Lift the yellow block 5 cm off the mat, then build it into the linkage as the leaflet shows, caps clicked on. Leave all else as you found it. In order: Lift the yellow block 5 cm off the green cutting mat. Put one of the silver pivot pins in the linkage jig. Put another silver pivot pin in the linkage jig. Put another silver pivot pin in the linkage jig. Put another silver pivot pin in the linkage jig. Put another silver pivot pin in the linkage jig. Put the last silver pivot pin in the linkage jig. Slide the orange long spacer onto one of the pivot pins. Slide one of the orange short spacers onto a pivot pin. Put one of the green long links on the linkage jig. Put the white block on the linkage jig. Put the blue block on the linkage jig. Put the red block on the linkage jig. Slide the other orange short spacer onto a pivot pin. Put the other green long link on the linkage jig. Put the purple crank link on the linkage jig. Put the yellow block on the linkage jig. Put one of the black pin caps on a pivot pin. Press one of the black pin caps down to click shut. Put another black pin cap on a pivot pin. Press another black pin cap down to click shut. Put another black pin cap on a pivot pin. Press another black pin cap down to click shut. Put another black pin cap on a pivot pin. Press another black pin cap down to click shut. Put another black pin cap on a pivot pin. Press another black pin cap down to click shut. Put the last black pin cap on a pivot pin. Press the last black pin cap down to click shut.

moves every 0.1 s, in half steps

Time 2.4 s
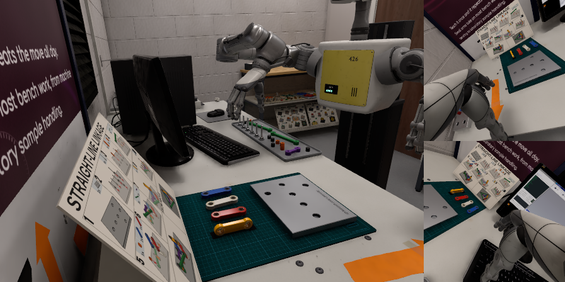C521 R527562468500600500415500447104t509490633i525612635m507613635r489613631e515513563 L612558383500600500585500553104t509510633i525388635m507387635r489387631e706559399

R500498503 L500498503
E491510
E471534
E448560
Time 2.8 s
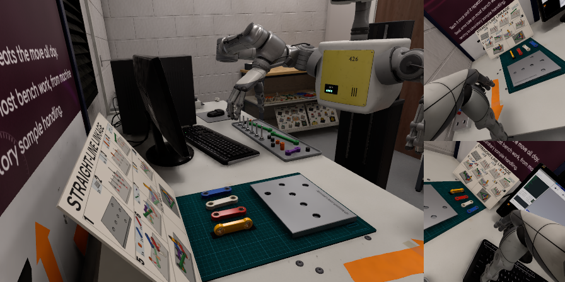C521 R527562468500600500415500447104t509490633i525612635m507613635r489613631e515513563 L612559383500600500585500553104t509510633i525388635m507387635r489387631e706559399

E437574
E445564
hold
hold
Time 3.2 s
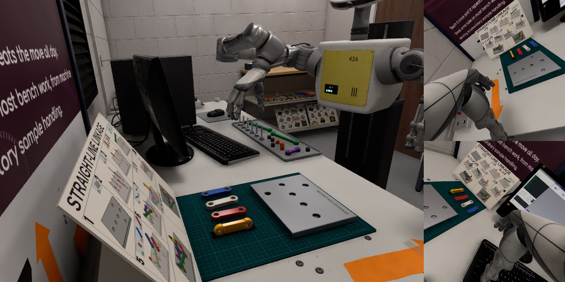C521 R527562468500600500415500447104t509490633i525612635m507613635r489613631e515513563 L612559383500600500585500553104t509510633i525388635m507387635r489387631e706559399

hold
hold
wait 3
R501496503 L501494503
R501486503e501490498 L501486503e498488499
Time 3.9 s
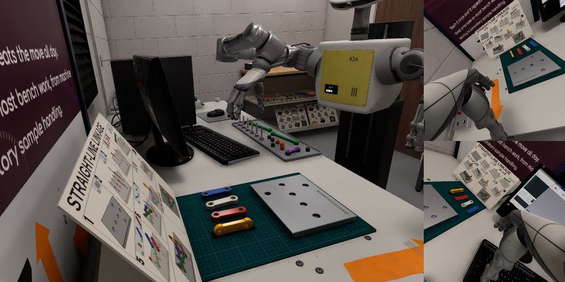C521 R527562468500600500415500447104t509490633i525612635m507613635r489613631e515513563 L612558383500600500585500553104t509510633i525388635m507387635r489387631e706559399

R501472503e501476498 L503472504e498474499
R501458503e501464498 L503458504e496462498
R503452504e501460498 L501450503e495456497
R501448503e501456498 L501446503e495452497
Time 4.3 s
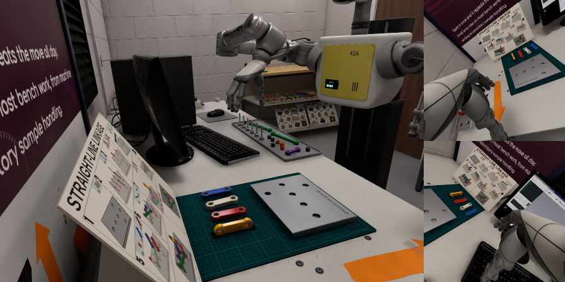C521 R527554468500600500415500447104t509490633i525612635m507613635r489613631e515506563 L612550383500600500585500553104t509510633i525388635m507387635r489387631e706552399

R501454503e501458498 L501452503e498454499
R501458503e501460498 L501458503e498458499
R501462503e499466497 L501462503e498464499
R501460503e499466497 L501460503e498464499
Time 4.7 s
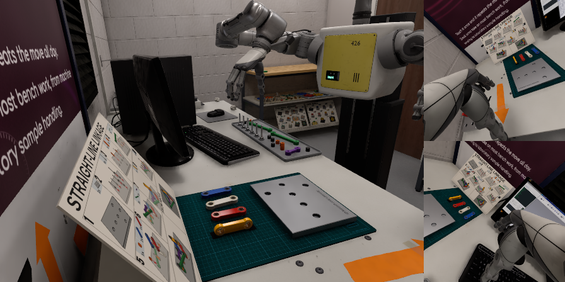C521 R527545468500600500415500447104t509490633i525612635m507613635r489613631e515497563 L613541383500600500585500553104t509510633i525388635m507387635r489387631e706542399

R501460503e499464497 L501458503e498460499
R501458503e501460498 L500456504e498458499
R500458504e501460498 L502456505e498460499
R500458504e500462500 L501458503e496462498
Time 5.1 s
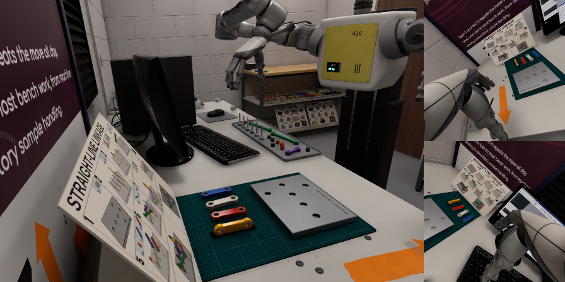C521 R527536468500600500415500447104t509490633i525612635m507613635r489613631e515488563 L612532383500600500585500553104t509510633i525388635m507387635r489387631e706534399

R501462503e499466497 L501462503e497464501
R501466503e499468497 L501466503e499466502
R501476503e499474497 L501476503e501474503
hold
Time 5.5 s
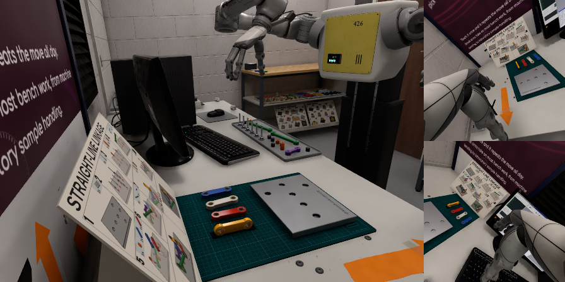C521 R527529468500600500415500447104t509490633i525612635m507613635r489613631e515481563 L612526383500600500585500553104t509510633i525388635m507387635r489387631e706527399

hold
R501498503
hold
hold
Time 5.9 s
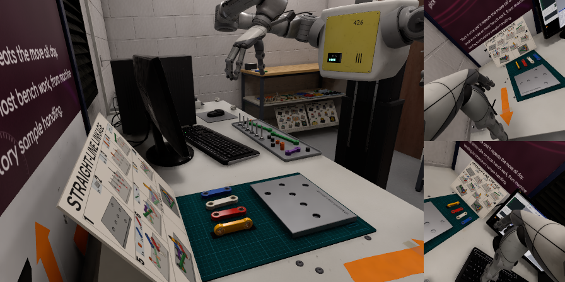C521 R527529468500600500415500447104t509490633i525612635m507613635r489613631e515480563 L612526383500600500585500553104t509510633i525388635m507387635r489387631e706526399

B500501499
B501506495
B502516487
B503527479
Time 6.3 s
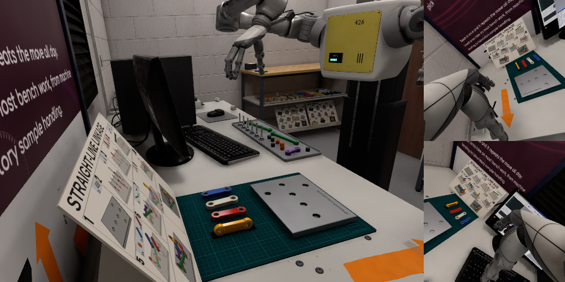C521 R527529469500600500414500449104t509490633i525612635m507613635r489613631e516480562 L610525381500600500586500551104t509510633i525388635m507387635r489387631e705527396

B504537471
B505546464
B506553458
B507557454
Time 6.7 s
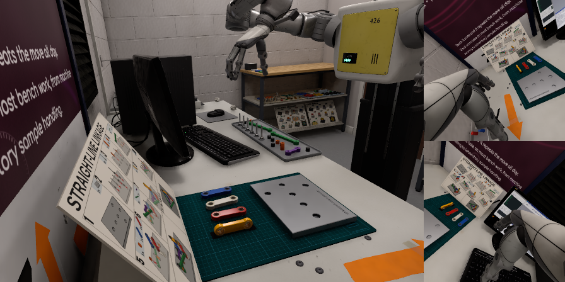C521 R528529464500600500409500459104t509490633i525612635m507613635r489613631e526480560 L601526368500600500591500541104t509510633i525388635m507387635r489387631e697526374

B508560452
B508561452
B507559453
B507556455
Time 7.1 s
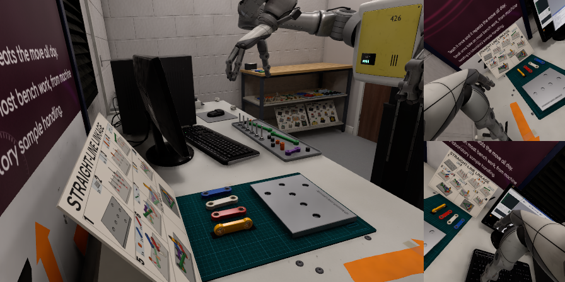C521 R527529459500600500404500473104t509490633i525612635m507613635r489613631e540480555 L586526354500600500596500527104t509510633i525388635m507387635r489387631e682526347

L503494507 B506550460
B505543466
B504534473
B503524480
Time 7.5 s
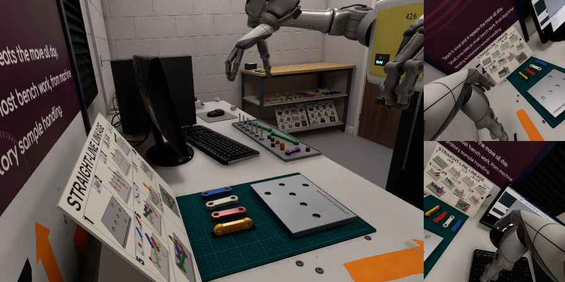C521 R527529456500600500402500482104t509490633i525612635m507613635r489613631e549480550 L575526346500600500598500518104t509510633i525388635m507387635r489387631e669526328

B501513490
hold
hold
hold
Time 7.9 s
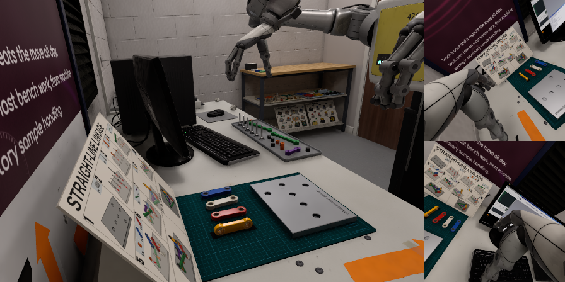C521 R527529457500600500401500483104t509490633i525612635m507613635r489613631e551480549 L574525346500600500599500517104t509510633i525388635m507387635r489387631e667526325

hold
hold
hold
hold
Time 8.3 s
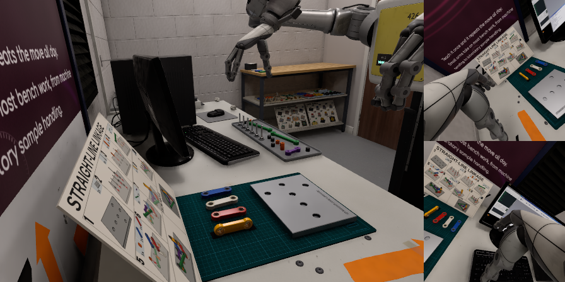C521 R527529456500600500401500483104t509490633i525612635m507613635r489613631e551480548 L574526345500600500599500517104t509510633i525388635m507387635r489387631e667526325

hold
hold
hold
Lm500501500
Li497500500m499516499r500509501
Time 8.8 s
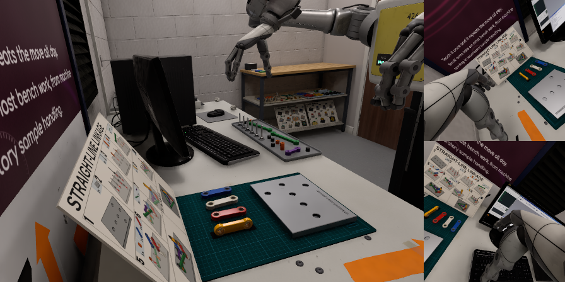C521 R527529456500600500401500483104t509490633i525612635m507613635r489613631e551480548 L574526345500600500599500517104t509510633i525388635m506388635r489387631e667526325

Li494500500m498543486r499540495
Li493500500m499558462r500566467
Li494500500m501546449r500556446
Lm502522461r502528451
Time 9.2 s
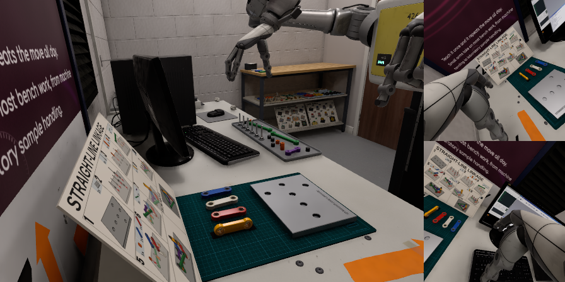C521 R527529456500600500401500483104t509490633i525612635m507613635r489613631e551480549 L574526345500600500599500517074t509510633i517388634m506451591r489456589e667526325

Lm501505482
Lm501501495r501500490
Lm500500498r500499495
hold
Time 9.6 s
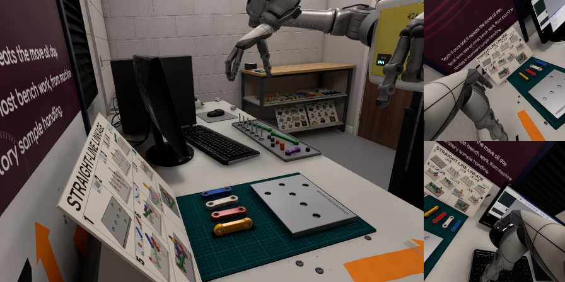C521 R527529456500600500401500483104t509490633i525612635m507613635r489613631e551480549 L574526345500600500599500517073t509510633i516388634m507453580r489456572e667526325

hold
Ri498500500m499490500r500496501
Ri495500500m498463491r499475498
Ri493500500m499441467r499439478
Ri494500499m501449450r500437450
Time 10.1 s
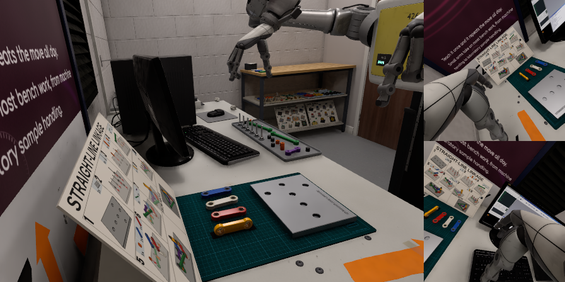C521 R527529456500600500401500483087t509490633i520612635m505574625r487582628e551480549 L574526345500600500599500517073t509510633i516388634m507453580r489456572e667526325

Rr502461445
Rr502490463
Rm501498492
Rr500500496
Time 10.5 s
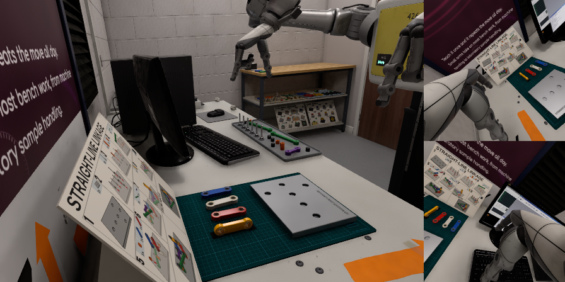C521 R527529456500600500401500483071t509490633i517608636m506547584r489543573e551480548 L574526345500600500599500517073t509510633i516388634m507453580r489456572e667526325

hold
Rm500500499r500500499
hold
hold
R506508517500498500500t501505501i499500500 L487510507506500503500
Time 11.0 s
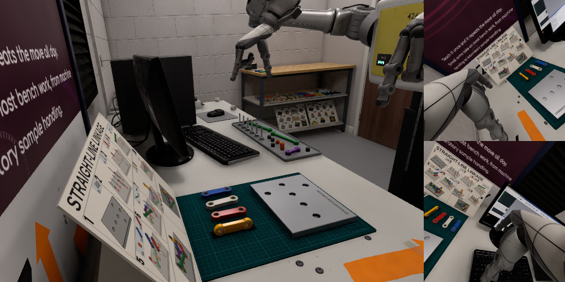C521 R527529456500600500402500483071t509490633i517608636m507547581r489543572e551480548 L574526345500600501599500517073t509510633i516388634m507453580r489456572e667526325

R511522531500496502500t501509501i499496500 L469524509512498503500
R517538552498492502500t502511501i500493500 L448542515520496504500
R522550570498490502500t502510500i500491500 L432556520526496506500
R525558579500490502500t502509499i500491499 L424564521529496509500
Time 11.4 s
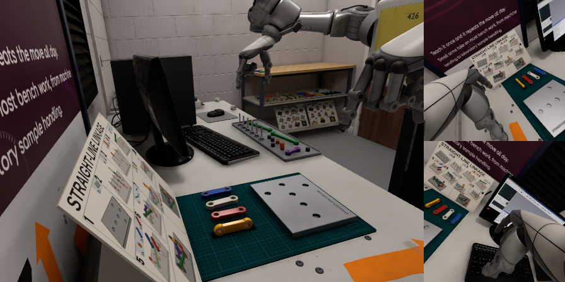C521 R531539468498600499403498477053t511503634i516599636m507547581r489543572e553484560 L561536349497599517598500519073t509510633i516388634m507453580r489456572e661534327

R527560579500490502500t502509500i500491500 L422566521531496511500
R527560579500490502500t502510500i500491500 L422568521531494511500
R527560581500488502500t502510500i500490500 L420568521531494509500
R527560581498488500500t502510500i500490500 L420568521529496509500
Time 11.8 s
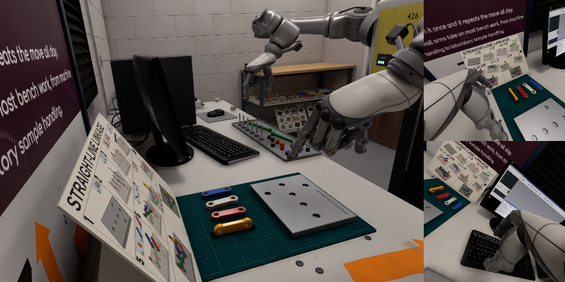C521 R536552485496600499405496469035t513515634i516586636m507547581r489543572e560490578 L543551354491592539597500522073t509510633i516388634m507453580r489456572e652547335

R527560581498490500500t502509500i500490499 L420570521529494511500
R527560581500490502500t501508501i500490500 L420570523531494511500e450560558
R527560579500488502500t501507500i500489500 L422570523531494511500e446554559
R527560579498488502500t501507500i500489500 L422570521531494509500
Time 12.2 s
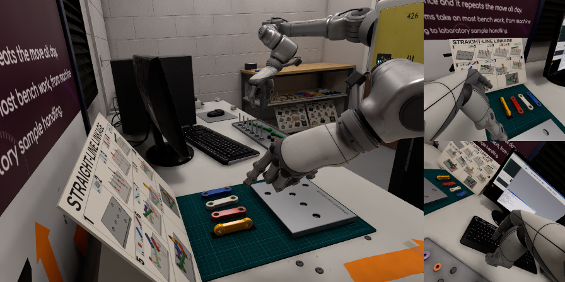C521 R541565501495600498408495461019t514525634i516574636m507547581r489543572e572494596 L526566359485579559597500525073t509510633i516388634m507453580r489456572e641558346

R527560577498488502500t502509500i500495500 L424572519531494509500
R525560573500490502500t501505500i500495500 L432570518525494508500
R520556562500492502500t501509498i502489497m500500498r500500499 L444568517517494508500
R516544544t500499500i500498500m500501500r500500499 L461554512510496505500
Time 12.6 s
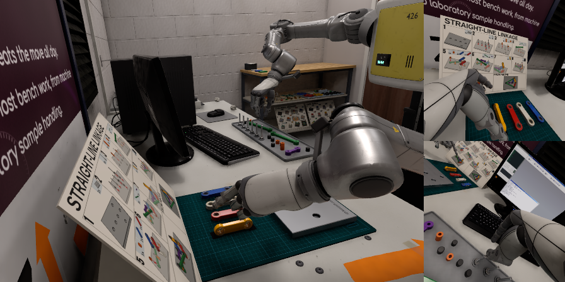C521 R546578516494600497411493455005t516534633i518563634m507547580r489543571e585496608 L512580364480567571596499527073t509510633i516388634m507453580r489456572e631564356

R512532525t500502500r499500500 L479540506
R505518511t500510497i501491497m500500499r500500499 L492524501
R502510504t500499500i500501500m500499500r500500501 L498512500
R502506500t500501500i500499500 L502506498
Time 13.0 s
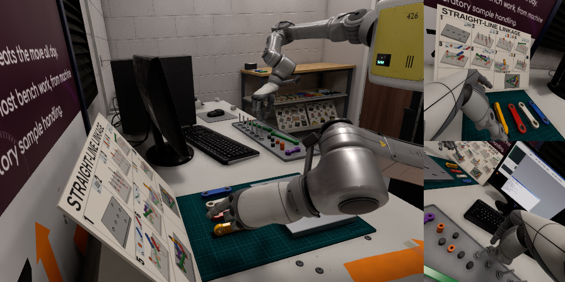C521 R547582518494600497411493455001t516537633i518562634m507547580r489543571e588498610 L509585364479567572596500528073t509510633i516388634m507453580r489456572e629565359

Rt499495502i499508502m500500501r500500501
Ri499504501 L502500500
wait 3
R502500500
hold
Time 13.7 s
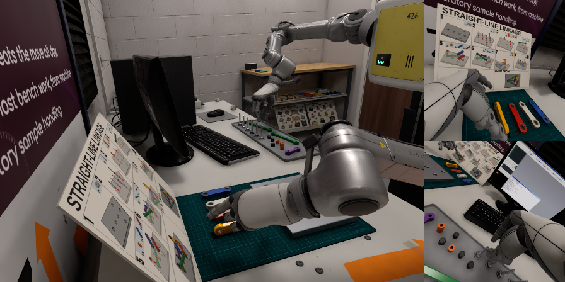C521 R547582518494600497411493455007t516533634i517567635m507547581r489543572e587498610 L509585364479567571596500528073t509510633i516388634m507453580r489456572e629565359

L504496500
hold
hold
hold
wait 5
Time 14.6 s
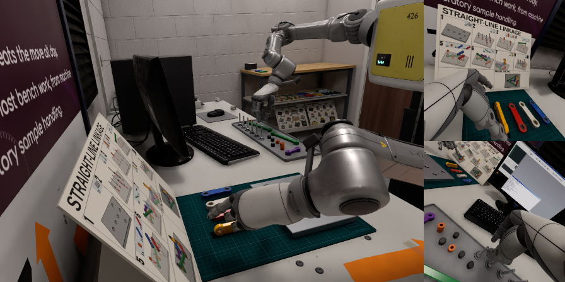C521 R547582518494600497411493455007t516533634i517567635m507547581r489543572e587498610 L510585364479567571596500528073t509510633i516388634m507453580r489456572e629565359

L499514510
L494532520
L491544527
L491546529
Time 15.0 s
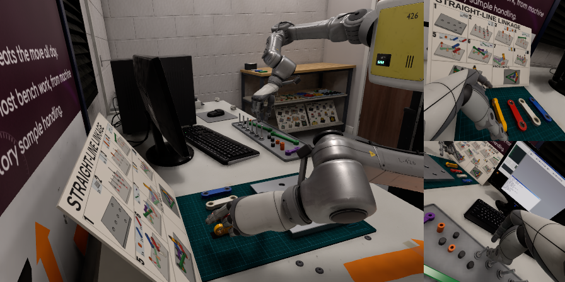C521 R547582518494600497411493455007t516533634i517567635m507547581r489543572e587498610 L508592368479567571596500528073t509510633i516388634m507453580r489456572e628567362

L494542524
L499536516
L501530510
L501526508
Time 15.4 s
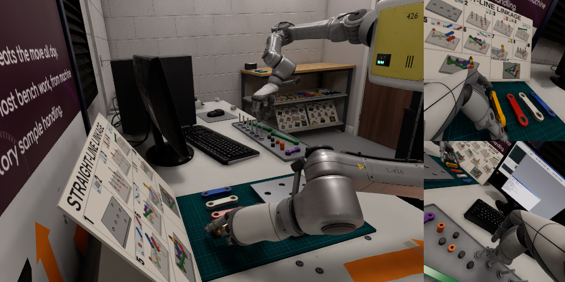C521 R547582518494600497411493455007t516533634i517567635m507547581r489543572e587498610 L507600372479567571596500528073t509510633i516388634m507453580r489456572e628570365

L500514504
hold
L502498500
Lt500496501i500506502
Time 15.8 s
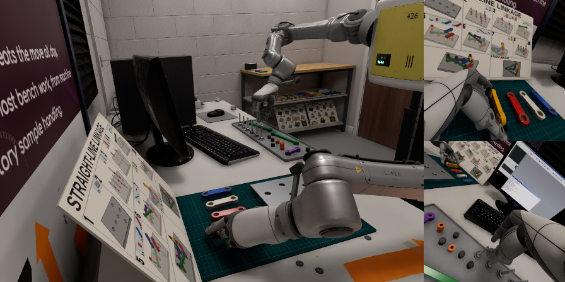C521 R547582518494600497411493455007t516533634i517567635m507547581r489543572e587498610 L507602372479567571596500528073t509510633i516388634m507453580r489456572e627570366

Lt501493501i500510502
Li500508501
Lt501496500
Lt500497499i500502499
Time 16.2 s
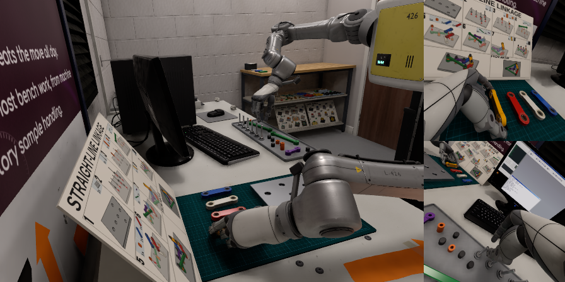C521 R547582518494600497411493455007t516533634i517567635m507547581r489543572e587498610 L507602372479567571596500528062t510503634i516397635m507453580r489456572e627570366

Lt501497500i500504500
Lt500499500i500501500
Lt500495501i500505501m500500499r500500499
Lt500490502i500509502m500500496r500500497
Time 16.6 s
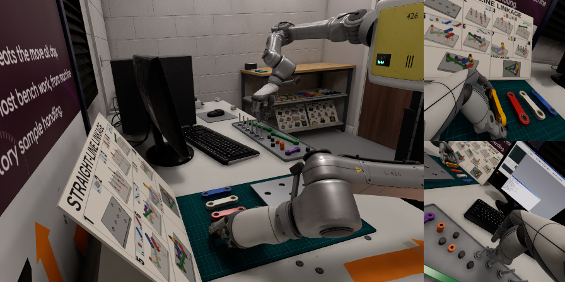C521 R547582518494600497411493455007t516533634i517567635m507547581r489543572e587498610 L507602372479567571596500528060t510502634i516398635m507453580r489456571e627570366

Lt500487501i500512501
L502494500t500488501m500500497r500500497
L502478500t500489501m500500497r500500497
L502460500498500500500t500489501i501511501m500500497r500500497
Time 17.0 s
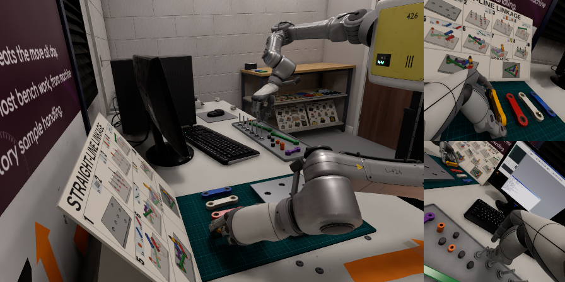C521 R547582518494600497411493455007t516533634i517567635m507547581r489543572e587498610 L507599372479567571596500528059t510501634i516399635m507453575r489456567e628570366

L502440500486500497500t500489501m500500497r500500497
L502428504476500494500t500489501m500500497r500499497
R502498500 L499428506471500491500t499489501m500500497r500499497
L499436506469502489500t500489501m500500497r500499497
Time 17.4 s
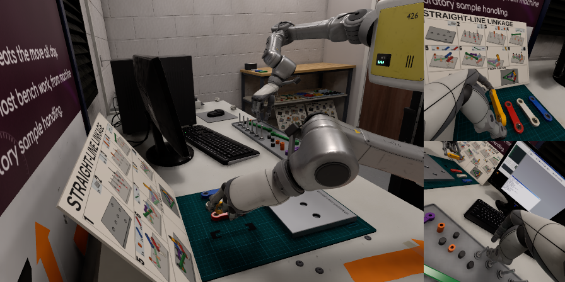C521 R547582518494600497411493455007t516533634i517567635m507547581r489543572e587498610 L507585372482580558596500529059t510501634i517399636m507453571r489455563e627566362

L499458506469502491500t500489501m500500497r500499497
L499480506471500491500t500489501m500499497
L499494508469500489500t500489501r500499498
L499496508467502489500t500489501r500499499
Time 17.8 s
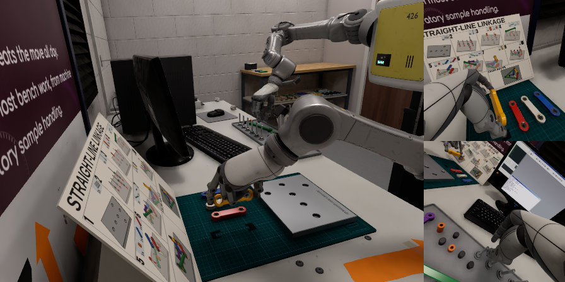C521 R547582518494600497411493455007t516533634i517567635m507547581r489543572e587498610 L507582373489592538596500528060t510501634i517399636m507452568r489454560e623562360

L501496508465502489500t500489501
L501496506465500491500t500489501
L499496508465500491500t500489501
L499500508465500489500t500489501
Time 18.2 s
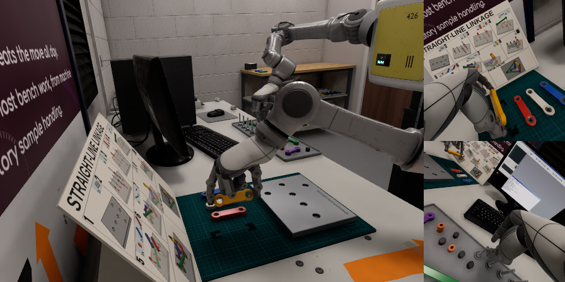C521 R547582518494600497411493455007t516533634i517567635m507547581r489543572e587498610 L507582373496599513596500528060t510501634i517399636m507452568r489454560e618559361

L499500508463500489500t500489501
L499500508465500489500t500489501
L499500508465500489500t500489501
L499502508465500489500t500489501
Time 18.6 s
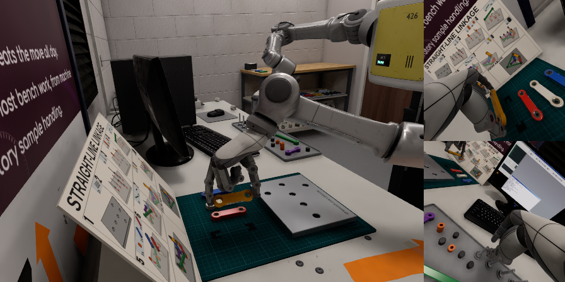C521 R547582518494600497411493455007t516533634i517567635m507547581r489543572e587498610 L507583373504599486596500528060t510501634i517399636m507452568r489454560e612556363

L501504508465500491500t500489501
L501504508465502491500t500489501
L501504506465502489500t500489501
L499508506465500489500t500489501
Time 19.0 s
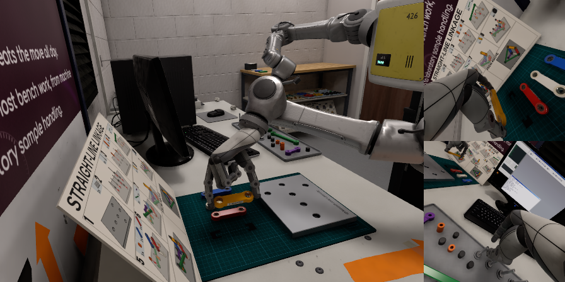C521 R547582518494600497411493455007t516533634i517567635m507547581r489543572e587498610 L507584374511591461596500528060t510501634i517399636m507452568r489454560e606554367

L499528506465500489500t500489501
L499550508465500491500t500489501
L499562506467500491500t500489501
L502564504471500491500t500489501
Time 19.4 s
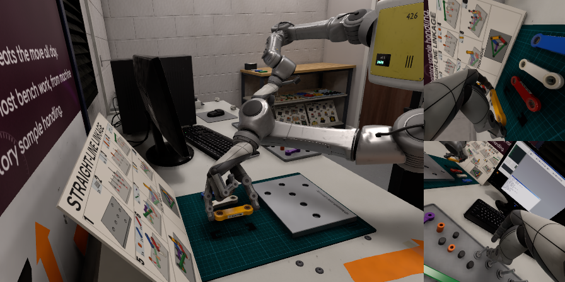C521 R547582518494600497411493455007t516533634i517567635m507547581r489543572e587498610 L506594374518578440596500528060t510501634i517399636m507452568r489454560e602555374

L502554502482500494500t500489501
L502540500t500489501
L504524498t500489501
L504510498t500489501
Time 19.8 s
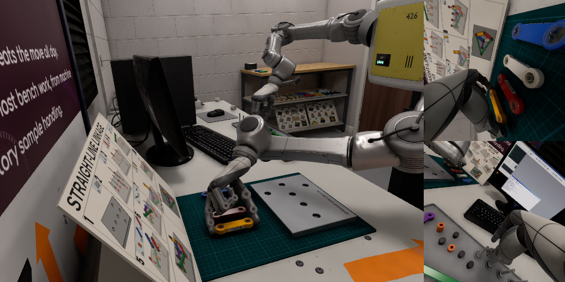C521 R547582518494600497411493455007t516533634i517567635m507547581r489543572e587498610 L506602374519574436596500528060t510501634i517399636m507452568r489454560e602558378

L502502498t500489501
Lt500489501i500511501
Lt500489501
Lt501489501
Lt500489501
L502500500t500489501
L502504500500500502500t501489501
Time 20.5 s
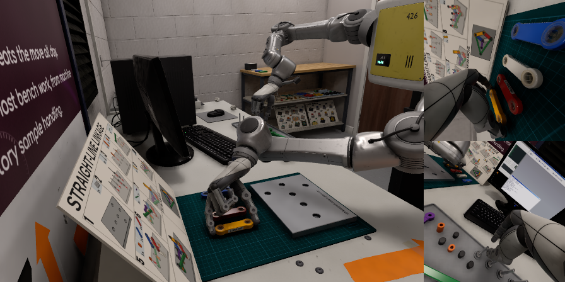C521 R547582518494600497411493455007t516533634i517567635m507547581r489543572e587498610 L506602374519574436596500528060t510501634i517399636m507452568r489454560e602558378

L502506500t501489501
L502504498t501489501
L502502498500502500500t501489501
Lt500489501
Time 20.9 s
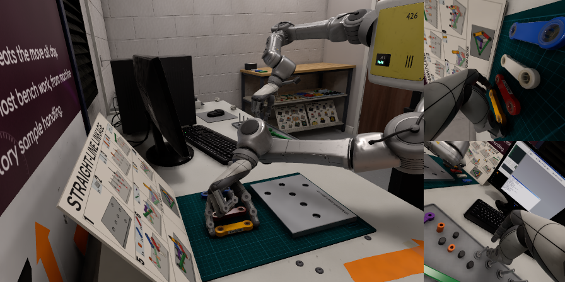C521 R547582518494600497411493455007t516533634i517567635m507547581r489543572e587498610 L506603374518574435596501528060t510501634i516399635m507452568r489454560e602558378

Lt500489501
Lt500489501
Lt500489501
Lt500489501
Lt500494501i500506501
Lt500501500i501500500
Li500499500
hold
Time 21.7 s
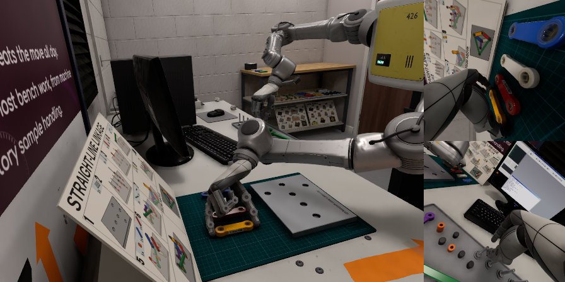C521 R547582518494600497411493455007t516533634i517567635m507547581r489543572e587498610 L506603374518574435596501527062t510503634i516398635m507452568r489454560e602558378

Lt500501500i500499500
Li500499500
Lt499505500i500494500m500500501
Lt499506499i501489498m500501506r500502505
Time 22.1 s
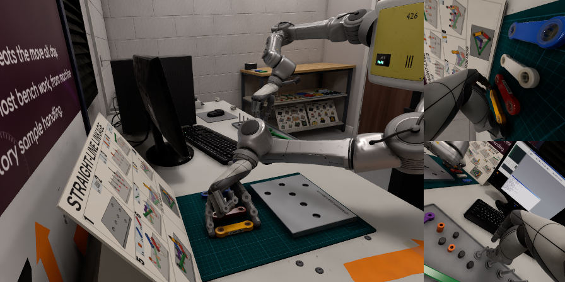C521 R547582518494600497411493455007t516533634i517567635m507547581r489543572e587498610 L506603374518574435596501527066t509505634i515395635m507452568r489454560e602558378

Lr500503507
Li501497499m500500506r500502508
Li500498499m500500506r500501506
Lm500500506r500500504
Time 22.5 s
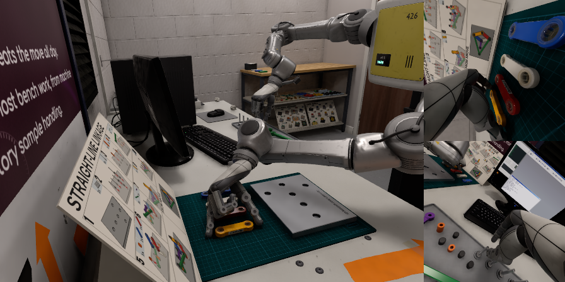C521 R547582518494600497411493455007t516533634i517567635m507547581r489543572e587498610 L506603374518574435596500527072t509510633i516390635m507453576r489456569e602558378

hold
Li500496499m500500502r500500501
Li500495498r500500501
hold
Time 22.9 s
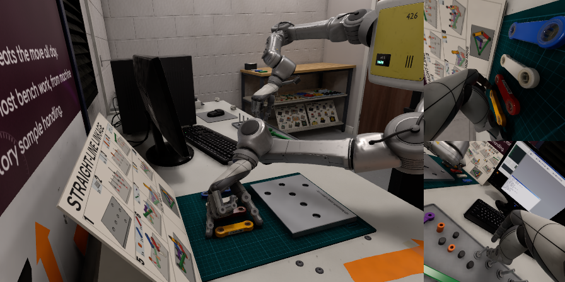C521 R547582518494600497411493455007t516533634i517567635m507547581r489543572e587498610 L506603374518574435596501527072t509510633i516390635m507453580r489456571e602558378

hold
Li500497499
hold
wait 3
L502488500e494492495
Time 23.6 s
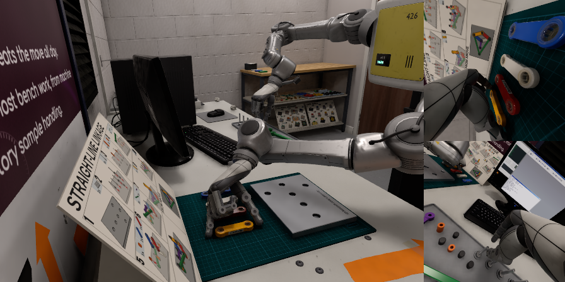C521 R547582518494600497411493455007t516533634i517567635m507547581r489543572e587498610 L506603374518574435596500527072t509510633i516390635m507453580r489456571e602558378

L502468500e493486491
L504444498e491482487
L504422496e490476483
L509422491502504498500t501493501i500503501e496476474
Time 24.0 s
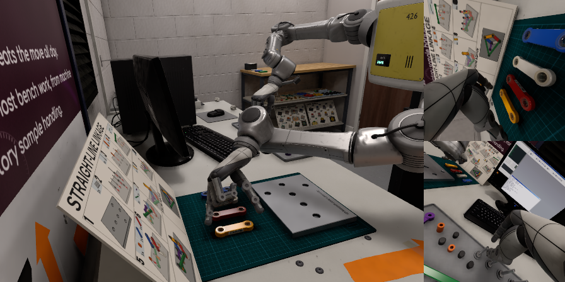C521 R547582518494600497411493455007t516533634i517567635m507547581r489543572e587498610 L506593374518574435596501527072t509510633i516390635m507453580r489456571e601555374

L516436481506510497500t501490501i500506500
L523458474511520495500t502488501i500509500
L525470466515526493500t502489500i500510499
L528478462517530492500t502489500i500509500
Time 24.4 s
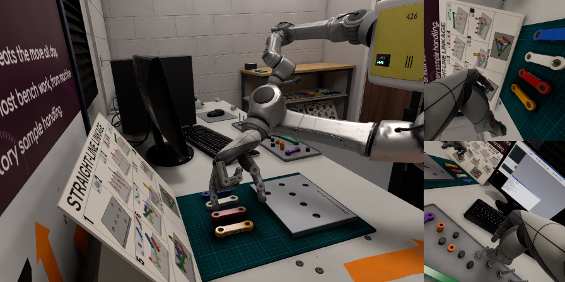C521 R547582518494600497411493455007t516533634i517567635m507547581r489543572e587498610 L510583370512578439599496514054t511497634i516400635m507453580r489456571e607552363

L532484461519532490500t502489500i500510500
L532484459519532492500t502489500i500510500
L532484459519532492500t502490500i500511500
L532484459519532492500t501490500i500511500
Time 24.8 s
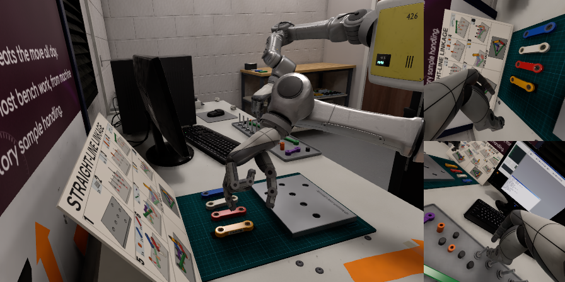C521 R547582518494600497411493455007t516533634i517567635m507547581r489543572e588498610 L516580362503585447599489489034t513484634i516413635m507453580r489456571e618548350

L532484459519532492500t501492500i500511500
L532484459519532492500t501493500i500505500
L532484459519532492500t500501500i500505500
L532484459519532492500t500499500
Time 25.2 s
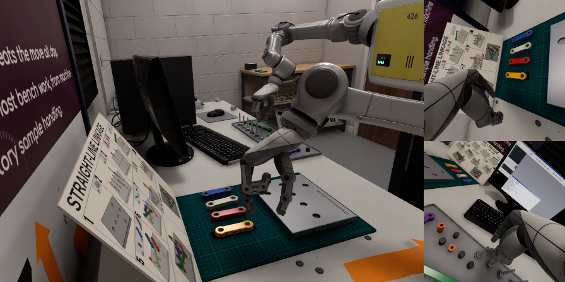C521 R547582518494600497411493455007t516533634i517567635m507547581r489543572e587498610 L522577354498591458592486464022t514476634i516422635m507453580r489456571e629540339

L530484459519532492500
L530484459519532492500t501493499i501507499m500500498r500500498
L530484457519532492500t500498500i500501500m500500501r501500500
L530484457519532490500t500498500i500502500m500500501r501500500
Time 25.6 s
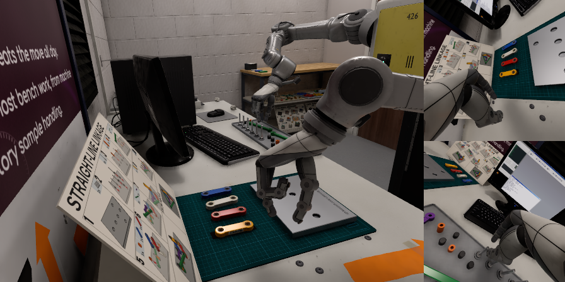C521 R547582518494600497411493455007t516533634i517567635m507547581r489543572e587498610 L528574345494596471580487441016t515473634i517428635m507453579r489456570e636531332

L530484459519532490500t500501501i499497501r500500501
L530486461519532492500t500501500
L528484458519532492500t500501500i500499500
L528484458519532490500
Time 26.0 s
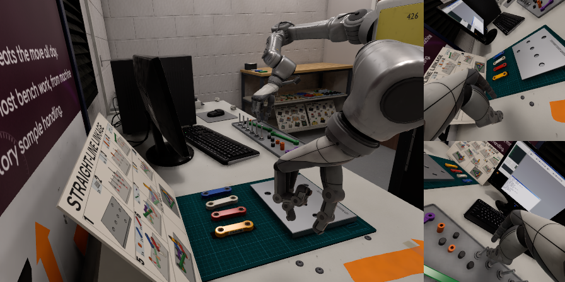C521 R547582518494600497411493455007t516533634i517567635m507547581r489543572e587498610 L534571337495599485562491422019t515474634i516425636m507453580r489456571e636525330

L530484459519532490500
L527486464517528492500
L523488472515524491500
L514494481509516493500
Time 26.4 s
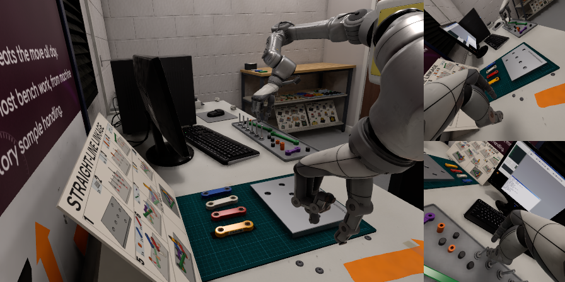C521 R547582518494600497411493455007t516533634i517567635m507547581r489543572e587498610 L539569330499600498544499410019t515474634i517425636m507453580r489456571e631522331

L507500493504508496500
L504504498
hold
hold
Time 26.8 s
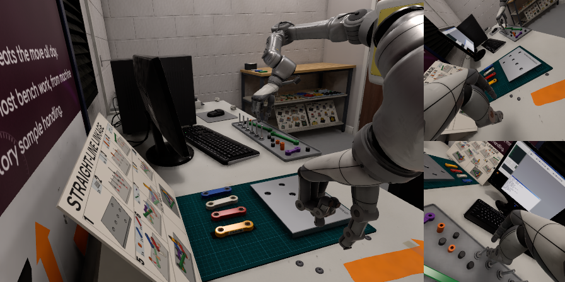C521 R547582518494600497411493455007t516533634i517567635m507547581r489543572e587498610 L540569329500600500540500409019t515474634i517425636m507453580r489456571e629522331

L502498502
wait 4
L502498504
hold
hold
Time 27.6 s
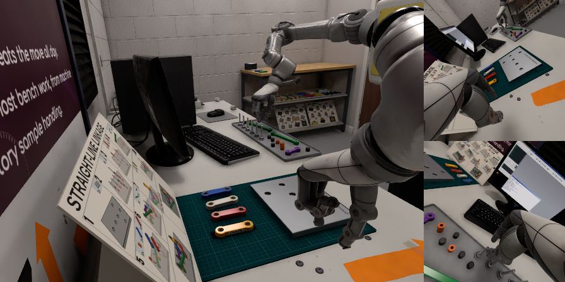C521 R547582518494600497411493455007t516533634i517567635m507547581r489543572e587498610 L540569329500600500541500409019t515474634i517425636m507453580r489456571e629522331

hold
R498510502
R496524502
R496532502
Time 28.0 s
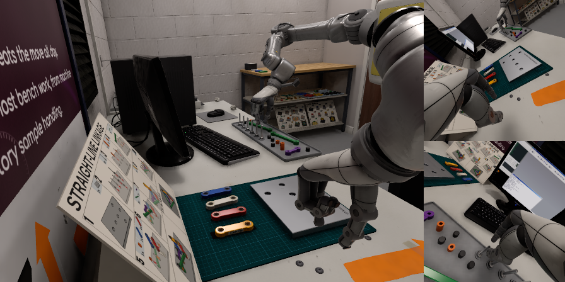C521 R546586518494600497411493455007t516533634i517567635m507547581r489543572e587500610 L540569329500600500541500409019t515474634i517425636m507453580r489456571e629522331

R498532500500498502500
R500528500
R502522502
R504512502
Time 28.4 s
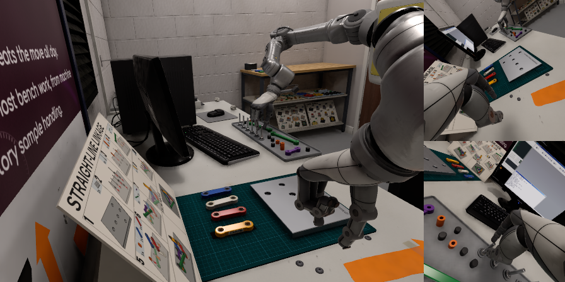C521 R545591518493600497412493454007t516533634i517567635m507547581r489543572e586504609 L540569329500600500541500409019t515474634i517425636m507453580r489456571e629522331

hold
R502498500
Rt500502500i500498500
Rt501506500i501495500
hold
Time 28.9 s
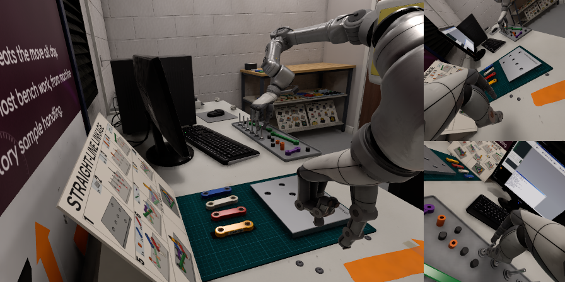C521 R546591518493600497412493454003t516537634i517564636m507547580r489543572e586505609 L540569329500600500541500409019t515474634i517425636m507453580r489456571e629522331

Rt501505500i501495500
Rt500504500i500495500
Rt501504500i500495500
Rt500501499i500498499
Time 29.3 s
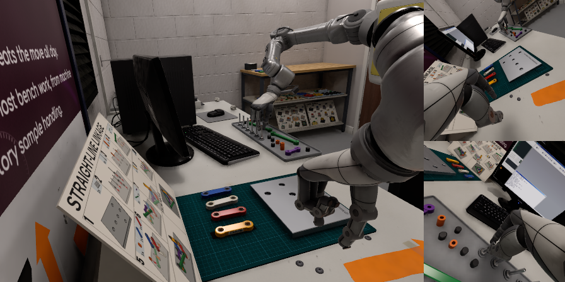C521 R546591518493600497412493454000t517540635i517560636m507547580r489543572e586505609 L540569329500600500541500409019t515474634i517425636m507453580r489456571e629522331

Rt500504498i501496498m500500498r500500498
R502496502m500500496r500500497
R502480500t501506499i501495499r500500497
R503460494m500500497r500500497
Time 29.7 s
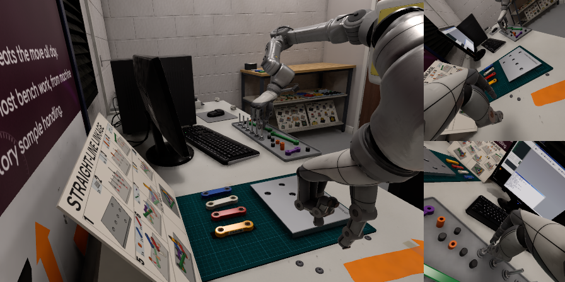C521 R546589518493600497412493454000t517540634i518560636m507547577r489543569e587504609 L540569329501600500541500409019t515474634i517425636m507453580r489456571e629522331

R504452478m500500497r500501497 L504496500
R506456458
R506470430e446516449
R507486408e428532429
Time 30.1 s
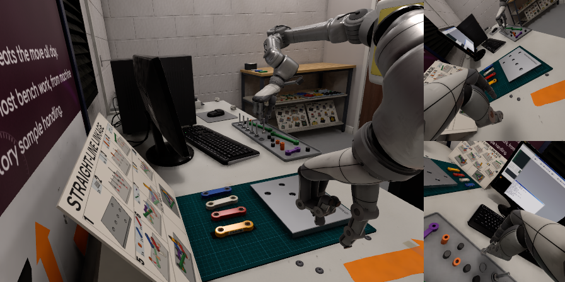C521 R546581506493600497412493454000t517540635i518560636m507547574r489544566e581503604 L540569329500600500541500409019t515474634i517425636m507453580r489456571e629522331

R508492394
R510494390500500500500
R512494389
R512494389
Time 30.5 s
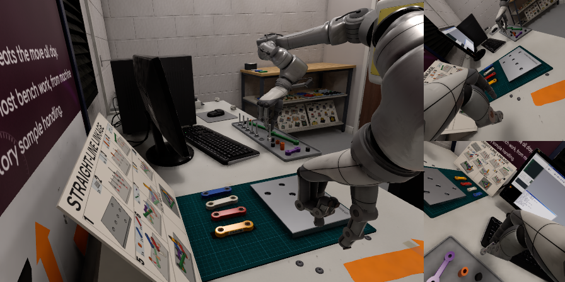C521 R548580482494600497411493454000t517540635i518560636m507547574r489544566e565512584 L540569329501600500541500409019t515474634i517425636m507453580r489456571e629522331

R510494390
R510494390
R510494390
R512494391
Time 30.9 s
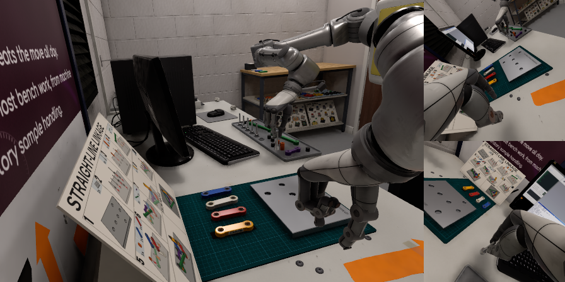C521 R550580458494600497411493454000t517540635i518560636m507547574r489544566e555519559 L540569329500600500541500409019t515474634i517425636m507453580r489456571e629522331

R512494393
R510492392
R510492392
R510494390e502512392
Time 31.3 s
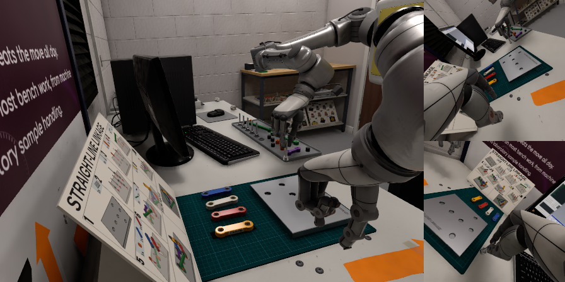C521 R551579434494600498411494454000t517540635i518560636m507547574r489544566e552521534 L540569329500600500541500409019t515474634i517425636m507453580r489456571e629522331

R510494390e510514392
R510492390e516508393
R510494392e520496393
R510494392e520470393
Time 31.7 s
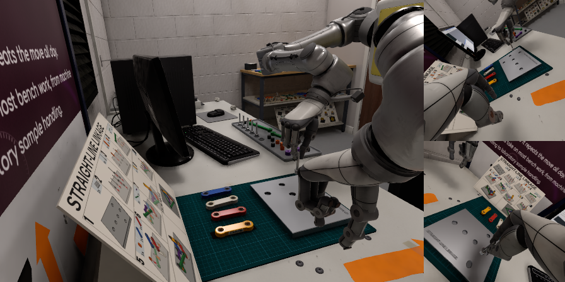C521 R553578410494600498411494454000t517540635i518560636m507547574r489544566e555522511 L540569329500600500541500409019t515474634i517425636m507453580r489456571e629522331

R510494392
R510492392
R509496402e539476405
R508500416e538462415
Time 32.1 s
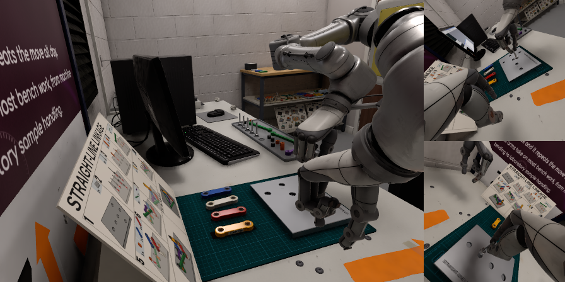C521 R555578388494600498411494454000t517540635i518560636m507547574r489544566e562515488 L540569329500600500541500409019t515474634i517425636m507453580r489456571e629522331

R504506440e532464435
R501512464e524476456
R500522482e517486473 L502498504
R499528492
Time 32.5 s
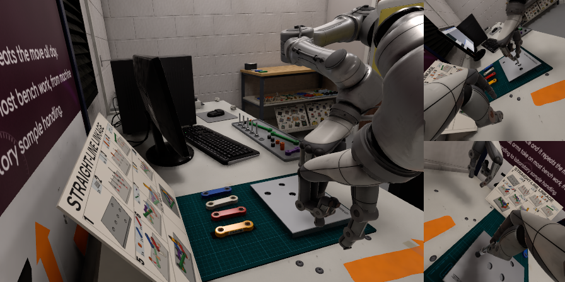C521 R555582380494600497411493454000t517540635i518560636m507547574r489544566e567509477 L540569329500600500541500409019t515474634i517425636m507453580r489456571e629522331

R500520498
R502510502
R502504504
R502502504
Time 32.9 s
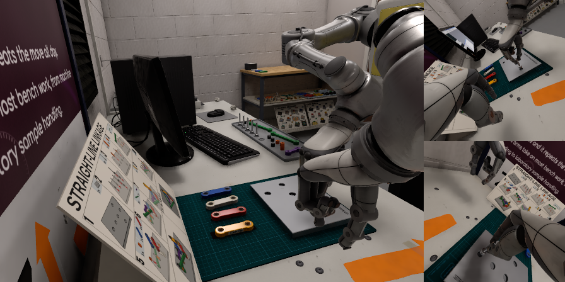C521 R555585379494600497412493454000t517540635i518560636m507547574r489544566e568511477 L540569329500600500541500409019t515474634i517425636m507453580r489456571e629522331

hold
R502500502
R502502502
hold
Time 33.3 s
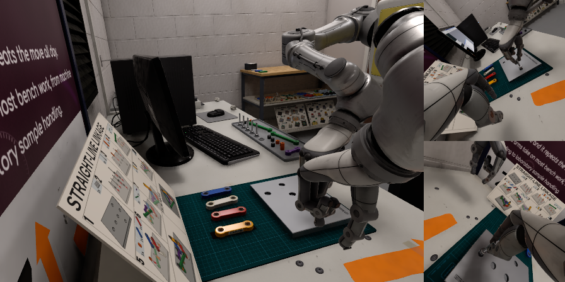C521 R555586379494600497412493454000t517540635i518560636m507547574r489544566e568511477 L540569329500600500541500409019t515474634i517425636m507453580r489456571e629522331

hold
hold
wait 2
R502496504
hold
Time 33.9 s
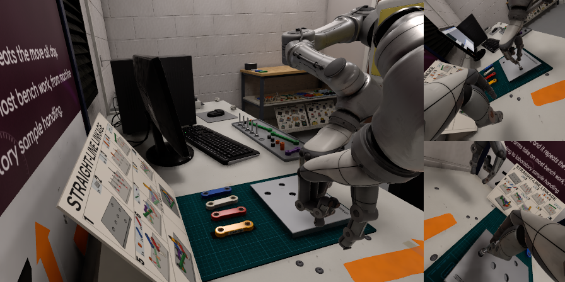C521 R555585379494600497412493454000t517540635i518560636m507547574r489544566e568511477 L540569329500600500541500409019t515474634i517425636m507453580r489456571e629522331

R502496504
hold
hold
hold
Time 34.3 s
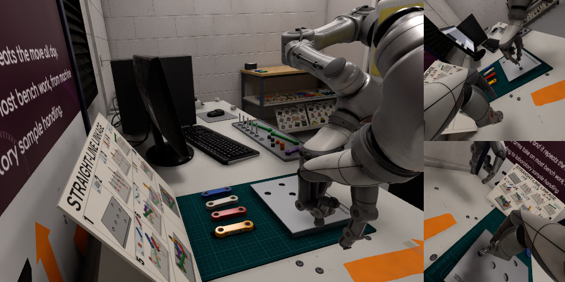C521 R555585380494600497411493454000t517540635i518560636m507547574r489544566e568511477 L540569329500600500541500409019t515474634i517425636m507453580r489456571e629522331

R504500502
R504504504
R502506504
R502506502
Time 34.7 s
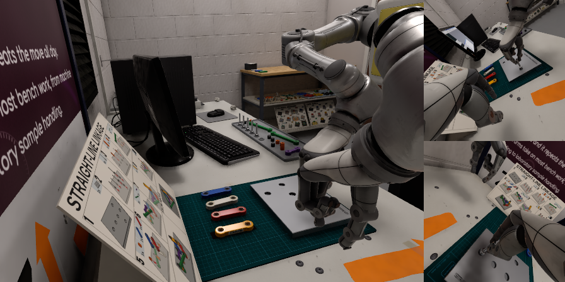C521 R555587380494600497411493454000t517540635i518560636m507547574r489544566e568512477 L540569329500600500541500409019t515474634i517425636m507453580r489456571e629522331

R502506502
R502504502
R502504504
R502504504
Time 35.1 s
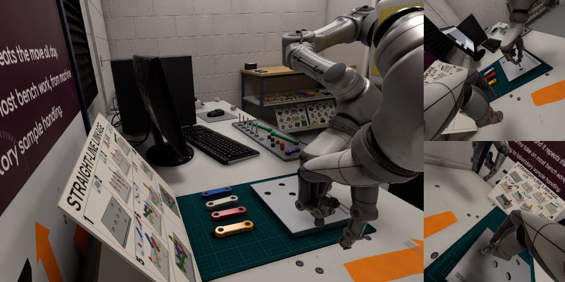C521 R556588380494600497412493454000t517540635i518560636m507547574r489544566e568513477 L540569329500600500541500409019t515474634i517425636m507453580r489456571e629522331

R502502502
R502502502
hold
R502498502
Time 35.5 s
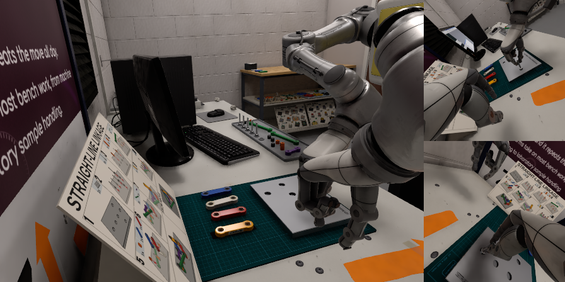C521 R555589380494600497411493454000t517540635i518560636m507547574r489544566e568513477 L540569329500600500541500409019t515474634i517425636m507453580r489456571e629522331

hold
hold
R502500502
R502502502t500504499
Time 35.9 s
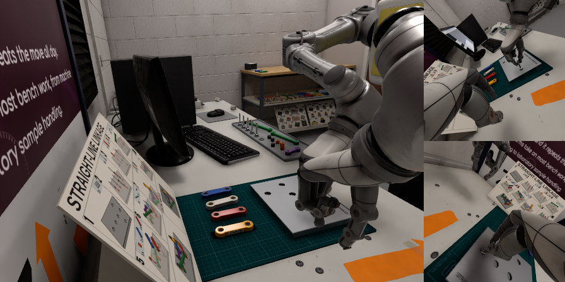C521 R555589380494600497411493454000t517540635i518560636m507547574r489544566e569513476 L540569329500600500541500409019t515474634i517425636m507453580r489456571e629522331

Rt500501500i500498500
Rt500499500i500501500
hold
Rt500499500i500501500
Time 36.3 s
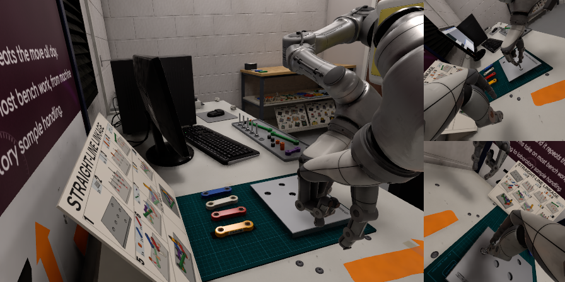C521 R555590380494600497412493454000t517539635i518561636m507547574r489544566e569513476 L540569329500600500541500409019t515474634i517425636m507453580r489456571e629522331

Ri500502500
Rt500497500i500503500
Rt499496499i499505499m500500502r500500502
Rr500499503
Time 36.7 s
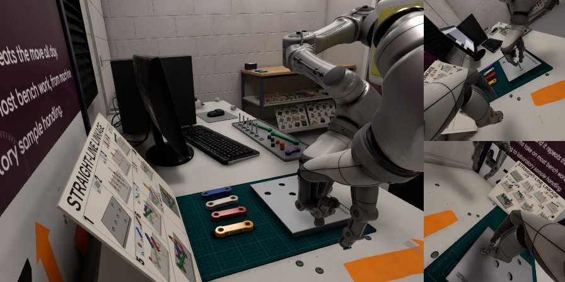C521 R555590380494600497412493454004t516536634i517565636m507547575r489544567e569513476 L540569329500600500541500409019t515474634i517425636m507453580r489456571e629522331

Rm500500502r500499504
R502494502m500500502
R502478504m500500502r500500502
R502458504m500500502
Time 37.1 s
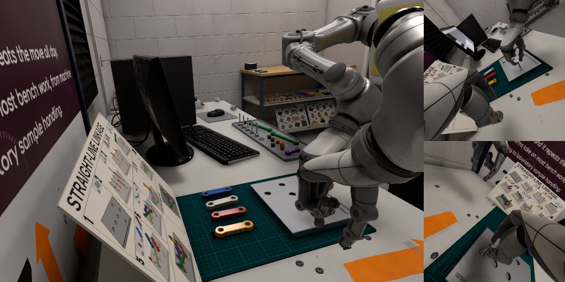C521 R555587380493600497412493454006t516535634i517567635m507547578r489543570e568512477 L540569329500600500541500409019t515474634i517425636m507453580r489456571e629522331

R501440508m500500502r500500501
R501434516t500499500
R499446534m499500502
R497466554500502498500e470488545
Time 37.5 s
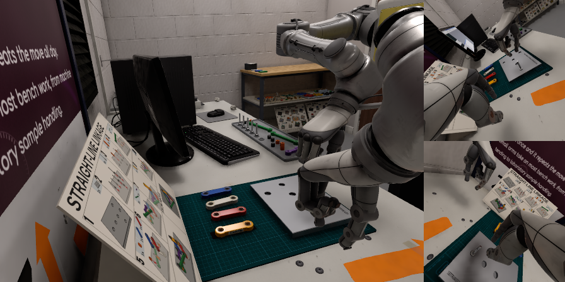C521 R555575385493600496411492454007t516534634i517567635m507547580r489543571e564504481 L540569329500600500541500409019t515474634i517425636m507453580r489456571e629522331

R493484580500504498500
R491496602500504500500
R492500612500504500500
R492502612502504498500
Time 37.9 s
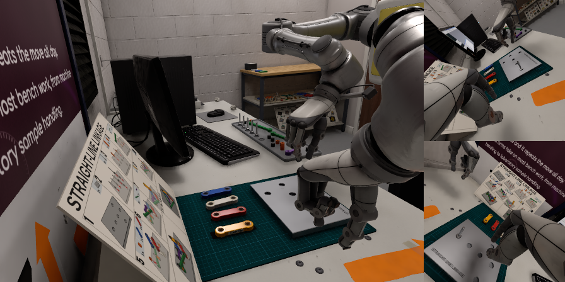C521 R553574405493600495410492457007t516534634i517567635m506547581r489543571e555502497 L540569329501600500541500409019t515474634i517425636m507453580r489456571e629522331

R492504612502504498500
R490504612502504498500e476496590
R489502614502504498500e479496596
R491502614502504498500e485496597
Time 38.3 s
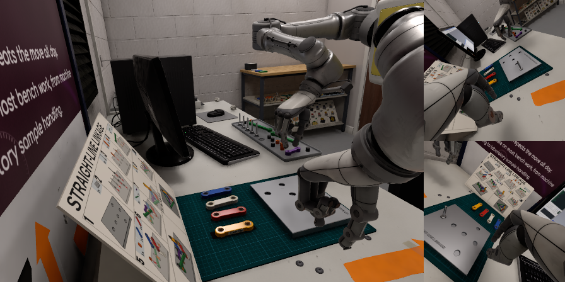C521 R551574429494600496409492459007t516534634i517567635m506547581r489543571e550500518 L540569329500600500541500409019t515474634i517425636m507453580r489456571e629522331

R491502614502504500500e491494596
R492502612502504500500e495490598
R492504612502504498500e501492602
R490502612502504498500
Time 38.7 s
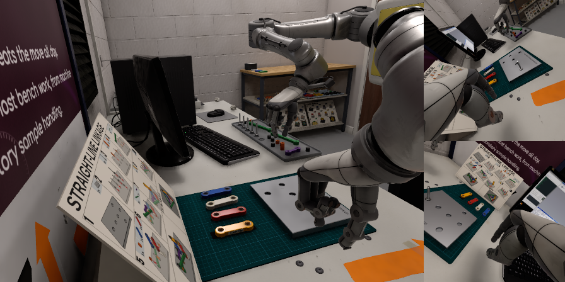C521 R549575452493600496408492462007t516534634i517567635m506547581r489543571e549498540 L540569329500600500541500409019t515474634i517425636m507453580r489456571e629522331

R489502614502504498500
R491502614502506500500
R491502614
R492502612500504498500
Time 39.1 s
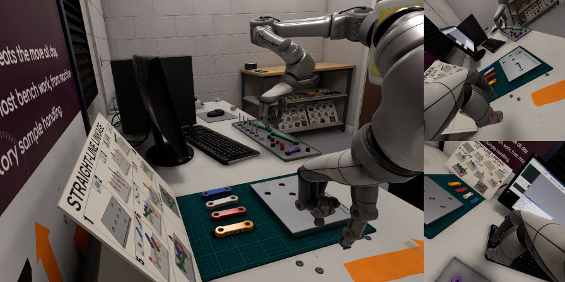C521 R547575476493600497407492464007t516534634i517567635m506547581r489543571e553495563 L540569329500600500541500409019t515474634i517425636m507453580r489456571e629522331

R492502612500504498500
R492502612502504500500
R490500610502504500500
R492502610500504498500
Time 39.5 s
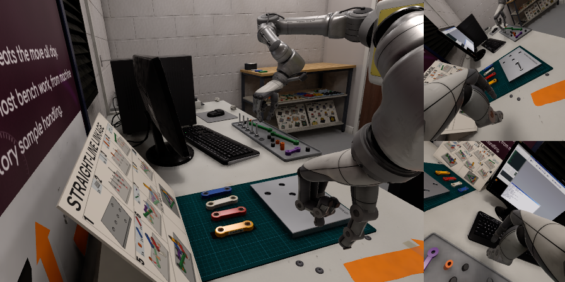C521 R545576499493600497406493467007t516534634i517567635m506547581r489543571e565490586 L540569329500600500541500409019t515474634i517425636m507453580r489456571e629522331

R492502612500504500500e572470589
R492502610500504500500e575468581
R491504600500504500500e570474567
R492508584500504500500
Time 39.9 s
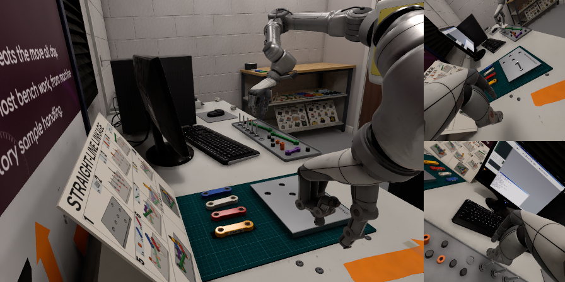C521 R543577521493600497405493470007t516534634i517567635m506547581r489543571e581484604 L540569329500600500541500409019t515474634i517425636m507453580r489456571e629522331

R494512562
R498514540
R500514520
R501510508
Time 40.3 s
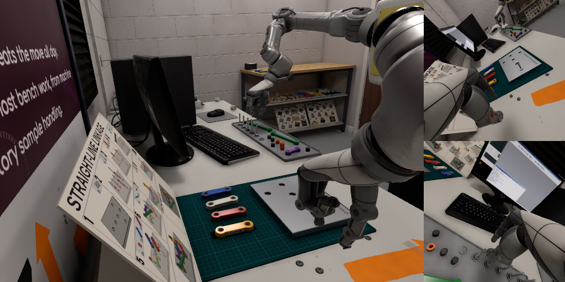C521 R542580529493600497405493470007t516534634i517567635m506547581r489543571e588483609 L540569329500600500541500409019t515474634i517425636m507453580r489456571e629522331

R502508500
R502508500
hold
R502504502
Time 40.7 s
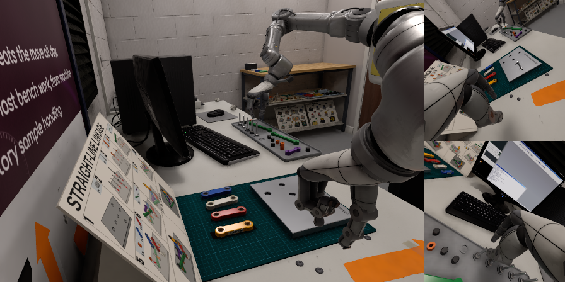C521 R542581529493600497405493470007t516534634i517567635m506547581r489543571e587484609 L540569329500600500541500409019t515474634i517425636m507453580r489456571e629522331

hold
hold
R502500500
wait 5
R502500500
hold
hold
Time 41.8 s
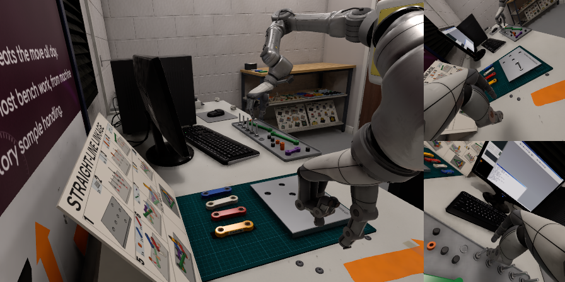C521 R542582529493600497405493470007t516534634i517567635m506547581r489543571e587485609 L540569329500600500541500409019t515474634i517425636m507453580r489456571e629522331

R502498500
hold
R502500500
R502510500
R502522502
R502530502502500500500
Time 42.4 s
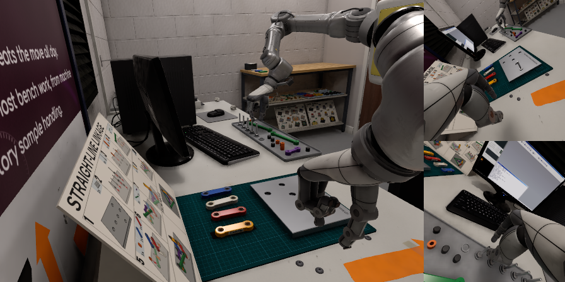C521 R542585529493600498405493470007t516534634i517567635m506547581r489543571e586486608 L540569329500600500541500409019t515474634i517425636m507453580r489456571e629522331

R502532500
R502528500500500500500
R502520502
R502510502
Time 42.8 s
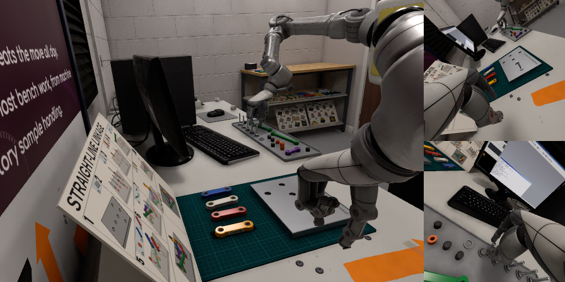C521 R542591529494600498405493470007t516534634i517567635m506547581r489543571e584491607 L540569329500600500541500409019t515474634i517425636m507453580r489456571e629522331

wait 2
Rt500501500i500499500
Rt500504500i500496500
hold
Rt500504500i500495500
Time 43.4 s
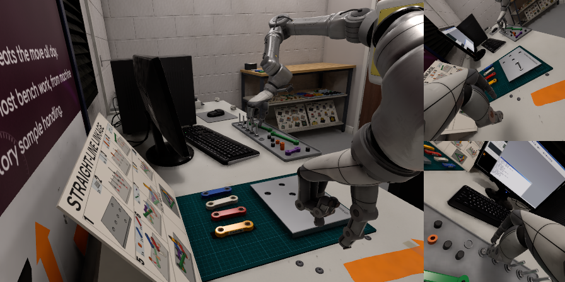C521 R542591529494600498405493470003t516537634i517564635m506547581r489543571e584491607 L540569329500600500541500409019t515474634i517425636m507453580r489456571e629522331

Rt501503500i501495500
Rt501503500i501495500
Rt501503500i501495500
Rt500501500i500498499
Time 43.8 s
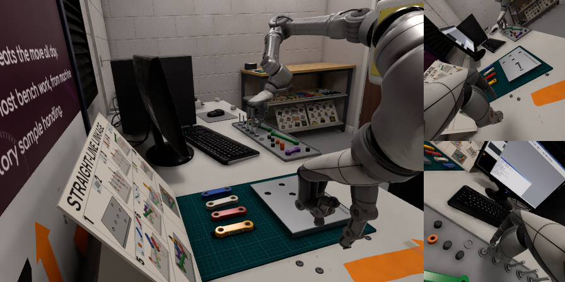C521 R542591529494600498405493470000t517539634i518560636m506547581r489543571e584491607 L540569329500600500541500409019t515474634i517425636m507453580r489456571e629522331

R502496500t500503499i500496498m501500497r500500498
R502480498r500500497
R501460494t501506499i501495499m500500496r500500497
R502452480m500500497r500500497e491472489
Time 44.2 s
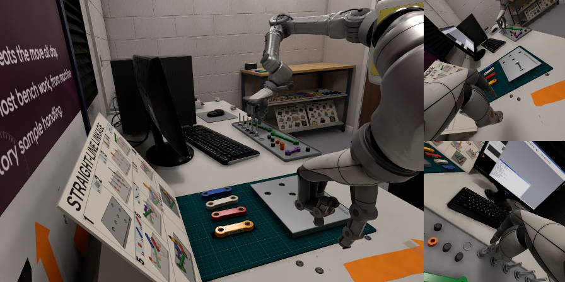C521 R542587528494600498405493470000t517539634i517559635m507547577r489543568e585489608 L540569329501600500541500409019t515474634i517425636m507453580r489456571e629522331

R506456460m500500497r500501498
R508470430i501494498r500501498
R507484408
R508492394
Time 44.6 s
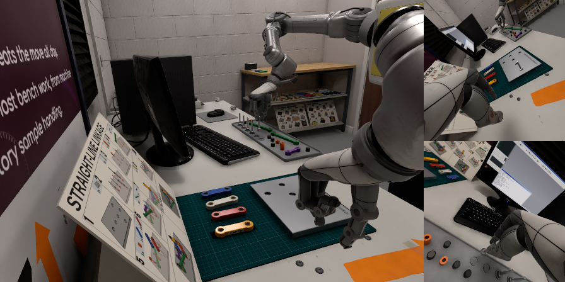C521 R543580514494600498405493470000t517540635i518559636m507547575r489544566e576489599 L540569329500600500541500409019t515474634i517425636m507453580r489456571e629522331

R510494390e421532404
R512496391e425530397
R512494391e432526391
R510494390e442526390
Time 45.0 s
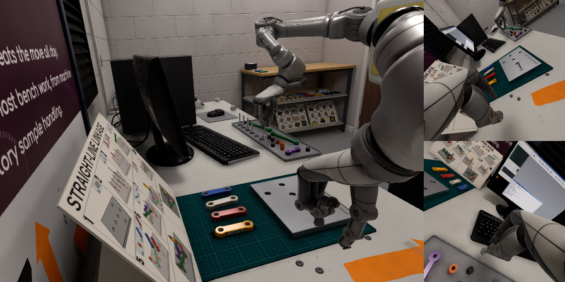C521 R545580490494600498405493470000t517539635i518559636m507547575r489544566e560495578 L540569329500600500541500409019t515474634i517425636m507453580r489456571e629522331

R510494390
R510494390
R510494390
R510496392
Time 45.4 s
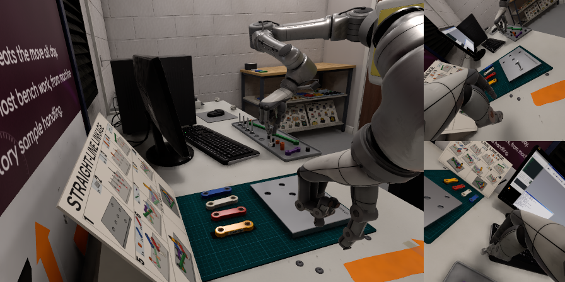C521 R546579466494600498405494470000t517539635i518559636m507547575r489544566e551500554 L540569329500600500541500409019t515474634i517425636m507453580r489456571e629522331

R512494393
R512494393
R510494390
R510494392
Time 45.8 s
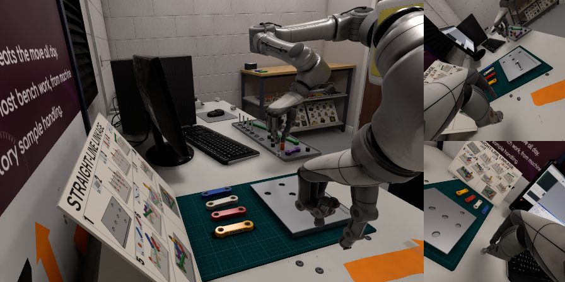C521 R548578442494600499405494470000t517539635i518559636m507547575r489544566e549503530 L540569329500600500541500409019t515474634i517425636m507453580r489456571e629522331

R510494392
R510494392
R510492392t501505498i500496499m500500499e523514404
R510492392e529516406
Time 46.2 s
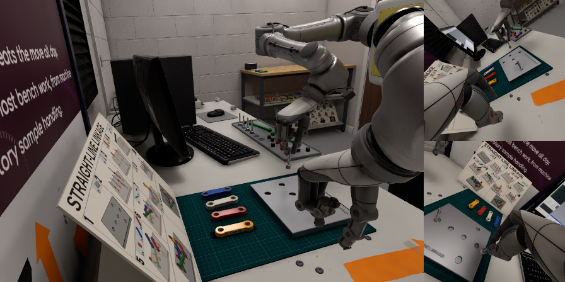C521 R550577419494600499405494470000t517540635i518559636m507547574r489544566e552505508 L540569329500600500541500409019t515474634i517425636m507453580r489456571e629522331

R510494394e535514405
R509496402
R508500416
R503508442
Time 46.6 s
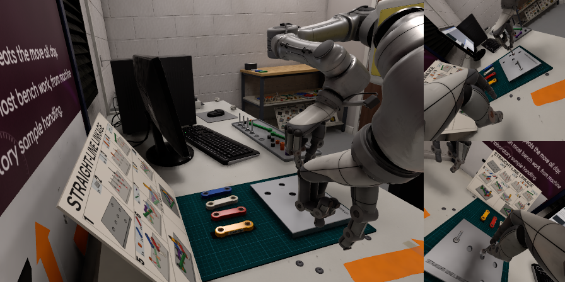C521 R552577397494600499405494470000t517540634i517560636m507547574r489544566e560507489 L540569329500600500541500409019t515474634i517425636m507453580r489456571e629522331

R501514464
R500524482
R501528494
R502522498
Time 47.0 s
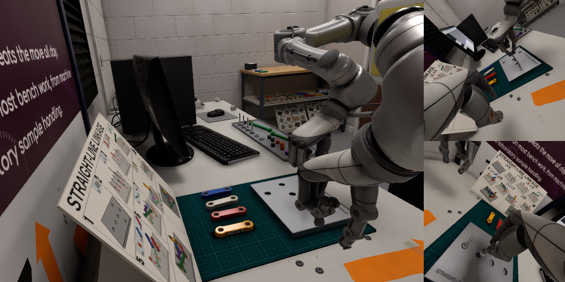C521 R552582391494600499405494470000t517540634i517560636m507547574r489544566e563510483 L540569329500600500541500409019t515474634i517425636m507453580r489456571e629522331

R500510502
R500504502
R502502504
R502502504
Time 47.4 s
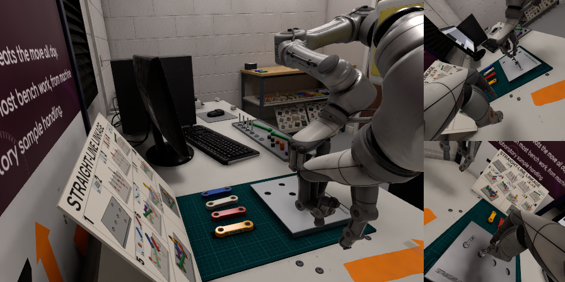C521 R552585391494600498405493470000t517540634i517560636m507547574r489544566e564511483 L540569329500600500541500409019t515474634i517425636m507453580r489456571e629522331

hold
R502500502
hold
hold
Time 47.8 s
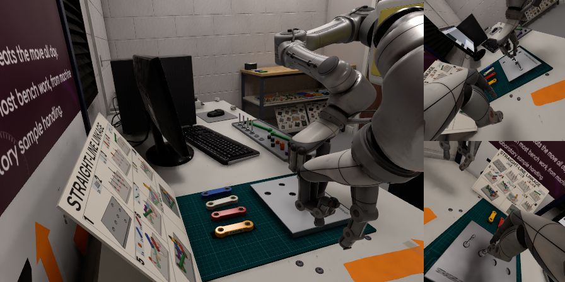C521 R552585391494600498405493470000t517540634i517560636m507547574r489544566e564511483 L540569329500600500541500409019t515474634i517425636m507453580r489456571e629522331

R502498502
hold
hold
R502500502
R500504502t500504499i501494498
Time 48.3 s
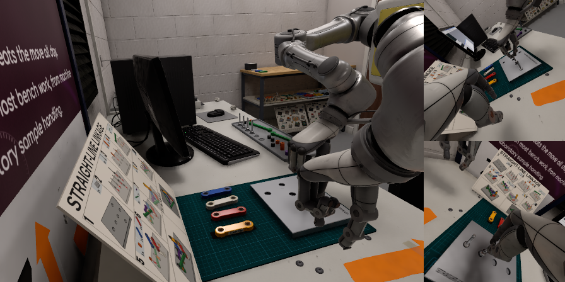C521 R552585391494600498405493470000t517540634i517560636m507547574r489544566e564511483 L540569329500600500541500409019t515474634i517425636m507453580r489456571e629522331

R498506502
R498506502
R500506502
R502504502
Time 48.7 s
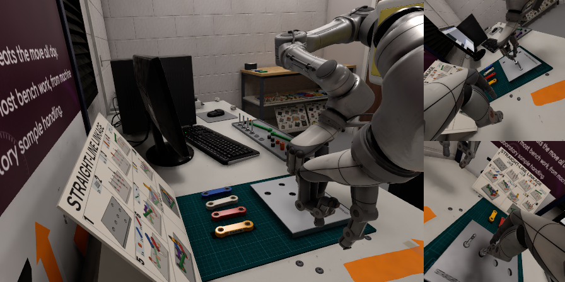C521 R551587391494600498405493470000t517539634i517559636m507547574r489544566e564513483 L540569329500600500541500409019t515474634i517425636m507453580r489456571e629522331

R502504502
R502504502
R502504502
R502504504
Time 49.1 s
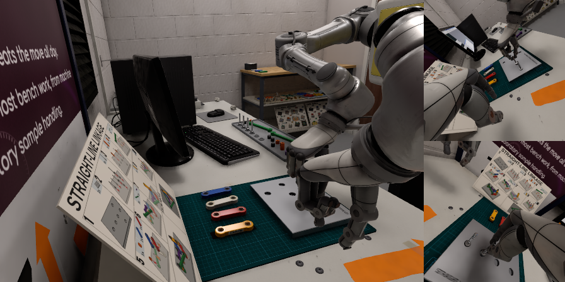C521 R551589391494600498405493470000t517539634i517559636m507547574r489544566e564513483 L540569329500600500541500409019t515474634i517425636m507453580r489456571e629522331

hold
hold
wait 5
R502498502
R502502502t500504499i500497499
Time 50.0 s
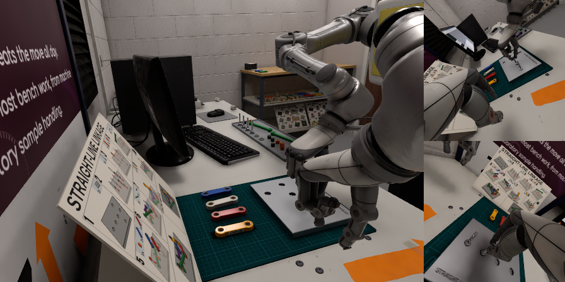C521 R551589391494600498405493470000t517539634i517559636m507547574r489544566e564514483 L540569329500600500541500409019t515474634i517425636m507453580r489456571e629522331

Rt500501500i500499500
Rt500499500i500501500
hold
Rt500499500
Rt500499500i500501500
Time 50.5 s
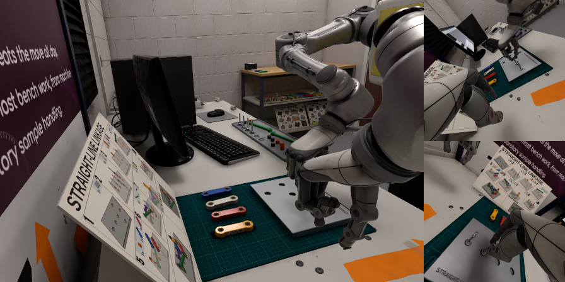C521 R551590391494600498405493470000t516538635i517560636m507547574r489544566e564514483 L540569329500600500541500409019t515474634i517425636m507453580r489456571e629522331

Rt500497500i500503500
Rt499495500i499506500m500500502r500500502
Rt499497500m500499503r500499503
Rt500499500m500499504r500499504
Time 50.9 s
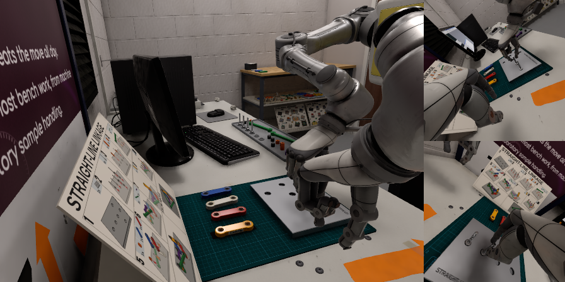C521 R551590391494600498405493470006t516534635i517565636m507547576r489544567e564514483 L540569329500600500541500409019t515474634i517425636m507453580r489456571e629522331

Rt500501500m500500502r500499503
Rm500500502r500500502
R502494502m500501502
R502478502r500500501e500498500
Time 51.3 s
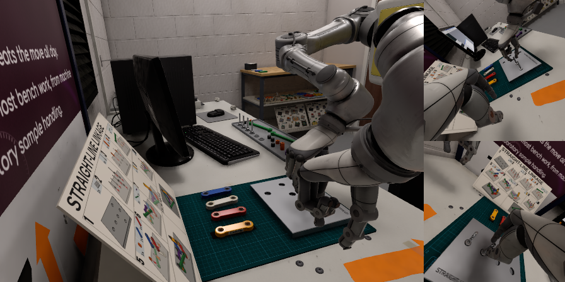C521 R551589391494600498405493470006t516534635i517566636m507547579r489543571e564514483 L540569329500600500541500409019t515474634i517425636m507453580r489456571e629522331

R502458504
R501440508
R501432514
R499446534t500499500i500501500
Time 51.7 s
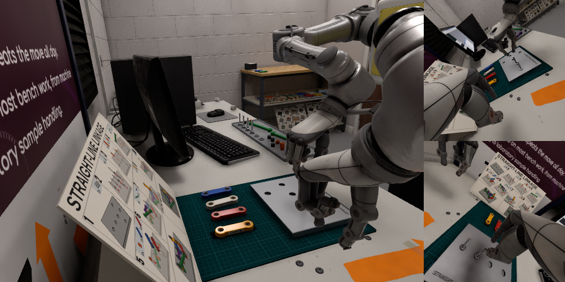C521 R551578392493600498405493470006t516535635i517566636m507547580r489543571e562507485 L540569329500600500541500409019t515474634i517425636m507453580r489456571e629522331

R497468556
R492484582e465494569
R491494600m500500501
R492500610
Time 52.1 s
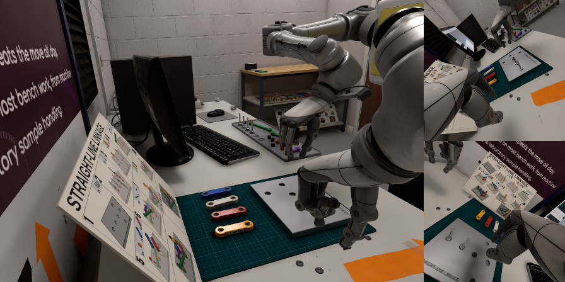C521 R549574408493600497405493470007t516534635i517567636m507547580r489543571e555504499 L540569329501600500541500409019t515474634i517425636m507453580r489456571e629522331

R493502614502500500500
R493504614
R492502612e480498603
R490502612
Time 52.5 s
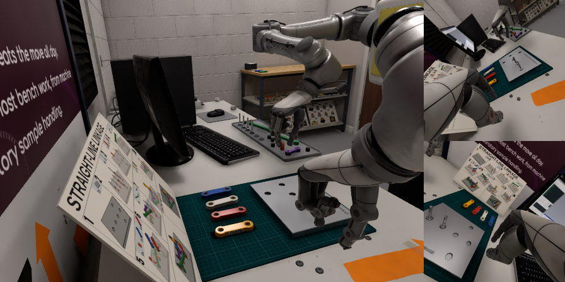C521 R548574431492600497405492470007t516534635i517567636m507547581r489543571e549502521 L540569329500600500541500409019t515474634i517425636m507453580r489456571e629522331

R491504614
R491502614
R492502612
R492502612
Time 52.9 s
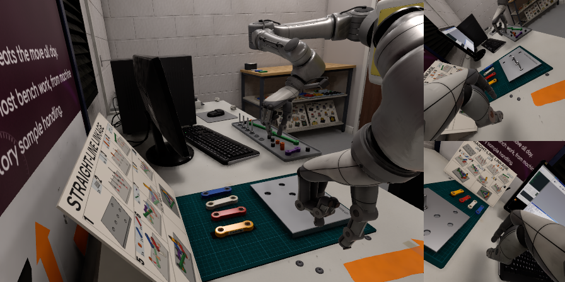C521 R545575455493600497405492470007t516534635i517567636m507547581r489543571e549499544 L540569329500600500541500409019t515474634i517425636m507453580r489456571e629522331

R492502612
R492502612
R492502612
R492502612
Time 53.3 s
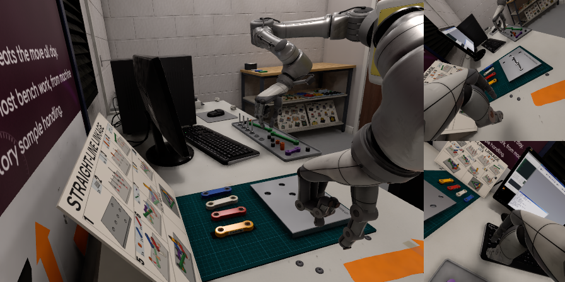C521 R543575478493600498405492470007t516534635i517567636m507547581r489543571e555495568 L540569329500600500541500409019t515474634i517425636m507453580r489456571e629522331

R492500612
R492500612
R492500610
R492502610
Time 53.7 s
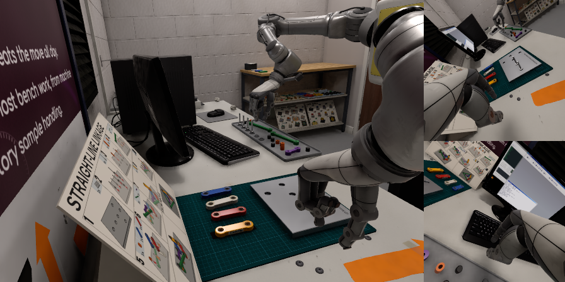C521 R541576502493600498405492470007t516534635i517567636m507547581r489543571e568490590 L540569329500600500541500409019t515474634i517425636m507453580r489456571e629522331

R492502612
R492500612
R492502608
R491504598
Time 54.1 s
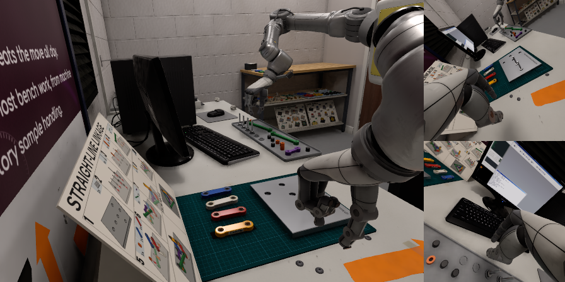C521 R539576525493600498405493470007t516534635i517567636m507547581r489543571e586484608 L540569329500600500541500409019t515474634i517425636m507453580r489456571e629522331

R494508584
R494510562e536486521
R498514542e517492510
R498514520
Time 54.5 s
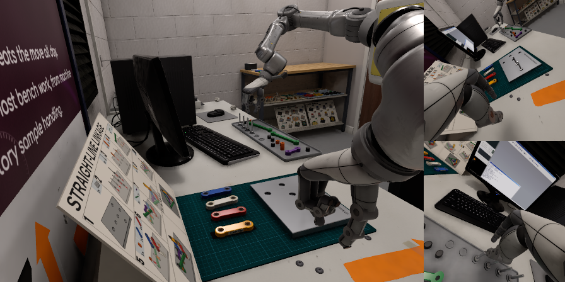C521 R538579539493600498405493470007t516534635i517567636m507547581r489543571e595480614 L540569329500600500541500409019t515474634i517425636m507453580r489456571e629522331

R501512506
R502508500
R502506500
R502504500
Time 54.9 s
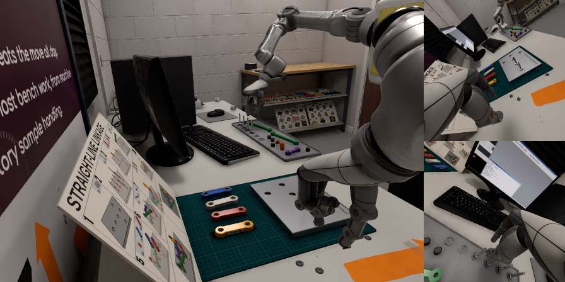C521 R538581540493600498405493470007t516534635i517567636m507547581r489543571e595481614 L540569329500600500541500409019t515474634i517425636m507453580r489456571e629522331

R502504500
hold
R502502500
hold
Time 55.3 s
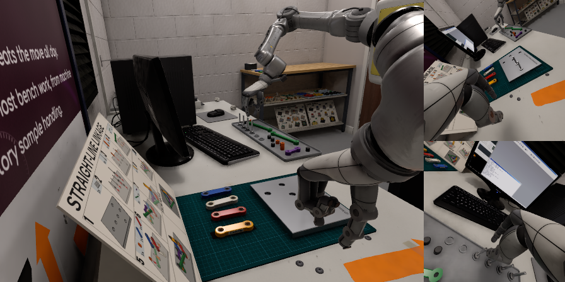C521 R538582540493600498405493470007t516534635i517567636m507547581r489543571e595482614 L540569329500600500541500409019t515474634i517425636m507453580r489456571e629522331

hold
hold
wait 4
R502512498
R504524498
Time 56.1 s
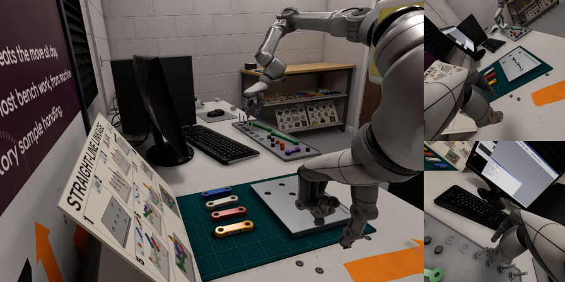C521 R538584539493600498405493470007t516534635i517567636m507547581r489543571e594483614 L540569329500600500541500409019t515474634i517425636m507453580r489456571e629522331

R504530500498500500500
R502532500
R502528500
R502520500
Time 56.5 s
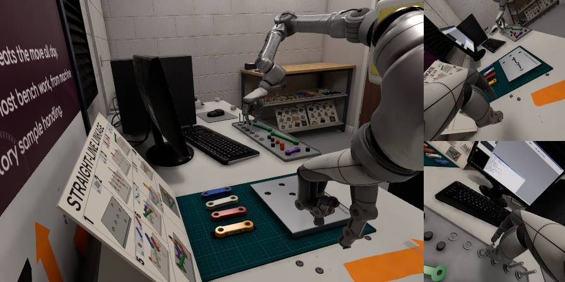C521 R538590539493600497405493470007t516534635i517567636m507547581r489543571e592487613 L540569329500600500541500409019t515474634i517425636m507453580r489456571e629522331

R502510500
hold
hold
Rt500503500i500497500
Rt501506500i501493500
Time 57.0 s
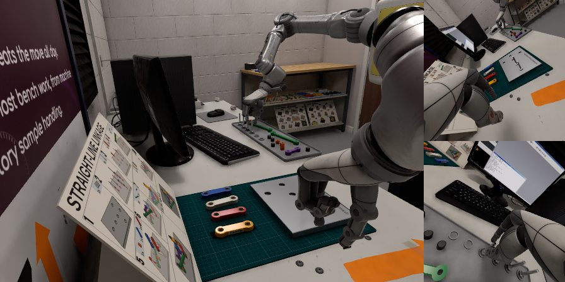C521 R538591539493600497405493470005t516535635i517566636m507547581r489543571e591488613 L540569329500600500541500409019t515474634i517425636m507453580r489456571e629522331

hold
Rt501506500i501493500
Rt501505500i501493500
Rt500502499i500496499
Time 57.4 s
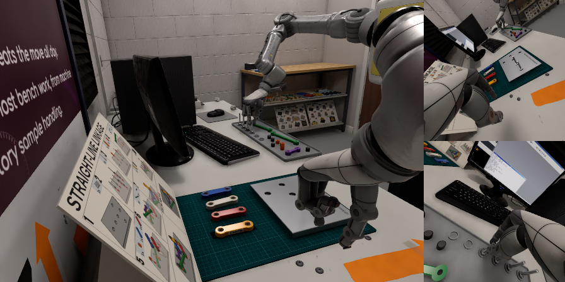C521 R538591539493600497405493470000t517540635i518560637m507547581r489543571e591488613 L540569329500600500541500409019t515474634i517425636m507453580r489456571e629522331

R502496502t501504498i501494497m500500497r500500498
R502480500i501496498r500500497
R503462494i500499499m500500496r500500497
R502454478t501507498i500500499m500500497r500500497
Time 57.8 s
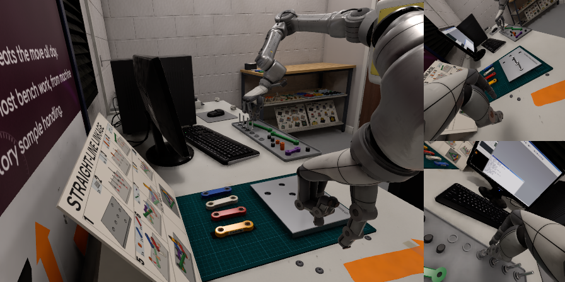C521 R538586538493600497405493470000t516537635i518556636m507547577r489543568e593486613 L540569329500600500541500409019t515474634i517425636m507453580r489456571e629522331

R500458460
R498470434i500500499m500500498r500501498
R498484413e432516450
R497492399e418522432
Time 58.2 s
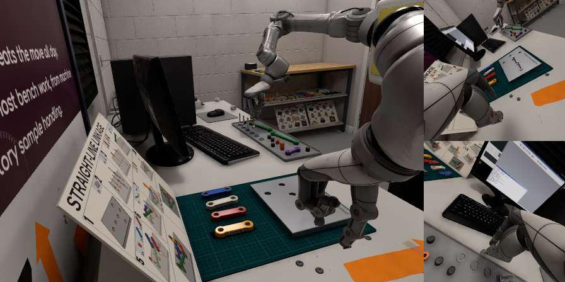C521 R538581523493600497405493470000t516537635i518556636m507547574r489544566e584486607 L540569329500600500541500409019t515474634i517425636m507453580r489456571e629522331

R498494391
R498494391
R498494391
R498494391
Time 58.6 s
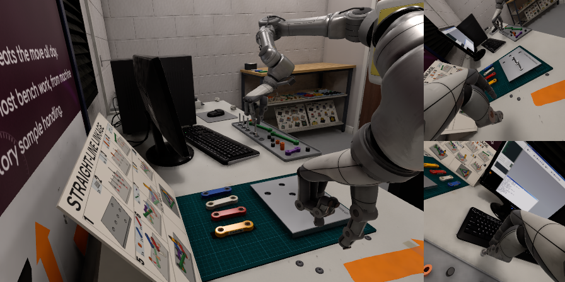C521 R536580499494600497405493470000t516537635i518556636m507547574r489544566e568492590 L540569329500600500541500409019t515474634i517425636m507453580r489456571e629522331

R498494391
R498496393
R498494393
R496494393e460516390
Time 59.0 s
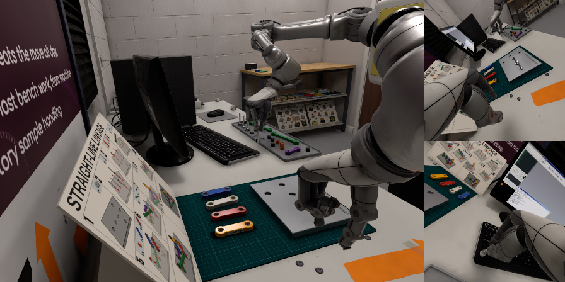C521 R535579476494600498405493470000t516537635i518556636m507547574r489544566e556498569 L540569329501600500541500409019t515474634i517425636m507453580r489456571e629522331

R498494393
R498494393
R498494393
R498494395
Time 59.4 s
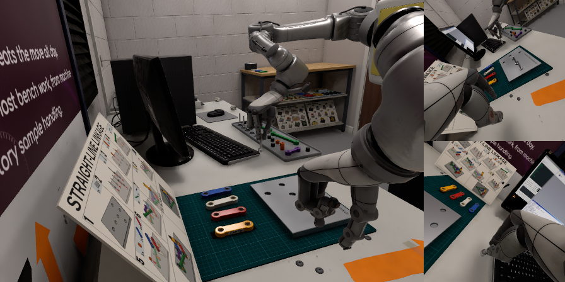C521 R534578452494600498405493470000t516537635i518556636m507547574r489544566e549500546 L540569329500600500541500409019t515474634i517425636m507453580r489456571e629522331

R498494395
R498494393
R496492393
R496492393t502508498i500500499m500500499
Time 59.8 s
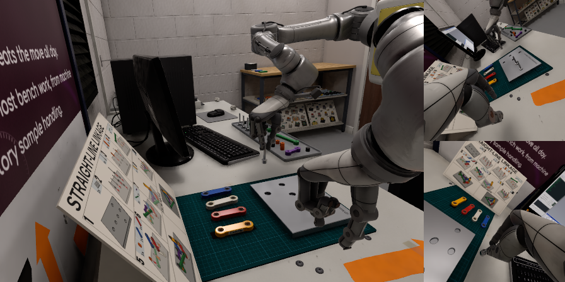C521 R533578429494600498405494470000t516537635i518556636m507547574r489544566e549502524 L540569329500600500541500409019t515474634i517425636m507453580r489456571e629522331

R496494395
R497496405
R499500422
R499506446
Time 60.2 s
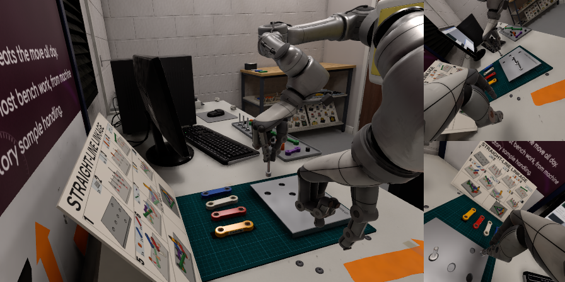C521 R532578409494600498405494470000t516537635i518556636m507547573r489544566e553504504 L540569329500600500541500409019t515474634i517425636m507453580r489456571e629522331

R499514466
R497524484e512532477
R501530492e509532487
R500522500
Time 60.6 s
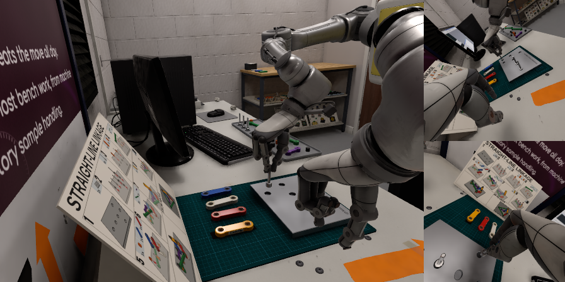C521 R532583405494600498405493470000t516537635i518556636m507547573r489544566e556509499 L540569329501600500541500409019t515474634i517425636m507453580r489456571e629522331

R502510502
R502502502
R502502502
R502502502
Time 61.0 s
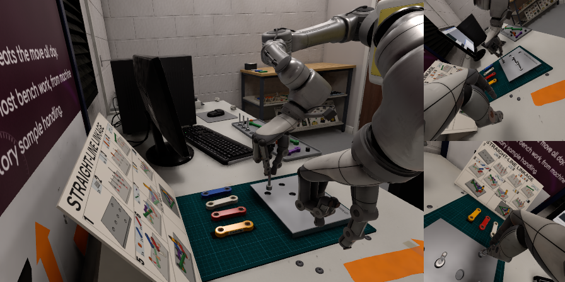C521 R532585405493600497405493470000t516537635i518556636m507547573r489544566e556510498 L540569329500600500541500409019t515474634i517425636m507453580r489456571e629522331

R500502504
hold
R502500502
hold
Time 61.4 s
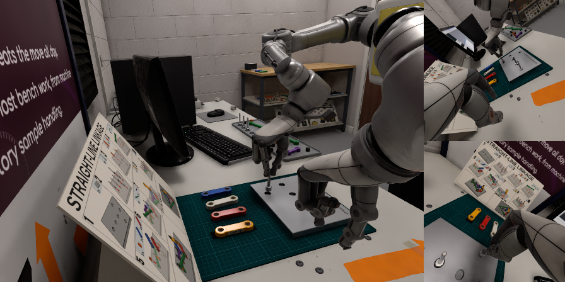C521 R532585405493600497405493470000t516537635i518556636m507547573r489544566e556510498 L540569329500600500541500409019t515474634i517425636m507453580r489456571e629522331

hold
hold
hold
hold
R502496504
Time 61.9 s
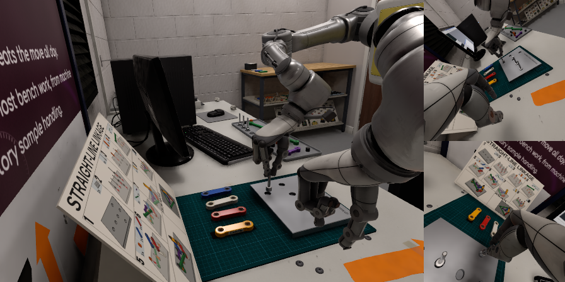C521 R532585405493600497405493470000t516537635i518556636m507547573r489544566e556510498 L540569329500600500541500409019t515474634i517425636m507453580r489456571e629522331

hold
R502496504
hold
hold
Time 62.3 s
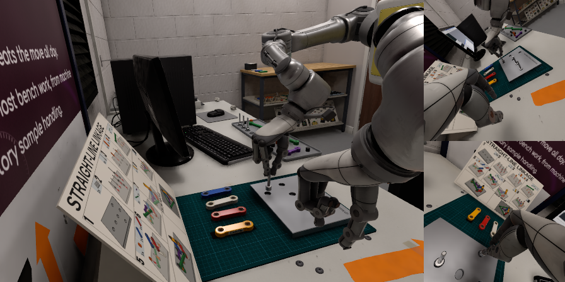C521 R532585405493600497405493470000t516537635i518556636m507547573r489544566e556510499 L540569329500600500541500409019t515474634i517425636m507453580r489456571e629522331

R502498502
R500502502
R498506502
R498508500502500500500
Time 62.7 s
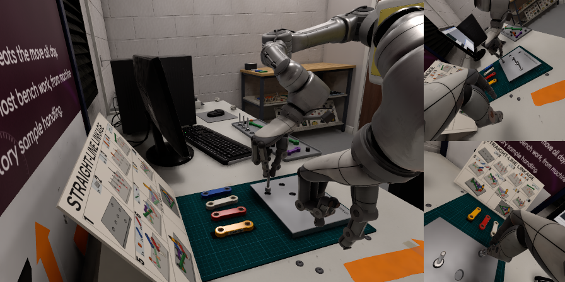C521 R531586405493600498405493470000t516537635i518556636m507547573r489544566e556511498 L540569329500600500541500409019t515474634i517425636m507453580r489456571e629522331

R500506500
R500504502
R500504502
R502504502
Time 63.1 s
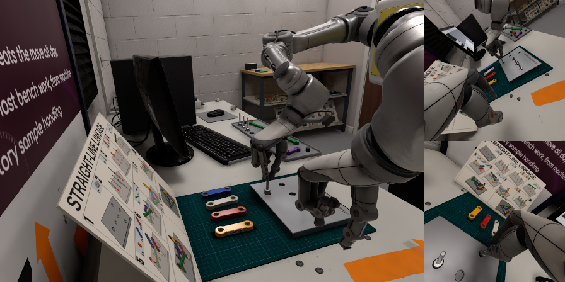C521 R531588405493600498405493470000t516537635i518556636m507547573r489544566e556511497 L540569329500600500541500409019t515474634i517425636m507453580r489456571e629522331

R502504502
R502504502
R502504502
hold
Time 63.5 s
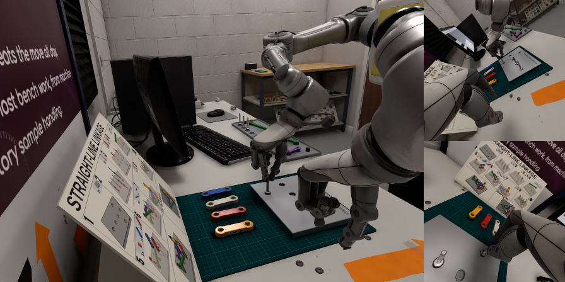C521 R531589405493600498405493470000t516537635i518556636m507547573r489544566e557512497 L540569329500600500541500409019t515474634i517425636m507453580r489456571e629522331

hold
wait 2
R502500502t502506499
Rt501502499
Rt500499500i500501500
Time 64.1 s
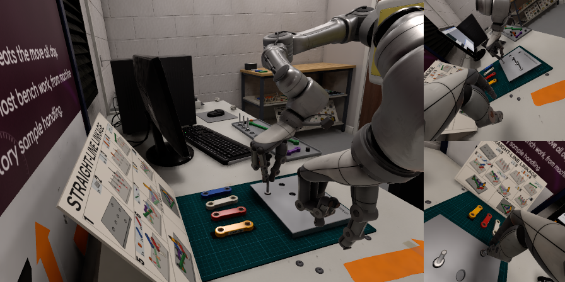C521 R531590405493600498405493470000t516536635i518556636m507547573r489544566e557512497 L540569329500600500541500409019t515474634i517425636m507453580r489456571e629522331

hold
Ri500503501
Rt500500499
Rt500498499i499506501
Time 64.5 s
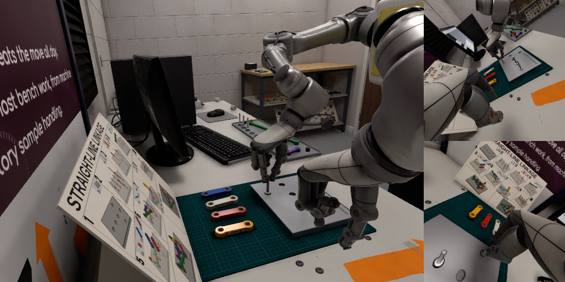C521 R531590405493600498405493470002t516535635i518558636m507547573r489544566e557512497 L540569329500600500541500409019t515474634i517425636m507453580r489456571e629522331

Rt499495499i498508500m500500502r500500502
Rt499495500i498511500m500500504r500499503
Rt500498500i499508499m500500505r500499504
Rt500501500i500504499m500499504
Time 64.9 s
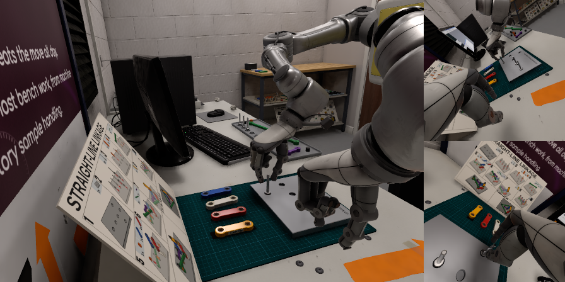C521 R531590405493600498405493470011t515530634i516567636m507547578r489543569e557512497 L540569329500600500541500409019t515474634i517425636m507453580r489456571e629522331

Rt500503500m499500502r500500502
R502496504m499500501
R504480504t501503500m500500501r500500501
R502460502i499500500
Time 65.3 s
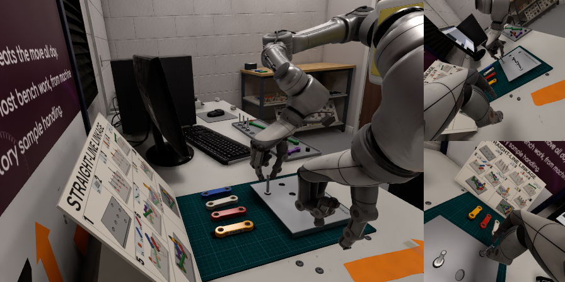C521 R531587405493600498405493470007t516534634i517567635m507547580r489543571e556512498 L540569329501600500541500409019t515474634i517425636m507453580r489456571e629522331

R501440506
R501432514t500499500i500501500
R503446532t500499500
R503464551
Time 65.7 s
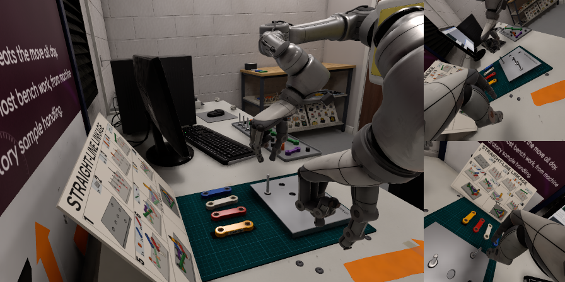C521 R531575409493600498405493470007t516534634i517567635m507547580r489543571e554504502 L540569329500600500541500409019t515474634i517425636m507453580r489456571e629522331

R503484577e480494566
R501496599e478500590
R502502609
R504500611
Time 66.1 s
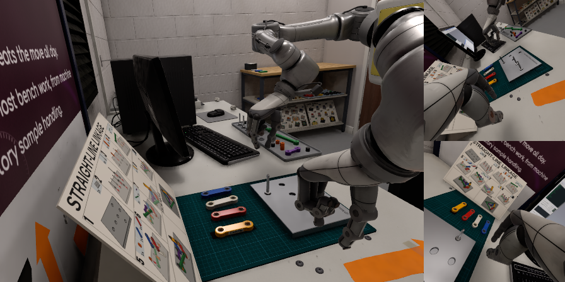C521 R531574429493600498405492470007t516534634i517567635m507547580r489543571e549501520 L540569329501600500541500409019t515474634i517425636m507453580r489456571e629522331

R504500611
R504502611
R504502611
R504502611
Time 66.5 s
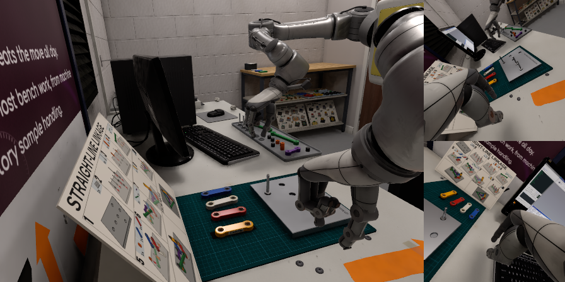C521 R532574452492600498405492470008t516534634i517567635m507547580r489543571e549498541 L540569329500600500541500409019t515474634i517425636m507453580r489456571e629522331

R504504613
R504504613
R504502611
R504502609
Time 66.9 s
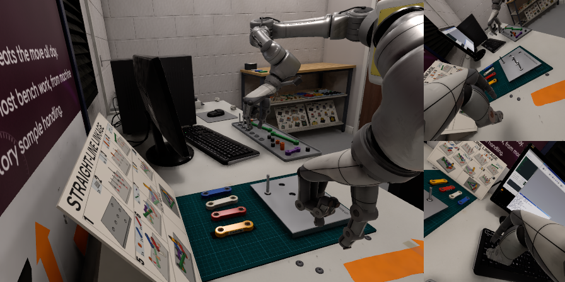C521 R533575476493600498405492470008t516534634i517567635m507547580r489543571e554495564 L540569329500600500541500409019t515474634i517425636m507453580r489456571e629522331

R504500609500500498500
R504500611
R504502611
R502502609
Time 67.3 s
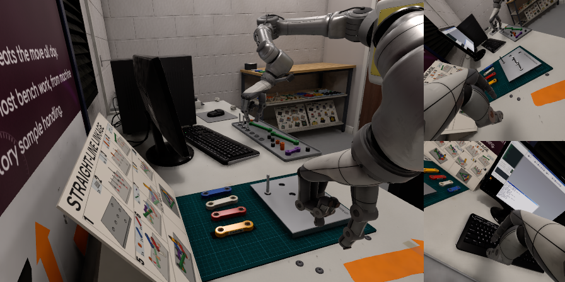C521 R534576499493600498405493470008t516534634i517567635m507547580r489543571e564491586 L540569329500600500541500409019t515474634i517425636m507453580r489456571e629522331

R502502609
R504500611
R504500609
R504500609
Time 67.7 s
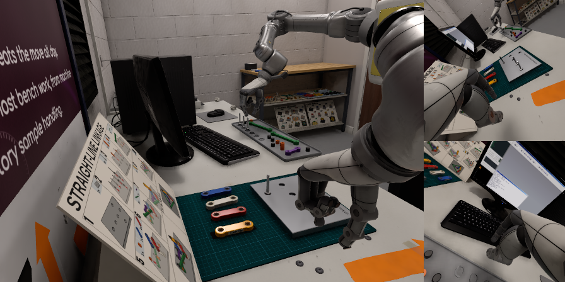C521 R534576522493600498405493470008t516534634i517567635m507547580r489543571e580486604 L540569329500600500541500409019t515474634i517425636m507453580r489456571e629522331

R504502609
R504502607
R503504597
R502508583
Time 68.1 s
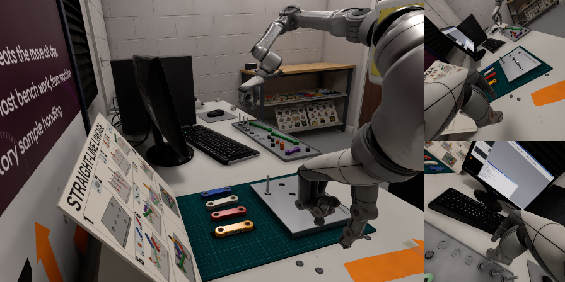C521 R535577544493600498405493470008t516534634i517567635m507547580r489543571e597480615 L540569329500600500541500409019t515474634i517425636m507453580r489456571e629522331

R500512560
R502514540
R502514518
R501510506
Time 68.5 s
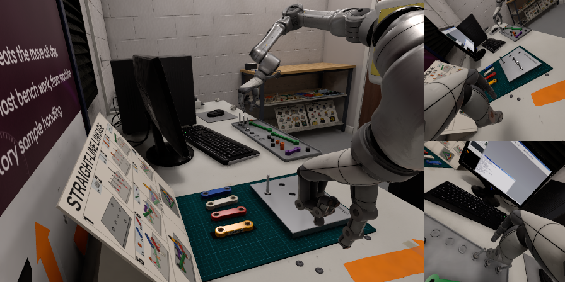C521 R535580551494600498405493470008t516534634i517567635m507547580r489543571e603480618 L540569329500600500541500409019t515474634i517425636m507453580r489456571e629522331

R502508500e488502495
R502506500e487500493
R502504500
R502504500
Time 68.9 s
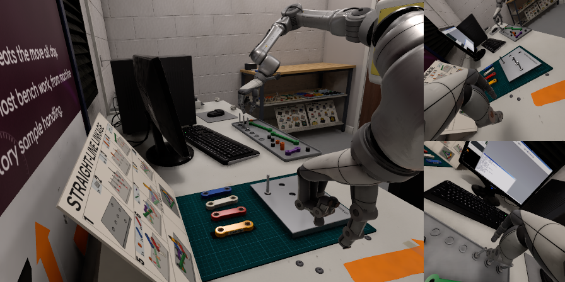C521 R535581551494600498405493470008t516534634i517567635m507547580r489543571e601480617 L540569329500600500541500409019t515474634i517425636m507453580r489456571e629522332

hold
R502502500
hold
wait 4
R502500498
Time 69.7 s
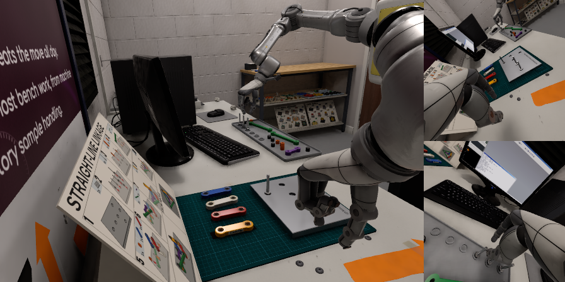C521 R535582551494600498405493470008t516534634i517567635m507547580r489543571e601480617 L540569329500600500541500409019t515474634i517425636m507453580r489456571e629522331

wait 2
R502498500
hold
R502500500
R502510500
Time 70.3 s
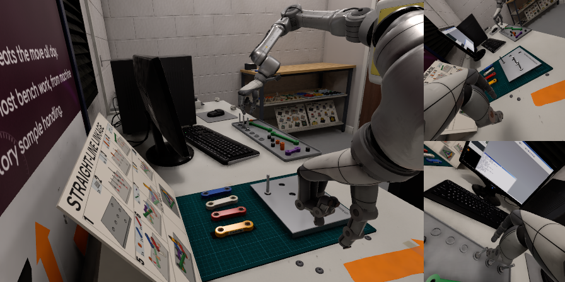C521 R535582551494600498405493470008t516534634i517567635m507547580r489543571e601480617 L540569329500600500541500409019t515474634i517425636m507453580r489456571e629522331

R502522500500502502500
R502528500
R502532502
R502528502500500500500
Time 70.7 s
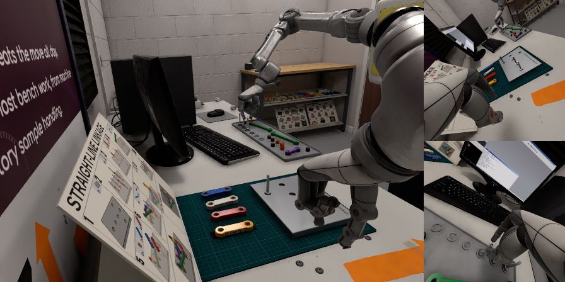C521 R535589551493600498405493471008t516534634i517567635m507547580r489543571e599484616 L540569329500600500541500409019t515474634i517425636m507453580r489456571e629522331

R502520500
R502510500
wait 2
Rt500501500i500499500
Rt501504500i500496500
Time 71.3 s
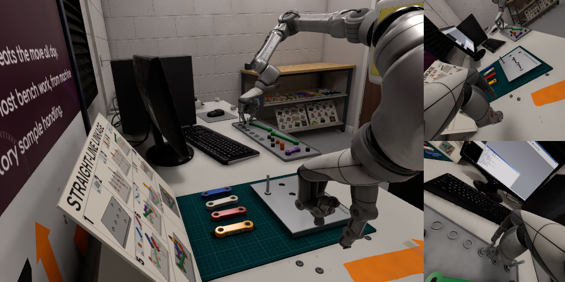C521 R535591551493600498405493471007t516534634i517567635m507547580r489543571e598486616 L540569329500600500541500409019t515474634i517425636m507453580r489456571e629522331

Ri500496500
Rt500504500i500495500
Rt501504500i501495500
Ri501495500
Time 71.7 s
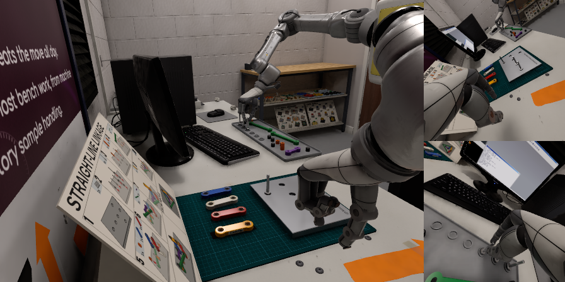C521 R535591551493600498405493471000t517539634i517561636m507547580r489543571e598486616 L540569329500600500541500409019t515474634i517425636m507453580r489456571e629522331

Rt501504500i501495500
Rt500501499i500498499
R502496500t500504499i500496498m500500498r500500498
R502480498m500500497r500500497
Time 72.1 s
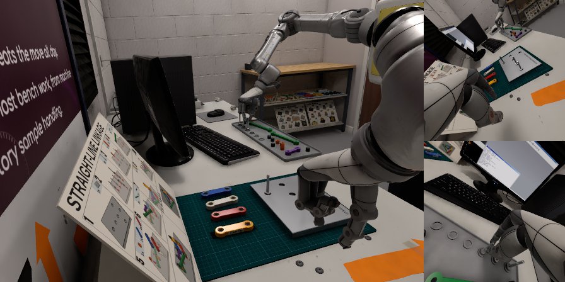C521 R535590551493600498405493471000t517539634i517560635m507547579r489543570e598486616 L540569329500600500541500409019t515474634i517425636m507453580r489456571e629522331

R503462494t501506499i501495499m500500496r500500497
R506454478m500500497r500500497
R506456460m500500497r500501498
R508470432t500504499r500501498
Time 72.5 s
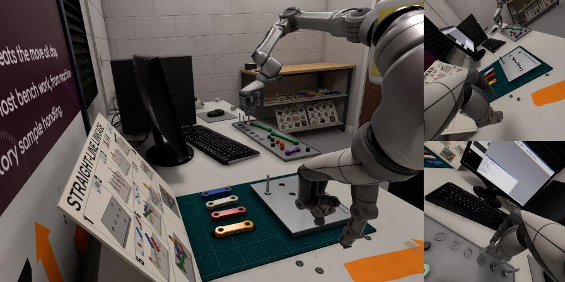C521 R535581544493600498405492471000t517540634i518560636m507547575r489544567e598482616 L540569329500600500541500409019t515474634i517425636m507453580r489456571e629522331

R510484411
R512492397e424528451
R512494391e415530438
R512494389
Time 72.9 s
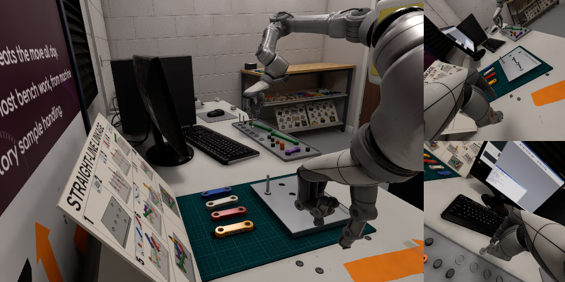C521 R537580522493600498405493471000t517540635i518560636m507547574r489544566e584487607 L540569329501600500541500409019t515474634i517425636m507453580r489456571e629522331

R512496391
R514496391
R514496391
R512494391
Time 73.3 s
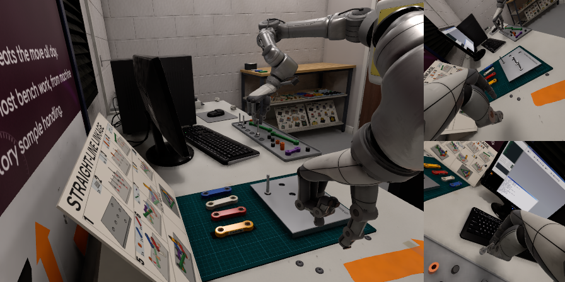C521 R539579498493600498405493471000t517540635i518560636m507547574r489544566e568495590 L540569329500600500541500409019t515474634i517425636m507453580r489456571e629522331

R512494393e437528400
R512494393e444522390
R514496393
R514496393
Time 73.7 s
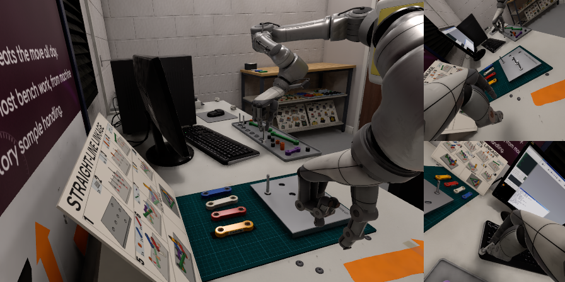C521 R541579474493600498405493471000t517540635i518560636m507547574r489544566e555501568 L540569329500600500541500409019t515474634i517425636m507453580r489456571e629522331

R514496393
R512494393
R512492393
R514494393
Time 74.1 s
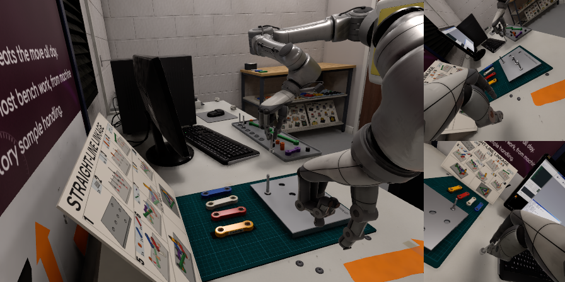C521 R544578451493600498405493471000t517540635i518560636m507547574r489544566e549505544 L540569329500600500541500409019t515474634i517425636m507453580r489456571e629522331

R514494393
R512494395
R512494393
R512494393e518518397
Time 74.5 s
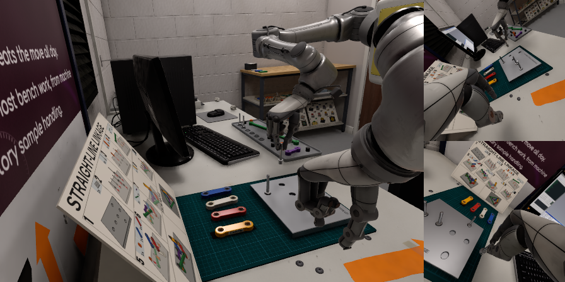C521 R546577427494600499405493471000t517540635i518560636m507547574r489544566e550507520 L540569329500600500541500409019t515474634i517425636m507453580r489456571e629522331

R512494395
R511496407
R509500421
R507508444
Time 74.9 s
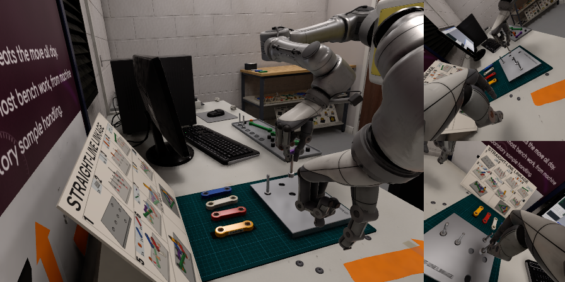C521 R548578407494600499405494471000t517540635i518560636m507547574r489544566e555509501 L540569329500600500541500409019t515474634i517425636m507453580r489456571e629522331

R505514464
R502524482
R501528494
R500522500
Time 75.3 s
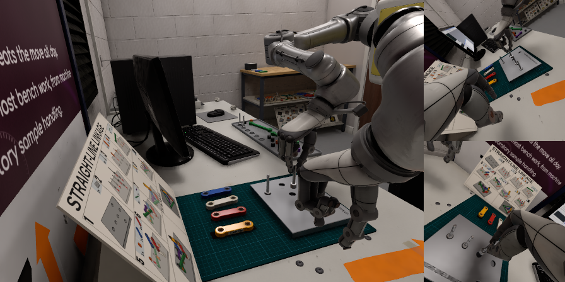C521 R548583403493600498405493471000t517540635i518560636m507547574r489544566e558512495 L540569329500600500541500409019t515474634i517425636m507453580r489456571e629522331

R502512502
R502504502
R502502502
hold
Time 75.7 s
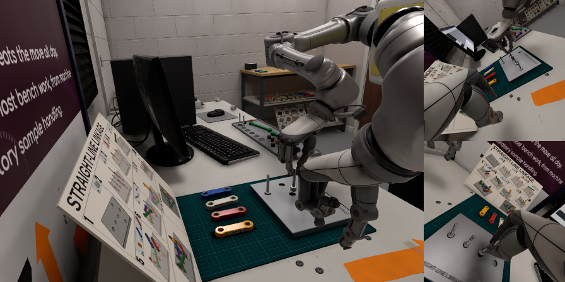C521 R548585403493600498405493471000t517540635i518560636m507547574r489544566e558513495 L540569329500600500541500409019t515474634i517425636m507453580r489456571e629522331

R502502502
hold
R502500502
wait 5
R502496504
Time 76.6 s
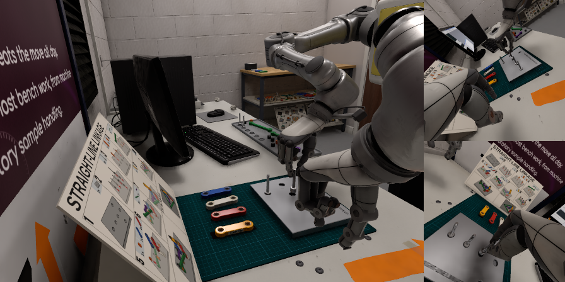C521 R548585403493600498405493471000t517540635i518560636m507547574r489544566e558513495 L540569329500600500541500409019t515474634i517425636m507453580r489456571e629522331

hold
hold
hold
R502500504
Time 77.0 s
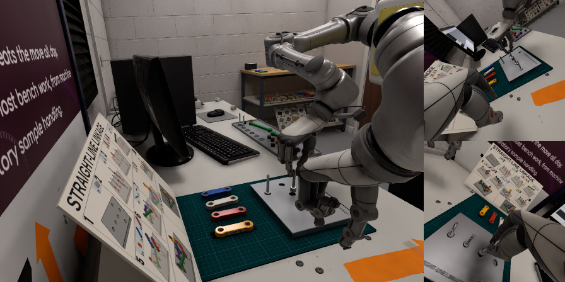C521 R548585403493600498405493471000t517540635i518560636m507547574r489544566e558513495 L540569329500600500541500409019t515474634i517425636m507453580r489456571e629522331

R499504506
R499506506
R499506506
R500506504
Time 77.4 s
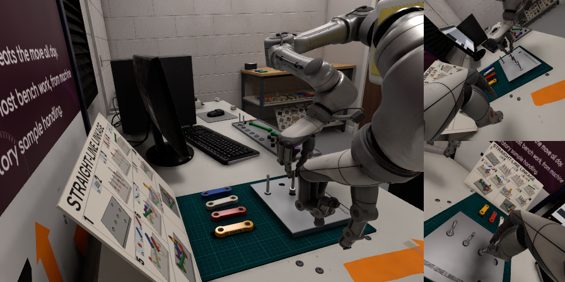C521 R548587404493600498405493471000t517540635i518560636m507547574r489544566e558514496 L540569329500600500541500409019t515474634i517425636m507453580r489456571e629522331

R500506504
R502504502e502512502
R502504502
R502504502
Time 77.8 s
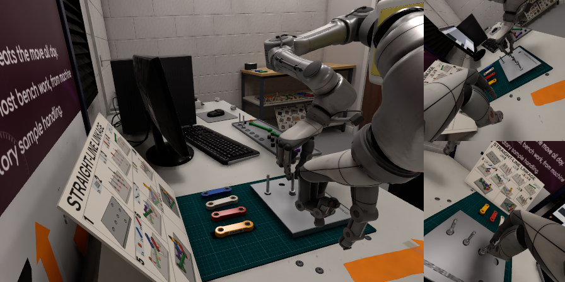C521 R547588404493600498405493471000t517540635i518560636m507547574r489544566e558516496 L540569329501600500541500409019t515474634i517425636m507453580r489456571e629522331

R502504502
hold
hold
R502498502
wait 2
R502500502
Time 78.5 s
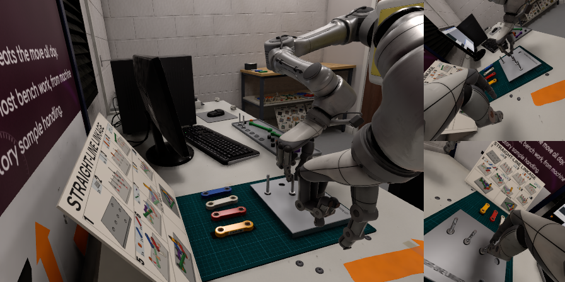C521 R547589404493600498405493471000t517540635i518560636m507547574r489544566e558516496 L540569329500600500541500409019t515474634i517425636m507453580r489456571e629522331

R502502502i500497499m500500499
Rt500501500i500499500m500500499
Rt500499500i500501500m500500501
Rm500500501
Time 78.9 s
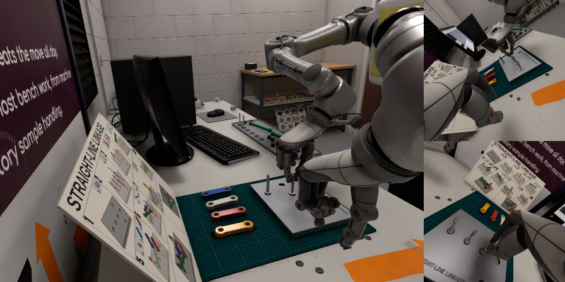C521 R547590404493600498405493471000t517539635i517560636m507547574r489544566e558516496 L540569329500600500541500409019t515474634i517425636m507453580r489456571e629522331

Rt500499500i500501500
Rt500499500i500501500
Rt500497500i500503500
Rt499495500i499506500m500500501r500500502
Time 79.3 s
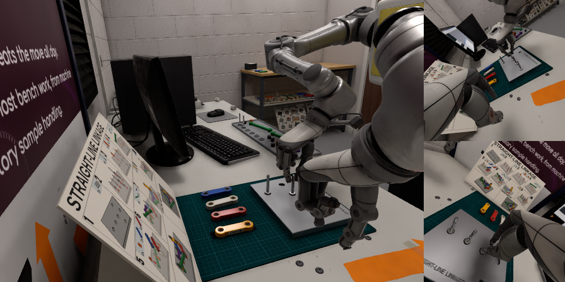C521 R547590404493600498405493471001t516538635i518562636m507547575r489544566e558516496 L540569329500600500541500409019t515474634i517425636m507453580r489456571e629522331

Rt499497500i499505500m500500502r500499503
Rm500500502r500499504
Rm500500502r500499503
Rm500500502r500500502
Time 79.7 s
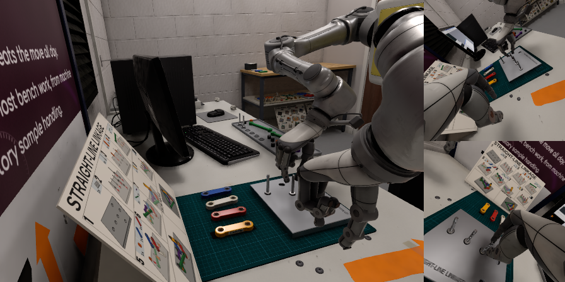C521 R547590404493600498405493471006t516534635i517566636m507547577r489543570e558516496 L540569329500600500541500409019t515474634i517425636m507453580r489456571e629522331

R502496502m499500502
R502480502m499500502r500500501
R502458504
R501440508m500500501
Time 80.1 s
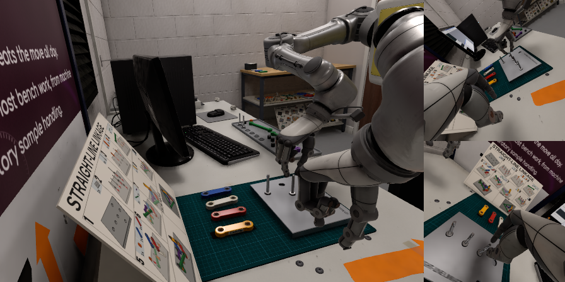C521 R547584404493600498405493471006t516534635i517567636m506547580r489543571e557514496 L540569329500600500541500409019t515474634i517425636m507453580r489456571e629522331

R501432514
R499446532t500499500i500501500
R495466552e482488547
R493484578
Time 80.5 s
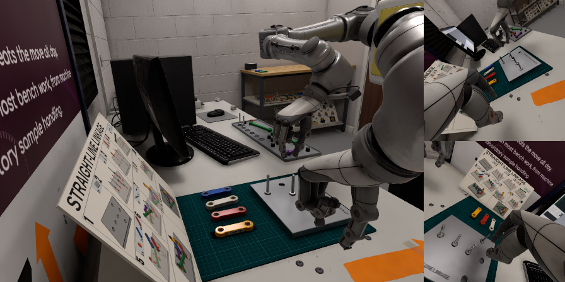C521 R547574412493600497405492471007t516534635i517567636m507547580r489543571e554507503 L540569329500600500541500409019t515474634i517425636m507453580r489456571e629522331

R491496598
R490500608
R490502610500500498500
R490502610e488494605
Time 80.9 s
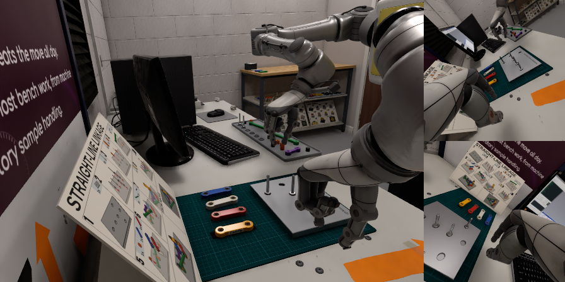C521 R544574435493600497405492470008t516534635i517567636m507547580r489543571e549505523 L540569329500600500541500409019t515474634i517425636m507453580r489456571e629522331

R490502610e497498602
R488502611e502494605
R488502611
R490502612
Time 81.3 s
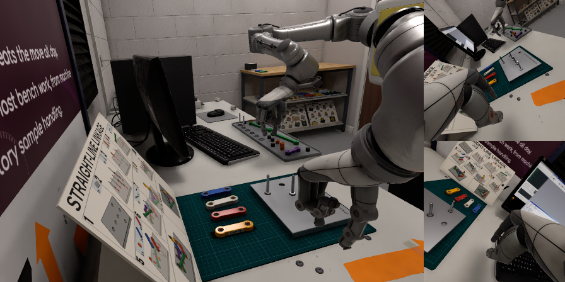C521 R542575458493600497405492470008t516534635i517567636m507547580r489543571e550503547 L540569329500600500541500409019t515474634i517425636m507453580r489456571e629522331

R490500610
R490500608
R490500608
R490502610
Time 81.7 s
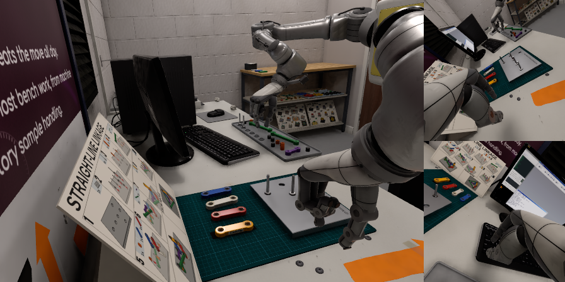C521 R539575481493600497405493470008t516534635i517567636m507547580r489543571e556499570 L540569329500600500541500409019t515474634i517425636m507453580r489456571e629522331

R490502610
R490500610
R488500609
R490500610
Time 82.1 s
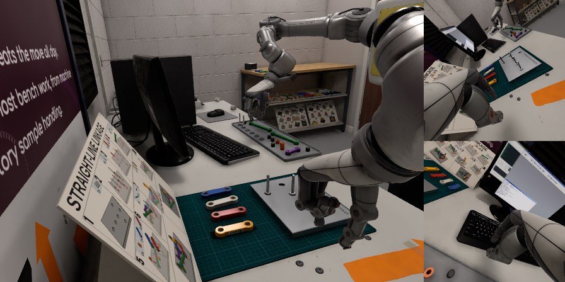C521 R537576504493600497405493470008t516534635i517567636m507547580r489543571e568493592 L540569329500600500541500409019t515474634i517425636m507453580r489456571e629522331

R490502610
R490500610
R490500610
R488500609
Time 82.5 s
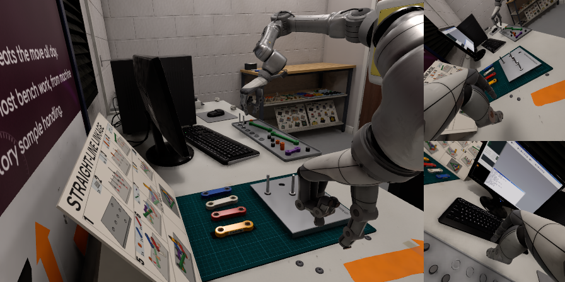C521 R535576527493600497405493470008t516534635i517567636m507547580r489543571e585487608 L540569329500600500541500409019t515474634i517425636m507453580r489456571e629522331

R490502608e568468542
R490502608e565466536
R490500606
R491504596
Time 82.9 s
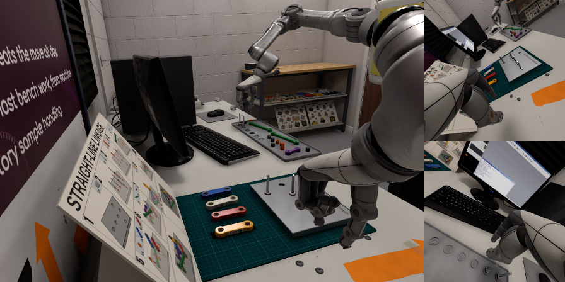C521 R532576550493600497405493470008t516534635i517567636m507547580r489543571e601479617 L540569329500600500541500409019t515474634i517425636m507453580r489456571e629522331

R492508582
R494512560
R496514540
R498512518
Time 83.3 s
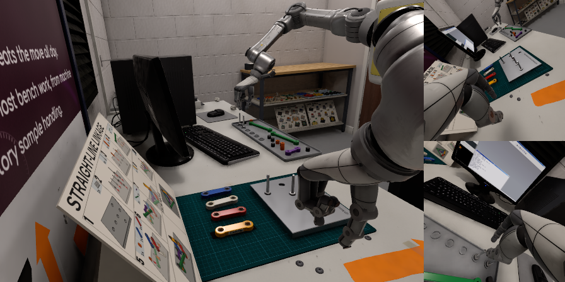C521 R531579562493600497405493470008t516534635i517567636m507547580r489543571e607478619 L540569329500600500541500409019t515474634i517425636m507453580r489456571e629522332

R502510504
R504508500
R502508500
R502506500
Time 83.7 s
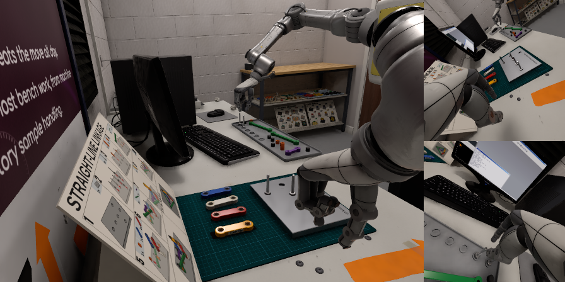C521 R531581562494600497405493470008t516534635i517567636m507547580r489543571e606479619 L540569329500600500541500409019t515474634i517425636m507453580r489456571e629522331

hold
R502500500
R502500500
R502500500
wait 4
R502500498
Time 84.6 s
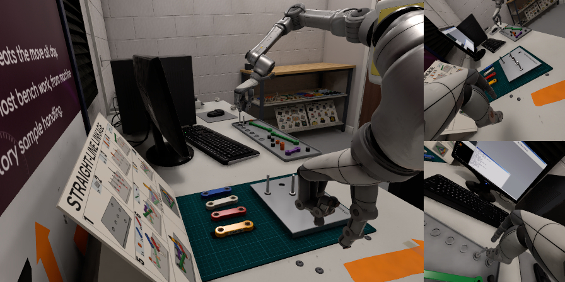C521 R531582562494600497405493471008t516534635i517567636m507547580r489543571e606479619 L540569329500600500541500409019t515474634i517425636m507453580r489456571e629522331

hold
hold
hold
R502510500500498500500
R502524500
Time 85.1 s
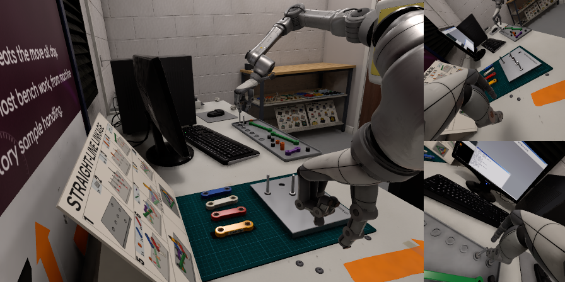C521 R531583561494600497405493470008t516534635i517567636m507547580r489543571e605480619 L540569329500600500541500409019t515474634i517425636m507453580r489456571e629522331

R502532500
R502530498
R504526500
R502520500
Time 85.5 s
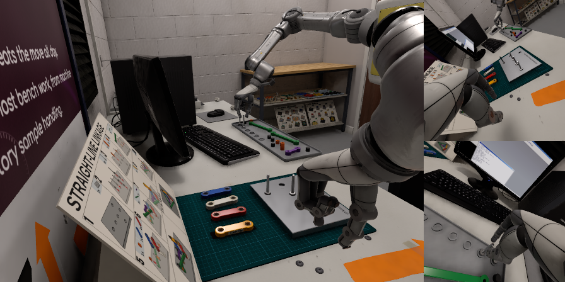C521 R531590561494600497405493470008t516534635i517567636m507547580r489543571e603484619 L540569329500600500541500409019t515474634i517425636m507453580r489456571e629522331

R502510500
R502502500
hold
R502498500502500500500t501504500i500497500
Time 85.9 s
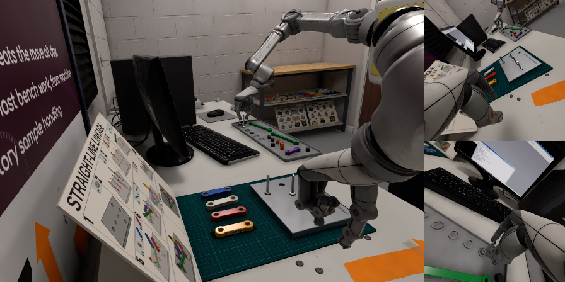C521 R531591561494600497405493470007t516534635i517567636m507547580r489543571e602485619 L540569329500600500541500409019t515474634i517425636m507453580r489456571e629522331

Rt501507500i500493500
hold
Rt501506500i501493500
Rt501506499i501493499
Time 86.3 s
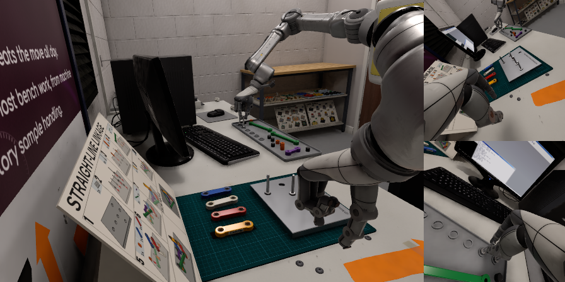C521 R531591561494600498405493470000t517540635i517561637m507547580r489543571e602485618 L540569329500600500541500409019t515474634i517425636m507453580r489456571e629522331

Rt501503499i501495499
R504496500t501505498i501494497m500500498r500501498
R504480498m500500496r500500497
R503462492r500500497
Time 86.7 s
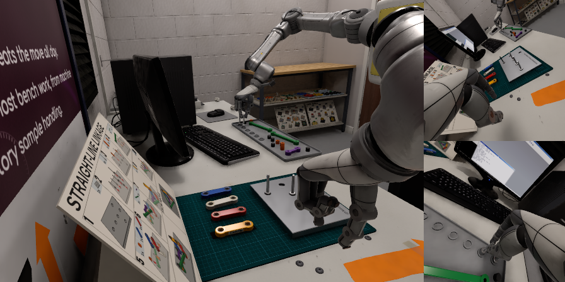C521 R531588561494600498405493470000t517540635i517560636m507547577r489544569e603484619 L540569329501600500541500409019t515474634i517425636m507453580r489456571e629522331

R506454476m500500497r500500497
R510456459
R516470433e473498485
R520484410i501495499m500500498r500501499
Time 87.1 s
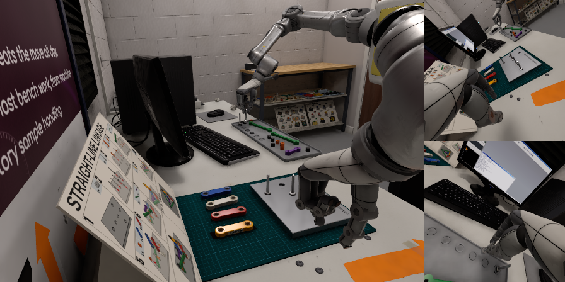C521 R533581550494600498405493470000t517540635i517560635m507547575r489544567e602481618 L540569329500600500541500409019t515474634i517425636m507453580r489456571e629522331

R522492396
R522494392
R524494390
R526494390
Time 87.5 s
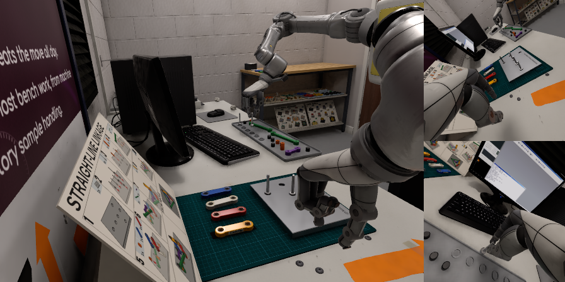C521 R538580527494600498405494470000t517540635i518560636m507547574r489545566e589488611 L540569329501600500541500409019t515474634i517425636m507453580r489456571e629522331

R526496390e416538432
R524496390
R522494392
R524494392
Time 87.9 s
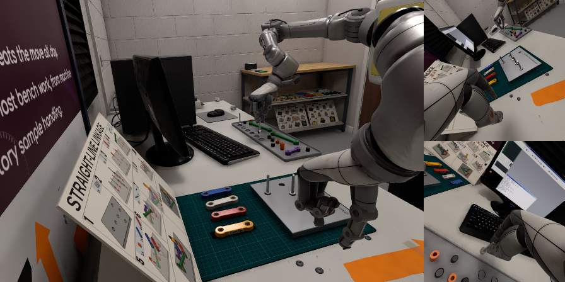C521 R542579503494600498405494470000t517540635i518560636m507547574r489545566e572496596 L540569329501600500541500409019t515474634i517425636m507453580r489456571e629522331

R526496392
R526496392
R524496392
R524494392
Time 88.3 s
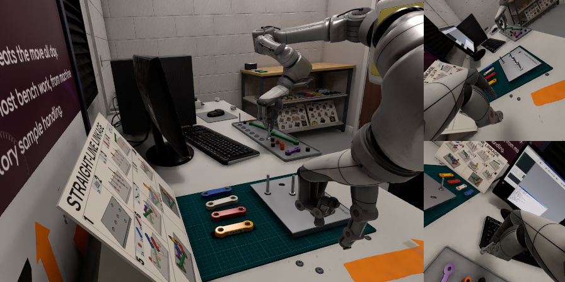C521 R547579479494600498405494470000t517540635i518560636m507547574r489545566e558504574 L540569329500600500541500409019t515474634i517425636m507453580r489456571e629522331

R524494392
R524494394
R524494394
R526496394
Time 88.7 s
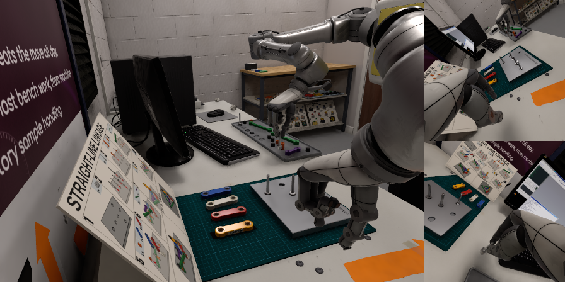C521 R552578456494600499405494470000t517540635i518560636m507547574r489545566e551510548 L540569329500600500541500409019t515474634i517425636m507453580r489456571e629522331

R524494394
R524494394
R524494394
R526496396
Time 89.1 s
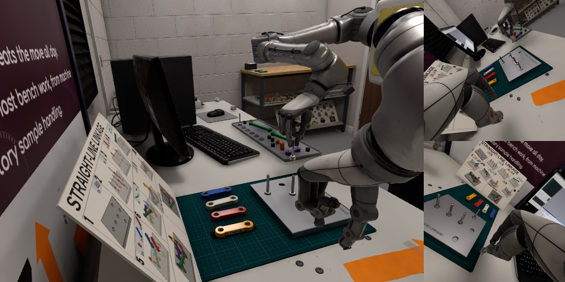C521 R556577432494600499405494470000t517540635i518560636m507547574r489545566e550512523 L540569329500600500541500409019t515474634i517425636m507453580r489456571e629522331

R523496404
R520500419e521516422
R513508443
R507516465
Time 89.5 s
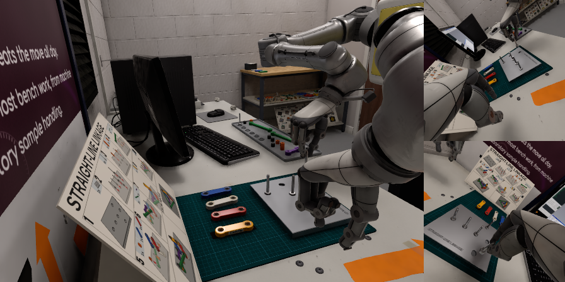C521 R560579416494600499405494470000t517540635i518560636m507547574r489545566e554514505 L540569329500600500541500409019t515474634i517425636m507453580r489456571e629522331

R504524482
R503528492
R502522498
R502512502
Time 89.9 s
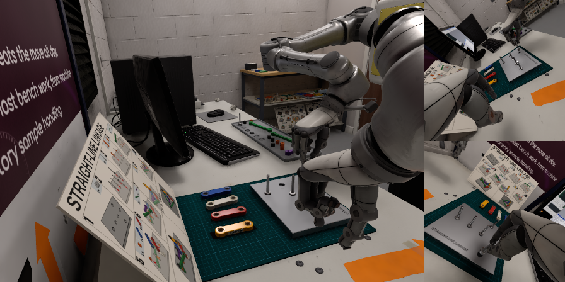C521 R560584414494600499405494470000t517540635i518560636m507547574r489545566e556517503 L540569329500600500541500409019t515474634i517425636m507453580r489456571e629522331

R502504504
R502502504
R502502502
hold
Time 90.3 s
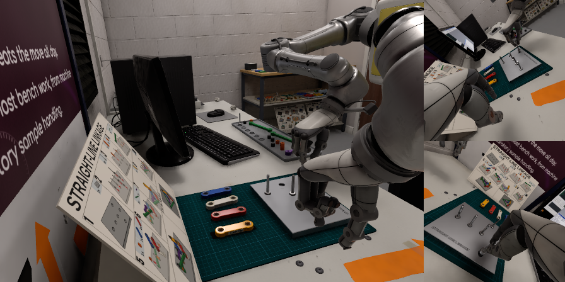C521 R560585414494600498405494470000t517540635i518560636m507547574r489545566e556518503 L540569329500600500541500409019t515474634i517425636m507453580r489456571e629522331

R502500502
hold
hold
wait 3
R500498504
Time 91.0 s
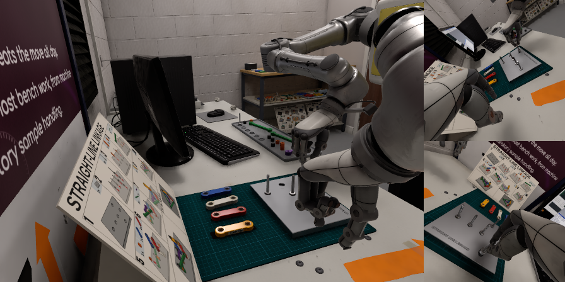C521 R560585414494600498405493470000t517540635i518560636m507547574r489545566e556518503 L540569329500600500541500409019t515474634i517425636m507453580r489456571e629522331

hold
hold
hold
R502500502
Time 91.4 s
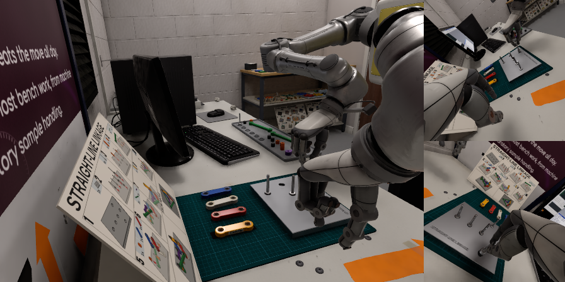C521 R560585414494600498405493470000t517540635i518560636m507547574r489545566e556518503 L540569329500600500541500409019t515474634i517425636m507453580r489456571e629522331

R502502504t502505498
R504506504498502502500t502505498
R502506504t502505499
R502506504t502505499
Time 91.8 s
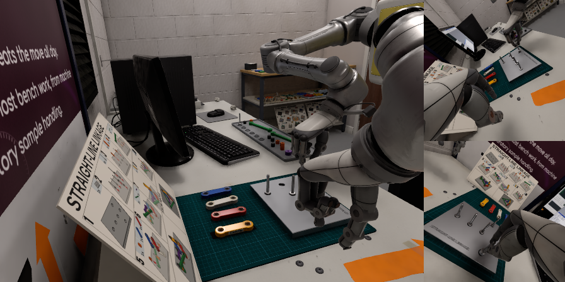C521 R560587414493600497405493470000t517540634i518560636m507547574r489545566e556519503 L540569329500600500541500409019t515474634i517425636m507453580r489456571e629522331

R502506504t502505499
R502506502t502505499
R502504502t502505499
R502504502t502505498
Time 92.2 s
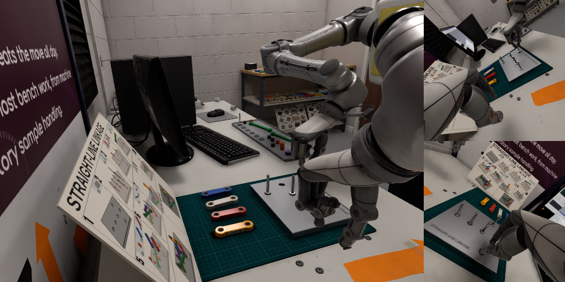C521 R560588415493600498405493470000t517540635i518560636m507547574r489545566e556520503 L540569329500600500541500409019t515474634i517425636m507453580r489456571e629522331

R502504502t502505498
Rt502505498
Rt502504499
Rt502504499
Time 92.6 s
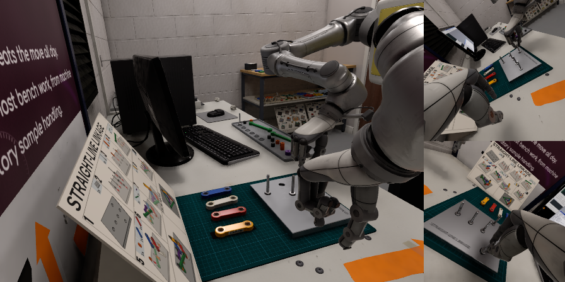C521 R560589415493600498405493470000t517540634i518560636m507547574r489545566e556520503 L540569329500600500541500409019t515474634i517425636m507453580r489456571e629522331

Rt502504499
Rt502505499
R502500502t502505499
R502502502t502505499
R502502502t501502499i500498499
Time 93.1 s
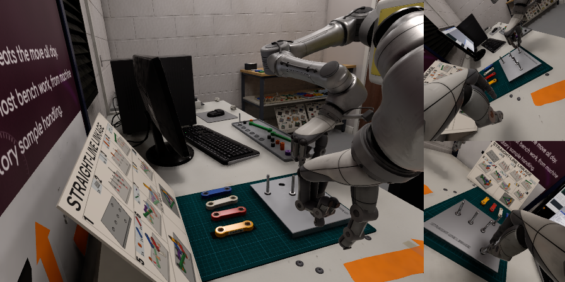C521 R560589415493600498405493470000t517540634i518560636m507547574r489545566e557520503 L540569329500600500541500409019t515474634i517425636m507453580r489456571e629522331

Rt500500499i500499500
Rt500499500i500501500
Rt500499500
Rt500499500i500501500
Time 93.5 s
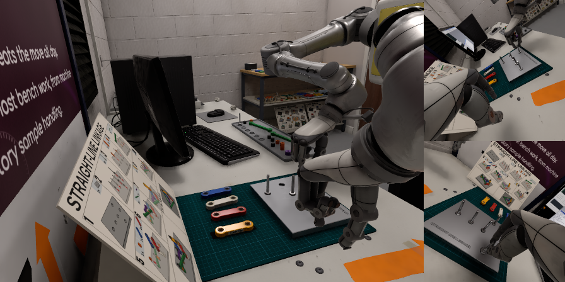C521 R560590415493600498405493470000t517539634i518561636m507547574r489545566e557521503 L540569329500600500541500409019t515474634i517425636m507453580r489456571e629522331

Rt500499500i500502500
Rt499496500i499505500
Ri499506499m500500502r500499503
Rt500498500i499504500r500499504
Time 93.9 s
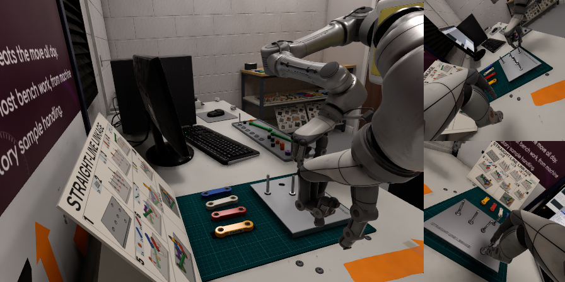C521 R560590415493600498405493470004t516535634i517565636m507547574r489544566e557520503 L540569329500600500541500409019t515474634i517425636m507453580r489456571e629522331

Rm500501503r500499504
R502488502m500500502
R502468502m500500502r500500502
R501448506m500500502r500500501e491478507
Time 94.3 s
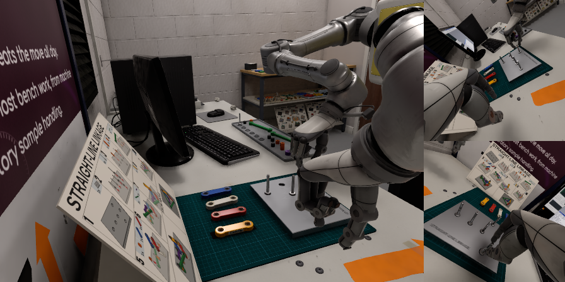C521 R560587415493600497405492471006t516535634i517567636m507548577r489543571e556519503 L540569329500600500541500409019t515474634i517425636m507453580r489456571e629522331

R501434510m500500502e489472511
R496438524t500499500i500501499m500500502
R494458542
R488478567
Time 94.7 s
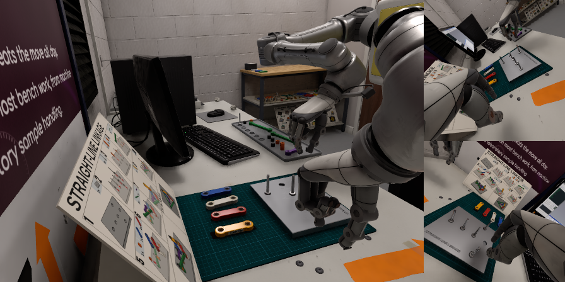C521 R559575419493600497405492470006t516535634i517567635m507548580r489543571e553512508 L540569329500600500541500409019t515474634i517425636m507453580r489456571e629522331

R482492591t500499500m500499501
R478498604e483494601
R478500608e488496607
R480502609e494492608
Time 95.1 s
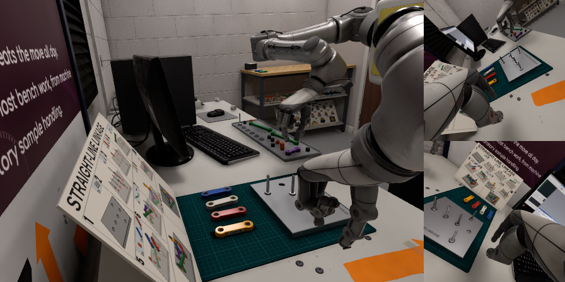C521 R555574440493600497405492470007t516534634i517567635m507547581r489543571e550510529 L540569329500600500541500409019t515474634i517425636m507453580r489456571e629522331

R480502609e502490609
R478500608
R478500610
R478502610
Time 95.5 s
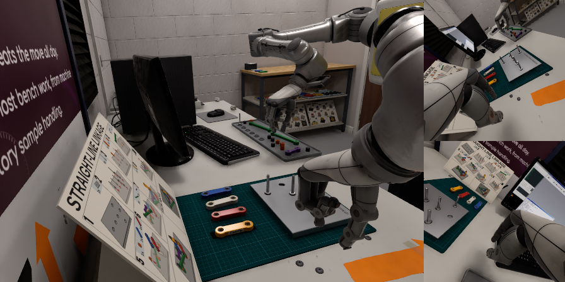C521 R550575463493600497405492470007t516534634i517567635m507547581r489543571e551507554 L540569329500600500541500409019t515474634i517425636m507453580r489456571e629522331

R480502609
R478500608
R478500608
R478500608
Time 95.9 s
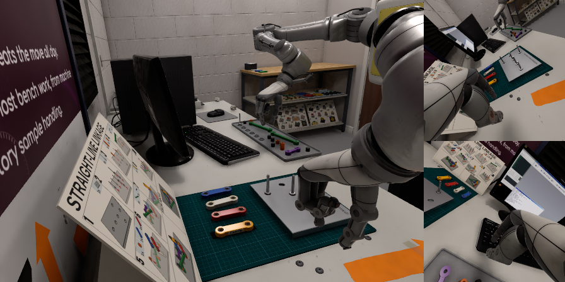C521 R545575486493600497405492470007t516534634i517567635m507547581r489543571e560501578 L540569329500600500541500409019t515474634i517425636m507453580r489456571e629522331

R480500609
R480502609
R478502608
R478500608500500498500
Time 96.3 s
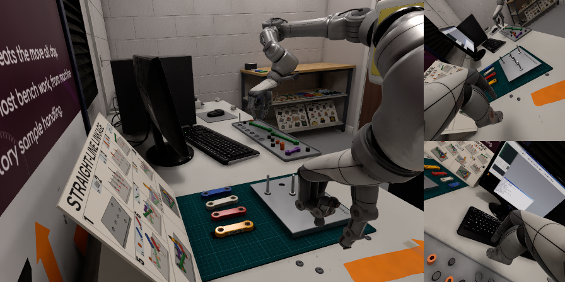C521 R540576509493600498405493470007t516534634i517567635m507547581r489543571e575493599 L540569329500600500541500409019t515474634i517425636m507453580r489456571e629522331

R478500608
R478500608
R478500608
R478500608
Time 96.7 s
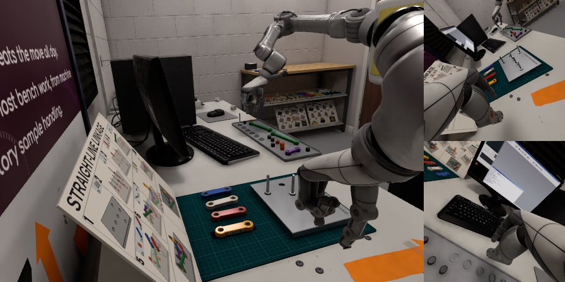C521 R535576532494600498405493470007t516534634i517567635m507547581r489543571e592485613 L540569329500600500541500409019t515474634i517425636m507453580r489456571e629522331

R480502609
R478502608
R478502608
R481502601
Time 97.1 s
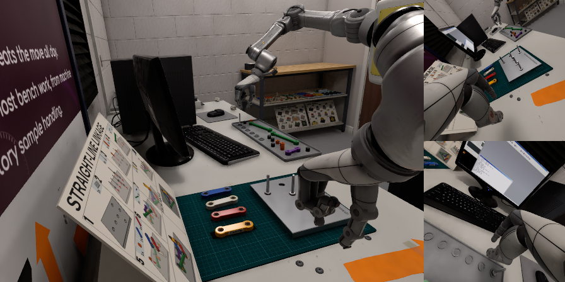C521 R531577555494600498405493470007t516534634i517567635m507547581r489543571e606480619 L540569329500600500541500409019t515474634i517425636m507453580r489456571e629522331

R484504587
R486510569e510494503
R489514551e502494500
R495514530
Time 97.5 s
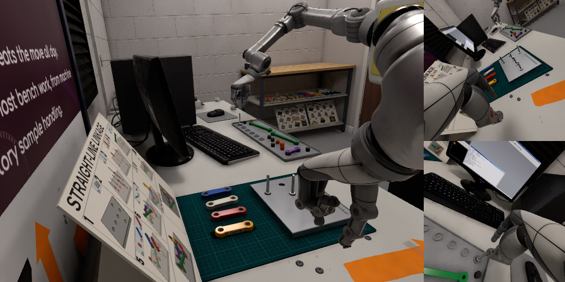C521 R527579571494600498405493470007t516534634i517567635m507547581r489543571e610477620 L540569329500600500541500409019t515474634i517425636m507453580r489456571e629522332

R499512512
R502510502
R502508498
R502504498
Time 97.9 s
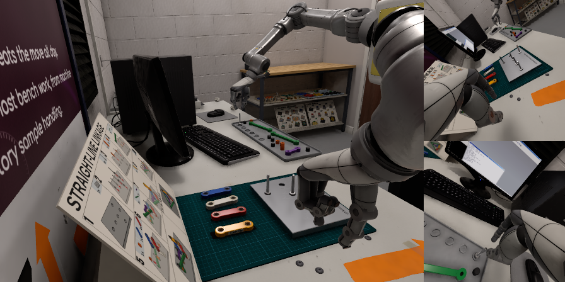C521 R527581572494600497405493470007t516534634i517567635m507547581r489543571e609478620 L540569329500600500541500409019t515474634i517425636m507453580r489456571e629522331

R502502498
R502502500
R502502500
hold
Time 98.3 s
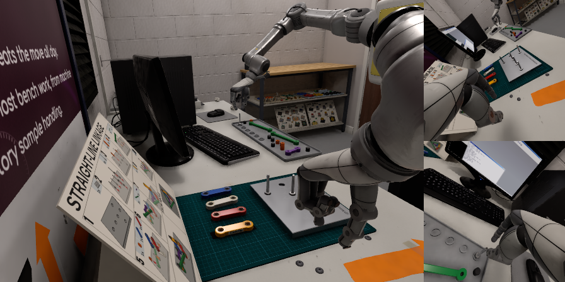C521 R527582572494600497405493470007t516534634i517567635m507547581r489543571e609479620 L540569329500600500541500409019t515474634i517425636m507453580r489456571e629522331

hold
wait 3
R504500498
hold
hold
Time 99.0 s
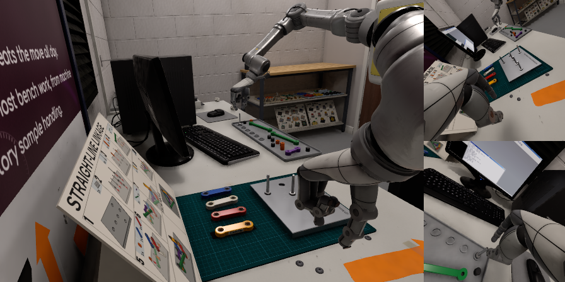C521 R527582572494600498405493470007t516534634i517567635m507547581r489543571e609479620 L540569329500600500541500409019t515474634i517425636m507453580r489456571e629522331

hold
R502510498
R502522498
R502530500502500502500
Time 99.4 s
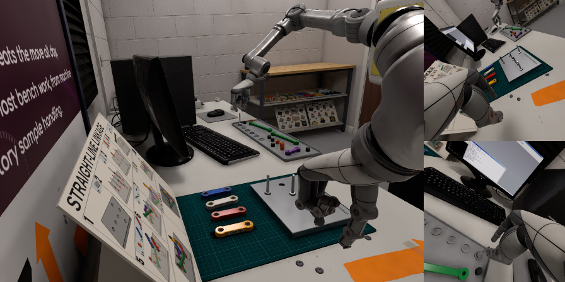C521 R527585572494600498405493470007t516534634i517567635m507547581r489543571e607480620 L540569329500600500541500409019t515474634i517425636m507453580r489456571e629522331

R502530500
R504528500
R502520500
R502510500
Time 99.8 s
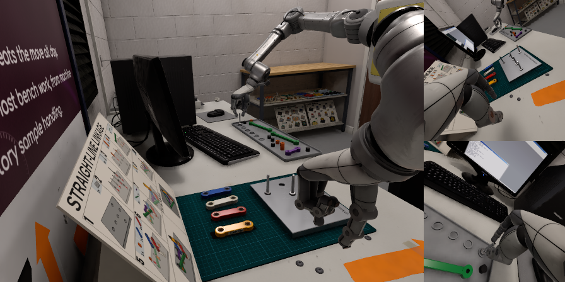C521 R527591572493600498405493470007t516534634i517567635m507547581r489543571e605484620 L540569329500600500541500409019t515474634i517425636m507453580r489456571e629522331

hold
hold
Rt500502500
Rt501505500i500497500
hold
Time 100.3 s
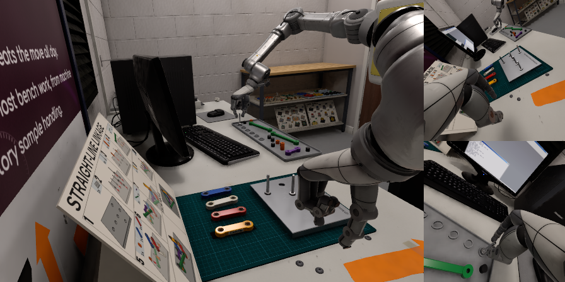C521 R527591572493600498405493470005t516535634i517567635m507547581r489543571e605484620 L540569329500600500541500409019t515474634i517425636m507453580r489456571e629522331

Rt501504500i500497500
Rt500504500i500497500
Rt500504500i500497500
Rt500504500i500496500
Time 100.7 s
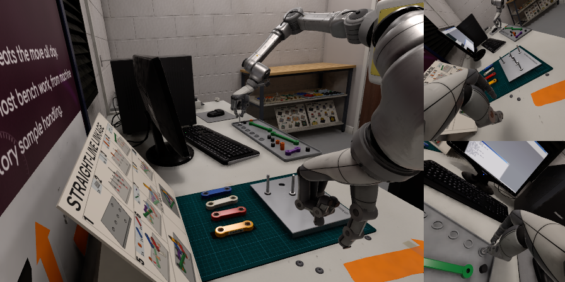C521 R527591572493600498405493470000t517540634i517563635m507547580r489543571e605484620 L540569329500600500541500409019t515474634i517425636m507453580r489456571e629522331

Ri500496500
Rt500503499i500498499m500500499
Rt500504498i500497498m500500497r500500497
R502496500t501506498i501495498m500500496
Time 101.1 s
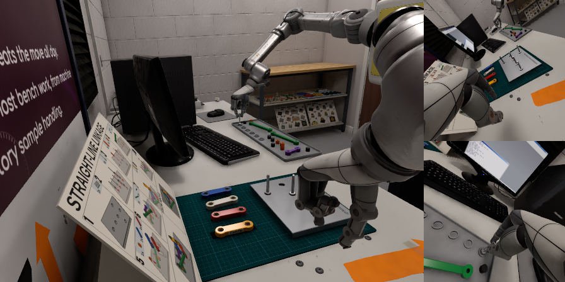C521 R527591572493600498405493470000t517541634i517562635m507547579r489543571e605484620 L540569329500600500541500409019t515474634i517425636m507453580r489456571e629522331

R502480498i501495499r500500497
R503462492m500500497r500501497
R504454478
R508456461
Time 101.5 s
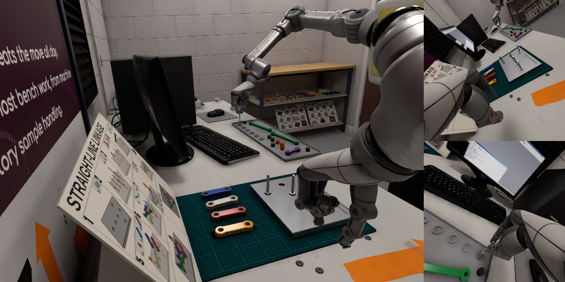C521 R527585570493600498405493470000t517542634i517562635m507547575r489544566e607481620 L540569329500600500541500409019t515474634i517425636m507453580r489456571e629522331

R510470435m500500498r500500499
R512484411
R514492397
R514494393e440526472
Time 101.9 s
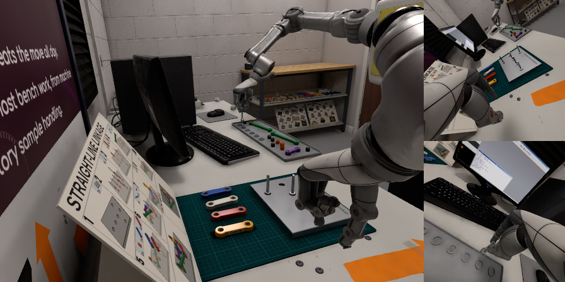C521 R529581553493600498405493470000t517542634i518562635m507547574r489544565e602483618 L540569329500600500541500409019t515474634i517425636m507453580r489456571e629522331

R514496393e433528466
R514494391e428534457
R514494391
R514494391
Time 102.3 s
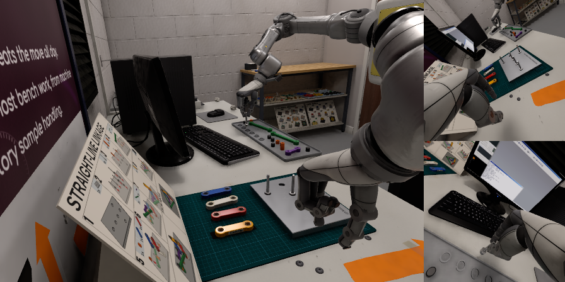C521 R532580530493600498405493470000t517542634i518562635m507547574r489544565e588490610 L540569329501600500541500409019t515474634i517425636m507453580r489456571e629522331

R516496391
R514496393500500500500
R514494393
R516496393e428530415
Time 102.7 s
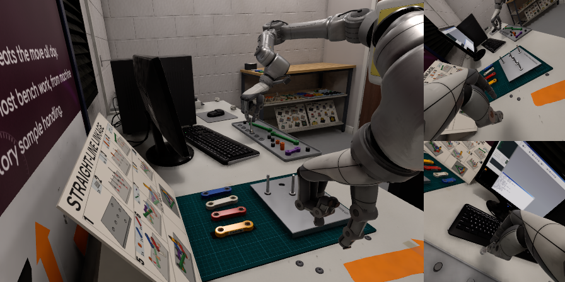C521 R534579506493600498405493470000t517542634i518562635m507547574r489544565e572498596 L540569329501600500541500409019t515474634i517425636m507453580r489456571e629522331

R516496393
R514494393
R514494393
R514496395
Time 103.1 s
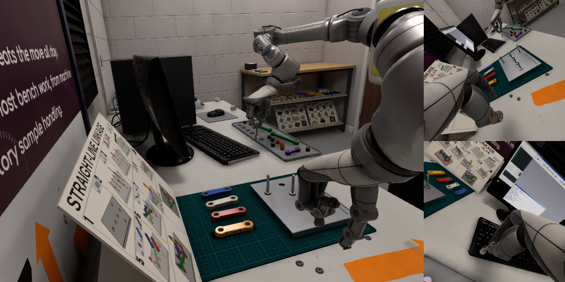C521 R537579483493600498405493470000t517542634i518562635m507547574r489544565e559504575 L540569329500600500541500409019t515474634i517425636m507453580r489456571e629522331

R514496395
R516494393
R516494393
R514494395
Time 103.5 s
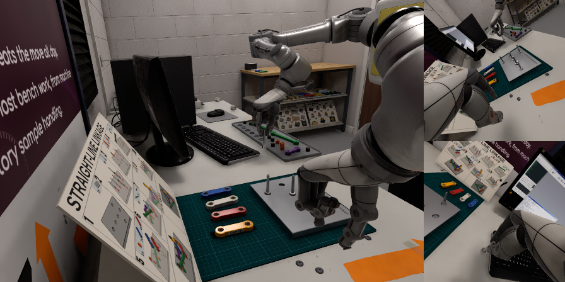C521 R539578459493600499405493470000t517542634i518562635m507547574r489544565e551509552 L540569329500600500541500409019t515474634i517425636m507453580r489456571e629522331

R514494395
R514494395
R514494395
R514494397
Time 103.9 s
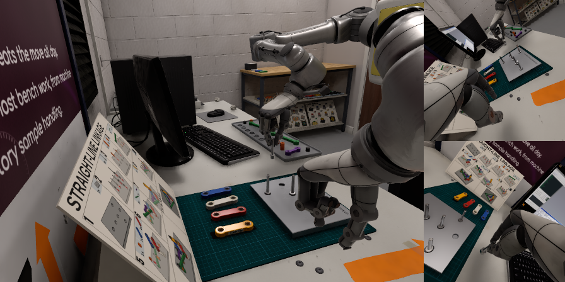C521 R542577436493600499405493470000t517542634i518562635m507547574r489544565e550511528 L540569329500600500541500409019t515474634i517425636m507453580r489456571e629522331

R514498409e512514411
R511502425e515516427
R507508446e513514447
R505516466e511516465
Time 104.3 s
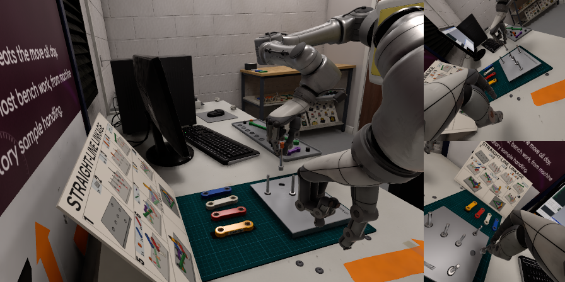C521 R544578419494600499405494470000t517542634i518562635m507547574r489544565e552513512 L540569329500600500541500409019t515474634i517425636m507453580r489456571e629522331

R503524484e510522481
R503528494
R504522500
R502510502
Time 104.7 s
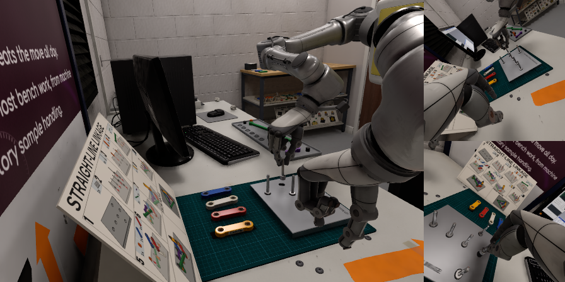C521 R544584416493600499405493470000t517542634i518562635m507547574r489544565e554516509 L540569329500600500541500409019t515474634i517425636m507453580r489456571e629522331

R500504502
R502502502
R502502502
R502502502
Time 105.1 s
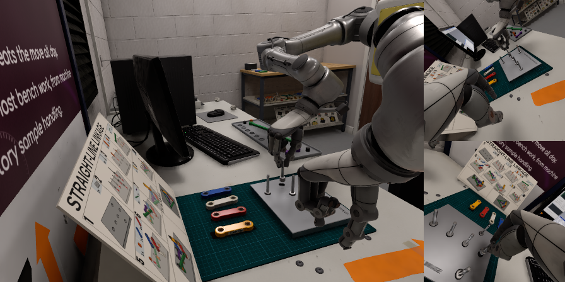C521 R544585416493600498405493470000t517542634i518562635m507547574r489544565e554517509 L540569329500600500541500409019t515474634i517425636m507453580r489456571e629522331

hold
R502500504
hold
hold
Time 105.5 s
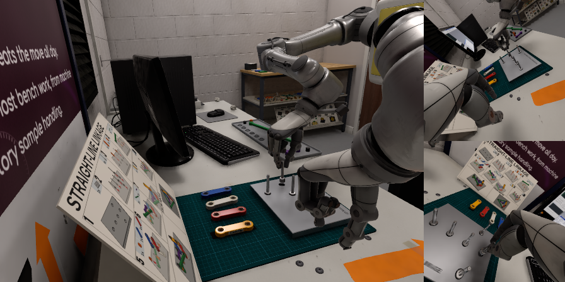C521 R544585416493600498405493470000t517542634i518562635m507547574r489544565e554517509 L540569329500600500541500409019t515474634i517425636m507453580r489456571e629522331

hold
hold
hold
hold
R502498504
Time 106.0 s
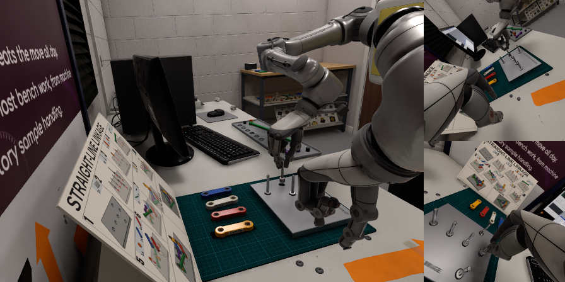C521 R544585416493600498405493470000t517542634i518562635m507547574r489544565e554517509 L540569329500600500541500409019t515474634i517425636m507453580r489456571e629522331

hold
hold
hold
hold
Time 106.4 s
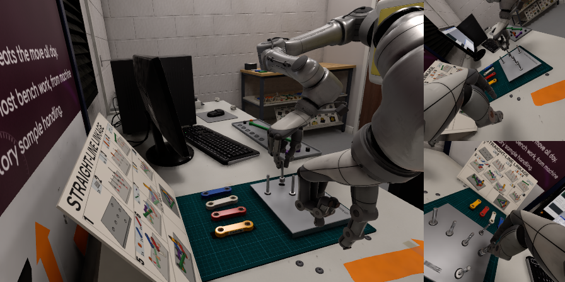C521 R544585416493600498405493470000t517542634i518562635m507547574r489544565e554517509 L540569329500600500541500409019t515474634i517425636m507453580r489456571e629522331

R502502502
R502506504
R502506504
R500504504
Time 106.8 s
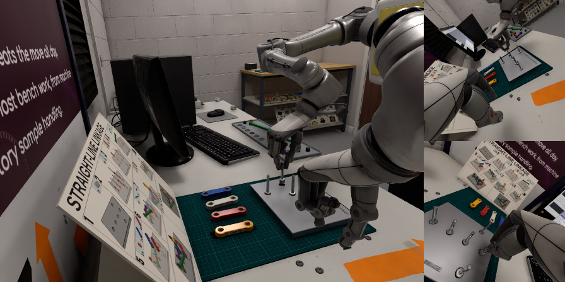C521 R544587416493600498405493470000t517542634i518562635m507547574r489544565e554518509 L540569329500600500541500409019t515474634i517425636m507453580r489456571e629522331

R502504502498500500500
R502506502
R502506502
R502504502500500500500
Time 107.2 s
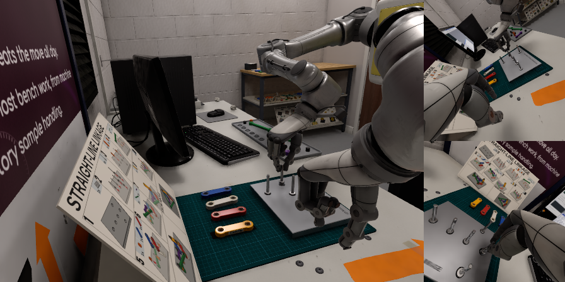C521 R544588417493600498405493470000t517542634i518562635m507547574r489544565e554519510 L540569329500600500541500409019t515474634i517425636m507453580r489456571e629522331

R502502502
hold
hold
R502498502
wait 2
R502500502
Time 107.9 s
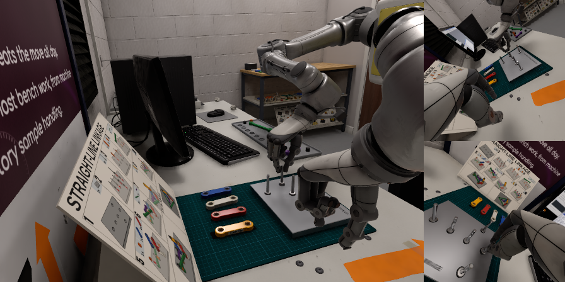C521 R544589417493600498405493470000t517542634i518562635m507547574r489544565e554519509 L540569329500600500541500409019t515474634i517425636m507453580r489456571e629522331

R502504502t501503499i500496499
Rt500501500i500499500
Rt500499500i500501500
hold
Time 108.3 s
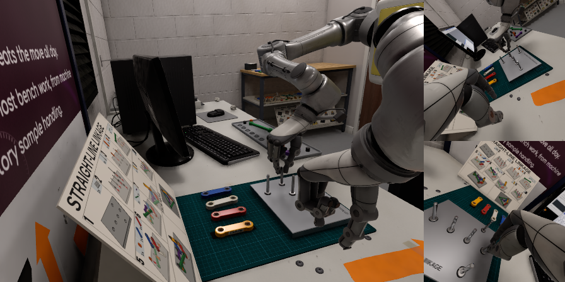C521 R544590416493600498405493470000t517540635i517562636m507547574r489544565e555520509 L540569329500600500541500409019t515474634i517425636m507453580r489456571e629522331

Rt500499500i500501500
Ri500501500
Rt500497500i500503500
Ri500504500
Rt499496500m500500502r500500502
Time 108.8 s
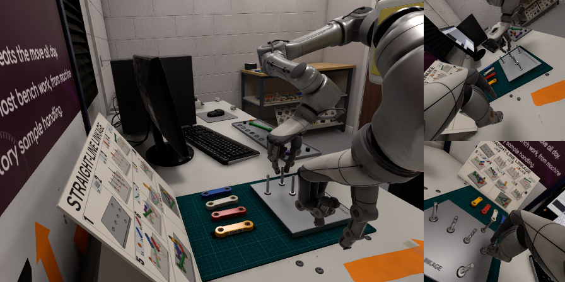C521 R544590417493600498405493470003t516538634i518566636m507547574r489544565e555520509 L540569329500600500541500409019t515474634i517425636m507453580r489456571e629522331

Ri499501500r500499504
R502494502m500501503r500499504
R502480502m500500502r500499503
R502462504t500499500m500500502r500500502
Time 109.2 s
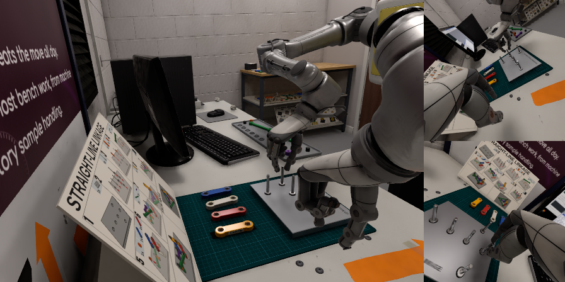C521 R544587417493600498405493470005t516536635i517566636m507547577r489543570e554519509 L540569329500600500541500409019t515474634i517425636m507453580r489456571e629522331

R501444506m500500502
R503436510t500499500i500501500m500500502
R508444525t499496500i499504500m500500502e490476519
R512464543500500498500m500500502
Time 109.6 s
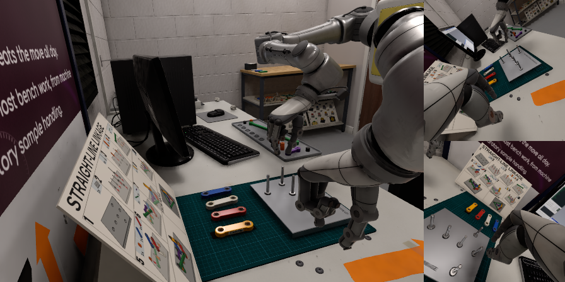C521 R545576420493600498405493470009t516533635i516568636m507547579r489543571e552512512 L540569329500600500541500409019t515474634i517425636m507453580r489456571e629522331

R516484566i500503500
R520494586502500496500
R523502599i500501500
R525504601502500496500e496504582
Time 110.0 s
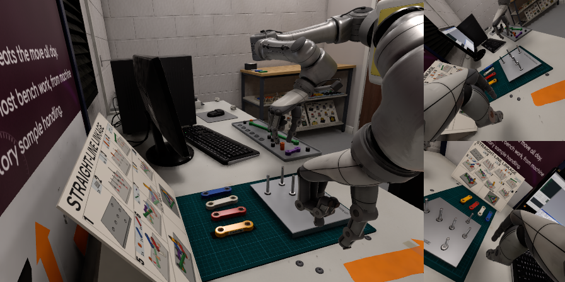C521 R549575438495600498405494470011t515531635i517570636m507547580r489543571e550510527 L540569329500600500541500409019t515474634i517425636m507453580r489456571e629522331

R527504601502500496500
R527504603502500496500
R525504603502500496500
R525504603502500496500
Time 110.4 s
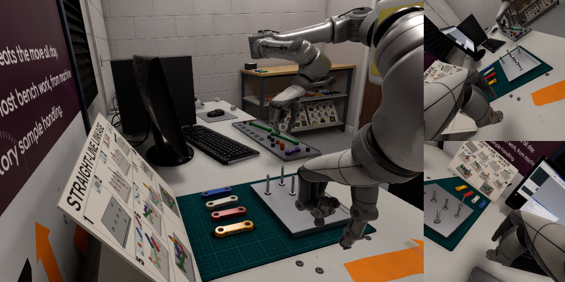C521 R554575459497600498405497470012t515531635i516570636m507547580r489543571e550509546 L540569329500600500541500409019t515474634i517425636m507453580r489456571e629522331

R525504603502500496500
R525504603502500496500
R525506597502500496500
R522510584502500496500
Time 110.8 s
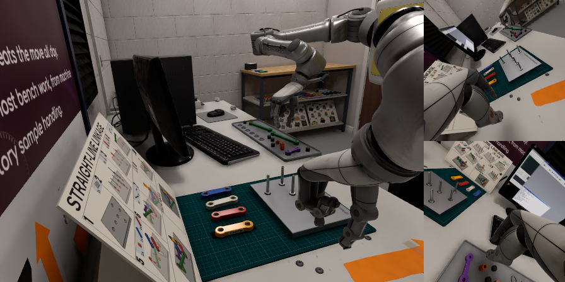C521 R559576480499600499405499470012t515531635i516570636m507547580r489543571e555506566 L540569329500600500541500409019t515474634i517425636m507453580r489456571e629522331

R516514562
R510516539
R506512519
R503508506
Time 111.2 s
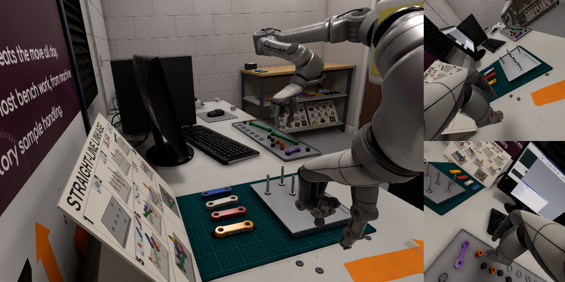C521 R561580487500600500405500470012t515531635i516570636m507547580r489543571e559506575 L540569329500600500541500409019t515474634i517425636m507453580r489456571e629522331

hold
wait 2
Rt500498500i500502501m499500501
Rt498490501i500513502m499501512
Rt496476502i502526502m498513536
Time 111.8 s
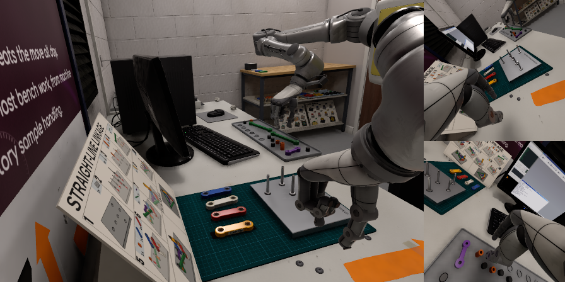C521 R561580487500600500405500470021t514525635i516578637m506547588r489543571e559507575 L540569329500600500541500409019t515474634i517425636m507453580r489456571e629522331

Rt495466499i506533499m499545550
Rt495469497i506526497m498560540
Ri507517497m502545518
Rm502526502
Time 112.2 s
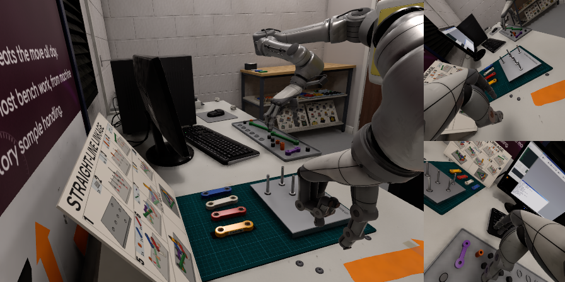C521 R561580487500600500405500470101t509491633i524611635m506604636r489543571e559507575 L540569329500600500541500409019t515474634i517425636m507453580r489456571e629522331

Rm502511500
hold
Rm500502500
R502500504t501506501i500495501m500495500
R502504504t501509501i500492501m500491500
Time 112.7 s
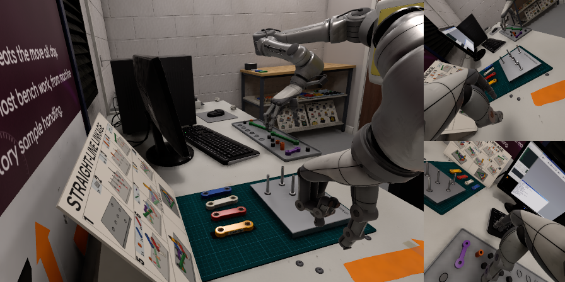C521 R561580487500600500405500470104t509491633i525611635m507612635r489543571e559507575 L540569329500600500541500409019t515474634i517425636m507453580r489456571e629522331

R502506502t502511500i500489500m500489500
R502508500t502510500i500490500m500489500
R500508500t502510500i500490500m500489500
R500506502500502500500t502510500i500490500m500489500
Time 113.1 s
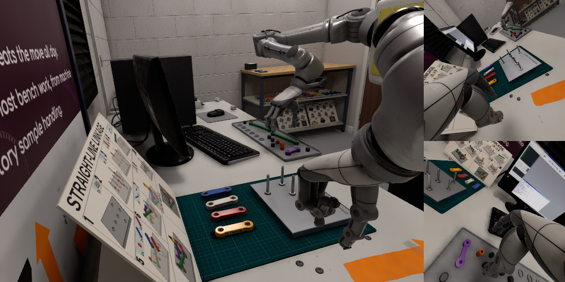C521 R561582487500600500405500470077t511505634i525597636m507597635r489543571e559508575 L540569329500600500541500409019t515474634i517425636m507453580r489456571e629522331

R502506502t502511500i500490500m500489500
R502506502500500500500t502511500i500490500m500489500
R502506502t502510500i500490500m500489500
R502506502t502509501i500489500m500489500
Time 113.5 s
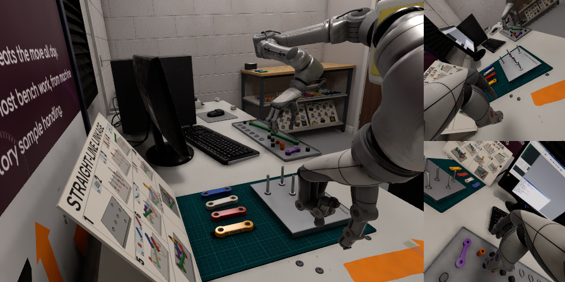C521 R561583487500600500404500470050t513518634i525584636m507583636r489543571e559509575 L540569329500600500541500409019t515474634i517425636m507453580r489456571e629522331

R502508502t501509501i500489500m500489500
R502508502t501509500i500494500m500495500
R502506502t501504500i500494500m500494500
R502506502t501505500i500496500
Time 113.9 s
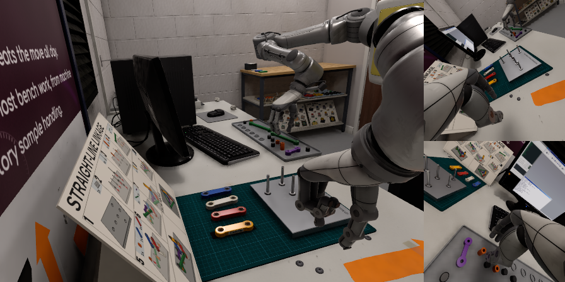C521 R561585487500600500404500470030t515528634i525574636m507574636r489543571e559511575 L540569329500600500541500409019t515474634i517425636m507453580r489456571e629522331

R502508502t500503499i500497499m500497499
R502508502t500501500i500498500m500499500
R502506502t500501500
R502506502
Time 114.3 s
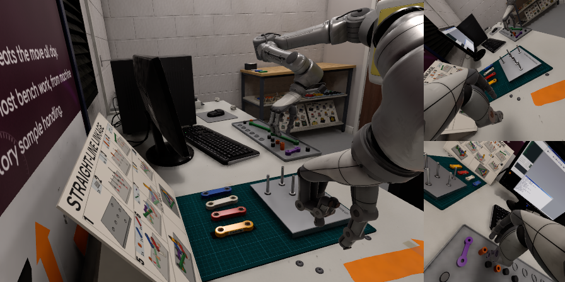C521 R561587487500600500404500470025t515530634i525571636m507571635r489543571e559512575 L540569329500600500541500409019t515474634i517425636m507453580r489456571e629522331

hold
hold
hold
R504516502
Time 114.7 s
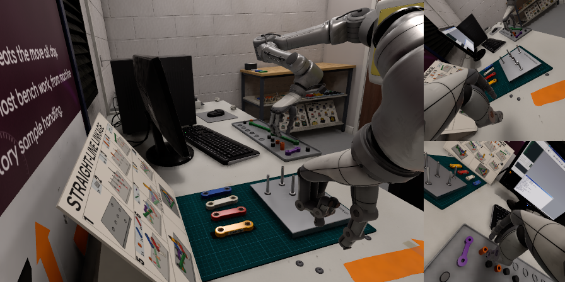C521 R561587487500600500404500470024t515531634i525570636m507571636r489543571e560512575 L540569329500600500541500409019t515474634i517425636m507453580r489456571e629522331

R506534503
R506542503
R504542502
R502538502
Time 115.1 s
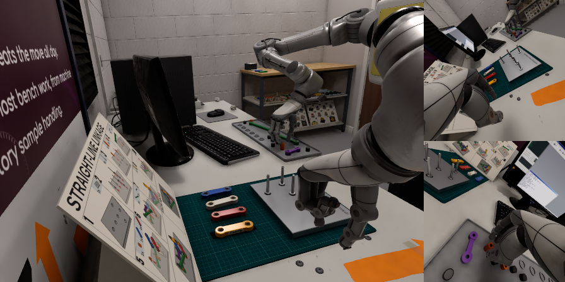C521 R562596487500600500404500470024t515531634i525570636m507571636r489543571e561518574 L540569329500600500541500409019t515474634i517425636m507453580r489456571e629522331

R502528502
R502514502
R502504502
hold
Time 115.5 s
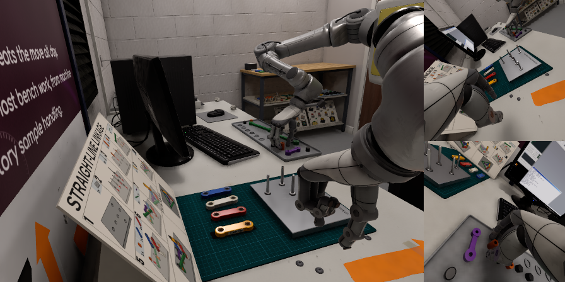C521 R562600487500600500404500470024t515531634i525570636m507571636r489543571e561521574 L540569329500600500541500409019t515474634i517425636m507453580r489456571e629522331

Rt501504500i500495500m500496500
Rt501505500i500494500m500494500
Rt501505500i500493500
Rt501505500i500493500m500494500
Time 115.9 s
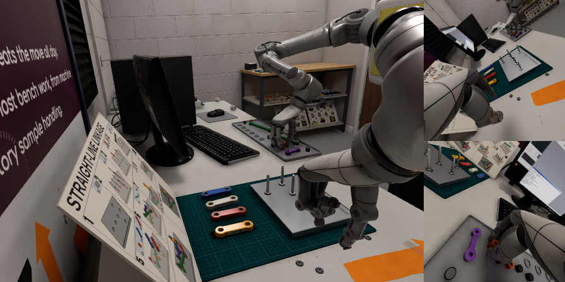C521 R562600487500600500404500470013t516536634i525564636m507565636r489543571e561521574 L540569329500600500541500409019t515474634i517425636m507453580r489456571e629522331

Rt501505500i500493500m500494500
Rt500502500i500493500m500494500
Rt500503499i500497499m500498499
Rt501508497i499497498m500497497r500500499
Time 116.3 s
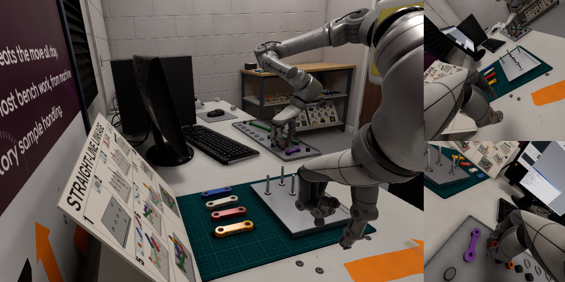C521 R562600487500600500404500470008t516536635i526559636m507562636r489543571e561521574 L540569329500600500541500409019t515474634i517425636m507453580r489456571e629522331

Rt501513496i499497498m500496497r500500497
Rt501512496i499496498m500495497
R502488502t501510497i499495498m500494498r500500497
R502468502t501510497r500500497
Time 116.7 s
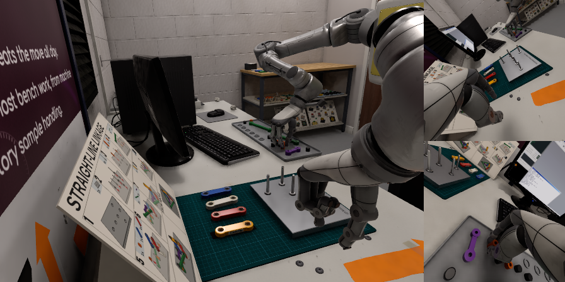C521 R562598487500600500404500470007t517538634i526560636m507563636r489544567e561520574 L540569329500600500541500409019t515474634i517425636m507453580r489456571e629522331

R502446500t501510497r500500497
R501430492
R498432478t501510497m499493497r500501497
R498448458
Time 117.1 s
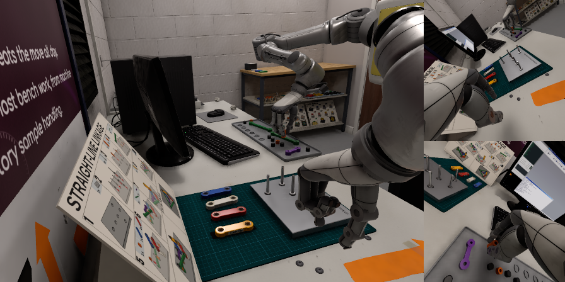C521 R561585484500600500404500470007t517538634i526559636m507563636r489544564e558512572 L540569329500600500541500409019t515474634i517425636m507453580r489456571e629522331

R496466433
R492480411t501510497r500501498
R490488397
R492490393e482520394
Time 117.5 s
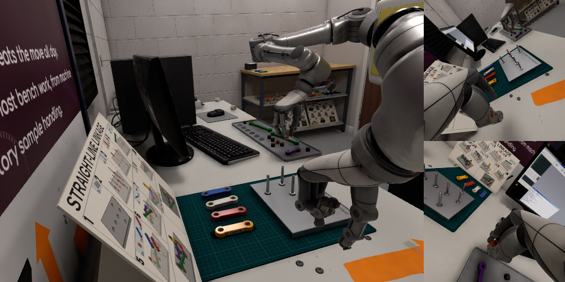C521 R559581464500600501404501470006t517538634i526559635m507562636r489545561e552513554 L540569329501600500541500409019t515474634i517425636m507453580r489456571e629522331

R492490393t501510497r500501499
R492490393
R492490393
R492490393
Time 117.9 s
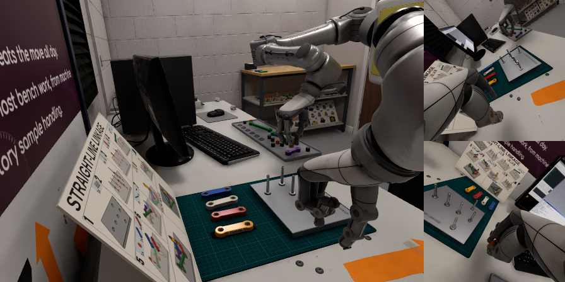C521 R557579440501600501404501471006t517538634i526559635m507562636r489546561e550515531 L540569329500600500541500409019t515474634i517425636m507453580r489456571e629522331

R492490393e509504404
R492490393t501510497e515508407
R490488393t501510497e521504404
R490488393t501510497e525498406
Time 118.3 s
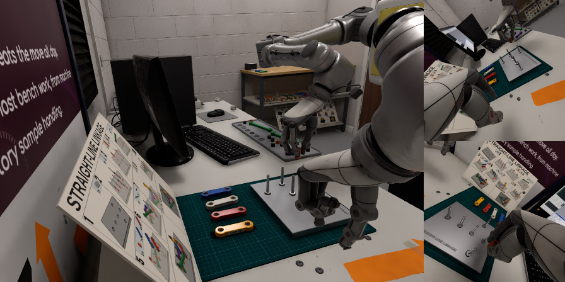C521 R555577416501600501404501470006t517538634i526559635m507562636r489546561e553515510 L540569329500600500541500409019t515474634i517425636m507453580r489456571e629522331

R490490395t501510497e531498406
R491490399t500510497e534498413
R492492415t500510497e533498425
R494498437t500510497e529502442
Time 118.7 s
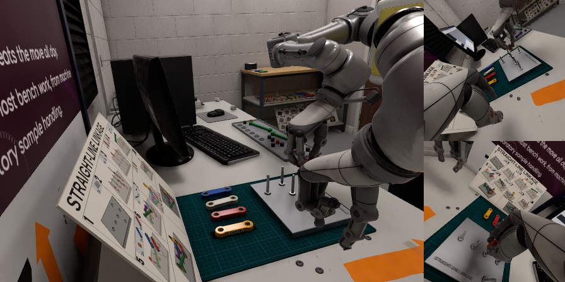C521 R553576396501600501404501470006t517538634i526559635m507562636r489546561e560514491 L540569329500600500541500409019t515474634i517425636m507453580r489456571e629522331

R496504461t500510497
R498512480t500510497
R499514494t500510497
R498510500t500510497
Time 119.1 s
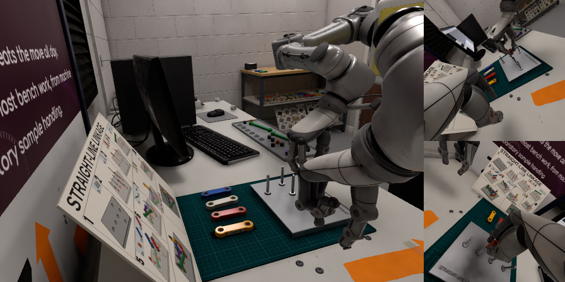C521 R552579391501600501404501470006t517538634i526559635m507562636r489546561e563515485 L540569329500600500541500409019t515474634i517425636m507453580r489456571e629522331

R500506502t500510497
R502504502t500510497
R502502502t500510497
Rt500510497
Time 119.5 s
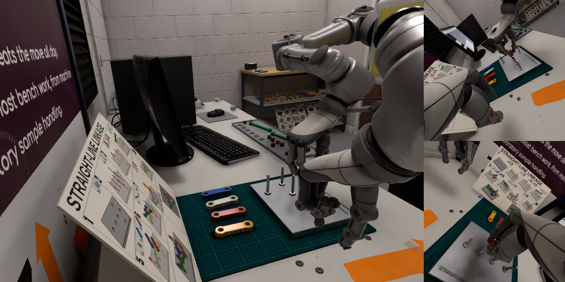C521 R552580391500600500404500470006t517538634i526559635m507562636r489546561e563516485 L540569329500600500541500409019t515474634i517425636m507453580r489456571e629522331

R502500504t500510497
R502502504t500510497
Rt500510497
Rt500510497
Rt500510497
Rt500510497
Rt500510497
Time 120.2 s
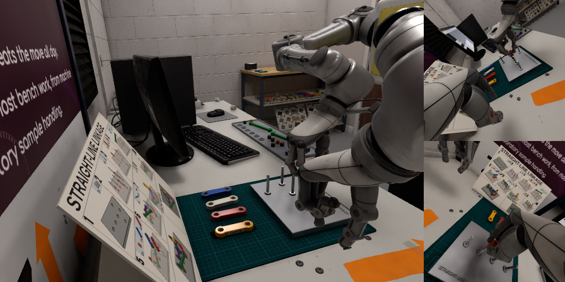C521 R552581391500600500404500470006t517538634i526559635m507562636r489546561e563516485 L540569329500600500541500409019t515474634i517425636m507453580r489456571e629522331

R502498502500500502500t500510497
R502502500500500504500t500510497e503492492
R504504500501500506500t500510497e505488486
R504502500501500508500t500510497e505486486
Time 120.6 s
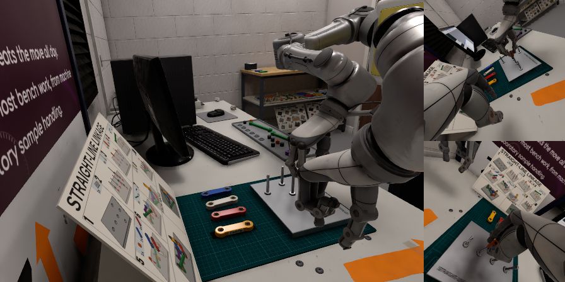C521 R552582391497600501405497470006t517538634i526559635m507562636r489546561e564514484 L540569329500600500541500409019t515474634i517425636m507453580r489456571e629522331

R504502500t500509497e505486486
R502504500t500509497e505488486
R502504502t500510497e503490492
R502504502t500510497e503490494
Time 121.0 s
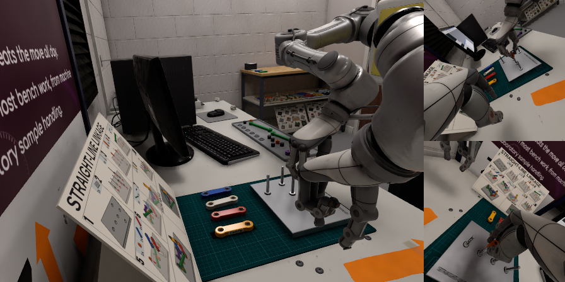C521 R552583391495600501405496470006t517538634i526559635m507562636r489546561e564511483 L540569329501600500541500409019t515474634i517425636m507453580r489456571e629522331

R502504502t500510497e505496490
R502506502t500510497
R502510504t500510497
R502510504t500510497
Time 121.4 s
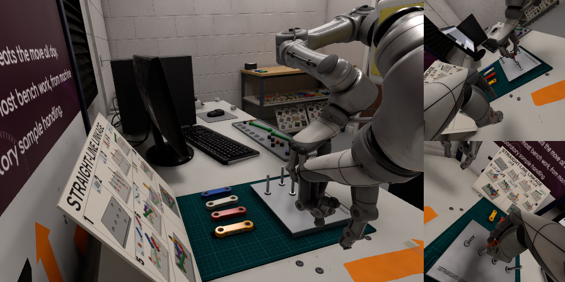C521 R552585391495600501405496470006t517538634i526559635m507562636r489546561e564511482 L540569329500600500541500409019t515474634i517425636m507453580r489456571e629522331

R502508502t500510497m500493496
R502508502t500510497
R502508502t500510498
R502508502t500510497m500494497
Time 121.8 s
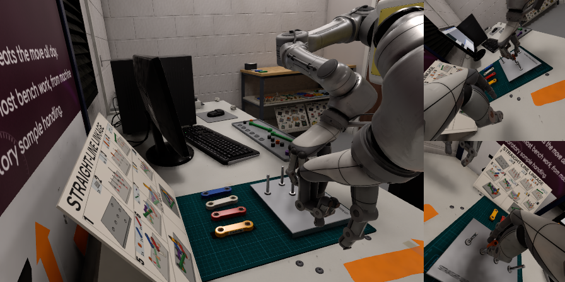C521 R552587391495600501405496470007t516538634i526559635m507562635r489546561e565512482 L540569329500600500541500409019t515474634i517425636m507453580r489456571e629522331

R502510502t500510497
R502510502t500510497
R502508502t500510497
R502508504t500510497
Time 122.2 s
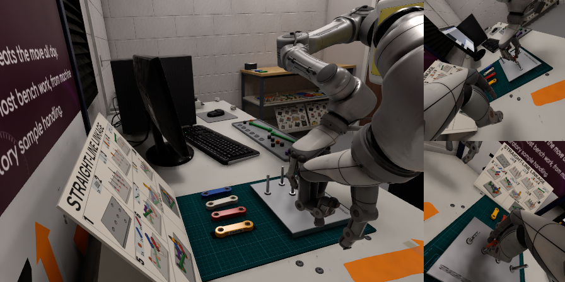C521 R552590391495600501405496470007t516538634i526559635m507562635r489546561e565514481 L540569329500600500541500409019t515474634i517425636m507453580r489456571e629522331

R502510504t500510497
R502510502t500510497
R502508502t500510497
R502508502t500510497
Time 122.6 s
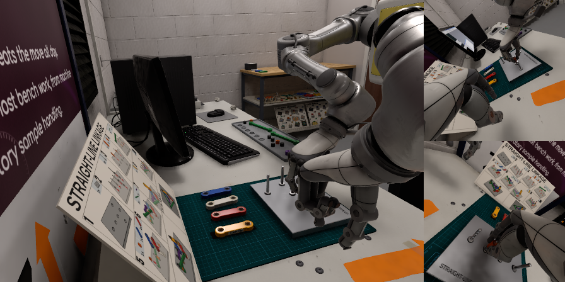C521 R552592391495600501405496470007t516538634i526559635m507562635r489546561e566515481 L540569329500600500541500409019t515474634i517425636m507453580r489456571e629522331

R502508502t500510497
R502508502t500510497
R502508502t500510497
R502510502t500510497
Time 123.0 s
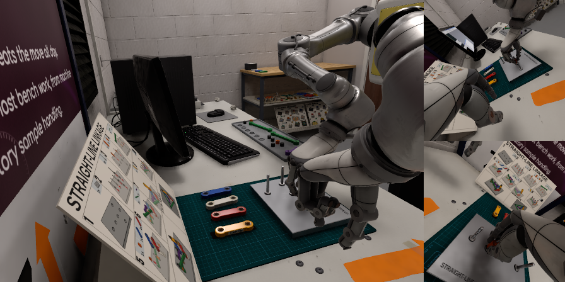C521 R552594391496600501405496470007t516538634i526559635m507562635r489546561e566516481 L540569329500600500541500409019t515474634i517425636m507453580r489456571e629522331

R502508502t500510497
R502504502t500510497
Rt500510497
Rt500510497m499494498
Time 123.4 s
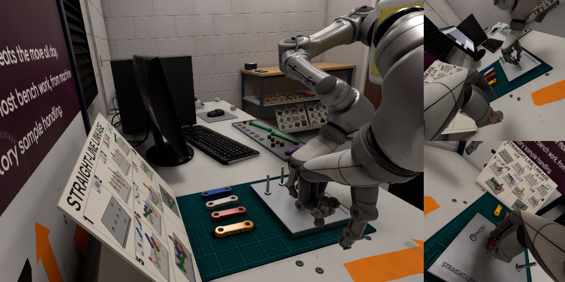C521 R552596391495600501405496470007t516538634i526559635m507562635r489546561e567517481 L540569329500600500541500409019t515474634i517425636m507453580r489456571e629522331

R500498504t500510497
Rt500510497
Rt500510497m500494497
Rt500510497
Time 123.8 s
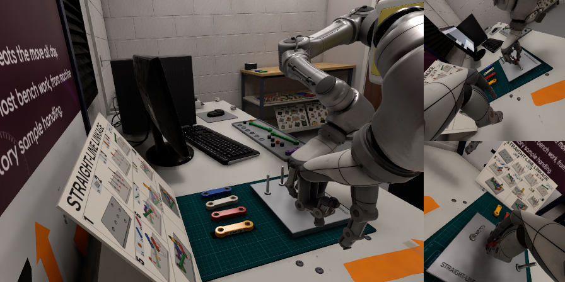C521 R552596391495600501405496470006t516538634i526559635m507562635r489546561e567517481 L540569329500600500541500409019t515474634i517425636m507453580r489456571e629522331

Rt500505499i499498500m500497499
Rt500501500i500499500m499500500
Rt500499500i500501500m500501500
hold
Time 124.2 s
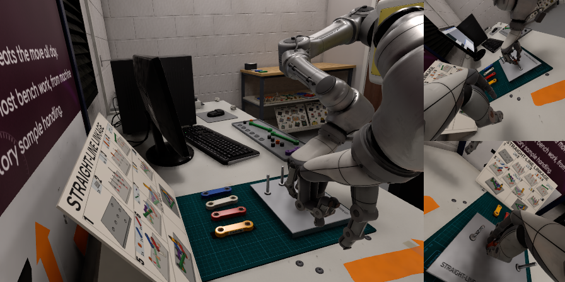C521 R552596391495600501405496470009t516537635i526560636m506563636r489546561e567517481 L540569329500600500541500409019t515474634i517425636m507453580r489456571e629522331

Rt500499500i500501500m500501500
Rt500499500i500502500m500501500
Rt499495500i500506500m500505500r500500501
Rt499493499i500510499m500507499r500498505
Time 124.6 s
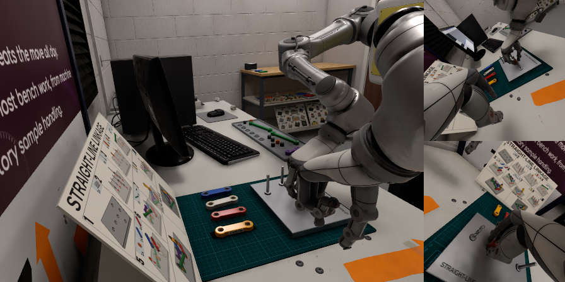C521 R552596391495600501405496470016t516534635i526564636m506567636r489546561e567517481 L540569329500600500541500409019t515474634i517425636m507453580r489456571e629522331

Rt499495500r500497507
Rt500498500i500505500m500503500r500498507
Rr500499505
Rr500500504
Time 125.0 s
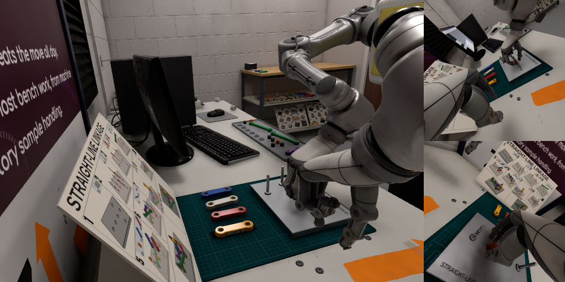C521 R552596391495600501405496470025t515530634i526571635m506571635r489543569e567517481 L540569329500600500541500409019t515474634i517425636m507453580r489456571e629522331

R502488502
R502468502
R502442502
R504418502
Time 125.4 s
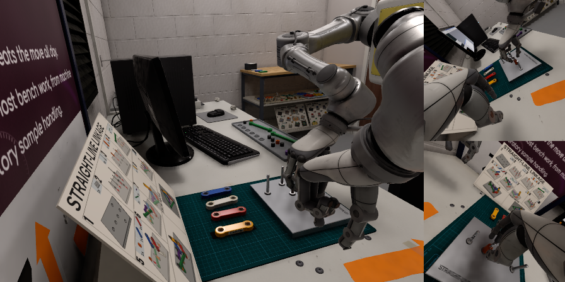C521 R552587391495600501405496470025t515530634i526571635m506571635r489543571e565513481 L540569329501600500541500409019t515474634i517425636m507453580r489456571e629522331

R503416510t500502500i499499500m500499500e485458511
R504432522t501506499i499497499m500497499r500500499e482470520
R504454543500504500500t500502500i500498500m500499500r500500501
R506478569500508500500t500502500m500499500r500501500
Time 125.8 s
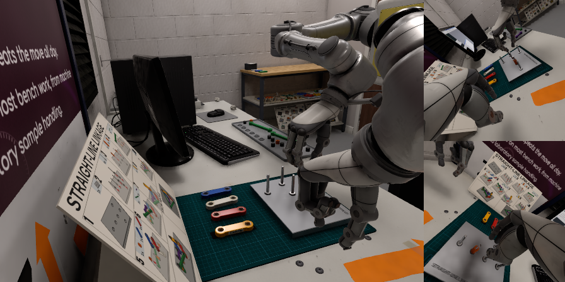C521 R553575397495600500404495472019t516534634i526569635m506569635r489543571e561505486 L540569329501600500541500409019t515474634i517425636m507453580r489456571e629522331

R508492591500508498500t500505498i500497499m500497499r500500498
R508498605500510498500t500499500i500499500m500499500r500500499
R508502611502510498500r500499501e471500576
R510504611502510498500e475506578
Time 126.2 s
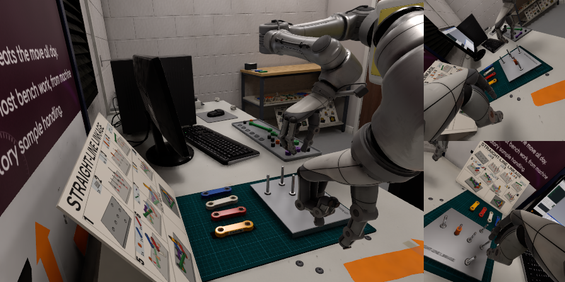C521 R554574419495600500402495478018t516533634i526568635m506568635r489543571e554503502 L540569329500600500541500409019t515474634i517425636m507453580r489456571e629522331

R510502611502510496500i500501500r500500501e478506580
R510504613502512496500
R510502613502512498500
R510504613502510498500
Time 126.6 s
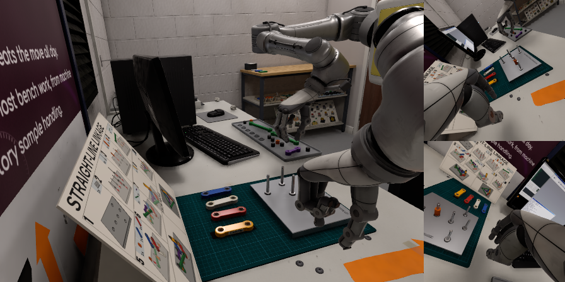C521 R556575442496600500401496486020t516533634i526569635m506568635r489543572e549503521 L540569329500600500541500409019t515474634i517425636m507453580r489456571e629522331

R510504611500510498500
R510502613500510496500
R510502613502510496500
R510504613502512498500e507500597
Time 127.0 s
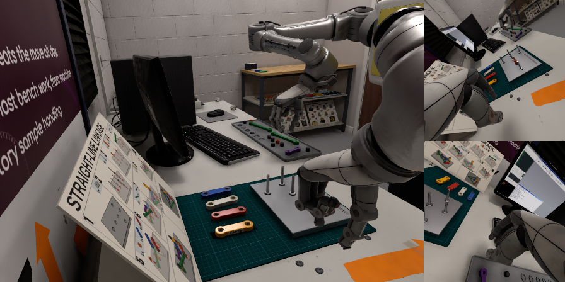C521 R558575466498600500400498493020t516533634i526569635m506568635r489543572e549501541 L540569329500600500541500409019t515474634i517425636m507453580r489456571e629522331

R510504611502512498500
R510504613502510498500
R508506607500510498500
R509512599500510498500
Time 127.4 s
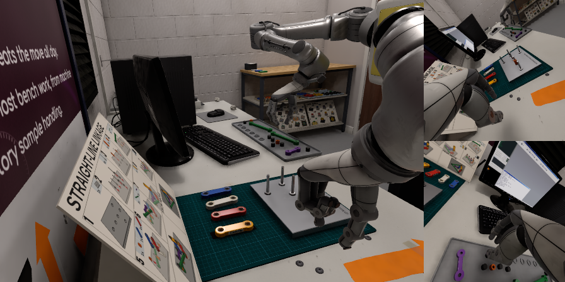C521 R560577489499600499400499501020t516533634i526569635m506568635r489543572e553500562 L540569329500600500541500409019t515474634i517425636m507453580r489456571e629522331

R508522585502508498500
R508534569502506498500
R505538551
R503536532
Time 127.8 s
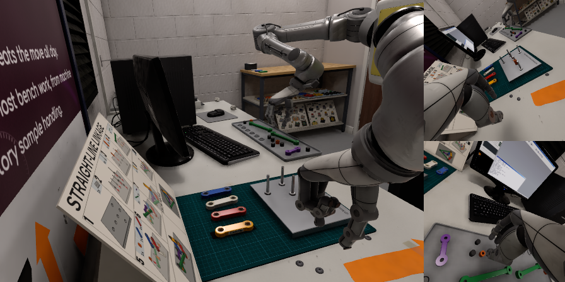C521 R561584502500600500400500504020t516533634i526569635m506568635r489543572e559501576 L540569329500600500541500409019t515474634i517425636m507453580r489456571e629522331

R502528518
R503518508
R502512502
R502508502
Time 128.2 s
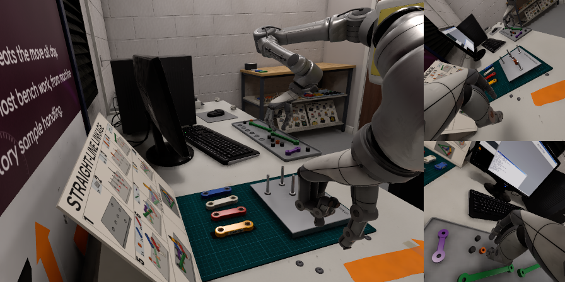C521 R561588503500600500400500504020t516533634i526569635m506568635r489543572e560504578 L540569329500600500541500409019t515474634i517425636m507453580r489456571e629522331

R502506502
R502504502
hold
R502502502
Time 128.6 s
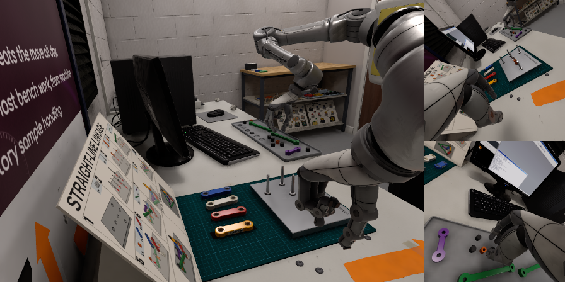C521 R561589503500600500400500504020t516533634i526569635m506568635r489543572e560505578 L540569329500600500541500409019t515474634i517425636m507453580r489456571e629522331

hold
hold
hold
R500516502
R500532500498500500500t500505499i500498500m500498499r500500499
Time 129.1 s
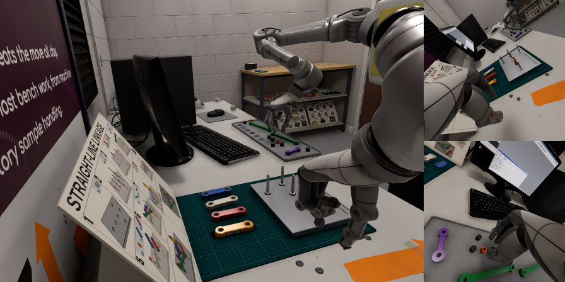C521 R561590503500600500400500504020t516533634i526569635m506568635r489543572e560506578 L540569329500600500541500409019t515474634i517425636m507453580r489456571e629522331

R502540500t500501500i500499500m500499500r500500499
R502542502t500502500
R502536502t500505499i499498500m500498500r500500499
R502526502t499500500i500499500m501500500r500500501
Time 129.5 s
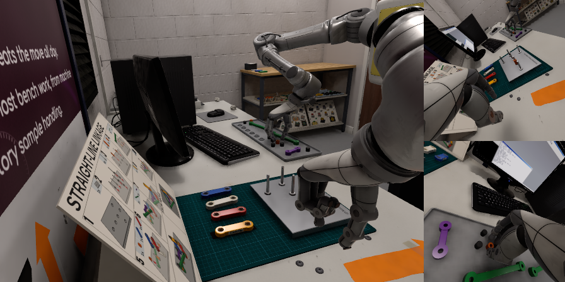C521 R561599503500600500400500504015t516536634i525567635m506567635r489543570e561512577 L540569329500600500541500409019t515474634i517425636m507453580r489456571e629522331

R502514502
Rm500501500
hold
Rt500500501i500499500m500499500
Rt501504500i500496500m500496500
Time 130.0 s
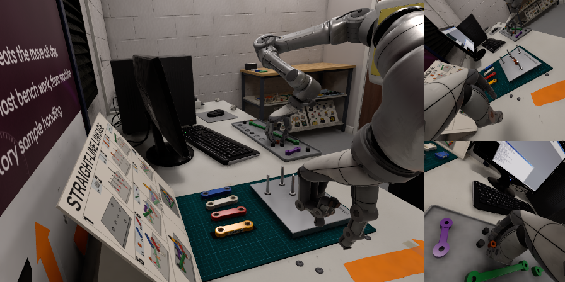C521 R561601503500600500400500504016t516535634i526566635m507567635r489543572e561514577 L540569329500600500541500409019t515474634i517425636m507453580r489456571e629522331

hold
Rt501505500i500495500m500496500
Rt500499500i500495500m500496500
Rt500499500i499500500m500498500
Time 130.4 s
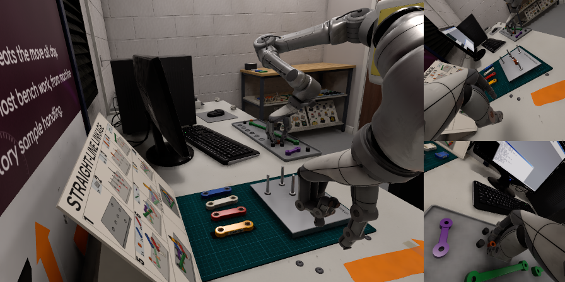C521 R561601503500600500400500504009t516537635i526562636m507563635r489543572e561514577 L540569329500600500541500409019t515474634i517425636m507453580r489456571e629522331

Rt500505498i499499499m500499499r500500499
Rt501511497i499498499m500499499r500500497
R502496502t501511497i500497499
R502480502t501508498i500496499m500497499r500500497
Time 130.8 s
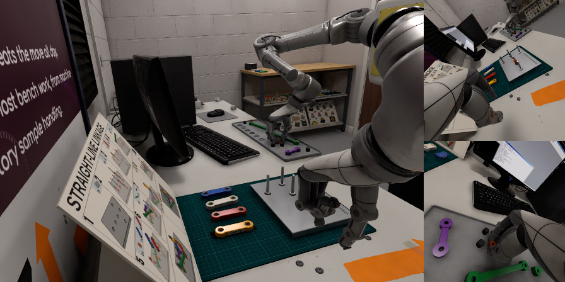C521 R561601503500600500400500504008t517539634i526563636m507563635r489543569e561513577 L540569329500600500541500409019t515474634i517425636m507453580r489456571e629522331

R500462500t500507498i499495498m499496498r500500497
R500442496t500507498r500500497
R501430490t500508498i499495498m500496498r500500497
R496436476500498500500t500508498r500501497
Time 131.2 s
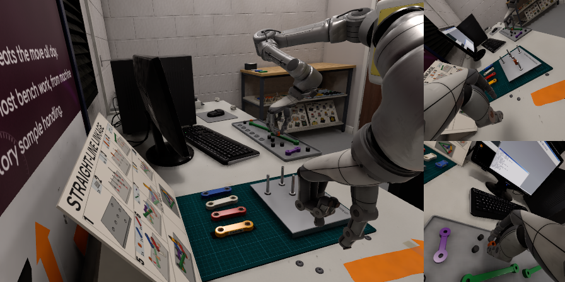C521 R560590502500600499400500504007t517539634i526562635m506562635r489543566e560506577 L540569329500600500541500409019t515474634i517425636m507453580r489456571e629522331

R494454457500496500500t500509498i499494499r500501497
R488472433500492500500t500509497r500501497
R484484412500488500500t500509497
R483490402500488500500t500509497i499495498r500501498
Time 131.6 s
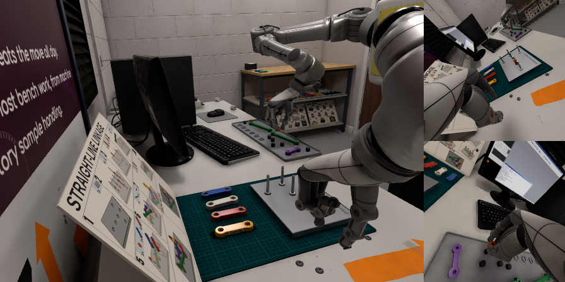C521 R558583488500600500400500499007t517539634i526562636m507562635r489545562e554503565 L540569329500600500541500409019t515474634i517425636m507453580r489456571e629522331

R483490400500488500500t500509497
R483488400498488500500t500509497r500501499
R483488400498488500500t500509497r500501499
R485490400498488500500t500509497
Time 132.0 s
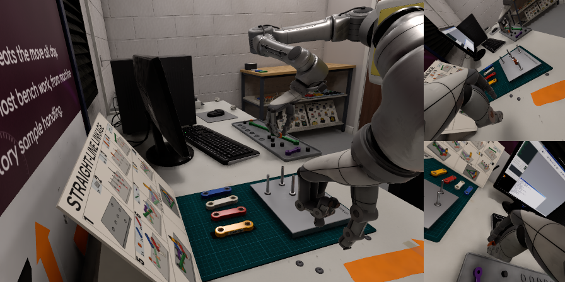C521 R554581466500600500401501490007t517539634i526562636m507562635r489546560e550504546 L540569329500600500541500409019t515474634i517425636m507453580r489456571e629522331

R483490400498488502500t500509497
R483490400498488502500t500509497
R483488400498488502500t500509497
R483488400498488500500t500509498
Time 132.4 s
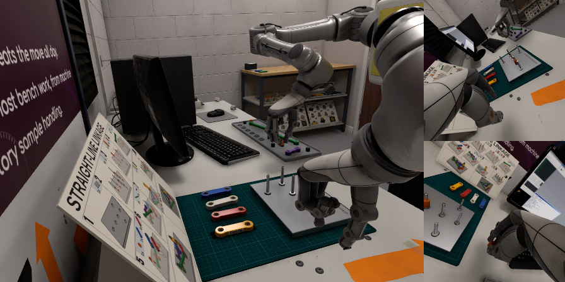C521 R550579444500600501402500481007t517539634i526562636m507562635r489546560e549504528 L540569329500600500541500409019t515474634i517425636m507453580r489456571e629522331

R481488400498488500500t500509498
R483490406498488502500t500509497
R484490414498488502500t500509497
R488494435496492502500t500509497
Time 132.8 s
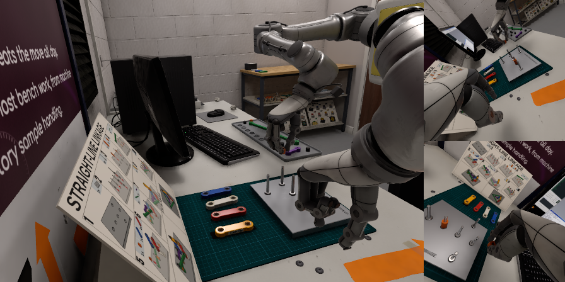C521 R546577423501600501404501473007t517539634i526562636m507562635r489546560e551503512 L540569329500600500541500409019t515474634i517425636m507453580r489456571e629522331

R492500457496494502500t500509497
R496510478t500509497e508522481
R499516490t500509497
R500514498t500509497
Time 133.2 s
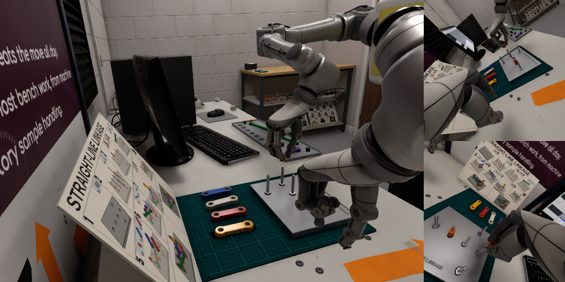C521 R544579416500600500405500470007t517539634i526562636m507562635r489546560e552506508 L540569329500600500541500409019t515474634i517425636m507453580r489456571e629522331

R500508500t500509497
R502504502t500509497i499494498
R502502502t500509497
R502502502t500508497
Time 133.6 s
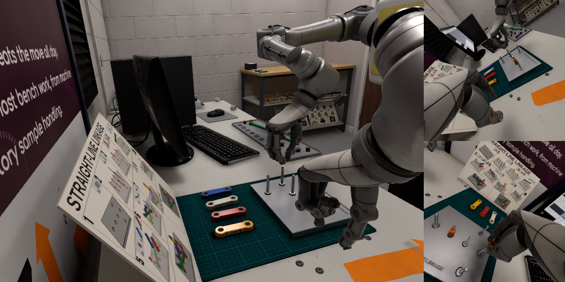C521 R544581416500600500405500470007t517539634i526562636m507562635r489546560e552507507 L540569329500600500541500409019t515474634i517425636m507453580r489456571e629522331

R502502502t500508497
Rt500509497
R502500502t500509498i498495498
Rt500509498
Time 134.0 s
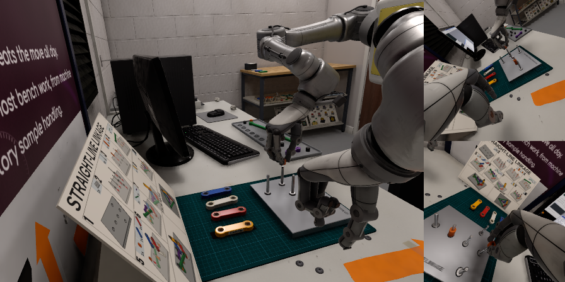C521 R544581416500600499405500470007t517539634i526562635m507562635r489546560e553507507 L540569329500600500541500409019t515474634i517425636m507453580r489456571e629522331

Rt500509497
Rt500509497
Rt500509497
Rt500509497i499494498
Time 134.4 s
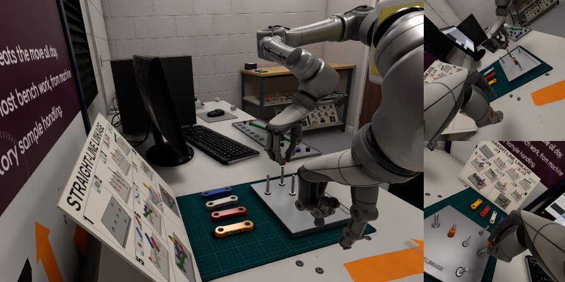C521 R544582416500600499405500470007t517539634i526562635m507562635r489546560e553507507 L540569329500600500541500409019t515474634i517425636m507453580r489456571e629522331

R502500504498500502500t500509497m499497499
R504504504t500509497
R504504504496500502500t500509497
R504504504496500504500t500508498
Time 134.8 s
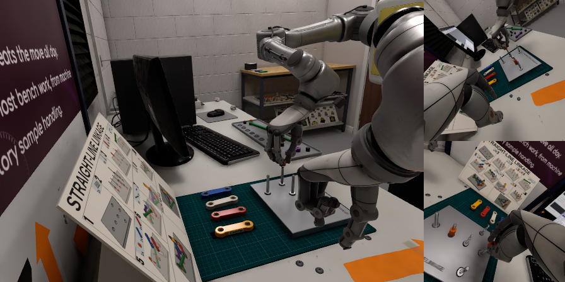C521 R544582416499600497405498470007t517540634i526562635m506562635r489546560e552508508 L540569329500600500541500409019t515474634i517425636m507453580r489456571e629522331

R502504504t500508498
R502506502t500508498
R502506502t500509497
R502506502t500509497
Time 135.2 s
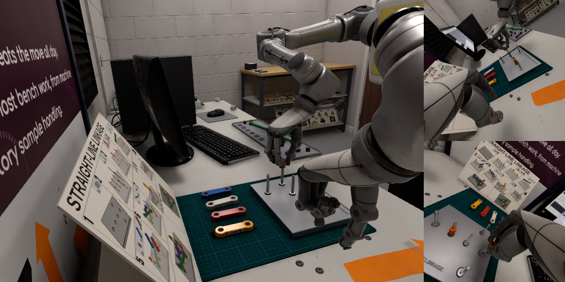C521 R544584416498600497405497470007t517539634i526562635m506562635r489546560e553509508 L540569329500600500541500409019t515474634i517425636m507453580r489456571e629522331

R502506502t500509497
R502508502t499508497
R502508502t499508497
R502508502t499508497
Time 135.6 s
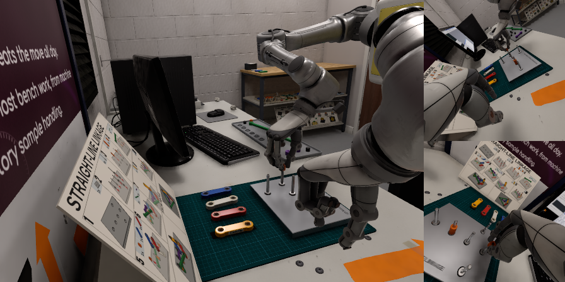C521 R544586416498600497405497470007t517539634i526562635m506562635r489546560e553510508 L540569329500600500541500409019t515474634i517425636m507453580r489456571e629522331

R502508502t499508498
R502510502t499508498
R502510502t499509498
R502508502t499509497
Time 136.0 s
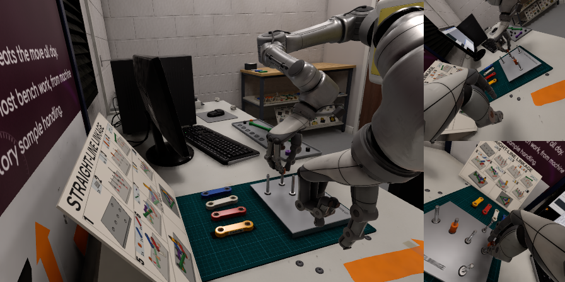C521 R544589416498600497405497470007t517539634i526562635m506562635r489546560e553511508 L540569329500600500541500409019t515474634i517425636m507453580r489456571e629522331

R502508502t499509497
R502510502t499509497
R502510504t499508497
R502508504t499508497
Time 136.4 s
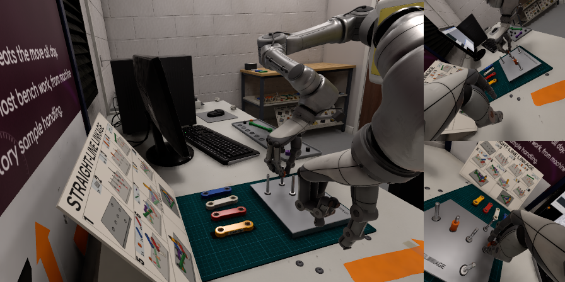C521 R544591416498600497405497470007t517539634i526562635m506562635r489546560e553513507 L540569329500600500541500409019t515474634i517425636m507453580r489456571e629522331

R502508502t499508497
R502508502t499509498
R502510502t499509498
R502510502t498509498
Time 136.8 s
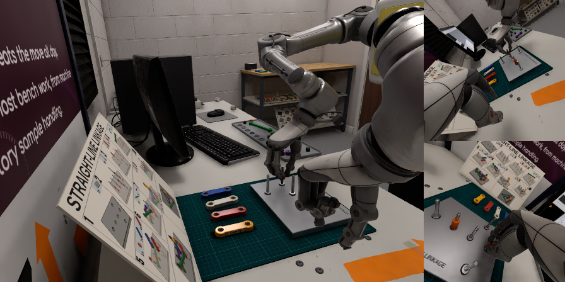C521 R544594416498600497405497470007t517539634i526562635m506562635r489546560e554514507 L540569329500600500541500409019t515474634i517425636m507453580r489456571e629522331

R502508502t498509497
R502508502t498509497
R502510502t498509497
R502510502t498508497
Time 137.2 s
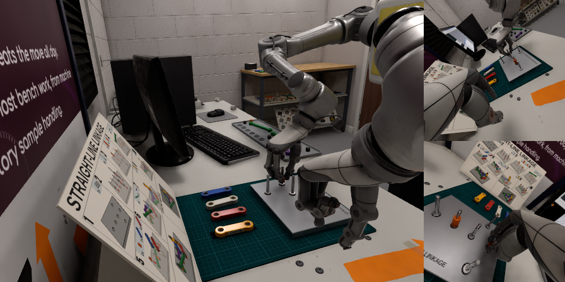C521 R544596416498600497405497470007t517539634i526562635m506562635r489546560e554515507 L540569329500600500541500409019t515474634i517425636m507453580r489456571e629522331

R502506502t498508497
R502502502t498508497
Rt498509497
Rt498509497
Rt498508497
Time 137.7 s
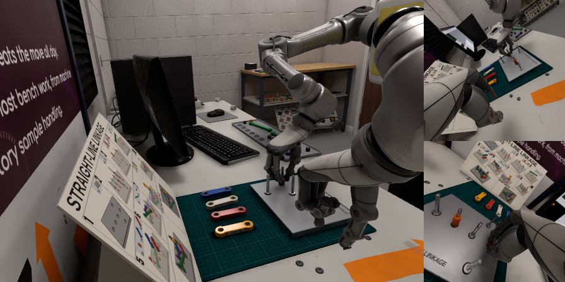C521 R544597416498600497405497470007t517539634i526562635m506562635r489546560e554516507 L540569329500600500541500409019t515474634i517425636m507453580r489456571e629522331

Rt498508497
Rt498506498i499495498m500498499
Rt499502500i500498500m500499500
Rt500500501i500501500m500501500
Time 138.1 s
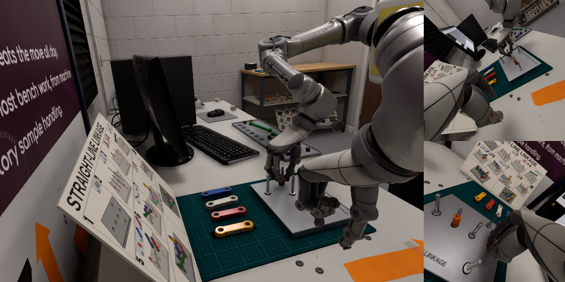C521 R544597416498600497405497470007t517538634i526562635m506562635r489546560e554516507 L540569329500600500541500409019t515474634i517425636m507453580r489456571e629522331

Rt500499500
Ri500501500m500501500
Rt500499499i500501500m500501500
Rt500497500i500503500m500504500
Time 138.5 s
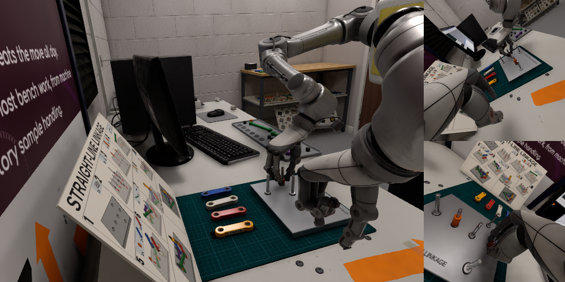C521 R544597416498600497405497470010t516537634i526564636m506563635r489546560e554516507 L540569329500600500541500409019t515474634i517425636m507453580r489456571e629522331

Rt499494500i500507500m500507500r500499503
Rr500498506
Rr500498508
Rr500498507
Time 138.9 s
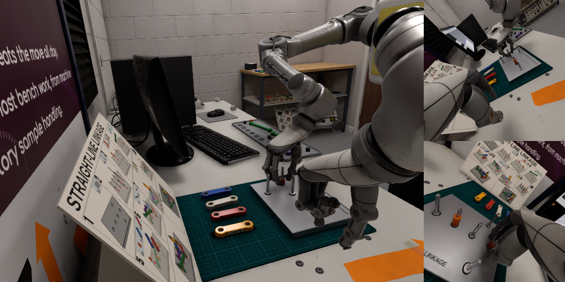C521 R544597416498600497405497470023t515532634i526570636m506570635r489544566e554516507 L540569329500600500541500409019t515474634i517425636m507453580r489456571e629522331

Rr500499505
R502494502
R502478502
R502454502r500500501
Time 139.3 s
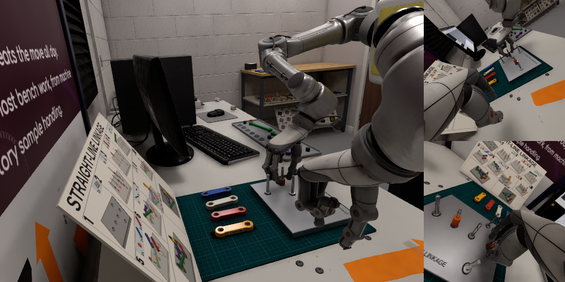C521 R544595416498600497405497470023t515531634i526570636m506570635r489543571e554515507 L540569329500600500541500409019t515474634i517425636m507453580r489456571e629522331

R502428502
R502410504t500499500m501501500e489454509
R501418516
R503440532
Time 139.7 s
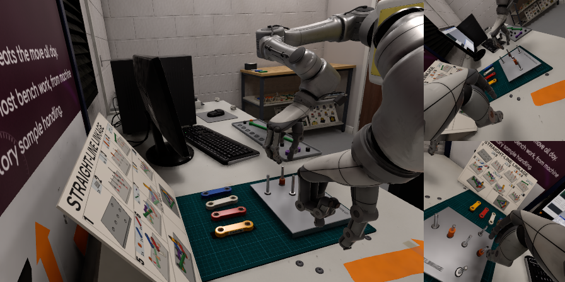C521 R544579417498600497405497470024t515531634i526571636m507571635r489543571e552506510 L540569329501600500541500409019t515474634i517425636m507453580r489456571e629522331

R503464558500496498500
R504486583
R505496601502496500500
R506500611502494500500
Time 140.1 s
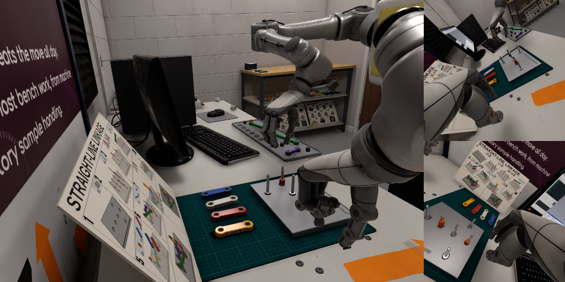C521 R545574433498600496405497468025t515530634i526571636m507571635r489543571e549500525 L540569329501600500541500409019t515474634i517425636m507453580r489456571e629522331

R507502617502494498500e498492610
R507502617502494498500e506494611
R505502615502494498500
R505504615502494498500
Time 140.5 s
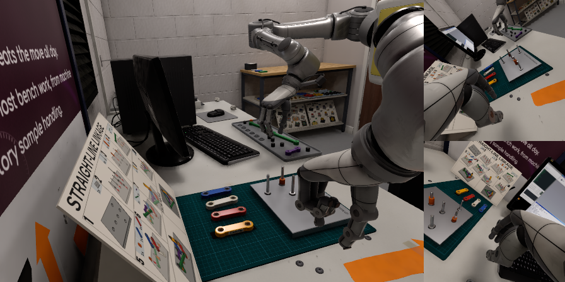C521 R546575457498600497407497463025t515530634i526571636m507571635r489543571e550498549 L540569329500600500541500409019t515474634i517425636m507453580r489456571e629522331

R505504615502494498500
R507502617502494498500
R507500615502494498500
R507502615502496498500
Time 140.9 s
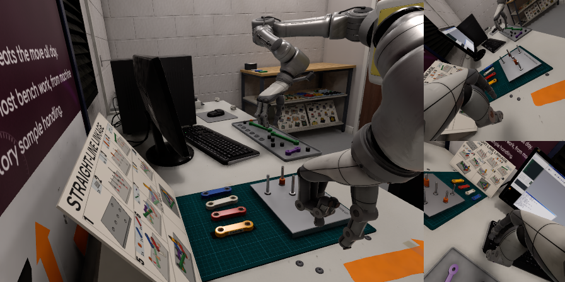C521 R547575482498600498409498459025t515530634i526571636m507571635r489543571e558493574 L540569329500600500541500409019t515474634i517425636m507453580r489456571e629522331

R505504615502496498500
R505502615502494498500
R505502615500494498500
R505500615500494498500
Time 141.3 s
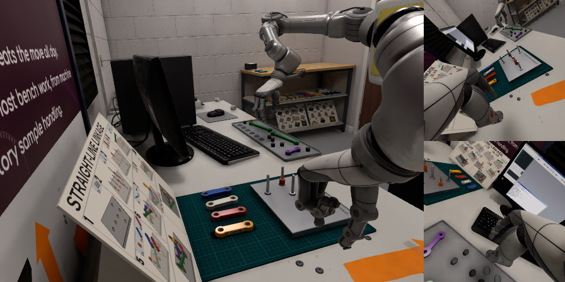C521 R549576506499600499410499456025t515530634i526571636m507571635r489543571e574487597 L540569329500600500541500409019t515474634i517425636m507453580r489456571e629522331

R508500613502494498500
R508502613502496500500e590460567
R506502613500496500500
R506502611500494498500
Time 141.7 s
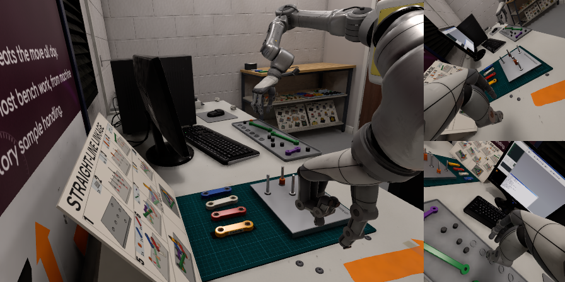C521 R550576530499600499412499452025t515530634i526571636m507571635r489543571e595479613 L540569329500600500541500409019t515474634i517425636m507453580r489456571e629522331

R504508605500494498500
R503516593500496500500
R505528575
R505536559500498498500
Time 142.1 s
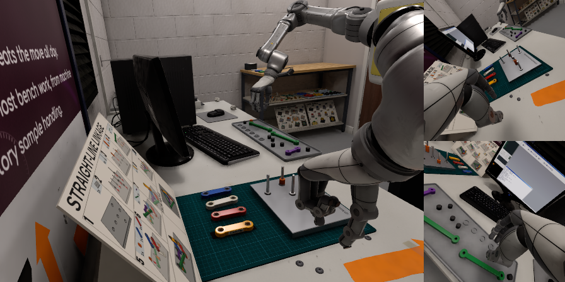C521 R551580550500600499414499449025t515530634i526571636m507571635r489543571e610475620 L540569329500600500541500409019t515474634i517425636m507453580r489456571e629522331

R502538538
R502534524
R503524510
R504514502
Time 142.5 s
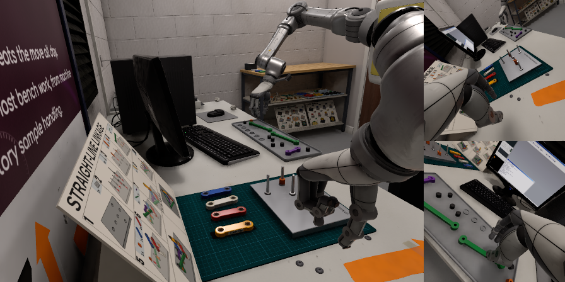C521 R551587556501600499414500448025t515530634i526571636m507571635r489543571e610477620 L540569329501600500541500409019t515474634i517425636m507453580r489456571e629522332

R502508500
R502508500
hold
R502502500
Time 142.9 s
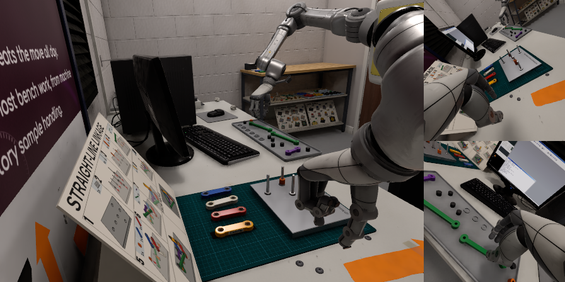C521 R551589556501600500414500448025t515530634i526571636m507571635r489543571e609478620 L540569329500600500541500409019t515474634i517425636m507453580r489456571e629522331

R502502500
hold
hold
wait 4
R502500498
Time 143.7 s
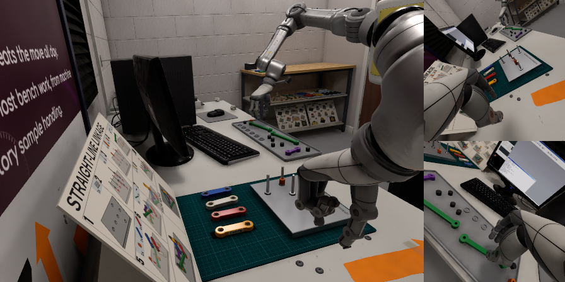C521 R551589556501600500414500448025t515530634i526571636m507571635r489543571e608479620 L540569329500600500541500409019t515474634i517425636m507453580r489456571e629522331

hold
hold
hold
R502516500502500502500
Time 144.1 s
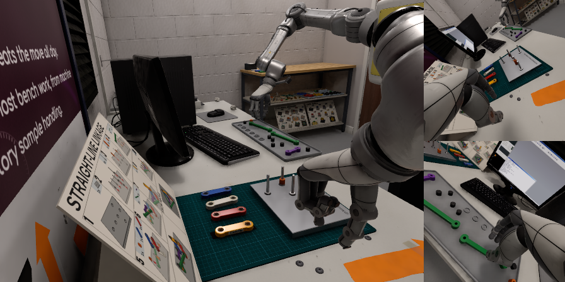C521 R551590556500600500414500448025t515530634i526571636m507571635r489543571e608479620 L540569329500600500541500409019t515474634i517425636m507453580r489456571e629522331

R502532500
R502540500
R502542502
R502536500
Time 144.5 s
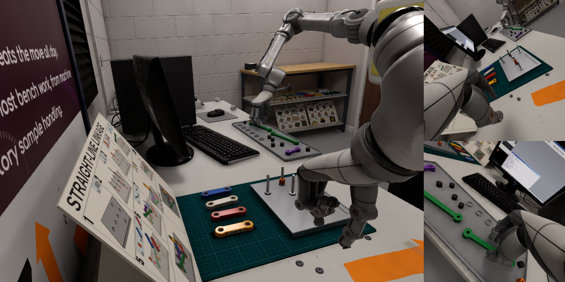C521 R551599556500600500414500448025t515530634i526571636m507571635r489543571e605484620 L540569329500600500541500409019t515474634i517425636m507453580r489456571e629522332

R502526500
R504514500
hold
hold
Rt500501500i499497500m500499500
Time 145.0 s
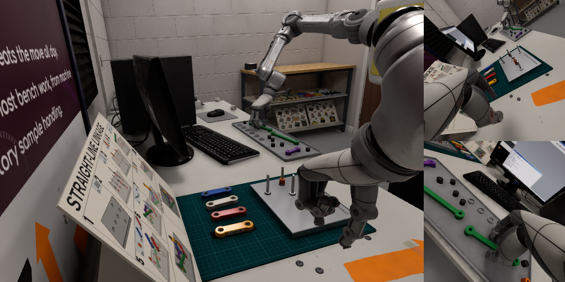C521 R551601556500600500414500448025t515530634i526570636m507571635r489543571e604487619 L540569329500600500541500409019t515474634i517425636m507453580r489456571e629522331

Rt501504500i499494500m500496500
hold
Rt501504500i500494499m500496500
Rt500503500i500494499m500495500
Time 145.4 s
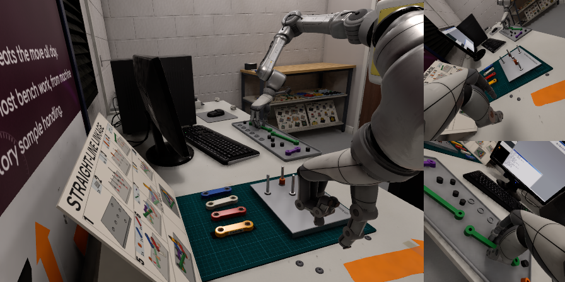C521 R551601556500600500414500448014t516535634i525563635m507567635r489543571e604487619 L540569329500600500541500409019t515474634i517425636m507453580r489456571e629522331

Rt500503500i500495500
Rt500503500i500496500m500495500
Rt500499500i500501500m500495500
R502500500m500495500
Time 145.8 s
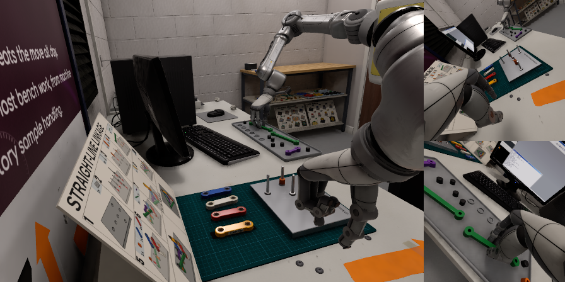C521 R551601556500600500414500448011t516535634i526562635m507561635r489543571e604487619 L540569329500600500541500409019t515474634i517425636m507453580r489456571e629522331

Rt500501500i500499500m499500500
Rt501508498i500495499m499499499r500500499
Rt502514496i499493498m499497498r500500497
R502496500t502516495i498493497m500494497
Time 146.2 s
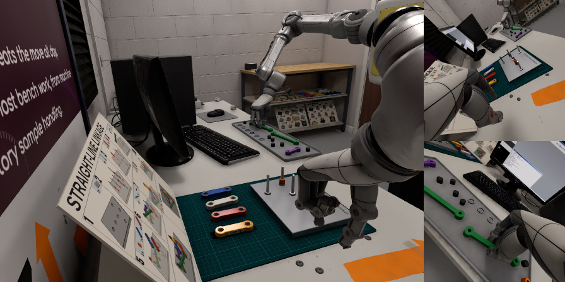C521 R551601556500600500414500448008t516537634i526560635m506561635r489543569e604487619 L540569329500600500541500409019t515474634i517425636m507453580r489456571e629522332

R502480500t501514496i498493497r500500497
R502458500t501513496r500500497
R503438494t501513496r500500497e512454499
R501428486t501513496r500500497
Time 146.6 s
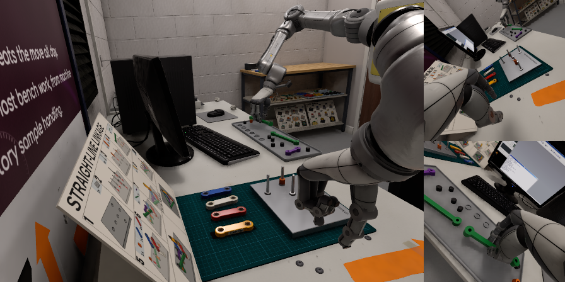C521 R551592555499600501414500448007t516537634i525560635m507561635r489543566e606481620 L540569329500600500541500409019t515474634i517425636m507453580r489456571e629522331

R499440468500498500500t501513496r500501497
R501460448t501513496r500501497
R499478422500496500500t501513496r500501497
R497488401500496500500t501513496r500501498
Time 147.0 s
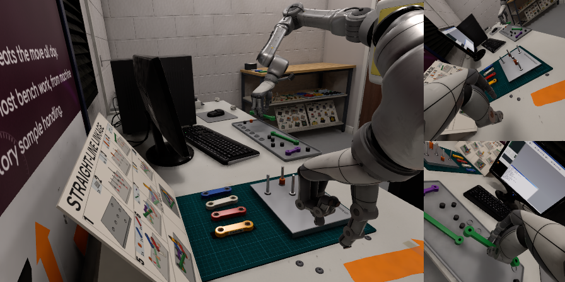C521 R551584542499600501415500447007t516537634i525560635m507561635r489544562e603479618 L540569329500600500541500409019t515474634i517425636m507453580r489456571e629522332

R496494391500496500500t500513496r500501498
R498494391500496500500t500513496r500502499e412532450
R500494392498496500500t500513496e411530440
R500492392498496502500t500513496
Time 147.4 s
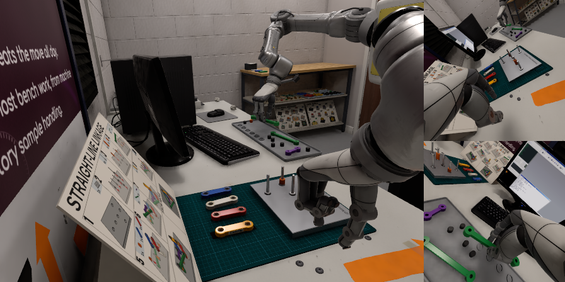C521 R550583518500600500417500444007t516537634i525560635m507561635r489546561e585486608 L540569329501600500541500409019t515474634i517425636m507453580r489456571e629522332

R498494391500496502500t500513496
R498492391t500513496
R498492391500496500500t500513496
R498494391t500513496
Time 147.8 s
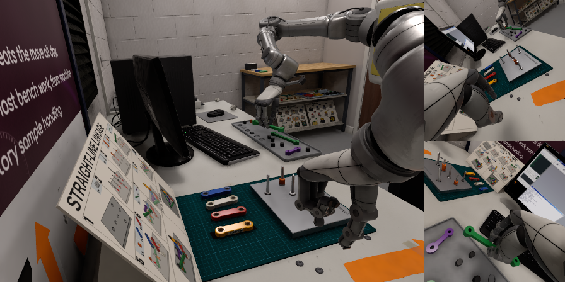C521 R548582495500600501418501442007t516537634i525560635m507561635r489546561e568493591 L540569329501600500541500409019t515474634i517425636m507453580r489456571e629522331

R498494393500496502500t500513496
R498492393500496502500t500513496e443520400
R500492394498496500500t500513496m499494497e451514399
R500494394498496500500t500513496
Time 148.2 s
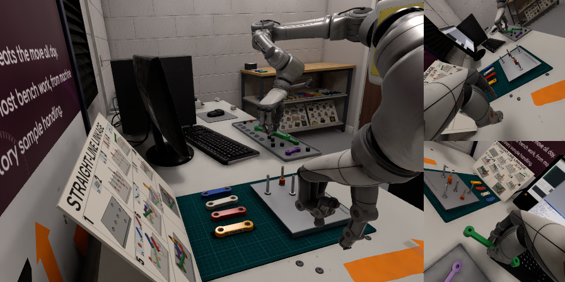C521 R548581471500600501420501440007t516537634i525560635m507561635r489546561e556498570 L540569329500600500541500409019t515474634i517425636m507453580r489456571e629522331

R498494393500496502500t500513496
R498492393500496502500t500513496
R498492393498496502500t500513496
R498492395498496502500t500513496
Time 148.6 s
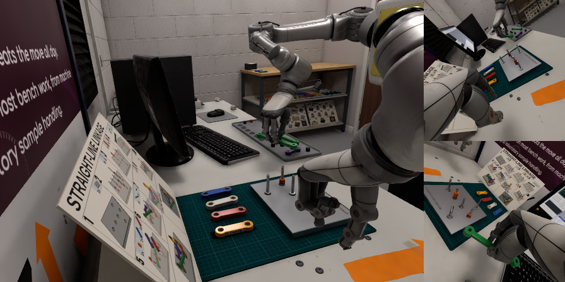C521 R547580448500600501422501438007t516537634i525560635m506561635r489546561e550501548 L540569329500600500541500409019t515474634i517425636m507453580r489456571e629522331

R498492393498496502500t499513496
R498492393498496502500t499513496
R498492395498496500500t499513496
R498494395498496500500t499513496
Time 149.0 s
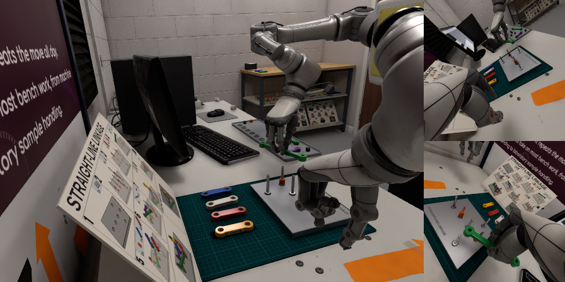C521 R546579424501600501423501436007t516537634i525560635m506561635r489546561e549502526 L540569329500600500541500409019t515474634i517425636m507453580r489456571e629522331

R498494395498496502500t499513496
R496492395t499513496
R497492399498496502500t499513496
R497492407t499513496
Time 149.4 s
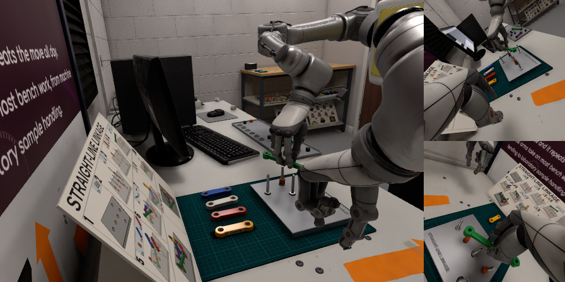C521 R545578402501600502425502434007t516537634i525560635m506561635r489546561e553503505 L540569329500600500541500409019t515474634i517425636m507453580r489456571e629522331

R498496430498498502500t499513496
R498502454498498502500t499513496
R498510474t499513496
R497514488t498513496
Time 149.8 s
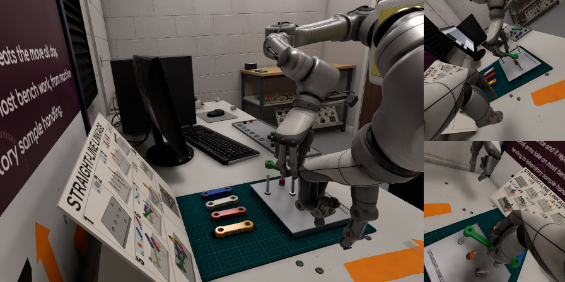C521 R545579392500600501426501433007t516537634i525560635m506561635r489546561e557505494 L540569329500600500541500409019t515474634i517425636m507453580r489456571e629522331

R498512498t498513496
R500508502t498513496
R502504502498500502500t498513496
R502502502t498513496
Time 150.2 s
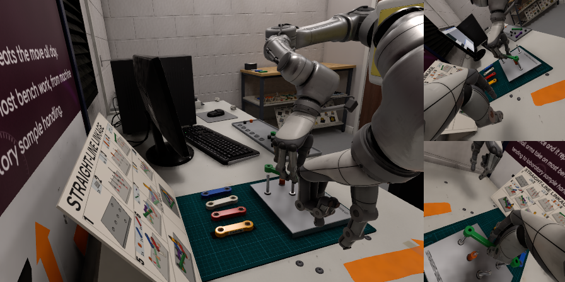C521 R544581391500600501426500433007t516537634i525560635m506561635r489546561e558507493 L540569329500600500541500409019t515474634i517425636m507453580r489456571e629522331

R502502504t498513496
R502502504t498513496
Rt498513496
R502500502t498513496
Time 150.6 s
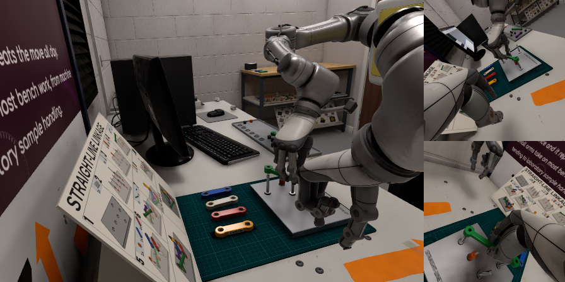C521 R544582391499600500426500433007t516537634i525560635m506561635r489546561e558507493 L540569329500600500541500409019t515474634i517425636m507453580r489456571e629522331

Rt498513496
Rt498513496
Rt497513496
Rt497513496
Rt497513496
Rt497513496
R502496504t497513496
Rt497513496
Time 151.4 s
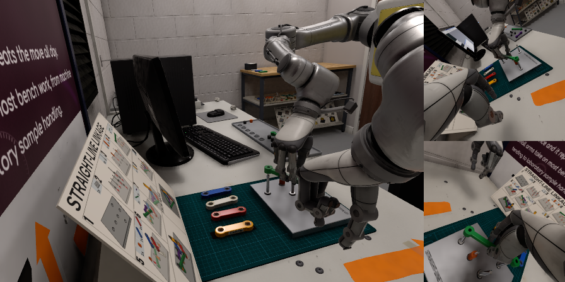C521 R544582391499600500426500433007t516537634i525560635m506561635r489546561e558507493 L540569329500600500541500409019t515474634i517425636m507453580r489456571e629522331

Rt497513496
Rt497513496
Rt497513496
Rt497513496
R502500504t497513496
R502502502t496513496
R502502502t496513496m500495498
R502502500t496513496
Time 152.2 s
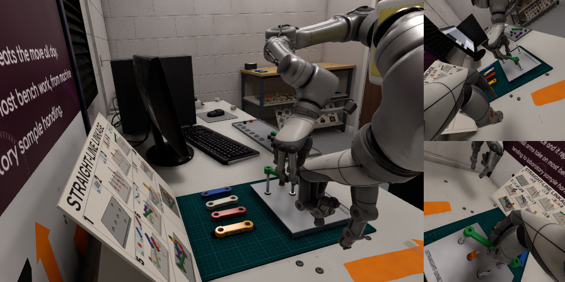C521 R544583391499600500426500433008t516537634i525560635m506561635r489546561e558507493 L540569329500600500541500409019t515474634i517425636m507453580r489456571e629522331

R502504500t496513496
R502504502t496513496
R502504502t496513496
R502504502t496513496
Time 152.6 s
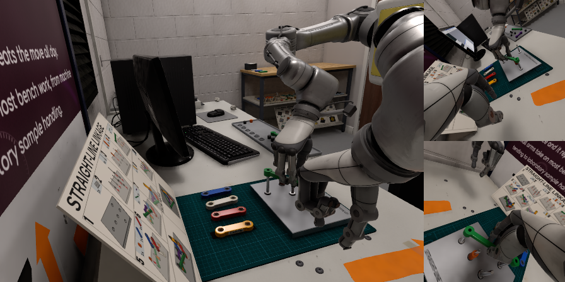C521 R544584391499600500426500433008t516537634i525560635m507561635r489546561e558508493 L540569329500600500541500409019t515474634i517425636m507453580r489456571e629522331

R504506502t496513496
R502508502t496513496
R502508502t496513496
R502508504t496513496i499493498
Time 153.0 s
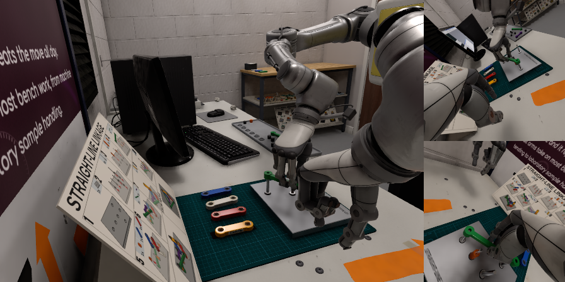C521 R544586391499600500426500433008t516537634i525560635m507561635r489546561e558510492 L540569329500600500541500409019t515474634i517425636m507453580r489456571e629522331

R502508504t496513496
R502508502t496513496
R502508502t495513496
R502510504t495513495
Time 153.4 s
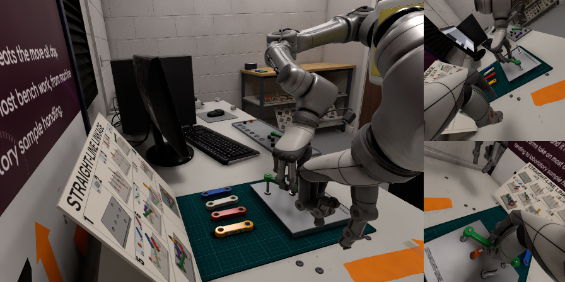C521 R544588391499600500426500433008t516537634i526560636m507561635r489546561e559511492 L540569329500600500541500409019t515474634i517425636m507453580r489456571e629522331

R502510504t495513495
R502508502t495513495
R502508502t495513496
R502508502t495512496e506520499
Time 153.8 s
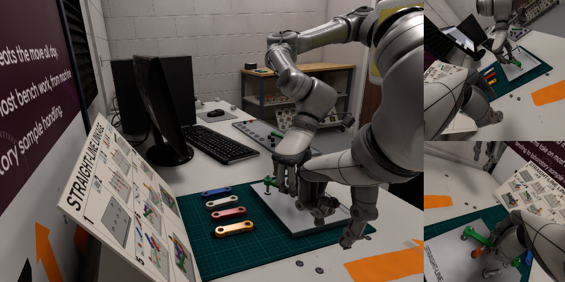C521 R544591391499600501426500433007t516537634i526560636m507561635r489546561e559512492 L540569329500600500541500409019t515474634i517425636m507453580r489456571e629522331

R502508502t495512496e506520499
R502510502t495513496e506514497
R504510502t495513496e505510494
R504508502t495513496
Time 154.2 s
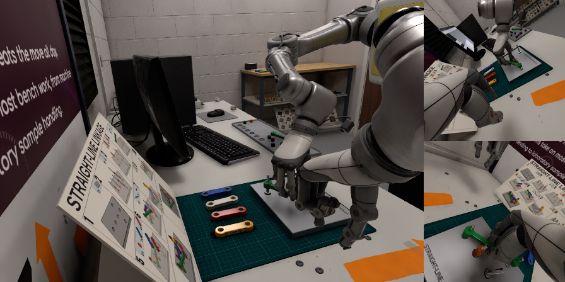C521 R544594391499600500426500433008t516537634i526560636m507561635r489546561e560515492 L540569329500600500541500409019t515474634i517425636m507453580r489456571e629522331

R502508502t495513496
R502508502t495513496
R502508502t495513496
R502508504t495513496i498492497
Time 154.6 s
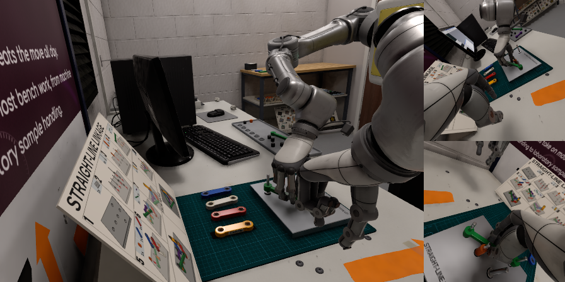C521 R544596391499600500426500433008t516537634i526560636m507561635r489546561e560516491 L540569329500600500541500409019t515474634i517425636m507453580r489456571e629522331

R502506504t495513496
R502504502t495513496
Rt495513496
Rt495513496
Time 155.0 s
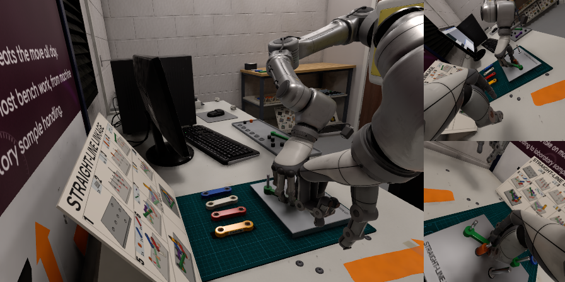C521 R544597391499600500426500433008t516537634i525560635m507561635r489546561e560517491 L540569329500600500541500409019t515474634i517425636m507453580r489456571e629522331

R502498504t495513496
Rt495513496
Rt495513496
Rt495513496 Lt500501500i500498500
Rt495513496 Lt498508502i500489502m499502510
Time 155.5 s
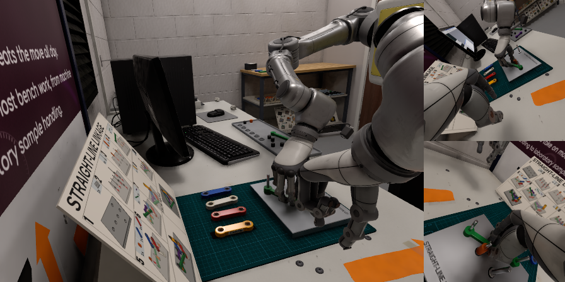C521 R544597391499600500426500433008t516537634i525560635m507561635r489546561e560517491 L540569329500600500541500409019t514474634i517425636m507453580r489456571e629522331

Rt495513496 Lt497517502i502481502m498489534
Rt495513496 Lt495528500i506471500m498459550
Rt495513496 Lt496524499i507477499m500437542
Rt495513496 Li506486498m502446520
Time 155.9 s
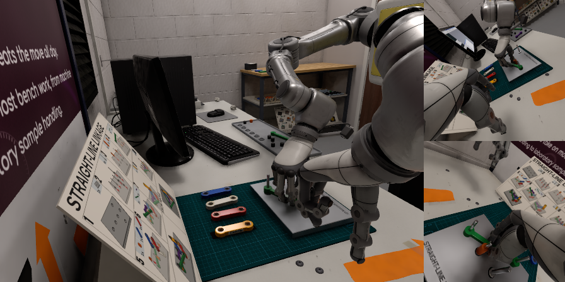C521 R544597391499600500426500433008t516537634i525560635m507561635r489546561e560517491 L540569329500600500541500409078t510501635i522395637m505417632r489456571e629522331

Rt495513496 Lt499510497i504493498m502475504
Rt495513496 Lt499505498m501490499
Rt495513496
Rt497506498i499496499m500497499
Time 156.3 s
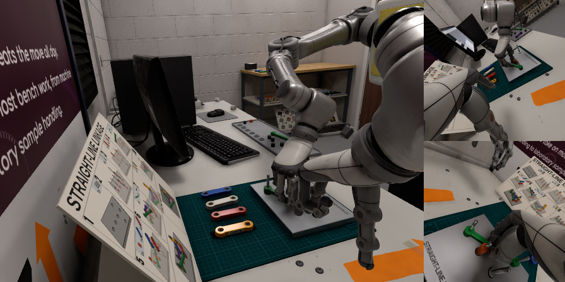C521 R544597391499600500426500433008t516537634i525560635m507561635r489546561e560517491 L540569329500600500541500409103t509510633i525392636m507388635r489456571e629522331

Rt500500499i500499500m500499500 Lm500499500
Rt500499500i500501500m500501500
hold
Rt500499500i500501499m500501499
Ri500501500m500502500
R502498502t499496500i500504500m500504500
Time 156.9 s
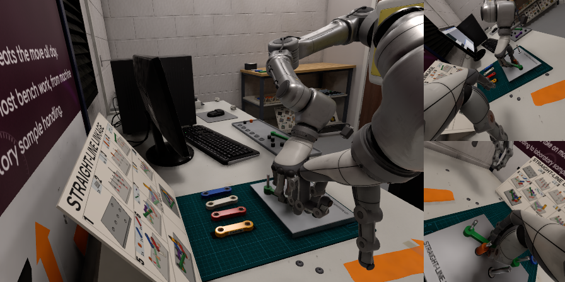C521 R544597391499600500426500433012t516534634i526562635m507563635r489546561e560517491 L540569329500600500541500409104t509510633i525392636m507387635r489456571e629522331

Rt500497500
Rt500499500i500505500m500504500r500498504
Rt500501500r500497507
R502486502r500497507
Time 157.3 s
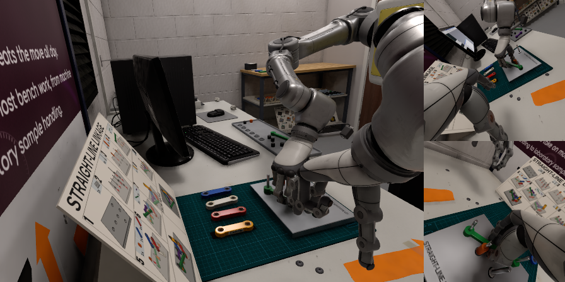C521 R544597391499600500426500433019t516532634i526567635m507567635r489544564e560517491 L540569329500600500541500409104t509510633i525392636m507387635r489456571e629522331

R502466502r500499506
R502438502r500500504
R504412502
R503410510t500498500i500503500m500503500 L499498512t501493501i500499499m500504500
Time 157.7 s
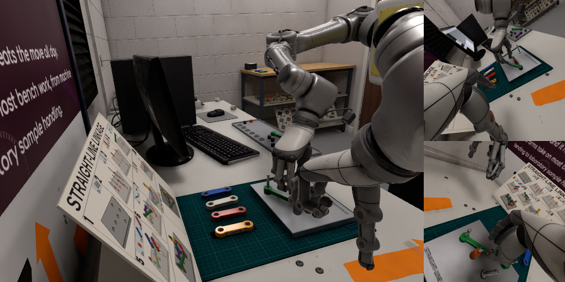C521 R544586391499600500426499433019t516533634i526568636m507568635r489543571e558510493 L540569329501600500541500409104t509510633i525392636m507387635r489456571e629522331

R502428522500500498500r500500501 L489500529t502490501i500503499m500507500
R500452544500502498500i500502500 L477502554t502488501i500506499m500510500
R499474572500504500500 L463504579500502500500t502489500i500506499m500511500
R499490596500506500500e473494580 L455508594t502489500i500507499m500511500e462516525
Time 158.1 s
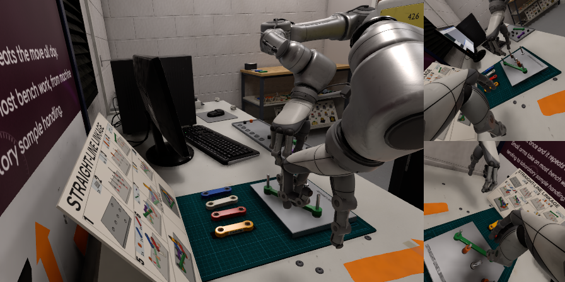C521 R544574400499600500425499434024t515531634i526571636m507571635r489543571e554501502 L535571339501600500540500408083t511497634i525398636m507398635r489456571e626524333

R500498610500508498500 L453508598500502502500t502489500i500508500m500511500e457514526
R501500615500508498500 L455508598t502489500i500510500m500511500
R503502617502508498500 L455508598500502502500t502489500i500510500m500511500
R501502617502508498500 L453508598t502490500i500511500m500511500
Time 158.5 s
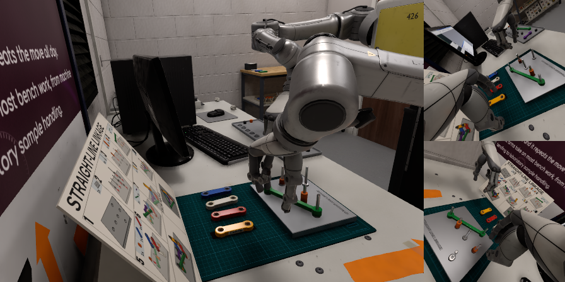C521 R544574424499600499421499439024t515531634i526571636m507571635r489543571e549500523 L525573360501600500539499408056t513483634i525410636m506412635r489456571e618528339

R501502617502508498500 L453508600500502502500t501491500i500511500m500511500
R501502617502508498500 L453506600500502502500t500498500i500511500m500505500
R501502617502508498500 L455508598500502502500t500499500i500505500m500505500
R501502617502506498500 L455512594500502502500t500498500i500505500m500503500
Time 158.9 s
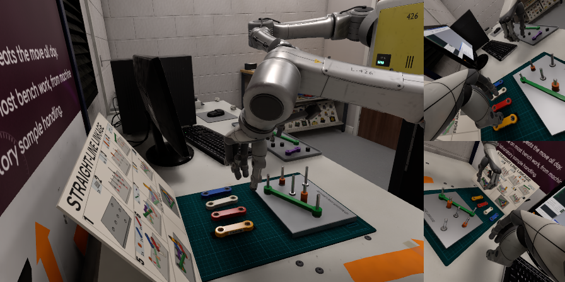C521 R544574448499600499418499443024t515531634i526571636m507571635r489543571e549497545 L514575380500600500538499407039t514477634i525422635m506421635r489456571e607531349

R501502617502506498500 L458518588500502502500
R501502619502508500500 L465528577500502500500t499500500i500501500
R501502619502508500500 L472538564t500496499i500503499m500503499r500500499
R501502617502508498500 L482542547t500499500i501500500m500501500r500500501
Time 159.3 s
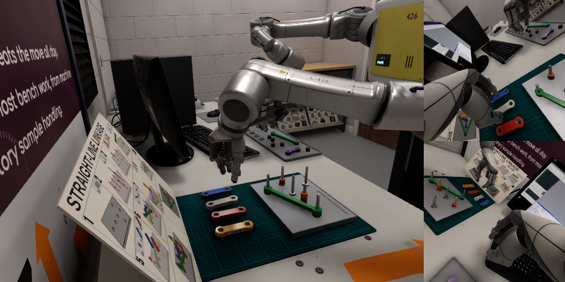C521 R544575473499600499415499447024t515531634i526571636m507571635r489543571e555494568 L506581397501600500536499407034t514475634i525425635m506425635r489456571e598535360

R501502615500508498500 L489538527t500497500i500502500m500501500r500500499
R501502615500508498500 L495530514t500494499i500503499m500502499r500500498
R499500614502508500500 L500520504t500501500i499500500m501500500r500501500
R499500614502508500500 L502510500500500502500i500498501m500499501r500500501
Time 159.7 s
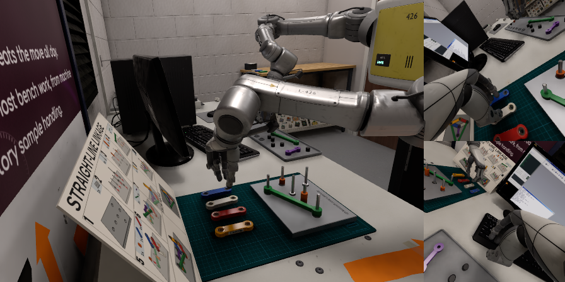C521 R544575497500600499412499453024t515531634i526571636m507571635r489543571e568490590 L504588401501600500536499407027t515470633i525427635m507427634r489457570e596538364

R502500613500508498500 L504506500t499504501i500497501m500498501
R502500613500508498500 L504504500
R502500613500508500500 L502504500
R502502613502506500500 L502502498
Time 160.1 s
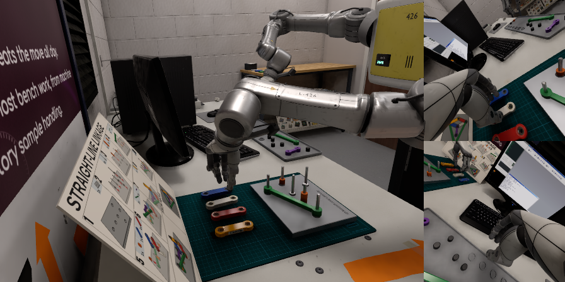C521 R544576522500600499409500458024t515531634i526571636m507571635r489543571e586484608 L504590401500600500536500407033t514474634i525425636m507425635r489456571e596538364

R500500612502506500500
R499500614500508498500
R500500612500508500500
R502500613500508500500
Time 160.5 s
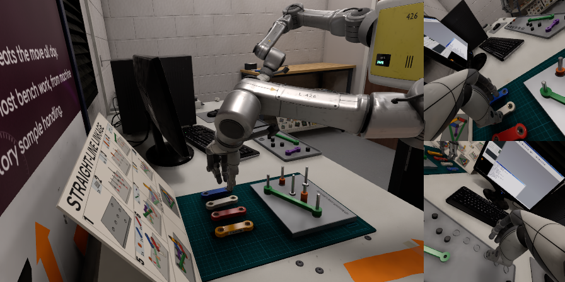C521 R544576546500600500407500462024t515531634i526571636m507571635r489543571e605478619 L504590401500600500536500407033t514474634i525425636m507425635r489456571e596538364

R502500613500508500500
R502500611500508500500
R502504605500508500500
R500508590500508500500
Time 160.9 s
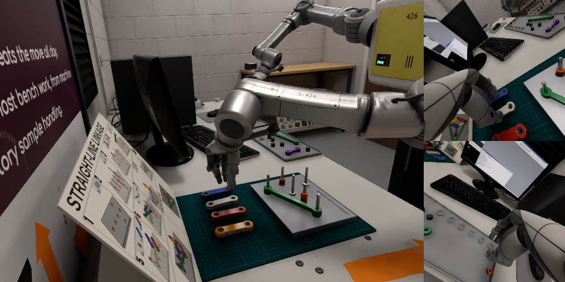C521 R544577570500600500405500468024t515531634i526571636m507571635r489543571e620473623 L504590401500600500536500407033t514474634i525425636m507425635r489456571e596538364

R499514572
R501518552
R503526534
R502524518
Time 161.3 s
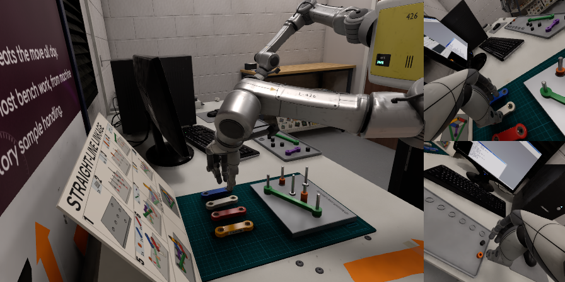C521 R544581582500600500405500470024t515531634i526571636m507571635r489543571e623473624 L504590401500600500536500407033t514474634i525425636m507425635r489456571e596538364

R503514508
R504504500500502500500
R502500496
hold
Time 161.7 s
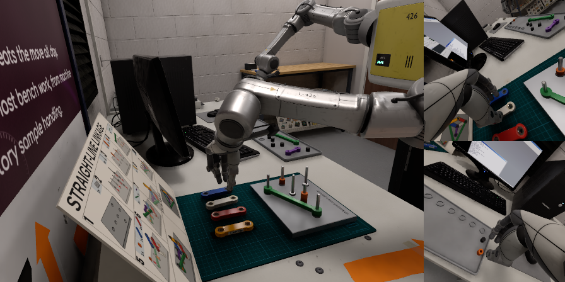C521 R544583584500600499404500470024t515531634i526571636m507571635r489543571e622474624 L504590401500600500536500407033t514474634i525425636m507425635r489456571e596538364

hold
hold
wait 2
R503498494
L504500496
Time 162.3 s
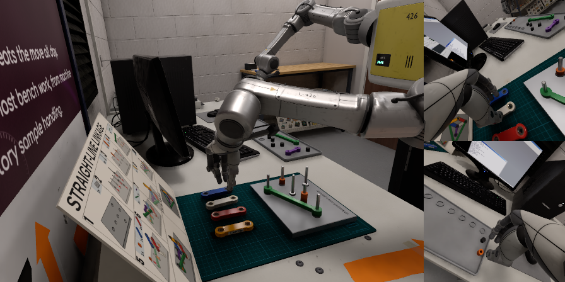C521 R544583583500600499404500470024t515531634i526571636m507571635r489543571e622474624 L504590401500600500536500407033t514474634i525425636m507425635r489456571e596538364

hold
L502498498
hold
hold
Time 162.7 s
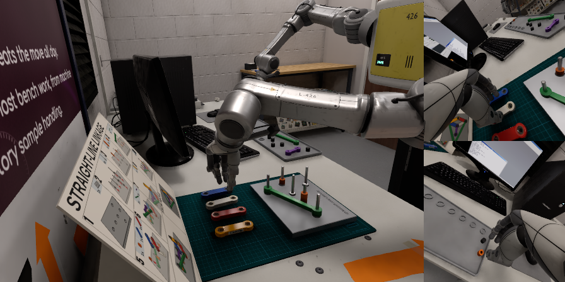C521 R544583583500600499404500470024t515531634i526571636m507571635r489543571e622474624 L504590401500600500536500407033t514474634i525425636m507425635r489456571e596538364

L502512498
L500530498
L500542498
L500544498
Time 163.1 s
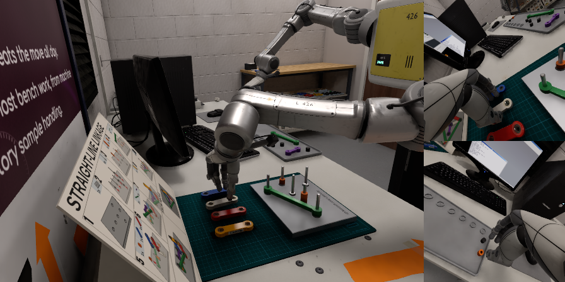C521 R544583583500600499404500470024t515531634i526571636m507571635r489543571e622474624 L504597401500600500536500407033t514474634i525425636m507425635r489456571e596540366

L500538500
L502530500
L502516498
hold
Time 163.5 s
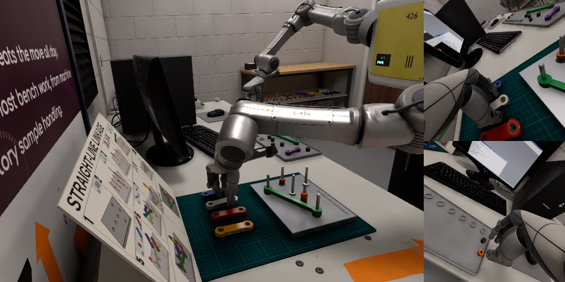C521 R544583583500600499404500470024t515531634i526571636m507571635r489543571e622474624 L503602401500600500536500407033t514474634i525425636m507425635r489456571e596542369

hold
L502500500500500500500t500498500i500502500
Lt501495500i500505500m500504500
Lt501495500i500506500
Lt501495500i500506500m500504500
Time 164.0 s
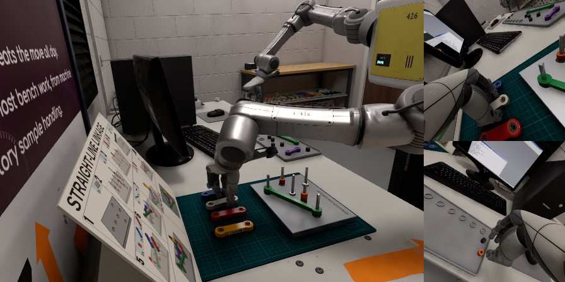C521 R544583583500600499404500470024t515531634i526571636m507571635r489543571e622474624 L503602401500600500536500407026t515471634i525428636m507428635r489456571e596543369

Lt501496500i500506500m500504500
Lt501496500i500507499m500504500
Li500507499m500504500
Lt500501500i500502499m500505500
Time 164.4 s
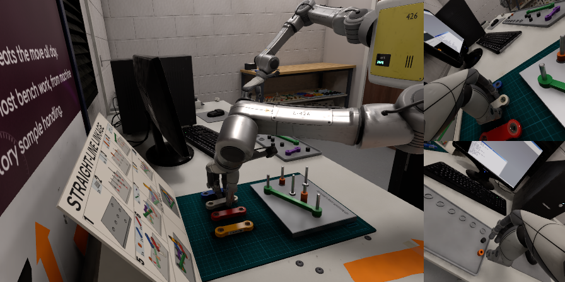C521 R544583583500600499404500470024t515531634i526571636m507571635r489543571e622474624 L503602401500600500536500407019t516468634i526433636m507432635r489456571e596543369

Lt500498499i500503499m500500499
Lt501491498i499505499m500502499r500500498
Lt501485496i499507498m500504498r500500497
Lt501484496i498508498m500506498r500500497
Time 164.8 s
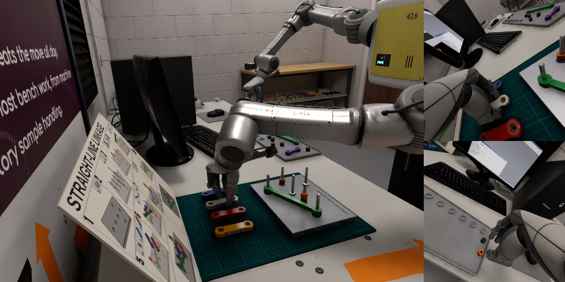C521 R544583583500600499404500470024t515531634i526571636m507571635r489543571e622474624 L503602401500600500536500407018t516467634i526433636m507433635r489456570e596543369

Lt501485496r500500497
L502484498t501486496i498509497r500500497e494488495
L502462498t501486496r500500497
L502430498t501486496i499509497r500500497
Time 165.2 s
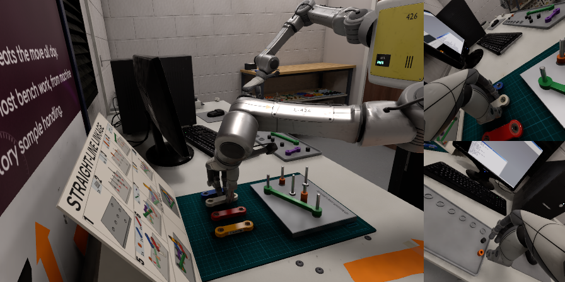C521 R543584583501600499405500470024t515531634i526571636m507571635r489543571e622475624 L503599401500600500536500407017t516466634i525434636m507433635r489456566e596541367

L504406498t501486496r500499497
L512406501t501486496r500499497
L524424504502498500500t501486496r500499497
L546450506502492500500t501486496r500499498
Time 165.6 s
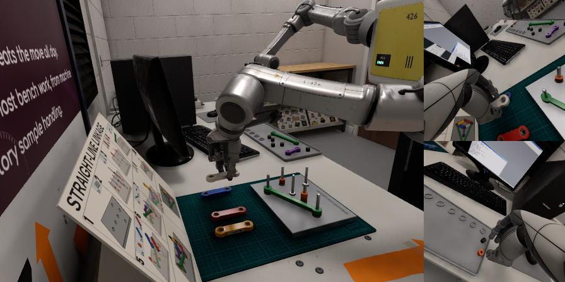C521 R544583583500600499404500470024t515531634i526571636m507571635r489543571e622474624 L505581401499600500537500407017t516466634i526434636m507433635r489455562e598535360

L568472508500486498500t501486496
L589488514500482498500t501486496r500498499
L607496518502480500500t501486496
L615500521502480500500t501486496
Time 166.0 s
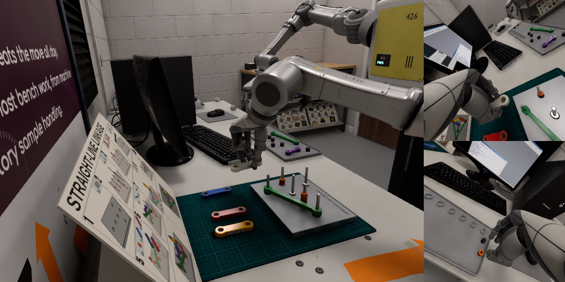C521 R544583583500600499404500470024t515531634i526571636m507571635r489543571e622474624 L523577404499600499548500412017t516466634i526434636m507433635r489453560e613540349

L613502520502480498500t501486496
L611502520502480498500t501486496
L607502518502480498500t501486496
L589502514502482498500t501486496
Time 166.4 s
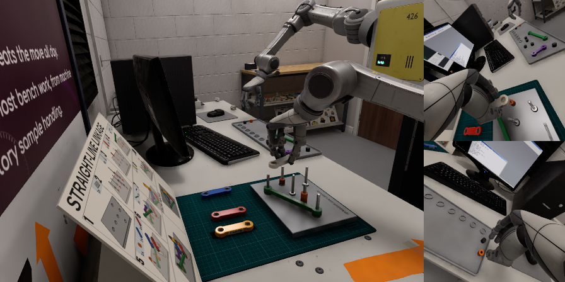C521 R544583583500600499404500470024t515531634i526571636m507571635r489543571e622475624 L546577409499600500561500421017t516466634i526434636m507433635r489453560e632545340

L567506510500486498500t501486496
L541512508500492498500t501486496
L524520504t501486496m499506498
L512518501t501486496
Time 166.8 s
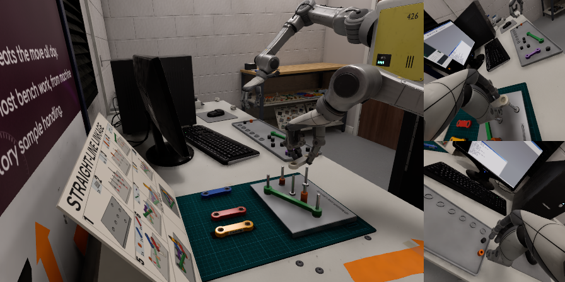C521 R544583583500600499404500470024t515531634i526571636m507571635r489543571e621475624 L556580411500600500567500425017t516466634i526434636m507433635r489453560e640548339

L504510498t501486496
L502506498t501486496
L502504498t501486496
L502504500t501486496
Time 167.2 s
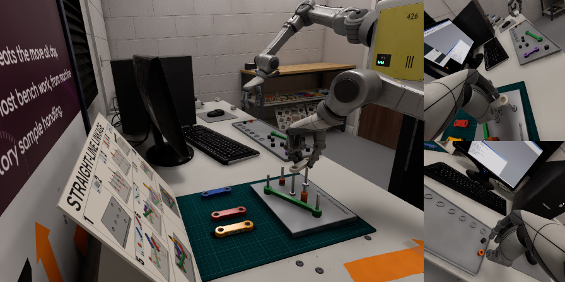C521 R544583583500600499404500470024t515531634i526571636m507571635r489543571e621475624 L557582411500600500566500425017t516466634i526434636m506433635r489453560e641549339

Lt501486496
L502502498t501486496
Lt501486496
L502500498t501486496
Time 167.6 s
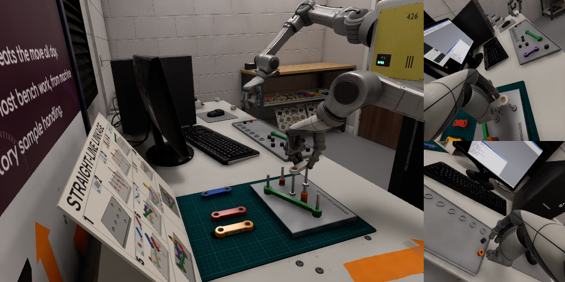C521 R544583583500600499404500470024t515531634i526571636m507571635r489543571e621475624 L557582411500600500566500425017t516466634i526434636m506433635r489453560e641549339

Lt501486496
Lt501486496
Lt501486496
Lt501486496
L502502500t501486496
L500506500502498500500t501486496
L500508500t501486496
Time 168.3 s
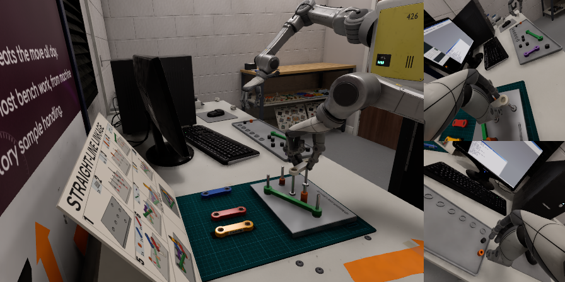C521 R544583583500600499404500470024t515531634i526571636m507571635r489543571e621475624 L556583411500600501567500426017t516466634i526434636m506433635r489453560e641550339

L500506500500498500500t501486496
L502506498t501486496
L502506498t501486496
L502506498t501486496
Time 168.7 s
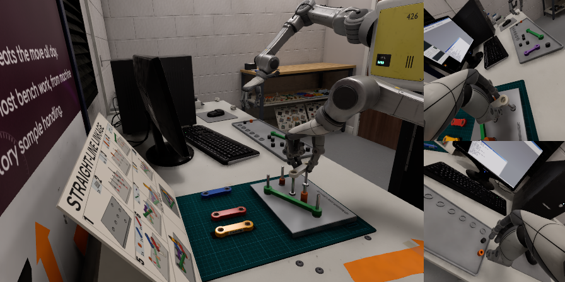C521 R544583583500600499404500470024t515531634i526571636m507571635r489543571e621475624 L556585411500600500567500426017t516466634i526434636m506433635r489453560e641550340

L502508498t501486496
L502510498t501486496
L502510500t501486496
L502510500t500486496
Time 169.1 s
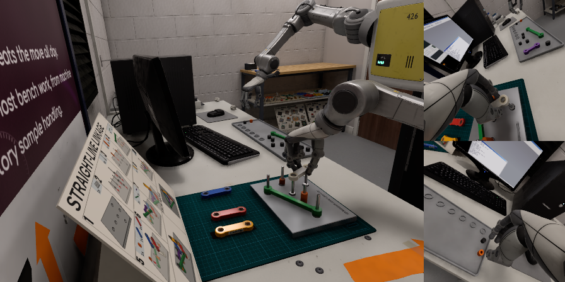C521 R544583583500600499404500470024t515531634i526571636m507571635r489543571e621475624 L556587411500600500567500426017t516466634i526434636m506433635r489453560e642552340

L502510498t500486496
L502510498t500486496
L502510500t500486496
L502510500t500486496
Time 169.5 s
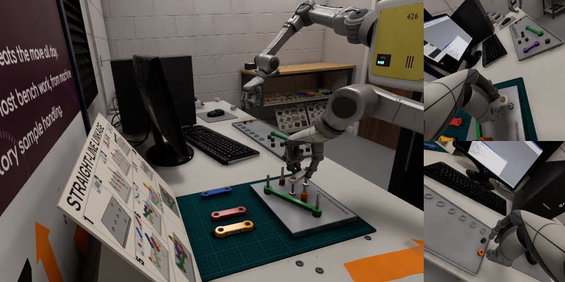C521 R544583583500600499404500470024t515531634i526571636m507571635r489543571e621475624 L556590411500600500567500426017t516466634i526434636m506433635r489453560e642553341

L502510498t500486496
L502510498t500486496
L502508498t500486496
L502508500t500486496
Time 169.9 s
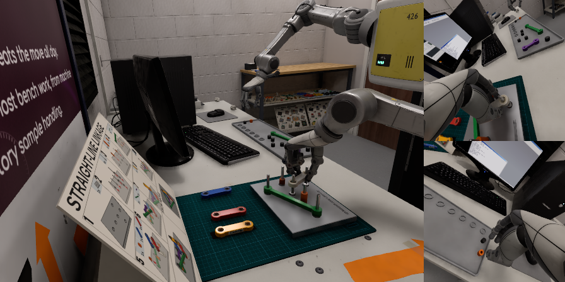C521 R544583583500600499404500470024t515531634i526571636m507571635r489543571e621475624 L556592411500600500567500426017t516466634i526434636m506433635r489453560e643554341

L502510500t500486496
L502510498t500486496
L502510498t500486496
L502510498t500486496
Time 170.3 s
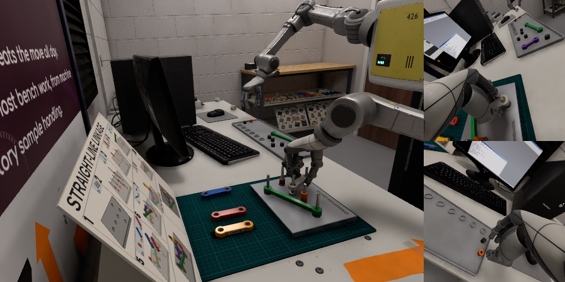C521 R544583583500600499404500470024t515531634i526571636m507571635r489543571e621475624 L556595411500600500567500426017t516466634i526434636m506433635r489453560e644555342

L502510498t500486496
L502510498t500486496
L502510500t500486496
L502506500t500486496m500506497
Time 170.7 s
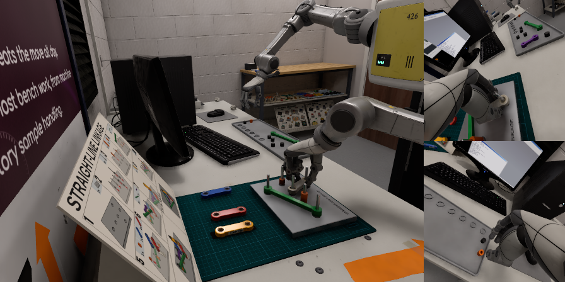C521 R544583583500600499404500470024t515531634i526571636m507571635r489543571e621475624 L556597411500600500567500426017t516466634i526434636m506433635r489453560e644556343

L502504500t500486496
Lt500486496
Lt500486496i499508498
L502498498t500486496
Lt500486496
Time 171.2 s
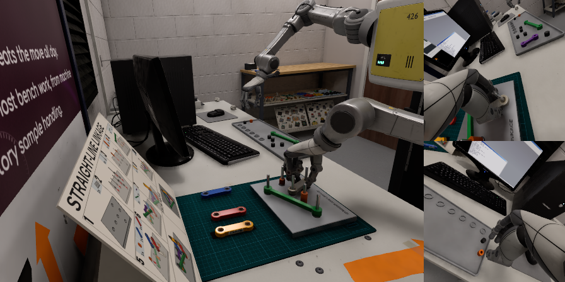C521 R544583583500600499404500470024t515531634i526571636m507571635r489543571e621475624 L556597411500600500567500426017t516466634i526434636m507433635r489453560e644556343

Lt500488497i498507498m500505498
Lt500495499i499503499m500502499
Lt500501500i500499500m500499500
hold
Li500499500m500499500
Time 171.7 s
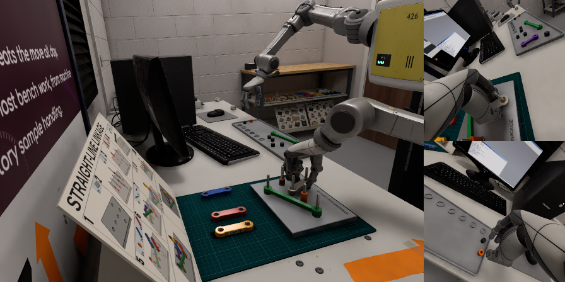C521 R544583583500600499404500470024t515531634i526571636m507571635r489543571e621475624 L556597411500600500567500426020t515468634i526432636m507431635r489453560e644556343

Lt500501500i500499500m500499500
Lt500502500i500498500m500498500
Lt499504500i500496500m500496500
Lm500497500r500501501
Lt500501500i500496500r500502505
Li500498499r500503507
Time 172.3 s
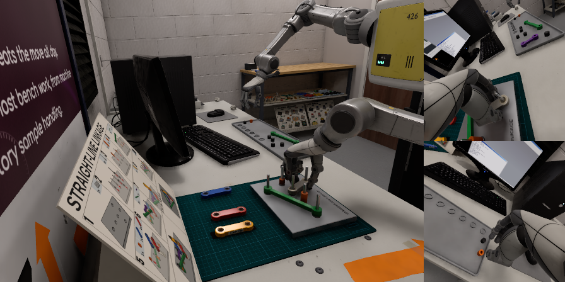C521 R544583583500600499404500470024t515531634i526571636m507571635r489543571e621475624 L556597411500600500567500426028t515472634i526428636m507428635r489454562e644556343

L502484500r500503507
L502464500r500501506
L502436498
L502416496t500501499m500498500
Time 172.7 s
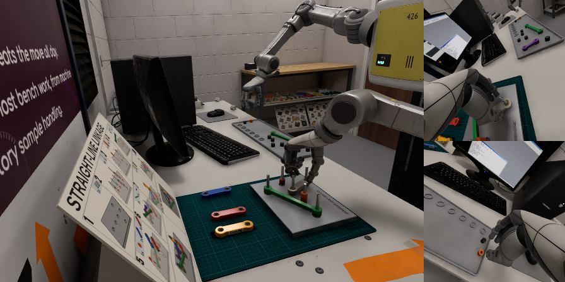C521 R544583583500600499404500470024t515531634i526571636m507571635r489543571e621475624 L556590411500600500567500426028t515471634i526427635m507428635r489457570e643553341

L494416499t500503499i500498500m500497500r500500501
L486434499500502498500t500503500
L464456499500508498500
L442476499500514500500
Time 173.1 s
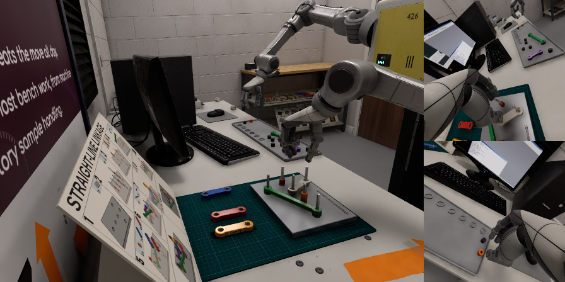C521 R544583583500600499404500470024t515531634i526571636m507571635r489543571e621475624 L552576411500600500565500424033t515474634i526425635m507425635r489457571e635545339

L422492499500518500500
L406500499502522500500
L398502499502522502500
L396502498500522502500
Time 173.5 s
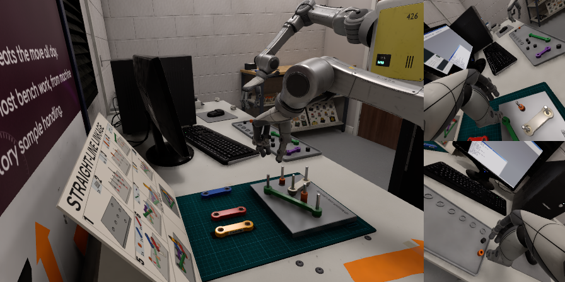C521 R543583583501600500404500470024t515531634i526571636m507571635r489543571e621475624 L532576411501600501553500415033t514474634i526425635m507425635r489457571e618541345

L396502498500522502500
L398502501500522502500
L402508499498522502500
L408516497498522502500
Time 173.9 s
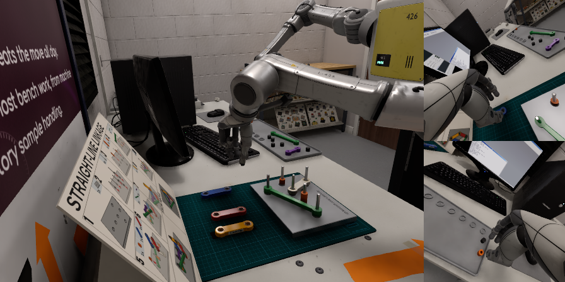C521 R543583583500600500404500470024t515531634i526571636m507571635r489543571e622475624 L510577411501600501538500407033t514474634i526425635m507425635r489457571e599535359

L422528499500516502500
L438538498500508504500
L460542496
L478538496
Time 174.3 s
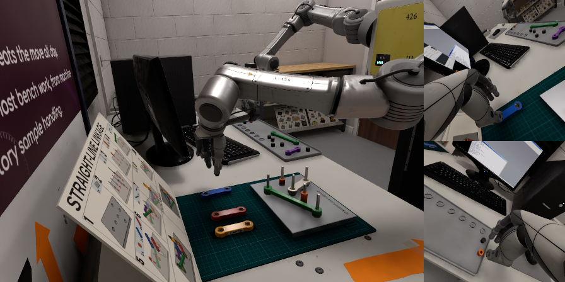C521 R543584583501600499404500470024t515531634i526571636m507571635r489543571e622474624 L496585411501600501530501405033t514474634i526425635m507425635r489457571e586531374

L492528497
L498516498
L502510498
L504506500
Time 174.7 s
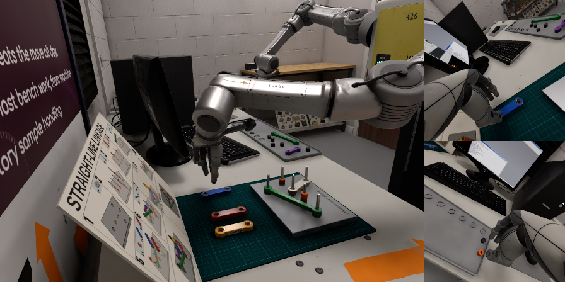C521 R544583583500600499404500470024t515531634i526571636m507571635r489543571e622474624 L494589411500600501531500405033t514474634i526425635m507425635r489457571e585532377

L504504500
L504504498
hold
hold
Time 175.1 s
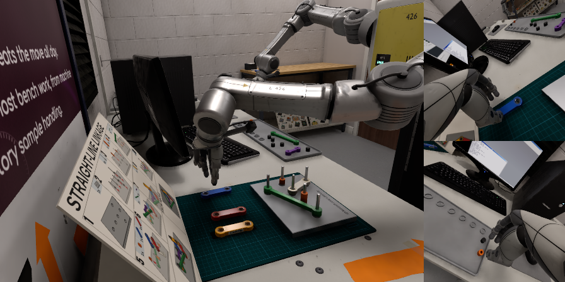C521 R544583583500600499404500470024t515531634i526571636m507571635r489543571e622474624 L494590411500600500531500405033t514474634i526425635m507425635r489457571e585533377

hold
L502514498
L500532498500498500500
L500544498
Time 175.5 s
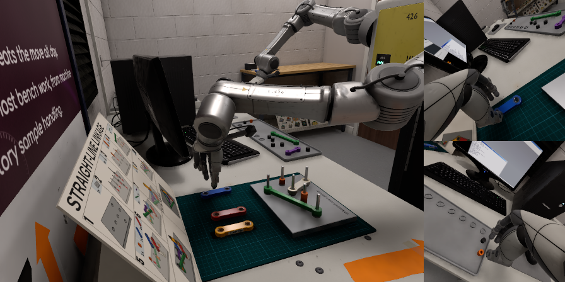C521 R544583583500600499404500470024t515531634i526571636m507571635r489543571e622474624 L494594411500600500531500405033t514474634i526425635m507425635r489457571e585534379

L500542496498498500500
L502536498
L504526498
L504514500
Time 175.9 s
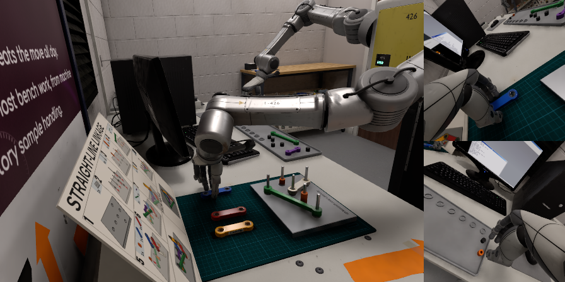C521 R543583583500600499404500470024t515531634i526571636m507571635r489543571e622474624 L494602411501600500532499405033t514474634i526425635m507425635r489457571e584536383

L504504498
L504500498
Lt500498500i500501500m500501500
Lt501495500i500504500m500504500
hold
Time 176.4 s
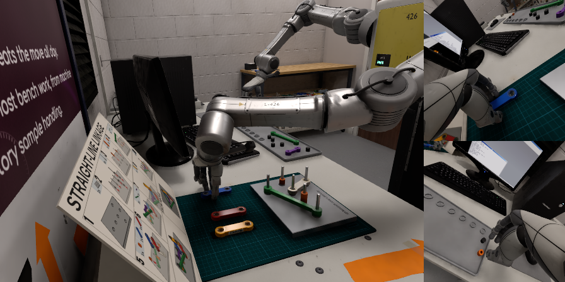C521 R544583583500600499404500470024t515531634i526571636m507571635r489543571e622474624 L494602411500600499532499405032t515474634i526426635m507426635r489457571e584536383

Lt501494500i499504500m500504500
Lt501494500i500504500m500504500
Li500504500m500504500
Lt501493499i500504500m500504500
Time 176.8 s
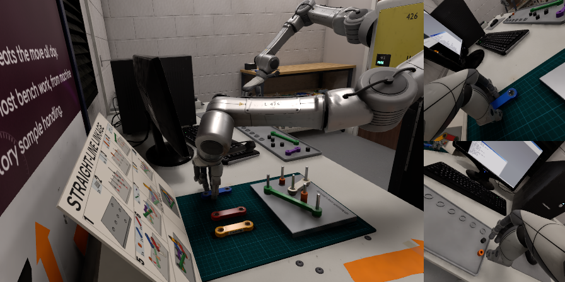C521 R544583583500600499405500470024t515531634i526571636m507571635r489543571e622474624 L494602411500600499532499405024t515471635i526431635m507432635r489457571e584536383

Lt501492499i500504500m500504500
Li500504500m500504500
Lt500498499i500499500m500502500
Lt501493498i499502499m500502499
Lt501487497i499504499m500504498r500500497
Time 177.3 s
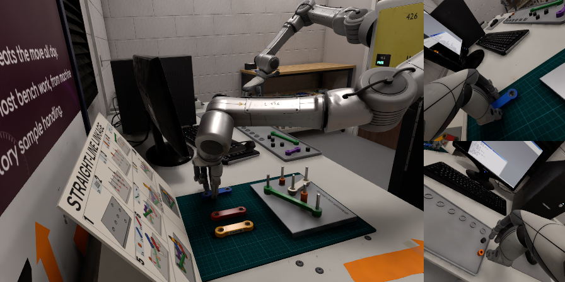C521 R544583583500600499404500470024t515531634i526571636m507571635r489543571e622475624 L494602411500600499532499405019t515470635i526433635m507435635r489457571e584536383

L504498500t502483495i499507498m499505497
L504480500t502484495r500500497
L504454498t501484496i499507498m499507497r500500497
L504422498t501486496r500500497
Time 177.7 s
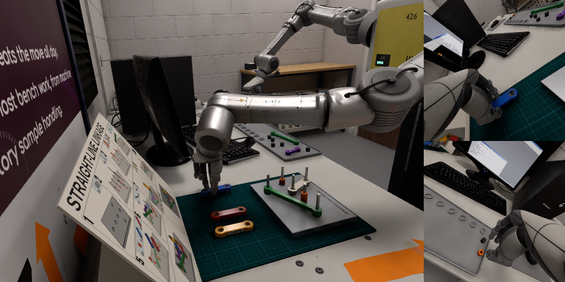C521 R543584583501600499404500470024t515531634i526571636m507571635r489543571e622474624 L494598411500600499532499405017t516467634i526433635m506434635r489456567e585535381

L506404499t501486496r500500497
L514410497502502500500t501486496r500499497
L529428495502506500500t501486496r500499497e511478463
L553456491500514498500t501486496r500499497e524490454
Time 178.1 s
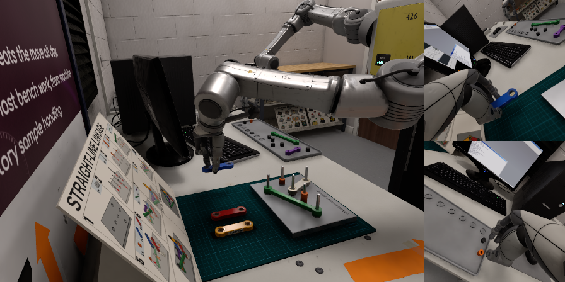C521 R544583583500600499404500470024t515531634i526571636m507571635r489543571e622474624 L496581411500600499530500405017t516467634i526434635m506434635r489456563e587531372

L578476487500524498500t501486496
L598490485502530498500t501486496r500499498
L608496482502534498500t500486496
L614500482502534498500t500486496r500498499
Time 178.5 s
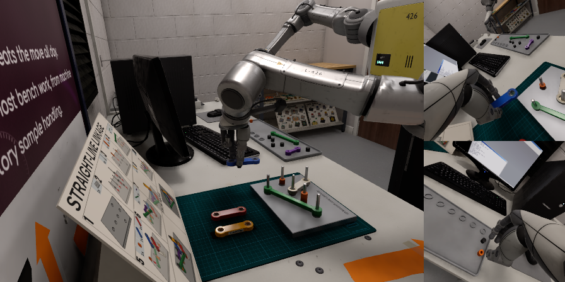C521 R544583583500600499405500470024t515531634i526571636m507571635r489543571e622474624 L515577408499600499510499401017t516467634i526434635m506435635r489455561e598534359

L608500484502532498500t500486496
L590502486500528496500t500486496
L567506490500524496500t500486496i499508497
L541514494t500486496
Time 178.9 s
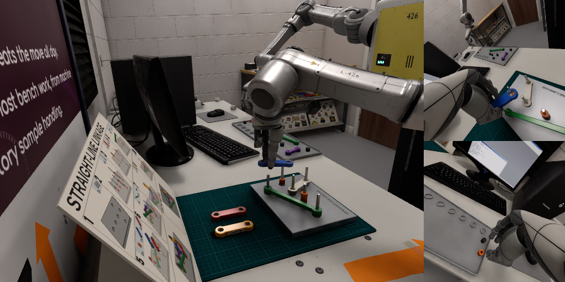C521 R544583583500600499404500470024t515531634i526571636m507571635r489543571e622474624 L534578405499600499490499401017t516467634i526434635m506435635r489453560e609536350

L522518496t500486496
L510516499502502498500t500485496
L504510498t500485496
L502506498t500485496
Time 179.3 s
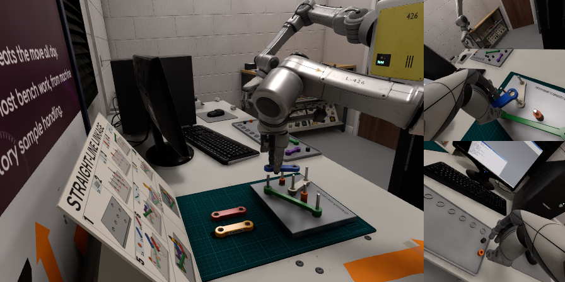C521 R544583583500600499404500470024t515531634i526571636m507571635r489543571e621474624 L537581405500600500488500401017t516467634i526434635m506435635r489453560e611538349

L502504498t500485496
Lt500485496
L502502498t500485496
Lt500485496
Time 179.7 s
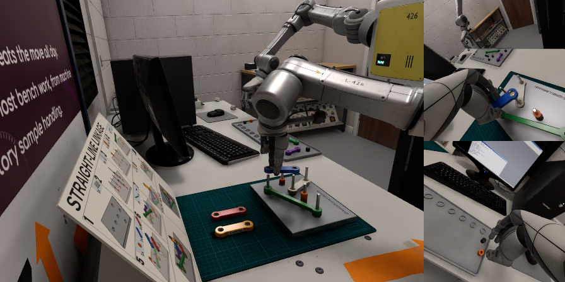C521 R544583583500600499404500470024t515531634i526571636m507571635r489543571e621474624 L537582405500600500488500401017t516468634i526434635m506435635r489453560e611538349

Lt500485496
L502500498t499485496m500506498
Lt499485496
Lt499485496
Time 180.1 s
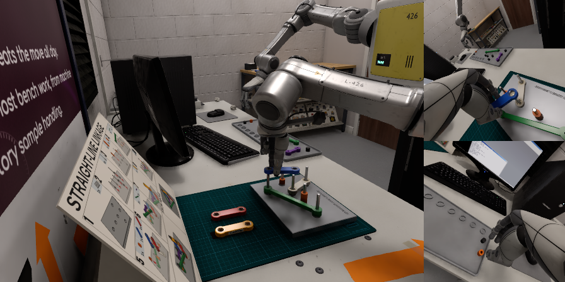C521 R544583583500600499404500470024t515531634i526571636m507571635r489543571e621474624 L537583405500600500487500401017t516467634i526434635m507435635r489453560e611538349

Lt499485496
Lt499485496
L502502500500504500500t499485496
L502506502502508500500t499485496
L502508500502506500500t499485496m500507497
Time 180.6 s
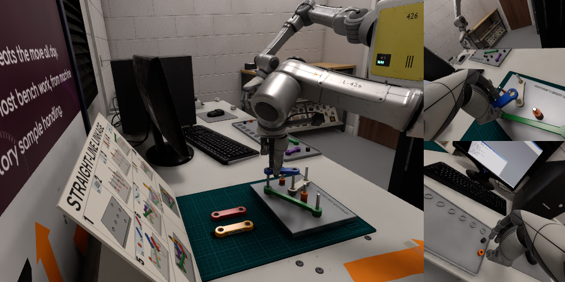C521 R544583583500600499404500470024t515531634i526571636m507571635r489543571e622474624 L537583405500600500485500401017t516467634i526434635m507435635r489453560e610539350

L502506498t499485496
L502506498t499485496
L502506500t499485496
L502508500t499485495
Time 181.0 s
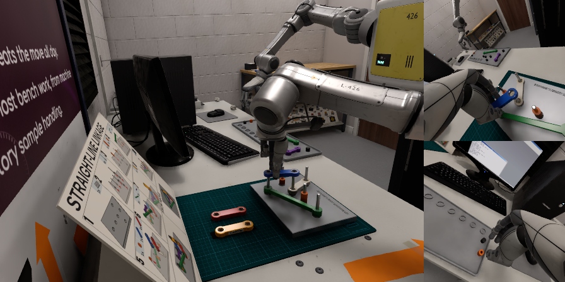C521 R544583583500600499404500470024t515531634i526571636m507571635r489543571e621474624 L537585405500600501484501401017t516468634i526434635m507435635r489453560e610539351

L502510498t499485495
L504510498t499485495i499506498
L504514498t499485496
L502498498t499485496
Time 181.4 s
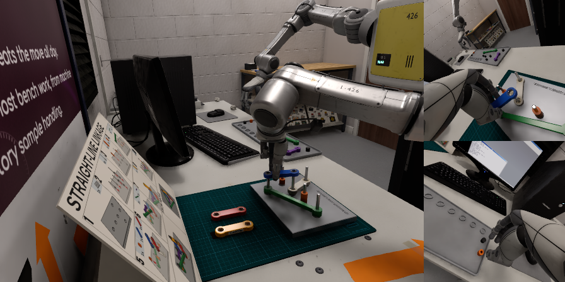C521 R544583583500600499404500470024t515531634i526571636m507571635r489543571e621474624 L536586405500600501484501401017t516468634i526435635m507435635r489453560e610540351

Lt499485496m499506498
Lt499485496
Lt499485496
Lt499485496
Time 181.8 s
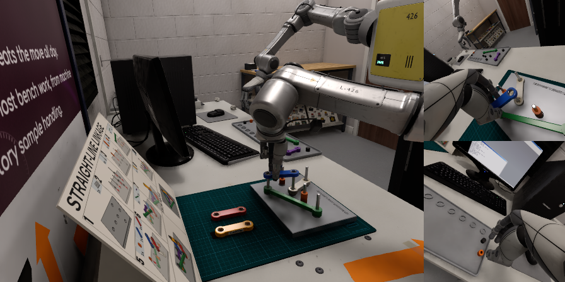C521 R543583583500600499404500470024t515531634i526571636m507571635r489543571e622474624 L536586405500600501484501401017t516468634i526434635m507435635r489453560e610540351

Lt499485496
Lt499485496
L504500498t499485496
L504504498t499485496
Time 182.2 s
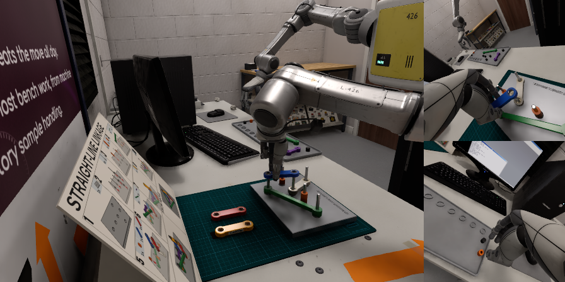C521 R543583583500600499404500470024t515531634i526571636m507571635r489543571e622474624 L537586405500600501484501401017t516468634i526434635m507435635r489453560e610540351

L504506498t499485496
L502508498t499485496m500507497
L502510498t499485496
L502510498t499485496
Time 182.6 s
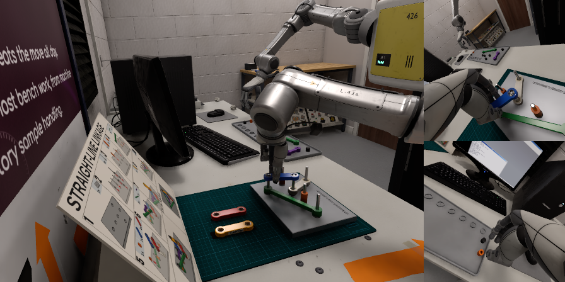C521 R544583583500600499404500470024t515531634i526571636m507571635r489543571e622474624 L537588405500600501484501401017t516468634i526434635m507435635r489453560e610541351

L502510498t499485496
L504510498t499485496
L504512496t499485496
L502498498t499485496m499506498
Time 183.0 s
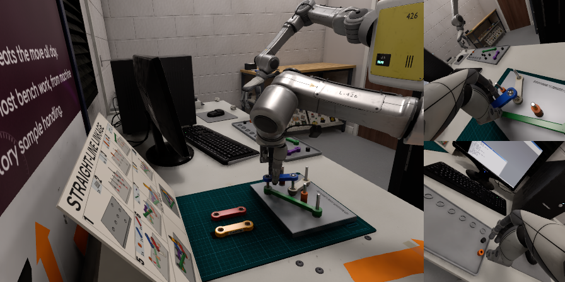C521 R544583583500600499404500470024t515531634i526571636m507571635r489543571e621474624 L536589405500600501484501401017t516468634i526435635m507435634r489453560e610541352

L504496498t499485496
Lt499485496
Lt499485496
Lt498485496
Lt498485496
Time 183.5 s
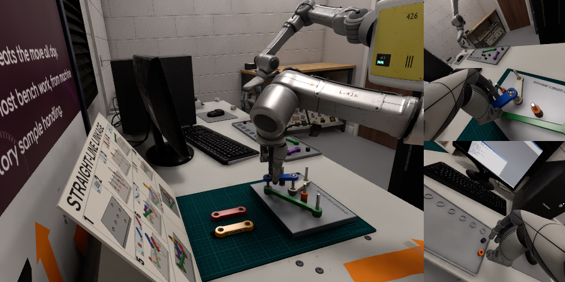C521 R544583583500600499404500470024t515531634i526571636m507571635r489543571e622474624 L536589405500600501484501401017t516468634i526434635m507435635r489453560e610541351

L504500496t498485496
L504504496t498485496
L504508496500502500500t498485496
L504510496t498485496
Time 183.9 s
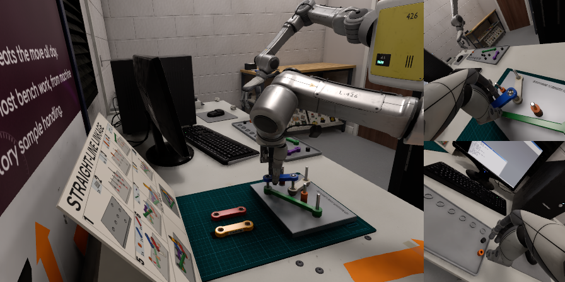C521 R544583583500600499404500470024t515531634i526571636m507571635r489543571e622474624 L536589405500600501483501401017t516468634i526434635m507435635r489453560e610541351

L504514496t498485496
L506516497t498485496i499506499
L504518496t498485496
L504518496t498485496
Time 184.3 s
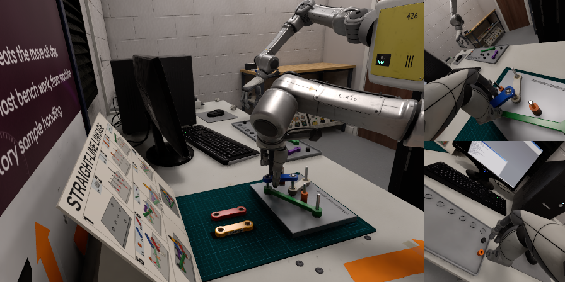C521 R544584583500600499404500470024t515531634i526571636m507571635r489543571e621474624 L537592405500600501483501401008t517462633i525437635m507438634r489453560e611542352

L504514498t498485496i499506498m500507497
L502506498t496495498i499505498m500503499
L502506500t495498499
L502504500t495498499
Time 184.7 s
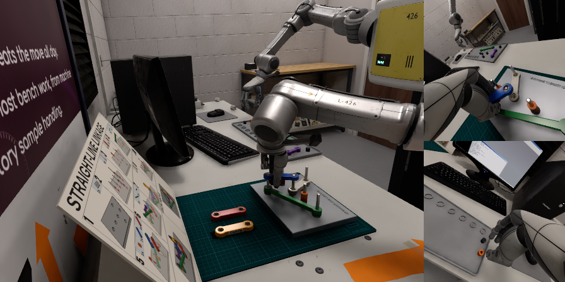C521 R544583583500600499404500470024t515531634i526571636m507571635r489543571e622474624 L537594405500600501483501401000t518456632i525441633m506442632r489453560e611543352

L502502498t495498500
L502500498500500502500t495497499i500502500
Lt494497499
Lt494496498m500501500
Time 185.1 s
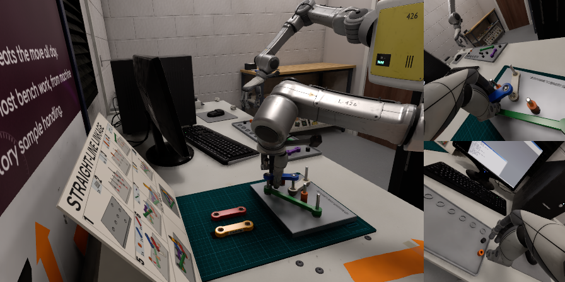C521 R544583583500600499404500470024t515531634i526571636m507571635r489543571e622474624 L537594405500600500483500401000t518456632i525442633m506443632r489453560e611543352

Lt494497499
Lt496498499
Lt499500500i500501500m500499500
Lt500501500i500499500
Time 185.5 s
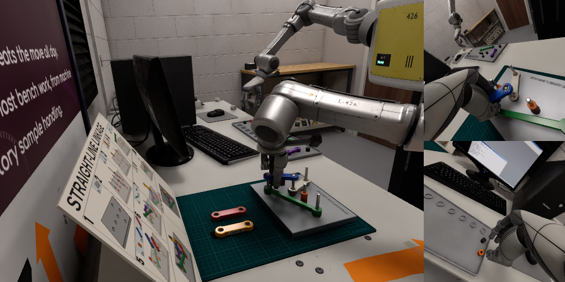C521 R544583583500600499404500470024t515531634i526571636m507571635r489543571e622474624 L537594405500600500483500401000t518456632i525441634m506443632r489453560e611543352

Lm500498500
Lt500501500i500499500m500498500
Lt500501500i500498500m500498500
Lt500501500
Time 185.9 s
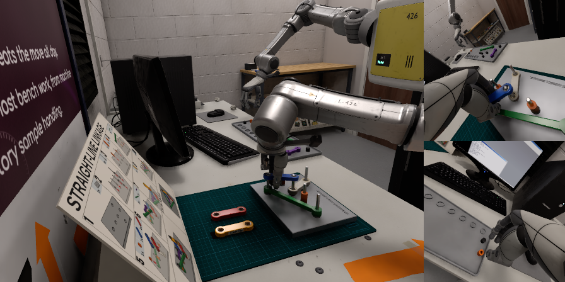C521 R544583583500600499404500470024t515531634i526571636m507571635r489543571e621474624 L537594405500600500483500401001t517458632i525440634m506441632r489453560e611543352

Lt500501500i500499500
Lt500502500i500499500m500498500
Lt500503500i500497500m500497500
hold
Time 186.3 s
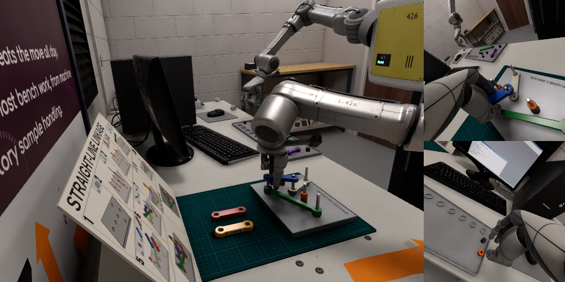C521 R544583583500600499404500470024t515531634i526571636m507571635r489543571e621474624 L537594405500600500483500401006t517460632i525437634m506438632r489453560e611543352

Li500498500
Lt500502500i500499500m500498500
Lt499507501i500494501m500493502r500502505
Lt498508502i501493502m500492503
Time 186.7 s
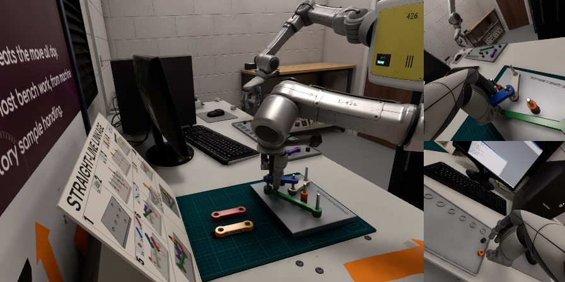C521 R544583583500600499404500470024t515531634i526571636m507571635r489543571e621474624 L537594405500600500483500401016t516465633i525433634m506433633r489454563e611543352

Lt499507502i501493502m500493503r500501506
Lt499505501r500501506
Lm500498500r500501505
Lr500501504
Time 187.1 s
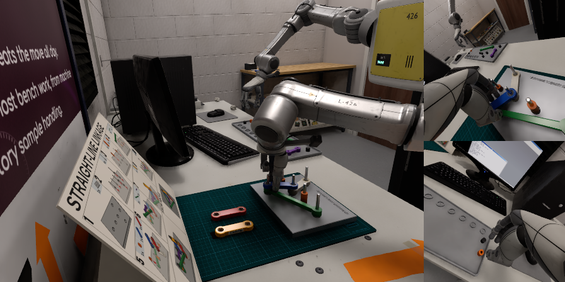C521 R544583583500600499404500470024t515531634i526571636m507571635r489543571e621474624 L537594405500600500483500401027t515471634i526428636m507428635r489456570e611543352

hold
hold
hold
L502480498
L502460498
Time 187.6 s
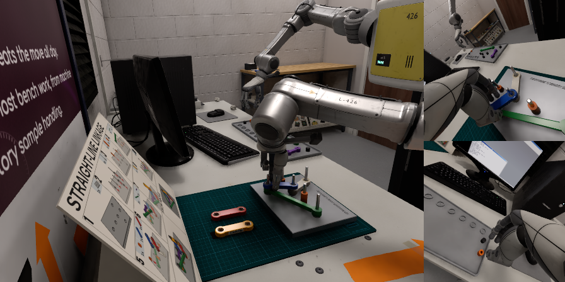C521 R543583583501600499404500470024t515531634i526571636m507571635r489543571e621474624 L537591404500600500483500401027t515471634i526428636m507428635r489456571e611543352

L502436498
L500424498t500502500i500498499m500498500
L491432493500496500500t500503500i500497499m500497500
L479450486500490498500i500497500
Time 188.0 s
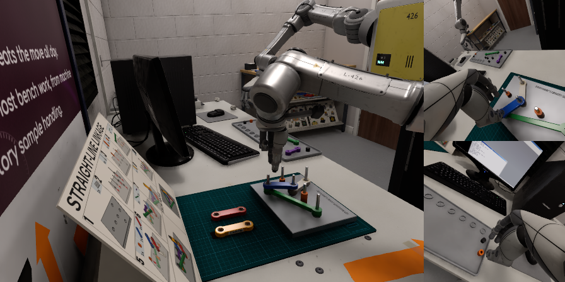C521 R544583583500600499404500470024t515531634i526571636m507571635r489543571e621474624 L535578404499600500485500401031t515473634i526426635m507425635r489456571e609537350

L460474474500480498500
L443490467500472500500
L433500460500466500500
L431506460500464500500
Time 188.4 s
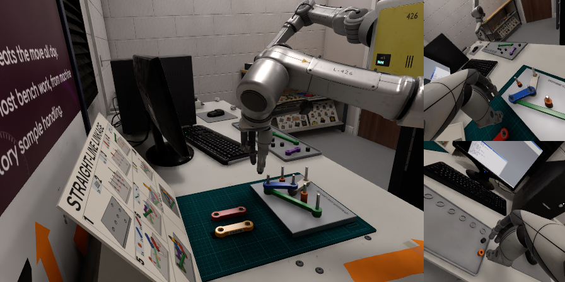C521 R543583583500600499404500470024t515531634i526571636m507571635r489543571e621474624 L522576397501600501506500400033t515474634i526425635m507425635r489456571e605534352

L435512462500464502500
L441520464498466502500
L449532467498478502500
L454544474500490504500
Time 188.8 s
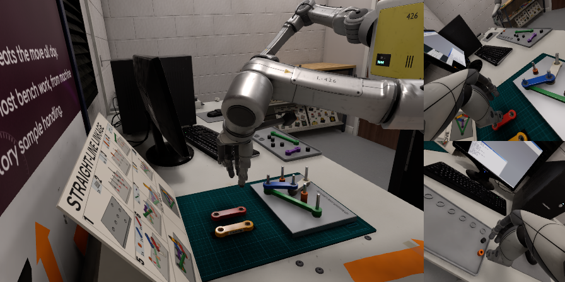C521 R544583583500600499404500470024t515531634i526571636m507571635r489543571e622474624 L510581390501600501526500403033t515474634i526425635m507425635r489456571e600533357

L468544481
L483534488
L497524494498500502500
L502514496
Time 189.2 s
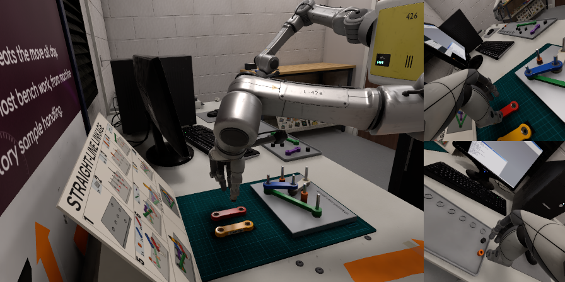C521 R543583583500600499404500470024t515531634i526571636m507571635r489543571e622474624 L506588388500600500527500404033t515474634i526425635m507425635r489456571e596534361

L502508500
L502506500
L502506500
hold
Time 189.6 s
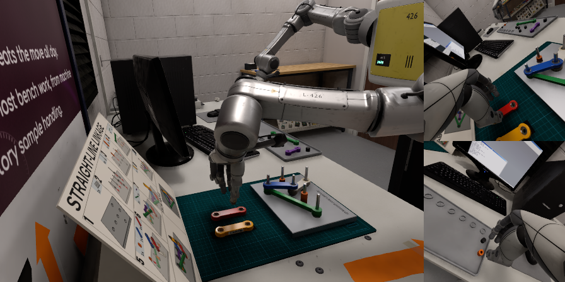C521 R544583583500600499404500470024t515531634i526571636m507571635r489543571e622474624 L506590388500600500527500404033t515474634i526425635m507425635r489456571e596535362

L504502498
L504500498
hold
hold
L504514500
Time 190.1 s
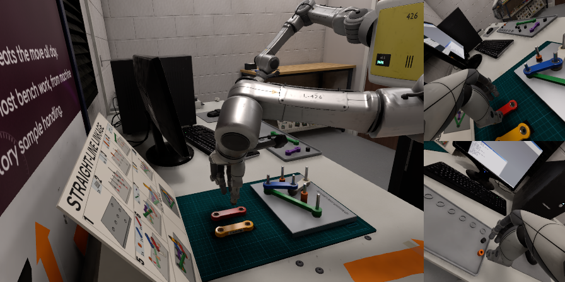C521 R544583583500600499404500470024t515531634i526571636m507571635r489543571e622474624 L506590388500600500527500404033t515474634i526425635m507425635r489456571e596535362

L504532498
L504544498
L504542498
L504536500
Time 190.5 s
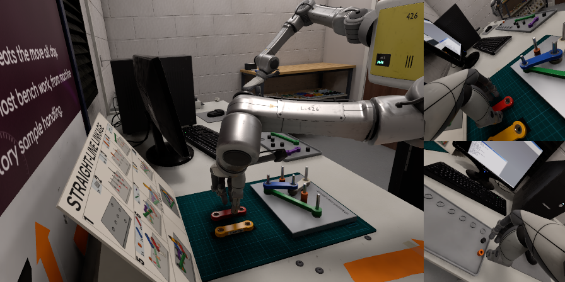C521 R543583583500600499404500470024t515531634i526571636m507571635r489543571e622474624 L506599388500600500526500404033t515474634i526425635m507425635r489456571e596538365

L504528498
L504516498
hold
hold
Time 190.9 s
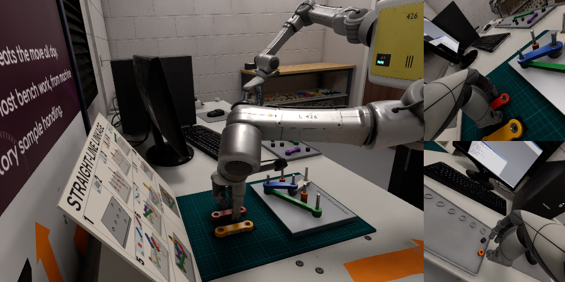C521 R544583583500600499404500470024t515531634i526571636m507571635r489543571e622474624 L506602388500600500527500404033t514474634i526425635m507425635r489456571e596540366

Lt501497500i500504500m500503500
Lt501495500i500505500m500504500
Li500506500m500504500
Lt501496500i500506499m500504500
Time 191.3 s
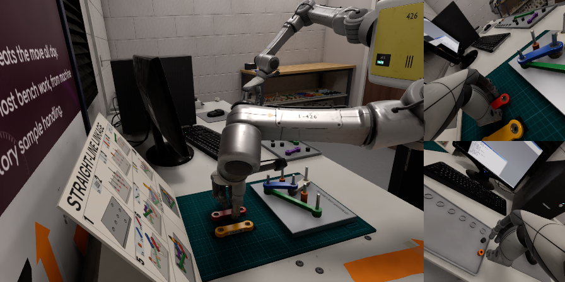C521 R544583583500600499404500470024t515531634i526571636m507571635r489543571e622474624 L506602388500600500527500404025t515470634i526429636m507429635r489456571e596540366

Lt500497500i500506499m500504500
Lt500497501i499506500m500504501
Lt500497500m500504500
Lt500502500i500499500m500505500
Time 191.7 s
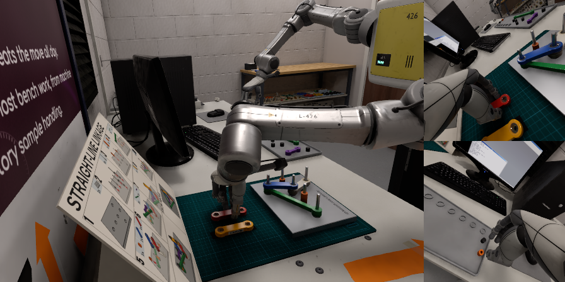C521 R544583583500600499404500470024t515531634i526571636m507571635r489543571e622474624 L506602388500600500527500404019t515468635i526433636m507433636r489456571e596539366

Lt500495499i500502499m500502499
Lt501489497i499504498m500503498r500500497
Lt502484495i499507498m500505497
Lt501485495r500500497
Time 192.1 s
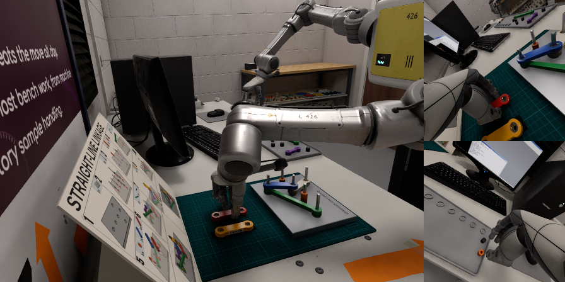C521 R544583583500600499404500470024t515531634i526571636m507571635r489543571e622474624 L507603387500600500527500404017t516467634i526434635m507433635r489456568e596540366

L502488500t501486496i499507498m500506497r500500497
L502468500t501487496r500500497e497482492
L502438498t501487497r500500497
L504410498t501487497r500499497
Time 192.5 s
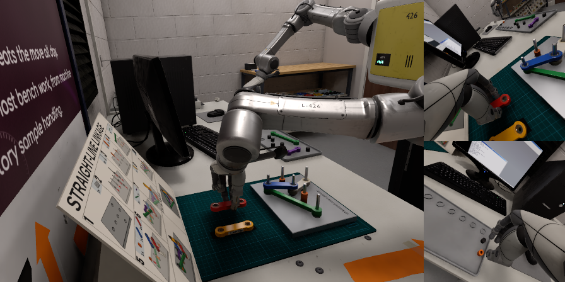C521 R543583583501600499404500470024t515531634i526571636m507571635r489543571e621474624 L506594388500600500527500404017t516467634i526434635m507433635r489456565e596537363

L510404503t501487497m499506498r500499497
L517416508500502500500t501486496r500499497
L535444517500506500500t501486496r500499497
L556468529502514498500t501486496
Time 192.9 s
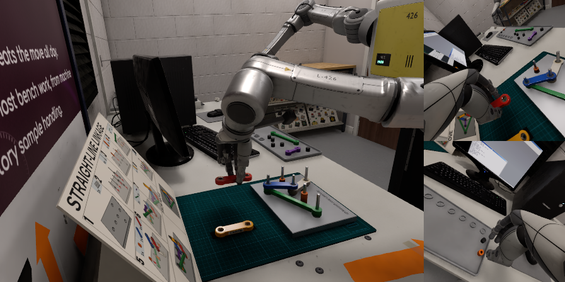C521 R544584583501600499404500470024t515531634i526571636m507571635r489543571e621474624 L512579391499600499523499403017t516467634i526434635m506433635r489455561e600532356

L577484541502520498500t501486496r500499499
L590494549502522498500t501486496e543516468
L599500553502524498500t501486496
L601500554502524498500t501486496
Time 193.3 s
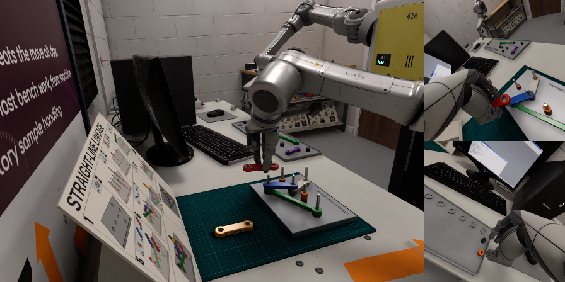C521 R544583583500600499405500470024t515531634i526571636m507571635r489543571e622474624 L531577401499600499507499400017t516467634i526434635m506433635r489454560e610536349

L599500553502524498500t501486496
L598500553502524498500t500486496
L586502548502520498500t500486496
L567504536500516498500t500486496
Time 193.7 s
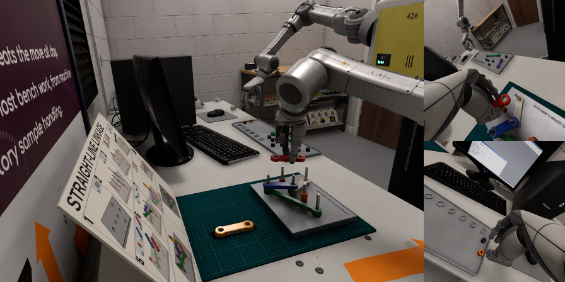C521 R544583583500600499404500470024t515531634i526571636m507571635r489543571e621474624 L550578412499600499492499400017t516467634i526434635m506433635r489454560e618539344

L546510522500512498500t500486496
L527516513t500486496m500506498
L514518505502502498500t500486496
L506514503t500486496
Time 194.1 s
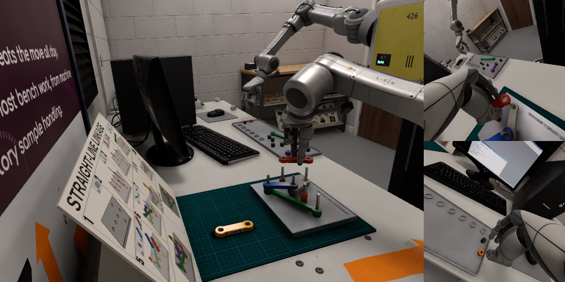C521 R543583583500600499404500470024t515531634i526571636m507571635r489543571e621474624 L554581414500600500488500401017t516467634i526434635m507433635r489454560e621542344

L502508500t500486496
L502504498t500486496
L502502498t500486496
L502502498t500486496
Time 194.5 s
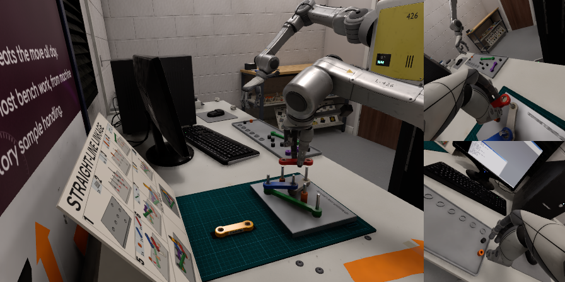C521 R544583583500600499404500470024t515531634i526571636m507571635r489543571e621474624 L554582415500600500488500401017t516467634i526434635m507433635r489454560e621542344

Lt500486496
L502500498t500486496
L502500498t500486496
Lt500486496
Lt500486496
Lt500486496
Lt500486496
L500502498t500486496
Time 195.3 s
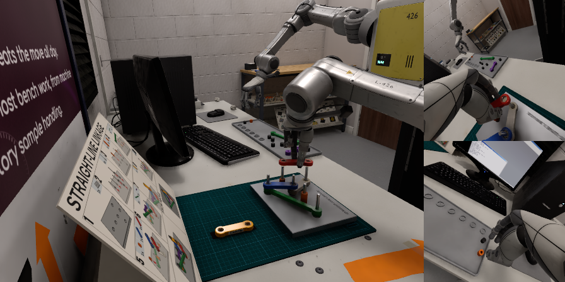C521 R544583583500600499404500470024t515531634i526571636m507571635r489543571e621474624 L554583415500600500488500401017t516467634i526434635m507433635r489454560e621543345

L500504500t500487496
L500506500t500487496
L502506500t500486496
L502506500t499487496
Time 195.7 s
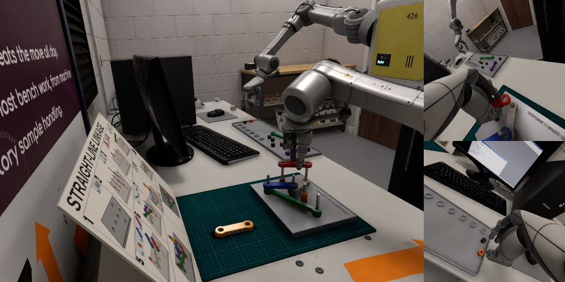C521 R544583583500600499404500470024t515531634i526571636m507571635r489543571e621474624 L554584415500600500488500401017t516466634i526434635m507433635r489454560e621543345

L502506498t499487496
L502508498t499487496
L502508498t499487496
L502508498t499487496
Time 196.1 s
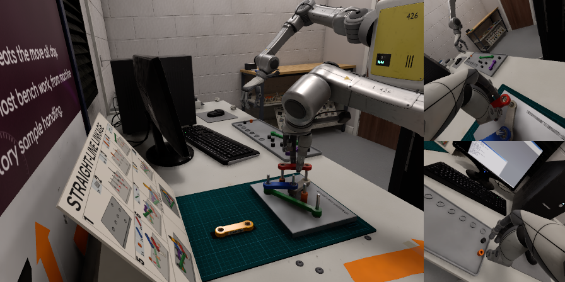C521 R544583583500600499404500470024t515531634i526571636m507571635r489543571e621474624 L554586415500600500488500401017t516467634i526434635m507433635r489454560e621544345

L504510500t499487496
L504510500t499487496
L502510498t499487496
L502510498t499487496
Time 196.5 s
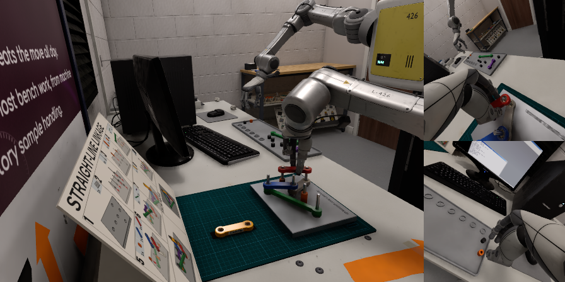C521 R544583583500600499404500470024t515531634i526571636m507571635r489543571e621474624 L554589415500600500488500401017t516467634i526434635m507433635r489454560e622545346

L502510498t499487496
L502510498t499487496
L502510498t499487496
L502508498t499487496
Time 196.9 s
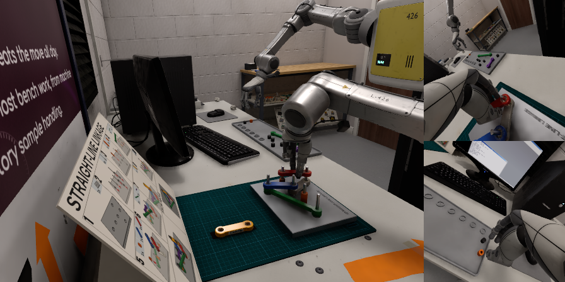C521 R544583583500600499404500470024t515531634i526571636m507571635r489543571e621474624 L554591415500600500488500401017t516467634i526434635m507433635r489454560e622546346

L502508498t499487496
L502510498t499487496
L502510498t499487496
L502508498t499487496
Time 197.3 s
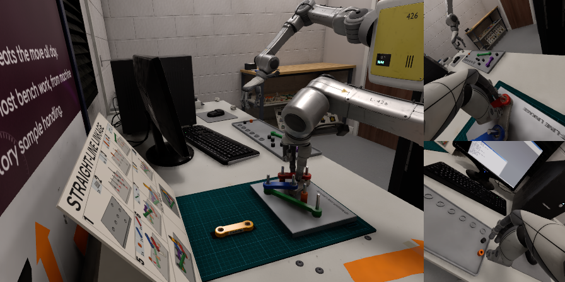C521 R544583583500600499404500470024t515531634i526571636m507571635r489543571e621474624 L554593415500600500488500401017t516467634i526434635m507433635r489454560e623547347

L502504498t499487496
L502502500t499487496
Lt499487496
Lt499487496
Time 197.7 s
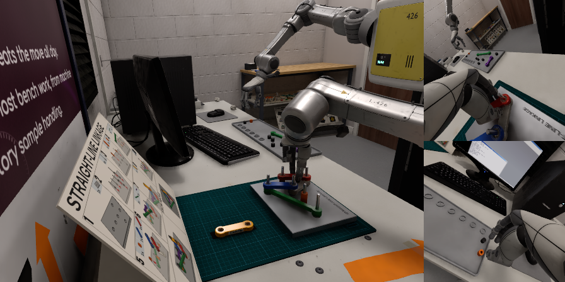C521 R544583583500600499404500470024t515531634i526571636m507571635r489543571e621474624 L554594415500600500488500401017t516467634i526434635m507433635r489454560e623548347

Lt499487496
Lt499487496
Lt499493498i500504499m500503499
Lt500499500i500501500m500501500
Lt500501500i500499500m500499500
hold
Lt500501500i500499500m500499500
Li500498500m500498500
Lt500503500i500496500m500496500
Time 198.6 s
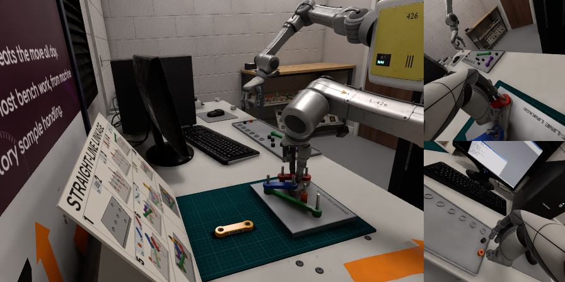C521 R544583583500600499404500470024t515531634i526571636m507571635r489543571e621474624 L554594415500600500488500401021t515469634i526432635m507431635r489454560e623548347

Li500497500m500497500
Lt500502500i500497500m500497500r500501504
Lr500501506
R502490498 L502488498r500501506
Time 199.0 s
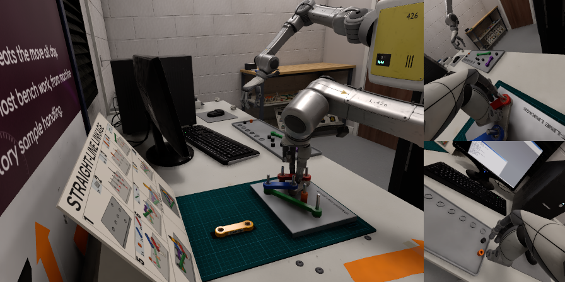C521 R544583583500600499404500470024t515531634i526571636m507571635r489543571e621474624 L554594415500600500488500401027t515471634i526428635m507427635r489455564e623548347

R502478498 L502470498r500501506
R502472498t500503500i500496500m500497500 L502446496r500502505
R504474498i500498500m500499500 L502424496
R502492498t501507498i499496499m500497499r500500498 L501422488500498498500t500503500i500497500m500497500
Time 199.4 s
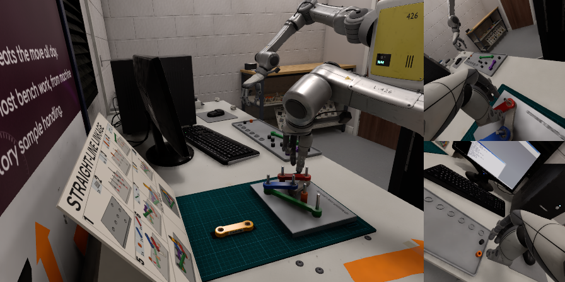C521 R544579583500600500404500470020t516533634i526568636m507569635r489543571e624473624 L554583415500600500488500401028t515471634i526428635m507427635r489457571e621543345

R502518498t500501500i500499500m500498500r499500500 L496438474500496498500
R502534498t500502500i500498500r500500499 L492460451502492498500m500498500
R502532500t500506499i500496499m500497499r500500498 L489478425502486500500
R502522498502500502500t500499501i500501500m500500501r500500501 L487488406500482500500
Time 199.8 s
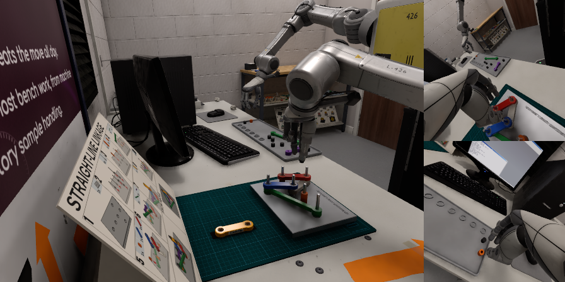C521 R544585583501600499404500470013t516537633i525565635m507567635r489543570e621475624 L552574405500600500494500400033t514474634i526425635m507424635r489457571e623537340

R504512498i500502501 L486490396500482500500
R502508498i500502501m500501501r500500502 L484492392500482500500
R502506500 L486494392500480500500
R502506500 L484492392498480500500
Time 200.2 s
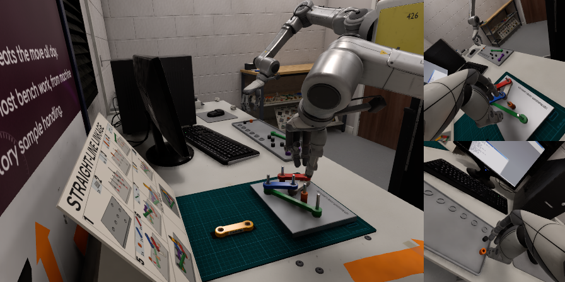C521 R544587583500600500404500470016t516534635i525567636m507567635r489543571e619476623 L548572382500600501508501400033t514474634i526425635m507424635r489457571e630532334

R502504498 L484490392498480500500
R502502498 L484492392498482500500
R502500498 L484492394498482502500
L484490394498480502500
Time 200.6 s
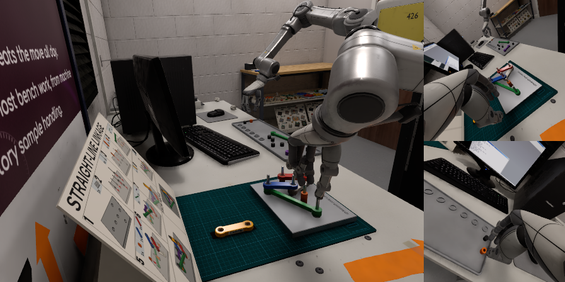C521 R544588583500600500404500470016t516534635i525567636m507567635r489543571e619477623 L544571359500600501522501402033t514474634i526425635m507424635r489457571e633528332

L486490394498480500500
R502500500 L486492396500482500500
L485494402498482500500
L487494420498486500500
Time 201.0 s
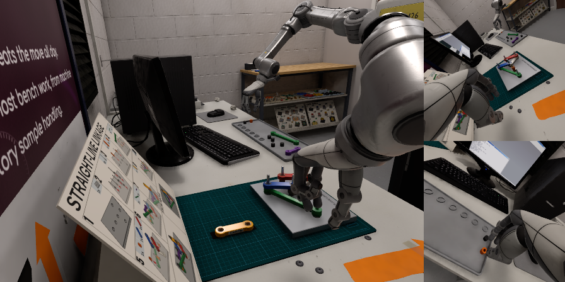C521 R544588583500600500404500470016t516534635i525567636m507567635r489543571e619477623 L541569337501600502536501407034t514474634i526425635m507424635r489457571e630524332

R502498500 L491494443498490502500
L495496467498494502500
L499500488
L502504498
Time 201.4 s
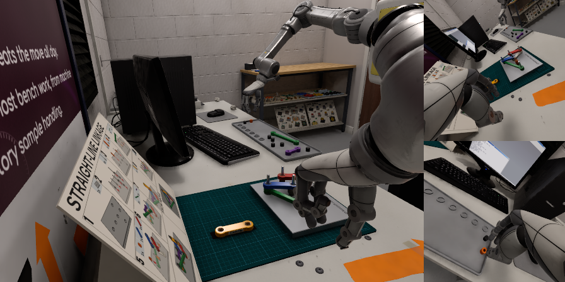C521 R544588583500600500404500470016t516534635i525567636m507567635r489543571e619477623 L539569329500600502541501409034t514474634i526425635m507424635r489457571e627522332

L502502500498500500500
hold
hold
hold
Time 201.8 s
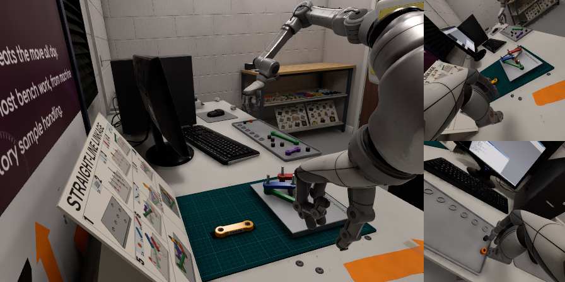C521 R544588583500600500404500470016t516534635i525567636m507567635r489543571e619477623 L539569328500600501541501409034t514474634i526425635m507424635r489457571e627522332

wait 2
L502498502
R502500502
hold
R502498500
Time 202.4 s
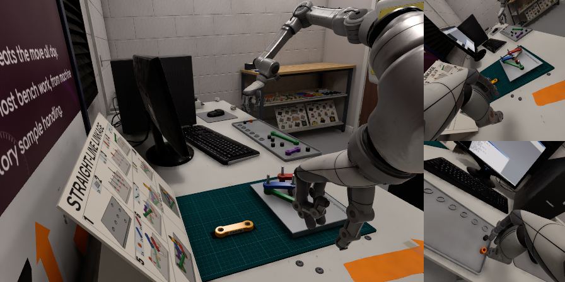C521 R544589583500600500404500470016t516534635i525567636m507567635r489543571e619477623 L539569329500600501541501409034t514474634i526425635m507424635r489457571e627522332

hold
Ri500501500
Rt499495501i500507502m499497497
Rt497482502i498521503m499485484
Rt495471501i497534501m499481465
Rt494463498i494532498m500487457
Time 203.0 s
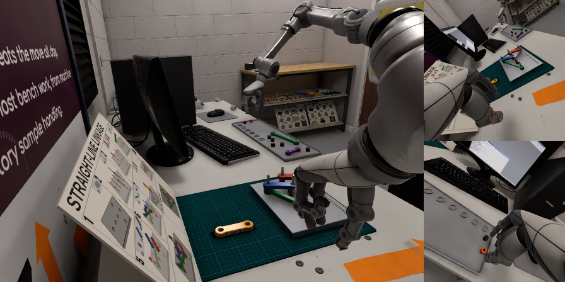C521 R544588583500600500404500470035t513518637i524587639m506552618r489543571e619477623 L539569329500600501541501409034t514474634i526425635m507424635r489457571e627522332

Rt496472497i495525496m501494467
Ri494513497m501499484
Rt499494498m501498493
Rm500500495
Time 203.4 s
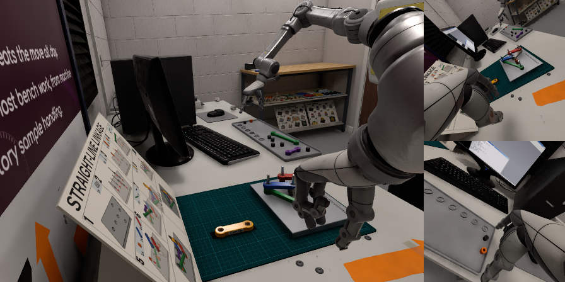C521 R544588583500600500404500470072t509491633i517612634m507546584r489543571e619477623 L539569329500600501541501409034t514474634i526425635m507424635r489457571e627522332

R502498500500502500500t500503500i499498500m500501496
R502496500500506498500t501507501i500496501
R500494502500510498500t502510501i500493501
R500494502500512500500t502510500i500494499
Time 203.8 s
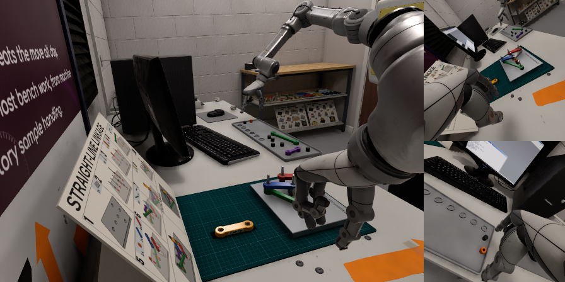C521 R544588584501600500403501474062t510497634i516603637m507547580r489543571e619476623 L539569329500600501541501409034t514474634i526425635m507424635r489457571e627522332

R500494502500512500500t502511500i500495499
R500498502t502510500i500497498
R502504500t502511500i500496499
R502506500t502511500i500493499
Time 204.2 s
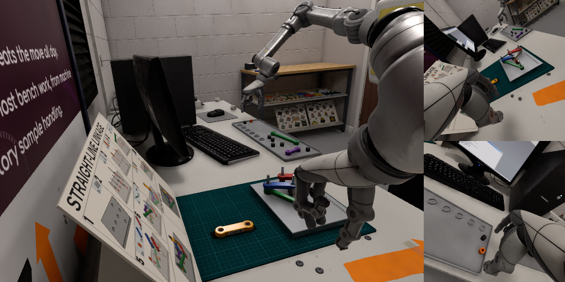C521 R543588584501600500402501480046t512510634i516597635m507547580r489543571e619476623 L539569329500600501541501409034t514474634i526425635m507424635r489457571e627522332

R502504500t502511500i500490500
Rt502509500i500489500
Rt501508500i500489500
Rt501507500i500489500
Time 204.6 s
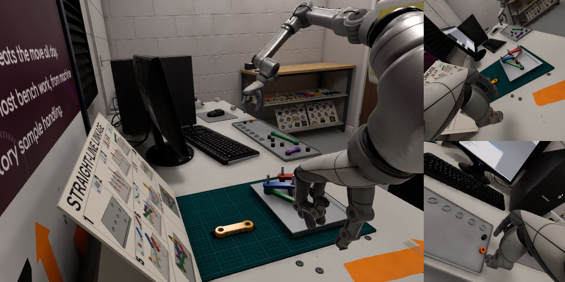C521 R543589584501600500402501480028t514522634i516584635m507547580r489543571e618477623 L539569329500600501541501409034t514474634i526425635m507424635r489457571e627522332

Rt501506500i500489500
Rt501506500i500489500
Rt500498500i500498500
Rt500497500i499500500
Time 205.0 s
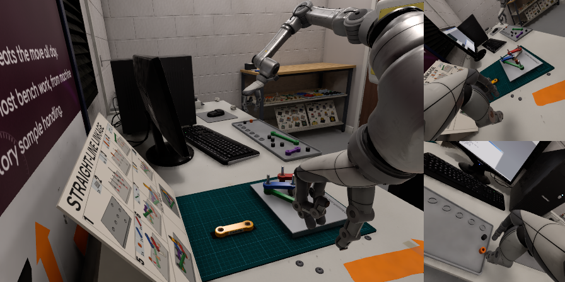C521 R543589584501600500402501479016t515528634i517573635m507547580r489543571e618477623 L539569329500600501541501409034t514474634i526425635m507424635r489457571e627522332

Rt500500501i500498500
Rt501504500i500495500
Rt501505500i500496500
Ri500497499
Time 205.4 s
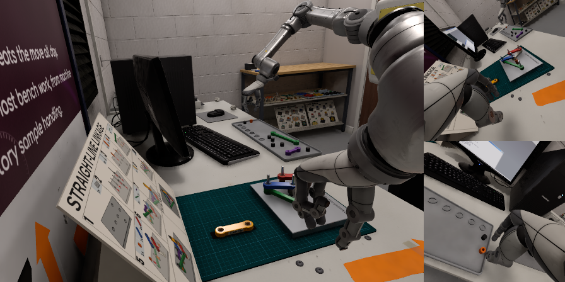C521 R543589584501600500402501479014t515529634i517570636m507547580r489543571e618477623 L539569329500600501541501409034t514474634i526425635m507424635r489457571e627522332

Rt501508498i501493498m500500498r500500498
R502500498t500501500i499500500m499500500r501500500
R502514498500500502500t500501500i500499500m500499500r501500500
R502530498t500503499i500497499m500500499r500500499
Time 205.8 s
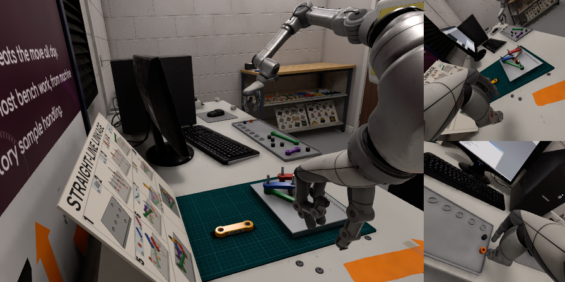C521 R543590584500600500402500479009t516532634i517568635m506547580r490543571e618477623 L539569329500600501541501409034t514474634i526425635m507424635r489457571e627522332

R502540498t500498500i500502500m500500501r499500500
R502544498t500499501
R502538500m500500501r500500501
R502530500
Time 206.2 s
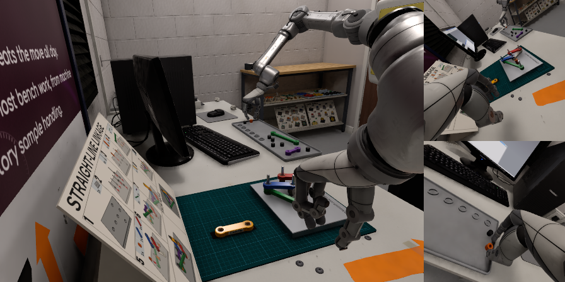C521 R543599584500600500402500479010t515532634i517569635m506547581r489543571e613483623 L539569329500600501540501409034t514474634i526425635m507424635r489457571e627522332

R502516498502500502500
hold
hold
R502498500t500502500i499502501
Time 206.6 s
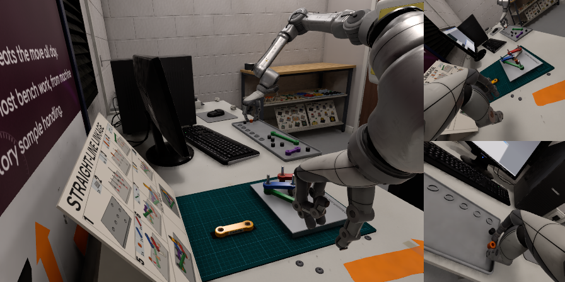C521 R543601583499600500402500479010t515532634i517569635m507547580r489543571e613485623 L539569329500600501541501409034t514474634i526425635m507424635r489457571e627522332

Rt501506500i500498501
Rt501506500i500497500
Rt501506500i501494500
Rt501505500i501494500
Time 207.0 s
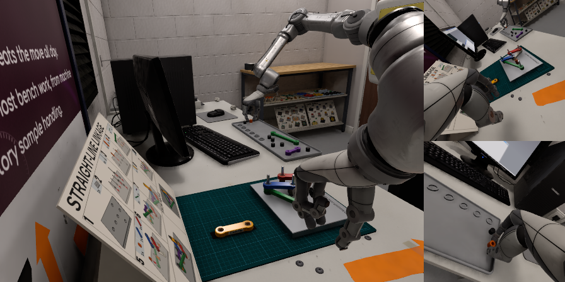C521 R543601584499600500402500479003t516538635i517567636m507547580r489543571e613485623 L539569329500600501541501409034t514474634i526425635m507424635r489457571e627522332

Rt500501500i500499500
Rt500505498i500495498m500500499r500500499
Rt500506498m500500496r500500497
Rt501508498i501493498
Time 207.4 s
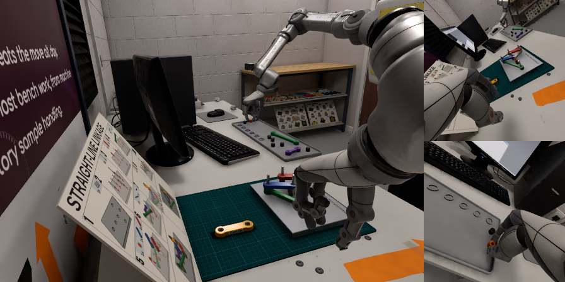C521 R543601584499600500402499479002t516538635i517566635m507547579r489543570e613485623 L539569329500600501541501409034t514474634i526425635m507424635r489457571e627522332

R502488500t501508498m500500496r500500497
R502476500t501508498m500500497r500500497
R506472499t501507498m500500497r500500497
R513474495
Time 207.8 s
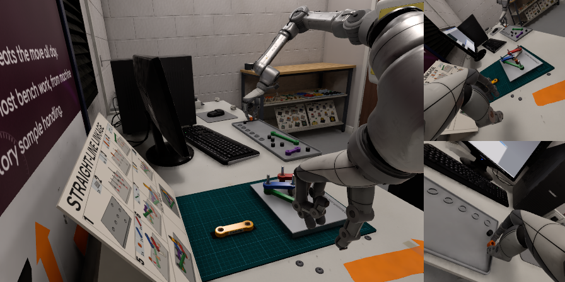C521 R543597583499600500402499479002t517539635i517566636m507547574r489543566e614482623 L539569329500600501540501409034t514474634i526425635m507424635r489457571e627522332

R516486496t501507498m500501497r500501498
R519502494
R514516495
R508522497
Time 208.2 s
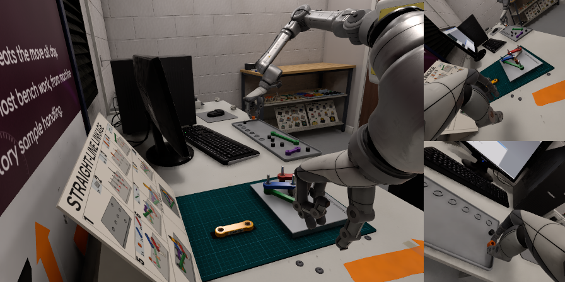C521 R546597582499600500402499479002t517539635i517566636m507548572r489544564e616482624 L539569329500600501541501409034t514474634i526425635m507424635r489457571e627522332

R504518498
R502512500
hold
hold
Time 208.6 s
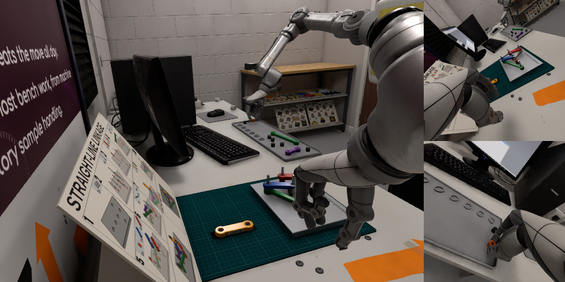C521 R546600582500600500402500479002t517539635i517566636m507548572r489544564e615484624 L539569329500600501540501409034t514474634i526425635m507424635r489457571e627522332

hold
R502500500
R502502500
R502504500500500498500
hold
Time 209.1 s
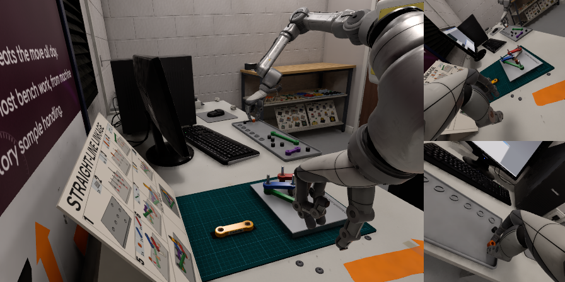C521 R547601582500600500402500479002t517539635i517566636m507548572r489544564e614484623 L539569329500600501541501409034t514474634i526425635m507424635r489457571e627522332

hold
hold
Rt500504499i500496499
Rt500501500i500499500
Rt500499500i500501500
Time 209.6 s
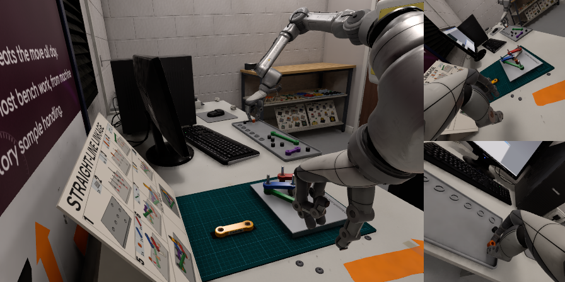C521 R546601582500600500402500479003t516538635i517566636m507548572r489544564e614484623 L539569329500600501540501409034t514474634i526425635m507424635r489457571e627522332

hold
Rt500499500i500501500
Rt500499500i500501500
Rt500496500i500504500
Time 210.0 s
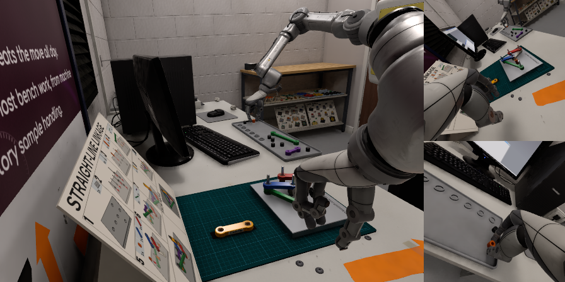C521 R546601582500600500402500479005t516537635i517568636m507548571r489544564e614484623 L539569329500600501541501409034t514474634i526425635m507424635r489457571e627522332

hold
Rt499495500m500500502r500499502
Ri499500500m500498504r500499505
R502492500i499498500m500499505r500499506
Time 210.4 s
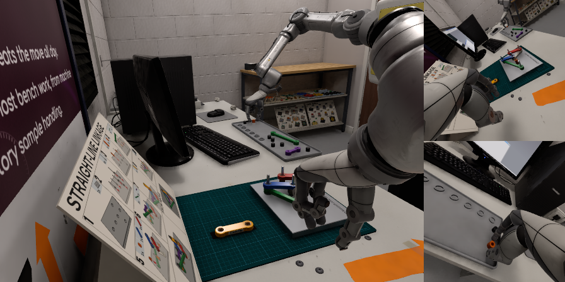C521 R547601582500600500402501479011t515532635i517571636m507548573r489544566e614484623 L539569329500600501541501409034t514474634i526425635m507424635r489457571e627522332

R502472500m500499504
R504448500500498500500i500500499m500499503
R504424498500492500500m500500502r500500501
R506418499498488500500i500501500m500500502r500500501
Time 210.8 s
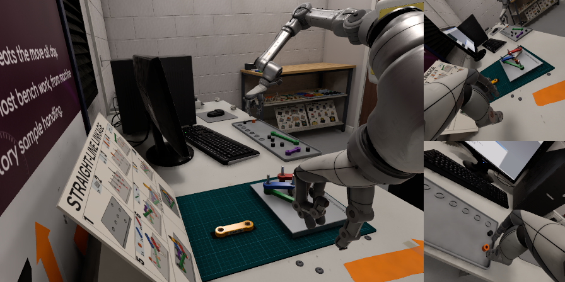C521 R547591583501600501403501477011t515531635i517570635m507546578r489543570e619477624 L539569329500600501540501409034t514474634i526425635m507424635r489457571e627522332

R504434498498488502500m500501502
R502458498498492502500
R500484498
R500500498498498500500
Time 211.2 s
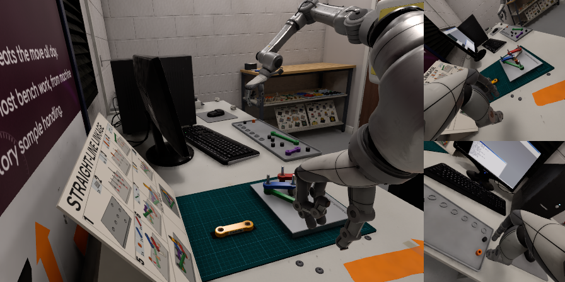C521 R547581582500600500404500471012t515531635i516571636m507547580r489543571e625473624 L539569329500600501541501409034t514474634i526425635m507424635r489457571e627522332

R502504498
hold
L504498500
hold
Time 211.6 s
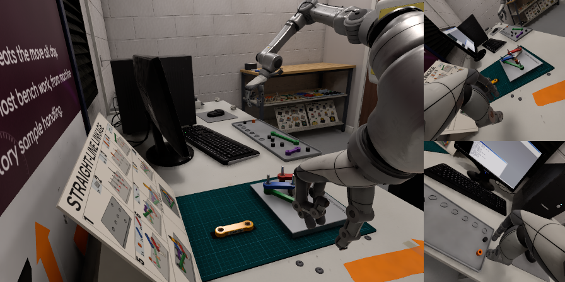C521 R547582582500600500404500471012t515531635i516571636m507547580r489543571e624473624 L539569329500600501540501409034t514474634i526425635m507424635r489457571e627523332

Rt500499500i500501500m500500501
Rt499492501i500509502m499501508
Rt496479502i503523503m498506529
Rt495467500i506532501m497532549
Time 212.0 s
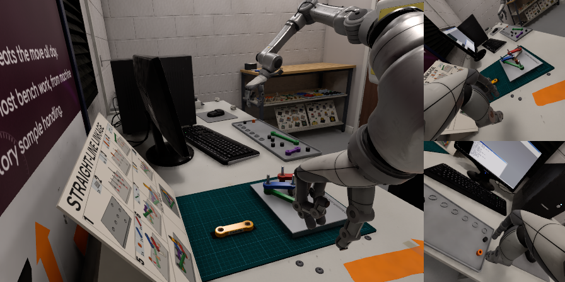C521 R547582582500600500404500471025t514523636i517582638m507547591r489543571e624473624 L539569329500600501541501409034t514474634i526425635m507424635r489457571e627523332

Rt495467497i506529497m497562545
Ri507519496m499554525
Rm504532504
Rm503513499
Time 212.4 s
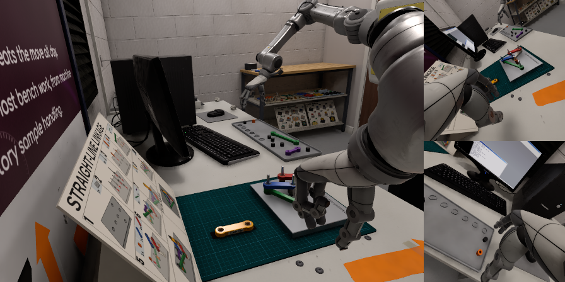C521 R547582582500600500404500471102t509491633i525612635m504606636r489543571e624473624 L539569329500600501540501409034t514474634i526425635m507424635r489457571e627523332

hold
hold
R502502500t501504501i500495501m501494501
R502506500t501508501i500491501m501490500
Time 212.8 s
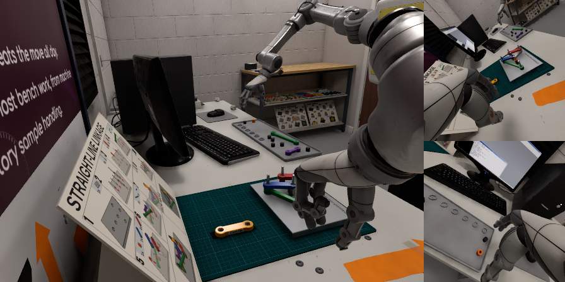C521 R547582582500600500404500471104t509491633i526611635m506612635r489543571e624473624 L539569329500600501541501409034t514474634i526425635m507424635r489457571e627523332

R502508500t502510500i500489500m500488500
R502508500t502510500i500489500m500489500
R502508500t502509500i500490500m500490500
R502506500t502510500i500490500m500489500
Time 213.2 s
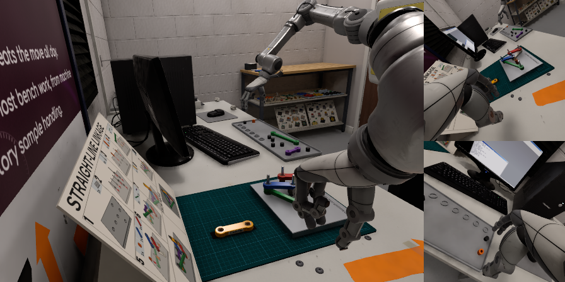C521 R547584582500600500404500471077t511504634i526597636m507597635r489543571e623474624 L539569329500600501541501409034t514474634i526425635m507424635r489457571e627523332

R502506500t502510500i500489500m500489500
R502508500t502510500i500489500m500489500
R502508500t502510500i500489500m500489500
R502508500t502510500i500489500m500489500
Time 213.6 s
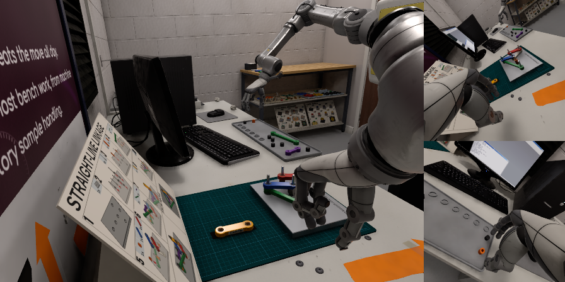C521 R547586582500600500404500471051t513516634i526583636m507583635r489543571e622475624 L539569329500600501541501409034t514474634i526425635m507424635r489457571e627523332

R502508500t502510500i500489500m500489500
R502508500t501509500i500495500m500495500
R502508500t501508500i500495500m500495500
R502506500t500501499m500497499
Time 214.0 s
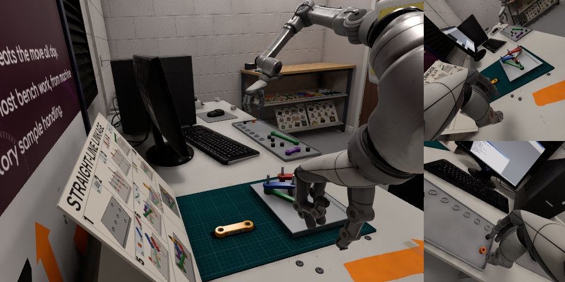C521 R547588582500600500404500471030t515527634i526573636m507573636r489543571e621476624 L539569329500600501541501409034t514474634i526425635m507424635r489457571e627523332

R502504500t500499500i500498500m500498500
R502504498t500501500i500499500m500499500
hold
Rt500501500i500499500
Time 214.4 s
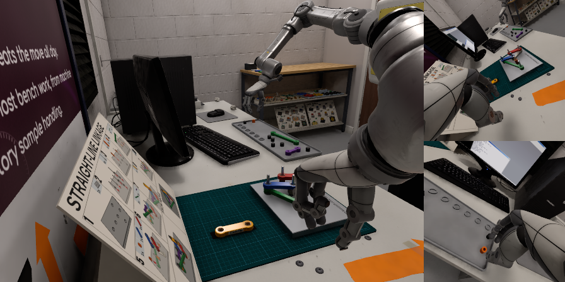C521 R547589582500600500404500471026t515529634i526571636m507571635r489543571e620476624 L539569329500600501541501409034t514474634i526425635m507424635r489457571e627523332

R502498500t500503499i499497499m500498499r500500499
Rt500500501i500499500m499500500r500500501
R502502500t500501500m500499500r500500501
R502516500t500504499i500498499m500498499r500500499e482506496
R500532498t500501500i500501500m501501500r500501500
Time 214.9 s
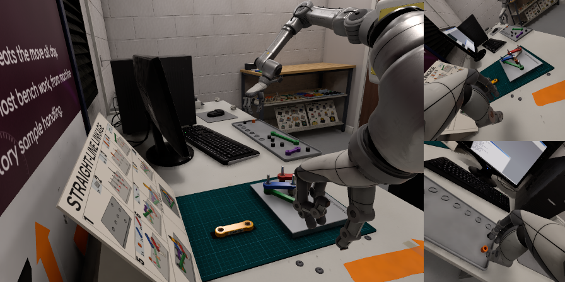C521 R547592582500600500404500471021t516532633i526568635m507569634r489543571e619477624 L539569329500600501541501409034t514474634i526425635m507424635r489457571e627523332

R498540498r500501500
R502544500m500502501r500500501
R502536500
R502528500
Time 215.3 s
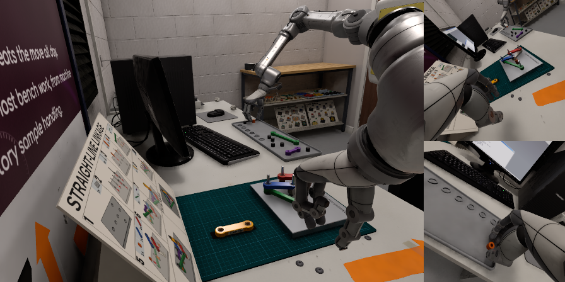C521 R546600582500600499404500471024t515530634i526571635m507571635r489544572e614482623 L539569329500600501540501409034t514474634i526425635m507424635r489457571e627523332

R502514500
hold
hold
Rt500502500i500498500m500498500
Rt501505500i500495500m500495500
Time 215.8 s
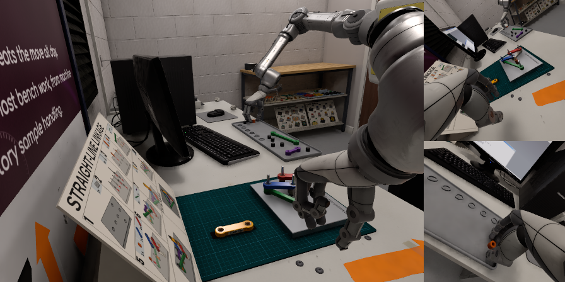C521 R546601582500600500404500471024t515531634i526570635m507570635r489544572e614484623 L539569329500600501541501409034t514474634i526425635m507424635r489457571e627523332

Ri500495500m500495500
Rt501505500i500495500m500495500
Rt501504500i500495500m500495500
Rt501504500i500495500m500495500
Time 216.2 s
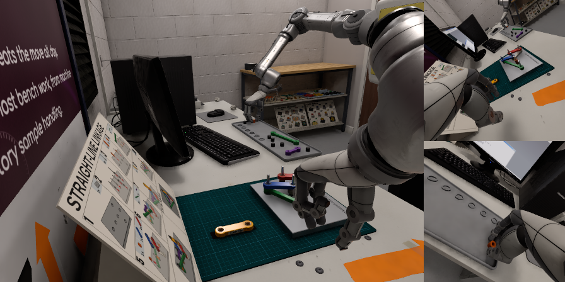C521 R546601582500600500404500471011t516537634i526564636m507564636r489544572e614484623 L539569329500600501541501409034t514474634i526425635m507424635r489457571e627523332

Rt501504500i500494500m500495500
Rt500501500i500499500m500499500
Rt500505498i499497498m500498498r500500499
Rt501510497i498496498m500496498r500500497
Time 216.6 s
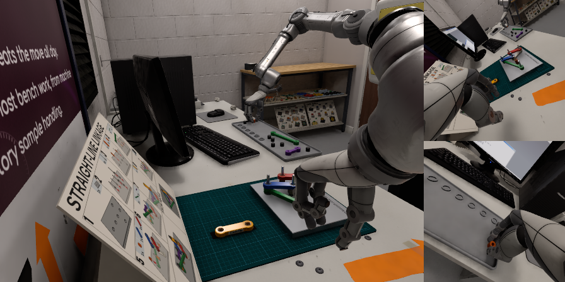C521 R546601582500600500404500471009t516537635i526562636m507562636r489543572e614484623 L539569329500600501541501409034t514474634i526425635m507424635r489457571e627523332

R502496500t501511497m500496498
R502478500t501510497i499495498m500496498r500500497
R502458498t501509497i499494498m499495498r500500497
R503438492t500509497r500500497
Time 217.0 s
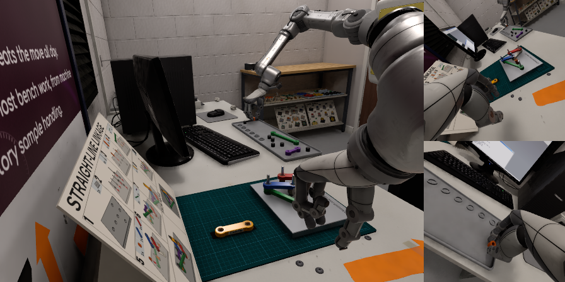C521 R546597582500600500404500471007t517539634i526562635m507561635r489544568e615481623 L539569329500600501540501409034t514474634i526425635m507424635r489457571e627522332

R503428484t500509497r500500497
R505440466500498500500
R507462444500496498500t500509497m500497498r500501497
R506482418500496498500t500509497r500501497
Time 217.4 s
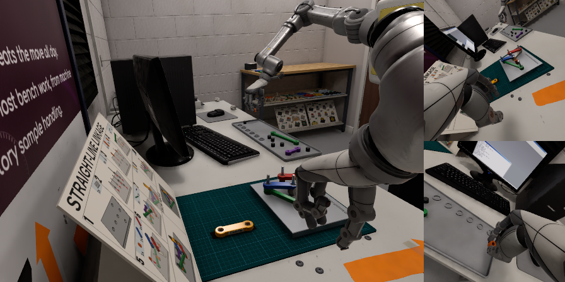C521 R547585575500600500405500470006t517539634i526562636m506560635r489544564e619475623 L539569329500600501541501409034t514474634i526425635m507424635r489457571e627523332

R505490398500496500500t500509498r500501497
R506494390500494500500t500509497r500501498
R508494390500494500500t500509497e432530478
R508494388500494500500t500509497r500501499e422530471 Le496494500
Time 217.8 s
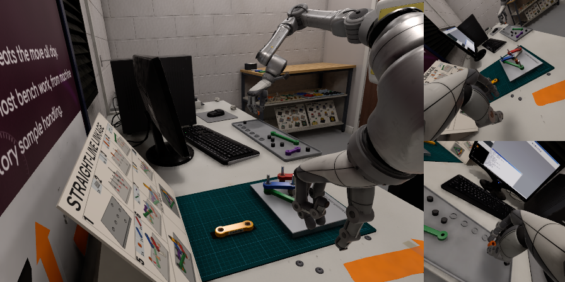C521 R548584553501600500406501466006t517539634i526562636m506561635r489545561e608480620 L539569329500600501540501409034t514474634i526425635m507424635r489457571e627523332

R506494388500494502500t500508497r500501499
R506494388500494502500t500508497m500497499
R508494390500494500500t500508497
R508494390500494500500t499509498
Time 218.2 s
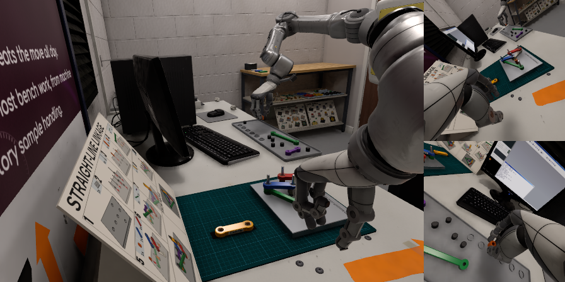C521 R549583529500600500407500462006t517539634i526562636m506561635r489546560e591488612 L539569329500600501540500409034t514474634i526425635m507424635r489457571e628522332

R508496390500494500500t499508498
R508496388500494500500t499509498e411542421
R508494388500494500500t499509497e414536414
R508494390500494502500t499509497e420532406
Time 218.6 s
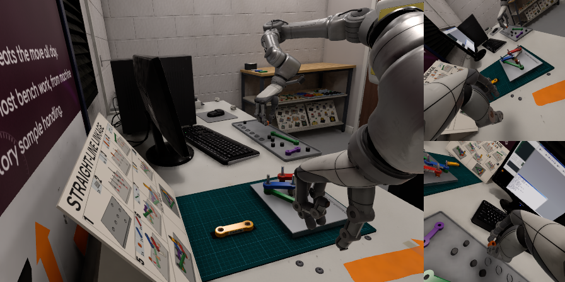C521 R550582505500600501409501458006t517539634i526562636m506561635r489546560e573497597 L539570329500600501541501409034t514474634i526425635m507424635r489457571e628522332

R508494390498494502500t499509497e431534403
R506494390498494500500t499508498
R508494392500494500500t499508498
R508494392500494502500t499508497
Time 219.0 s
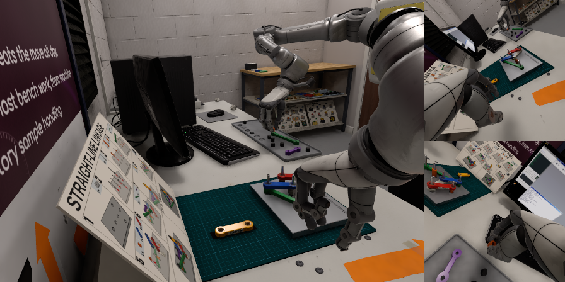C521 R551581481500600501411501454006t517539634i526562636m506561635r489546560e559504575 L539570328500600501541501409034t514474634i526425635m507424635r489457571e628522332

R508494390500494502500t499509497
R508494392500496500500t499509497
R506494392498496500500t499508497
R506494392498494502500t499508498
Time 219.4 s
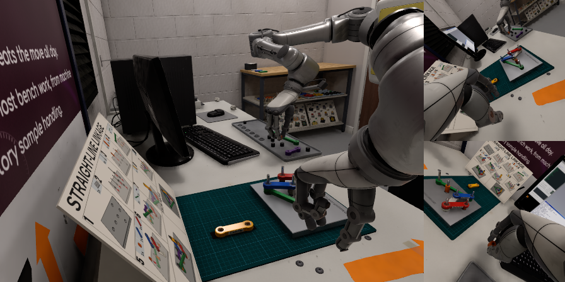C521 R552580457501600501413501451006t517539634i526562636m506561635r489546560e551508551 L539570328500600501540501409034t514474634i526425635m507424635r489457571e628522332

R506494392498494502500t498508498
R508494394498494500500t498508498
R508494392498494500500t498509497i499494498
R508494392498494502500t498509497
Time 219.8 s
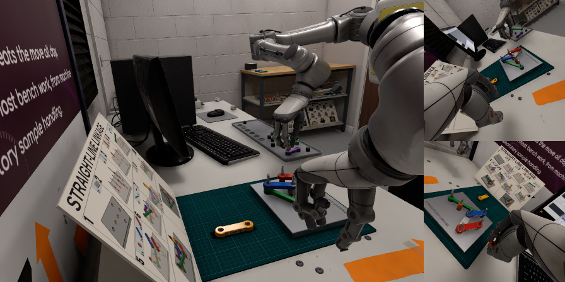C521 R553580433501600501415501448006t517539634i526562636m506561635r489546560e550510529 L539570328500600501540501409034t514474634i526425635m507424635r489457571e628522332

R506492392498494502500t498509497
R506492392498494502500t498508497e519512403
R506494392498494502500t498508497
R506494394498494502500t498509497
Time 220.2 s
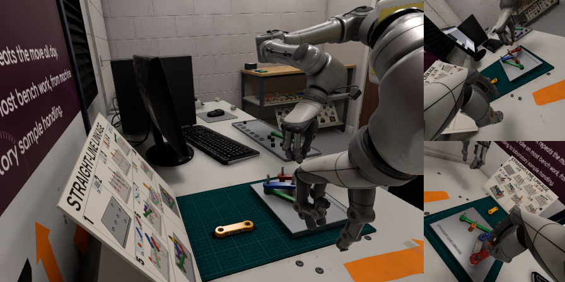C521 R554579409501600501417501444006t517539634i526562635m506561635r489546560e553511507 L539570328500600501540501409034t514474634i526425635m507424635r489457571e628522332

R506492394498494502500t498509497
R506492396t498509497
R505494406496496502500t498509498e542508419
R502498430496496502500t498508498
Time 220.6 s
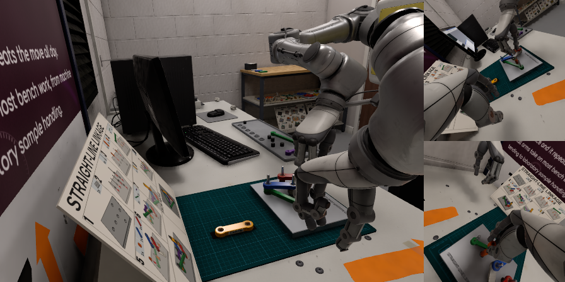C521 R555578387501600502419501441006t517539634i526562635m506561635r489546560e561511487 L539570328500600501540501409034t514474634i526425635m507424635r489457571e628522332

R500504454496496502500t498508498e526502456
R500510476t498509497e517496471
R499516488t498509497m501498499e512498481
R498514496t498509497
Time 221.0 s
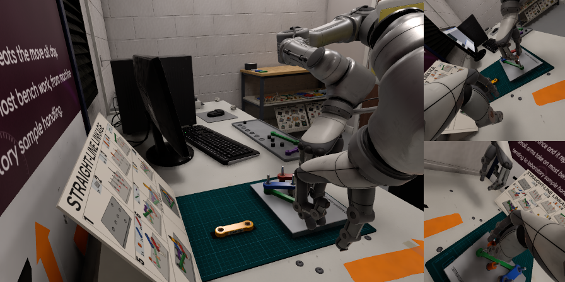C521 R555580379500600501420501440006t517539634i526562635m506561635r489546560e565510480 L539570329500600501540501409034t514474634i526425635m507424635r489457571e628522332

R500508500t497508497
R502504504t497508497
R502502504t497508497
R502502504t497509497
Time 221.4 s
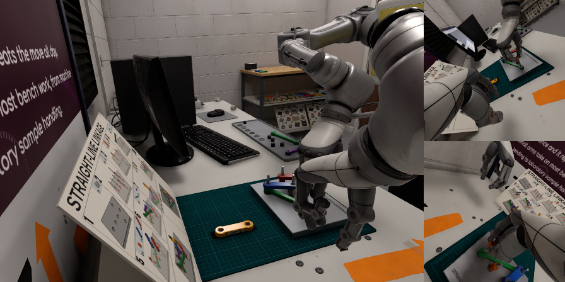C521 R555582379500600500420500440007t517539634i526562635m507561635r489546560e566511480 L539570328500600501540501409034t514474634i526425635m507424635r489457571e628522332

R502502502t497509498
Rt497508498
R502500502t497508498
Rt497509497
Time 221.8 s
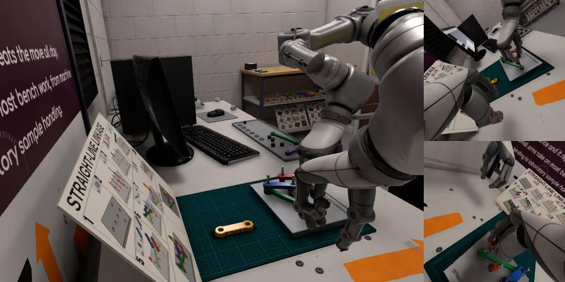C521 R555583379500600500420500440007t517539634i526562635m507561635r489546560e566511480 L539570328500600501541501409034t514474634i526425635m507424635r489457571e628522332

Rt497509497
Rt497509497
Rt497508497
Rt497508497
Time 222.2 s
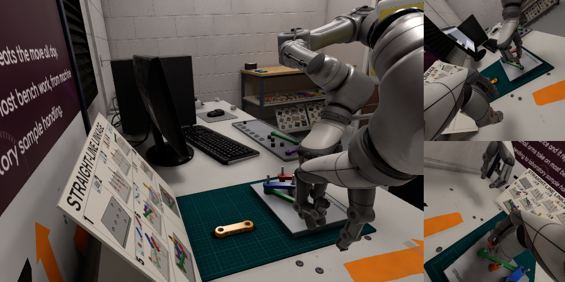C521 R555583379500600500420500440007t517539634i526562635m507561635r489546560e566511480 L539570328500600501540501409034t514474634i526425635m507424635r489457571e628522332

Rt497509497
R501496506t497509498
Rt497509498
Rt497509497
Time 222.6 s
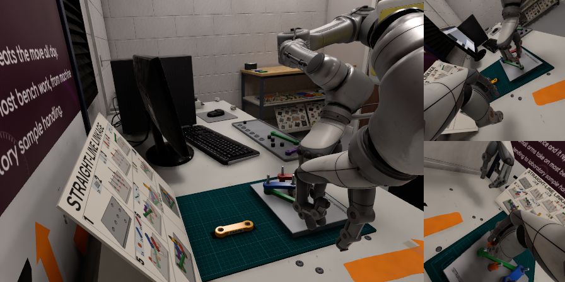C521 R555583379500600500420500440007t517539634i526562635m507561635r489546560e565511480 L539570328500600501540501409034t514474634i526425635m507424635r489457571e628522332

Rt497509497
Rt497509497
Rt497508497i498493498
R504500504t497508497
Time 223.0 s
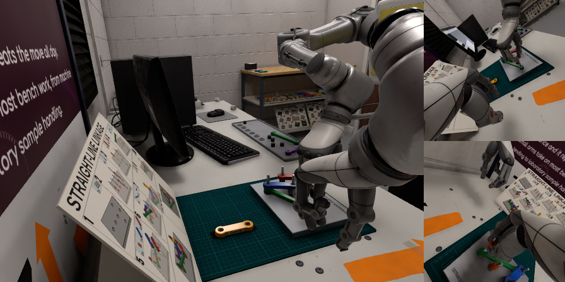C521 R555583379500600500420500440007t517539634i526562636m507561635r489546560e565511480 L539570328500600501540501409034t514474634i526425635m507424635r489457571e628522332

R505502507498500502500t497509497
R507502507498498504500t498509497
R506504505t498509497
R502504504t498509497
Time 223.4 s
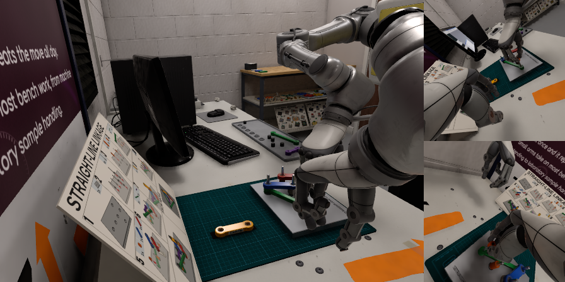C521 R556584380498600499421498439007t517539634i526561636m507561635r489546560e565511481 L539570328500600501540501409034t514474634i526425635m507424635r489457571e628522332

R502504502t497509497
R502506502t497509497
R502508502t497509497
R502508504t497509497
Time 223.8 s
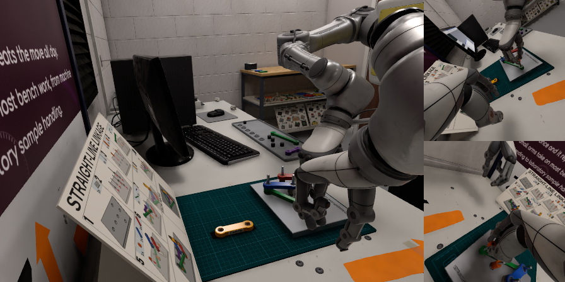C521 R556585380498600499421498439007t517539634i526561636m507561635r489546560e565512481 L539570328500600501540501409034t514474634i526425635m507424635r489457571e628522332

R502508502t497509497
R502508502t497509497
R502510502t497509498m499498500
R502510504t497509498
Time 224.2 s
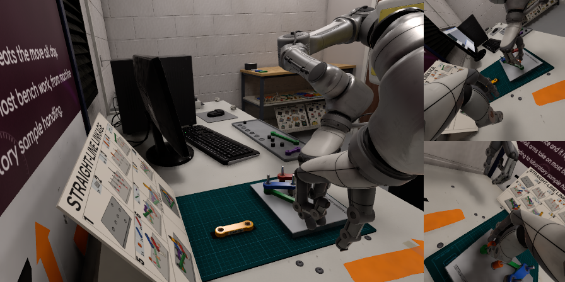C521 R556588380498600499421498439007t517539634i526561636m507561635r489546560e566514480 L539570328500600501540501409034t514474634i526425635m507424635r489457571e628522332

R502508504t497509497
R502508502t497506498i499495498
R502508502t497506498r500500501
R504508502t497506498
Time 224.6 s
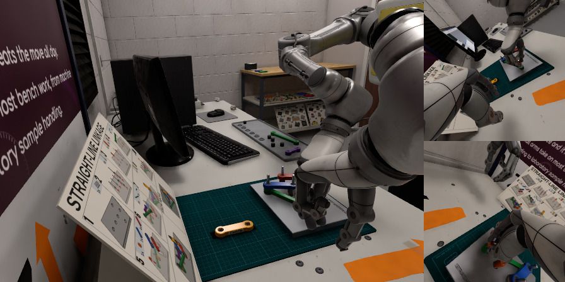C521 R556590380499600499421498439007t517538634i526561636m506561636r489546560e566515480 L539570328500600501540501409034t514474634i526425635m507424635r489457571e628522332

R502508502t497506498
R502510502t497506498
R502510502t497506498m501499499
R502506504t497506498
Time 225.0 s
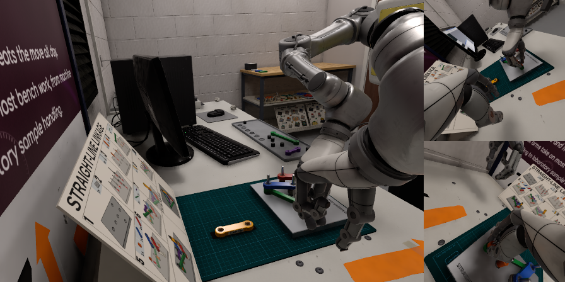C521 R556593380499600499421498439007t516538634i526561635m507561635r489546561e567516480 L539570328500600501540501409034t514474634i526425635m507424635r489457571e628522332

R502504504t497507498
Rt497507498m500499500r500500501
Rt497507498
Rt497506498
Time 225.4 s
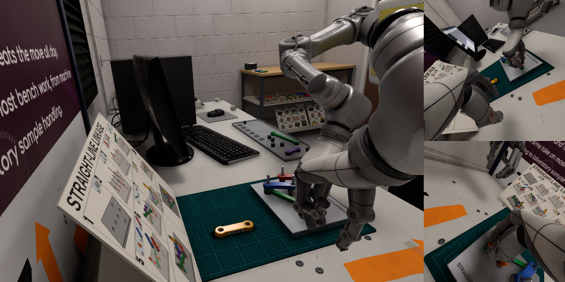C521 R556594380498600499421498439007t517538634i526561635m507561636r489546562e567517480 L539570328500600501540501409034t514474634i526425635m507424635r489457571e628522332

Rt497506498
Rt497506498
Rt499503499i499498499
Rt500501500i500500501m500501500
Rt500499500i500501500
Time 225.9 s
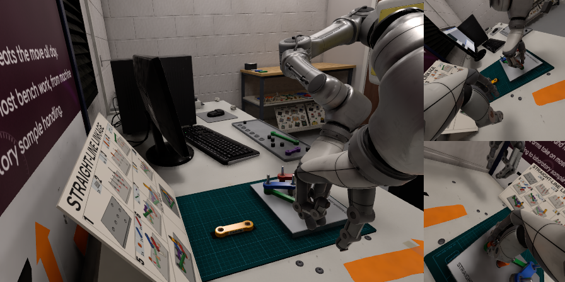C521 R556594380498600499421498439009t516538634i526563636m507562636r489546562e567517480 L539570328500600501540501409034t514474634i526425635m507424635r489457571e628522332

Rm500501500
Rt500499500i500501499m500501500
Rt500499500m500502500
Rt499495500i500505500m500506500
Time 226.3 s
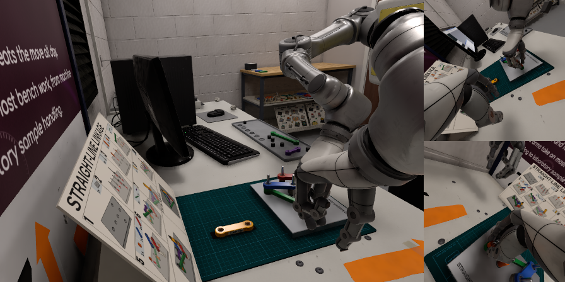C521 R556594380498600499421498439012t516536634i526564635m507564636r489546562e567517480 L539570328500600501540501409034t514474634i526425635m507424635r489457571e628522332

Rt499493500i499508500m500509500r500498504
Rt499495500i499506500m500506500r500498507
Ri500503500r500498507
Rr500499505
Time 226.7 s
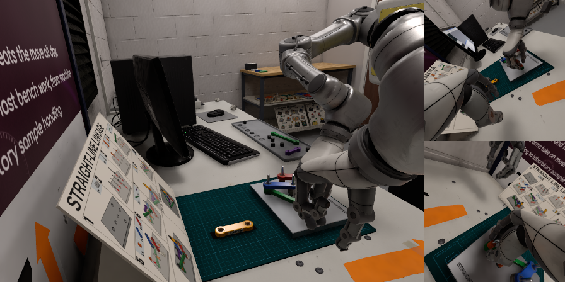C521 R556594380498600499421498439024t515530634i526571635m507571636r489544569e567517480 L539570328500600501540501409034t514474634i526425635m507424635r489457571e628522332

hold
R502488502
R502468502r500500501
R502444504
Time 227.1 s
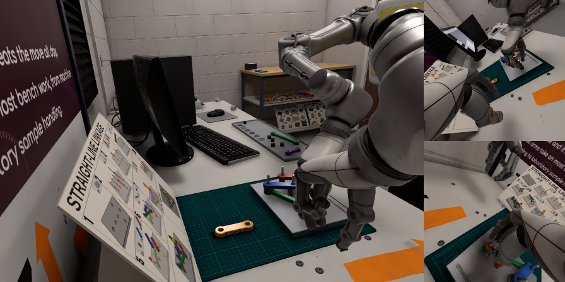C521 R556589380498600499421498439024t515530634i526570635m507571636r489543571e566515480 L539570328500600501540501409034t514474634i526425635m507424635r489457571e628522332

R502424504
R503424512
R504438526500502500500
R506462549
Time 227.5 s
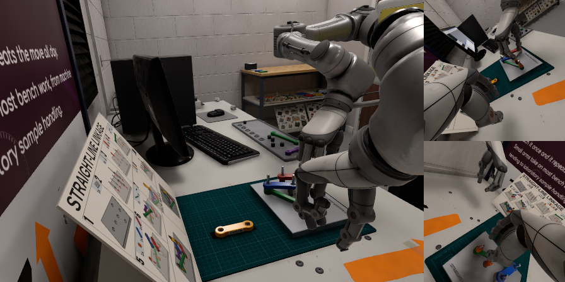C521 R556575384498600498420497440024t515530634i526570635m507571636r489543571e563506483 L539570328500600501540501409034t514474634i526425635m507424635r489457571e628522332

R509482575500502498500
R511494595500502498500
R510500605500504498500
R512502610502504498500
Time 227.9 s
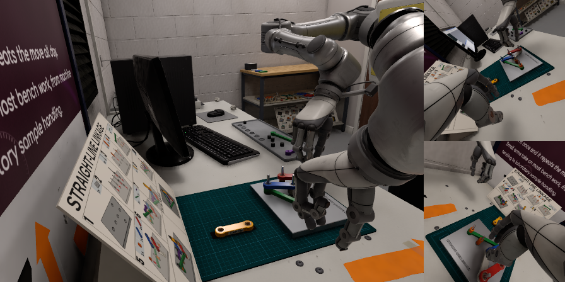C521 R558574403498600497419497442024t515530634i526570635m507571636r489543571e555502499 L539570329500600501540501409034t514474634i526425635m507424635r489457571e628522332

R514502612502504498500
R512502612502504498500
R512504612504504498500
R514504610e486498585
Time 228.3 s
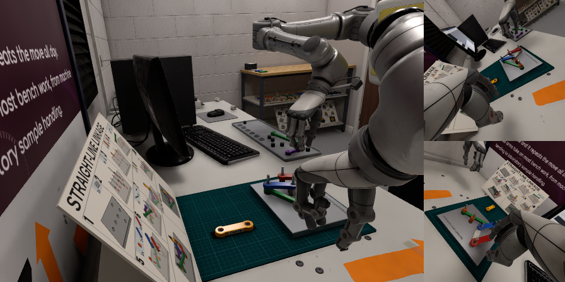C521 R561575427499600498417498444024t515530634i526570635m507571636r489543571e550500517 L539570328500600501541501409034t514474634i526425635m507424635r489457571e628522332

R512504610502504498500
R512502612502504498500
R514502612502504498500
R514504612502504498500
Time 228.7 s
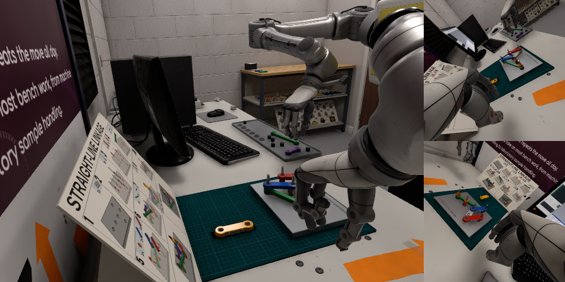C521 R563575450499600498416498446024t515530634i526570635m507571636r489543571e549498537 L539570329500600501541501409034t514474634i526425635m507424635r489457571e628522332

R512504610502504498500
R512504612
R512502612502504500500
R512502612
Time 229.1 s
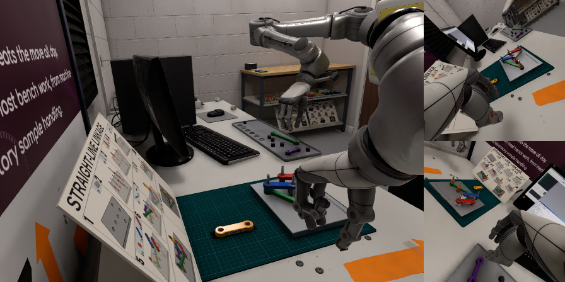C521 R565575473499600498415498448024t515530634i526570635m507571636r489543571e552496559 L539570329500600501541501409034t514474634i526425635m507424635r489457571e628522332

R514504610502504498500
R514504610502504498500
R512502610502504498500
R511504595
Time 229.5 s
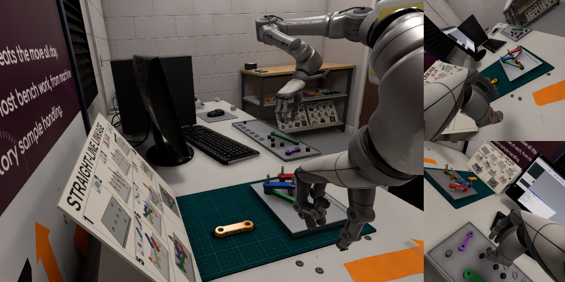C521 R568576496500600499413499450024t515530634i526570635m507571636r489543571e562492583 L539570329500600501541501409034t514474634i526425635m507424635r489457571e628522332

R510506565500502498500e548498569
R506508545e554546571 Le492498503
R505510537500502500500e573594581
R504516545500502500500e585596580
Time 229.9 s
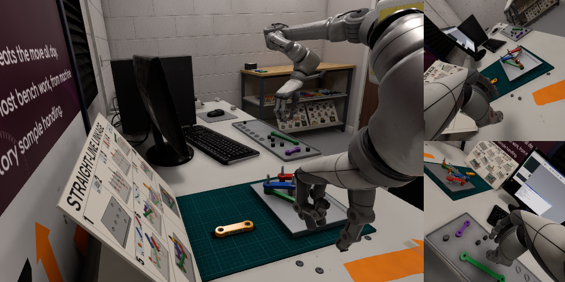C521 R569578505500600499413500451024t515530634i526570635m507571636r489543571e576500600 L539570328500600501540501409034t514474634i526425635m507424635r489457571e628521332

R505528553e576552567
R506536547
R505536531
R503530516
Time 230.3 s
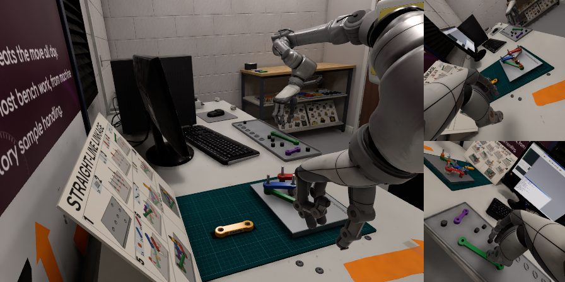C521 R570585514500600499413500451024t515530634i526570635m507571636r489543571e588507610 L539569329500600501541501409034t514474634i526425635m507424635r489457571e628521332

R501520508
R502512504
R502508502
R502506500
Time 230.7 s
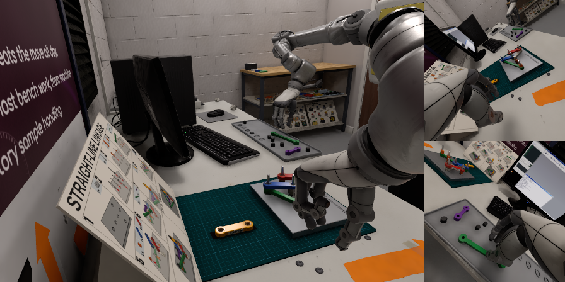C521 R570588514500600499413500451024t515530634i526570635m507571636r489543571e589509610 L539569329500600501540501409034t514474634i526425635m507424635r489457571e628521332

R502504500
R502502500
hold
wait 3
R502500500
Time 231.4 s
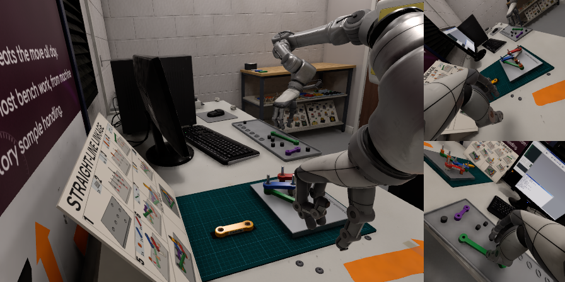C521 R570589514500600499413500451024t515530634i526570635m507571636r489543571e589510610 L539569329500600501541501409034t514474634i526425635m507424635r489457571e628521332

hold
hold
hold
R502516502
R502534502502502500500
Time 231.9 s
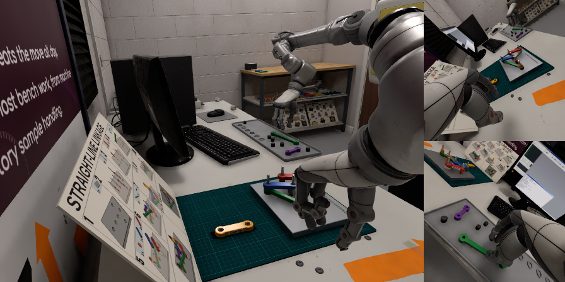C521 R570590514500600499413500451024t515530634i526570635m507571636r489543571e589511610 L539569329500600501541501409034t514474634i526425635m507424635r489457571e628521332

R500544502
R500544502502500502500
R502538502
R502528502
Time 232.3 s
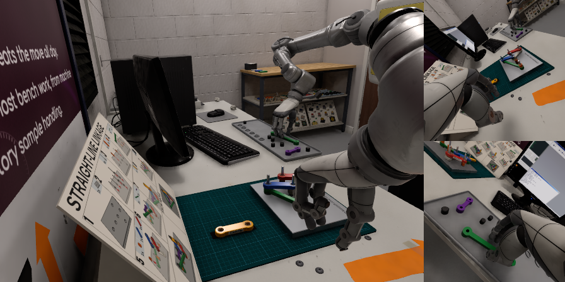C521 R569600514500600501412500452024t515530634i526570635m507571636r489543571e589518609 L539570329500600501540501409034t514474634i526425635m507424635r489457571e628521332

R502514500
hold
R502500502
Rt500502500i500498500m500497500
Rt501505500i500495500m500494500 L502498502
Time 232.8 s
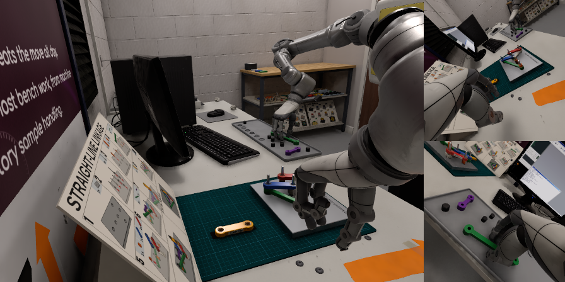C521 R570602514500600501412500452024t515531634i526570635m507571636r489543571e589519609 L539570329500600501541501409034t514474634i526425635m507424635r489457571e628521332

Ri500495500
Rt501505500i500494500m500494500
Rt501506500i500494500m500494500
Rt501506500i500494500m500494500
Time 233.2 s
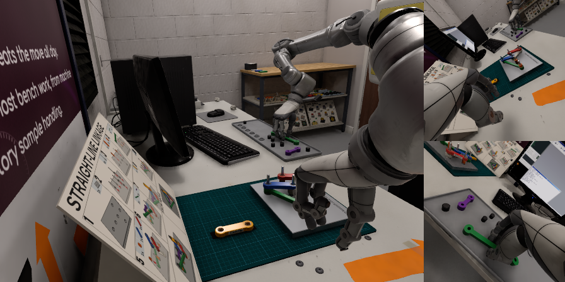C521 R570601514500600501412500452014t516533635i526563636m507563636r489543571e589519609 L539570329500600501540501409034t514474634i526425635m507424635r489457571e628521332

Rt501507499i500494499m500494499
Rt502509499i500494500m500494499
Rt501508498i499498499m500498499
Rt502514496i498497498m499496498r500500498
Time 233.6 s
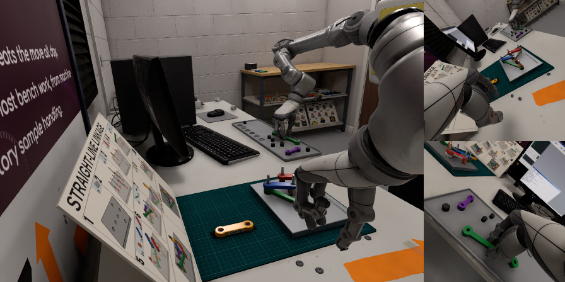C521 R570601514500600501412500452009t516534636i526558636m507559636r489543571e589519609 L539570329500600501540501409034t514474634i526425635m507424635r489457571e628521332

Rt502519494i498495497m499494496r500500497
Rt502519494i498493497m499493496r500500497
R500498500t502518494r500500497
R500480500t502518495r500500497
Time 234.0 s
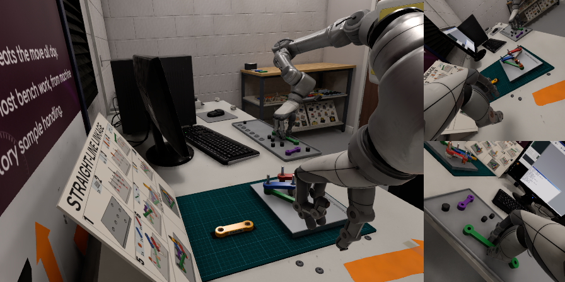C521 R570601514500600501412500452007t516536635i525560635m507559635r489544568e589519609 L539570329500600501540501409034t514474634i526425635m507424635r489457571e628521332

R502458500t501517495r500500497
R502438496t501517495r500500497
R501428488t501517494i499492497r500501497
R499438468500504500500t501517494r500501497
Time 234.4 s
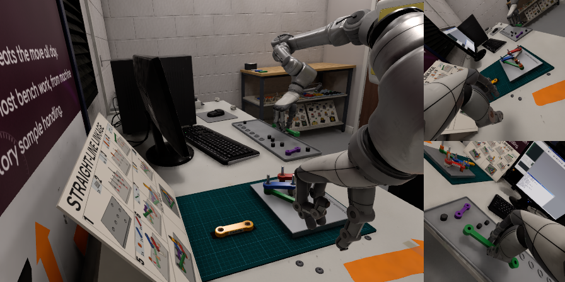C521 R569590513499600500412500452007t516536635i525560635m507559635r489544564e588512609 L539569329500600501541501409034t514474634i526425635m507424635r489457571e628521332

R495458447500510500500t501517495r500501497e443514448
R493476421500514498500t501517495r500501498
R491486403500516500500t501517495
R492492393500516500500t501517495r500502499
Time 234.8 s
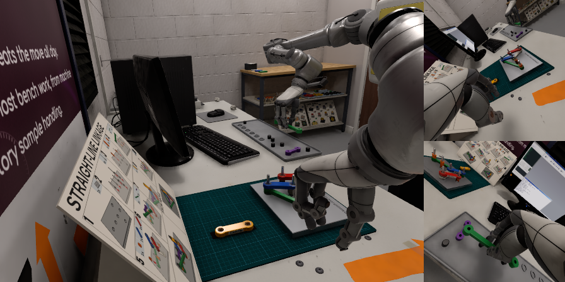C521 R568584497500600500408500460007t516536635i526559635m507559635r489545561e573520593 L539570329500600501541501409034t514474634i526425635m507424635r489457571e628521332

R492492391500516500500t501517495
R492490391500516502500t501517495
R494492391500516502500t500517495
R494492393500518500500t500517495e453502357
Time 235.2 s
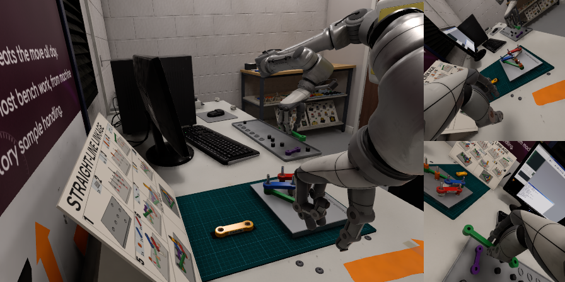C521 R565582474500600500404500472007t516536635i526559635m507559635r489547560e561531564 L539570328500600501541501409034t514474634i526425635m507424635r489457571e628521332

R492492393500518500500t500517495e451462355
R492490393500516502500t500517495e459440356
R492490393500516502500t500517495e471430359
R492490395500516500500t500517495e485426362
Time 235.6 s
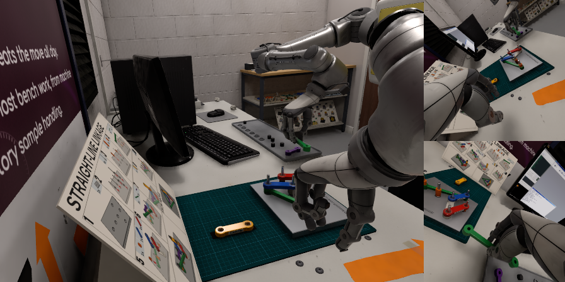C521 R563581450500600501401500485007t516536635i526559635m507559635r489547560e552521532 L539570328500600501541501409034t514474634i526425635m507424635r489457571e628521332

R492488395500516500500t500517495e498432369
R492488395498516502500t500517495e513460381
R492490395498516502500t500517495e522472388
R490490395498516500500t500517495e530474390
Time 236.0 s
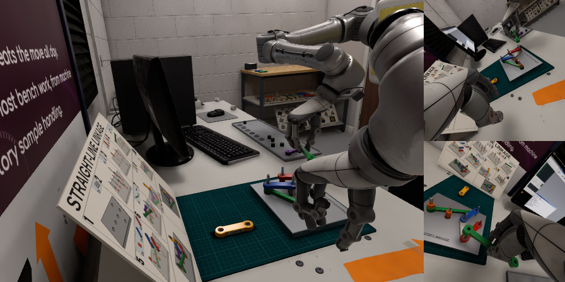C521 R561579427500600501400500497007t516536635i526559635m507559635r489547560e554510505 L539570328500600501541501409034t514474634i526425635m507424635r489457571e628521332

R490490395498516500500t500517495
R491490399498516502500t500517495
R495492407498516502500t500517495e549494408
R497494429498512502500t500517495e543486426
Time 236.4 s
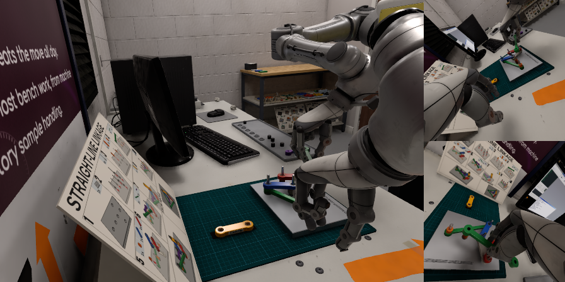C521 R559578405500600502400500510007t516536635i526559635m507559635r489547560e563507484 L539570328500600501540501409034t514474634i526425635m507424635r489457571e628522332

R496498451498508502500t499517495e533492451
R496508474t499517495e521508474
R499516488t499517495e513514485
R500514498t499517495
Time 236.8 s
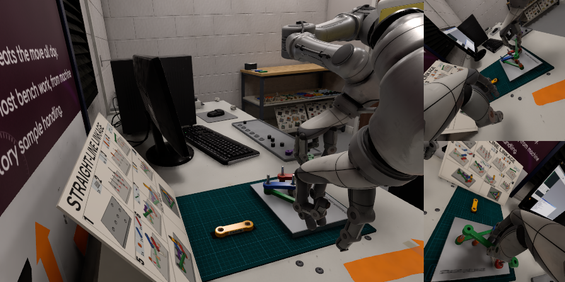C521 R558580397500600501401500514007t516536635i526559635m507559635r489547560e568507476 L539570329500600501540501409034t514474634i526425635m507424635r489457571e628521332

R502508500498500500500t499517495
R502504502t499517495
R502502502t499517495
R502502504t499517494
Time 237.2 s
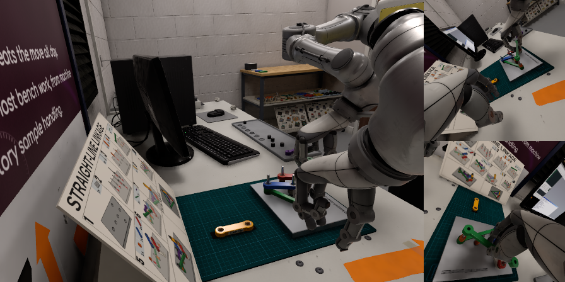C521 R558581396500600501401500514007t516536635i526559635m507559635r489547560e568508476 L539570328500600501540501409034t514474634i526425635m507424635r489457571e628521332

Rt499517494
R502500502t499517494
R502500502t499517495
R502500502t499517495
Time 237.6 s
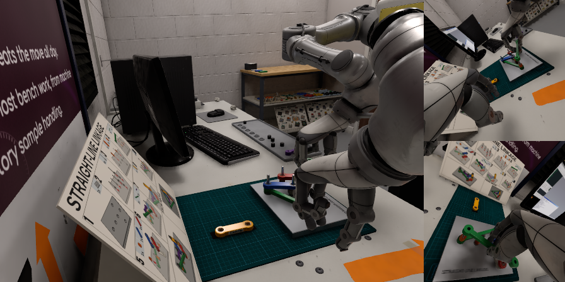C521 R558582397500600501401500514007t516536635i526559635m507559635r489547560e568508476 L539570328500600501541501409034t514474634i526425635m507424635r489457571e628521332

Rt499517495
Rt498517495
Rt498517495
Rt498517495
Rt498517494
Rt498517494
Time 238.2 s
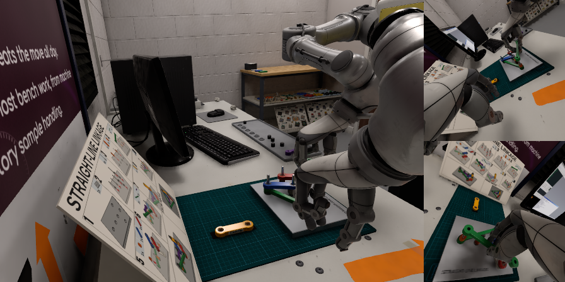C521 R558582396500600501401500514007t516536635i526559635m507559635r489547560e568508476 L539570328500600501540501409034t514474634i526425635m507424635r489457571e628521332

R502496504t498517494
Rt498517495
Rt498517495
Rt498517495
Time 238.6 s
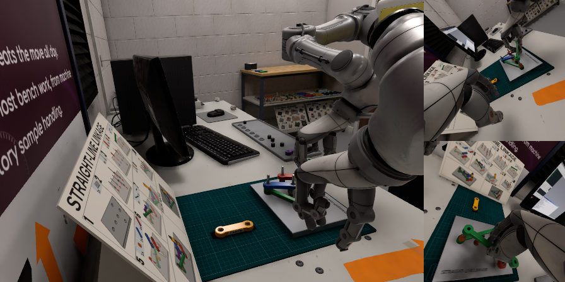C521 R558582397500600501401500514007t516536635i526559635m507559635r489547560e568508476 L539570328500600501540501409034t514474634i526425635m507424635r489457571e628521332

Rt498517494
R502500502t498517494
R500502502500498502500t498517494
R500502502500496502500t498517495
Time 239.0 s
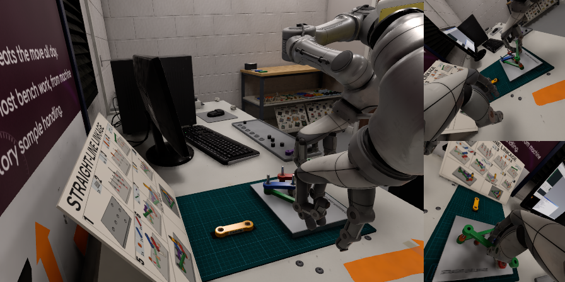C521 R557583397500600501401500513007t516536635i526559635m507559635r489547560e568508476 L539570328500600501540501409034t514474634i526425635m507424635r489457571e628521332

R500502502500496502500t497517495
R500504502t497517495
R500506502500498500500t497517494m500493497
R500506502t497517494
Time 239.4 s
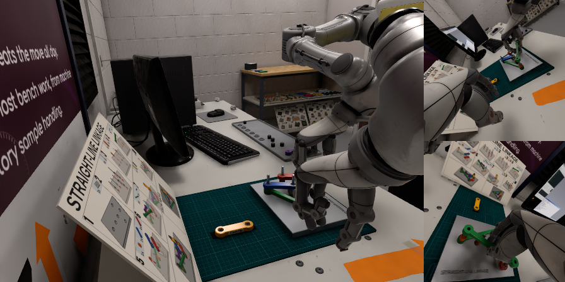C521 R557584396499600501401499511007t516536635i526559635m507559635r489547560e568509476 L539570328500600501540501409034t514474634i526425635m507424635r489457571e628521332

R502504504t497517494
R502504504t497517495m499493497
R502506502t497516495
R502508502t497516495
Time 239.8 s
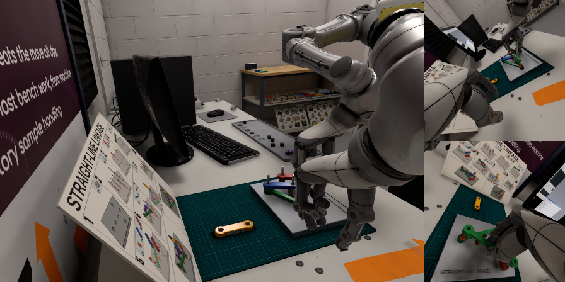C521 R557585397499600501401499511007t516536635i526559635m507559636r489547560e568510476 L539570328500600501540501409034t514474634i526425635m507424635r489457571e628521332

R502510502t497517495
R502508502t497517495
R502508502t497517495
R502508502t497517495
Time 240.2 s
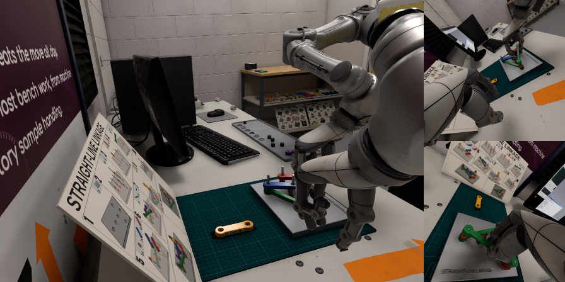C521 R557588397499600501401499511007t516536635i526559635m507559636r489547560e569511476 L539570328500600501540501409034t514474634i526425635m507424635r489457571e628521332

R502510502t497517495
R502508502t497517495
R502504504t497517495
Rt497517495
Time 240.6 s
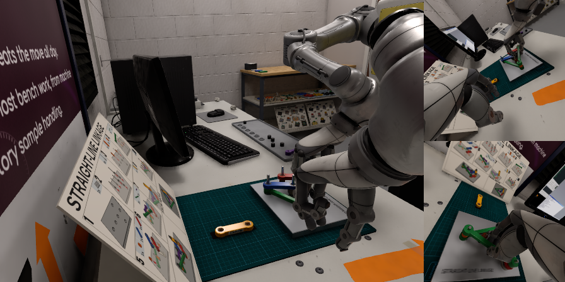C521 R557590397499600501401499511007t516536635i526559635m507559636r489547560e569512476 L539570328500600501540501409034t514474634i526425635m507424635r489457571e628521332

Rt497516494
R502498502t497516494
Rt497516494
Rt496516495i498493498
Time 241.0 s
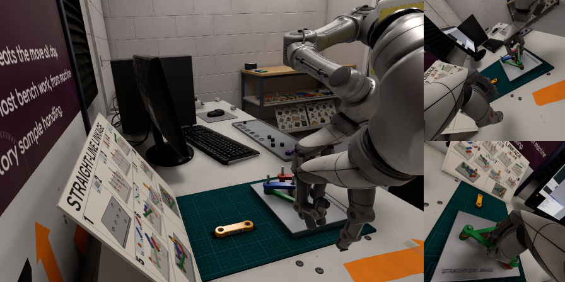C521 R557590397499600501401499511007t516536635i526559635m507559636r489547560e569512476 L539570328500600501540501409034t514474634i526425635m507424635r489457571e628521332

Rt498508498i499496499m499496498
Rt500500501i500499500m500499500
Rt500499500i500501500m500501500
hold
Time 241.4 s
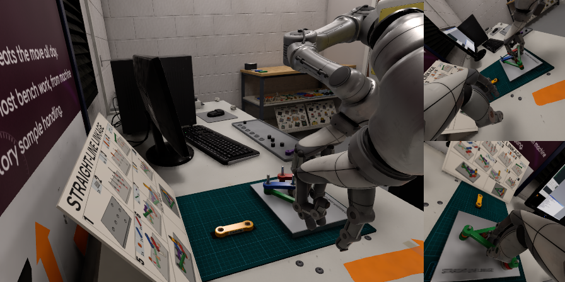C521 R557590397499600501401499511010t516534636i526560636m507560636r489547560e569512476 L539570328500600501540501409034t514474634i526425635m507424635r489457571e628521332

Rt500500499i500501499m500502499
Ri500502500m500502500
Rt499496500i500505500m500505500
Rt499496499i500506500m500507500r500498505
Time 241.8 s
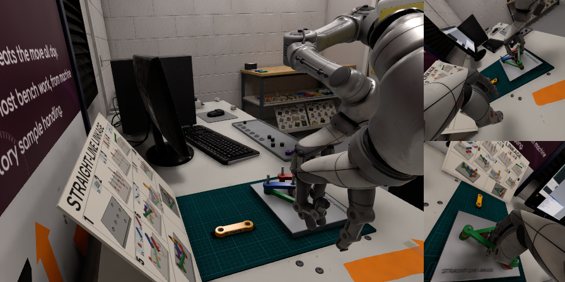C521 R557590397499600501401499511014t516533635i526563636m507563636r489547560e569512476 L539570328500600501540501409034t514474634i526425635m507424635r489457571e628521332

Rt500498500i500505500r500497507
Rt500501500r500497507
R504498502t500502500r500499506
R506498503t500502500
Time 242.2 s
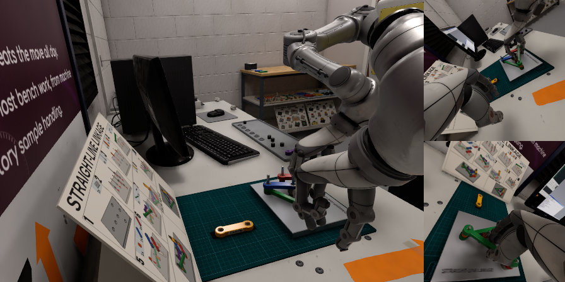C521 R557590397499600501401499511020t515532635i526568635m507568635r489543568e569512476 L539570328500600501540501409034t514474634i526425635m507424635r489457571e628521332

R506488503r500500503
R504468502
R504448504
R503434508
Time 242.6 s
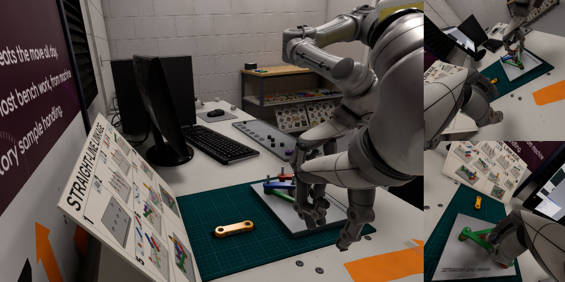C521 R558584397499600501401499511019t516533635i526568635m507568635r489543571e568508476 L539570328500600501540501409034t514474634i526425635m507424635r489457571e628521332

R504438520500504500500t500497500i500503500m500503500
R506454539500512500500e485458515
R508476563500522500500
R512492587500530500500
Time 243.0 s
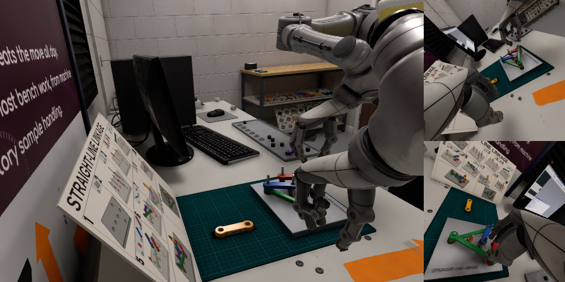C521 R559575404498600500402498519025t515530634i526570635m507571635r489543571e564500481 L539570328500600501540501409034t514474634i526425635m507424635r489457571e628522332

R514500604500534498500e472484546
R516502610502536498500e474466542
R516502610502536498500e481454534
R516502610502538498500e480462538 Le492500503
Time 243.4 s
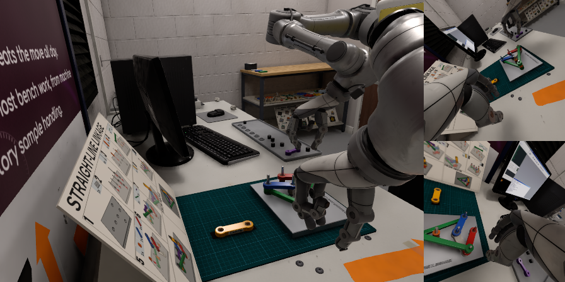C521 R562575426499600499410499543025t515530634i526571635m507571635r489543571e558494490 L539570329500600501540501409034t514474634i526425635m507424635r489457571e628521332

R514502610502538498500e482468541
R514504612502536498500e487460537
R516502612502536498500e486460543
R516504612502538498500e483482553
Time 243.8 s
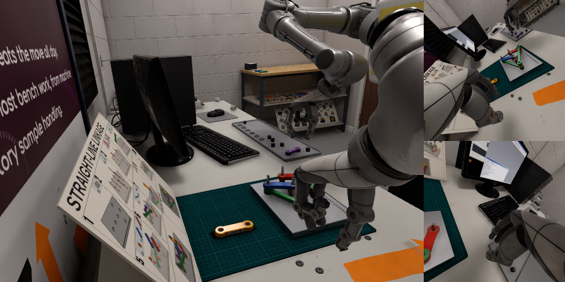C521 R565576449499600499424500565025t515530634i526571635m507571635r489543571e554485500 L539570329500600501541501409034t514474634i526425635m507424635r489457571e628521332

R514506606502538498500
R513512600502538498500
R512524587502530498500
R511536571502518498500
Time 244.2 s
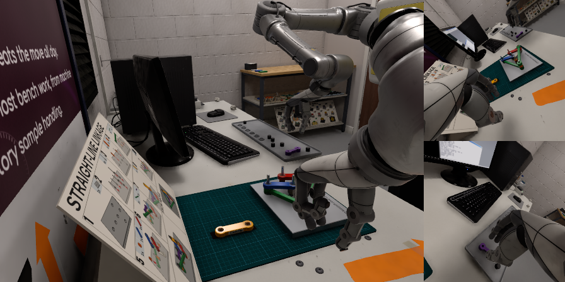C521 R568579470499600499443500582025t515530634i526571635m507571635r489543571e551487513 L539570329500600501541501409034t514474634i526425635m507424635r489457571e628521332

R509540553502508498500
R505538535
R504530518
R503520506
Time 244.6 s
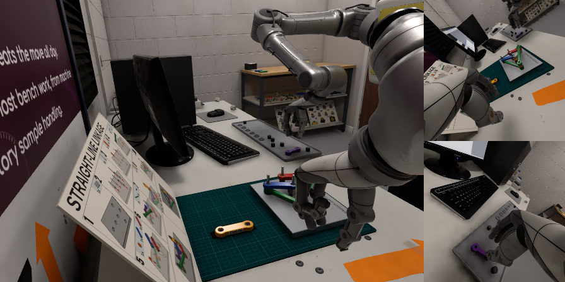C521 R569587478500600500446500584025t515530634i526571635m507571635r489543571e549492518 L539570328500600501541501409034t514474634i526425635m507424635r489457571e628521332

R504512502
R502506502
R502504502
R502504502
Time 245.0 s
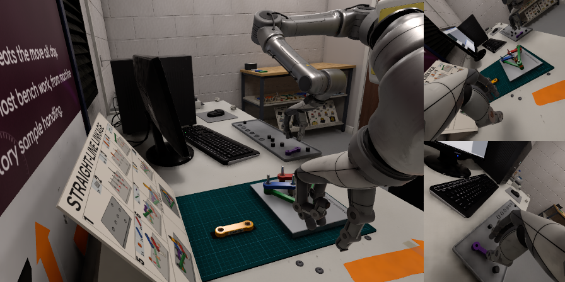C521 R569589478500600500446500584025t515530634i526571635m507571635r489543571e550494517 L539570328500600501540501409034t514474634i526425635m507424635r489457571e628521332

hold
hold
hold
R500516504
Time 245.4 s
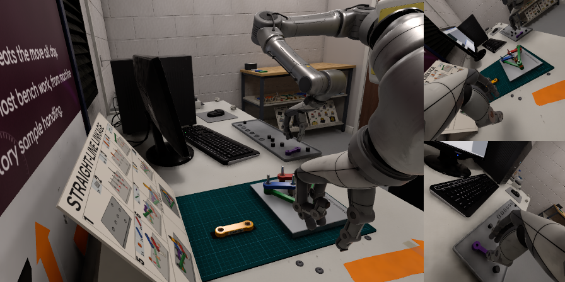C521 R569589478500600500446500584025t515530634i526571635m507571635r489543571e550494517 L539570328500600501540501409034t514474634i526425635m507424635r489457571e628521332

R500534504
R502544502500502500500
R502544502
R502536502
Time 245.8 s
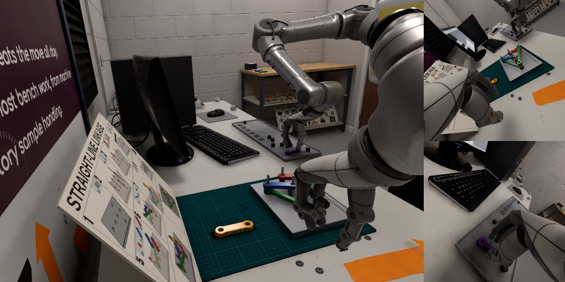C521 R569599478500600500447500585025t515530634i526571635m507571635r489543571e550501516 L539570328500600501540501409034t514474634i526425635m507424635r489457571e628521332

R502528504
R502514502
R502504502
hold
Rt501505500i500496500m500496500
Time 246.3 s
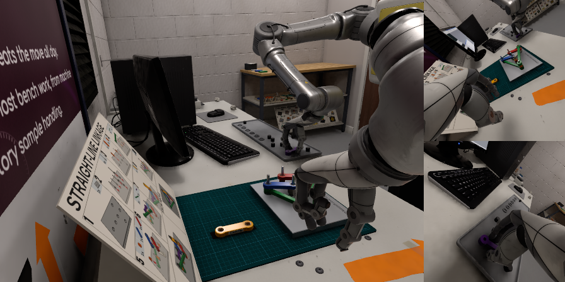C521 R569602478500600500447500585025t515530634i526571635m507571635r489543571e550504516 L539570328500600501541501409034t514474634i526425635m507424635r489457571e628521332

Rt501506500i500495500m500495500
Rt501506500i500495500m500495500
Rt501507500i500494500m499494500
Rt501506500i500494500m500494500
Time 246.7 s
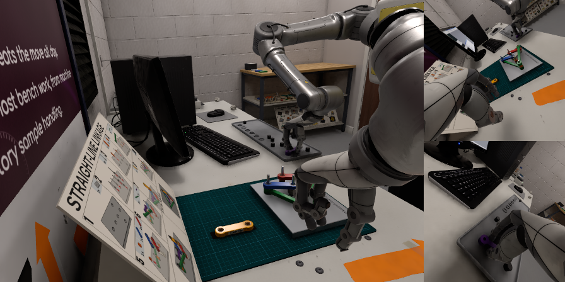C521 R569601478500600500447500585014t516534635i526564636m507564636r489543571e550503516 L539570328500600501541501409034t514474634i526425635m507424635r489457571e628521332

Rt501507500i500494500m500494500
Rt501508499i500494500m500494500
Rt501506498i499498499m500498499
Rt501512496i498496498m499496497r500500498
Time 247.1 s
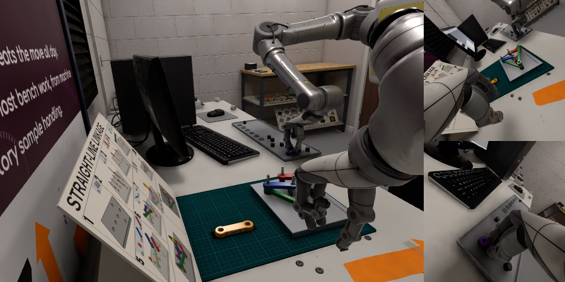C521 R569601478500600500447500585009t516535636i526560636m507561636r489543571e550503516 L539570328500600501540501409034t514474634i526425635m507424635r489457571e628521332

Rt502517494i498494497m499494496r500500497
R502490502t502519494i499493497r500500497
R502472502t502518494r500500497
R500448498t502517495i498492497m500493497r500500497
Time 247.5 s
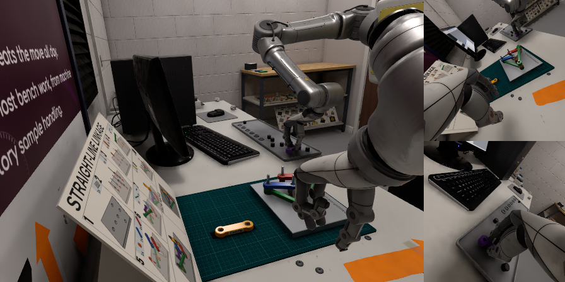C521 R569598478500600500447500585007t516538635i526561635m507561635r489544567e550502516 L539570329500600501540501409034t514474634i526425635m507424635r489457571e628521332

R500430496t501517495r500500497
R497430484500494500500t501516495r500500497
R493446465500482500500t501516495r500501497
R489466447500472500500t501516495r500501497
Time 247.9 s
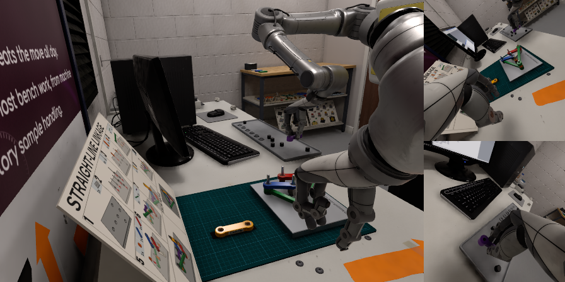C521 R567585472500600500439500579007t516538635i525561636m507561635r489544563e550491515 L539570329500600501541501409034t514474634i526425635m507424635r489457571e628521332

R486482432500466500500t501516495r500501497
R485488426500464500500t501516495r500501498
R483490422500462500500t501516495
R483492422498462500500t501516495r500502499
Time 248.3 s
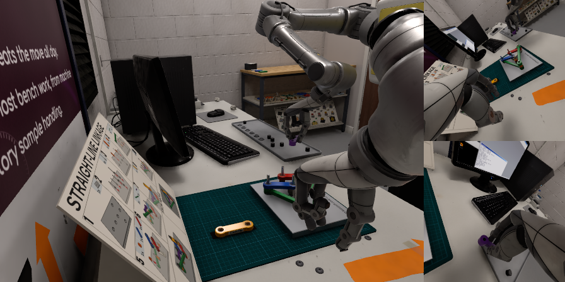C521 R564583456501600501420500560007t516538635i525561636m507561635r489545561e553487505 L539570328500600501540501409034t514474634i526425635m507424635r489457571e628521332

R483490422498462502500t501516495
R483490422498462502500t501516495
R483490422498462502500t501516495
R481492422498462500500t501516495
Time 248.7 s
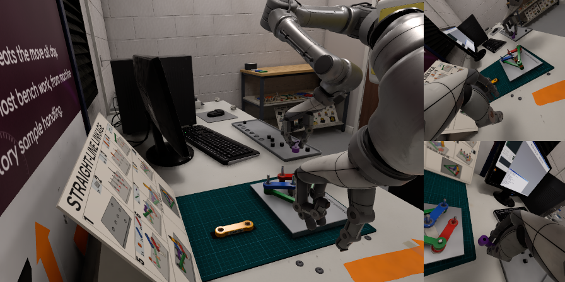C521 R560581439500600501407500536007t516538635i525561636m507561635r489547560e556484496 L539570328500600501540501409034t514474634i526425635m507424635r489457571e628521332

R483492422498462500500t500516495
R483490422498462502500t500516495
R483490422496464502500t500516495
R483490422496464500500t500516495
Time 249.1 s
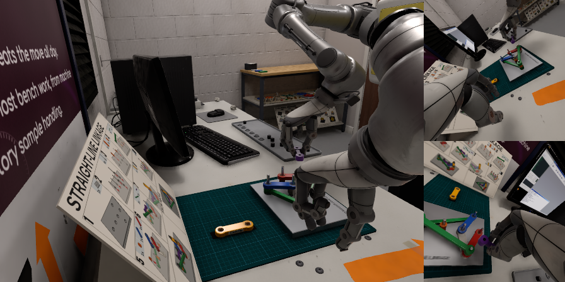C521 R556580421500600501400500510007t516538635i525561636m507561635r489547560e559483490 L539570328500600501540501409034t514474634i526425635m507424635r489457571e628521332

R481490422498462500500t500516495
R481490422498462502500t500516495
R483490424496462502500t500516495
R486492432496466500500t500516495
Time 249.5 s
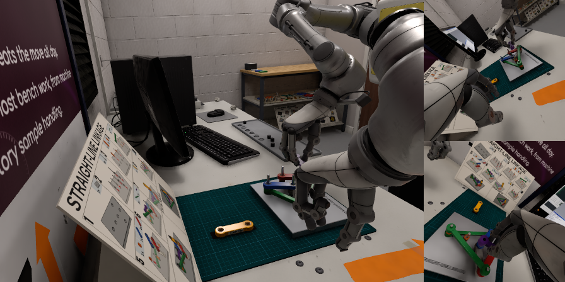C521 R552578405500600501402500482007t516538635i525561636m507561635r489547560e562484484 L539570328500600501540501409034t514474634i526425635m507424635r489457571e628521332

R489498449496472500500t500516495
R493504467496480502500t500516495
R496512482498490502500t500516495
R499514492t500516495
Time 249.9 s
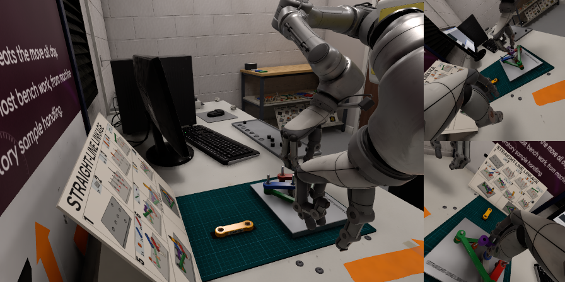C521 R550580398500600501405500470007t516538635i525561636m507561635r489547560e563487482 L539570329500600501540501409034t514474634i526425635m507424635r489457571e628521332

R500512498498500500500t500516495
R502508502t500516495
R502504502t499516495
R502502502t499516495
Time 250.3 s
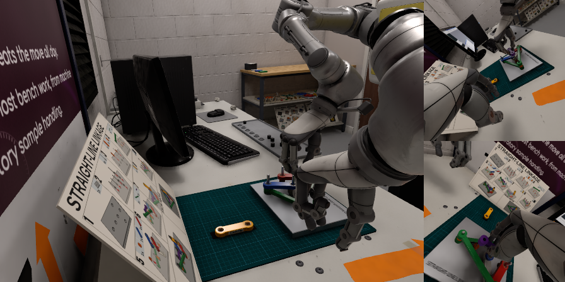C521 R550581397500600500405500470007t516538635i525561636m507561635r489547560e563489481 L539570328500600501541501409034t514474634i526425635m507424635r489457571e628521332

R502502502t499516495
Rt499516495
R502500504t499516495
R502500504t499516495
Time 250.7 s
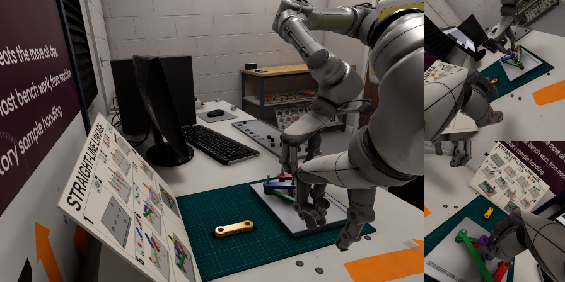C521 R550582397500600500404500470007t516538635i525561636m507561635r489547560e563489481 L539570328500600501541501409034t514474634i526425635m507424635r489457571e628521332

Rt499516495
Rt499516495
Rt499516495
Rt499516495
R502500502t499516495
R502504500t499516495
R502506500500502502500t499516495
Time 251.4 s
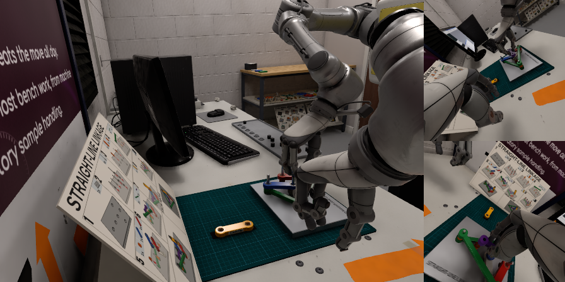C521 R550583397500600500404500470007t516538635i525561636m507561635r489547560e563490481 L539570328500600501540501409034t514474634i526425635m507424635r489457571e628521332

R502506502t498516495
R502504502t498516495
R502504502t498516495
R502506502t498516495
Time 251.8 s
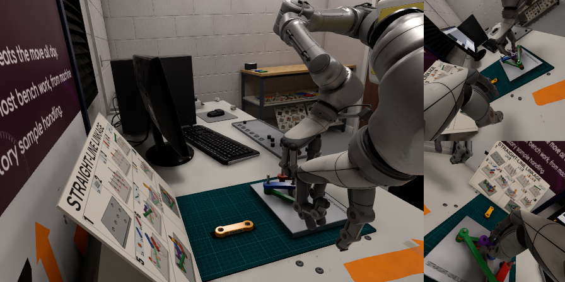C521 R550585397499600500404499471007t516538635i525561636m507561635r489547560e564491480 L539570328500600501540501409034t514474634i526425635m507424635r489457571e628521332

R502508502t498516495
R502508502t498516495
R502508504t498516495
R502508504t498516495
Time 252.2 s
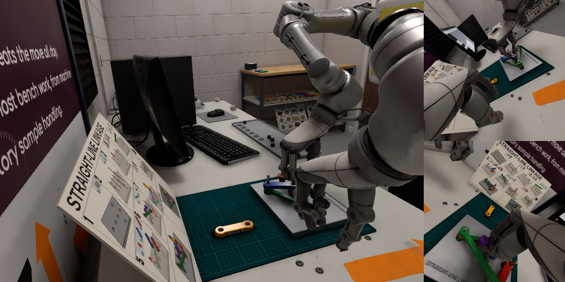C521 R549587397499600500404499471007t516538635i525561636m507561635r489547560e564492480 L539570328500600501540501409034t514474634i526425635m507424635r489457571e628521332

R502510502t498516495
R502510502t498516495
R502508502t498516495
R502506502t498516495i499493498
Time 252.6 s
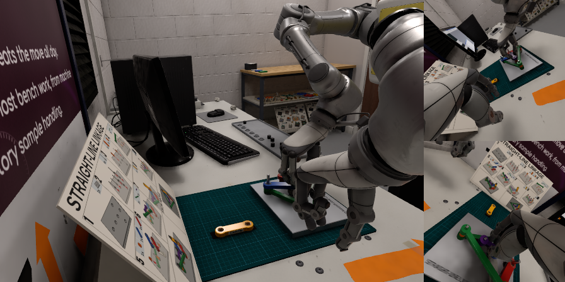C521 R550589397499600500404499471007t516538635i525561636m507561635r489547560e564494479 L539570328500600501540501409034t514474634i526425635m507424635r489457571e628521332

R502504502t498516495
Rt498516495
Rt497516495
Rt497516495
Rt497516495
Rt497516495
Rt498508498i499496499m499496499
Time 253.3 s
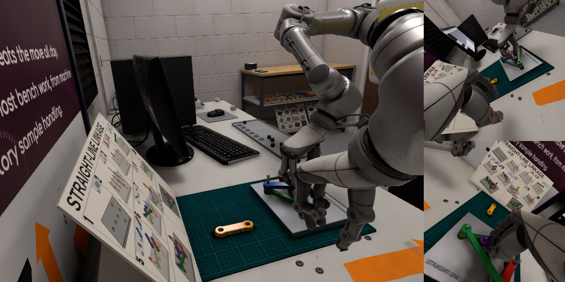C521 R550590397499600500404499471007t516538635i526561636m507561635r489547560e564494479 L539570328500600501540501409034t514474634i526425635m507424635r489457571e628521332

Rt500500499i500499500m500499500
Rt500499500i500501500m500501500
hold
Rt500501500i500502500m500501500
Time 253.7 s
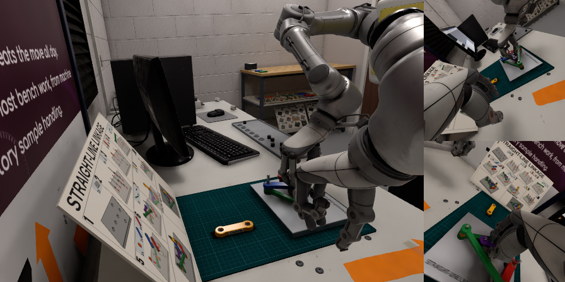C521 R549590397499600500404499471011t516535635i526562636m507563636r489547560e564494479 L539570328500600501540501409034t514474634i526425635m507424635r489457571e628521332

Rt500499500i500502500m500501500
Rt499496500i500505500m500505500
Rt499494499i500506499m500507499r500498505
Rt500497499m500505499r500497507
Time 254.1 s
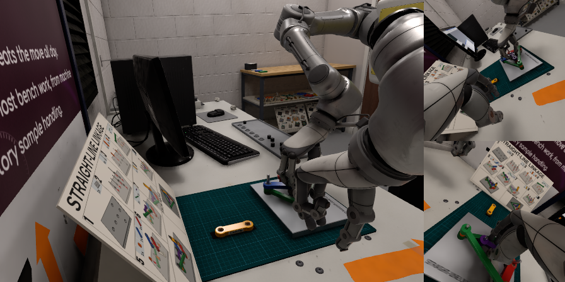C521 R550590397499600500404499471020t515532635i526567635m507568635r489545563e564494479 L539570328500600501540501409034t514474634i526425635m507424635r489457571e628521332

Rm500502500r500497507
Rt500501500r500499506
hold
R502488502r500500503 L497498510
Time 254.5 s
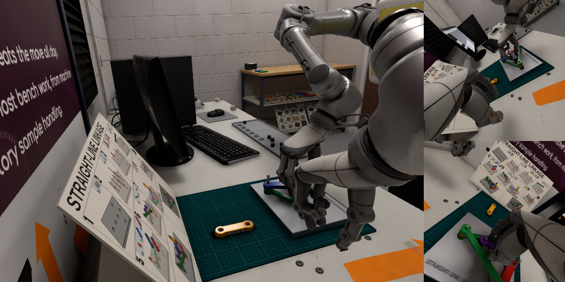C521 R550590397499600500404499471021t515532634i526569635m507569636r489544570e564494479 L539570329500600501541501409034t514474634i526425635m507424635r489457571e628521332

R502468502 L488500525500502500500
R503446506 L472504546500504500500
R505432511 L456508566498506500500
R510438525500502500500t500498500i500501500m500502500 L446510581498508500500
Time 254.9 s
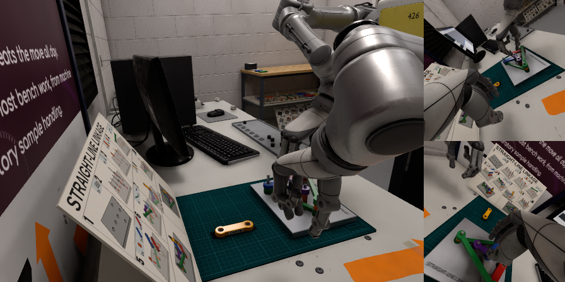C521 R550578398499600500404499471021t516532634i526569635m507569636r489543571e563487481 L531571339500600500537500407034t514474634i526425635m507424635r489457571e623523335

R518458544500508500500 L442512585500510500500
R528478567500514498500 L442512587500510502500
R536494588500516498500 L442512585498508502500
R543500602500518500500 L444516583498508502500
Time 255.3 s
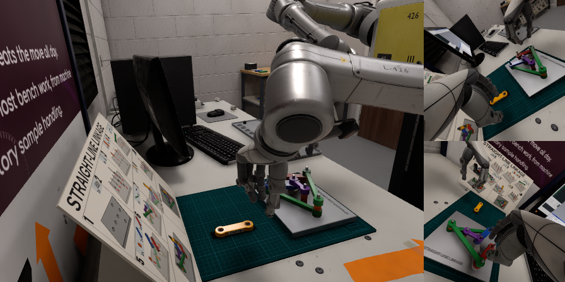C521 R556575413499600499402499481024t515530634i526570635m507571636r489543571e560479489 L518575357501600500531500405034t514474634i526425635m507424635r489457571e610526344

R544502609502520500500 L446520581500508502500
R544504609502520498500 L453530572500508502500
R546504607502520498500 L462542559
R546504607504520498500 L474544540
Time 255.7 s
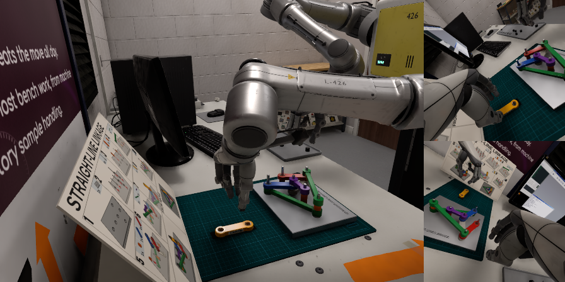C521 R565575436499600498400499495024t515530634i526570635m507571636r489543571e557475497 L509583371501600500526500404034t514474634i526425635m507424635r489457571e599529355

R546504609504520498500 L486538525
R544504609502520498500 L495526514
R544504609502520498500 L501516506
R544506607502520498500 L502510504
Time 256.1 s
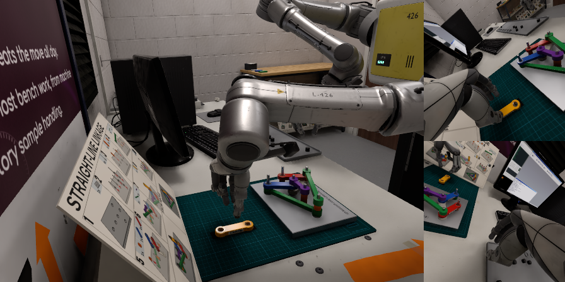C521 R575576458500600499400500509024t515530634i526570635m507571636r489543571e554475505 L507589373500600500527500404034t514474634i526425635m507424635r489457571e596531360

R545508605502520498500 L504506502
R541512596502518500500 L504504502
R533518581504514500500 L502502502
R525526561504510498500 L502500502
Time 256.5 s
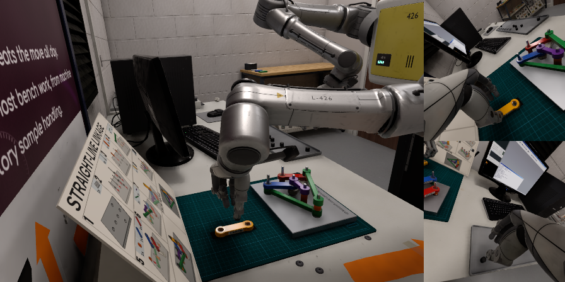C521 R582579477500600499402500521024t515530634i526570635m507571636r489543571e552480511 L507590373500600500527500404034t514474634i526425635m507424635r489457571e596532360

R518532540
R512528521
R505516509
R504506504
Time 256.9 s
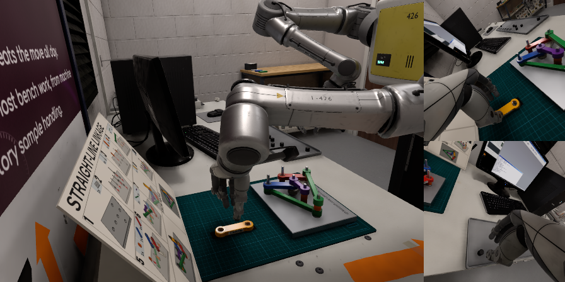C521 R584584480500600500402500522024t515530634i526570635m507571636r489543571e551486511 L507590373500600500527500404034t514474634i526425635m507424635r489457571e596532360

hold
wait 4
L504496504
hold
hold
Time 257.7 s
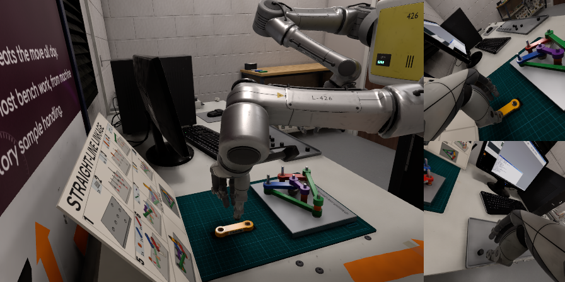C521 R584584481500600500402500522024t515530634i526570635m507571636r489543571e551486511 L507590373500600500527500404034t514474634i526425635m507424635r489457571e596532360

hold
L504516504
L502534504
L502542504
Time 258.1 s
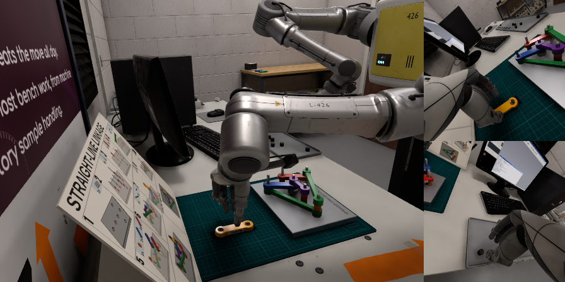C521 R584584481500600500402500522024t515530634i526570635m507571636r489543571e551486511 L507595373500600500527500404034t514474634i526425635m507424635r489457571e596533362

L502542504
L504536504
L504526502
L504512502
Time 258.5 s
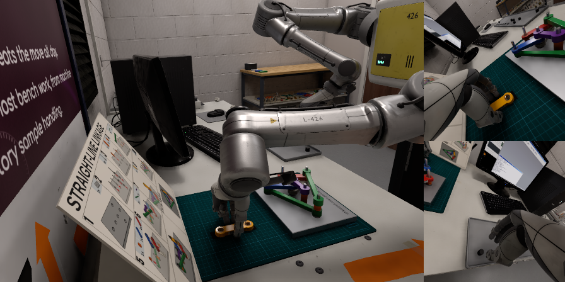C521 R584584481500600500402500522024t515530634i526570635m507571636r489543571e551486511 L507602374500600500527500404034t514474634i526425635m507424635r489457571e594535365

L504502502
hold
Lt500498500i500502500m500502500
Lt501495500i500505500m500505500
Lm500505500
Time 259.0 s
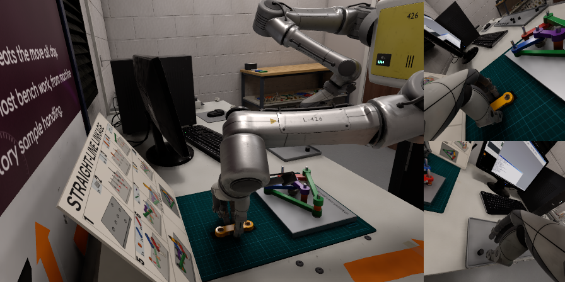C521 R584584481500600500402500522024t515530634i526570635m507571636r489543571e551486511 L507602373500600500527500404030t515473634i526428635m507428635r489457571e594535366

Lt501495500i500505500m500505500
Lt501494500i500505500m500505500
Li500505500m500505500
Lt501493500i500505500m500505500
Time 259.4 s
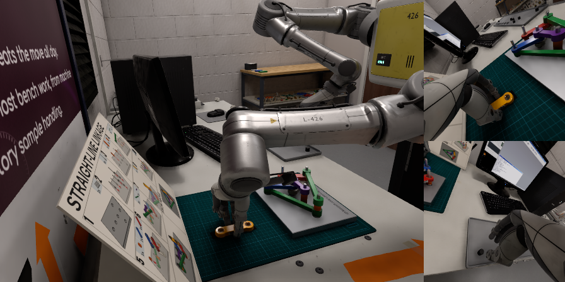C521 R584584481500600500402500522024t515530634i526570635m507571636r489543571e551486511 L507602373500600500527500404021t515471635i526434636m507434636r489457571e594535366

Lt501492500i500505500m500505500
Lt501492499i500506500m500506500
Li499502499m500502499
Lt502487496i499503498m500503497r500499499
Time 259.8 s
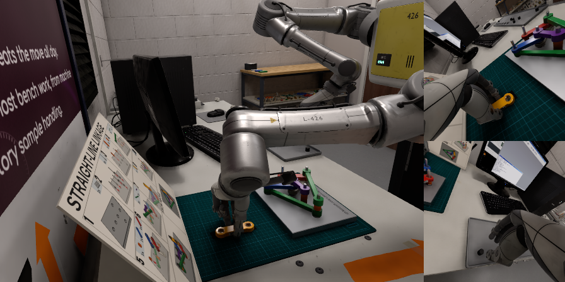C521 R584584481500600500402500522024t515530634i526570635m507571636r489543571e551486511 L507602373500600499527500404018t515471636i526436636m507436636r489457571e594535366

Lt502481494i498505497m500505496r500500497
L504498504t502481494i499507498m500507497r500500497
L504482504t502483495r500500497
L504458504t501484496m499508497r500500497
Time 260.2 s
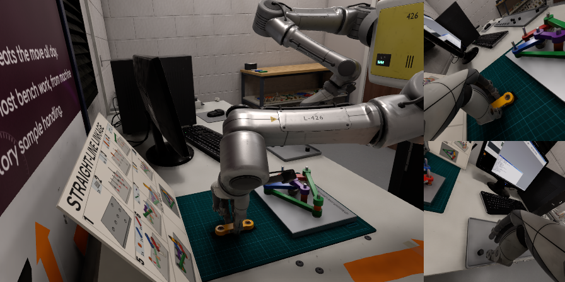C521 R584584481500600500402500522024t515530634i526570635m507571636r489543571e551486511 L507600373500600500527500404017t515468634i526435636m508435636r489457567e594535365

L504428502t501484496i498509497r500500497e502472474
L506408505t501484496r500500497
L509408509t501484495i498508497r500499497
L512424517t501484495r500499497
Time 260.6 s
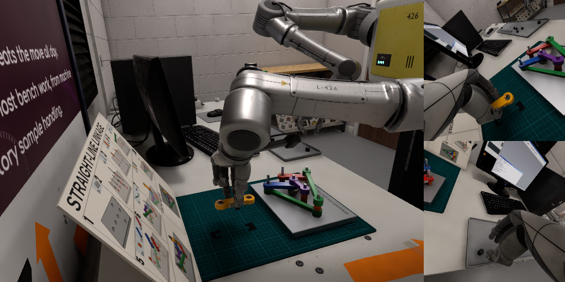C521 R584584481500600500402500522024t515530634i526570635m507571636r489543571e551486511 L508583375499600499527500404017t515468635i525435636m507436635r489456563e598530357

L525450530500490498500t501484495
L538470546500480498500t501484496r500499498
L554486563502476500500t501484496
L565494576502474500500t501484496r500499499
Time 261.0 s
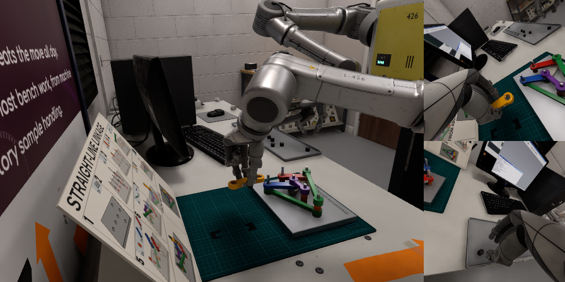C521 R584584480501600500402500522024t515530634i526570635m507571636r489543571e551486511 L517577385500600499540499408017t515468635i525435635m507436635r489455561e608533349

L570498585502472500500t501484496r500498499
L570498585502470500500t501484496
L567500583502472500500t501484496
L563500576502474498500t501484496
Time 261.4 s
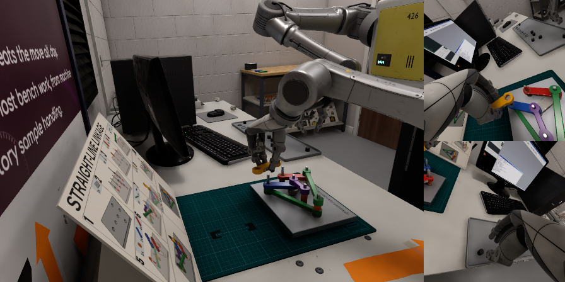C521 R584584481500600500402500522024t515530634i526570635m507571636r489543571e551486511 L531577402500600499559500419017t515468635i525435635m507436635r489453560e620541344

L550502563502478498500t501484496
L536506546502484500500t501484496
L521512528502492500500t500484496
L513518515t500484496
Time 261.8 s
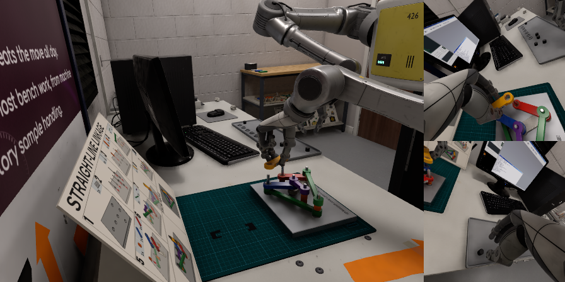C521 R584584481500600500402500522024t515530634i526570635m507571636r489543571e551486511 L538579410500600500567500425017t515469635i525435635m507436635r489453560e625547345

L505514507t500484495
L504510502t500484495
L502504502t500484495
L502502502t500484496
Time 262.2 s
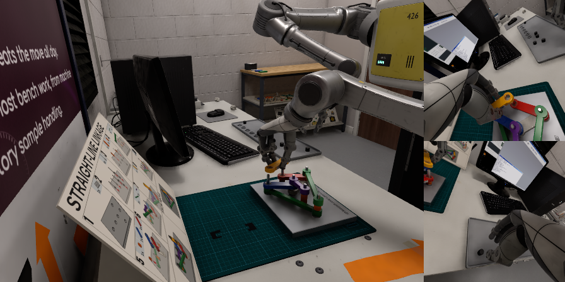C521 R584584481500600500402500522024t515530634i526570635m507571636r489543571e551486511 L538582411500600500566500425017t515468635i525435635m507436635r489453560e626548345

L502502502t500484496
L502502502t500484496
Lt500484496
L502500502t500484496
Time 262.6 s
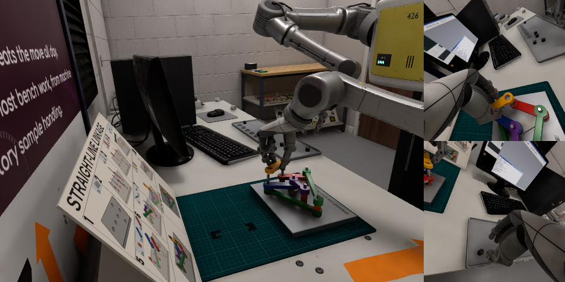C521 R584584481500600500402500522024t515530634i526570635m507571636r489543571e551486511 L538582411500600500566500425017t515469635i525436635m507436635r489453560e626548345

Lt500484496
Lt500484496
Lt500484496
Lt499484496
Lt499484495
Lt499484495i499507498
Lt499484495
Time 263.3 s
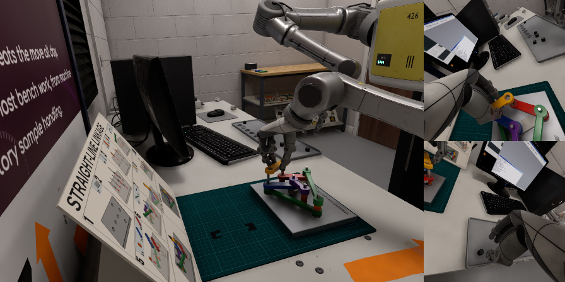C521 R584584481500600500402500522024t515530634i526570635m507571636r489543571e551486511 L538583411500600500566500425017t515468635i525435635m507436635r489453560e626548345

L500498502t499484496
Lt499484496
Lt499484496
Lt499484495
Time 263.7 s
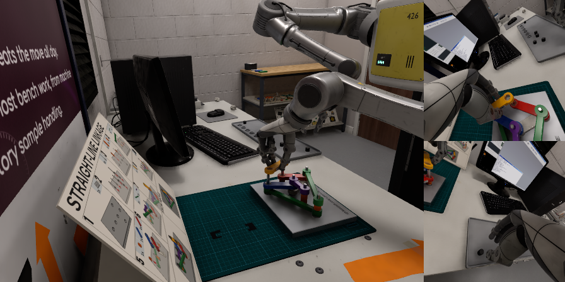C521 R584584481500600500402500522024t515530634i526570635m507571636r489543571e551486511 L538583411500600500566500425017t515468635i526435636m507436635r489453560e626548345

Lt499484495
L502500502t499484495
L498504504500504500500t499484496
L497506506t499484496
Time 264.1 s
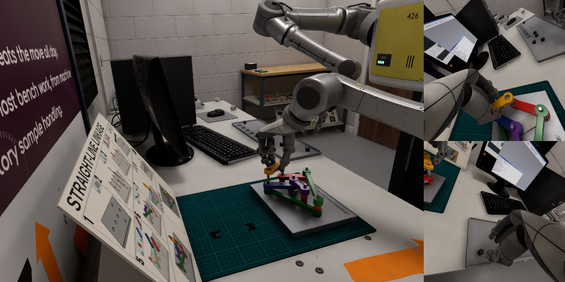C521 R584584481500600500402500522024t515530634i526570635m507571636r489543571e551486511 L537583411500600501565500424017t515468635i526435636m507436635r489453560e626548346

L500504504t498484496
L502504502t498484495
L502504502t498484495
L502506502t498484495
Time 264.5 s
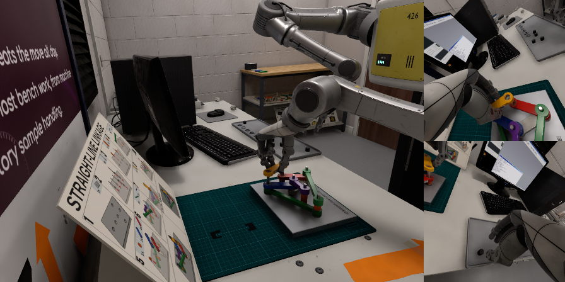C521 R584584481500600500402500522024t515530634i526570635m507571636r489543571e551486511 L537585411500600501565500424017t515468635i526435636m507436635r489453560e626549346

L502508502t498484496
L502510502t498484496
L502508502t498484496
L502508502t498484495
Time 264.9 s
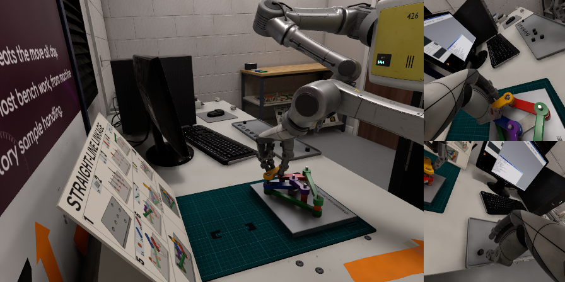C521 R584584481500600500402500522024t515530634i526570635m507571636r489543571e551486511 L537587411500600501565500424017t515468635i526435636m507436635r489453560e626550346

L502510502t498484495
L502510502t498484495
L502508502t498484496
L502506502t498485496
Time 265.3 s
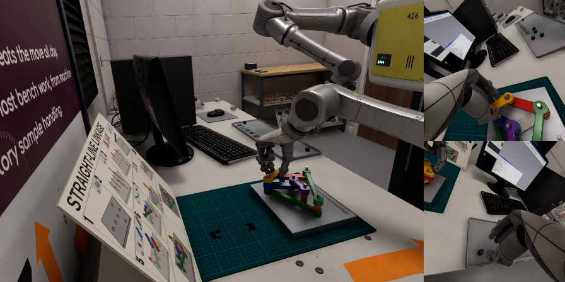C521 R584584481500600500402500522024t515530634i526570635m507571636r489543571e551486511 L537590411500600501565500424017t515468635i526435636m507436635r489453560e627551347

L502504502t498485496
Lt498484496
Lt497484496
L502498502t497484496
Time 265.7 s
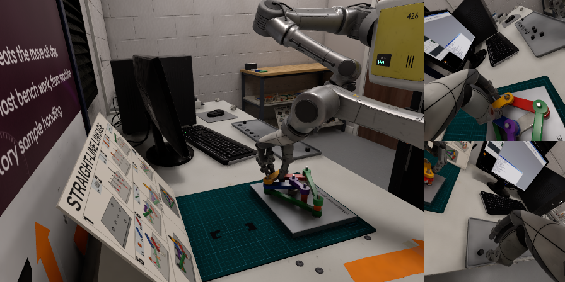C521 R584584481500600500402500522024t515530634i526570635m507571636r489543571e551486511 L537590411500600501565500424017t515468635i526435636m507436635r489453560e627551347

Lt497484495
Lt497484495
Lt498492498i500504499m500504498
Lt500500501i500501500m500501500
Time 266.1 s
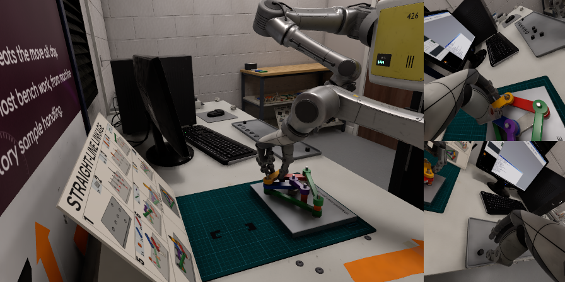C521 R584584481500600500402500522024t515530634i526570635m507571636r489543571e551486511 L537590411500600501565500424017t515469635i526435636m507435635r489453560e627551347

Lt500501500i500499500m500499500
hold
Lt500500499i500498500m500499500
Lt500501500m500499500
Lt499504500i500495500m500494500
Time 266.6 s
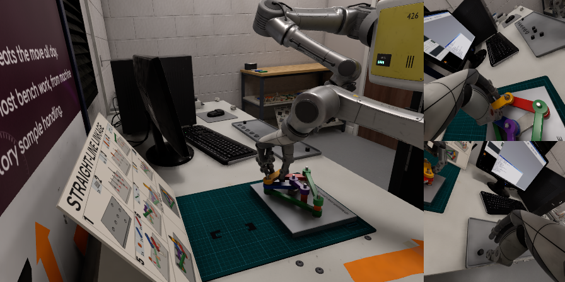C521 R584584481500600500402500522024t515530634i526570635m507571636r489543571e551486511 L537590411500600501565500424022t515471635i526433636m507433636r489453560e627551347

Li500494500m500493500r500502505
Lt500501500
Lt500498500r500501506
Lt500498499r500501506
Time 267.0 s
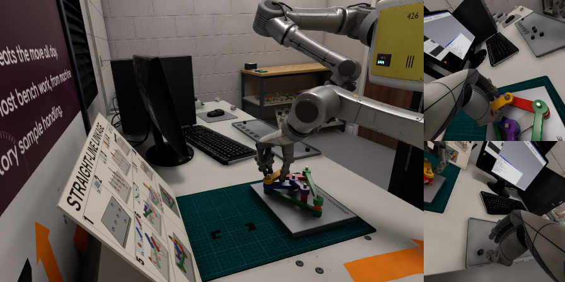C521 R584584481500600500402500522024t515530634i526570635m507571636r489543571e551486511 L537590411500600501565500424029t515473635i526427636m507427636r489455566e627551347

Lr500501505
R502492502 L502498500r500501504
R502478502 L504498498r500501502
R502472502 L506488499
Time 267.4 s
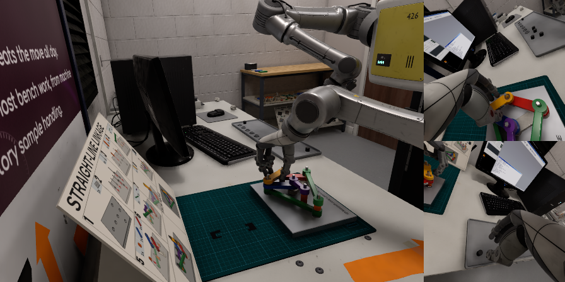C521 R584581481500600500402500522024t515530634i526570635m507571636r489543571e551484512 L538590411500600501565500424029t515472634i526427636m507427636r489456571e627551347

R502474502 L504468500t500499500
R502492502498500502500 L502446498
R502520502 L501432494
R502536502 L502434480500502500500
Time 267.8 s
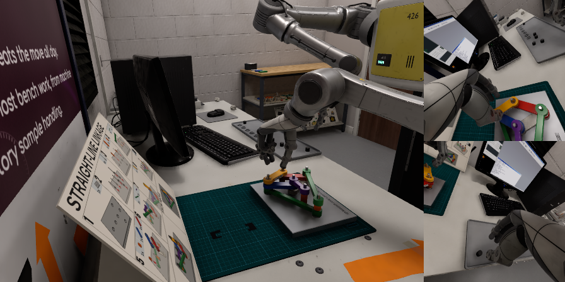C521 R584582480500600499402500522024t515530634i526570635m507571636r489543571e551484512 L538579409500600501565501424028t515471634i526427636m507427636r489457571e626547344

R500534500 L502452458498506500500
R502524500 L502470436500508500500
R502516502 L504482412500510500500
R502510502500502500500 L506490396500510500500
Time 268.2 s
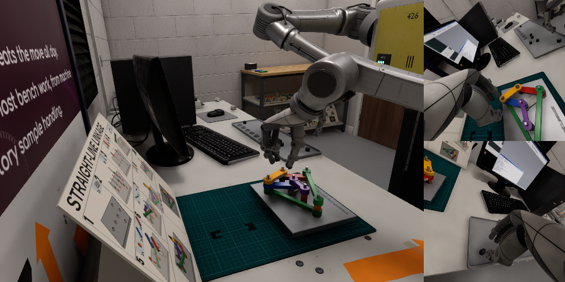C521 R584587480500600500402500522024t515530634i526570635m507571636r489543571e551489511 L538573393499600500560500420028t515471634i526427636m507427636r489457571e629538338

R502508502 L504490392500512500500
R502506502 L502490392500512498500
R502504502 L502490392498510498500
R502502502 L504490394498510500500
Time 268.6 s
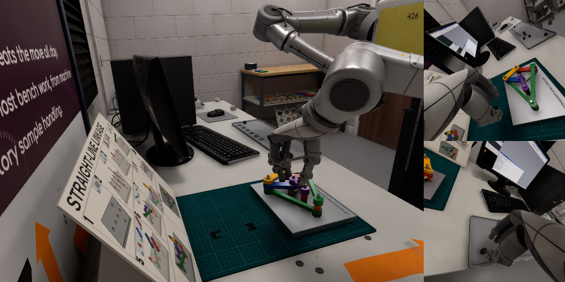C521 R584589480500600500403500523024t515530634i526570635m507571636r489543571e551490510 L538572369500600500553500415028t515471634i526427636m507427636r489457571e634531332

R502502502 L506490394498512500500
L504488392498512500500
L504490394498510500500
L504490396498510500500
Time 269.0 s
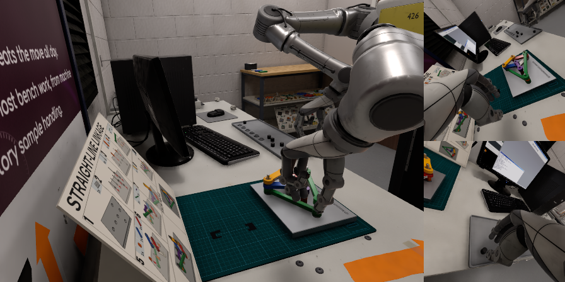C521 R584589480500600500403500523024t515530634i526570635m507571636r489543571e551491510 L539570346499600500546501411028t515471634i526427636m507427636r489457571e634526331

L503490400498510498500
L504490418498508498500
L503492442498506500500
L503496468496504500500
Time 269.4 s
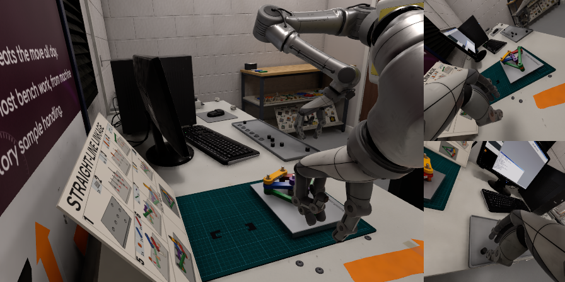C521 R584589480500600500403500523024t515530634i526570635m507571636r489543571e551491510 L539569330499600501540501409028t515471634i526427636m507427636r489457571e629522332

L501500490
L500502500
hold
hold
hold
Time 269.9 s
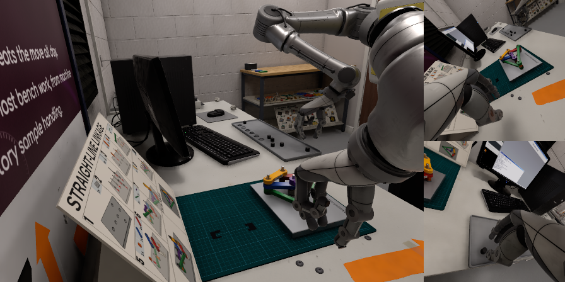C521 R584589480500600500403500523024t515530634i526570635m507571636r489543571e551491510 L539569329500600500540500408028t515471634i526427636m507427636r489457571e628522332

R502516504
R501534506
R501544506 L502498504
R500542504
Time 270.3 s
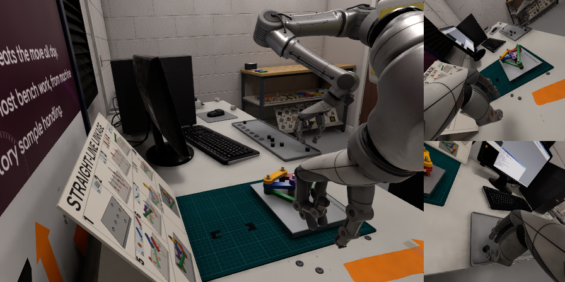C521 R584595481500600500403500523024t515530634i526570635m507571636r489543571e551496510 L539569329500600499540500408028t515471634i526427636m507427636r489457571e628522332

R502536502
R502528502
R502516502
R502504502
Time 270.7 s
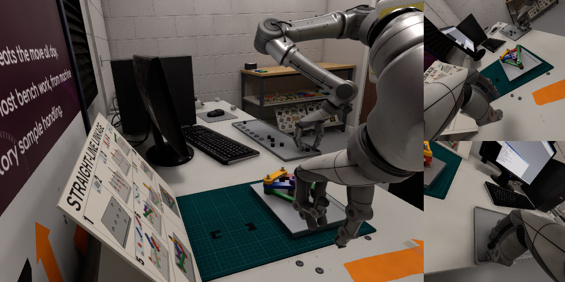C521 R584601481500600500403500523024t515530634i526570635m507571636r489543571e551501510 L539569329500600499540500408028t515471634i526427636m507427636r489457571e628522332

hold
Rt500502500i500499500m500498500
Rt501506500i500496500m500494500
hold
Rt501505500i500496500m500494500
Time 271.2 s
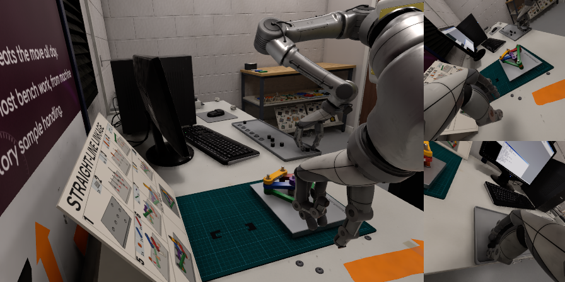C521 R584601481500600500403500523016t516535634i526567635m507566636r489543571e551501509 L539569329500600499540500408028t515471634i526427636m507427636r489457571e628522332

Rt501504500i499496500m500494500
Rt501504500i500496500m500494500
Rt500499500i500496500m500499499
Ri500495500
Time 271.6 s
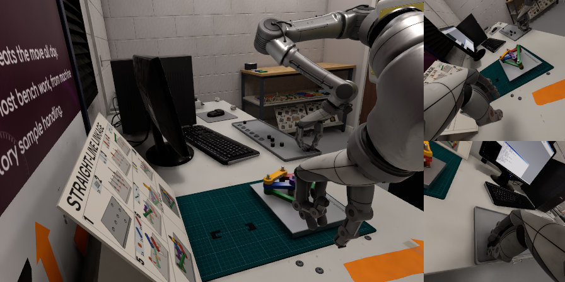C521 R584601481500600500403500523010t516536635i526563635m507562636r489543571e551501509 L539569329500600499540500408028t515471634i526427636m507427636r489457571e628522332

Ri500495500
Rt501504500i499500500m499498500
Rt501509498i499499499m499496499r500500499
Rt501509498r500500497
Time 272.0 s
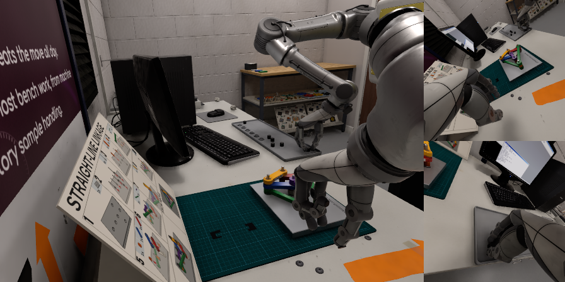C521 R584601481500600500403500523010t516536635i526562636m507562636r489543571e551501509 L539569329500600499540500408028t515471634i526427636m507427636r489457571e628522332

R502496502t501507498
R502480502t500506498i499496498r500500497
R502458502t500507498m500496498r500500497
R500438498t500507498r500500497
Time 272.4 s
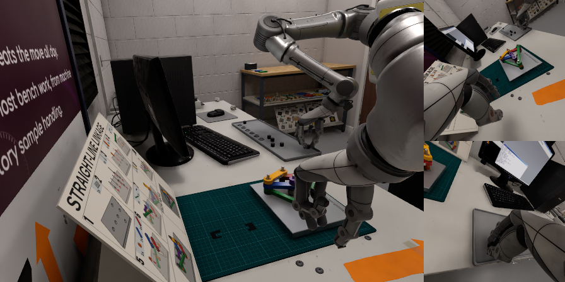C521 R584597481500600499403500523009t516537634i525562635m506562635r489543567e551498510 L539569329500600499540500408028t515471634i526427636m507427636r489457571e628522332

R497428490502498500500t500508498r500500497
R495440471502494500500t500509497r500501497
R489458451500490500500t500510497i499495499m500496498r500501497
R481476426500484500500t500509497i499496499
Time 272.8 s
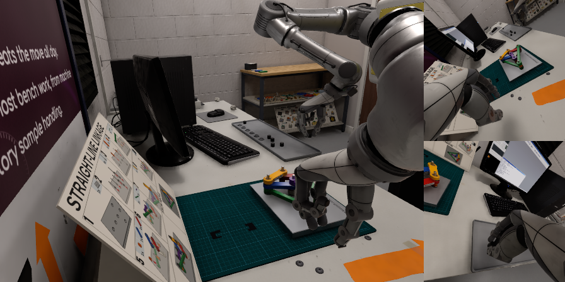C521 R582585475500600500402500519008t516538634i525562635m506562635r489544563e552486509 L539569329500600499540500408028t515471634i526427636m507427636r489457571e628522332

R474486407500480500500t500506498m500497499r500501498
R473490399498480500500t500507498
R473490397498480500500t500508498m500496499r499501499
R473490397498478500500t500510497i500495498m500495498r499501499
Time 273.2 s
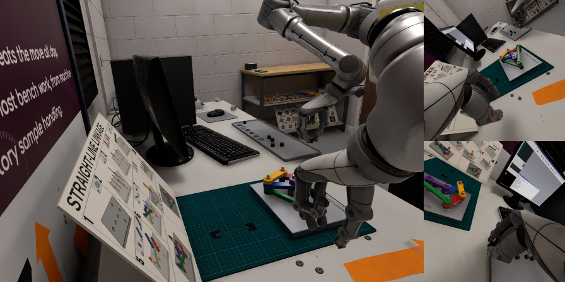C521 R576582453500600501400500504008t516537634i525562635m507562635r489545561e555481501 L539569329500600499540499408028t515471634i526427636m507427636r489457571e628522332

R473490397498478500500t500510497
R473490397498478500500t500510497r500501499
R473490397496478502500t499510497
R473492397496478502500t499510497
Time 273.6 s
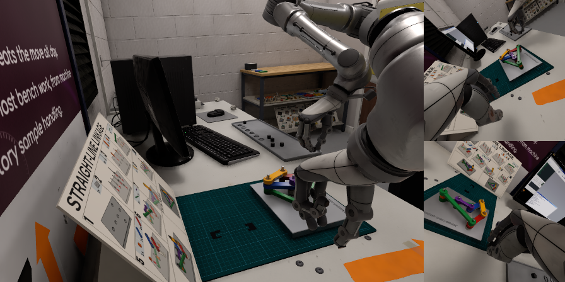C521 R570581431500600501401500488008t516537634i526561635m507561635r489547560e558480493 L539569329500600499540499408028t515471634i526427636m507427636r489457571e628522332

R474490395498478500500t499510497
R471490397498480500500t499510497
R471490397496480502500t499510497
R473490397496478502500t499510497
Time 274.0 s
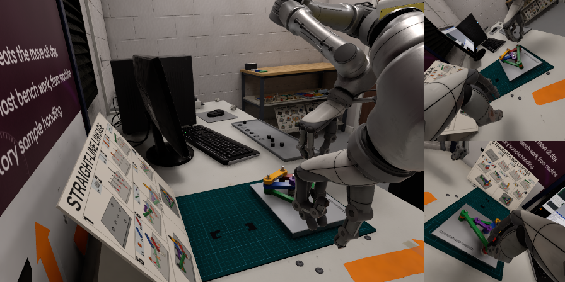C521 R564579408500600501404500473008t516537634i526561635m507561635r489547560e562482484 L539569329500600499540499408028t515471634i526427636m507427636r489457571e628522332

R473490397496478502500t499510497
R473492401496480502500t499510497e524538460
R476492409496482500500t499510497e517562467
R482496432498484500500t499510497e510566481
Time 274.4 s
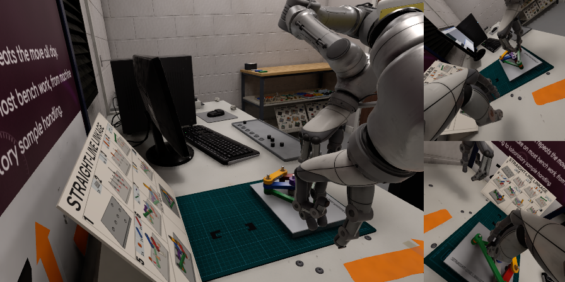C521 R558577387500600501409501459008t516537634i526561635m507561635r489547560e567490475 L539570329500600499540499408028t515471634i526427636m507427636r489457571e628522332

R486504457498488502500t499510497e509556487
R492512475t499510497e509542491
R499518488t499510497
R500516498t499508498i499497499
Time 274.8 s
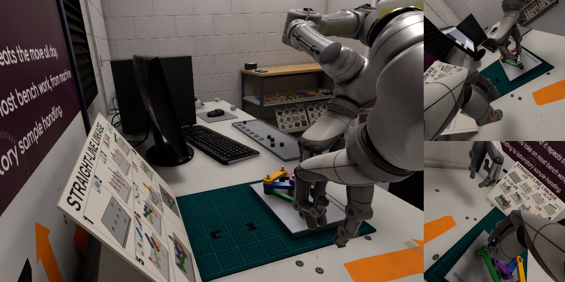C521 R555579379500600501411500455008t516537634i526561635m507561635r489547560e569498473 L539569329500600499540499408028t515471634i526427636m507427636r489457571e628522332

R502512502t499507498m500496498
R500504502t499506498r500500501
R502502502t499507498e500522504
R502502502t499507498r500499501e500528504
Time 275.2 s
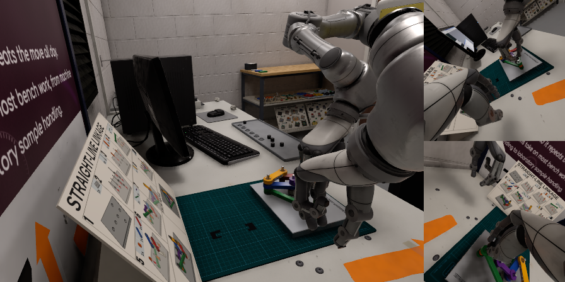C521 R556581379500600500411500455008t516537634i526561635m507561635r489547561e569500473 L539569329500600499540500408028t515471634i526427636m507427636r489457571e628522332

R502502504498500500500t499507498e500522502
R502502502t499507498
Rt499507498
Rt499507498
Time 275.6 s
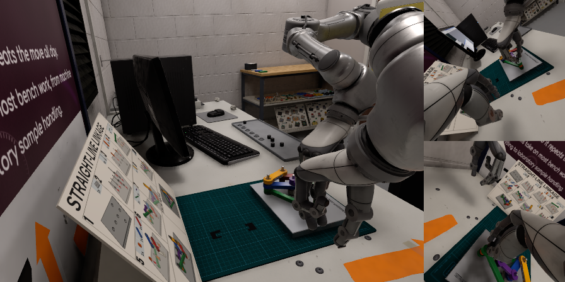C521 R556582379500600500411500455008t516537634i526561635m507561635r489546561e569502474 L539569329500600499540500408028t515471634i526427636m507427636r489457571e628522332

Rt499507498
Rt499507498
Rt499507498
R502498504t499507498
R502502504500498502500t498507498
R502504504500498504500t498507498
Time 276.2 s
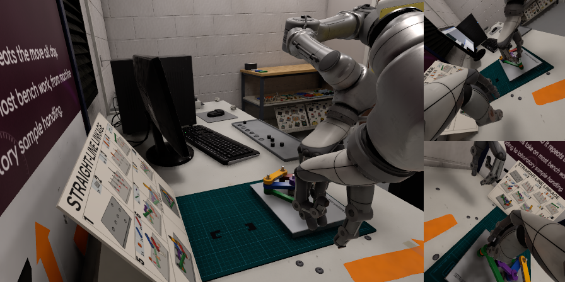C521 R555583379499600499411499454008t516537634i526561635m507561635r489546561e568502474 L539569329500600499540500408028t515471634i526427636m507427636r489457571e628522332

R504504504t498507498
R504504504t498507498
R502506504t498507498
R502506502t498507498
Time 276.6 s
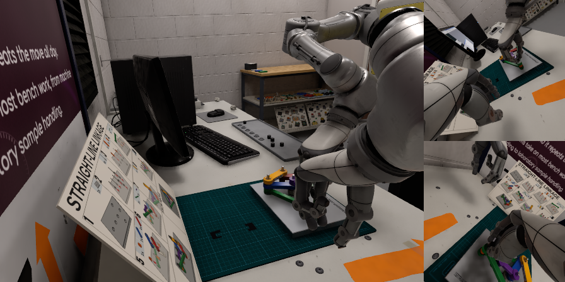C521 R555584380498600499411498454008t516537634i526561635m507561635r489546561e569503474 L539569329500600499540500408028t515471634i526427636m507427636r489457571e628522332

R502506502t498507498
R502506502t498507498
Rt498507498
Rt498507498
Rt498507498
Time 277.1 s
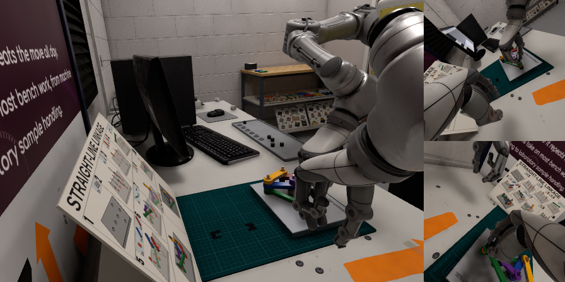C521 R555585379498600499411498454008t516537634i526561635m507561635r489546561e569504474 L539569329500600499540500408028t515471634i526427636m507427636r489457571e628522332

Rt498507498
Rt499505499i499498500m500497499
Rt500502500i500499500m500499500
R502498504t500499500i500501500m500501500
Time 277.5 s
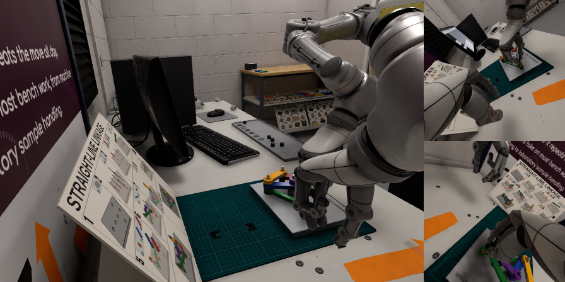C521 R555585379498600499411498454010t516536635i526561635m507562636r489546561e569504474 L539569329500600499540500408028t515471634i526427636m507427636r489457571e628522332

hold
Ri500501500m500501500
Rt500499500i500501500m500501500
Rt500497500i500503500m500503500
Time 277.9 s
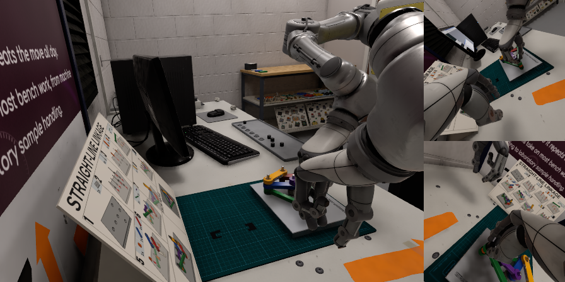C521 R555586380498600499411498454012t516535635i526563635m507563635r489546561e569504474 L539569329500600499540500408028t515471634i526427636m507427636r489457571e628522332

Rt499495500i500506500m500507500r500499503
Rt499497500r500499506
Rt500499500m500504500
R502496502r500499506
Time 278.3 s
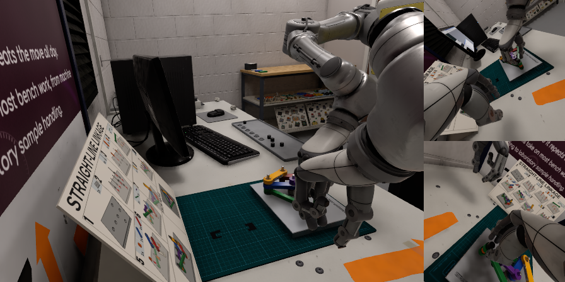C521 R555586380498600499411498454022t515531635i526569635m507570635r489545567e569504474 L539569329500600499540500408028t515471634i526427636m507427636r489457571e628522332

R502490502500500498500
R500482502r501499503
R498478502500500498500i499501500
R496480500r500500501
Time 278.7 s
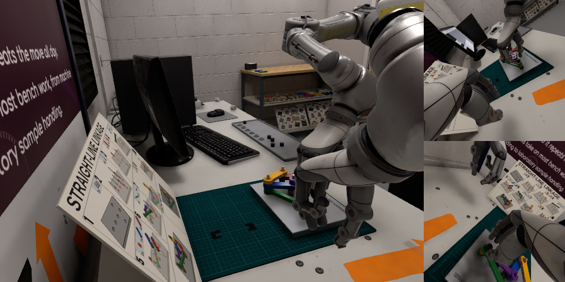C521 R555582379500600500411500454022t515531635i526569635m507570635r490543571e568503474 L539569329500600499540500408028t515471634i526427636m507427636r489457571e628522332

R490484497
R483490492
R483496492
R486500495
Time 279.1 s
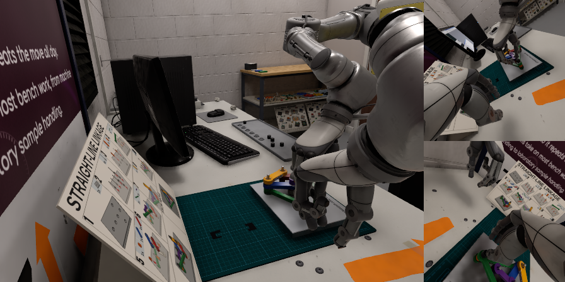C521 R551581378500600500411500454022t515531635i525570635m507570635r489544571e569502473 L539569329500600499540500408028t515471634i526427636m507427636r489457571e628522332

R492500499
R498502502
R502506502
R502510502
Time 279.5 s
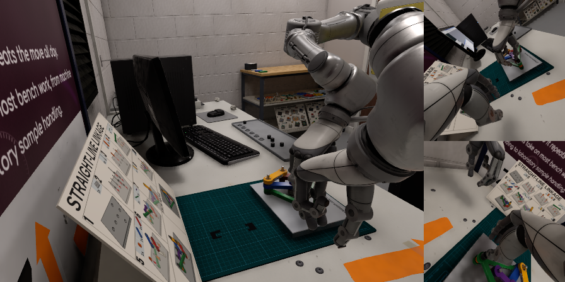C521 R550582377500600500411500454022t515532634i525570635m507570635r489544571e569503473 L539569329500600499540500408028t515471634i526427636m507427636r489457571e628522332

R500512504
R499518506
R500518504
hold
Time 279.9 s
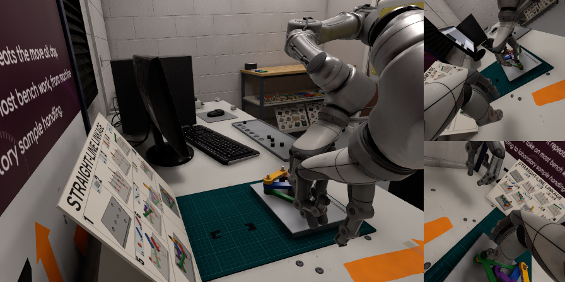C521 R550583377500600500411500454020t516534634i525570635m507570635r489544571e570504473 L539569329500600499540500408028t515471634i526427636m507427636r489457571e628522332

R502508502
R504498502t499497501
R504492502t499497501
R504486502
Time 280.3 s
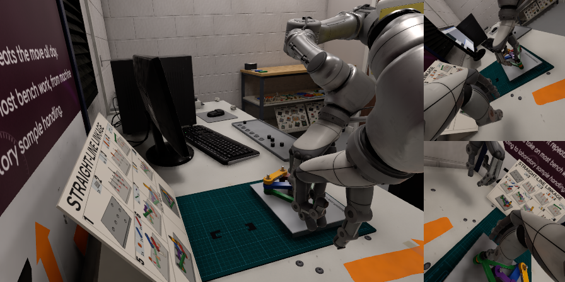C521 R550582377500600500411500454022t515531635i525570635m507570635r489544571e569503473 L539570329500600500540500408028t515471634i526427636m507427636r489457571e628522332

R504486502
Rt500501500
hold
hold
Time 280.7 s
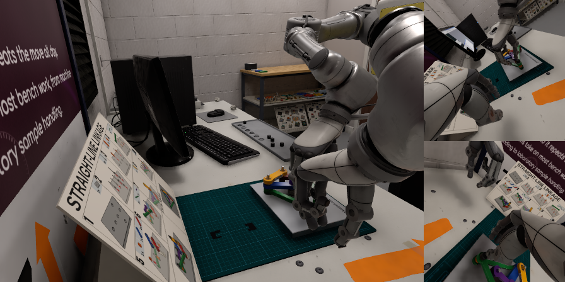C521 R551581377500600500411500454022t515532635i525570635m507570635r489544571e569502473 L539569329500600499540500408028t515471634i526427636m507427636r489457571e628522332

R501482506t500499500i500501500m500501500
R503466514t500501500i500499500m500499500
R503464534
R503474556
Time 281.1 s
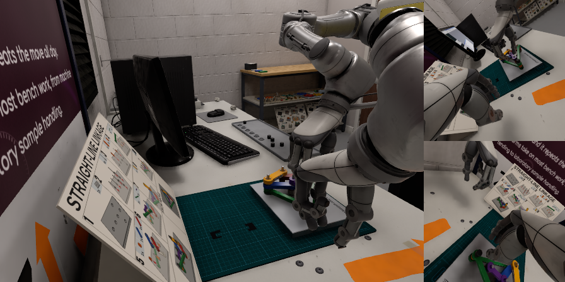C521 R551575382499600499411499454021t516532635i525569635m507569635r489544571e566498476 L539569329500600500540500408028t515471634i526427636m507427636r489457571e628522332

R502486583e458484562
R503496601e452490580
R504500611502500498500
R504500613
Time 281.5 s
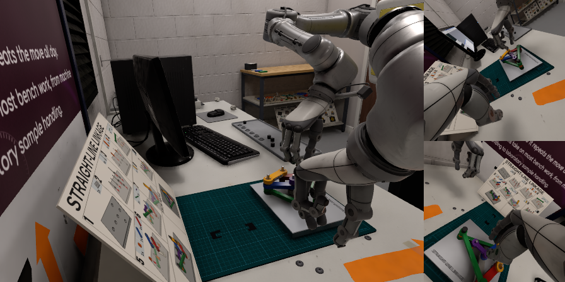C521 R551574403499600499411499453020t516533635i525569635m507569635r489544571e557494493 L539569329500600499540500408028t515471634i526427636m507427636r489457571e628522332

R506502613
R506502613
R504502613
R504504613
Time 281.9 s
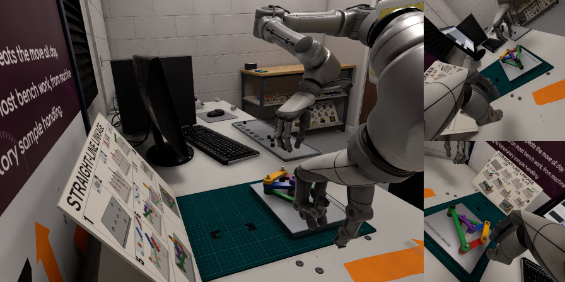C521 R552575426499600499411499454020t516533635i525569635m507569635r489544571e551490513 L539569329500600500540500408028t515471634i526427636m507427636r489457571e628522332

R504502613
R504502613
R506502613
R506502613
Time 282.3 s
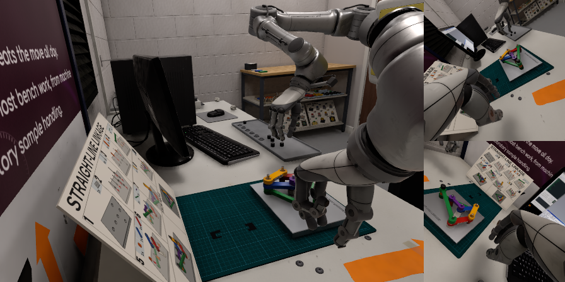C521 R553575450499600499411499454020t516533635i525569635m507569635r489544571e549487533 L539569329500600500540500408028t515471634i526427636m507427636r489457571e628522332

R504502613
R504502613
R504504613
R506504613
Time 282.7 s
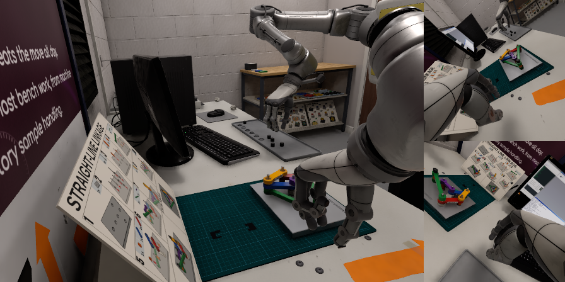C521 R553576473499600499411499453020t516533635i525569635m507569635r489544571e552484556 L539569329500600500540500408028t515471634i526427636m507427636r489457571e628522332

R505508603
R503516593
R503526577
R502532560
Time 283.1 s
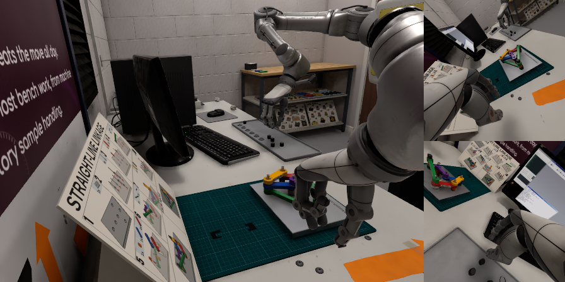C521 R554581491500600500411500454020t516533635i525569635m507569635r489544571e559484575 L539569329500600499540500408028t515471634i526427636m507427636r489457571e628522332

R502536540
R502534524
R501524512
R502514504
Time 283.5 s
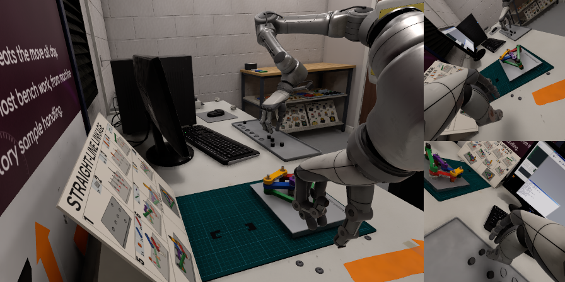C521 R554587496500600500411500454020t516533635i525569635m507569635r489544571e561489580 L539569329500600499540500408028t515471634i526427636m507427636r489457571e628522332

R502508502
R502506502
R502504502
R502504502
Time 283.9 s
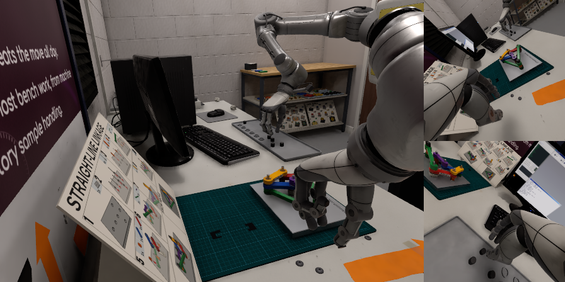C521 R554588496500600500411500454020t516533635i525569635m507569635r489544571e561490580 L539569329500600499540500408028t515471634i526427636m507427636r489457571e628522332

hold
R502502500
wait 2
R502498502
hold
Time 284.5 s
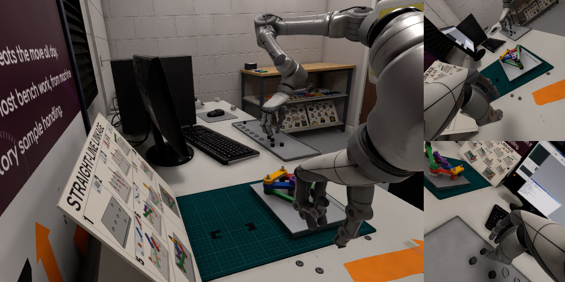C521 R554589496500600500411500454020t516533635i525569635m507569635r489544571e561491580 L539569329500600499540500408028t515471634i526427636m507427636r489457571e628522332

R502502502
R502516504
R503532506
R501540506500502500500
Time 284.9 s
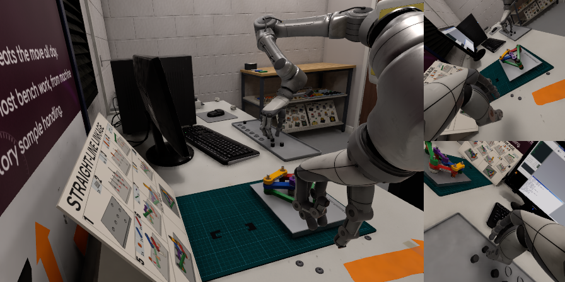C521 R554594496500600500411500454020t516533635i525569635m507569635r489544571e561494580 L539569329500600499540500408028t515471634i526427636m507427636r489457571e628522332

R502542504
R502536502
R502528502
R504516502
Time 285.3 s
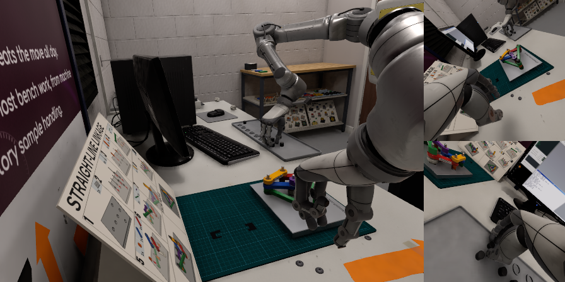C521 R554601496500600500411500454020t516533635i525569635m507569635r489544571e560500579 L539569329500600499540500408028t515471634i526427636m507427636r489457571e628522332

hold
hold
Rt500503500i500499500m500498500
Rt501506500i500496500m500495500
Rt501506500i500496500m500495500
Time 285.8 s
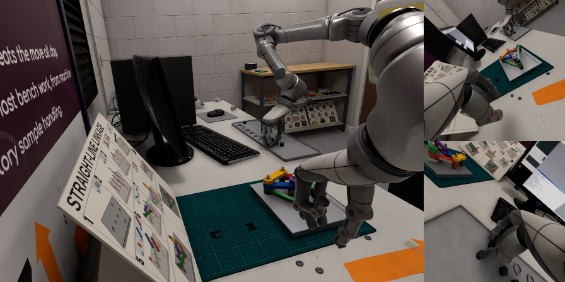C521 R554601496500600500411500454014t516536635i525566635m507566635r489544571e560501579 L539569329500600499540500408028t515471634i526427636m507427636r489457571e628522332

Rt501506500i500495500m500495500
Ri500495500m500494500
Rt500502499i500499500m500499499
Rt501507498i500499499m499497498
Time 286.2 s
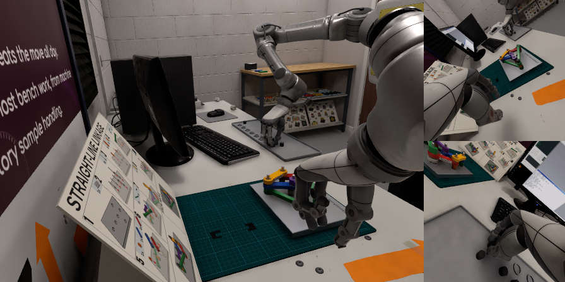C521 R554601496500600500411500454010t516537635i526564636m507563636r489544571e560501579 L539569329500600499540500408028t515471634i526427636m507427636r489457571e628522332

Rt501512496i499497498m499496497r500500497
R502496502t501512496i499496498
R502480502t501511497i499495499m500495498r500500497
R500458500t501510497r500500497e498464500
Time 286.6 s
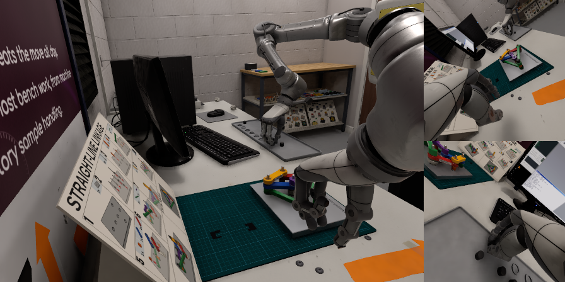C521 R554598497500600500411500454008t517540634i525565635m507564635r489544568e560500579 L539569329500600499540500408028t515471634i526427636m507427636r489457571e628522332

R500438496t501509497i499494498r500500497e498446498 Le491502505
R501428488t501510497m500494498r500500497
R503438470t500510497r500501497
R501460450500502500500t500510497m500495498r500501497
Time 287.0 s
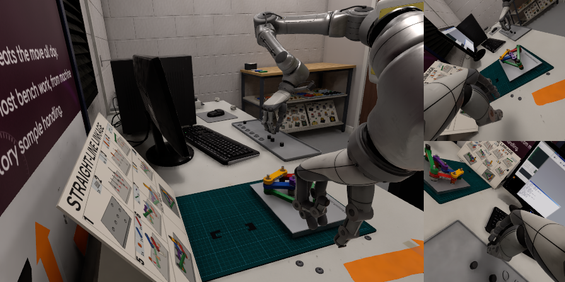C521 R554585492500600500411500455008t517539635i525564635m507563636r489544564e560489577 L539569329500600499540500408028t515471634i526427636m507427636r489457571e628523332

R499476424500504500500t500510497r500501497
R499486403500506500500t500510497i499496499
R500490396t500510497r500501498
R502490394500504500500t500510497e470514387
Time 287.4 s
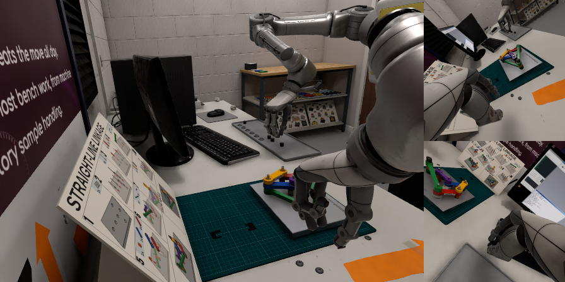C521 R553583471500600501409500458008t517539635i525564635m507563636r489545561e552491558 L539570329500600499540499408028t515471634i526427636m507427636r489457571e628523332

R502490394500506500500t500510497r500502499e478508388
R502490396498506500500t500510497
R500490394498504502500t500510497
R500490394498504502500t500510497
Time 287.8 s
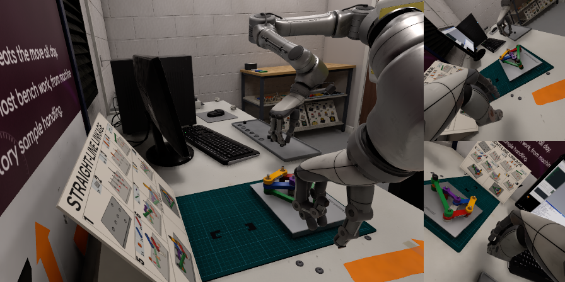C521 R553581447500600501408501461008t517539635i525564635m507563636r489547560e548494535 L539569329500600499540499408028t515471634i526427636m507427636r489457571e628522332

R500490396500506500500t500510497
R500490396t500510497
R502490394498504502500t500510497
R502490394498506502500t500510497
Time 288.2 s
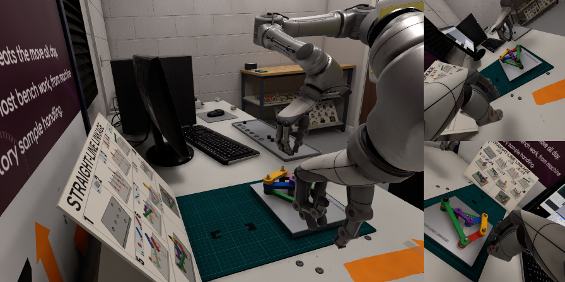C521 R553579424501600501406501465008t517539635i525564635m507563636r489547560e550496513 L539569329500600499540499408028t515471634i526427636m507427636r489457571e628522332

R500490396498506502500t500510497
R500490396498504502500t500510497
R499490400498504502500t500510497
R501490408498504502500t500510497
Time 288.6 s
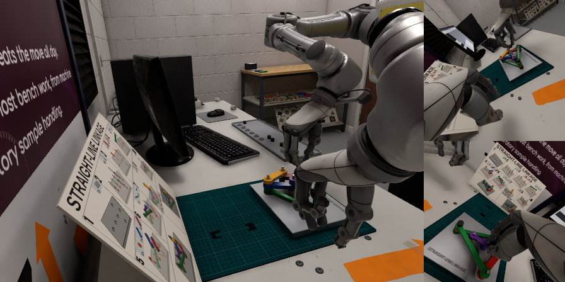C521 R552578402501600502405502469008t517539635i525564635m507563636r489547560e557498492 L539569329500600499540499408028t515471634i526427636m507427636r489457571e628522332

R498494430496504502500t500510497
R500502454t500510497e524522460
R498510476t500510497
R499514488498500502500t500510497
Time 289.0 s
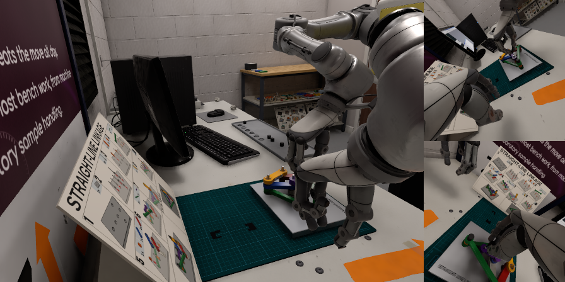C521 R552579392501600501405501470008t517539635i525564635m507563636r489547560e563501483 L539569329500600499540499408028t515471634i526427636m507427636r489457571e628523332

R500512496t500510497
R502508500t499510497
R502504502t499510497
R502502504t499510497
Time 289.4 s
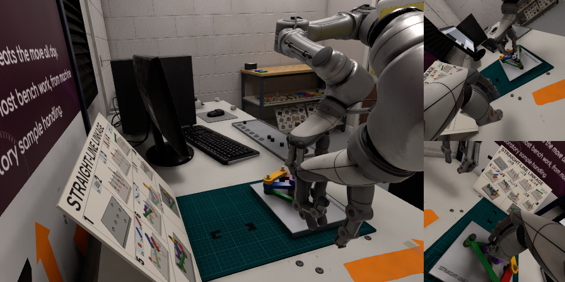C521 R552581391500600500405500470008t517539635i525564635m507563636r489547560e563502482 L539569329500600499540500408028t515471634i526427636m507427636r489457571e628522332

R502502504t499510497
Rt499510497
R500500502t499510497
R502500502t499510497
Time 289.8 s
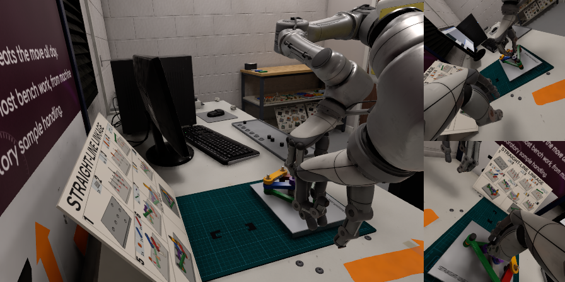C521 R552582391500600500405500470008t517539635i525564635m507563636r489547560e563503482 L539569329500600499540500408028t515471634i526427636m507427636r489457571e628523332

R502500502t499510497
Rt499510497
Rt499510497
Rt499510497
Rt499510497
R504502504500500504500t499510497
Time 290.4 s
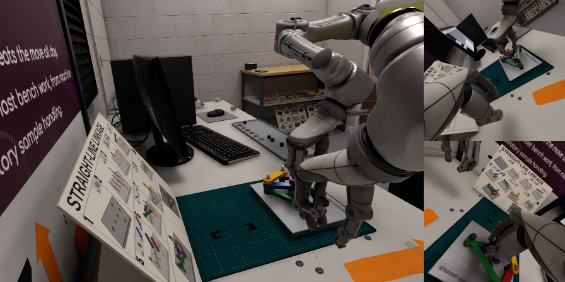C521 R552582391500600500405500470008t517539635i525564635m507563636r489547560e563503482 L539569329500600499540500408028t515471634i526427636m507427636r489457571e628523332

R504504504497500506500t499510497
R504506504t499510497
R502506504t499510497
R502504502t499510497
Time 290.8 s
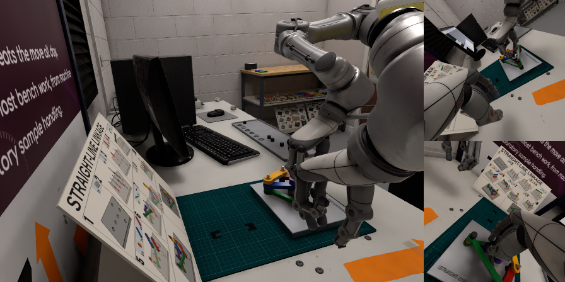C521 R552584392498600499405498470008t517539635i525564635m507563636r489547560e563504482 L539569329500600499540500408028t515471634i526427636m507427636r489457571e628523332

R502504502t499510497
R502506502t499510497
R502506502t499510497
Rt499510497
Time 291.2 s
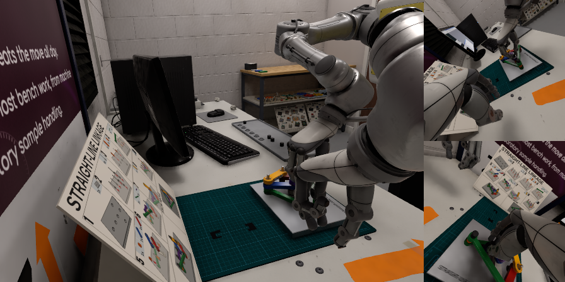C521 R552585391498600499405498470008t517539635i525564635m507563636r489547560e564504481 L539569329500600499540500408028t515471634i526427636m507427636r489457571e628523332

Rt498510497
Rt498510497
Rt498510497
Rt499507498m500496498
Rt500502499i500499499m500499499
Rt500499500i500501500m500501500
hold
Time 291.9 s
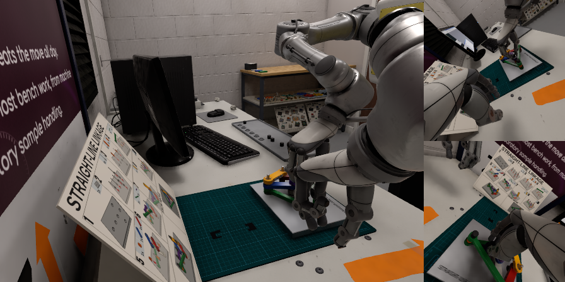C521 R552585391498600499405498470010t516538635i525565635m507564635r489547560e564505481 L539569329500600499540500408028t515471634i526427636m507427636r489457571e628523332

Ri500501500m500501500
Rt500499500i500501500m500501500
Rt500497500i500504500m500503500
Rt499493500i500507500m500506500r500498503
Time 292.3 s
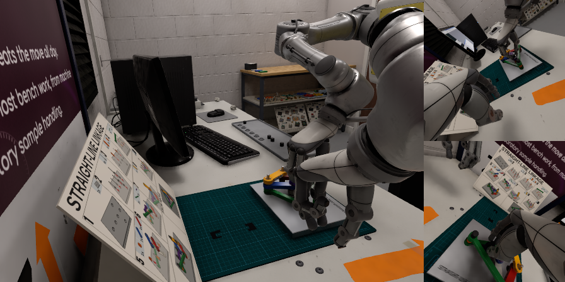C521 R552585391498600499405498470013t516537635i525567635m507566636r489547560e564505481 L539569329500600499540500408028t515471634i526427636m507427636r489457571e628523332

Ri500505500m500504500r500497507
Rt500497500i500501500r500497507
Rr500499506
R502492502502500498500i500498500r500499504
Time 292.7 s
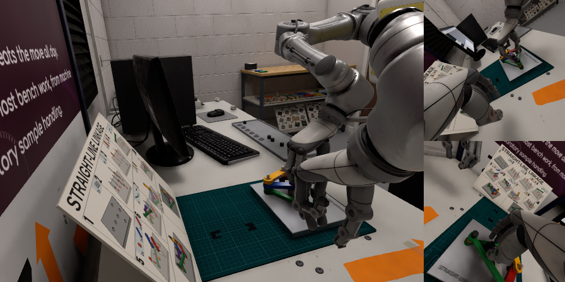C521 R552585391498600499405498470022t515532635i525571635m507570636r489544568e564505481 L539569329500600499540500408028t515471634i526427636m507427636r489457571e628523332

R500484502502500496500r500500503
R498480502r500500502
R494480501500500498500
R486484499
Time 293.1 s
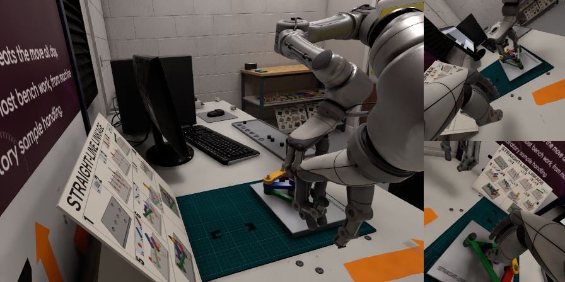C521 R551582391500600500405500470022t515532635i525569635m507570636r489544571e563503482 L539569329500600499540500408028t515471634i526427636m507427636r489457571e628523332

R478490496
R478496496
R482500496
R490502499
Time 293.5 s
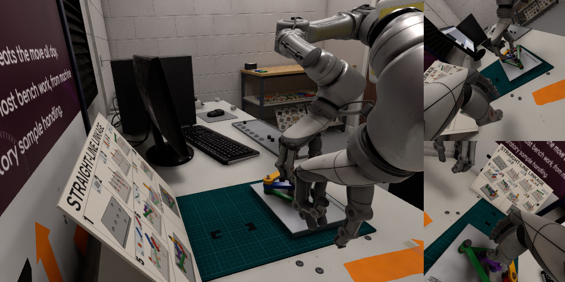C521 R547581390500600501405501470022t515532635i525569635m507570636r489544571e564503481 L539569329500600499540500408028t515471634i526427636m507427636r489457571e628523332

R498502502
R502506504
R502510504
R500514504
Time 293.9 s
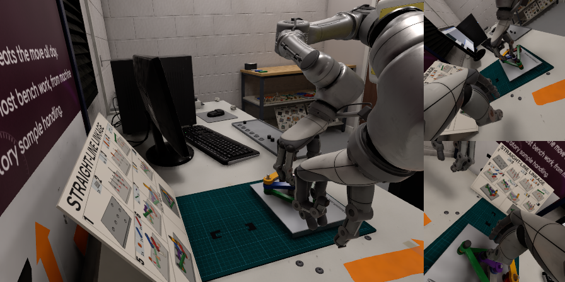C521 R546582390500600500405500470021t516532634i525569635m507570636r489544571e564504481 L539569329500600499540500408028t515471634i526427636m507427636r489457571e628522332

R499518506t500499500 L502498502
R500520504
R500516504
R502508502t499497501
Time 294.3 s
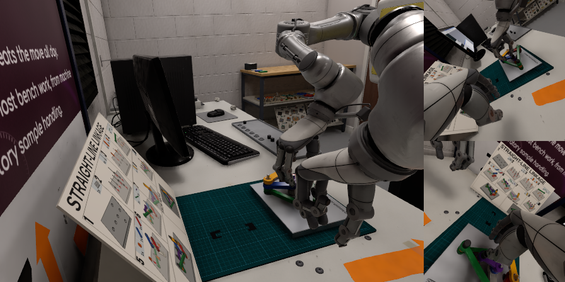C521 R546583390501600500405501470020t516534634i525569635m507570636r489544571e564504481 L539569329500600499540500408028t515471634i526427636m507427636r489457571e628523332

R504500500
R504492500t499497501
R504486502
hold
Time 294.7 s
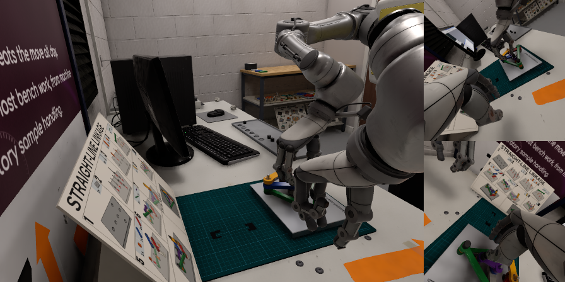C521 R546582390501600500405501470023t515531635i525569635m507570636r489544571e564503481 L539570329500600500540500408028t515471634i526427636m507427636r489457571e628523332

R504492502t500501500
hold
hold
R501482506t500500499i500501501m500501500
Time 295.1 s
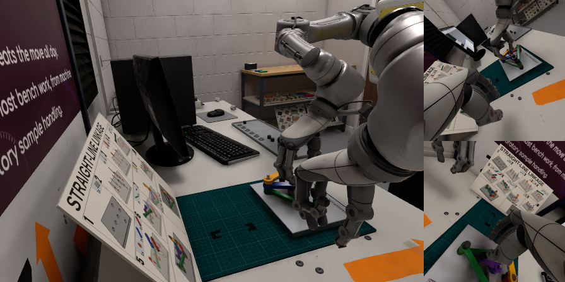C521 R546581390500600500405500470022t515531635i525569635m507570636r489544571e564502481 L539569329500600499540500408028t515471634i526427636m507427636r489457571e628522332

R503466514i500501501
R507464533500504500500t500499500i500501500e483484527
R511474553500506500500
R513486580500508500500
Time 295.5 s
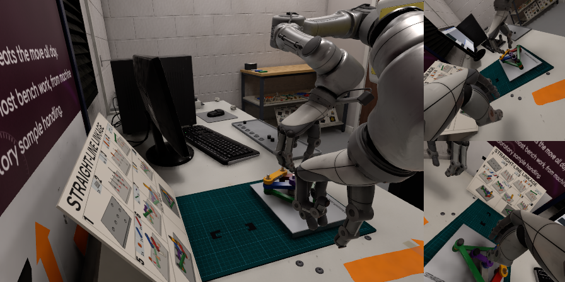C521 R547575396500600500404500472024t515531634i525570636m507571636r489544571e560498487 L539569329500600500540500408028t515471634i526427636m507427636r489457571e628522332

R515496602500510500500
R518502610502510500500
R518502612502510498500
R520502612502512498500e473496576
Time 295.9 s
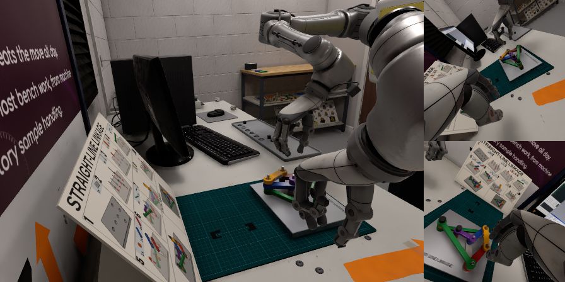C521 R551575418499600499402499479024t515530634i525571635m507571636r489544571e553494503 L539569329500600500540500408028t515471634i526427636m507427636r489457571e628522332

R520502612502512498500e477500576
R518504612502510498500e481498575
R518504612502510498500e485496573
R520504612502512498500e489496573
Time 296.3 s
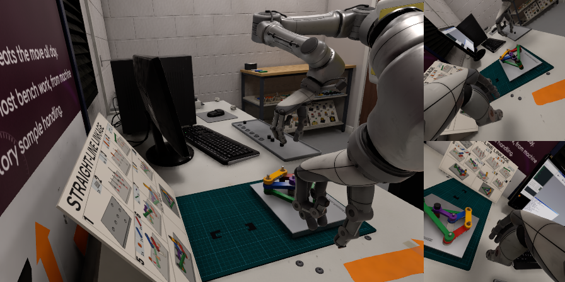C521 R554575441499600499401499487024t515530634i525571635m507571636r489544571e549493520 L539569329500600500540500408028t515471634i526427636m507427636r489457571e628523332

R520502612502512498500e493498576
R518502612502510500500e497498578
R518504612502510500500
R518502612502512498500
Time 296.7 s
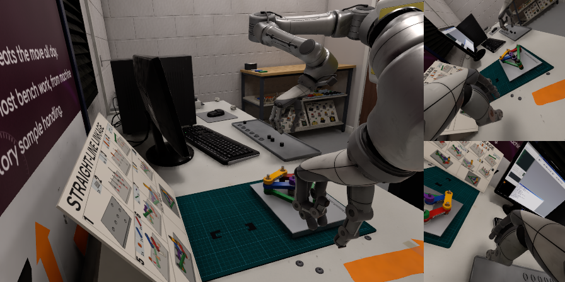C521 R558576465499600499400499495024t515530634i525571635m507571636r489544571e549492538 L539569329500600500540500408028t515471634i526427636m507427636r489457571e628522332

R518504610502512498500
R518510604502510498500
R517516596502510500500
R513524580502508500500
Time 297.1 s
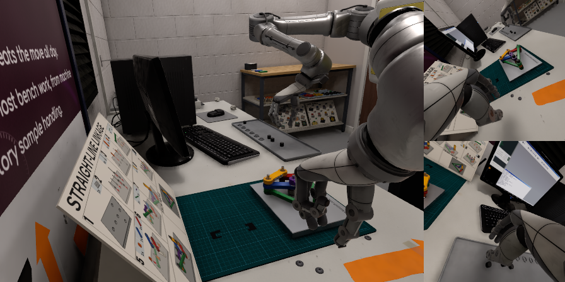C521 R562578486499600499400499503024t515530634i525571635m507571636r489544571e551492556 L539569329500600500540500408028t515471634i526427636m507427636r489457571e628522332

R510532561
R508536543502502500500
R506534527
R503524512
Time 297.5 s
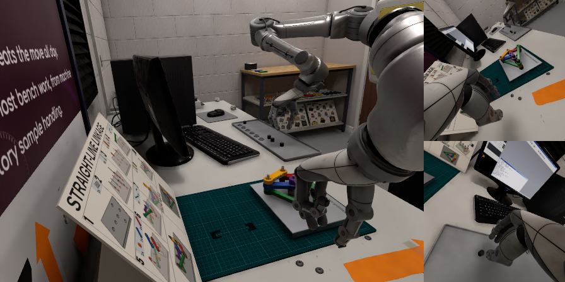C521 R563585496500600500400500505024t515530634i525571635m507571636r489544571e553496563 L539569329500600499540500408028t515471634i526427636m507427636r489457571e628522332

R502514504
R502510502
R502508502
R502504502
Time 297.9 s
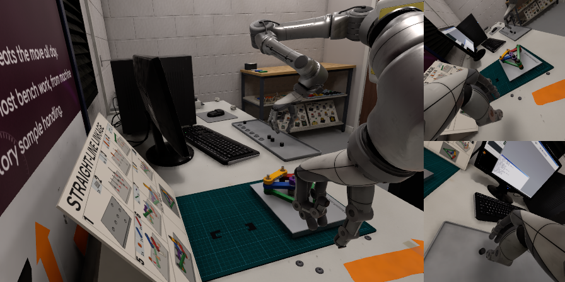C521 R563588496500600500400500505024t515530634i525571635m507571636r489544571e553498563 L539569329500600499540500408028t515471634i526427636m507427636r489457571e628522332

R502502502
R502502502
R502502502
hold
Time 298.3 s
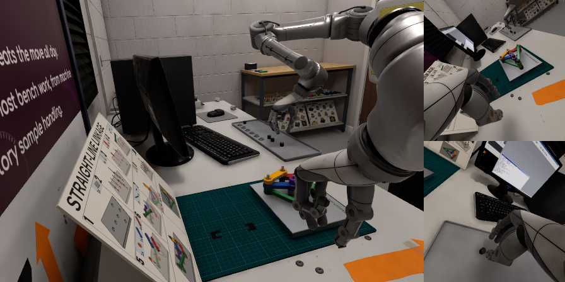C521 R563589496500600500400500505024t515530634i525571635m507571636r489544571e553499563 L539569329500600499540500408028t515471634i526427636m507427636r489457571e628522332

hold
hold
R504516502
R504534500500500498500
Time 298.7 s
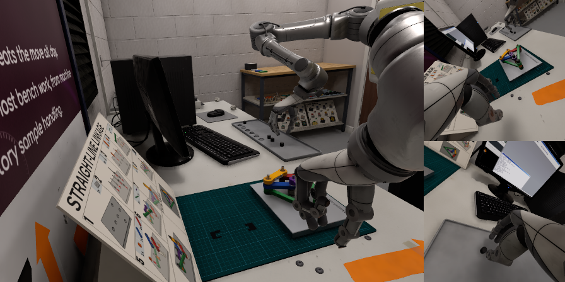C521 R564591496500600500400500505024t515530634i525571635m507571636r489544571e553500563 L539569329500600499540500408028t515471634i526427636m507427636r489457571e628522332

R502544500
R502544502
R502538502
R502528502
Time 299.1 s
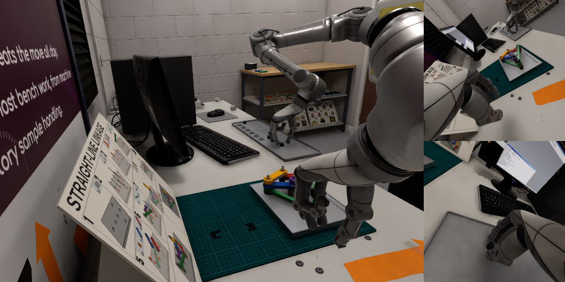C521 R563600496501600500400501505024t515530634i525571635m507571636r489544571e554507562 L539569329500600499540500408028t515471634i526427636m507427636r489457571e628522332

R502514502
R502504502
hold
Rt500503500i500498500m500498500
Rt501506500i500495500m500494500
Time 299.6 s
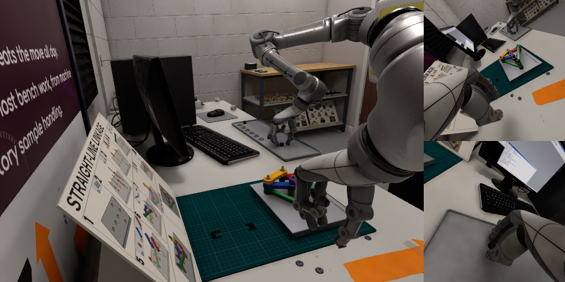C521 R563601496500600500400500505023t515531634i525570635m507571636r489544571e554508562 L539569329500600499540500408028t515471634i526427636m507427636r489457571e628522332

Ri500495500
Rt501505500i500495500m500494500
Rt501505500i500495500m500494500
Rt501505500i500495500m500494500
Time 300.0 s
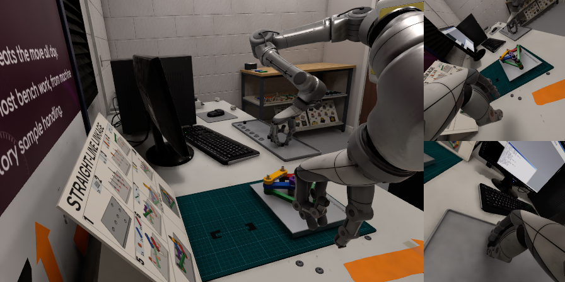C521 R563601496500600500400500505011t516537635i526564636m507564636r489544571e554508562 L539569329500600499540500408028t515471634i526427636m507427636r489457571e628522332

Rt500500499i500494500m500499499
Rt501504498i500498499m499497498
Rt501509497i499497498m499495497r500500498
Rt501512497r500500497
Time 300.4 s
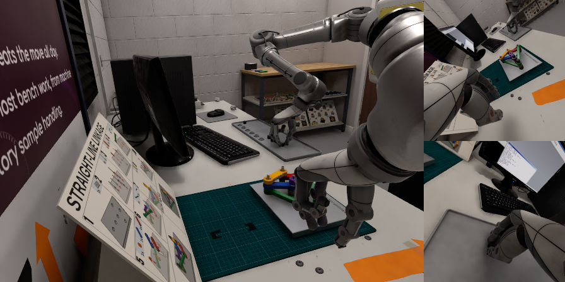C521 R563601496500600500400500505009t516537634i526562635m507562635r489544571e554508562 L539569329500600499540500408028t515471634i526427636m507427636r489457571e628522332

R502496502t501509498m500496499r500500497
R502478502t501508498r500500497
R502458500t500507498i499496499r500500497
R498438496t500507498r500500497
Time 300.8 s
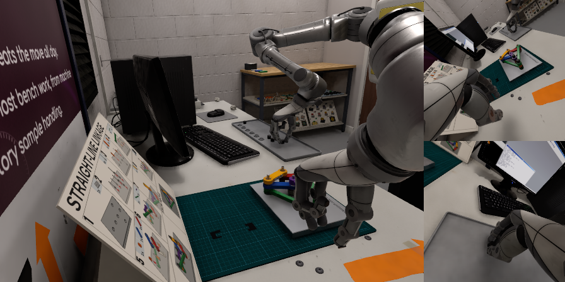C521 R564597496500600500400500505008t517538634i526563635m507562636r489544566e554505562 L539569329500600499540500408028t515471634i526427636m507427636r489457571e628522332

R497428488
R491438469500496500500t500508498m500495498r500501497
R483458448500492500500t500509497i499495498
R475476425500490500500t501510497m500494497r500501497
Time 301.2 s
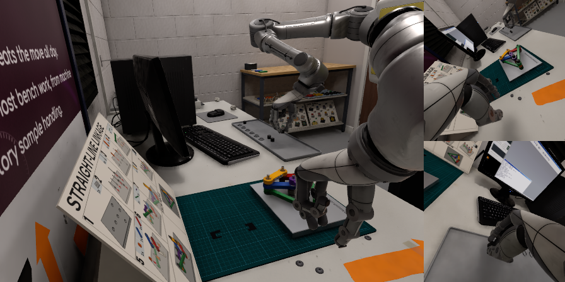C521 R561585489500600500400500502008t516538634i525563635m507562636r489545563e552496558 L539569329500600499540500408028t515471634i526427636m507427636r489457571e628522332

R468486409500490500500t500510497r500501498
R465488398500490500500t500510497r500501498
R467490397498488500500t500510497r500501499
R467490397498488502500t500510497r500501499
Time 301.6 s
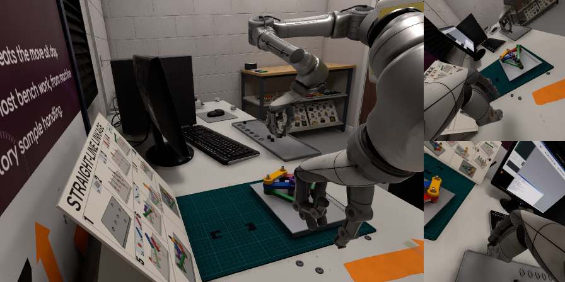C521 R554582468501600501400501494008t516538634i525562635m507562636r489546561e549495542 L539570329500600499540499408028t515471634i526427636m507427636r489457571e628522332

R467490399498488502500t500510497
R467488399498488500500t500510497
R465488398498488500500t500510497
R465490398498488502500t500510497
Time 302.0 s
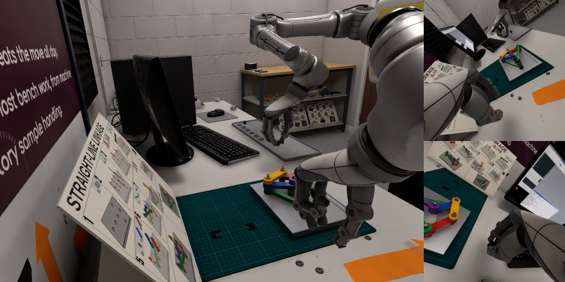C521 R546580446501600501401501486008t516538634i525562635m507562636r489546560e549495526 L539569329500600499540499408028t515471634i526427636m507427636r489457571e628522332

R465490398498488502500t500510497
R465490398498488502500t500510497
R465490398496488502500t500510497
R467488403496488502500t500510497
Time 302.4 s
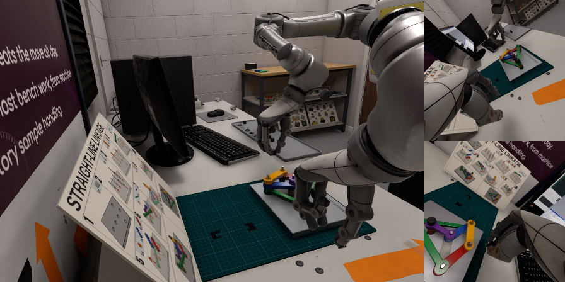C521 R538579423501600501403501477008t516538634i525562635m507562636r489546560e551496510 L539569329500600499540499408028t515471634i526427636m507427636r489457571e628522332

R470490409498490502500t500510497
R476496430498492502500t500510497
R484500452498494502500t500510497
R490508475t500510497
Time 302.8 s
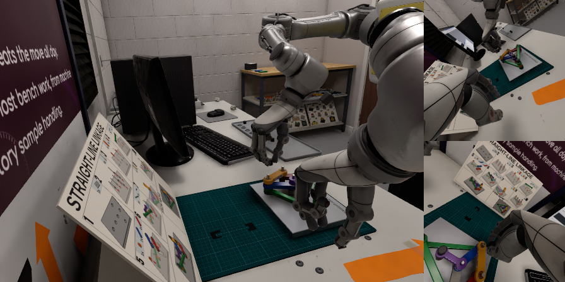C521 R533578407501600502404502471008t516538634i525562635m507562636r489546560e555498498 L539570329500600499540500408028t515471634i526427636m507427636r489457571e628522332

R495516489496498502500t500510497
R498514498t500510497
R500508500t500510497
R502504502500500502500t500510497
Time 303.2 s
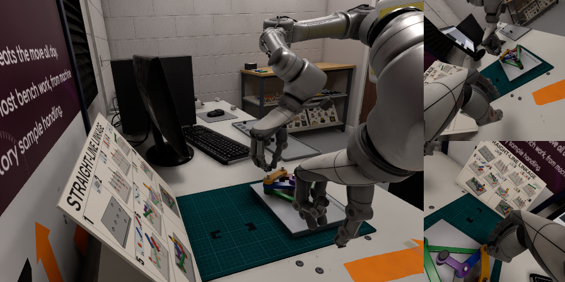C521 R532581405501600500405501470008t516538634i525562635m507562636r489546560e556500496 L539569329500600499540499408028t515471634i526427636m507427636r489457571e628522332

R502504502t500510497
R502502502t500510497
R502502502t500510497
Rt500510497
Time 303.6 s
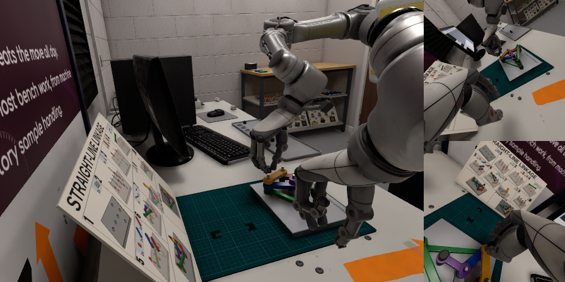C521 R532582405500600500405500470008t516538634i525562635m507562636r489546560e556501496 L539569329500600499540500408028t515471634i526427636m507427636r489457571e628522332

R502500504t500510497
Rt500510497
Rt500510497
Rt500510497
Rt499510497
R502498502t499510497
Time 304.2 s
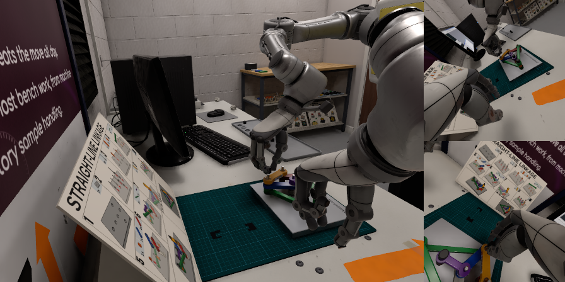C521 R532582405500600500405500470008t516538634i525562635m507562636r489546560e556501496 L539569329500600499540500408028t515471634i526427636m507427636r489457571e628522332

R504502502498500504500t499510497
R504504502497500506500t499510497
R504504502498500504500t499510497
R504504502t499510497
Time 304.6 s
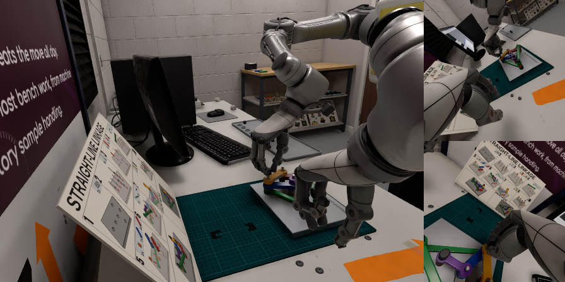C521 R532583405498600499405498470008t516538634i525562635m507562636r489546560e556501496 L539569329500600499540500408028t515471634i526427636m507427636r489457571e628522332

R502506502t499510497
R500506502t499510497
R502506502t499510497m499495498
R502506502t499510497
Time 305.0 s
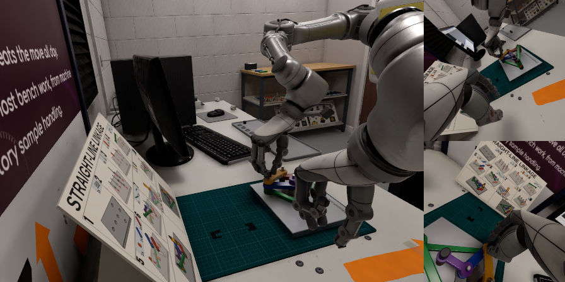C521 R532585405498600499405498470008t516538634i525562635m507562636r489546560e556502496 L539569329500600499540500408028t515471634i526427636m507427636r489457571e628522332

Rt499510497
Rt499510497m500495498
R502498504t499510497
Rt499510497
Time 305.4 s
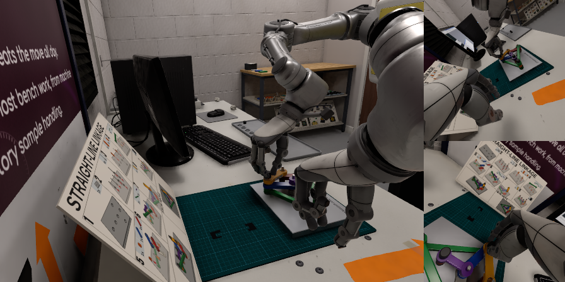C521 R532585405498600499405497470008t516538634i525562635m507562636r489546560e556503496 L539569329500600499540500408028t515471634i526427636m507427636r489457571e628522332

Rt499508498i499496499m500496499
Rt500503499i500499499m500499499
Rt500499500i500501500m500500499
Rm500501500
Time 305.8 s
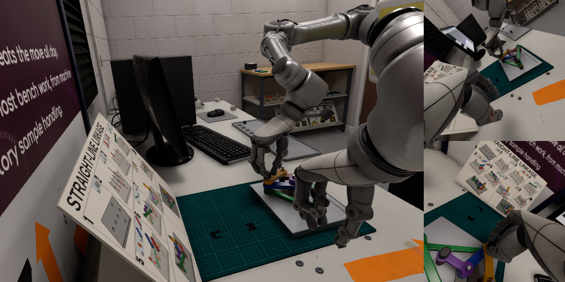C521 R532585405498600499405498470010t516537634i526563635m507563635r489546560e556503496 L539569329500600499540500408028t515471634i526427636m507427636r489457571e628522332

Rt500499500i500501500m500501500
Ri500501500m500501500
Rt500497500i500503500m500503500
Rt499495500i500505500m500507500r500499503
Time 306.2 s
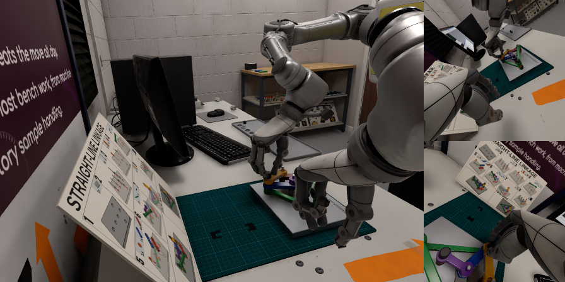C521 R532585405498600499405498470014t516535634i526566635m507565636r489546560e556503496 L539569329500600499540500408028t515471634i526427636m507427636r489457571e628522332

Rt499496500m500506500r500499506
Rm500503500r500499506
R502496502r500499506
R502490502502500498500r500499505
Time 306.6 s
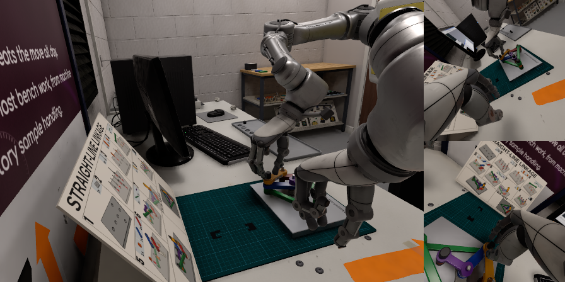C521 R532585405498600499405498470022t515532634i526569635m507570636r489545568e556503496 L539569329500600499540500408028t515471634i526427636m507427636r489457571e628522332

R502484502502500496500r500498504
R500480502
R494480501
R486484499
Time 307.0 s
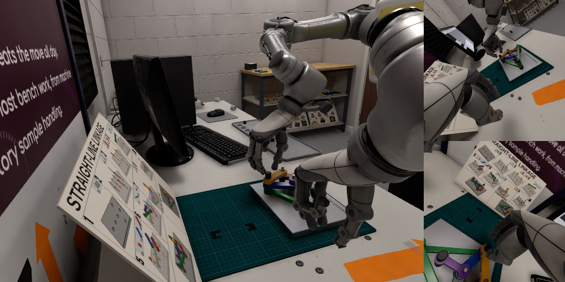C521 R531582405499600500405499470022t515532634i526569635m507570636r489543571e556501496 L539569329500600499540500408028t515471634i526427636m507427636r489457571e628522332

R480490498
R480496498
R484500499
R492502499
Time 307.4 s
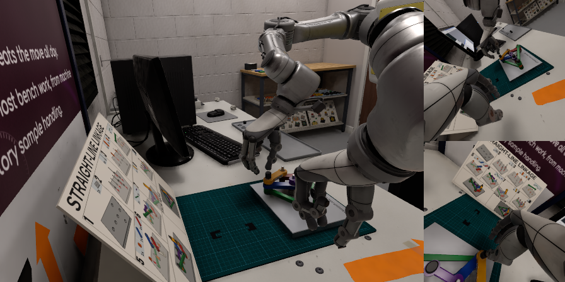C521 R527581404500600500405500470022t515532634i526569635m507570636r489543571e556501495 L539569329500600499540500408028t515471634i526427636m507427636r489457571e628522332

R498502502
R502506504
R502510504
R500514504
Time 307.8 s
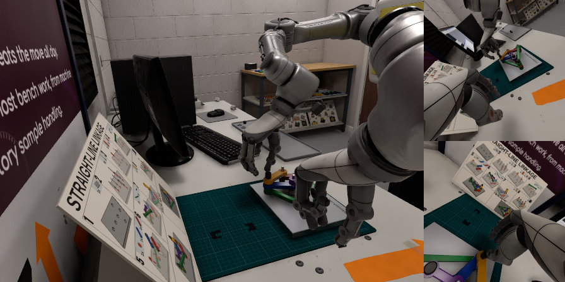C521 R527582404500600500405500470021t516532634i526569635m507570636r489543571e556502495 L539569329500600499540500408028t515471634i526427636m507427636r489457571e628522332

R500518504
R500520504
R500516504
R500508504
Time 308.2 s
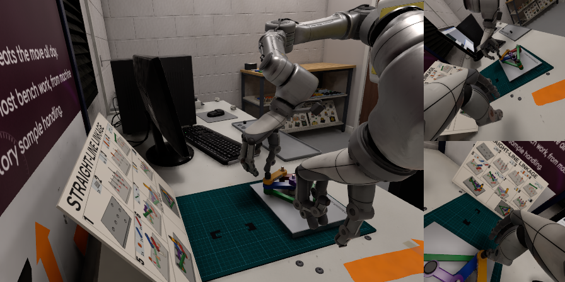C521 R527583404500600500405500470020t516533634i526569635m507570636r489543571e556503495 L539569329500600499540500408028t515471634i526427636m507427636r489457571e628522332

R502500502
R502492500
R502486502t500499500
hold
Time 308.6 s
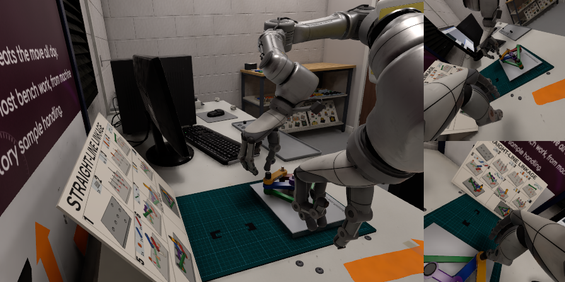C521 R526581404500600500405500470022t515531634i526569635m507570636r489543571e556501495 L539570329500600499540500408028t515471634i526427636m507427636r489457571e628522332

R504492502
R504496502
Rt500501500
R502496504t500499500i500501500m500501500
R503482506e497502506
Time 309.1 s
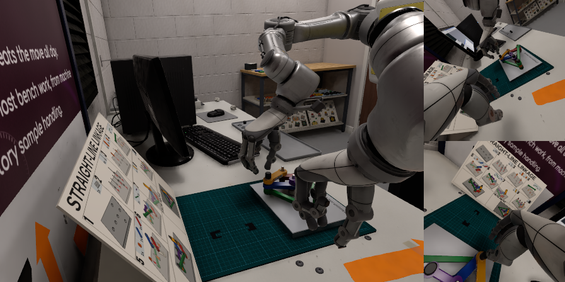C521 R527581404500600500405500470022t515531634i526569635m507570636r489543571e556501495 L539569329500600499540500408028t515471634i526427636m507427636r489457571e628522332

R505466513t500499500
R511466533
R517474556500498500500
R524486583500496498500
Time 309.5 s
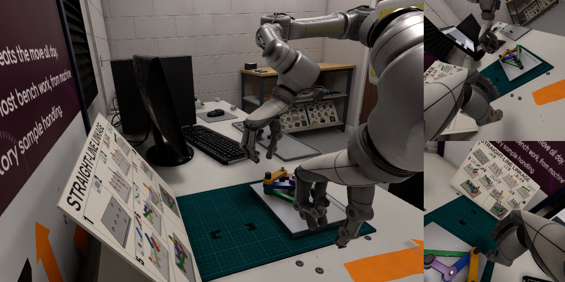C521 R529575410499600500405499470024t515530634i526570635m507570636r489543571e553497502 L539569329500600500540500408028t515471634i526427636m507427636r489457571e628523332

R529496603500494498500
R530502611502494498500
R532502611502496498500
R532502609502496498500
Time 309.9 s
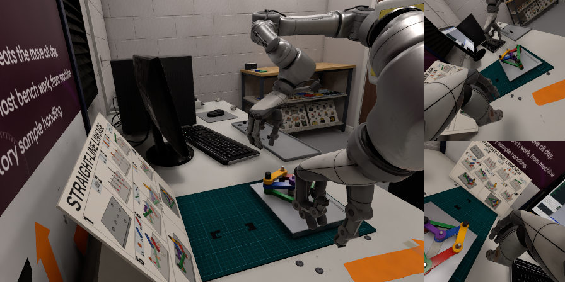C521 R535575432499600499406499466024t515530634i526570635m507570636r489543571e549492523 L539569329500600500540500408028t515471634i526427636m507427636r489457571e628523332

R532504611502494498500
R532504611502494498500
R534504612502496498500
R534502612502496498500
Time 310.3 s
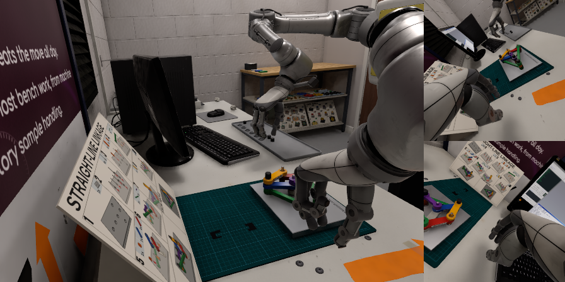C521 R541575455499600499407499462024t515530634i526570635m507570636r489543571e549489544 L539569329500600500540500408028t515471634i526427636m507427636r489457571e628523332

R534504614502494498500
R532504611502494498500
R532504611500496498500
R532502611500496498500
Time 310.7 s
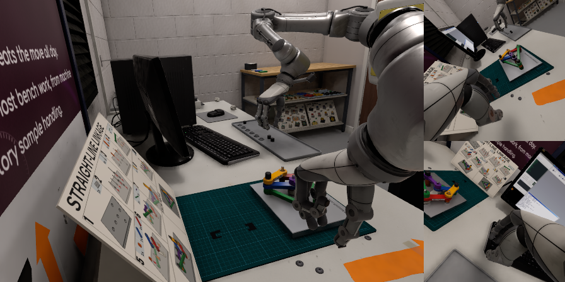C521 R548576479499600499409499459024t515530634i526570635m507570636r489543571e555486567 L539569329500600500540500408028t515471634i526427636m507427636r489457571e628523332

R532504611502494498500
R531508603502494498500
R527514595500496498500
R523524578500496498500
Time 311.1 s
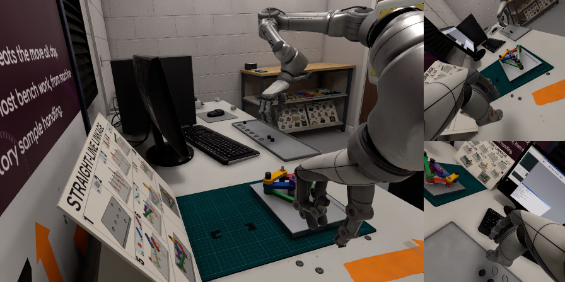C521 R554578501500600500411500455024t515530634i526570635m507570636r489543571e567484588 L539569329500600500540500408028t515471634i526427636m507427636r489457571e628523332

R518534562
R512536541
R508534527
R505524513
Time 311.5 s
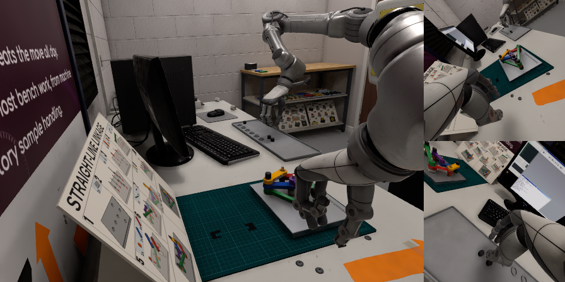C521 R557585510501600500411500454024t515530634i526570635m507570636r489543571e573488596 L539569329500600499540500408028t515471634i526427636m507427636r489457571e628523332

R502514504
R502510502
R502506500
R502504500
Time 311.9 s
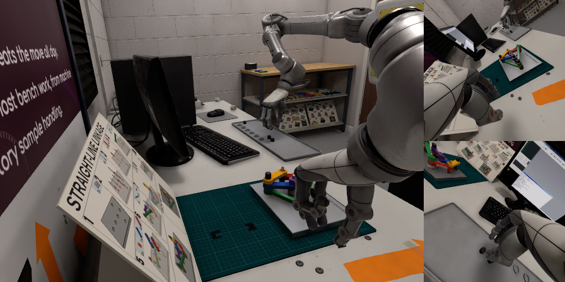C521 R557588511501600500411500454024t515530634i526570635m507570636r489543571e573490596 L539569329500600499540500408028t515471634i526427636m507427636r489457571e628523332

R502504502
hold
R502502502
R502500500
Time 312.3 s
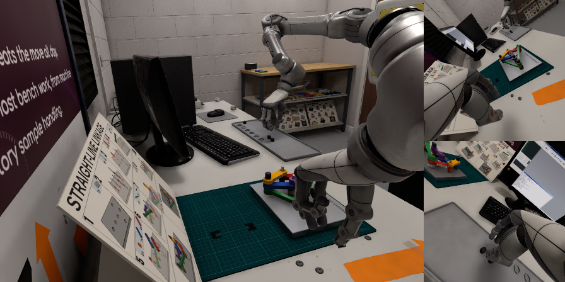C521 R557589511500600500411500454024t515530634i526570635m507570636r489543571e573490596 L539569329500600499540500408028t515471634i526427636m507427636r489457571e628523332

hold
hold
hold
R502516502
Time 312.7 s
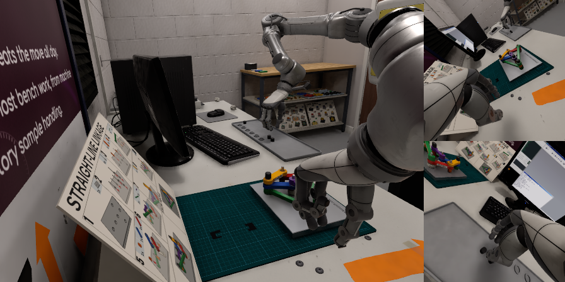C521 R557589511500600500411500454024t515530634i526570635m507570636r489543571e572490596 L539569329500600499540500408028t515471634i526427636m507427636r489457571e628523332

R500534502
R500544500500500502500e485534487
R500544500
R502538502
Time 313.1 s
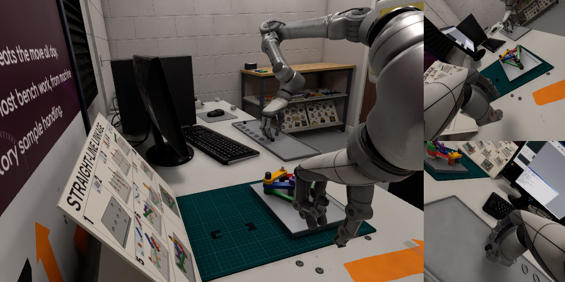C521 R557598511500600500411500454024t515530634i526570635m507570636r489543571e570497594 L539569329500600499540500408028t515471634i526427636m507427636r489457571e628522332

R504530502
R504514502
R502504502
hold
Rt500502500i500499500m500497499
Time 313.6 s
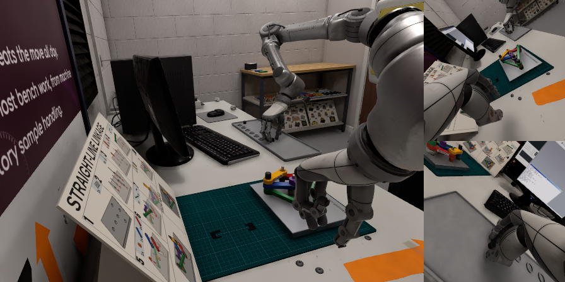C521 R557601511500600500411500454024t515530634i526570635m507570636r489543571e570500594 L539569329500600499540500408028t515471634i526427636m507427636r489457571e628523332

Rt501505500i500496500m500494499
Rm500495500
Rt501504500i500496500m500496500
Rt501504500i500496500m500496500
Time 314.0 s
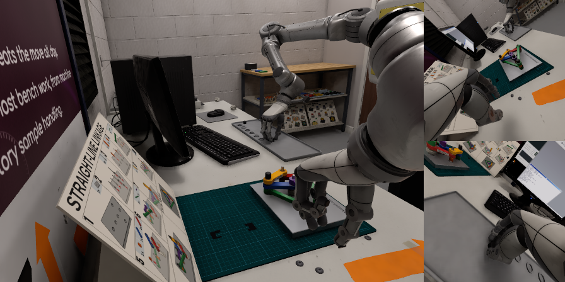C521 R557601511500600500411500454014t516535634i526566635m507565635r489543571e570500594 L539569329500600499540500408028t515471634i526427636m507427636r489457571e628523332

Rt501504500i500496500m500495500
Rt501504500i500495500m500495500
Rt500499500i500495500m500501500
Rt500502499i500499500m500498499
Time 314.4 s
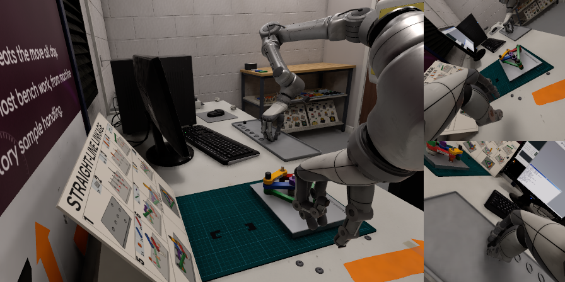C521 R557601511500600500411500454010t516536635i526562636m507562636r489543571e570500594 L539569329500600499540500408028t515471634i526427636m507427636r489457571e628523332

Rt501507498i499499499m500496498
R502496500t501510497i499499499m500495498r500500497
R502478500t501509498i499498499
R502458500t501508498i499497499r500500497
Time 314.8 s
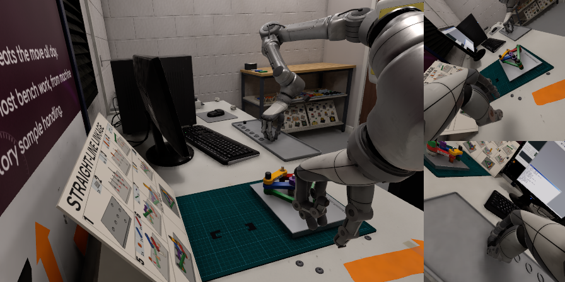C521 R557600511500600500411500454009t516538634i526563635m507562635r489543569e570499594 L539569329500600499540499408028t515471634i526427636m507427636r489457571e628523332

R500438496t501507498r500500497
R499428488t501507498r500500497
R499438468500502500500
R499458446t501509498i499496499m499495498r500501497e463484448
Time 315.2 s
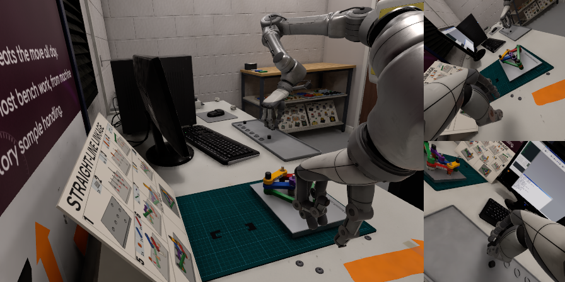C521 R556586507499600500411499455009t516538634i525563635m507562635r489543565e570490593 L539569329500600499540499408028t515471634i526427636m507427636r489457571e628523332

R495478421500504498500t501510497r500501497e443504416
R493488401500504498500t501510497i499495498m500494498
R494490391500504500500t501510497r500501498
R494490391500506502500t500509497
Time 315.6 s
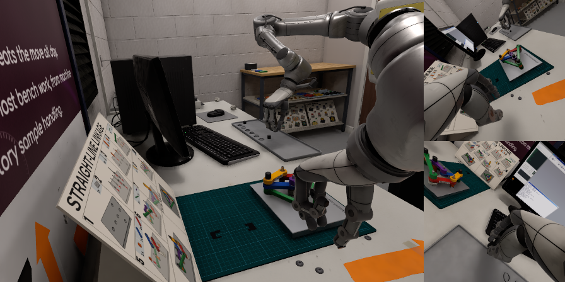C521 R555583487500600500409500458008t517538634i525562635m507562636r489544562e558493574 L539570329500600499540499408028t515471634i526427636m507427636r489457571e628523332

R496490393500506502500t500510497r500501499
R496490393500504500500t500510497r500502499
R494490393500504500500t500510497
R492492393498506502500t500510497r500501499
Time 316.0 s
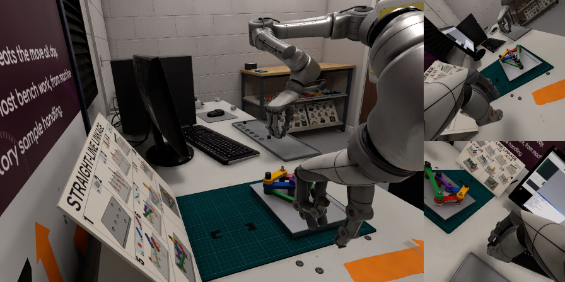C521 R553581464500600501408501461008t516538634i525562635m507562636r489546561e550497550 L539569329500600499540499408028t515471634i526427636m507427636r489457571e628522332

R494490391498506502500t500510497
R494490393t500510497
R494490393498504502500t500510497i500496499m499494497
R494492393498506502500t500510497
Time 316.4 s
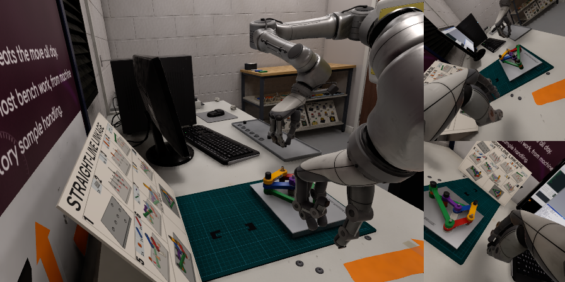C521 R551580440500600501406500465008t516538634i525562635m507562636r489547560e549499527 L539569329500600499540499408028t515471634i526427636m507427636r489457571e628522332

R494490393t500510497
R494490395498504502500t500510497
R493490399498506502500t500510497
R493490405t500510497m500495498
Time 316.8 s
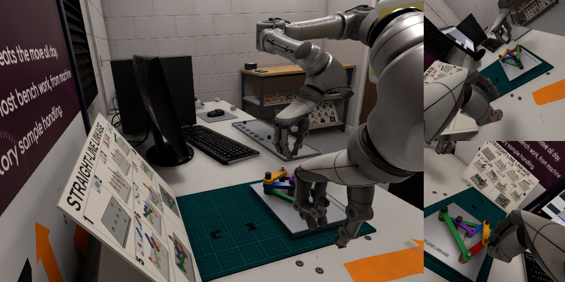C521 R549578417500600501405501469008t516538634i526562635m506562635r489547560e552501505 L539569329500600499540499408028t515471634i526427636m507427636r489457571e628522332

R495494427498502502500t500510497
R496502451498502502500t500510497
R496508474498502502500t500510497
R499514488t500508498i499497499
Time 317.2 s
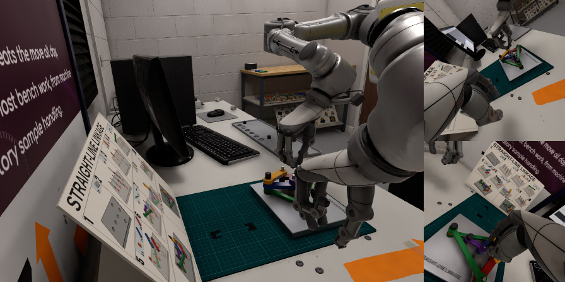C521 R548579404500600501404501470008t516538634i526562635m507562636r489547560e557502494 L539569329500600499540499408028t515471634i526427636m507427636r489457571e628522332

R500514498t500507498m500496498
R502508500t500507498r500500501
R502504502t500507498i499498499
R500504502t500507498
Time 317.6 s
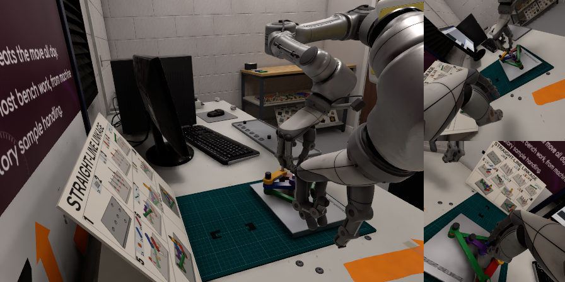C521 R548581403500600501404500470008t516538634i526562635m507562636r489547561e557504493 L539569329500600499540500408028t515471634i526427636m507427636r489457571e628522332

R500502504t500507498
R502502504t499507498r500499501
Rt499507498
R502500502t499507498
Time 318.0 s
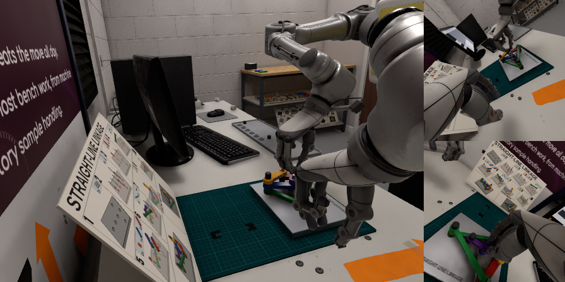C521 R548582403500600501404500470008t516538634i525563635m507562636r489546562e557504493 L539569329500600499540500408028t515471634i526427636m507427636r489457571e628522332

Rt499507498
Rt499507498
Rt499507498
Rt499507498
R502498502t499507498
R502502502498500502500t499507498
R504504500498500504500t499507498
R504506502t499507498
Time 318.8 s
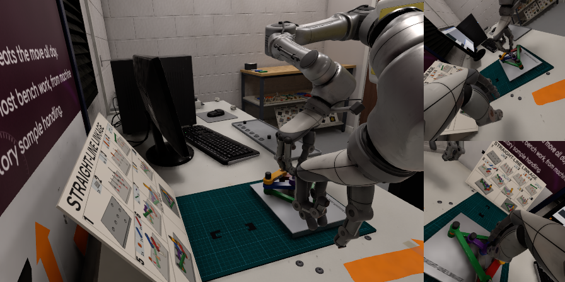C521 R548583403499600500405499470008t516538634i525563635m507562636r489546562e557505493 L539569329500600499540500408028t515471634i526427636m507427636r489457571e628522332

R502504502t499507498
R502504502t499507498
R502504502t499507498
R502506502t499507498
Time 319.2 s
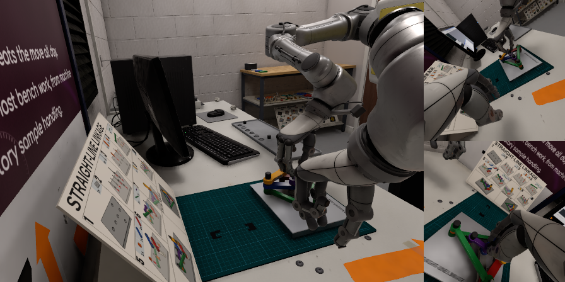C521 R548584403498600500405498470008t516538634i525563635m507562636r489546562e558506493 L539569329500600499540500408028t515471634i526427636m507427636r489457571e628522332

R502506502t499507498
R502504502t499507498
Rt499507498
Rt499507498
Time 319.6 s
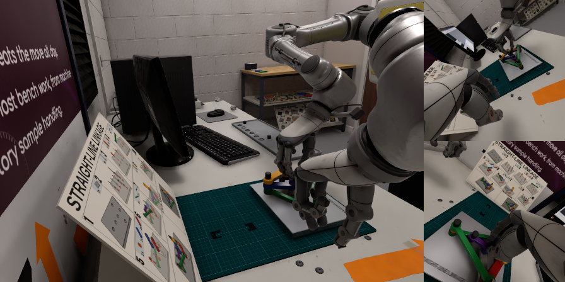C521 R548585403498600500405498470008t516538634i525563635m507562636r489546562e558506493 L539569329500600499540500408028t515471634i526427636m507427636r489457571e628522332

Rt499507498
Rt499505499m500497499
Rt500502500i500499500m500499500
Rt500499500i500501500m500501500
hold
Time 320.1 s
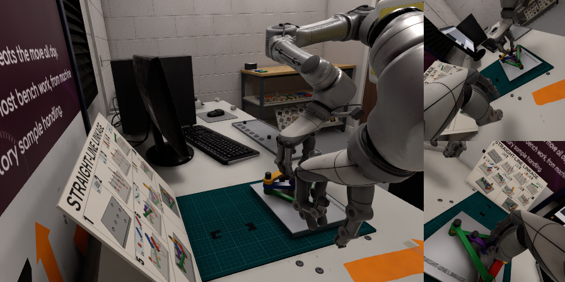C521 R548585403498600500405498470010t516537635i526563635m507563636r489546562e558506493 L539569329500600499540500408028t515471634i526427636m507427636r489457571e628522332

Ri500501500m500501500
Rt500499500i500502500m500501500
Rt500497500i500503500m500503500
Rt499495500i500505500m500507500r500499503
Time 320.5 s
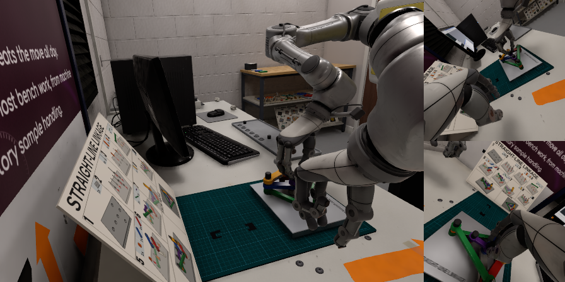C521 R548585403498600500405498470014t516535635i526565635m507565636r489546562e558506493 L539569329500600499540500408028t515471634i526427636m507427636r489457571e628522332

Rm500505499r500499505
Rt500498499r500499506
Rr500499506
hold
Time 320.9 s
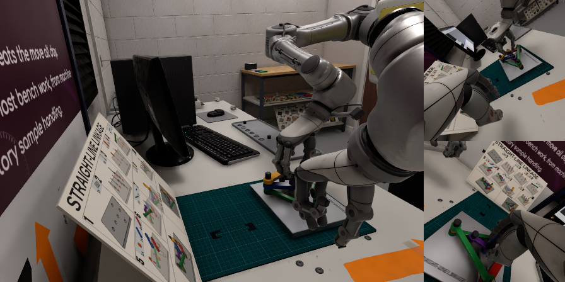C521 R548585403498600500405498470022t515532634i526569635m507569635r489544568e558506493 L539569329500600499540500408028t515471634i526427636m507427636r489457571e628522332

R502496502
R502490502500500498500r500500501
R500484502500500496500
R498480502
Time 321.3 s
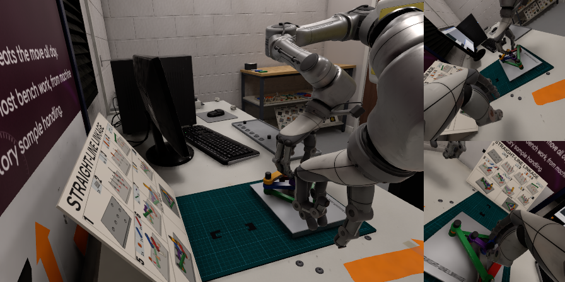C521 R548584403500600500404500470022t515532634i526569635m507569635r489544571e558505493 L539569329500600499540500408028t515471634i526427636m507427636r489457571e628522332

R496480502
R488484499
R478490498
R478496498
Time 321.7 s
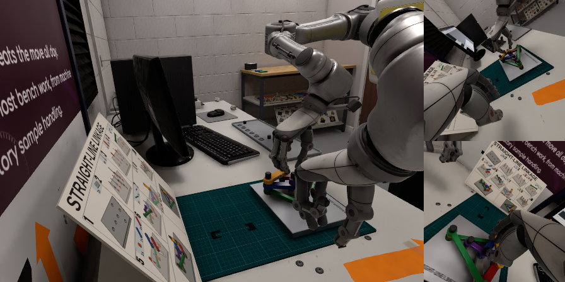C521 R545581402500600500404500470022t515532634i526569635m507569635r489544571e557504493 L539569329500600499540500408028t515471634i526427636m507427636r489457571e628522332

R482500498
R492502499
R498502502
R502506504
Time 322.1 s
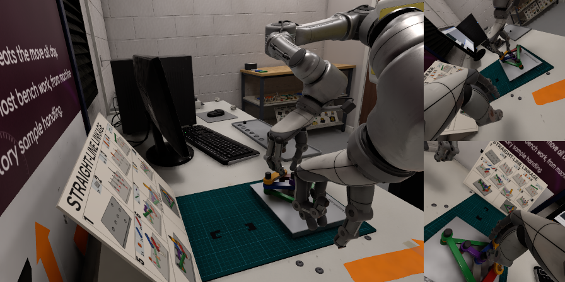C521 R543582402500600500404500470022t515532634i526569635m507569635r489544571e557504493 L539569329500600499540500408028t515471634i526427636m507427636r489457571e628522332

R502510504
R500514504
R500518504t500500501
hold
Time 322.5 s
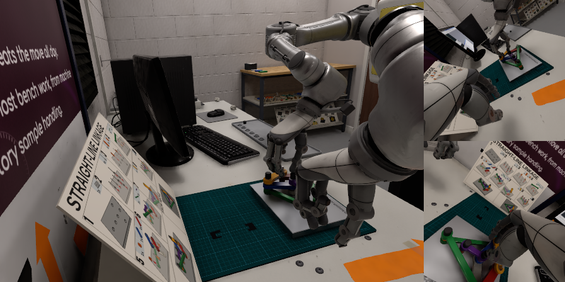C521 R543583402500600500405500470020t516533633i526569635m507569635r489544571e557505493 L539569329500600499540500408028t515471634i526427636m507427636r489457571e628522332

hold
R500506502t499497502e502514500
R500498502t499496502
R502492500
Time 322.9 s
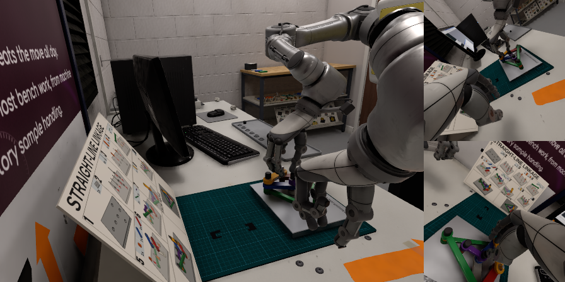C521 R542583402501600500405501470021t516532635i526569635m507569635r489544571e557506494 L539570329500600500540500408028t515471634i526427636m507427636r489457571e628523332

R504486502t499497501
Rt500499500
Rt500501499
hold
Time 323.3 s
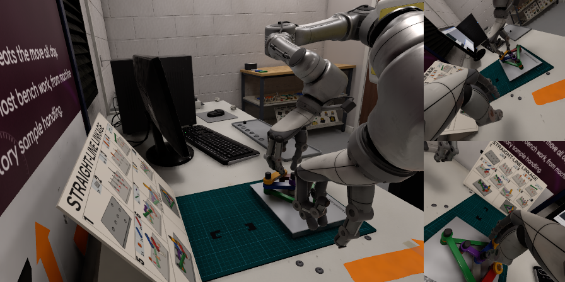C521 R543581402500600500404500470023t515530635i526569635m507569635r489544571e557505494 L539569329500600499540500408028t515471634i526427636m507427636r489457571e628522332

hold
R502480504i500501500m500501500
R503466512t500501500i500499500m500499500
R505464531t500505499i500498500
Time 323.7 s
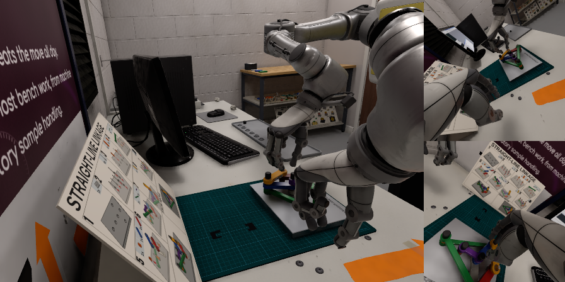C521 R543578403500600500404500470022t515531634i526569635m507570635r489544571e556502495 L539569329500600500540500408028t515471634i526427636m507427636r489457571e628522332

R507474553t500501500i500499500m500499500
R509486579
R511496599
R512500612
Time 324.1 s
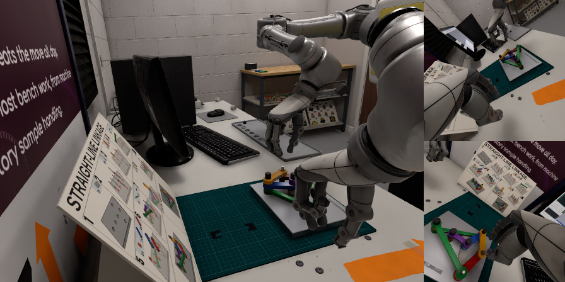C521 R544574418499600499405499470020t516533634i526568635m507569635r489544571e551498508 L539569329500600500540500408028t515471634i526427636m507427636r489457571e628522332

R512502614e481498595
R512502612
R514502610
R514504612
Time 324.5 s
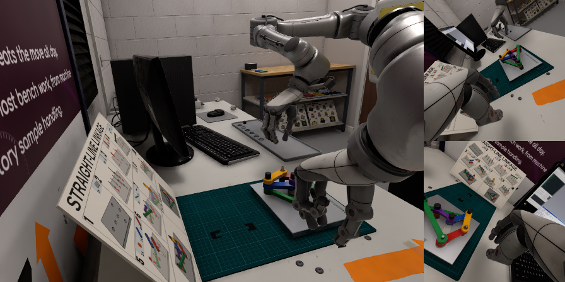C521 R547575441499600499405499470020t516533634i526568635m507569635r489544571e548496529 L539569329500600500540500408028t515471634i526427636m507427636r489457571e628522332

R512504614
R512502614
R514502612
R514504612
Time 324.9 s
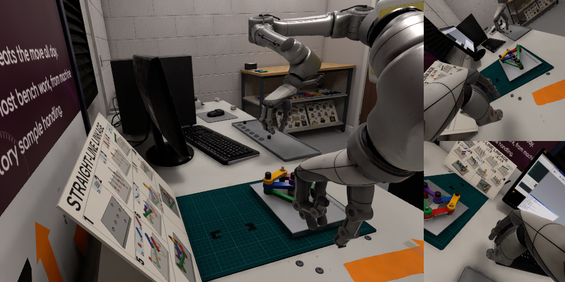C521 R549575465499600499405499470020t516533634i526568635m507569635r489544571e550493551 L539569329500600500540500408028t515471634i526427636m507427636r489457571e628522332

R512504612
R512502612
R512502612
R512502612
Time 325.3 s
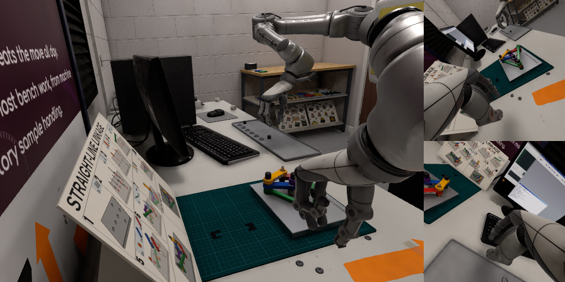C521 R552576488500600499405499470020t516533634i526568635m507569635r489544571e558490574 L539569329500600500540500408028t515471634i526427636m507427636r489457571e628522332

R512504610
R513508602
R512514591
R509524575
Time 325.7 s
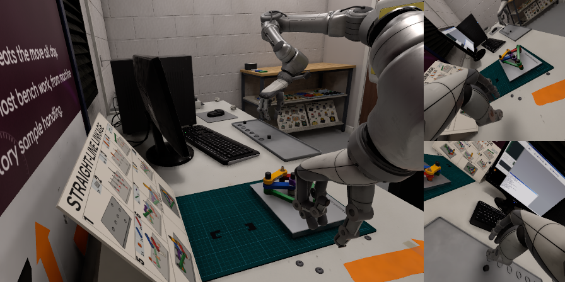C521 R554578510500600500405499470020t516533634i526568635m507569635r489544571e572487595 L539569329500600500540500408028t515471634i526427636m507427636r489457571e628522332

R507534559
R504536541
R504532524
R503524512
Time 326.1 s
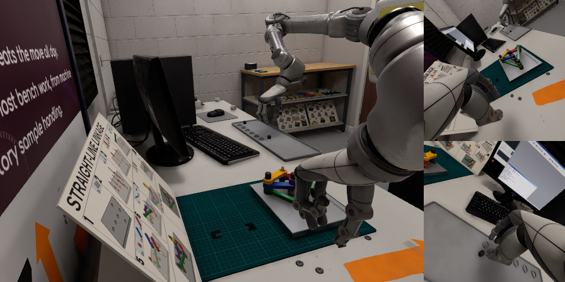C521 R555585519500600500405500470020t516533634i526568635m507569635r489544571e578489602 L539569329500600499540500408028t515471634i526427636m507427636r489457571e628522332

R502514504
R502508500
R502506500
R502506500
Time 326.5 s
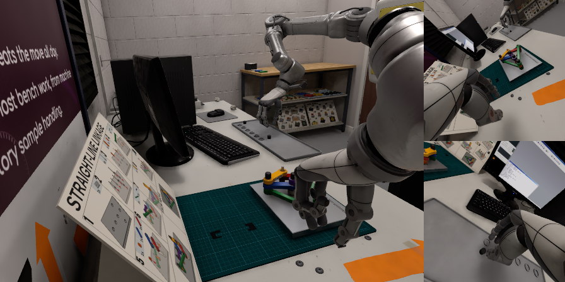C521 R555588519500600500405500470020t516533634i526568635m507569635r489544571e578491602 L539569329500600499540500408028t515471634i526427636m507427636r489457571e628522332

hold
R500502502
hold
hold
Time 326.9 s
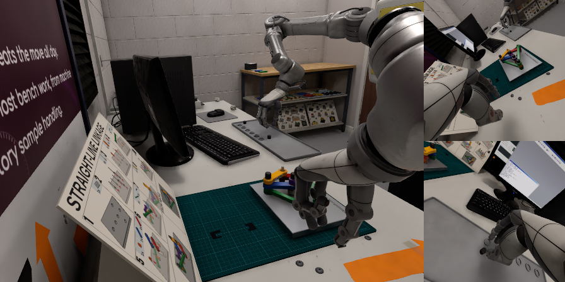C521 R555589519500600500404500470020t516533634i526568635m507569635r489544571e578492602 L539569329500600499540499408028t515471634i526427636m507427636r489457571e628522332

hold
hold
R502500500
hold
R502500500
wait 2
R504516502
R504534502
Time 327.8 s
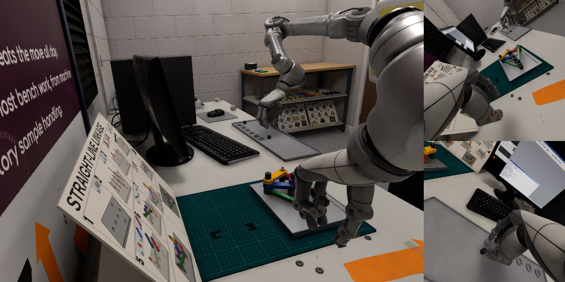C521 R555590519500600500405500470020t516533634i526568635m507569635r489544571e577493601 L539569329500600499540500408028t515471634i526427636m507427636r489457571e628522332

R504542502e487528489
R502542502
R502536502
R502528502
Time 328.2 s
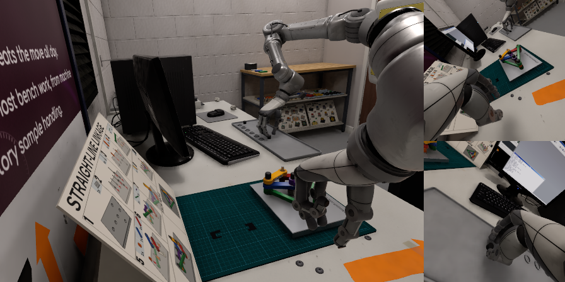C521 R555599519500600500405500470020t516533634i526568635m507569635r489544571e575499600 L539569329500600499540499408028t515471634i526427636m507427636r489457571e628523332

R502514502
R502504502
hold
Rt500501500i500498500m500499500
Rt501505500i500495500m500496500
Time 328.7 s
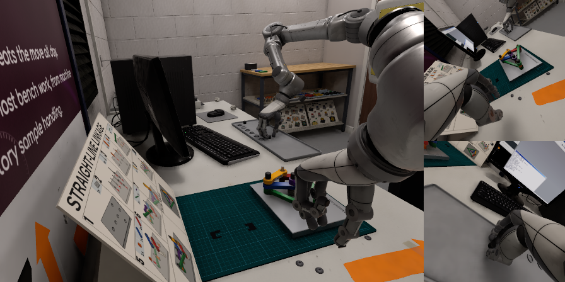C521 R555601519500600500404500470019t516533634i526567635m507568635r489544571e575500599 L539569329500600499540499408028t515471634i526427636m507427636r489457571e628523332

hold
Rt501504500i500495500m500496500
Rt501504500i500495500m500496500
Rt500499500i500495500m500495500
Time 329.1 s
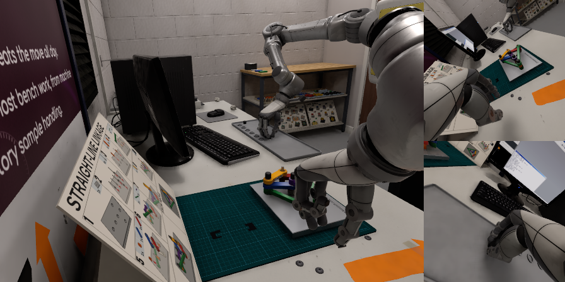C521 R555601519500600500404500470010t516537635i526562636m507564635r489544571e575500599 L539569329500600499540500408028t515471634i526427636m507427636r489457571e628523332

Rt500501500i500499500m500499500
Rt501506498i499498499m500499499
Rt501512496i499498498m500498498r500500497
Rt501512496i499496498m500496498
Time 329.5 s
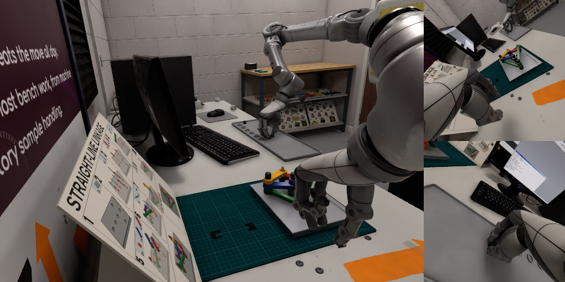C521 R555601519500600500404500470008t517539634i526562635m507564635r489544569e575500599 L539569329500600499540500408028t515471634i526427636m507427636r489457571e628523332

R502496502t501510497i499495498m499495498r500500497
R502480502t500508498r500500497
R502458500t500508498r500500497
R502438496t500509498m500495498r500500497
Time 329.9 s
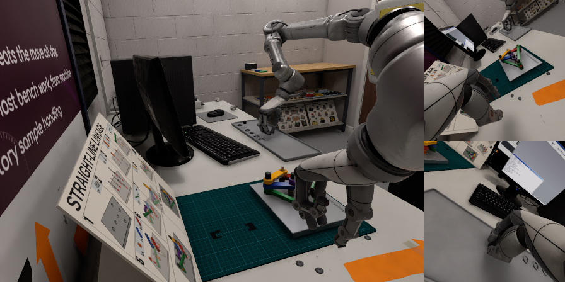C521 R555595519500600500404500470008t517538634i526561635m506563635r489544566e576497600 L539569329500600499540499408028t515471634i526427636m507427636r489457571e628523332

R503428486t500509497r500501497
R503440470t500509497r500501497
R505458448t500509497r500501497e462488456
R505476422t500509497e439508426
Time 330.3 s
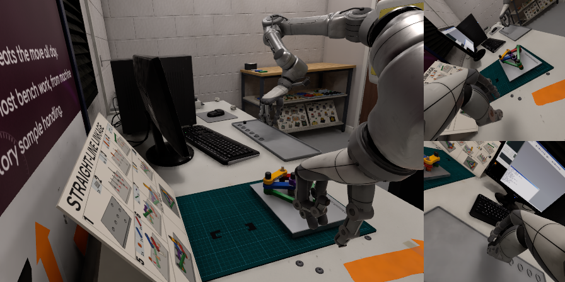C521 R556584511500600500404500470008t517539634i526561635m507563635r489545562e573491597 L539569329500600499540499408028t515471634i526427636m507427636r489457571e628523332

R507488404t500509497r500501498
R508492394t500509497
R508490392t500509498r500502499
R508490392t500509498
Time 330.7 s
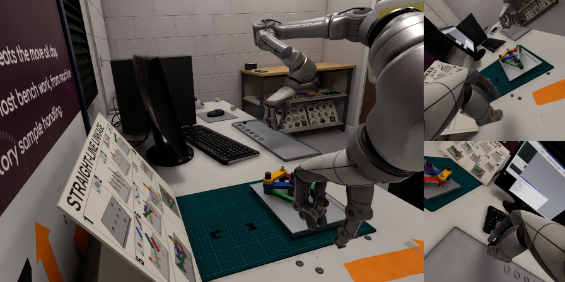C521 R557582488500600500404500471008t517538634i526561635m507563635r489547560e559497576 L539569329500600499540499408028t515471634i526427636m507427636r489457571e628523332

R508490392t500509498
R508492392t500509497
R508490392t500509497
R508490394t500509497
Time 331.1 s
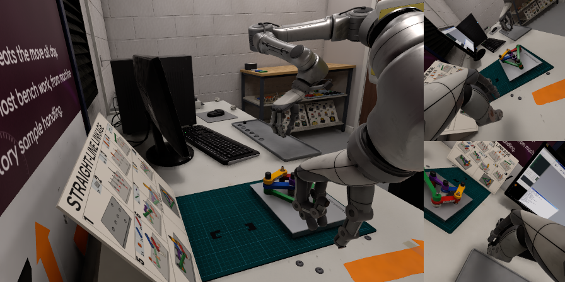C521 R558580464500600500404500471008t517539634i526561635m507563635r489547560e550501551 L539569329500600499540499408028t515471634i526427636m507427636r489457571e628523332

R510490394t500509497
R508490394t500509497
R508492394t500509497
R508490394t500509497
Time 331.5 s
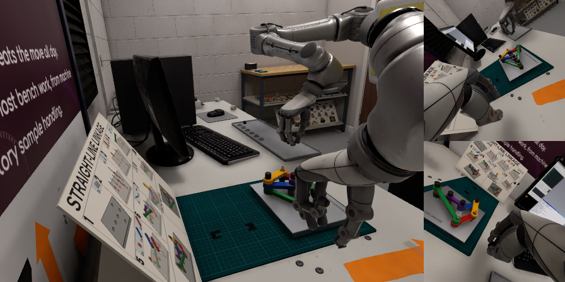C521 R559579441500600501404501471008t517539634i526561635m507563635r489547560e549504528 L539569329500600499540499408028t515471634i526427636m507427636r489457571e628523332

R508490396t499509497
R507490400t499509497
R507490406t499509497
R507496428t499509497
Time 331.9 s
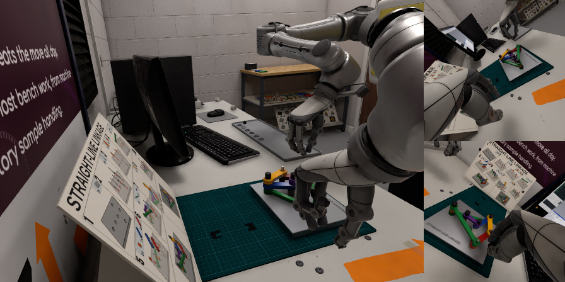C521 R560577419501600501404501471008t517539634i526561635m507563635r489547560e552504507 L539569329500600499540499408028t515471634i526427636m507427636r489457571e628523332

R504500452t499509498
R500508476t499509498
R501514488t499509497
R500514496t499509497
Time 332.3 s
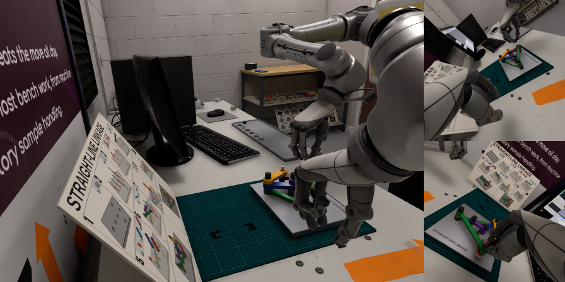C521 R560580414500600500404500470008t517539634i526561635m507563635r489547560e554506501 L539569329500600499540499408028t515471634i526427636m507427636r489457571e628523332

R502508500t499509497
R502504502t499509497
R502504502t499509497
Rt499509497
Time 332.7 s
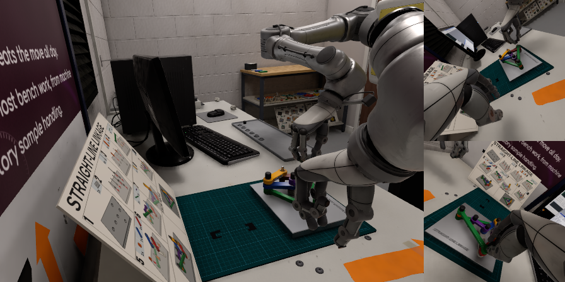C521 R560581414500600500405500470008t517539634i526561635m507563635r489547560e555507500 L539569329500600499540500408028t515471634i526427636m507427636r489457571e628523332

R502500504t499509497
R502500504t499509497
R502502502t499509497
Rt499509497
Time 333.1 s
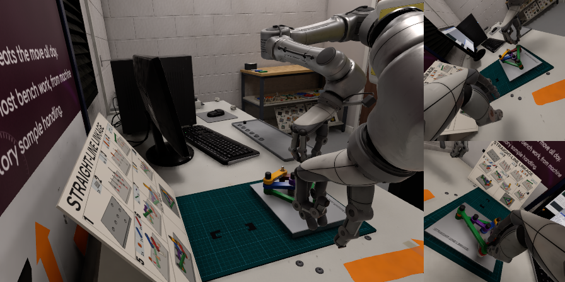C521 R560582414500600500405500470008t517539634i526561635m507563635r489547560e555507500 L539569329500600499540500408028t515471634i526427636m507427636r489457571e628523332

Rt498509498
Rt498509498
Rt498509497
Rt498509497i499496499
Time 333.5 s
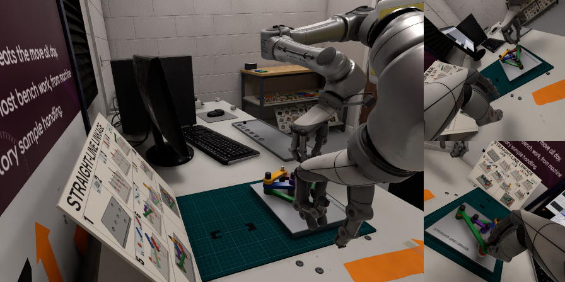C521 R560582414500600500404500470008t517538634i526561635m507563635r489547560e555507500 L539569329500600499540500408028t515471634i526427636m507427636r489457571e628523332

Rt498509497
R502500502t498509497
R502502502500500504500t498509497
R504506502t498509497
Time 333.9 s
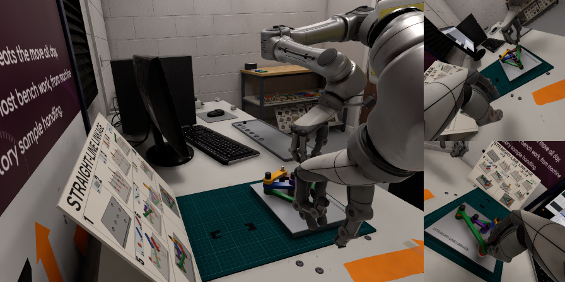C521 R560583414498600500405498470008t517539634i526561635m507563635r489547560e555507500 L539569329500600499540500408028t515471634i526427636m507427636r489457571e628523332

R504506502t498509498
R502506504t498509498
R500506504t498509497
R502506502t498509497
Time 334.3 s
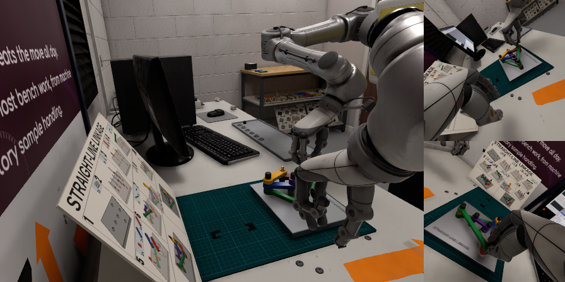C521 R560584414498600500405498470008t517539634i526561635m507563635r489547560e555508500 L539569329500600499540500408028t515471634i526427636m507427636r489457571e628523332

R502506502t498509497
R502504502t498509497
Rt498509497
Rt498509497
R502498502t497509497
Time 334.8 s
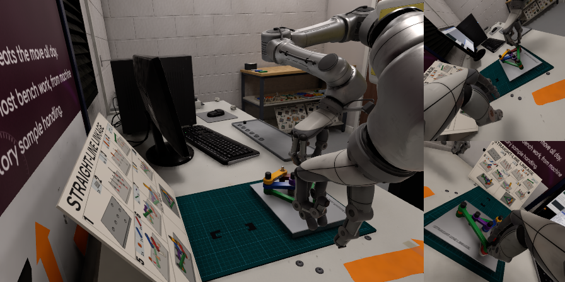C521 R560585414498600500405498470008t517539634i526561635m507563635r489547560e555509500 L539569329500600499540500408028t515471634i526427636m507427636r489457571e628523332

Rt497509497
Rt499504499i500498499m500498499
Rt500501500i500500501m500499500
Rt500499500i500501500m500501500
hold
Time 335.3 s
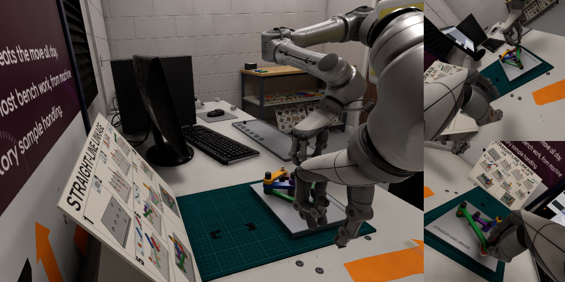C521 R560585414498600500405498470010t516537635i526562636m507565635r489547560e555509500 L539569329500600499540500408028t515471634i526427636m507427636r489457571e628523332

Rt500499499i500501499m500501499
Rt500499500i500502500m500501500
Rt499495500i500506500m500505500
Ri500506500m500506500r500498505
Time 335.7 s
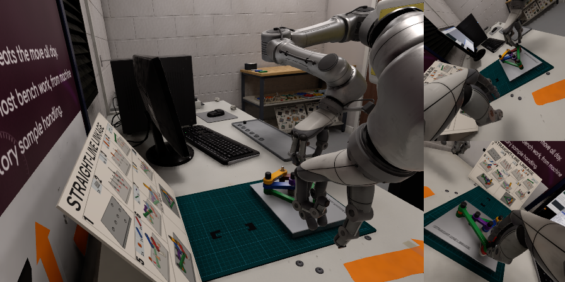C521 R560585414498600500405498470017t516534634i526566635m507568635r489547560e555509500 L539569329500600499540500408028t515471634i526427636m507427636r489457571e628523332

Rm500504500
Rm500501500r500499506
R502494502r500499506
R502488502498500498500r500499505
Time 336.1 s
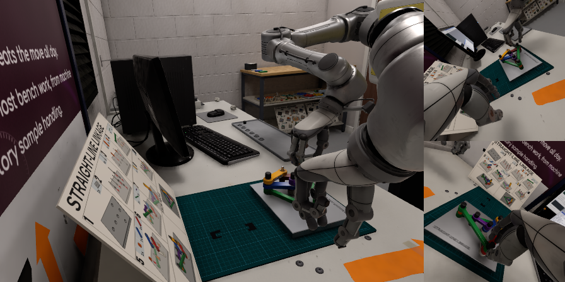C521 R561585414499600500405498470022t515532634i526569635m507570635r489545568e555509500 L539569329500600499540500408028t515471634i526427636m507427636r489457571e628523332

R500482502r500498504e497500508
R496480502r500499502e497496506
R490482501e500496500
R482488498
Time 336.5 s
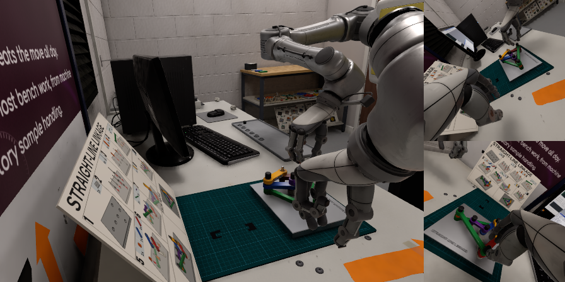C521 R559581414499600499405499470022t515532634i526569635m507570635r489543571e555508501 L539569329500600499540500408028t515471634i526427636m507427636r489457571e628523332

R480494496
R480498498
R488500499500500500500
R496502502
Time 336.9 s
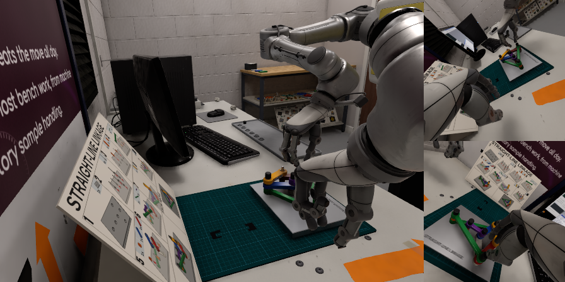C521 R555581413500600499404499470022t515532634i526569635m507570635r489543571e554507501 L539569329500600499540500408028t515471634i526427636m507427636r489457571e628523332

R500504502
R502508502
R502512504
R499516506
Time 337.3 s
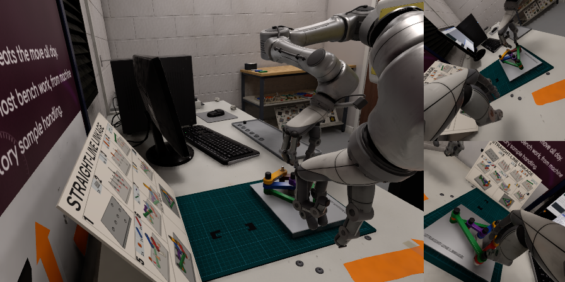C521 R555583413500600499404499470020t516533634i526569635m507570635r489543571e554508501 L539569329500600499540500408028t515471634i526427636m507427636r489457571e628522332

R499518506
R500516504
R500512502t499497501
R500502500t499496501
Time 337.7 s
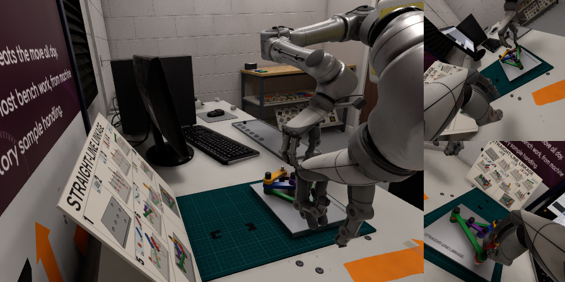C521 R555583413500600499404500470019t516534633i526569635m507570635r489543571e554508502 L539569329500600499540500408028t515471634i526427636m507427636r489457571e628523332

R502494500t499495502
R502488500
R504486502
Rt500501500
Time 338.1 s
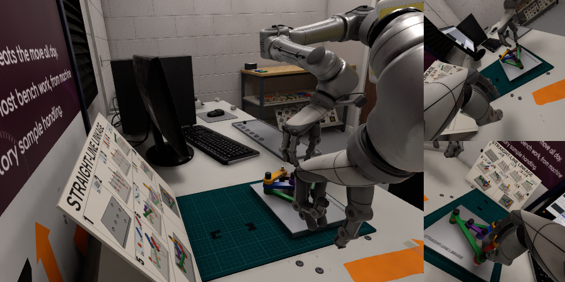C521 R555581413500600499404499470024t515529635i526569635m507570635r489543571e554507501 L539569329500600499540500408028t515471634i526427636m507427636r489457571e628523332

Rt500502499
hold
hold
R501480506i500501500m500501500
R501464514t500501500i500499500m500499500
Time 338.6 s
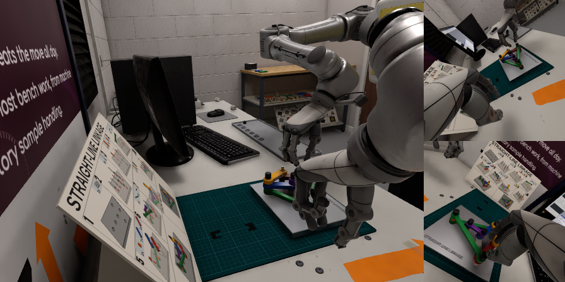C521 R555580413500600499404499470022t515531634i526569635m507570635r489543571e554506502 L539570329500600499540500408028t515471634i526427636m507427636r489457571e628522332

R497464534t500503500i499498500
R495474556t501508498i499496499m500497499r500500498e483488551
R490486581t500501500i500499500m500501500r500500501e481496573
R489496601t500498500i500501500m500500501r500500501
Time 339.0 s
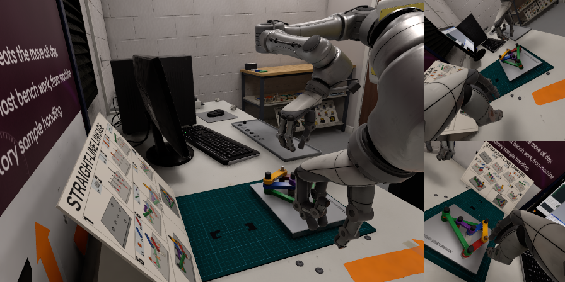C521 R554574424499600499405499470015t516537633i525567635m507568634r489543570e551502513 L539569329500600500540500408028t515471634i526427636m507427636r489457571e628523332

R488500611m500500501r500500501
R487502613
R487502613
R487502613
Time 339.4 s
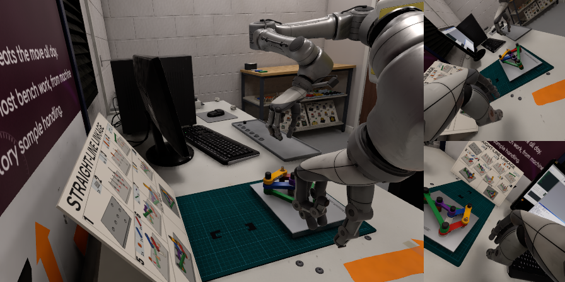C521 R551575447499600499405499470020t516533634i525568635m507569635r489543571e548499535 L539569329500600500540500408028t515471634i526427636m507427636r489457571e628522332

R487502613
R487502613
R487500613
R488500611
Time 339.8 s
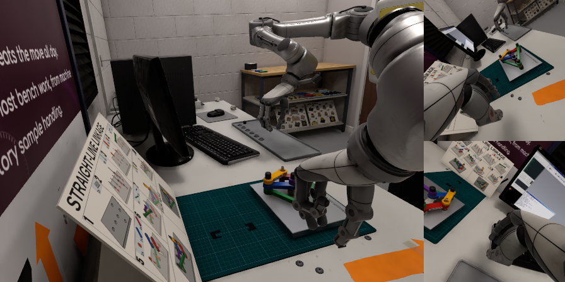C521 R548575471499600499405499470020t516533634i525568635m507569635r489543571e552495560 L539569329500600500540500408028t515471634i526427636m507427636r489457571e628522332

R488500611
R488500611
R488502611
R487502613
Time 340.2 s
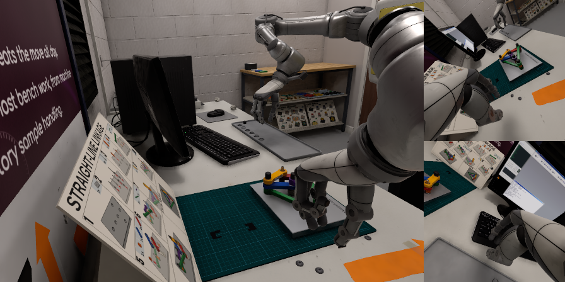C521 R545575495499600499405499470020t516533634i525568635m507569635r489543571e563491584 L539569329500600500540500408028t515471634i526427636m507427636r489457571e628522332

R487500613
R488500611
R488500611
R488502611500502498500
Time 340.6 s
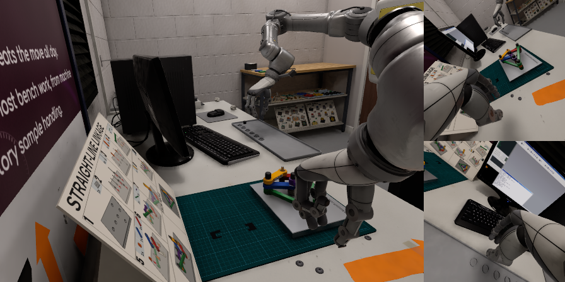C521 R542576519499600499405499470020t516533634i525568635m507569635r489543571e580484603 L539569329500600500540500408028t515471634i526427636m507427636r489457571e628522332

R488502611
R486500611
R488500611
R488502611
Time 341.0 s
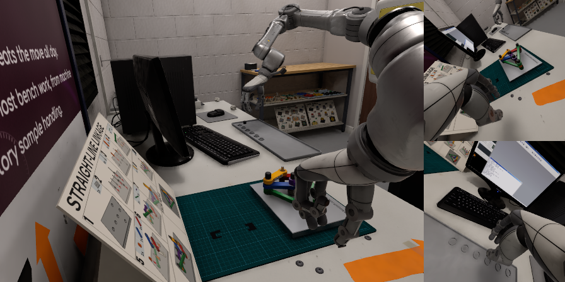C521 R539576542500600499404500471020t516533634i525568635m507569635r489543571e599479615 L539569329500600500540500408028t515471634i526427636m507427636r489457571e628522332

R488502611
R488502609
R489508599
R492514586
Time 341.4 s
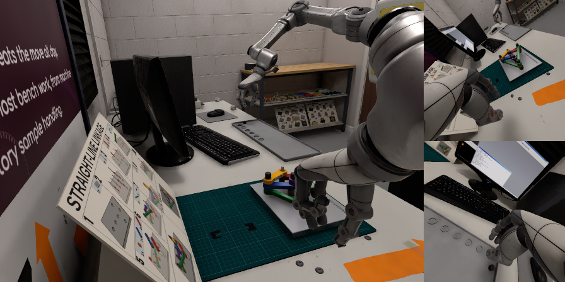C521 R537577565500600499404500471020t516533634i525568635m507568635r489543571e612475621 L539569329500600499540500408028t515471634i526427636m507427636r489457571e628522332

R493524572
R495530558
R496534538
R498532524
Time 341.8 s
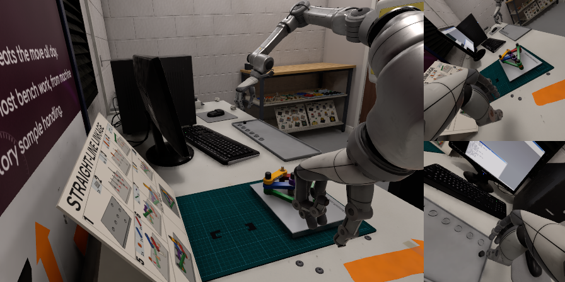C521 R535583578500600499404500471020t516533634i525568635m507568635r489543571e613476622 L539569329500600499540499408028t515471634i526427636m507427636r489457571e628522332

R501524510e482504494
R502514502
R500506500
R504506500502500500500
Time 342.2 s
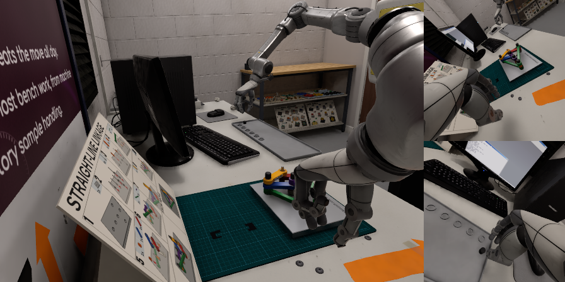C521 R535588579500600499404500471020t516533634i525568635m507568635r489543571e611477621 L539569329500600499540499408028t515471634i526427636m507427636r489457571e628523332

R504506500
R502504500
R500502498
hold
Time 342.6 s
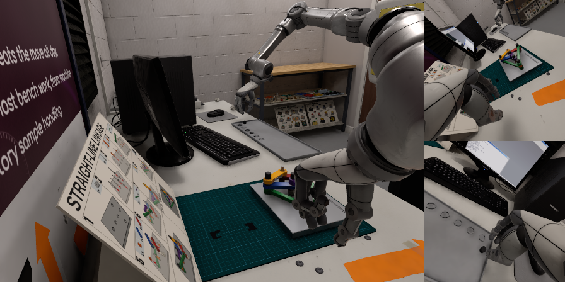C521 R535589579500600500404500471020t516533634i525568635m507568635r489543571e610478621 L539569329500600499540499408028t515471634i526427636m507427636r489457571e628523332

hold
hold
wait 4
R502516498
R502534498
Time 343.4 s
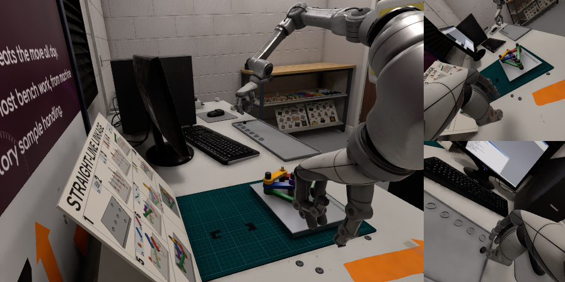C521 R535590579500600500404500471020t516533634i525568635m507568635r489543571e609478621 L539569329500600499540499408028t515471634i526427636m507427636r489457571e628523332

R500542498
R500542498
R502536500
R504528500
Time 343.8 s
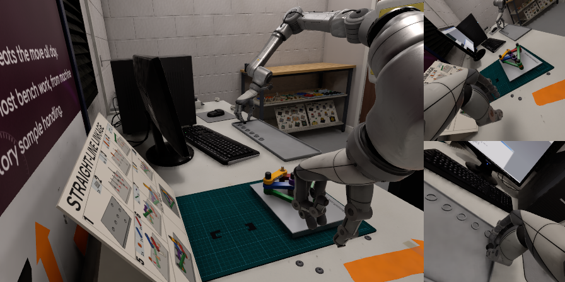C521 R535599579500600500404500471020t516533634i525568635m507568635r489543571e605484620 L539569329500600499540499408028t515471634i526427636m507427636r489457571e628523332

R504514500500500500500
hold
hold
Rt500501500i500499500m500498500
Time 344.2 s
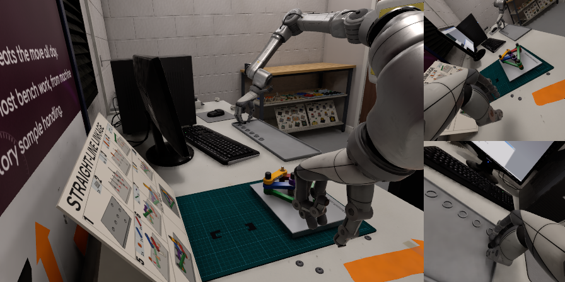C521 R535601579500600500404500471020t516533634i525568635m507568635r489543571e604485620 L539569329500600499540499408028t515471634i526427636m507427636r489457571e628523332

Rt501504500i500496500m500495500
Rm500495500
Rt501504500i500496500m500495500
Rt500503501i500496500m500495500
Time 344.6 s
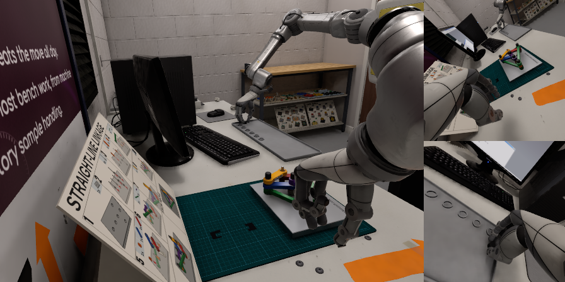C521 R535601579500600500404500471011t516536634i525564635m507563636r489543571e604485620 L539569329500600499540499408028t515471634i526427636m507427636r489457571e628523332

Rt500498500i500496500m500499499
Ri500495500m500500499
Rt501504499i500499500m500497499
Rt501511498i500499499m500495499r500500498
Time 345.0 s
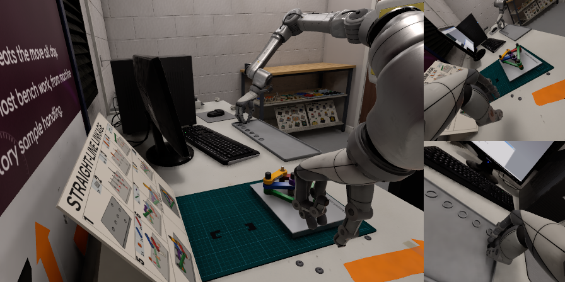C521 R535601579500600500404500471010t516535634i526561636m507562635r489543571e605485620 L539569329500600499540499408028t515471634i526427636m507427636r489457571e628523332

Rt501510498i500500499m500496499r500500497
R502496498i499498499r500500497
R502480498t501507498i499497499m500496498r500500497
R502460498t501507498i499496499m500495498r500500497
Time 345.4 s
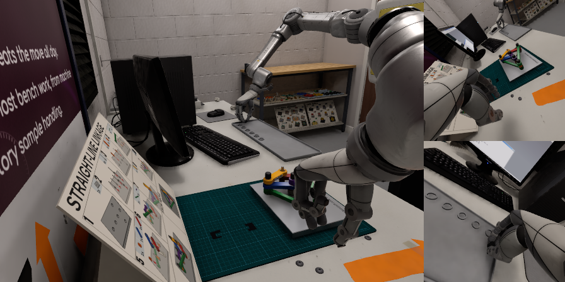C521 R535598578500600500404500471008t516538634i526563635m507562636r489543567e605484620 L539569329500600499540499408028t515471634i526427636m507427636r489457571e628523332

R502438496t501507498r500500497
R503428486t501508498r500501497
R505440468t501509498m499494498r500501497
R505460448t501510497i499496498m499494497r500501497
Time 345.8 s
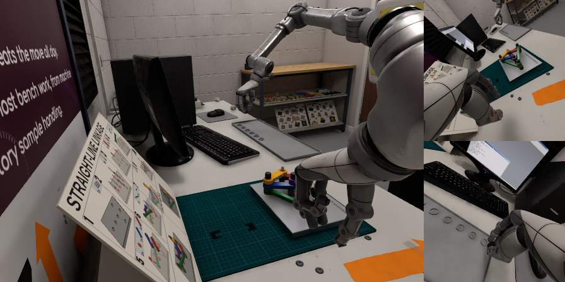C521 R535585574500600500404500471008t516538634i526562636m506561636r489544563e610477621 L539569329500600499540499408028t515471634i526427636m507427636r489457571e628523332

R507478422t501510497r500501497
R507488402t501510497m500494497
R508492394t501510497r500501498
R508492390e435520470
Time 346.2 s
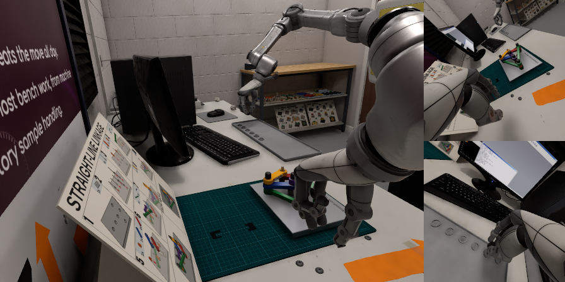C521 R536583553500600500404500471008t516538634i525562635m506561635r489546561e603480618 L539569329500600499540499408028t515471634i526427636m507427636r489457571e628523332

R510492390e427520463
R510494392
R508494392t501510497r500501500
R508494392t501510497
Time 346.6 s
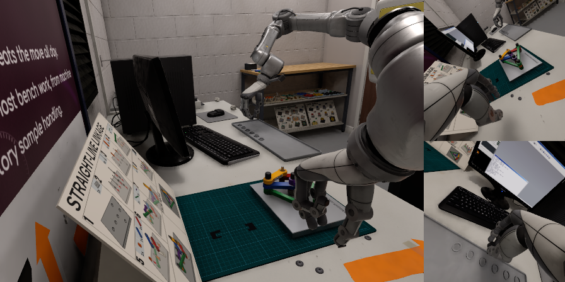C521 R538582530501600500404500471008t516538634i525562635m506561635r489546560e588485610 L539569329500600499540499408028t515471634i526427636m507427636r489457571e628522332

R510492392t500510497
R510494392t500510497
R510494392t500510497e423530421
R510494392t500510497e426524413
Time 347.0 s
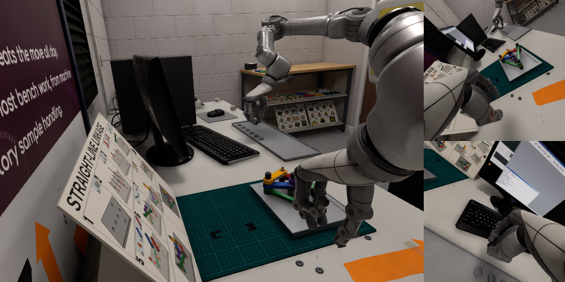C521 R539581507501600500404500471008t516538634i525562635m506561635r489547560e572492596 L539569329500600499540499408028t515471634i526427636m507427636r489457571e628523332

R508494392t500510497
R508494392t500509497
R510492394t500509497
R510492394t500510497
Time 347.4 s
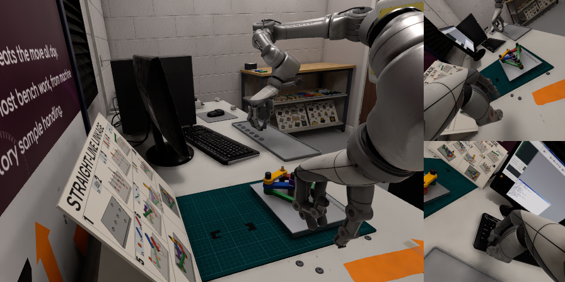C521 R540580483501600500404501471008t516538634i525562635m506561635r489547560e558497575 L539569329500600499540499408028t515471634i526427636m507427636r489457571e628522332

R510494394t500510497
R510494394t500510497
R510494394t500510497
R508492394t500510497
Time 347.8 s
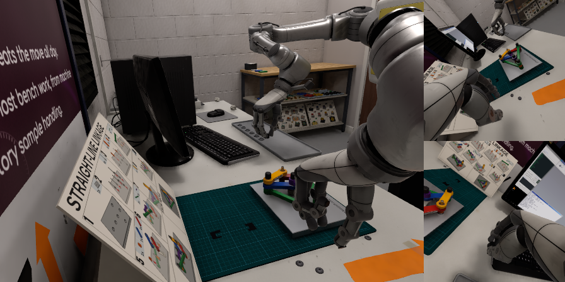C521 R542579460501600500404501471008t516538634i525562635m506561635r489547560e551501553 L539569329500600499540499408028t515471634i526427636m507427636r489457571e628522332

R508492394t500510497
R510492394t500510497
R510492394t500510497
R510494396t500510497
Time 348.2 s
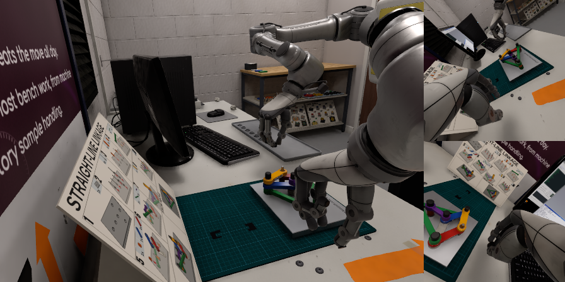C521 R543578436501600501404501471008t516538634i525562635m506561635r489547560e549503529 L539569329500600499540499408028t515471634i526427636m507427636r489457571e628522332

R507494400t500510497m500494497
R506494408t500510497
R506496430t500510497
R504500454t500510497
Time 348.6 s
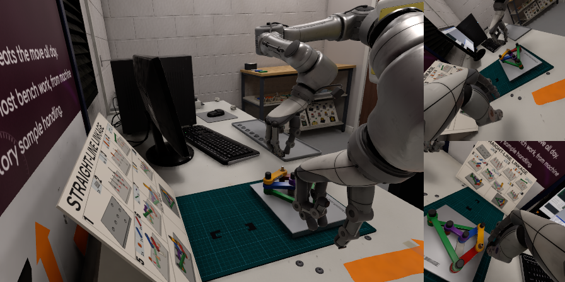C521 R544577418501600501404501471008t516538634i525562635m507561635r489547560e551504511 L539570329500600499540500408028t515471634i526427636m507427636r489457571e628522332

R502508476t500510497
R503516488t500510497
R500514496t500510497
R502508500t500510497
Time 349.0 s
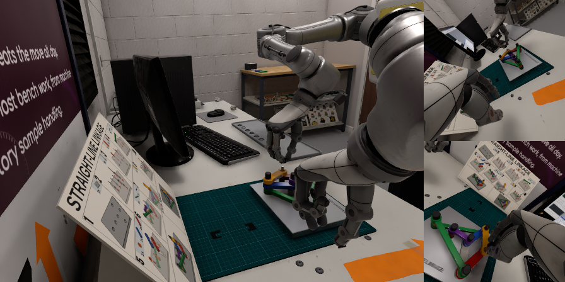C521 R544580415500600500404500471008t516538634i525562635m507561635r489547560e553506507 L539569329500600499540499408028t515471634i526427636m507427636r489457571e628522332

R502504502t500510497
R502502502t500510497
R502502502t500510497
R502502502t500510497
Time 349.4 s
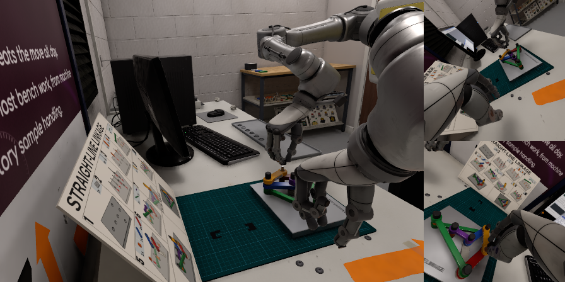C521 R544581415500600500404500471008t516538634i525562635m507561635r489547560e553507507 L539569329500600499540500408028t515471634i526427636m507427636r489457571e628522332

Rt500510497
R502500504t500509497
Rt500509497
Rt500510497
Rt500510497
Rt500510497
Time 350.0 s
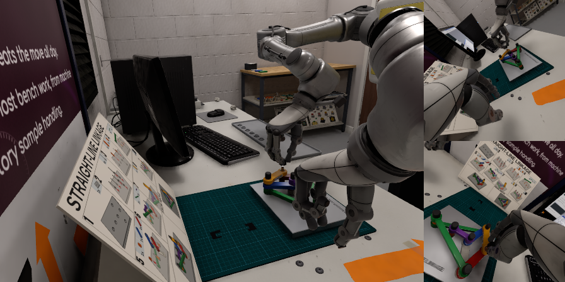C521 R544582416500600500404500471008t516537634i525562635m507561635r489547560e553507507 L539569329500600499540500408028t515471634i526427636m507427636r489457571e628522332

Rt500510497
Rt500510497
Rt500510497
R502498504t500510497i500497499m500493497
Rt500510497
Rt500510498
Rt500510498
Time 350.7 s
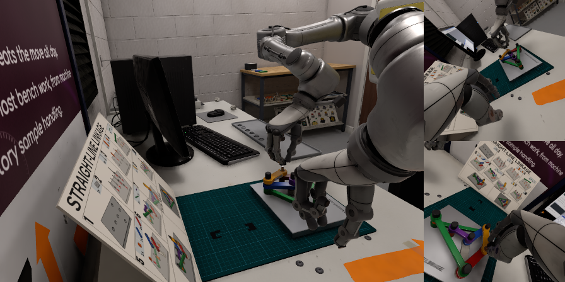C521 R544582416500600500404500471008t516537634i526562635m507561635r489547560e553507507 L539569329500600499540500408028t515471634i526427636m507427636r489457571e628522332

Rt500510497
Rt500510497
R502500504500498502500t500510497
R502502504500498504500t500510497
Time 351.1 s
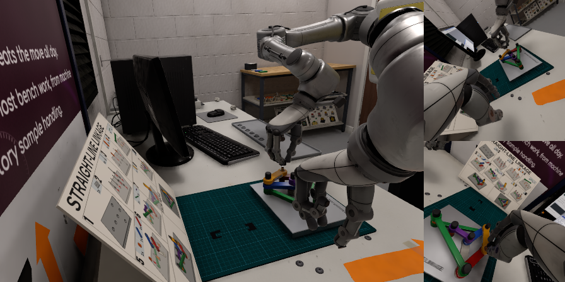C521 R544582416499600500405499470008t516537634i526562635m507561635r489547560e553507507 L539569329500600499540500408028t515471634i526427636m507427636r489457571e628522332

R502504504t500510497
R502504504500500502500t500510497
R502504502t500510497
R502504502t500510497
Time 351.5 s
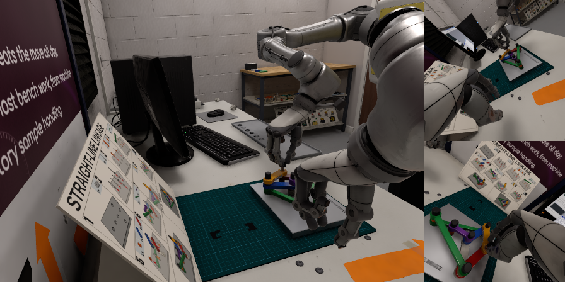C521 R544583416498600500405498470008t516537634i526562635m507561635r489547560e553508507 L539569329500600499540500408028t515471634i526427636m507427636r489457571e628522332

R502506502t500510497
R500506502t500510497
R502506502t500510497
R502504502t500510497
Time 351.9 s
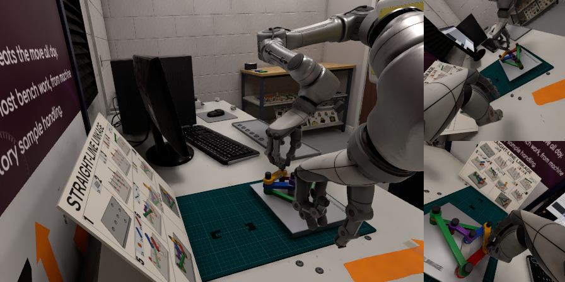C521 R544585416498600500405498470008t516537634i526562635m507561635r489547560e553509507 L539569329500600499540500408028t515471634i526427636m507427636r489457571e628522332

Rt500510497
Rt500510497m499493496
Rt500510497
R502498504t501510497
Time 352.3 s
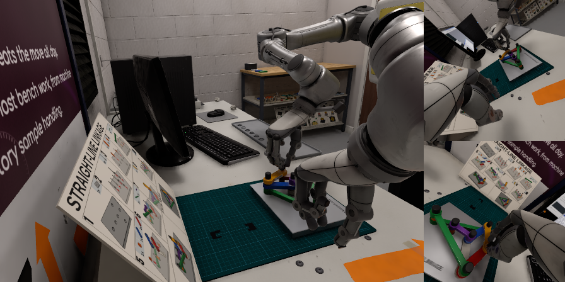C521 R544585416498600500405498470008t516537634i526562635m507560635r489547560e553509507 L539569329500600499540500408028t515471634i526427636m507427636r489457571e628522332

Rt500505499i499499500m500497499
Rt500499500i500500501m500500501
Ri500501500m500501500
hold
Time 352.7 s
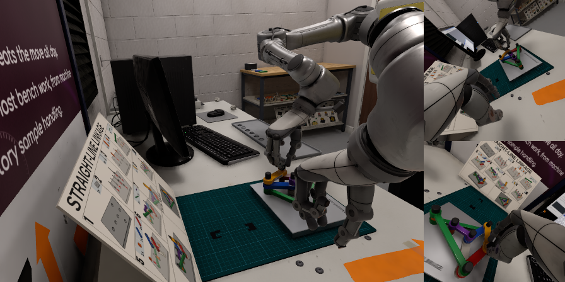C521 R544585416498600500405498470011t516536635i526563635m507562635r489547560e553509507 L539569329500600499540500408028t515471634i526427636m507427636r489457571e628522332

Rt500500499i500501499m500501499
Rt500499500i500502500m500501500
Rt499495500i500505500m500505500
Ri500506500m500508500r500498505
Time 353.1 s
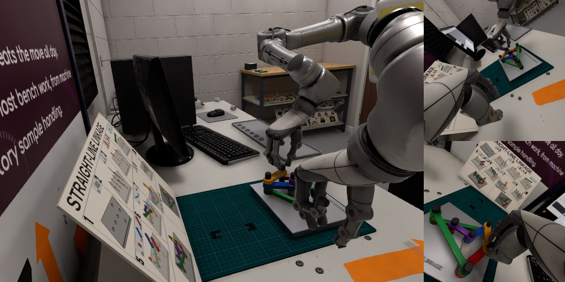C521 R544585416498600500405498470017t516533635i526566635m507565635r489547560e553509507 L539569329500600499540500408028t515471634i526427636m507427636r489457571e628522332

Rt500497500i500504500m500506500r500497507
Rr500498508
R502496502r500499506
R502488502498500498500r500500504
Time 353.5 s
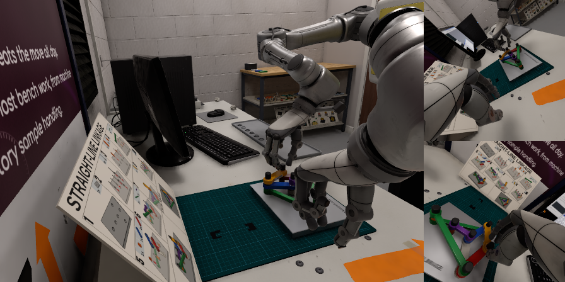C521 R544585416498600500405498470022t515531634i526569635m507570635r489544569e553509507 L539569329500600499540500408028t515471634i526427636m507427636r489457571e628522332

R500482502
R498480502500500498500r500500501
R492484499
R482488496
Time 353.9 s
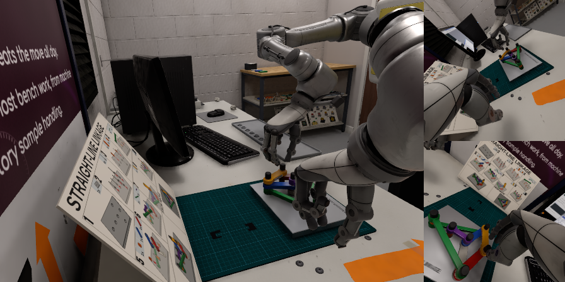C521 R542582416500600500405500470022t515531634i526569635m507570635r489544571e552507507 L539569329500600499540500408028t515471634i526427636m507427636r489457571e628522332

R480494496e502510496
R482498496e502512496
R488500499
R496500502
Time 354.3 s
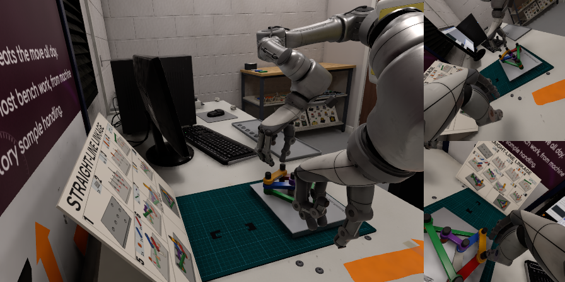C521 R539581415500600500405500470022t515531634i526569635m507570635r489544571e553508507 L539569329500600499540500408028t515471634i526427636m507427636r489457571e628523332

R500504502
R502510502
R502512504
R499516506
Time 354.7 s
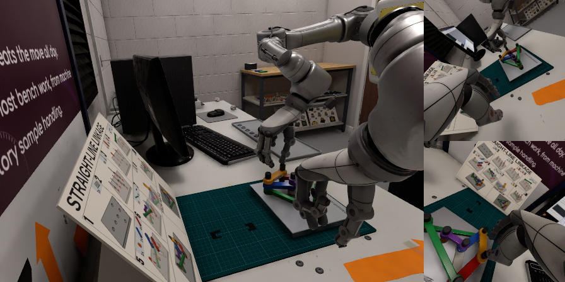C521 R539582415500600499405500470021t516532634i526569635m507570635r489544571e553508507 L539569329500600499540500408028t515471634i526427636m507427636r489457571e628523332

R497520506
hold
R500512504
R502504502
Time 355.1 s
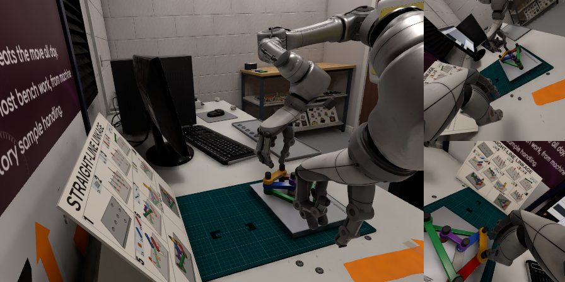C521 R539583415501600500405500470021t516533634i526569635m507570635r489544571e553509508 L539569329500600499540500408028t515471634i526427636m507427636r489457571e628523332

R502496500
R504490500
R504486502
hold
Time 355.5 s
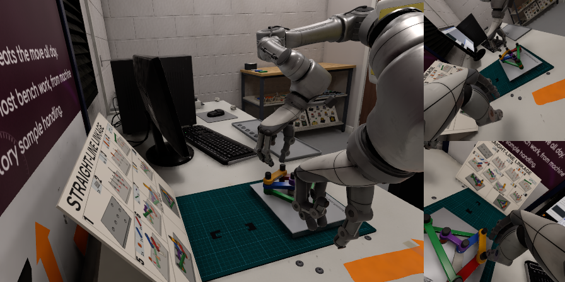C521 R539581415500600500405500470022t515531634i526569635m507570635r489544571e553507507 L539569329500600499540500408028t515471634i526427636m507427636r489457571e628523332

hold
hold
hold
R503480506t500499500i500501500m500501500
R507462515t500498500i500502501m500502501
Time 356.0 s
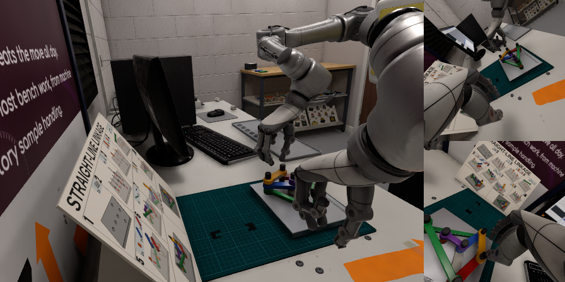C521 R539580415500600500405500470022t515531634i526569635m507570635r489544571e552506508 L539570329500600499540500408028t515471634i526427636m507427636r489457571e628523332

R511458535t499495500i500506501m500505501
R517466560t499492500i500509500m500508500
R522472586t498490500i499510500m500510500
R527478603t498489500i500511500m500511500e486484589
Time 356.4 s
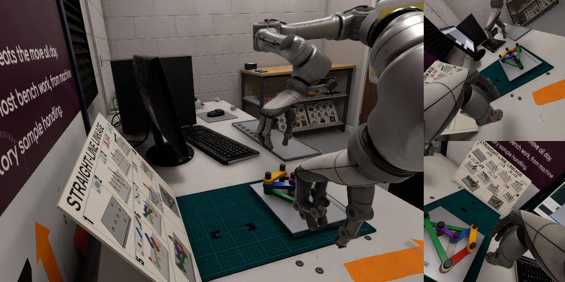C521 R542572427499600499405499470039t514523634i526578635m507578635r489544571e550500519 L539569329500600500540500408028t515471634i526427636m507427636r489457571e628523332

R530482611t498489500i500511500m500511500e491490594
R530482611t499491500i500509500m500510500
R528484607
R527486599
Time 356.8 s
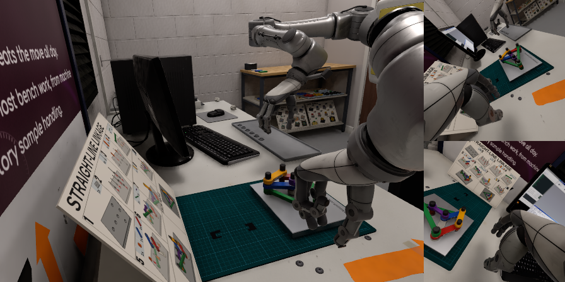C521 R548568449499600499405499470062t512512634i526590636m507591636r489544571e549497539 L539569329500600500540500408028t515471634i526427636m507427636r489457571e628523332

R521488576
R515492552
R508496527
hold
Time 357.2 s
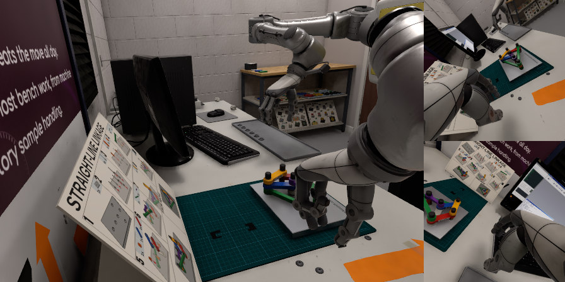C521 R551567461499600499405499470063t512511634i526590636m507591636r489544571e550494550 L539569329500600499540500408028t515471634i526427636m507427636r489457571e628523332

hold
hold
hold
hold
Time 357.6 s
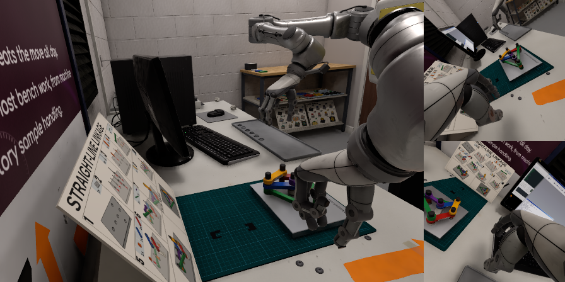C521 R551567461500600500405500470063t512511634i526590636m507591636r489544571e550494550 L539569329500600499540500408028t515471634i526427636m507427636r489457571e628523332

hold
hold
hold
hold
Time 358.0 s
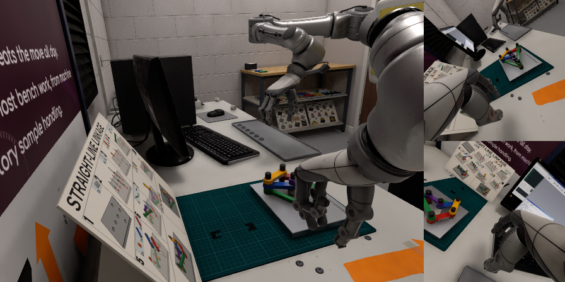C521 R551567461500600500405500470063t512511634i526590636m507591636r489544571e550494550 L539569329500600499540500408028t515471634i526427636m507427636r489457571e628523332

hold
hold
hold
hold
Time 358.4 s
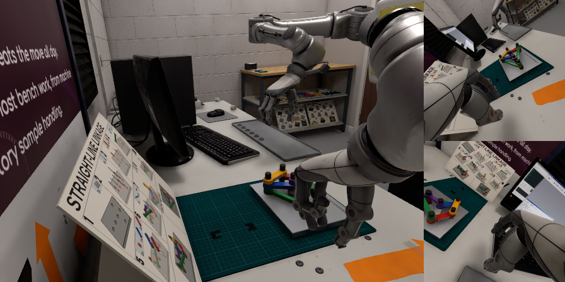C521 R551567461500600500405500470063t512511634i526590636m507591636r489544571e550494550 L539569329500600499540500408028t515471634i526427636m507427636r489457571e628523332

done
